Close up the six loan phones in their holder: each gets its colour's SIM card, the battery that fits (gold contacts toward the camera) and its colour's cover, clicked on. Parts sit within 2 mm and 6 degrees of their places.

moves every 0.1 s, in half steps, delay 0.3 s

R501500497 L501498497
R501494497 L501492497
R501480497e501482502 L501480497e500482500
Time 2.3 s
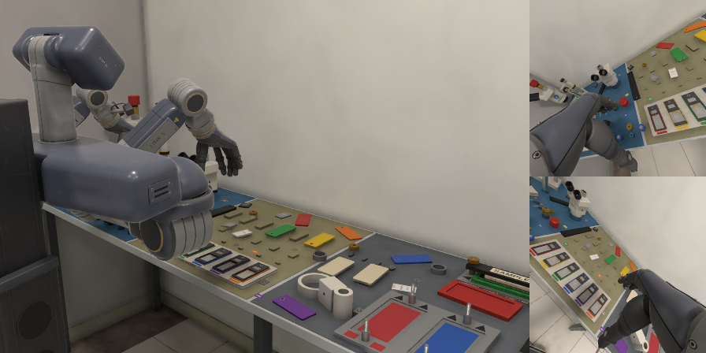C515 R467577549500600500546500589096t515488623i521606624m504606625r487607622l472604602e403574505 L399584617500600500453500411096t515512623i521394624m504394625r487393622l472396602e331581570

R502462496e501464502 L501464497e500466500
R502452496e501456502 L500452496e503456501
R500450496e502454503 L501448495e504454502
R501456497e501458502 L502454496e503458501
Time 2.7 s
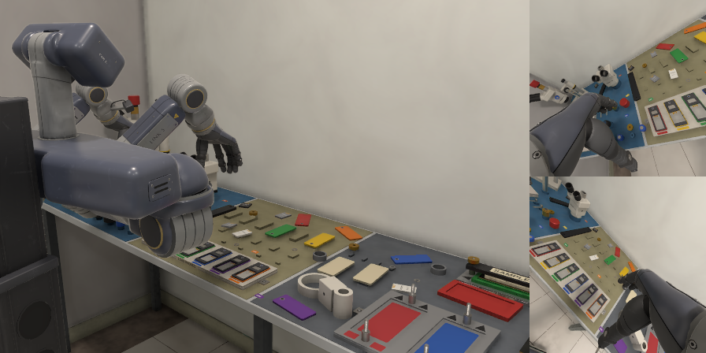C515 R467574549500600499546500589096t515488623i521606624m504606625r487607622l472604602e403573505 L399580617500600500453500411096t515512623i521394624m504394625r487393622l472396602e331579570

R501464497e500462500 L502462499e500464500
R501476497e498472497 L502474499e496472498
hold
L500498496
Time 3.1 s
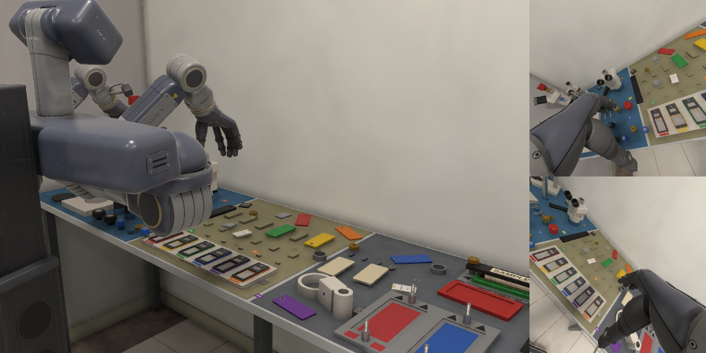C515 R467564549500600500547500589096t515488623i521606624m504606625r487607622l472604602e404562505 L399570616500600500453500411096t515512623i521394624m504394625r487393622l472396602e331569570

hold
L501496497
hold
hold
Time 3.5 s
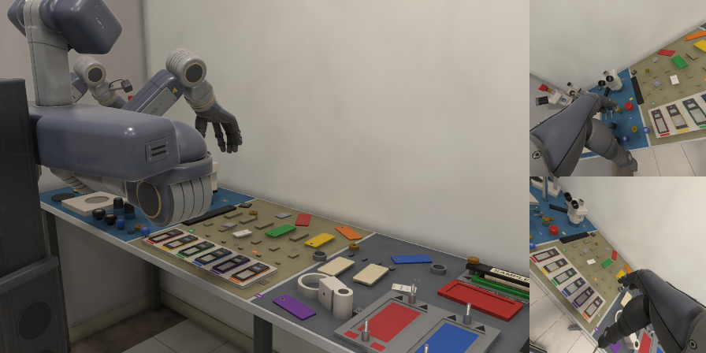C515 R467562549500600499546500589096t515488623i521606624m504606625r487607622l472604602e403559504 L399568616500600500454500411096t515512623i521394624m504394625r487393622l472396602e331565570

Le484476493
Le468456484
Le467448482
Le477452484
hold
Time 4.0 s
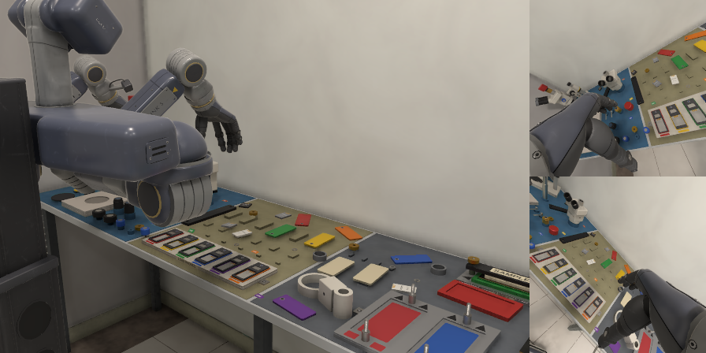C515 R467562549500600499546500589096t515488623i521606624m504606625r487607622l472604602e403559504 L399568617500600500453500411096t515512623i521394624m504394625r487393622l472396602e329563569

hold
hold
hold
hold
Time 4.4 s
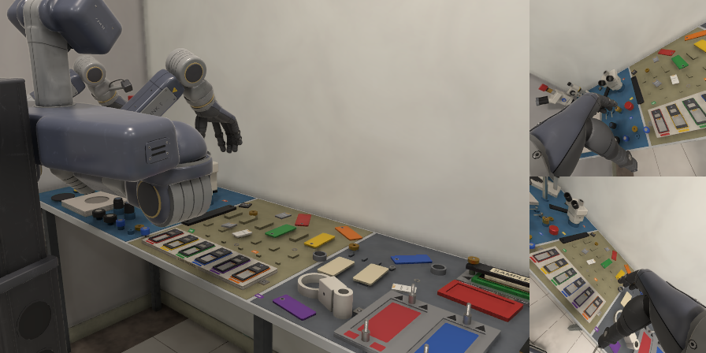C515 R467562549500600500546500589096t515488623i521606624m504606625r487607622l472604602e403559504 L399568616500600500454500411096t515512623i521394624m504394625r487393622l472396602e324554566

hold
R502496499502500499500
R505492501503500498500
R509486508507498496500e513508514
R514478513510496494500e519512521
R516474516513496490500e522516522
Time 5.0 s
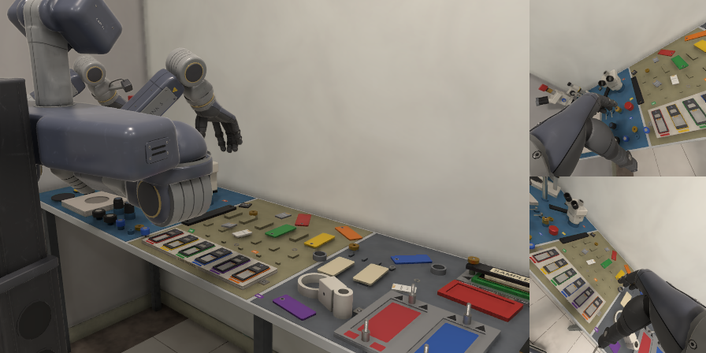C515 R467561549500600500546500589096t515488623i521606624m504606625r487607622l472604602e403559504 L399568617500600500453500411096t515512623i521394624m504394625r487393622l472396602e324554566

R519466521516496488500e526516524
R521460525519494484500e529520527
R522456526521492481500e535522528
R523450528522490478500e545526534
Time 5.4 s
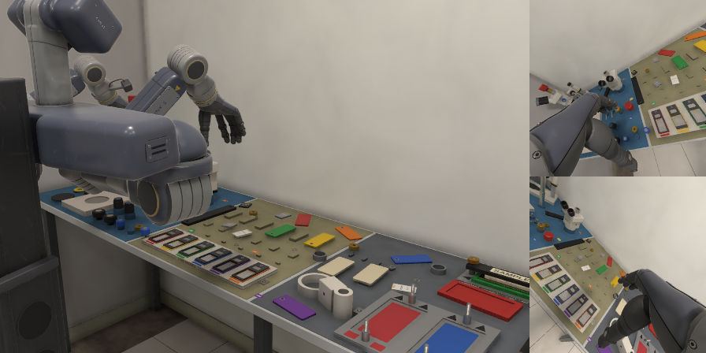C515 R470557553505600507544491589096t515488623i521606624m504606625r487607622l472604602e407561508 L399568617500600500453500411096t515512623i521394624m504394625r487393622l472396602e324554566

R522446529520486475500e554528538
R518446531521484472500e557528534
R515448533519484468500e566532533
R510450533517482465500e571536530
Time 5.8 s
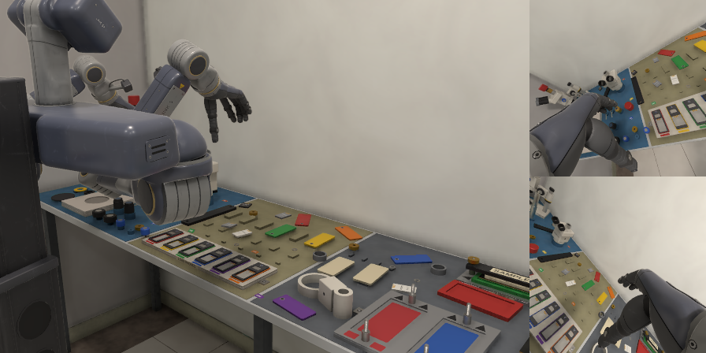C515 R475549559517596521538474589096t515488623i521606624m504606625r487607622l472604602e415566515 L399568617500600500453500411096t515512623i521394624m504394625r487393622l472396602e324554566

R504458535513478462500e578536526
R497466534509476460500e585538522
R493478536505474458500e591538517
R490490538501472458500e594538510
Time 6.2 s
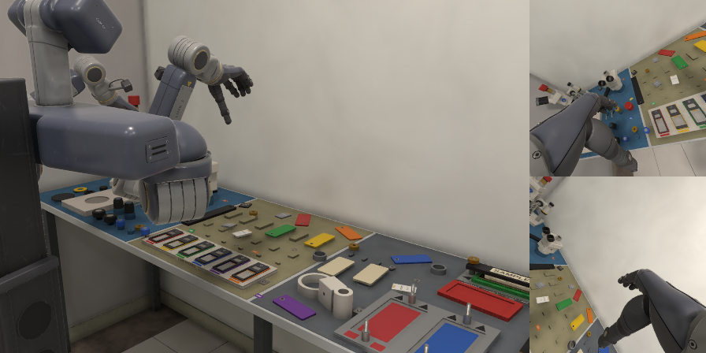C515 R479535569537584539515453587096t515488623i521606624m504606625r487607622l472604602e429572522 L399568617500600500453500411096t515512623i521394624m504394625r487393622l472396602e324554566

R490504538496470458500e601532503
R492514535493470460500e606530496
R497522530491470464500e610524489
R503528526490472467500e610516482
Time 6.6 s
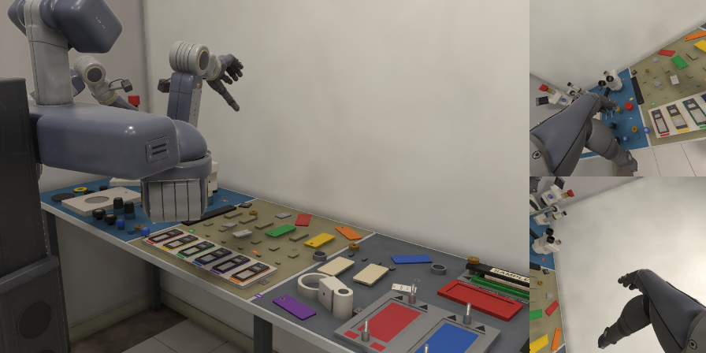C515 R478529578554568550482451585096t515488623i521606624m504606625r487607622l472604602e449580526 L399568617500600500453500411096t515512623i521394624m504394625r487393622l472396602e324554566

R511532519489474469500e609510473
R517538513487476473500e608502467
R523546508483480480500e606498459
R529556502481482483500e601496451
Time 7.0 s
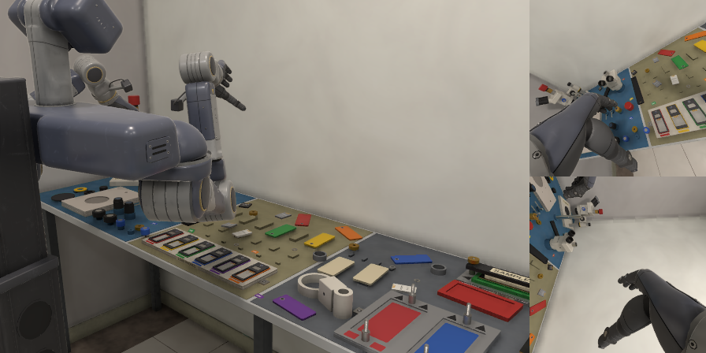C515 R478533586560555558451467581096t515488623i521606624m504606625r487607622l472604602e473585524 L399568617500600500453500411096t515512623i521394624m504394625r487393622l472396602e324554566

R536566495478482485500e598494441
R541580488473482490500e590492436
R545590478470486497500e583494428
R549596469469488502500e574490424
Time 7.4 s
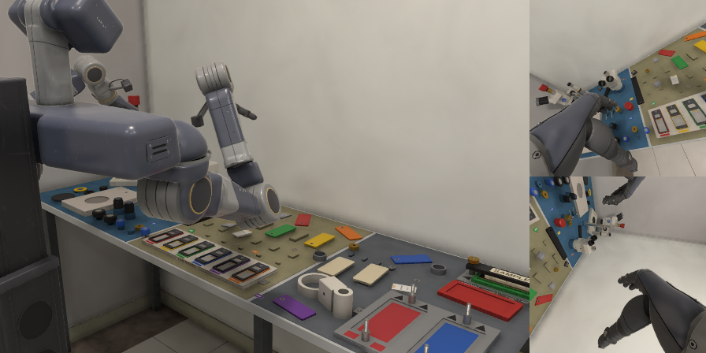C515 R482544589560552561434488575096t515488623i521606624m504606625r487607622l472604602e496585515 L399568617500600500453500411096t515512623i521394624m504394625r487393622l472396602e324554566

R551598461467492507500e567492420
R550600450466494513500e558492417
R547596442466496517500e550492415
R546592436468500521500e541492416
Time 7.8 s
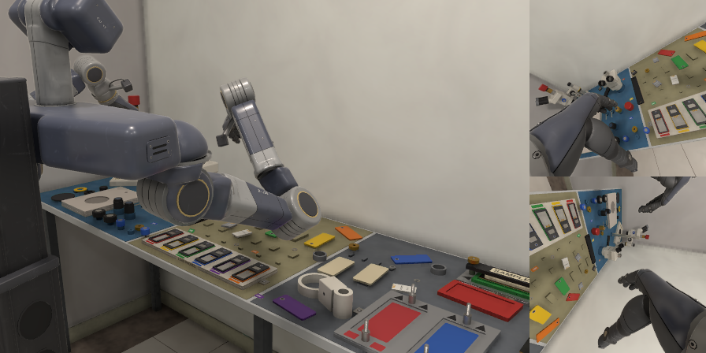C515 R492565585556562555426507567096t515488623i521606624m504606625r487607622l472604602e515584499 L399568617500600500453500411096t515512623i521394624m504394625r487393622l472396602e324554566

R543588431471502522500e532492416
R537580428473504525500e524494421
R529570427474508527500e519492424
R524564430478510526500e514490429
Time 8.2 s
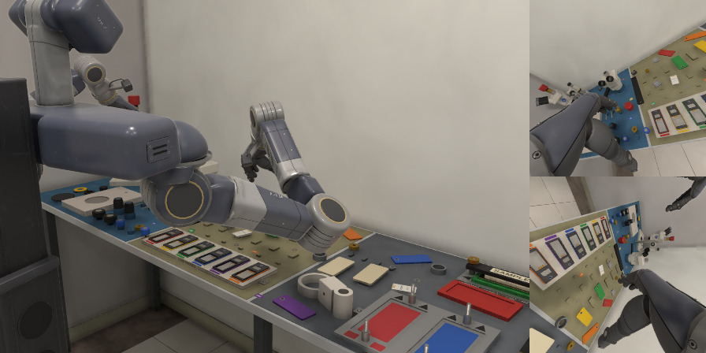C515 R503588572546580538423515562096t515488623i521606624m504606625r487607622l472604602e527582480 L399568616500600500453500411096t515512623i521394624m504394625r487393622l472396602e324554566

R521556432481510527500e509492432
R517548437483510526500e504494440
R512540442485510525500e501494446
R509534448487510521500e499494454
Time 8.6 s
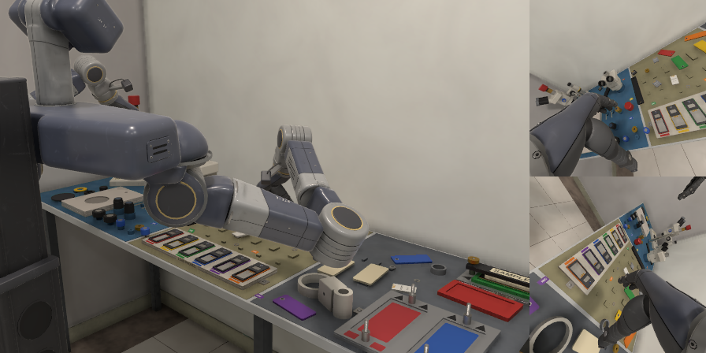C515 R509603558533592521424513563096t515488623i521606624m504606625r487607622l472604602e531581462 L399568616500600500453500411096t515512623i521394624m504394625r487393622l472396602e324554566

R506526455490510519500e497496460
R503520461491510517500e498494464
R502516468492508514500e498496476
R502512476495506512500e497498479
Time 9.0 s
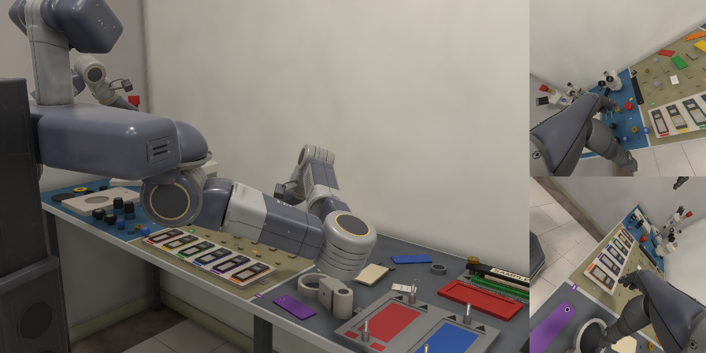C515 R512614544515599508427506568096t515488623i521606624m504606625r487607622l472604602e532579449 L399568616500600500453500411096t515512623i521394624m504394625r487393622l472396602e324554566

R501510481498506508500e497498483
R500504488
R500500496498500501500
hold
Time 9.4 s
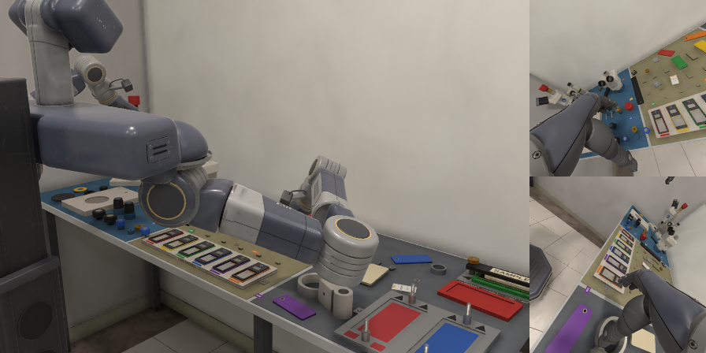C515 R512619535502600501432501573096t515488623i521606624m504606625r487607622l472604602e531579442 L399568616500600500453500411096t515512623i521394624m504394625r487393622l472396602e324554566

hold
hold
hold
hold
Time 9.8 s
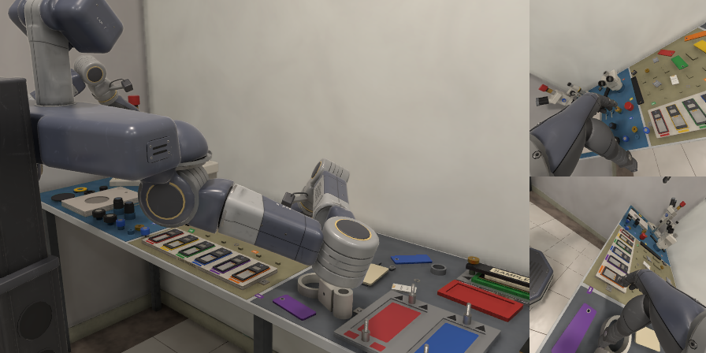C515 R512620534500600500433500574096t515488623i521606624m504606625r487607622l472604602e531578441 L399568616500600500453500411096t515512623i521394624m504394625r487393622l472396602e324554566

R498498497
hold
R498498497
hold
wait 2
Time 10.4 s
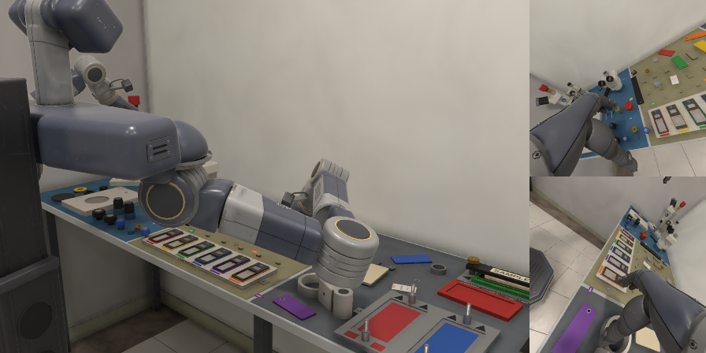C515 R512619534500600500433500574096t515488623i521606624m504606625r487607622l472604602e531578441 L399568616500600500453500411096t515512623i521394624m504394625r487393622l472396602e324554566

Ri499500500m500495500r500499500
Ri497500500m500471496r500482501l500495503
Ri495500500m501446477r501452490l503467506
Ri495500500m502446460r502437461l507440489
Rm502466454r502454449l507441461
Rr502480458l502468454
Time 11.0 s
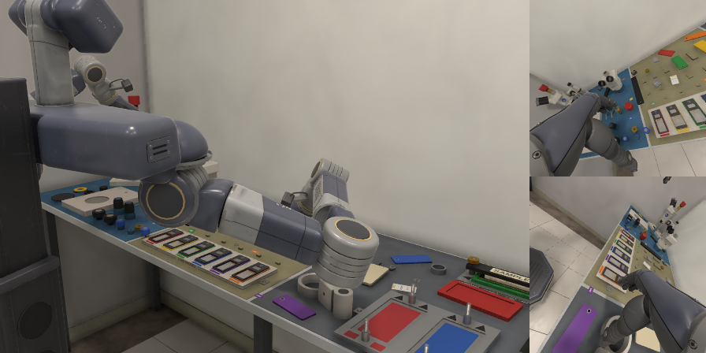C515 R512619534500600500433500574096t515488623i520606624m504598625r487603622l472604603e531578440 L399568616500600500453500411096t515512623i521394624m504394625r487393622l472396602e324554566

Rm500499488r501497482l501493467
Rm500500496l501501490
Rr500500495l501500496
hold
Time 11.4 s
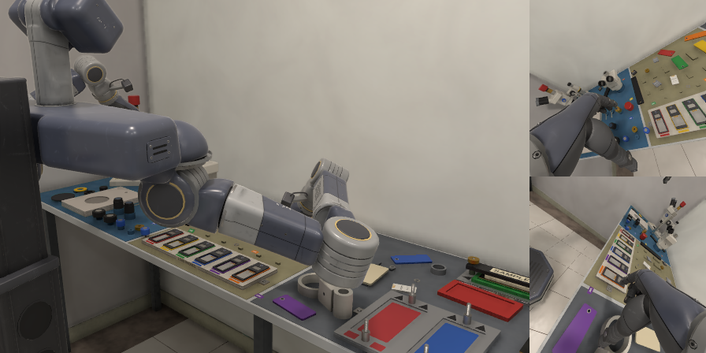C515 R512619534500600500433500574072t515488623i515605624m506544576r490540572l478538567e531578440 L399568616500600500453500411096t515512623i521394624m504394625r487393622l472396602e324554566

Rr500500498
Rt500504501i500490502r500500499l500500499
R506500494500502500500t500512501i500483499
R519500489500506500500t500511501i500484497
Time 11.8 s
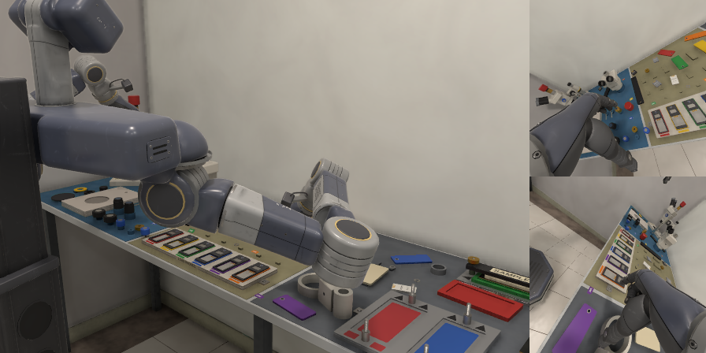C515 R512619534500600500433500574072t515488623i515605624m506544574r490540567l479539561e531578440 L399568616500600500453500411096t515512623i521394624m504394625r487393622l472396602e324554566

R536500479500510500500t500512499i500488490
R548502472500512500500t500510494i501488484
R552514470502514499500t500512488i501489487e489506469
R549526474502514499500t500512484i501490492e488510472
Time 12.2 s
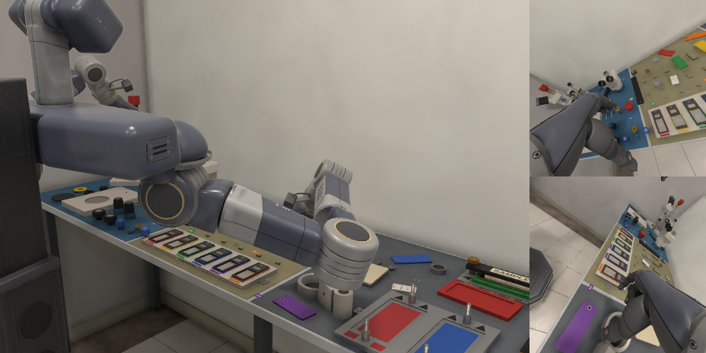C515 R515620532500600500435500576052t515499624i515588622m506544574r490540566l479539560e530579439 L399568616500600500453500411096t515512623i521394624m504394625r487393622l472396602e324554566

R531528482500508500500t501511487i501491498e492512486
R509524492t501512493i500495500e496508498
R499514498t501510497i500496500e498508504
Rt500501499i501496499r500500499l500500499e499504503
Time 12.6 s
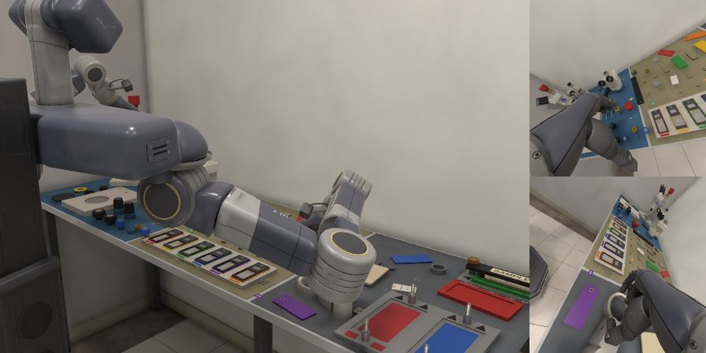C515 R525623527500600500442500582033t516512614i516575608m506544574r490540566l479539560e528581432 L399568616500600500453500411096t515512623i521394624m504394625r487393622l472396602e324554566

Rt500498500i500498500r500501500l501500500
Rt501500500
Rt501502500
Rt500502500
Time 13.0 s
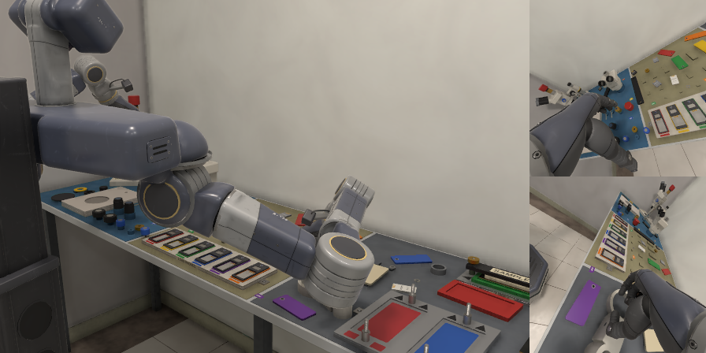C515 R527626526500600500443500582019t517522606i517568608m506544574r490540566l479539559e527582432 L399568616500600500453500411096t515512623i521394624m504394625r487393622l472396602e324554566

Rt500503499i501497498m500500499r500500499l500500499 B504502502
Rt500502500i500500499m500500501r500499500l499500500 B510506504
Rt500502500i500501500 B517511507
Rm500500501 B524515510
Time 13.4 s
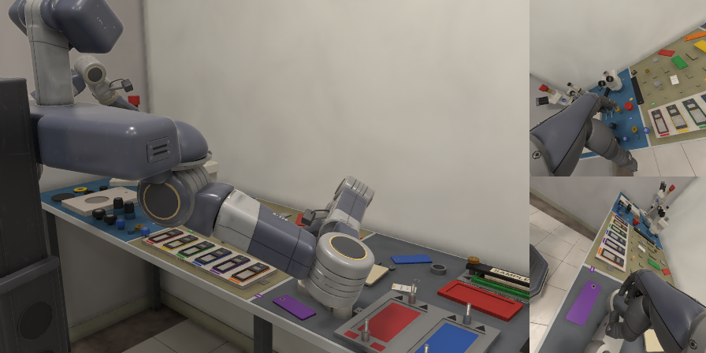C515 R527626526500600500443500582018t517523607i517568608m506544574r490541566l479539560e527582432 L399568616500600500454500411096t515512623i521394624m504394625r487393622l472396602e324554566

Rl501500500 B530518513
Rl501500500 B536522515
B541526517
B545528519
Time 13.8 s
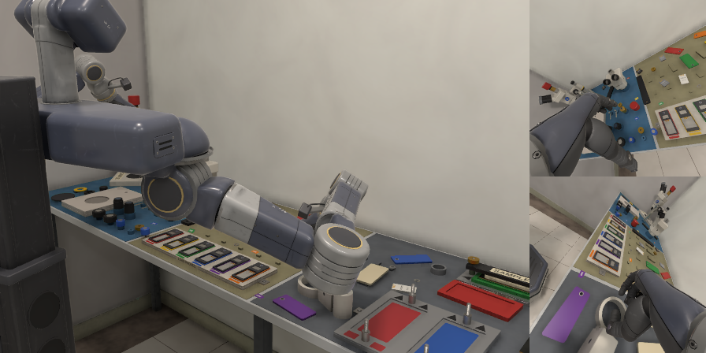C515 R525626536500600500441500581016t517525606i517568608m506544575r490540566l478539560e527582443 L396567624500600500455500411096t515512623i521394624m504394625r487393622l472396602e321554572

B549531521
B552533522
B555535523
B556535524
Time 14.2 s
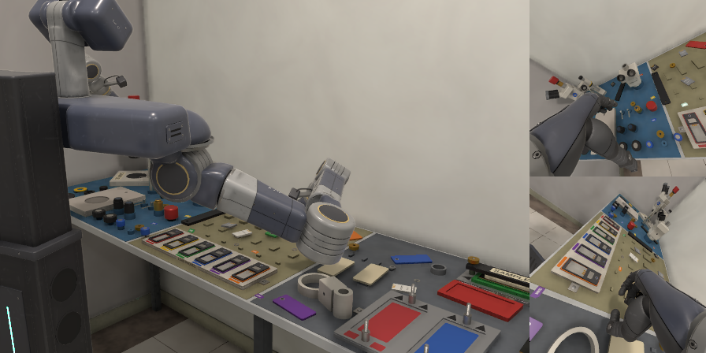C515 R518626568500600500436500577016t517525606i517569608m506544575r490540566l479539560e526582470 L384568648500600500461500408096t515512623i521394624m504394625r487393622l472396602e314554589

B557536524
B557536524
B556535524
B554534523
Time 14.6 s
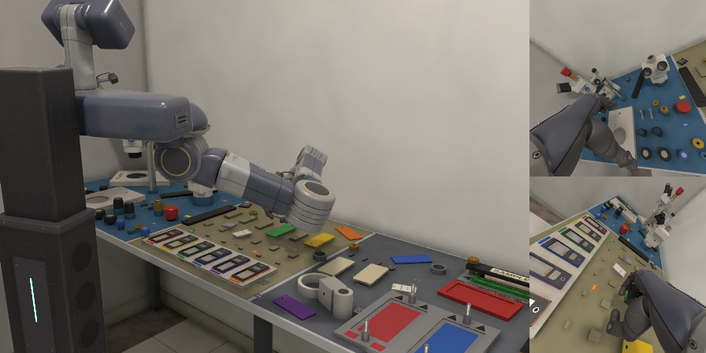C515 R507626606500600500431500572016t517525606i517569608m506544575r490540566l479539560e523582508 L367568675500600500468500405096t515512623i521394624m504394625r487393622l472396602e302554611

R499498498 B552533522
B548531521
B544528519
B540524517
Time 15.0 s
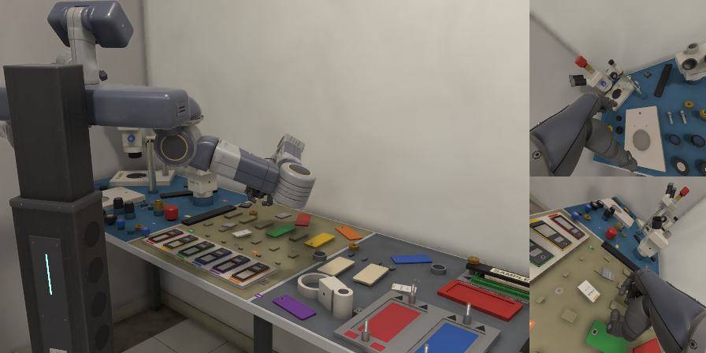C515 R493626642500600500426500567016t517525606i517569608m506544575r490540566l479539560e516582546 L349568701500600500475500403096t515512623i521394624m504394625r487393622l472396602e289554632

B535521514
B528518512
B522514509
B516509507
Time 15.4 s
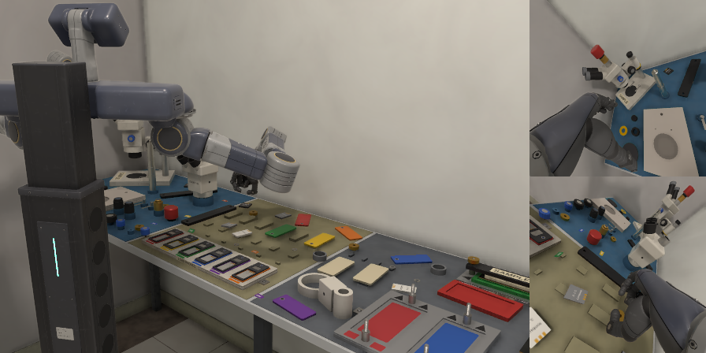C515 R481626670500600500422500563016t517525606i517569608m506544575r490540566l479539560e509582576 L333568720500600500480500402096t515512623i521394624m504394625r487393622l472396602e276554648

B509505504
hold
hold
hold
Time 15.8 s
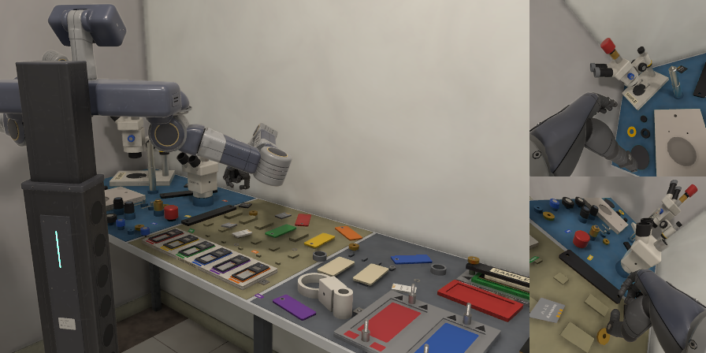C515 R474626682500600500420500560016t517525606i517569608m506544575r490540566l479539560e504582592 L325568729500600500483500401096t515512623i521394624m504394625r487393622l472396602e270554657

hold
hold
hold
hold
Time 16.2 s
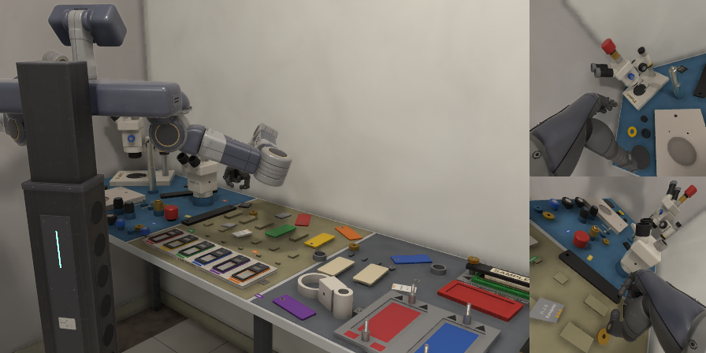C515 R475626682500600500420500561016t517525606i517569608m506544575r490540566l479539560e504582593 L326567728500600500483500401096t515512623i521394624m504394625r487393622l472396602e269554657

hold
R499498506498502500500
R500500518497504503500
R504500538495506503500
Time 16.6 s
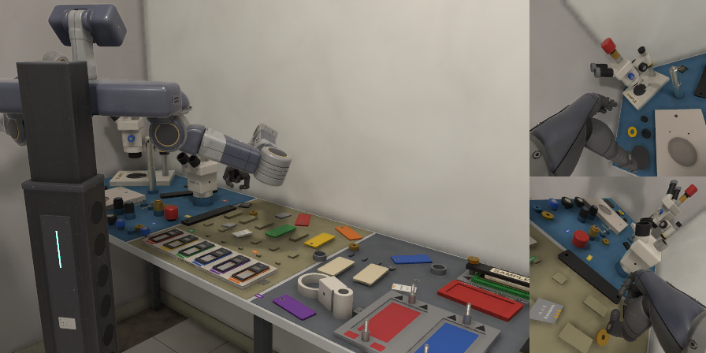C515 R475626682500600500420500560016t517525606i517569608m506544575r490540566l479539560e504582593 L326568729500600500483500401096t515512623i521394624m504394625r487393622l472396602e269554657

R510500555493508506500
R508500574490512508500e495484583
R503504589488514509500e487482599
R489506592488514509500e475490602
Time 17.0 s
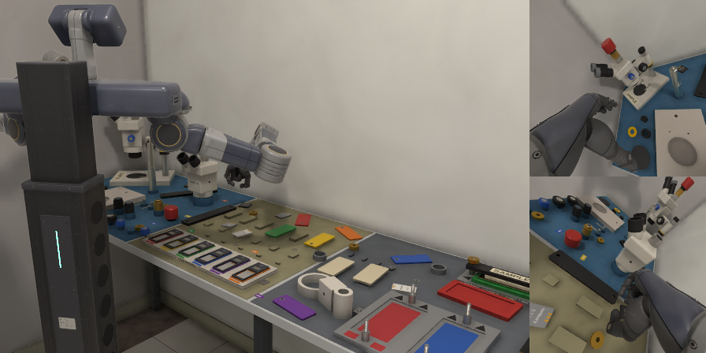C515 R475626689498600496423500563016t517525606i517569608m506544575r490540566l479539560e504582598 L326568729500600500483500401096t515512623i521394624m504394625r487393622l472396602e269554657

R472510588490514510500e468494597
R456518581492512508500e462496588
R448526573493512508500
R447542559495510505500
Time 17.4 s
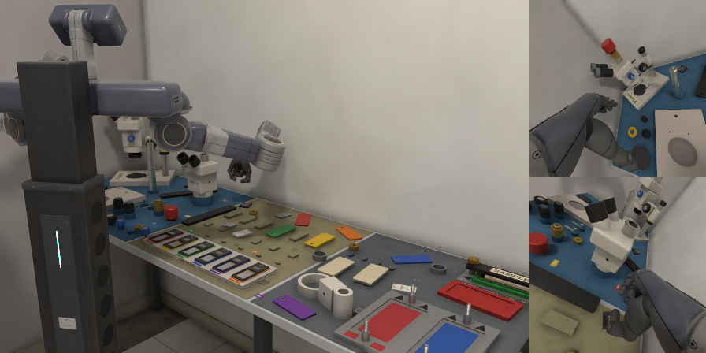C515 R474628708489599487429501571016t517525606i517569608m506544575r490540566l479539560e501579619 L326568729500600500483500401096t515512623i521394624m504394625r487393622l472396602e269554657

R452558543497506505500
R468566523498504502500
R486564509
R496546501
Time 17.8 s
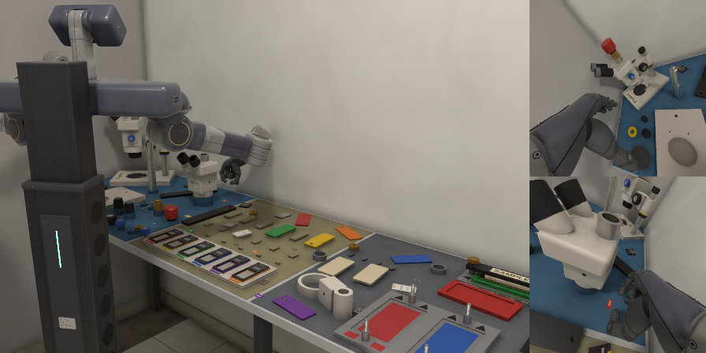C515 R463636723482597482435502576016t517525606i517569608m506544575r490540566l479539560e492580636 L326568729500600500483500401096t515512623i521394624m504394625r487393622l472396602e269554657

R500526498
R502512498
hold
R500498498
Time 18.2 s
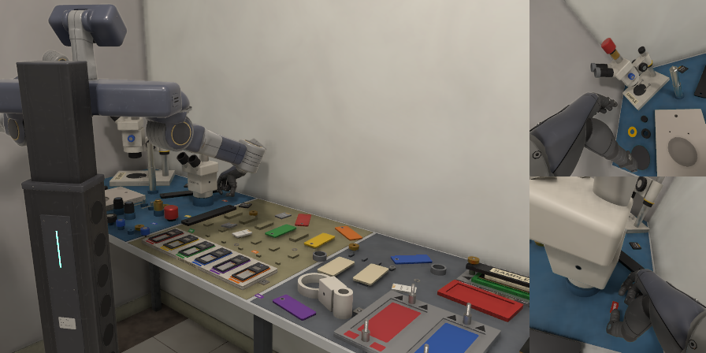C515 R460648726481597482436502577016t517525606i517569608m506544575r490540566l479539560e486586641 L326568729500600500483500401096t515512623i521394624m504394625r487393622l472396602e269554657

hold
hold
R502506498500496500500
R502512498500492502500
R499514496
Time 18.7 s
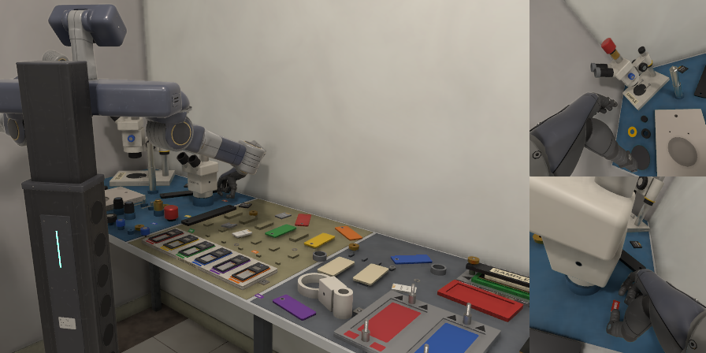C515 R460649726481597482436502577016t517525606i517569608m506544575r490540566l479539560e485587641 L326568729500600500483500401096t515512623i521394624m504394625r487393622l472396602e269554657

R499514496e494498510
R500512498
R500508498
hold
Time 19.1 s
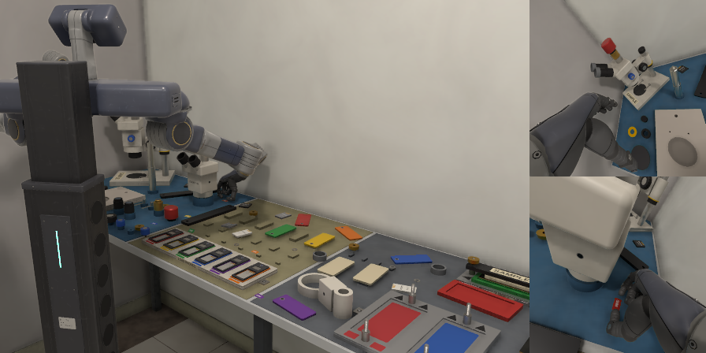C515 R460652725481596482433501575016t517525606i517569608m506544575r490540566l479539560e483588642 L326568729500600500483500401096t515512623i521394624m504394625r487393622l472396602e269554657

hold
hold
Rt500505500i500495500
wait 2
Ri500496500
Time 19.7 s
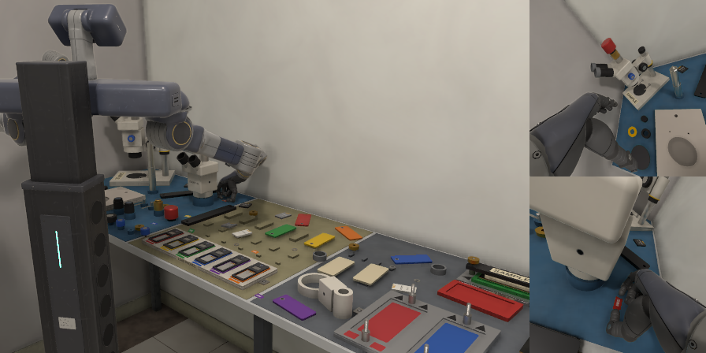C515 R460653726481597482433501574016t517525606i517568607m506544575r490540566l479539560e483587643 L326568729500600500483500401096t515512623i521394624m504394625r487393622l472396602e269554657

Rt500499500i500499500m500500499
Rt500500499i501497499m500500497r500500497l500500498
R501500496
R501490496t500502499i501497499m500500497r500500497l501500497
R501480496i500497499m500500497r500500497l501500497
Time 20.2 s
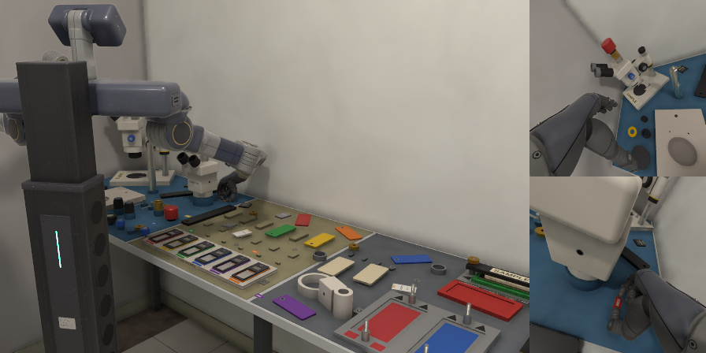C515 R460653726481597482433501574010t518529606i518564608m506544574r490540566l479539560e483587643 L326568729500600500483500401096t515512623i521394624m504394625r487393622l472396602e269554657

R501474496t500502500i500498500m500500497
R500480498m500500497r500501498l500501498
R500490498i500497499
hold
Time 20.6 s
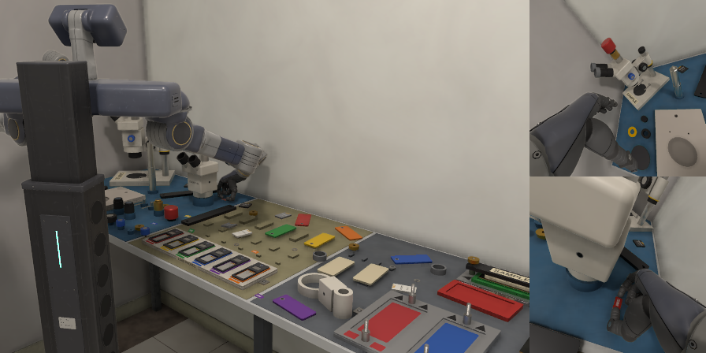C515 R460651726481597482433501575010t518529606i518564608m506544571r490540563l479539557e484587642 L326568729500600500483500401096t515512623i521394624m504394625r487393622l472396602e269554657

hold
R502490498
R505480493
R519474482
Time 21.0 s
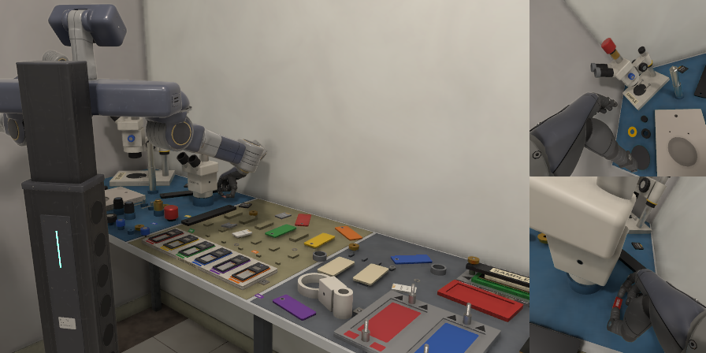C515 R460649725481597482433501575010t518529607i518564608m506544568r490540561l479540555e485586642 L326568729500600500483500401096t515512623i521394624m504394625r487393622l472396602e269554657

R532470467
R543472444500498500500
R547478422e546498431
R537484408e545502416
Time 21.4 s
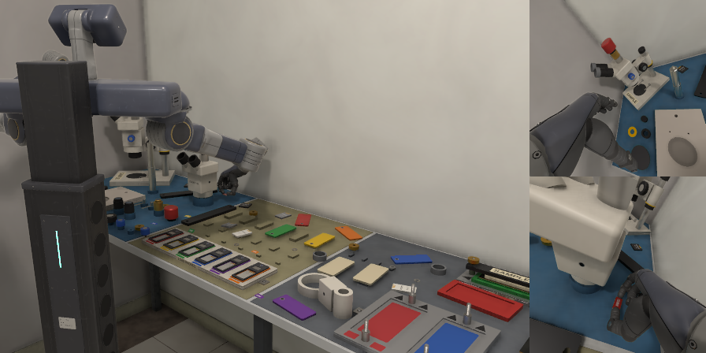C515 R462645724481597482433501575010t518529607i518564608m506544568r490540561l479540555e487585640 L326568729500600500483500401096t515512623i521394624m504394625r487393622l472396602e269554657

R520486404498498500500e536508412
R499490402e526514412
R481494404498498500500e517514410
R464494408500496502500t500503499i501496499r499501499e510514416
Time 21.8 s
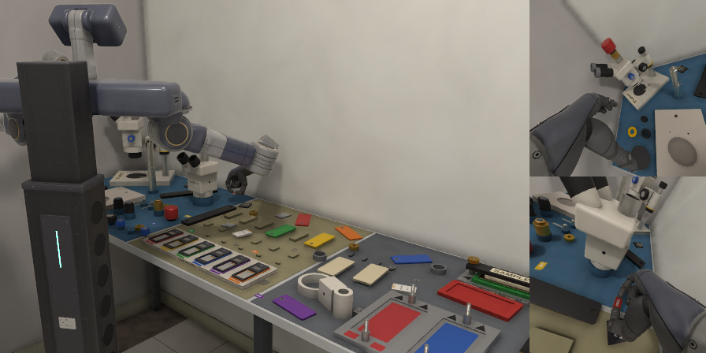C515 R471640708482597482433501574010t518529607i518564608m506544568r490540561l479540555e497585623 L326568729500600500483500401096t515512623i521394624m504394625r487393622l472396602e269554657

R452496412e503514421
R443496416498498500500m500500499l500501499e498512427
R439496419498498500500t500503498r500501499e494510436
R436498422e491510439
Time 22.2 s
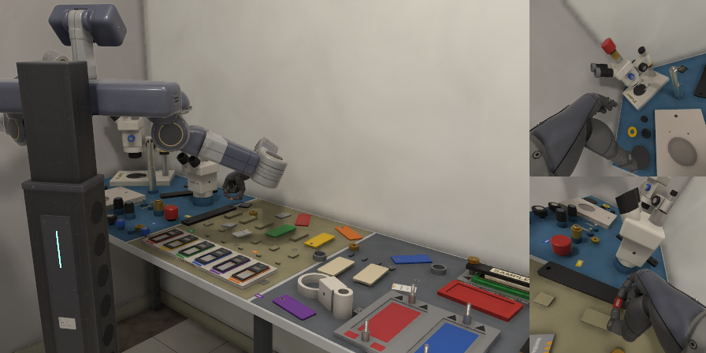C515 R468639687482597482432501573010t518529607i518564608m506544568r490540561l479540555e501588603 L326568729500600500483500401096t515512623i521394624m504394625r487393622l472396602e269554657

R434500422500496500500e487510441
R432500425e486508446
R432498425e485506448
R434500424498498500500e482506447
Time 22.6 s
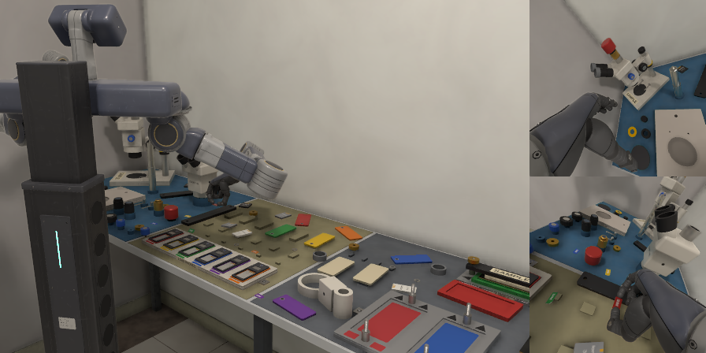C515 R455638669482597481431501572010t518529607i518564609m506544567r490542560l478541554e500590586 L326568729500600500483500401096t515512623i521394624m504394625r487393622l472396602e269554657

R436502424e485496448
R438504423500498502500e500464453
R444506420500498500500e515436464
R453512426500498500500i500496498e518430478
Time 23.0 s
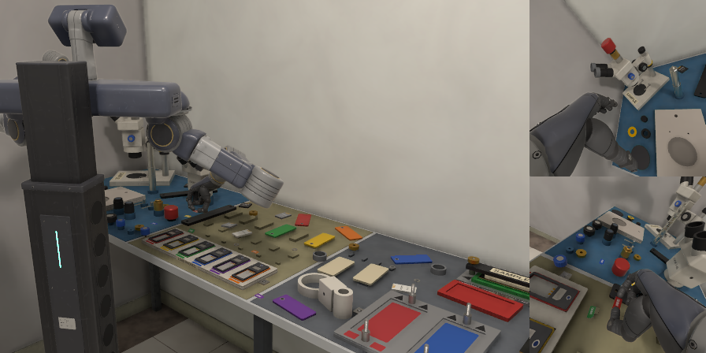C515 R440639652483597481429502571010t518529607i518564609m506544567r490542560l478541554e496592573 L326568729500600500483500401096t515512623i521394624m504394625r487393622l472396602e270554657

R464516440t499502499e514442489
R480518463m500500501l500499501e511464502
R492518483r500500501e506484511
R499514494498498500500t500502499e506498509
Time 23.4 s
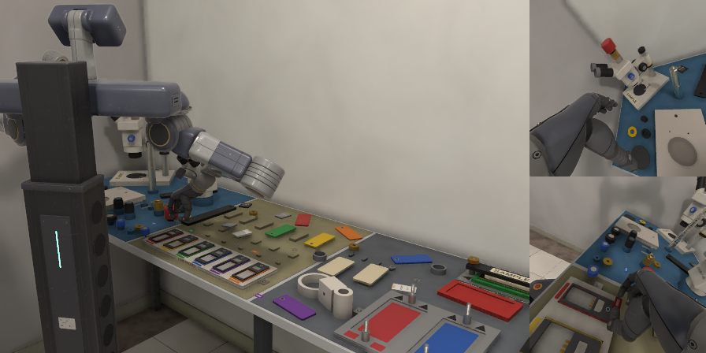C515 R427640635483597481428502570010t518529607i518564609m506544567r490542560l478541554e498580565 L326568729500600500483500401096t515512623i521394624m504394625r487393622l472396602e270554657

hold
hold
hold
R500510500495502507500e510490518
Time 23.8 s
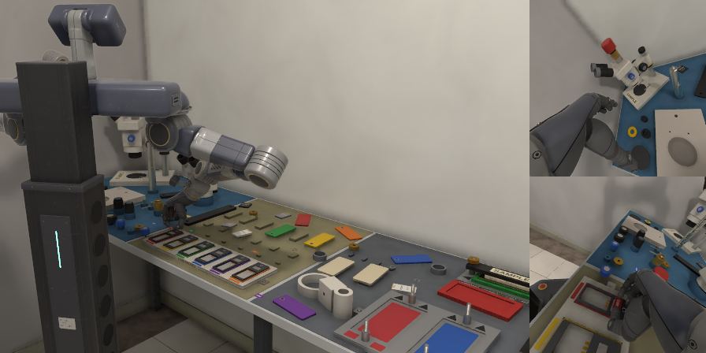C515 R424644630483596480428502569010t517529607i517564609m506544568r490542560l478540555e500576565 L326568729500600500483500401096t515512623i521394624m504394625r487393622l472396602e270554658

R500520500488502513500e516488537
R502520500485502514500e511500530
R502512500486500513500e503510516
R500504500492500510500e500510508
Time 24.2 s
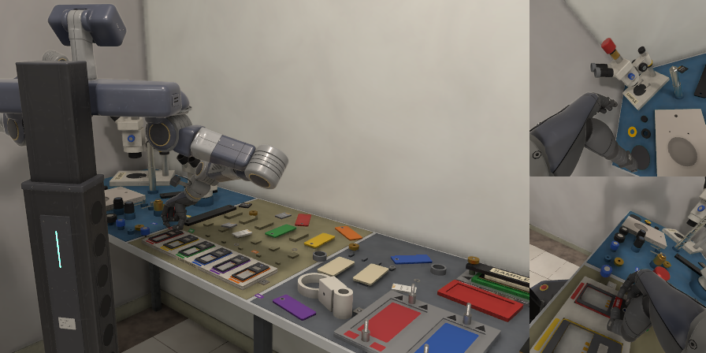C515 R424645630481596478428501570010t518529607i517564609m506544568r490542560l478540555e501575567 L326568729500600500483500401096t515512623i521394624m504394625r487393622l472396602e270554657

R500502500
R502502500
R502500502
hold
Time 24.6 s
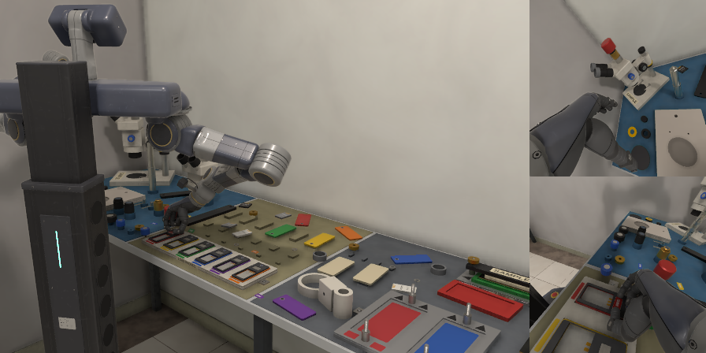C515 R424648630472591469428501570010t518529607i517564609m506544568r490542560l478540555e502576571 L326568729500600500483500401096t515512623i521394624m504394625r487393622l472396602e270554657

R502500500
hold
hold
hold
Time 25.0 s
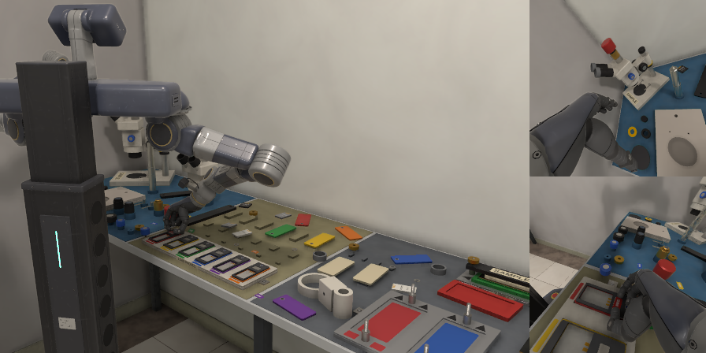C515 R424648631471591469428501570010t518529607i518564608m506544568r490542560l478540555e502576571 L326568729500600500483500401096t515512623i521394624m504394625r487393622l472396602e270554657

R502502500t500501499i501497498
Rt500501500i500499500
Rt500499500i500501500
R502498500502500498500t499497500i499502500
R502494498505500493500t499497500i499504500
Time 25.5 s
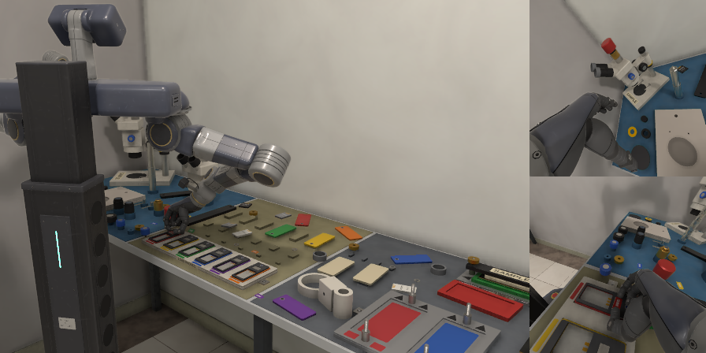C515 R424648631471591469428501570010t518529607i518564608m506544568r490542560l478540555e502576571 L326568729500600500483500401096t515512623i521394624m504394625r487393622l472396602e270554657

R497488497510500490500
R495480495515500486500m500500503r500500502l500500502
R497474495517500484500t500501500m500500505
R497482497m500500505l500500503
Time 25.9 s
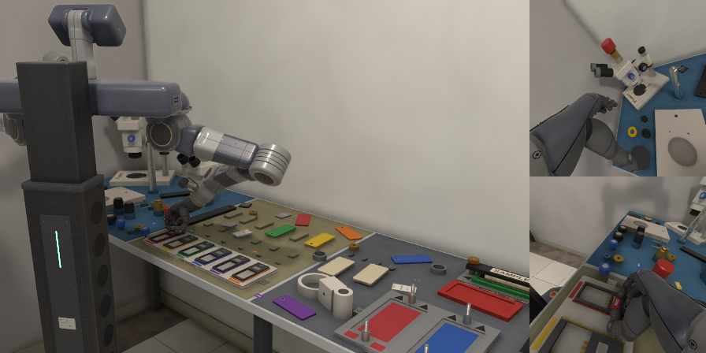C515 R425648631474592471428502570013t517526607i517566608m506544568r490542560l478540555e502575571 L326568729500600500483500401096t515512623i521394624m504394625r487393622l472396602e270554657

R500494498503500497500r500500502
Rm500500502r500500502
Rr500500502l501500501
R498500500
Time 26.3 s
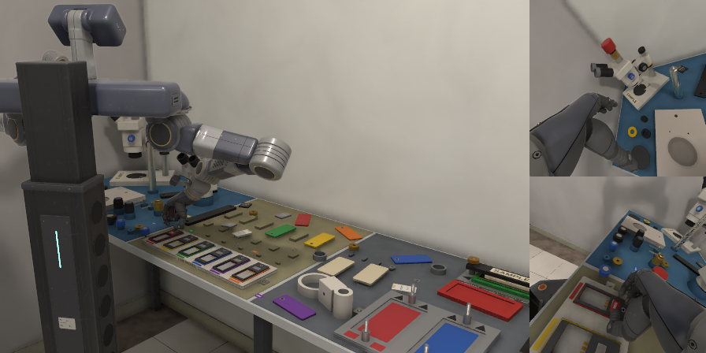C515 R424644631482596480429501570015t517526607i517568608m506543571r490542562l478540556e503571569 L326568729500600500483500401096t515512623i521394624m504394625r487393622l472396602e270554657

R489500506509502502500r500499501l501500501e503498505
R482502512518504506500r500499501l500499501e503494503
R481504514518504506500e500506500
R482508512515504505500r500499501e498514498
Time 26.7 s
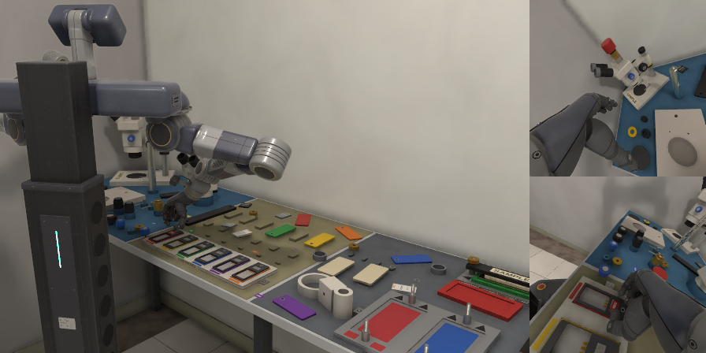C515 R424644631483597481429501570014t517527607i517568608m506543574r490542564l479540558e502571569 L326568729500600500483500401096t515512623i521394624m504394625r487393622l472396602e270554657

R487510507513502503500e498510500
R493510504509500502500e499508504
R496510501e501506506
R498510500e503506503
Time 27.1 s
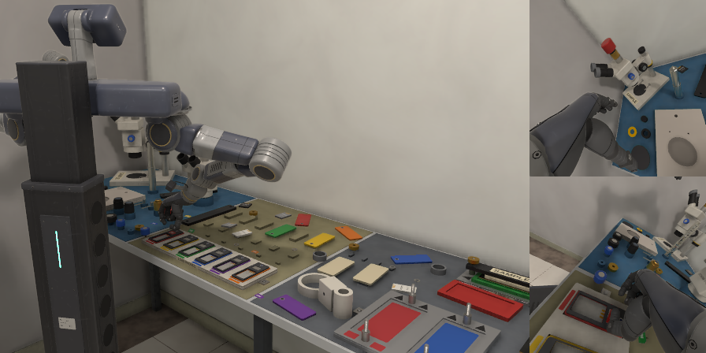C515 R420645635479597493431490571014t517527607i517568608m506543574r490540566l478539559e502572569 L326568729500600500483500401096t515512623i521394624m504394625r487393622l472396602e270554657

R500508500e500506502
R500506498e502504498
R499504496t500499500e500504498
R497504497t500499500e500506498
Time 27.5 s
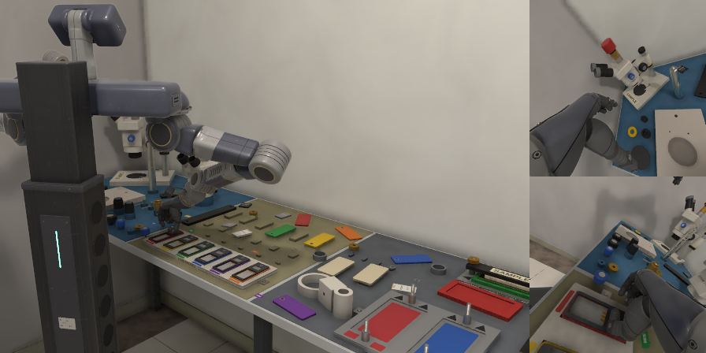C515 R419647636478597497431486571014t517527607i517568608m506543574r490540566l478539559e502573570 L326568729500600500483500401096t515512623i521394624m504394625r487393622l472396602e270554657

R497504495e495508497
R497502495t500498501e497506497
R495502495e500504500
Re503498505
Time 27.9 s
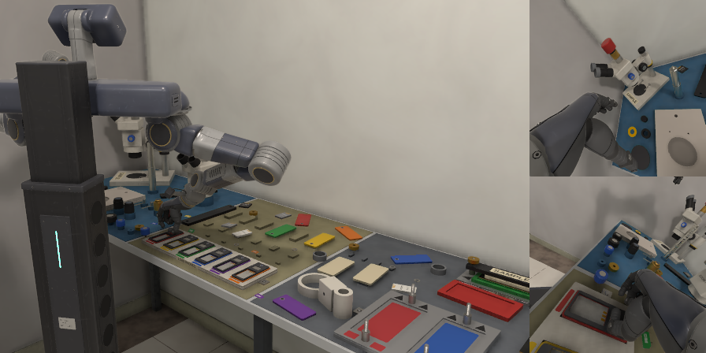C515 R419648636478597497431486571013t517527606i517568608m506543574r490540566l478539559e502574570 L326568729500600500483500401096t515512623i521394624m504394625r487393622l472396602e270554657

R497502497e505496511
R499502496e508492508
R499496496t501498501e506490509
R503490495
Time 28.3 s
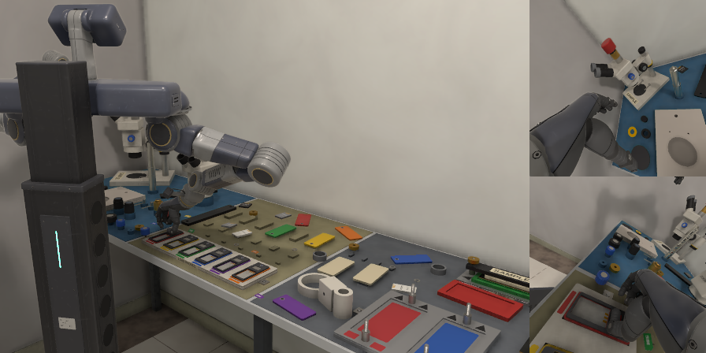C515 R418648635478597497431486571014t517527606i517568608m506543574r490540566l478539559e502575570 L326568729500600500483500401096t515512623i521394624m504394625r487393622l472396602e270554657

R518488488t500500501
R534486478t500501500e512420510
R538488477e501432487
R522494487
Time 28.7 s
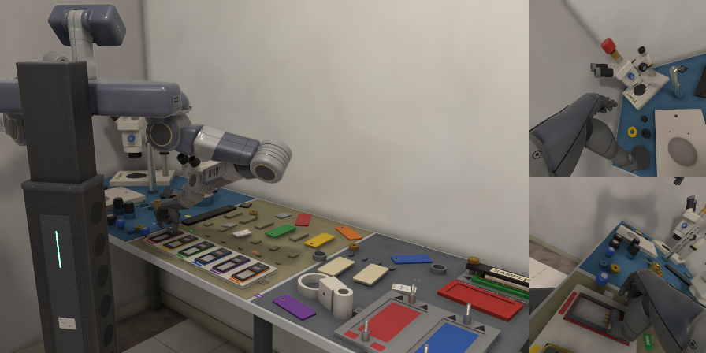C515 R418647635478597497431486571015t518525607i517568608m506543574r490540566l478539559e503572572 L326568729500600500483500401096t515512623i521394624m504394625r487393622l472396602e270554657

R505498495
hold
hold
R500498500500498500500t500504500i501495500
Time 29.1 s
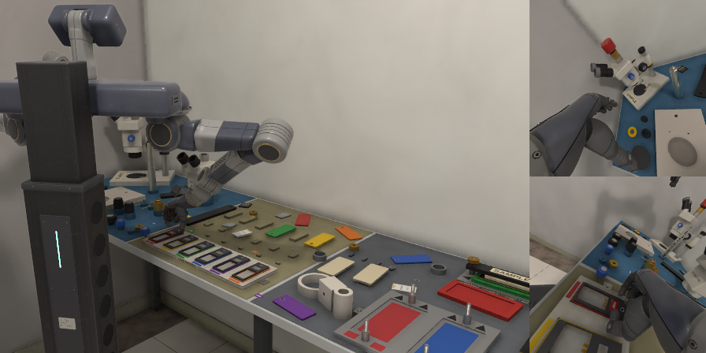C515 R425645631478597497431486571015t517526607i517568608m506543574r490540566l478539559e504559570 L326568729500600500483500401096t515512623i521394624m504394625r487393622l472396602e270554657

R500498502500494500500t500502499i501497499
R502500508502488498500t500503500i500497500
R501500514503480495500t500501499i500498499
R503500524503474495500t500503498i500496498m500500498r500501498l501501498
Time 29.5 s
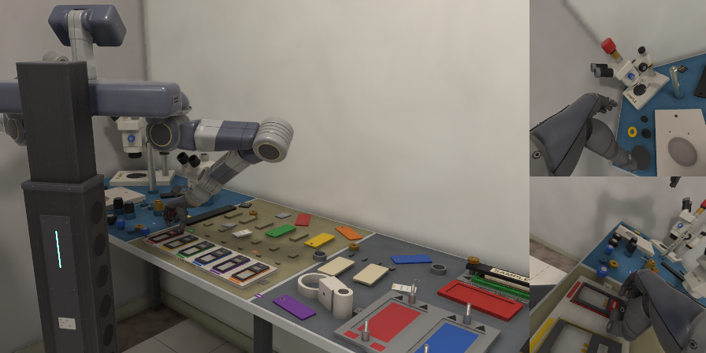C515 R425644631478597497431486571014t518527607i517567608m506543574r490540566l478539559e504559571 L326568729500600500483500401096t515512623i521394624m504394625r487393622l472396602e270554658

R502500530503468495500t500499500i500499500m500500501r500501500l501500500
R503500532505466495500t500502499i500496499m500500499r500500499l501500499
R502500530505466495500t500500501i500501501m500500502r500500501l500500501
R504500526505466495500e505516550
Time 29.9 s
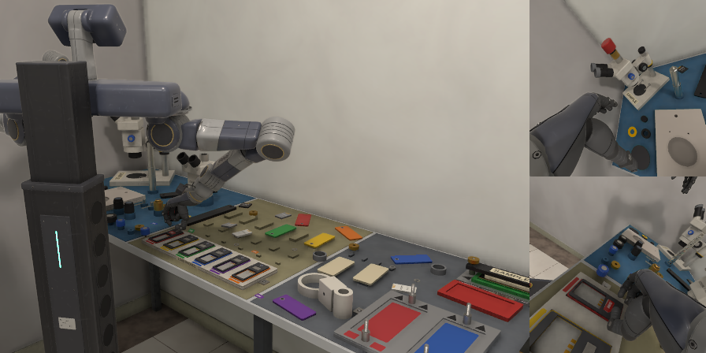C515 R425645634480598496422487562009t518529606i518564608m506543574r490540566l478539559e506560577 L326568729500600500483500401096t515512623i521394624m504394625r487393622l472396602e270554658

R501498524505466497500m500500501r500500501l500500501e503514551
R500498520505466497500e502512547
R501500516505468497500e498512546
R500500510505468497500
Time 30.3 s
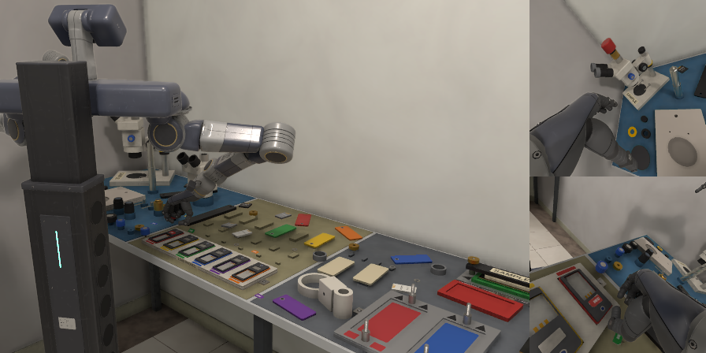C515 R426645642486599494407489536007t517531606i518563607m506543574r490540566l479539559e508565588 L326568729500600500483500401096t515512623i521394624m504394625r487393622l472396602e270554657

R499500506507466496500
R498500500508466498500
R497498495506466499500
R498498490506466499500e497498531
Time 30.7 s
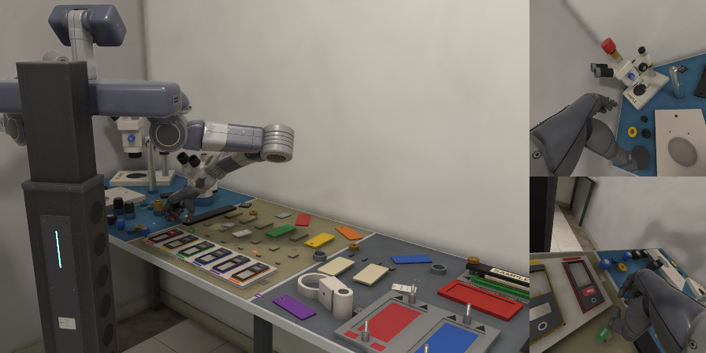C515 R427645646490599495401491510008t517531606i518563608m506543574r490540566l479539560e508567598 L326568729500600500483500401096t515512623i521394624m504394625r487393622l472396602e269554657

R497500484508466498500
R496500480508468498500
R495500477506468499500
R494500471506466501500
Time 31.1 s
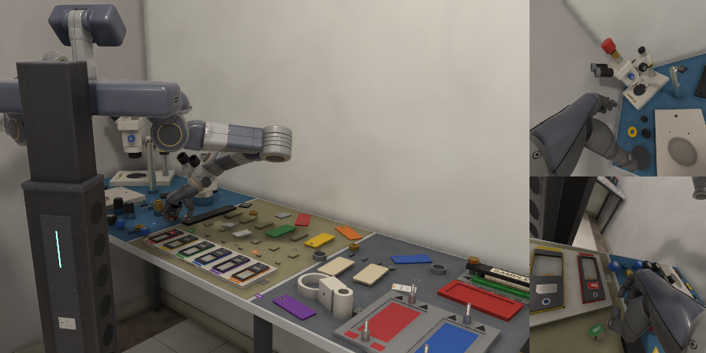C515 R426644645492600498402492483008t517531606i518563608m506543574r490540566l479539560e507568605 L326568729500600500483500401096t515512623i521394624m504394625r487393622l472396602e269554657

R493500467506466501500
R493500467506466501500e498496519
R495498466506468501500e496490521
R496498470506472501500
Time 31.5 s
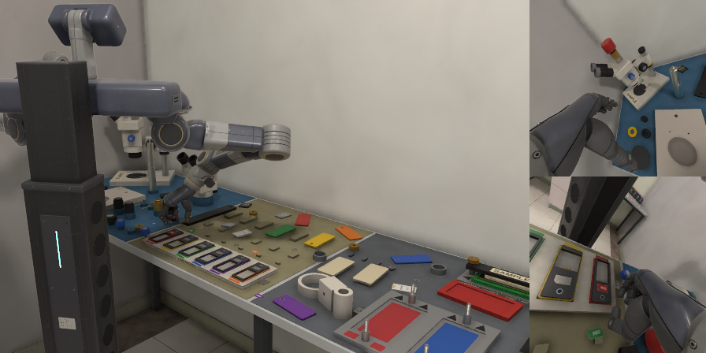C515 R425645642493600501408494461008t517531606i518563608m506543574r490540566l479539560e506569608 L326568729500600500483500401096t515512623i521394624m504394625r487393622l472396602e269554657

R497500478504476501500
R497502486502482502500
R498500492502490502500
R499500496500496500500
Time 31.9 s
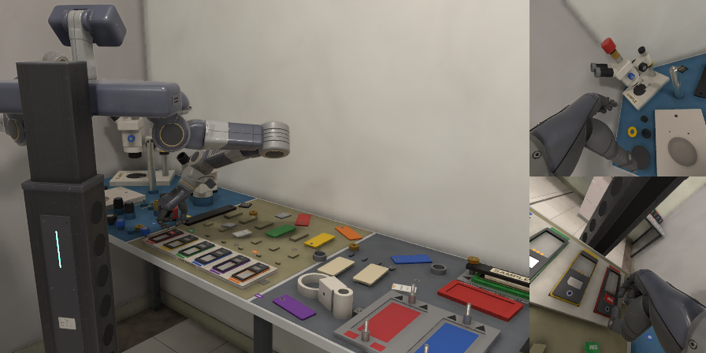C515 R424645634491600505422496437008t517531606i518563608m506543574r490540566l479539560e506567612 L326568729500600500483500401096t515512623i521394624m504394625r487393622l472396602e269554657

hold
hold
hold
R502500500
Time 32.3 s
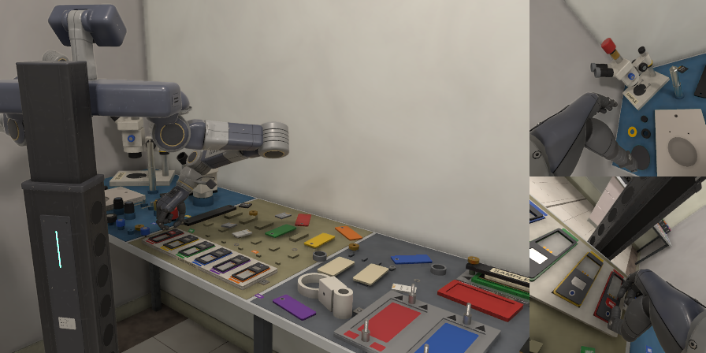C515 R423645632490599505429497430008t517531606i518563608m506543574r490540566l479539560e505568613 L326568729500600500483500401096t515512623i521394624m504394625r487393622l472396602e269554657

R502504502
R500508502
R500510500
R500510498
R500510498
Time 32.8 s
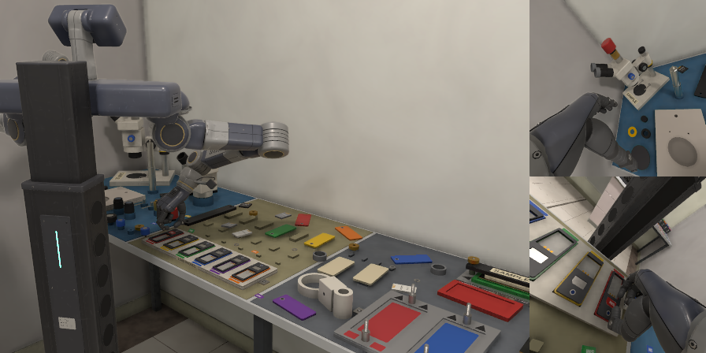C515 R423645632490599505428497430008t517531606i518563608m506543574r490540566l479539560e505568614 L326568729500600500483500401096t515512623i521394624m504394625r487393622l472396602e269554657

R500510498
R500508500
hold
hold
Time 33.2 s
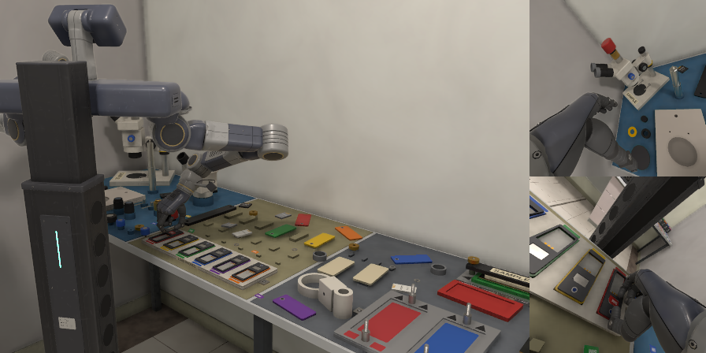C515 R423648633490599505428496430008t517531606i518563608m506543574r490540566l479539560e505570614 L326568729500600500483500401096t515512623i521394624m504394625r487393622l472396602e269554657

R500502498t500504501i500497501
Rt500502500i500499500
R500502498t500505499i500496499m500500497r500500498l500500498
Rt501507497i501493497r500500497
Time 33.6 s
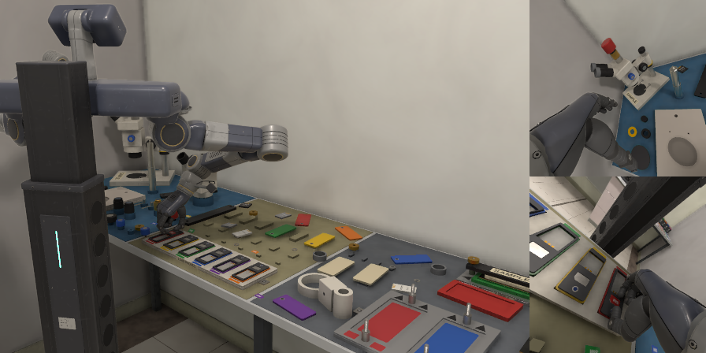C515 R423648633490599505428496430008t518531606i518563607m506543574r490540566l479539560e505570614 L326568729500600500483500401096t515512623i521394624m504394625r487393622l472396602e269554657

Rm500500497l501500497
Rt501505498m500500497r500500497l501501497
Rt500503499i500497499m500500497r500500497
Rt499494503i499503503m500500499r500500499l500500499
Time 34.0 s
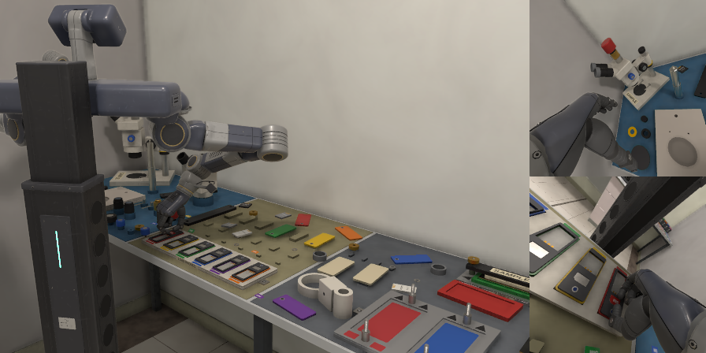C515 R423649633490599505428497430001t518536605i518559606m506543572r490540565l479539558e505570614 L326568729500600500483500401096t515512623i521394624m504394625r487393622l472396602e269554657

Rt499495503m500500505r500500504l500499504
hold
Ri499503502
R500500498t500497502i499504502
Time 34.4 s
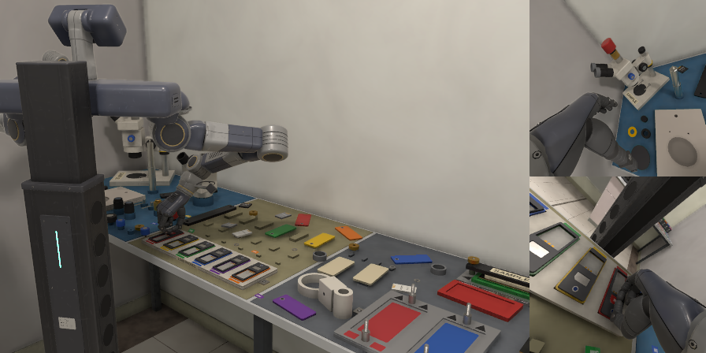C515 R423649633490599505428497430000t518540603i519555605m506543569r490540561l479540555e505570614 L326568729500600500483500401096t515512623i521394624m504394625r487393622l472396602e269554657

Rt500494502i499508502
R501500496t500493502
Rt500493501i499507501
R502500498
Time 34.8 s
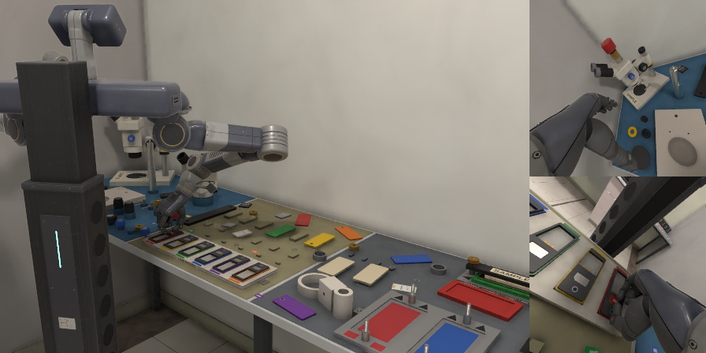C515 R423648633490599505428496430000t517536606i518558607m506543574r490540566l479539560e505570614 L326568729500600500483500401096t515512623i521394624m504394625r487393622l472396602e269554657

R502496498i500500499
R502490498i500497499
R500482498t500501500
R500476498t500503499
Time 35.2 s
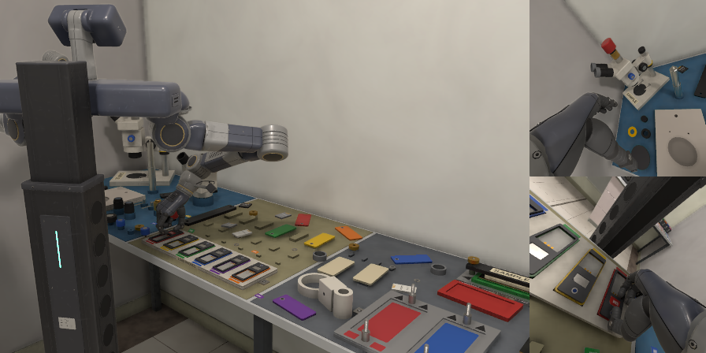C515 R423648632490599505429496430009t517530606i517566609m506543574r490540566l479539560e505570614 L326568729500600500483500401096t515512623i521394624m504394625r487393622l472396602e269554657

R500482498
R500494498502498500500i500499500
hold
R500500498500500500500
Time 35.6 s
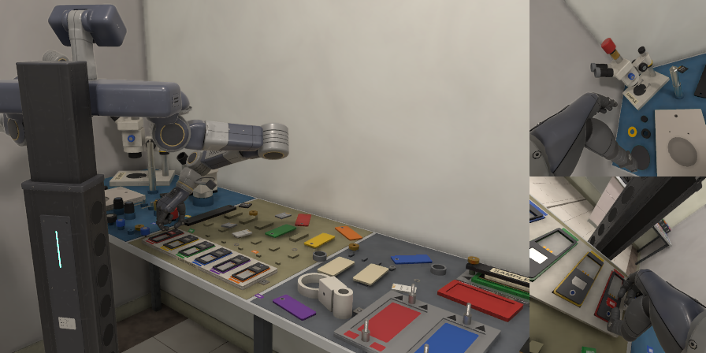C515 R423645632490599505428497430009t517529607i518564608m506543574r490540566l479539560e505568613 L326568729500600500483500401096t515512623i521394624m504394625r487393622l472396602e269554657

hold
R500494500
R500486502
R503480516505498503500
R505480534508496508500e502496498
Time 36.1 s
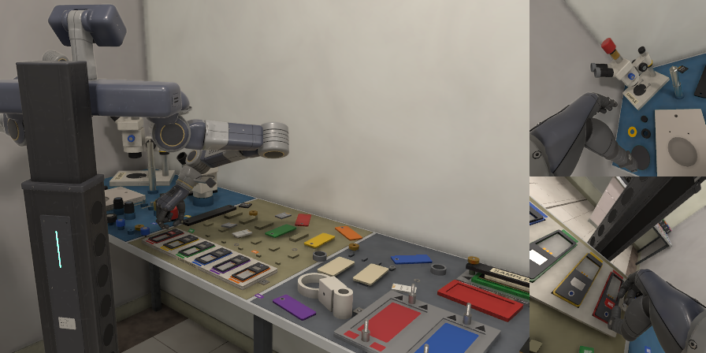C515 R423644632491599505429497430007t517531606i518563608m506543574r490540566l479539560e505568613 L326568729500600500483500401096t515512623i521394624m504394625r487393622l472396602e269554657

R508484556511494514500e498504502
R510492576516490517500e497520505
R512498585519490520500e493528508
R513500587519490520500e490534512
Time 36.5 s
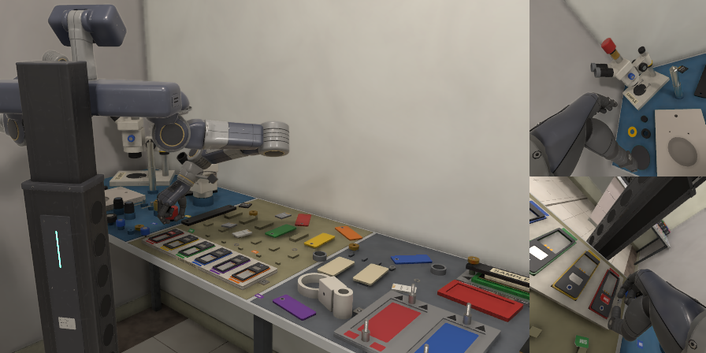C515 R423641635489599508430497429007t517531606i518563608m506543574r490540566l479539560e506567613 L326568729500600500483500401096t515512623i521394624m504394625r487393622l472396602e269555657

R512502585519490520500e488534519
R510504586517490521500e485532526
R512508585517490521500e480534531
R512514583517490521500e477536534
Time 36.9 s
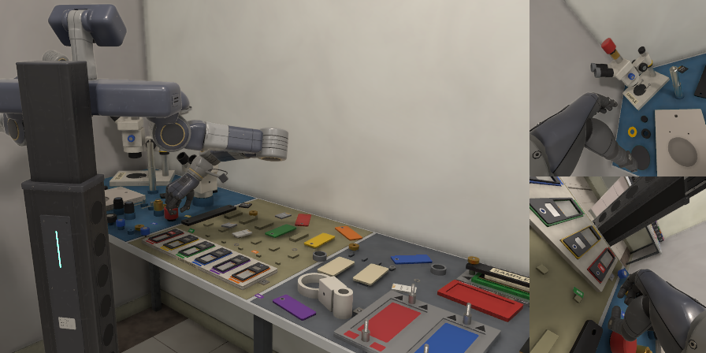C515 R426639655472594519436497423007t517531606i518563608m506543574r490540566l479539560e504572614 L326568729500600500483500401096t515512623i521394624m504394625r487393622l472396602e269554657

R509524572514492519500e475536534
R507536552511494514500
R504534528508496507500
R502526508
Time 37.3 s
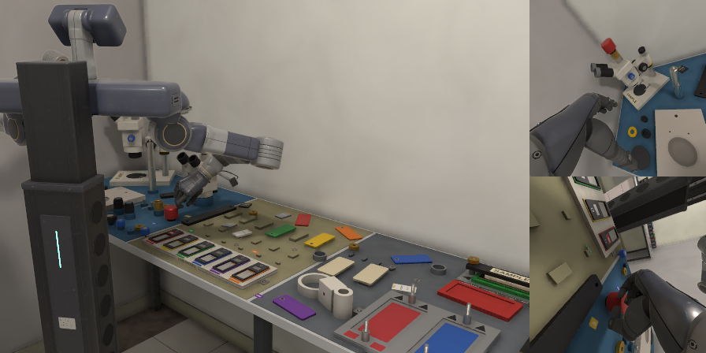C515 R428640675455585528443496418007t517531606i518563608m506543574r490540566l479539560e500580621 L326568729500600500483500401096t515512623i521394624m504394625r487393622l472396602e269554657

R500514500
R500504498
R500500498
hold
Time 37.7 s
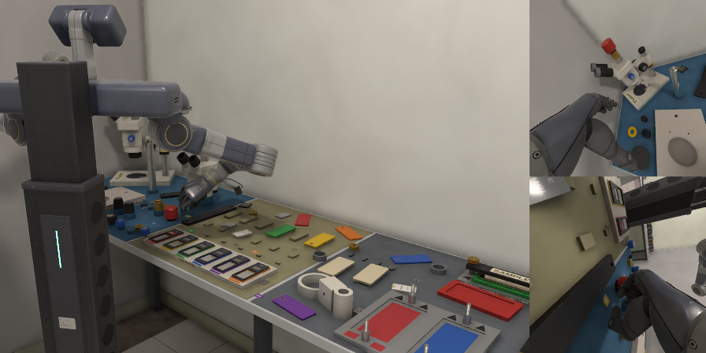C515 R428647683448580530446497416007t517531606i518563608m506543574r490540566l479539560e496586625 L326568729500600500483500401096t515512623i521394624m504394625r487393622l472396602e269554657

hold
R500504498
R499512496
R499516496502502500500
R500514498
R500512498500500500500
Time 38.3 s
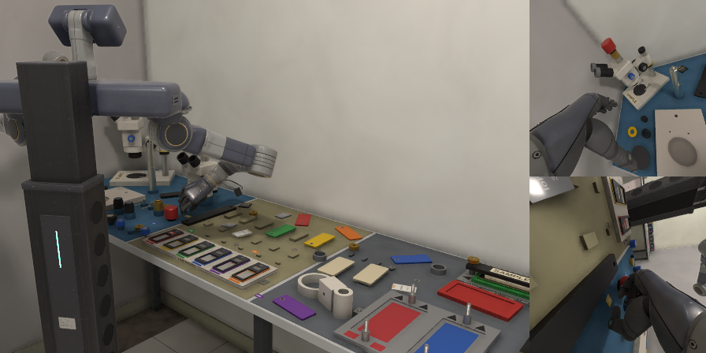C515 R428648683448580530446497416007t517531606i518563608m506543574r490540566l479539560e496586625 L326568729500600500483500401096t515512623i521394624m504394625r487393622l472396602e269554657

R500510498e495500507
R500506498e497498507
Ri500499500
Rt501502499i501497499m500500499r500500499l500500499
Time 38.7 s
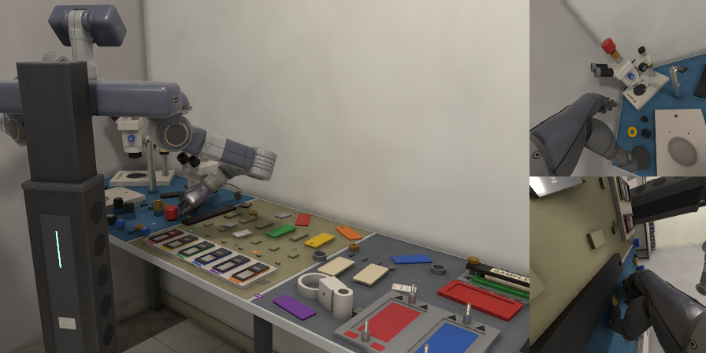C515 R428652683449580531445498416007t517531606i518563608m506543574r490540566l479539560e495588624 L326568729500600500483500401096t515512623i521394624m504394625r487393622l472396602e269554657

Rt501505498i501495498m500500497r500500497l500500497
Rt501505499l501500497
R502504500t501503500i500497500m500500497r500500497
Rm500500497r500500497l501501497
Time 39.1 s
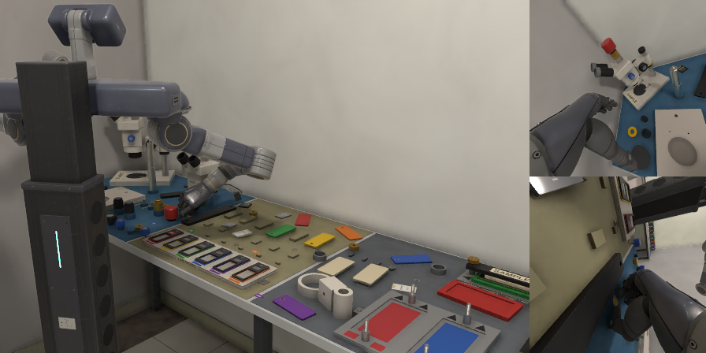C515 R428652683449580531445497416006t517531605i518562607m506543574r490540566l479539559e495588625 L325568729500600500483500401096t515512623i521394624m504394625r487393622l472396602e269554657

R502498500t501500501i500499501m500500497
R502488500m500500497r500500497
R500480500t500501500i500498500m500500497r499501498l500501499
R500476498t500501500m500501498
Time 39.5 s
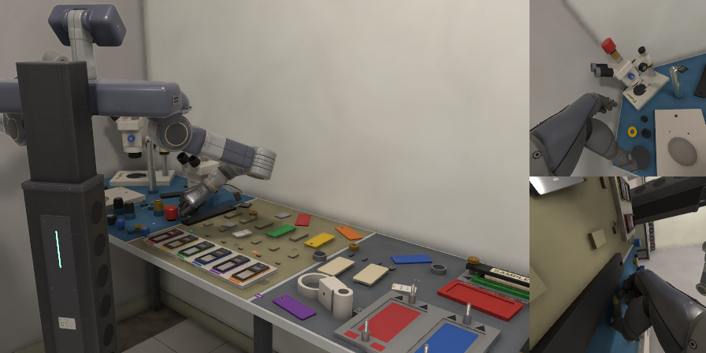C515 R428652683449580531445497416002t517535605i518560606m507543570r490540562l479539556e495588625 L326568729500600500483500401096t515512623i521394624m504394625r487393622l472396602e269554657

R502482498m500501500
Rr500501500
R500498498t500502500r500500501l500500501
Rm500500501
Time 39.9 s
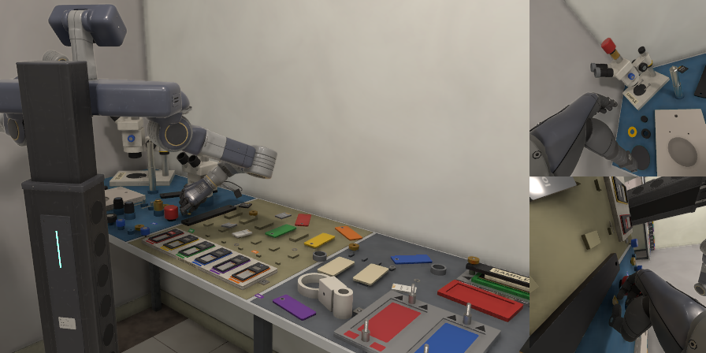C515 R428649683449580531445497416002t518534606i518559607m507543567r490541560l479540554e496587624 L326568729500600500483500401096t515512623i521394624m504394625r487393622l472396602e269554657

Ri500498500
R500494498
R500484498
R502466498t500502499e509480502
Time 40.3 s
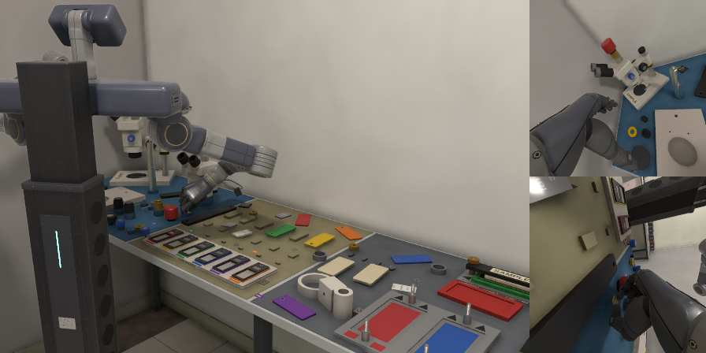C515 R428648683449580531445497416002t518535606i518559607m507544567r490541560l479541554e496586624 L326568729500600500483500401096t515512623i521394624m504394625r487393622l472396602e269554657

R502446498e511470504
R500426498e513466501
R500410498e513460501
R500402498e513456501
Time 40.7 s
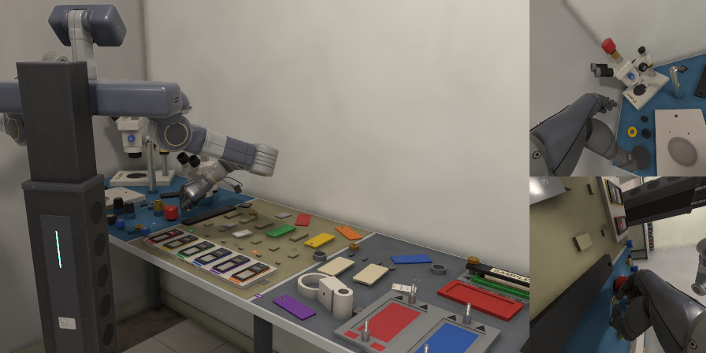C515 R428645683449580531445497416002t518535606i518559608m507544568r490541560l478541555e497584624 L326568729500600500483500401096t515512623i521394624m504394625r487393622l472396602e269554657

R498398498e511452504
R495400497e508452507
R495400497e506450507
R493400495500498502500e502454510
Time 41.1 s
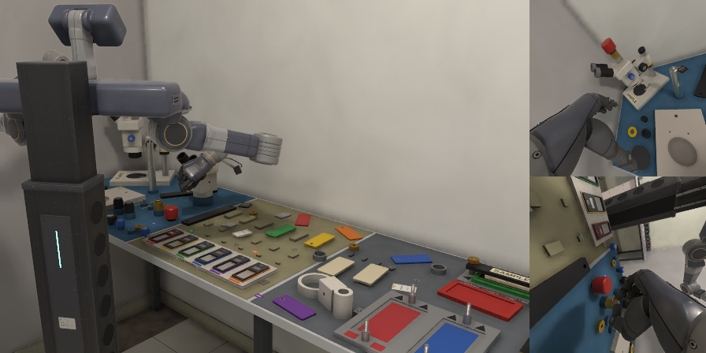C515 R428625683449580531445498416002t518535606i518559608m507544568r490541560l478541555e500575624 L326568729500600500483500401096t515512623i521394624m504394625r487393622l472396602e269554657

R489400494500496502500e499456513
R477404489500496500500e495454515 Le500500500
R466412483500494500500i500497498e492454518
R448440477500490502500t500503499e487468525
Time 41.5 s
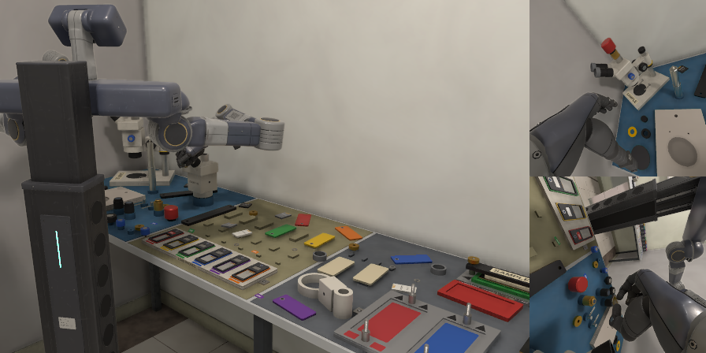C515 R427602682449580531446498416001t518535606i518559608m507544568r490541560l478541555e502564625 L326568729500600500483500401096t515512623i521394624m504394625r487393622l472396602e269555657

R430478470500486502500t500502499m500500499r500501499l500500499
R434526471500488500500
R455568479500492500500e490534519 Le500500500
R475590487i500498499m500500501l501500501e495542507
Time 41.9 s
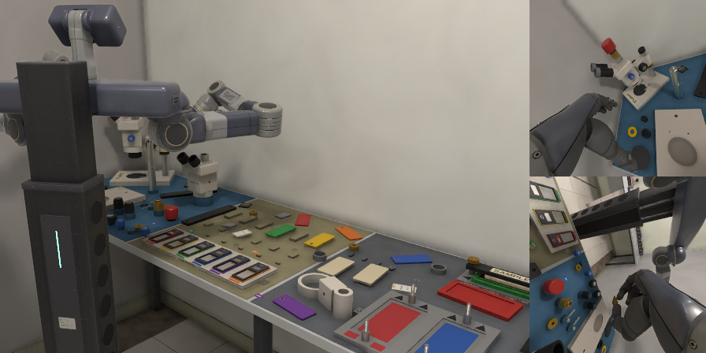C515 R419584679447580528450498413002t518535606i518559608m507544568r490541560l478541555e500554629 L326568729500600500483500401096t515512623i521394624m504394625r487393622l472396602e269554657

R490596492500498502500r500500501e495550503
R497590495e496548499
R499578496e494542499
R502556498t500503499i500497499e496530499
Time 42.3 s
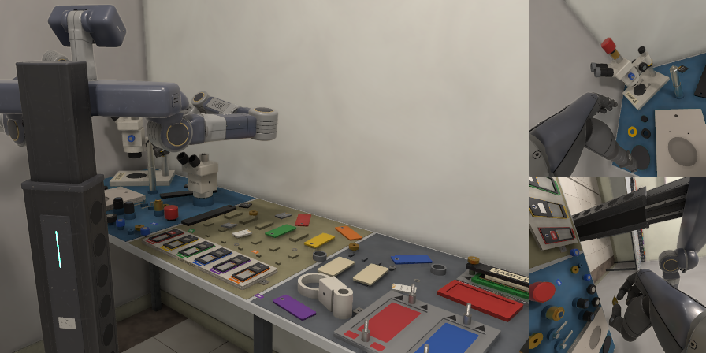C515 R408597674445580525456497410002t518535606i518558607m507544567r490542560l478541554e498560633 L325568729500600500483500401096t515512623i521394624m504394625r487393622l472396602e269554657

R502534498m500500499r500500499l500500499e496516501
R502518498t500502499
hold
Rm500500501
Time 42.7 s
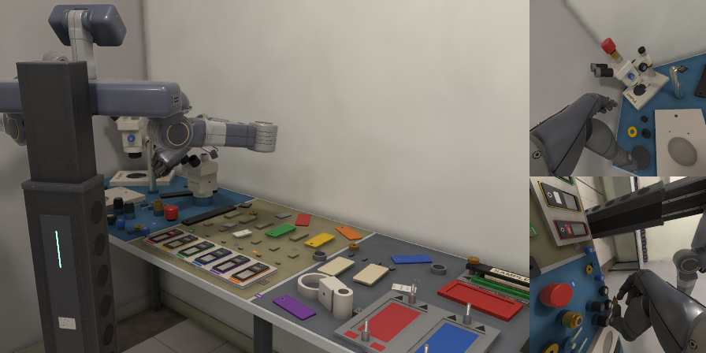C515 R407614674444580524457497410002t518535606i518558608m507544568r490542561l479541555e497569633 L326568729500600500483500401096t515512623i521394624m504394625r487393622l472396602e269554657

R500498498r500500501l500500501
hold
B497497494
B491489481
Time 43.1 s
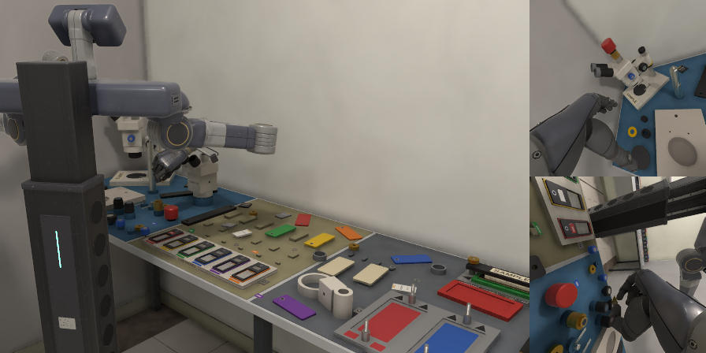C515 R408616674445580524456497410002t517534606i518558608m507544567r490542560l478541554e497571632 L326568729500600500483500401096t515512623i521394624m504394625r487393622l472396602e269554657

B482480465
B474472451
B469467441
B466464435
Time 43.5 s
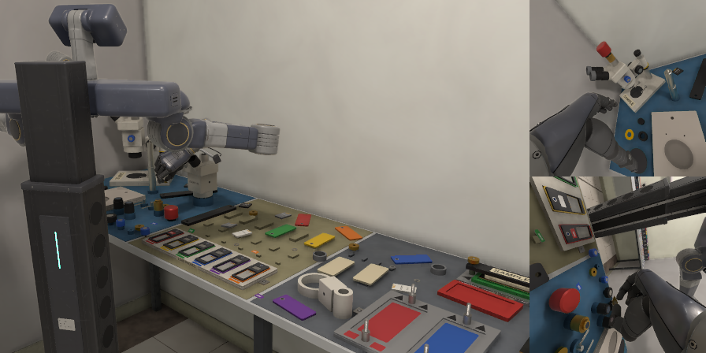C515 R412616670446580526453497412002t517534606i518558608m507544568r490542561l478541555e500570628 L333569729501600499479499402096t515512623i521394624m504394625r487393622l472396602e273554658

B466464435
B468466439
B472471446
B479477458
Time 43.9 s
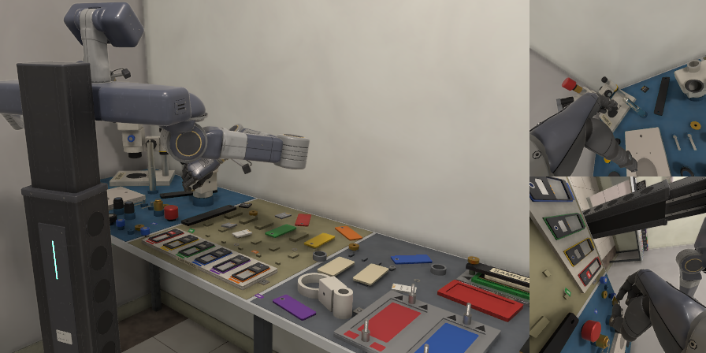C515 R441616644451580536437497422002t517534606i518558608m507544568r490542561l478541555e517570589 L374568716500600500461500408096t515512623i521394624m504394625r487393622l472396602e298554659

B487486473
B495494489
hold
hold
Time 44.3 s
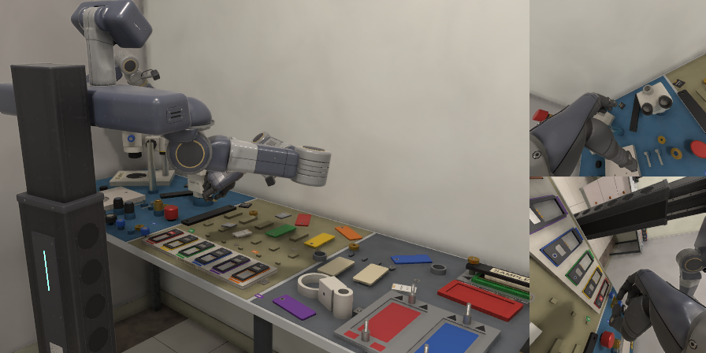C515 R459616620457579544426497433002t517534606i518558608m507544568r490542561l478541555e526571552 L404567701500600500448500415096t515512623i521394624m504394625r487393622l472396602e323554657

hold
hold
hold
hold
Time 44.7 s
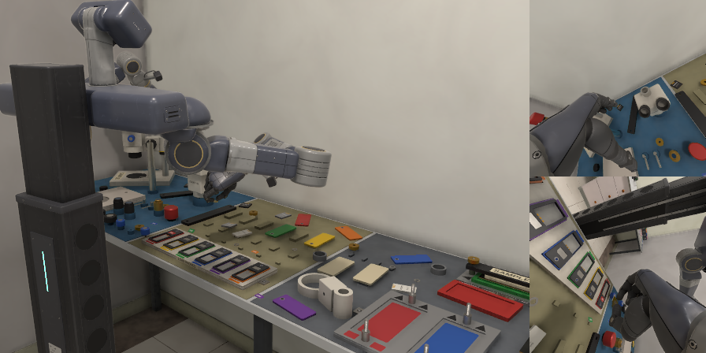C515 R459616620458580543426497433002t517534606i518558608m507544568r490542561l478541555e527571548 L404568702500600499447499415096t515512623i521394624m504394625r487393622l472396602e325554656

hold
hold
hold
hold
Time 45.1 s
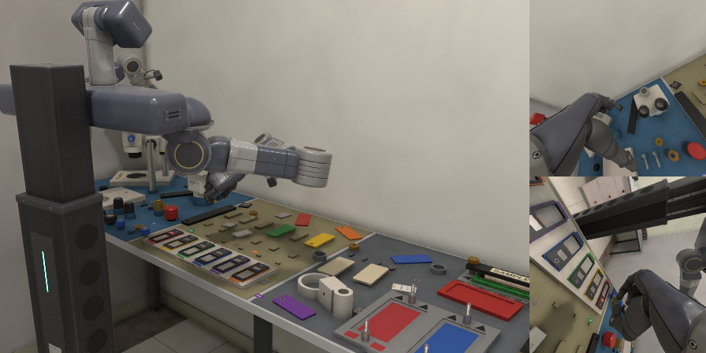C515 R460616619458580544426497433002t517534606i518558608m507544568r490542561l478541555e527570547 L405568701500600500447500415096t515512623i521394624m504394625r487393622l472396602e325554656

Li499500500m500507500r500502500
Li497500500m500533494r500520501l501508504
Li495500500m501556473r501552487l503537506
Li495500500m502552456r502563458l507561486
Lm502530459r502544447l506556458
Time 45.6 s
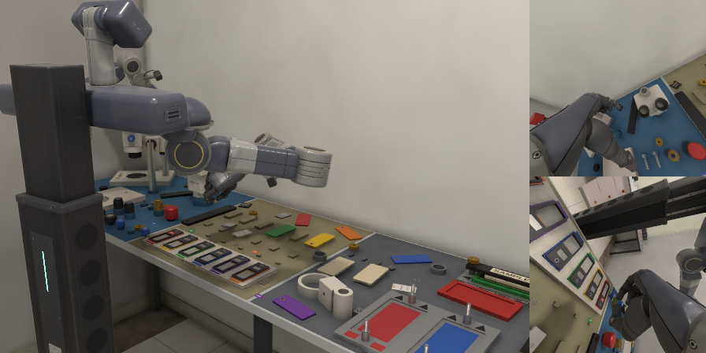C515 R460616620458580544426497433002t517534606i518558608m507544568r490542561l478541555e527570547 L405568701500600500447500415096t515512623i521394624m504398625r488394622l472396602e325554656

Lr502517459l505529452
Lm500502492r501502485l501505470
Lm500501495r500500498l500499490
Lr500500498l500499497
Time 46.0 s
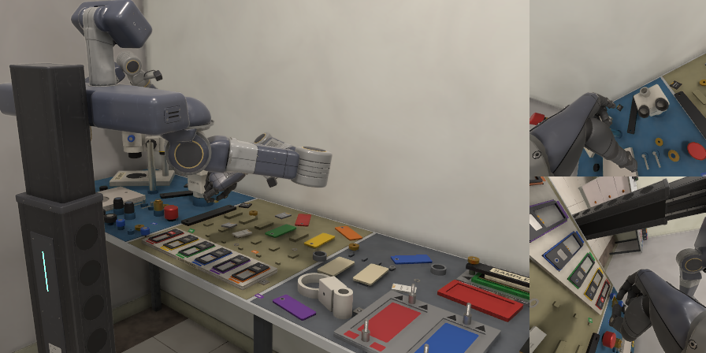C515 R460616620458580544426497433002t517534606i518558608m507544568r490542561l478541555e527570547 L405568701500600500447500415072t515512623i515395624m506455582r489460577l480461579e325554656

hold
Ll500500499
Lt500497501i500508502r500500498
R494500499 L508498497t500489502i500517500
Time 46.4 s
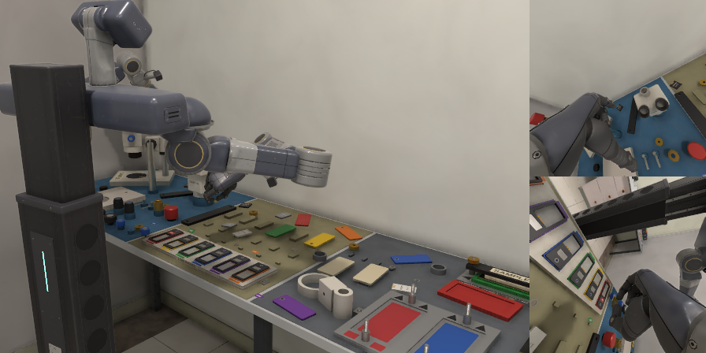C515 R460616620458580544426497433002t517534606i518558608m507544568r490542561l478541555e527570547 L405568701500600500447500415072t515512623i515395624m506457575r490460569l479461560e325554656

R486500497500498500500 L519498499500498500500t500489501i500516497
R474500498500496500500 L538500503500496500500t500488500i500512492
R464500498500494500500 L557500505500496500500t500491497i501512483
R450504498500492500500e492502535 L578500507502494499500t500490492
R438510499500490500500e489502544 L595502508502492499500t500487484i500504493
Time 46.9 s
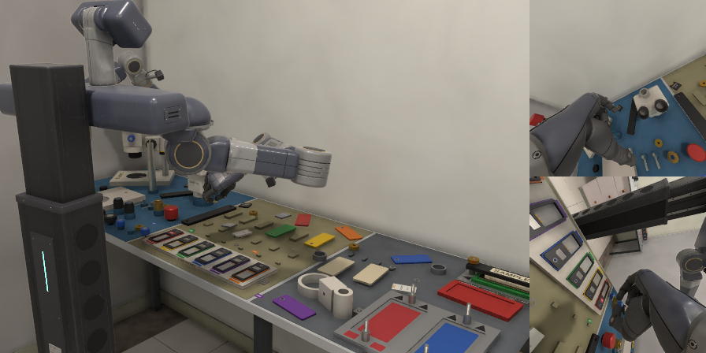C515 R458616620458580543426497433002t517534606i518558608m507544568r490542561l478541555e527571548 L407568702500600500448500415055t515504625i515410624m506457575r490460567l479461560e327553657

R440520498502488499500e486510543 L601504509502492499500t501490485i500501498
R446530499502490499500e484518540 L601508509503492501500t500492497i500505498m500500499r500500499l500500499
R457544498500494500500e484524530 L602512507503492501500t499504504i500501498l501500500
R472556498500496500500e485532520 L602514507502492499500t500500498
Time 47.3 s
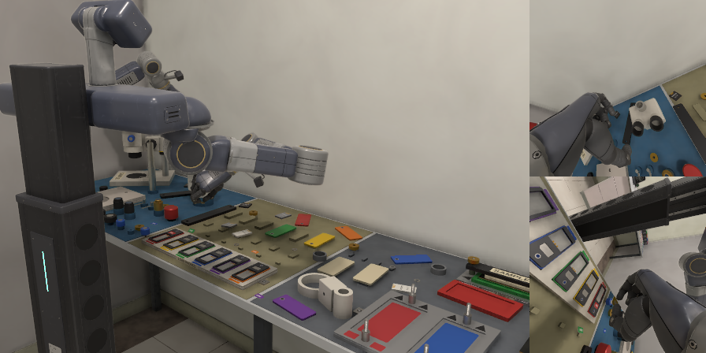C515 R447618620455580540430497428002t517534606i518558608m507544568r490542561l478541555e525571555 L424568704500600500451500413035t516490617i516422608m506457575r490460567l479461560e341550663

R486562497e486532512 L598522508502492499500l500500501
R493564497500498500500e489530505 L595530508502492499500i500499501
R496558498e488532501 L591542508502494499500t500499497
R498550497e490528500 L585554507502494499500
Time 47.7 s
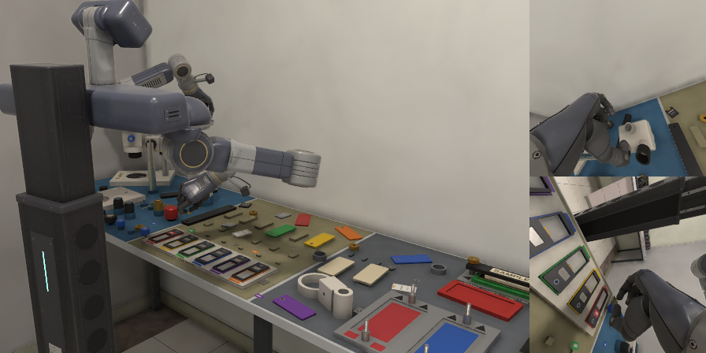C515 R438627620454580538435498424002t517534606i518558608m507544568r490542561l478541555e522576562 L447571706500600500457500410031t516486613i516424607m506457574r490460566l479461559e362547667

R499534498e493518500 L572568506502494499500
R500520500e496510501 L559580505502494499500
R499510498e498504501 L544590504
R499502498 L531596503
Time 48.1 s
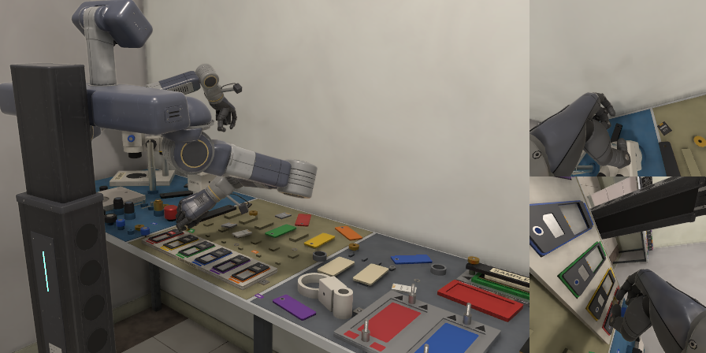C515 R437639619453580537435497424002t517534606i518558608m507544568r490542561l478541555e519583563 L465579708500600501461500408029t516484607i516422608m506457574r490460566l478461560e382549665

Rt501503499i500498499 L520600501500498500500
L512600499e518544490
L507602500
L504600499
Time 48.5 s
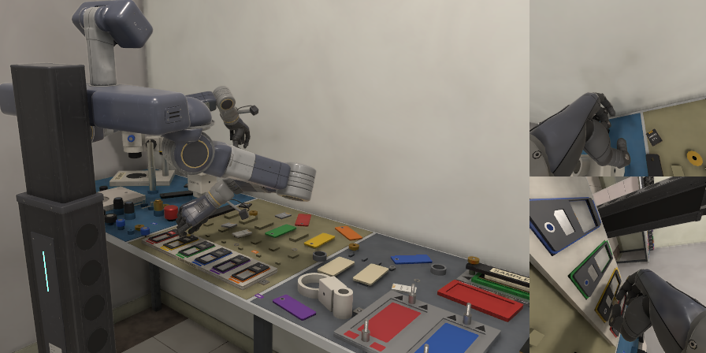C515 R437644619453580537435498424002t517534606i518558608m507544568r490542561l478541555e519584563 L478597709500600501464501407029t516484607i516422608m506457574r490460566l478461560e393558662

L502602499
L499600498
L499590498e516536481
L499574498
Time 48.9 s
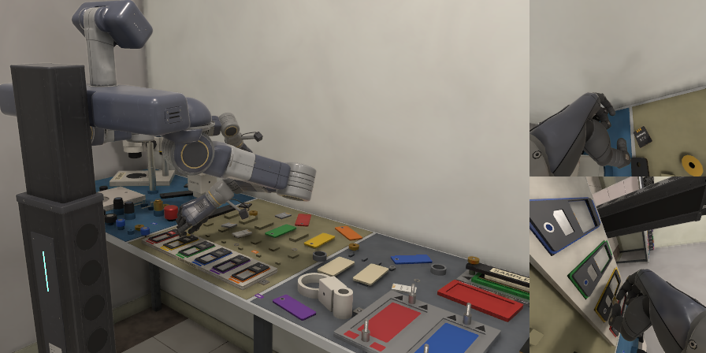C515 R437643619453580537435498424001t518535607i518558608m507544568r490542561l478541555e519584563 L481623710500600501465501406029t516484607i516423608m506457574r490460566l478461560e396568659

L499550498
L498532497
L496514498
hold
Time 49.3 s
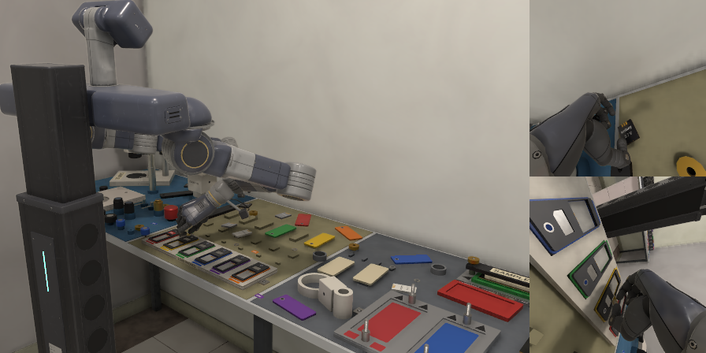C515 R437643619453580537435498424001t518535607i518558608m507544568r490542561l478541555e519584563 L481644710500600501465501406029t516484607i516423608m506457574r490460566l478461560e399577656

hold
hold
hold
hold
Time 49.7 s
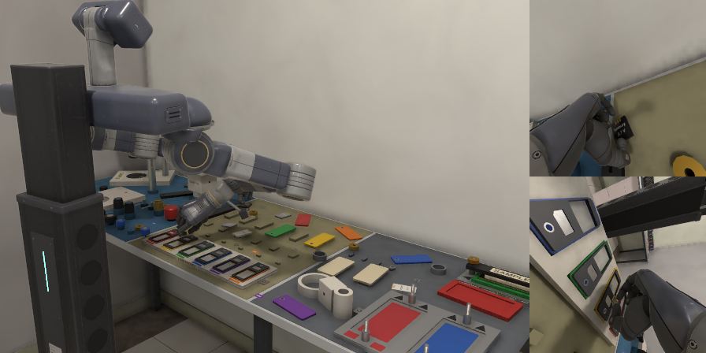C515 R437643619453580537435498424001t518535607i518558608m507544568r490542561l478541555e519584563 L481648710500600501465501406029t516484607i516423608m506457574r490460566l478461560e400580655

L498496497
L498494497
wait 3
R496502501502500503500 L497510499501498497500
R494506502506500505500 L496522501
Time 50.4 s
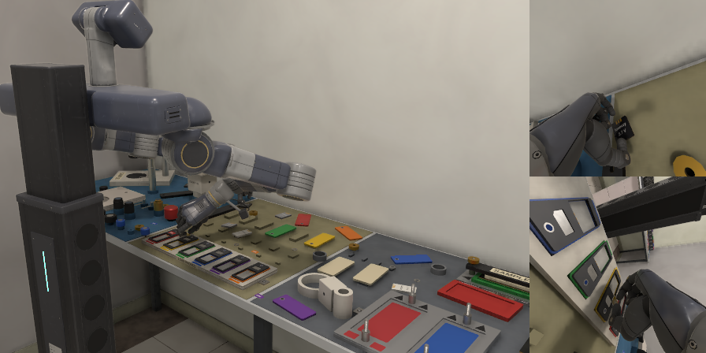C515 R437643619453580537435498424001t518535607i518558608m507544568r490542561l478541555e519584563 L481648710500600501465501406029t516484607i516423608m506457574r490460566l478461560e400579655

R497510502507500507500 L494522499
R497512499505500507500 L497514499
R497512499505500507500 L499506498
R499508498506500505500
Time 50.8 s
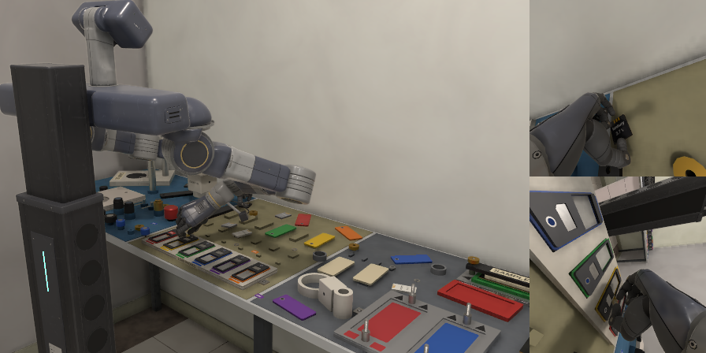C515 R436644620451578540435498424001t518535607i518558608m507544568r490542561l478541555e518586562 L481651710501600501466501406029t516484607i516423608m506457574r490460566l478461560e400581654

R501504497
R499504496
R499502496500500500500
R502502496
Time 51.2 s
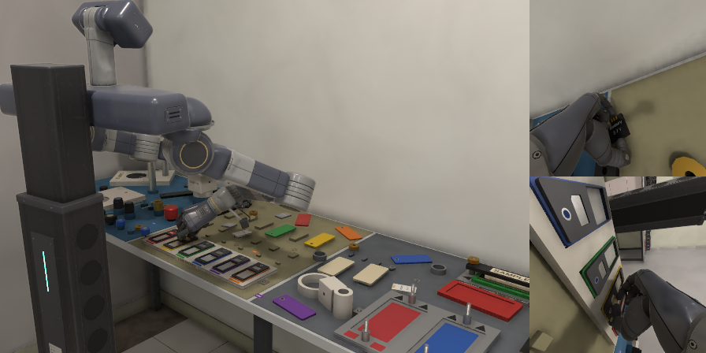C515 R436647620448574542435498424001t518535607i518559608m507544568r490542561l478541555e518590559 L481653710501600501466501406029t516484607i516423608m506457574r490460566l478461560e401582653

hold
hold
hold
R501502497t500501499i500498499 Lt500495500i500505500
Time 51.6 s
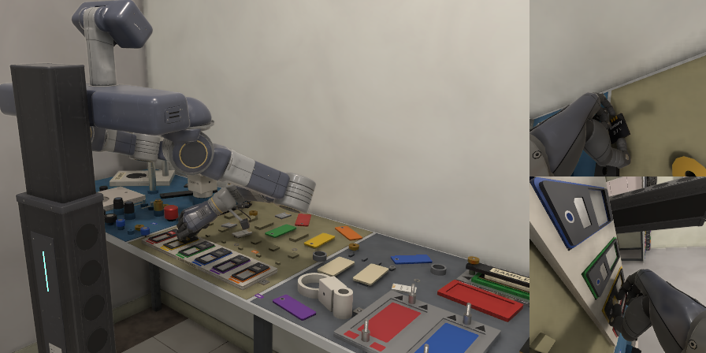C515 R437647620447573543435498424001t517535606i518559608m507544568r490542561l478541555e518590558 L481652710501600501466501406029t516484607i516423608m506457574r490460566l478461560e401582653

Rt501500500i500499500
R501502497t500498500i500502500 Li500505500
R501500497t500497501i500503500 Lt500501500i500501500
R499494498498500497500 Lt500498499i500503499l501500499
R497486499495500493500 Lt500497499i500504498m500500497r500499498l501500497
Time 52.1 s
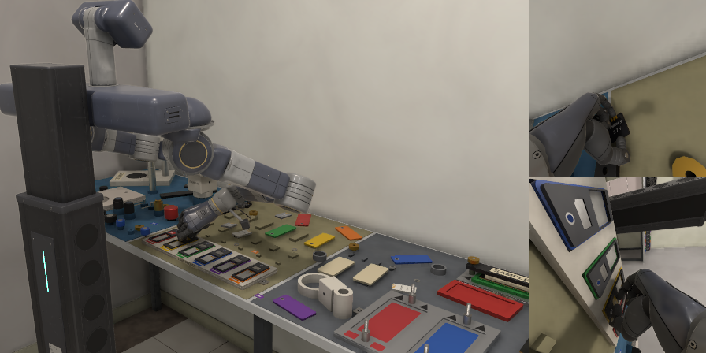C515 R437647620447573543435498424002t517535606i518559608m507544568r490542561l478541555e518591557 L481652710501600501466501406024t516480607i516426608m506457574r490460566l478461560e401582653

R498478501492500491500t500499500i499502500m500500502r500499501l500500501e505470525 L496492498i501504498r500500497
R498476501490500490500m500500504r500499503l500500502e505466528 L496486498t501496499i501504499m500500497r500500497
R497484499i500501500m500500504r500498503e501480519 L497480499i501505499m500500497r500500497l500499498
R497494499499500498500m500500504r500499503l500500502e501494504 L498478497t500495499m500500497l500499498
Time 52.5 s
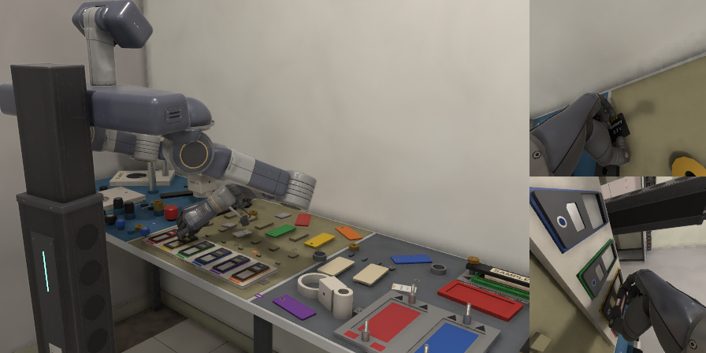C515 R437645619450576541435498424006t517532607i518562608m507544568r490542561l478541555e518589559 L481652710501600501466501406024t516481607i516427608m506457572r490460565l479461558e401582653

Rr500500502 L498486497t500494498i501506498m500500497r500499497l500500498
Rr500500502 Lt500493498i501508498m500500497l500500498
Rl501499502
Lt500491498i501509497m500500497r500499498l500499498
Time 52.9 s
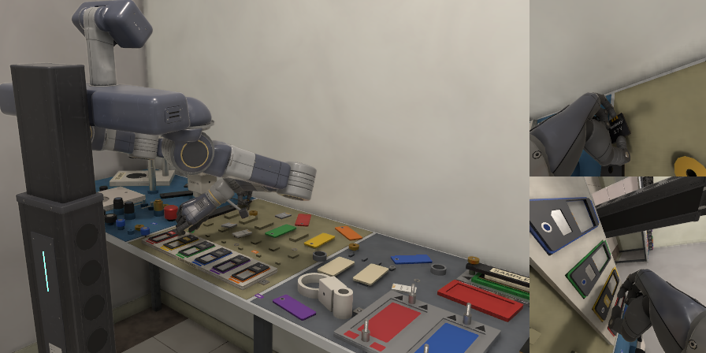C515 R437642620453580538435497424007t517532607i518563608m507544573r490540564l478541557e519584562 L481648710501600501466502406024t517480607i517427608m506457569r490460561l479460556e399580655

Rt500496500i499504499
R498498497500504500500t500494500i499505500 L498494497m500499498r500499497l501499498
R498498497499508498500i499505500 L499490498
R498500497499512498500 L499482498
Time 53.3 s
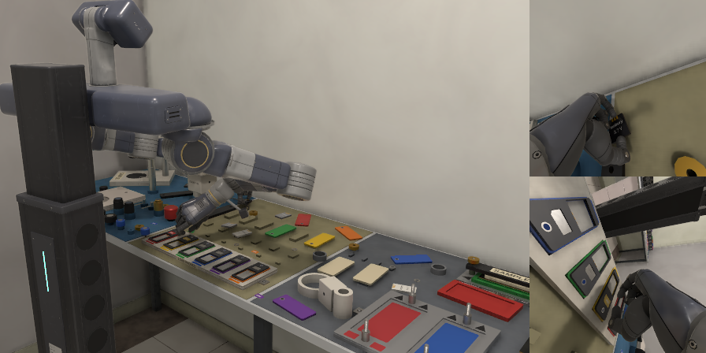C515 R437643620453580538435497424007t517532607i518563608m507544574r490540566l479540559e519584562 L481649710501600501466501406024t517480607i517427608m506457565r490459559l478460553e399580655

R499500498500520500500 L496478498m500499499r499499499l500499499
R499500496503528501500 L497474499
R499500496503534501500e512500460 L499474498
R498498494501536502500 L498480497
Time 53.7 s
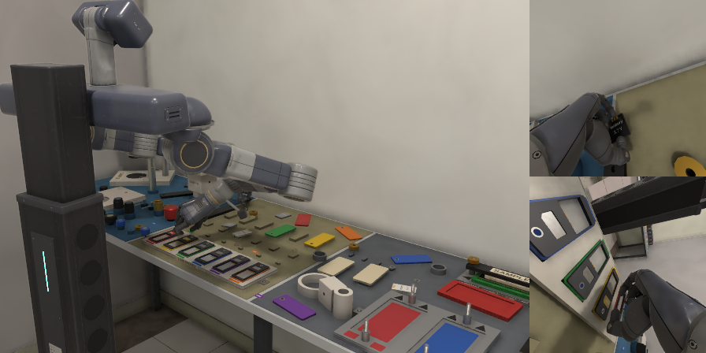C515 R437643619456580541429497429015t517526607i517568608m507544574r490540566l479540559e519584561 L481646710501600501466501406024t516480607i517427608m506456564r490458557l479459552e399579655

R498498497502536499500 L498486497
R496500498502536499500
R498500497500536500500e510480483
R498498497497536499500
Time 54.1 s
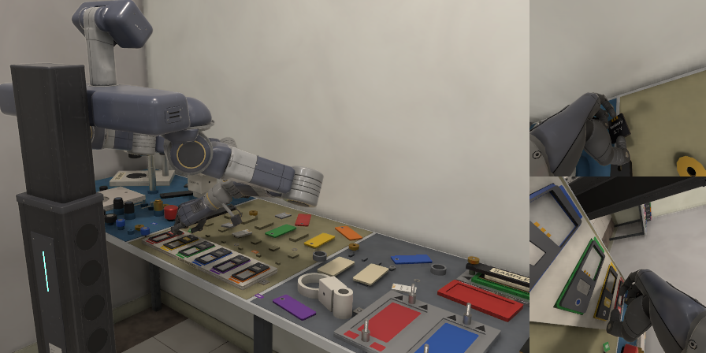C515 R437643619468579552413498450015t517526607i517568608m507544574r490540566l479540559e522584552 L481642710501600501466501406024t516480607i517427608m506455563r490457556l479458551e398577657

R499498498496534498500
R496500498494534499500
R496500498492534498500e503470522 L497498499
R493498497490532500500
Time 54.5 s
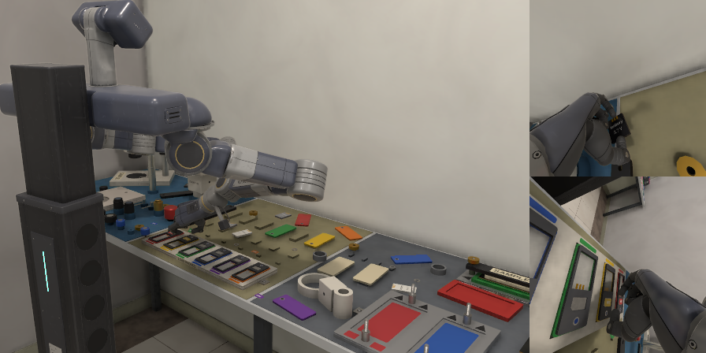C515 R438643619484580558403498476015t517526607i517568608m507544574r490540566l479540559e524579548 L481641710501600501466501406024t516480607i517427608m506455563r490457556l479458551e397577657

R494496499488534501500
R497498499488534501500
R498498501487534502500
R499498503484534501500
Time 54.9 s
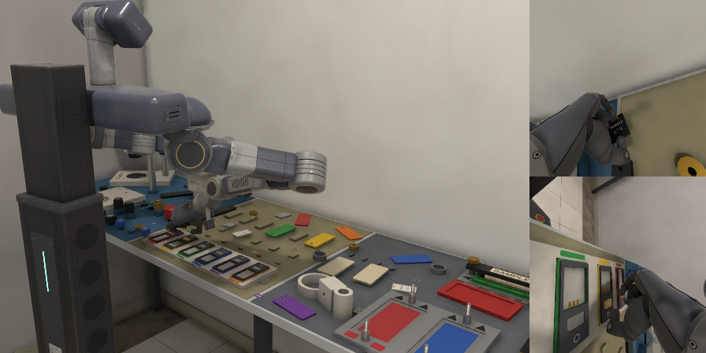C515 R438643619499584554400498501015t517526607i517568608m507544574r490540566l479540559e525575551 L481641710501600501466501406024t516480607i517427608m506455563r490457556l479458551e397577657

R499498503482532502500
R498498501483532504500
R498500501485530506500
R498500501483530507500
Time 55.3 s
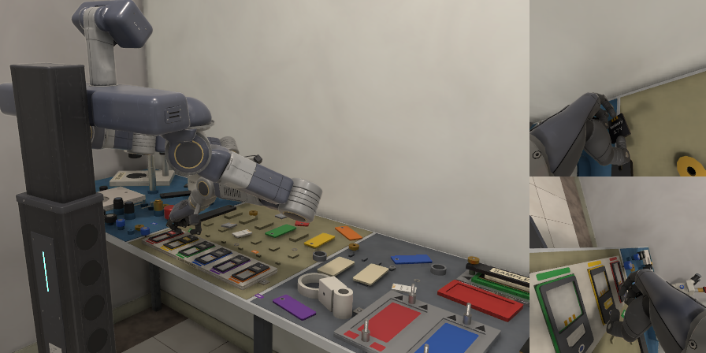C515 R438643619509589545403498524015t517526607i517568608m507544574r490540566l479540559e520591545 L481641710501600501466501406024t516480607i517427608m506455563r490457556l479458551e397577657

R499500503481530508500
R501500502482530510500
R501500502484528511500
R501502502488526511500
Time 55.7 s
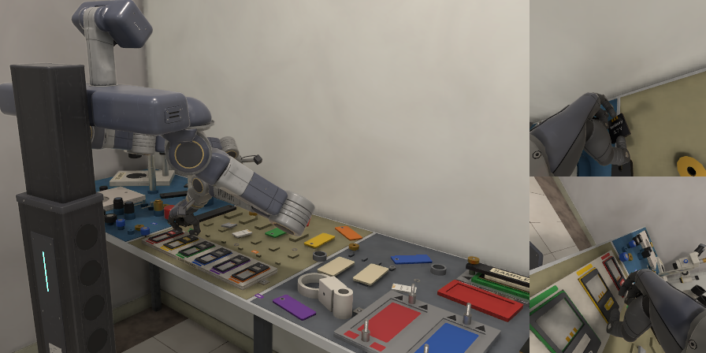C515 R438643619514595528413498549015t517526607i517568608m507544574r490540566l479540559e515600545 L481641710501600501466501406024t516480607i517427608m506455563r490457556l479458551e397577657

R500502500491522508500
R499504498492516506500
R500508500495510503500
R498506501
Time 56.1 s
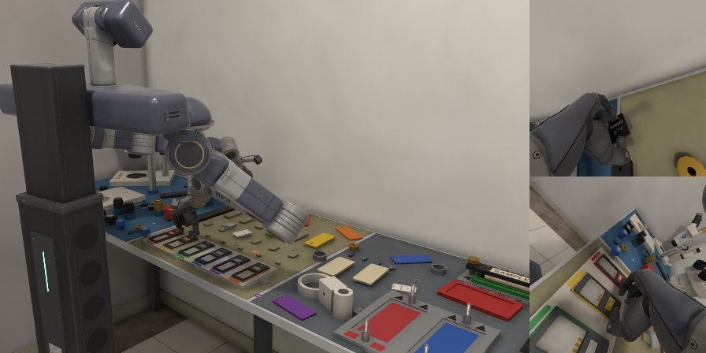C515 R439643619510598514425498567015t517526607i517568608m507544574r490540566l479540559e511605544 L481641710501600501466501406024t516480607i517427608m506455563r490457556l479458551e397577657

hold
hold
R498506497502500499500
R498514497
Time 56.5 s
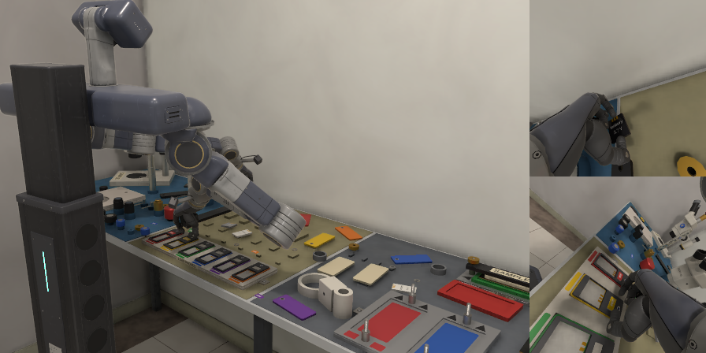C515 R439645619508599511430498571015t517526607i517568608m507544574r490540566l479540559e509607544 L481641710501600501466501406024t516480607i517427608m506455563r490457556l479458551e397577657

R499514498
R497512499
R497510499
R499506498
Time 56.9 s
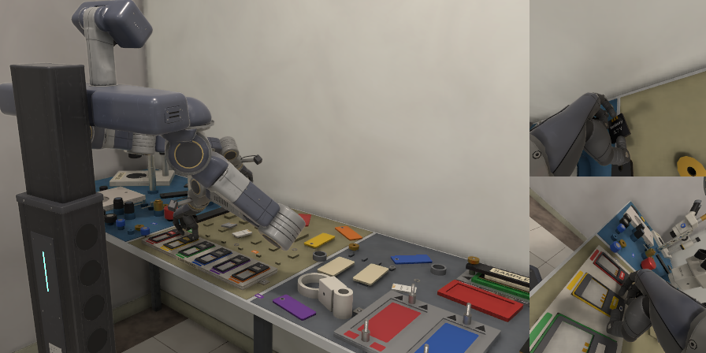C515 R439647619509599511430498571015t517526607i517568608m507544574r490540566l479540559e509608543 L481641710501600501466501406024t516480607i517427608m506455563r490457556l479458551e397577657

hold
hold
hold
R501504497t500501500
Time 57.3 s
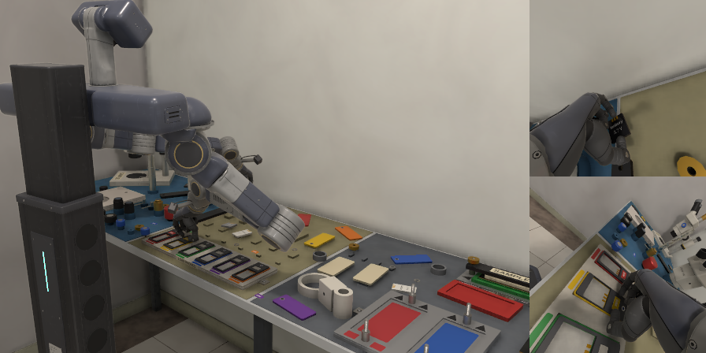C515 R439648619508599511430498571015t517526606i517568607m507544574r490540566l479540559e508608542 L481641710501600501466501406024t516480607i517427608m506455563r490457556l479458551e397577657

R502504496t500504499i500497499m500500499r500500499l500500499
Rt501507498i501494498m500500497r500500497l500500497
Rt501508497i501492497
Rt501506498i501494498m500500497r500500497
Rt501504499m500500497r500500497l501501498
Rt500503500i500497500m500500497r500500497l501501498
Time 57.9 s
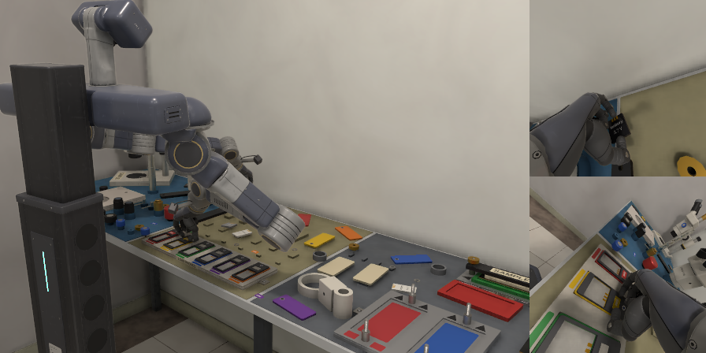C515 R439648619508599511430498571011t517529605i518566606m507544573r490540565l479540558e509608542 L481641710501600501466501406024t516480607i517427608m506455563r490457556l479458551e397577657

Rt500503500i500497500m500500497r500500497l501501498
Rt499495503i499504504m499500506r500501504l500499504
Ri499506504
R499500498i498508504
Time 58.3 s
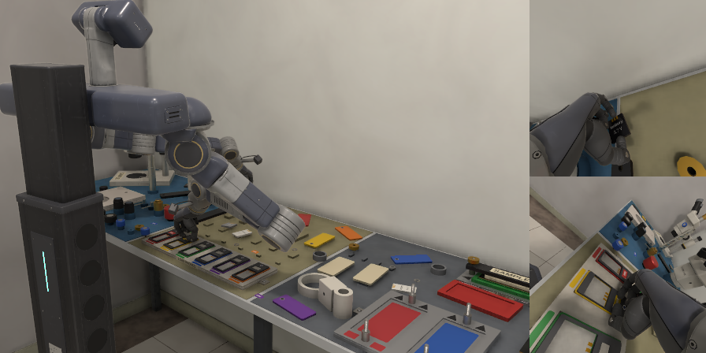C515 R439649619509599511430498571001t518536604i519560605m507544569r490540561l479540555e509608542 L481641710501600501466501406024t516480607i517427608m506455563r490457556l479458551e397577657

Rt500496501i499506503m500500502r500500502
R499500498t500497501i499505503
Rt500497501
Rt500499500
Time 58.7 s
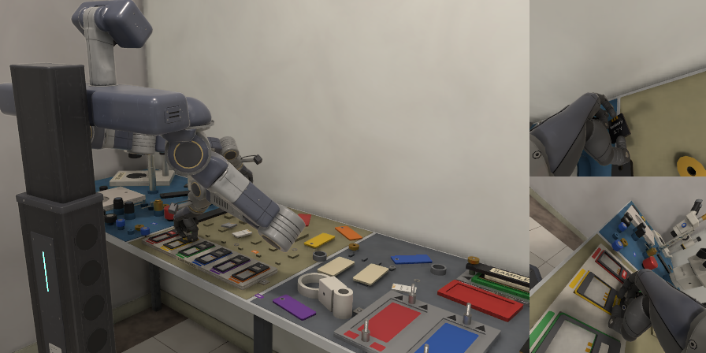C515 R439648619509599511430498571005t517533606i518562607m506543574r490540564l479539559e509608542 L481641710501600501466501406024t516480607i517427608m506455563r490457556l479458551e397577657

Ri499503502
Rt500501500
Rt500499500i499505502
R498504501t500496500i499508501
R498504504i499508501
R499504503i499508501
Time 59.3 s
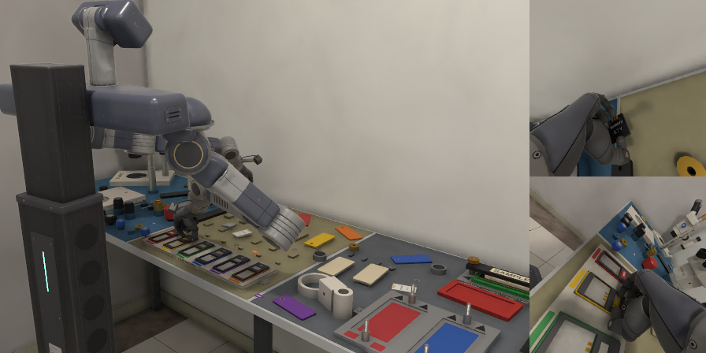C515 R439648618508599511430498571009t517530607i517565608m506543575r491540566l479539559e509608542 L481641710501600501466501406024t516480607i517427608m506455563r490457556l479458551e398577657

hold
R500498500i499504501
R499492498t500501499i500501500
R497484499t500504499i501495498m500500498r500500499l500500499
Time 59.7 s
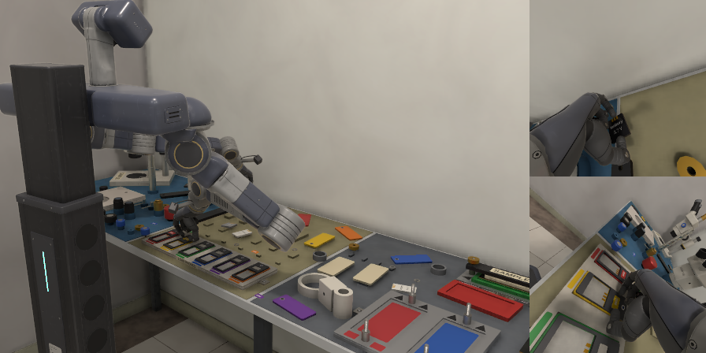C515 R439648619508599512430498571016t517526606i517570608m506543575r491540566l479539559e509608542 L481641710501600501466501406024t516480607i517427608m506455563r490457556l479458551e398577657

R497476499t500507498i501490497m500500497r500500497l500500497
R499482498t499499501i500497500m500501500r500500501l500500501
R498492497t500500501i500499500m500500501r500500501l500500501
Rt500495501i500502501m500500502
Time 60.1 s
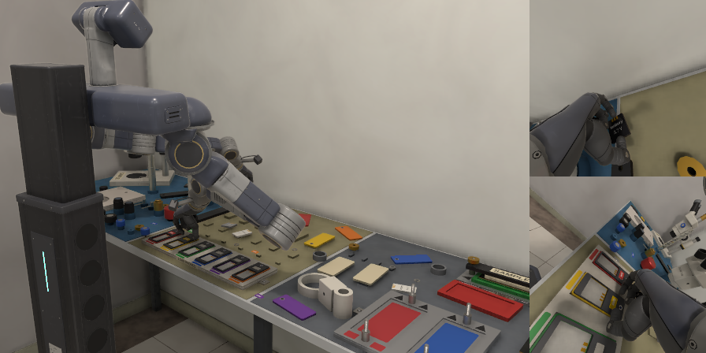C515 R439646619509599511430498571014t517528606i517570607m506543574r491540565l479539559e509608543 L481641710501600501466501406024t516480607i517427608m506455563r490457556l479458551e397577657

hold
Rt500496500i500502501
R500494500500502500500t499490501i499510500 L498496497t501491497
R503486501500504500500t498490501i498511500 L497492495
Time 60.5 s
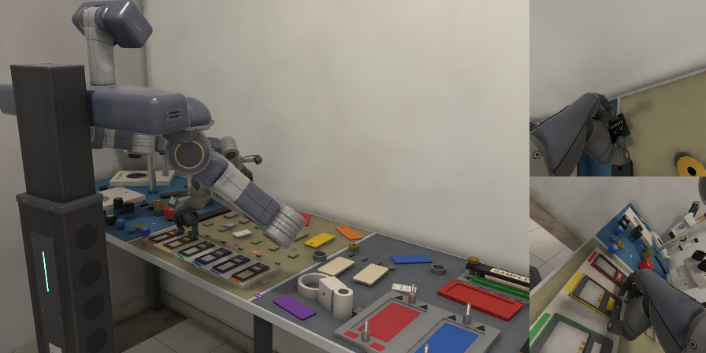C515 R439644619509599511430498571013t517527606i517567607m506544574r491540565l479539559e509607544 L481641710501600501466501406024t516480607i517427608m506455563r490457556l479458551e397577657

R510484500499510498500 L493490490499502498500
R519486499497516499500t499496500 L489490481499502496500
R526490499496524498500 L482492471497502492500
R534492501495532496500 L477496463496504491500
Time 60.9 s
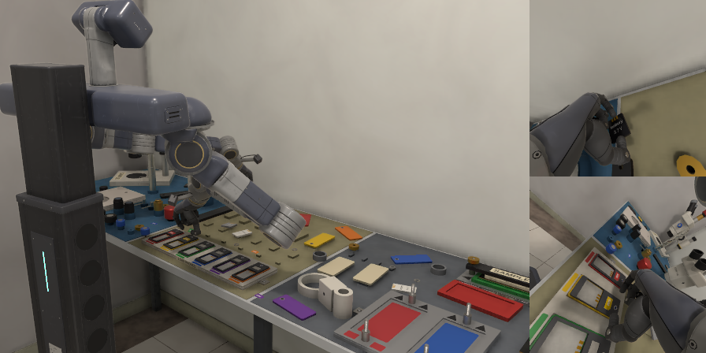C515 R440642619509599511432498573028t516517607i516577607m506544574r491540565l479539559e509607544 L480640710501600501466501406024t517480607i517427608m506455563r490457556l479458551e397577657

R536494502493536497500 L477496460495506489500
R537496501492536496500 L476498458493506486500
R537496501492534496500 L477498460494504485500e445514509
R538496503493534497500 L477498460495504486500
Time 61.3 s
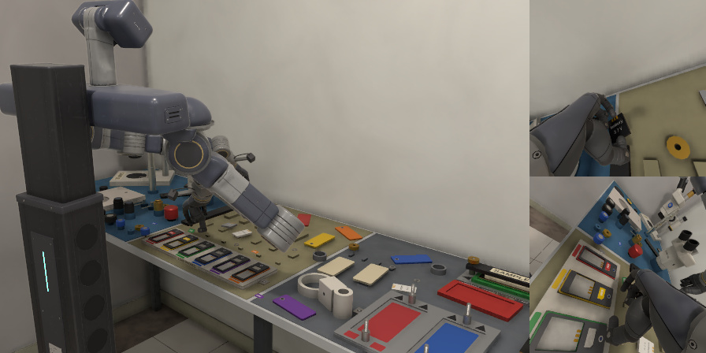C515 R447640619512599505448502586031t515515607i516579607m506544574r491540565l479539559e508609542 L477639703507600499463502407024t517480607i517427608m506455563r490457556l479458551e388579660

R540498502493536497500 L477498460494504487500
R540498502492536498500 L476500458493504486500
R539498500492534498500 L476500458494506487500
R539498500492534498500 L477498460495506489500e458516495
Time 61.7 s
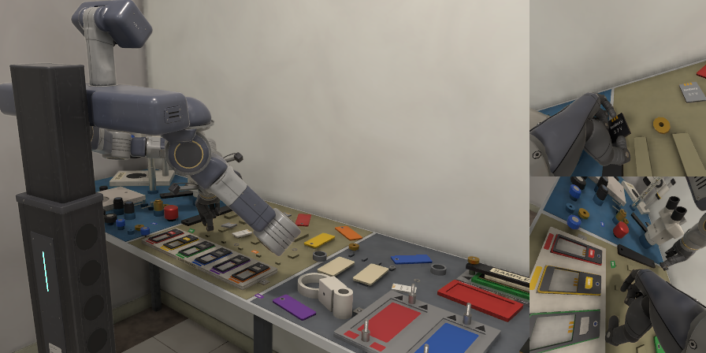C515 R456639620514599496474508596031t515515607i516579607m506544574r491540565l479539559e506611542 L473639694518598495460502408024t517480607i517427608m506455563r490457556l479458551e375582662

R540498502493534500500 L479498459493504490500e461514493
R540498502493534500500 L479500459493504490500e462518490
R540498502493536500500 L479500459495506489500e460520488
R542498501496536501500 L477500460496506491500e462520487
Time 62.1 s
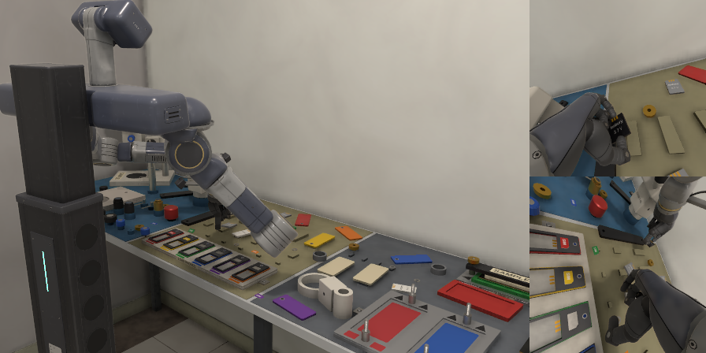C515 R465639620512598486501514599031t515515607i516579607m506544574r491540565l479539559e504612543 L468638685527596489457502410024t517480607i517427608m506455563r490457556l479458551e364587661

R542498501496536501500 L477498460495504493500e467516487
R542500501496536501500 L479500459495504493500e471516486
R542500501497534502500 L479500459495506493500
R543498499498534501500e502498503 L479500459497506495500
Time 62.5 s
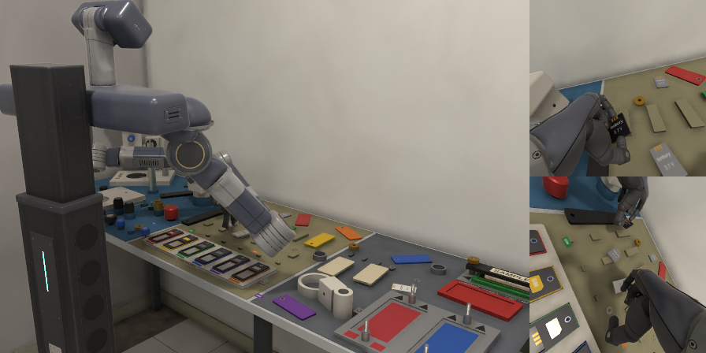C515 R474639620505598479528519594031t515515607i516579607m506544574r491540565l479539559e503613545 L463638676534593485454502411024t517480607i517427608m506455563r490457556l479458551e355592658

R543498499498536501500e502496503 L480500460498504497500
R542498501498536501500e501498504 L482500459499504498500
R529500500500524500500e499500503 L485498471
hold
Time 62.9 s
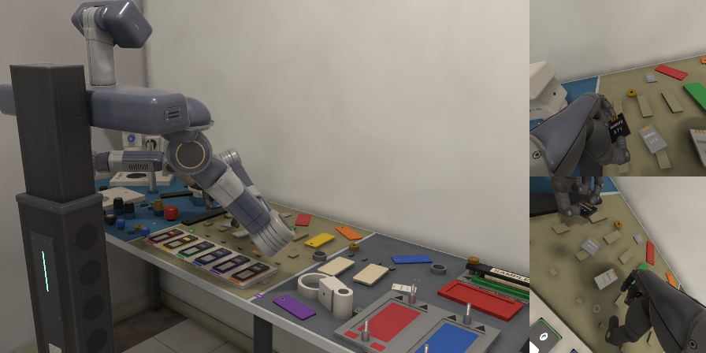C515 R482639620499597476549522585031t515515607i516579607m506544574r491540565l479539559e503613545 L459638668537591481451502413024t517480607i517427608m506455563r490457556l479458551e348595655

R501500497500502500500 L498500497
hold
hold
R497498499
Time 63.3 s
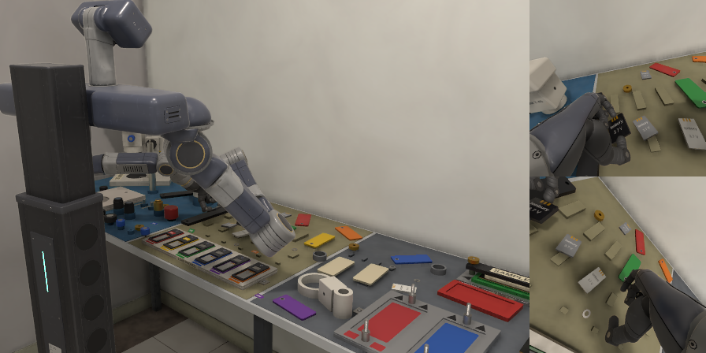C515 R488639620493597476563522574031t515515607i516579607m506544574r491540565l479539559e503613546 L457639662538591480450502414024t517480607i517427608m506455563r490457556l479458551e345597653

hold
L500500500
hold
L501500497
hold
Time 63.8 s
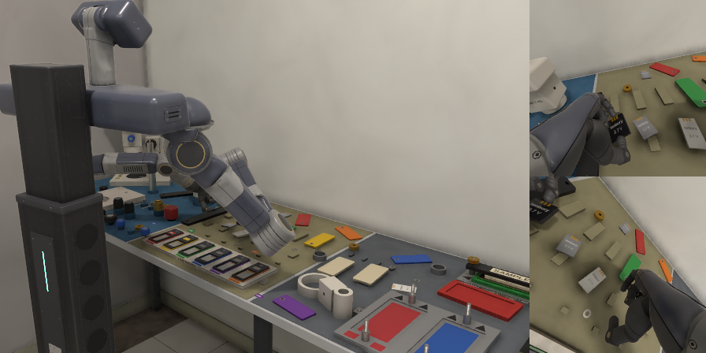C515 R488639620493597476563523574031t515515607i516579607m506544574r491540565l479539559e503613546 L457639662537591480450502414024t517480607i517427608m506455563r490457556l479458551e345597653

hold
R519500499500516500500 L489498481500504500500
R538500498500530500500 L482498464
R542498498503536501500 L479500459501504502500
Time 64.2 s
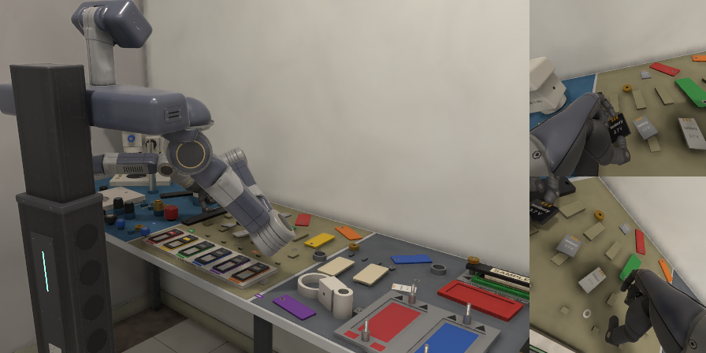C515 R488639620493597476563523574031t515515607i516579607m506544574r491540565l479539559e503613546 L457639662537591480450502414024t517480607i517427608m506455563r490457556l479458551e345597653

R542498498502536499500 L481500458501506502500e485502493
R542500498502536499500 L481500458502504503500e487500495
R543500499503536498500 L479500459503504505500e491502494
R542500498502536496500 L481498458503506505500e494504495
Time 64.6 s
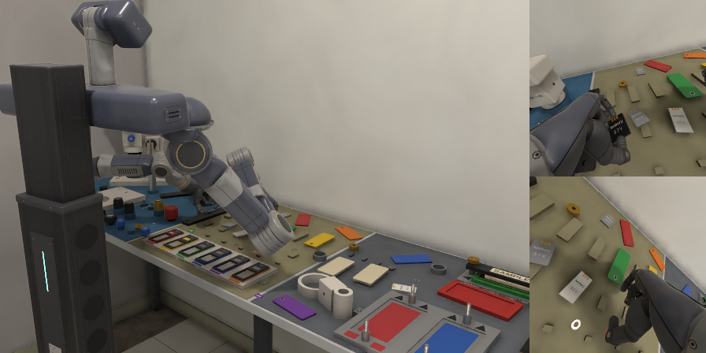C515 R496639620488597479578522558031t515515607i516579607m506544574r491540565l479539559e502614546 L453639655536591479447502415024t517480607i517427608m506455563r490457556l479458551e342599651

R542498498502534496500 L481498458503506505500e499504496
R540498499502534496500 L481500458505504507500e503502501
R539500497501534494500 L481500458506504508500
R539500497503534493500 L481500458507504510500
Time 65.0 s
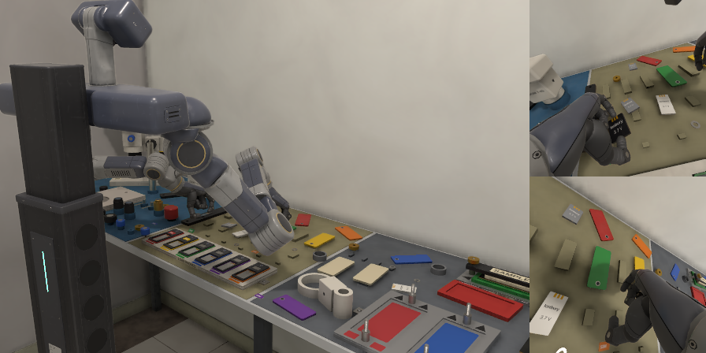C515 R505639621484598485592520535031t515515607i516579607m506544574r491540565l479539559e502613547 L449639645533592480444502417024t517480607i517427608m506455563r490457556l479458551e340600649

R540500499503534493500 L481500458507504510500
R539500500502534492500e507488514 L482500456507506510500
R538500498502534492500 L482500456508506512500
R538502498500534493500 L481502458508504512500
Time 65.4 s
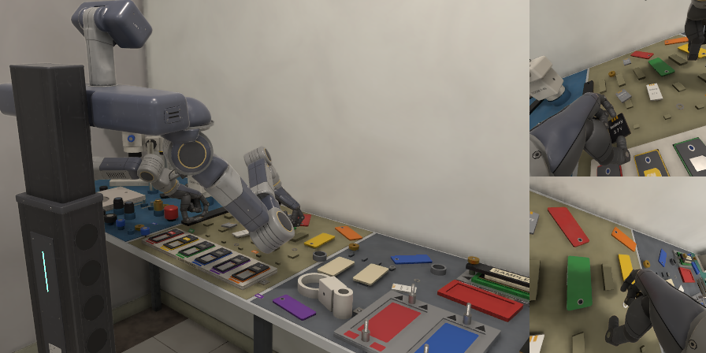C515 R514639621485598491598516510031t515515607i516579607m506544574r491540565l479539559e503613550 L444639636526595484441502419024t517480607i517427608m506455563r490457556l479458551e340601649

R538502498500534493500 L481502458508504512500e532506507
R539500500499534491500 L482502456509506513500e539506507
R538502498499534491500 L483502458511504512500e541508503
R538502498499534491500 L482502456511504512500e542514501
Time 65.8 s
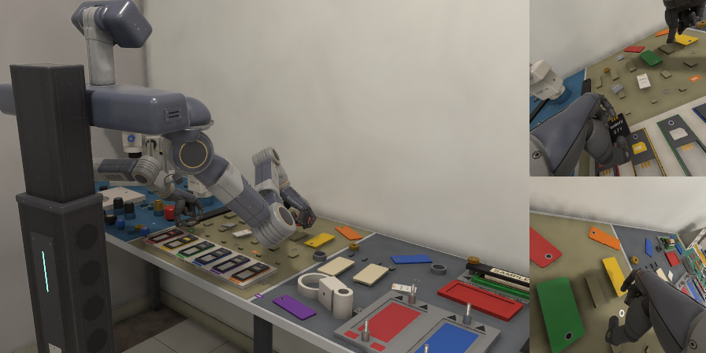C515 R523640621488599495598511483031t515515607i516579607m506544574r491540565l479539559e504611553 L440640627518598489438502421024t517480607i517427608m506455563r490457556l479458551e345602649

R538504498499534491500 L481504458508504512500e541516496
R539504500497534492500 L481508458508504512500
R539508500497532492500 L482510459508506509500
R534512501498530494500 L485514467506504505500
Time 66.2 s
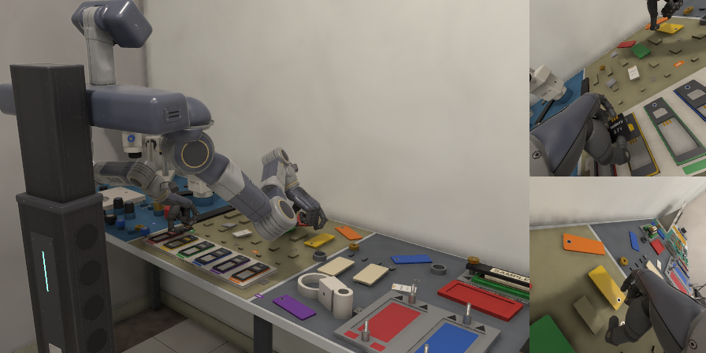C515 R531640621493600496592505461031t515515607i516579607m506544574r491540565l479539559e505608558 L436640619509599495436502424024t517480607i517427608m506455563r490457556l479458551e354604650

R526518499498524497500 L489518476503502505500
R516520499499514498500 L494516487
R506520498501506497500 L497512495
R499512498 L499506498
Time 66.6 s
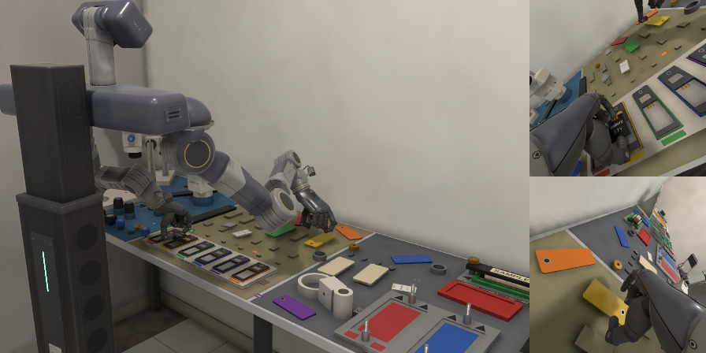C515 R541643621497600495578499437031t515515607i516579607m506544574r491540565l479539559e505605565 L432643611502600501433502426024t517480607i517427608m506455563r490457556l479458551e361608648

R497504499500500500500
hold
hold
R499506498507500495500 L497500502498502497500
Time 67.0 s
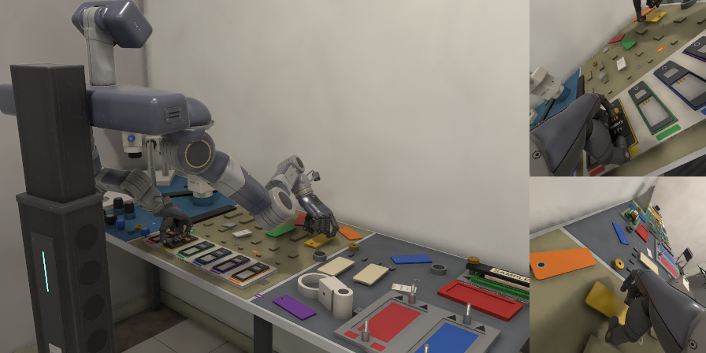C515 R543647621497600495575498433031t515515607i516579607m506544574r491540565l479539559e504604566 L432646610501600501433502426024t517480607i517427608m506455563r490457556l479458551e362608647

R500514500509498492500 L495502503495502493500
R497514499505498494500 L494504502495502496500
R497512499 L496506501496502498500
L497508499
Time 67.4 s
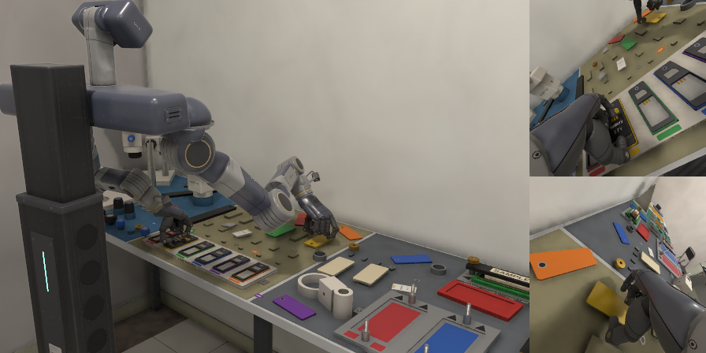C515 R543648621499600498575499434031t515515607i516579607m506544574r491540565l479539559e504605566 L431646610503600500432502427024t517480607i517427608m506455563r490457556l479458551e361608648

L500508500
L500506500
L499504498t499491498
L501504497
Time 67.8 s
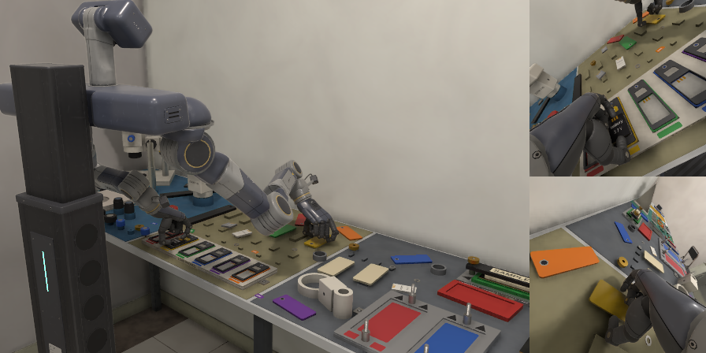C515 R543651622501600499575498434031t515515607i516579607m506544574r491540565l479539559e503607564 L431647610505600497431501427024t517480607i517427608m506455563r490457556l479458551e357606649

R499500498 L502504496
hold
hold
hold
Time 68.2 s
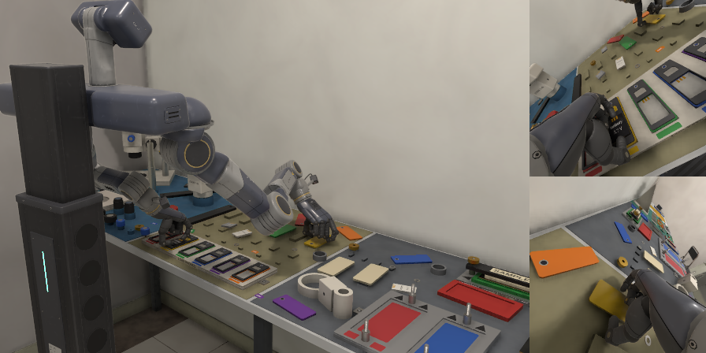C515 R543650622501600499575498434031t515515607i516579607m506544574r491540565l479539559e503607564 L431648610505600497432501427024t516480607i516427608m506455563r490457556l479458551e357606649

Rt501505499i501495500 Lt500496499i501505499
L499506498t501500500i500501500
Lt500502500i500498500
Rt500503500i500498500 L499502498t499503500i499497500
Ri500497499m500500499 L499492498503500498500t498504500i499496500
R499498498t500505499i501494498m500500497r499500498l500500498 L500480500507498493500t499503501
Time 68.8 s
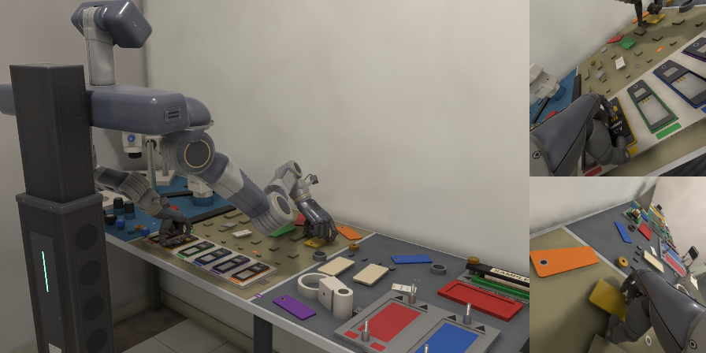C515 R543651621501600499575498434026t516518607i516576607m506544574r491540565l479539559e503607564 L431648610505600497432501427025t516481607i517427608m506455563r490457556l479458551e357606649

R499492498t500508498i501491497r500500497l501500497 L508484512509498492500t500501500i500498500m500501504r500501502l500501501
R499486498m500500497 L519492524509500492500m500500506r500502506l501502505e503486512
R499480498m500500497r500500497l501501497 L519498528507500493500m500500506l500501504e501482512
R499478498m500500497r500500497 L515504521507500493500m500500506r500501503l500501503
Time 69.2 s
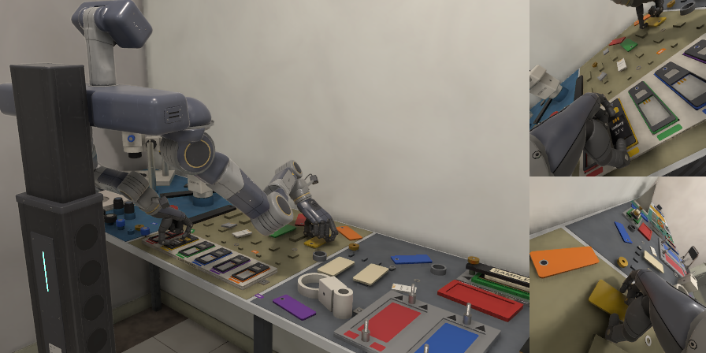C515 R543650622501600499575498434026t516518607i516576608m506544573r490540565l479539559e503607564 L432646610507600500432505427030t515484607i516423608m506455563r490457556l479458551e358606649

R499486498m500500497l500500498 L508512512m500501505r500500502l500500502
Rm500500497r500500497l500500498 L501518502m500501504r500500502
L498522501l500500502
Rm500500497r500501497l500501498 L498524501t501500500r500500502l500500502
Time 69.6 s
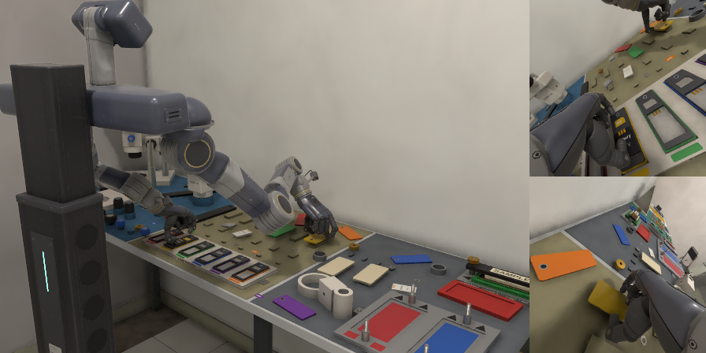C515 R543647621501600499575499434026t516518607i516575607m506544570r490540562l479540556e503606564 L435645616512599505433512427030t516484607i516423608m506455569r490459562l479460555e358604651

L498524501r500500502
Rm500500497l500501498
Rm500501498r499501499 Lt502503501
Lr500500501l501501501
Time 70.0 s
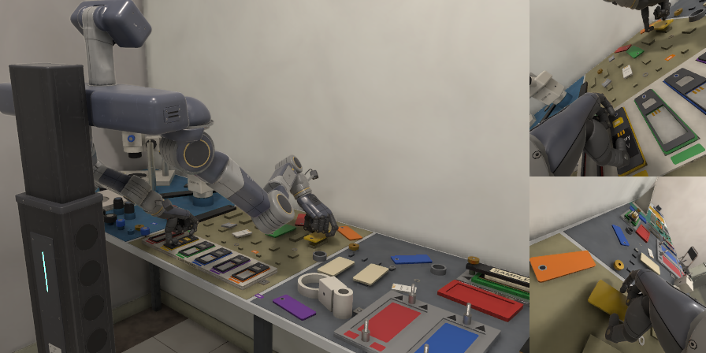C515 R543646621501600499575499434026t516518607i516575607m506544566r491540559l479540553e503606564 L436647616514599506433514427028t515483606i516423608m506456574r490459564l478460557e357603651

hold
R500498500r500502499 Lt502504502
R501498502
Lt502504502
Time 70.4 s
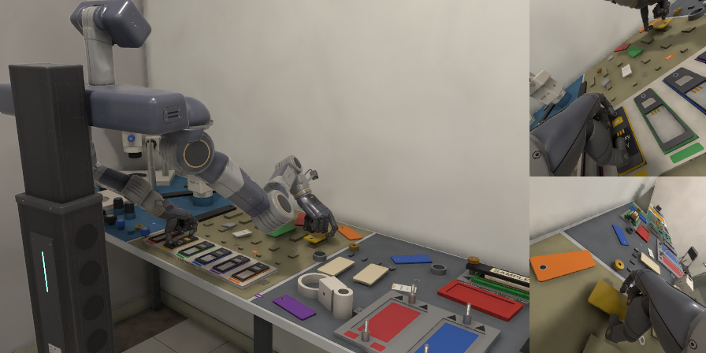C515 R543646621501600499575499434027t516518607i516575607m506545563r490541557l478541551e503606565 L436648616513599505432512427028t515482606i516423608m506456574r490460566l479461559e357604651

L499522503
R500498500 Lt503504502
Lt503505502
hold
Le493512490
Le475530471
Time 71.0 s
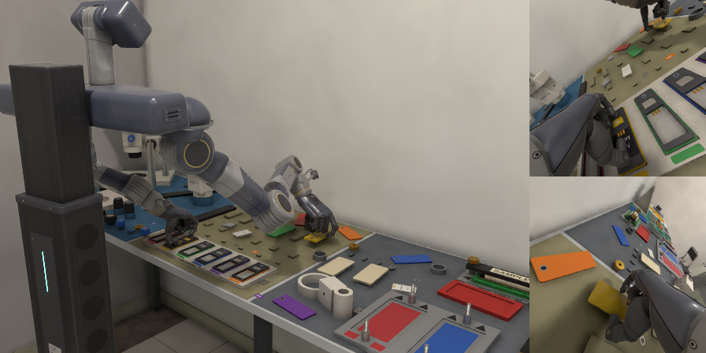C515 R543646622501600499575499434027t516518607i516575607m506545563r490543556l478541551e504606565 L436647616513599505432512427028t516483607i516423608m506456574r490460566l479461559e357604651

Lt502504501e461542454
Le459542448
Le463538446
Le465534446
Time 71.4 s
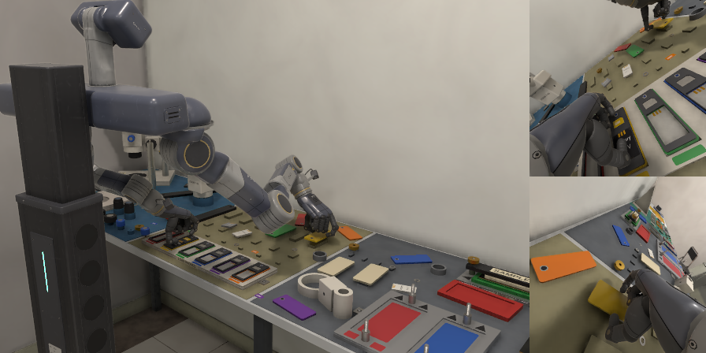C515 R543646622501600499575499434027t516518607i516575607m506545563r490543556l478541551e504606565 L436647616513599505433512427030t516484607i516423608m506456574r490460566l479461559e354606648

Le468530447
Le471526447
R498496501 L499518498t501497500i501505500e478518457
R497486499500498500500 L499506498t500496500i500505500e490510478
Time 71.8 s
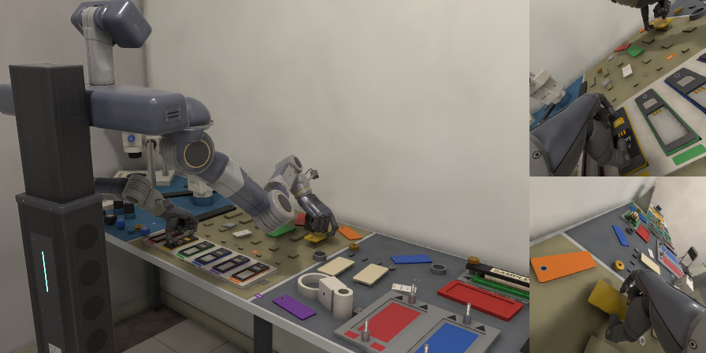C515 R543646622501600499575499434027t516518607i516575607m506545563r490543556l478541551e504606565 L436647616513599505433512427029t516484607i516423608m506456574r490460566l479461559e346615636

R493478500500494500500e510494493 L500496500t500496500i500505500
R484476501500486500500 L501488502t500495500i500505500
R475478505500476500500 L499480503503502498500
R467484505500468500500 L495472511502508499500
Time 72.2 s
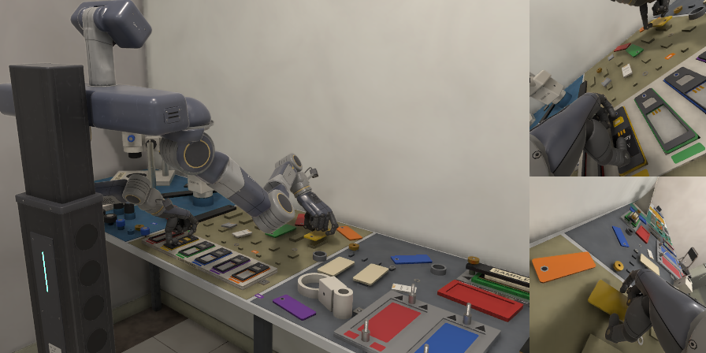C515 R543645622501600499576499434027t516518607i516575607m506545563r490543556l478541551e504606565 L436647616512599505432512427026t516482607i517426608m506456574r490460566l479461559e342620627

R464488508500464500500 L493472522499514498500
R462492512500464500500 L493480536496518498500t501499500i500501500
R463494513500464500500 L492488544493522497500
R465496512500462500500 L492492549492524496500t500501499i500502499
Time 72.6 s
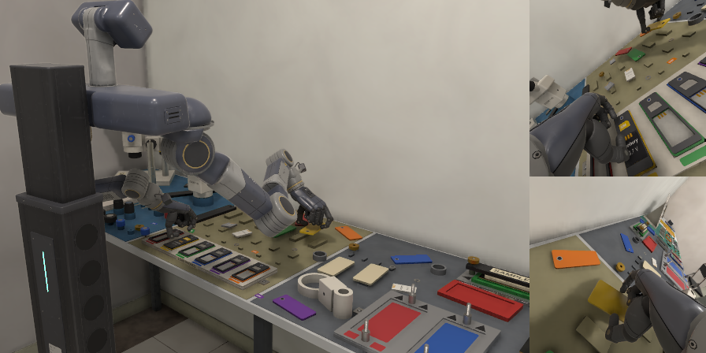C515 R537640623501600499588499452027t516518607i516575607m506545563r490543556l478541551e505606561 L436643618513599506430513430019t516478607i517431608m506456574r490460566l479461559e342620627

R465496512500462500500e502504479 L494494548491524494500t500498499i501504499m500500499r500500498l500500499
R465498512501464502500 L493496546491522494500t500499500i500501500m500500501r500501500l500500501
R465498509501464502500 L493496546492522496500t500496499i500503499m500500499r500500499l500500499
R462498509500462500500 L493498546492524498500t500499501i499498501m500500501r500500501l500500501
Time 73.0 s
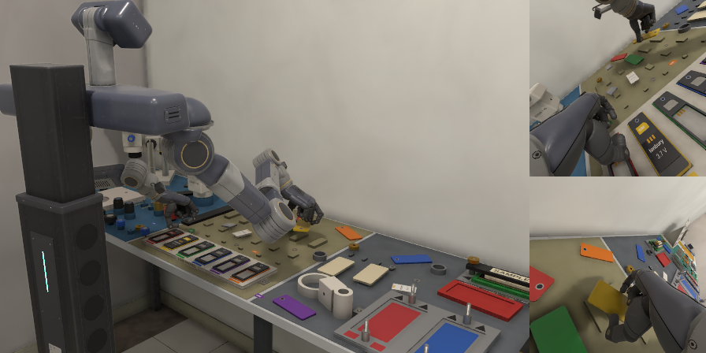C515 R529639626502600499598498479027t516518607i516575607m506545563r490543556l478541551e504609557 L435640628516599498419512443018t517477606i517432607m506456574r490460566l479461559e332610635

R462498509500462500500 L492498544493524500500t500499500
R462498509500464500500 L492498542494524499500
R463498506500464500500e504502481 L490498538497524499500i500499500
R463498506501464502500e505500479 L489498537498524501500
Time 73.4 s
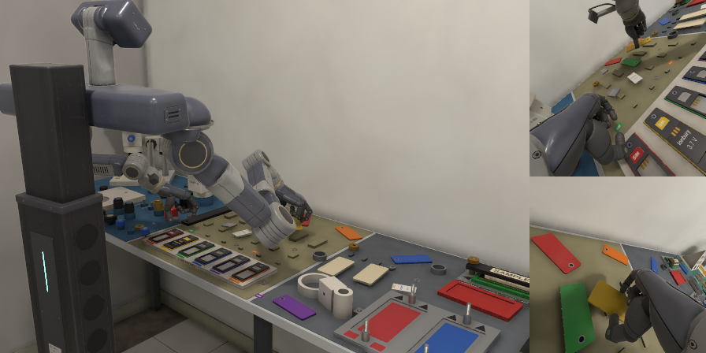C515 R521639629501600500600499508027t516518607i516575607m506545563r490543556l478541551e504610553 L433640639516598489410510458014t517474606i517433607m506457573r490460565l478461559e323593643

R462498504501464502500e502502479 L488498535501524502500
R461500503500462500500 L488498532504524502500e512446518
R458500502500462500500 L486498529507524503500e503480505
R458498502501464502500 L484498523509524503500
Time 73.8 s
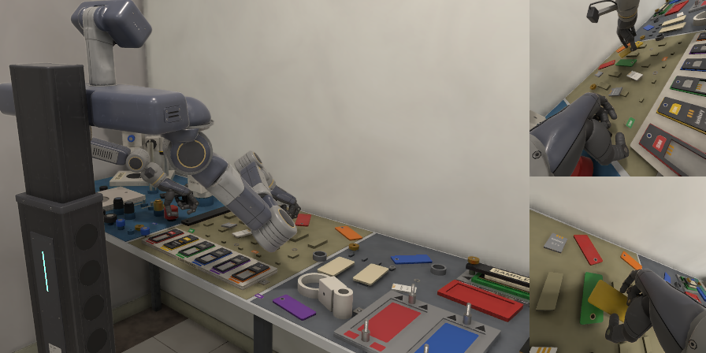C515 R512638631501600500594499535027t516518607i516575607m506545563r490543556l478541551e504611549 L431639648513598485404509475015t517474606i517432608m506457574r490460566l478461560e323572653

R458498499501464502500 L482500520511522502500
R457498498502464499500 L481500515513522501500
R456500496500462500500 L482500512514522503500
R456500496500462500500e508496483 L482500512516520501500
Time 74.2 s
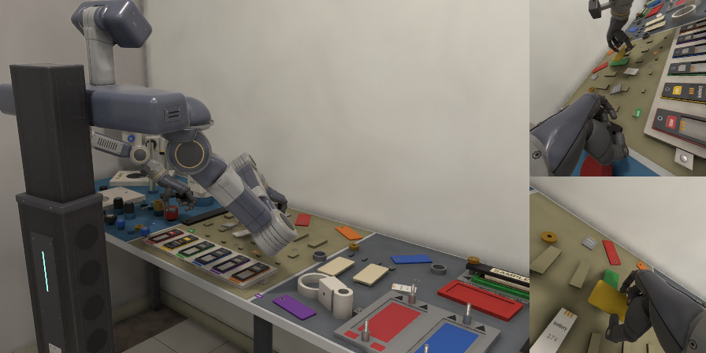C515 R503638632501600501580499561027t516518607i516575607m506545563r490543556l478541551e504612544 L427639655509599489401508493015t517474606i517432608m506457574r490460566l478461560e324564655

R455498495501464502500e509494484 L481500511517518500500
R454498493501464502500e506494484 L481500508517518500500
R453500491500464500500 L480500506518518498500
R452500490500464500500 L481502504518516498500
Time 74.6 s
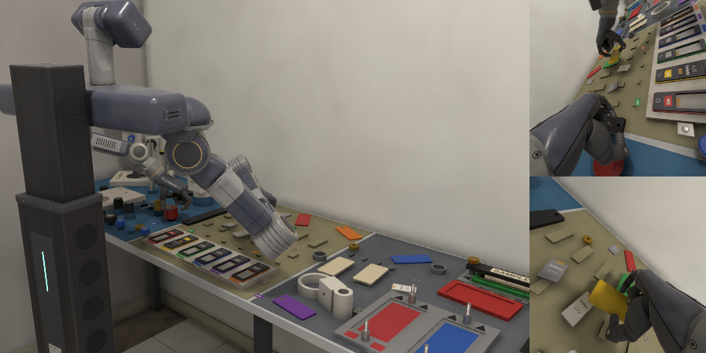C515 R493638631501600501559498581027t516518607i516575607m506545563r490543556l478541551e505612540 L423639659507600499401507510015t517474606i517432608m506457574r490460566l478461560e322567653

R452500490500462500500 L480502502518516498500
R452500487500462500500 L480500502519516496500
R451500485501464502500 L480502502519514496500e480502482
R449500486501464502500 L478502500519514496500e479502480
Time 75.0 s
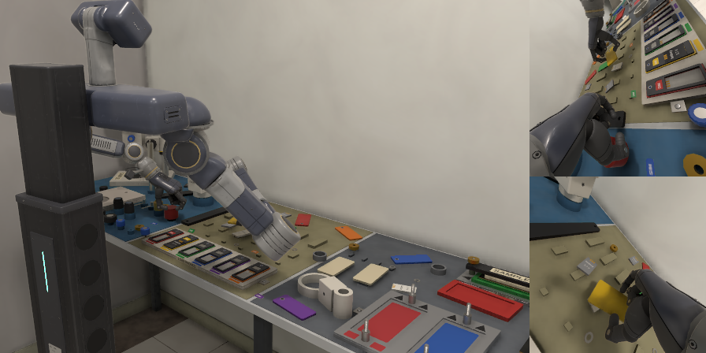C515 R483638630501600501534498594027t516518607i516575607m506545563r490543556l478541551e506611536 L419639661509599512403506524015t517474606i517432608m506457574r490460566l478461560e318567650

R448500485500462500500 L480502502518514495500e477506477
R447500483498462501500 L481502501518514495500
R447500483498464501500 L480504499520514494500
R449500482500464500500 L478504500519514492500
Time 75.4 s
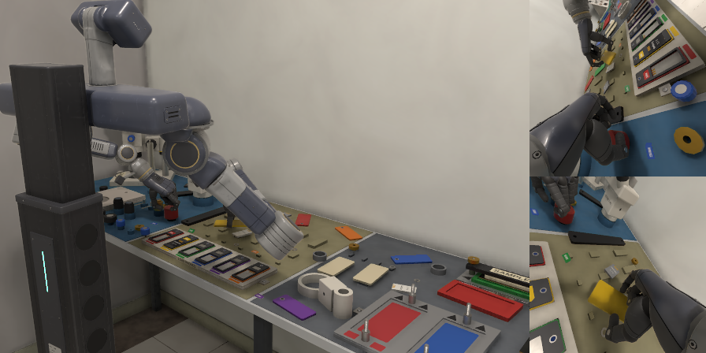C515 R471639627500600502505498600027t516518607i516575607m506545563r490543556l478541551e507610534 L415640662514596525407504536015t517474606i517432608m506457574r490460566l478461560e313568646

R446502481501464502500e515484511 L478504500519514492500
R446502481501464502500e516482516 L479506498519514492500
R446502479500462500500e511486519 L478508500516514491500
R446502479500462500500 L478510503516516491500e482530456
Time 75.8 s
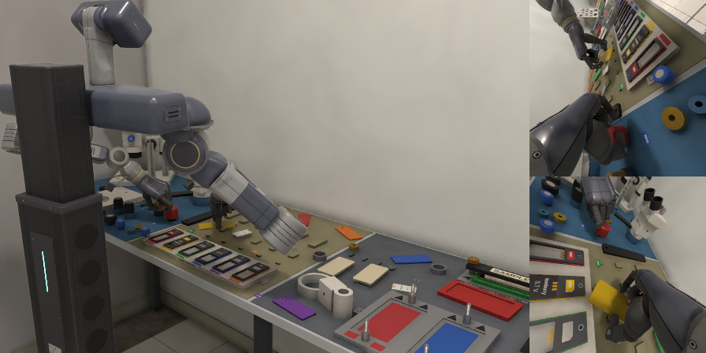C515 R461639624500600501480499598027t516518607i516575607m506545563r490543556l478541551e510607535 L411640663521591535411504545015t517474606i517432608m506457574r490460566l478461560e307572638

R446504481500464500500 L481516504516514491500e488528462
R447506483500464500500 L485524503513512494500e495532467
R451508482500464500500 L488526503509508496500e501532477
R458510485501470502500 L494522502503504498500e502520489
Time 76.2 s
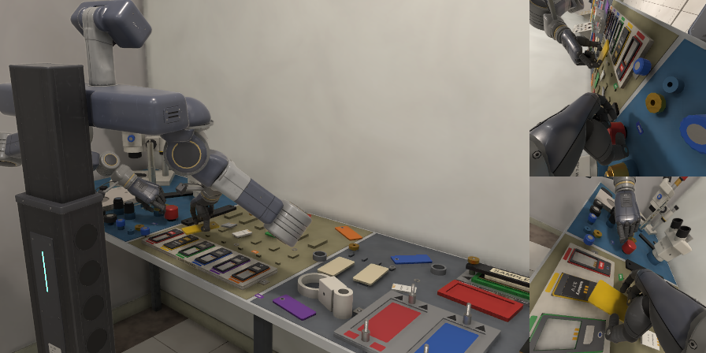C515 R447640619500600501450499586027t516518607i516575607m506545563r490543556l478541551e513604539 L406642664533583545417503556015t517474606i517432608m506457574r490460566l478461560e302578628

R469514490499478503500 L499514498500502500500e504510499
R482518495498486501500
R493516497500494500500
R498508497
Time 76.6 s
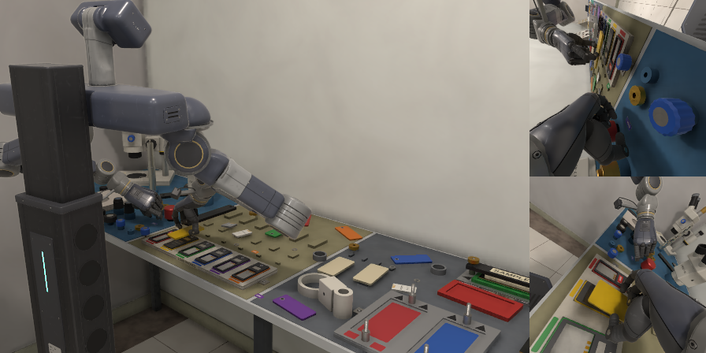C515 R437642616499600501430499571027t516518607i516575607m506545563r490543556l478541551e513602546 L404648665538580547420502561015t517474606i517432608m506457574r490460566l478461560e301585623

hold
Rt499509497i501492499
hold
hold
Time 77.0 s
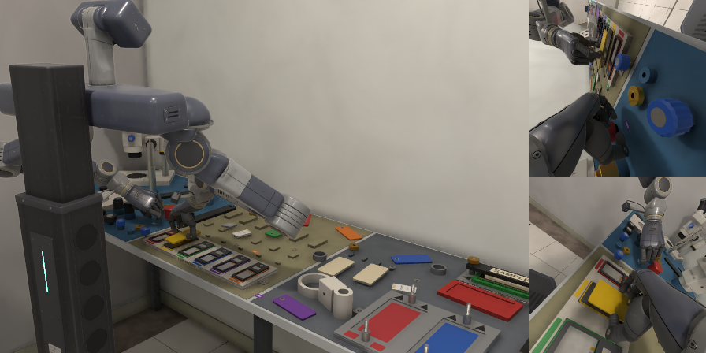C515 R435645616499600501427499568027t516518607i516575607m506545563r490543556l478541551e513602547 L404648665538580547421502561015t517474606i517432608m506457574r490460566l478461560e302585623

Rt500507497i502490497
hold
hold
R496502491498500504500 L501508497
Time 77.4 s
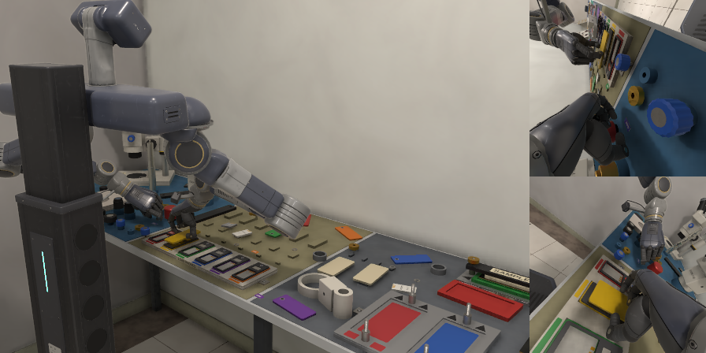C515 R435645616499600501427499568026t515520606i516577609m506545563r490543556l478541551e513602547 L404648665538580547421502561015t517474606i517432608m506457574r490460566l478461560e302585623

R494504485494500509500 L502516496
R495506486494500509500 L502514496
R496510491496500505500 L501512497
R498510494 L499512498
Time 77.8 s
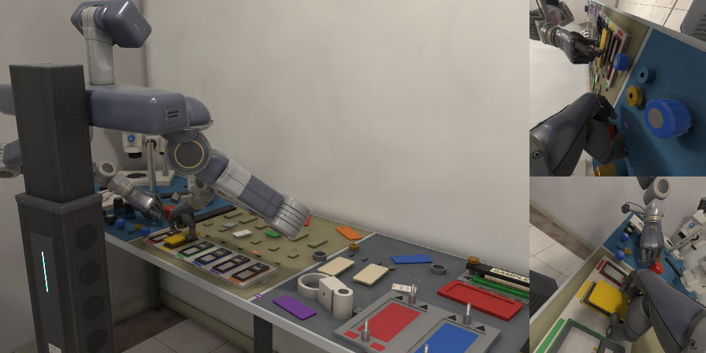C515 R435645615497600499427498568025t516520606i517577609m506545563r490543556l478541551e513602546 L404649665538580547421502561015t517474606i517432608m506457574r490460566l478461560e302585623

R501510497 L499510498
R502508499
R500508500 Lt501501501
hold
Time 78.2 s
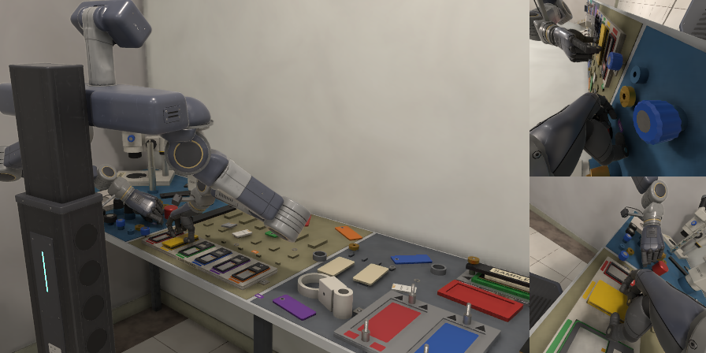C515 R434647613494600497427498568025t516520606i517577609m506545563r490543556l478541551e513603544 L405652665538580547421502561015t517474606i517432607m506457574r490460566l478461560e303588622

hold
R502508499t500505499i501492498 Lt501497501i500504501
Rt500502500i500497500 Lt501496501
Rt500499500i500501501 Li500505500
R499500498t499499500i500501503 Lt501497500i501505500
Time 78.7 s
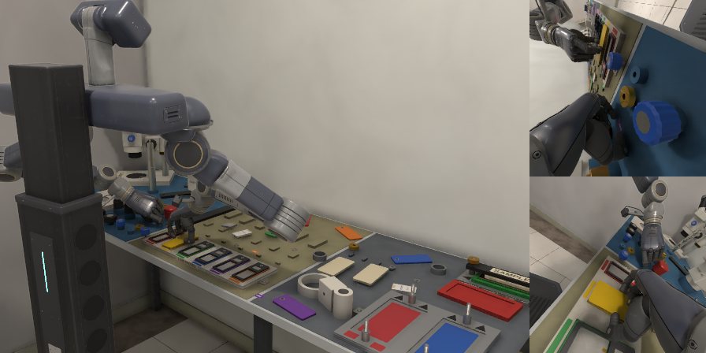C515 R434648613493600497427497568026t516520606i517577608m506545563r490543556l478541551e512603544 L405652665538580547420502560015t516474606i517432607m506457574r490460566l478461560e303588622

R499488498502500503500 Li501505500
R498478501505500507500t500499500 Lt501498500i500505500
R488480511507500507500t500498501i499500498m500499503r500498502l500499502 L497506499t501502500i500501500
R477490523507500507500t500497501i499500497m500499507r500497504l500499503 Lt501500499i500502499m500500499r500500499l501500499
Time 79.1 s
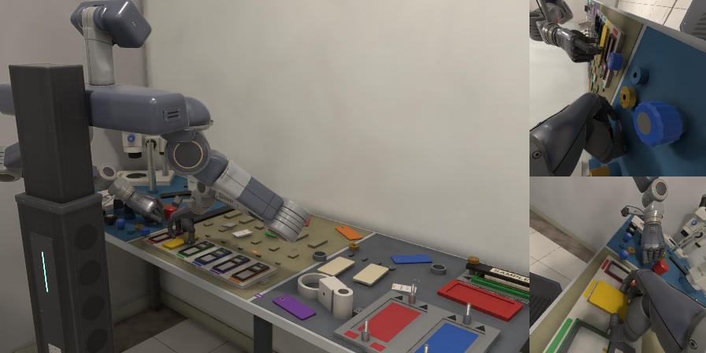C515 R434648613493600497427497568027t515519606i517578610m506545563r490543556l478541551e512604544 L405652664538580547420502561009t516470606i518435608m506457574r490460566l478461560e303588622

R475500527505500507500t500497501m500498507r500498506l501497504 L498498501t501499499m500500497r500500497l501500497
R479504522505502507500i500501499m500500506l501499505 L497488499i501504499
R488510511505502504500m500500505r500500503 L499478498i500503500m500500497r500500497
R496518501r500500502l500500503 L499476498m500500497r500500497l500500498
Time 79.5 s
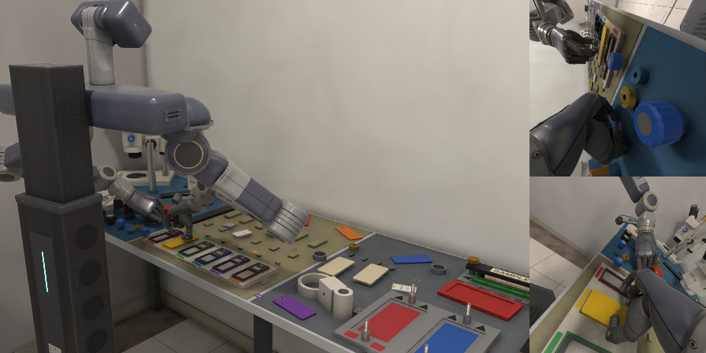C515 R431645617487599502427489568029t515517607i516577609m506543568r490541559l478540553e511605544 L405652664538580547420502561009t517471606i518436607m506457574r490460566l479461560e303588622

R501526497r500500502 L501486497m500500497r500499498l500499498
R501534497r500500502l500500502 L501496497r500499498
R501536497r500500502 Li501503498
Rt501498501r500500502
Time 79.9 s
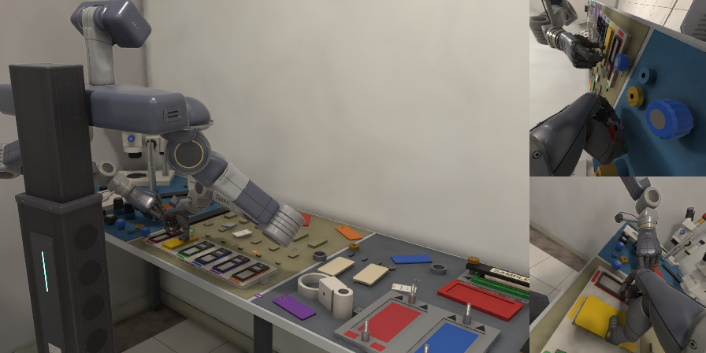C515 R428646620485599505428486568030t515516607i516578608m506543573r490540563l479539558e509607545 L404648665538580547421502561009t518470606i518436608m506456570r490460562l479461556e302586622

hold
Rt502496502
hold
hold
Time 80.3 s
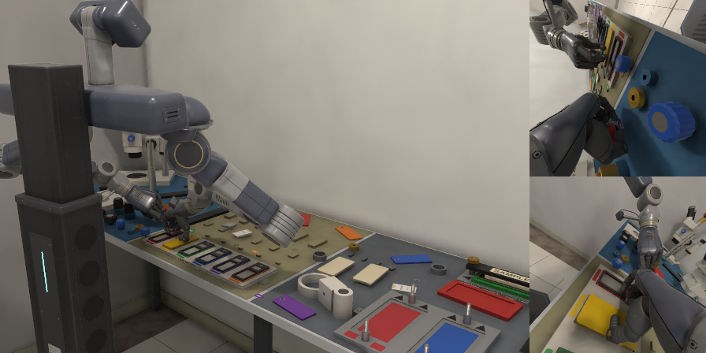C515 R428647619487599504428487568028t515517606i516578608m506543574r490540565l478539559e509607545 L404648664538580547421502561009t518470606i518436608m506457568r490459561l479460555e302586622

Rt502495502 L499500503
L501500504
hold
Rt502495502
hold
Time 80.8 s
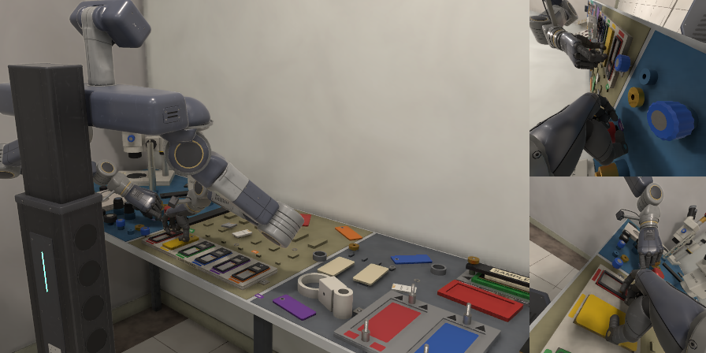C515 R428647619487599504428488568029t515517607i516578608m506543574r490540566l478539559e509607546 L404648665538580547421502561009t518470606i518436608m506457568r490459561l479460555e302586622

R501534497t503495502
R501524497
R501508497
R501494497 L500498500
R499484496
R504468495 L499492496e499488506
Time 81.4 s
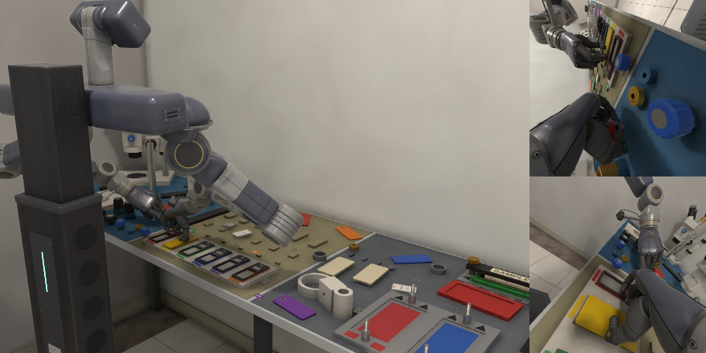C515 R428647620487599504428488568030t516516607i516578608m506543574r490540566l478539559e509607546 L404648665538580547421502561009t518470606i518436608m506457568r490459561l479460555e302586623

R508450494t499502499 L499484496
R530444491500502500500t498503499 L509476489498500501500
R559448484499506498500t498503499 L522468475497500502500
R582460478499510498500e534462440 L539468458495502506500
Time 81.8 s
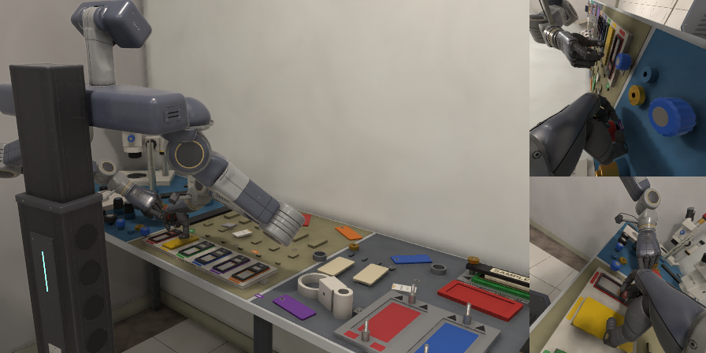C515 R429643619486599504428487568034t518512609i516578608m506543574r490540566l478539559e510606546 L404647665538580547421502561009t518470606i518436608m506457568r490459561l479460555e302585623

R594474474501510497500 L556476437490504510500
R598486474499510496500 L566484426485504510500e550452590
R598492474498510497500 L569488424485502510500e567464590
R597494475498510497500 L569492424488502508500e571498572
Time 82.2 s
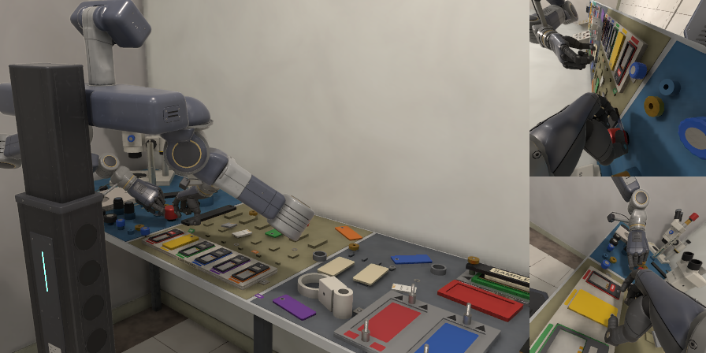C515 R441632617487599504431488571031t516515608i516578608m506543574r490540566l478539559e516599539 L409641660536582544421502561009t518470606i518436608m506457568r490459561l479460555e302578629

R598496476497512495500 L568496422490502507500e575536553
R598498474497512495500 L568496422492502506500
R598498474498510497500 L568496422497502502500
R591498477498510497500 L566498423500502500500
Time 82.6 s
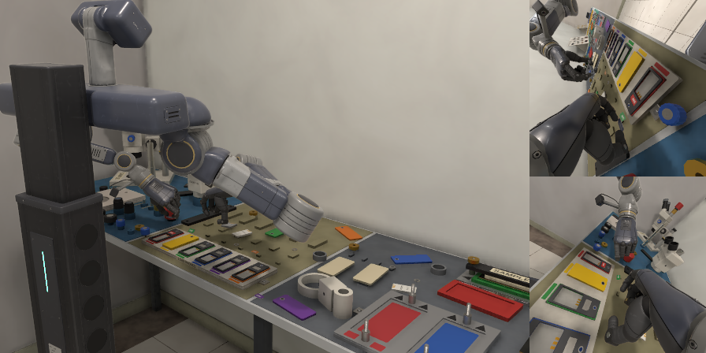C515 R463629611490599505437490577031t516515608i516578608m506543574r490540566l478539559e518593520 L424639643531589535423502563009t518470606i518436608m506457568r490459561l479460555e316571648

R578500480498508497500e494486470 L566500423502502496500
R560500485498506497500e498488482 L566500423507504493500
R539500490e499492488 L565502421510504490500
R520500494499502498500 L565504421512504489500
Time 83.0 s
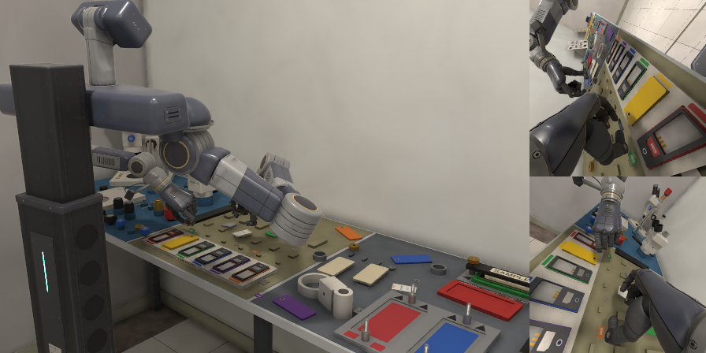C515 R485629606493600504443493582031t516515608i516578608m506543574r490540566l478539559e515590508 L439638626529590531424502565009t518470606i518436608m506457568r490459561l479460555e334587654

L563504423514504488500
L558506429514502488500
L551512436511502488500
L536516453508502490500
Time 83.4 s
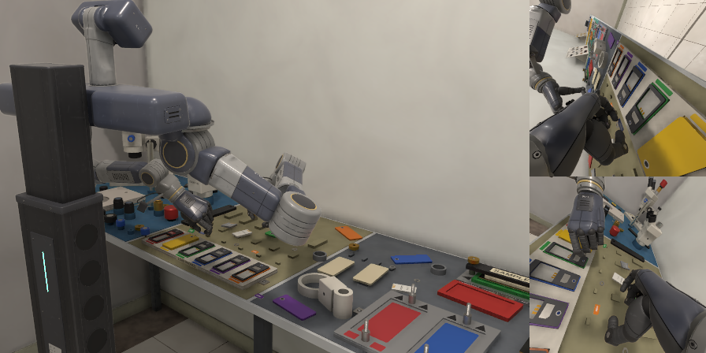C515 R495629603494600503446494584031t516515608i516578608m506543574r490540566l478539559e514588505 L455639608535586536426502567009t518470606i518436608m506457568r490459561l479460555e354605649

L517518476504502495500t499499499l500500499
L505514494
L500506500t499499500
hold
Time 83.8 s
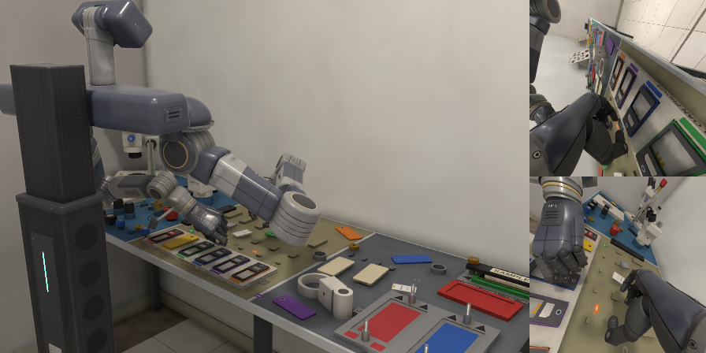C515 R495629603494600503446495584031t516515608i516578608m506543574r490540566l478539559e515588505 L467641595541580543427502568009t518470606i518436608m506457568r490459561l479460555e369615640

hold
hold
hold
hold
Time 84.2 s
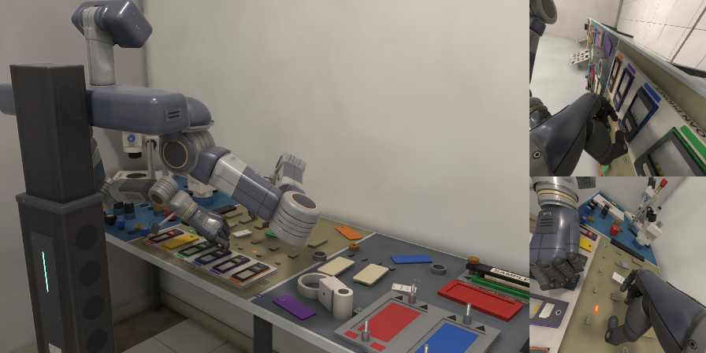C515 R495629603494600503446495584031t516515608i516578608m506543574r490540566l478539559e515588505 L468643594542580543427502569009t517470607i518437608m506457568r490459560l478460554e369616639

R496500501 L496498498
hold
hold
hold
L498512501507498493500
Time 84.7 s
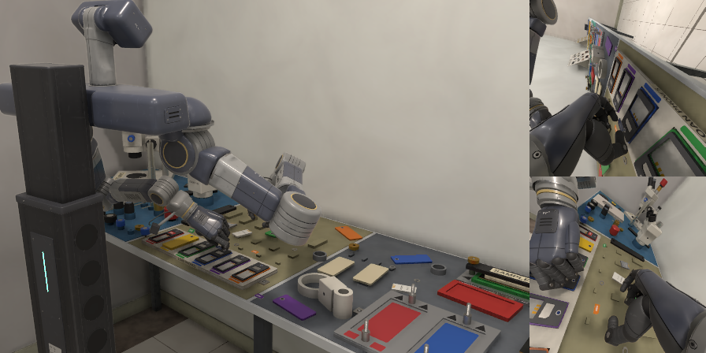C515 R495629603494600503446495584031t516515608i516578608m506543574r490540566l478539559e515588505 L467643594542580543427502569009t517471607i518437608m506457568r490459560l478460554e369616639

L499522503514498488500
L497518499517498486500
L496510498514500485500
L498504497509500492500
L497502499
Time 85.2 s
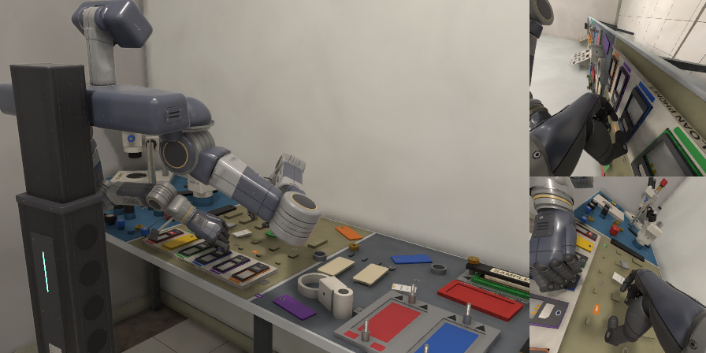C515 R495629603494600503446495584031t516515608i516578608m506543574r490540566l478539559e515588505 L468646594546576547427502568009t517471607i518437608m506457568r490459560l478460554e366618636

L496502498
L495502496
R497498499
hold
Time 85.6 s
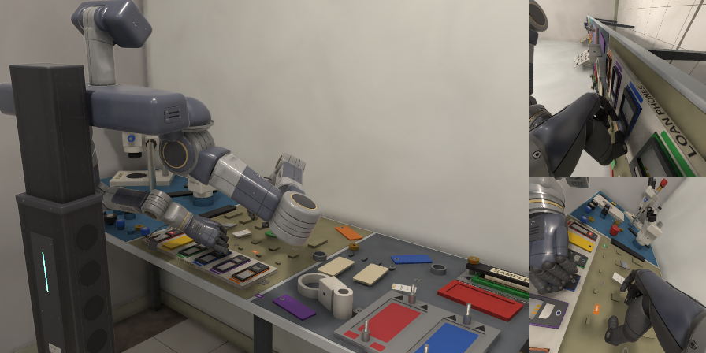C515 R495629603494600503446495584031t516515608i516578608m506543574r490540566l478539559e515588505 L468647594550569552427502568009t516470607i518437608m506457568r490459560l478460554e364620634

hold
L496502498i500501499
Lt501500500i500501500
L496502498t500502500i500498500
L496500498t500504501i500497500
L497494499493500505500
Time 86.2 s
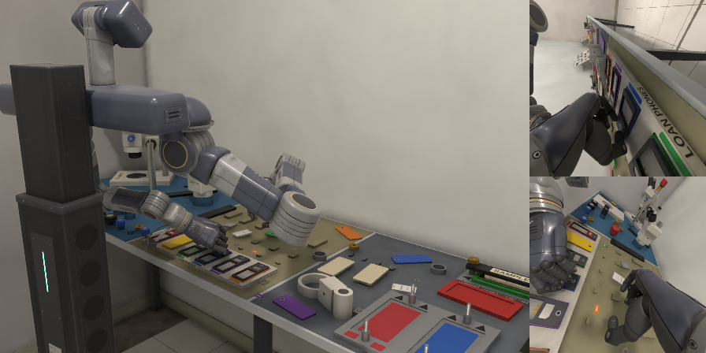C515 R495629603494600503446495584031t516515608i516578608m506543574r490540566l478539559e515588505 L467647594550569553427502568009t516470607i518436607m506457568r490459560l478460554e364620634

L498486501488500511500t500502500
L501478502485500513500i500499500m500500502r500500501l500500501
L500474500483500514500t501500499m500500504r500500502l500501502
L499482498490500510500m500500505r500501503l501502503
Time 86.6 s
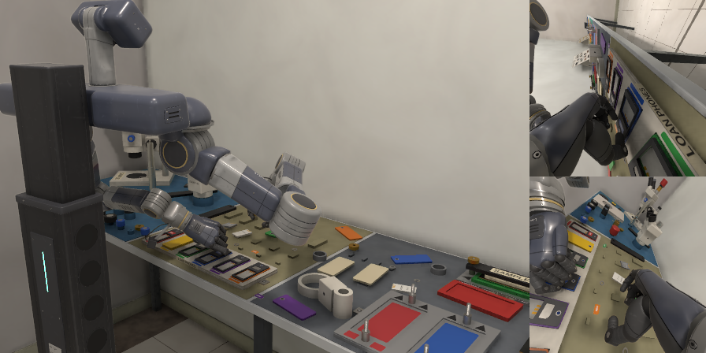C515 R495629603494600503446495584031t516515608i516578608m506543574r490540566l478539559e515588505 L467647593549571551427502568013t516473607i518434607m506457568r490459560l478460554e364620634

Lr500501503l501501503
L498498501m500500502r500500502
Li499499500m500500501r500500502
Rt500503499i500496500 Lr500500502l500500501
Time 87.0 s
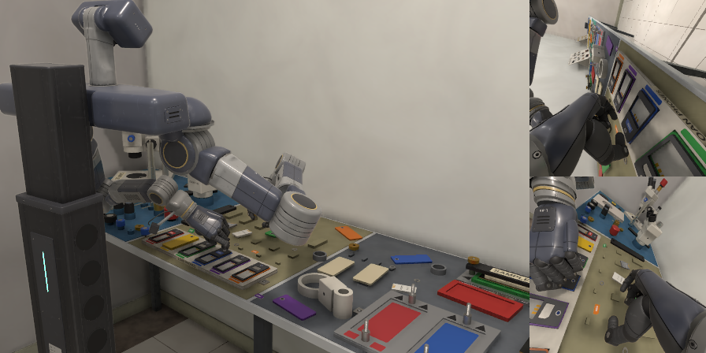C515 R495629603494600503446495584031t516515608i516578608m506543574r490540566l478539559e515588505 L467643593542580543426502568014t517474606i518433607m506457572r490460563l479461557e369617637

R496498505t500505499 L497492502l500500501
R492498513 L493484507498500501500l500500501
R485500525501500497500t500505499i500496499 L485484525492498506500
R481500535t500501499i500498499 L478488542485496510500
R474500550499498498500t501503499i501495498m500500498r500500498l500500498 L472490555480496516500
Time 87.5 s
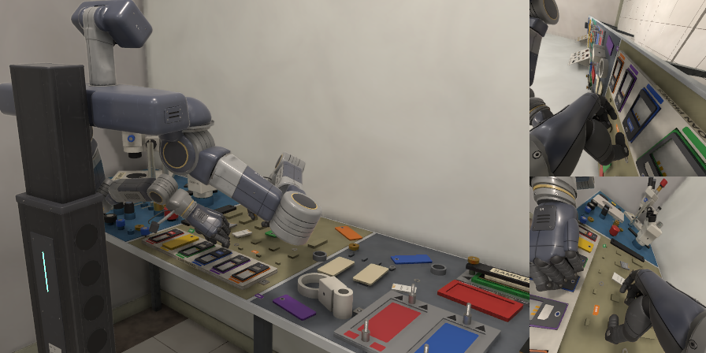C515 R494629604494600503446495584027t516517607i516576608m506543574r490540566l478539559e515588506 L467642594542580543426502568015t517474606i517432607m506457574r490460565l479461559e369617637

R469502560498498497500t500498500i500499500m500500501r500499500l501500500 L468492566476494519500
R468504563499498496500t500502500i500497500m500500499r500500499l501500500e524492573 L460494576475492517500
R470504562501498497500t500501500i500501501m500500501r500500501e518492572 L456496584480492514500
R469510560501498497500t500501500i500498500 L451498584489492505500
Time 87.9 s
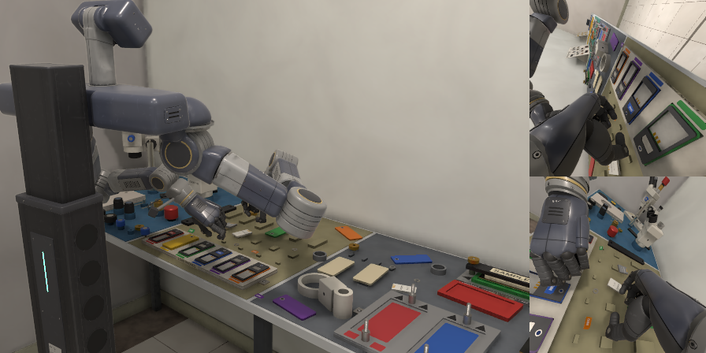C515 R490629614496600502445496583021t517521606i517571607m506543573r490540565l478539559e519588514 L462639604532588534424503565015t517474606i517432607m506457574r490460566l479461559e364612644

R469520558501498497500i500502500l500500501 L450502583501492497500
R474536547i500501500 L453504576514492488500
R482550534501500497500 L455506569522492482500
R490552517 L461510560526494482500
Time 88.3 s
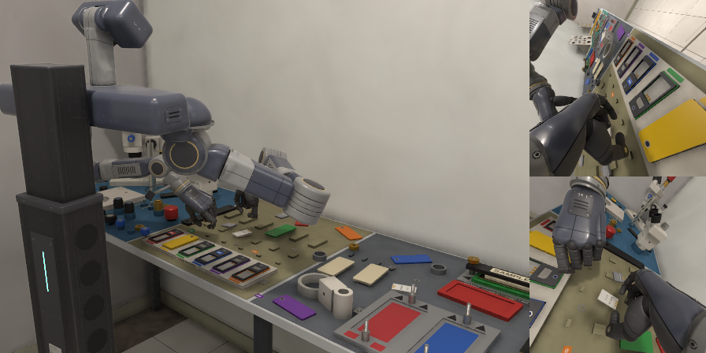C515 R483632628498600501443498582020t516522606i517570607m506543574r490540566l479539559e523587531 L452639622525594525420505560015t517474606i517432607m506457574r490460566l479461559e349603650

R495548503e490516507 L466514553529494482500
R500534500 L470524545524494486500
R500520500 L478532535516496489500
R499508498 L488532521510498493500
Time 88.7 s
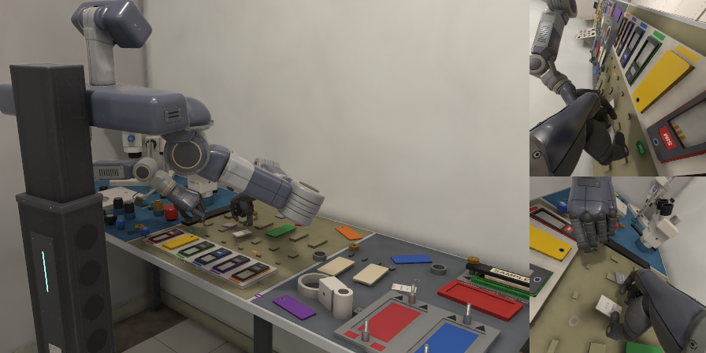C515 R480643634499600501443499582021t516522606i517572607m506543574r490540566l479539560e521591540 L443641638534584542418506556015t517474606i517432607m506457574r490460566l479461559e330601643

L495524506
L499512498
hold
L499500498
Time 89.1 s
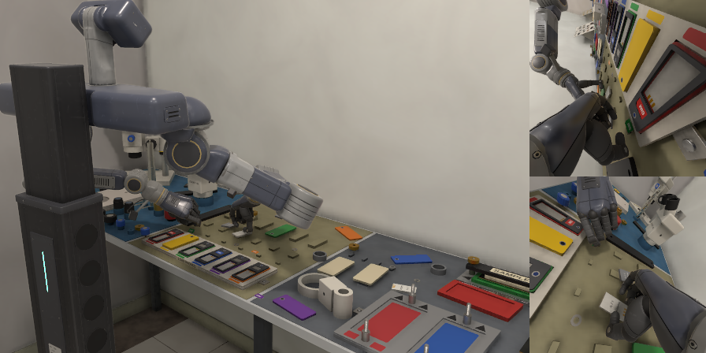C515 R480647634499600501443499582021t516522606i517572607m506543574r490540566l479539560e520593540 L439647645539576552417506555015t517474606i517432607m506457574r490460566l479461559e321601635

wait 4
R501500497
hold
hold
hold
R500506500498498501500 L498506497503502505500
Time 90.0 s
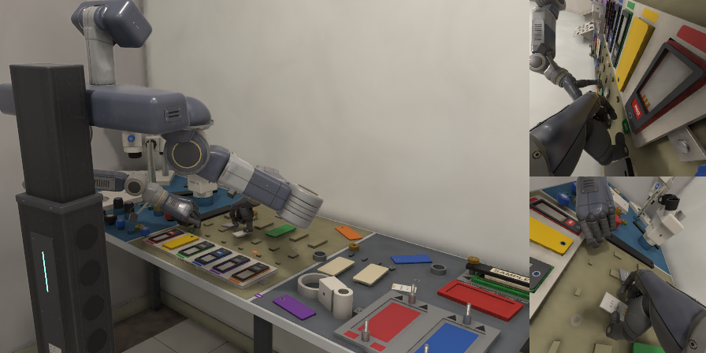C515 R480647634499600501443499582021t516522606i517572607m506543574r490540566l479539560e520593540 L439648645539576552417506555015t517474606i517432607m506457574r490460566l479461559e321602635

R503514501 L498514497504502509500
R502516499 L501518497
R499514498 L501516497501500502500
L498508497
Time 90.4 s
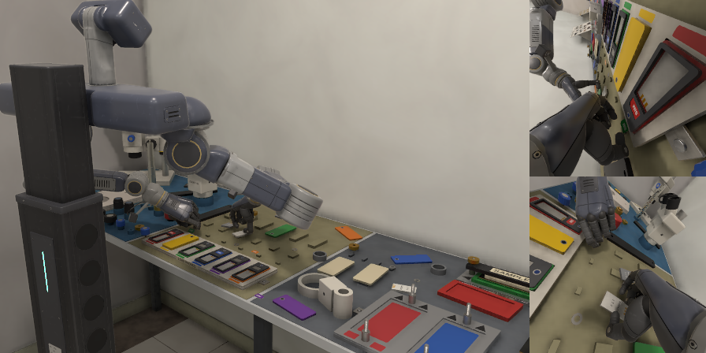C515 R481648634499600500443499582021t516522606i517572607m506543574r490540566l479539560e519593540 L439649645537577552417503556015t517474606i517432607m506457574r490460566l479461559e322602635

L499502498
hold
hold
Lt501500500
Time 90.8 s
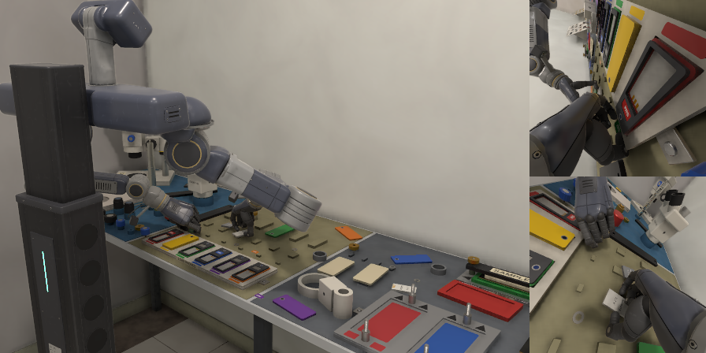C515 R481650634499600500443499582021t516522606i517572607m506543574r490540566l479539560e519595540 L439652645536577553417501556015t517474606i517432607m506457574r490460566l479461559e323603634

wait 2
L501500497
hold
Lt501499500
L499500498
hold
Rt501505500i500495500 Lt501495500i501505500
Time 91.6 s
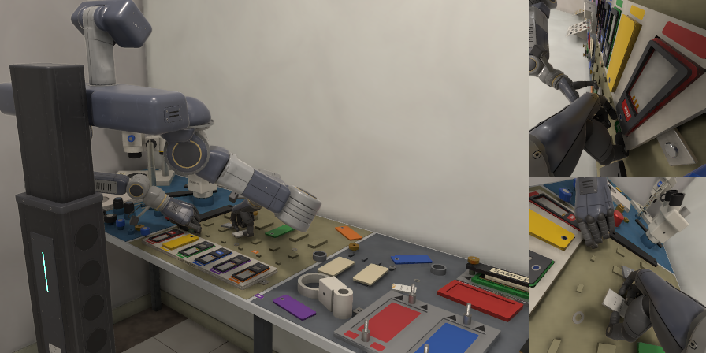C515 R481650634499600500443499582021t516522606i517572607m506543574r490540566l479539560e519595540 L439652645536577553417501556014t517473606i517432607m506457574r490460566l479461559e323603635

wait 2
Ri500495500 Lt500501500i500501500
Rt500499499i500498499l500500499 Lt500500499i500503499m500500499r500500499l500499499
Rt500501499i501497499m500500497r500500497l500500497 Lt500499499m500500497r500500497l501500498
R499496498 L499498498t500498499i500504499l501500497
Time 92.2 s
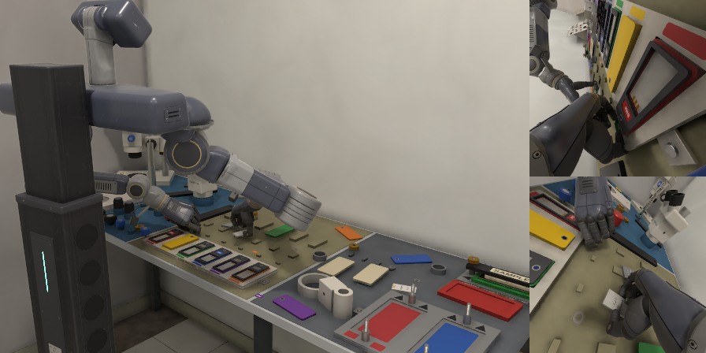C515 R481650634499600500443499582015t517525606i517568608m506543574r490540566l479539560e519595540 L439652645536577553417501556010t517471606i518435608m506457574r490460566l479461559e323603634

R499490498t500504499i500497499m500500497r500500497 L499492498t500497499m500500497r500500497l501500497
R500484500i500496499m500500497r500500497l501500498 L500484500m500500497r500500497
R500478500m500500497l501501498 L499478498m500500497l500499498
R499482498m500500497r500501497l500501498 L499482498t500498499r500499498
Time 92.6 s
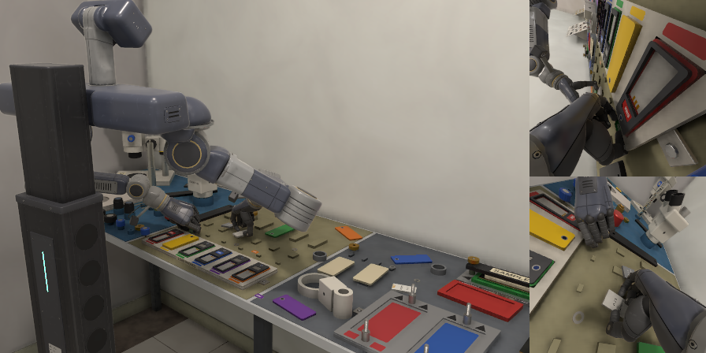C515 R481650634499600500443499582015t517525606i518567608m506543572r490540564l479539557e519595540 L439652645536577553417501556010t517471606i518436608m506457571r490460564l479461557e323603634

L499490498
R499496498
Rt500502499m500501499r499501499l500500499
hold
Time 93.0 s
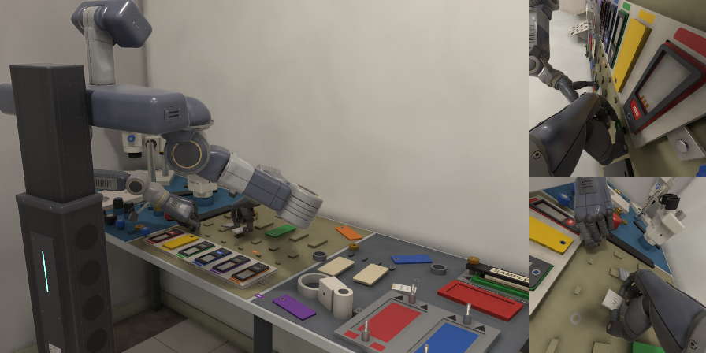C515 R481647634499600500443499582015t517525606i517568608m506543569r490540561l479540555e519593540 L439648645536577553417501556010t517471606i517435608m506457568r490460561l479460555e323602635

R499494498 L499494498
R499486498 L499486498
R499478498 L502476492498502501500
R499476498 L505464479493502505500
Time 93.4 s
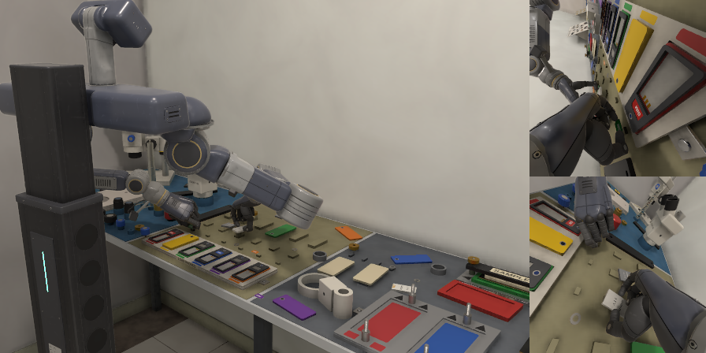C515 R481646634499600500443499582015t517525606i517568608m506544567r490542559l478540554e519593540 L439648645536577553417501556010t517471606i517436608m506457568r490459560l479460554e323602635

R499480498 L515462458488504508500
L525472434480508514500
L531484418475510517500
L533490414475512517500
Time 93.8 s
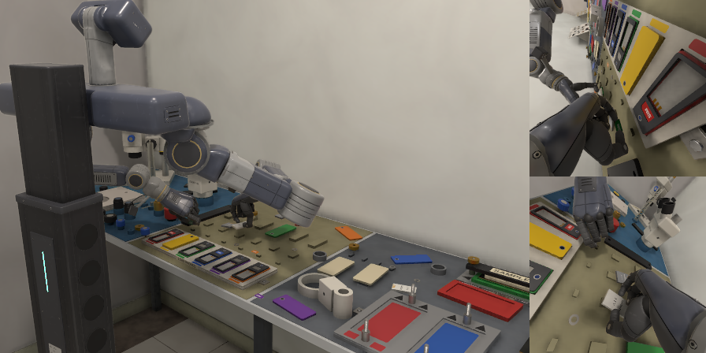C515 R481642634499600500443499582015t518525607i517568608m506544567r490542559l478540554e520591540 L439643643535579551417501556010t517471606i517436608m506457568r490459560l479460554e324601638

L532496415475512517500
L532500415476510519500
R499498498 L529506422478510518500
L524516435481508515500
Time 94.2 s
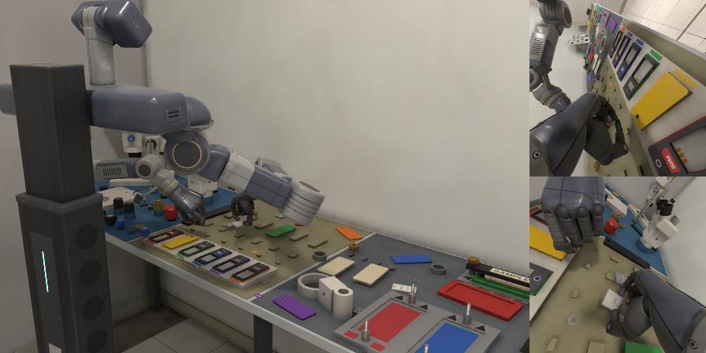C515 R481641634499600500443499582015t518525607i517568608m506544567r490542559l478540554e521591540 L446639626529590534422501562010t517471606i517436608m506457568r490459560l479460554e338603645

L515522455487506509500
L507522478
L500516493498500501500
hold
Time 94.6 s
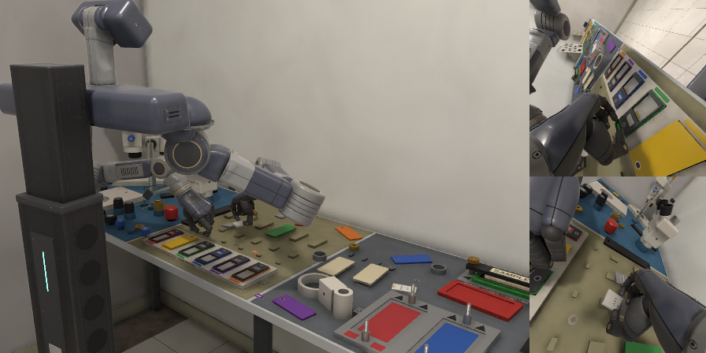C515 R481641634499600500443499582015t518525607i517568608m506544567r490542559l478540554e521591540 L452641608517597517426502568010t517471606i517436608m506457568r490459560l479460554e356606648

L498500501
hold
hold
hold
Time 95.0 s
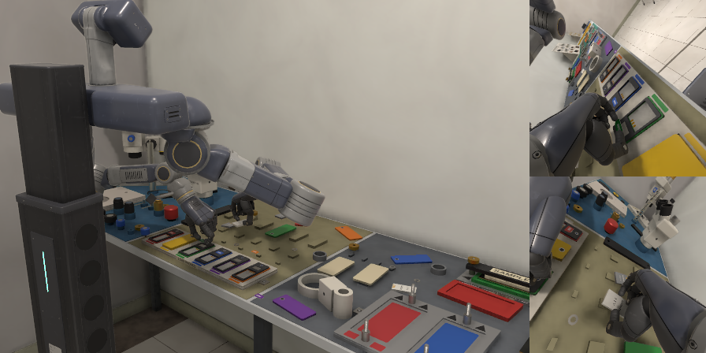C515 R481641634499600500443499582015t518525607i517568608m506544567r490542559l478540554e521591540 L453644605515598513427502568010t517471606i517436608m506457568r490459560l479460554e358608647

L498502501501498497500
L499504503502496496500
L498510501503496498500
L499514498503496498500
L500512500503498498500
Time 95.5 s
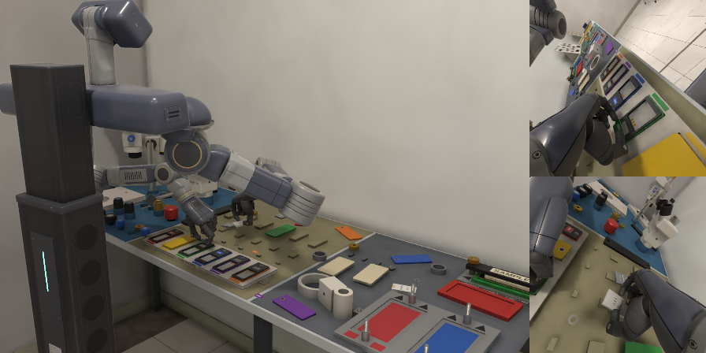C515 R481641634499600500443499582015t518525607i517568608m506544567r490542559l478540554e521591540 L453645606517598514426503567010t517471606i517436608m506457568r490459560l479460554e357608647

L498508501503500498500
L497506499
Rt498502499 L498504497
L497502495
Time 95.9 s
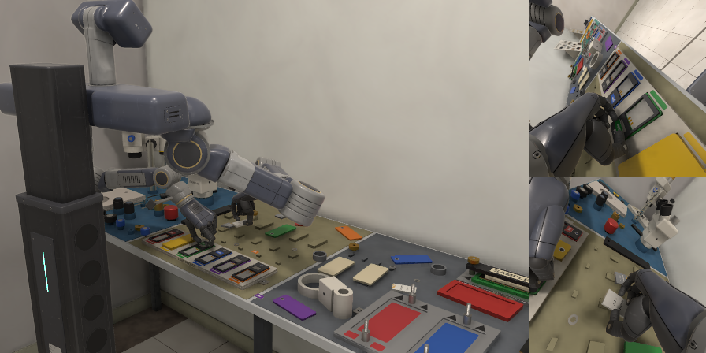C515 R481641634499600500443499582015t518525607i517568608m506544567r490542559l478540554e521591540 L453647606518597517425502566010t517471606i517436608m506457568r490459560l479460554e356609645

L494502495
hold
hold
Lt500498499
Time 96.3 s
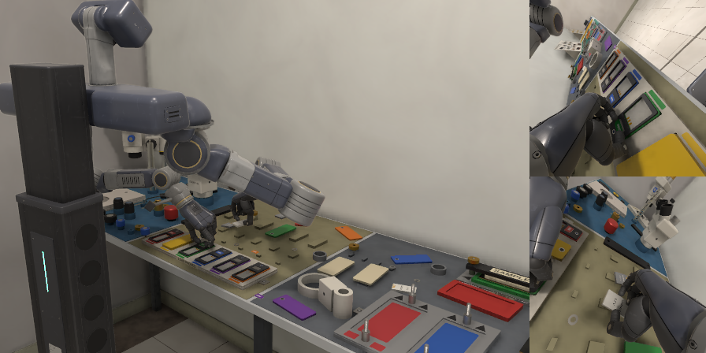C515 R481641634499600500443499582015t516525607i517568608m506544567r490542559l478540554e521591540 L453648606518597517425503566010t517471606i518436608m506457568r490459560l479460554e355610645

Li501504498m500499499r499499499
Li501503499
L496504498t500499500i500501500m500500499r500500499
Lt500501500i500499500m500501501r501501500
Lt500503500i500498500
L498502497i500497500
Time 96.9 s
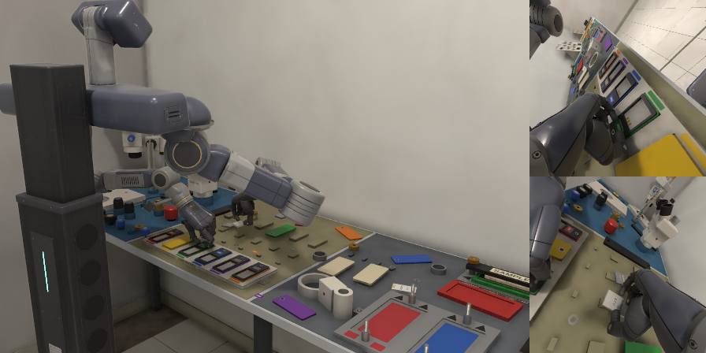C515 R481641634499600500443499582015t516525607i517568608m506544567r490542559l478540554e521591540 L453648606518597517425503566010t517471606i518436608m506456567r490459560l479460554e355610645

L499496498
L499488498497500502500i499498501
Rt501502499i501495497 L498480501495500503500m500500502r499500502l500500501
L498476501495500503500m500500504l500501502
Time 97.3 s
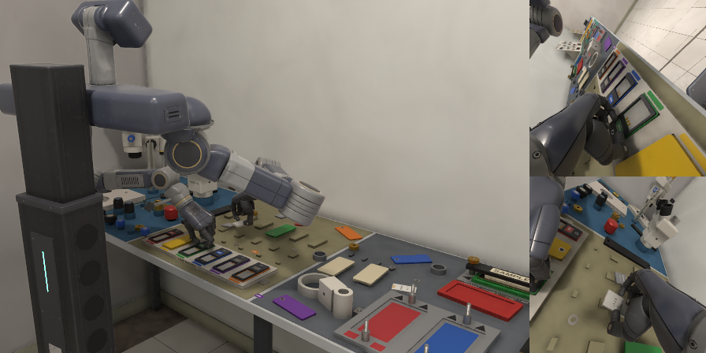C515 R481641634499600500443499582015t516525607i517568608m506544567r490542559l478540554e521591540 L452648605518597517425502566012t517473606i518435607m506457568r491460560l479460554e355610645

L499484498m500500505l500501504
L499494498r500500502
Lr500500502
Lm500499501r500500502l500500502
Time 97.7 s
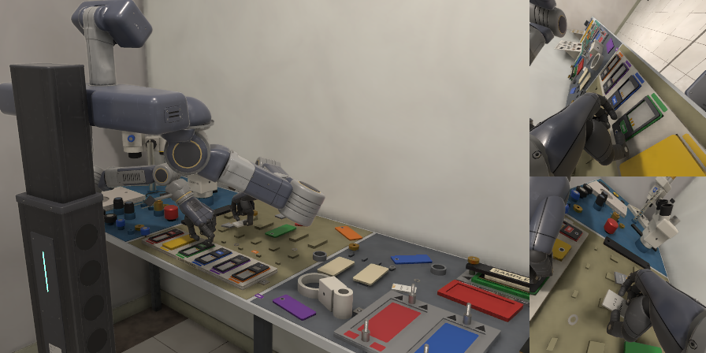C515 R481641634499600500443499582016t517525607i517567608m506544567r490542559l478540554e521591540 L452644606516598514425503566014t517474606i517433608m506457570r490460561l479460555e356609646

Rt500504498i501495498 L499498498r500500502
Rt500506497i501492497m500500499r500500499l501501499 L497490499r500500502
Rt500508497m500500498r500501498l500501498 L497478499m500500501r500500502
Ri502491497m500500497 L492462506502498499500
Rr500501498l500501498 L484452516502496499500
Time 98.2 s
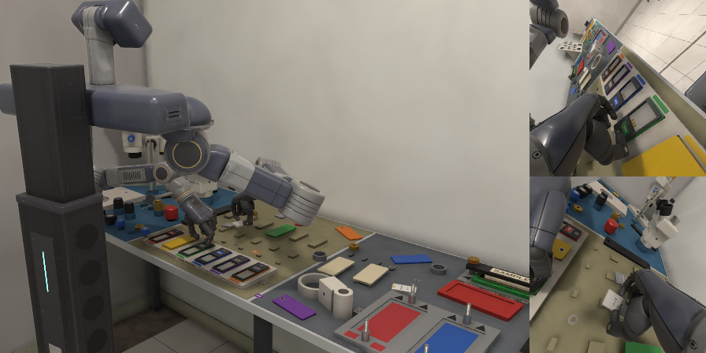C515 R481641634499600500443499582016t517525607i517567607m506544567r490542559l478540554e521591540 L452644605516598514425503566014t517474606i517433608m506456574r490460564l478461559e357608646

Rm500501498 L464454539507490495500
L444464560512484492500
L434478570513482491500
L433488572513480494500
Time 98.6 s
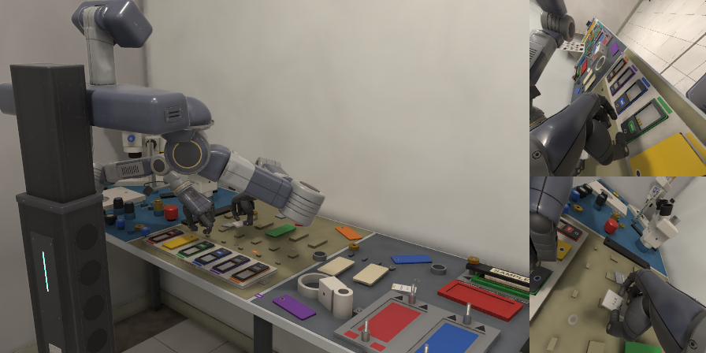C515 R481641634499600500443499582016t517525607i518567608m506544564r490543557l478541552e521591540 L451636607516598515424503565014t517474606i517433608m506456574r490460566l478461560e356606648

R493492497500498500500e505492504 L434492574508480497500
R485488496e506490505 L436494576503482501500
R464488493500496500500e501496509 L436496576495482503500
R442490489500494500500e499500513 L435498579487480506500
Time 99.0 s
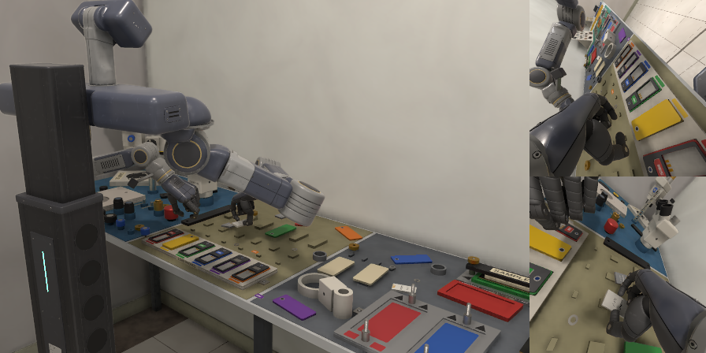C515 R481641634499600500443499582016t517525607i518567608m506545563r490543556l478542551e521591540 L438630623519595526416502554014t517474606i517433608m506457574r490460566l478461560e336603644

R418494483500492500500e496504522 L436498580482480510500
R402496480500490500500e494506531 L438498579478480510500
R396496479500490500500 L444498570480482509500
R395498478500490500500 L455498558481486508500
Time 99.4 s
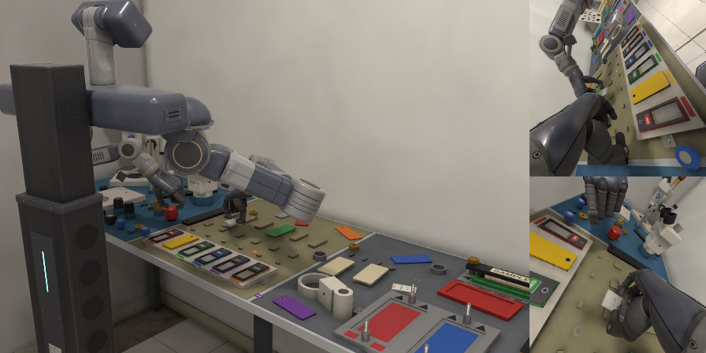C515 R475639633499600500440499580016t517525607i518567608m506545563r490543556l478542551e521590542 L425630638515595526410502543014t517474606i517433608m506457574r490460566l478461560e318597636

R395500478500490500500 L468498539486492505500
R396502479500490500500 L481500522494494502500
R395504478501490502500 L491500508
R398506478501490502500
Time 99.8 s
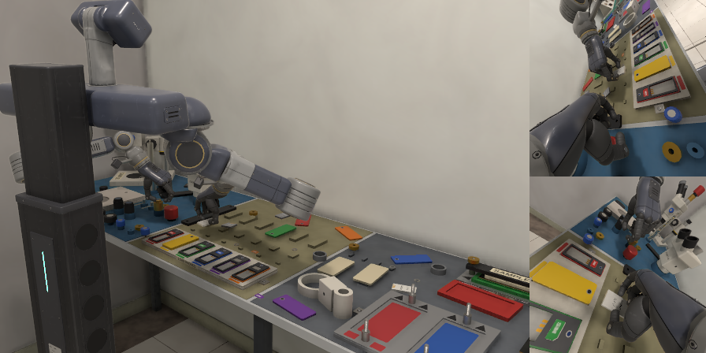C515 R450638629499600500434499575016t517525607i518567608m506545563r490543556l478542551e519592550 L410629656505599511404502528014t517474606i517433608m506457574r490460566l478461560e313592634

R412512481500492500500e461520553
R431520484500494500500e465516541
R460524491
R485522496501498502500
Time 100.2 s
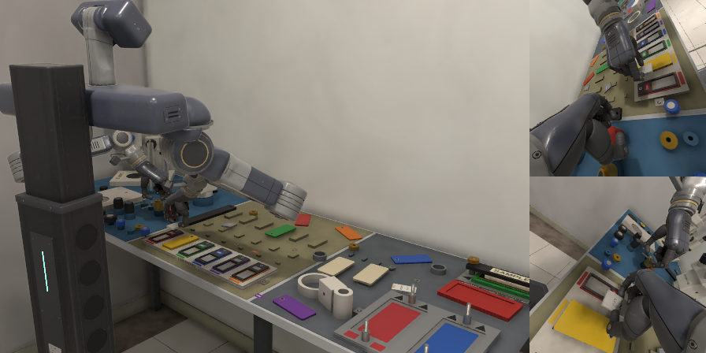C515 R427639624498600500428499570016t517525607i518567608m506545563r490543556l478542551e511598563 L408629659504600508403502525014t517474606i517433608m506457574r490460566l478461560e312592633

R498512497
hold
hold
hold
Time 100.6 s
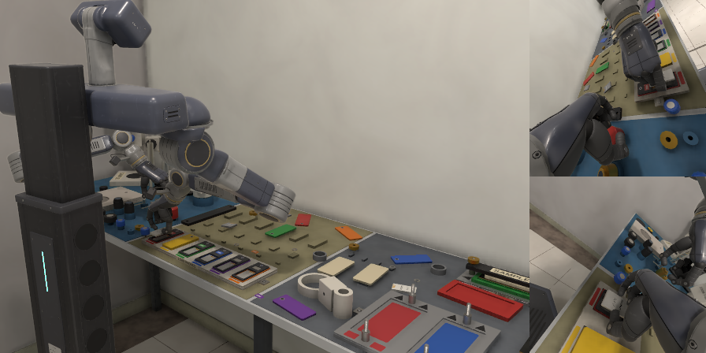C515 R417644623499600500426499568016t517525607i518567608m506545563r490543556l478542551e506601569 L408630659504600508403502525014t517474606i517433608m506457574r490460566l478461560e312592633

hold
hold
R503498498
Rt501509496r500501499
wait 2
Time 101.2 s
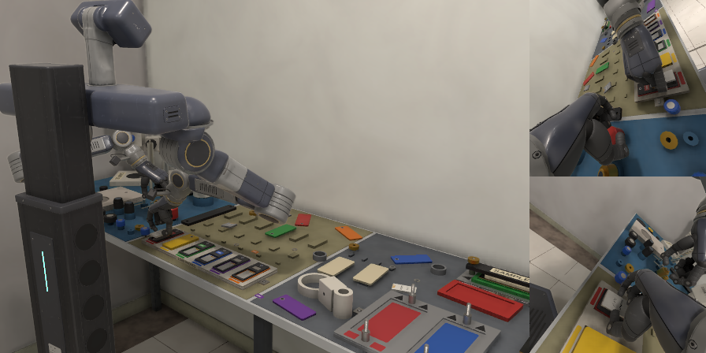C515 R417645623498600500426499567016t517525607i518567608m506545563r490543556l478542551e506601568 L408630659504600508403502525014t517474606i517433608m506457574r490460566l478461560e312592633

R500508500500504500500
R498516501499506503500
R500514500
R501510497
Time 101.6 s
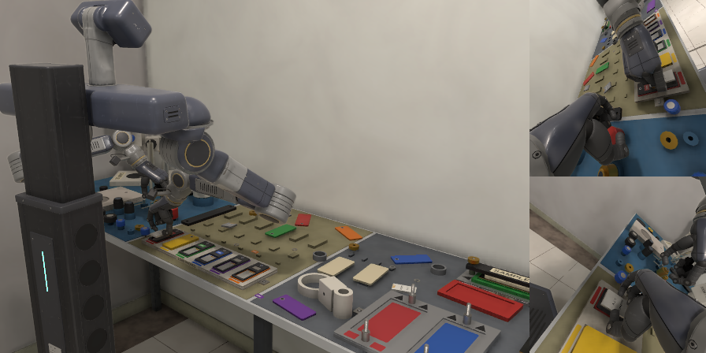C515 R417645623498600500426499568016t518525607i518567608m506545563r490543556l478542551e506601568 L408630659504600508403502525014t517474606i517433608m506457574r490460566l478461560e312592633

R501506497
R499504498
R498504497
hold
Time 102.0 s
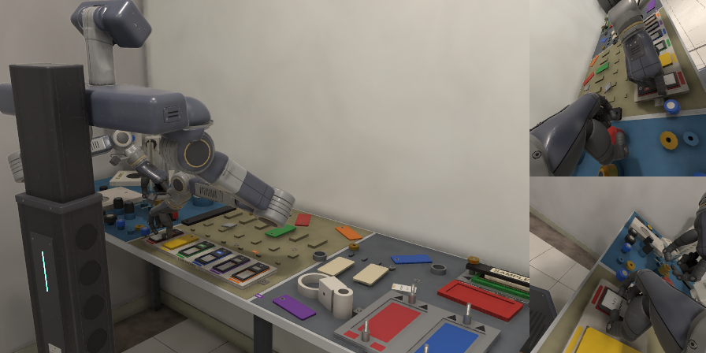C515 R417648623497600500428498569016t518525607i518567608m506545563r490543556l478542551e505603566 L408630659504600508403502525014t517474606i517433608m506457574r490460566l478461560e312592633

hold
R499504496t500506498i500493498
Rt500502499i500498499
Rt500499500i500501500
R499500496500502500500t500497500i500502500
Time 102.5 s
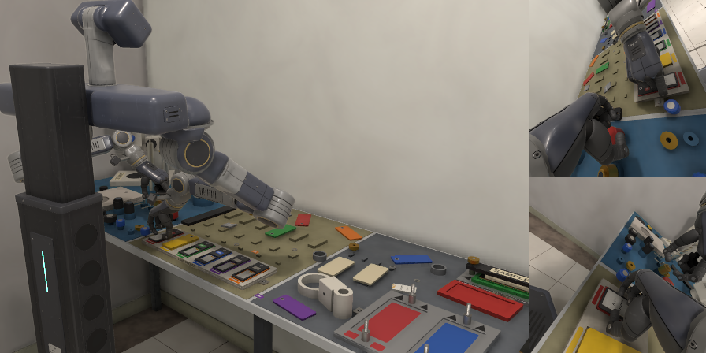C515 R417648623497600500428498569016t518525607i518567608m506545563r490543556l478542551e505603566 L408630659504600508403502525014t517474606i517433608m506457574r490460566l478461560e312592633

R502490499502514503500t500496500i500504500
R502480503506526505500
R496484512509530506500m500499505r500498504l501498502
R490492521509532506500i499501500m500498507r500499503l500499503
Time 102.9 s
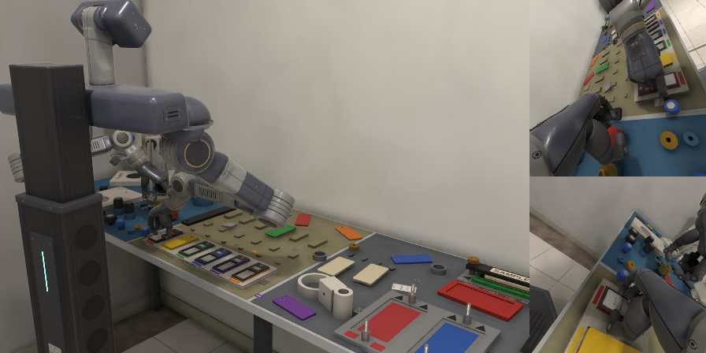C515 R417648623497600500428498570017t517525607i518568608m506545563r490543556l478542551e505604566 L408630659504600508403502525014t517474606i517433608m506457574r490460566l478461560e312592633

R490500524509532506500m500498507r500498507l501498506
R494504519509530506500m500500506r500499504l500499503e467534484
R497510509507518503500m500500505l500500502
R498516501r500500502l500500502
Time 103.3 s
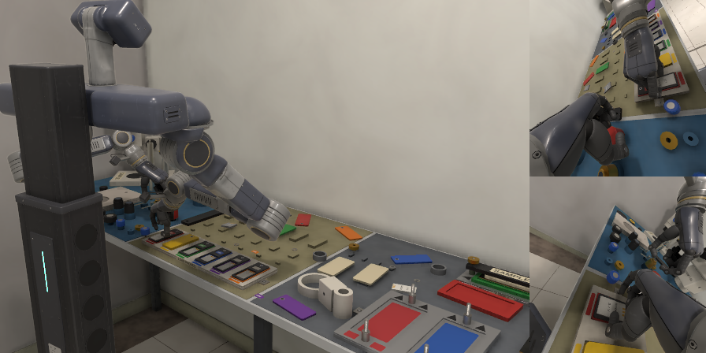C515 R416645626493600506446491583021t517522607i518572608m506544567r490542558l478541553e500611561 L408629659504600508403502525014t517474606i517433608m506457574r490460566l478461560e312592633

R501520497r500500502
R501522497r500500502
Rt500500502r500500502l500500502
Rt500499502
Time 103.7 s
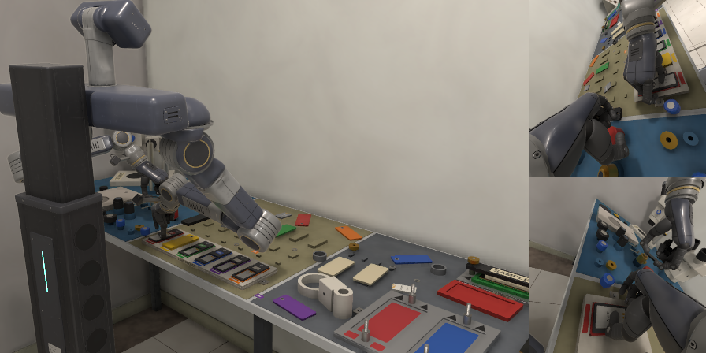C515 R415647629492599512458486590021t517522606i517572608m506543574r490541562l478540556e495616558 L408629659504600508403502525014t517474606i517433608m506457574r490460566l478461560e312592634

Rr500499501l501500501
Rt500498503r500499501l501499501
Lt499504500i499496500
R501506502 L507498500498500501500t499506501i499494500
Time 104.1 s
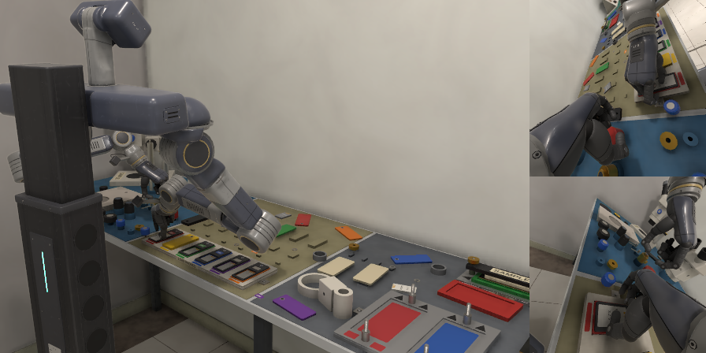C515 R414648629492599512458486590019t516523604i517572608m506543574r490541565l478540559e495616558 L408629658504600508403502525014t517474606i517433608m506457574r490460566l478461560e312592634

R501496502t501497504 L519498499497502502500t499506500
R502492499t501497504 L537498497496504501500e527492535
R501492497t500498503 L554498494496504501500e541492545
R501486497 L575498492494506502500e562494559
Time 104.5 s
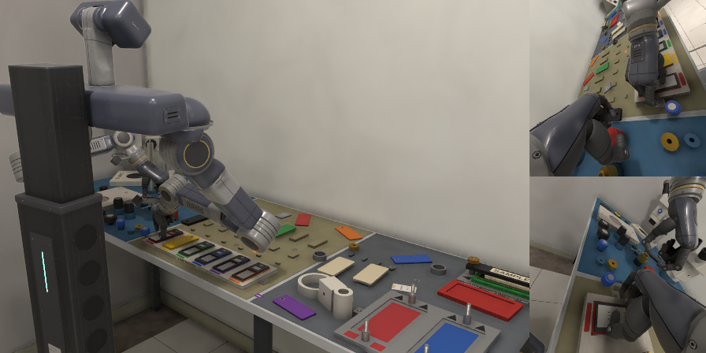C515 R414648629492599511458487590020t517523606i517572608m506543574r490540566l479539560e495616558 L409629659503600507403501526021t517478607i517428608m506456574r490460566l478461560e313592634

R501480497t500501499 L589500492491508504500e580494567
R501478497t500502498 L594502491489508502500e588492561
R501480497 L595500493489508502500
R501484497 L594502491489508502500
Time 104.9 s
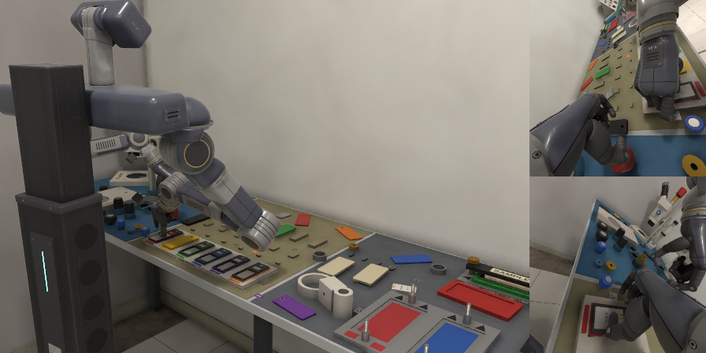C515 R415645629492599512458486590022t517520609i517572608m506543574r490540566l479539560e495616559 L423630658502600502405501530024t516480606i516427608m506456574r490460566l478461560e322591645

R499490498t500500499 L594504491491508501500
R499494498 L594508491492506503500e599490527
L592514493492506503500e600490519
L586528494492508503500e597498506
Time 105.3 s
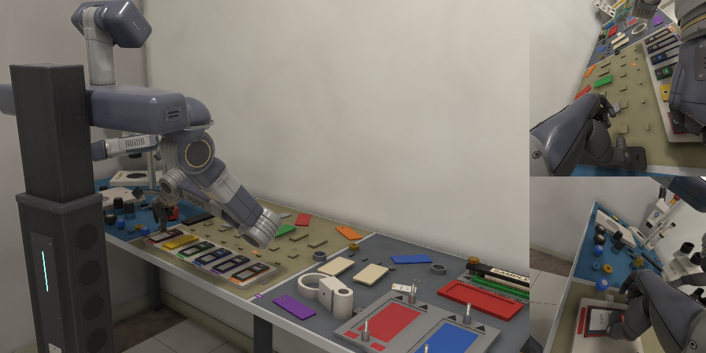C515 R415641629492599512458486590021t517522607i517572608m506543574r490540566l479539560e496615560 L444630656499600493407502536024t516480606i516427608m506456574r490460566l478461560e343589657

L576542494492506503500
L550552495496504501500
L524558496
L506546498
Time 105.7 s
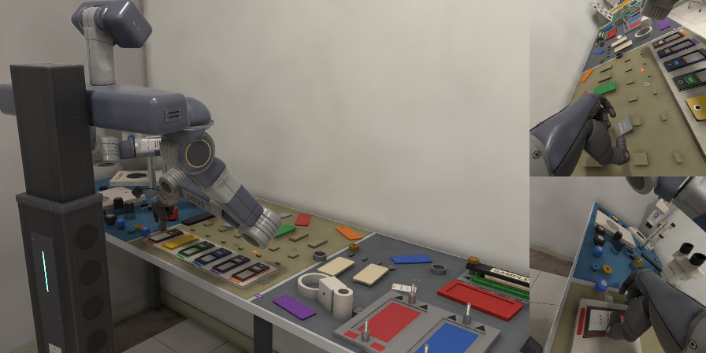C515 R415641629492599512458486590021t517522606i517572608m506543574r490540566l479539560e495615561 L464635655495599486409501541024t516480606i516427608m506456574r490460566l478461560e366587661

L499528498
L497512499
L499502498500500500500
L499498498
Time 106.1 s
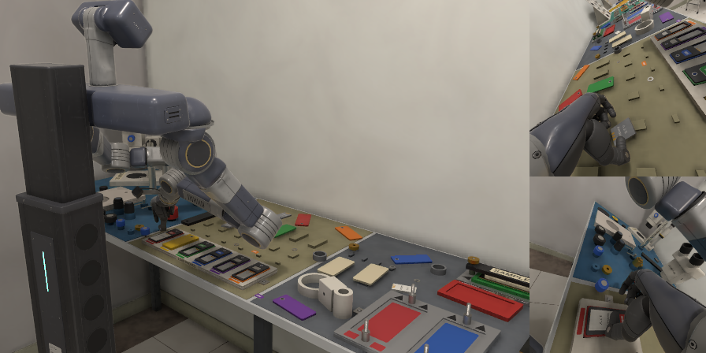C515 R415641629492599512458486590021t517522606i517572608m506543574r490540566l479539560e495615561 L469646654495599485409502542024t516480606i516427608m506456574r490460566l478461560e375592658

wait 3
R499500498
R498500497
hold
R499500498
hold
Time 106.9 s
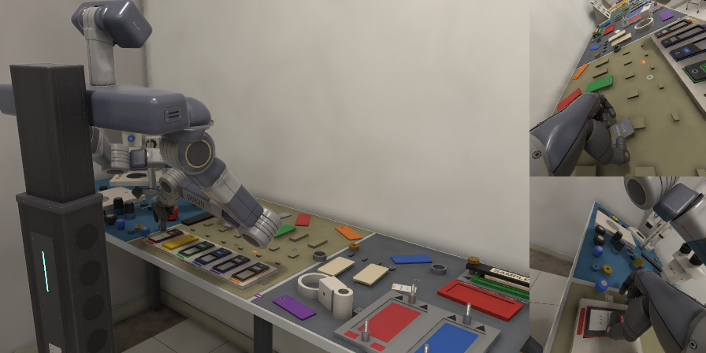C515 R415641629492599512458486590021t517522606i517572608m506543574r490540566l479539560e495615561 L469647654495599485409502542024t516480606i516427608m506456574r490460566l478461560e375593658

hold
R502492496 L499496498
R509486492497498499500 L499492498
R525488483493496497500 L499486498
R541490474488494494500 L499482498
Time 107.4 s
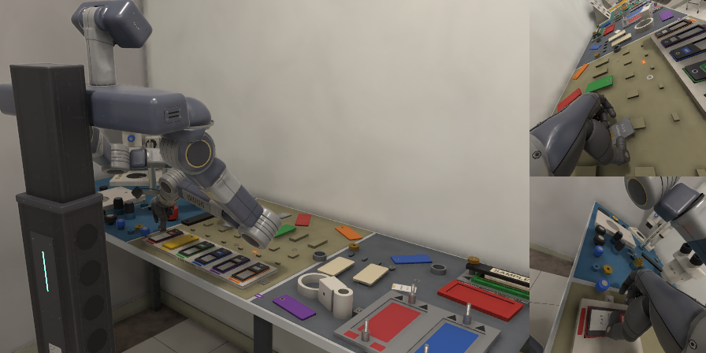C515 R415641629492599512458486590021t517522606i517572608m506543574r490540566l479539560e495615561 L469647654495599485409502542024t516480606i516427608m506456574r490460566l478461560e375593658

R558494465485490493500e550464480 L499480498e500486507
R570496457485486493500 L499480498
R575498451491486494500 L501484497
R576500448497486499500 L501488497
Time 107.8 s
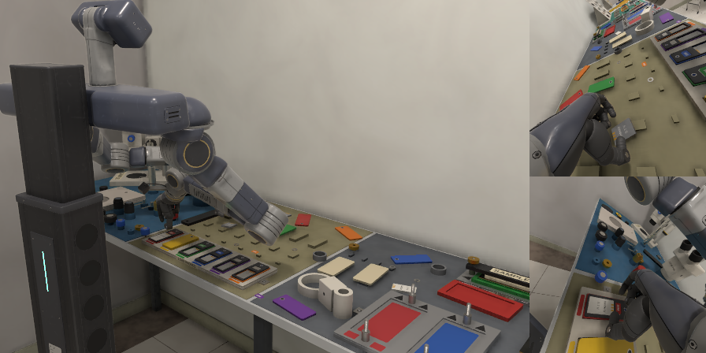C515 R422639624495600505454493589021t517522606i517572608m506543574r490540566l479539560e500612560 L469644654495599485409502542024t516480606i516427608m506456574r490460566l478461560e374592658

R576502448505486504500
R574506449513488508500e539444366
R564514456512490511500
R551522465510492508500
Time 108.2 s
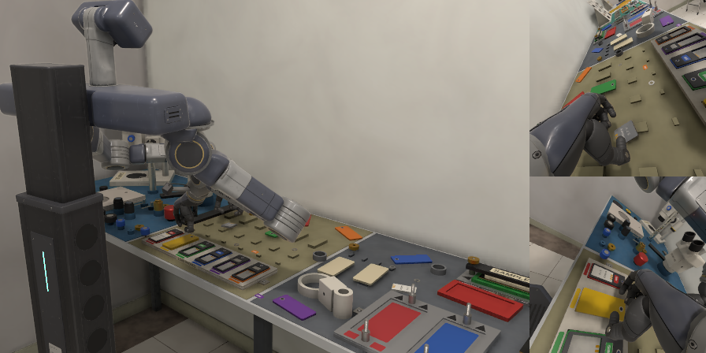C515 R439639614496600501445498583021t517522606i517572608m506543574r490540566l479539560e512604545 L469641654495599485409502542024t516480606i516427608m506456574r490460566l478461560e374590659

R531524481505496504500
R510520493501498502500
R500512500
hold
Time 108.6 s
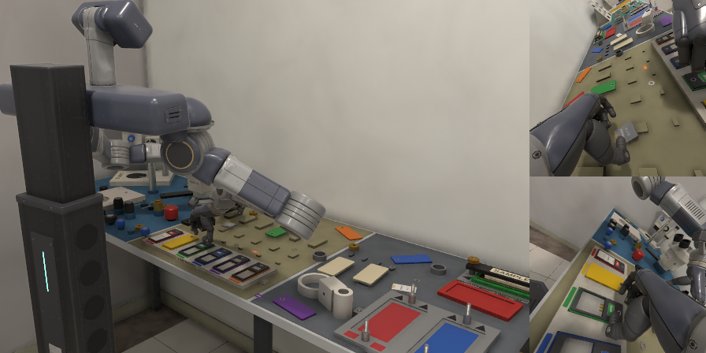C515 R451642606490599509440487579021t517522606i517572608m506543574r490540566l479539560e518591519 L469641654495599485409502542024t516480606i516427608m506456574r490460566l478461560e374590659

hold
hold
hold
hold
R497498499
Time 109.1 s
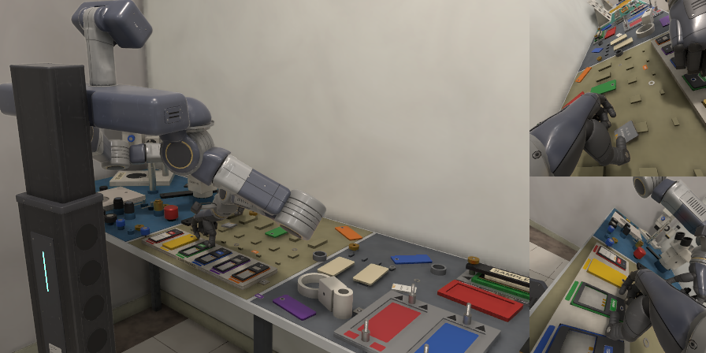C515 R452645605489599509439486578021t517522606i517572608m506543574r490540566l479539560e518590517 L469641654495599485409502542024t516480606i516427608m506456574r490460566l478461560e374590659

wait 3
R490500510
R482502520
R482502520
R485504517
R488506511
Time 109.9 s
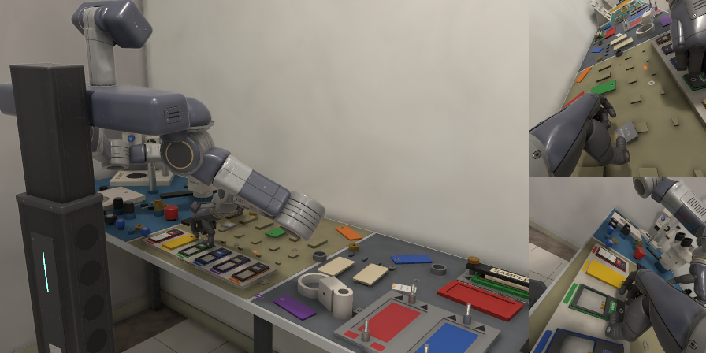C515 R451644606489599509439486578021t517522606i517572608m506543574r490540566l479539560e518591519 L469641654495599485409502542024t516480606i516427608m506456574r490460566l478461560e374590659

R493506507502500499500
R497508502
R497510499
R499508498
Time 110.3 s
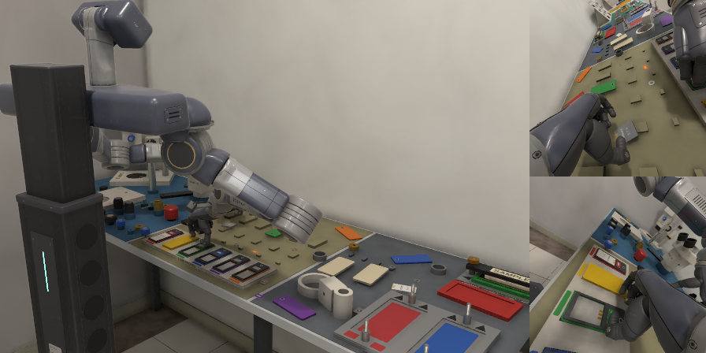C515 R448646610489599509439486578021t517522606i517572608m506543574r490540566l479539560e517596524 L469641654495599485409502542024t516480606i516427608m506456574r490460566l478461560e374590659

R499506498
R500504500
R501504502
R503502501
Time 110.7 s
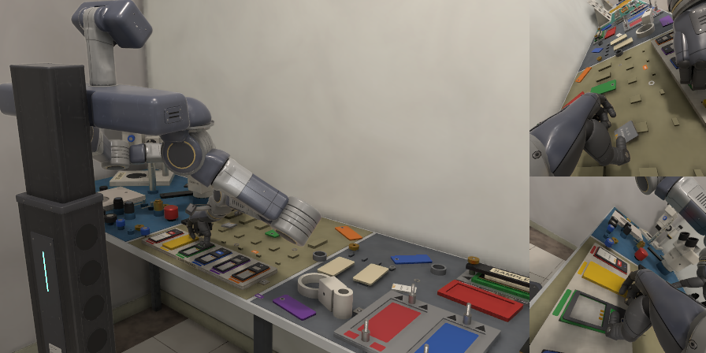C515 R448648610490599509439486578021t517522606i517572608m506543574r490540566l479539560e516597524 L469641654495599485409502542024t516480606i516427608m506456574r490460566l478461560e374590659

R503502501t499500501
R503502501
R503502501
R501502502
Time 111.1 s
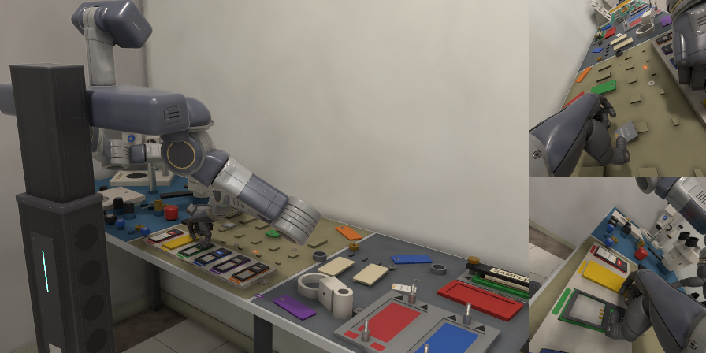C515 R448648611490599509439486578020t517522606i517572608m506543574r490540566l479539560e517597524 L469641654495599485409502542024t516480606i516427608m506456574r490460566l478461560e374590659

Rt499499501
R500496500
R502490496
R510484476
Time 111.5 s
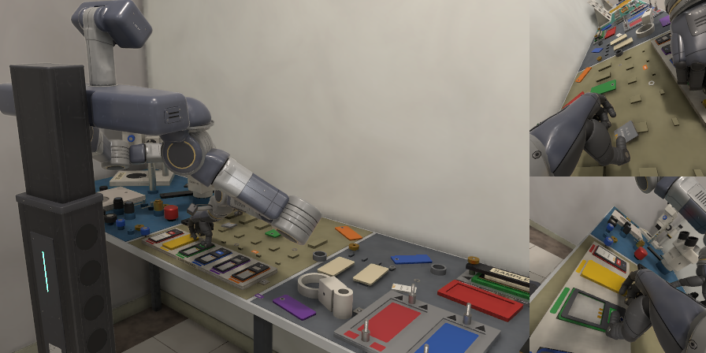C515 R449648611490599509439486578020t517522606i517572608m506543574r490540566l479539560e517596524 L469641654495599485409502542024t516480606i516427608m506456574r490460566l478461560e374590659

R521482459
R516488470t501500500
hold
R497500499
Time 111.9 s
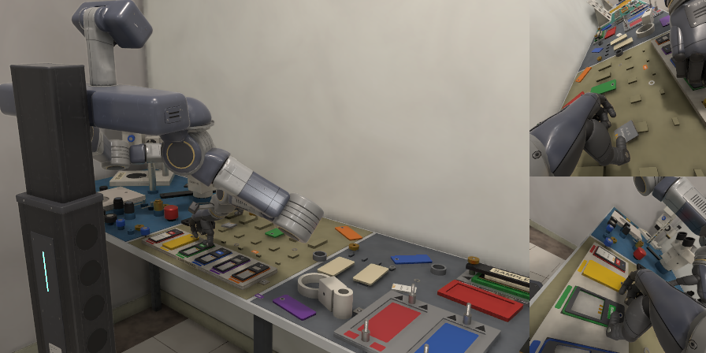C515 R451645608490599509439486578021t516522607i517572608m506543574r490540566l479539560e518594522 L469641654495599485409502542024t516480606i516427608m506456574r490460566l478461560e374590659

hold
L497496499
R499494498 L498490497
R499488498 L497482499
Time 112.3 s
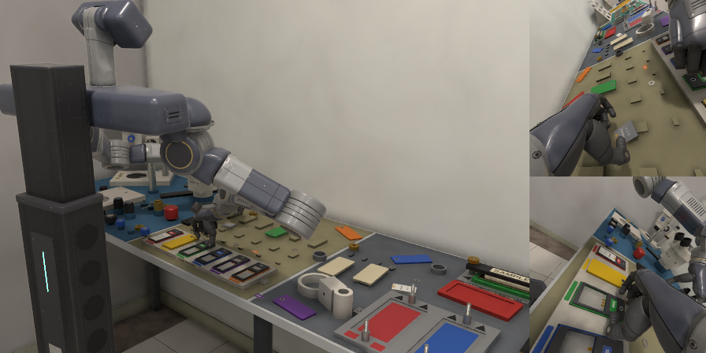C515 R452644605490599510439486578021t517522607i517572608m506543574r490540566l479539560e518590517 L469641654495599485409502542024t516480606i516427608m506456574r490460566l478461560e374590659

R499478498 L496466501
R497468499 L489452502
R497464499 L465448509502496499500e465478512
R497464499 L442452518503494498500e439482510
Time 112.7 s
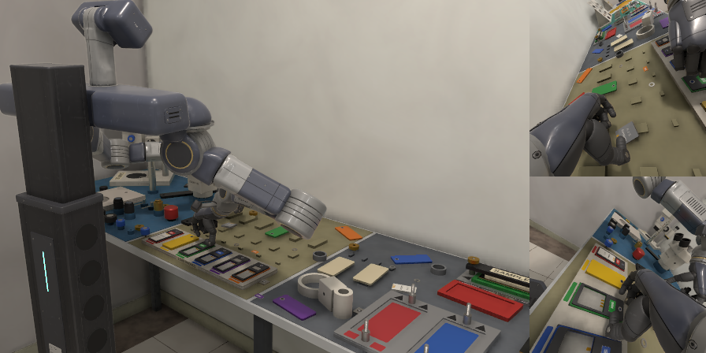C515 R452643605490599509439486578021t517522607i517572608m506543574r490540566l479539560e519590517 L469638654495599485409501542024t516480606i516427608m506456574r490460566l478461560e374589660

R497472499 L425468525505492497500e425494503
R497482499 L418486525506492498500e421506494
R499492498 L416498526504492499500e420510487
L419506527504492499500e427510482
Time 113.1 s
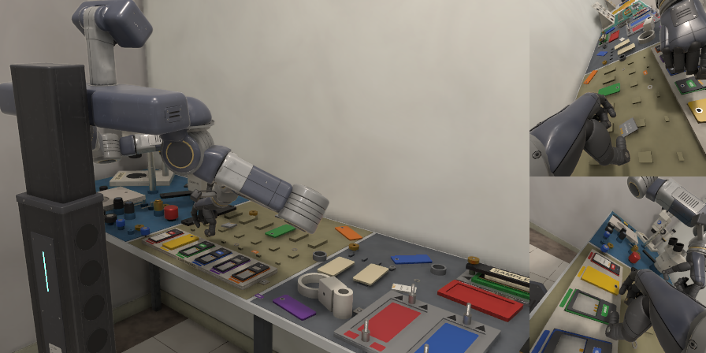C515 R452636605490599510439486578021t517522607i517572608m506543574r490540566l479539560e520587518 L462629657496599486408502540024t516480606i516427608m506456574r490460566l478461560e366585662

L434518521504494499500e442514479
L451528514503496501500e460516481
L473528506
L491520501
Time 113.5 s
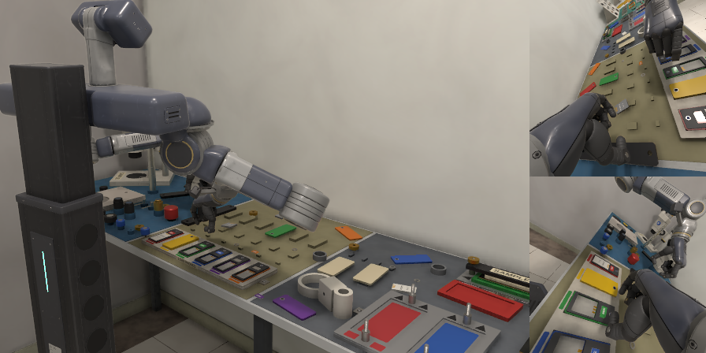C515 R452634605490599509439486578021t517522607i517572608m506543574r490540566l479539560e521586518 L442628664499600491406502533024t516480606i516427608m506456574r490460566l478461560e348587659

L500510500
hold
L501500497
hold
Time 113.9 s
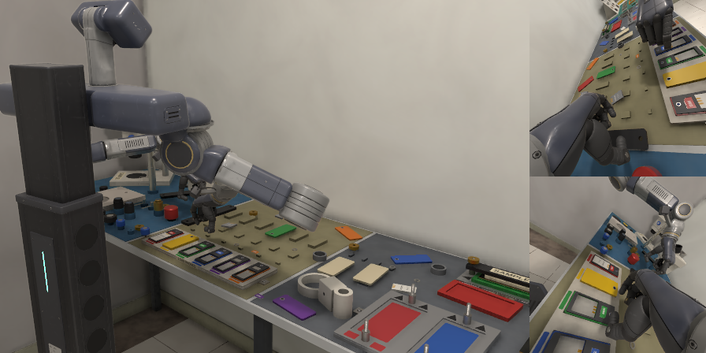C515 R452634605490599509439486578021t517522607i517572608m506543574r490540566l479539560e521586518 L437634665498600491405501532024t516480606i516427608m506456574r490460566l478461560e342590656

hold
B499500494
B498500483
B497500471
B495499461
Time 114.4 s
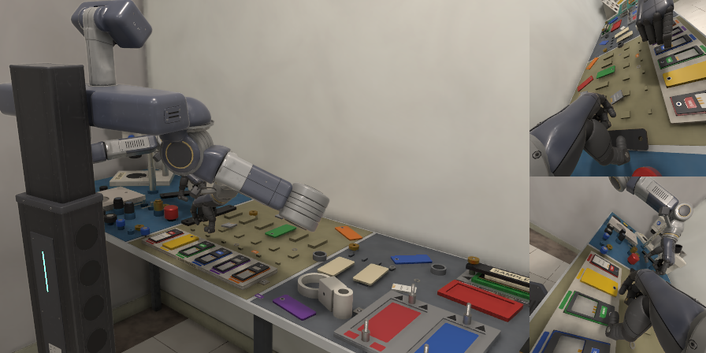C515 R452634605490599509439486578021t517522607i517572608m506543574r490540566l479539560e521586518 L437634665498600491405501532024t516480606i516427608m506456574r490460566l478461560e342590656

B494499452
B493499443
B492499436
B492499430
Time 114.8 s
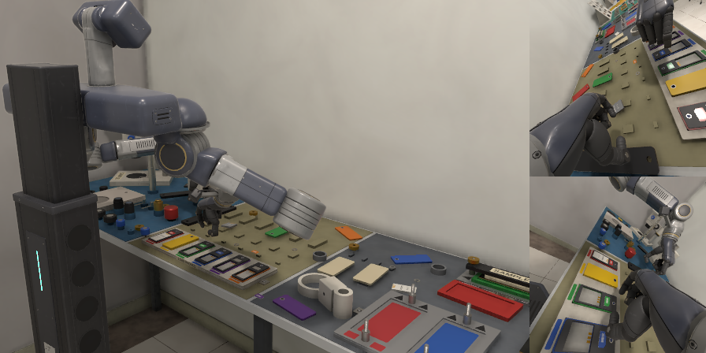C515 R457634598491599510447486584021t517522607i517572608m506543574r490540566l479539560e517586507 L448634659497600492409501541024t516480606i516427608m506456574r490460566l478461560e351590659

B491500427
B491500425
B491499425
B491499426
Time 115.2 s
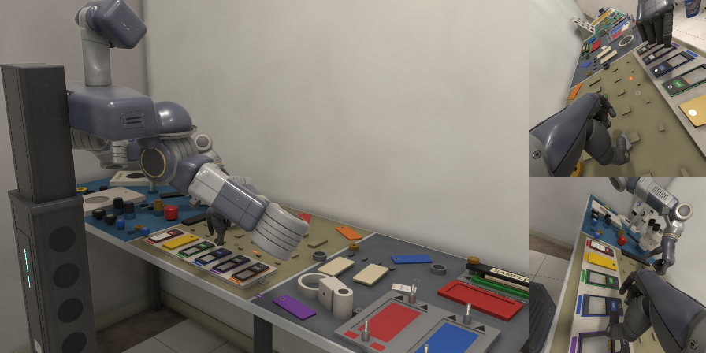C515 R465634582493599512466486593021t517522607i517572608m506543574r490540566l479539560e505586482 L469634643496600492419501559024t516480606i516427608m506456574r490460566l478461560e372590663

B491499429
B492499435
B494499442
B495500451
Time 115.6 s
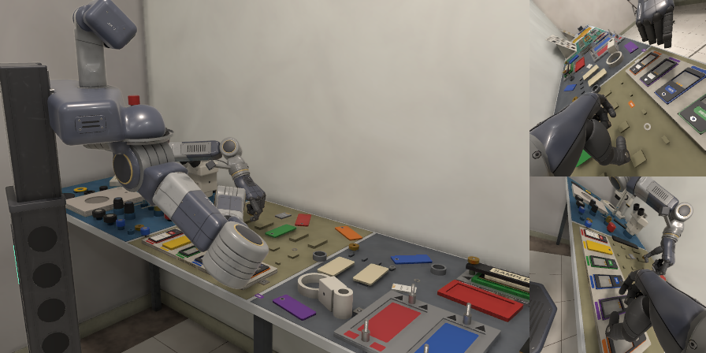C515 R469634562496599514488486598021t517522607i517572608m506543574r490540566l479539560e485586455 L487634621494600494435501576024t516480606i516427608m506456574r490460566l478461560e397590663

B495500460
B496499470
B498499481
hold
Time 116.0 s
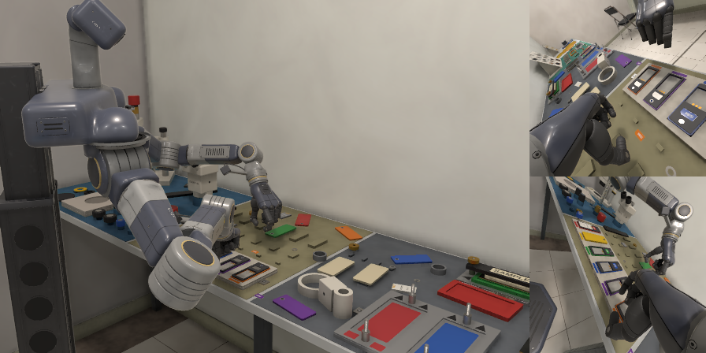C515 R469634547498599514505486599021t517522607i517572608m506543574r490540566l479539560e465586438 L497634602493600495449501586024t516480606i516427608m506456574r490460566l478461560e417590658

hold
hold
hold
hold
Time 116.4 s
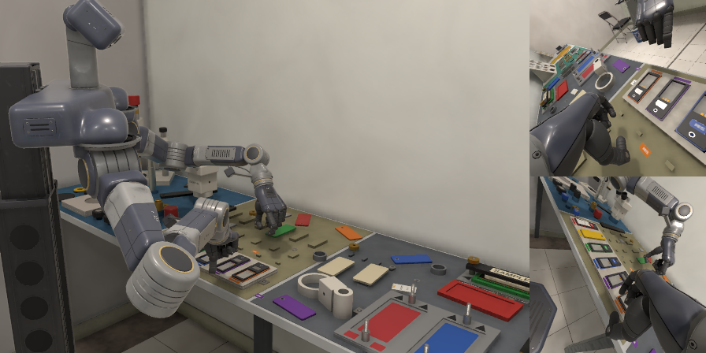C515 R468634543499599514510486599021t517522607i517572608m506543574r490540566l479539560e458586433 L499634597493600495453501589024t516480606i516427608m506456574r490460566l478461560e424590656

hold
hold
hold
L494498507500498500500
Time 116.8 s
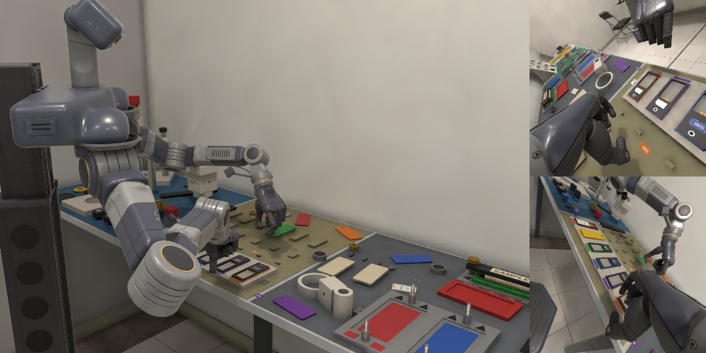C515 R468634543499599514510486599021t517522607i517572608m506543574r490540566l479539560e458586433 L499634597493600495453501588024t516480606i516427608m506456574r490460566l478461560e423590656

L488498518500494500500
L481500533500490500500
L474500548500484502500
L464500566498478502500e435504517
L457500579498474502500
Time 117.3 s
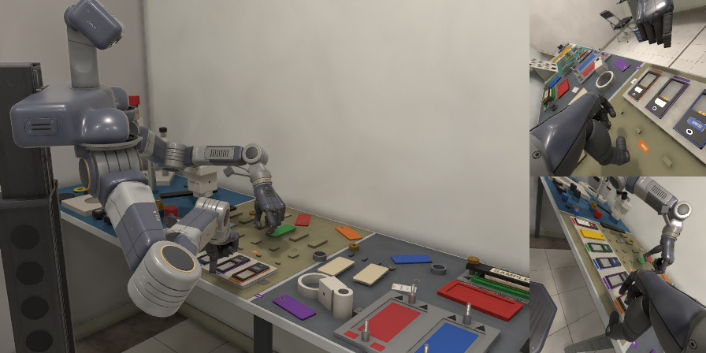C515 R468634543499599514510486599021t517522607i517572608m506543574r490540566l479539560e458586433 L498634599493600495451501587024t516480606i516427608m506456574r490460566l478461560e421590656

L456500583498474502500
L456500583497474503500
L456500583497474503500e428500503
L454504582498472502500e431498500
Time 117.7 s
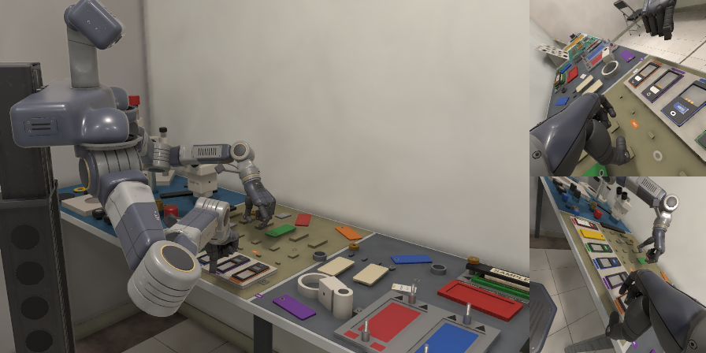C515 R468634543499599514510486599021t517522607i517572608m506543574r490540566l479539560e458586433 L491634613493599492438502578024t516480606i516427608m506456574r490460566l478461560e407592660

L454506584498472502500
L454508582498474502500
L456514581497474503500
L459522577500476502500e458504487
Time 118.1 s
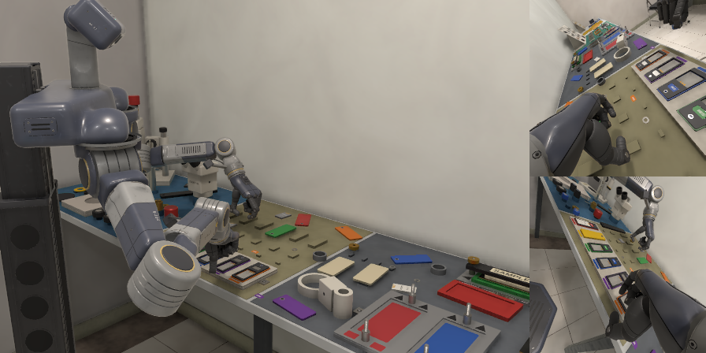C515 R468634543499599514510486599021t517522607i517572608m506543574r490540566l479539560e458586433 L481635631493599489423502564024t516480606i516427608m506456574r490460566l478461560e390593660

L470536557500482502500e470508486
L481548533500488502500e487516485
L491542514e496516489
L497526503e499510494
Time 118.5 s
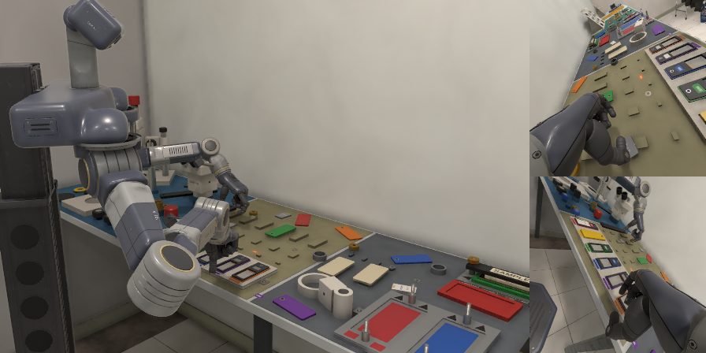C515 R468634543499599514510486599021t517522607i517572608m506543574r490540566l479539560e458586433 L471638650495599485412502547024t516480606i516427608m506456574r490460566l478461560e377595656

hold
hold
L498498498
hold
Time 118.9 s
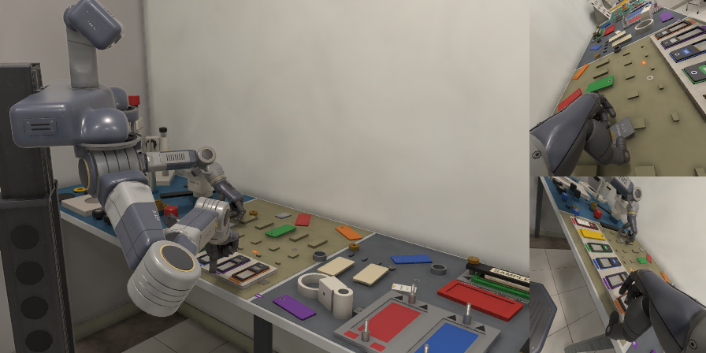C515 R468634543499599514510486599021t517522607i517572608m506543574r490540566l479539560e458586433 L469647654495599484409502542024t516480606i516427608m506456574r490460566l478461560e376598654

L498500500
L500508500500500498500
L500516498
L498518498
L498514500
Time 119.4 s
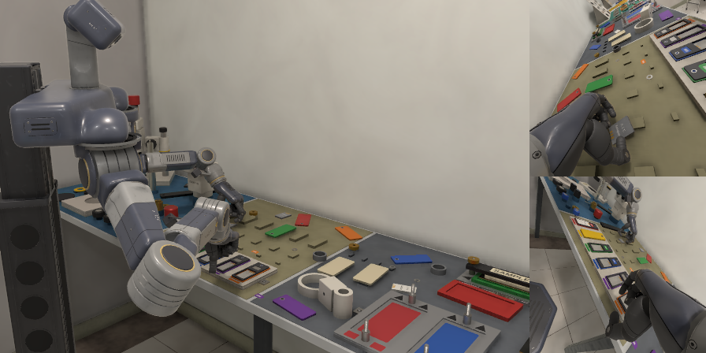C515 R468634543499599514510486599021t517522607i517572608m506543574r490540566l479539560e458586433 L469648654495599485409502542024t516480606i516427608m506456574r490460566l478461560e376598654

hold
hold
hold
hold
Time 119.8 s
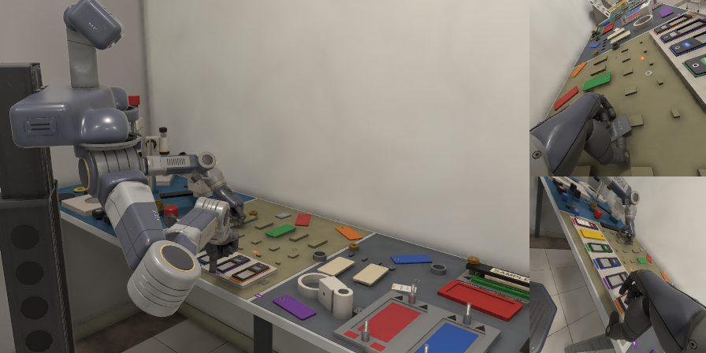C515 R468634543499599514510486599021t517522607i517572608m506543574r490540566l479539560e458586433 L469651654495599485409502542024t516480606i516427608m506456574r490460566l478461560e376600652

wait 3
Rt500502499i500498499 Lt501496500i501506500
Rt500504499i501496499m500500499r500500499l500501499
Rt500502499i500498499m500501500r500501500 Lt501495500
Rt500504499i500497499m500500499r500500499 Li500506500
Rt500499500i500499500m500500501r500500501 L498498498t500499499i501503498m500500499
Rt500502500i500497500m500500499r500500499l500500499 Lt500496498i501506497m500500497r500500497l501500498
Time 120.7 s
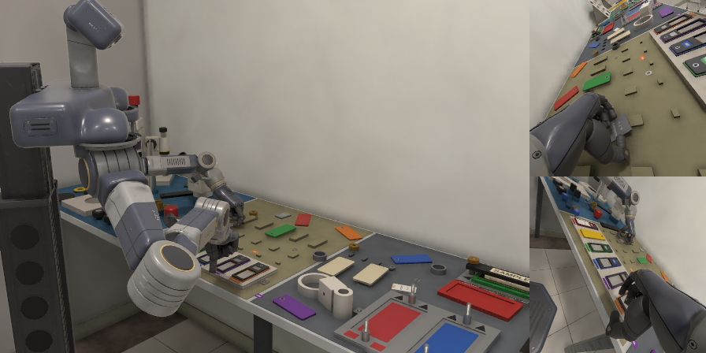C515 R468634543499599514510486599017t517524606i517569607m506543574r490540566l479539559e458586433 L469651654495599485409502542019t517478607i517431608m506456574r490460566l478461560e376600652

Rt500499501i500500501m500500501r500500501l500499501 Lt500492497i501508496
Rt500503499i500497499m500500499r500500499l500500499 Lm500500497r500500497l501499497
R502500502500498498500t500500501i500501500m500500501r500500501l500500501 L498496500t500492497i502510496m500500497r500500497l501499497
R504498509498496498500 L498490500m500500497r500500497
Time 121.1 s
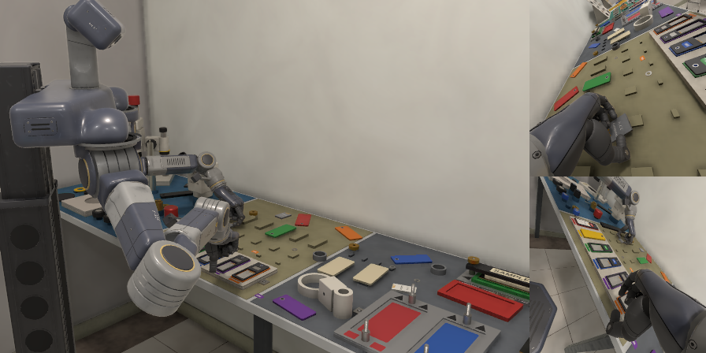C515 R468634543499599514510486599015t517525606i517567607m506544573r490540565l479540559e458586433 L469651654495599485409502542019t517478607i517432608m506456573r490460565l479461559e376600652

R514498521499492494500t500499501 L498478498m500500497r500500497l500500498
R529500535498488489500 L497464493m500500497r500500497l500500498
R545500550497482487500 L490458478502502498500e485484505
R556500563497476483500 L481462457504506499500m500500497r500499497l500499498
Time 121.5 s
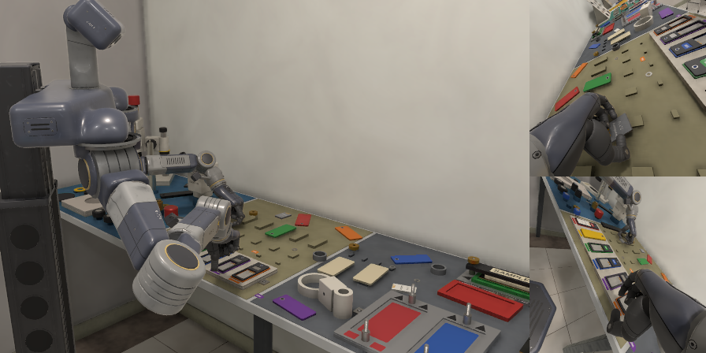C515 R470633545500599513507487599014t517526607i517568607m506543574r490540566l478539559e460586434 L469650654495599485409502542018t517477607i518431608m506456569r490460561l479460555e376600653

R562500573498474479500 L474470441504510499500
R559500576501474478500 L471478435503510497500m500500497l500499498
R554500573503474478500e554484575 L471488433503510497500
R547500569503474478500 L470492430504510499500m500499498r499499499
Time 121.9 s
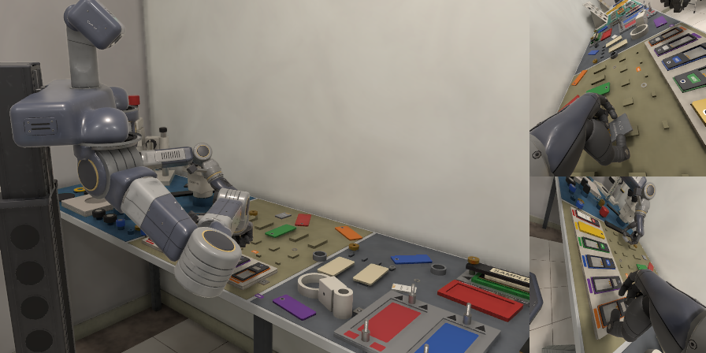C515 R481634557509599512490489599015t517526607i517568607m506544574r490540566l478539560e474585446 L466641648496599487411502545018t517477607i518431608m506456566r490459558l479460553e372597653

R537502567503474476500 L470494430504510499500e475500484
R527502565505474478500 L470494430505512497500e477500485
R516504561507474479500 L470496430505512497500r500499499l500499499e477504483
R506504559507474479500 L470498430505510497500e480494490
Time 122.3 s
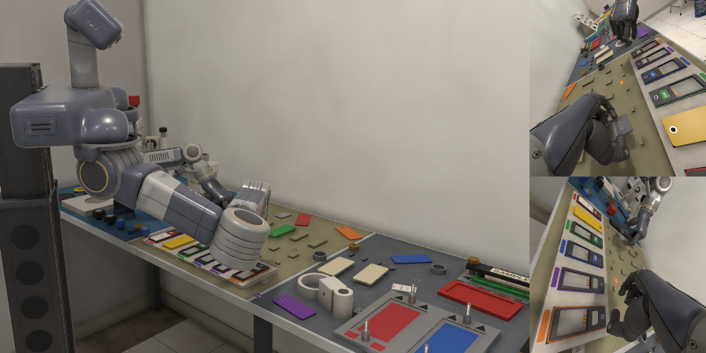C515 R493634574523596516469492595015t517526607i517568607m506544574r490540566l478539560e487582463 L460639633497600491414502552019t517477607i518431608m506456563r490459557l478459552e365599649

R497506554508474479500 L472500431503510497500e479462514
R489508551510474480500 L470502430502512498500e484446529
R483512550510476480500 L468504430504512499500e491454525
R481516551510476482500 L470504430505510497500e496466518
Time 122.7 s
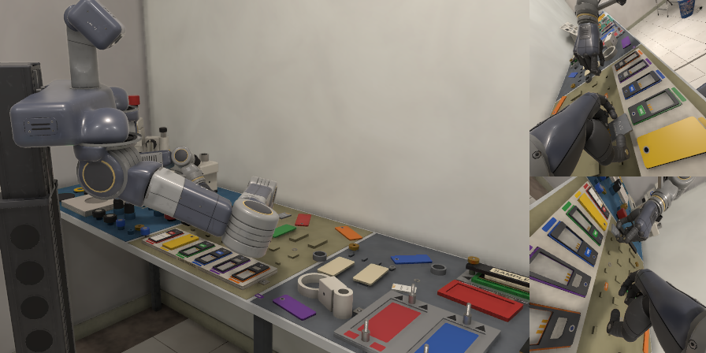C515 R497635589534591525449495586015t517526607i517568607m506544574r490540566l478539560e491582477 L454638618499600495419502559019t517477607i518431608m506455563r490458556l478458551e359599645

R483530543509478486500 L474510439503508497500e503472517
R489546530509484488500 L480520451501508496500e509480516
R494548517506490493500 L487522466e511486515
R498534508 L493518484500502500500e512490513
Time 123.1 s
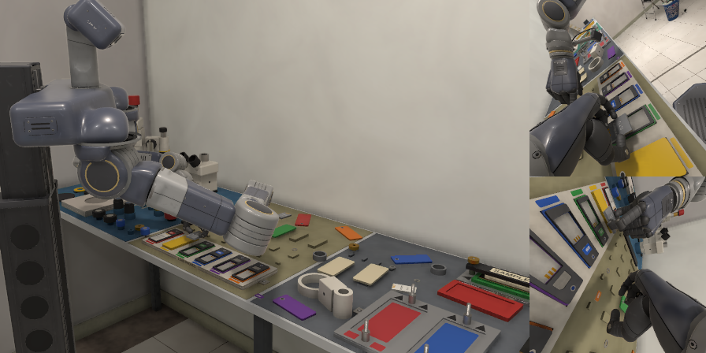C515 R494638601540583539433498574015t517526607i517568607m506544574r490540566l478539560e491585486 L447640603500600498424501565019t517477607i518431608m506455563r490458556l478458551e357589650

R500518500502498498500 L495512495e509492508
L498506498e505496505
hold
hold
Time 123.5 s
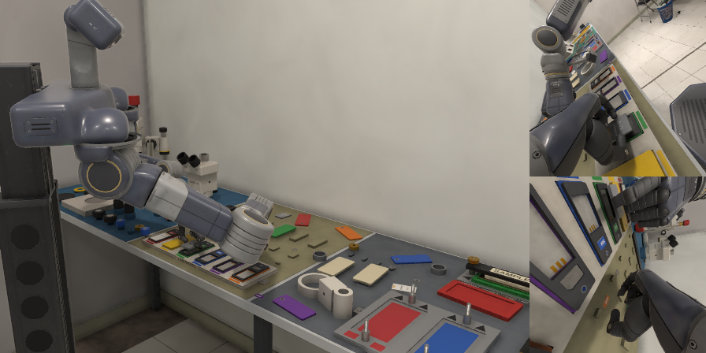C515 R493647605541580544428499570015t517526607i517568607m506544574r490540566l478539560e489592491 L445644597501600499426502568019t517477607i518431608m506455563r490458556l478458551e359585653

hold
hold
hold
R499498496
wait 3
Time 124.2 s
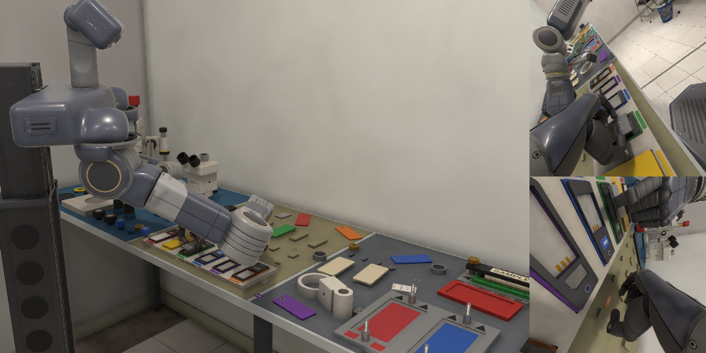C515 R493648605541580544428498569015t517526607i517568607m506544574r490540566l478539560e488593490 L445645597501600498426502568019t517477607i518431608m506455563r490458556l478458551e359584654

R498508500 L498506500e505496505
R498516500500500502500 L498512500498498502500e510490510
R498516498 L498512500e512488511
R498512498 L500510498e514488511
R498510498 L498508498e514488511
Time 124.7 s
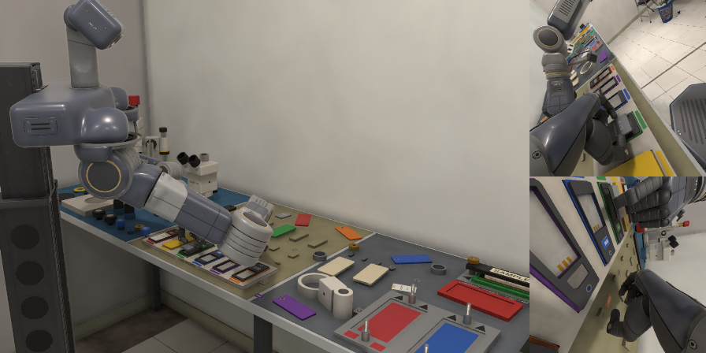C515 R493649605541580544428498569015t517526607i517568607m506544574r490540566l478539560e488593490 L445645597501600498426502568019t517477607i518431608m506455563r490458556l478458551e360584654

R498508498 Le510486512
R498506498 L497502497e512486511
L497502497e510490508
L497502497e505494505
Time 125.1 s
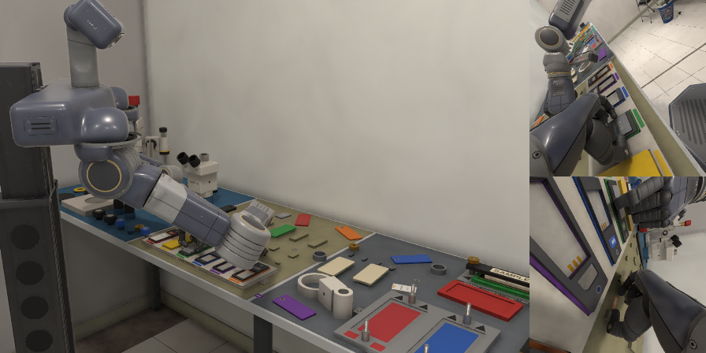C515 R493652605540580544428498569015t517526607i517568607m506544574r490540566l478539560e487595491 L445648597500600497426502567019t517477607i518431608m506455563r490458556l478458551e362581657

Rt502499501i500501501 Le504500501
hold
hold
Rt502503501i500497501 L498502498t500494498i500507498e507496504
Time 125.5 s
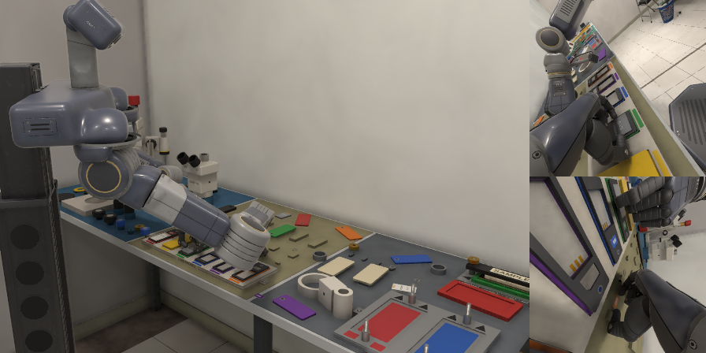C515 R493652605540580544428498569015t516526606i517568607m506544574r490540566l478539560e487595491 L445648597501600497426502567019t517477607i518431608m506455563r490458556l478458551e364579659

Rt501504501i500496501 Lt500498499i500503499e515490507
Lt500501500i500499500
Rt501503500i501495500 L498500498t500503500i500498500e510488508
Rt501502500i501495500 L498490498497500497500t500504501i500496500
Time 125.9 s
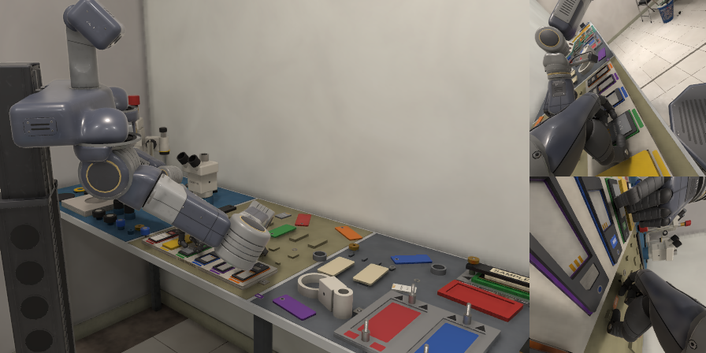C515 R493652605540580544428498569014t516527606i517567608m506544574r490540566l478539560e487595491 L445648597501600497426502567019t517477607i517431608m506455563r490458556l478458551e364578659

Rt501502500i501495500 L500480498493500494500t500504500i500496500
Rt501498500i500499500 L512482490493500492500t500501500i500496500m500501505r500502503l500501501
Rt501501499i500497499m500500498r500500498l501500498 L522492484494500491500m500501506r500502506l501502505
R501498496m500500497r500500497 L524500483493500492500m500500506r500501505l500502504
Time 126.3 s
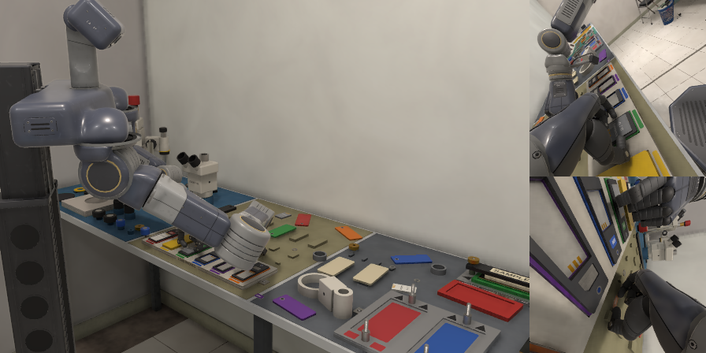C515 R493652605540580544428498569009t517530606i518564608m506544574r490540566l478539560e487595491 L444647597502600495426504567023t517480607i517428608m506455563r490458556l478458551e366574661

R501488496t501502499i501496499m500500497l501500497 L520504484493500492500i499500499m500500506r500500503l501502506
R500480498m500500497r500500497 L510510490m500500505r500500502
R498476498i501497499m500500497r500500497l500500498 L501516496t500500499m500500504r500500502l501501504
Rm500500497l500501498 L498520498r500500502
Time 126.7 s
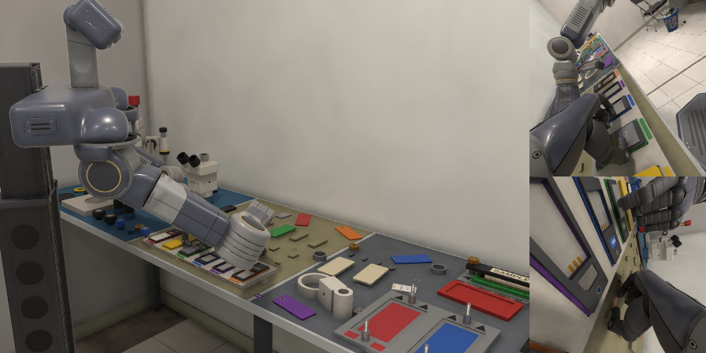C515 R493651605540580544428498569009t517530606i518564608m506544572r490540564l479539558e487595491 L449646594508599490426512567025t517481607i517426608m506456569r490459561l478460555e367576661

R498496498r500501498 L498522498m500500501r500500502
L498520500t500500501r500500502
R500500500 Lr500500502
Lt501502502
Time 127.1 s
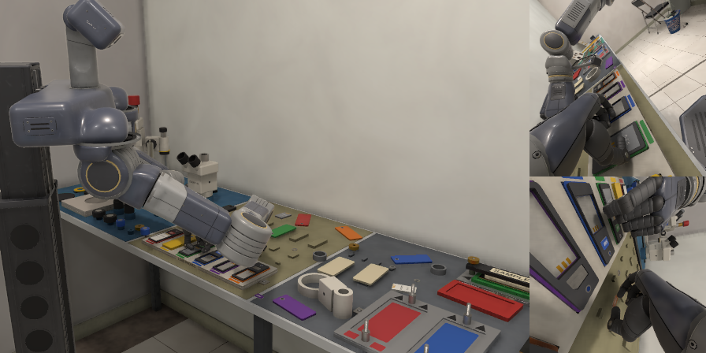C515 R493648605540580544428498569009t518530606i518564608m506544568r490540561l479540555e488593490 L450648593509599489427514566024t516480605i516426607m506456573r490459563l479461559e368578661

hold
hold
Lt501503503
Lt501504503
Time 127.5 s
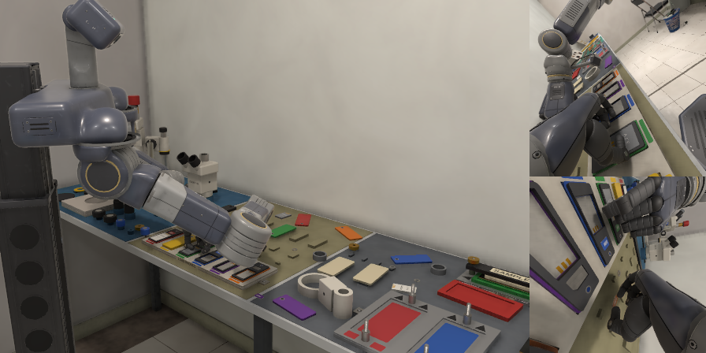C515 R493648605540580544428498569009t518530606i518564608m506544568r490541560l479541555e488593490 L450648593509599490427513567022t516478605i516426607m506456574r490459565l479461559e368579660

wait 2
R500496498 L498510498t502504503
R500488498t499501500i500496498 L498498500t502504504
R499478496 L498490500
R498466489 L498482498t501504502
R500464473e510478473 L505474507t499501500
R500470451 L517470524502500498500t499498498
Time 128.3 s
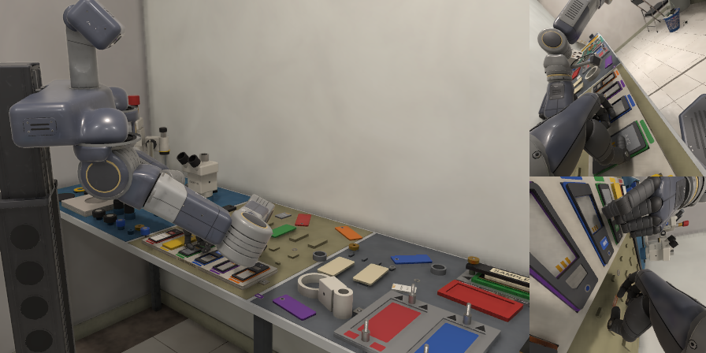C515 R493647605540580544428498569009t518530606i518564608m506544568r490541560l479541555e488593490 L450647593509599490427513567024t517480607i516426607m506456574r490459566l479461559e368579661

R502480435500498500500 L534474544507502497500
R502488431 L548480561507502495500
R500494431500498500500e483500437 L556486571507502495500
R500498431e481498437 L558492576509502496500
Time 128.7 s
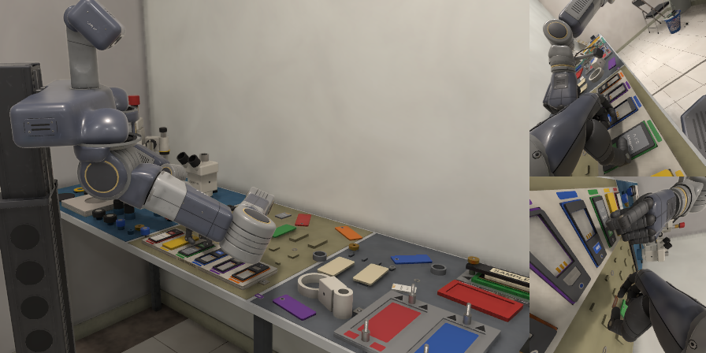C515 R493640599540580544428498569009t517529607i518563608m506544568r490541560l479541555e490589484 L452642596509599490427514567027t517483608i516426607m506456574r490459566l479461559e369573663

R502500431500498500500 L555494577509502496500
R500504431 L556496575509502494500
R501508437498498500500 L558496576509502494500
R501516449 L558498576511502496500
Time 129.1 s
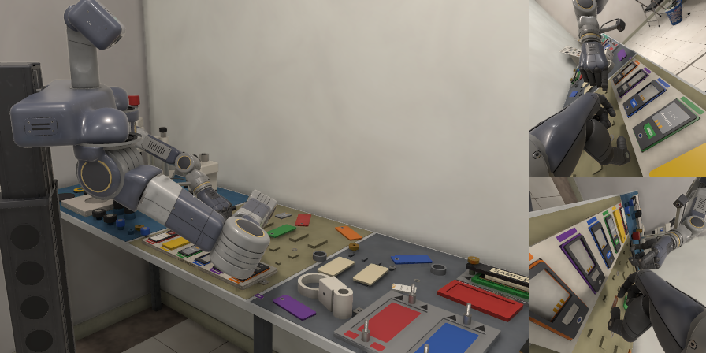C515 R494638583540580545427498568009t517529607i518563608m506544568r490541560l479541555e486589468 L464639612512599496428511569025t517481607i516426607m506456574r490459566l479461559e376566666

R501520467 L556498575511502496500
R501518486 L556498575509502496500e540512504
R499512496 L556500575509502496500e544510503
L558500576509502494500e547512502
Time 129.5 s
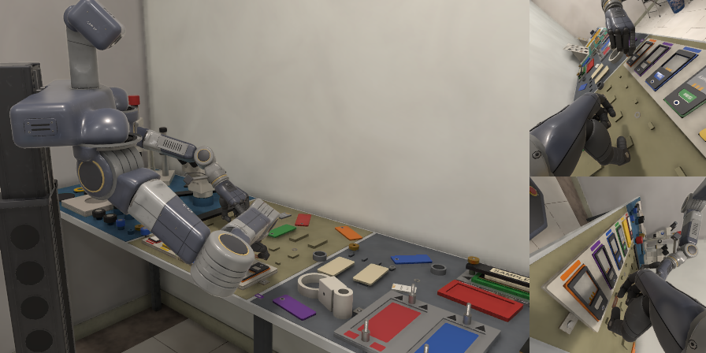C515 R494640570540580545426499567009t517529607i518563608m506544568r490541560l479541555e478592457 L478639629516599503430509571025t517481607i516426607m506456574r490459566l479461559e381571667

L556500575509502494500e551514501
L556502575511502494500e551514499
L556502575511502494500e556510498
L556504575509502496500e560508494
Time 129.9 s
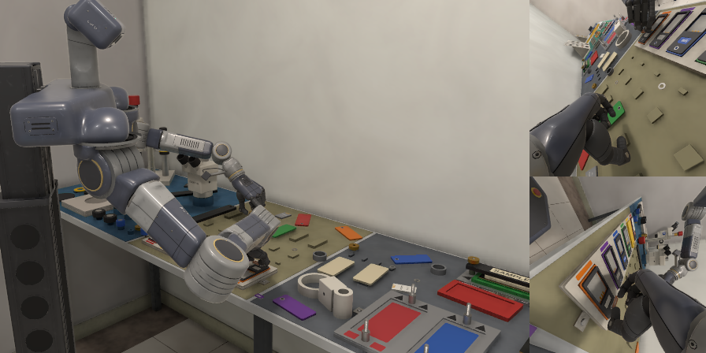C515 R495643568539580545426499567009t517529607i518563608m506544568r490541560l479541555e477593456 L491639647519598509432507573025t517481607i516426607m506456574r490459566l479461559e390574667

L555506577509500496500e568512490
L556508575509500494500e570510486
L549516568509502494500
L540526553509500496500
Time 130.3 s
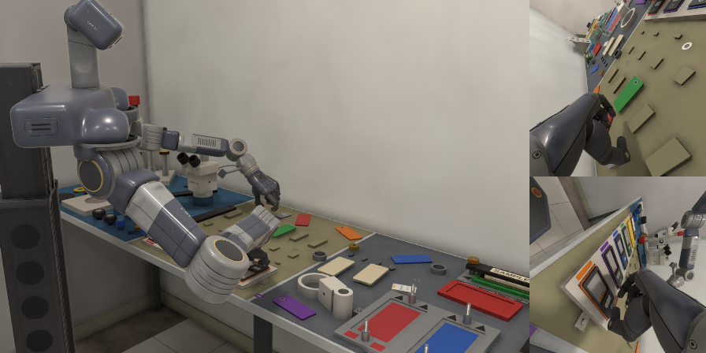C515 R495643568539580545426499567009t517529607i518563608m506544568r490541560l479541555e477593456 L504639665523596515433504574025t517481607i516426607m506456574r490459566l479461559e403576667

L524530534
L509526514502500498500
L500516502
hold
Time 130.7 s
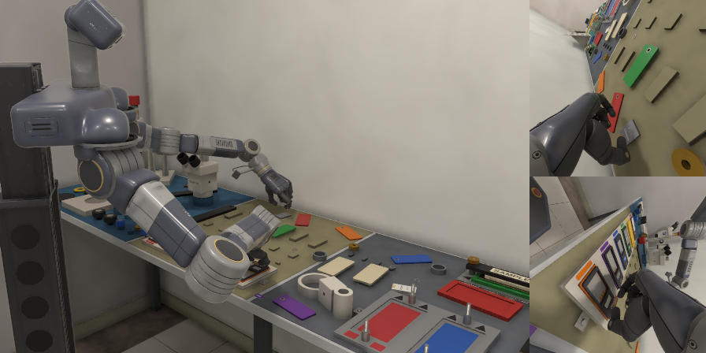C515 R495643568539580545426499567009t517529607i518563608m506544568r490541560l479541555e477593456 L515644680526594521434502575025t517481607i516426607m506456574r490459566l479461559e418579663

hold
hold
R500502500507500497500 L498508500
R502506500512500492500e483516492 L498518498
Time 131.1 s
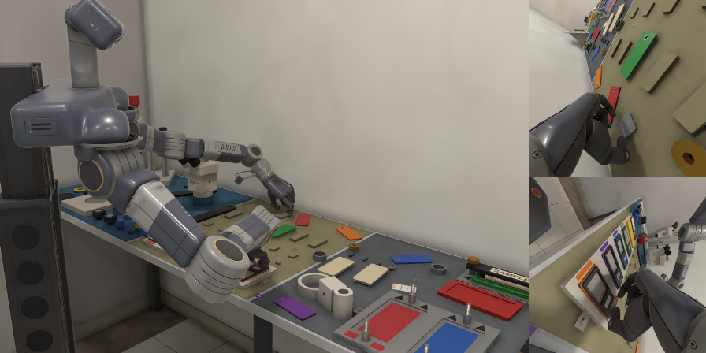C515 R495643568539580545426499567009t517529607i518563608m506544568r490541560l479541555e477593456 L517648682527594521434502575025t517481607i516426607m506456574r490459566l479461559e421581661

R502512498510500490500 L499518496
R500514498510500490500 L498512498
R498512498512500490500
R497508497510500490500 L498500498
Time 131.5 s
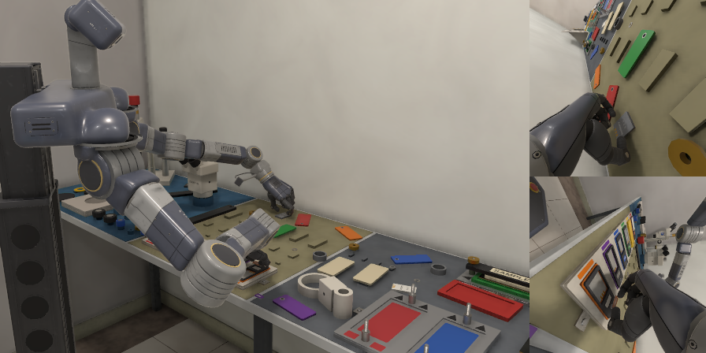C515 R495644568541578547426498567009t517529607i518563608m506544568r490541560l479541555e475595455 L517649682527594522434502575025t517481607i516426607m506456574r490459566l479461559e421583660

R496504499
R497502497502500498500
R497502497
R495502495
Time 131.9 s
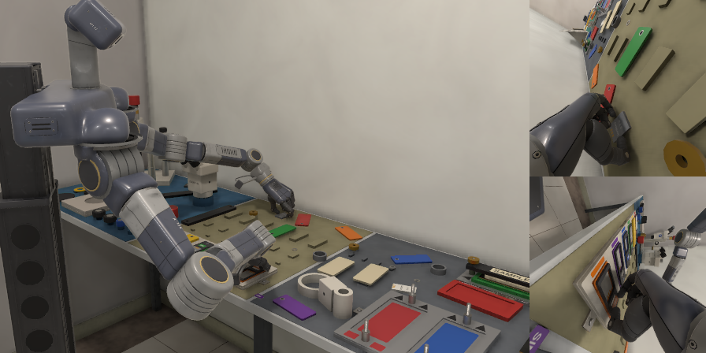C515 R495646569547570554426498567009t517529607i518563608m506544568r490541560l479541555e469601452 L517652682527594522434502575025t517481607i516426607m506456574r490459566l479461559e422584659

hold
hold
hold
Rt500501499i500498499 Lt500496499i501505500
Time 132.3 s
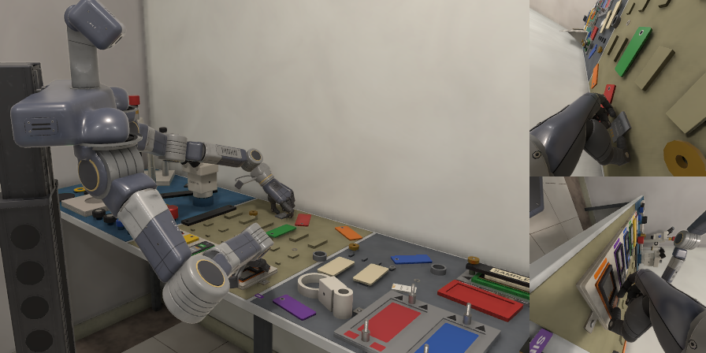C515 R495647568548569555426498567009t516530607i518563608m506544568r490541560l479541555e468601452 L517652682527594522434502575025t517481607i516426607m506456574r490459566l479461559e422584659

R499502496t500501500i500499500
Rt500498500i500502500
R498498498t500496501i500503500 Lt500498500i500505500
R498494498495500505500i500504500 Lt500497500
R500486500488500510500t500497500 Lt500501500i500501500
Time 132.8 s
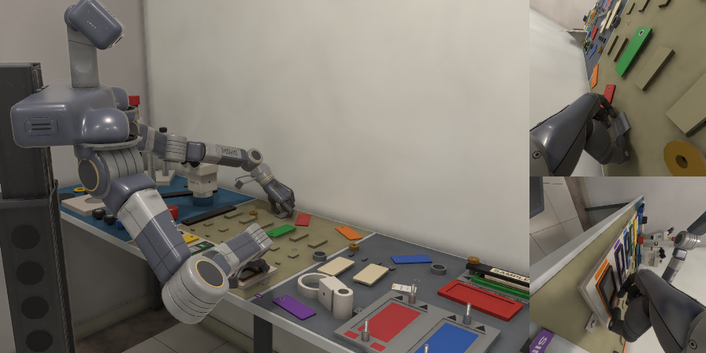C515 R495647568548569555426498567009t516530607i518564608m506544568r490541560l479541555e467601452 L517652682527594522434502575020t517478606i517429607m506456574r490459566l479461559e422584659

R502478500485500513500t501499499m500500502r500500502l500500501 L498492500t500497499i501503499m500500499r500500499l500499499
R502474502485500515500t501500499m500500504r500499503l500499503 L498486500t500494498i501506497m500500497r500500497l501500497
R500480500490500510500m500500505r500499504l500498503 L498480498t500493498i501506497
Rm500500504r500500502l500499503 L497478497t501493498i501507498m500500497r500500497l501500497
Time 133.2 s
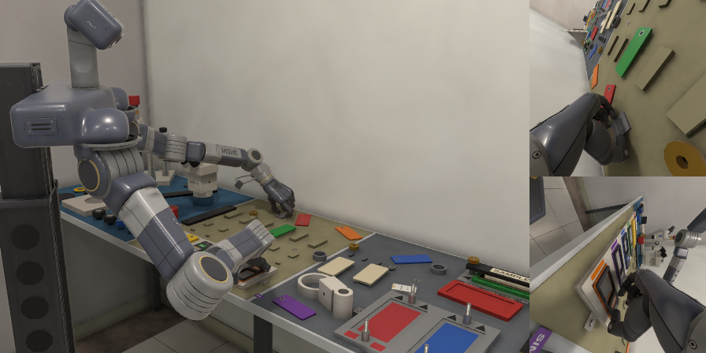C515 R495646568546572553426498567014t516526607i518567608m506544568r490541560l479541555e471598453 L517652682527594522434502575019t517477607i517431608m506456574r490459566l479461559e422584659

Rt501500500r500500502 L497484497t501495499i501505499m500500497r500500497l501500497
Lt501499502i500502503m500500504r500500504l500500503
Rm500500501r499500502l500500501 Lt500500502i500502503
Lt500498502i500502503
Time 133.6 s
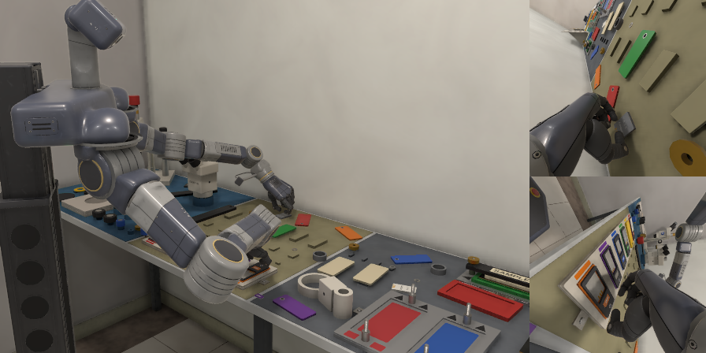C515 R495642568539580545426498567014t516526606i518567608m506543572r491540564l479539558e476593455 L517649682527594522434501575010t517472605i518437605m506456571r490460563l479461557e421582661

Lt500496500i500504500r500500501
Lt500495500i500505500
Lt500496500i501505500
Lt500497500i501505500
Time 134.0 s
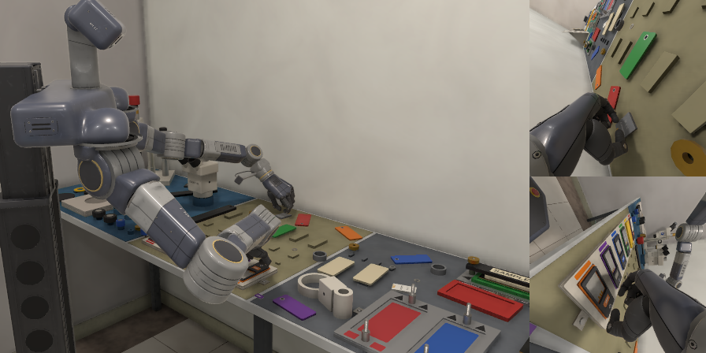C515 R495642568539580546426498567014t517526606i518567608m506543574r490540566l478539559e476593455 L517648682527594522434501575005t518469606i519441608m506457574r490460566l479461559e421582661

Lt500498500i501504500
Lt500506500i499490500
Lt499514500i498481499
Lt499516500i497480499
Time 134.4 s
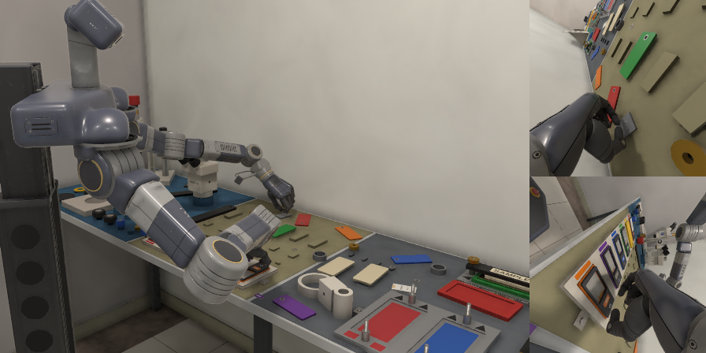C515 R495642568539580546426498567014t517526606i518567608m506543574r490540566l478539559e476593455 L517648682527594522434501575000t518464607i519446608m506456574r490460566l479461559e421582661

Lt499510500
Lt499506500
hold
hold
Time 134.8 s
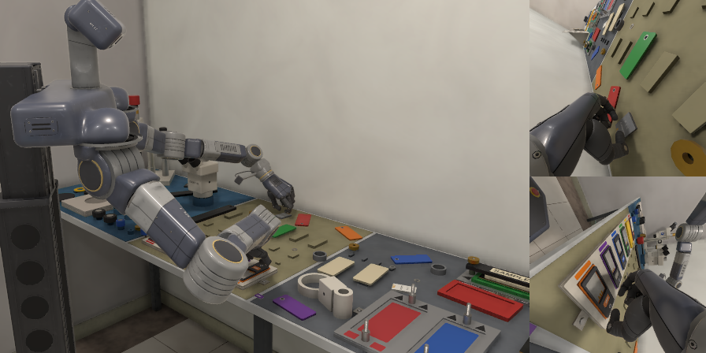C515 R495642568539580546426498567014t517526606i518567608m506543574r490540566l478539559e476593455 L517648682527594522434501575016t517475607i518432607m506456575r490460566l479461559e421582661

L498500498
L498506498
L498512498
L498514498
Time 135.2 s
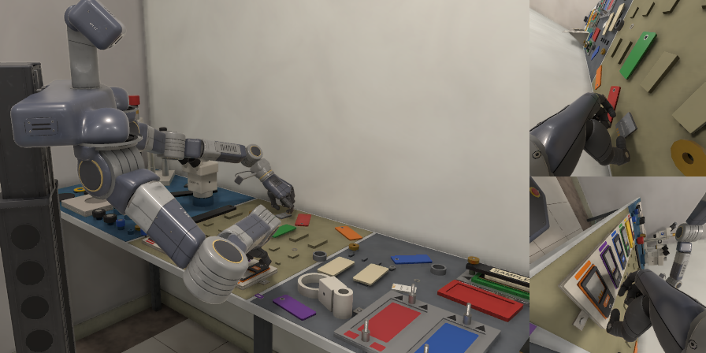C515 R495642568539580546426498567014t517526606i518567608m506543574r490540566l478539559e476593455 L517648682527594522434501575024t516480607i517427607m506456575r490460566l479461559e421582661

L498514498
L498510498
L498504498
hold
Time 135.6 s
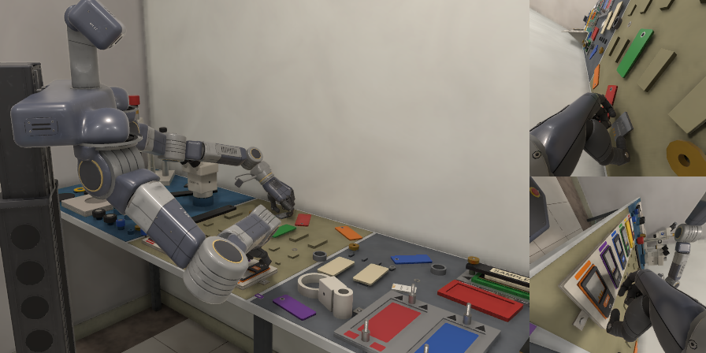C515 R495642568539580546426498567014t517526606i518567608m506543574r490540566l478539559e476593455 L517651682527594522434502575024t516480607i517427607m506456575r490460566l479461559e421583660

hold
Lt500499500i500501500
Lt501496500i501505500
hold
Lt501495500i501505501
Lt500498500i500502500
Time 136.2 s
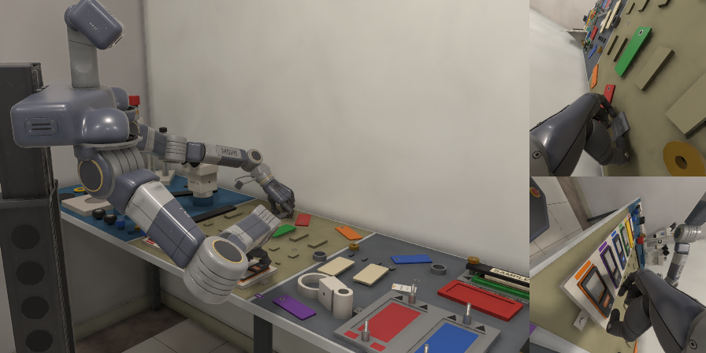C515 R495642568539580546426498567014t517526606i518567608m506543574r490540566l478539559e476593455 L517652682527594522434502575023t516480607i517427607m506456575r490460566l479461559e422584659

Lt500499499i500502499m500500499
Lt500498499i500504498m500500497r500500498l500499498
R498494500 L497492497t500496498i501505498r500500497l500500498
R498488498 L497482497m500500497l500500497
R499478496 L496468489t500495498i501506498m500500497r500500497l500500498
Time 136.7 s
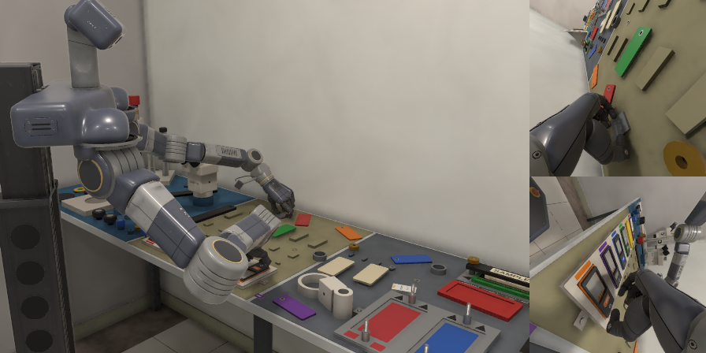C515 R495642568539580546426498567014t517526606i518567608m506543574r490540566l478539559e476593455 L517652682527594522434502575019t517477607i517431608m506456574r490460566l479461559e422584659

R499466494500502502500 L493456474i501507498m500500497r500500497l501500498
R504460480497508503500 L486456450505498497500t500496499i501505498m500500497l501499498e450480522
R510462463495514505500 L479466424508498491500t500497499m500500497r500500497l501499498e434482523
R512470452493516505500 L473478404508498490500m500500497r500499498l500499498e437486517
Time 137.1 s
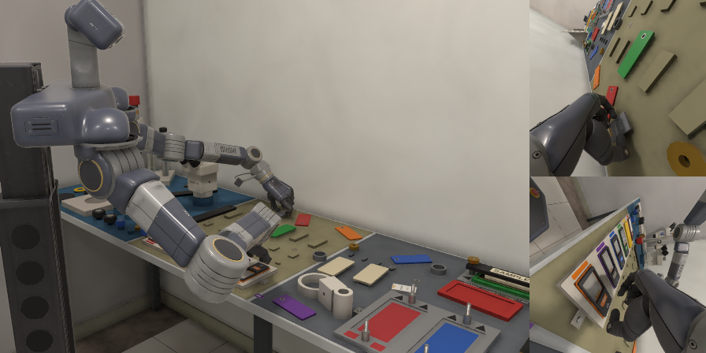C515 R495641568539580546426498567014t517526606i518567608m506543574r490540566l478539560e477592454 L516650681527594522434501575018t517477607i517431608m506456571r490460563l479461557e420583661

R513480448492518507500 L473484398508498490500e450480514
R516488446494520509500 L475488397508498490500r499499499l500499499e465468513
R516490444494522509500 L475492397508498491500
R516492446492520509500e480478467 L473494398506498493500
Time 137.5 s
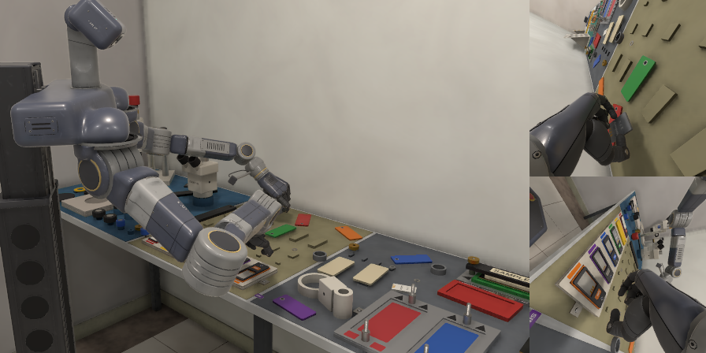C515 R497632561540583539433498574014t517526606i518567608m506543574r490540566l478539560e476586449 L513641666531591527433501574018t517477607i518431608m506456567r490460560l479460554e406579665

R515496448492520509500e482478472 L473496398504500493500m500499499r500499499e503488503
R515496448494520509500e479484473 L475498398503500495500e496540491
R515496448496520509500e475486474 L474498400503498497500l500500499e495574483
R516496446496520509500 L476496403502496498500e501582476
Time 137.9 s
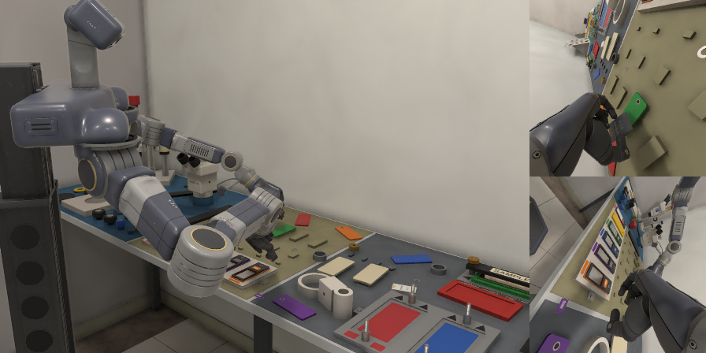C515 R501630548540587528445498584014t517526606i518567608m506543574r490540566l478539560e471582441 L507639644536587533431501573018t517477607i518431608m506456566r490459559l479459553e402569668

R516498446494520511500 L476496403500496500500e512574472
R518498446494520511500 L478496403e523564470
R518498446496520509500 L476498403498498502500e531558468
R518498445496520509500 L476498403495496505500
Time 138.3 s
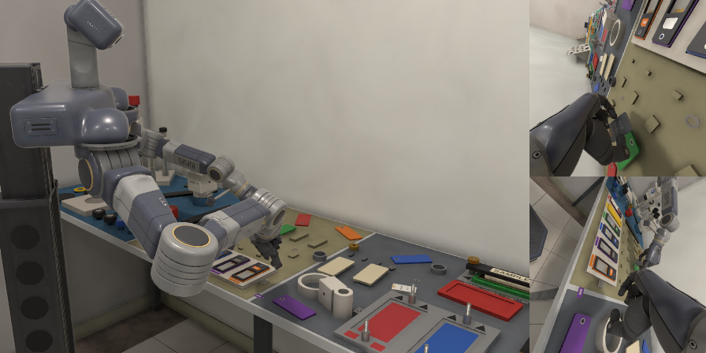C515 R504629538538591520458498591014t517526606i518567608m506543574r490540566l478539560e465579435 L502639624539585535431501573019t517477607i518431608m506455565r490458558l478459553e401583665

R518498445496520509500 L476498401494498507500
R515498450498518510500 L476500401492498509500
R511498457498516510500 L476502403492498509500
R509498467498514508500e490488492 L475502405492498509500
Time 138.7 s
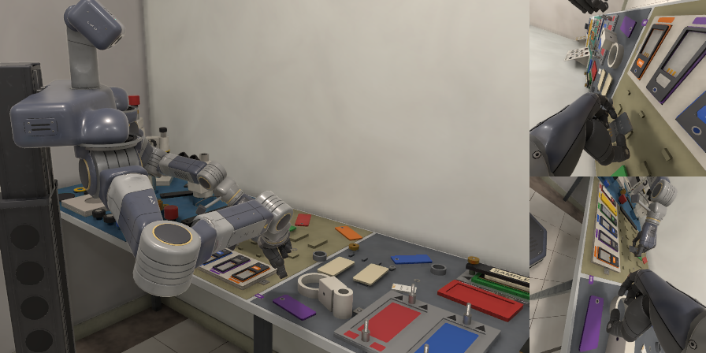C515 R508629523532594510474499597014t517526606i518567608m506543574r490540566l478539560e459576430 L496639599536587534429502571019t517477607i518431608m506455565r490458558l478459552e407596657

R507498479499508504500 L475504405490498510500
R502500488498504502500 L478508411490498508500
L479514424492498507500
R498498502500500500500 L485518446e522518466
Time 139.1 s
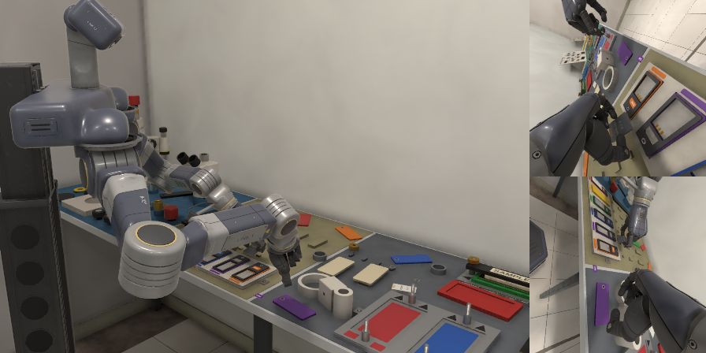C515 R511629513526597505487498599014t517526606i518567608m506543574r490540566l478539560e455574427 L491639577530591530428501569019t517477607i518431608m506455565r490458558l478459552e418606647

L491520474498500502500e507508485
L496516491e498504498
hold
hold
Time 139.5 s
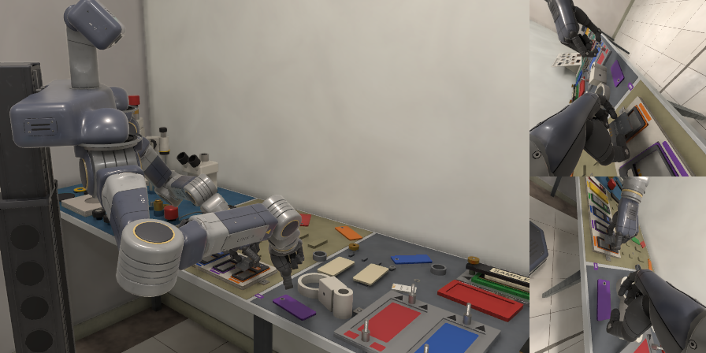C515 R512629512525597504489499599014t517526606i518567608m506543574r490540566l478539560e455574427 L487642560524594525427501568019t517477607i518431608m506455565r490458558l478459552e426612636

hold
hold
hold
L498500502
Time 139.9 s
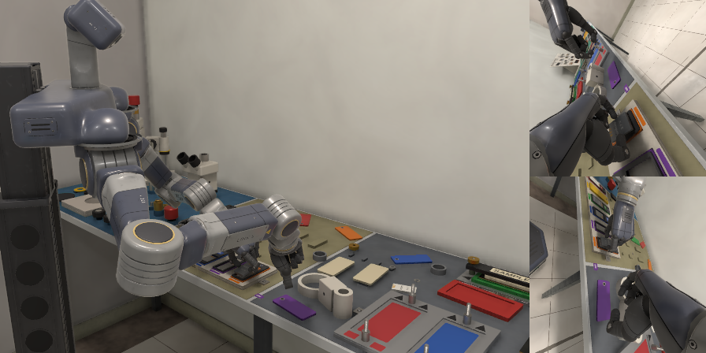C515 R512629512525597504489499599014t517526606i518567608m506543574r490540566l478539560e454574427 L487645559524594524427501568019t517477607i518431608m506455565r490458558l478459552e426613635

R497500503 L497500503
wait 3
L500500502493496505500
L502502502485492511500
L502506502485492511500
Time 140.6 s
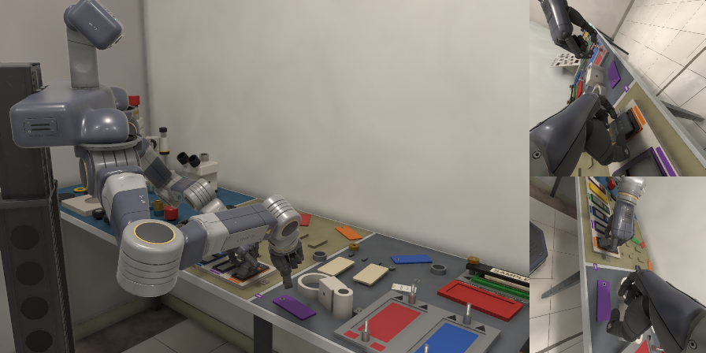C515 R512629512525597504489499599014t517526606i518567608m506543574r490540566l478539560e455574427 L487645559524594524427501568019t517477607i518431608m506455565r490458558l478459552e426612636

L500508502490494508500
L500508502
R498498500 L498508502
L498508502
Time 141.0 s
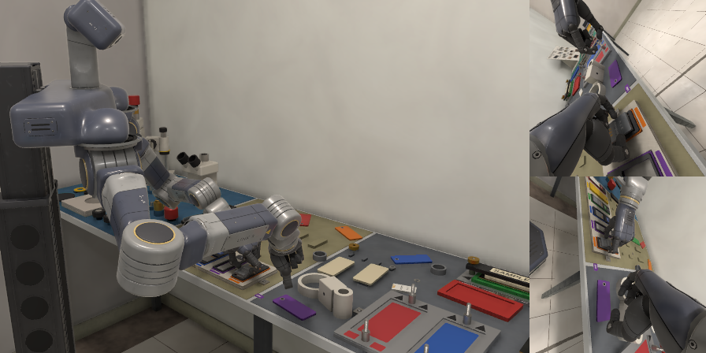C515 R512629512525597504489499599014t517526606i518567608m506543574r490540566l478539560e455574427 L487646559516597517424502564019t517477607i518431608m506455565r490458558l478459552e424613636

L498504500
L496502499
L497502497t499496498
Lt500495498i501506498m500500499r500499499
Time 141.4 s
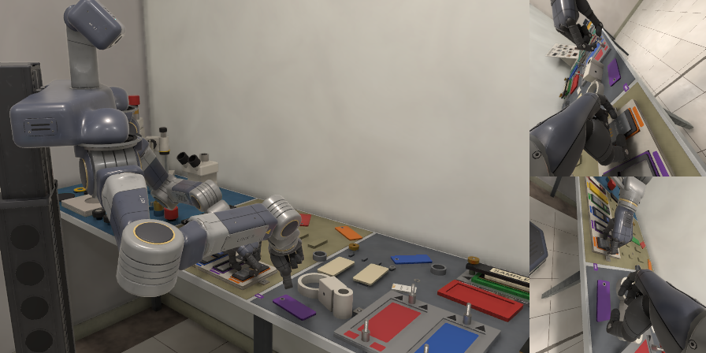C515 R512629512525597504489499599014t517526606i518567608m506543574r490540566l478539560e455574427 L487648559515598516423502564019t517477607i518431607m506455565r490458558l478459552e422614635

Lt500494498i500507498l500500499
Lt501493498i501508498m500500498r500499498l500499499
Lt501492497i501508497
Lt501494498i501507498
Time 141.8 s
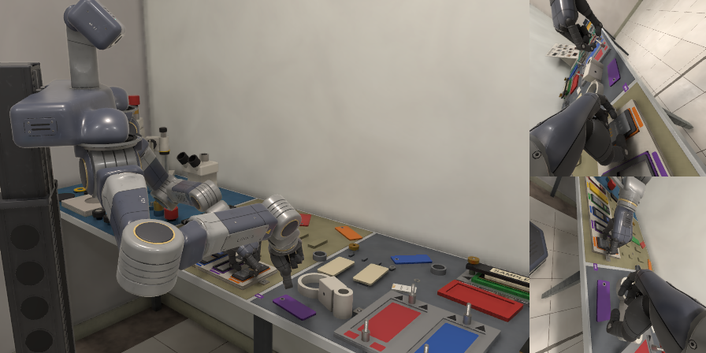C515 R512629512525597504489499599014t517526606i518567608m506543574r490540566l478539560e455574427 L487648559515598516423502564019t516477607i517431608m506455564r490457557l478459552e422614635

L496502499t500498499i500502499m500500501r500500501l500501500
Lt500501500i500499500
Lt500503500i500498500
L498498500498500500500t500504501i500496500
L498490502497500495500t500504500
L500482500493502492500
L509484494491502492500t500500499m500501504r500502503l501501503
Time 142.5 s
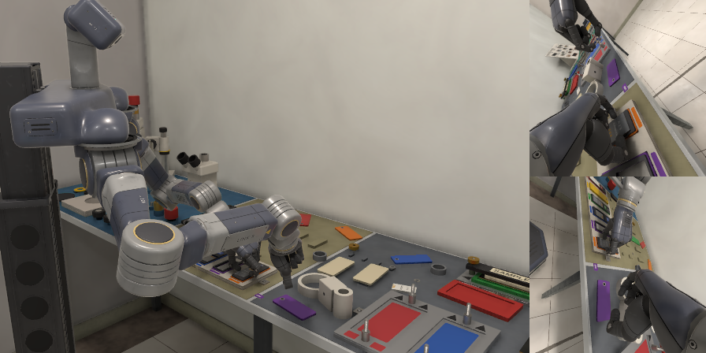C515 R512629512525597504489499599014t517526606i518567608m506543574r490540566l478539560e455574427 L486648559515598516423502564021t516478607i517430607m506455564r490457557l478459551e422614635

L521492486493502492500m500500506r500501503
L524500485493502492500m500500506r500503504l501501506
L519504488493502492500m500500506r500503504
L509510494495502495500r500502504
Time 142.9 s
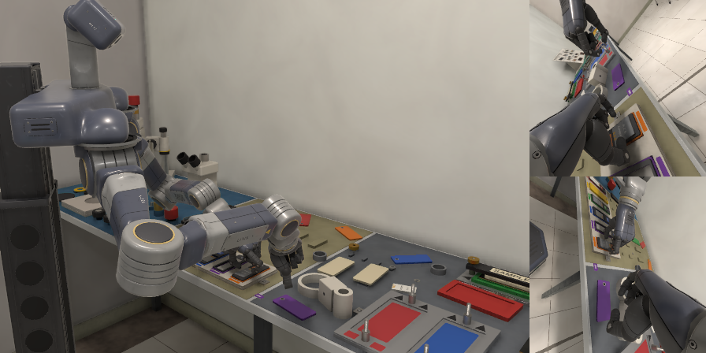C515 R512629512525597504489499599014t517526606i518567608m506543574r490540566l478539560e455574427 L488645557520597511424509565025t516481607i517427608m506456566r490458559l478460553e421615636

L500516500m500501503r500500502l500500502
L498520502r500500502
L500524502t501500501r500499502l500500501
L502524502
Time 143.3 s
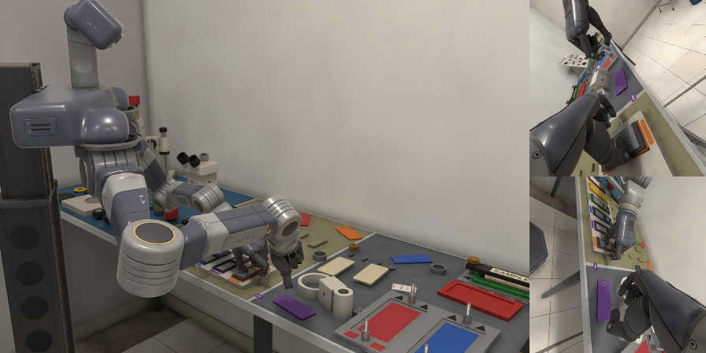C515 R512629512525597504489499599014t517526606i518567608m506543574r490540566l478539560e455574427 L492647555524597507426514565024t516480606i517427608m506456573r490461564l479460558e421616635

Lt503502502
hold
Lt504503503
L502518500
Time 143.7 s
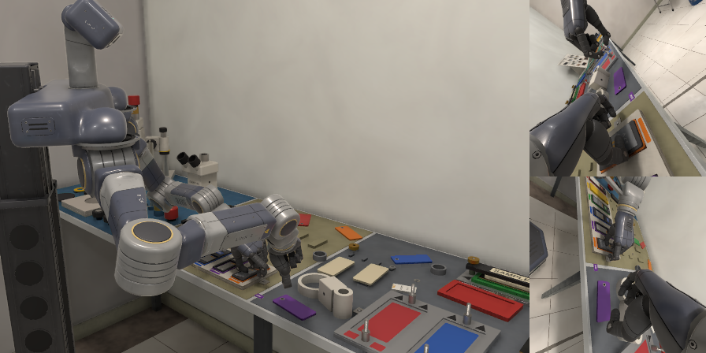C515 R511629512525597504489499599014t517526606i518567608m506543574r490540566l478539560e455574427 L492647555524597507426514565021t514478605i517427608m506457574r490460566l478460559e420616635

L502498500t504504503
L502480500
L502478500t503503502
L502486502t499500500l500501501
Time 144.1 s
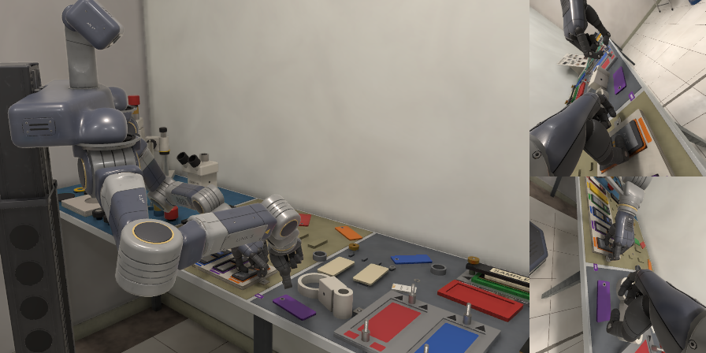C515 R511629512525597504489499599014t517526606i518567608m506543574r490540566l478539560e455574427 L492647555523597507426513565022t515478605i517427608m506457574r490460566l478460559e421616635

L502498502t498498499
L502506502
L500512502e497498503
L500516502e497500503
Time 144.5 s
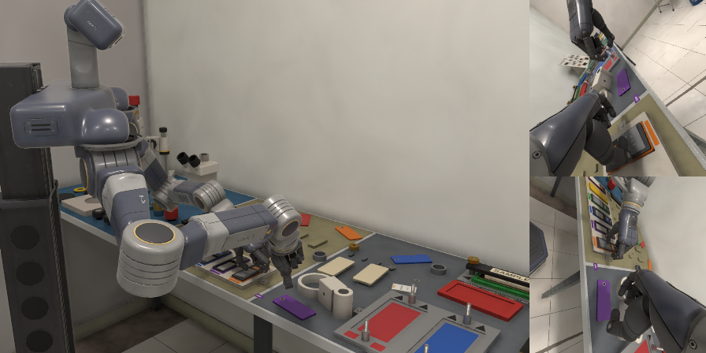C515 R512629512525597504489499599014t517526606i518567608m506543574r490540566l478539560e455574427 L493644555524597507426514565025t518482608i517427608m506457574r490460566l478461559e422615635

L500512502
L496508501
L496508499
L494506499
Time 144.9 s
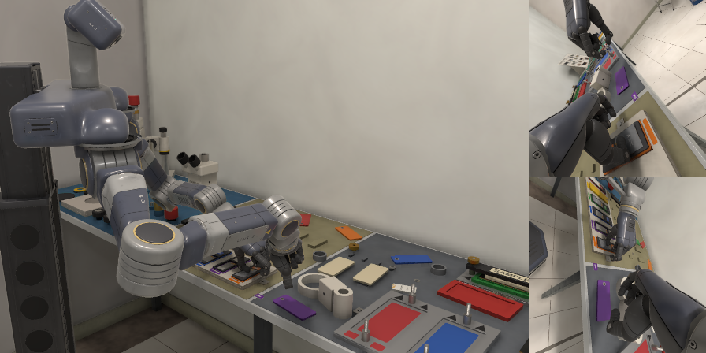C515 R512629512525597504489499599014t517526606i518567608m506543574r490540566l478539560e455574427 L493647555524597507426514565024t517480606i517427608m506457574r490460566l478461560e421615635

L492506498t501501501
L490508498
L492516498t502502502
L494526499t503503502
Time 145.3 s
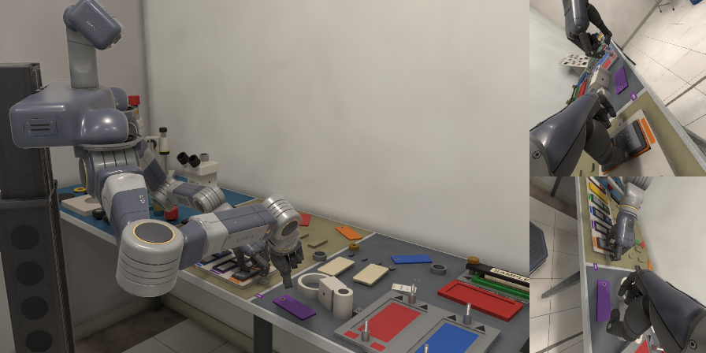C515 R512629512525597504489499599014t517526606i518567608m506543574r490540566l478539560e455574427 L493647555524597507426514565022t515479605i517427608m506457574r490460566l478461560e421615635

L496526499
L498526500t506505503
Lt507505504
Lt508506504
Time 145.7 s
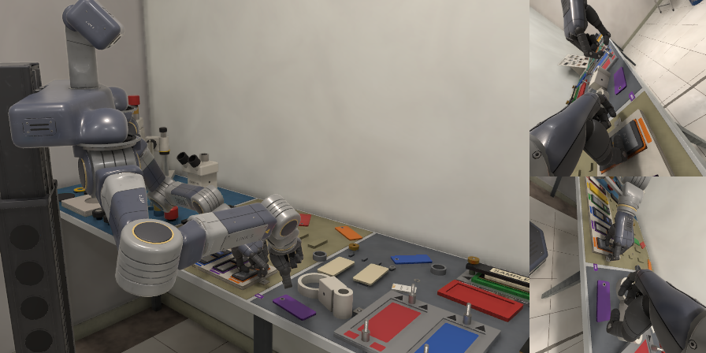C515 R511629512525597504489499599014t517526606i518567608m506543574r490540566l478539560e455574427 L492647555525597507426515565021t513477604i517427608m506457574r490460566l478461560e420616635

L500520500
L498500500t509507505
L496480499t509507504
L496478499
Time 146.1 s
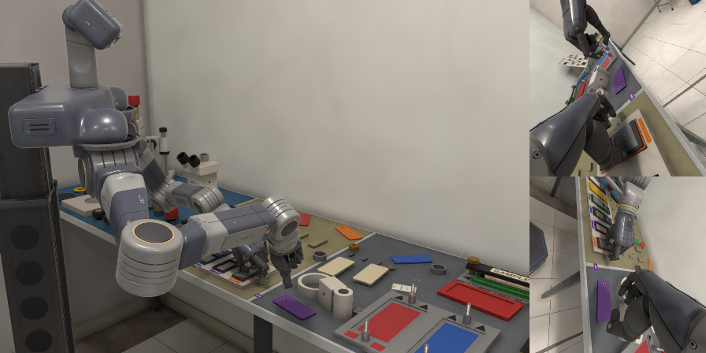C515 R511629512525597504489499599014t517526606i518567608m506543574r490540566l478539560e455574427 L492647555524597507426514566021t513478605i517427608m506457574r490460566l478461560e421616635

L494488499t500501500
L494498501t495497498
L494506501t495496498
L496512499
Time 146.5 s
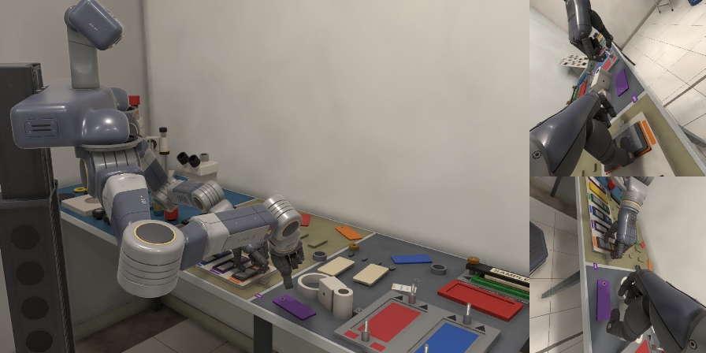C515 R512629512525597504489499599014t517526606i518567608m506543574r490540566l478539560e455574427 L492644555524597507426514565028t522484609i517427608m506457574r490460566l478461560e422615635

L498516500t498498499
L498512500
L498506502t500499500
L502506502
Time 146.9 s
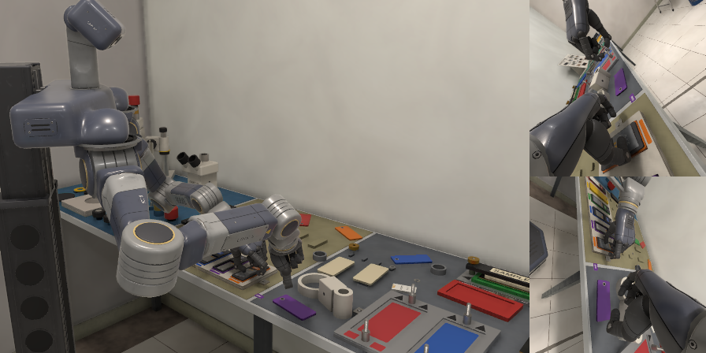C515 R512629512525597504489499599014t517526606i518567608m506543574r490540566l478539560e455574427 L491646555524597507426514565024t517481607i517427608m506457574r490460566l478461560e420616634

L505506503
L507504504
L507506504
L505516503
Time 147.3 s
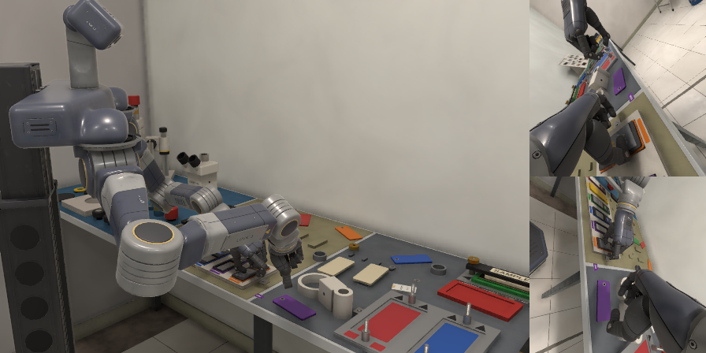C515 R511629512525597504489499599014t517526606i518567608m506543574r490540566l478539560e455574427 L491647555524597507426514565023t517480606i517427608m506457574r490460566l478461560e420616634

L502526502t499501502
L502528500
hold
L505526503t501503503
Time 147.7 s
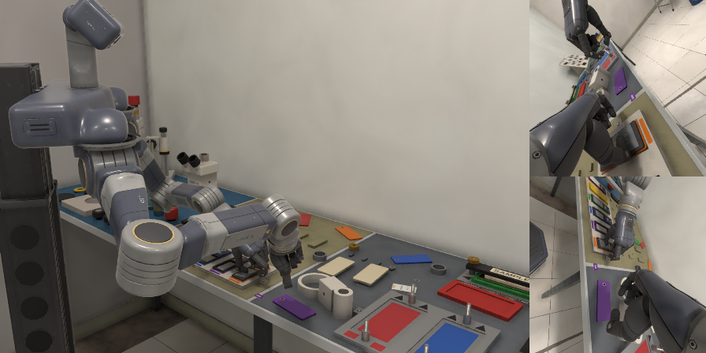C515 R511629512525597504489499599014t517526606i518567608m506543574r490540566l478539560e455574427 L492647555524597506426514565022t517479605i517427608m506457574r490460566l478461560e420616634

hold
L505524503t501504504
L505512503t502504504
L505498503e501494504
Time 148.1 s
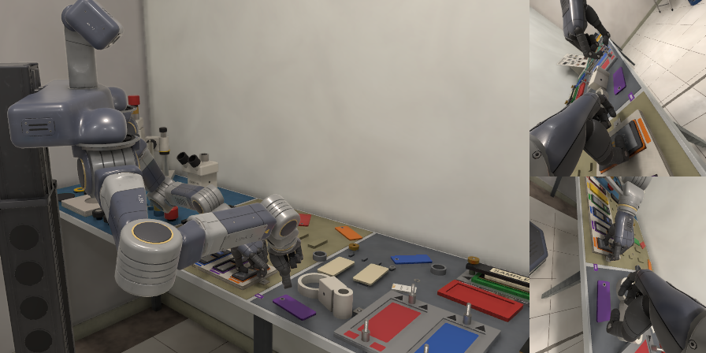C515 R511629512525597504489499599014t517526606i518567608m506543574r490540566l478539560e455574427 L491647555524597507426514565021t515478605i517427608m506457574r490460566l478461560e420616634

L503484503t501504504e505492507
L501476504t500503503
L498480502t500500499
Lt500498498
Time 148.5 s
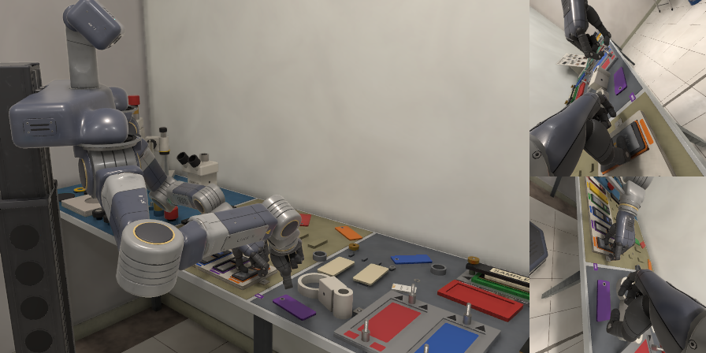C515 R512629512525597504489499599014t517526606i518567608m506543574r490540566l478539560e455574427 L492646555523597507425513565024t517481607i517427608m506457574r490460566l478461560e421615634

hold
Lt499498499
L496500501500500502500
L488500508503500513500
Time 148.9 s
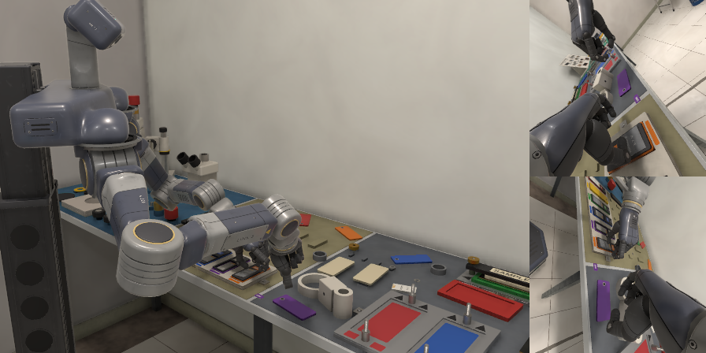C515 R512629512525597504489499599014t517526606i518567608m506543574r490540566l478539560e455574427 L493643555524597507426514565024t517481607i517427608m506457574r490460566l478461560e422615635

L483502515507502524500
L481504514507502526500
L483504511507502524500
L488508508505502517500
L491510506502502509500
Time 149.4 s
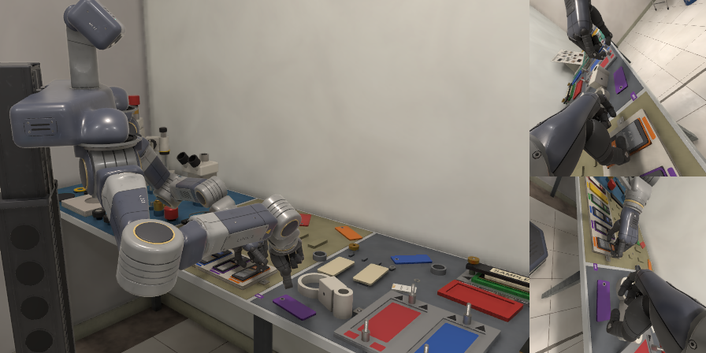C515 R512629512525597504489499599014t517526606i518567608m506543574r490540566l478539560e455574427 L491644556517598508425508566023t516480607i517427608m506457574r490460566l478461560e425612636

L493512503501500504500
L498512502
L495508505
L492502509
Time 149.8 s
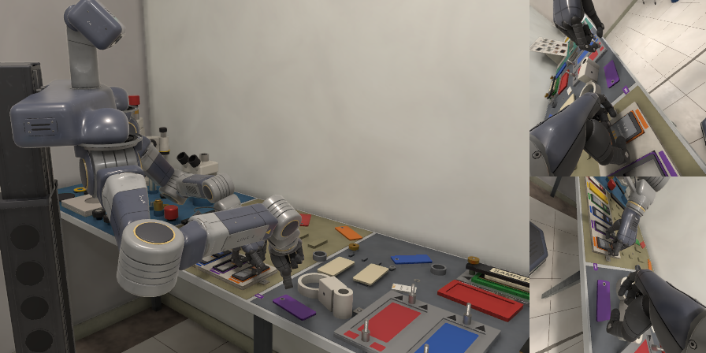C515 R512629512525597504489499599014t517526606i518567608m506543574r490540566l478539560e455574427 L487646559502599513426493567023t516480607i517427608m506457574r490460566l478461560e429610636

L491498506
L493498505
L495500505
L495500505i499500500
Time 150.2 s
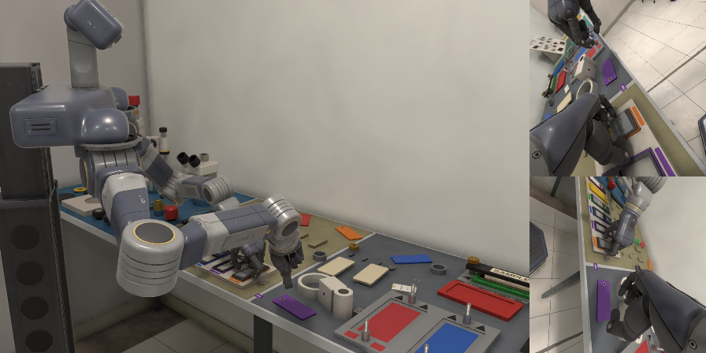C515 R512629512525597504489499599014t517526606i518567608m506543574r490540566l478539560e455574427 L486648560501599513426492567023t516480607i517427608m506457574r490460566l478461560e427611636

Li499500500
hold
hold
L500496500
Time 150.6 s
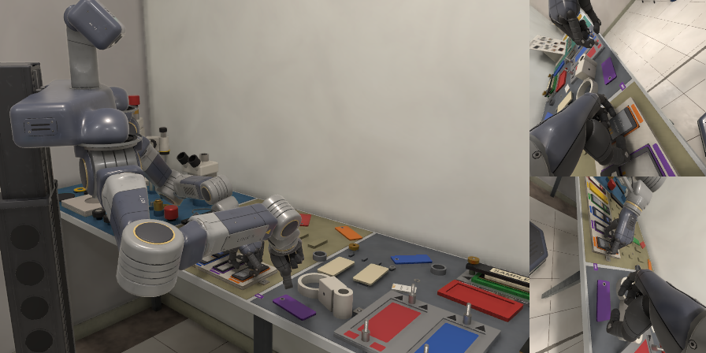C515 R512629512525597504489499599014t517526606i518567608m506543574r490540566l478539560e455574427 L485647560501599513426492567024t516480607i517426608m506457574r490460566l478461560e426611637

L503494497
L498494500495502495500
L495494503488502487500e466506515
L508494491487502485500
L523494476487502485500
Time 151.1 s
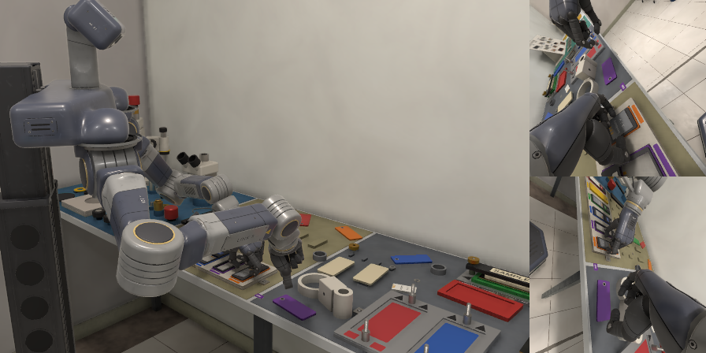C515 R512629512525597504489499599014t517526606i518567608m506543574r490540566l478539560e455574427 L486647560501599513426492567024t516480607i516426608m506457574r490460566l478461560e427611637

L528498473487502485500
L523502478486502487500
L512510490
L500516498497500497500
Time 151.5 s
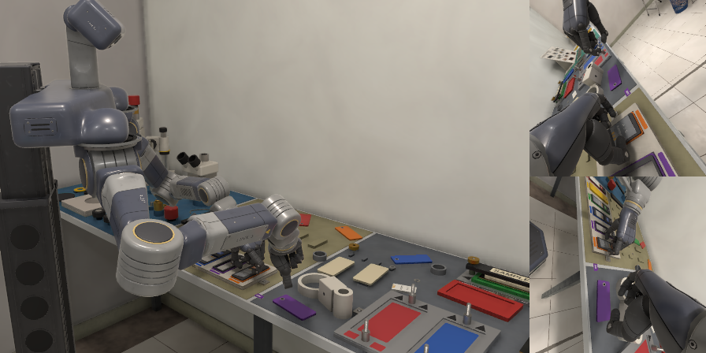C515 R512629512525597504489499599014t517526606i518567608m506543574r490540566l478539560e455574427 L489646557511599504427506568023t516480607i516426608m506457574r490460566l478461560e422613638

L495518503
L495524505
hold
L497522503502500500500t502503502
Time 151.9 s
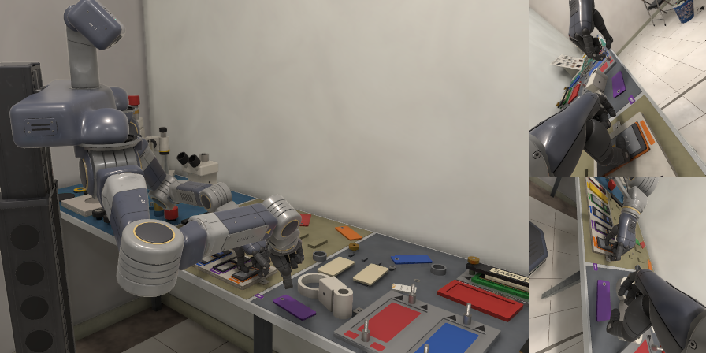C515 R512629512525597504489499599014t517526606i518567608m506543574r490540566l478539560e455574427 L492647554517598497428514568023t516480606i516426608m506457574r490460566l478461560e420615636

Lt503504503
Lt503505503
L500518502t503506504
L498506502t503507504
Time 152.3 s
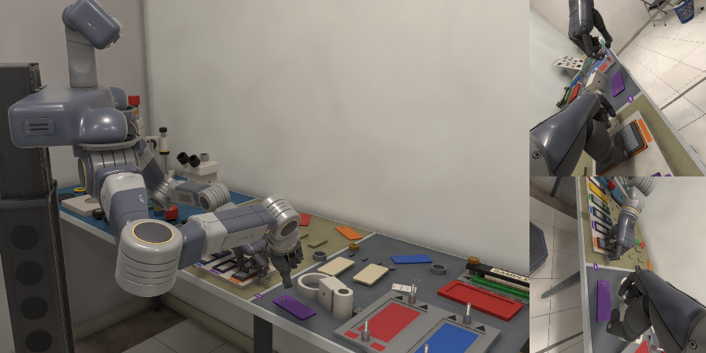C515 R511629512525597504489499599014t517526606i518567608m506543574r490540566l478539560e455574427 L491648555518598498428514568021t515477604i516426608m506457574r490460566l478461560e419615636

L495494503500500502500
L490492508506498509500t502507503
L483492515513498517500t501504502
L478494516516498522500t499499500
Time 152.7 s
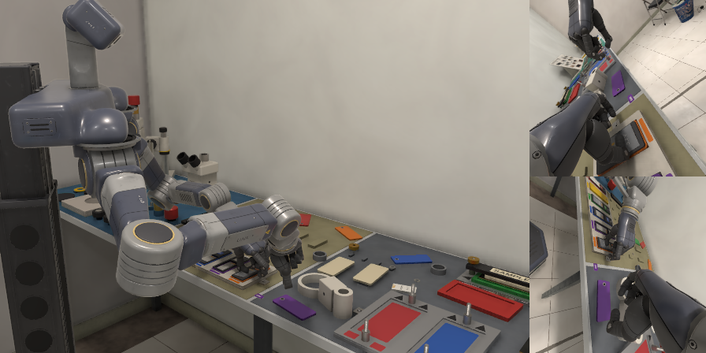C515 R512629512525597504489499599014t517526606i518567608m506543574r490540566l478539560e455574427 L492647555517598498428514568021t516477605i516426608m506457574r490460566l478461560e420615636

L480500516516498522500t498497498
L487506512509498514500t498496498
L492508507
L491506504
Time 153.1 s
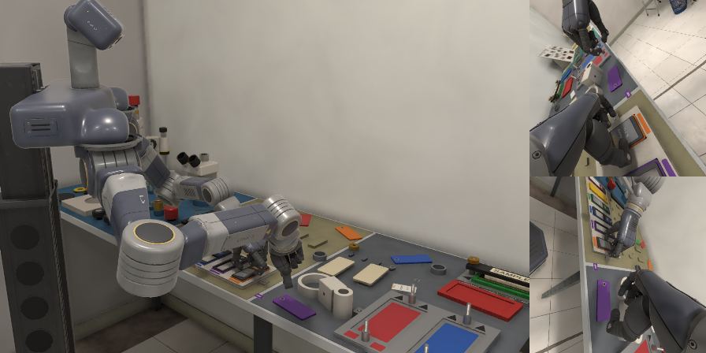C515 R512629512525597504489499599014t517526606i518567608m506543574r490540566l478539560e455574427 L489646557507600505427502568028t518484609i516426608m506457574r490460566l478461560e426612637

L490502508
L490500508
L490500508
L490502508i500501500
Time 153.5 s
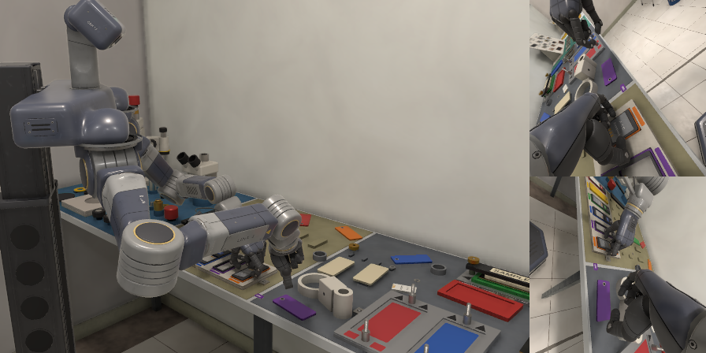C515 R512629512525597504489499599014t517526606i518567608m506543574r490540566l478539560e455574427 L486648559498599511426492567024t516480607i516426608m506457574r490460566l478461560e427611637

L490504508
hold
Li501506500
Li501507499
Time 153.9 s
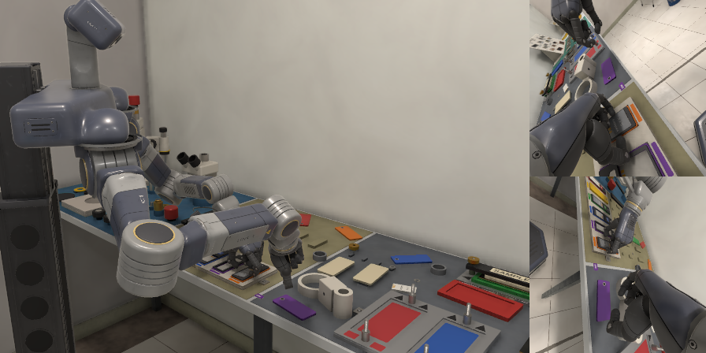C515 R512629512525597504489499599014t517526606i518567608m506543574r490540566l478539560e455574427 L485647561499599510426492567025t516480607i516423608m506457574r490460566l478461560e425611638

Li501508499
Li501509499
hold
Li501510499
Li501510498
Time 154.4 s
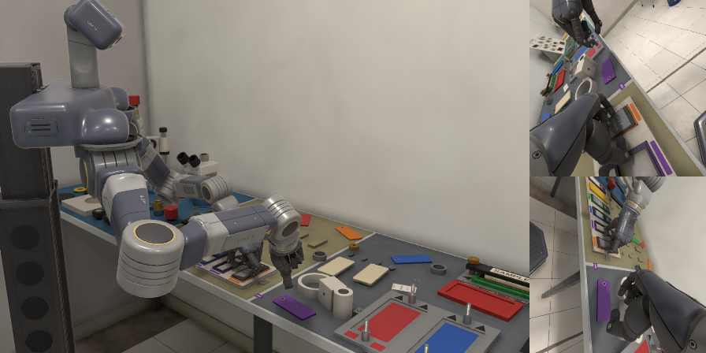C515 R512629512525597504489499599014t517526606i518567608m506543574r490540566l478539560e455574427 L484647561499599510426493567026t516480607i516422608m506457574r490460566l478461560e424611638

hold
Li502511498
Li502511498
Li502512497
L497504503
L500504500i502513497
L502504498i501512497
L500500498500500500500i501510497
L498492500495502495500i501508497
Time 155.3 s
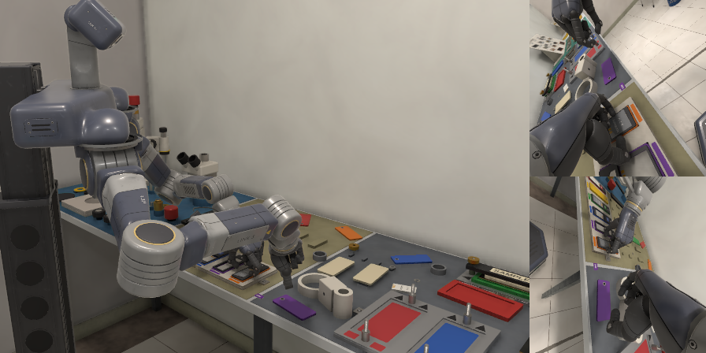C515 R512629512525597504489499599014t517526606i518567608m506543574r490540566l478539560e455574427 L485648560499599510426492567024t516480607i517425608m506457574r490460566l478461560e425611638

L500488498488502487500
L511490488487502485500i500504498e481508504
L523494478487502485500i500500499e495506495
L525498477487500485500i499494502e491510492
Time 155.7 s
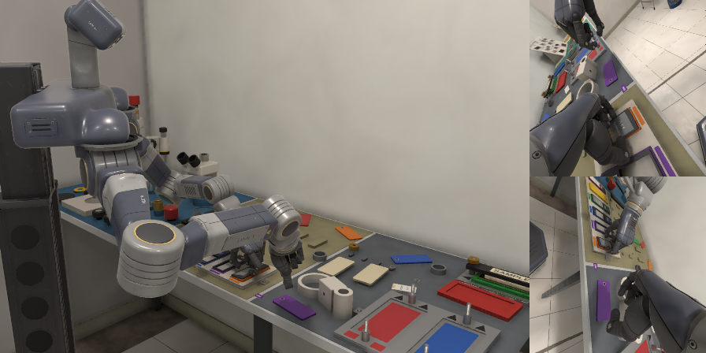C515 R512629512525597504489499599014t517526606i518567608m506543574r490540566l478539560e455574427 L486647560502600507427496568021t516480607i517432606m506457574r490460566l478461560e425611637

L520502482486500487500i499492503
L510510490491500492500
L500516498
L495518503
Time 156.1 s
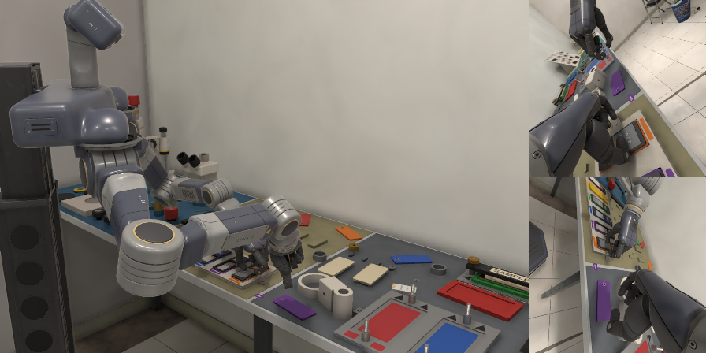C515 R512629512525597504489499599014t517526606i518567608m506543574r490540566l478539560e455574427 L491646555513599497427511568021t516480607i517432606m506457574r490460566l478461560e422613637

L495522505
Lt501501501
hold
L500518502t502503502
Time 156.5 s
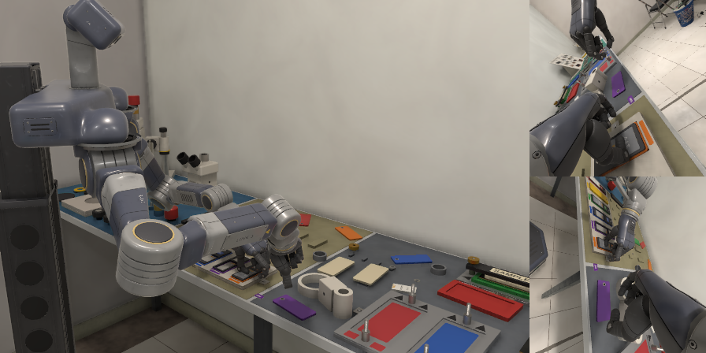C515 R511629512525597504489499599014t517526606i518567608m506543574r490540566l478539560e455574427 L492648554515599495428515568022t515479605i517427608m506457574r490460566l478461560e419615636

hold
Rt500504500i500496500 L498516502t502508503i499495499
Rt500503499i500497499m500500499r500500499 L498506502t500510504i499495500
Rt500504500i500497500m500501500r501500500 L498496502t500512504
R497498503500502498500t500501499i500498499m500500499 L497490503t500512503
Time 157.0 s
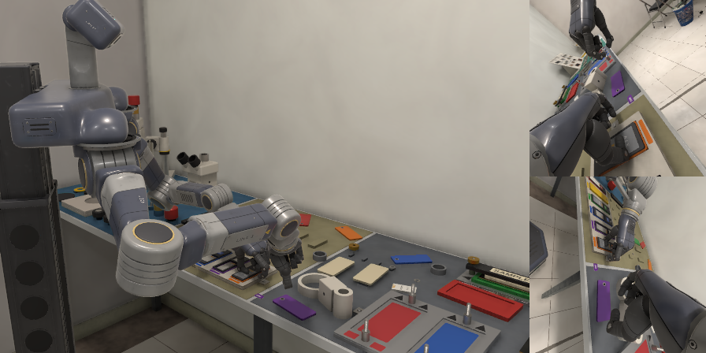C515 R511629512525597504489499599014t517526606i518567608m506543574r490540566l478539560e455574427 L492648554515599495428514568021t515478605i517427608m506457574r490460566l478461560e420615636

R495498505501504496500t501504499i501495498m500500498r500500498l501500498 L496484507498498498500t500509501
R491498506499506494500t500499500i500499500m500500501r499500500l501500500 L499476514500488500500t501504500
R490498510500510490500t500502499i500496499m500500499r500500499l500500499 L502474519502480502500t500497499
R489500512501514486500t500499501i500502501m500500502r500500501l500500501 L505478524503472505500t500494499
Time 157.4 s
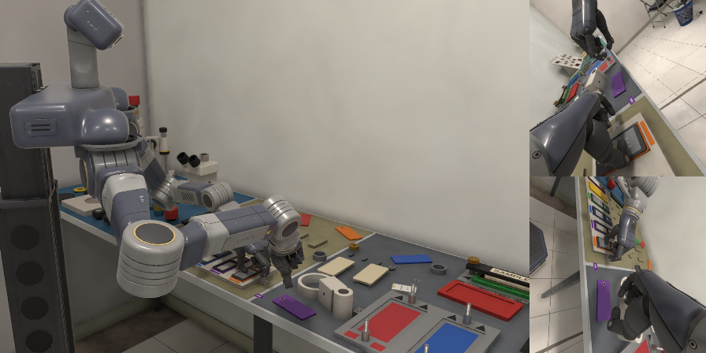C515 R512629512525597504489499599009t517530606i518564608m506544574r490540566l478539559e454574427 L492647554514599496428514568033t515487609i516422608m506457574r490460566l478461560e420615636

R487502514501516484500t500500501 L508486530505466507500
R486500516500516482500 L507490532505464507500t500497499
R486500517500514482500 L507492534502464509500
R486500517500514482500 L507494534502466509500e514500491
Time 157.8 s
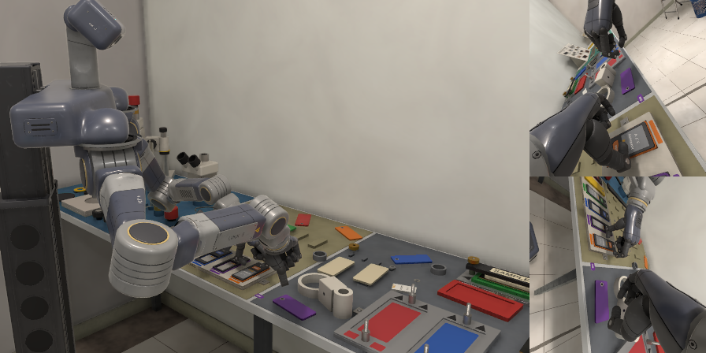C515 R510629514533595502497499600006t518531605i518561607m506543573r490540565l479539559e452574425 L493642558513599499418511557034t516488608i516422608m506457574r490460566l478461560e420616635

R486500516497516483500 L507496534502466509500e518496494
R486502517497518483500 L509496535502464509500
R486502517497518483500 L509498535502464509500
R488500518497518485500 L507498532500466510500
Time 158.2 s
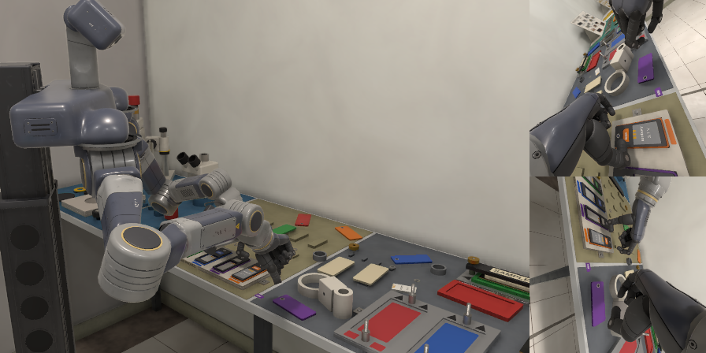C515 R508630517545589498508499600008t518531607i518563607m506543574r490540566l479539559e449576425 L495640566506600503406505533031t516485607i516422608m506457574r490460566l478461560e422617631

R488500518497518485500 L507496534500466510500
R488502520497520487500 L507498534500464508500
R487502522496520489500 L509498535499464506500
R487502522496520491500 L509498537499464506500
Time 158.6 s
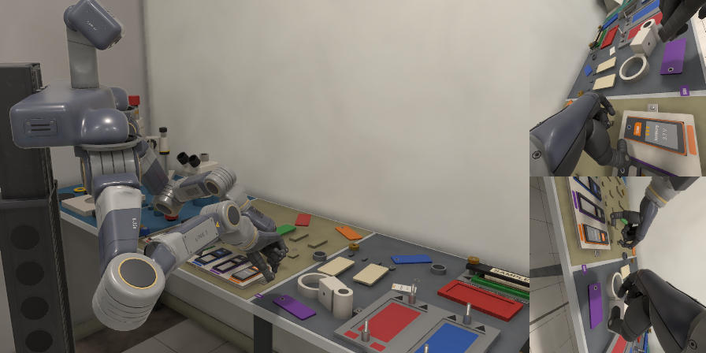C515 R506630521554583489522498598008t518531607i518563607m506543574r490540566l479539559e445591429 L497640573497600505400497506031t516485607i516422608m506457574r490460566l478461560e425617629

R487502522497522493500 L507498536498466508500e516490499
R487504524499524496500 L507498534499466506500
R485506523498524498500 L507498536497464505500
R487506522500522500500 L507498536497464505500
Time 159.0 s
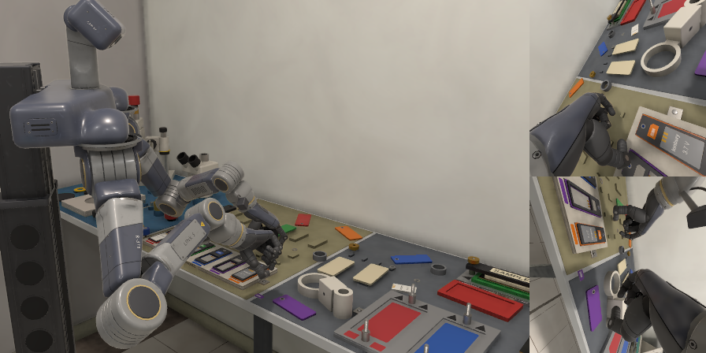C515 R504630525558579480534498594008t518531607i518563607m506543574r490540566l479539559e443606439 L498639580491600502402492481031t516485607i516422608m506457574r490460566l478461560e428617627

R487508522502522502500 L507498536497464503500
R487512522503522505500 L509498537498464502500
R488514518503520505500 L507500532500468502500
R492510510 L503500517500482502500
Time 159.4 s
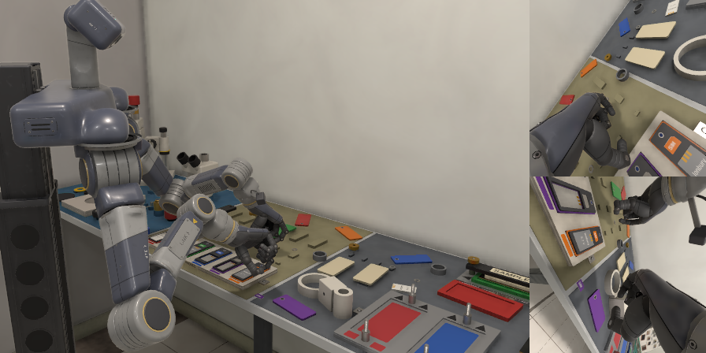C515 R501632530555577468552498585008t518531607i518563607m506543574r490540566l479539559e443617452 L500639589486599496413485452031t516485607i516422608m506457574r490460566l478461560e430616627

R497502503500504500500 L499498504500494500500
hold
hold
R498500500
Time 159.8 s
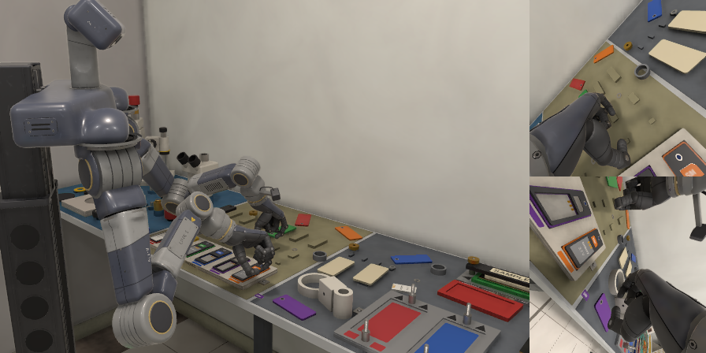C515 R498634533548580463564498577008t518531607i518563607m506543574r490540566l479539559e441624462 L502639595485599491426483435031t516485607i516422608m506457574r490460566l478461560e432615626

hold
R495514503500504500500 L500500510500490500500
R492538510500510500500 L503500525498476500500
R493550513500512500500 L505500534498466500500e507494504
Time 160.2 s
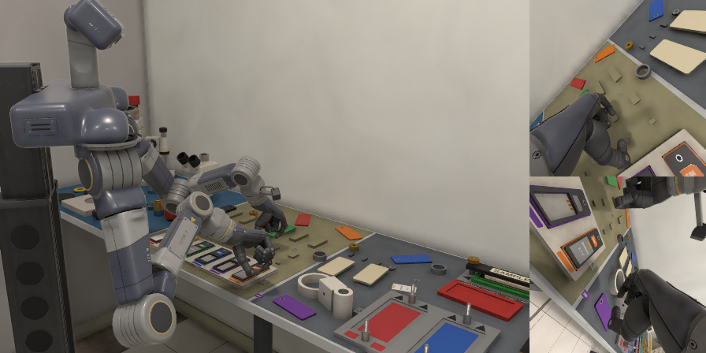C515 R498634533547580462564498577008t518531607i518563607m506543574r490540566l479539559e441624463 L502639595486599492427484434031t516485607i516422608m506457574r490460566l478461560e432615626

R494550507 L507498536498464500500
R498540502 L507498536500464500500
R498524498 L507498534500462498500
R498512500 L505500534500464498500
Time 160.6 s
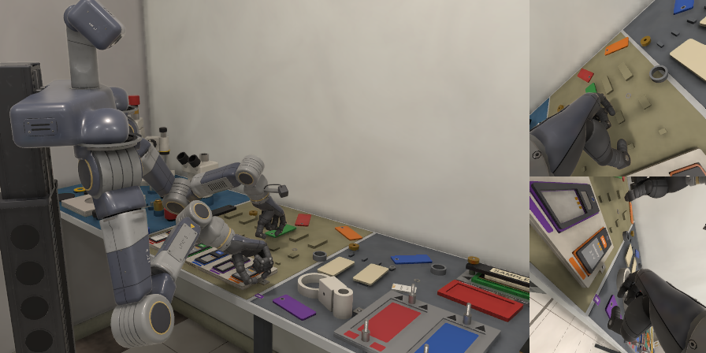C515 R497643535545580459569498572008t518531607i518563607m506543574r490540566l479539559e440625465 L503639601487598488441483421031t516485607i516422608m506457574r490460566l478461560e433615626

R498504500 L505500536502464498500
L505500536504464499500
L505500534504464499500
L507500534504464499500e516486503
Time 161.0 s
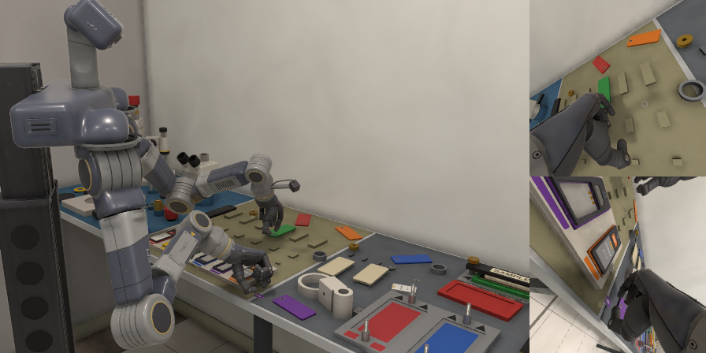C515 R497648535545580460569498572008t518531607i518563607m506543574r490540566l479539559e441624463 L505639608492599485462483409031t516485607i516422608m506457574r490460566l478461560e434614625

L507500532504464499500e521466527
L505500534504464499500e525448546
L505500536504464499500e525444546
L505500536506464499500e526450532
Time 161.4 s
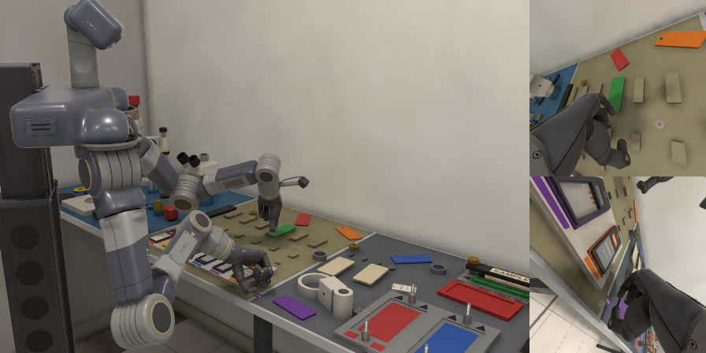C515 R497648535545580460569498572008t518531607i518563607m506543574r490540566l479539559e441624462 L507640617497599486492486401031t516485607i516422608m506457574r490460566l478461560e437612625

L505500534506464501500e524456520
L506500532506464501500e525460509
L507502532506466501500e524464503
L507502532506466501500e526470495
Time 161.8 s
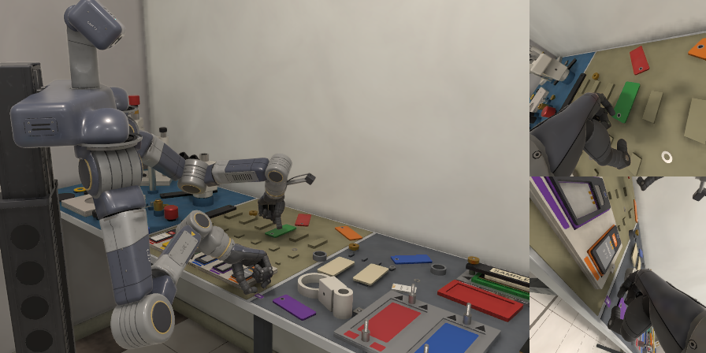C515 R497648535545580459569498572008t518531607i518563607m506543574r490540566l479539559e441624462 L508640625501600491520491403031t516485607i516422608m506457574r490460566l478461560e443601633

L507502532508464502500e525478487
L506504532507464504500e527482481
L506508532505466503500e527482477
L506512530504468501500
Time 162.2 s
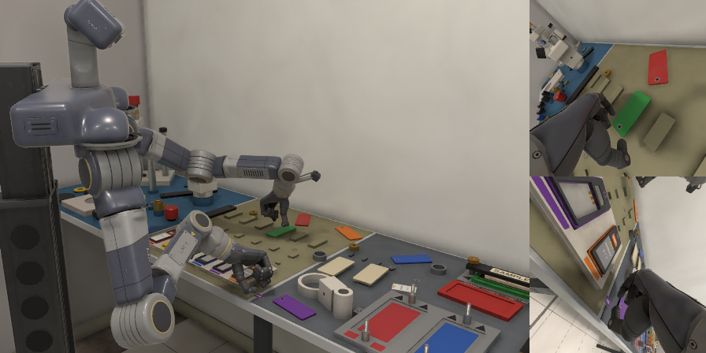C515 R497648535545580460569498572008t518531607i518563607m506543574r490540566l479539559e441623462 L510641632502600496546495411031t516485607i516422608m506457574r490460566l478461560e448593634

L506516528504472501500
L504520519502480500500
L500522508500490500500
L498516502
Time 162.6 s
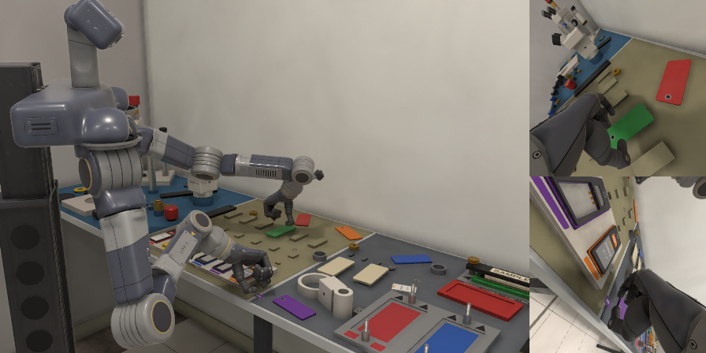C515 R497648535545580460569498572008t518531607i518563607m506543574r490540566l479539559e441623462 L512643640500600500568500426031t516485607i516422608m506457574r490460566l478461560e453589630

hold
hold
hold
hold
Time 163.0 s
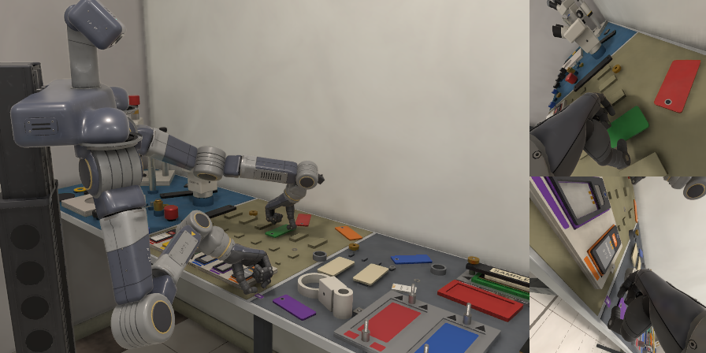C515 R497648535545580460569498572008t518531607i518563607m506543574r490540566l479539559e441623462 L513648642499600500573500431031t516485607i516422608m506457574r490460566l478461560e456588627

hold
L497498497
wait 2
R498500500 L498500500
R496506499502502500500 L498506500502498500500
R497514497 L498512500
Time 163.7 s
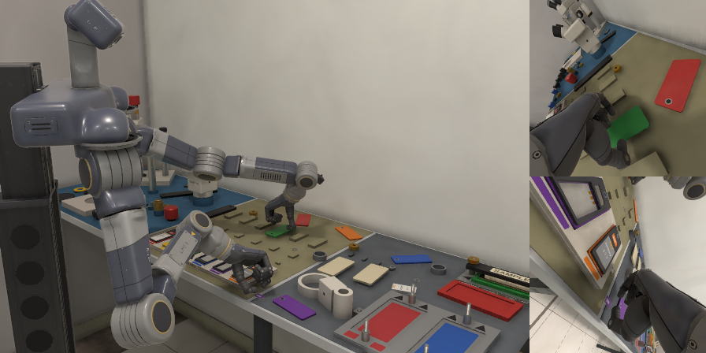C515 R497648535545580460569498572008t518531607i518563607m506543574r490540566l479539559e441623462 L512647641499600500573500431031t516485607i516422608m506457574r490460566l478461560e456589627

R497516497 L498514500
R498514500 L498512498
R498512500
R498510500 L498500500
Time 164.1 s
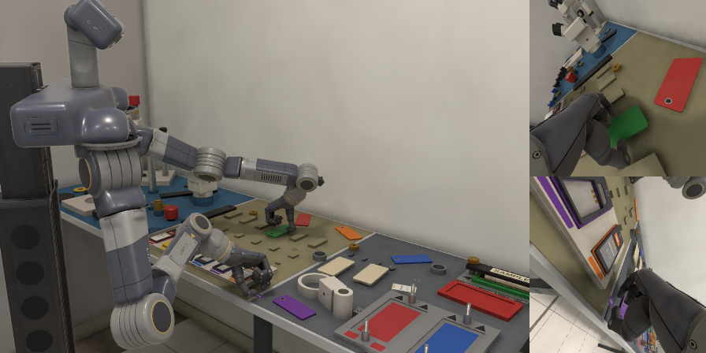C515 R497650535544580460570498572008t518531607i518563607m506543574r490540566l479539559e441623462 L512649642499600501573501432031t516485607i516422608m506457574r490460566l478461560e456589626

hold
Ri499500501
hold
hold
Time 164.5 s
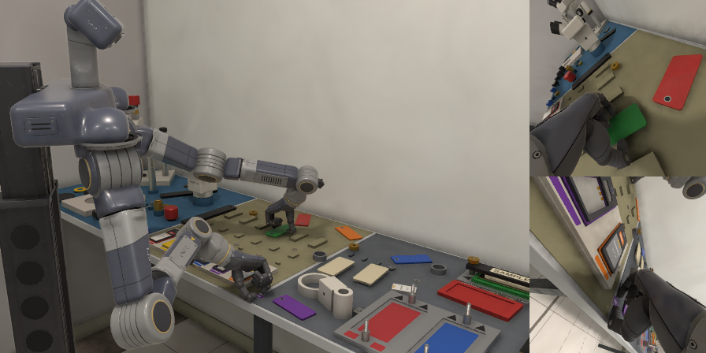C515 R497652535544580460570497572008t518531606i518563607m506543574r490540566l479539559e441623461 L512651641499600501573501432031t516485607i516422608m506457574r490460566l478461560e456589625

Rt500505500i500496501 Lt501495499i501504500
hold
Ri500495500 Li500505500
Ri500495500 Lt500500499i500501500
Rt500497500i500499500 Lt499497500i500503499m500500499r500500499l501499499
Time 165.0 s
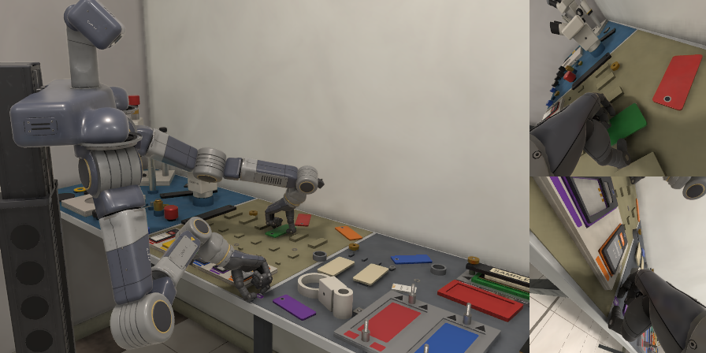C515 R497652535544580460569497572005t517533606i518562608m506543574r490540566l479539559e441623461 L512651641499600501573501432028t516483607i516424608m506457574r490460566l478461560e456589625

Rt501500499i501498499m500500498r500500499l500500499 Lt500497499m500500497r500500497l501499497
R501498496t501501498m500500497r500500497l501500497 L498496500i501503499
R499490496t501502499i501497499m500500497 L496490499t500496499m500500497r500500497
R498484498i500497499m500500497r500500497 L496484499m500500497r500500497l500500498
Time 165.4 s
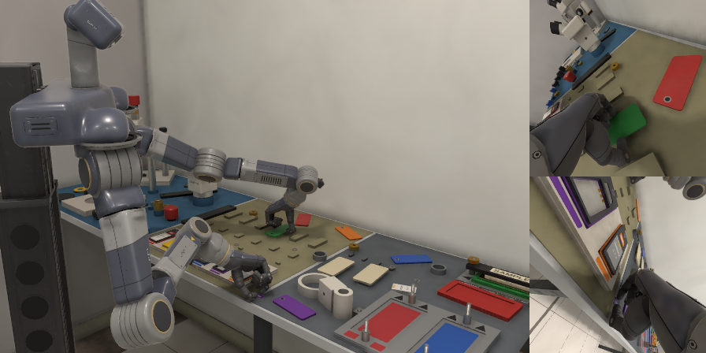C515 R497652536544580460569497572002t517534607i518559608m506543574r490540566l479539559e441623461 L512651642499600501573501432026t516482606i516425608m506457574r490460566l478461560e456589625

R498478500m500500497r500500497l500500498 L498480500i500504499m500500497l500500498
R498482502t500503499m500500497 L498482498m500500497r500499498l500500498
R498492500m500500497r500501498l500501498
Rr500501498 Lm500499498r500499498l500499498
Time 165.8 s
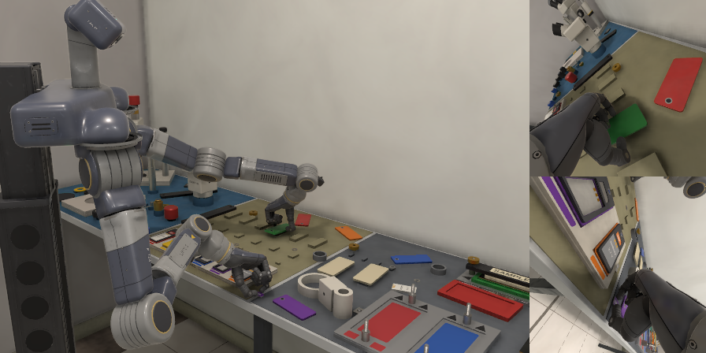C515 R497650535544580460570498572002t518534606i519558607m506543571r490540563l479539556e441623461 L512649641499600501573501432026t516481607i517424608m506457569r490460562l479460556e456589626

L498498500
hold
R498498500
R498496500
R498490500 L498496500
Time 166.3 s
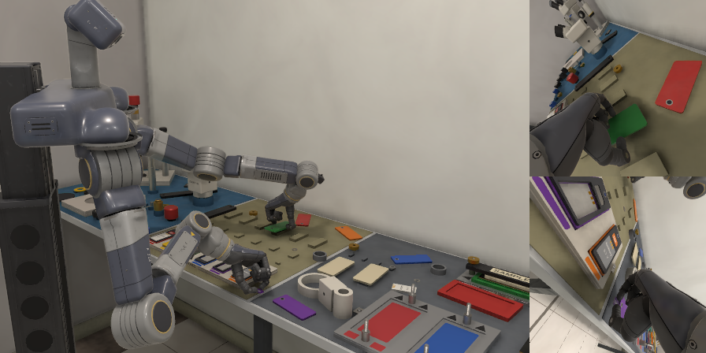C515 R497648535544580460570498572002t518534606i518558607m506544567r490541560l479540554e441623462 L512647641499600501573501432026t516481607i516424608m506456567r490459560l479460554e456589626

R498480502 L498492500
R493468515502500500500 L498488500
R487460530505500503500 L498484500
R486470538507498506500e468530563 L498484502
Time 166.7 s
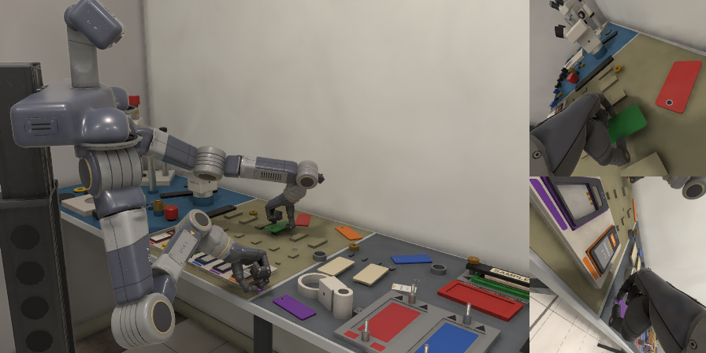C515 R497647535544580460570498572002t518534606i518558607m506543567r490541560l479540554e441623462 L512646641499600501573501432027t516481607i516424608m506456566r490459559l478459553e456588626

R485484540507498508500e462528563 L498486502
R485490540507498506500 L498488500
R483492539507498506500e479512551 L498490498
R481494543505500505500e519502537 L497492497
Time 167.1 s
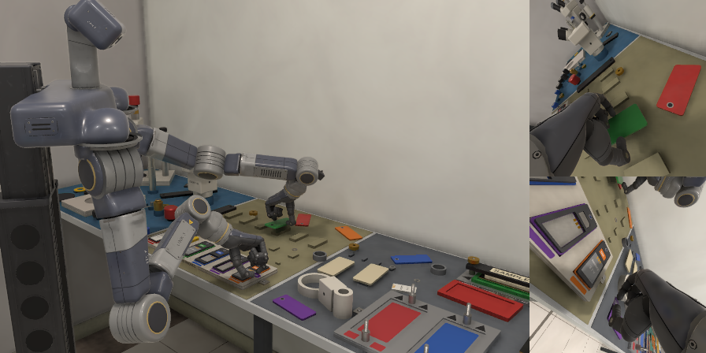C515 R494640542542583463569497572002t518534606i518558607m506543567r490541559l479540554e437628472 L512644642499600501573501432027t516481607i516424608m506456566r490459559l478459553e456588627

R479496551503500503500 L498492500
R480496555502498500500 L498494500
R477498562 L498496498
R469500579495498495500
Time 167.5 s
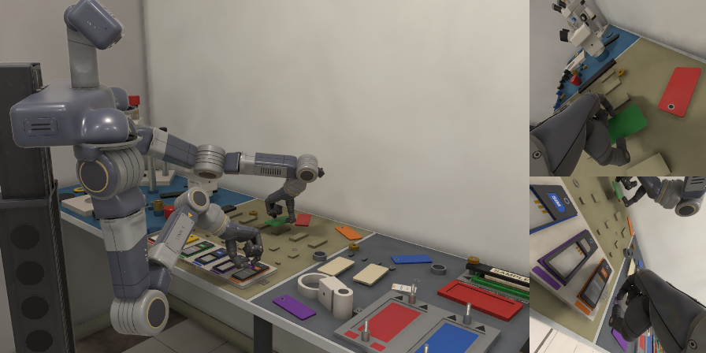C515 R490639552538587467569498572002t518534606i518558607m506543567r490541559l479540554e434631483 L512642641499600501573501432027t516481607i516424608m506456566r490459559l478459553e456587628

R463504588490496490500
R466510581490496488500
R473514560492498488500
R483518531495498493500
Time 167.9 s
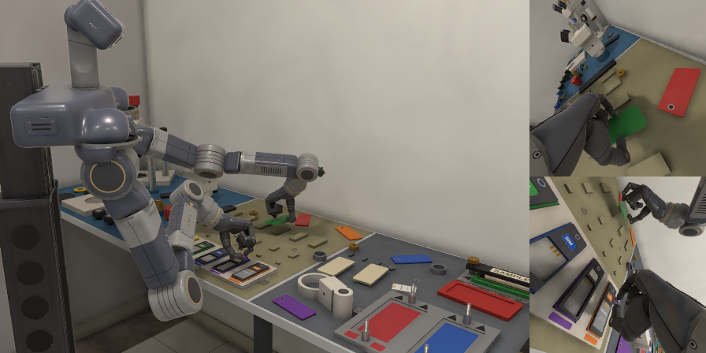C515 R485639568540585465568498573002t518534606i518558607m506543567r490541559l479540554e451627492 L513641641499600501573501432027t516481607i516424608m506456566r490459559l478459553e456587628

R494518509
R498510500
hold
hold
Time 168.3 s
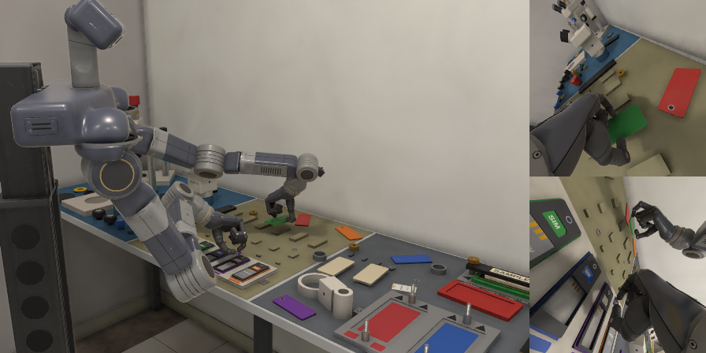C515 R481642579546580461567497574002t518534606i518558607m506543567r490541559l479540554e457622506 L512641642499600501573501432027t516481607i516424608m506456566r490459559l478459553e456587628

hold
hold
R499500496
hold
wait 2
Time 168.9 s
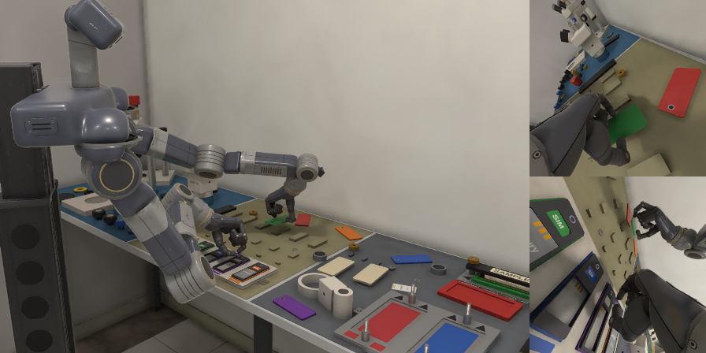C515 R481643579546580462567497574002t518534606i518558607m506543567r490541559l479540554e457623505 L512641642499600501573501432027t516481607i516424608m506456566r490459559l478459553e456587628

R498508502497500497500
R498518502491500492500
R498516502490500490500e508494512
R498510502491500492500
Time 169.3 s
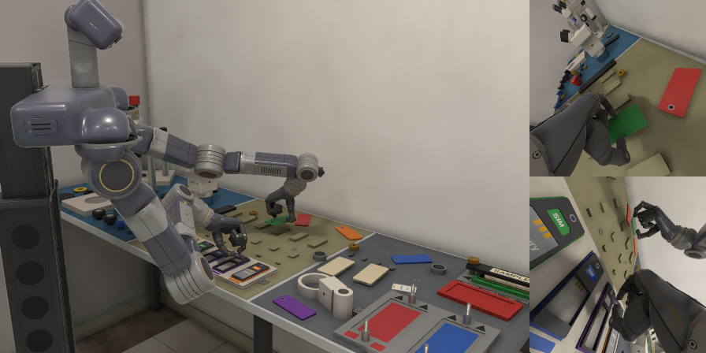C515 R481644578546580461567497574002t518534606i518558607m506543567r490541559l479540554e457623505 L513641641499600501573501432027t516481607i516424608m506456566r490459559l478459553e456587628

R498506500
R498502500
R496502501t499502499m500501499r500501499l500500499
Rm500501500r500501500l500501500
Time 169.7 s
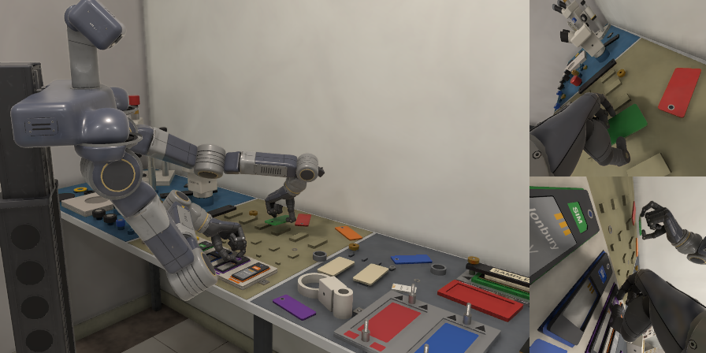C515 R481647579551574456567498575002t518534606i518558607m506543567r490541559l479540554e457622507 L512641642499600501573501432027t516481607i516424608m506456566r490459559l478459553e456587628

R496500501
Rm500500501l500500501
Rr500500501
hold
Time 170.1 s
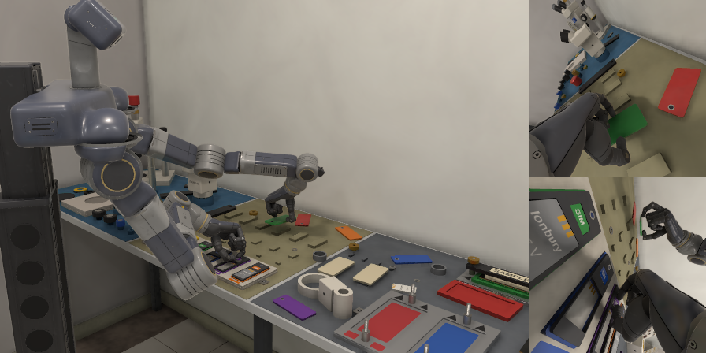C515 R481647579551574456567498575003t516534606i518558607m506544567r490542559l478541554e457622508 L513641641499600501573501432027t516481607i516424608m506456566r490459559l478459553e456587628

R498500498500500498500i501497499
R501500496499502496500t501503499i501496499r499500499
R501498496495504493500t501502499i501497499l501500499
R501498496493504492500m500500499
R501498496495504493500
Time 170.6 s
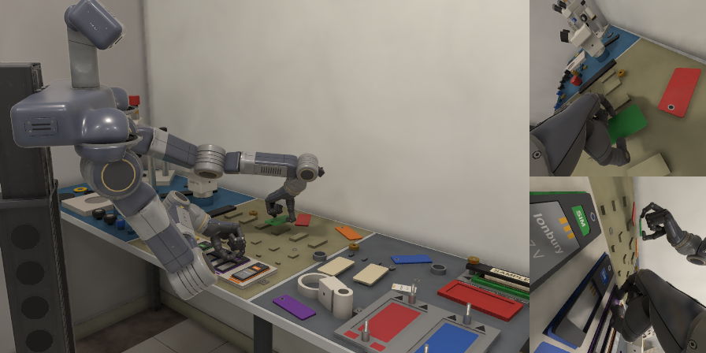C515 R480647579552574456567498574002t516534606i519558607m507544567r490542560l478540555e457622508 L513641641499600501573501432027t516481607i516424608m506456566r490459559l478459553e456587628

R500500498497502495500t500502499
R498502500m500500501r500500501l500500501
R496502501
R495502503
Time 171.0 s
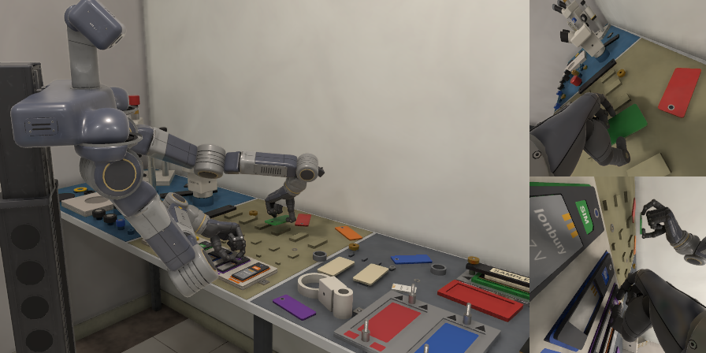C515 R481647579554569452569497573003t517534606i519558608m507544567r490541559l479540554e458621510 L513641642499600501573501432027t516481607i516424608m506456566r490459559l478459553e456587628

hold
hold
Ri500497499
Rt501503499
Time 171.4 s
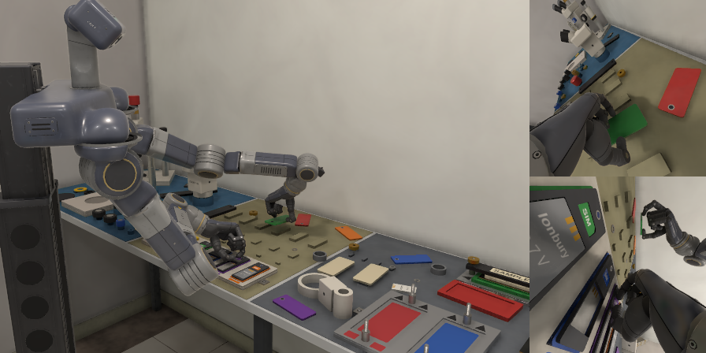C515 R480647579554569452569497573003t517534606i519558608m506544568r490541560l478540555e458621511 L512641641499600501573501432027t516481607i516424608m506456566r490459559l478459553e456587628

Rt501502499i500498499
Rt500501500i500499500
R496502499t500499500i500501500
Rt500497501i500502500
R498500500t500496501i500503500
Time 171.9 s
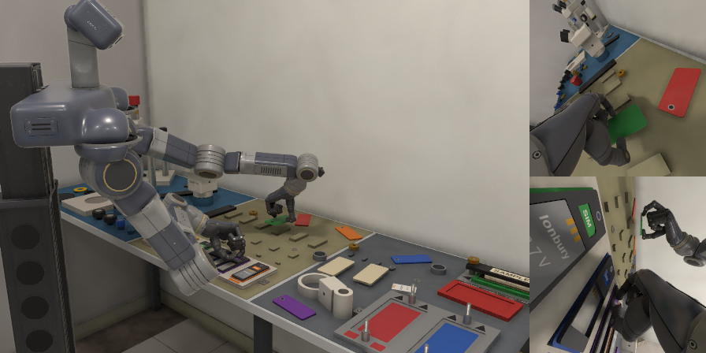C515 R480647580554569452569497573003t517534606i518558608m507544568r490541560l478540555e458621511 L512641641499600501573501432027t516481607i516424608m506456566r490459559l478459553e456587628

R498494498505500505500t500497500
R501486496512500511500t501498500
R501476496516500514500t501501499i500502500m500500502r500500502l500500501
R501474496515500515500t501501500m500499504l501499503
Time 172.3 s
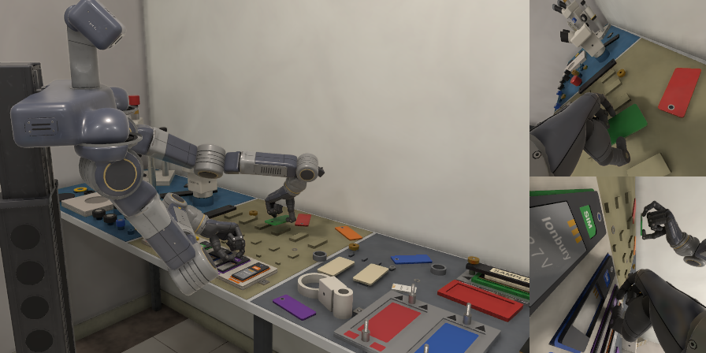C515 R480647580554569452569497573005t516532607i519559607m507544568r490541560l478540555e458621512 L512641641499600501573501432027t516481607i516424608m506456566r490459559l478459553e456587628

R500482498510500510500m500499505r500500503l501498503
Rm500500504l501499503
Ri499500500r500500502l500500502
R498500498m500500502r500500502
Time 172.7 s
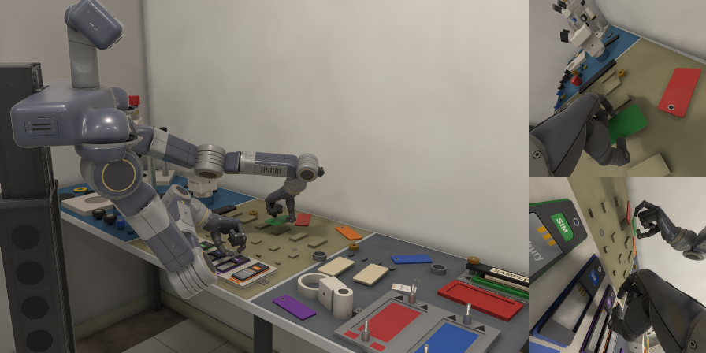C515 R480643580547578459569497572007t517531606i518562608m507544569r490541562l478540556e457622508 L513641641499600501573501432027t516481607i516424608m506456566r490459559l478459553e456587628

Rl500500501
hold
R497500503504496499500r500499501
R494502511509490496500
R491504512511486494500
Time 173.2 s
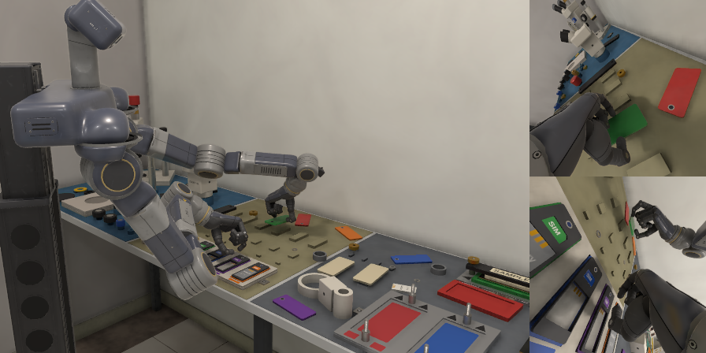C515 R480642580546580460569496572007t517531607i518562608m507543574r490541565l478539559e457622508 L513641642499600501573501432027t516481607i516424608m506456566r490459559l478459553e456587628

R494506511512488492500
R494510509511490494500
R496514507507492497500
R497514503504496499500
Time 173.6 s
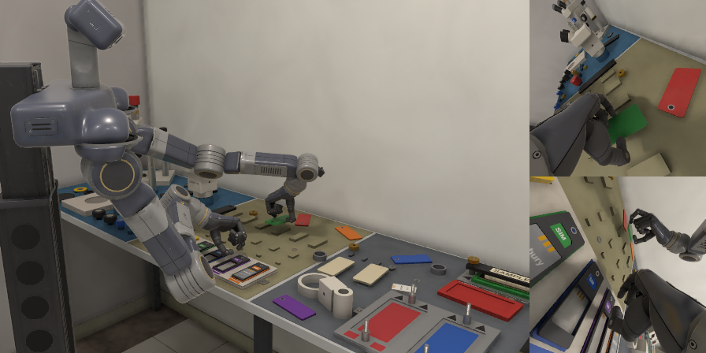C515 R480643582550580468564491576007t517531607i518562608m507543574r490540566l478539559e456623505 L513641642499600501573501432027t516481607i516424608m506456566r490459559l478459553e456587628

R498512502
R498508498
R501504496
R503502495e507498497
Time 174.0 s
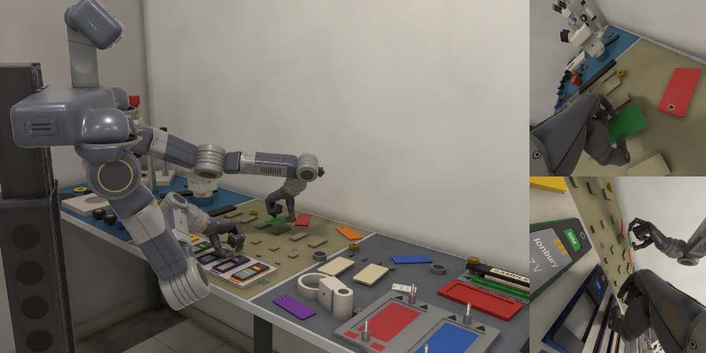C515 R479646584554581475559485579007t517531607i518562608m507543574r490540566l478539559e454625502 L513641641499600501573501432027t516481607i516424608m506456566r490459559l478459553e456587628

R506502493
R508502491
R510502490
R511500488
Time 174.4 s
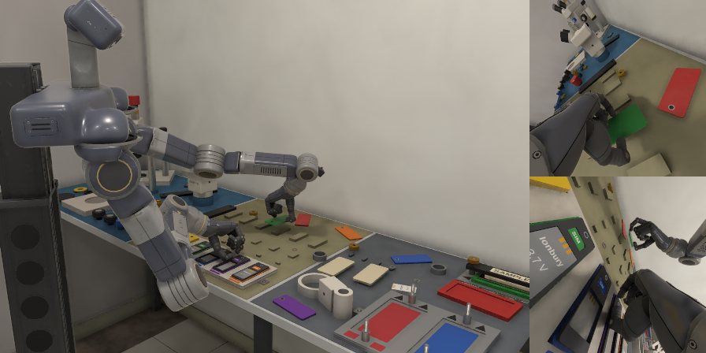C515 R479647584554581476559484579006t517532606i518562608m507543574r490540566l478539559e454625501 L512641641499600501573501432027t516481607i516424608m506456566r490459559l478459553e456587628

R504496493t500498502
R503486495
R503472495
R501474494t500500499
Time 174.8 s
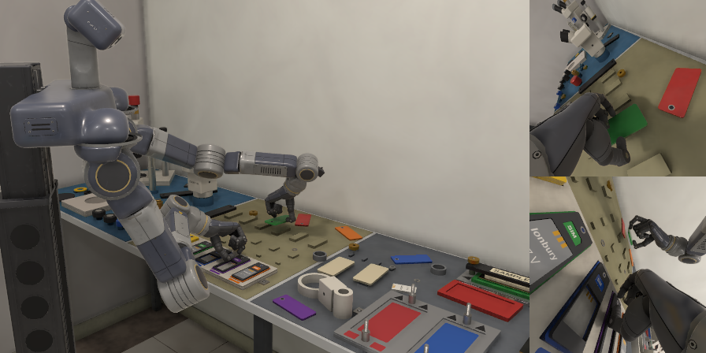C515 R480647583554581476559484579005t518533605i518562608m507543574r490540566l478539559e454625499 L512641642499600501573501432027t516481607i516424608m506456566r490459559l478459553e456587628

R498488498
hold
hold
R500492498t500496500i500504500 L498488500i501506498r499499500e503488503
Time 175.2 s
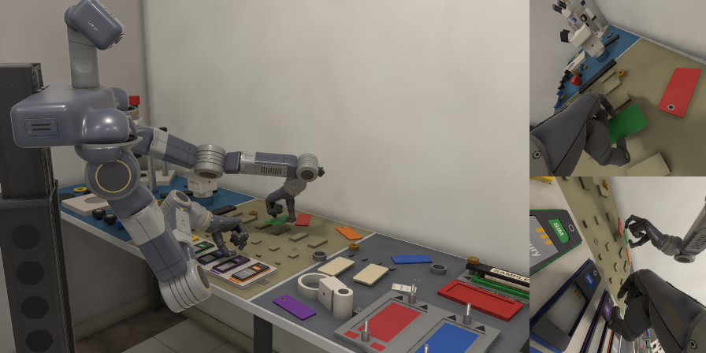C515 R481643582554581476559484579007t517531607i518562608m507543574r490540566l478539559e455625499 L513641641499600501573501432027t516481607i516424608m506456566r490459559l478459553e456587628

R500484498t499488502i499513500 L498476498t500494499i502508497e506476509
R506476493500502500500t498486502i498515500 L498458498t500492499i502509497m500500498r499499499l500499499e511448523
R515472489502504502500i498512500 L498442498r500499498l500499498e509420533
R533474480503508505500t499494500 L498420500i501509497m500500497e512396529
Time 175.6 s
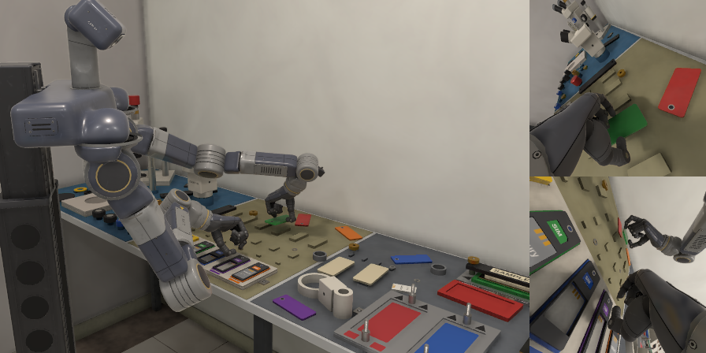C515 R481642582554581476559484579007t518531606i518563608m507543574r490540566l478539559e455624500 L512641641499600501573501432027t516481607i516424608m506456566r490459559l478459553e456586628

R549480470505514507500 L496402499498502500500t500491498r500499498e507384524
R557486465505516507500e506498491 L494394501498504500500e498386518
R557490465505514507500e506496481 L491396502497508497500e488396516
R557492465507514508500e507496479 L487398501491516494500e472414525
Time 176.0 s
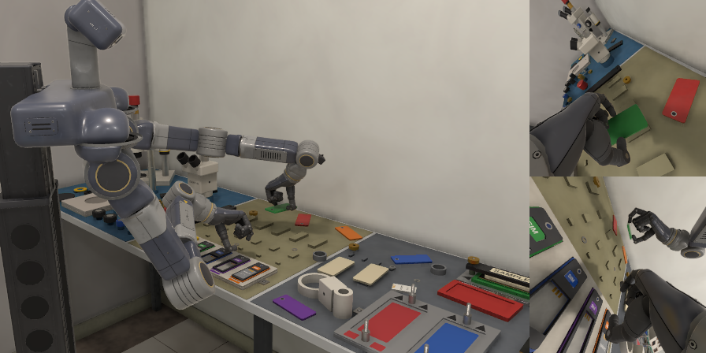C515 R486637580551582475562485577029t516517608i516578608m507543574r490540566l478539559e457623500 L513628641499600501573501432027t516482607i517425608m506456564r490458557l478458552e458570635

R557494465507516508500 L481404504490522492500e460432534
R556496467507516508500 L476424507488528491500e453450539
R558496465507514508500 L476442509487532493500e451464539
R558496465507514508500 L478458510487532493500e451474537
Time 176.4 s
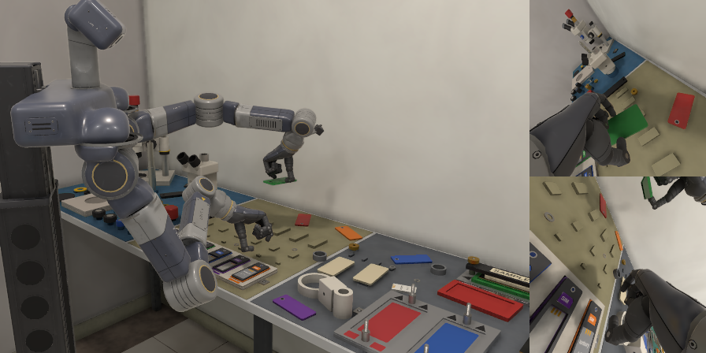C515 R498634572543586473572486568030t516516608i516579608m507543574r490540566l478539559e458623495 L511605642502600498568497427027t516482607i517425607m506456563r490457556l478458551e454547641

R557498465507514506500 L478468510487532493500e453492537
R557498465507514506500 L476476509489534496500e455514538
R557498465507516506500 L476480509491536496500e462528535
R557498465507516506500 L476484509494536499500e465526529
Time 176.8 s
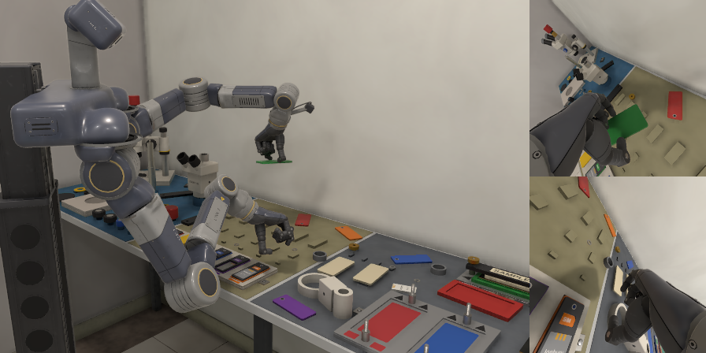C515 R511634564534590472580488559030t516516608i516579608m507543574r490540566l478539559e460622492 L507591644507599488549486414027t516482607i517425607m506456563r490457556l478458551e442537650

R557498465507514506500 L476486509496534499500e468520524
R552498466507512506500 L476488507498534500500e467516522
R543496470505510505500 L476490507500536500500e469522520
R528498482503508503500 L476492507502536500500
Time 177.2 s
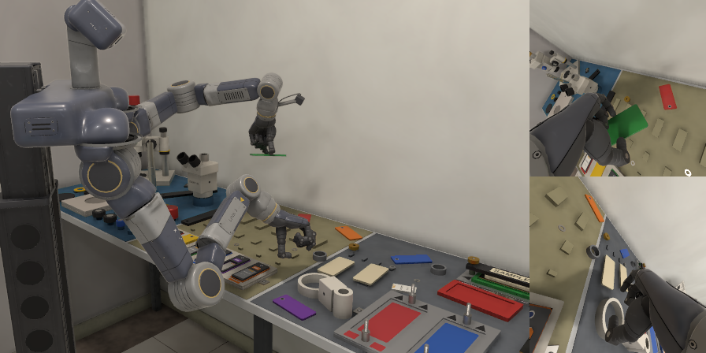C515 R524634557526593474587489548030t516516608i516579608m507543574r490540566l478539559e463621490 L501587646505598479523478405027t516482607i517425607m506456563r490457556l478458551e433541658

R517498487504506501500 L476494507504534501500
L476494507506534499500
R501498496 L476494505509534498500e466510513
L476494505511534496500e465512513
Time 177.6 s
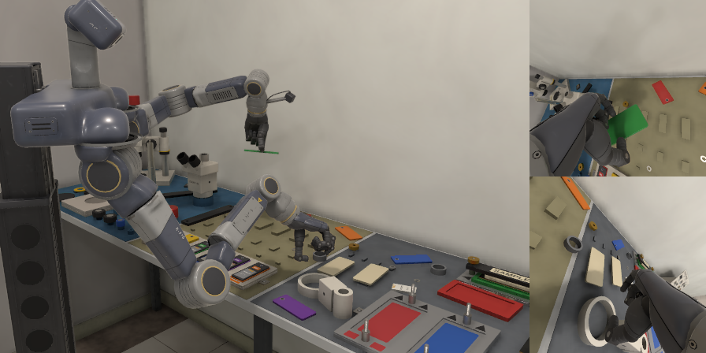C515 R534634551521595475591491540030t516516608i516579608m507543574r490540566l478539559e466618489 L496585648499598478496478403027t516482607i517425607m506456563r490457556l478458551e425545662

L476496505511534496500e457496511
L477496503513532495500e453492510
L475496503514532493500t502491497m500499500e453498508
L477498503514528493500e452492506
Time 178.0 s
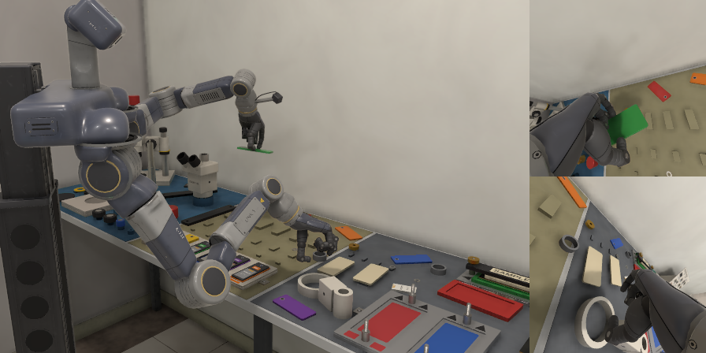C515 R535634550520595476591490539030t516516608i516579608m507543574r490540566l478539559e466618489 L491584650495599485470485406027t516482607i517425607m506456563r490457556l478458551e416546666

L481498502511522494500e460494504
L488498499507516495500e473500502
L492498500503510497500
L496500499502506498500
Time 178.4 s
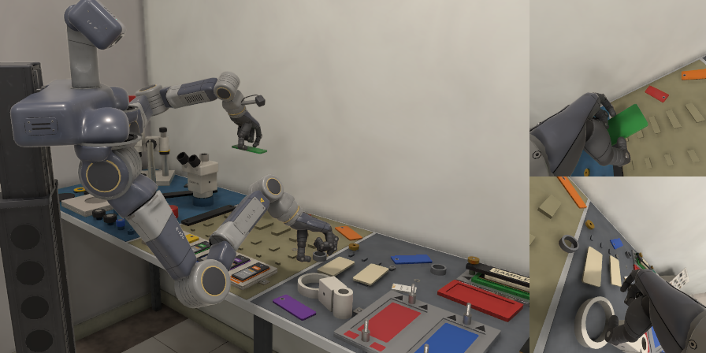C515 R535634550520595476591490539030t516516608i516579608m507543574r490540566l478539559e466618489 L487584652497600495450494414027t517482607i517425607m506455563r490457556l478458551e405545668

hold
L498498498
hold
hold
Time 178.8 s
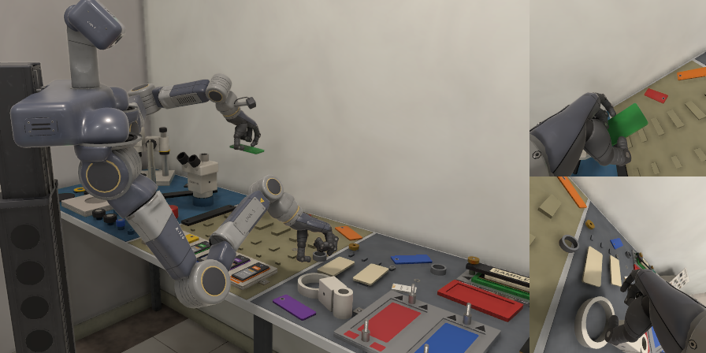C515 R535634551520595476591490539030t516516608i516579608m507543574r490540566l478539559e466618489 L485584653500600501441500420027t518482607i517425608m506455563r490457556l478458551e400545668

Lt499491498
hold
L499498496
hold
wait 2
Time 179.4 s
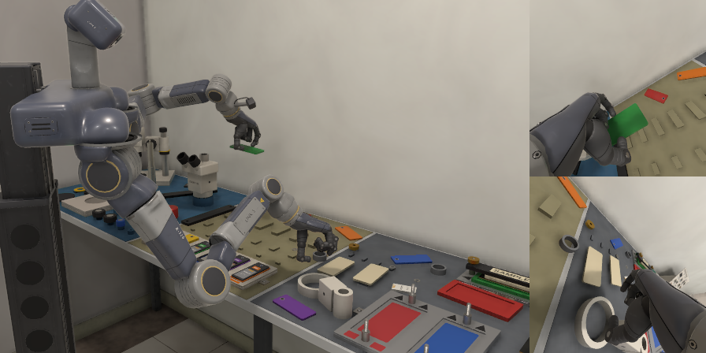C515 R535634551520595476591490539030t516516608i516579608m507543574r490540566l478539559e466618489 L485584653500600501440501420027t518482607i517425608m506455563r490457556l478458551e400545668

Le504506501
Le509528504
Le518544504
Le514536503
hold
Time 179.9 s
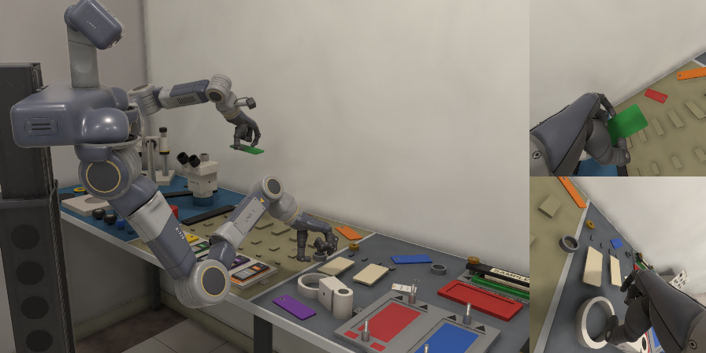C515 R535634551520595476591490539030t516516608i516579608m507543574r490540566l478539559e466618489 L485584652500600501440501420027t517482607i517425607m506455563r490457556l478458551e400545668

hold
hold
B501503504
B502513515
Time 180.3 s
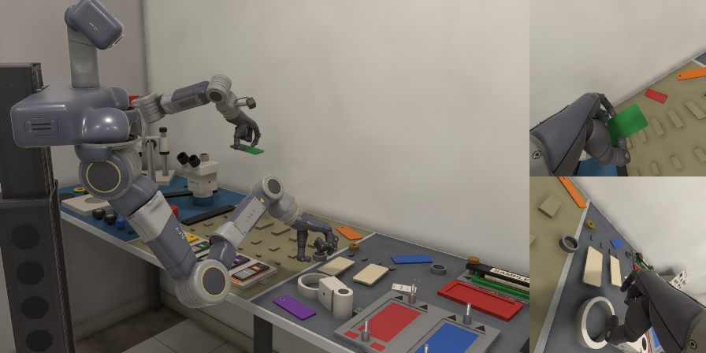C515 R535634551520595476591490539030t516516608i516579608m507543574r490540566l478539559e466618489 L485584653500600501440501420027t517482607i517425607m506455563r490457556l478458551e402552669

B504526530
B505538544
B506548554
B506554561
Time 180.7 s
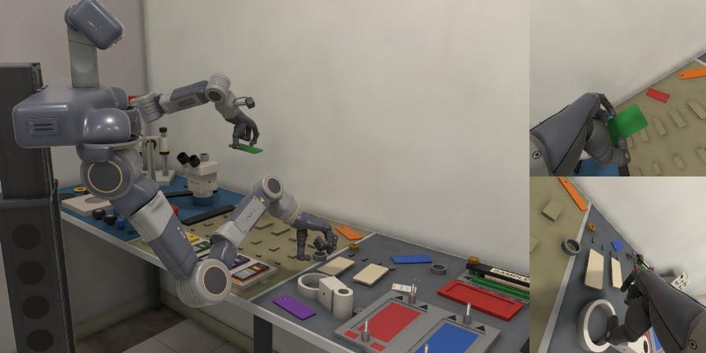C515 R535634555521595477591490541030t516516608i516579608m507543574r490540566l478539559e466618493 L483583655500600502442501419027t517482607i517425607m506455563r490457556l478458551e400552671

B507555564
Lt500491497i501508498 B506553562
B505547555
B505539545
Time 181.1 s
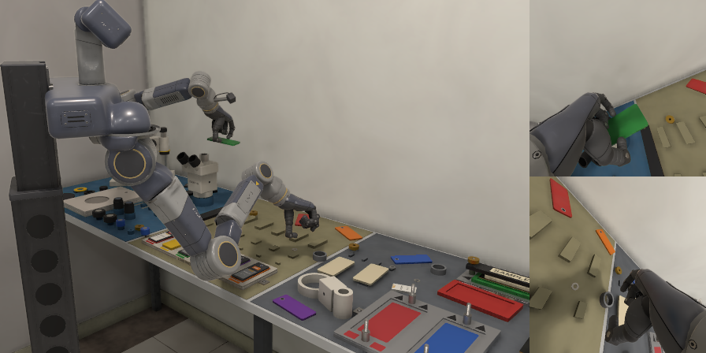C515 R528634592524595480584490553030t516516608i516579608m507543574r490540566l478539559e470618526 L463584685500600501453501412027t517482607i517425607m506455563r490457556l478458551e375552691

B504528533
B502514518
hold
hold
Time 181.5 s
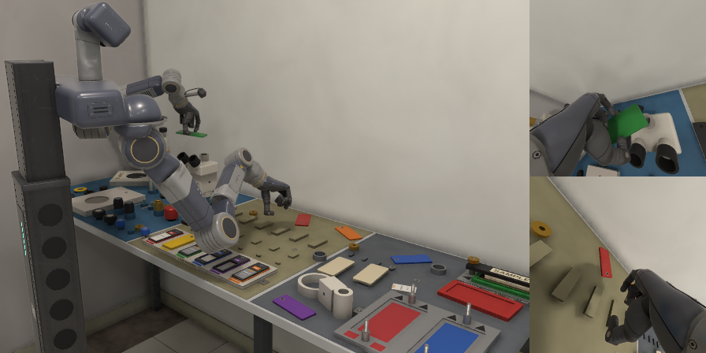C515 R512634639527595484573491568030t516516608i516579608m507543574r490540566l478539559e467618561 L431584719500600500470500405027t517481607i517424608m506455563r490457556l478458551e345552708

hold
hold
hold
hold
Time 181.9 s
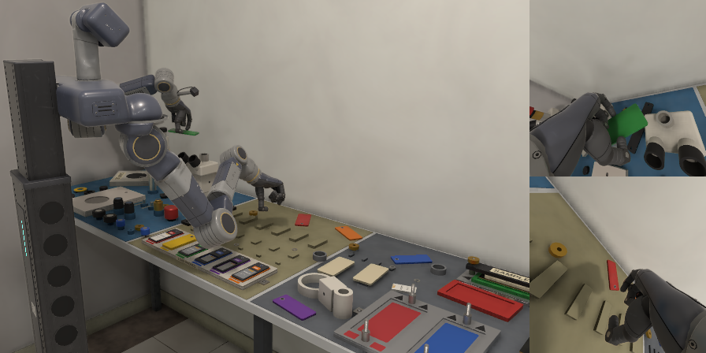C515 R507634649528595486570490571030t516516608i516579608m507543574r490540566l478539559e466619566 L423583725500600501474501403027t517481607i517424608m506455563r490457556l478458551e340552710

hold
hold
hold
hold
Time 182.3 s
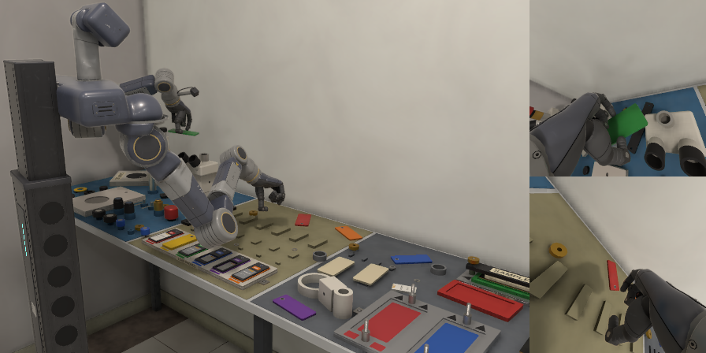C515 R507634650528595485570490571030t516516608i516579608m507543574r490540566l478539559e466618567 L422584726500600501475501403027t517481607i517424608m506455563r490457556l478458551e340552710

R499498497500496500500
R503498492500494500500
R507498486500488500500 L499498497
R510496482500480500500
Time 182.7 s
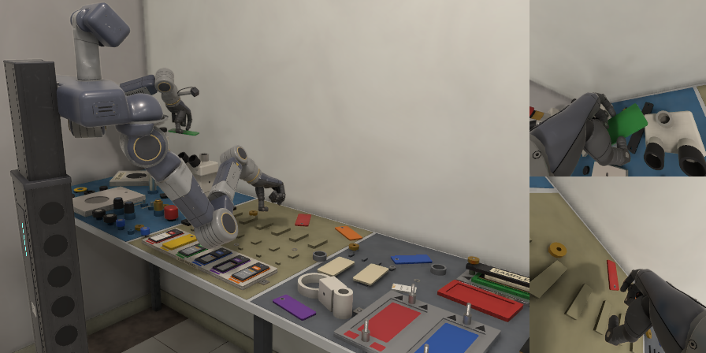C515 R507634650528595486570490571030t516516608i516579608m507543574r490540566l478539559e466618567 L422584725500600501475501403027t517481607i517424608m506455563r490457556l478458551e340552710

R514496476500474500500
R517496471500470500500
R518496469502468501500
R518494469502468501500
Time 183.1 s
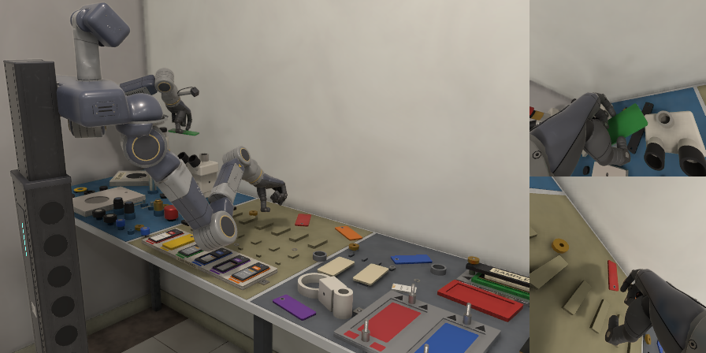C515 R508633648529595488563491577030t516516608i516579608m507543574r490540566l478539559e465619563 L422584726500600501475501403027t517481607i517424608m506455563r490457556l478458551e340552710

R520494470500468500500
R519494472500468500500
R515494474500470500500
R513494477501476498500
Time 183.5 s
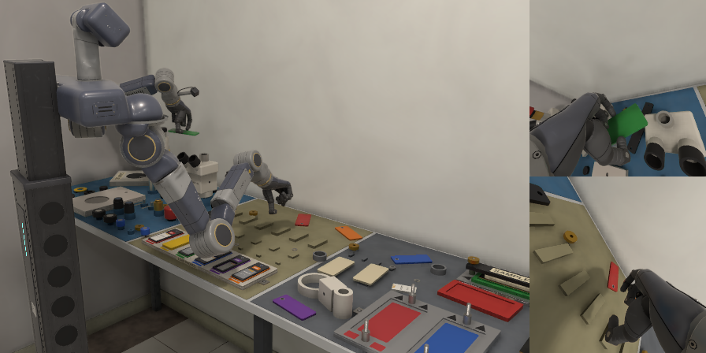C515 R513632642531595496542490590030t516516608i516579608m507543574r490540566l478539559e464621555 L422584726500600501475501403027t517481607i517424608m506455563r490457556l478458551e340552710

R511496483501484498500
R505498489500490500500
hold
R499500497
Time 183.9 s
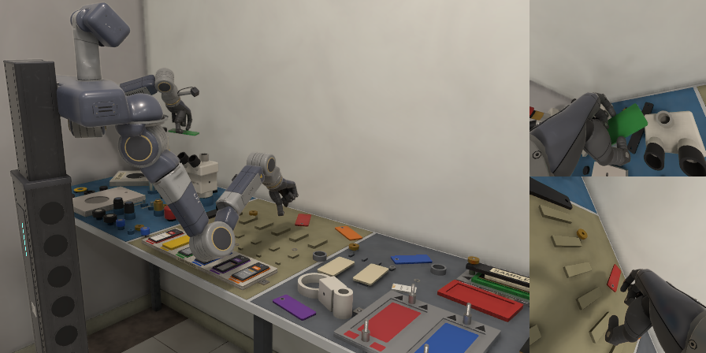C515 R516631637532595503521490597030t516516608i516579608m507543574r490540566l478539559e465620549 L422584726500600501475501403027t517481607i517424608m506455563r490457556l478458551e340552710

hold
hold
hold
R500500500499500502500e512492496
R503504507498502506500e521486497
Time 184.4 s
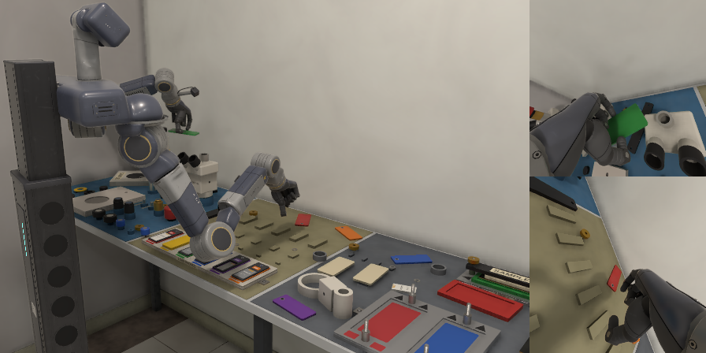C515 R517631636531595504517490598030t516516608i516579608m507543574r490540566l478539559e465620548 L422584726500600501475501403027t517481607i517424608m506455563r490457556l478458551e340552710

R507510512499506509500e527480503
R510514517497508512500e534474506
R518516520494512515500e547462510
R526518522492518519500e555452515
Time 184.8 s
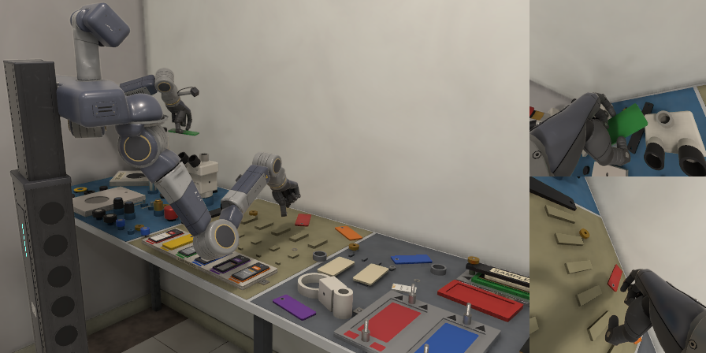C515 R518632637529596503519492598030t516516608i516579608m507543574r490540566l478539559e468619548 L422584726500600501475501403027t517481607i517424608m506455563r490457556l478458551e340552710

R537516517492526519500e558442518
R549510514492532519500e559432520
R562500508492538516500e558422525
R573488503494546513500e553418529
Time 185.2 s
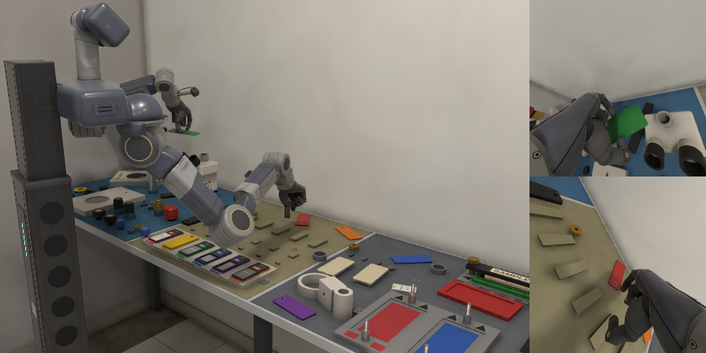C515 R522637641516599495531500595030t516516608i516579608m507543574r490540566l478539559e477610550 L422584726500600501475501403027t517481607i517424608m506455563r490457556l478458551e340552710

R583472498497550508500e545414530
R590456496501552503500e536412532
R592442492506552499500e529414532
R587430489509550497500e521420529
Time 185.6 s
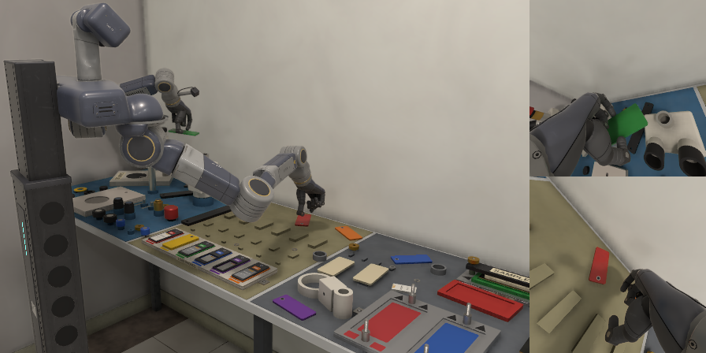C515 R537636643501599487559510580030t516516608i516579608m507543574r490540566l478539559e490594555 L422584726500600501475501403027t517481607i517424608m506455563r490457556l478458551e340552710

R580424489512546493500e515426527
R570428489513540492500e509436523
R554436491510532492500e503450521
R537450491509522494500e502468516
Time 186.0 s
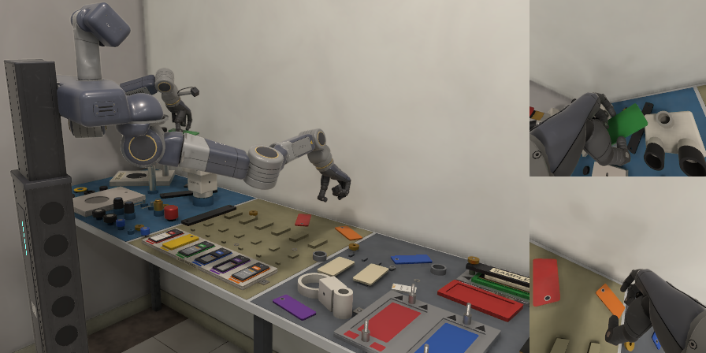C515 R557622641497600492585507552030t516516608i516579608m507543574r490540566l478539559e497574562 L422584726500600501475501403027t517481607i517424608m506455563r490457556l478458551e340552710

R519470493505512496500e500482510
R508488496
R499496497501502498500
R498498499
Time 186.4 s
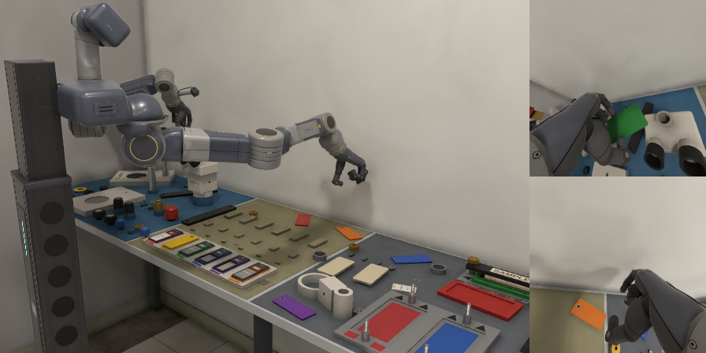C515 R568610640501600500595500533030t516516608i516579608m507543574r490540566l478539559e498563565 L422584726500600501475501403027t517481607i517424608m506455563r490457556l478458551e340552710

hold
hold
R497506498500498500500
R497516498
R497534498
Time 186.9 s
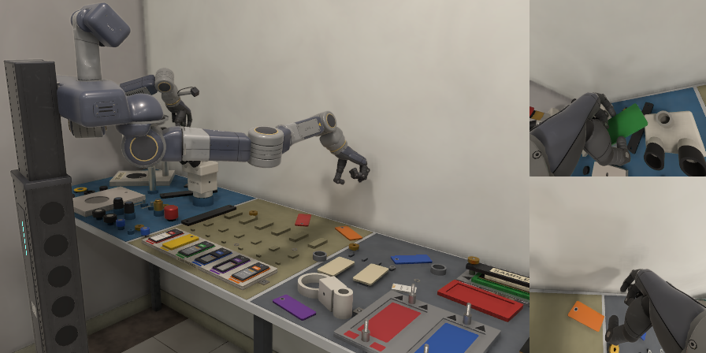C515 R569609640501600500595499531030t516516608i516579608m507543574r490540566l478539559e498562566 L422584726500600501475501403027t517481607i517424608m506455563r490457556l478458551e340552710

R497552498
R498570499
R498584499
R498590499500500500500e489538517
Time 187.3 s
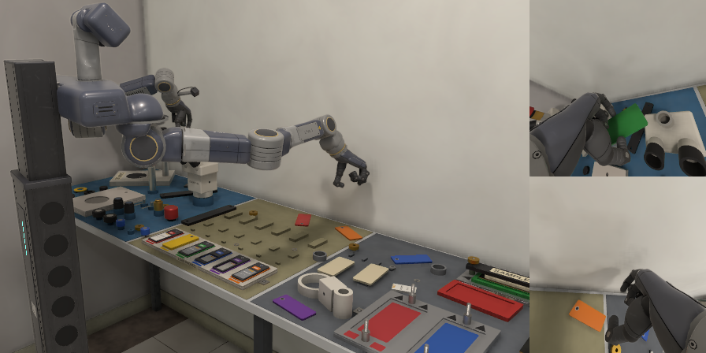C515 R568613640501600500595499532030t516516608i516579608m507543574r490540566l478539559e498564565 L422584726500600501475501403027t517481607i517424608m506455563r490457556l478458551e340552710

R498590496e489536519
R497580498e487538523
R497568498e487532523
R499546497
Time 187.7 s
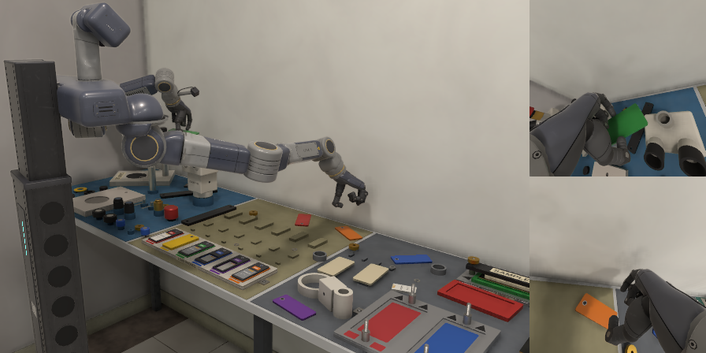C515 R568631640501600500595499532030t516516608i516579608m507543574r490540566l478539559e496573567 L422584726500600501475501403027t517481607i517424608m506455563r490457556l478458551e340552710

R499528497
R497512498
hold
hold
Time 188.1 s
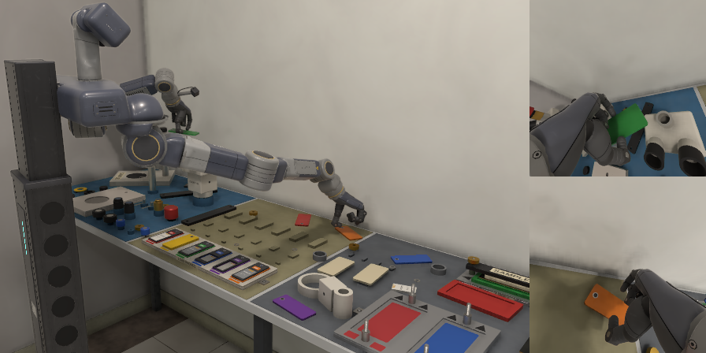C515 R568647640501600500595499532030t516516608i516579608m507543574r490540566l478539559e494579571 L422584726500600501475501403027t517481607i517424608m506455563r490457556l478458551e340552710

hold
hold
hold
R498496499
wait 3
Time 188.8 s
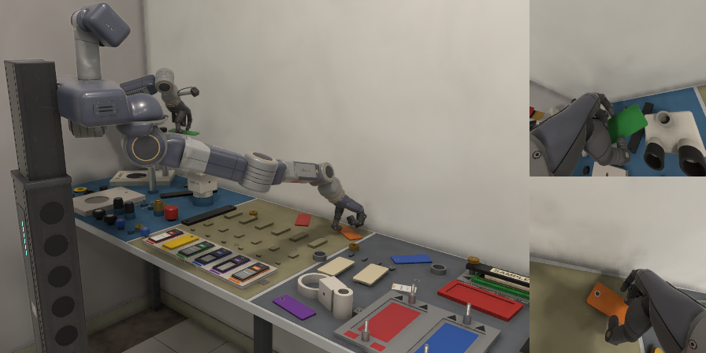C515 R568649640501600500595499532030t516516608i516579608m507543574r490540566l478539559e494580571 L422584726500600501475501403027t517481607i517424608m506455563r490457556l478458551e340552710

R498508496
R498518496
R497518498
R497514498
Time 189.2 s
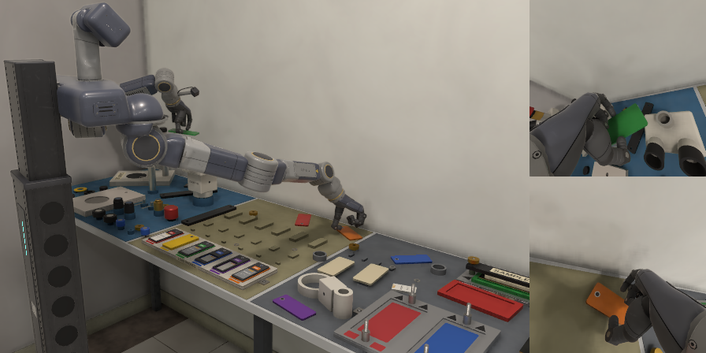C515 R568649640501600500595499532030t516516608i516579608m507543574r490540566l478539559e494580572 L422584726500600501475501403027t517481607i517424608m506455563r490457556l478458551e340552710

hold
hold
hold
Rt501504499i501495500
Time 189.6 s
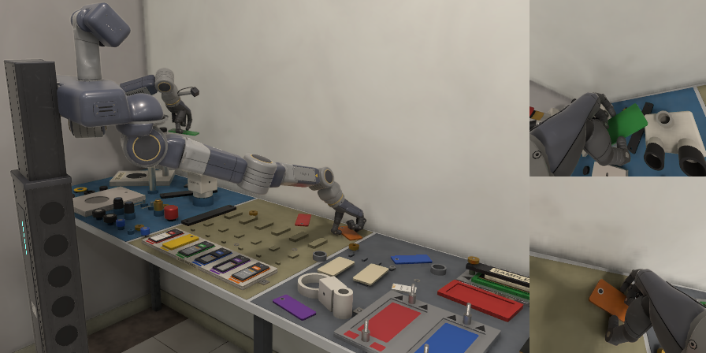C515 R568653640501600500595499532030t516516607i516579608m507543574r490540566l478539559e493582573 L422584726500600501475501403027t517481607i517424608m506455563r490457556l478458551e340552710

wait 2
Rt500502499i500499499
Rt500505499i500497499m500500498r500500498l501500499
Rm500500497r500500497l501500498
R498496499i500496499l501500497 L499498494500502500500
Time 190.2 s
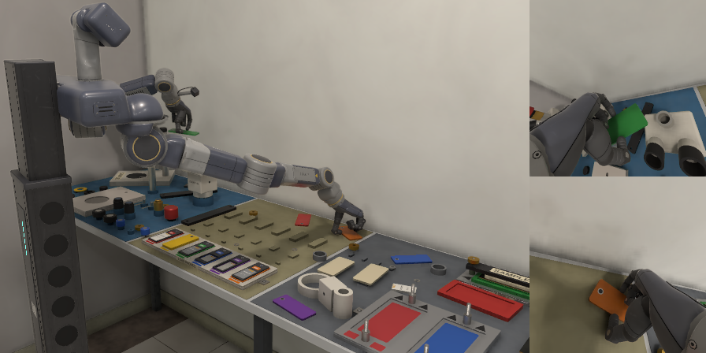C515 R568652640501600500595499532026t516518607i516576608m507543574r490540566l478539559e493582573 L422584726500600501475501403027t517481607i517424608m506455563r490457556l478458551e340552710

R499490497m500500497r500500497 L501498488500504500500
R496478495t501505499i501494499m500500497r500500497l500500498 L504500476500510500500
R491466492500502500500t501506499i501494498m500500497l500501498 L508500460500518500500
R483462482503506499500 L509498443500526500500
R469462467506512502500t500508498i501493497m500500497r500501498l501501498 L514498430500532500500e506502502
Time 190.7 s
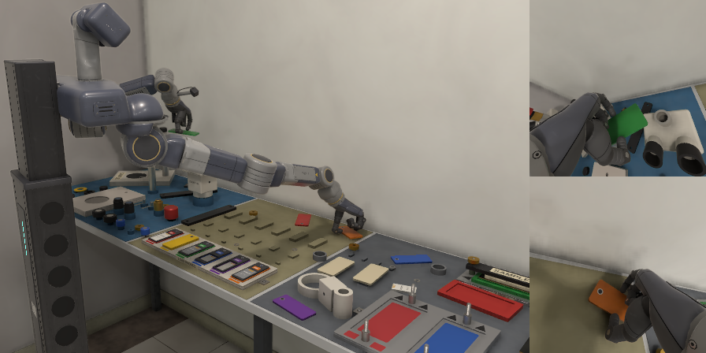C515 R568652640501600500595499532026t516519607i516576608m507543571r490540563l479539557e493582573 L422584725500600501473501404027t517481607i517424608m506455563r490457556l478458551e339552710

R458468455508516503500e513490424 L518498420500536500500e508502506
R453478451509518504500t500509498i501492498m500500497r500501497l500501498 L517500417500538500500t499492498i501510497e511506505
R450488449509518504500 L516500419500538500500e515506506
R450492449511518502500m500501497r500501498l500500498 L517500422498538499500e521504505
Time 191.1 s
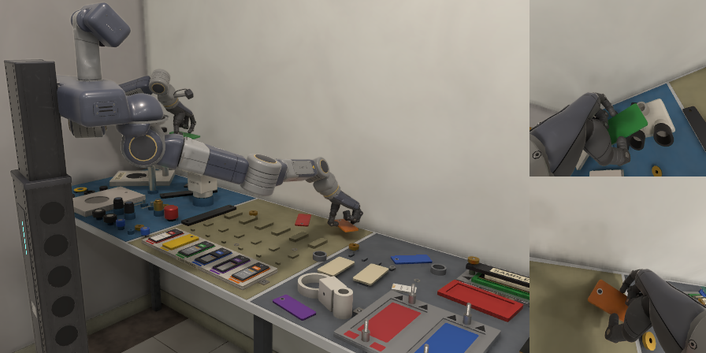C515 R563643635501600503597498526026t517518607i516576607m507543567r490541560l479540554e496579562 L425584711500600501452501412027t517481607i517424608m506455563r490457556l478458551e340553710

R450494449511518502500r500501498l500501498 L517502422498538499500
R450494449511518502500 L517502422500538500500
R450496449509520501500 L515502421500538500500
R450496449506520502500e480514448 L515502421498536499500
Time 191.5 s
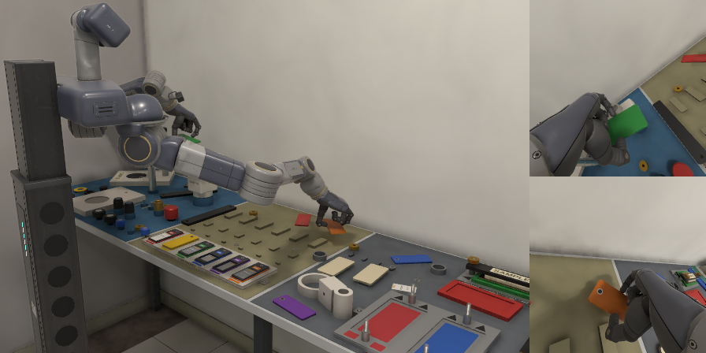C515 R553640624501599511599498512026t516519607i516576608m507544564r490542557l479541552e495580545 L430584693500600501429501430027t516482607i517425608m506455563r490457556l478458551e343554711

R449498451506518502500e479512452 L517504422498536499500
R449498451506518502500e475516454 L517504422500538500500
R449498451504518501500m500501499r499501499e475516459 L515506421500538500500
R451498450503518499500e474516463 L517506422500538500500
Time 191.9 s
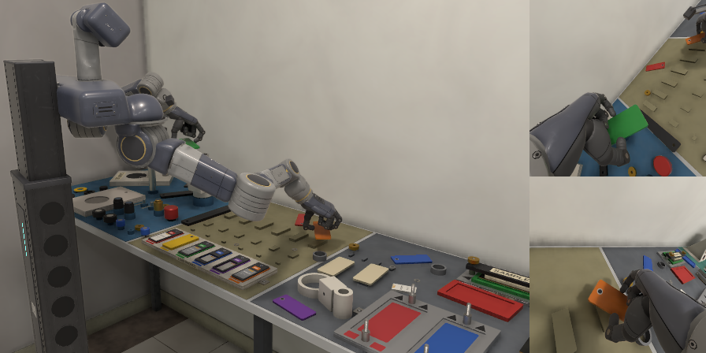C515 R542639613502598517600498497026t516519607i516576608m507544563r490542556l478542551e491584531 L433585675501600501412501453027t516482607i517425608m506455563r490457556l478458551e351555712

R450498452500518500500e475514466 L517506422498538499500
R450500452499518502500e476512472 L515508421498536499500
R450500452499518502500e475512473 L515510421500536500500
R449498451497518501500e476510474 L517512422500538500500
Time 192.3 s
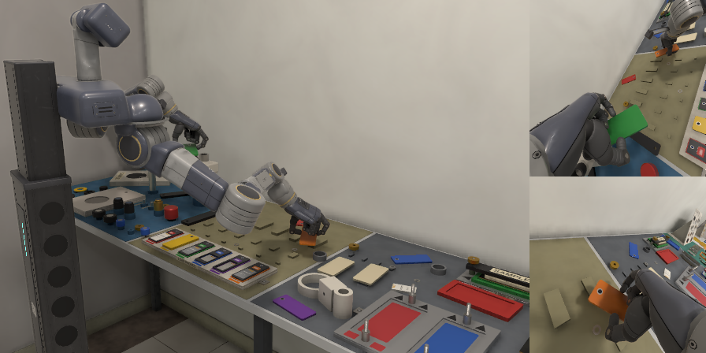C515 R531639603506598520598498482027t516519607i516576608m507545562r490543556l478542551e485588521 L438586658501600501402501481027t516482607i517425608m506455563r490457556l478458551e363555713

R449498451496518502500e478510478 L517512422498538499500
R449500454495520504500e481510482 L514516422498538499500
R449500454493520503500 L515520424500536500500
R452500453491518503500 L517524422500536500500e566512474
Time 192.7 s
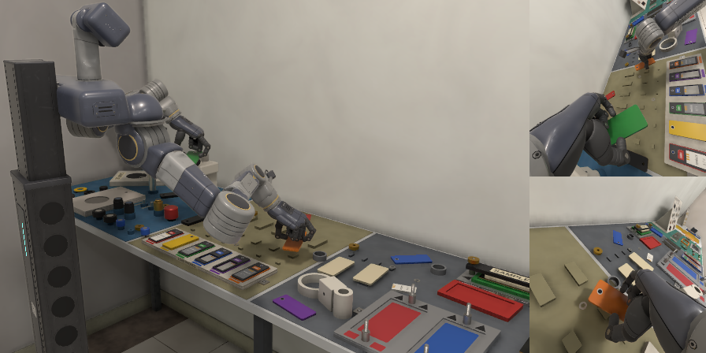C515 R520639592508598518595498468027t516519607i516576608m507545562r490543556l478542551e478590514 L442589640501600501401501511027t516482607i517425608m506455563r490457556l478458551e378555711

R452502453492518504500 L515532421498538499500e561520471
R449502454491518506500 L514542422498538499500e555528472
R449500454489518505500 L513556427498536499500e550534469
R451502455489518505500 L513570434498532499500e542540470
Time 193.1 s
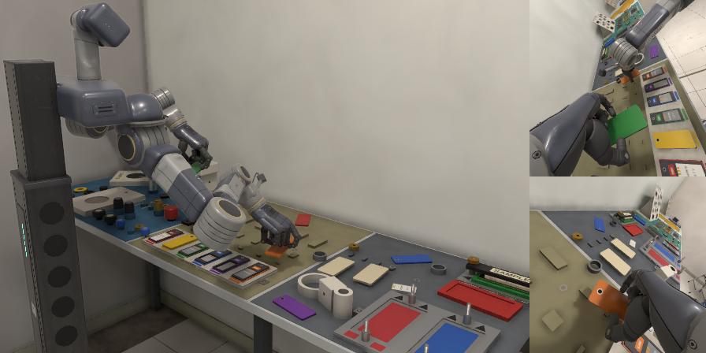C515 R509639581508599512589499455027t516519607i516576608m507545562r490543556l478542551e474593509 L446594623501600501408500539027t516482607i517425608m506455563r490457556l478458551e393557706

R451504455490518508500 L511586447498526499500
R449506454490518508500 L506598463498518499500
R454510457493518507500 L503602478500510500500
R463514465495514504500e480502487 L501604488500506500500e491558489
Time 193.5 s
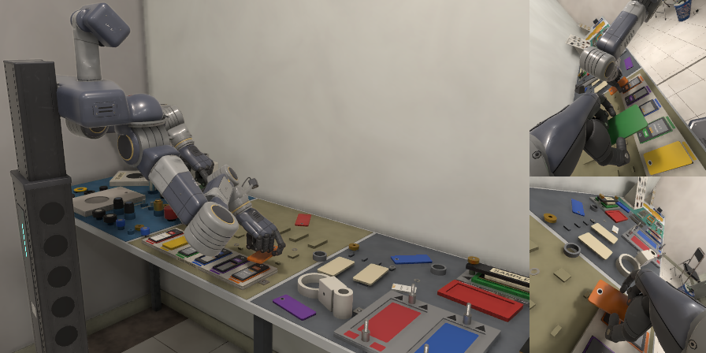C515 R498640570505600505582498443027t516519607i516576608m507545562r490543556l478542551e469594506 L449608607501600500421501562027t516482607i517425608m506455563r490457556l478458551e405564699

R474516478496510502500 L499600494e486552493
R488516489 L498586499e482548495
R495512497 L497566501e483538496
R498506499 L497542501
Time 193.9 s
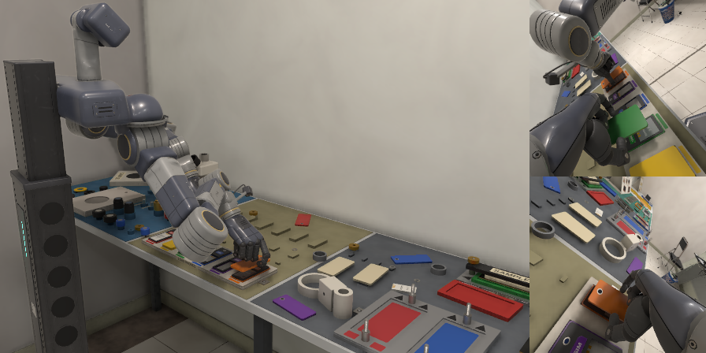C515 R489642561502600500575498433027t516519607i516576608m507545562r490543556l478542551e464596503 L450632602500600500427500568027t516482607i517425608m506455563r490457556l478458551e406578695

L497520501
R497498501 L499506502
L499500502
hold
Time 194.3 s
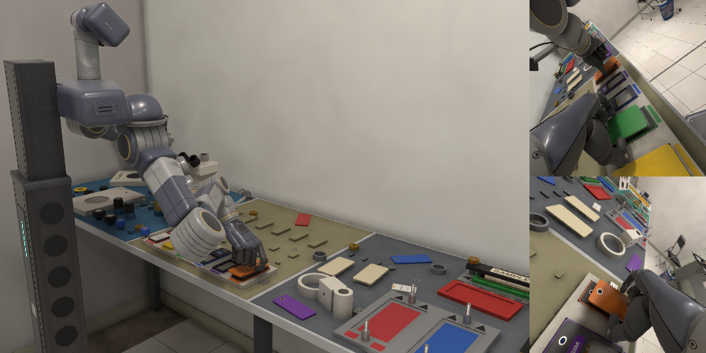C515 R488645560501600499574499432027t516519607i516576608m507545562r490543556l478542551e462596502 L450644602500600500426501568027t516482607i517425608m506455563r490457556l478458551e404586693

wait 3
R499500502 L496498502
hold
L498500503
R497498501 L499500502t501491498i501509497
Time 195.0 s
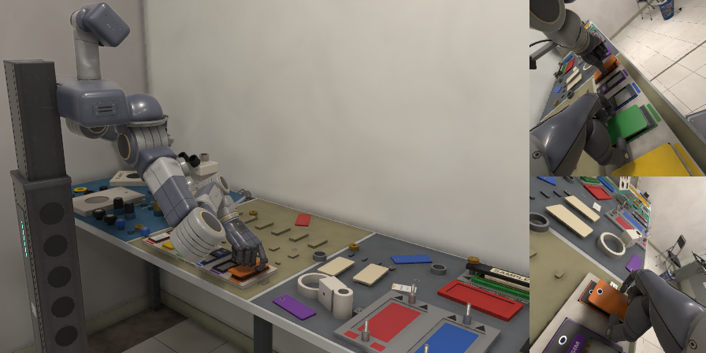C515 R488645560501600499574499432027t516519607i516576608m507545562r490543556l478542551e462596502 L450645602500600500426501568027t516482607i517425608m506455563r490457556l478458551e403587693

hold
R499498502 L497498498
R500500507502500497500 L492500494493500503500
R502502511506500494500 L488502492488498507500
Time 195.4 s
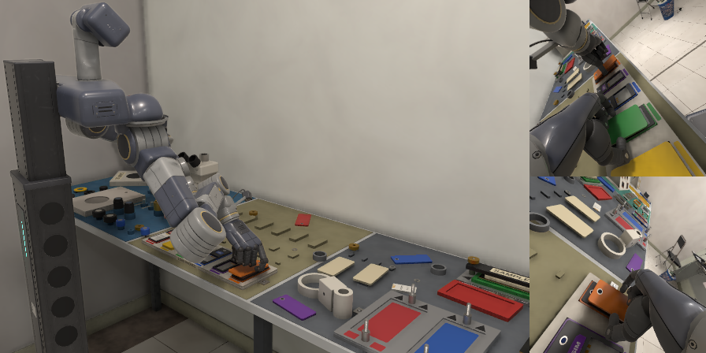C515 R488645561501600499574499432027t516519607i516576608m507545562r490543556l478542551e463596502 L450645602500600500426500568027t516482607i516425608m506455563r490457556l478458551e403587694

R502506511506500494500 L489506495491498506500
R502508508505500496500 L491510496495498504500
R501508503 L494510498496498502500
R498508499 L497508501
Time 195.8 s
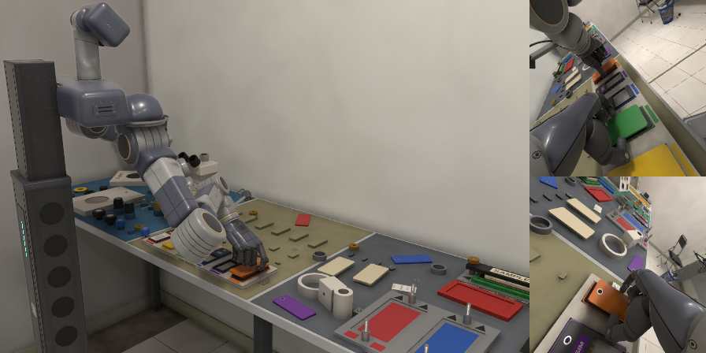C515 R489645562503600501574499432027t516519607i516576608m507545562r490543556l478542551e462597503 L449645601498600495426502567027t516482607i516425608m506455563r490457556l478458551e401588694

R497508501 L497508501
R497508501 L498508499
L498506499
hold
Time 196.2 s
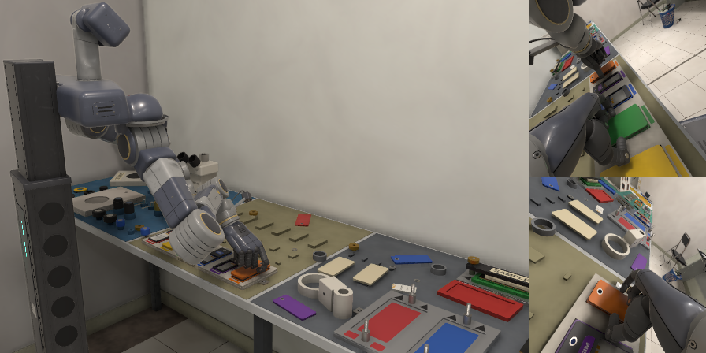C515 R490647563505600504574499432027t516519607i516576608m507545562r490543556l478542551e462597502 L448647600496600492425502566027t516482607i516425608m506455563r490457556l478458551e400589694

hold
Rt500504499i501495499 Lt501496499i501504499
R498504499t500501500i500499500 Lt500500501i500501500
R498502499t499498500i500502500 Lt499502500i500498500
R499498502498500499500t499497501i499503501 L498502499t499503501i499497500
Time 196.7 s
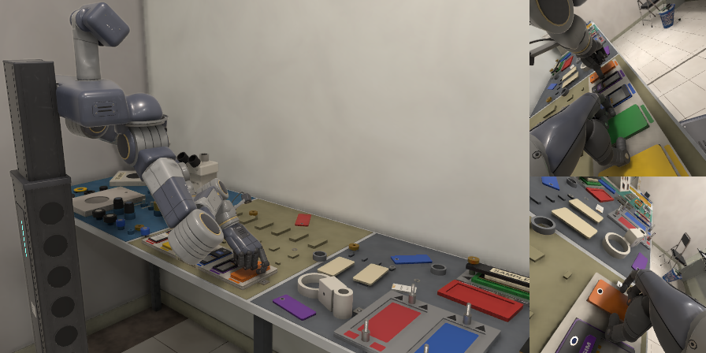C515 R490648563505600504574499432027t516519607i516576608m507545562r490543556l478542551e462598502 L448648600496600492425502566027t516482607i516425608m506455563r490457556l478458551e400590694

R499486502496500495500 L497488501498500496500
R499474497494500494500t500499501 L500474500493500493500t500502501
R509476487493502493500t500499500m500499505r500499502l500499501 L511478491491500492500i500499500m500501504r500501502l500501501
R518490476491502492500i500500499m500499506r500498506l501498505 L523490480494500491500m500501506r500500504l500500503e512506489
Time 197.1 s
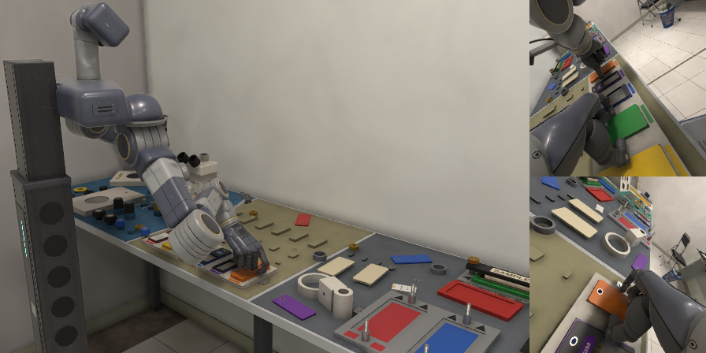C515 R490648563505600503574498432029t516517607i516577608m507545562r490543556l478542551e462598503 L448648600496600492425502566029t515483607i516424608m506455563r490457556l478458551e400590694

R522500474491500492500r500499504l500498504 L527500477494498491500r500501504l500501503e513512485
R520504477494500491500m500500506r500501505l501498506 L522504481493498493500m500500506r500503504l501502506
R509510487m500500505r500499505 L511510491m500500505r500503504
R499514497m500499505l501499504 L501518498m500501505r500502504
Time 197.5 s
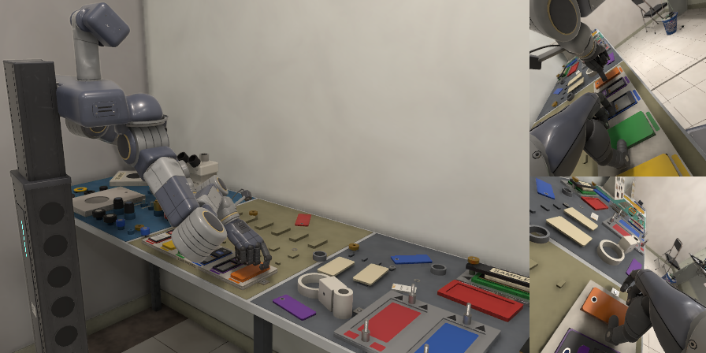C515 R492644560510599498573491432031t516515607i516579608m507544566r490542558l478541552e463596503 L451645598502599487426510566032t515485608i516422608m506456566r490458558l478459552e399591694

R497510501r500499503 L497526501r500500502l500500502
Rr500500502 L497538501t501500500r500500502
L500538500
Lr500499502
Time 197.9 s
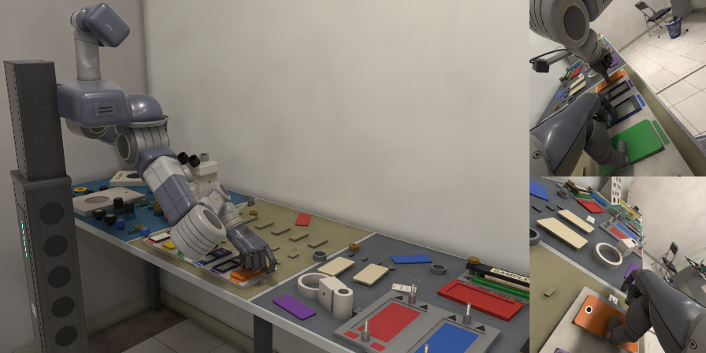C515 R495646557515599495572486432031t515516607i516579608m507544573r490540564l479539558e463595501 L455646595505599484425514565031t515485607i516421608m506456573r490461563l479461558e400593692

Lt502502501
Rt500497500 L500536500497500498500t502502501
Rt500497501
Lt503503501
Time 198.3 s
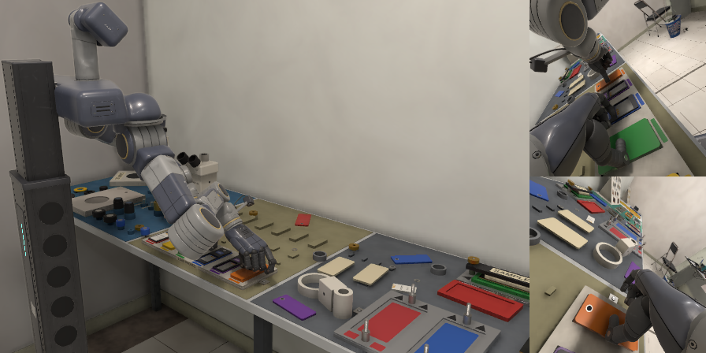C515 R495646557515599495572486432029t516517607i516579608m507543574r490540566l479539559e463594501 L454647596504599485425513565029t515483607i516421608m506457574r490460565l478461559e400593691

R500510500t500496501 L501532498
R500522500e508498506 L501518498t503503502
R500532500e506502506 L500502500t503503502
R498534499497500501500t501496501 L500498500t503503502
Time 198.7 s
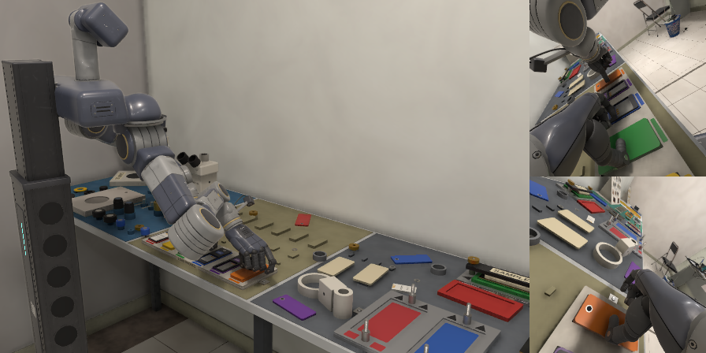C515 R495646557514599495572486432029t516516607i516579608m507543574r490540566l479539559e463595501 L454647596504599486426513566029t515483607i516421608m506457574r490460566l478461559e401593692

Lt502503501
Rt502495501
Rt502494501
R499528497t502493502
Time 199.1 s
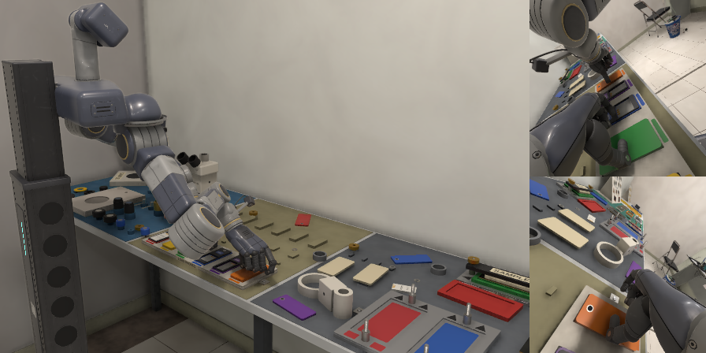C515 R495647557514599497572488432028t515517607i516579608m507543574r490540566l479539559e463594500 L454646596505599485426514565031t517485608i516421608m506457574r490460566l478461559e400593692

R499512497 Lt500501500
R500496500t502493502 L501500498
R499486502t502493501 L498498499
R500480507 L497496501t499499500
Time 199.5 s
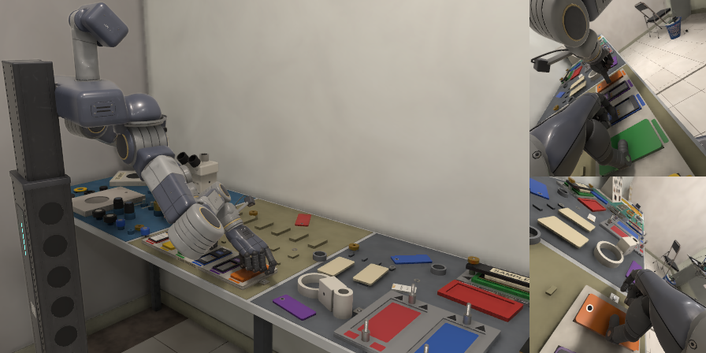C515 R495647557513599497572488432029t516517607i516579608m507543574r490540566l479539559e463594500 L454646596505599484426515565032t517486608i516421608m506457574r490460566l478461559e400594692

R505474525499496497500t499502499 L497488501
R511472548501492498500t498505499 L496482499t499498500
R521478572503490499500e549516560 L497482501
R528486591503486499500e557516577 L499484502
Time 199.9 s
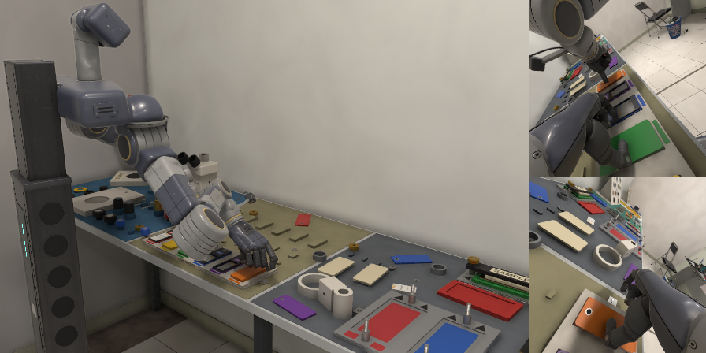C515 R496644558514599495572487432036t518510608i516579608m507543574r490540566l479539559e464594501 L455646595505599484426514565032t517486608i516421608m506457574r490460566l478461559e400594692

R531492601503486499500e554514580 L499486502
R531494601504486501500e544510581 L497490501
R529496599504484501500e539504577
R530498598506484499500e536498575
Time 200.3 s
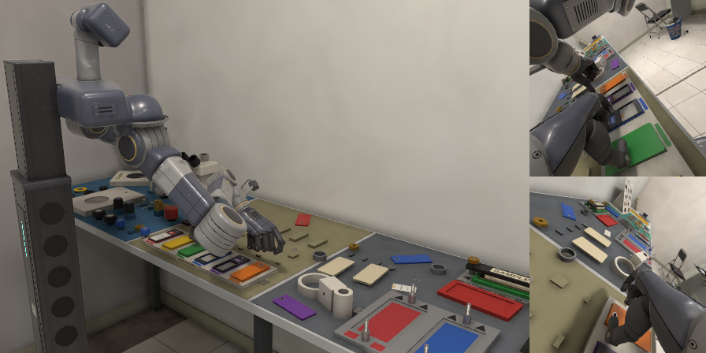C515 R501639576514599498578488439031t516515607i516579608m507543574r490540566l479539559e474598514 L455642596505599484426515565031t516485608i516421608m506457574r490460566l478461559e400592693

R530498598507486500500e532494575
R530498598506486502500e527490574
R532498599504486501500e523488573
R532498599506484499500e520484574
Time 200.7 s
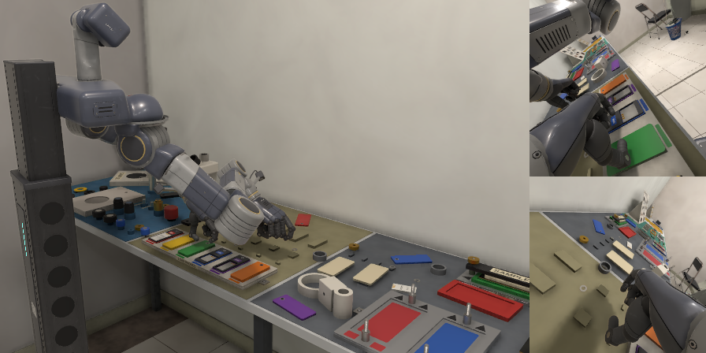C515 R509639598513599503585490448031t516515607i516579608m507543574r490540566l479539559e483599532 L454641595505599484426515565031t516485608i516421608m506457574r490460566l478461559e400591693

R532500599506484499500e517480572
R533500597504486501500e511480573
R533500597506486502500e507480572
R532502599506484502500e502480572
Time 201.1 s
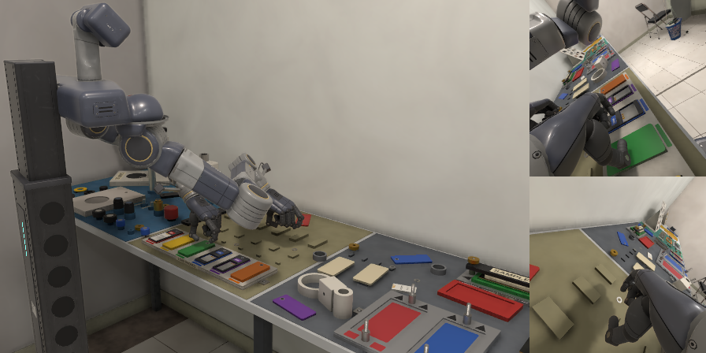C515 R516639621511599507590493457031t516515607i516579608m507543574r490540566l479539559e489596549 L454641596505599484426515565031t516485608i516421608m506457574r490460566l478461559e400591693

R533502597504484501500e497478575
R533504597506486499500e492476577
R533508597507486500500
R534510593504486501500
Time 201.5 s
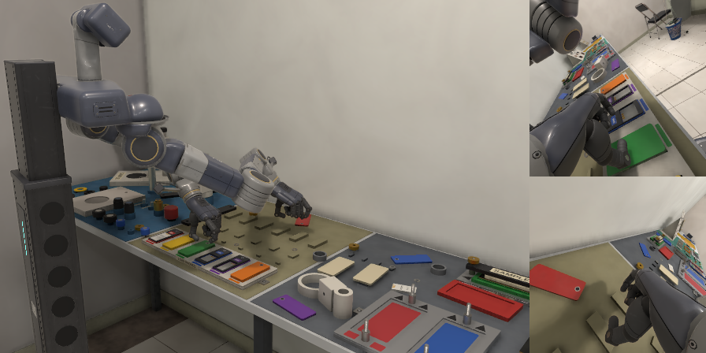C515 R523640643508599511595496468031t516515607i516579608m507543574r490540566l479539559e490591566 L454641596505599484426515565031t516485608i516421608m506457574r490460566l478461559e400591693

R529520578504488501500
R523528559504490501500
R513530531
R506522509
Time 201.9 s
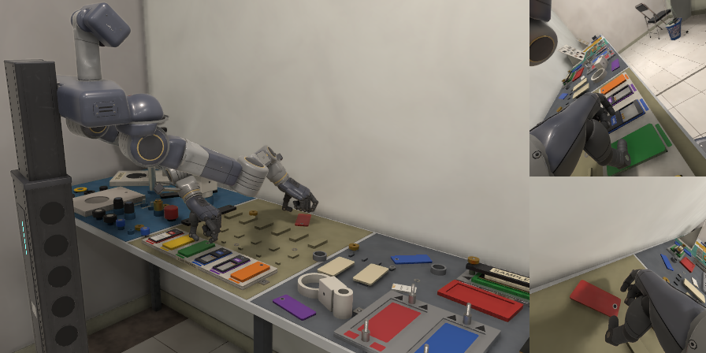C515 R530642665505599515597498478031t516515607i516579608m507543574r490540566l479539559e487586584 L454641596505599484426515565031t516485608i516421608m506457574r490460566l478461559e400591693

R502512497
hold
hold
hold
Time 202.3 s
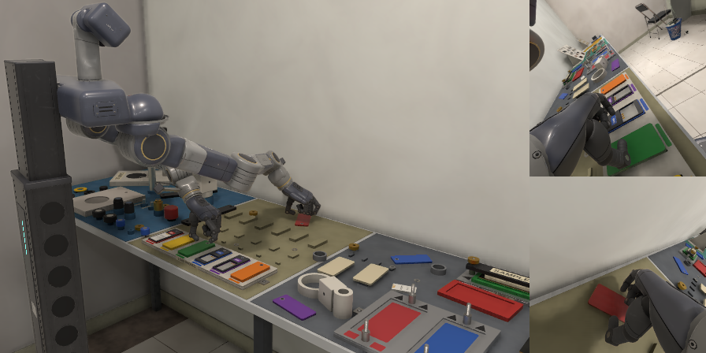C515 R533648672504599516598499481031t516515607i516579608m507543574r490540566l479539559e482586593 L454641596505599484426515565031t516485608i516421608m506457574r490460566l478461559e400591693

hold
hold
L499500497
R499498497
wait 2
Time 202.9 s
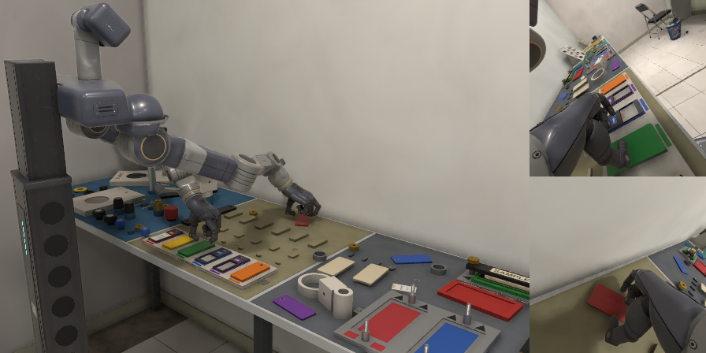C515 R533649671504599516598499481031t516515607i516579608m507543574r490540566l479539559e482586593 L454641596505599484426515565031t516485608i516421608m506457574r490460566l478461559e400591693

hold
R499508497
R502516497501498498500
R501516498
R498512499
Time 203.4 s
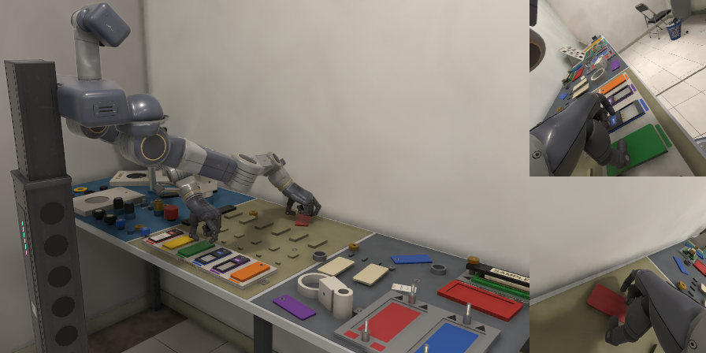C515 R533648671504599516598499481031t516515607i516579608m507543574r490540566l479539559e482586592 L455641595505599484426515565031t516485608i516421608m506457574r490460566l478461559e401591693

hold
hold
R499498497
L498500499
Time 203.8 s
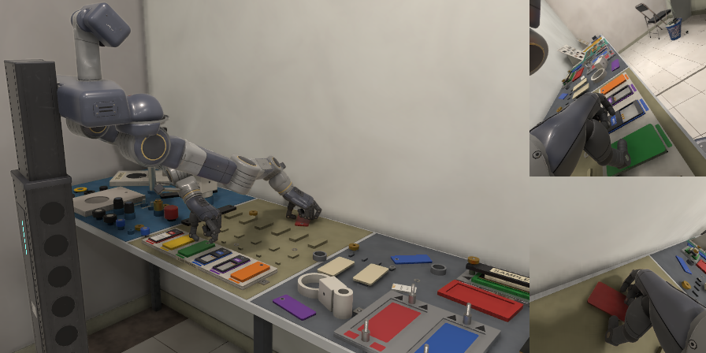C515 R533652671505598517598499482031t516515607i516579608m507543574r490540566l479539559e481588593 L455641595505599484426515565031t516485608i516421608m506457574r490460566l478461559e401591693

Rt501503499i501496500
Rt501505499i501495500
hold
Rt501504500i499500500
Rt500503499i500497499r500500499
Rt500504499i501496499m500500498r500500497l500501498
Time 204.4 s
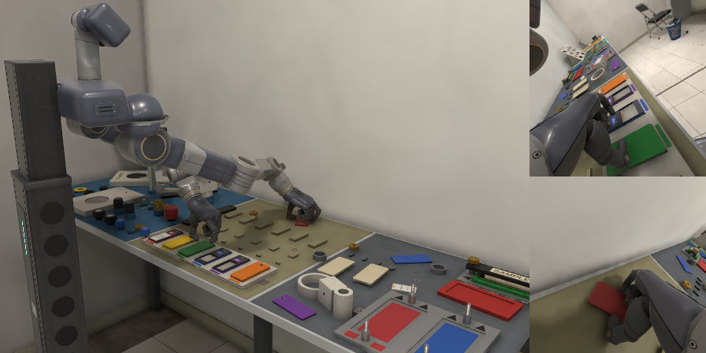C515 R533652671505598517598498482029t516516607i516577608m507543574r490540566l479539559e481588593 L455641595505599484426515565031t516485608i516421608m506457574r490460566l478461559e401591693

Ri501495499m500500497 L498498499
R497490498m500500497r500500497l501500497 L498490499
R497480498t500504499i501495499m500500497r500500497l501500498 L498478499
R491466496500494500500t500505499i501494498m500500497l501501498e516488487 L498460499
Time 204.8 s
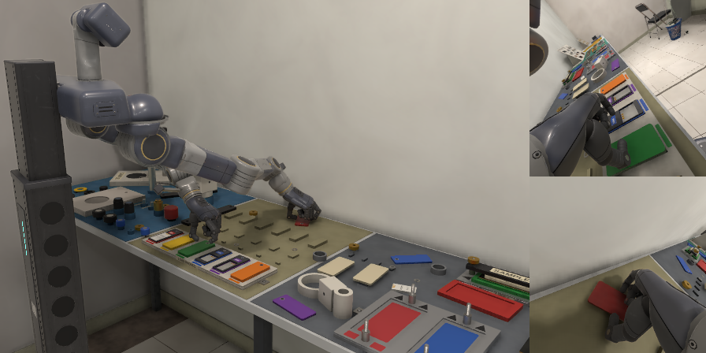C515 R533652671505598517598498482026t516518607i516576608m507543573r490540565l479539559e481588593 L454641595505599484426515565031t516485608i516421608m506457574r490460566l478461559e401591693

R482458495500486500500t500506499i501493498m500500497r500500497l500501498e523488472 L497440501
R475462490500478500500 L496418502500498500500
R466474489500470500500t500508498i500492497m500500497r500501497l500500498 L497402505e518444512
R463484490500468500500 L494398513503496499500e516434516
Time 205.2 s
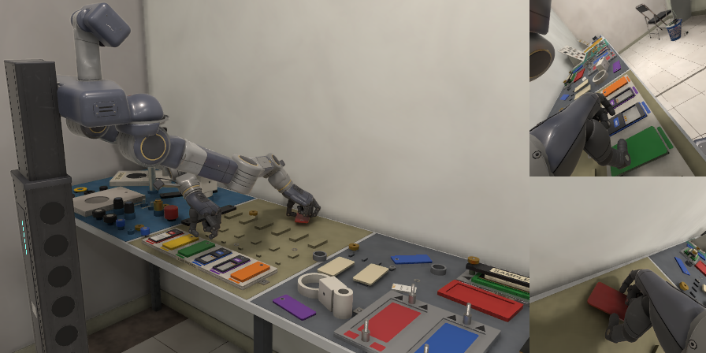C515 R532648671504598517599498484026t516518607i517575608m507543569r490540562l479539556e483587591 L455636596505599484426515565031t516485608i516421608m506457574r490460566l478461559e402589693

R465486491500468500500t500509498i501491497m500500497r500501498l500501498 L492400523503492499500e504436519
R465490491500466500500 L488408540502486501500e486442524
R465492491499466502500m500501498r500501498l500501498 L486416556503480499500e471450529
R464494493499468502500 L485428569504476498500e456456533
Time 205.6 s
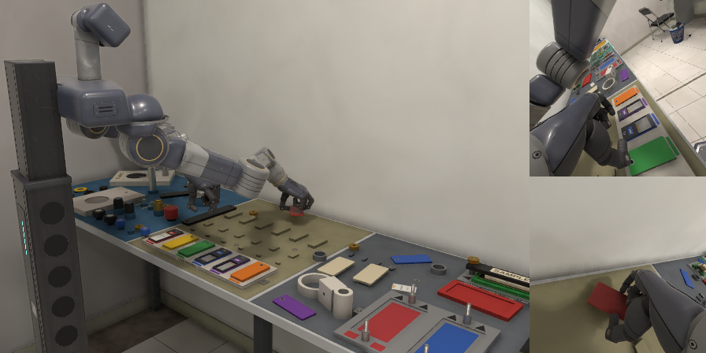C515 R526642669501598517600498504026t516518607i516575608m507543566r490541559l479540554e488587580 L454616598506599485424515564031t516485608i516421608m506457574r490460566l478461559e405577696

R464494493500468500500 L480442580506472499500e443460538
R465496491500468500500 L478454589504468501500e429466537
R463494490500468500500 L479462592504468501500
R462496489500466500500 L479470595506468502500
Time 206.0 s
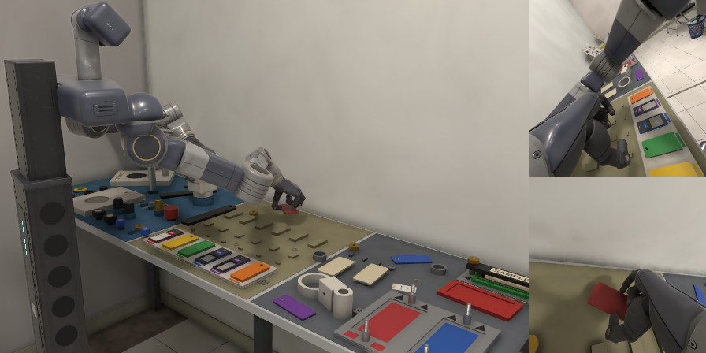C515 R518640667497599517596498529026t516518607i516575608m507544564r490542557l478541552e490589571 L451597610509599488416514552031t516485608i516421608m506457574r490460566l478461559e399565703

R462498489500466500500 L478476596506466502500
R462496489502468501500 L480480598507464500500e418488517
R460498488501468503500e506496473 L479484599506466502500e416488513
R458498486499468502500 L479486599506466502500
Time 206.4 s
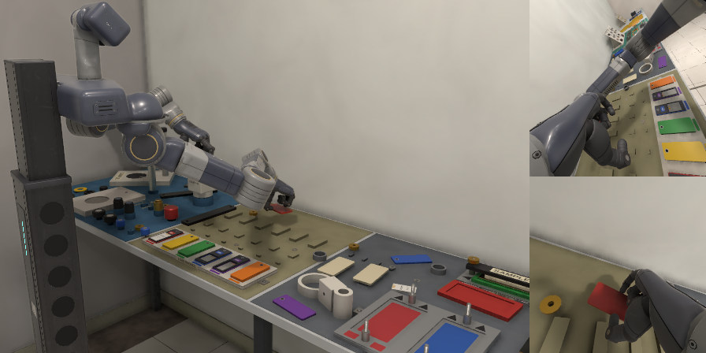C515 R510640665493599515585498553026t516518607i516575608m507544564r490542556l478541551e491590564 L447588630511599494406512531031t516485608i516421608m506457574r490460566l478461559e382560710

R457496485500468500500 L479488599506466502500
R455498484500468500500 L479490599507464504500
R455498481500468500500 L480492598507464504500e437490496
R453498480500466500500 L480494598508466503500e440492493
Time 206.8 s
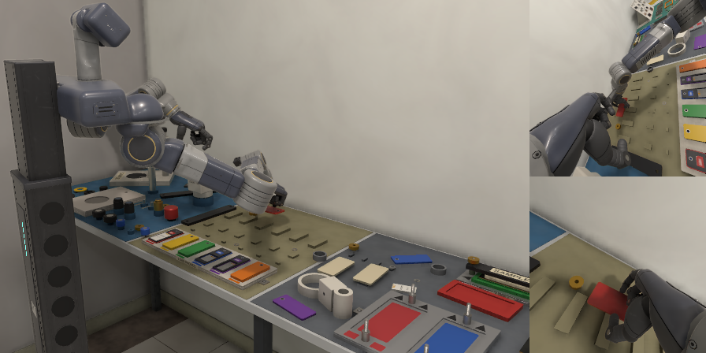C515 R501639662489599513569499572026t516518607i516575608m507544564r490542556l478541551e492589557 L442584653511599501401511505031t516485608i516421608m506457574r490460566l478461559e363558713

R453498480499466502500 L479496599507466504500e450496492
R449500480499468502500 L479496599505464503500e458496491
R449498480500468500500 L481498600505464503500e465494491
R448498477500468500500 L482500599505464503500e474492492
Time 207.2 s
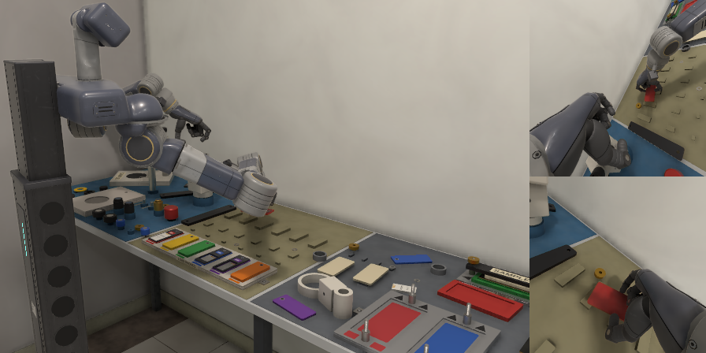C515 R491639659487599510549498587026t516518607i516575608m507544564r490542556l478541551e492589552 L438583676507599508403509478031t516485608i516421608m506457574r490460566l478461559e348558712

R446500476499468502500 L480500598506466506500e479494495
R444500476499466502500 L479500599506466506500e486490495
R442498475500466500500e502492489 L479502599504464505500e492490497
R441498472500468500500e501494491 L482504599504464505500e500490500
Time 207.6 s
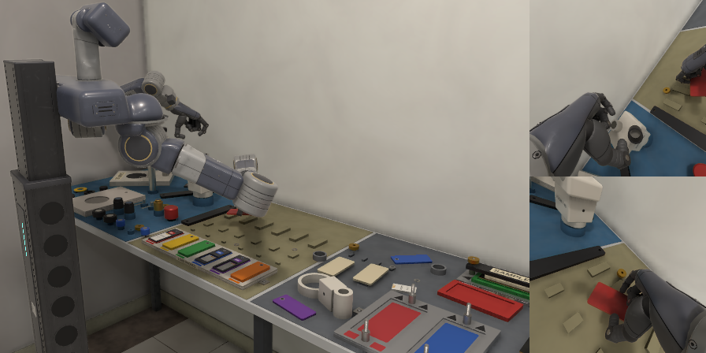C515 R481639655485599506528499596026t516518607i516575608m507544564r490542556l478541551e493588548 L434583696502599512411507456031t516485608i516421608m506457574r490460566l478461559e339557710

R440500471500468500500e500498493 L482506599504466505500e506490502
R440502471499468502500e499500497 L482508599504466505500e512492503
R438500470499468502500 L482510599503464507500e520492506
R435500471502466501500 L480514598503464507500e524492507
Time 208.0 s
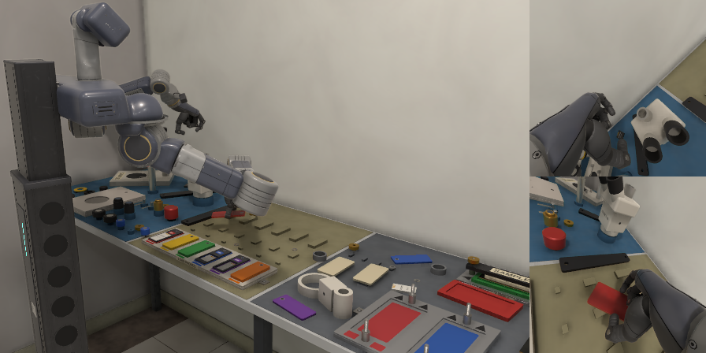C515 R467639649484599501500499600026t516518607i516575608m507544564r490542556l478541551e493587546 L428584722493599513428505431031t516485608i516421608m506457574r490460566l478461559e337555709

R435502471500466500500 L480516598503466507500
R435502468499468502500 L483520597504466505500
R435502468499468502500e500498510 L484528595502466504500
R435502468500468500500e502496516 L483542590501468506500
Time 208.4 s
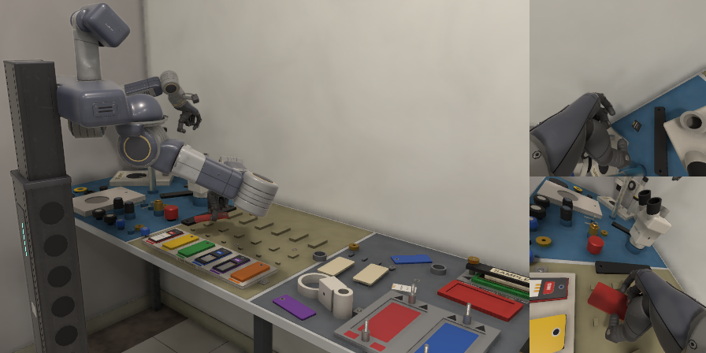C515 R453639642484599497474499597026t516518607i516575608m507544564r490542556l478541551e493587545 L424586745485598512449502414031t516485608i516421608m506457574r490460566l478461559e341553710

R435502468500468500500e501500520 L484556581501472506500
R435504468500468500500e500504522 L490574561501478503500
R436506469500468500500e498506525 L495586540502486501500
R443510474499470502500e497510527 L498584521502492501500
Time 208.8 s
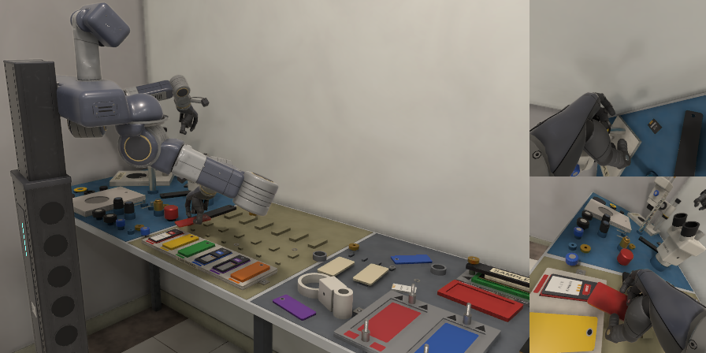C515 R438640635485599493451499587026t516518607i516575608m507544564r490542556l478541551e493587547 L419593767478597507473501404031t516485608i516421608m506457574r490460566l478461559e349554712

R456514480499476502500e496510524 L499574504
R475516488500486500500e497508515 L502552497
R488518492500494500500 L502528497
L501512496
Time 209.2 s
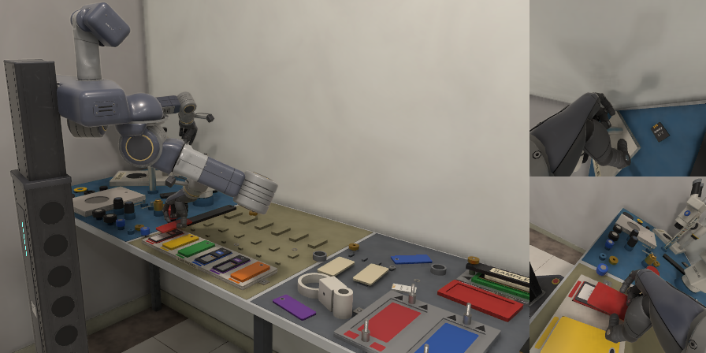C515 R425642629487599489431499573026t516518607i516575608m507544564r490542556l478541551e492589552 L417611777475597504486500401031t516485608i516421608m506457574r490460566l478461559e355562713

R499502497
hold
hold
hold
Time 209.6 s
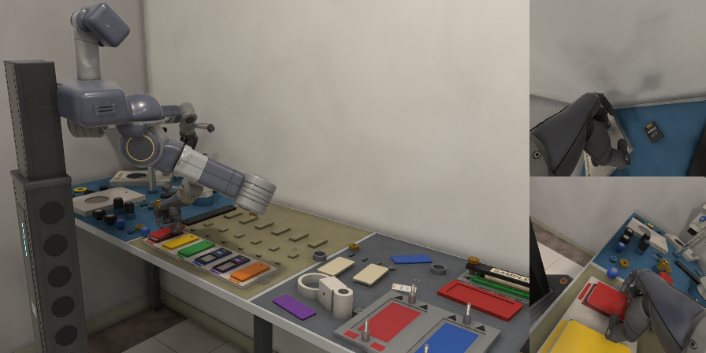C515 R421645627488598487426500568026t516518607i516575608m507544564r490542556l478541551e492590554 L417619777475597504486501401031t516485608i516421608m506457574r490460566l478461559e355566712

hold
L501496496
L501494496
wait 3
R496500495499500502500 L499518497
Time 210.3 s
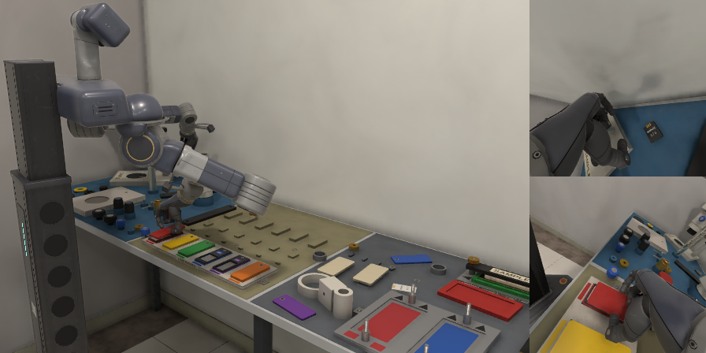C515 R421645628488598488427500568026t516518607i516575608m507544564r490542556l478541551e492590554 L417619777475597504486501401031t516485608i516421608m506457574r490460566l478461559e355566712

R494502491497500505500 L499540497
R496506492497500505500 L498558496502500501500
R497508493498500503500 L498570496e508530496
R498508496 L499576497502500501500e513530495
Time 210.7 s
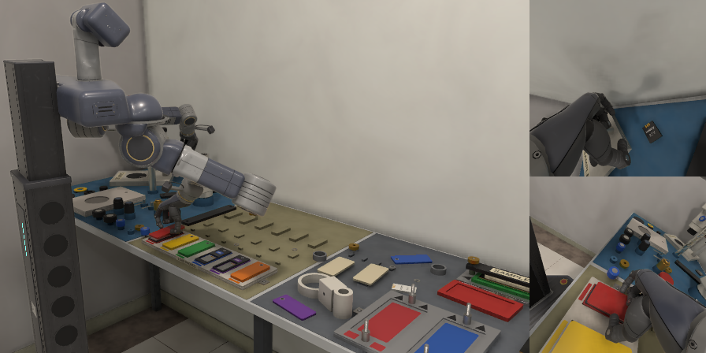C515 R421645627487598487426499568026t516518607i516575608m507544564r490542556l478541551e492590554 L418622777475597504486501401031t516485608i516421608m506457574r490460566l478461559e355567712

R499508497 L499572497e514534493
R499508497 L498564496e514532493
R498508499 L499554497
L499540497
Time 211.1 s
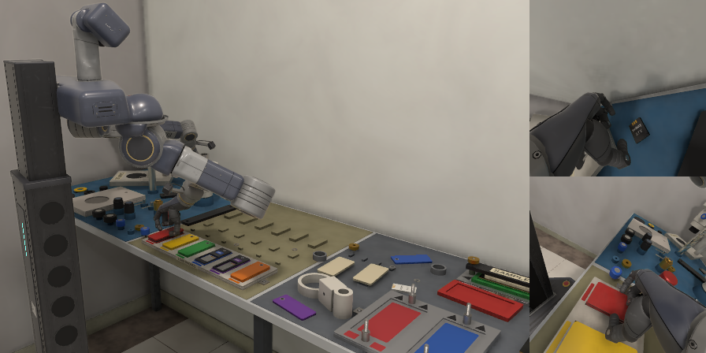C515 R420647626485598485427499568026t516518607i516575608m507544564r490542556l478541551e491592553 L417638777474597505486501401031t516485608i516421608m506457574r490460566l478461559e357574711

R499502497 L499528497
L498518499
L498510499
L499504497
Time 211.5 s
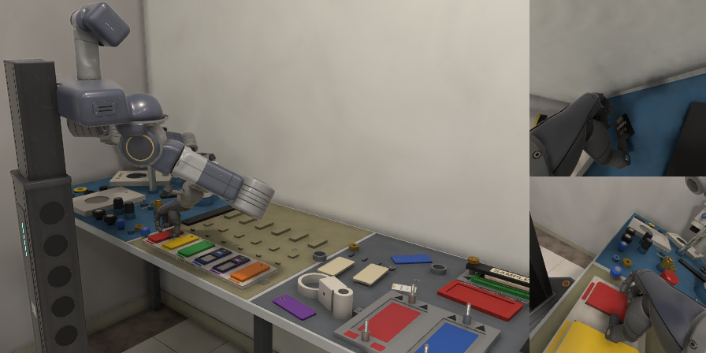C515 R420648626485598485427499568026t516518607i516575607m507544564r490542556l478541551e491592553 L417650777474597505486501401031t516485608i516421608m506457574r490460566l478461559e359580710

hold
hold
hold
R499504497t500504499i501495499 Lt500496499i501505500
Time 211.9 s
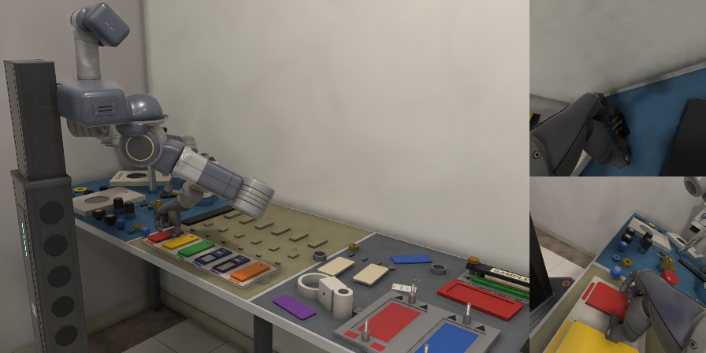C515 R420648626485598485427499568026t516518607i516575607m507544564r490542556l478541551e491592553 L417652777474597505486501401031t516485608i516421608m506457574r490460566l478461559e360582709

Rt500501500i500499500
Rt499498500i500502500
R499500497500502500500t499497501i499503500 L501498498t500495499i500505499
R501488498502510504500 Li500505500
R502476501507516507500 Lt500501500i500501500
R493478514510520507500m500499505r500498503l500499501 Lt500498499i500503499m500500499r500500499
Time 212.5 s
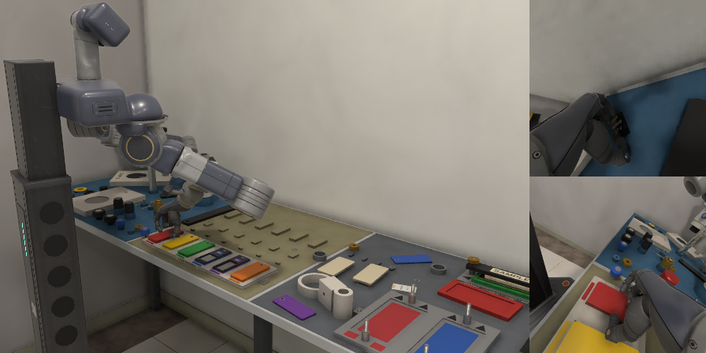C515 R420648626485598485427499568027t516518607i516576607m507544564r490542556l478541551e491592553 L417652777475597505486501401025t516481607i517426608m506457574r490460566l478461559e360582709

R482490524508520506500m500500506r500498506l501498505 Li501504498m500500497r500500497l501500498
R479500527508520506500m500500506r500499506l500499504 Lt501495499
R483504522508520506500m500500506r500500503 L498498499i501505498m500500497r500500497l501500497
R491510510507512504500r500500502l500500502e490516493 L499492497t501495499i501506498m500500497r500500497
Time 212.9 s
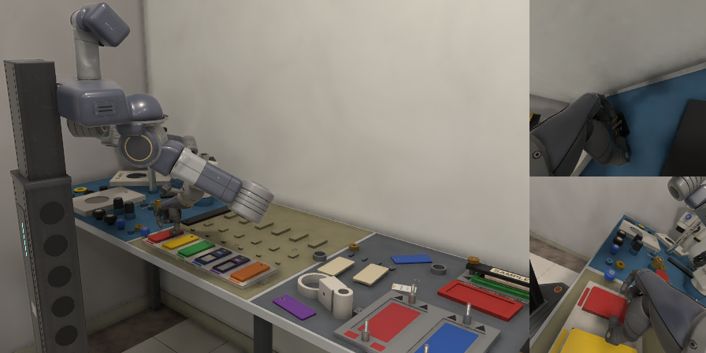C515 R419645628479598492435493575031t515515608i516578607m507544564r490542557l478541551e490594549 L417652777475597505486501401024t516481607i516427608m506457574r490460566l478461559e360582709

R497518501m500500504r500500502 L499486497t500494499i501507498m500500497l500500498
R501526498 L499480497t500495499i501506499m500500497r500500497l500499498
R499536497r500500502l500500502 L499478497t499496499i500505499m500500497r500500497l500499498
R498538496r500500502 L498486499l500499498
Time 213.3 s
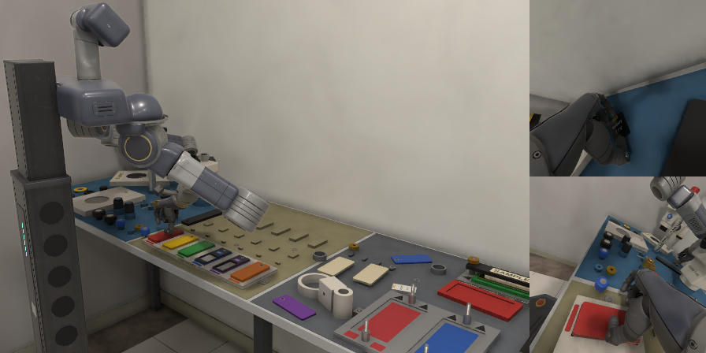C515 R416646633475597500445486582031t515515608i516578607m507543572r490540562l478540556e487599548 L417652777474597505486501401024t517481607i517427608m506457570r490460562l479461556e360582709

Lm500499498r500499498
Rt498498501l501500501
Rt497497501
hold
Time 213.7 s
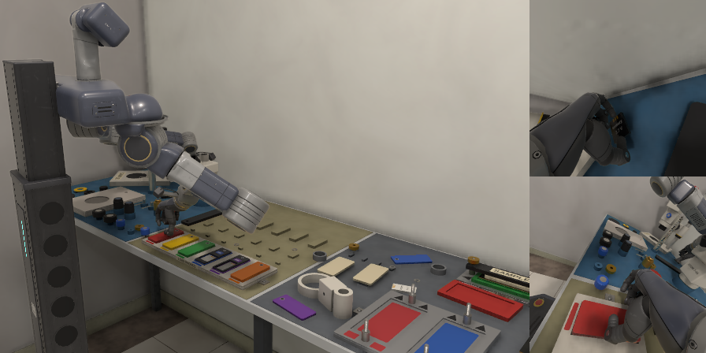C515 R416647633475597500446486583029t517517606i516578607m507544574r490540565l478539558e487599548 L417648776475597505486502401024t516481607i516427608m506457566r490460559l479460554e359580710

Rt496497502
Rt496496502 L499500502
Rt496496502 L499500504
Rt495496502
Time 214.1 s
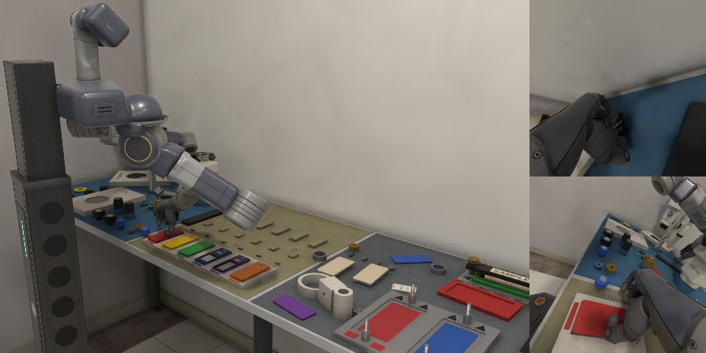C515 R416647633476597499445488583029t517517606i516578607m507544574r490540566l479539559e487599549 L417648776474597505486501401024t516481607i516427608m506456565r490459558l478459553e359580710

hold
hold
R498516496t499504500i501495500l500500501 L498490499
R498500496t499505500 L498478499e497484505
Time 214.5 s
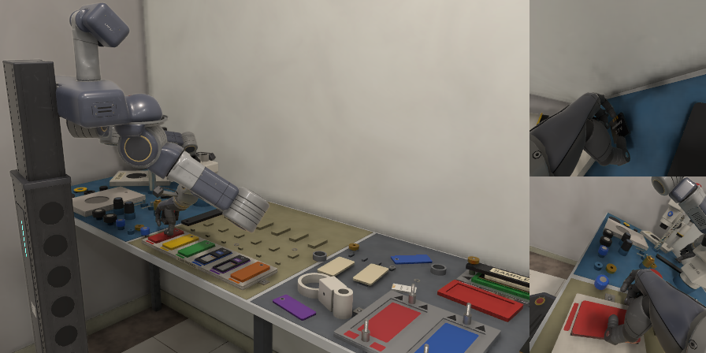C515 R416647634476597499446488583030t517516607i516578607m507544574r490540566l479539559e487599549 L417648777475597505486501401024t516481607i516427608m506456565r490459558l478459553e359580710

R497492498i501495500 L500458500e496474507
R497486498t500504499i500497500 L499436497e494470508
R498474496t500501499 L499414494e492462509
R501462496t500503499i500496499m500500498r500500498l500500498 L501400496e492454509
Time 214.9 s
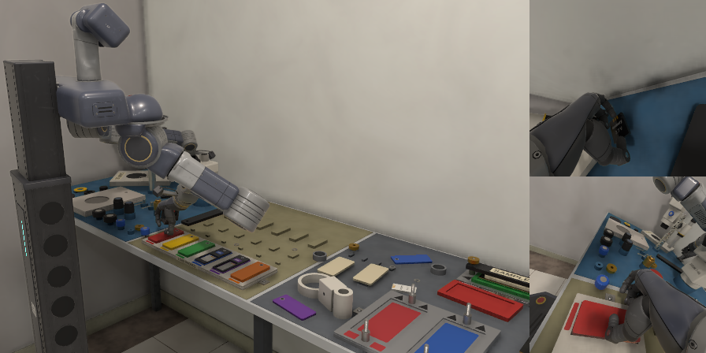C515 R416647633477597498445488583027t516518607i517575608m507544574r490540566l479539560e487599549 L417646777474597505486501401024t516481607i516427608m506456565r490459558l478459553e359579710

R506452494500500500500t500498500i500499500m499500500r500500501l500499500 L501396496500502500500e494452508
R514446493498502499500t500501500i500496499m500500499r500500499l500500499 L503396492e494450506
R527452489499502497500i500502501m500500501r500500501l500500501 L503396488500504500500e497450505
R537460484501504498500 L507396483499508502500e496450502
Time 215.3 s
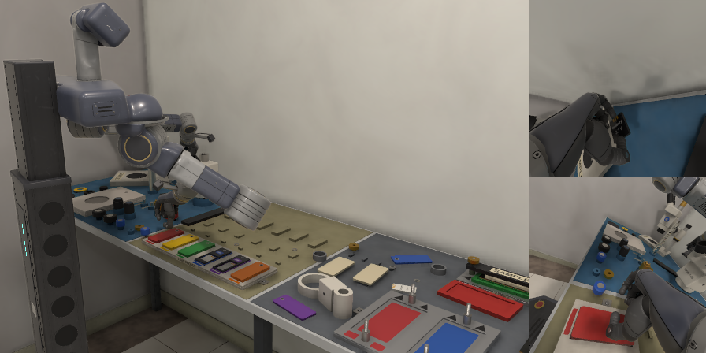C515 R416640633475597500445486583020t516522606i517571607m507544573r490540565l479539559e488597548 L417626777475597505486502401024t516481607i516427608m506456565r490459558l478459553e356570712

R545470480502504497500 L511398473499514502500e496452499
R552482477501504496500i500501500 L517406461500522500500e491456499
R556488478499506494500 L523424448500528500500
R556490478499506494500 L526442440500534500500i501505498r500499500
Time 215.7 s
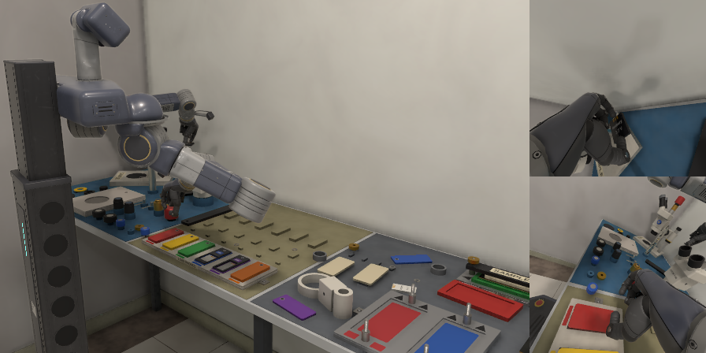C515 R423630631476597501447487584020t516522606i517572608m506544574r490540566l478539559e491591545 L419603774474596506480501402024t516481607i516427608m506456565r490459558l478459553e354559713

R556494478499506494500 L528460437500536500500
R555496479501506496500 L529476435498536499500t500495498i501506498m500500499r500499499l500499499
R555496479501504496500 L528486437498536499500t500496498i501505498e485498497
R556498478498504496500 L527490439500534500500
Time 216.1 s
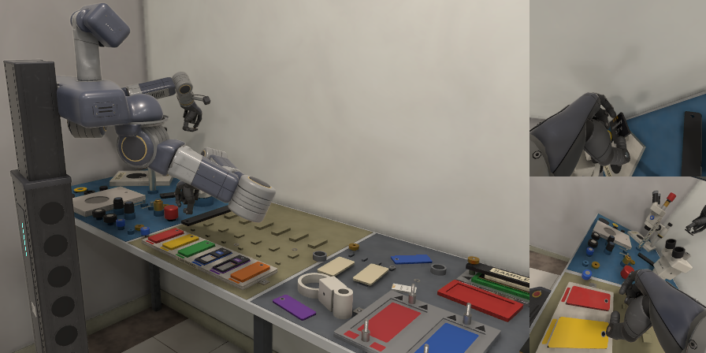C515 R436627626481598501450489586020t516522606i517572608m506544574r490540566l478539560e491586534 L424587763477596513458502409024t516481607i517427608m506456565r490458558l478459553e350552712

R556500478498506496500e490484464 L524494444500530500500
R553500478499506494500e490486469 L520498453498526499500
R548498482501504496500e491490474 L515498467498518499500
R539498485499504497500 L508500481500512500500m500500501
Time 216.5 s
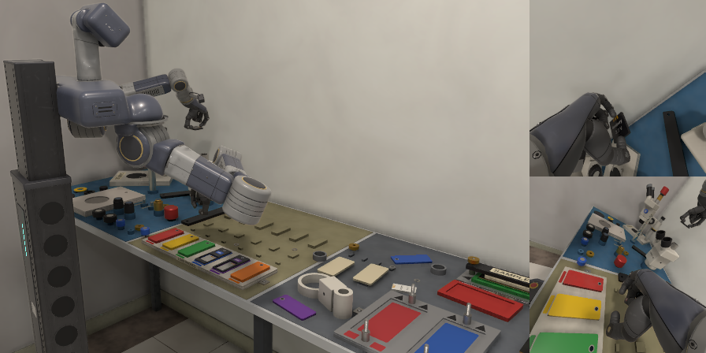C515 R449626622484599502454491588020t516522606i517572608m506544574r490540566l478539560e488584525 L431584750481596518435502424024t516480607i517427608m506456565r490458557l478459552e347551711

R528500487499504497500 L502500489
R516500491
R507500497
L498498499
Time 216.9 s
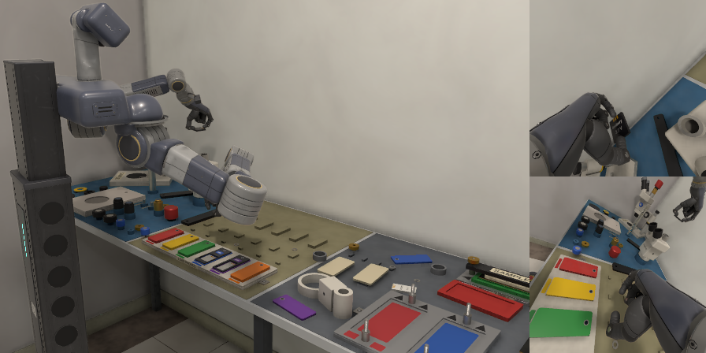C515 R459626618486599502457492590020t516522606i517572608m506544574r490540566l478539560e486582518 L434584744483596521426502433024t516480607i517427608m506456565r490458557l478459552e346552711

R498500499
hold
hold
hold
hold
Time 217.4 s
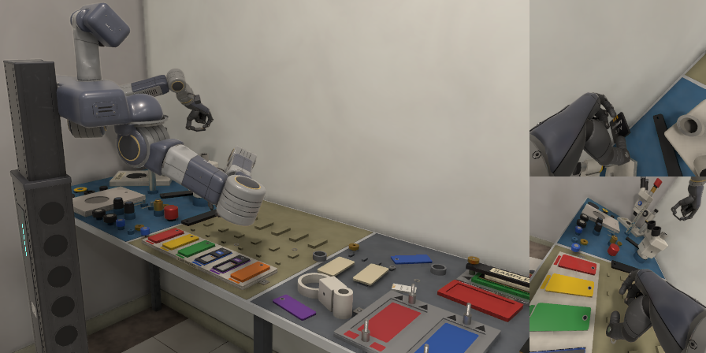C515 R461626617487599502457492590020t516522606i517572608m506544574r490540566l478539560e485582517 L434584743483597520426502433024t516480607i517427608m506456565r490458557l478459552e346552711

L499498497
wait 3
B499498502
B496492508
L498498496 B491483516
B487474523
B483466530
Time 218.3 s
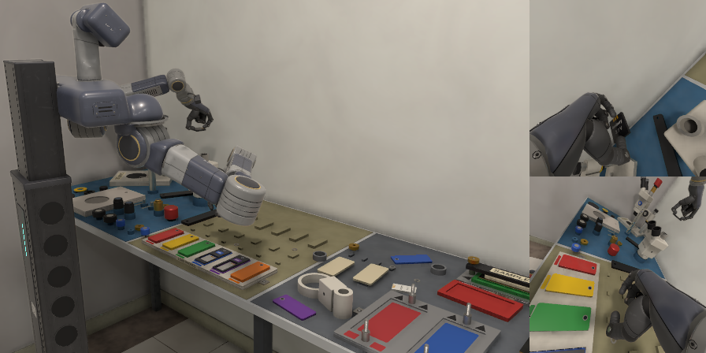C515 R461626617487599502457492590020t516522606i517572608m506544574r490540566l478539560e485582517 L434584743483597520426502432024t516480607i517427608m506456565r490458557l478459552e346552711

B480459537
B477453543
B476448548
B474444552
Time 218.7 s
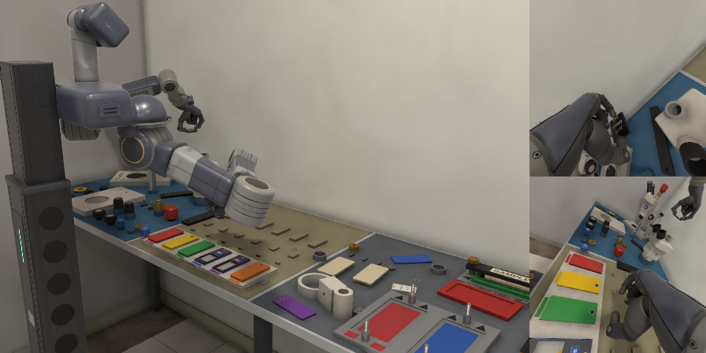C515 R460626611487599501451493587020t516522606i517572608m506544574r490540566l478539560e492582512 L424584735482597519431502427024t516480607i517427608m506456565r490458557l478459552e339552697

B473442554
B472441555
B472440554
B473441553
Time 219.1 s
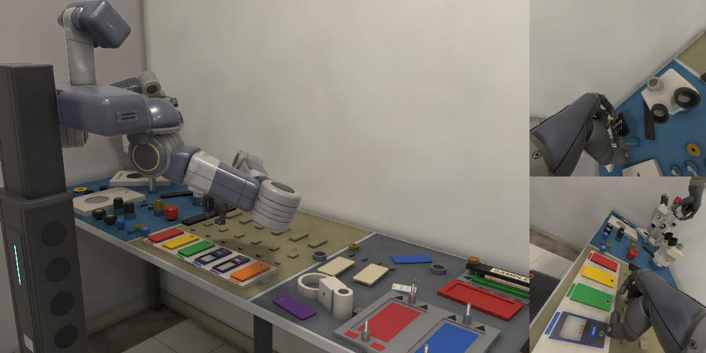C515 R461626599487599499439493579020t516522606i517572608m506544574r490540566l478539560e507582506 L407584716480597516443502418024t516480607i517427608m506456565r490458557l478459552e329552665

B474444551
B476449548
B478454543
B481460537
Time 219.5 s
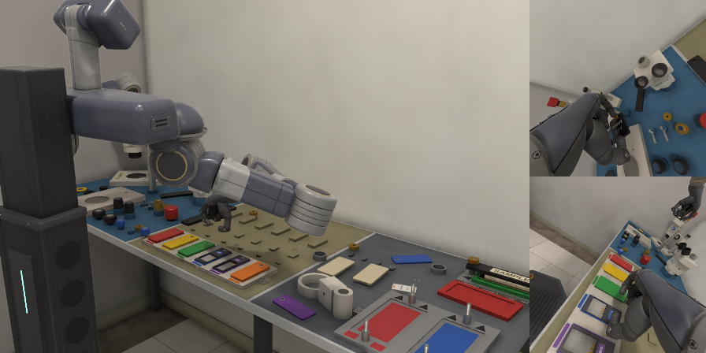C515 R463626585487599497428492569020t516522606i517572608m506544574r490540566l478539560e525582500 L393584693477597513455502410024t516480607i517427608m506456565r490458557l478459552e322552627

B484468530
B487476523
B491484515
B496492507
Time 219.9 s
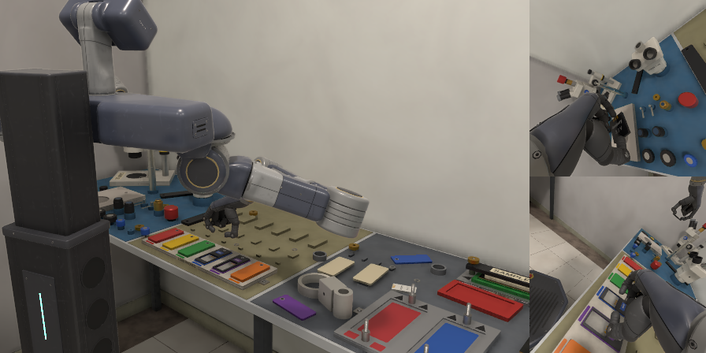C515 R469626573488599495418492556020t516522606i517572608m506544574r490540566l478539560e540582498 L382584668476596509470502405024t516480607i517427608m506456565r490458557l478459552e322552597

B498495502
B497490503
B493480507
B489469510
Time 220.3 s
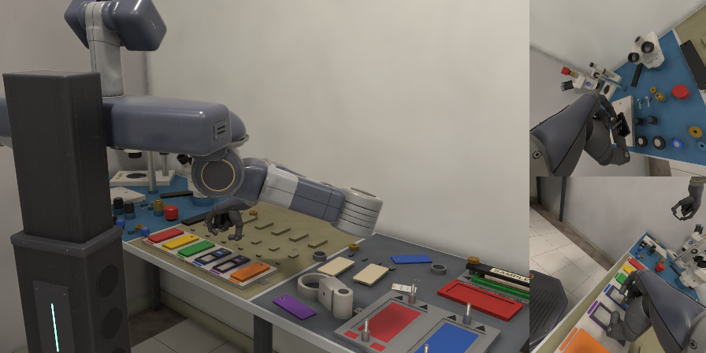C515 R471626568488599495415492552020t516522606i517572608m506544574r490540566l478539560e546582498 L380584659475596508475502403024t516480607i517427608m506456565r490458557l478459552e323552585

L510490487501500502500 B486460512
B484453514
B482448517
B481444519
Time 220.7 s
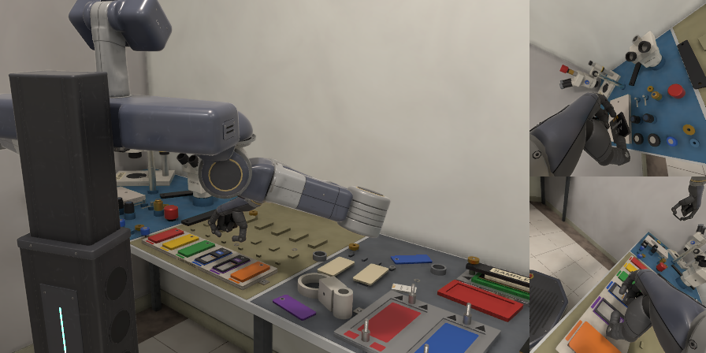C515 R473626566488599494414493551020t516522606i517572608m506544574r490540566l478539560e552582494 L381585656475597507476501403024t516480607i517427608m506456565r490458557l478459552e328552578

B480440519
B479438519
B479439520
B480441519
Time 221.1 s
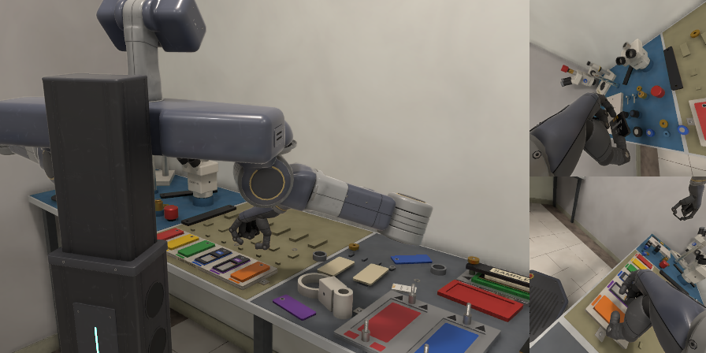C515 R491626552488599494412492546020t516522606i517572608m506544574r490540566l478539560e571582486 L394584636474596506482501402024t516480607i517427608m506456565r490458557l478459552e343552558

B481443518
B482448517
B484454515
B487462512
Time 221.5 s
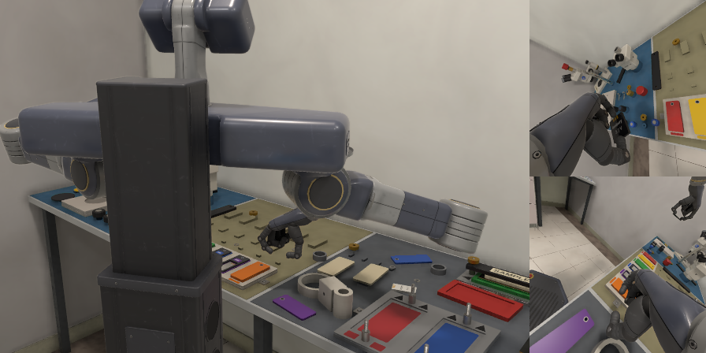C515 R510626538489599493409492541020t516522606i517572608m506544574r490540566l478539560e594582478 L409584616474596505488501401024t516480607i517427608m506456565r490458557l478459552e362552535

B490470510
L494502501 B493479507
B496489504
hold
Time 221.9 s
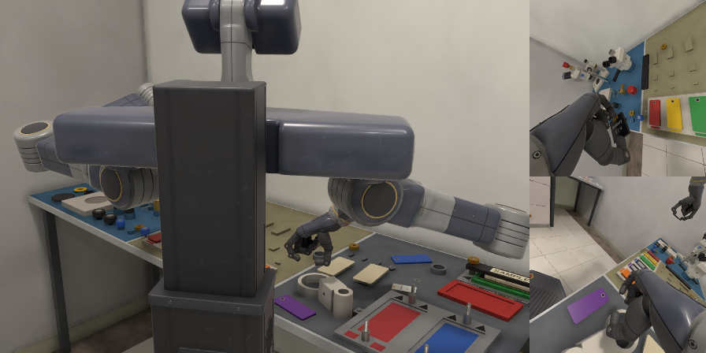C515 R526626528489599493407492536020t516522606i517572608m506544574r490540566l478539560e612582472 L421584601474596503492501400024t516480607i517427608m506456565r490458557l478459552e378552519

hold
hold
hold
hold
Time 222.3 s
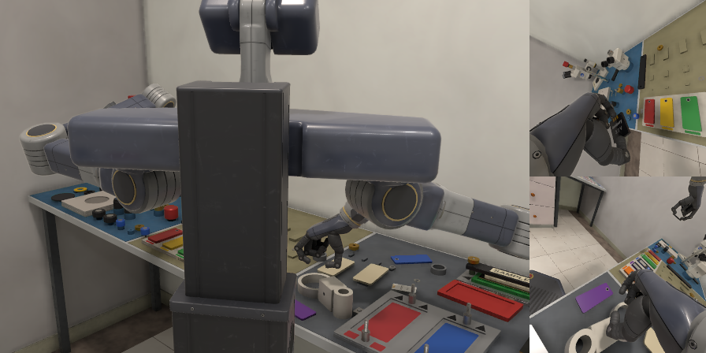C515 R530626526489599493407492535020t516522606i517572608m506544574r490540566l478539560e617582471 L424584598473596503494501400024t516480607i517427608m506456565r490458557l478459552e382552514

hold
hold
hold
R506500501500498500500 L505498497500504500500
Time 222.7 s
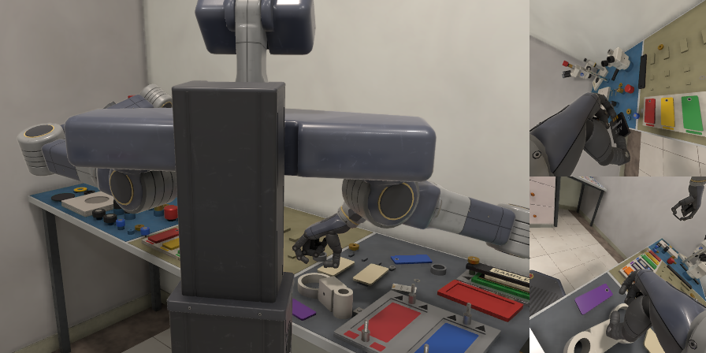C515 R529626526489599493407492535020t516522606i517572608m506544574r490540566l478539560e617582471 L423584598474596503494501400024t516480607i517427608m506456565r490458557l478459552e382552514

R515500503502496500500 L513498493500508500500
R528498506502492500500 L526500486500514500500
R539498510502486502500 L537500482500520500500
R554500515502482502500 L549500479500526500500
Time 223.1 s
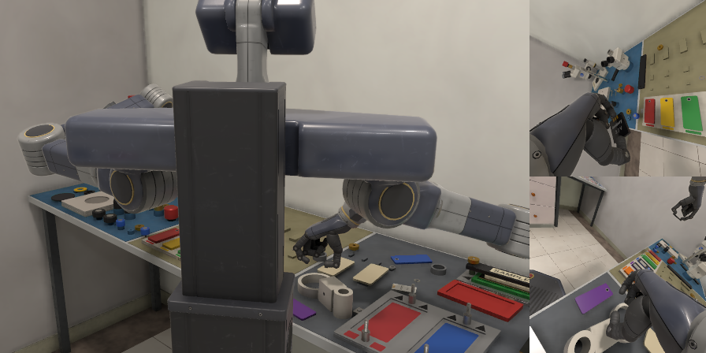C515 R530626526489599492406492534020t516522606i517572608m506544574r490540566l478539560e617582471 L423584598474596503493501400024t516480607i517427608m506456565r490458557l478459552e382552514

R563500519504478499500 L559504477500532500500e503510505
R568500522504476499500 L562510475500536500500e500510502
R570502522504476499500e502490510 L562516475500536498500e503516505
R568502520504476501500e501490512 L562526475500534498500e506524507
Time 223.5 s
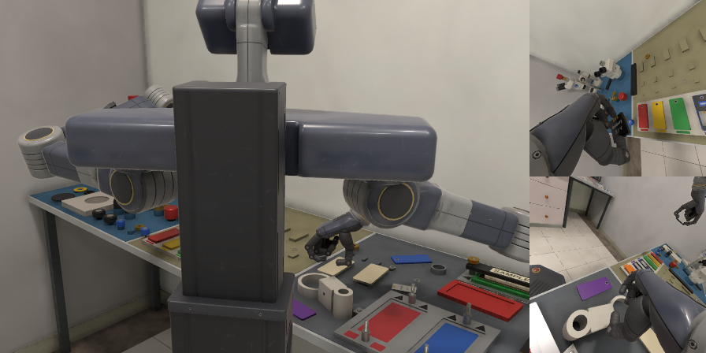C515 R539626529489599493404491525020t516522606i517572608m506544574r490540566l478539560e617583468 L431584595474596507478501402024t516480607i517427608m506456565r490458557l478459552e382554514

R568502520504476501500e497492517 L562536475500534500500e504530509
R568504520504476499500e498492521 L554558476500532500500e505540505
R568506520504478499500e497490525 L547576480500526498500e504550501
R568508520504478499500e496490529 L534588485500520498500e505554497
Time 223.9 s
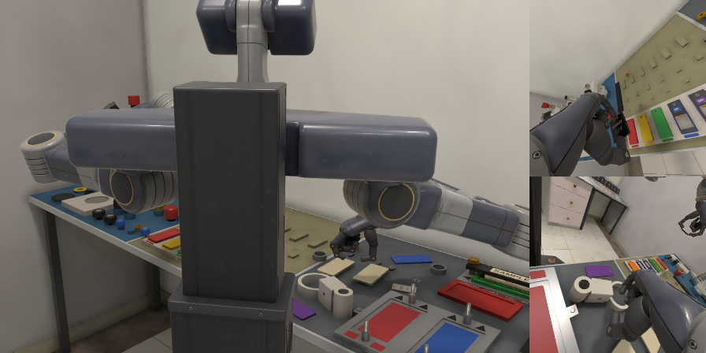C515 R554627534490599495401490507020t516522606i517572608m506544574r490540566l478539560e617581469 L445588590478597513452501412024t516480607i517427608m506456565r490458557l478459552e382557515

R568512520504476501500e493490534 L522596489500514500500e503556493
R564518521504476501500 L511598494e506558491
R561526520504480499500 L505598497500504500500t500496499e505556487
R550542514502484500500 L503600497m500500499e507554486
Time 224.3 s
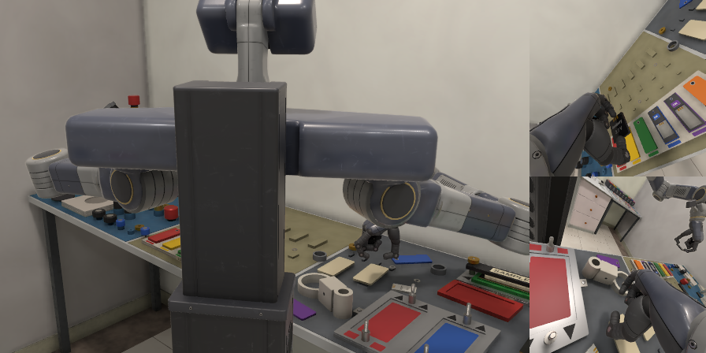C515 R568628538490599496401490491020t516522606i517572608m506544574r490540566l478539560e617579474 L455602586481597517436501423024t516480607i517427608m506456565r490458557l478459552e383567515

R535554509502486500500 L502598498e509556484
R520556506 L500586498t500495499i501507497e511550485
R508550500 L499570496m500500499r499499499e510538488
R502536498 L499548496m500499499l500500499e507524492
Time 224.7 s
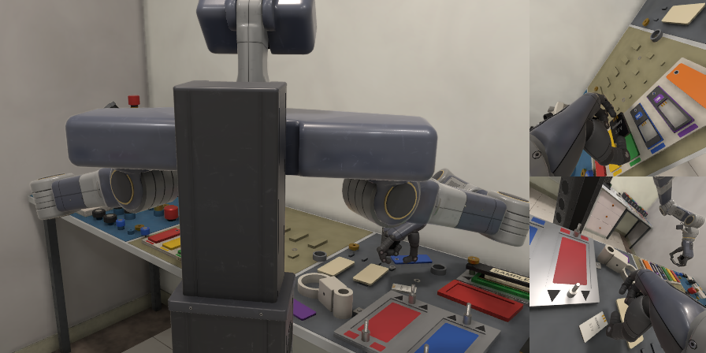C515 R583635543490599497404489473020t516522606i517572608m506544574r490540566l478539560e615579481 L458627585481597518432501427024t516480607i517427608m506456565r490458557l478459552e385580513

R498520498 L500528498t500496499i501505498
R498508498 L500512498l501500500
Lm500501501r500501501
hold
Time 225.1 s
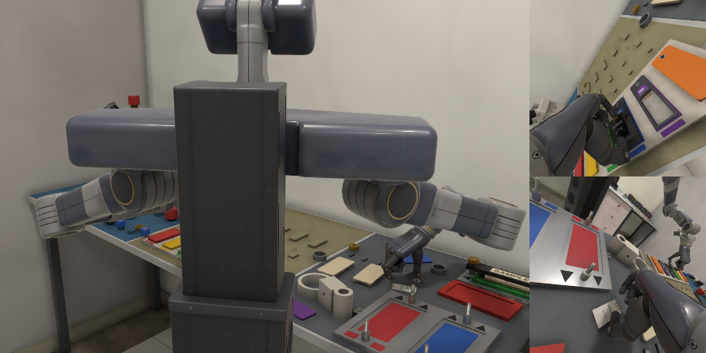C515 R586646544490599497405489470020t516522606i517572608m506544574r490540566l478539560e612583484 L458643585481597518432501427024t516481607i517427608m506455564r490457557l478458552e387588510

hold
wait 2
L498498500
hold
hold
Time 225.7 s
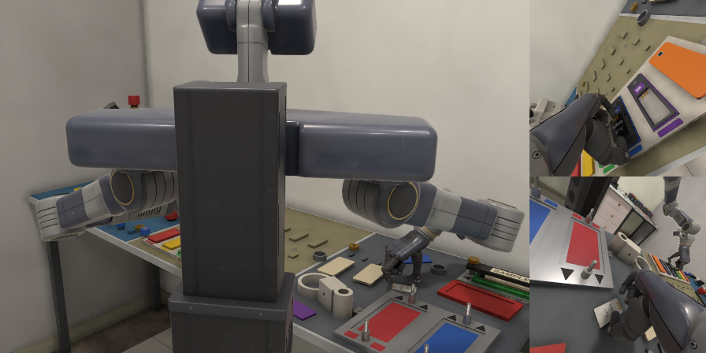C515 R586647544490599497405490470020t516522606i517572608m506544574r490540566l478539560e612584484 L458645585481597518432501427024t516481607i517427608m506456565r490458558l479459552e387589510

L500498500
hold
R500498498500498500500 L500500498
R500496498500496500500 L499504496497500497500
R500492500500494500500 L499510496494498493500
R502492500500488500500 L500510498
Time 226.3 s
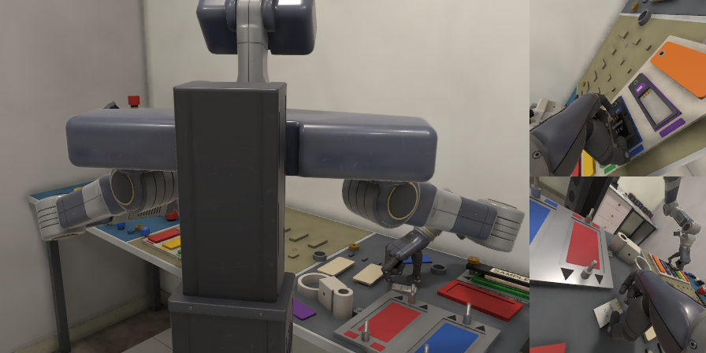C515 R586647544490599497405490470020t516522606i517572608m506544574r490540566l478539560e612583484 L458645586481597518432501426024t516481607i517427608m506456565r490458558l479459552e387589510

R502494498502482498500 L500508498
R504496499502474498500 L500508498
R504496499502468498500
R504498499502466498500 L502502498i500505499l500500501
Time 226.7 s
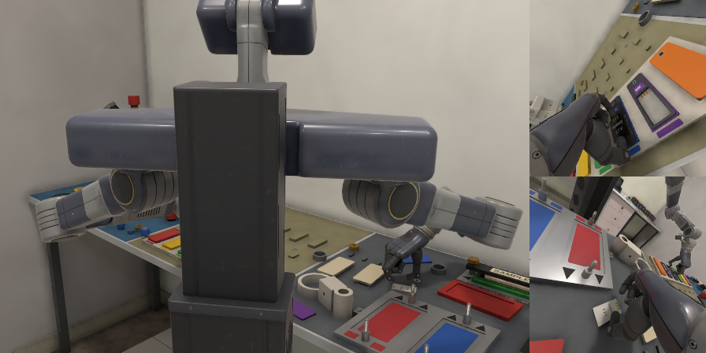C515 R586646544490599496407490464020t516522606i517572608m506544574r490540566l478539560e611583486 L458647585484598516433501426024t516481607i517427608m506456565r490458558l479459552e387590509

R504498499502466498500 L501502496t500495498
R506498499503466495500e489480527 L501502496t500494498i500507498m500499499r500499499l500500499
R505498497503466497500 Lt501493498
R504500499502466498500 Lt501492498i501508498r500499498
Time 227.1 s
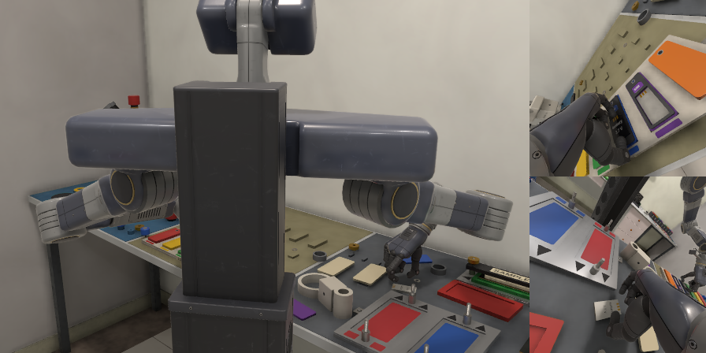C515 R587645544493600496418492444020t516522606i517572608m506544574r490540566l478539560e609581492 L458648585484597516433501426024t516481607i517427607m506456565r490458558l479459552e388591509

R506502499502468498500 Lt501491497i502509497m500500499
R506500499503468497500
R505502497503466497500
R503504497502470500500 Li501509497
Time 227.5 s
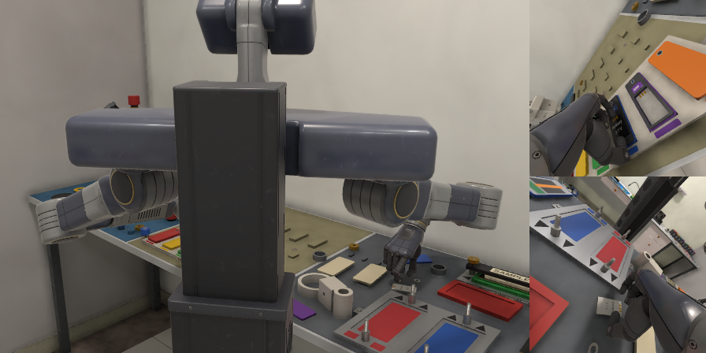C515 R588645544496600496433494426020t516522606i517572608m506544574r490540566l478539560e607577497 L458648585484597516433501426025t516481607i517427607m506455564r490457557l478459551e388591509

R503506497502476500500
R502510498502484500500
R500514498502492500500
R500518498e493502508
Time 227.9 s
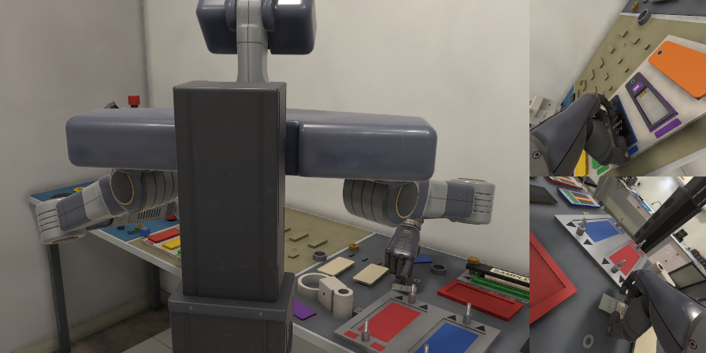C515 R590646545498600498454497411020t516522606i517572608m506544574r490540566l478539560e605576500 L458648585484597516433501426024t517481607i517427608m506455563r490457556l478459551e388591509

R500518498
R500516500
R500512498
R500506498
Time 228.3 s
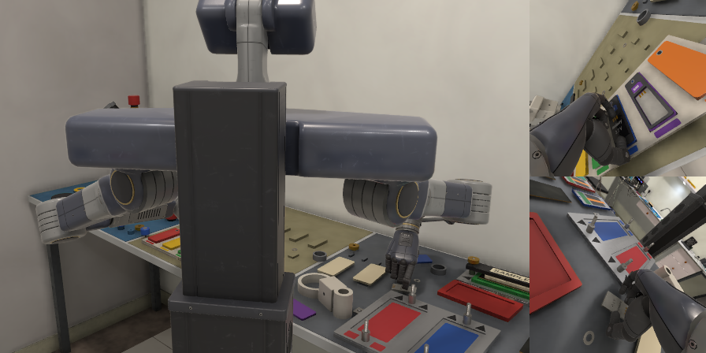C515 R590650544499600498463498407020t516522606i517572608m506544574r490540566l478539560e604577500 L458648585484598516433501426024t516481607i517427608m506455563r490457556l478459551e388591509

hold
hold
Rt501504500i500496500 L502502498t500493498i501507498
Ri500495500 Lt500498499i500502499
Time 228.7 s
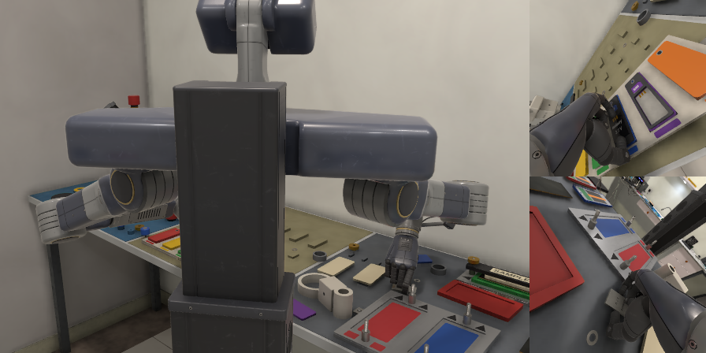C515 R590652545499600499463498407020t516522606i517572608m506544574r490540566l478539560e603578501 L458648585484598516433501426024t516481607i517427608m506455563r490457556l478459551e388591509

Rt501504500i500495500 Lt500501500i500499500
Ri501495500 L502498498t500502500i500498500
Rt500499500i500498499 L502488498503500495500t498504500i499496500
Rt500502499i501496498m500500498r500500498l501500498 L500480500507502492500t499504500
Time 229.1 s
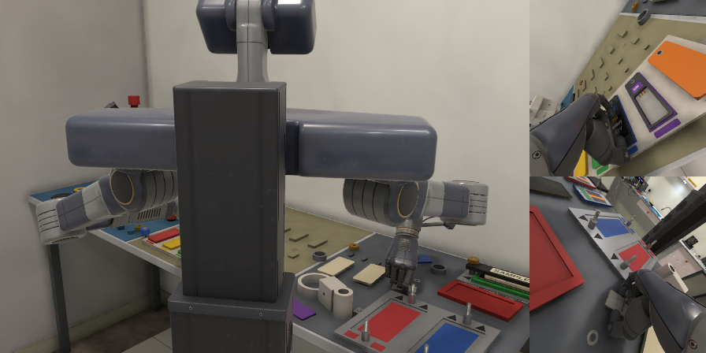C515 R590652545499600499463498407016t517525606i517569608m506544574r490540566l478539560e603578501 L458648585484598516433501426024t516480607i517427607m506455563r490457556l478459551e388591509

Rt500506498i501493497m500500497r500500497 L509484512509502492500t500502500m500501505r500502503l500500503
Rm500500497l501500497 L518492525509502492500i500499500m500502507r500502506l500501503
Rt501508497i501492497m500500497r500500497 L520498526509502492500m500501509r500501504l501503504
Rm500500497r500500497l501500497 L515504521509502492500r500500503l501502505
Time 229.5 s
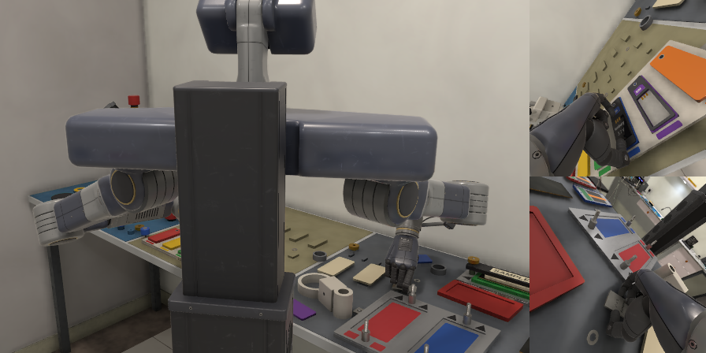C515 R590652545499600499463498407016t517525606i517567608m506544573r490540565l479539559e603578501 L459645585488598519432506427030t515484607i516423607m506455563r490457556l478459551e387591507

R499494496m500500497 L508510510505502495500m500499504r500500502l500500503
R499488496m500500497r500500497l500500498 L502516502m500500502l500500503
R500482498t500508497m500500497r500500497l500500498 L500518498r500500502
R500480498 L500520498t501500500r500500502
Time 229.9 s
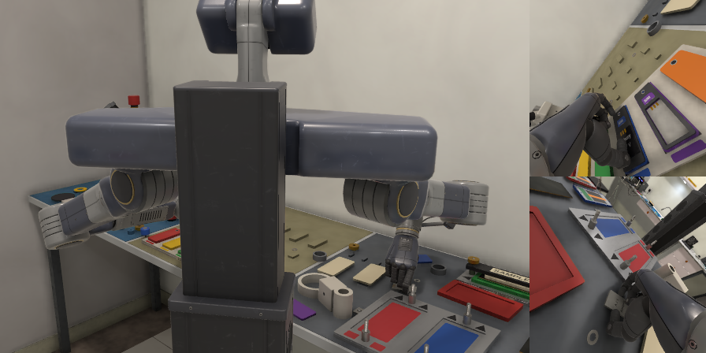C515 R590652545499600499463498407015t517525606i517567608m506544569r490540561l479539556e603578501 L463646591494597524432514428030t516484607i516423607m506457572r490459561l479461556e389593509

R500486500m500500497r500501498l500501498 L500520498r500500502l501500501
Lr500500502
hold
Rm500501498r499501499l500501499 L498518500t503501501r500501501
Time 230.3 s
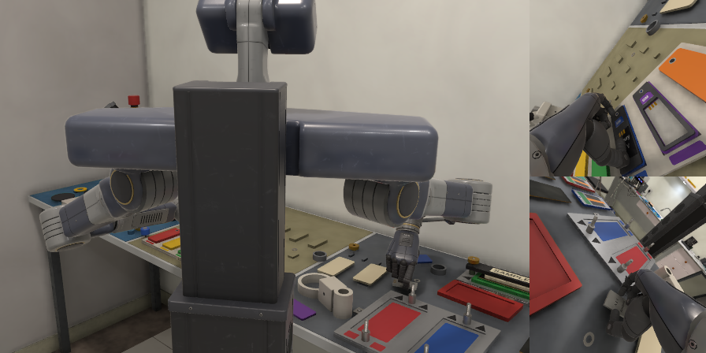C515 R590648544499600499463498407015t517525607i517567608m506544566r491540558l479539553e604577500 L463647591494597525432514428029t514483606i516423607m506457574r490459564l478461558e390595508

hold
Lt504501501
Rr500501499l500501499
R498500502
Lt504502500
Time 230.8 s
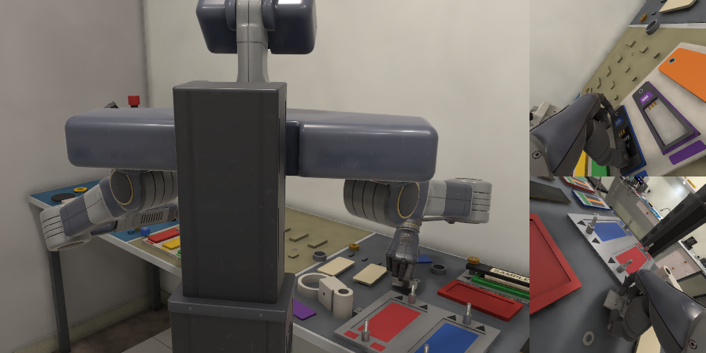C515 R590648544499600499463498407016t517525607i517567608m506545563r490541557l478541552e604577501 L463647591494597524432513428029t515483607i516423607m506457574r490460566l479461559e390594509

hold
Lt504502501
hold
L500514498t503503501i499499500e499504496
L500502498
R500498500 L500492498
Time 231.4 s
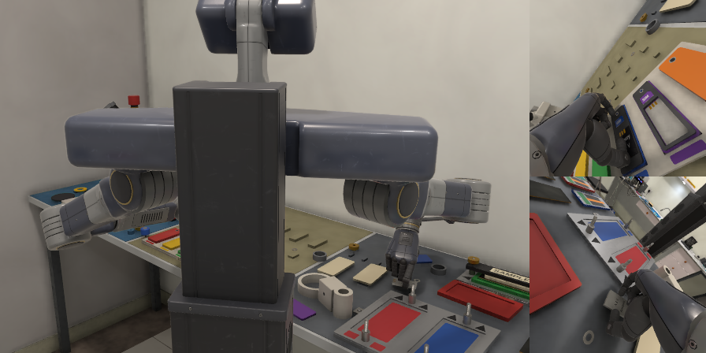C515 R590648545499600499463498407016t517525607i517567608m506545563r490542556l478542551e604577501 L463647591494597524431513428029t516483607i516423607m506457574r490460566l479461559e390594509

L499484496t503503501i500499500
R499492496 L505474487502500498500t500501501
R499484496 L517468472500502498500t498499500
R490476500500504500500 L533472454496502499500t497498499
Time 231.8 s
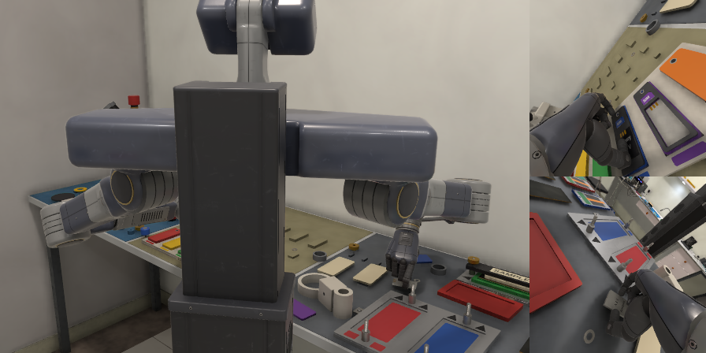C515 R590649545499600498463498407016t517525607i517567608m506545563r490542556l478542551e604577501 L464647591494597524431513428032t518486608i516422607m506457574r490460566l479461559e390593510

R474470503500512502500 L548480437494504499500l500500501
R455472508503520503500e502494500 L558488426493504497500e511514502
R439478511504528507500e502500498 L559492424493504497500
R431484513504534509500e501512494 L559494422491506498500
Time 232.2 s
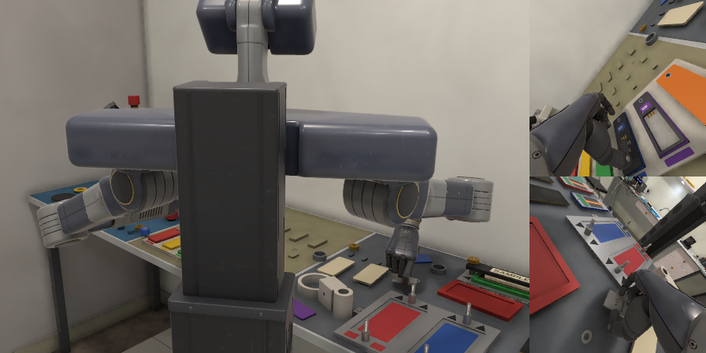C515 R590646545499600499462498407016t517525607i517567608m506545563r490542556l478542551e605575500 L466641587495597523431514429032t517486608i516421607m506457574r490460566l479461559e389593509

R429490513506534509500e502518489 L559496422491506498500
R427494513508534509500e503520487 L559498422492506500500
R427494513508534509500e503522485 L557500422492506500500
R429494511508534507500e501522487 L558500424491504498500
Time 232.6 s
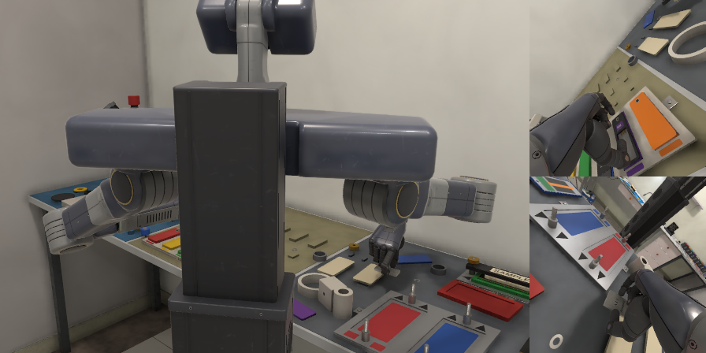C515 R577640548494600502444498417016t517525607i517567608m506545563r490542556l478542551e606576499 L481639569498598517429511431031t516485607i516421607m506457574r490460566l479461560e392597509

R427496511508534507500e501522485 L559502424493504497500
R425498512508534507500e498522490 L559504422494506499500
R425498512505536505500e496520493 L559504422492506500500
R425496514505536503500e493518497 L558506424491506498500
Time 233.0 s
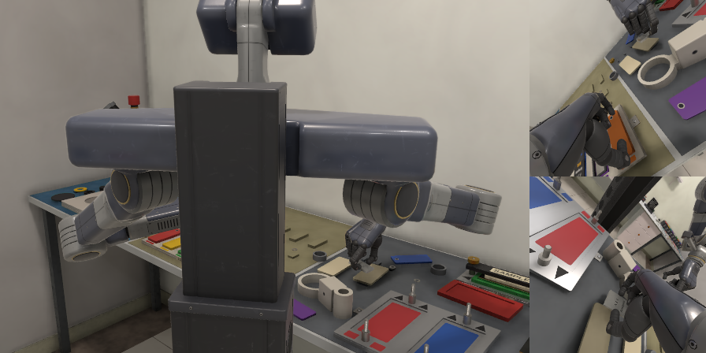C515 R560639551490599509424499435016t517525607i517567608m506545563r490542556l478542551e606580496 L494639552499599511426507433031t516485607i516421607m506457574r490460566l479461560e399602512

R423498514505534503500e492516502 L558510424491506498500
R423498514504534501500e490512508 L551520432494504499500
R423498512502536500500e486508513 L540532447496504499500
R423498512500536500500e482504520 L524534466
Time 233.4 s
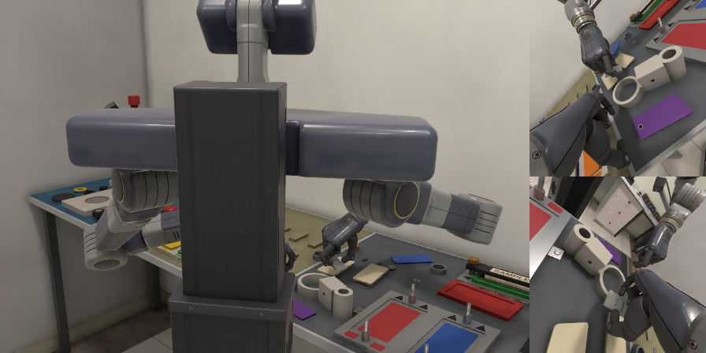C515 R544639555490598516409498458016t517525607i517567608m506545563r490542556l478542551e606584494 L507640534501600506423504436031t516485607i516421607m506457574r490460566l479461560e410609515

R421500515500536500500e479498527 L509528486
R422500517498536500500e475494534 L501518496
R424498516496534501500e469490539 L498508498498500500500
R426498516494534501500e464486544
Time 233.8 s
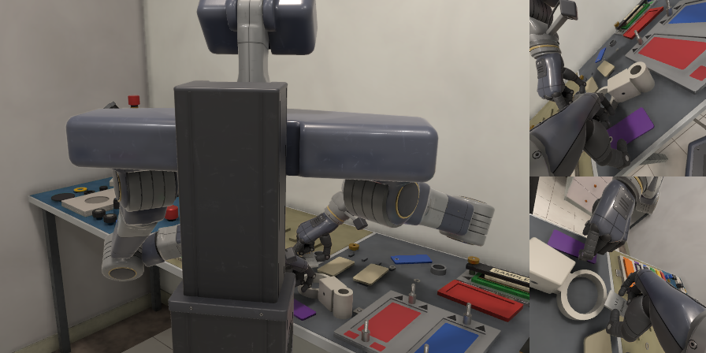C515 R527639559495598519401498484016t517525607i517567608m506545563r490542556l478542551e603586497 L516646523501600502422502438031t516485607i516421607m506457574r490460566l479461560e419615514

R425500514494536501500e459488546 L500498500
R426500516492536502500e452490545
R426500516490534502500
R428502515490534502500
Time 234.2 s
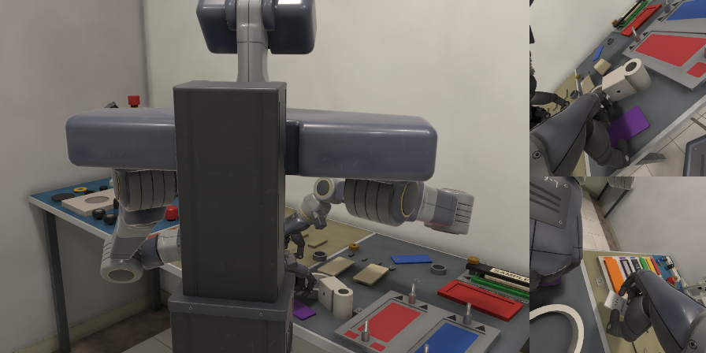C515 R510639563500599517401498511016t517525607i517567608m506545563r490542556l478542551e596583506 L517649522501600501421501438031t516485607i516421607m506457574r490460566l479461560e419615513

R428500515493536504500
R428500515491536506500
R430504515491534506500e435498530
R433510514493532506500
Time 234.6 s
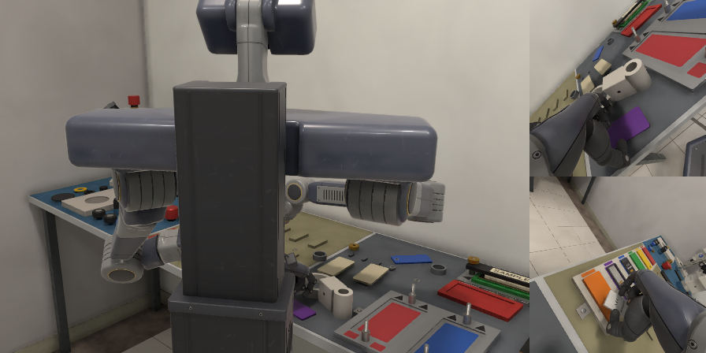C515 R493639566502600509407499536016t517525607i517567608m506545563r490542556l478542551e584582516 L517648522501600501421502438031t516485607i516421607m506457574r490460566l479461560e419615513

R441512512495528505500
R459516507497520503500t499508496r500501500
R480518502498512502500
R494516499
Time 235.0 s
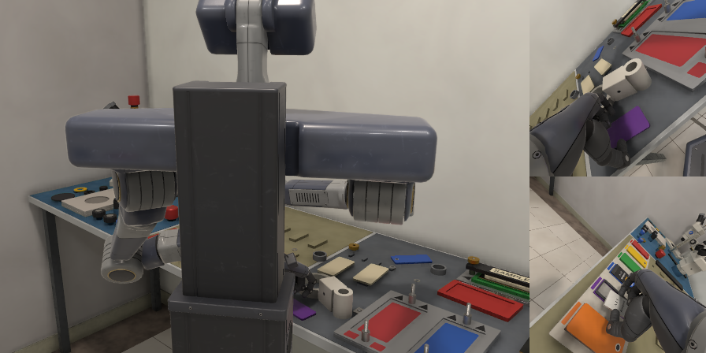C515 R477640570500600502420499559016t517525607i517567608m506545563r490542556l478542551e570582522 L517648522501600501421501438031t516485607i516421607m506457574r490460566l479461560e419615513

hold
R502500498502500500500
hold
hold
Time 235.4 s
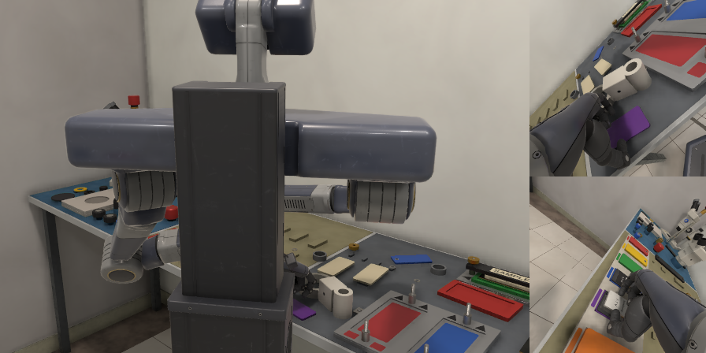C515 R471644571498600500426499567016t517526606i517568608m506545563r490543556l478542551e563584523 L517648522501600501421502438031t516485607i516421607m506457574r490460566l479461560e419615513

hold
hold
L502500498
R502496498
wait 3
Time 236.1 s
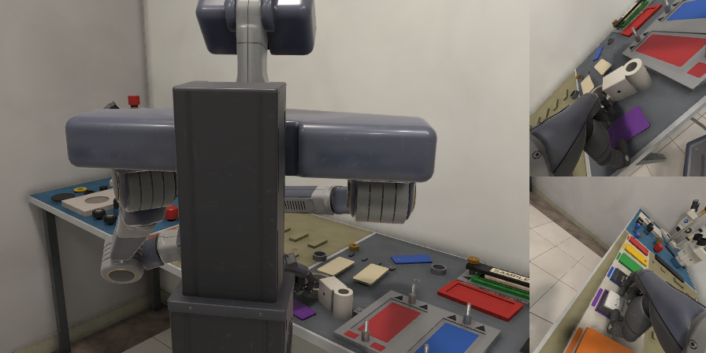C515 R471645571498600501426498567016t516526606i517568608m506545563r490543556l478542551e563584523 L517649522501600501421502438031t516485607i516421607m506457574r490460566l479461560e419615513

R500508498498504500500 L500510498
R500518500498508502500 L500518498
R500516500 L500516500
R502510498500502500500 L502512500
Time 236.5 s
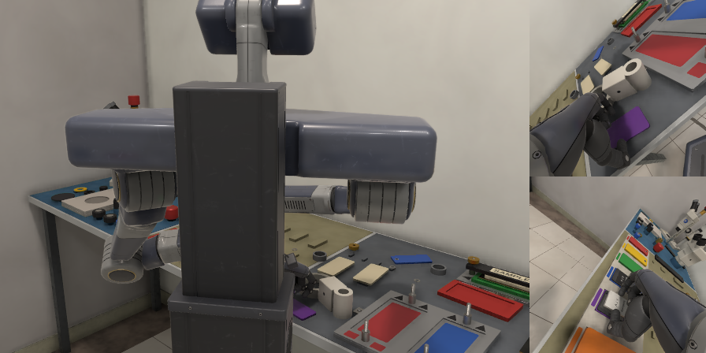C515 R471644571498600500426499568016t516526606i517568608m506545563r490543556l478542551e564584523 L517649522501600501421502438031t516485607i516421607m506457574r490460566l479461560e419615513

R502506498 L502508498
R501506496e498496502
R497504497
R497502495
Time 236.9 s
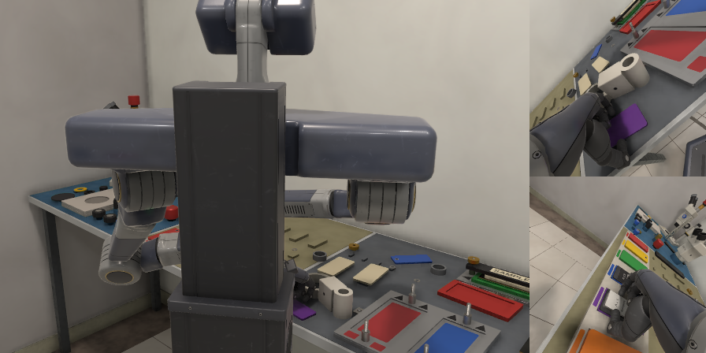C515 R471647571497600500429498570016t516526606i517568608m506545563r490543556l478542551e563586523 L517652522501600501421502438031t516485607i516421607m506457574r490460566l479461560e418616512

hold
hold
Rt500506498i501493498 Lt500497499i500505500
Rt500502499i500498499 Lt501495499
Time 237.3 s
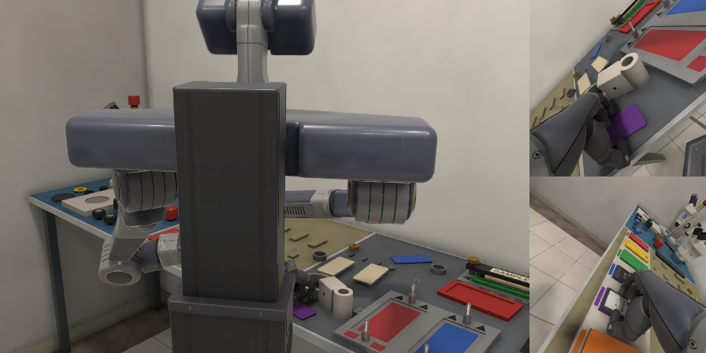C515 R471648571498600500429498570016t516526606i517568608m506545563r490543556l478542551e563586523 L517653522501600501421502438031t516485607i516421607m506457574r490460566l479461560e418616512

Rt500499500i500501500 Li501505500
R499500496500500500500t500498500i500502500 Lt500499500i500501500
R499490496503500503500t500496501i500504500 Lt500497500i501503499m500500499r500500499l500500499
R500480498506500507500t500497500 Lm500500497r500499498l500500497
R494482511508500507500m500499504r500499502l500499503 Lt500496499i500505499r500500497
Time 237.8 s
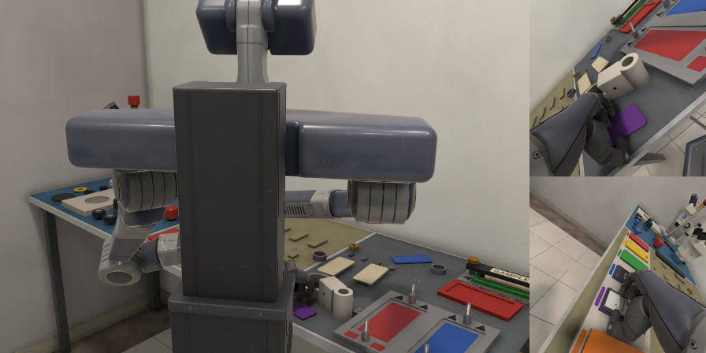C515 R471648571498600500429498570016t516525606i517568608m506545563r490543556l478542551e563586523 L517652522501600501421502438027t516482606i516425608m506457574r490460566l479461560e418616512

R489492523508500507500m500499506r500498506 Lm500500497r500500497
R487500525508500509500r500499505l501498506 Lt500496499m500500497r500500497l501499498
R490504521508500509500m500500506r500499503l500499503 Li501505499r500499498
R496510511m500500506r500500502l500500503 L500494498t500495499i501506499m500500498r500499498l501499498
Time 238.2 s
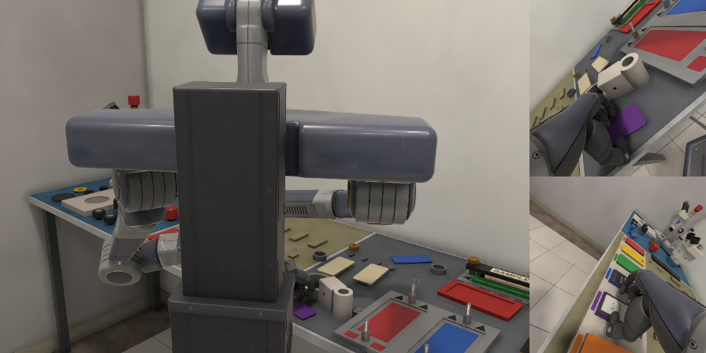C515 R470645572494600503429493570021t516522606i517572608m506545563r490543556l478542551e564586522 L517652522501600501421502438026t516482607i517425607m506457571r490459564l478461558e418616512

R500516502r500500502l500500502 L500488498t500494498i501507498m500499498r500499498l500499498
R500518498r500500502 L502482498
R500522498t501500501r500500502 L502480498t500493498i501508497m500500497r500499498l500500498
R500520498r500500502l500500501 L500488500
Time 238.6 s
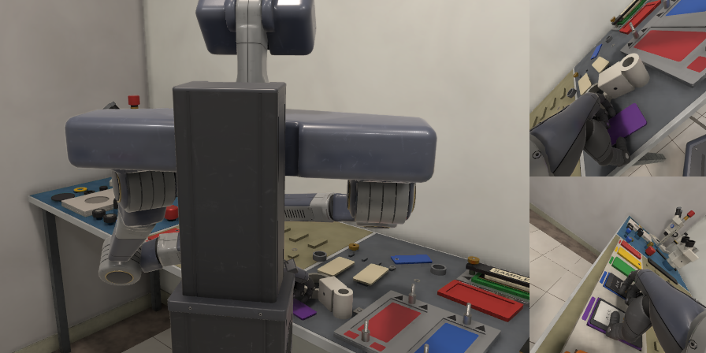C515 R468647577489599508430486570021t516522606i517572608m506544571r490541562l478540556e563588522 L517652522501600501421502438026t516482607i516425608m506457568r490459561l479460555e418616512

Lt500492498i501510497m500500497r500499497l500499498
R502518498r500499501
Rt502498503r500499501l501499501 L498498500
Rt501494504i499504500
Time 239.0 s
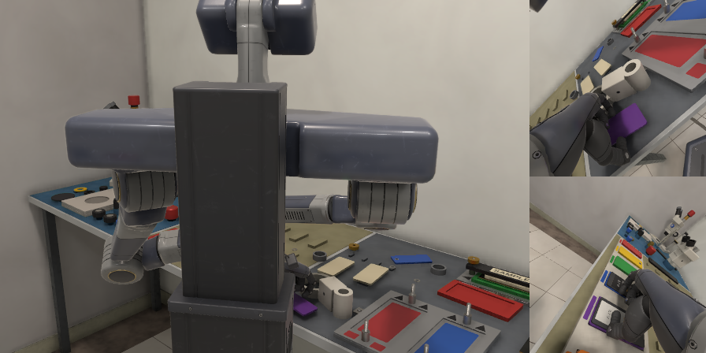C515 R468648577489599508430487570020t516523605i517572608m506544574r490541565l478540558e562589522 L517649522501600501421502438026t516481607i516424608m506456565r490458559l479460553e419615513

R500506498t499490504i499507500e502498500
R502496498t499488505i499506500e504494501 Lm500499499r499499499l500500499
R503488495t498487504e508496500
R507482496502502502500t499490502e512496499
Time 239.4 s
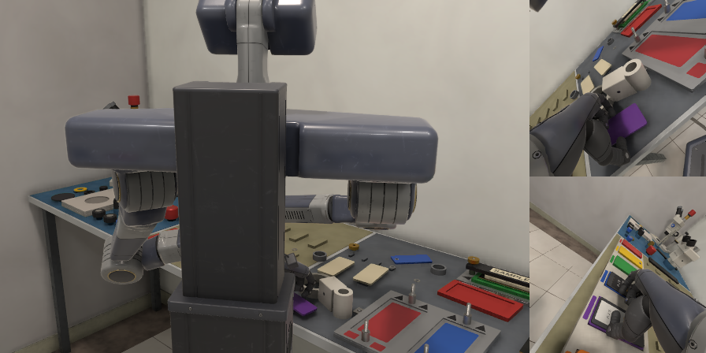C515 R468648577489599508430487570021t516523605i517574608m506544574r490540566l479539559e562589522 L517648522501600501421502438026t516481607i516424608m506456564r490458557l478458552e419615513

R524474499502504502500t501495500 L501490496
R547470502500506500500t501503498 L500480500500502500500
R573474505498510498500t501506498 L494470509500508500500
R593482507498514498500e567492478 L486466519500516500500
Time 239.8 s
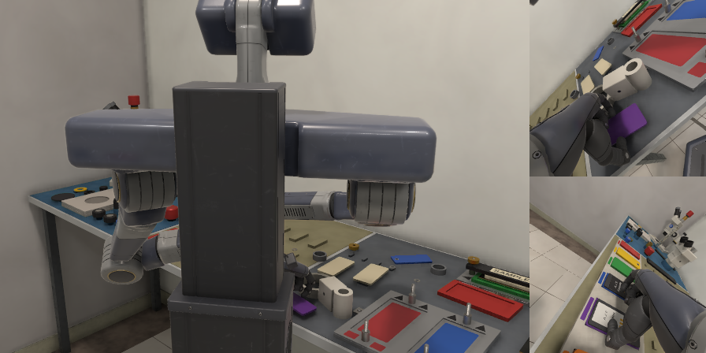C515 R469645577489599508430486570037t515509610i516578608m506544574r490540566l479539559e563587522 L517648522501600501421502438027t516481607i516424608m506455563r489457556l478458551e419616513

R600490507498514498500e570492473 L476472532500526500500
R600494507498514498500e567496467 L468482542500532502500
R600496507497516497500e560494467 L465488546500534500500
R602496507497516497500e558494463 L465492546500536500500
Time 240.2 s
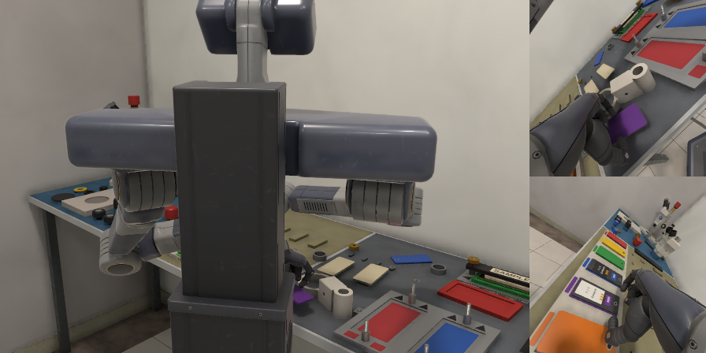C515 R486640579491599508437488576032t516515608i516578608m506544574r490540566l479539559e575586519 L514642526501600501416502446027t516481607i516424608m506455563r489457556l478458551e417612516

R602496507498514498500e553494462 L465494546500536500500
R600498507498514498500e549492463 L467494546500534500500
R600498507497514497500e545492462 L466496544500534500500
R600498507497514497500e541492463 L466498544500536500500
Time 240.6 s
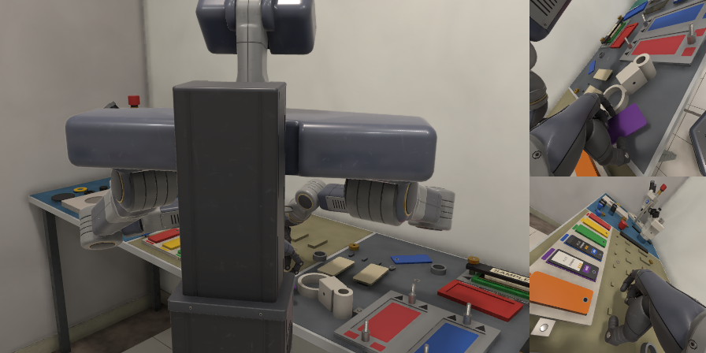C515 R509639581493599508446490583031t516515607i516578608m506544574r490540566l479539559e590585511 L507640536501600501405501470027t516481607i516424608m506455563r489457556l478458551e405599521

R600498509498514498500e537492463 L467498546500536500500
R600500509498514498500e533492464 L466498544500536500500
R600500509498516498500e529492465 L466498544500536500500
R600500507498516498500e526490468 L466500544500536500500
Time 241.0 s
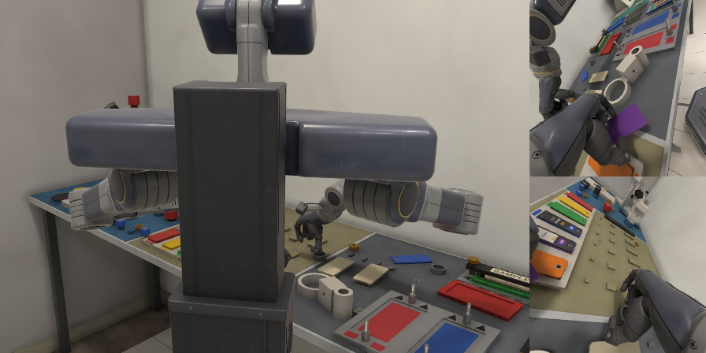C515 R532639583495600506455492589031t516515607i516578608m506544574r490540566l479539559e601583502 L499639547501600501400501496027t516481607i516424608m506455563r489457556l478458551e399589523

R602500507498514498500 L466500544500536500500
R600500507498514498500 L464500544500536500500
R600502509498514498500 L466502544500536500500
R600504509497514497500e511494483 L466504544500536500500
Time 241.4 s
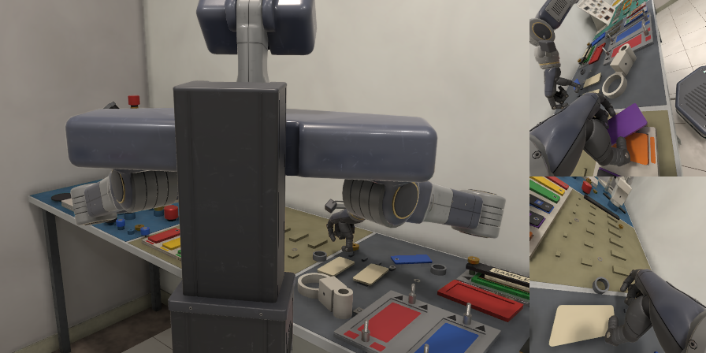C515 R555639585497600505466494594031t516515607i516578608m506544574r490540566l479539559e608581493 L491639557501600500403501524027t516481607i516424608m506455563r489457556l478458551e400587526

R600504507498516498500e510492488 L465504546500536502500
R600504507498516498500e506496491 L467506546502534502500
R600508507498514498500e501502496 L469510539502530500500
R596512508498514498500e498504500 L474516530500526500500
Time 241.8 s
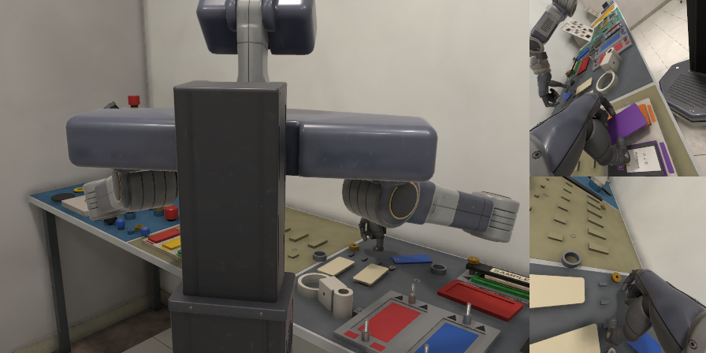C515 R578640587499600503477497597031t516515607i516578608m506544574r490540566l479539559e611580487 L484640568501600499413502549027t516481607i516424608m506455563r489457556l478458551e406585531

R581520505500512498500e495510505 L485520517500516500500
R560528504500510498500 L493520508
R531528502 L496512501502502502500
R508522500
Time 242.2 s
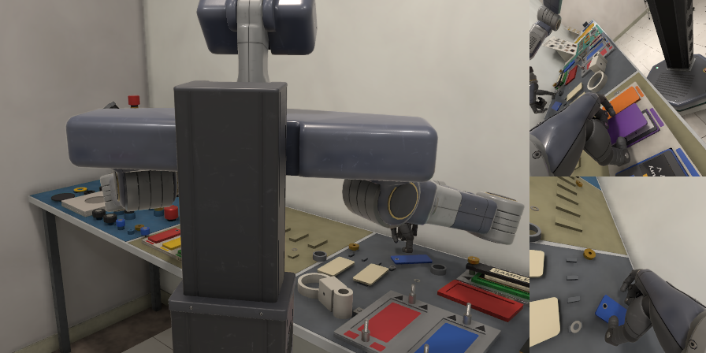C515 R597642589499600501487498599031t516515607i516578608m506544574r490540566l479539559e612580486 L478642576502600499425502566027t516481607i516424608m506455563r489457556l478458551e414582536

R500512498
hold
hold
hold
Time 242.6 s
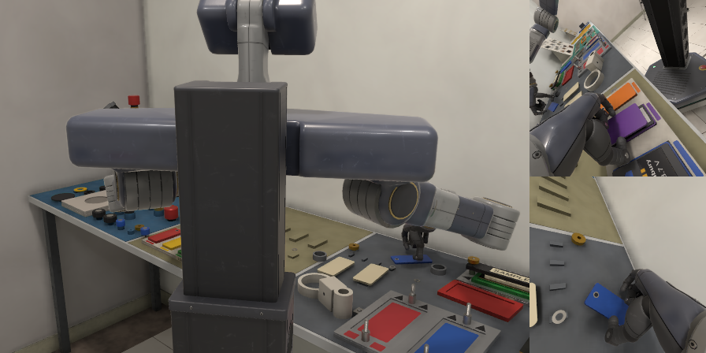C515 R606649590500600501491499600031t516515607i516578608m506544574r490540566l479539559e611584486 L477645577501600500427501568027t516481607i516424608m506455563r489457556l478458551e416583537

hold
hold
R498496498
hold
R498498498
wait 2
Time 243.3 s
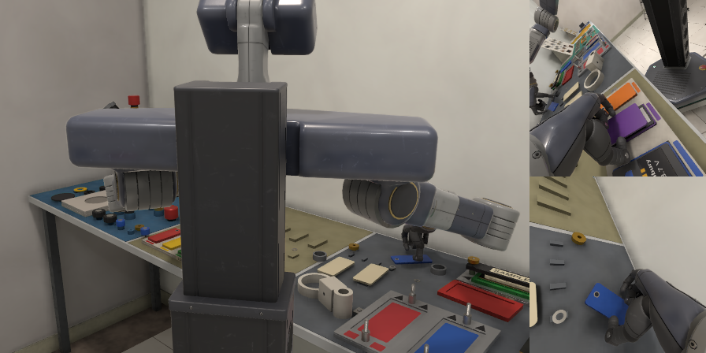C515 R606649590500600501491499600031t516515607i516578608m506544574r490540566l479539559e611584486 L477645577501600500427501568027t516481607i516424608m506455563r489457556l478458551e416583537

R499508496 L494502493497500503500
R499514494 L490504490495500503500
R499514494500502500500 L490508490497500503500
R499512496 L492510491498500502500
L495510495t499492498i502510497
R498500498 L498508498
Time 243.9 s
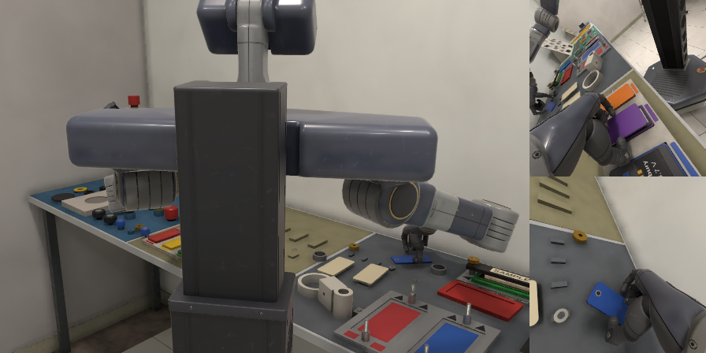C515 R606651589500600501491499600031t516515607i516578608m506544574r490540566l479539559e610585486 L476645576500600497427501568027t516481607i516424608m506455563r489457556l478458551e416583537

L500508498
L500508498
hold
hold
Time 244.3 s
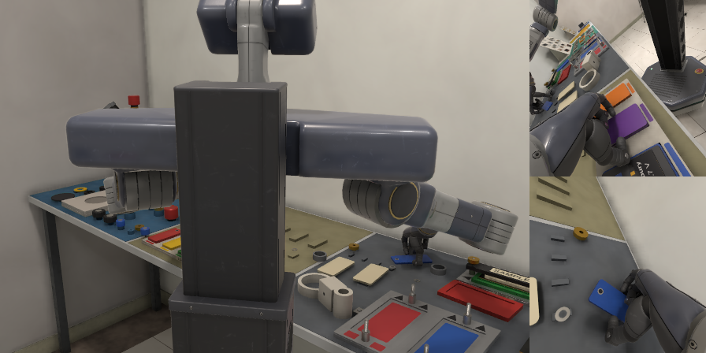C515 R606652589500600501492499600031t516515607i516578608m506544574r490540566l479539559e610586486 L475648575498600497427501568027t516481607i517424608m506455563r489457556l478458551e416584537

Rt500503499i500496500 Lt500494498i501507498
Rt500505499i500495500 L500506498t500498500i500502500
Ri501495500 Lt500501500i500499500
Rt500502500i500499500 L499500496498500500500t499502501i500498500
Rt500503499i500497499 L498488498495500497500t499503501i499497500
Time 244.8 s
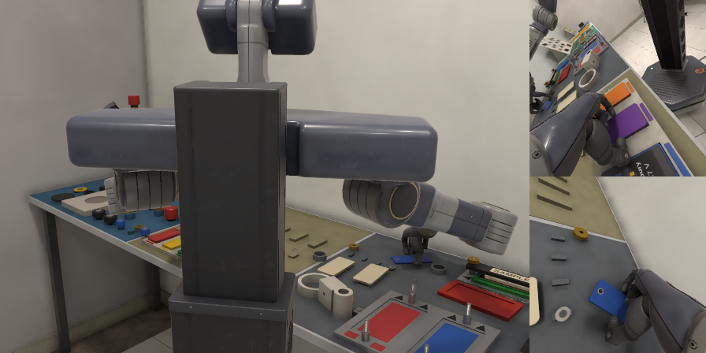C515 R606652589500600501492499600030t516515607i516578608m506544574r490540566l479539559e610586486 L475648575499600497426501568027t516482607i517425608m506455563r489457556l478458551e416585537

Rt500504499i500496498m500500497r500500498l500500498 L502476498494498493500
Ri501495499r500500497 L514478487494498491500t500501500m500501503r500501502l500501501
Rm500500497l500500497 L524488477492500491500i500499501m500501507r500500504l501503503e504502501
Rm500500497r500500497 L526498476492500491500m500502507r500501504l500501504
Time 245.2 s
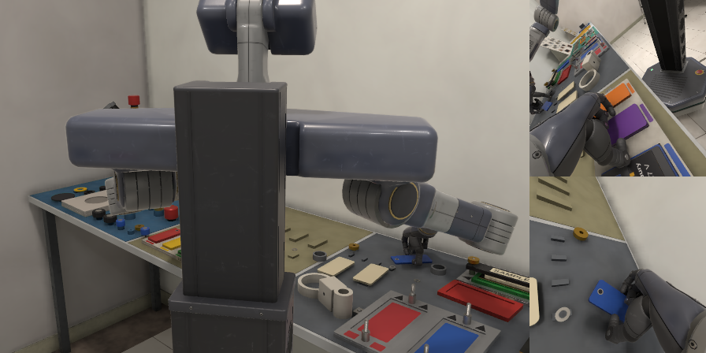C515 R606652589500600501492499600027t516518607i516575608m506544574r490540566l479539559e610586486 L475648575499600495427503568030t515483607i517423607m506455563r489457556l478458551e417585537

Rr500501498l500501498 L523504481494500493500m500501507r501503504l501501503
R498494498 L514512489495500495500m500500505r501503504l500499504
R498488498 L503518495r500501504l501501505
R500482498 L498526498r500500504
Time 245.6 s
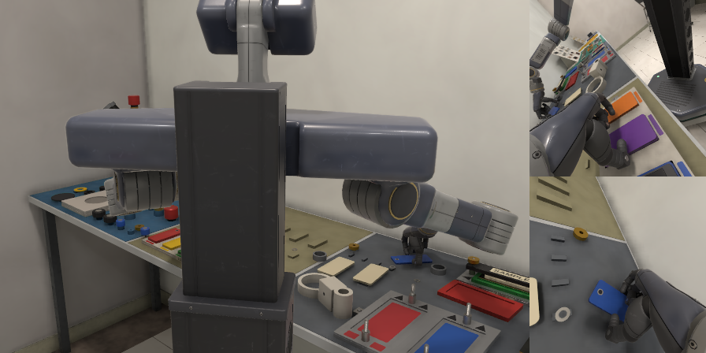C515 R606652589500600501492499600026t516518607i516575608m506544570r490540563l479539557e610586486 L480645571506599489426512567031t515485608i516421608m506456569r490457559l478461553e417585536

R500478498t501505499i501494498m500500499r499501498l500500499 L497536497r500500502
R500486500 L499538496t500502501r500500502
Rt501507499i501493498m500500497r500501498l500501498
Ri501492497r500501498 Lt501504502
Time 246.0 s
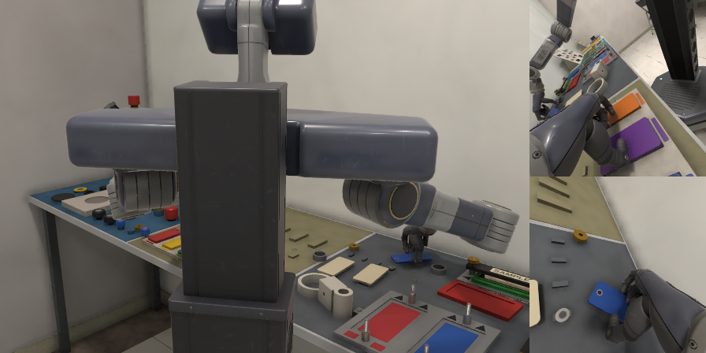C515 R606650589500600501492499600026t516518607i517575608m506544569r490541561l479540555e610585486 L482647570508599488427514566030t516483607i516421608m506456573r490460564l479461559e418587536

Rt501508498m500500497r500501498l501501498
Lt500505502
Rt500509497i501491497m500501498r500501498l500501498 L498534492t499505502
R498500502 Lt499506502
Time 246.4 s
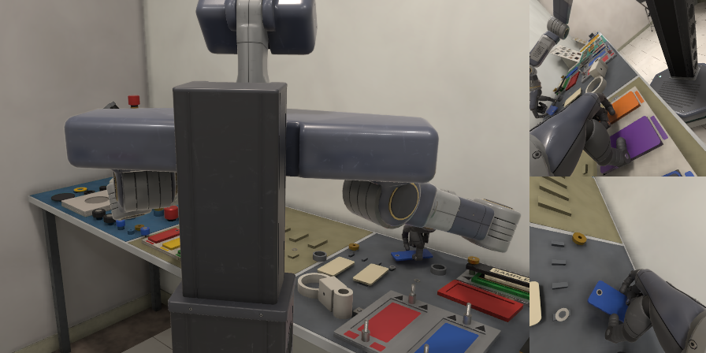C515 R606648589500600501492499600026t517518607i517575608m506544566r490542559l478541554e610584486 L482647571507599490426512566029t516482606i516421608m506456574r490460566l479461559e418587536

R499500504
Lt499505502
Lt498505502
hold
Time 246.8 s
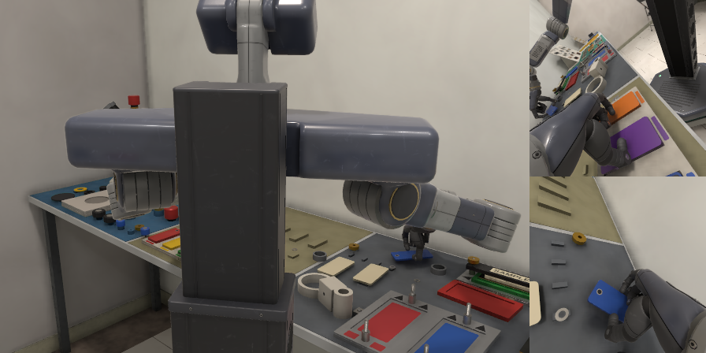C515 R606648589500600501492499600027t517518607i516575608m506545564r490543557l478542552e610584486 L482647570507599490426511567030t517484607i516421608m506456574r490460566l479461559e418587536

hold
R498492500 L497516495
R498480500e508484498 L497500497t498505502
R498460500e510476498 L497492497
R493444497500502500500e512468498 L495486497
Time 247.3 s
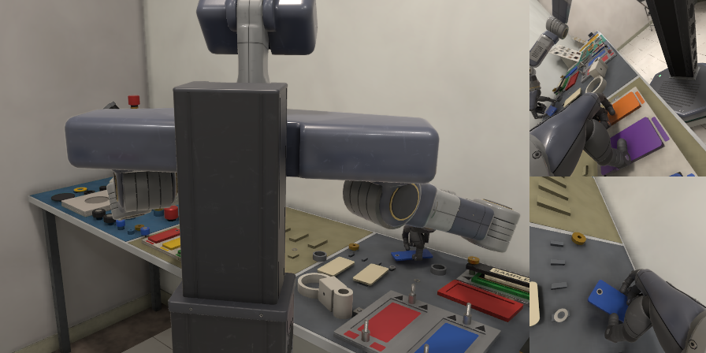C515 R606648589500600501492499600027t517519607i516575608m506545564r490543556l478542551e610584486 L482647570506599490426511567031t516485607i516421608m506456574r490460566l479461559e418587536

R476430493500510500500e515456495 L497474495
R459428488500518500500 L497462497t501497499m500500501
R443444490500526500500 L498456498e495478507
R430466488500530500500 L500456498t501496499e493476508
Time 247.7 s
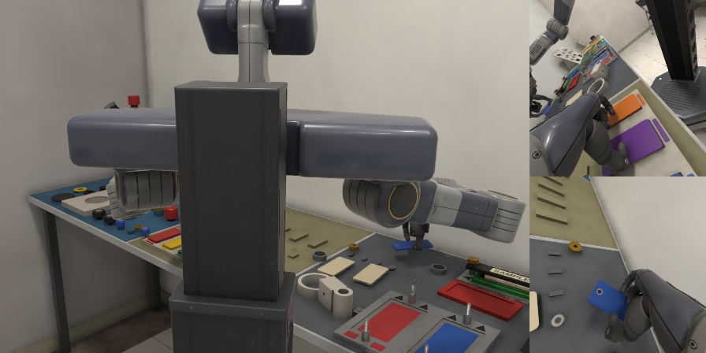C515 R605639589500600501494499600027t517519607i516575608m506545564r490543556l478542551e613579485 L482645570508599487427514566035t515489609i516421608m506456574r490460566l479461559e417587536

R426480489500532500500 L500468498
R426488489498534502500 L498482498
R426492487498534502500 L498490498
R426494487500534500500e475498544
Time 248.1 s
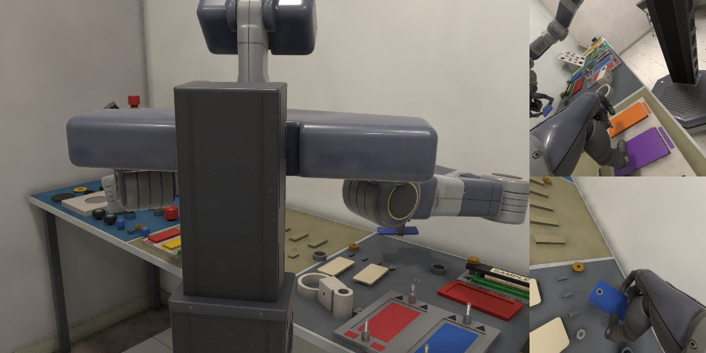C515 R592628587500600501513499599027t517519607i516575608m506545564r490543556l478542551e615570485 L482635570508599487427515566032t516485608i516421608m506456574r490460566l479461559e415583537

R426496487500534500500e468498552
R428496489500532500500e463500555
R436498489500528500500e462502551
R447498491500524500500
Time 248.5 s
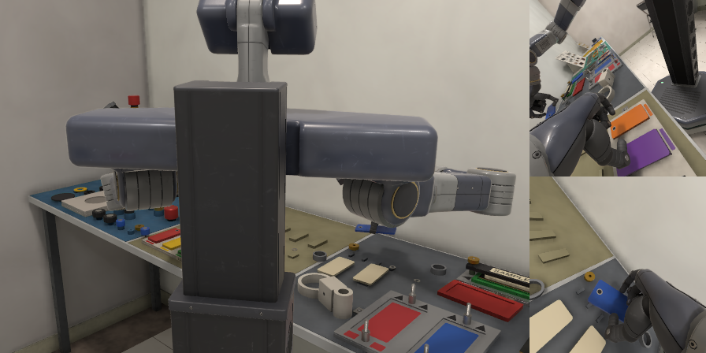C515 R575626585500600501539499592027t517519607i516575608m506545564r490543556l478542551e611569493 L482633570508599487427515566031t516484608i516421608m506456574r490460566l479461559e415582537

R463500491500518500500
R478500494500510500500
R489500496498504500500
hold
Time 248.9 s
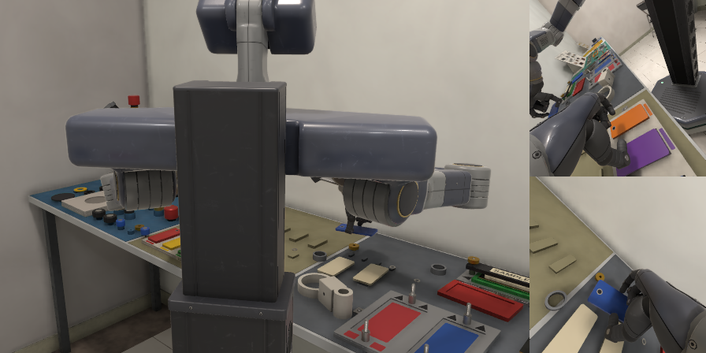C515 R563626583501600501555499583027t517519607i516575608m506545564r490543556l478542551e604569503 L482634570508599487427515566031t516484608i516421608m506456574r490460566l479461559e415582537

R502498498500500500500
hold
hold
B500503498
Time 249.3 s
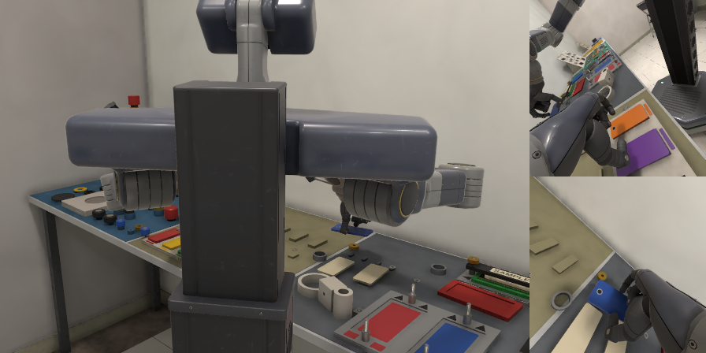C515 R560626582501600501559499581027t517519607i516575608m506545564r490543556l478542551e601570506 L482634570508599487427515566031t516484608i516421608m506456574r490460566l479461559e415582537

Rt498508497m500500499r500500499 B499509493
B498516488
B497522484
B497527479
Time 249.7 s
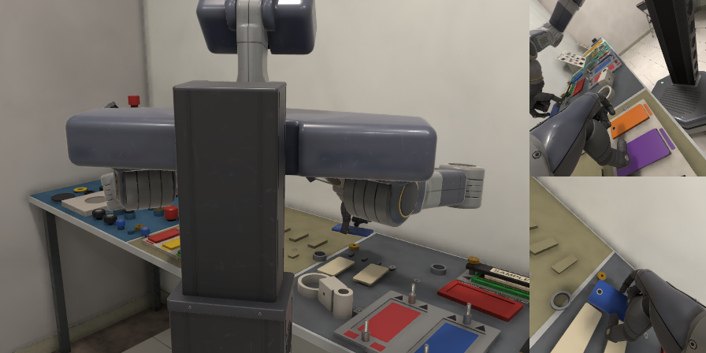C515 R560626582500600501559499581027t517519607i516575608m506545564r490543556l478542551e601570505 L482634570508599487427515567031t516484608i516421608m506456574r490460566l479461559e415582537

R496498499 B496533475
B496538471
B495543467
B495548463
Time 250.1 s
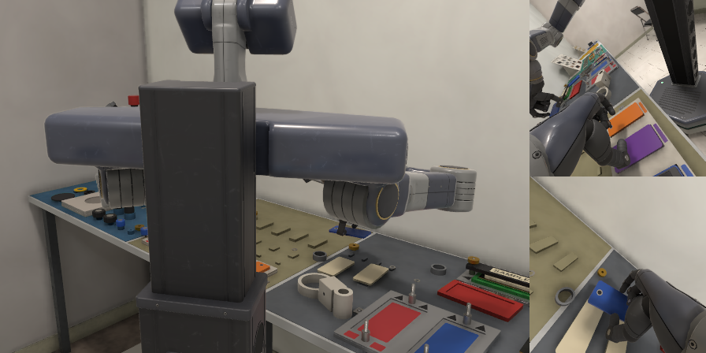C515 R557626578500600501564499577026t516519607i516576608m507545563r490543556l478542551e595570500 L478634571507599487431515571031t516484608i516421608m506456574r490460566l479461559e410582541

B495552459
B495556456
B494560454
B494563452
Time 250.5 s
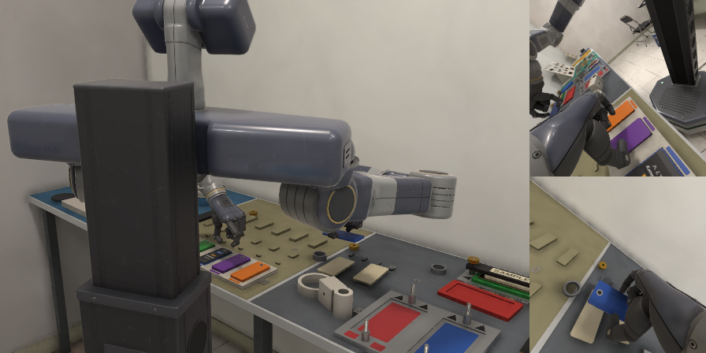C515 R551626572500600501572499570026t516519607i516576608m507545563r490543556l478542551e581570491 L472634573506599486439515578031t516484608i516421608m506456574r490460566l479461559e401582551

B494566450
B494568448
B494569446
B495570446
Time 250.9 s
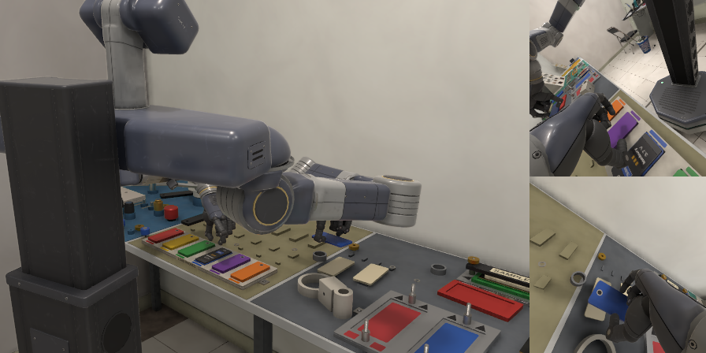C515 R544626566501600501580499560026t516519607i516576608m507545563r490543556l478542551e560570481 L465634577504599485449515585031t516484608i516421608m506456574r490460566l479461559e391582565

B495571446
B494571446
B494570446
B494568447
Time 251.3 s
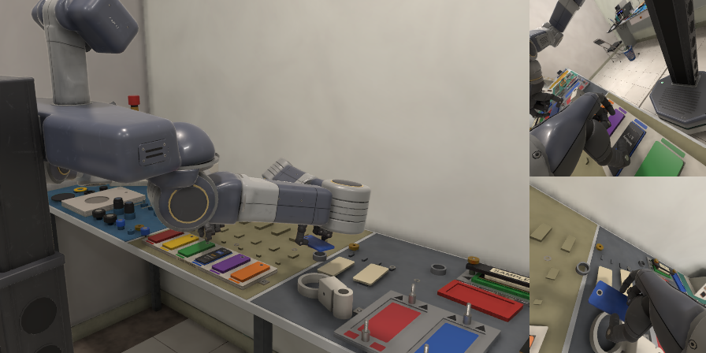C515 R531626559501600501590499544026t516519607i516576608m507545563r490543556l478542551e535570473 L455634585501599485466515593031t516484608i516421608m506456574r490460566l479461559e382582584

B494566448
B494564450
B494562452
B494559455
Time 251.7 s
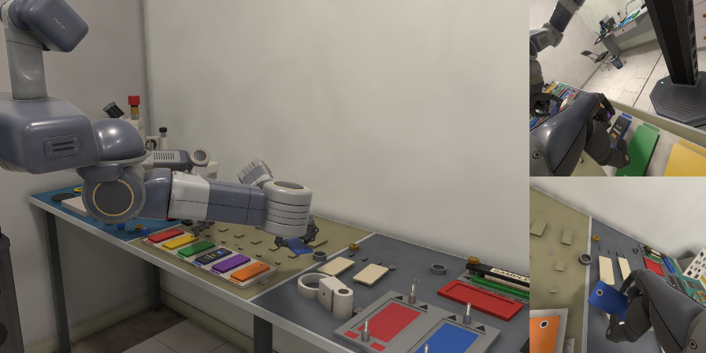C515 R518626555501600500596499528026t516519607i516576608m507545563r490543556l478542551e508570469 L448634592499599485482515597031t516484608i516421608m506456574r490460566l479461559e376582605

B495555458
B495551461
Rt500508497 B495546465
B496541468
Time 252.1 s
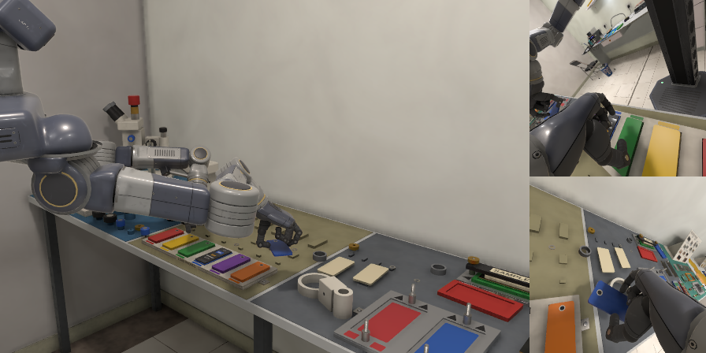C515 R507626553501600500599499514026t516519607i516576608m507545563r490543556l478542551e483570469 L443634600496599485497515599031t516484608i516421608m506456574r490460566l479461559e373582623

B496536472
B496531476
B497525481
B498519486
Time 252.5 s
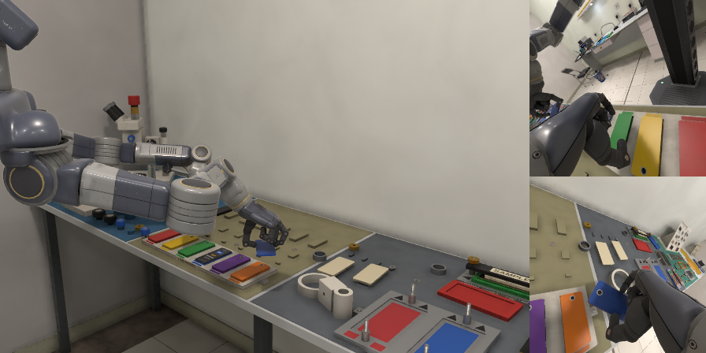C515 R498626552501600500600499503026t516519607i516576608m507545563r490543556l478542551e465570472 L440634607495599485507515599031t516484608i516421608m506456574r490460566l479461559e373582637

B499512490
B499506495
hold
hold
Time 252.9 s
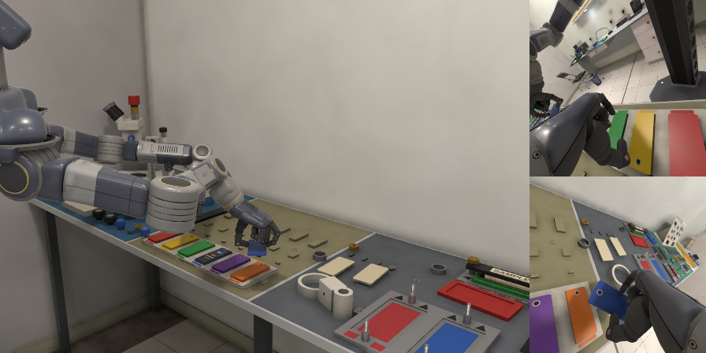C515 R494626553501600500600499498026t516519607i516576608m507545563r490543556l478542551e455570474 L439634610494599486512515598031t516484608i516421608m506456574r490460566l479461559e374582645

hold
hold
hold
R493498506500504500500 L498492499
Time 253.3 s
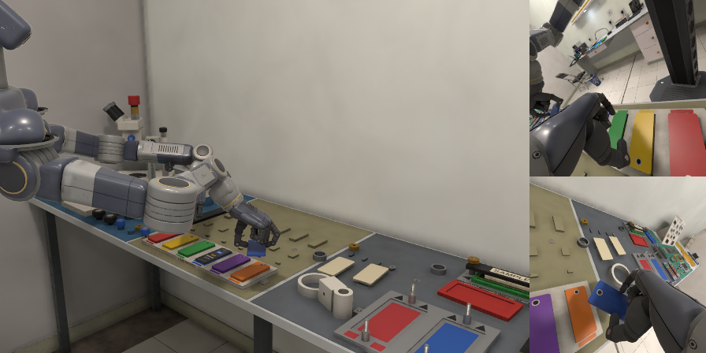C515 R494626552501600500600499497026t516519607i516576608m507545563r490543556l478542551e454570475 L439634610494599486513515598031t516484608i516421608m506456574r490460566l479461559e374582646

R486498512500508500500 L498482499
R475498524500514500500 L495468502500498500500
R462500534500520500500 L489458506500496500500
R450500548500528500500e505506576 L472458516501486498500
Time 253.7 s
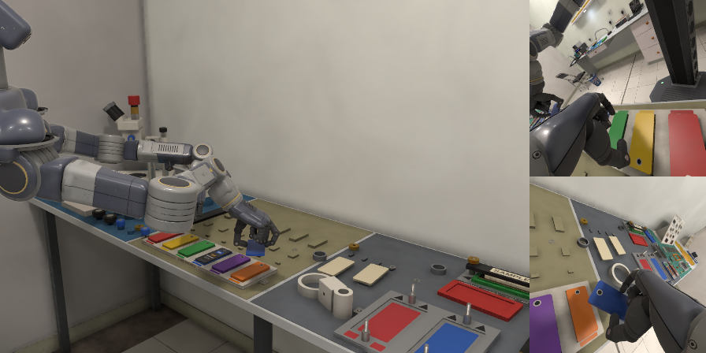C515 R493626553501600500600499495026t516519607i516576608m507545563r490543556l478542551e454570475 L439633610494599486513515598031t516484608i516421608m506456574r490460566l479461559e374582646

R441500558498534499500e501506596 L456462527503478499500
R438502561499538497500e494512604 L449474533502474501500
R438504561500538500500t501508498e486514602 L448486532500472500500
R440506562500536500500e477514603 L450494531501472498500e421506519
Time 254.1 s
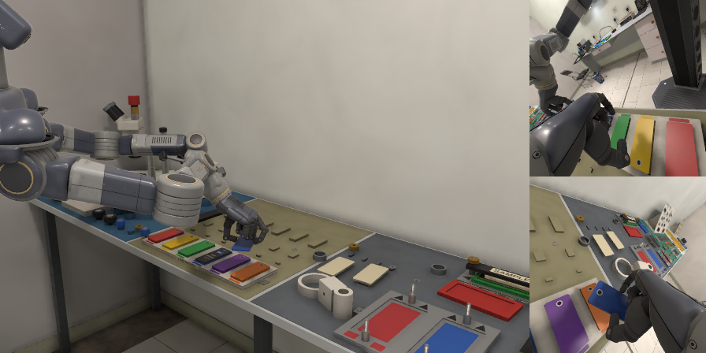C515 R484626562501600500597499477026t516519607i516576608m507545563r490543556l478542551e455571487 L435624613496599486506514599031t516484608i516421608m506456574r490460566l479461559e369579650

R441512560500536500500e467516601 L449496533503474499500e425504514
R439526557500536500500e460520596 L448496532502474501500e426508506
R444542552500534500500e453524587 L450498531502474501500e428506502
R461558536500522500500e460526559 L456498527502476501500
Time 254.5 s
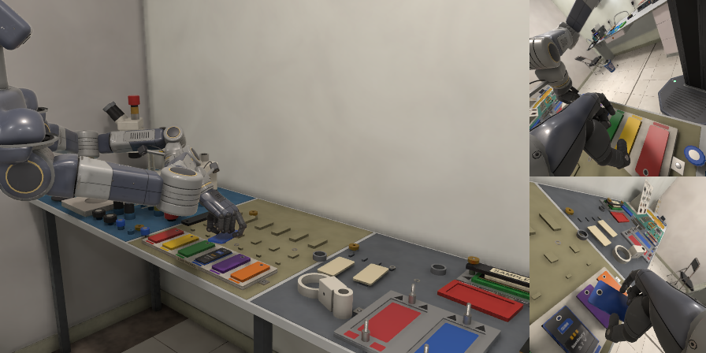C515 R471628576501600499587499450027t516518607i516575608m507545563r490543556l478542551e452574510 L424621621499599487485513598031t516484608i516421608m506456574r490460566l479461559e351580656

R482564516500510500500 L463498521502480501500
R497550503 L476498512502486501500
R499530497 L487498505502492501500
R499514497 L493498501
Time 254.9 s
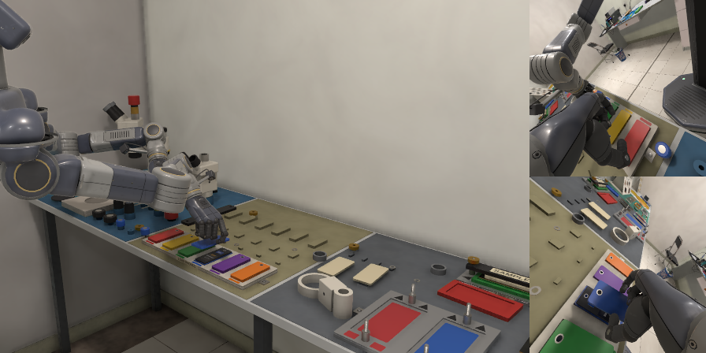C515 R460639586501600498574498433027t516518607i516575608m507545563r490543556l478542551e443579528 L414621628501599488466511593031t516484608i516421608m506456574r490460566l479461559e334582657

hold
hold
hold
hold
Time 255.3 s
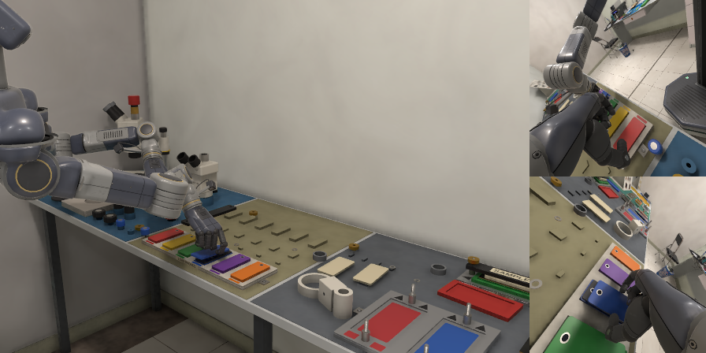C515 R460645587501600499574498432027t516518607i516575608m507545563r490543556l478542551e441583529 L411621629502599489461510592031t516484608i516421608m506456574r490460566l479461559e328582656

hold
R500498496
R499498493
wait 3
R503500503503504497500 L499498497
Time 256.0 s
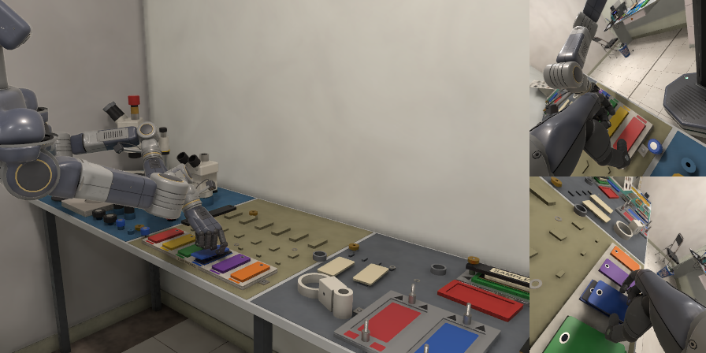C515 R460645586501600499574499433027t516518607i516575608m507545563r490543556l478542551e441583528 L411621629501599489461511592031t516484608i516421608m506456574r490460566l479461559e328582656

R508502508507506494500
R506506507507504494500
R503508503506502496500
R500508500
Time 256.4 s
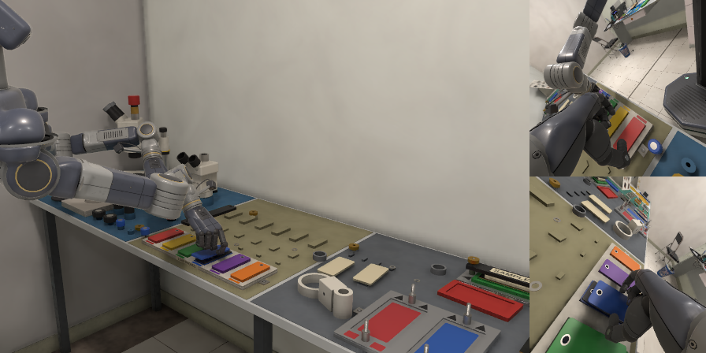C515 R461645587502600500573498431027t516518607i516575608m507545563r490543556l478542551e441583529 L411621629501599489461510592031t516484608i516421608m506456574r490460566l479461559e328582656

R499508497
R499508497
R501506498
hold
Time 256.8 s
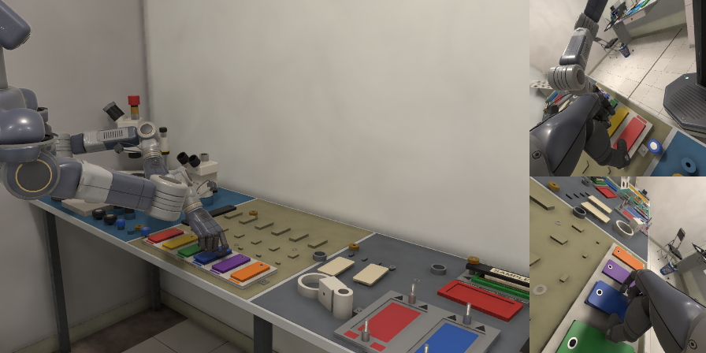C515 R462647588505600503572499430027t516518607i516575608m507545563r490543556l478542551e440584529 L411621629501599489461510592031t516484608i516421608m506456574r490460566l479461559e328582656

R499506497
hold
hold
Rt500505499i501495499
R499508497t500501500i500500501
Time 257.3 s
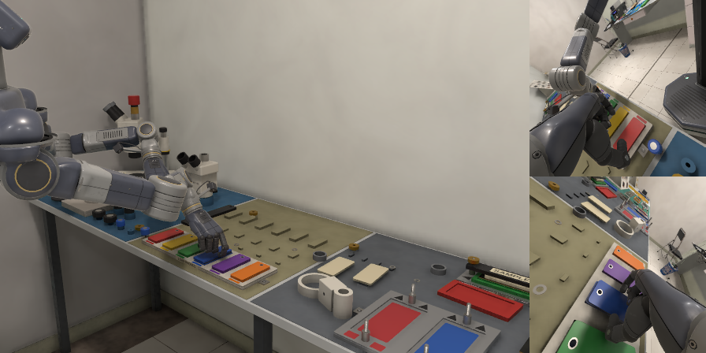C515 R462647588505600504572499430027t516518607i516575607m507545563r490543556l478542551e440584529 L411621629501599489461510592031t516484608i516421608m506456574r490460566l479461559e328582656

Rt499498500i500501500
R499502497t499497501i499503500
R499488497497500497500t500497501
R500476496492502492500
R509478484492502492500m500499505r500499502l500500502
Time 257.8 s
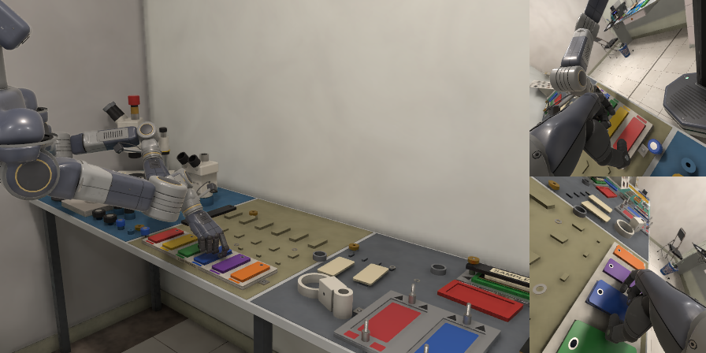C515 R462648588505600504572499430028t516517607i516576607m507545563r490543556l478542551e440585529 L411621629501599489461511592031t516484608i516421608m506456574r490460566l479461559e328582656

R520490473492500492500m500498507r500498506l501498505
R523498471492500492500m500499508r500499505l501497505
R519504475492500492500i500500501m500500506r500499503l501498505e504496495
R511510485m500500504r500498503l500500503
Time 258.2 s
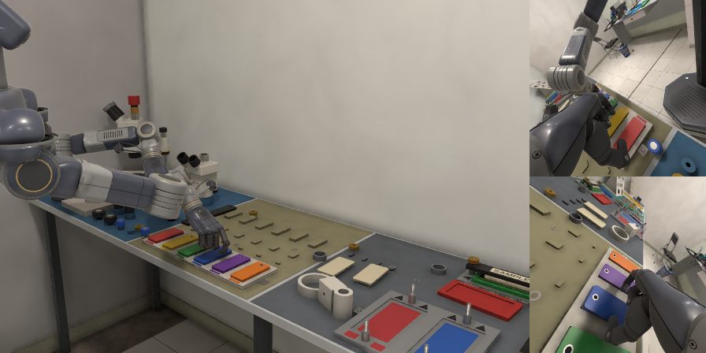C515 R464645586510600499571492430031t516515607i516578607m507544565r490542557l478542552e440583530 L411621630501599489461511592031t516484608i516421608m506456574r490460566l479461559e328582656

R502516494m500500503r500498504l500500502
R499526497l500500502
R499536497
R500538496r500501501
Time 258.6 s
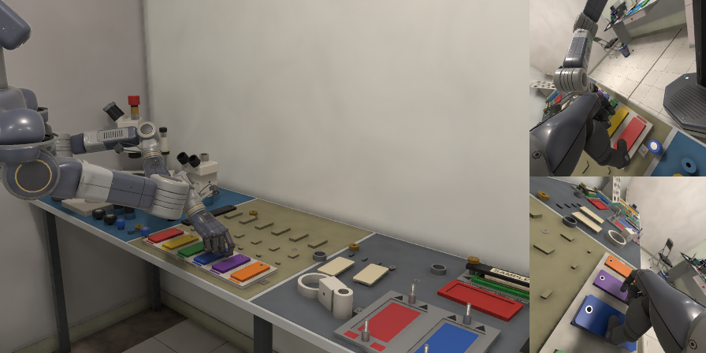C515 R467646582514599494570486430031t516515607i516578608m506543573r490540562l479540558e441583528 L411621629501599489461510592031t516484608i516421608m506456574r490460566l479461559e328582656

Rr500501501
R501536492t501496502
Rt502495502
R499532491t502494502
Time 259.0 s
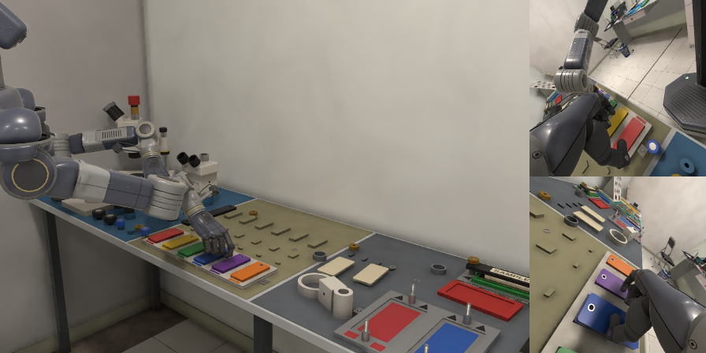C515 R467647583513599496571488430027t515518606i516578608m506543574r490540565l478540559e441584528 L410621629502599489461510592031t516484608i516421608m506456574r490460566l479461559e328582656

R499516491
R499500493t503494502
R497486497
R494476498
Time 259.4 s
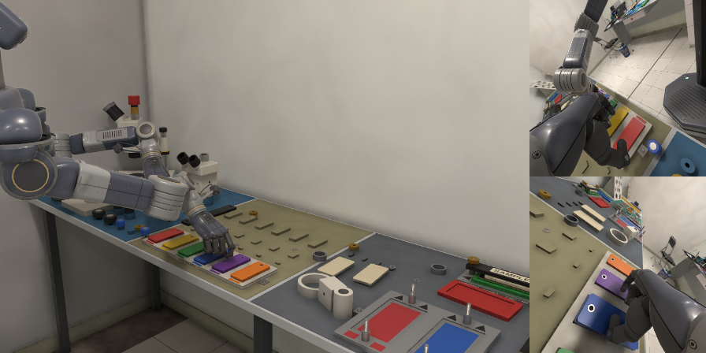C515 R467647583512599497571489430029t515517607i516578608m506543574r490540566l478540559e441584528 L411621629502599489461511592031t516484608i516421608m506456574r490460566l479461559e328582656

R494478498t500501500
Rt499503499
hold
Rt499502499
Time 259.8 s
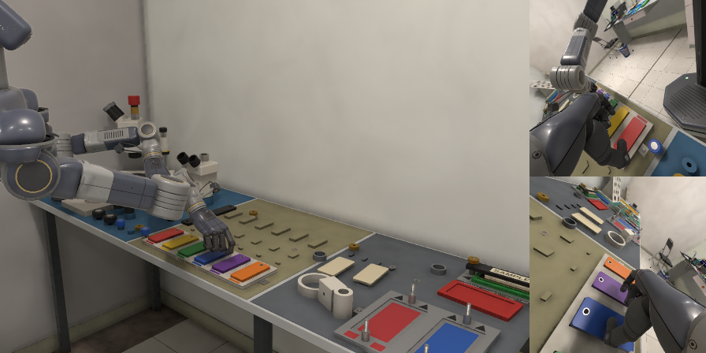C515 R467643582513599495571487430034t517512608i516578608m506543574r490540566l478540559e442583527 L411621630501599489461511592031t516484608i516421608m506456574r490460566l479461559e328582656

hold
hold
hold
hold
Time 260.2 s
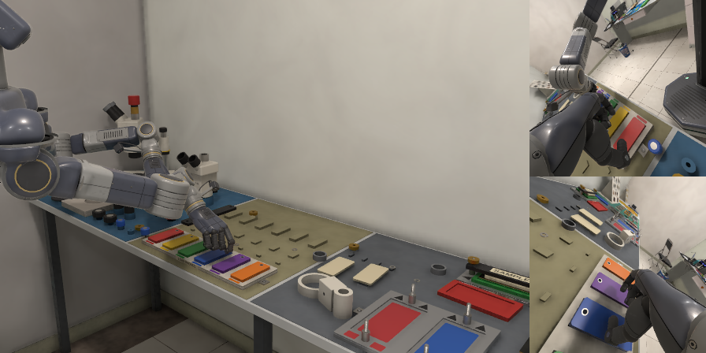C515 R467643582514599494570486430031t516515607i516578608m506543574r490540566l478540559e442583528 L411621629501599489461510592031t516484608i516421608m506456574r490460566l479461559e328582656

R499500497
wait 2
R499506497
R499514497e497500507
R499518497
R499518497
R499530497
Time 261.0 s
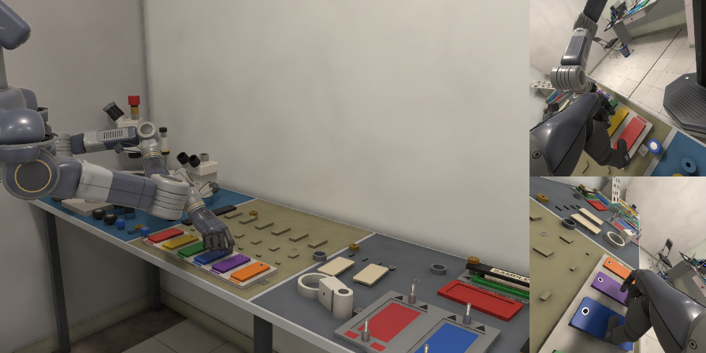C515 R467644582514599494570486430031t516515607i516578608m506543574r490540566l478540559e441583528 L411621629501599489461510592031t516484608i516421608m506456574r490460566l479461559e328582656

R499544497
R500546494t501498501
hold
Rt502495503
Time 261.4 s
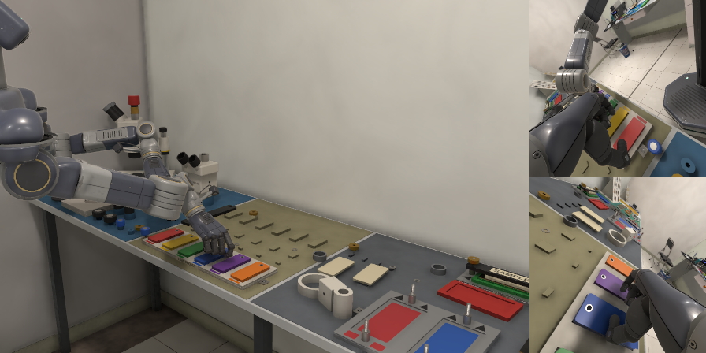C515 R467647583514599496570487430028t515517606i516578608m506543574r490540566l478540559e441584528 L410621629502599489461510592031t516484608i516421608m506456574r490460566l479461559e328582656

Rt502494503
R500538489493502497500
R500518489t503493503
R499492491t503493503
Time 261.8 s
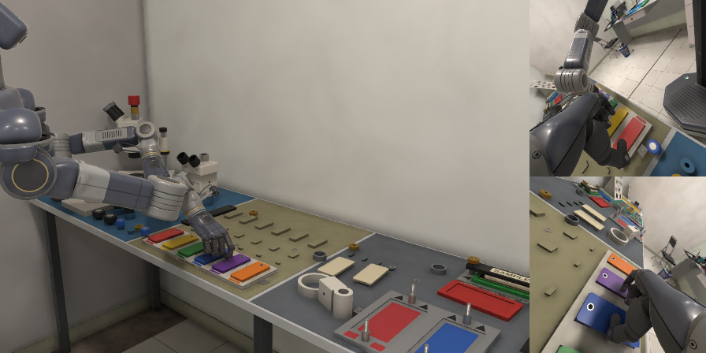C515 R467647583513599497571489430027t514519606i516578608m506543574r490540566l478540559e441584528 L410621629502599489461511592031t516484608i516421608m506456574r490460566l479461559e328582656

R501462492t502494502e508478501
R503434493t501497501
R506418485t499502499
R515420478t499504499
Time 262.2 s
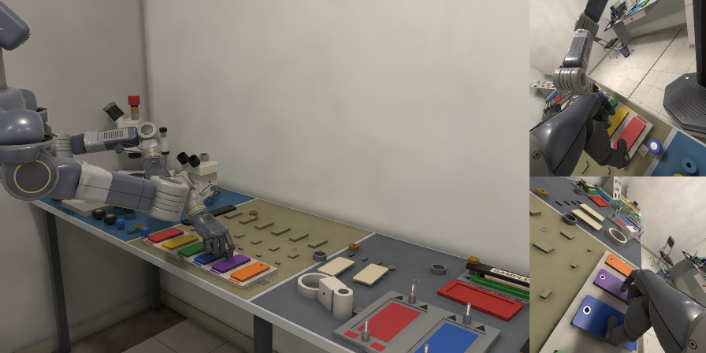C515 R467646582512599495570488430033t517513609i516578608m506543574r490540566l478540559e441584527 L411621629501599489461510592031t516484608i516421608m506456574r490460566l479461559e328583656

R527430472
R533442466t499502499e526456469
R531458467e523452471
R527474472e517458475
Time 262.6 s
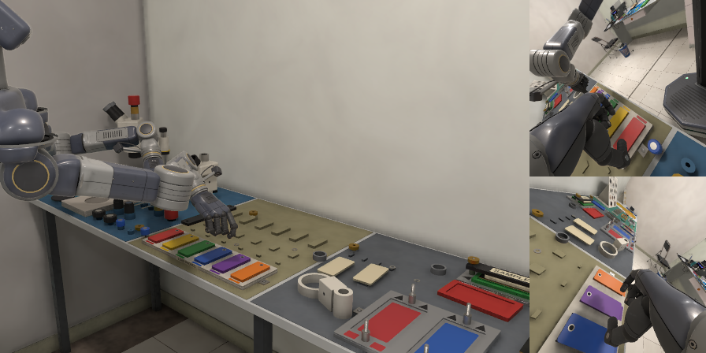C515 R470628579514599494570486430032t516514608i516578608m506543574r490540566l478540559e446577524 L411621629502599489461511592031t516484608i516421608m506456574r490460566l479461559e328582656

R514488482e508476490
hold
hold
hold
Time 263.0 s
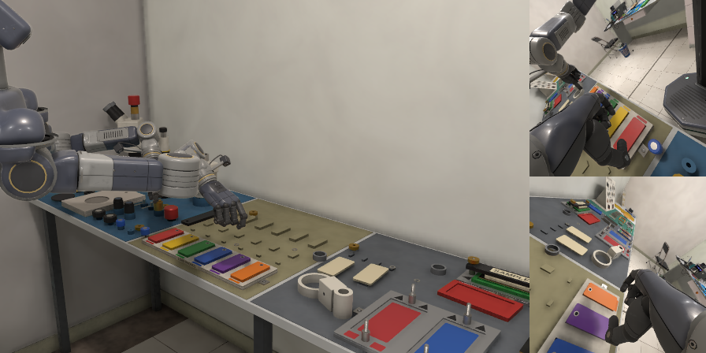C515 R477621573514599494570486430030t516515607i516578608m506543574r490540566l479540559e451567518 L411621629501599489461510592031t516484608i516421608m506456574r490460566l479461559e328582656

R499498497
hold
hold
hold
hold
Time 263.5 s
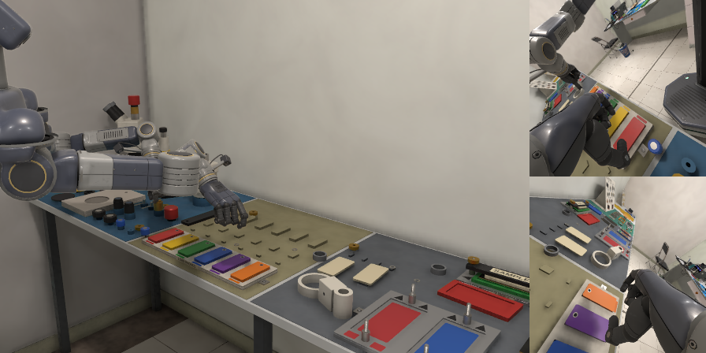C515 R477620573514599494570486430030t516515607i516578608m506543574r490540566l479540559e451566518 L411621629501599489461510592031t516484608i516421608m506456574r490460566l479461559e328582656

hold
hold
hold
hold
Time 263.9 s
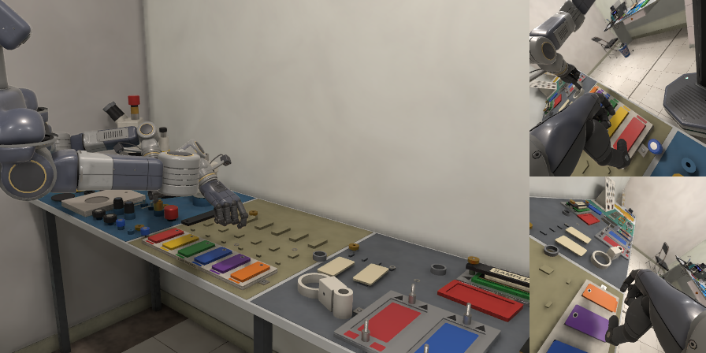C515 R477620573514599494570486430030t516515607i516578608m506543574r490540566l479540559e451566518 L411621629501599489461510592031t516484608i516421608m506456574r490460566l479461559e328582656

hold
hold
hold
hold
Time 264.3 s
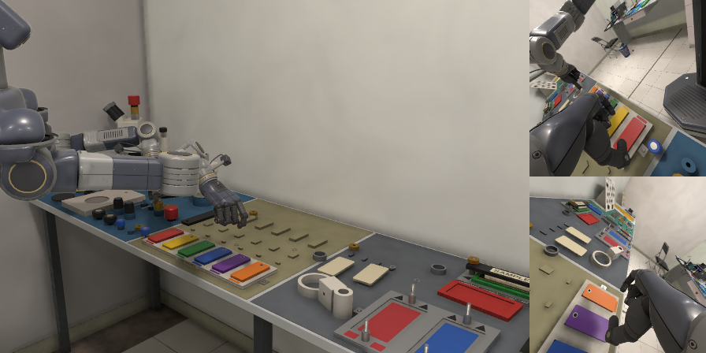C515 R477620573514599494570486430030t516515607i516578608m506543574r490540566l479540559e451566518 L411621629501599489461510592031t516484608i516421608m506456574r490460566l479461559e328582656

done
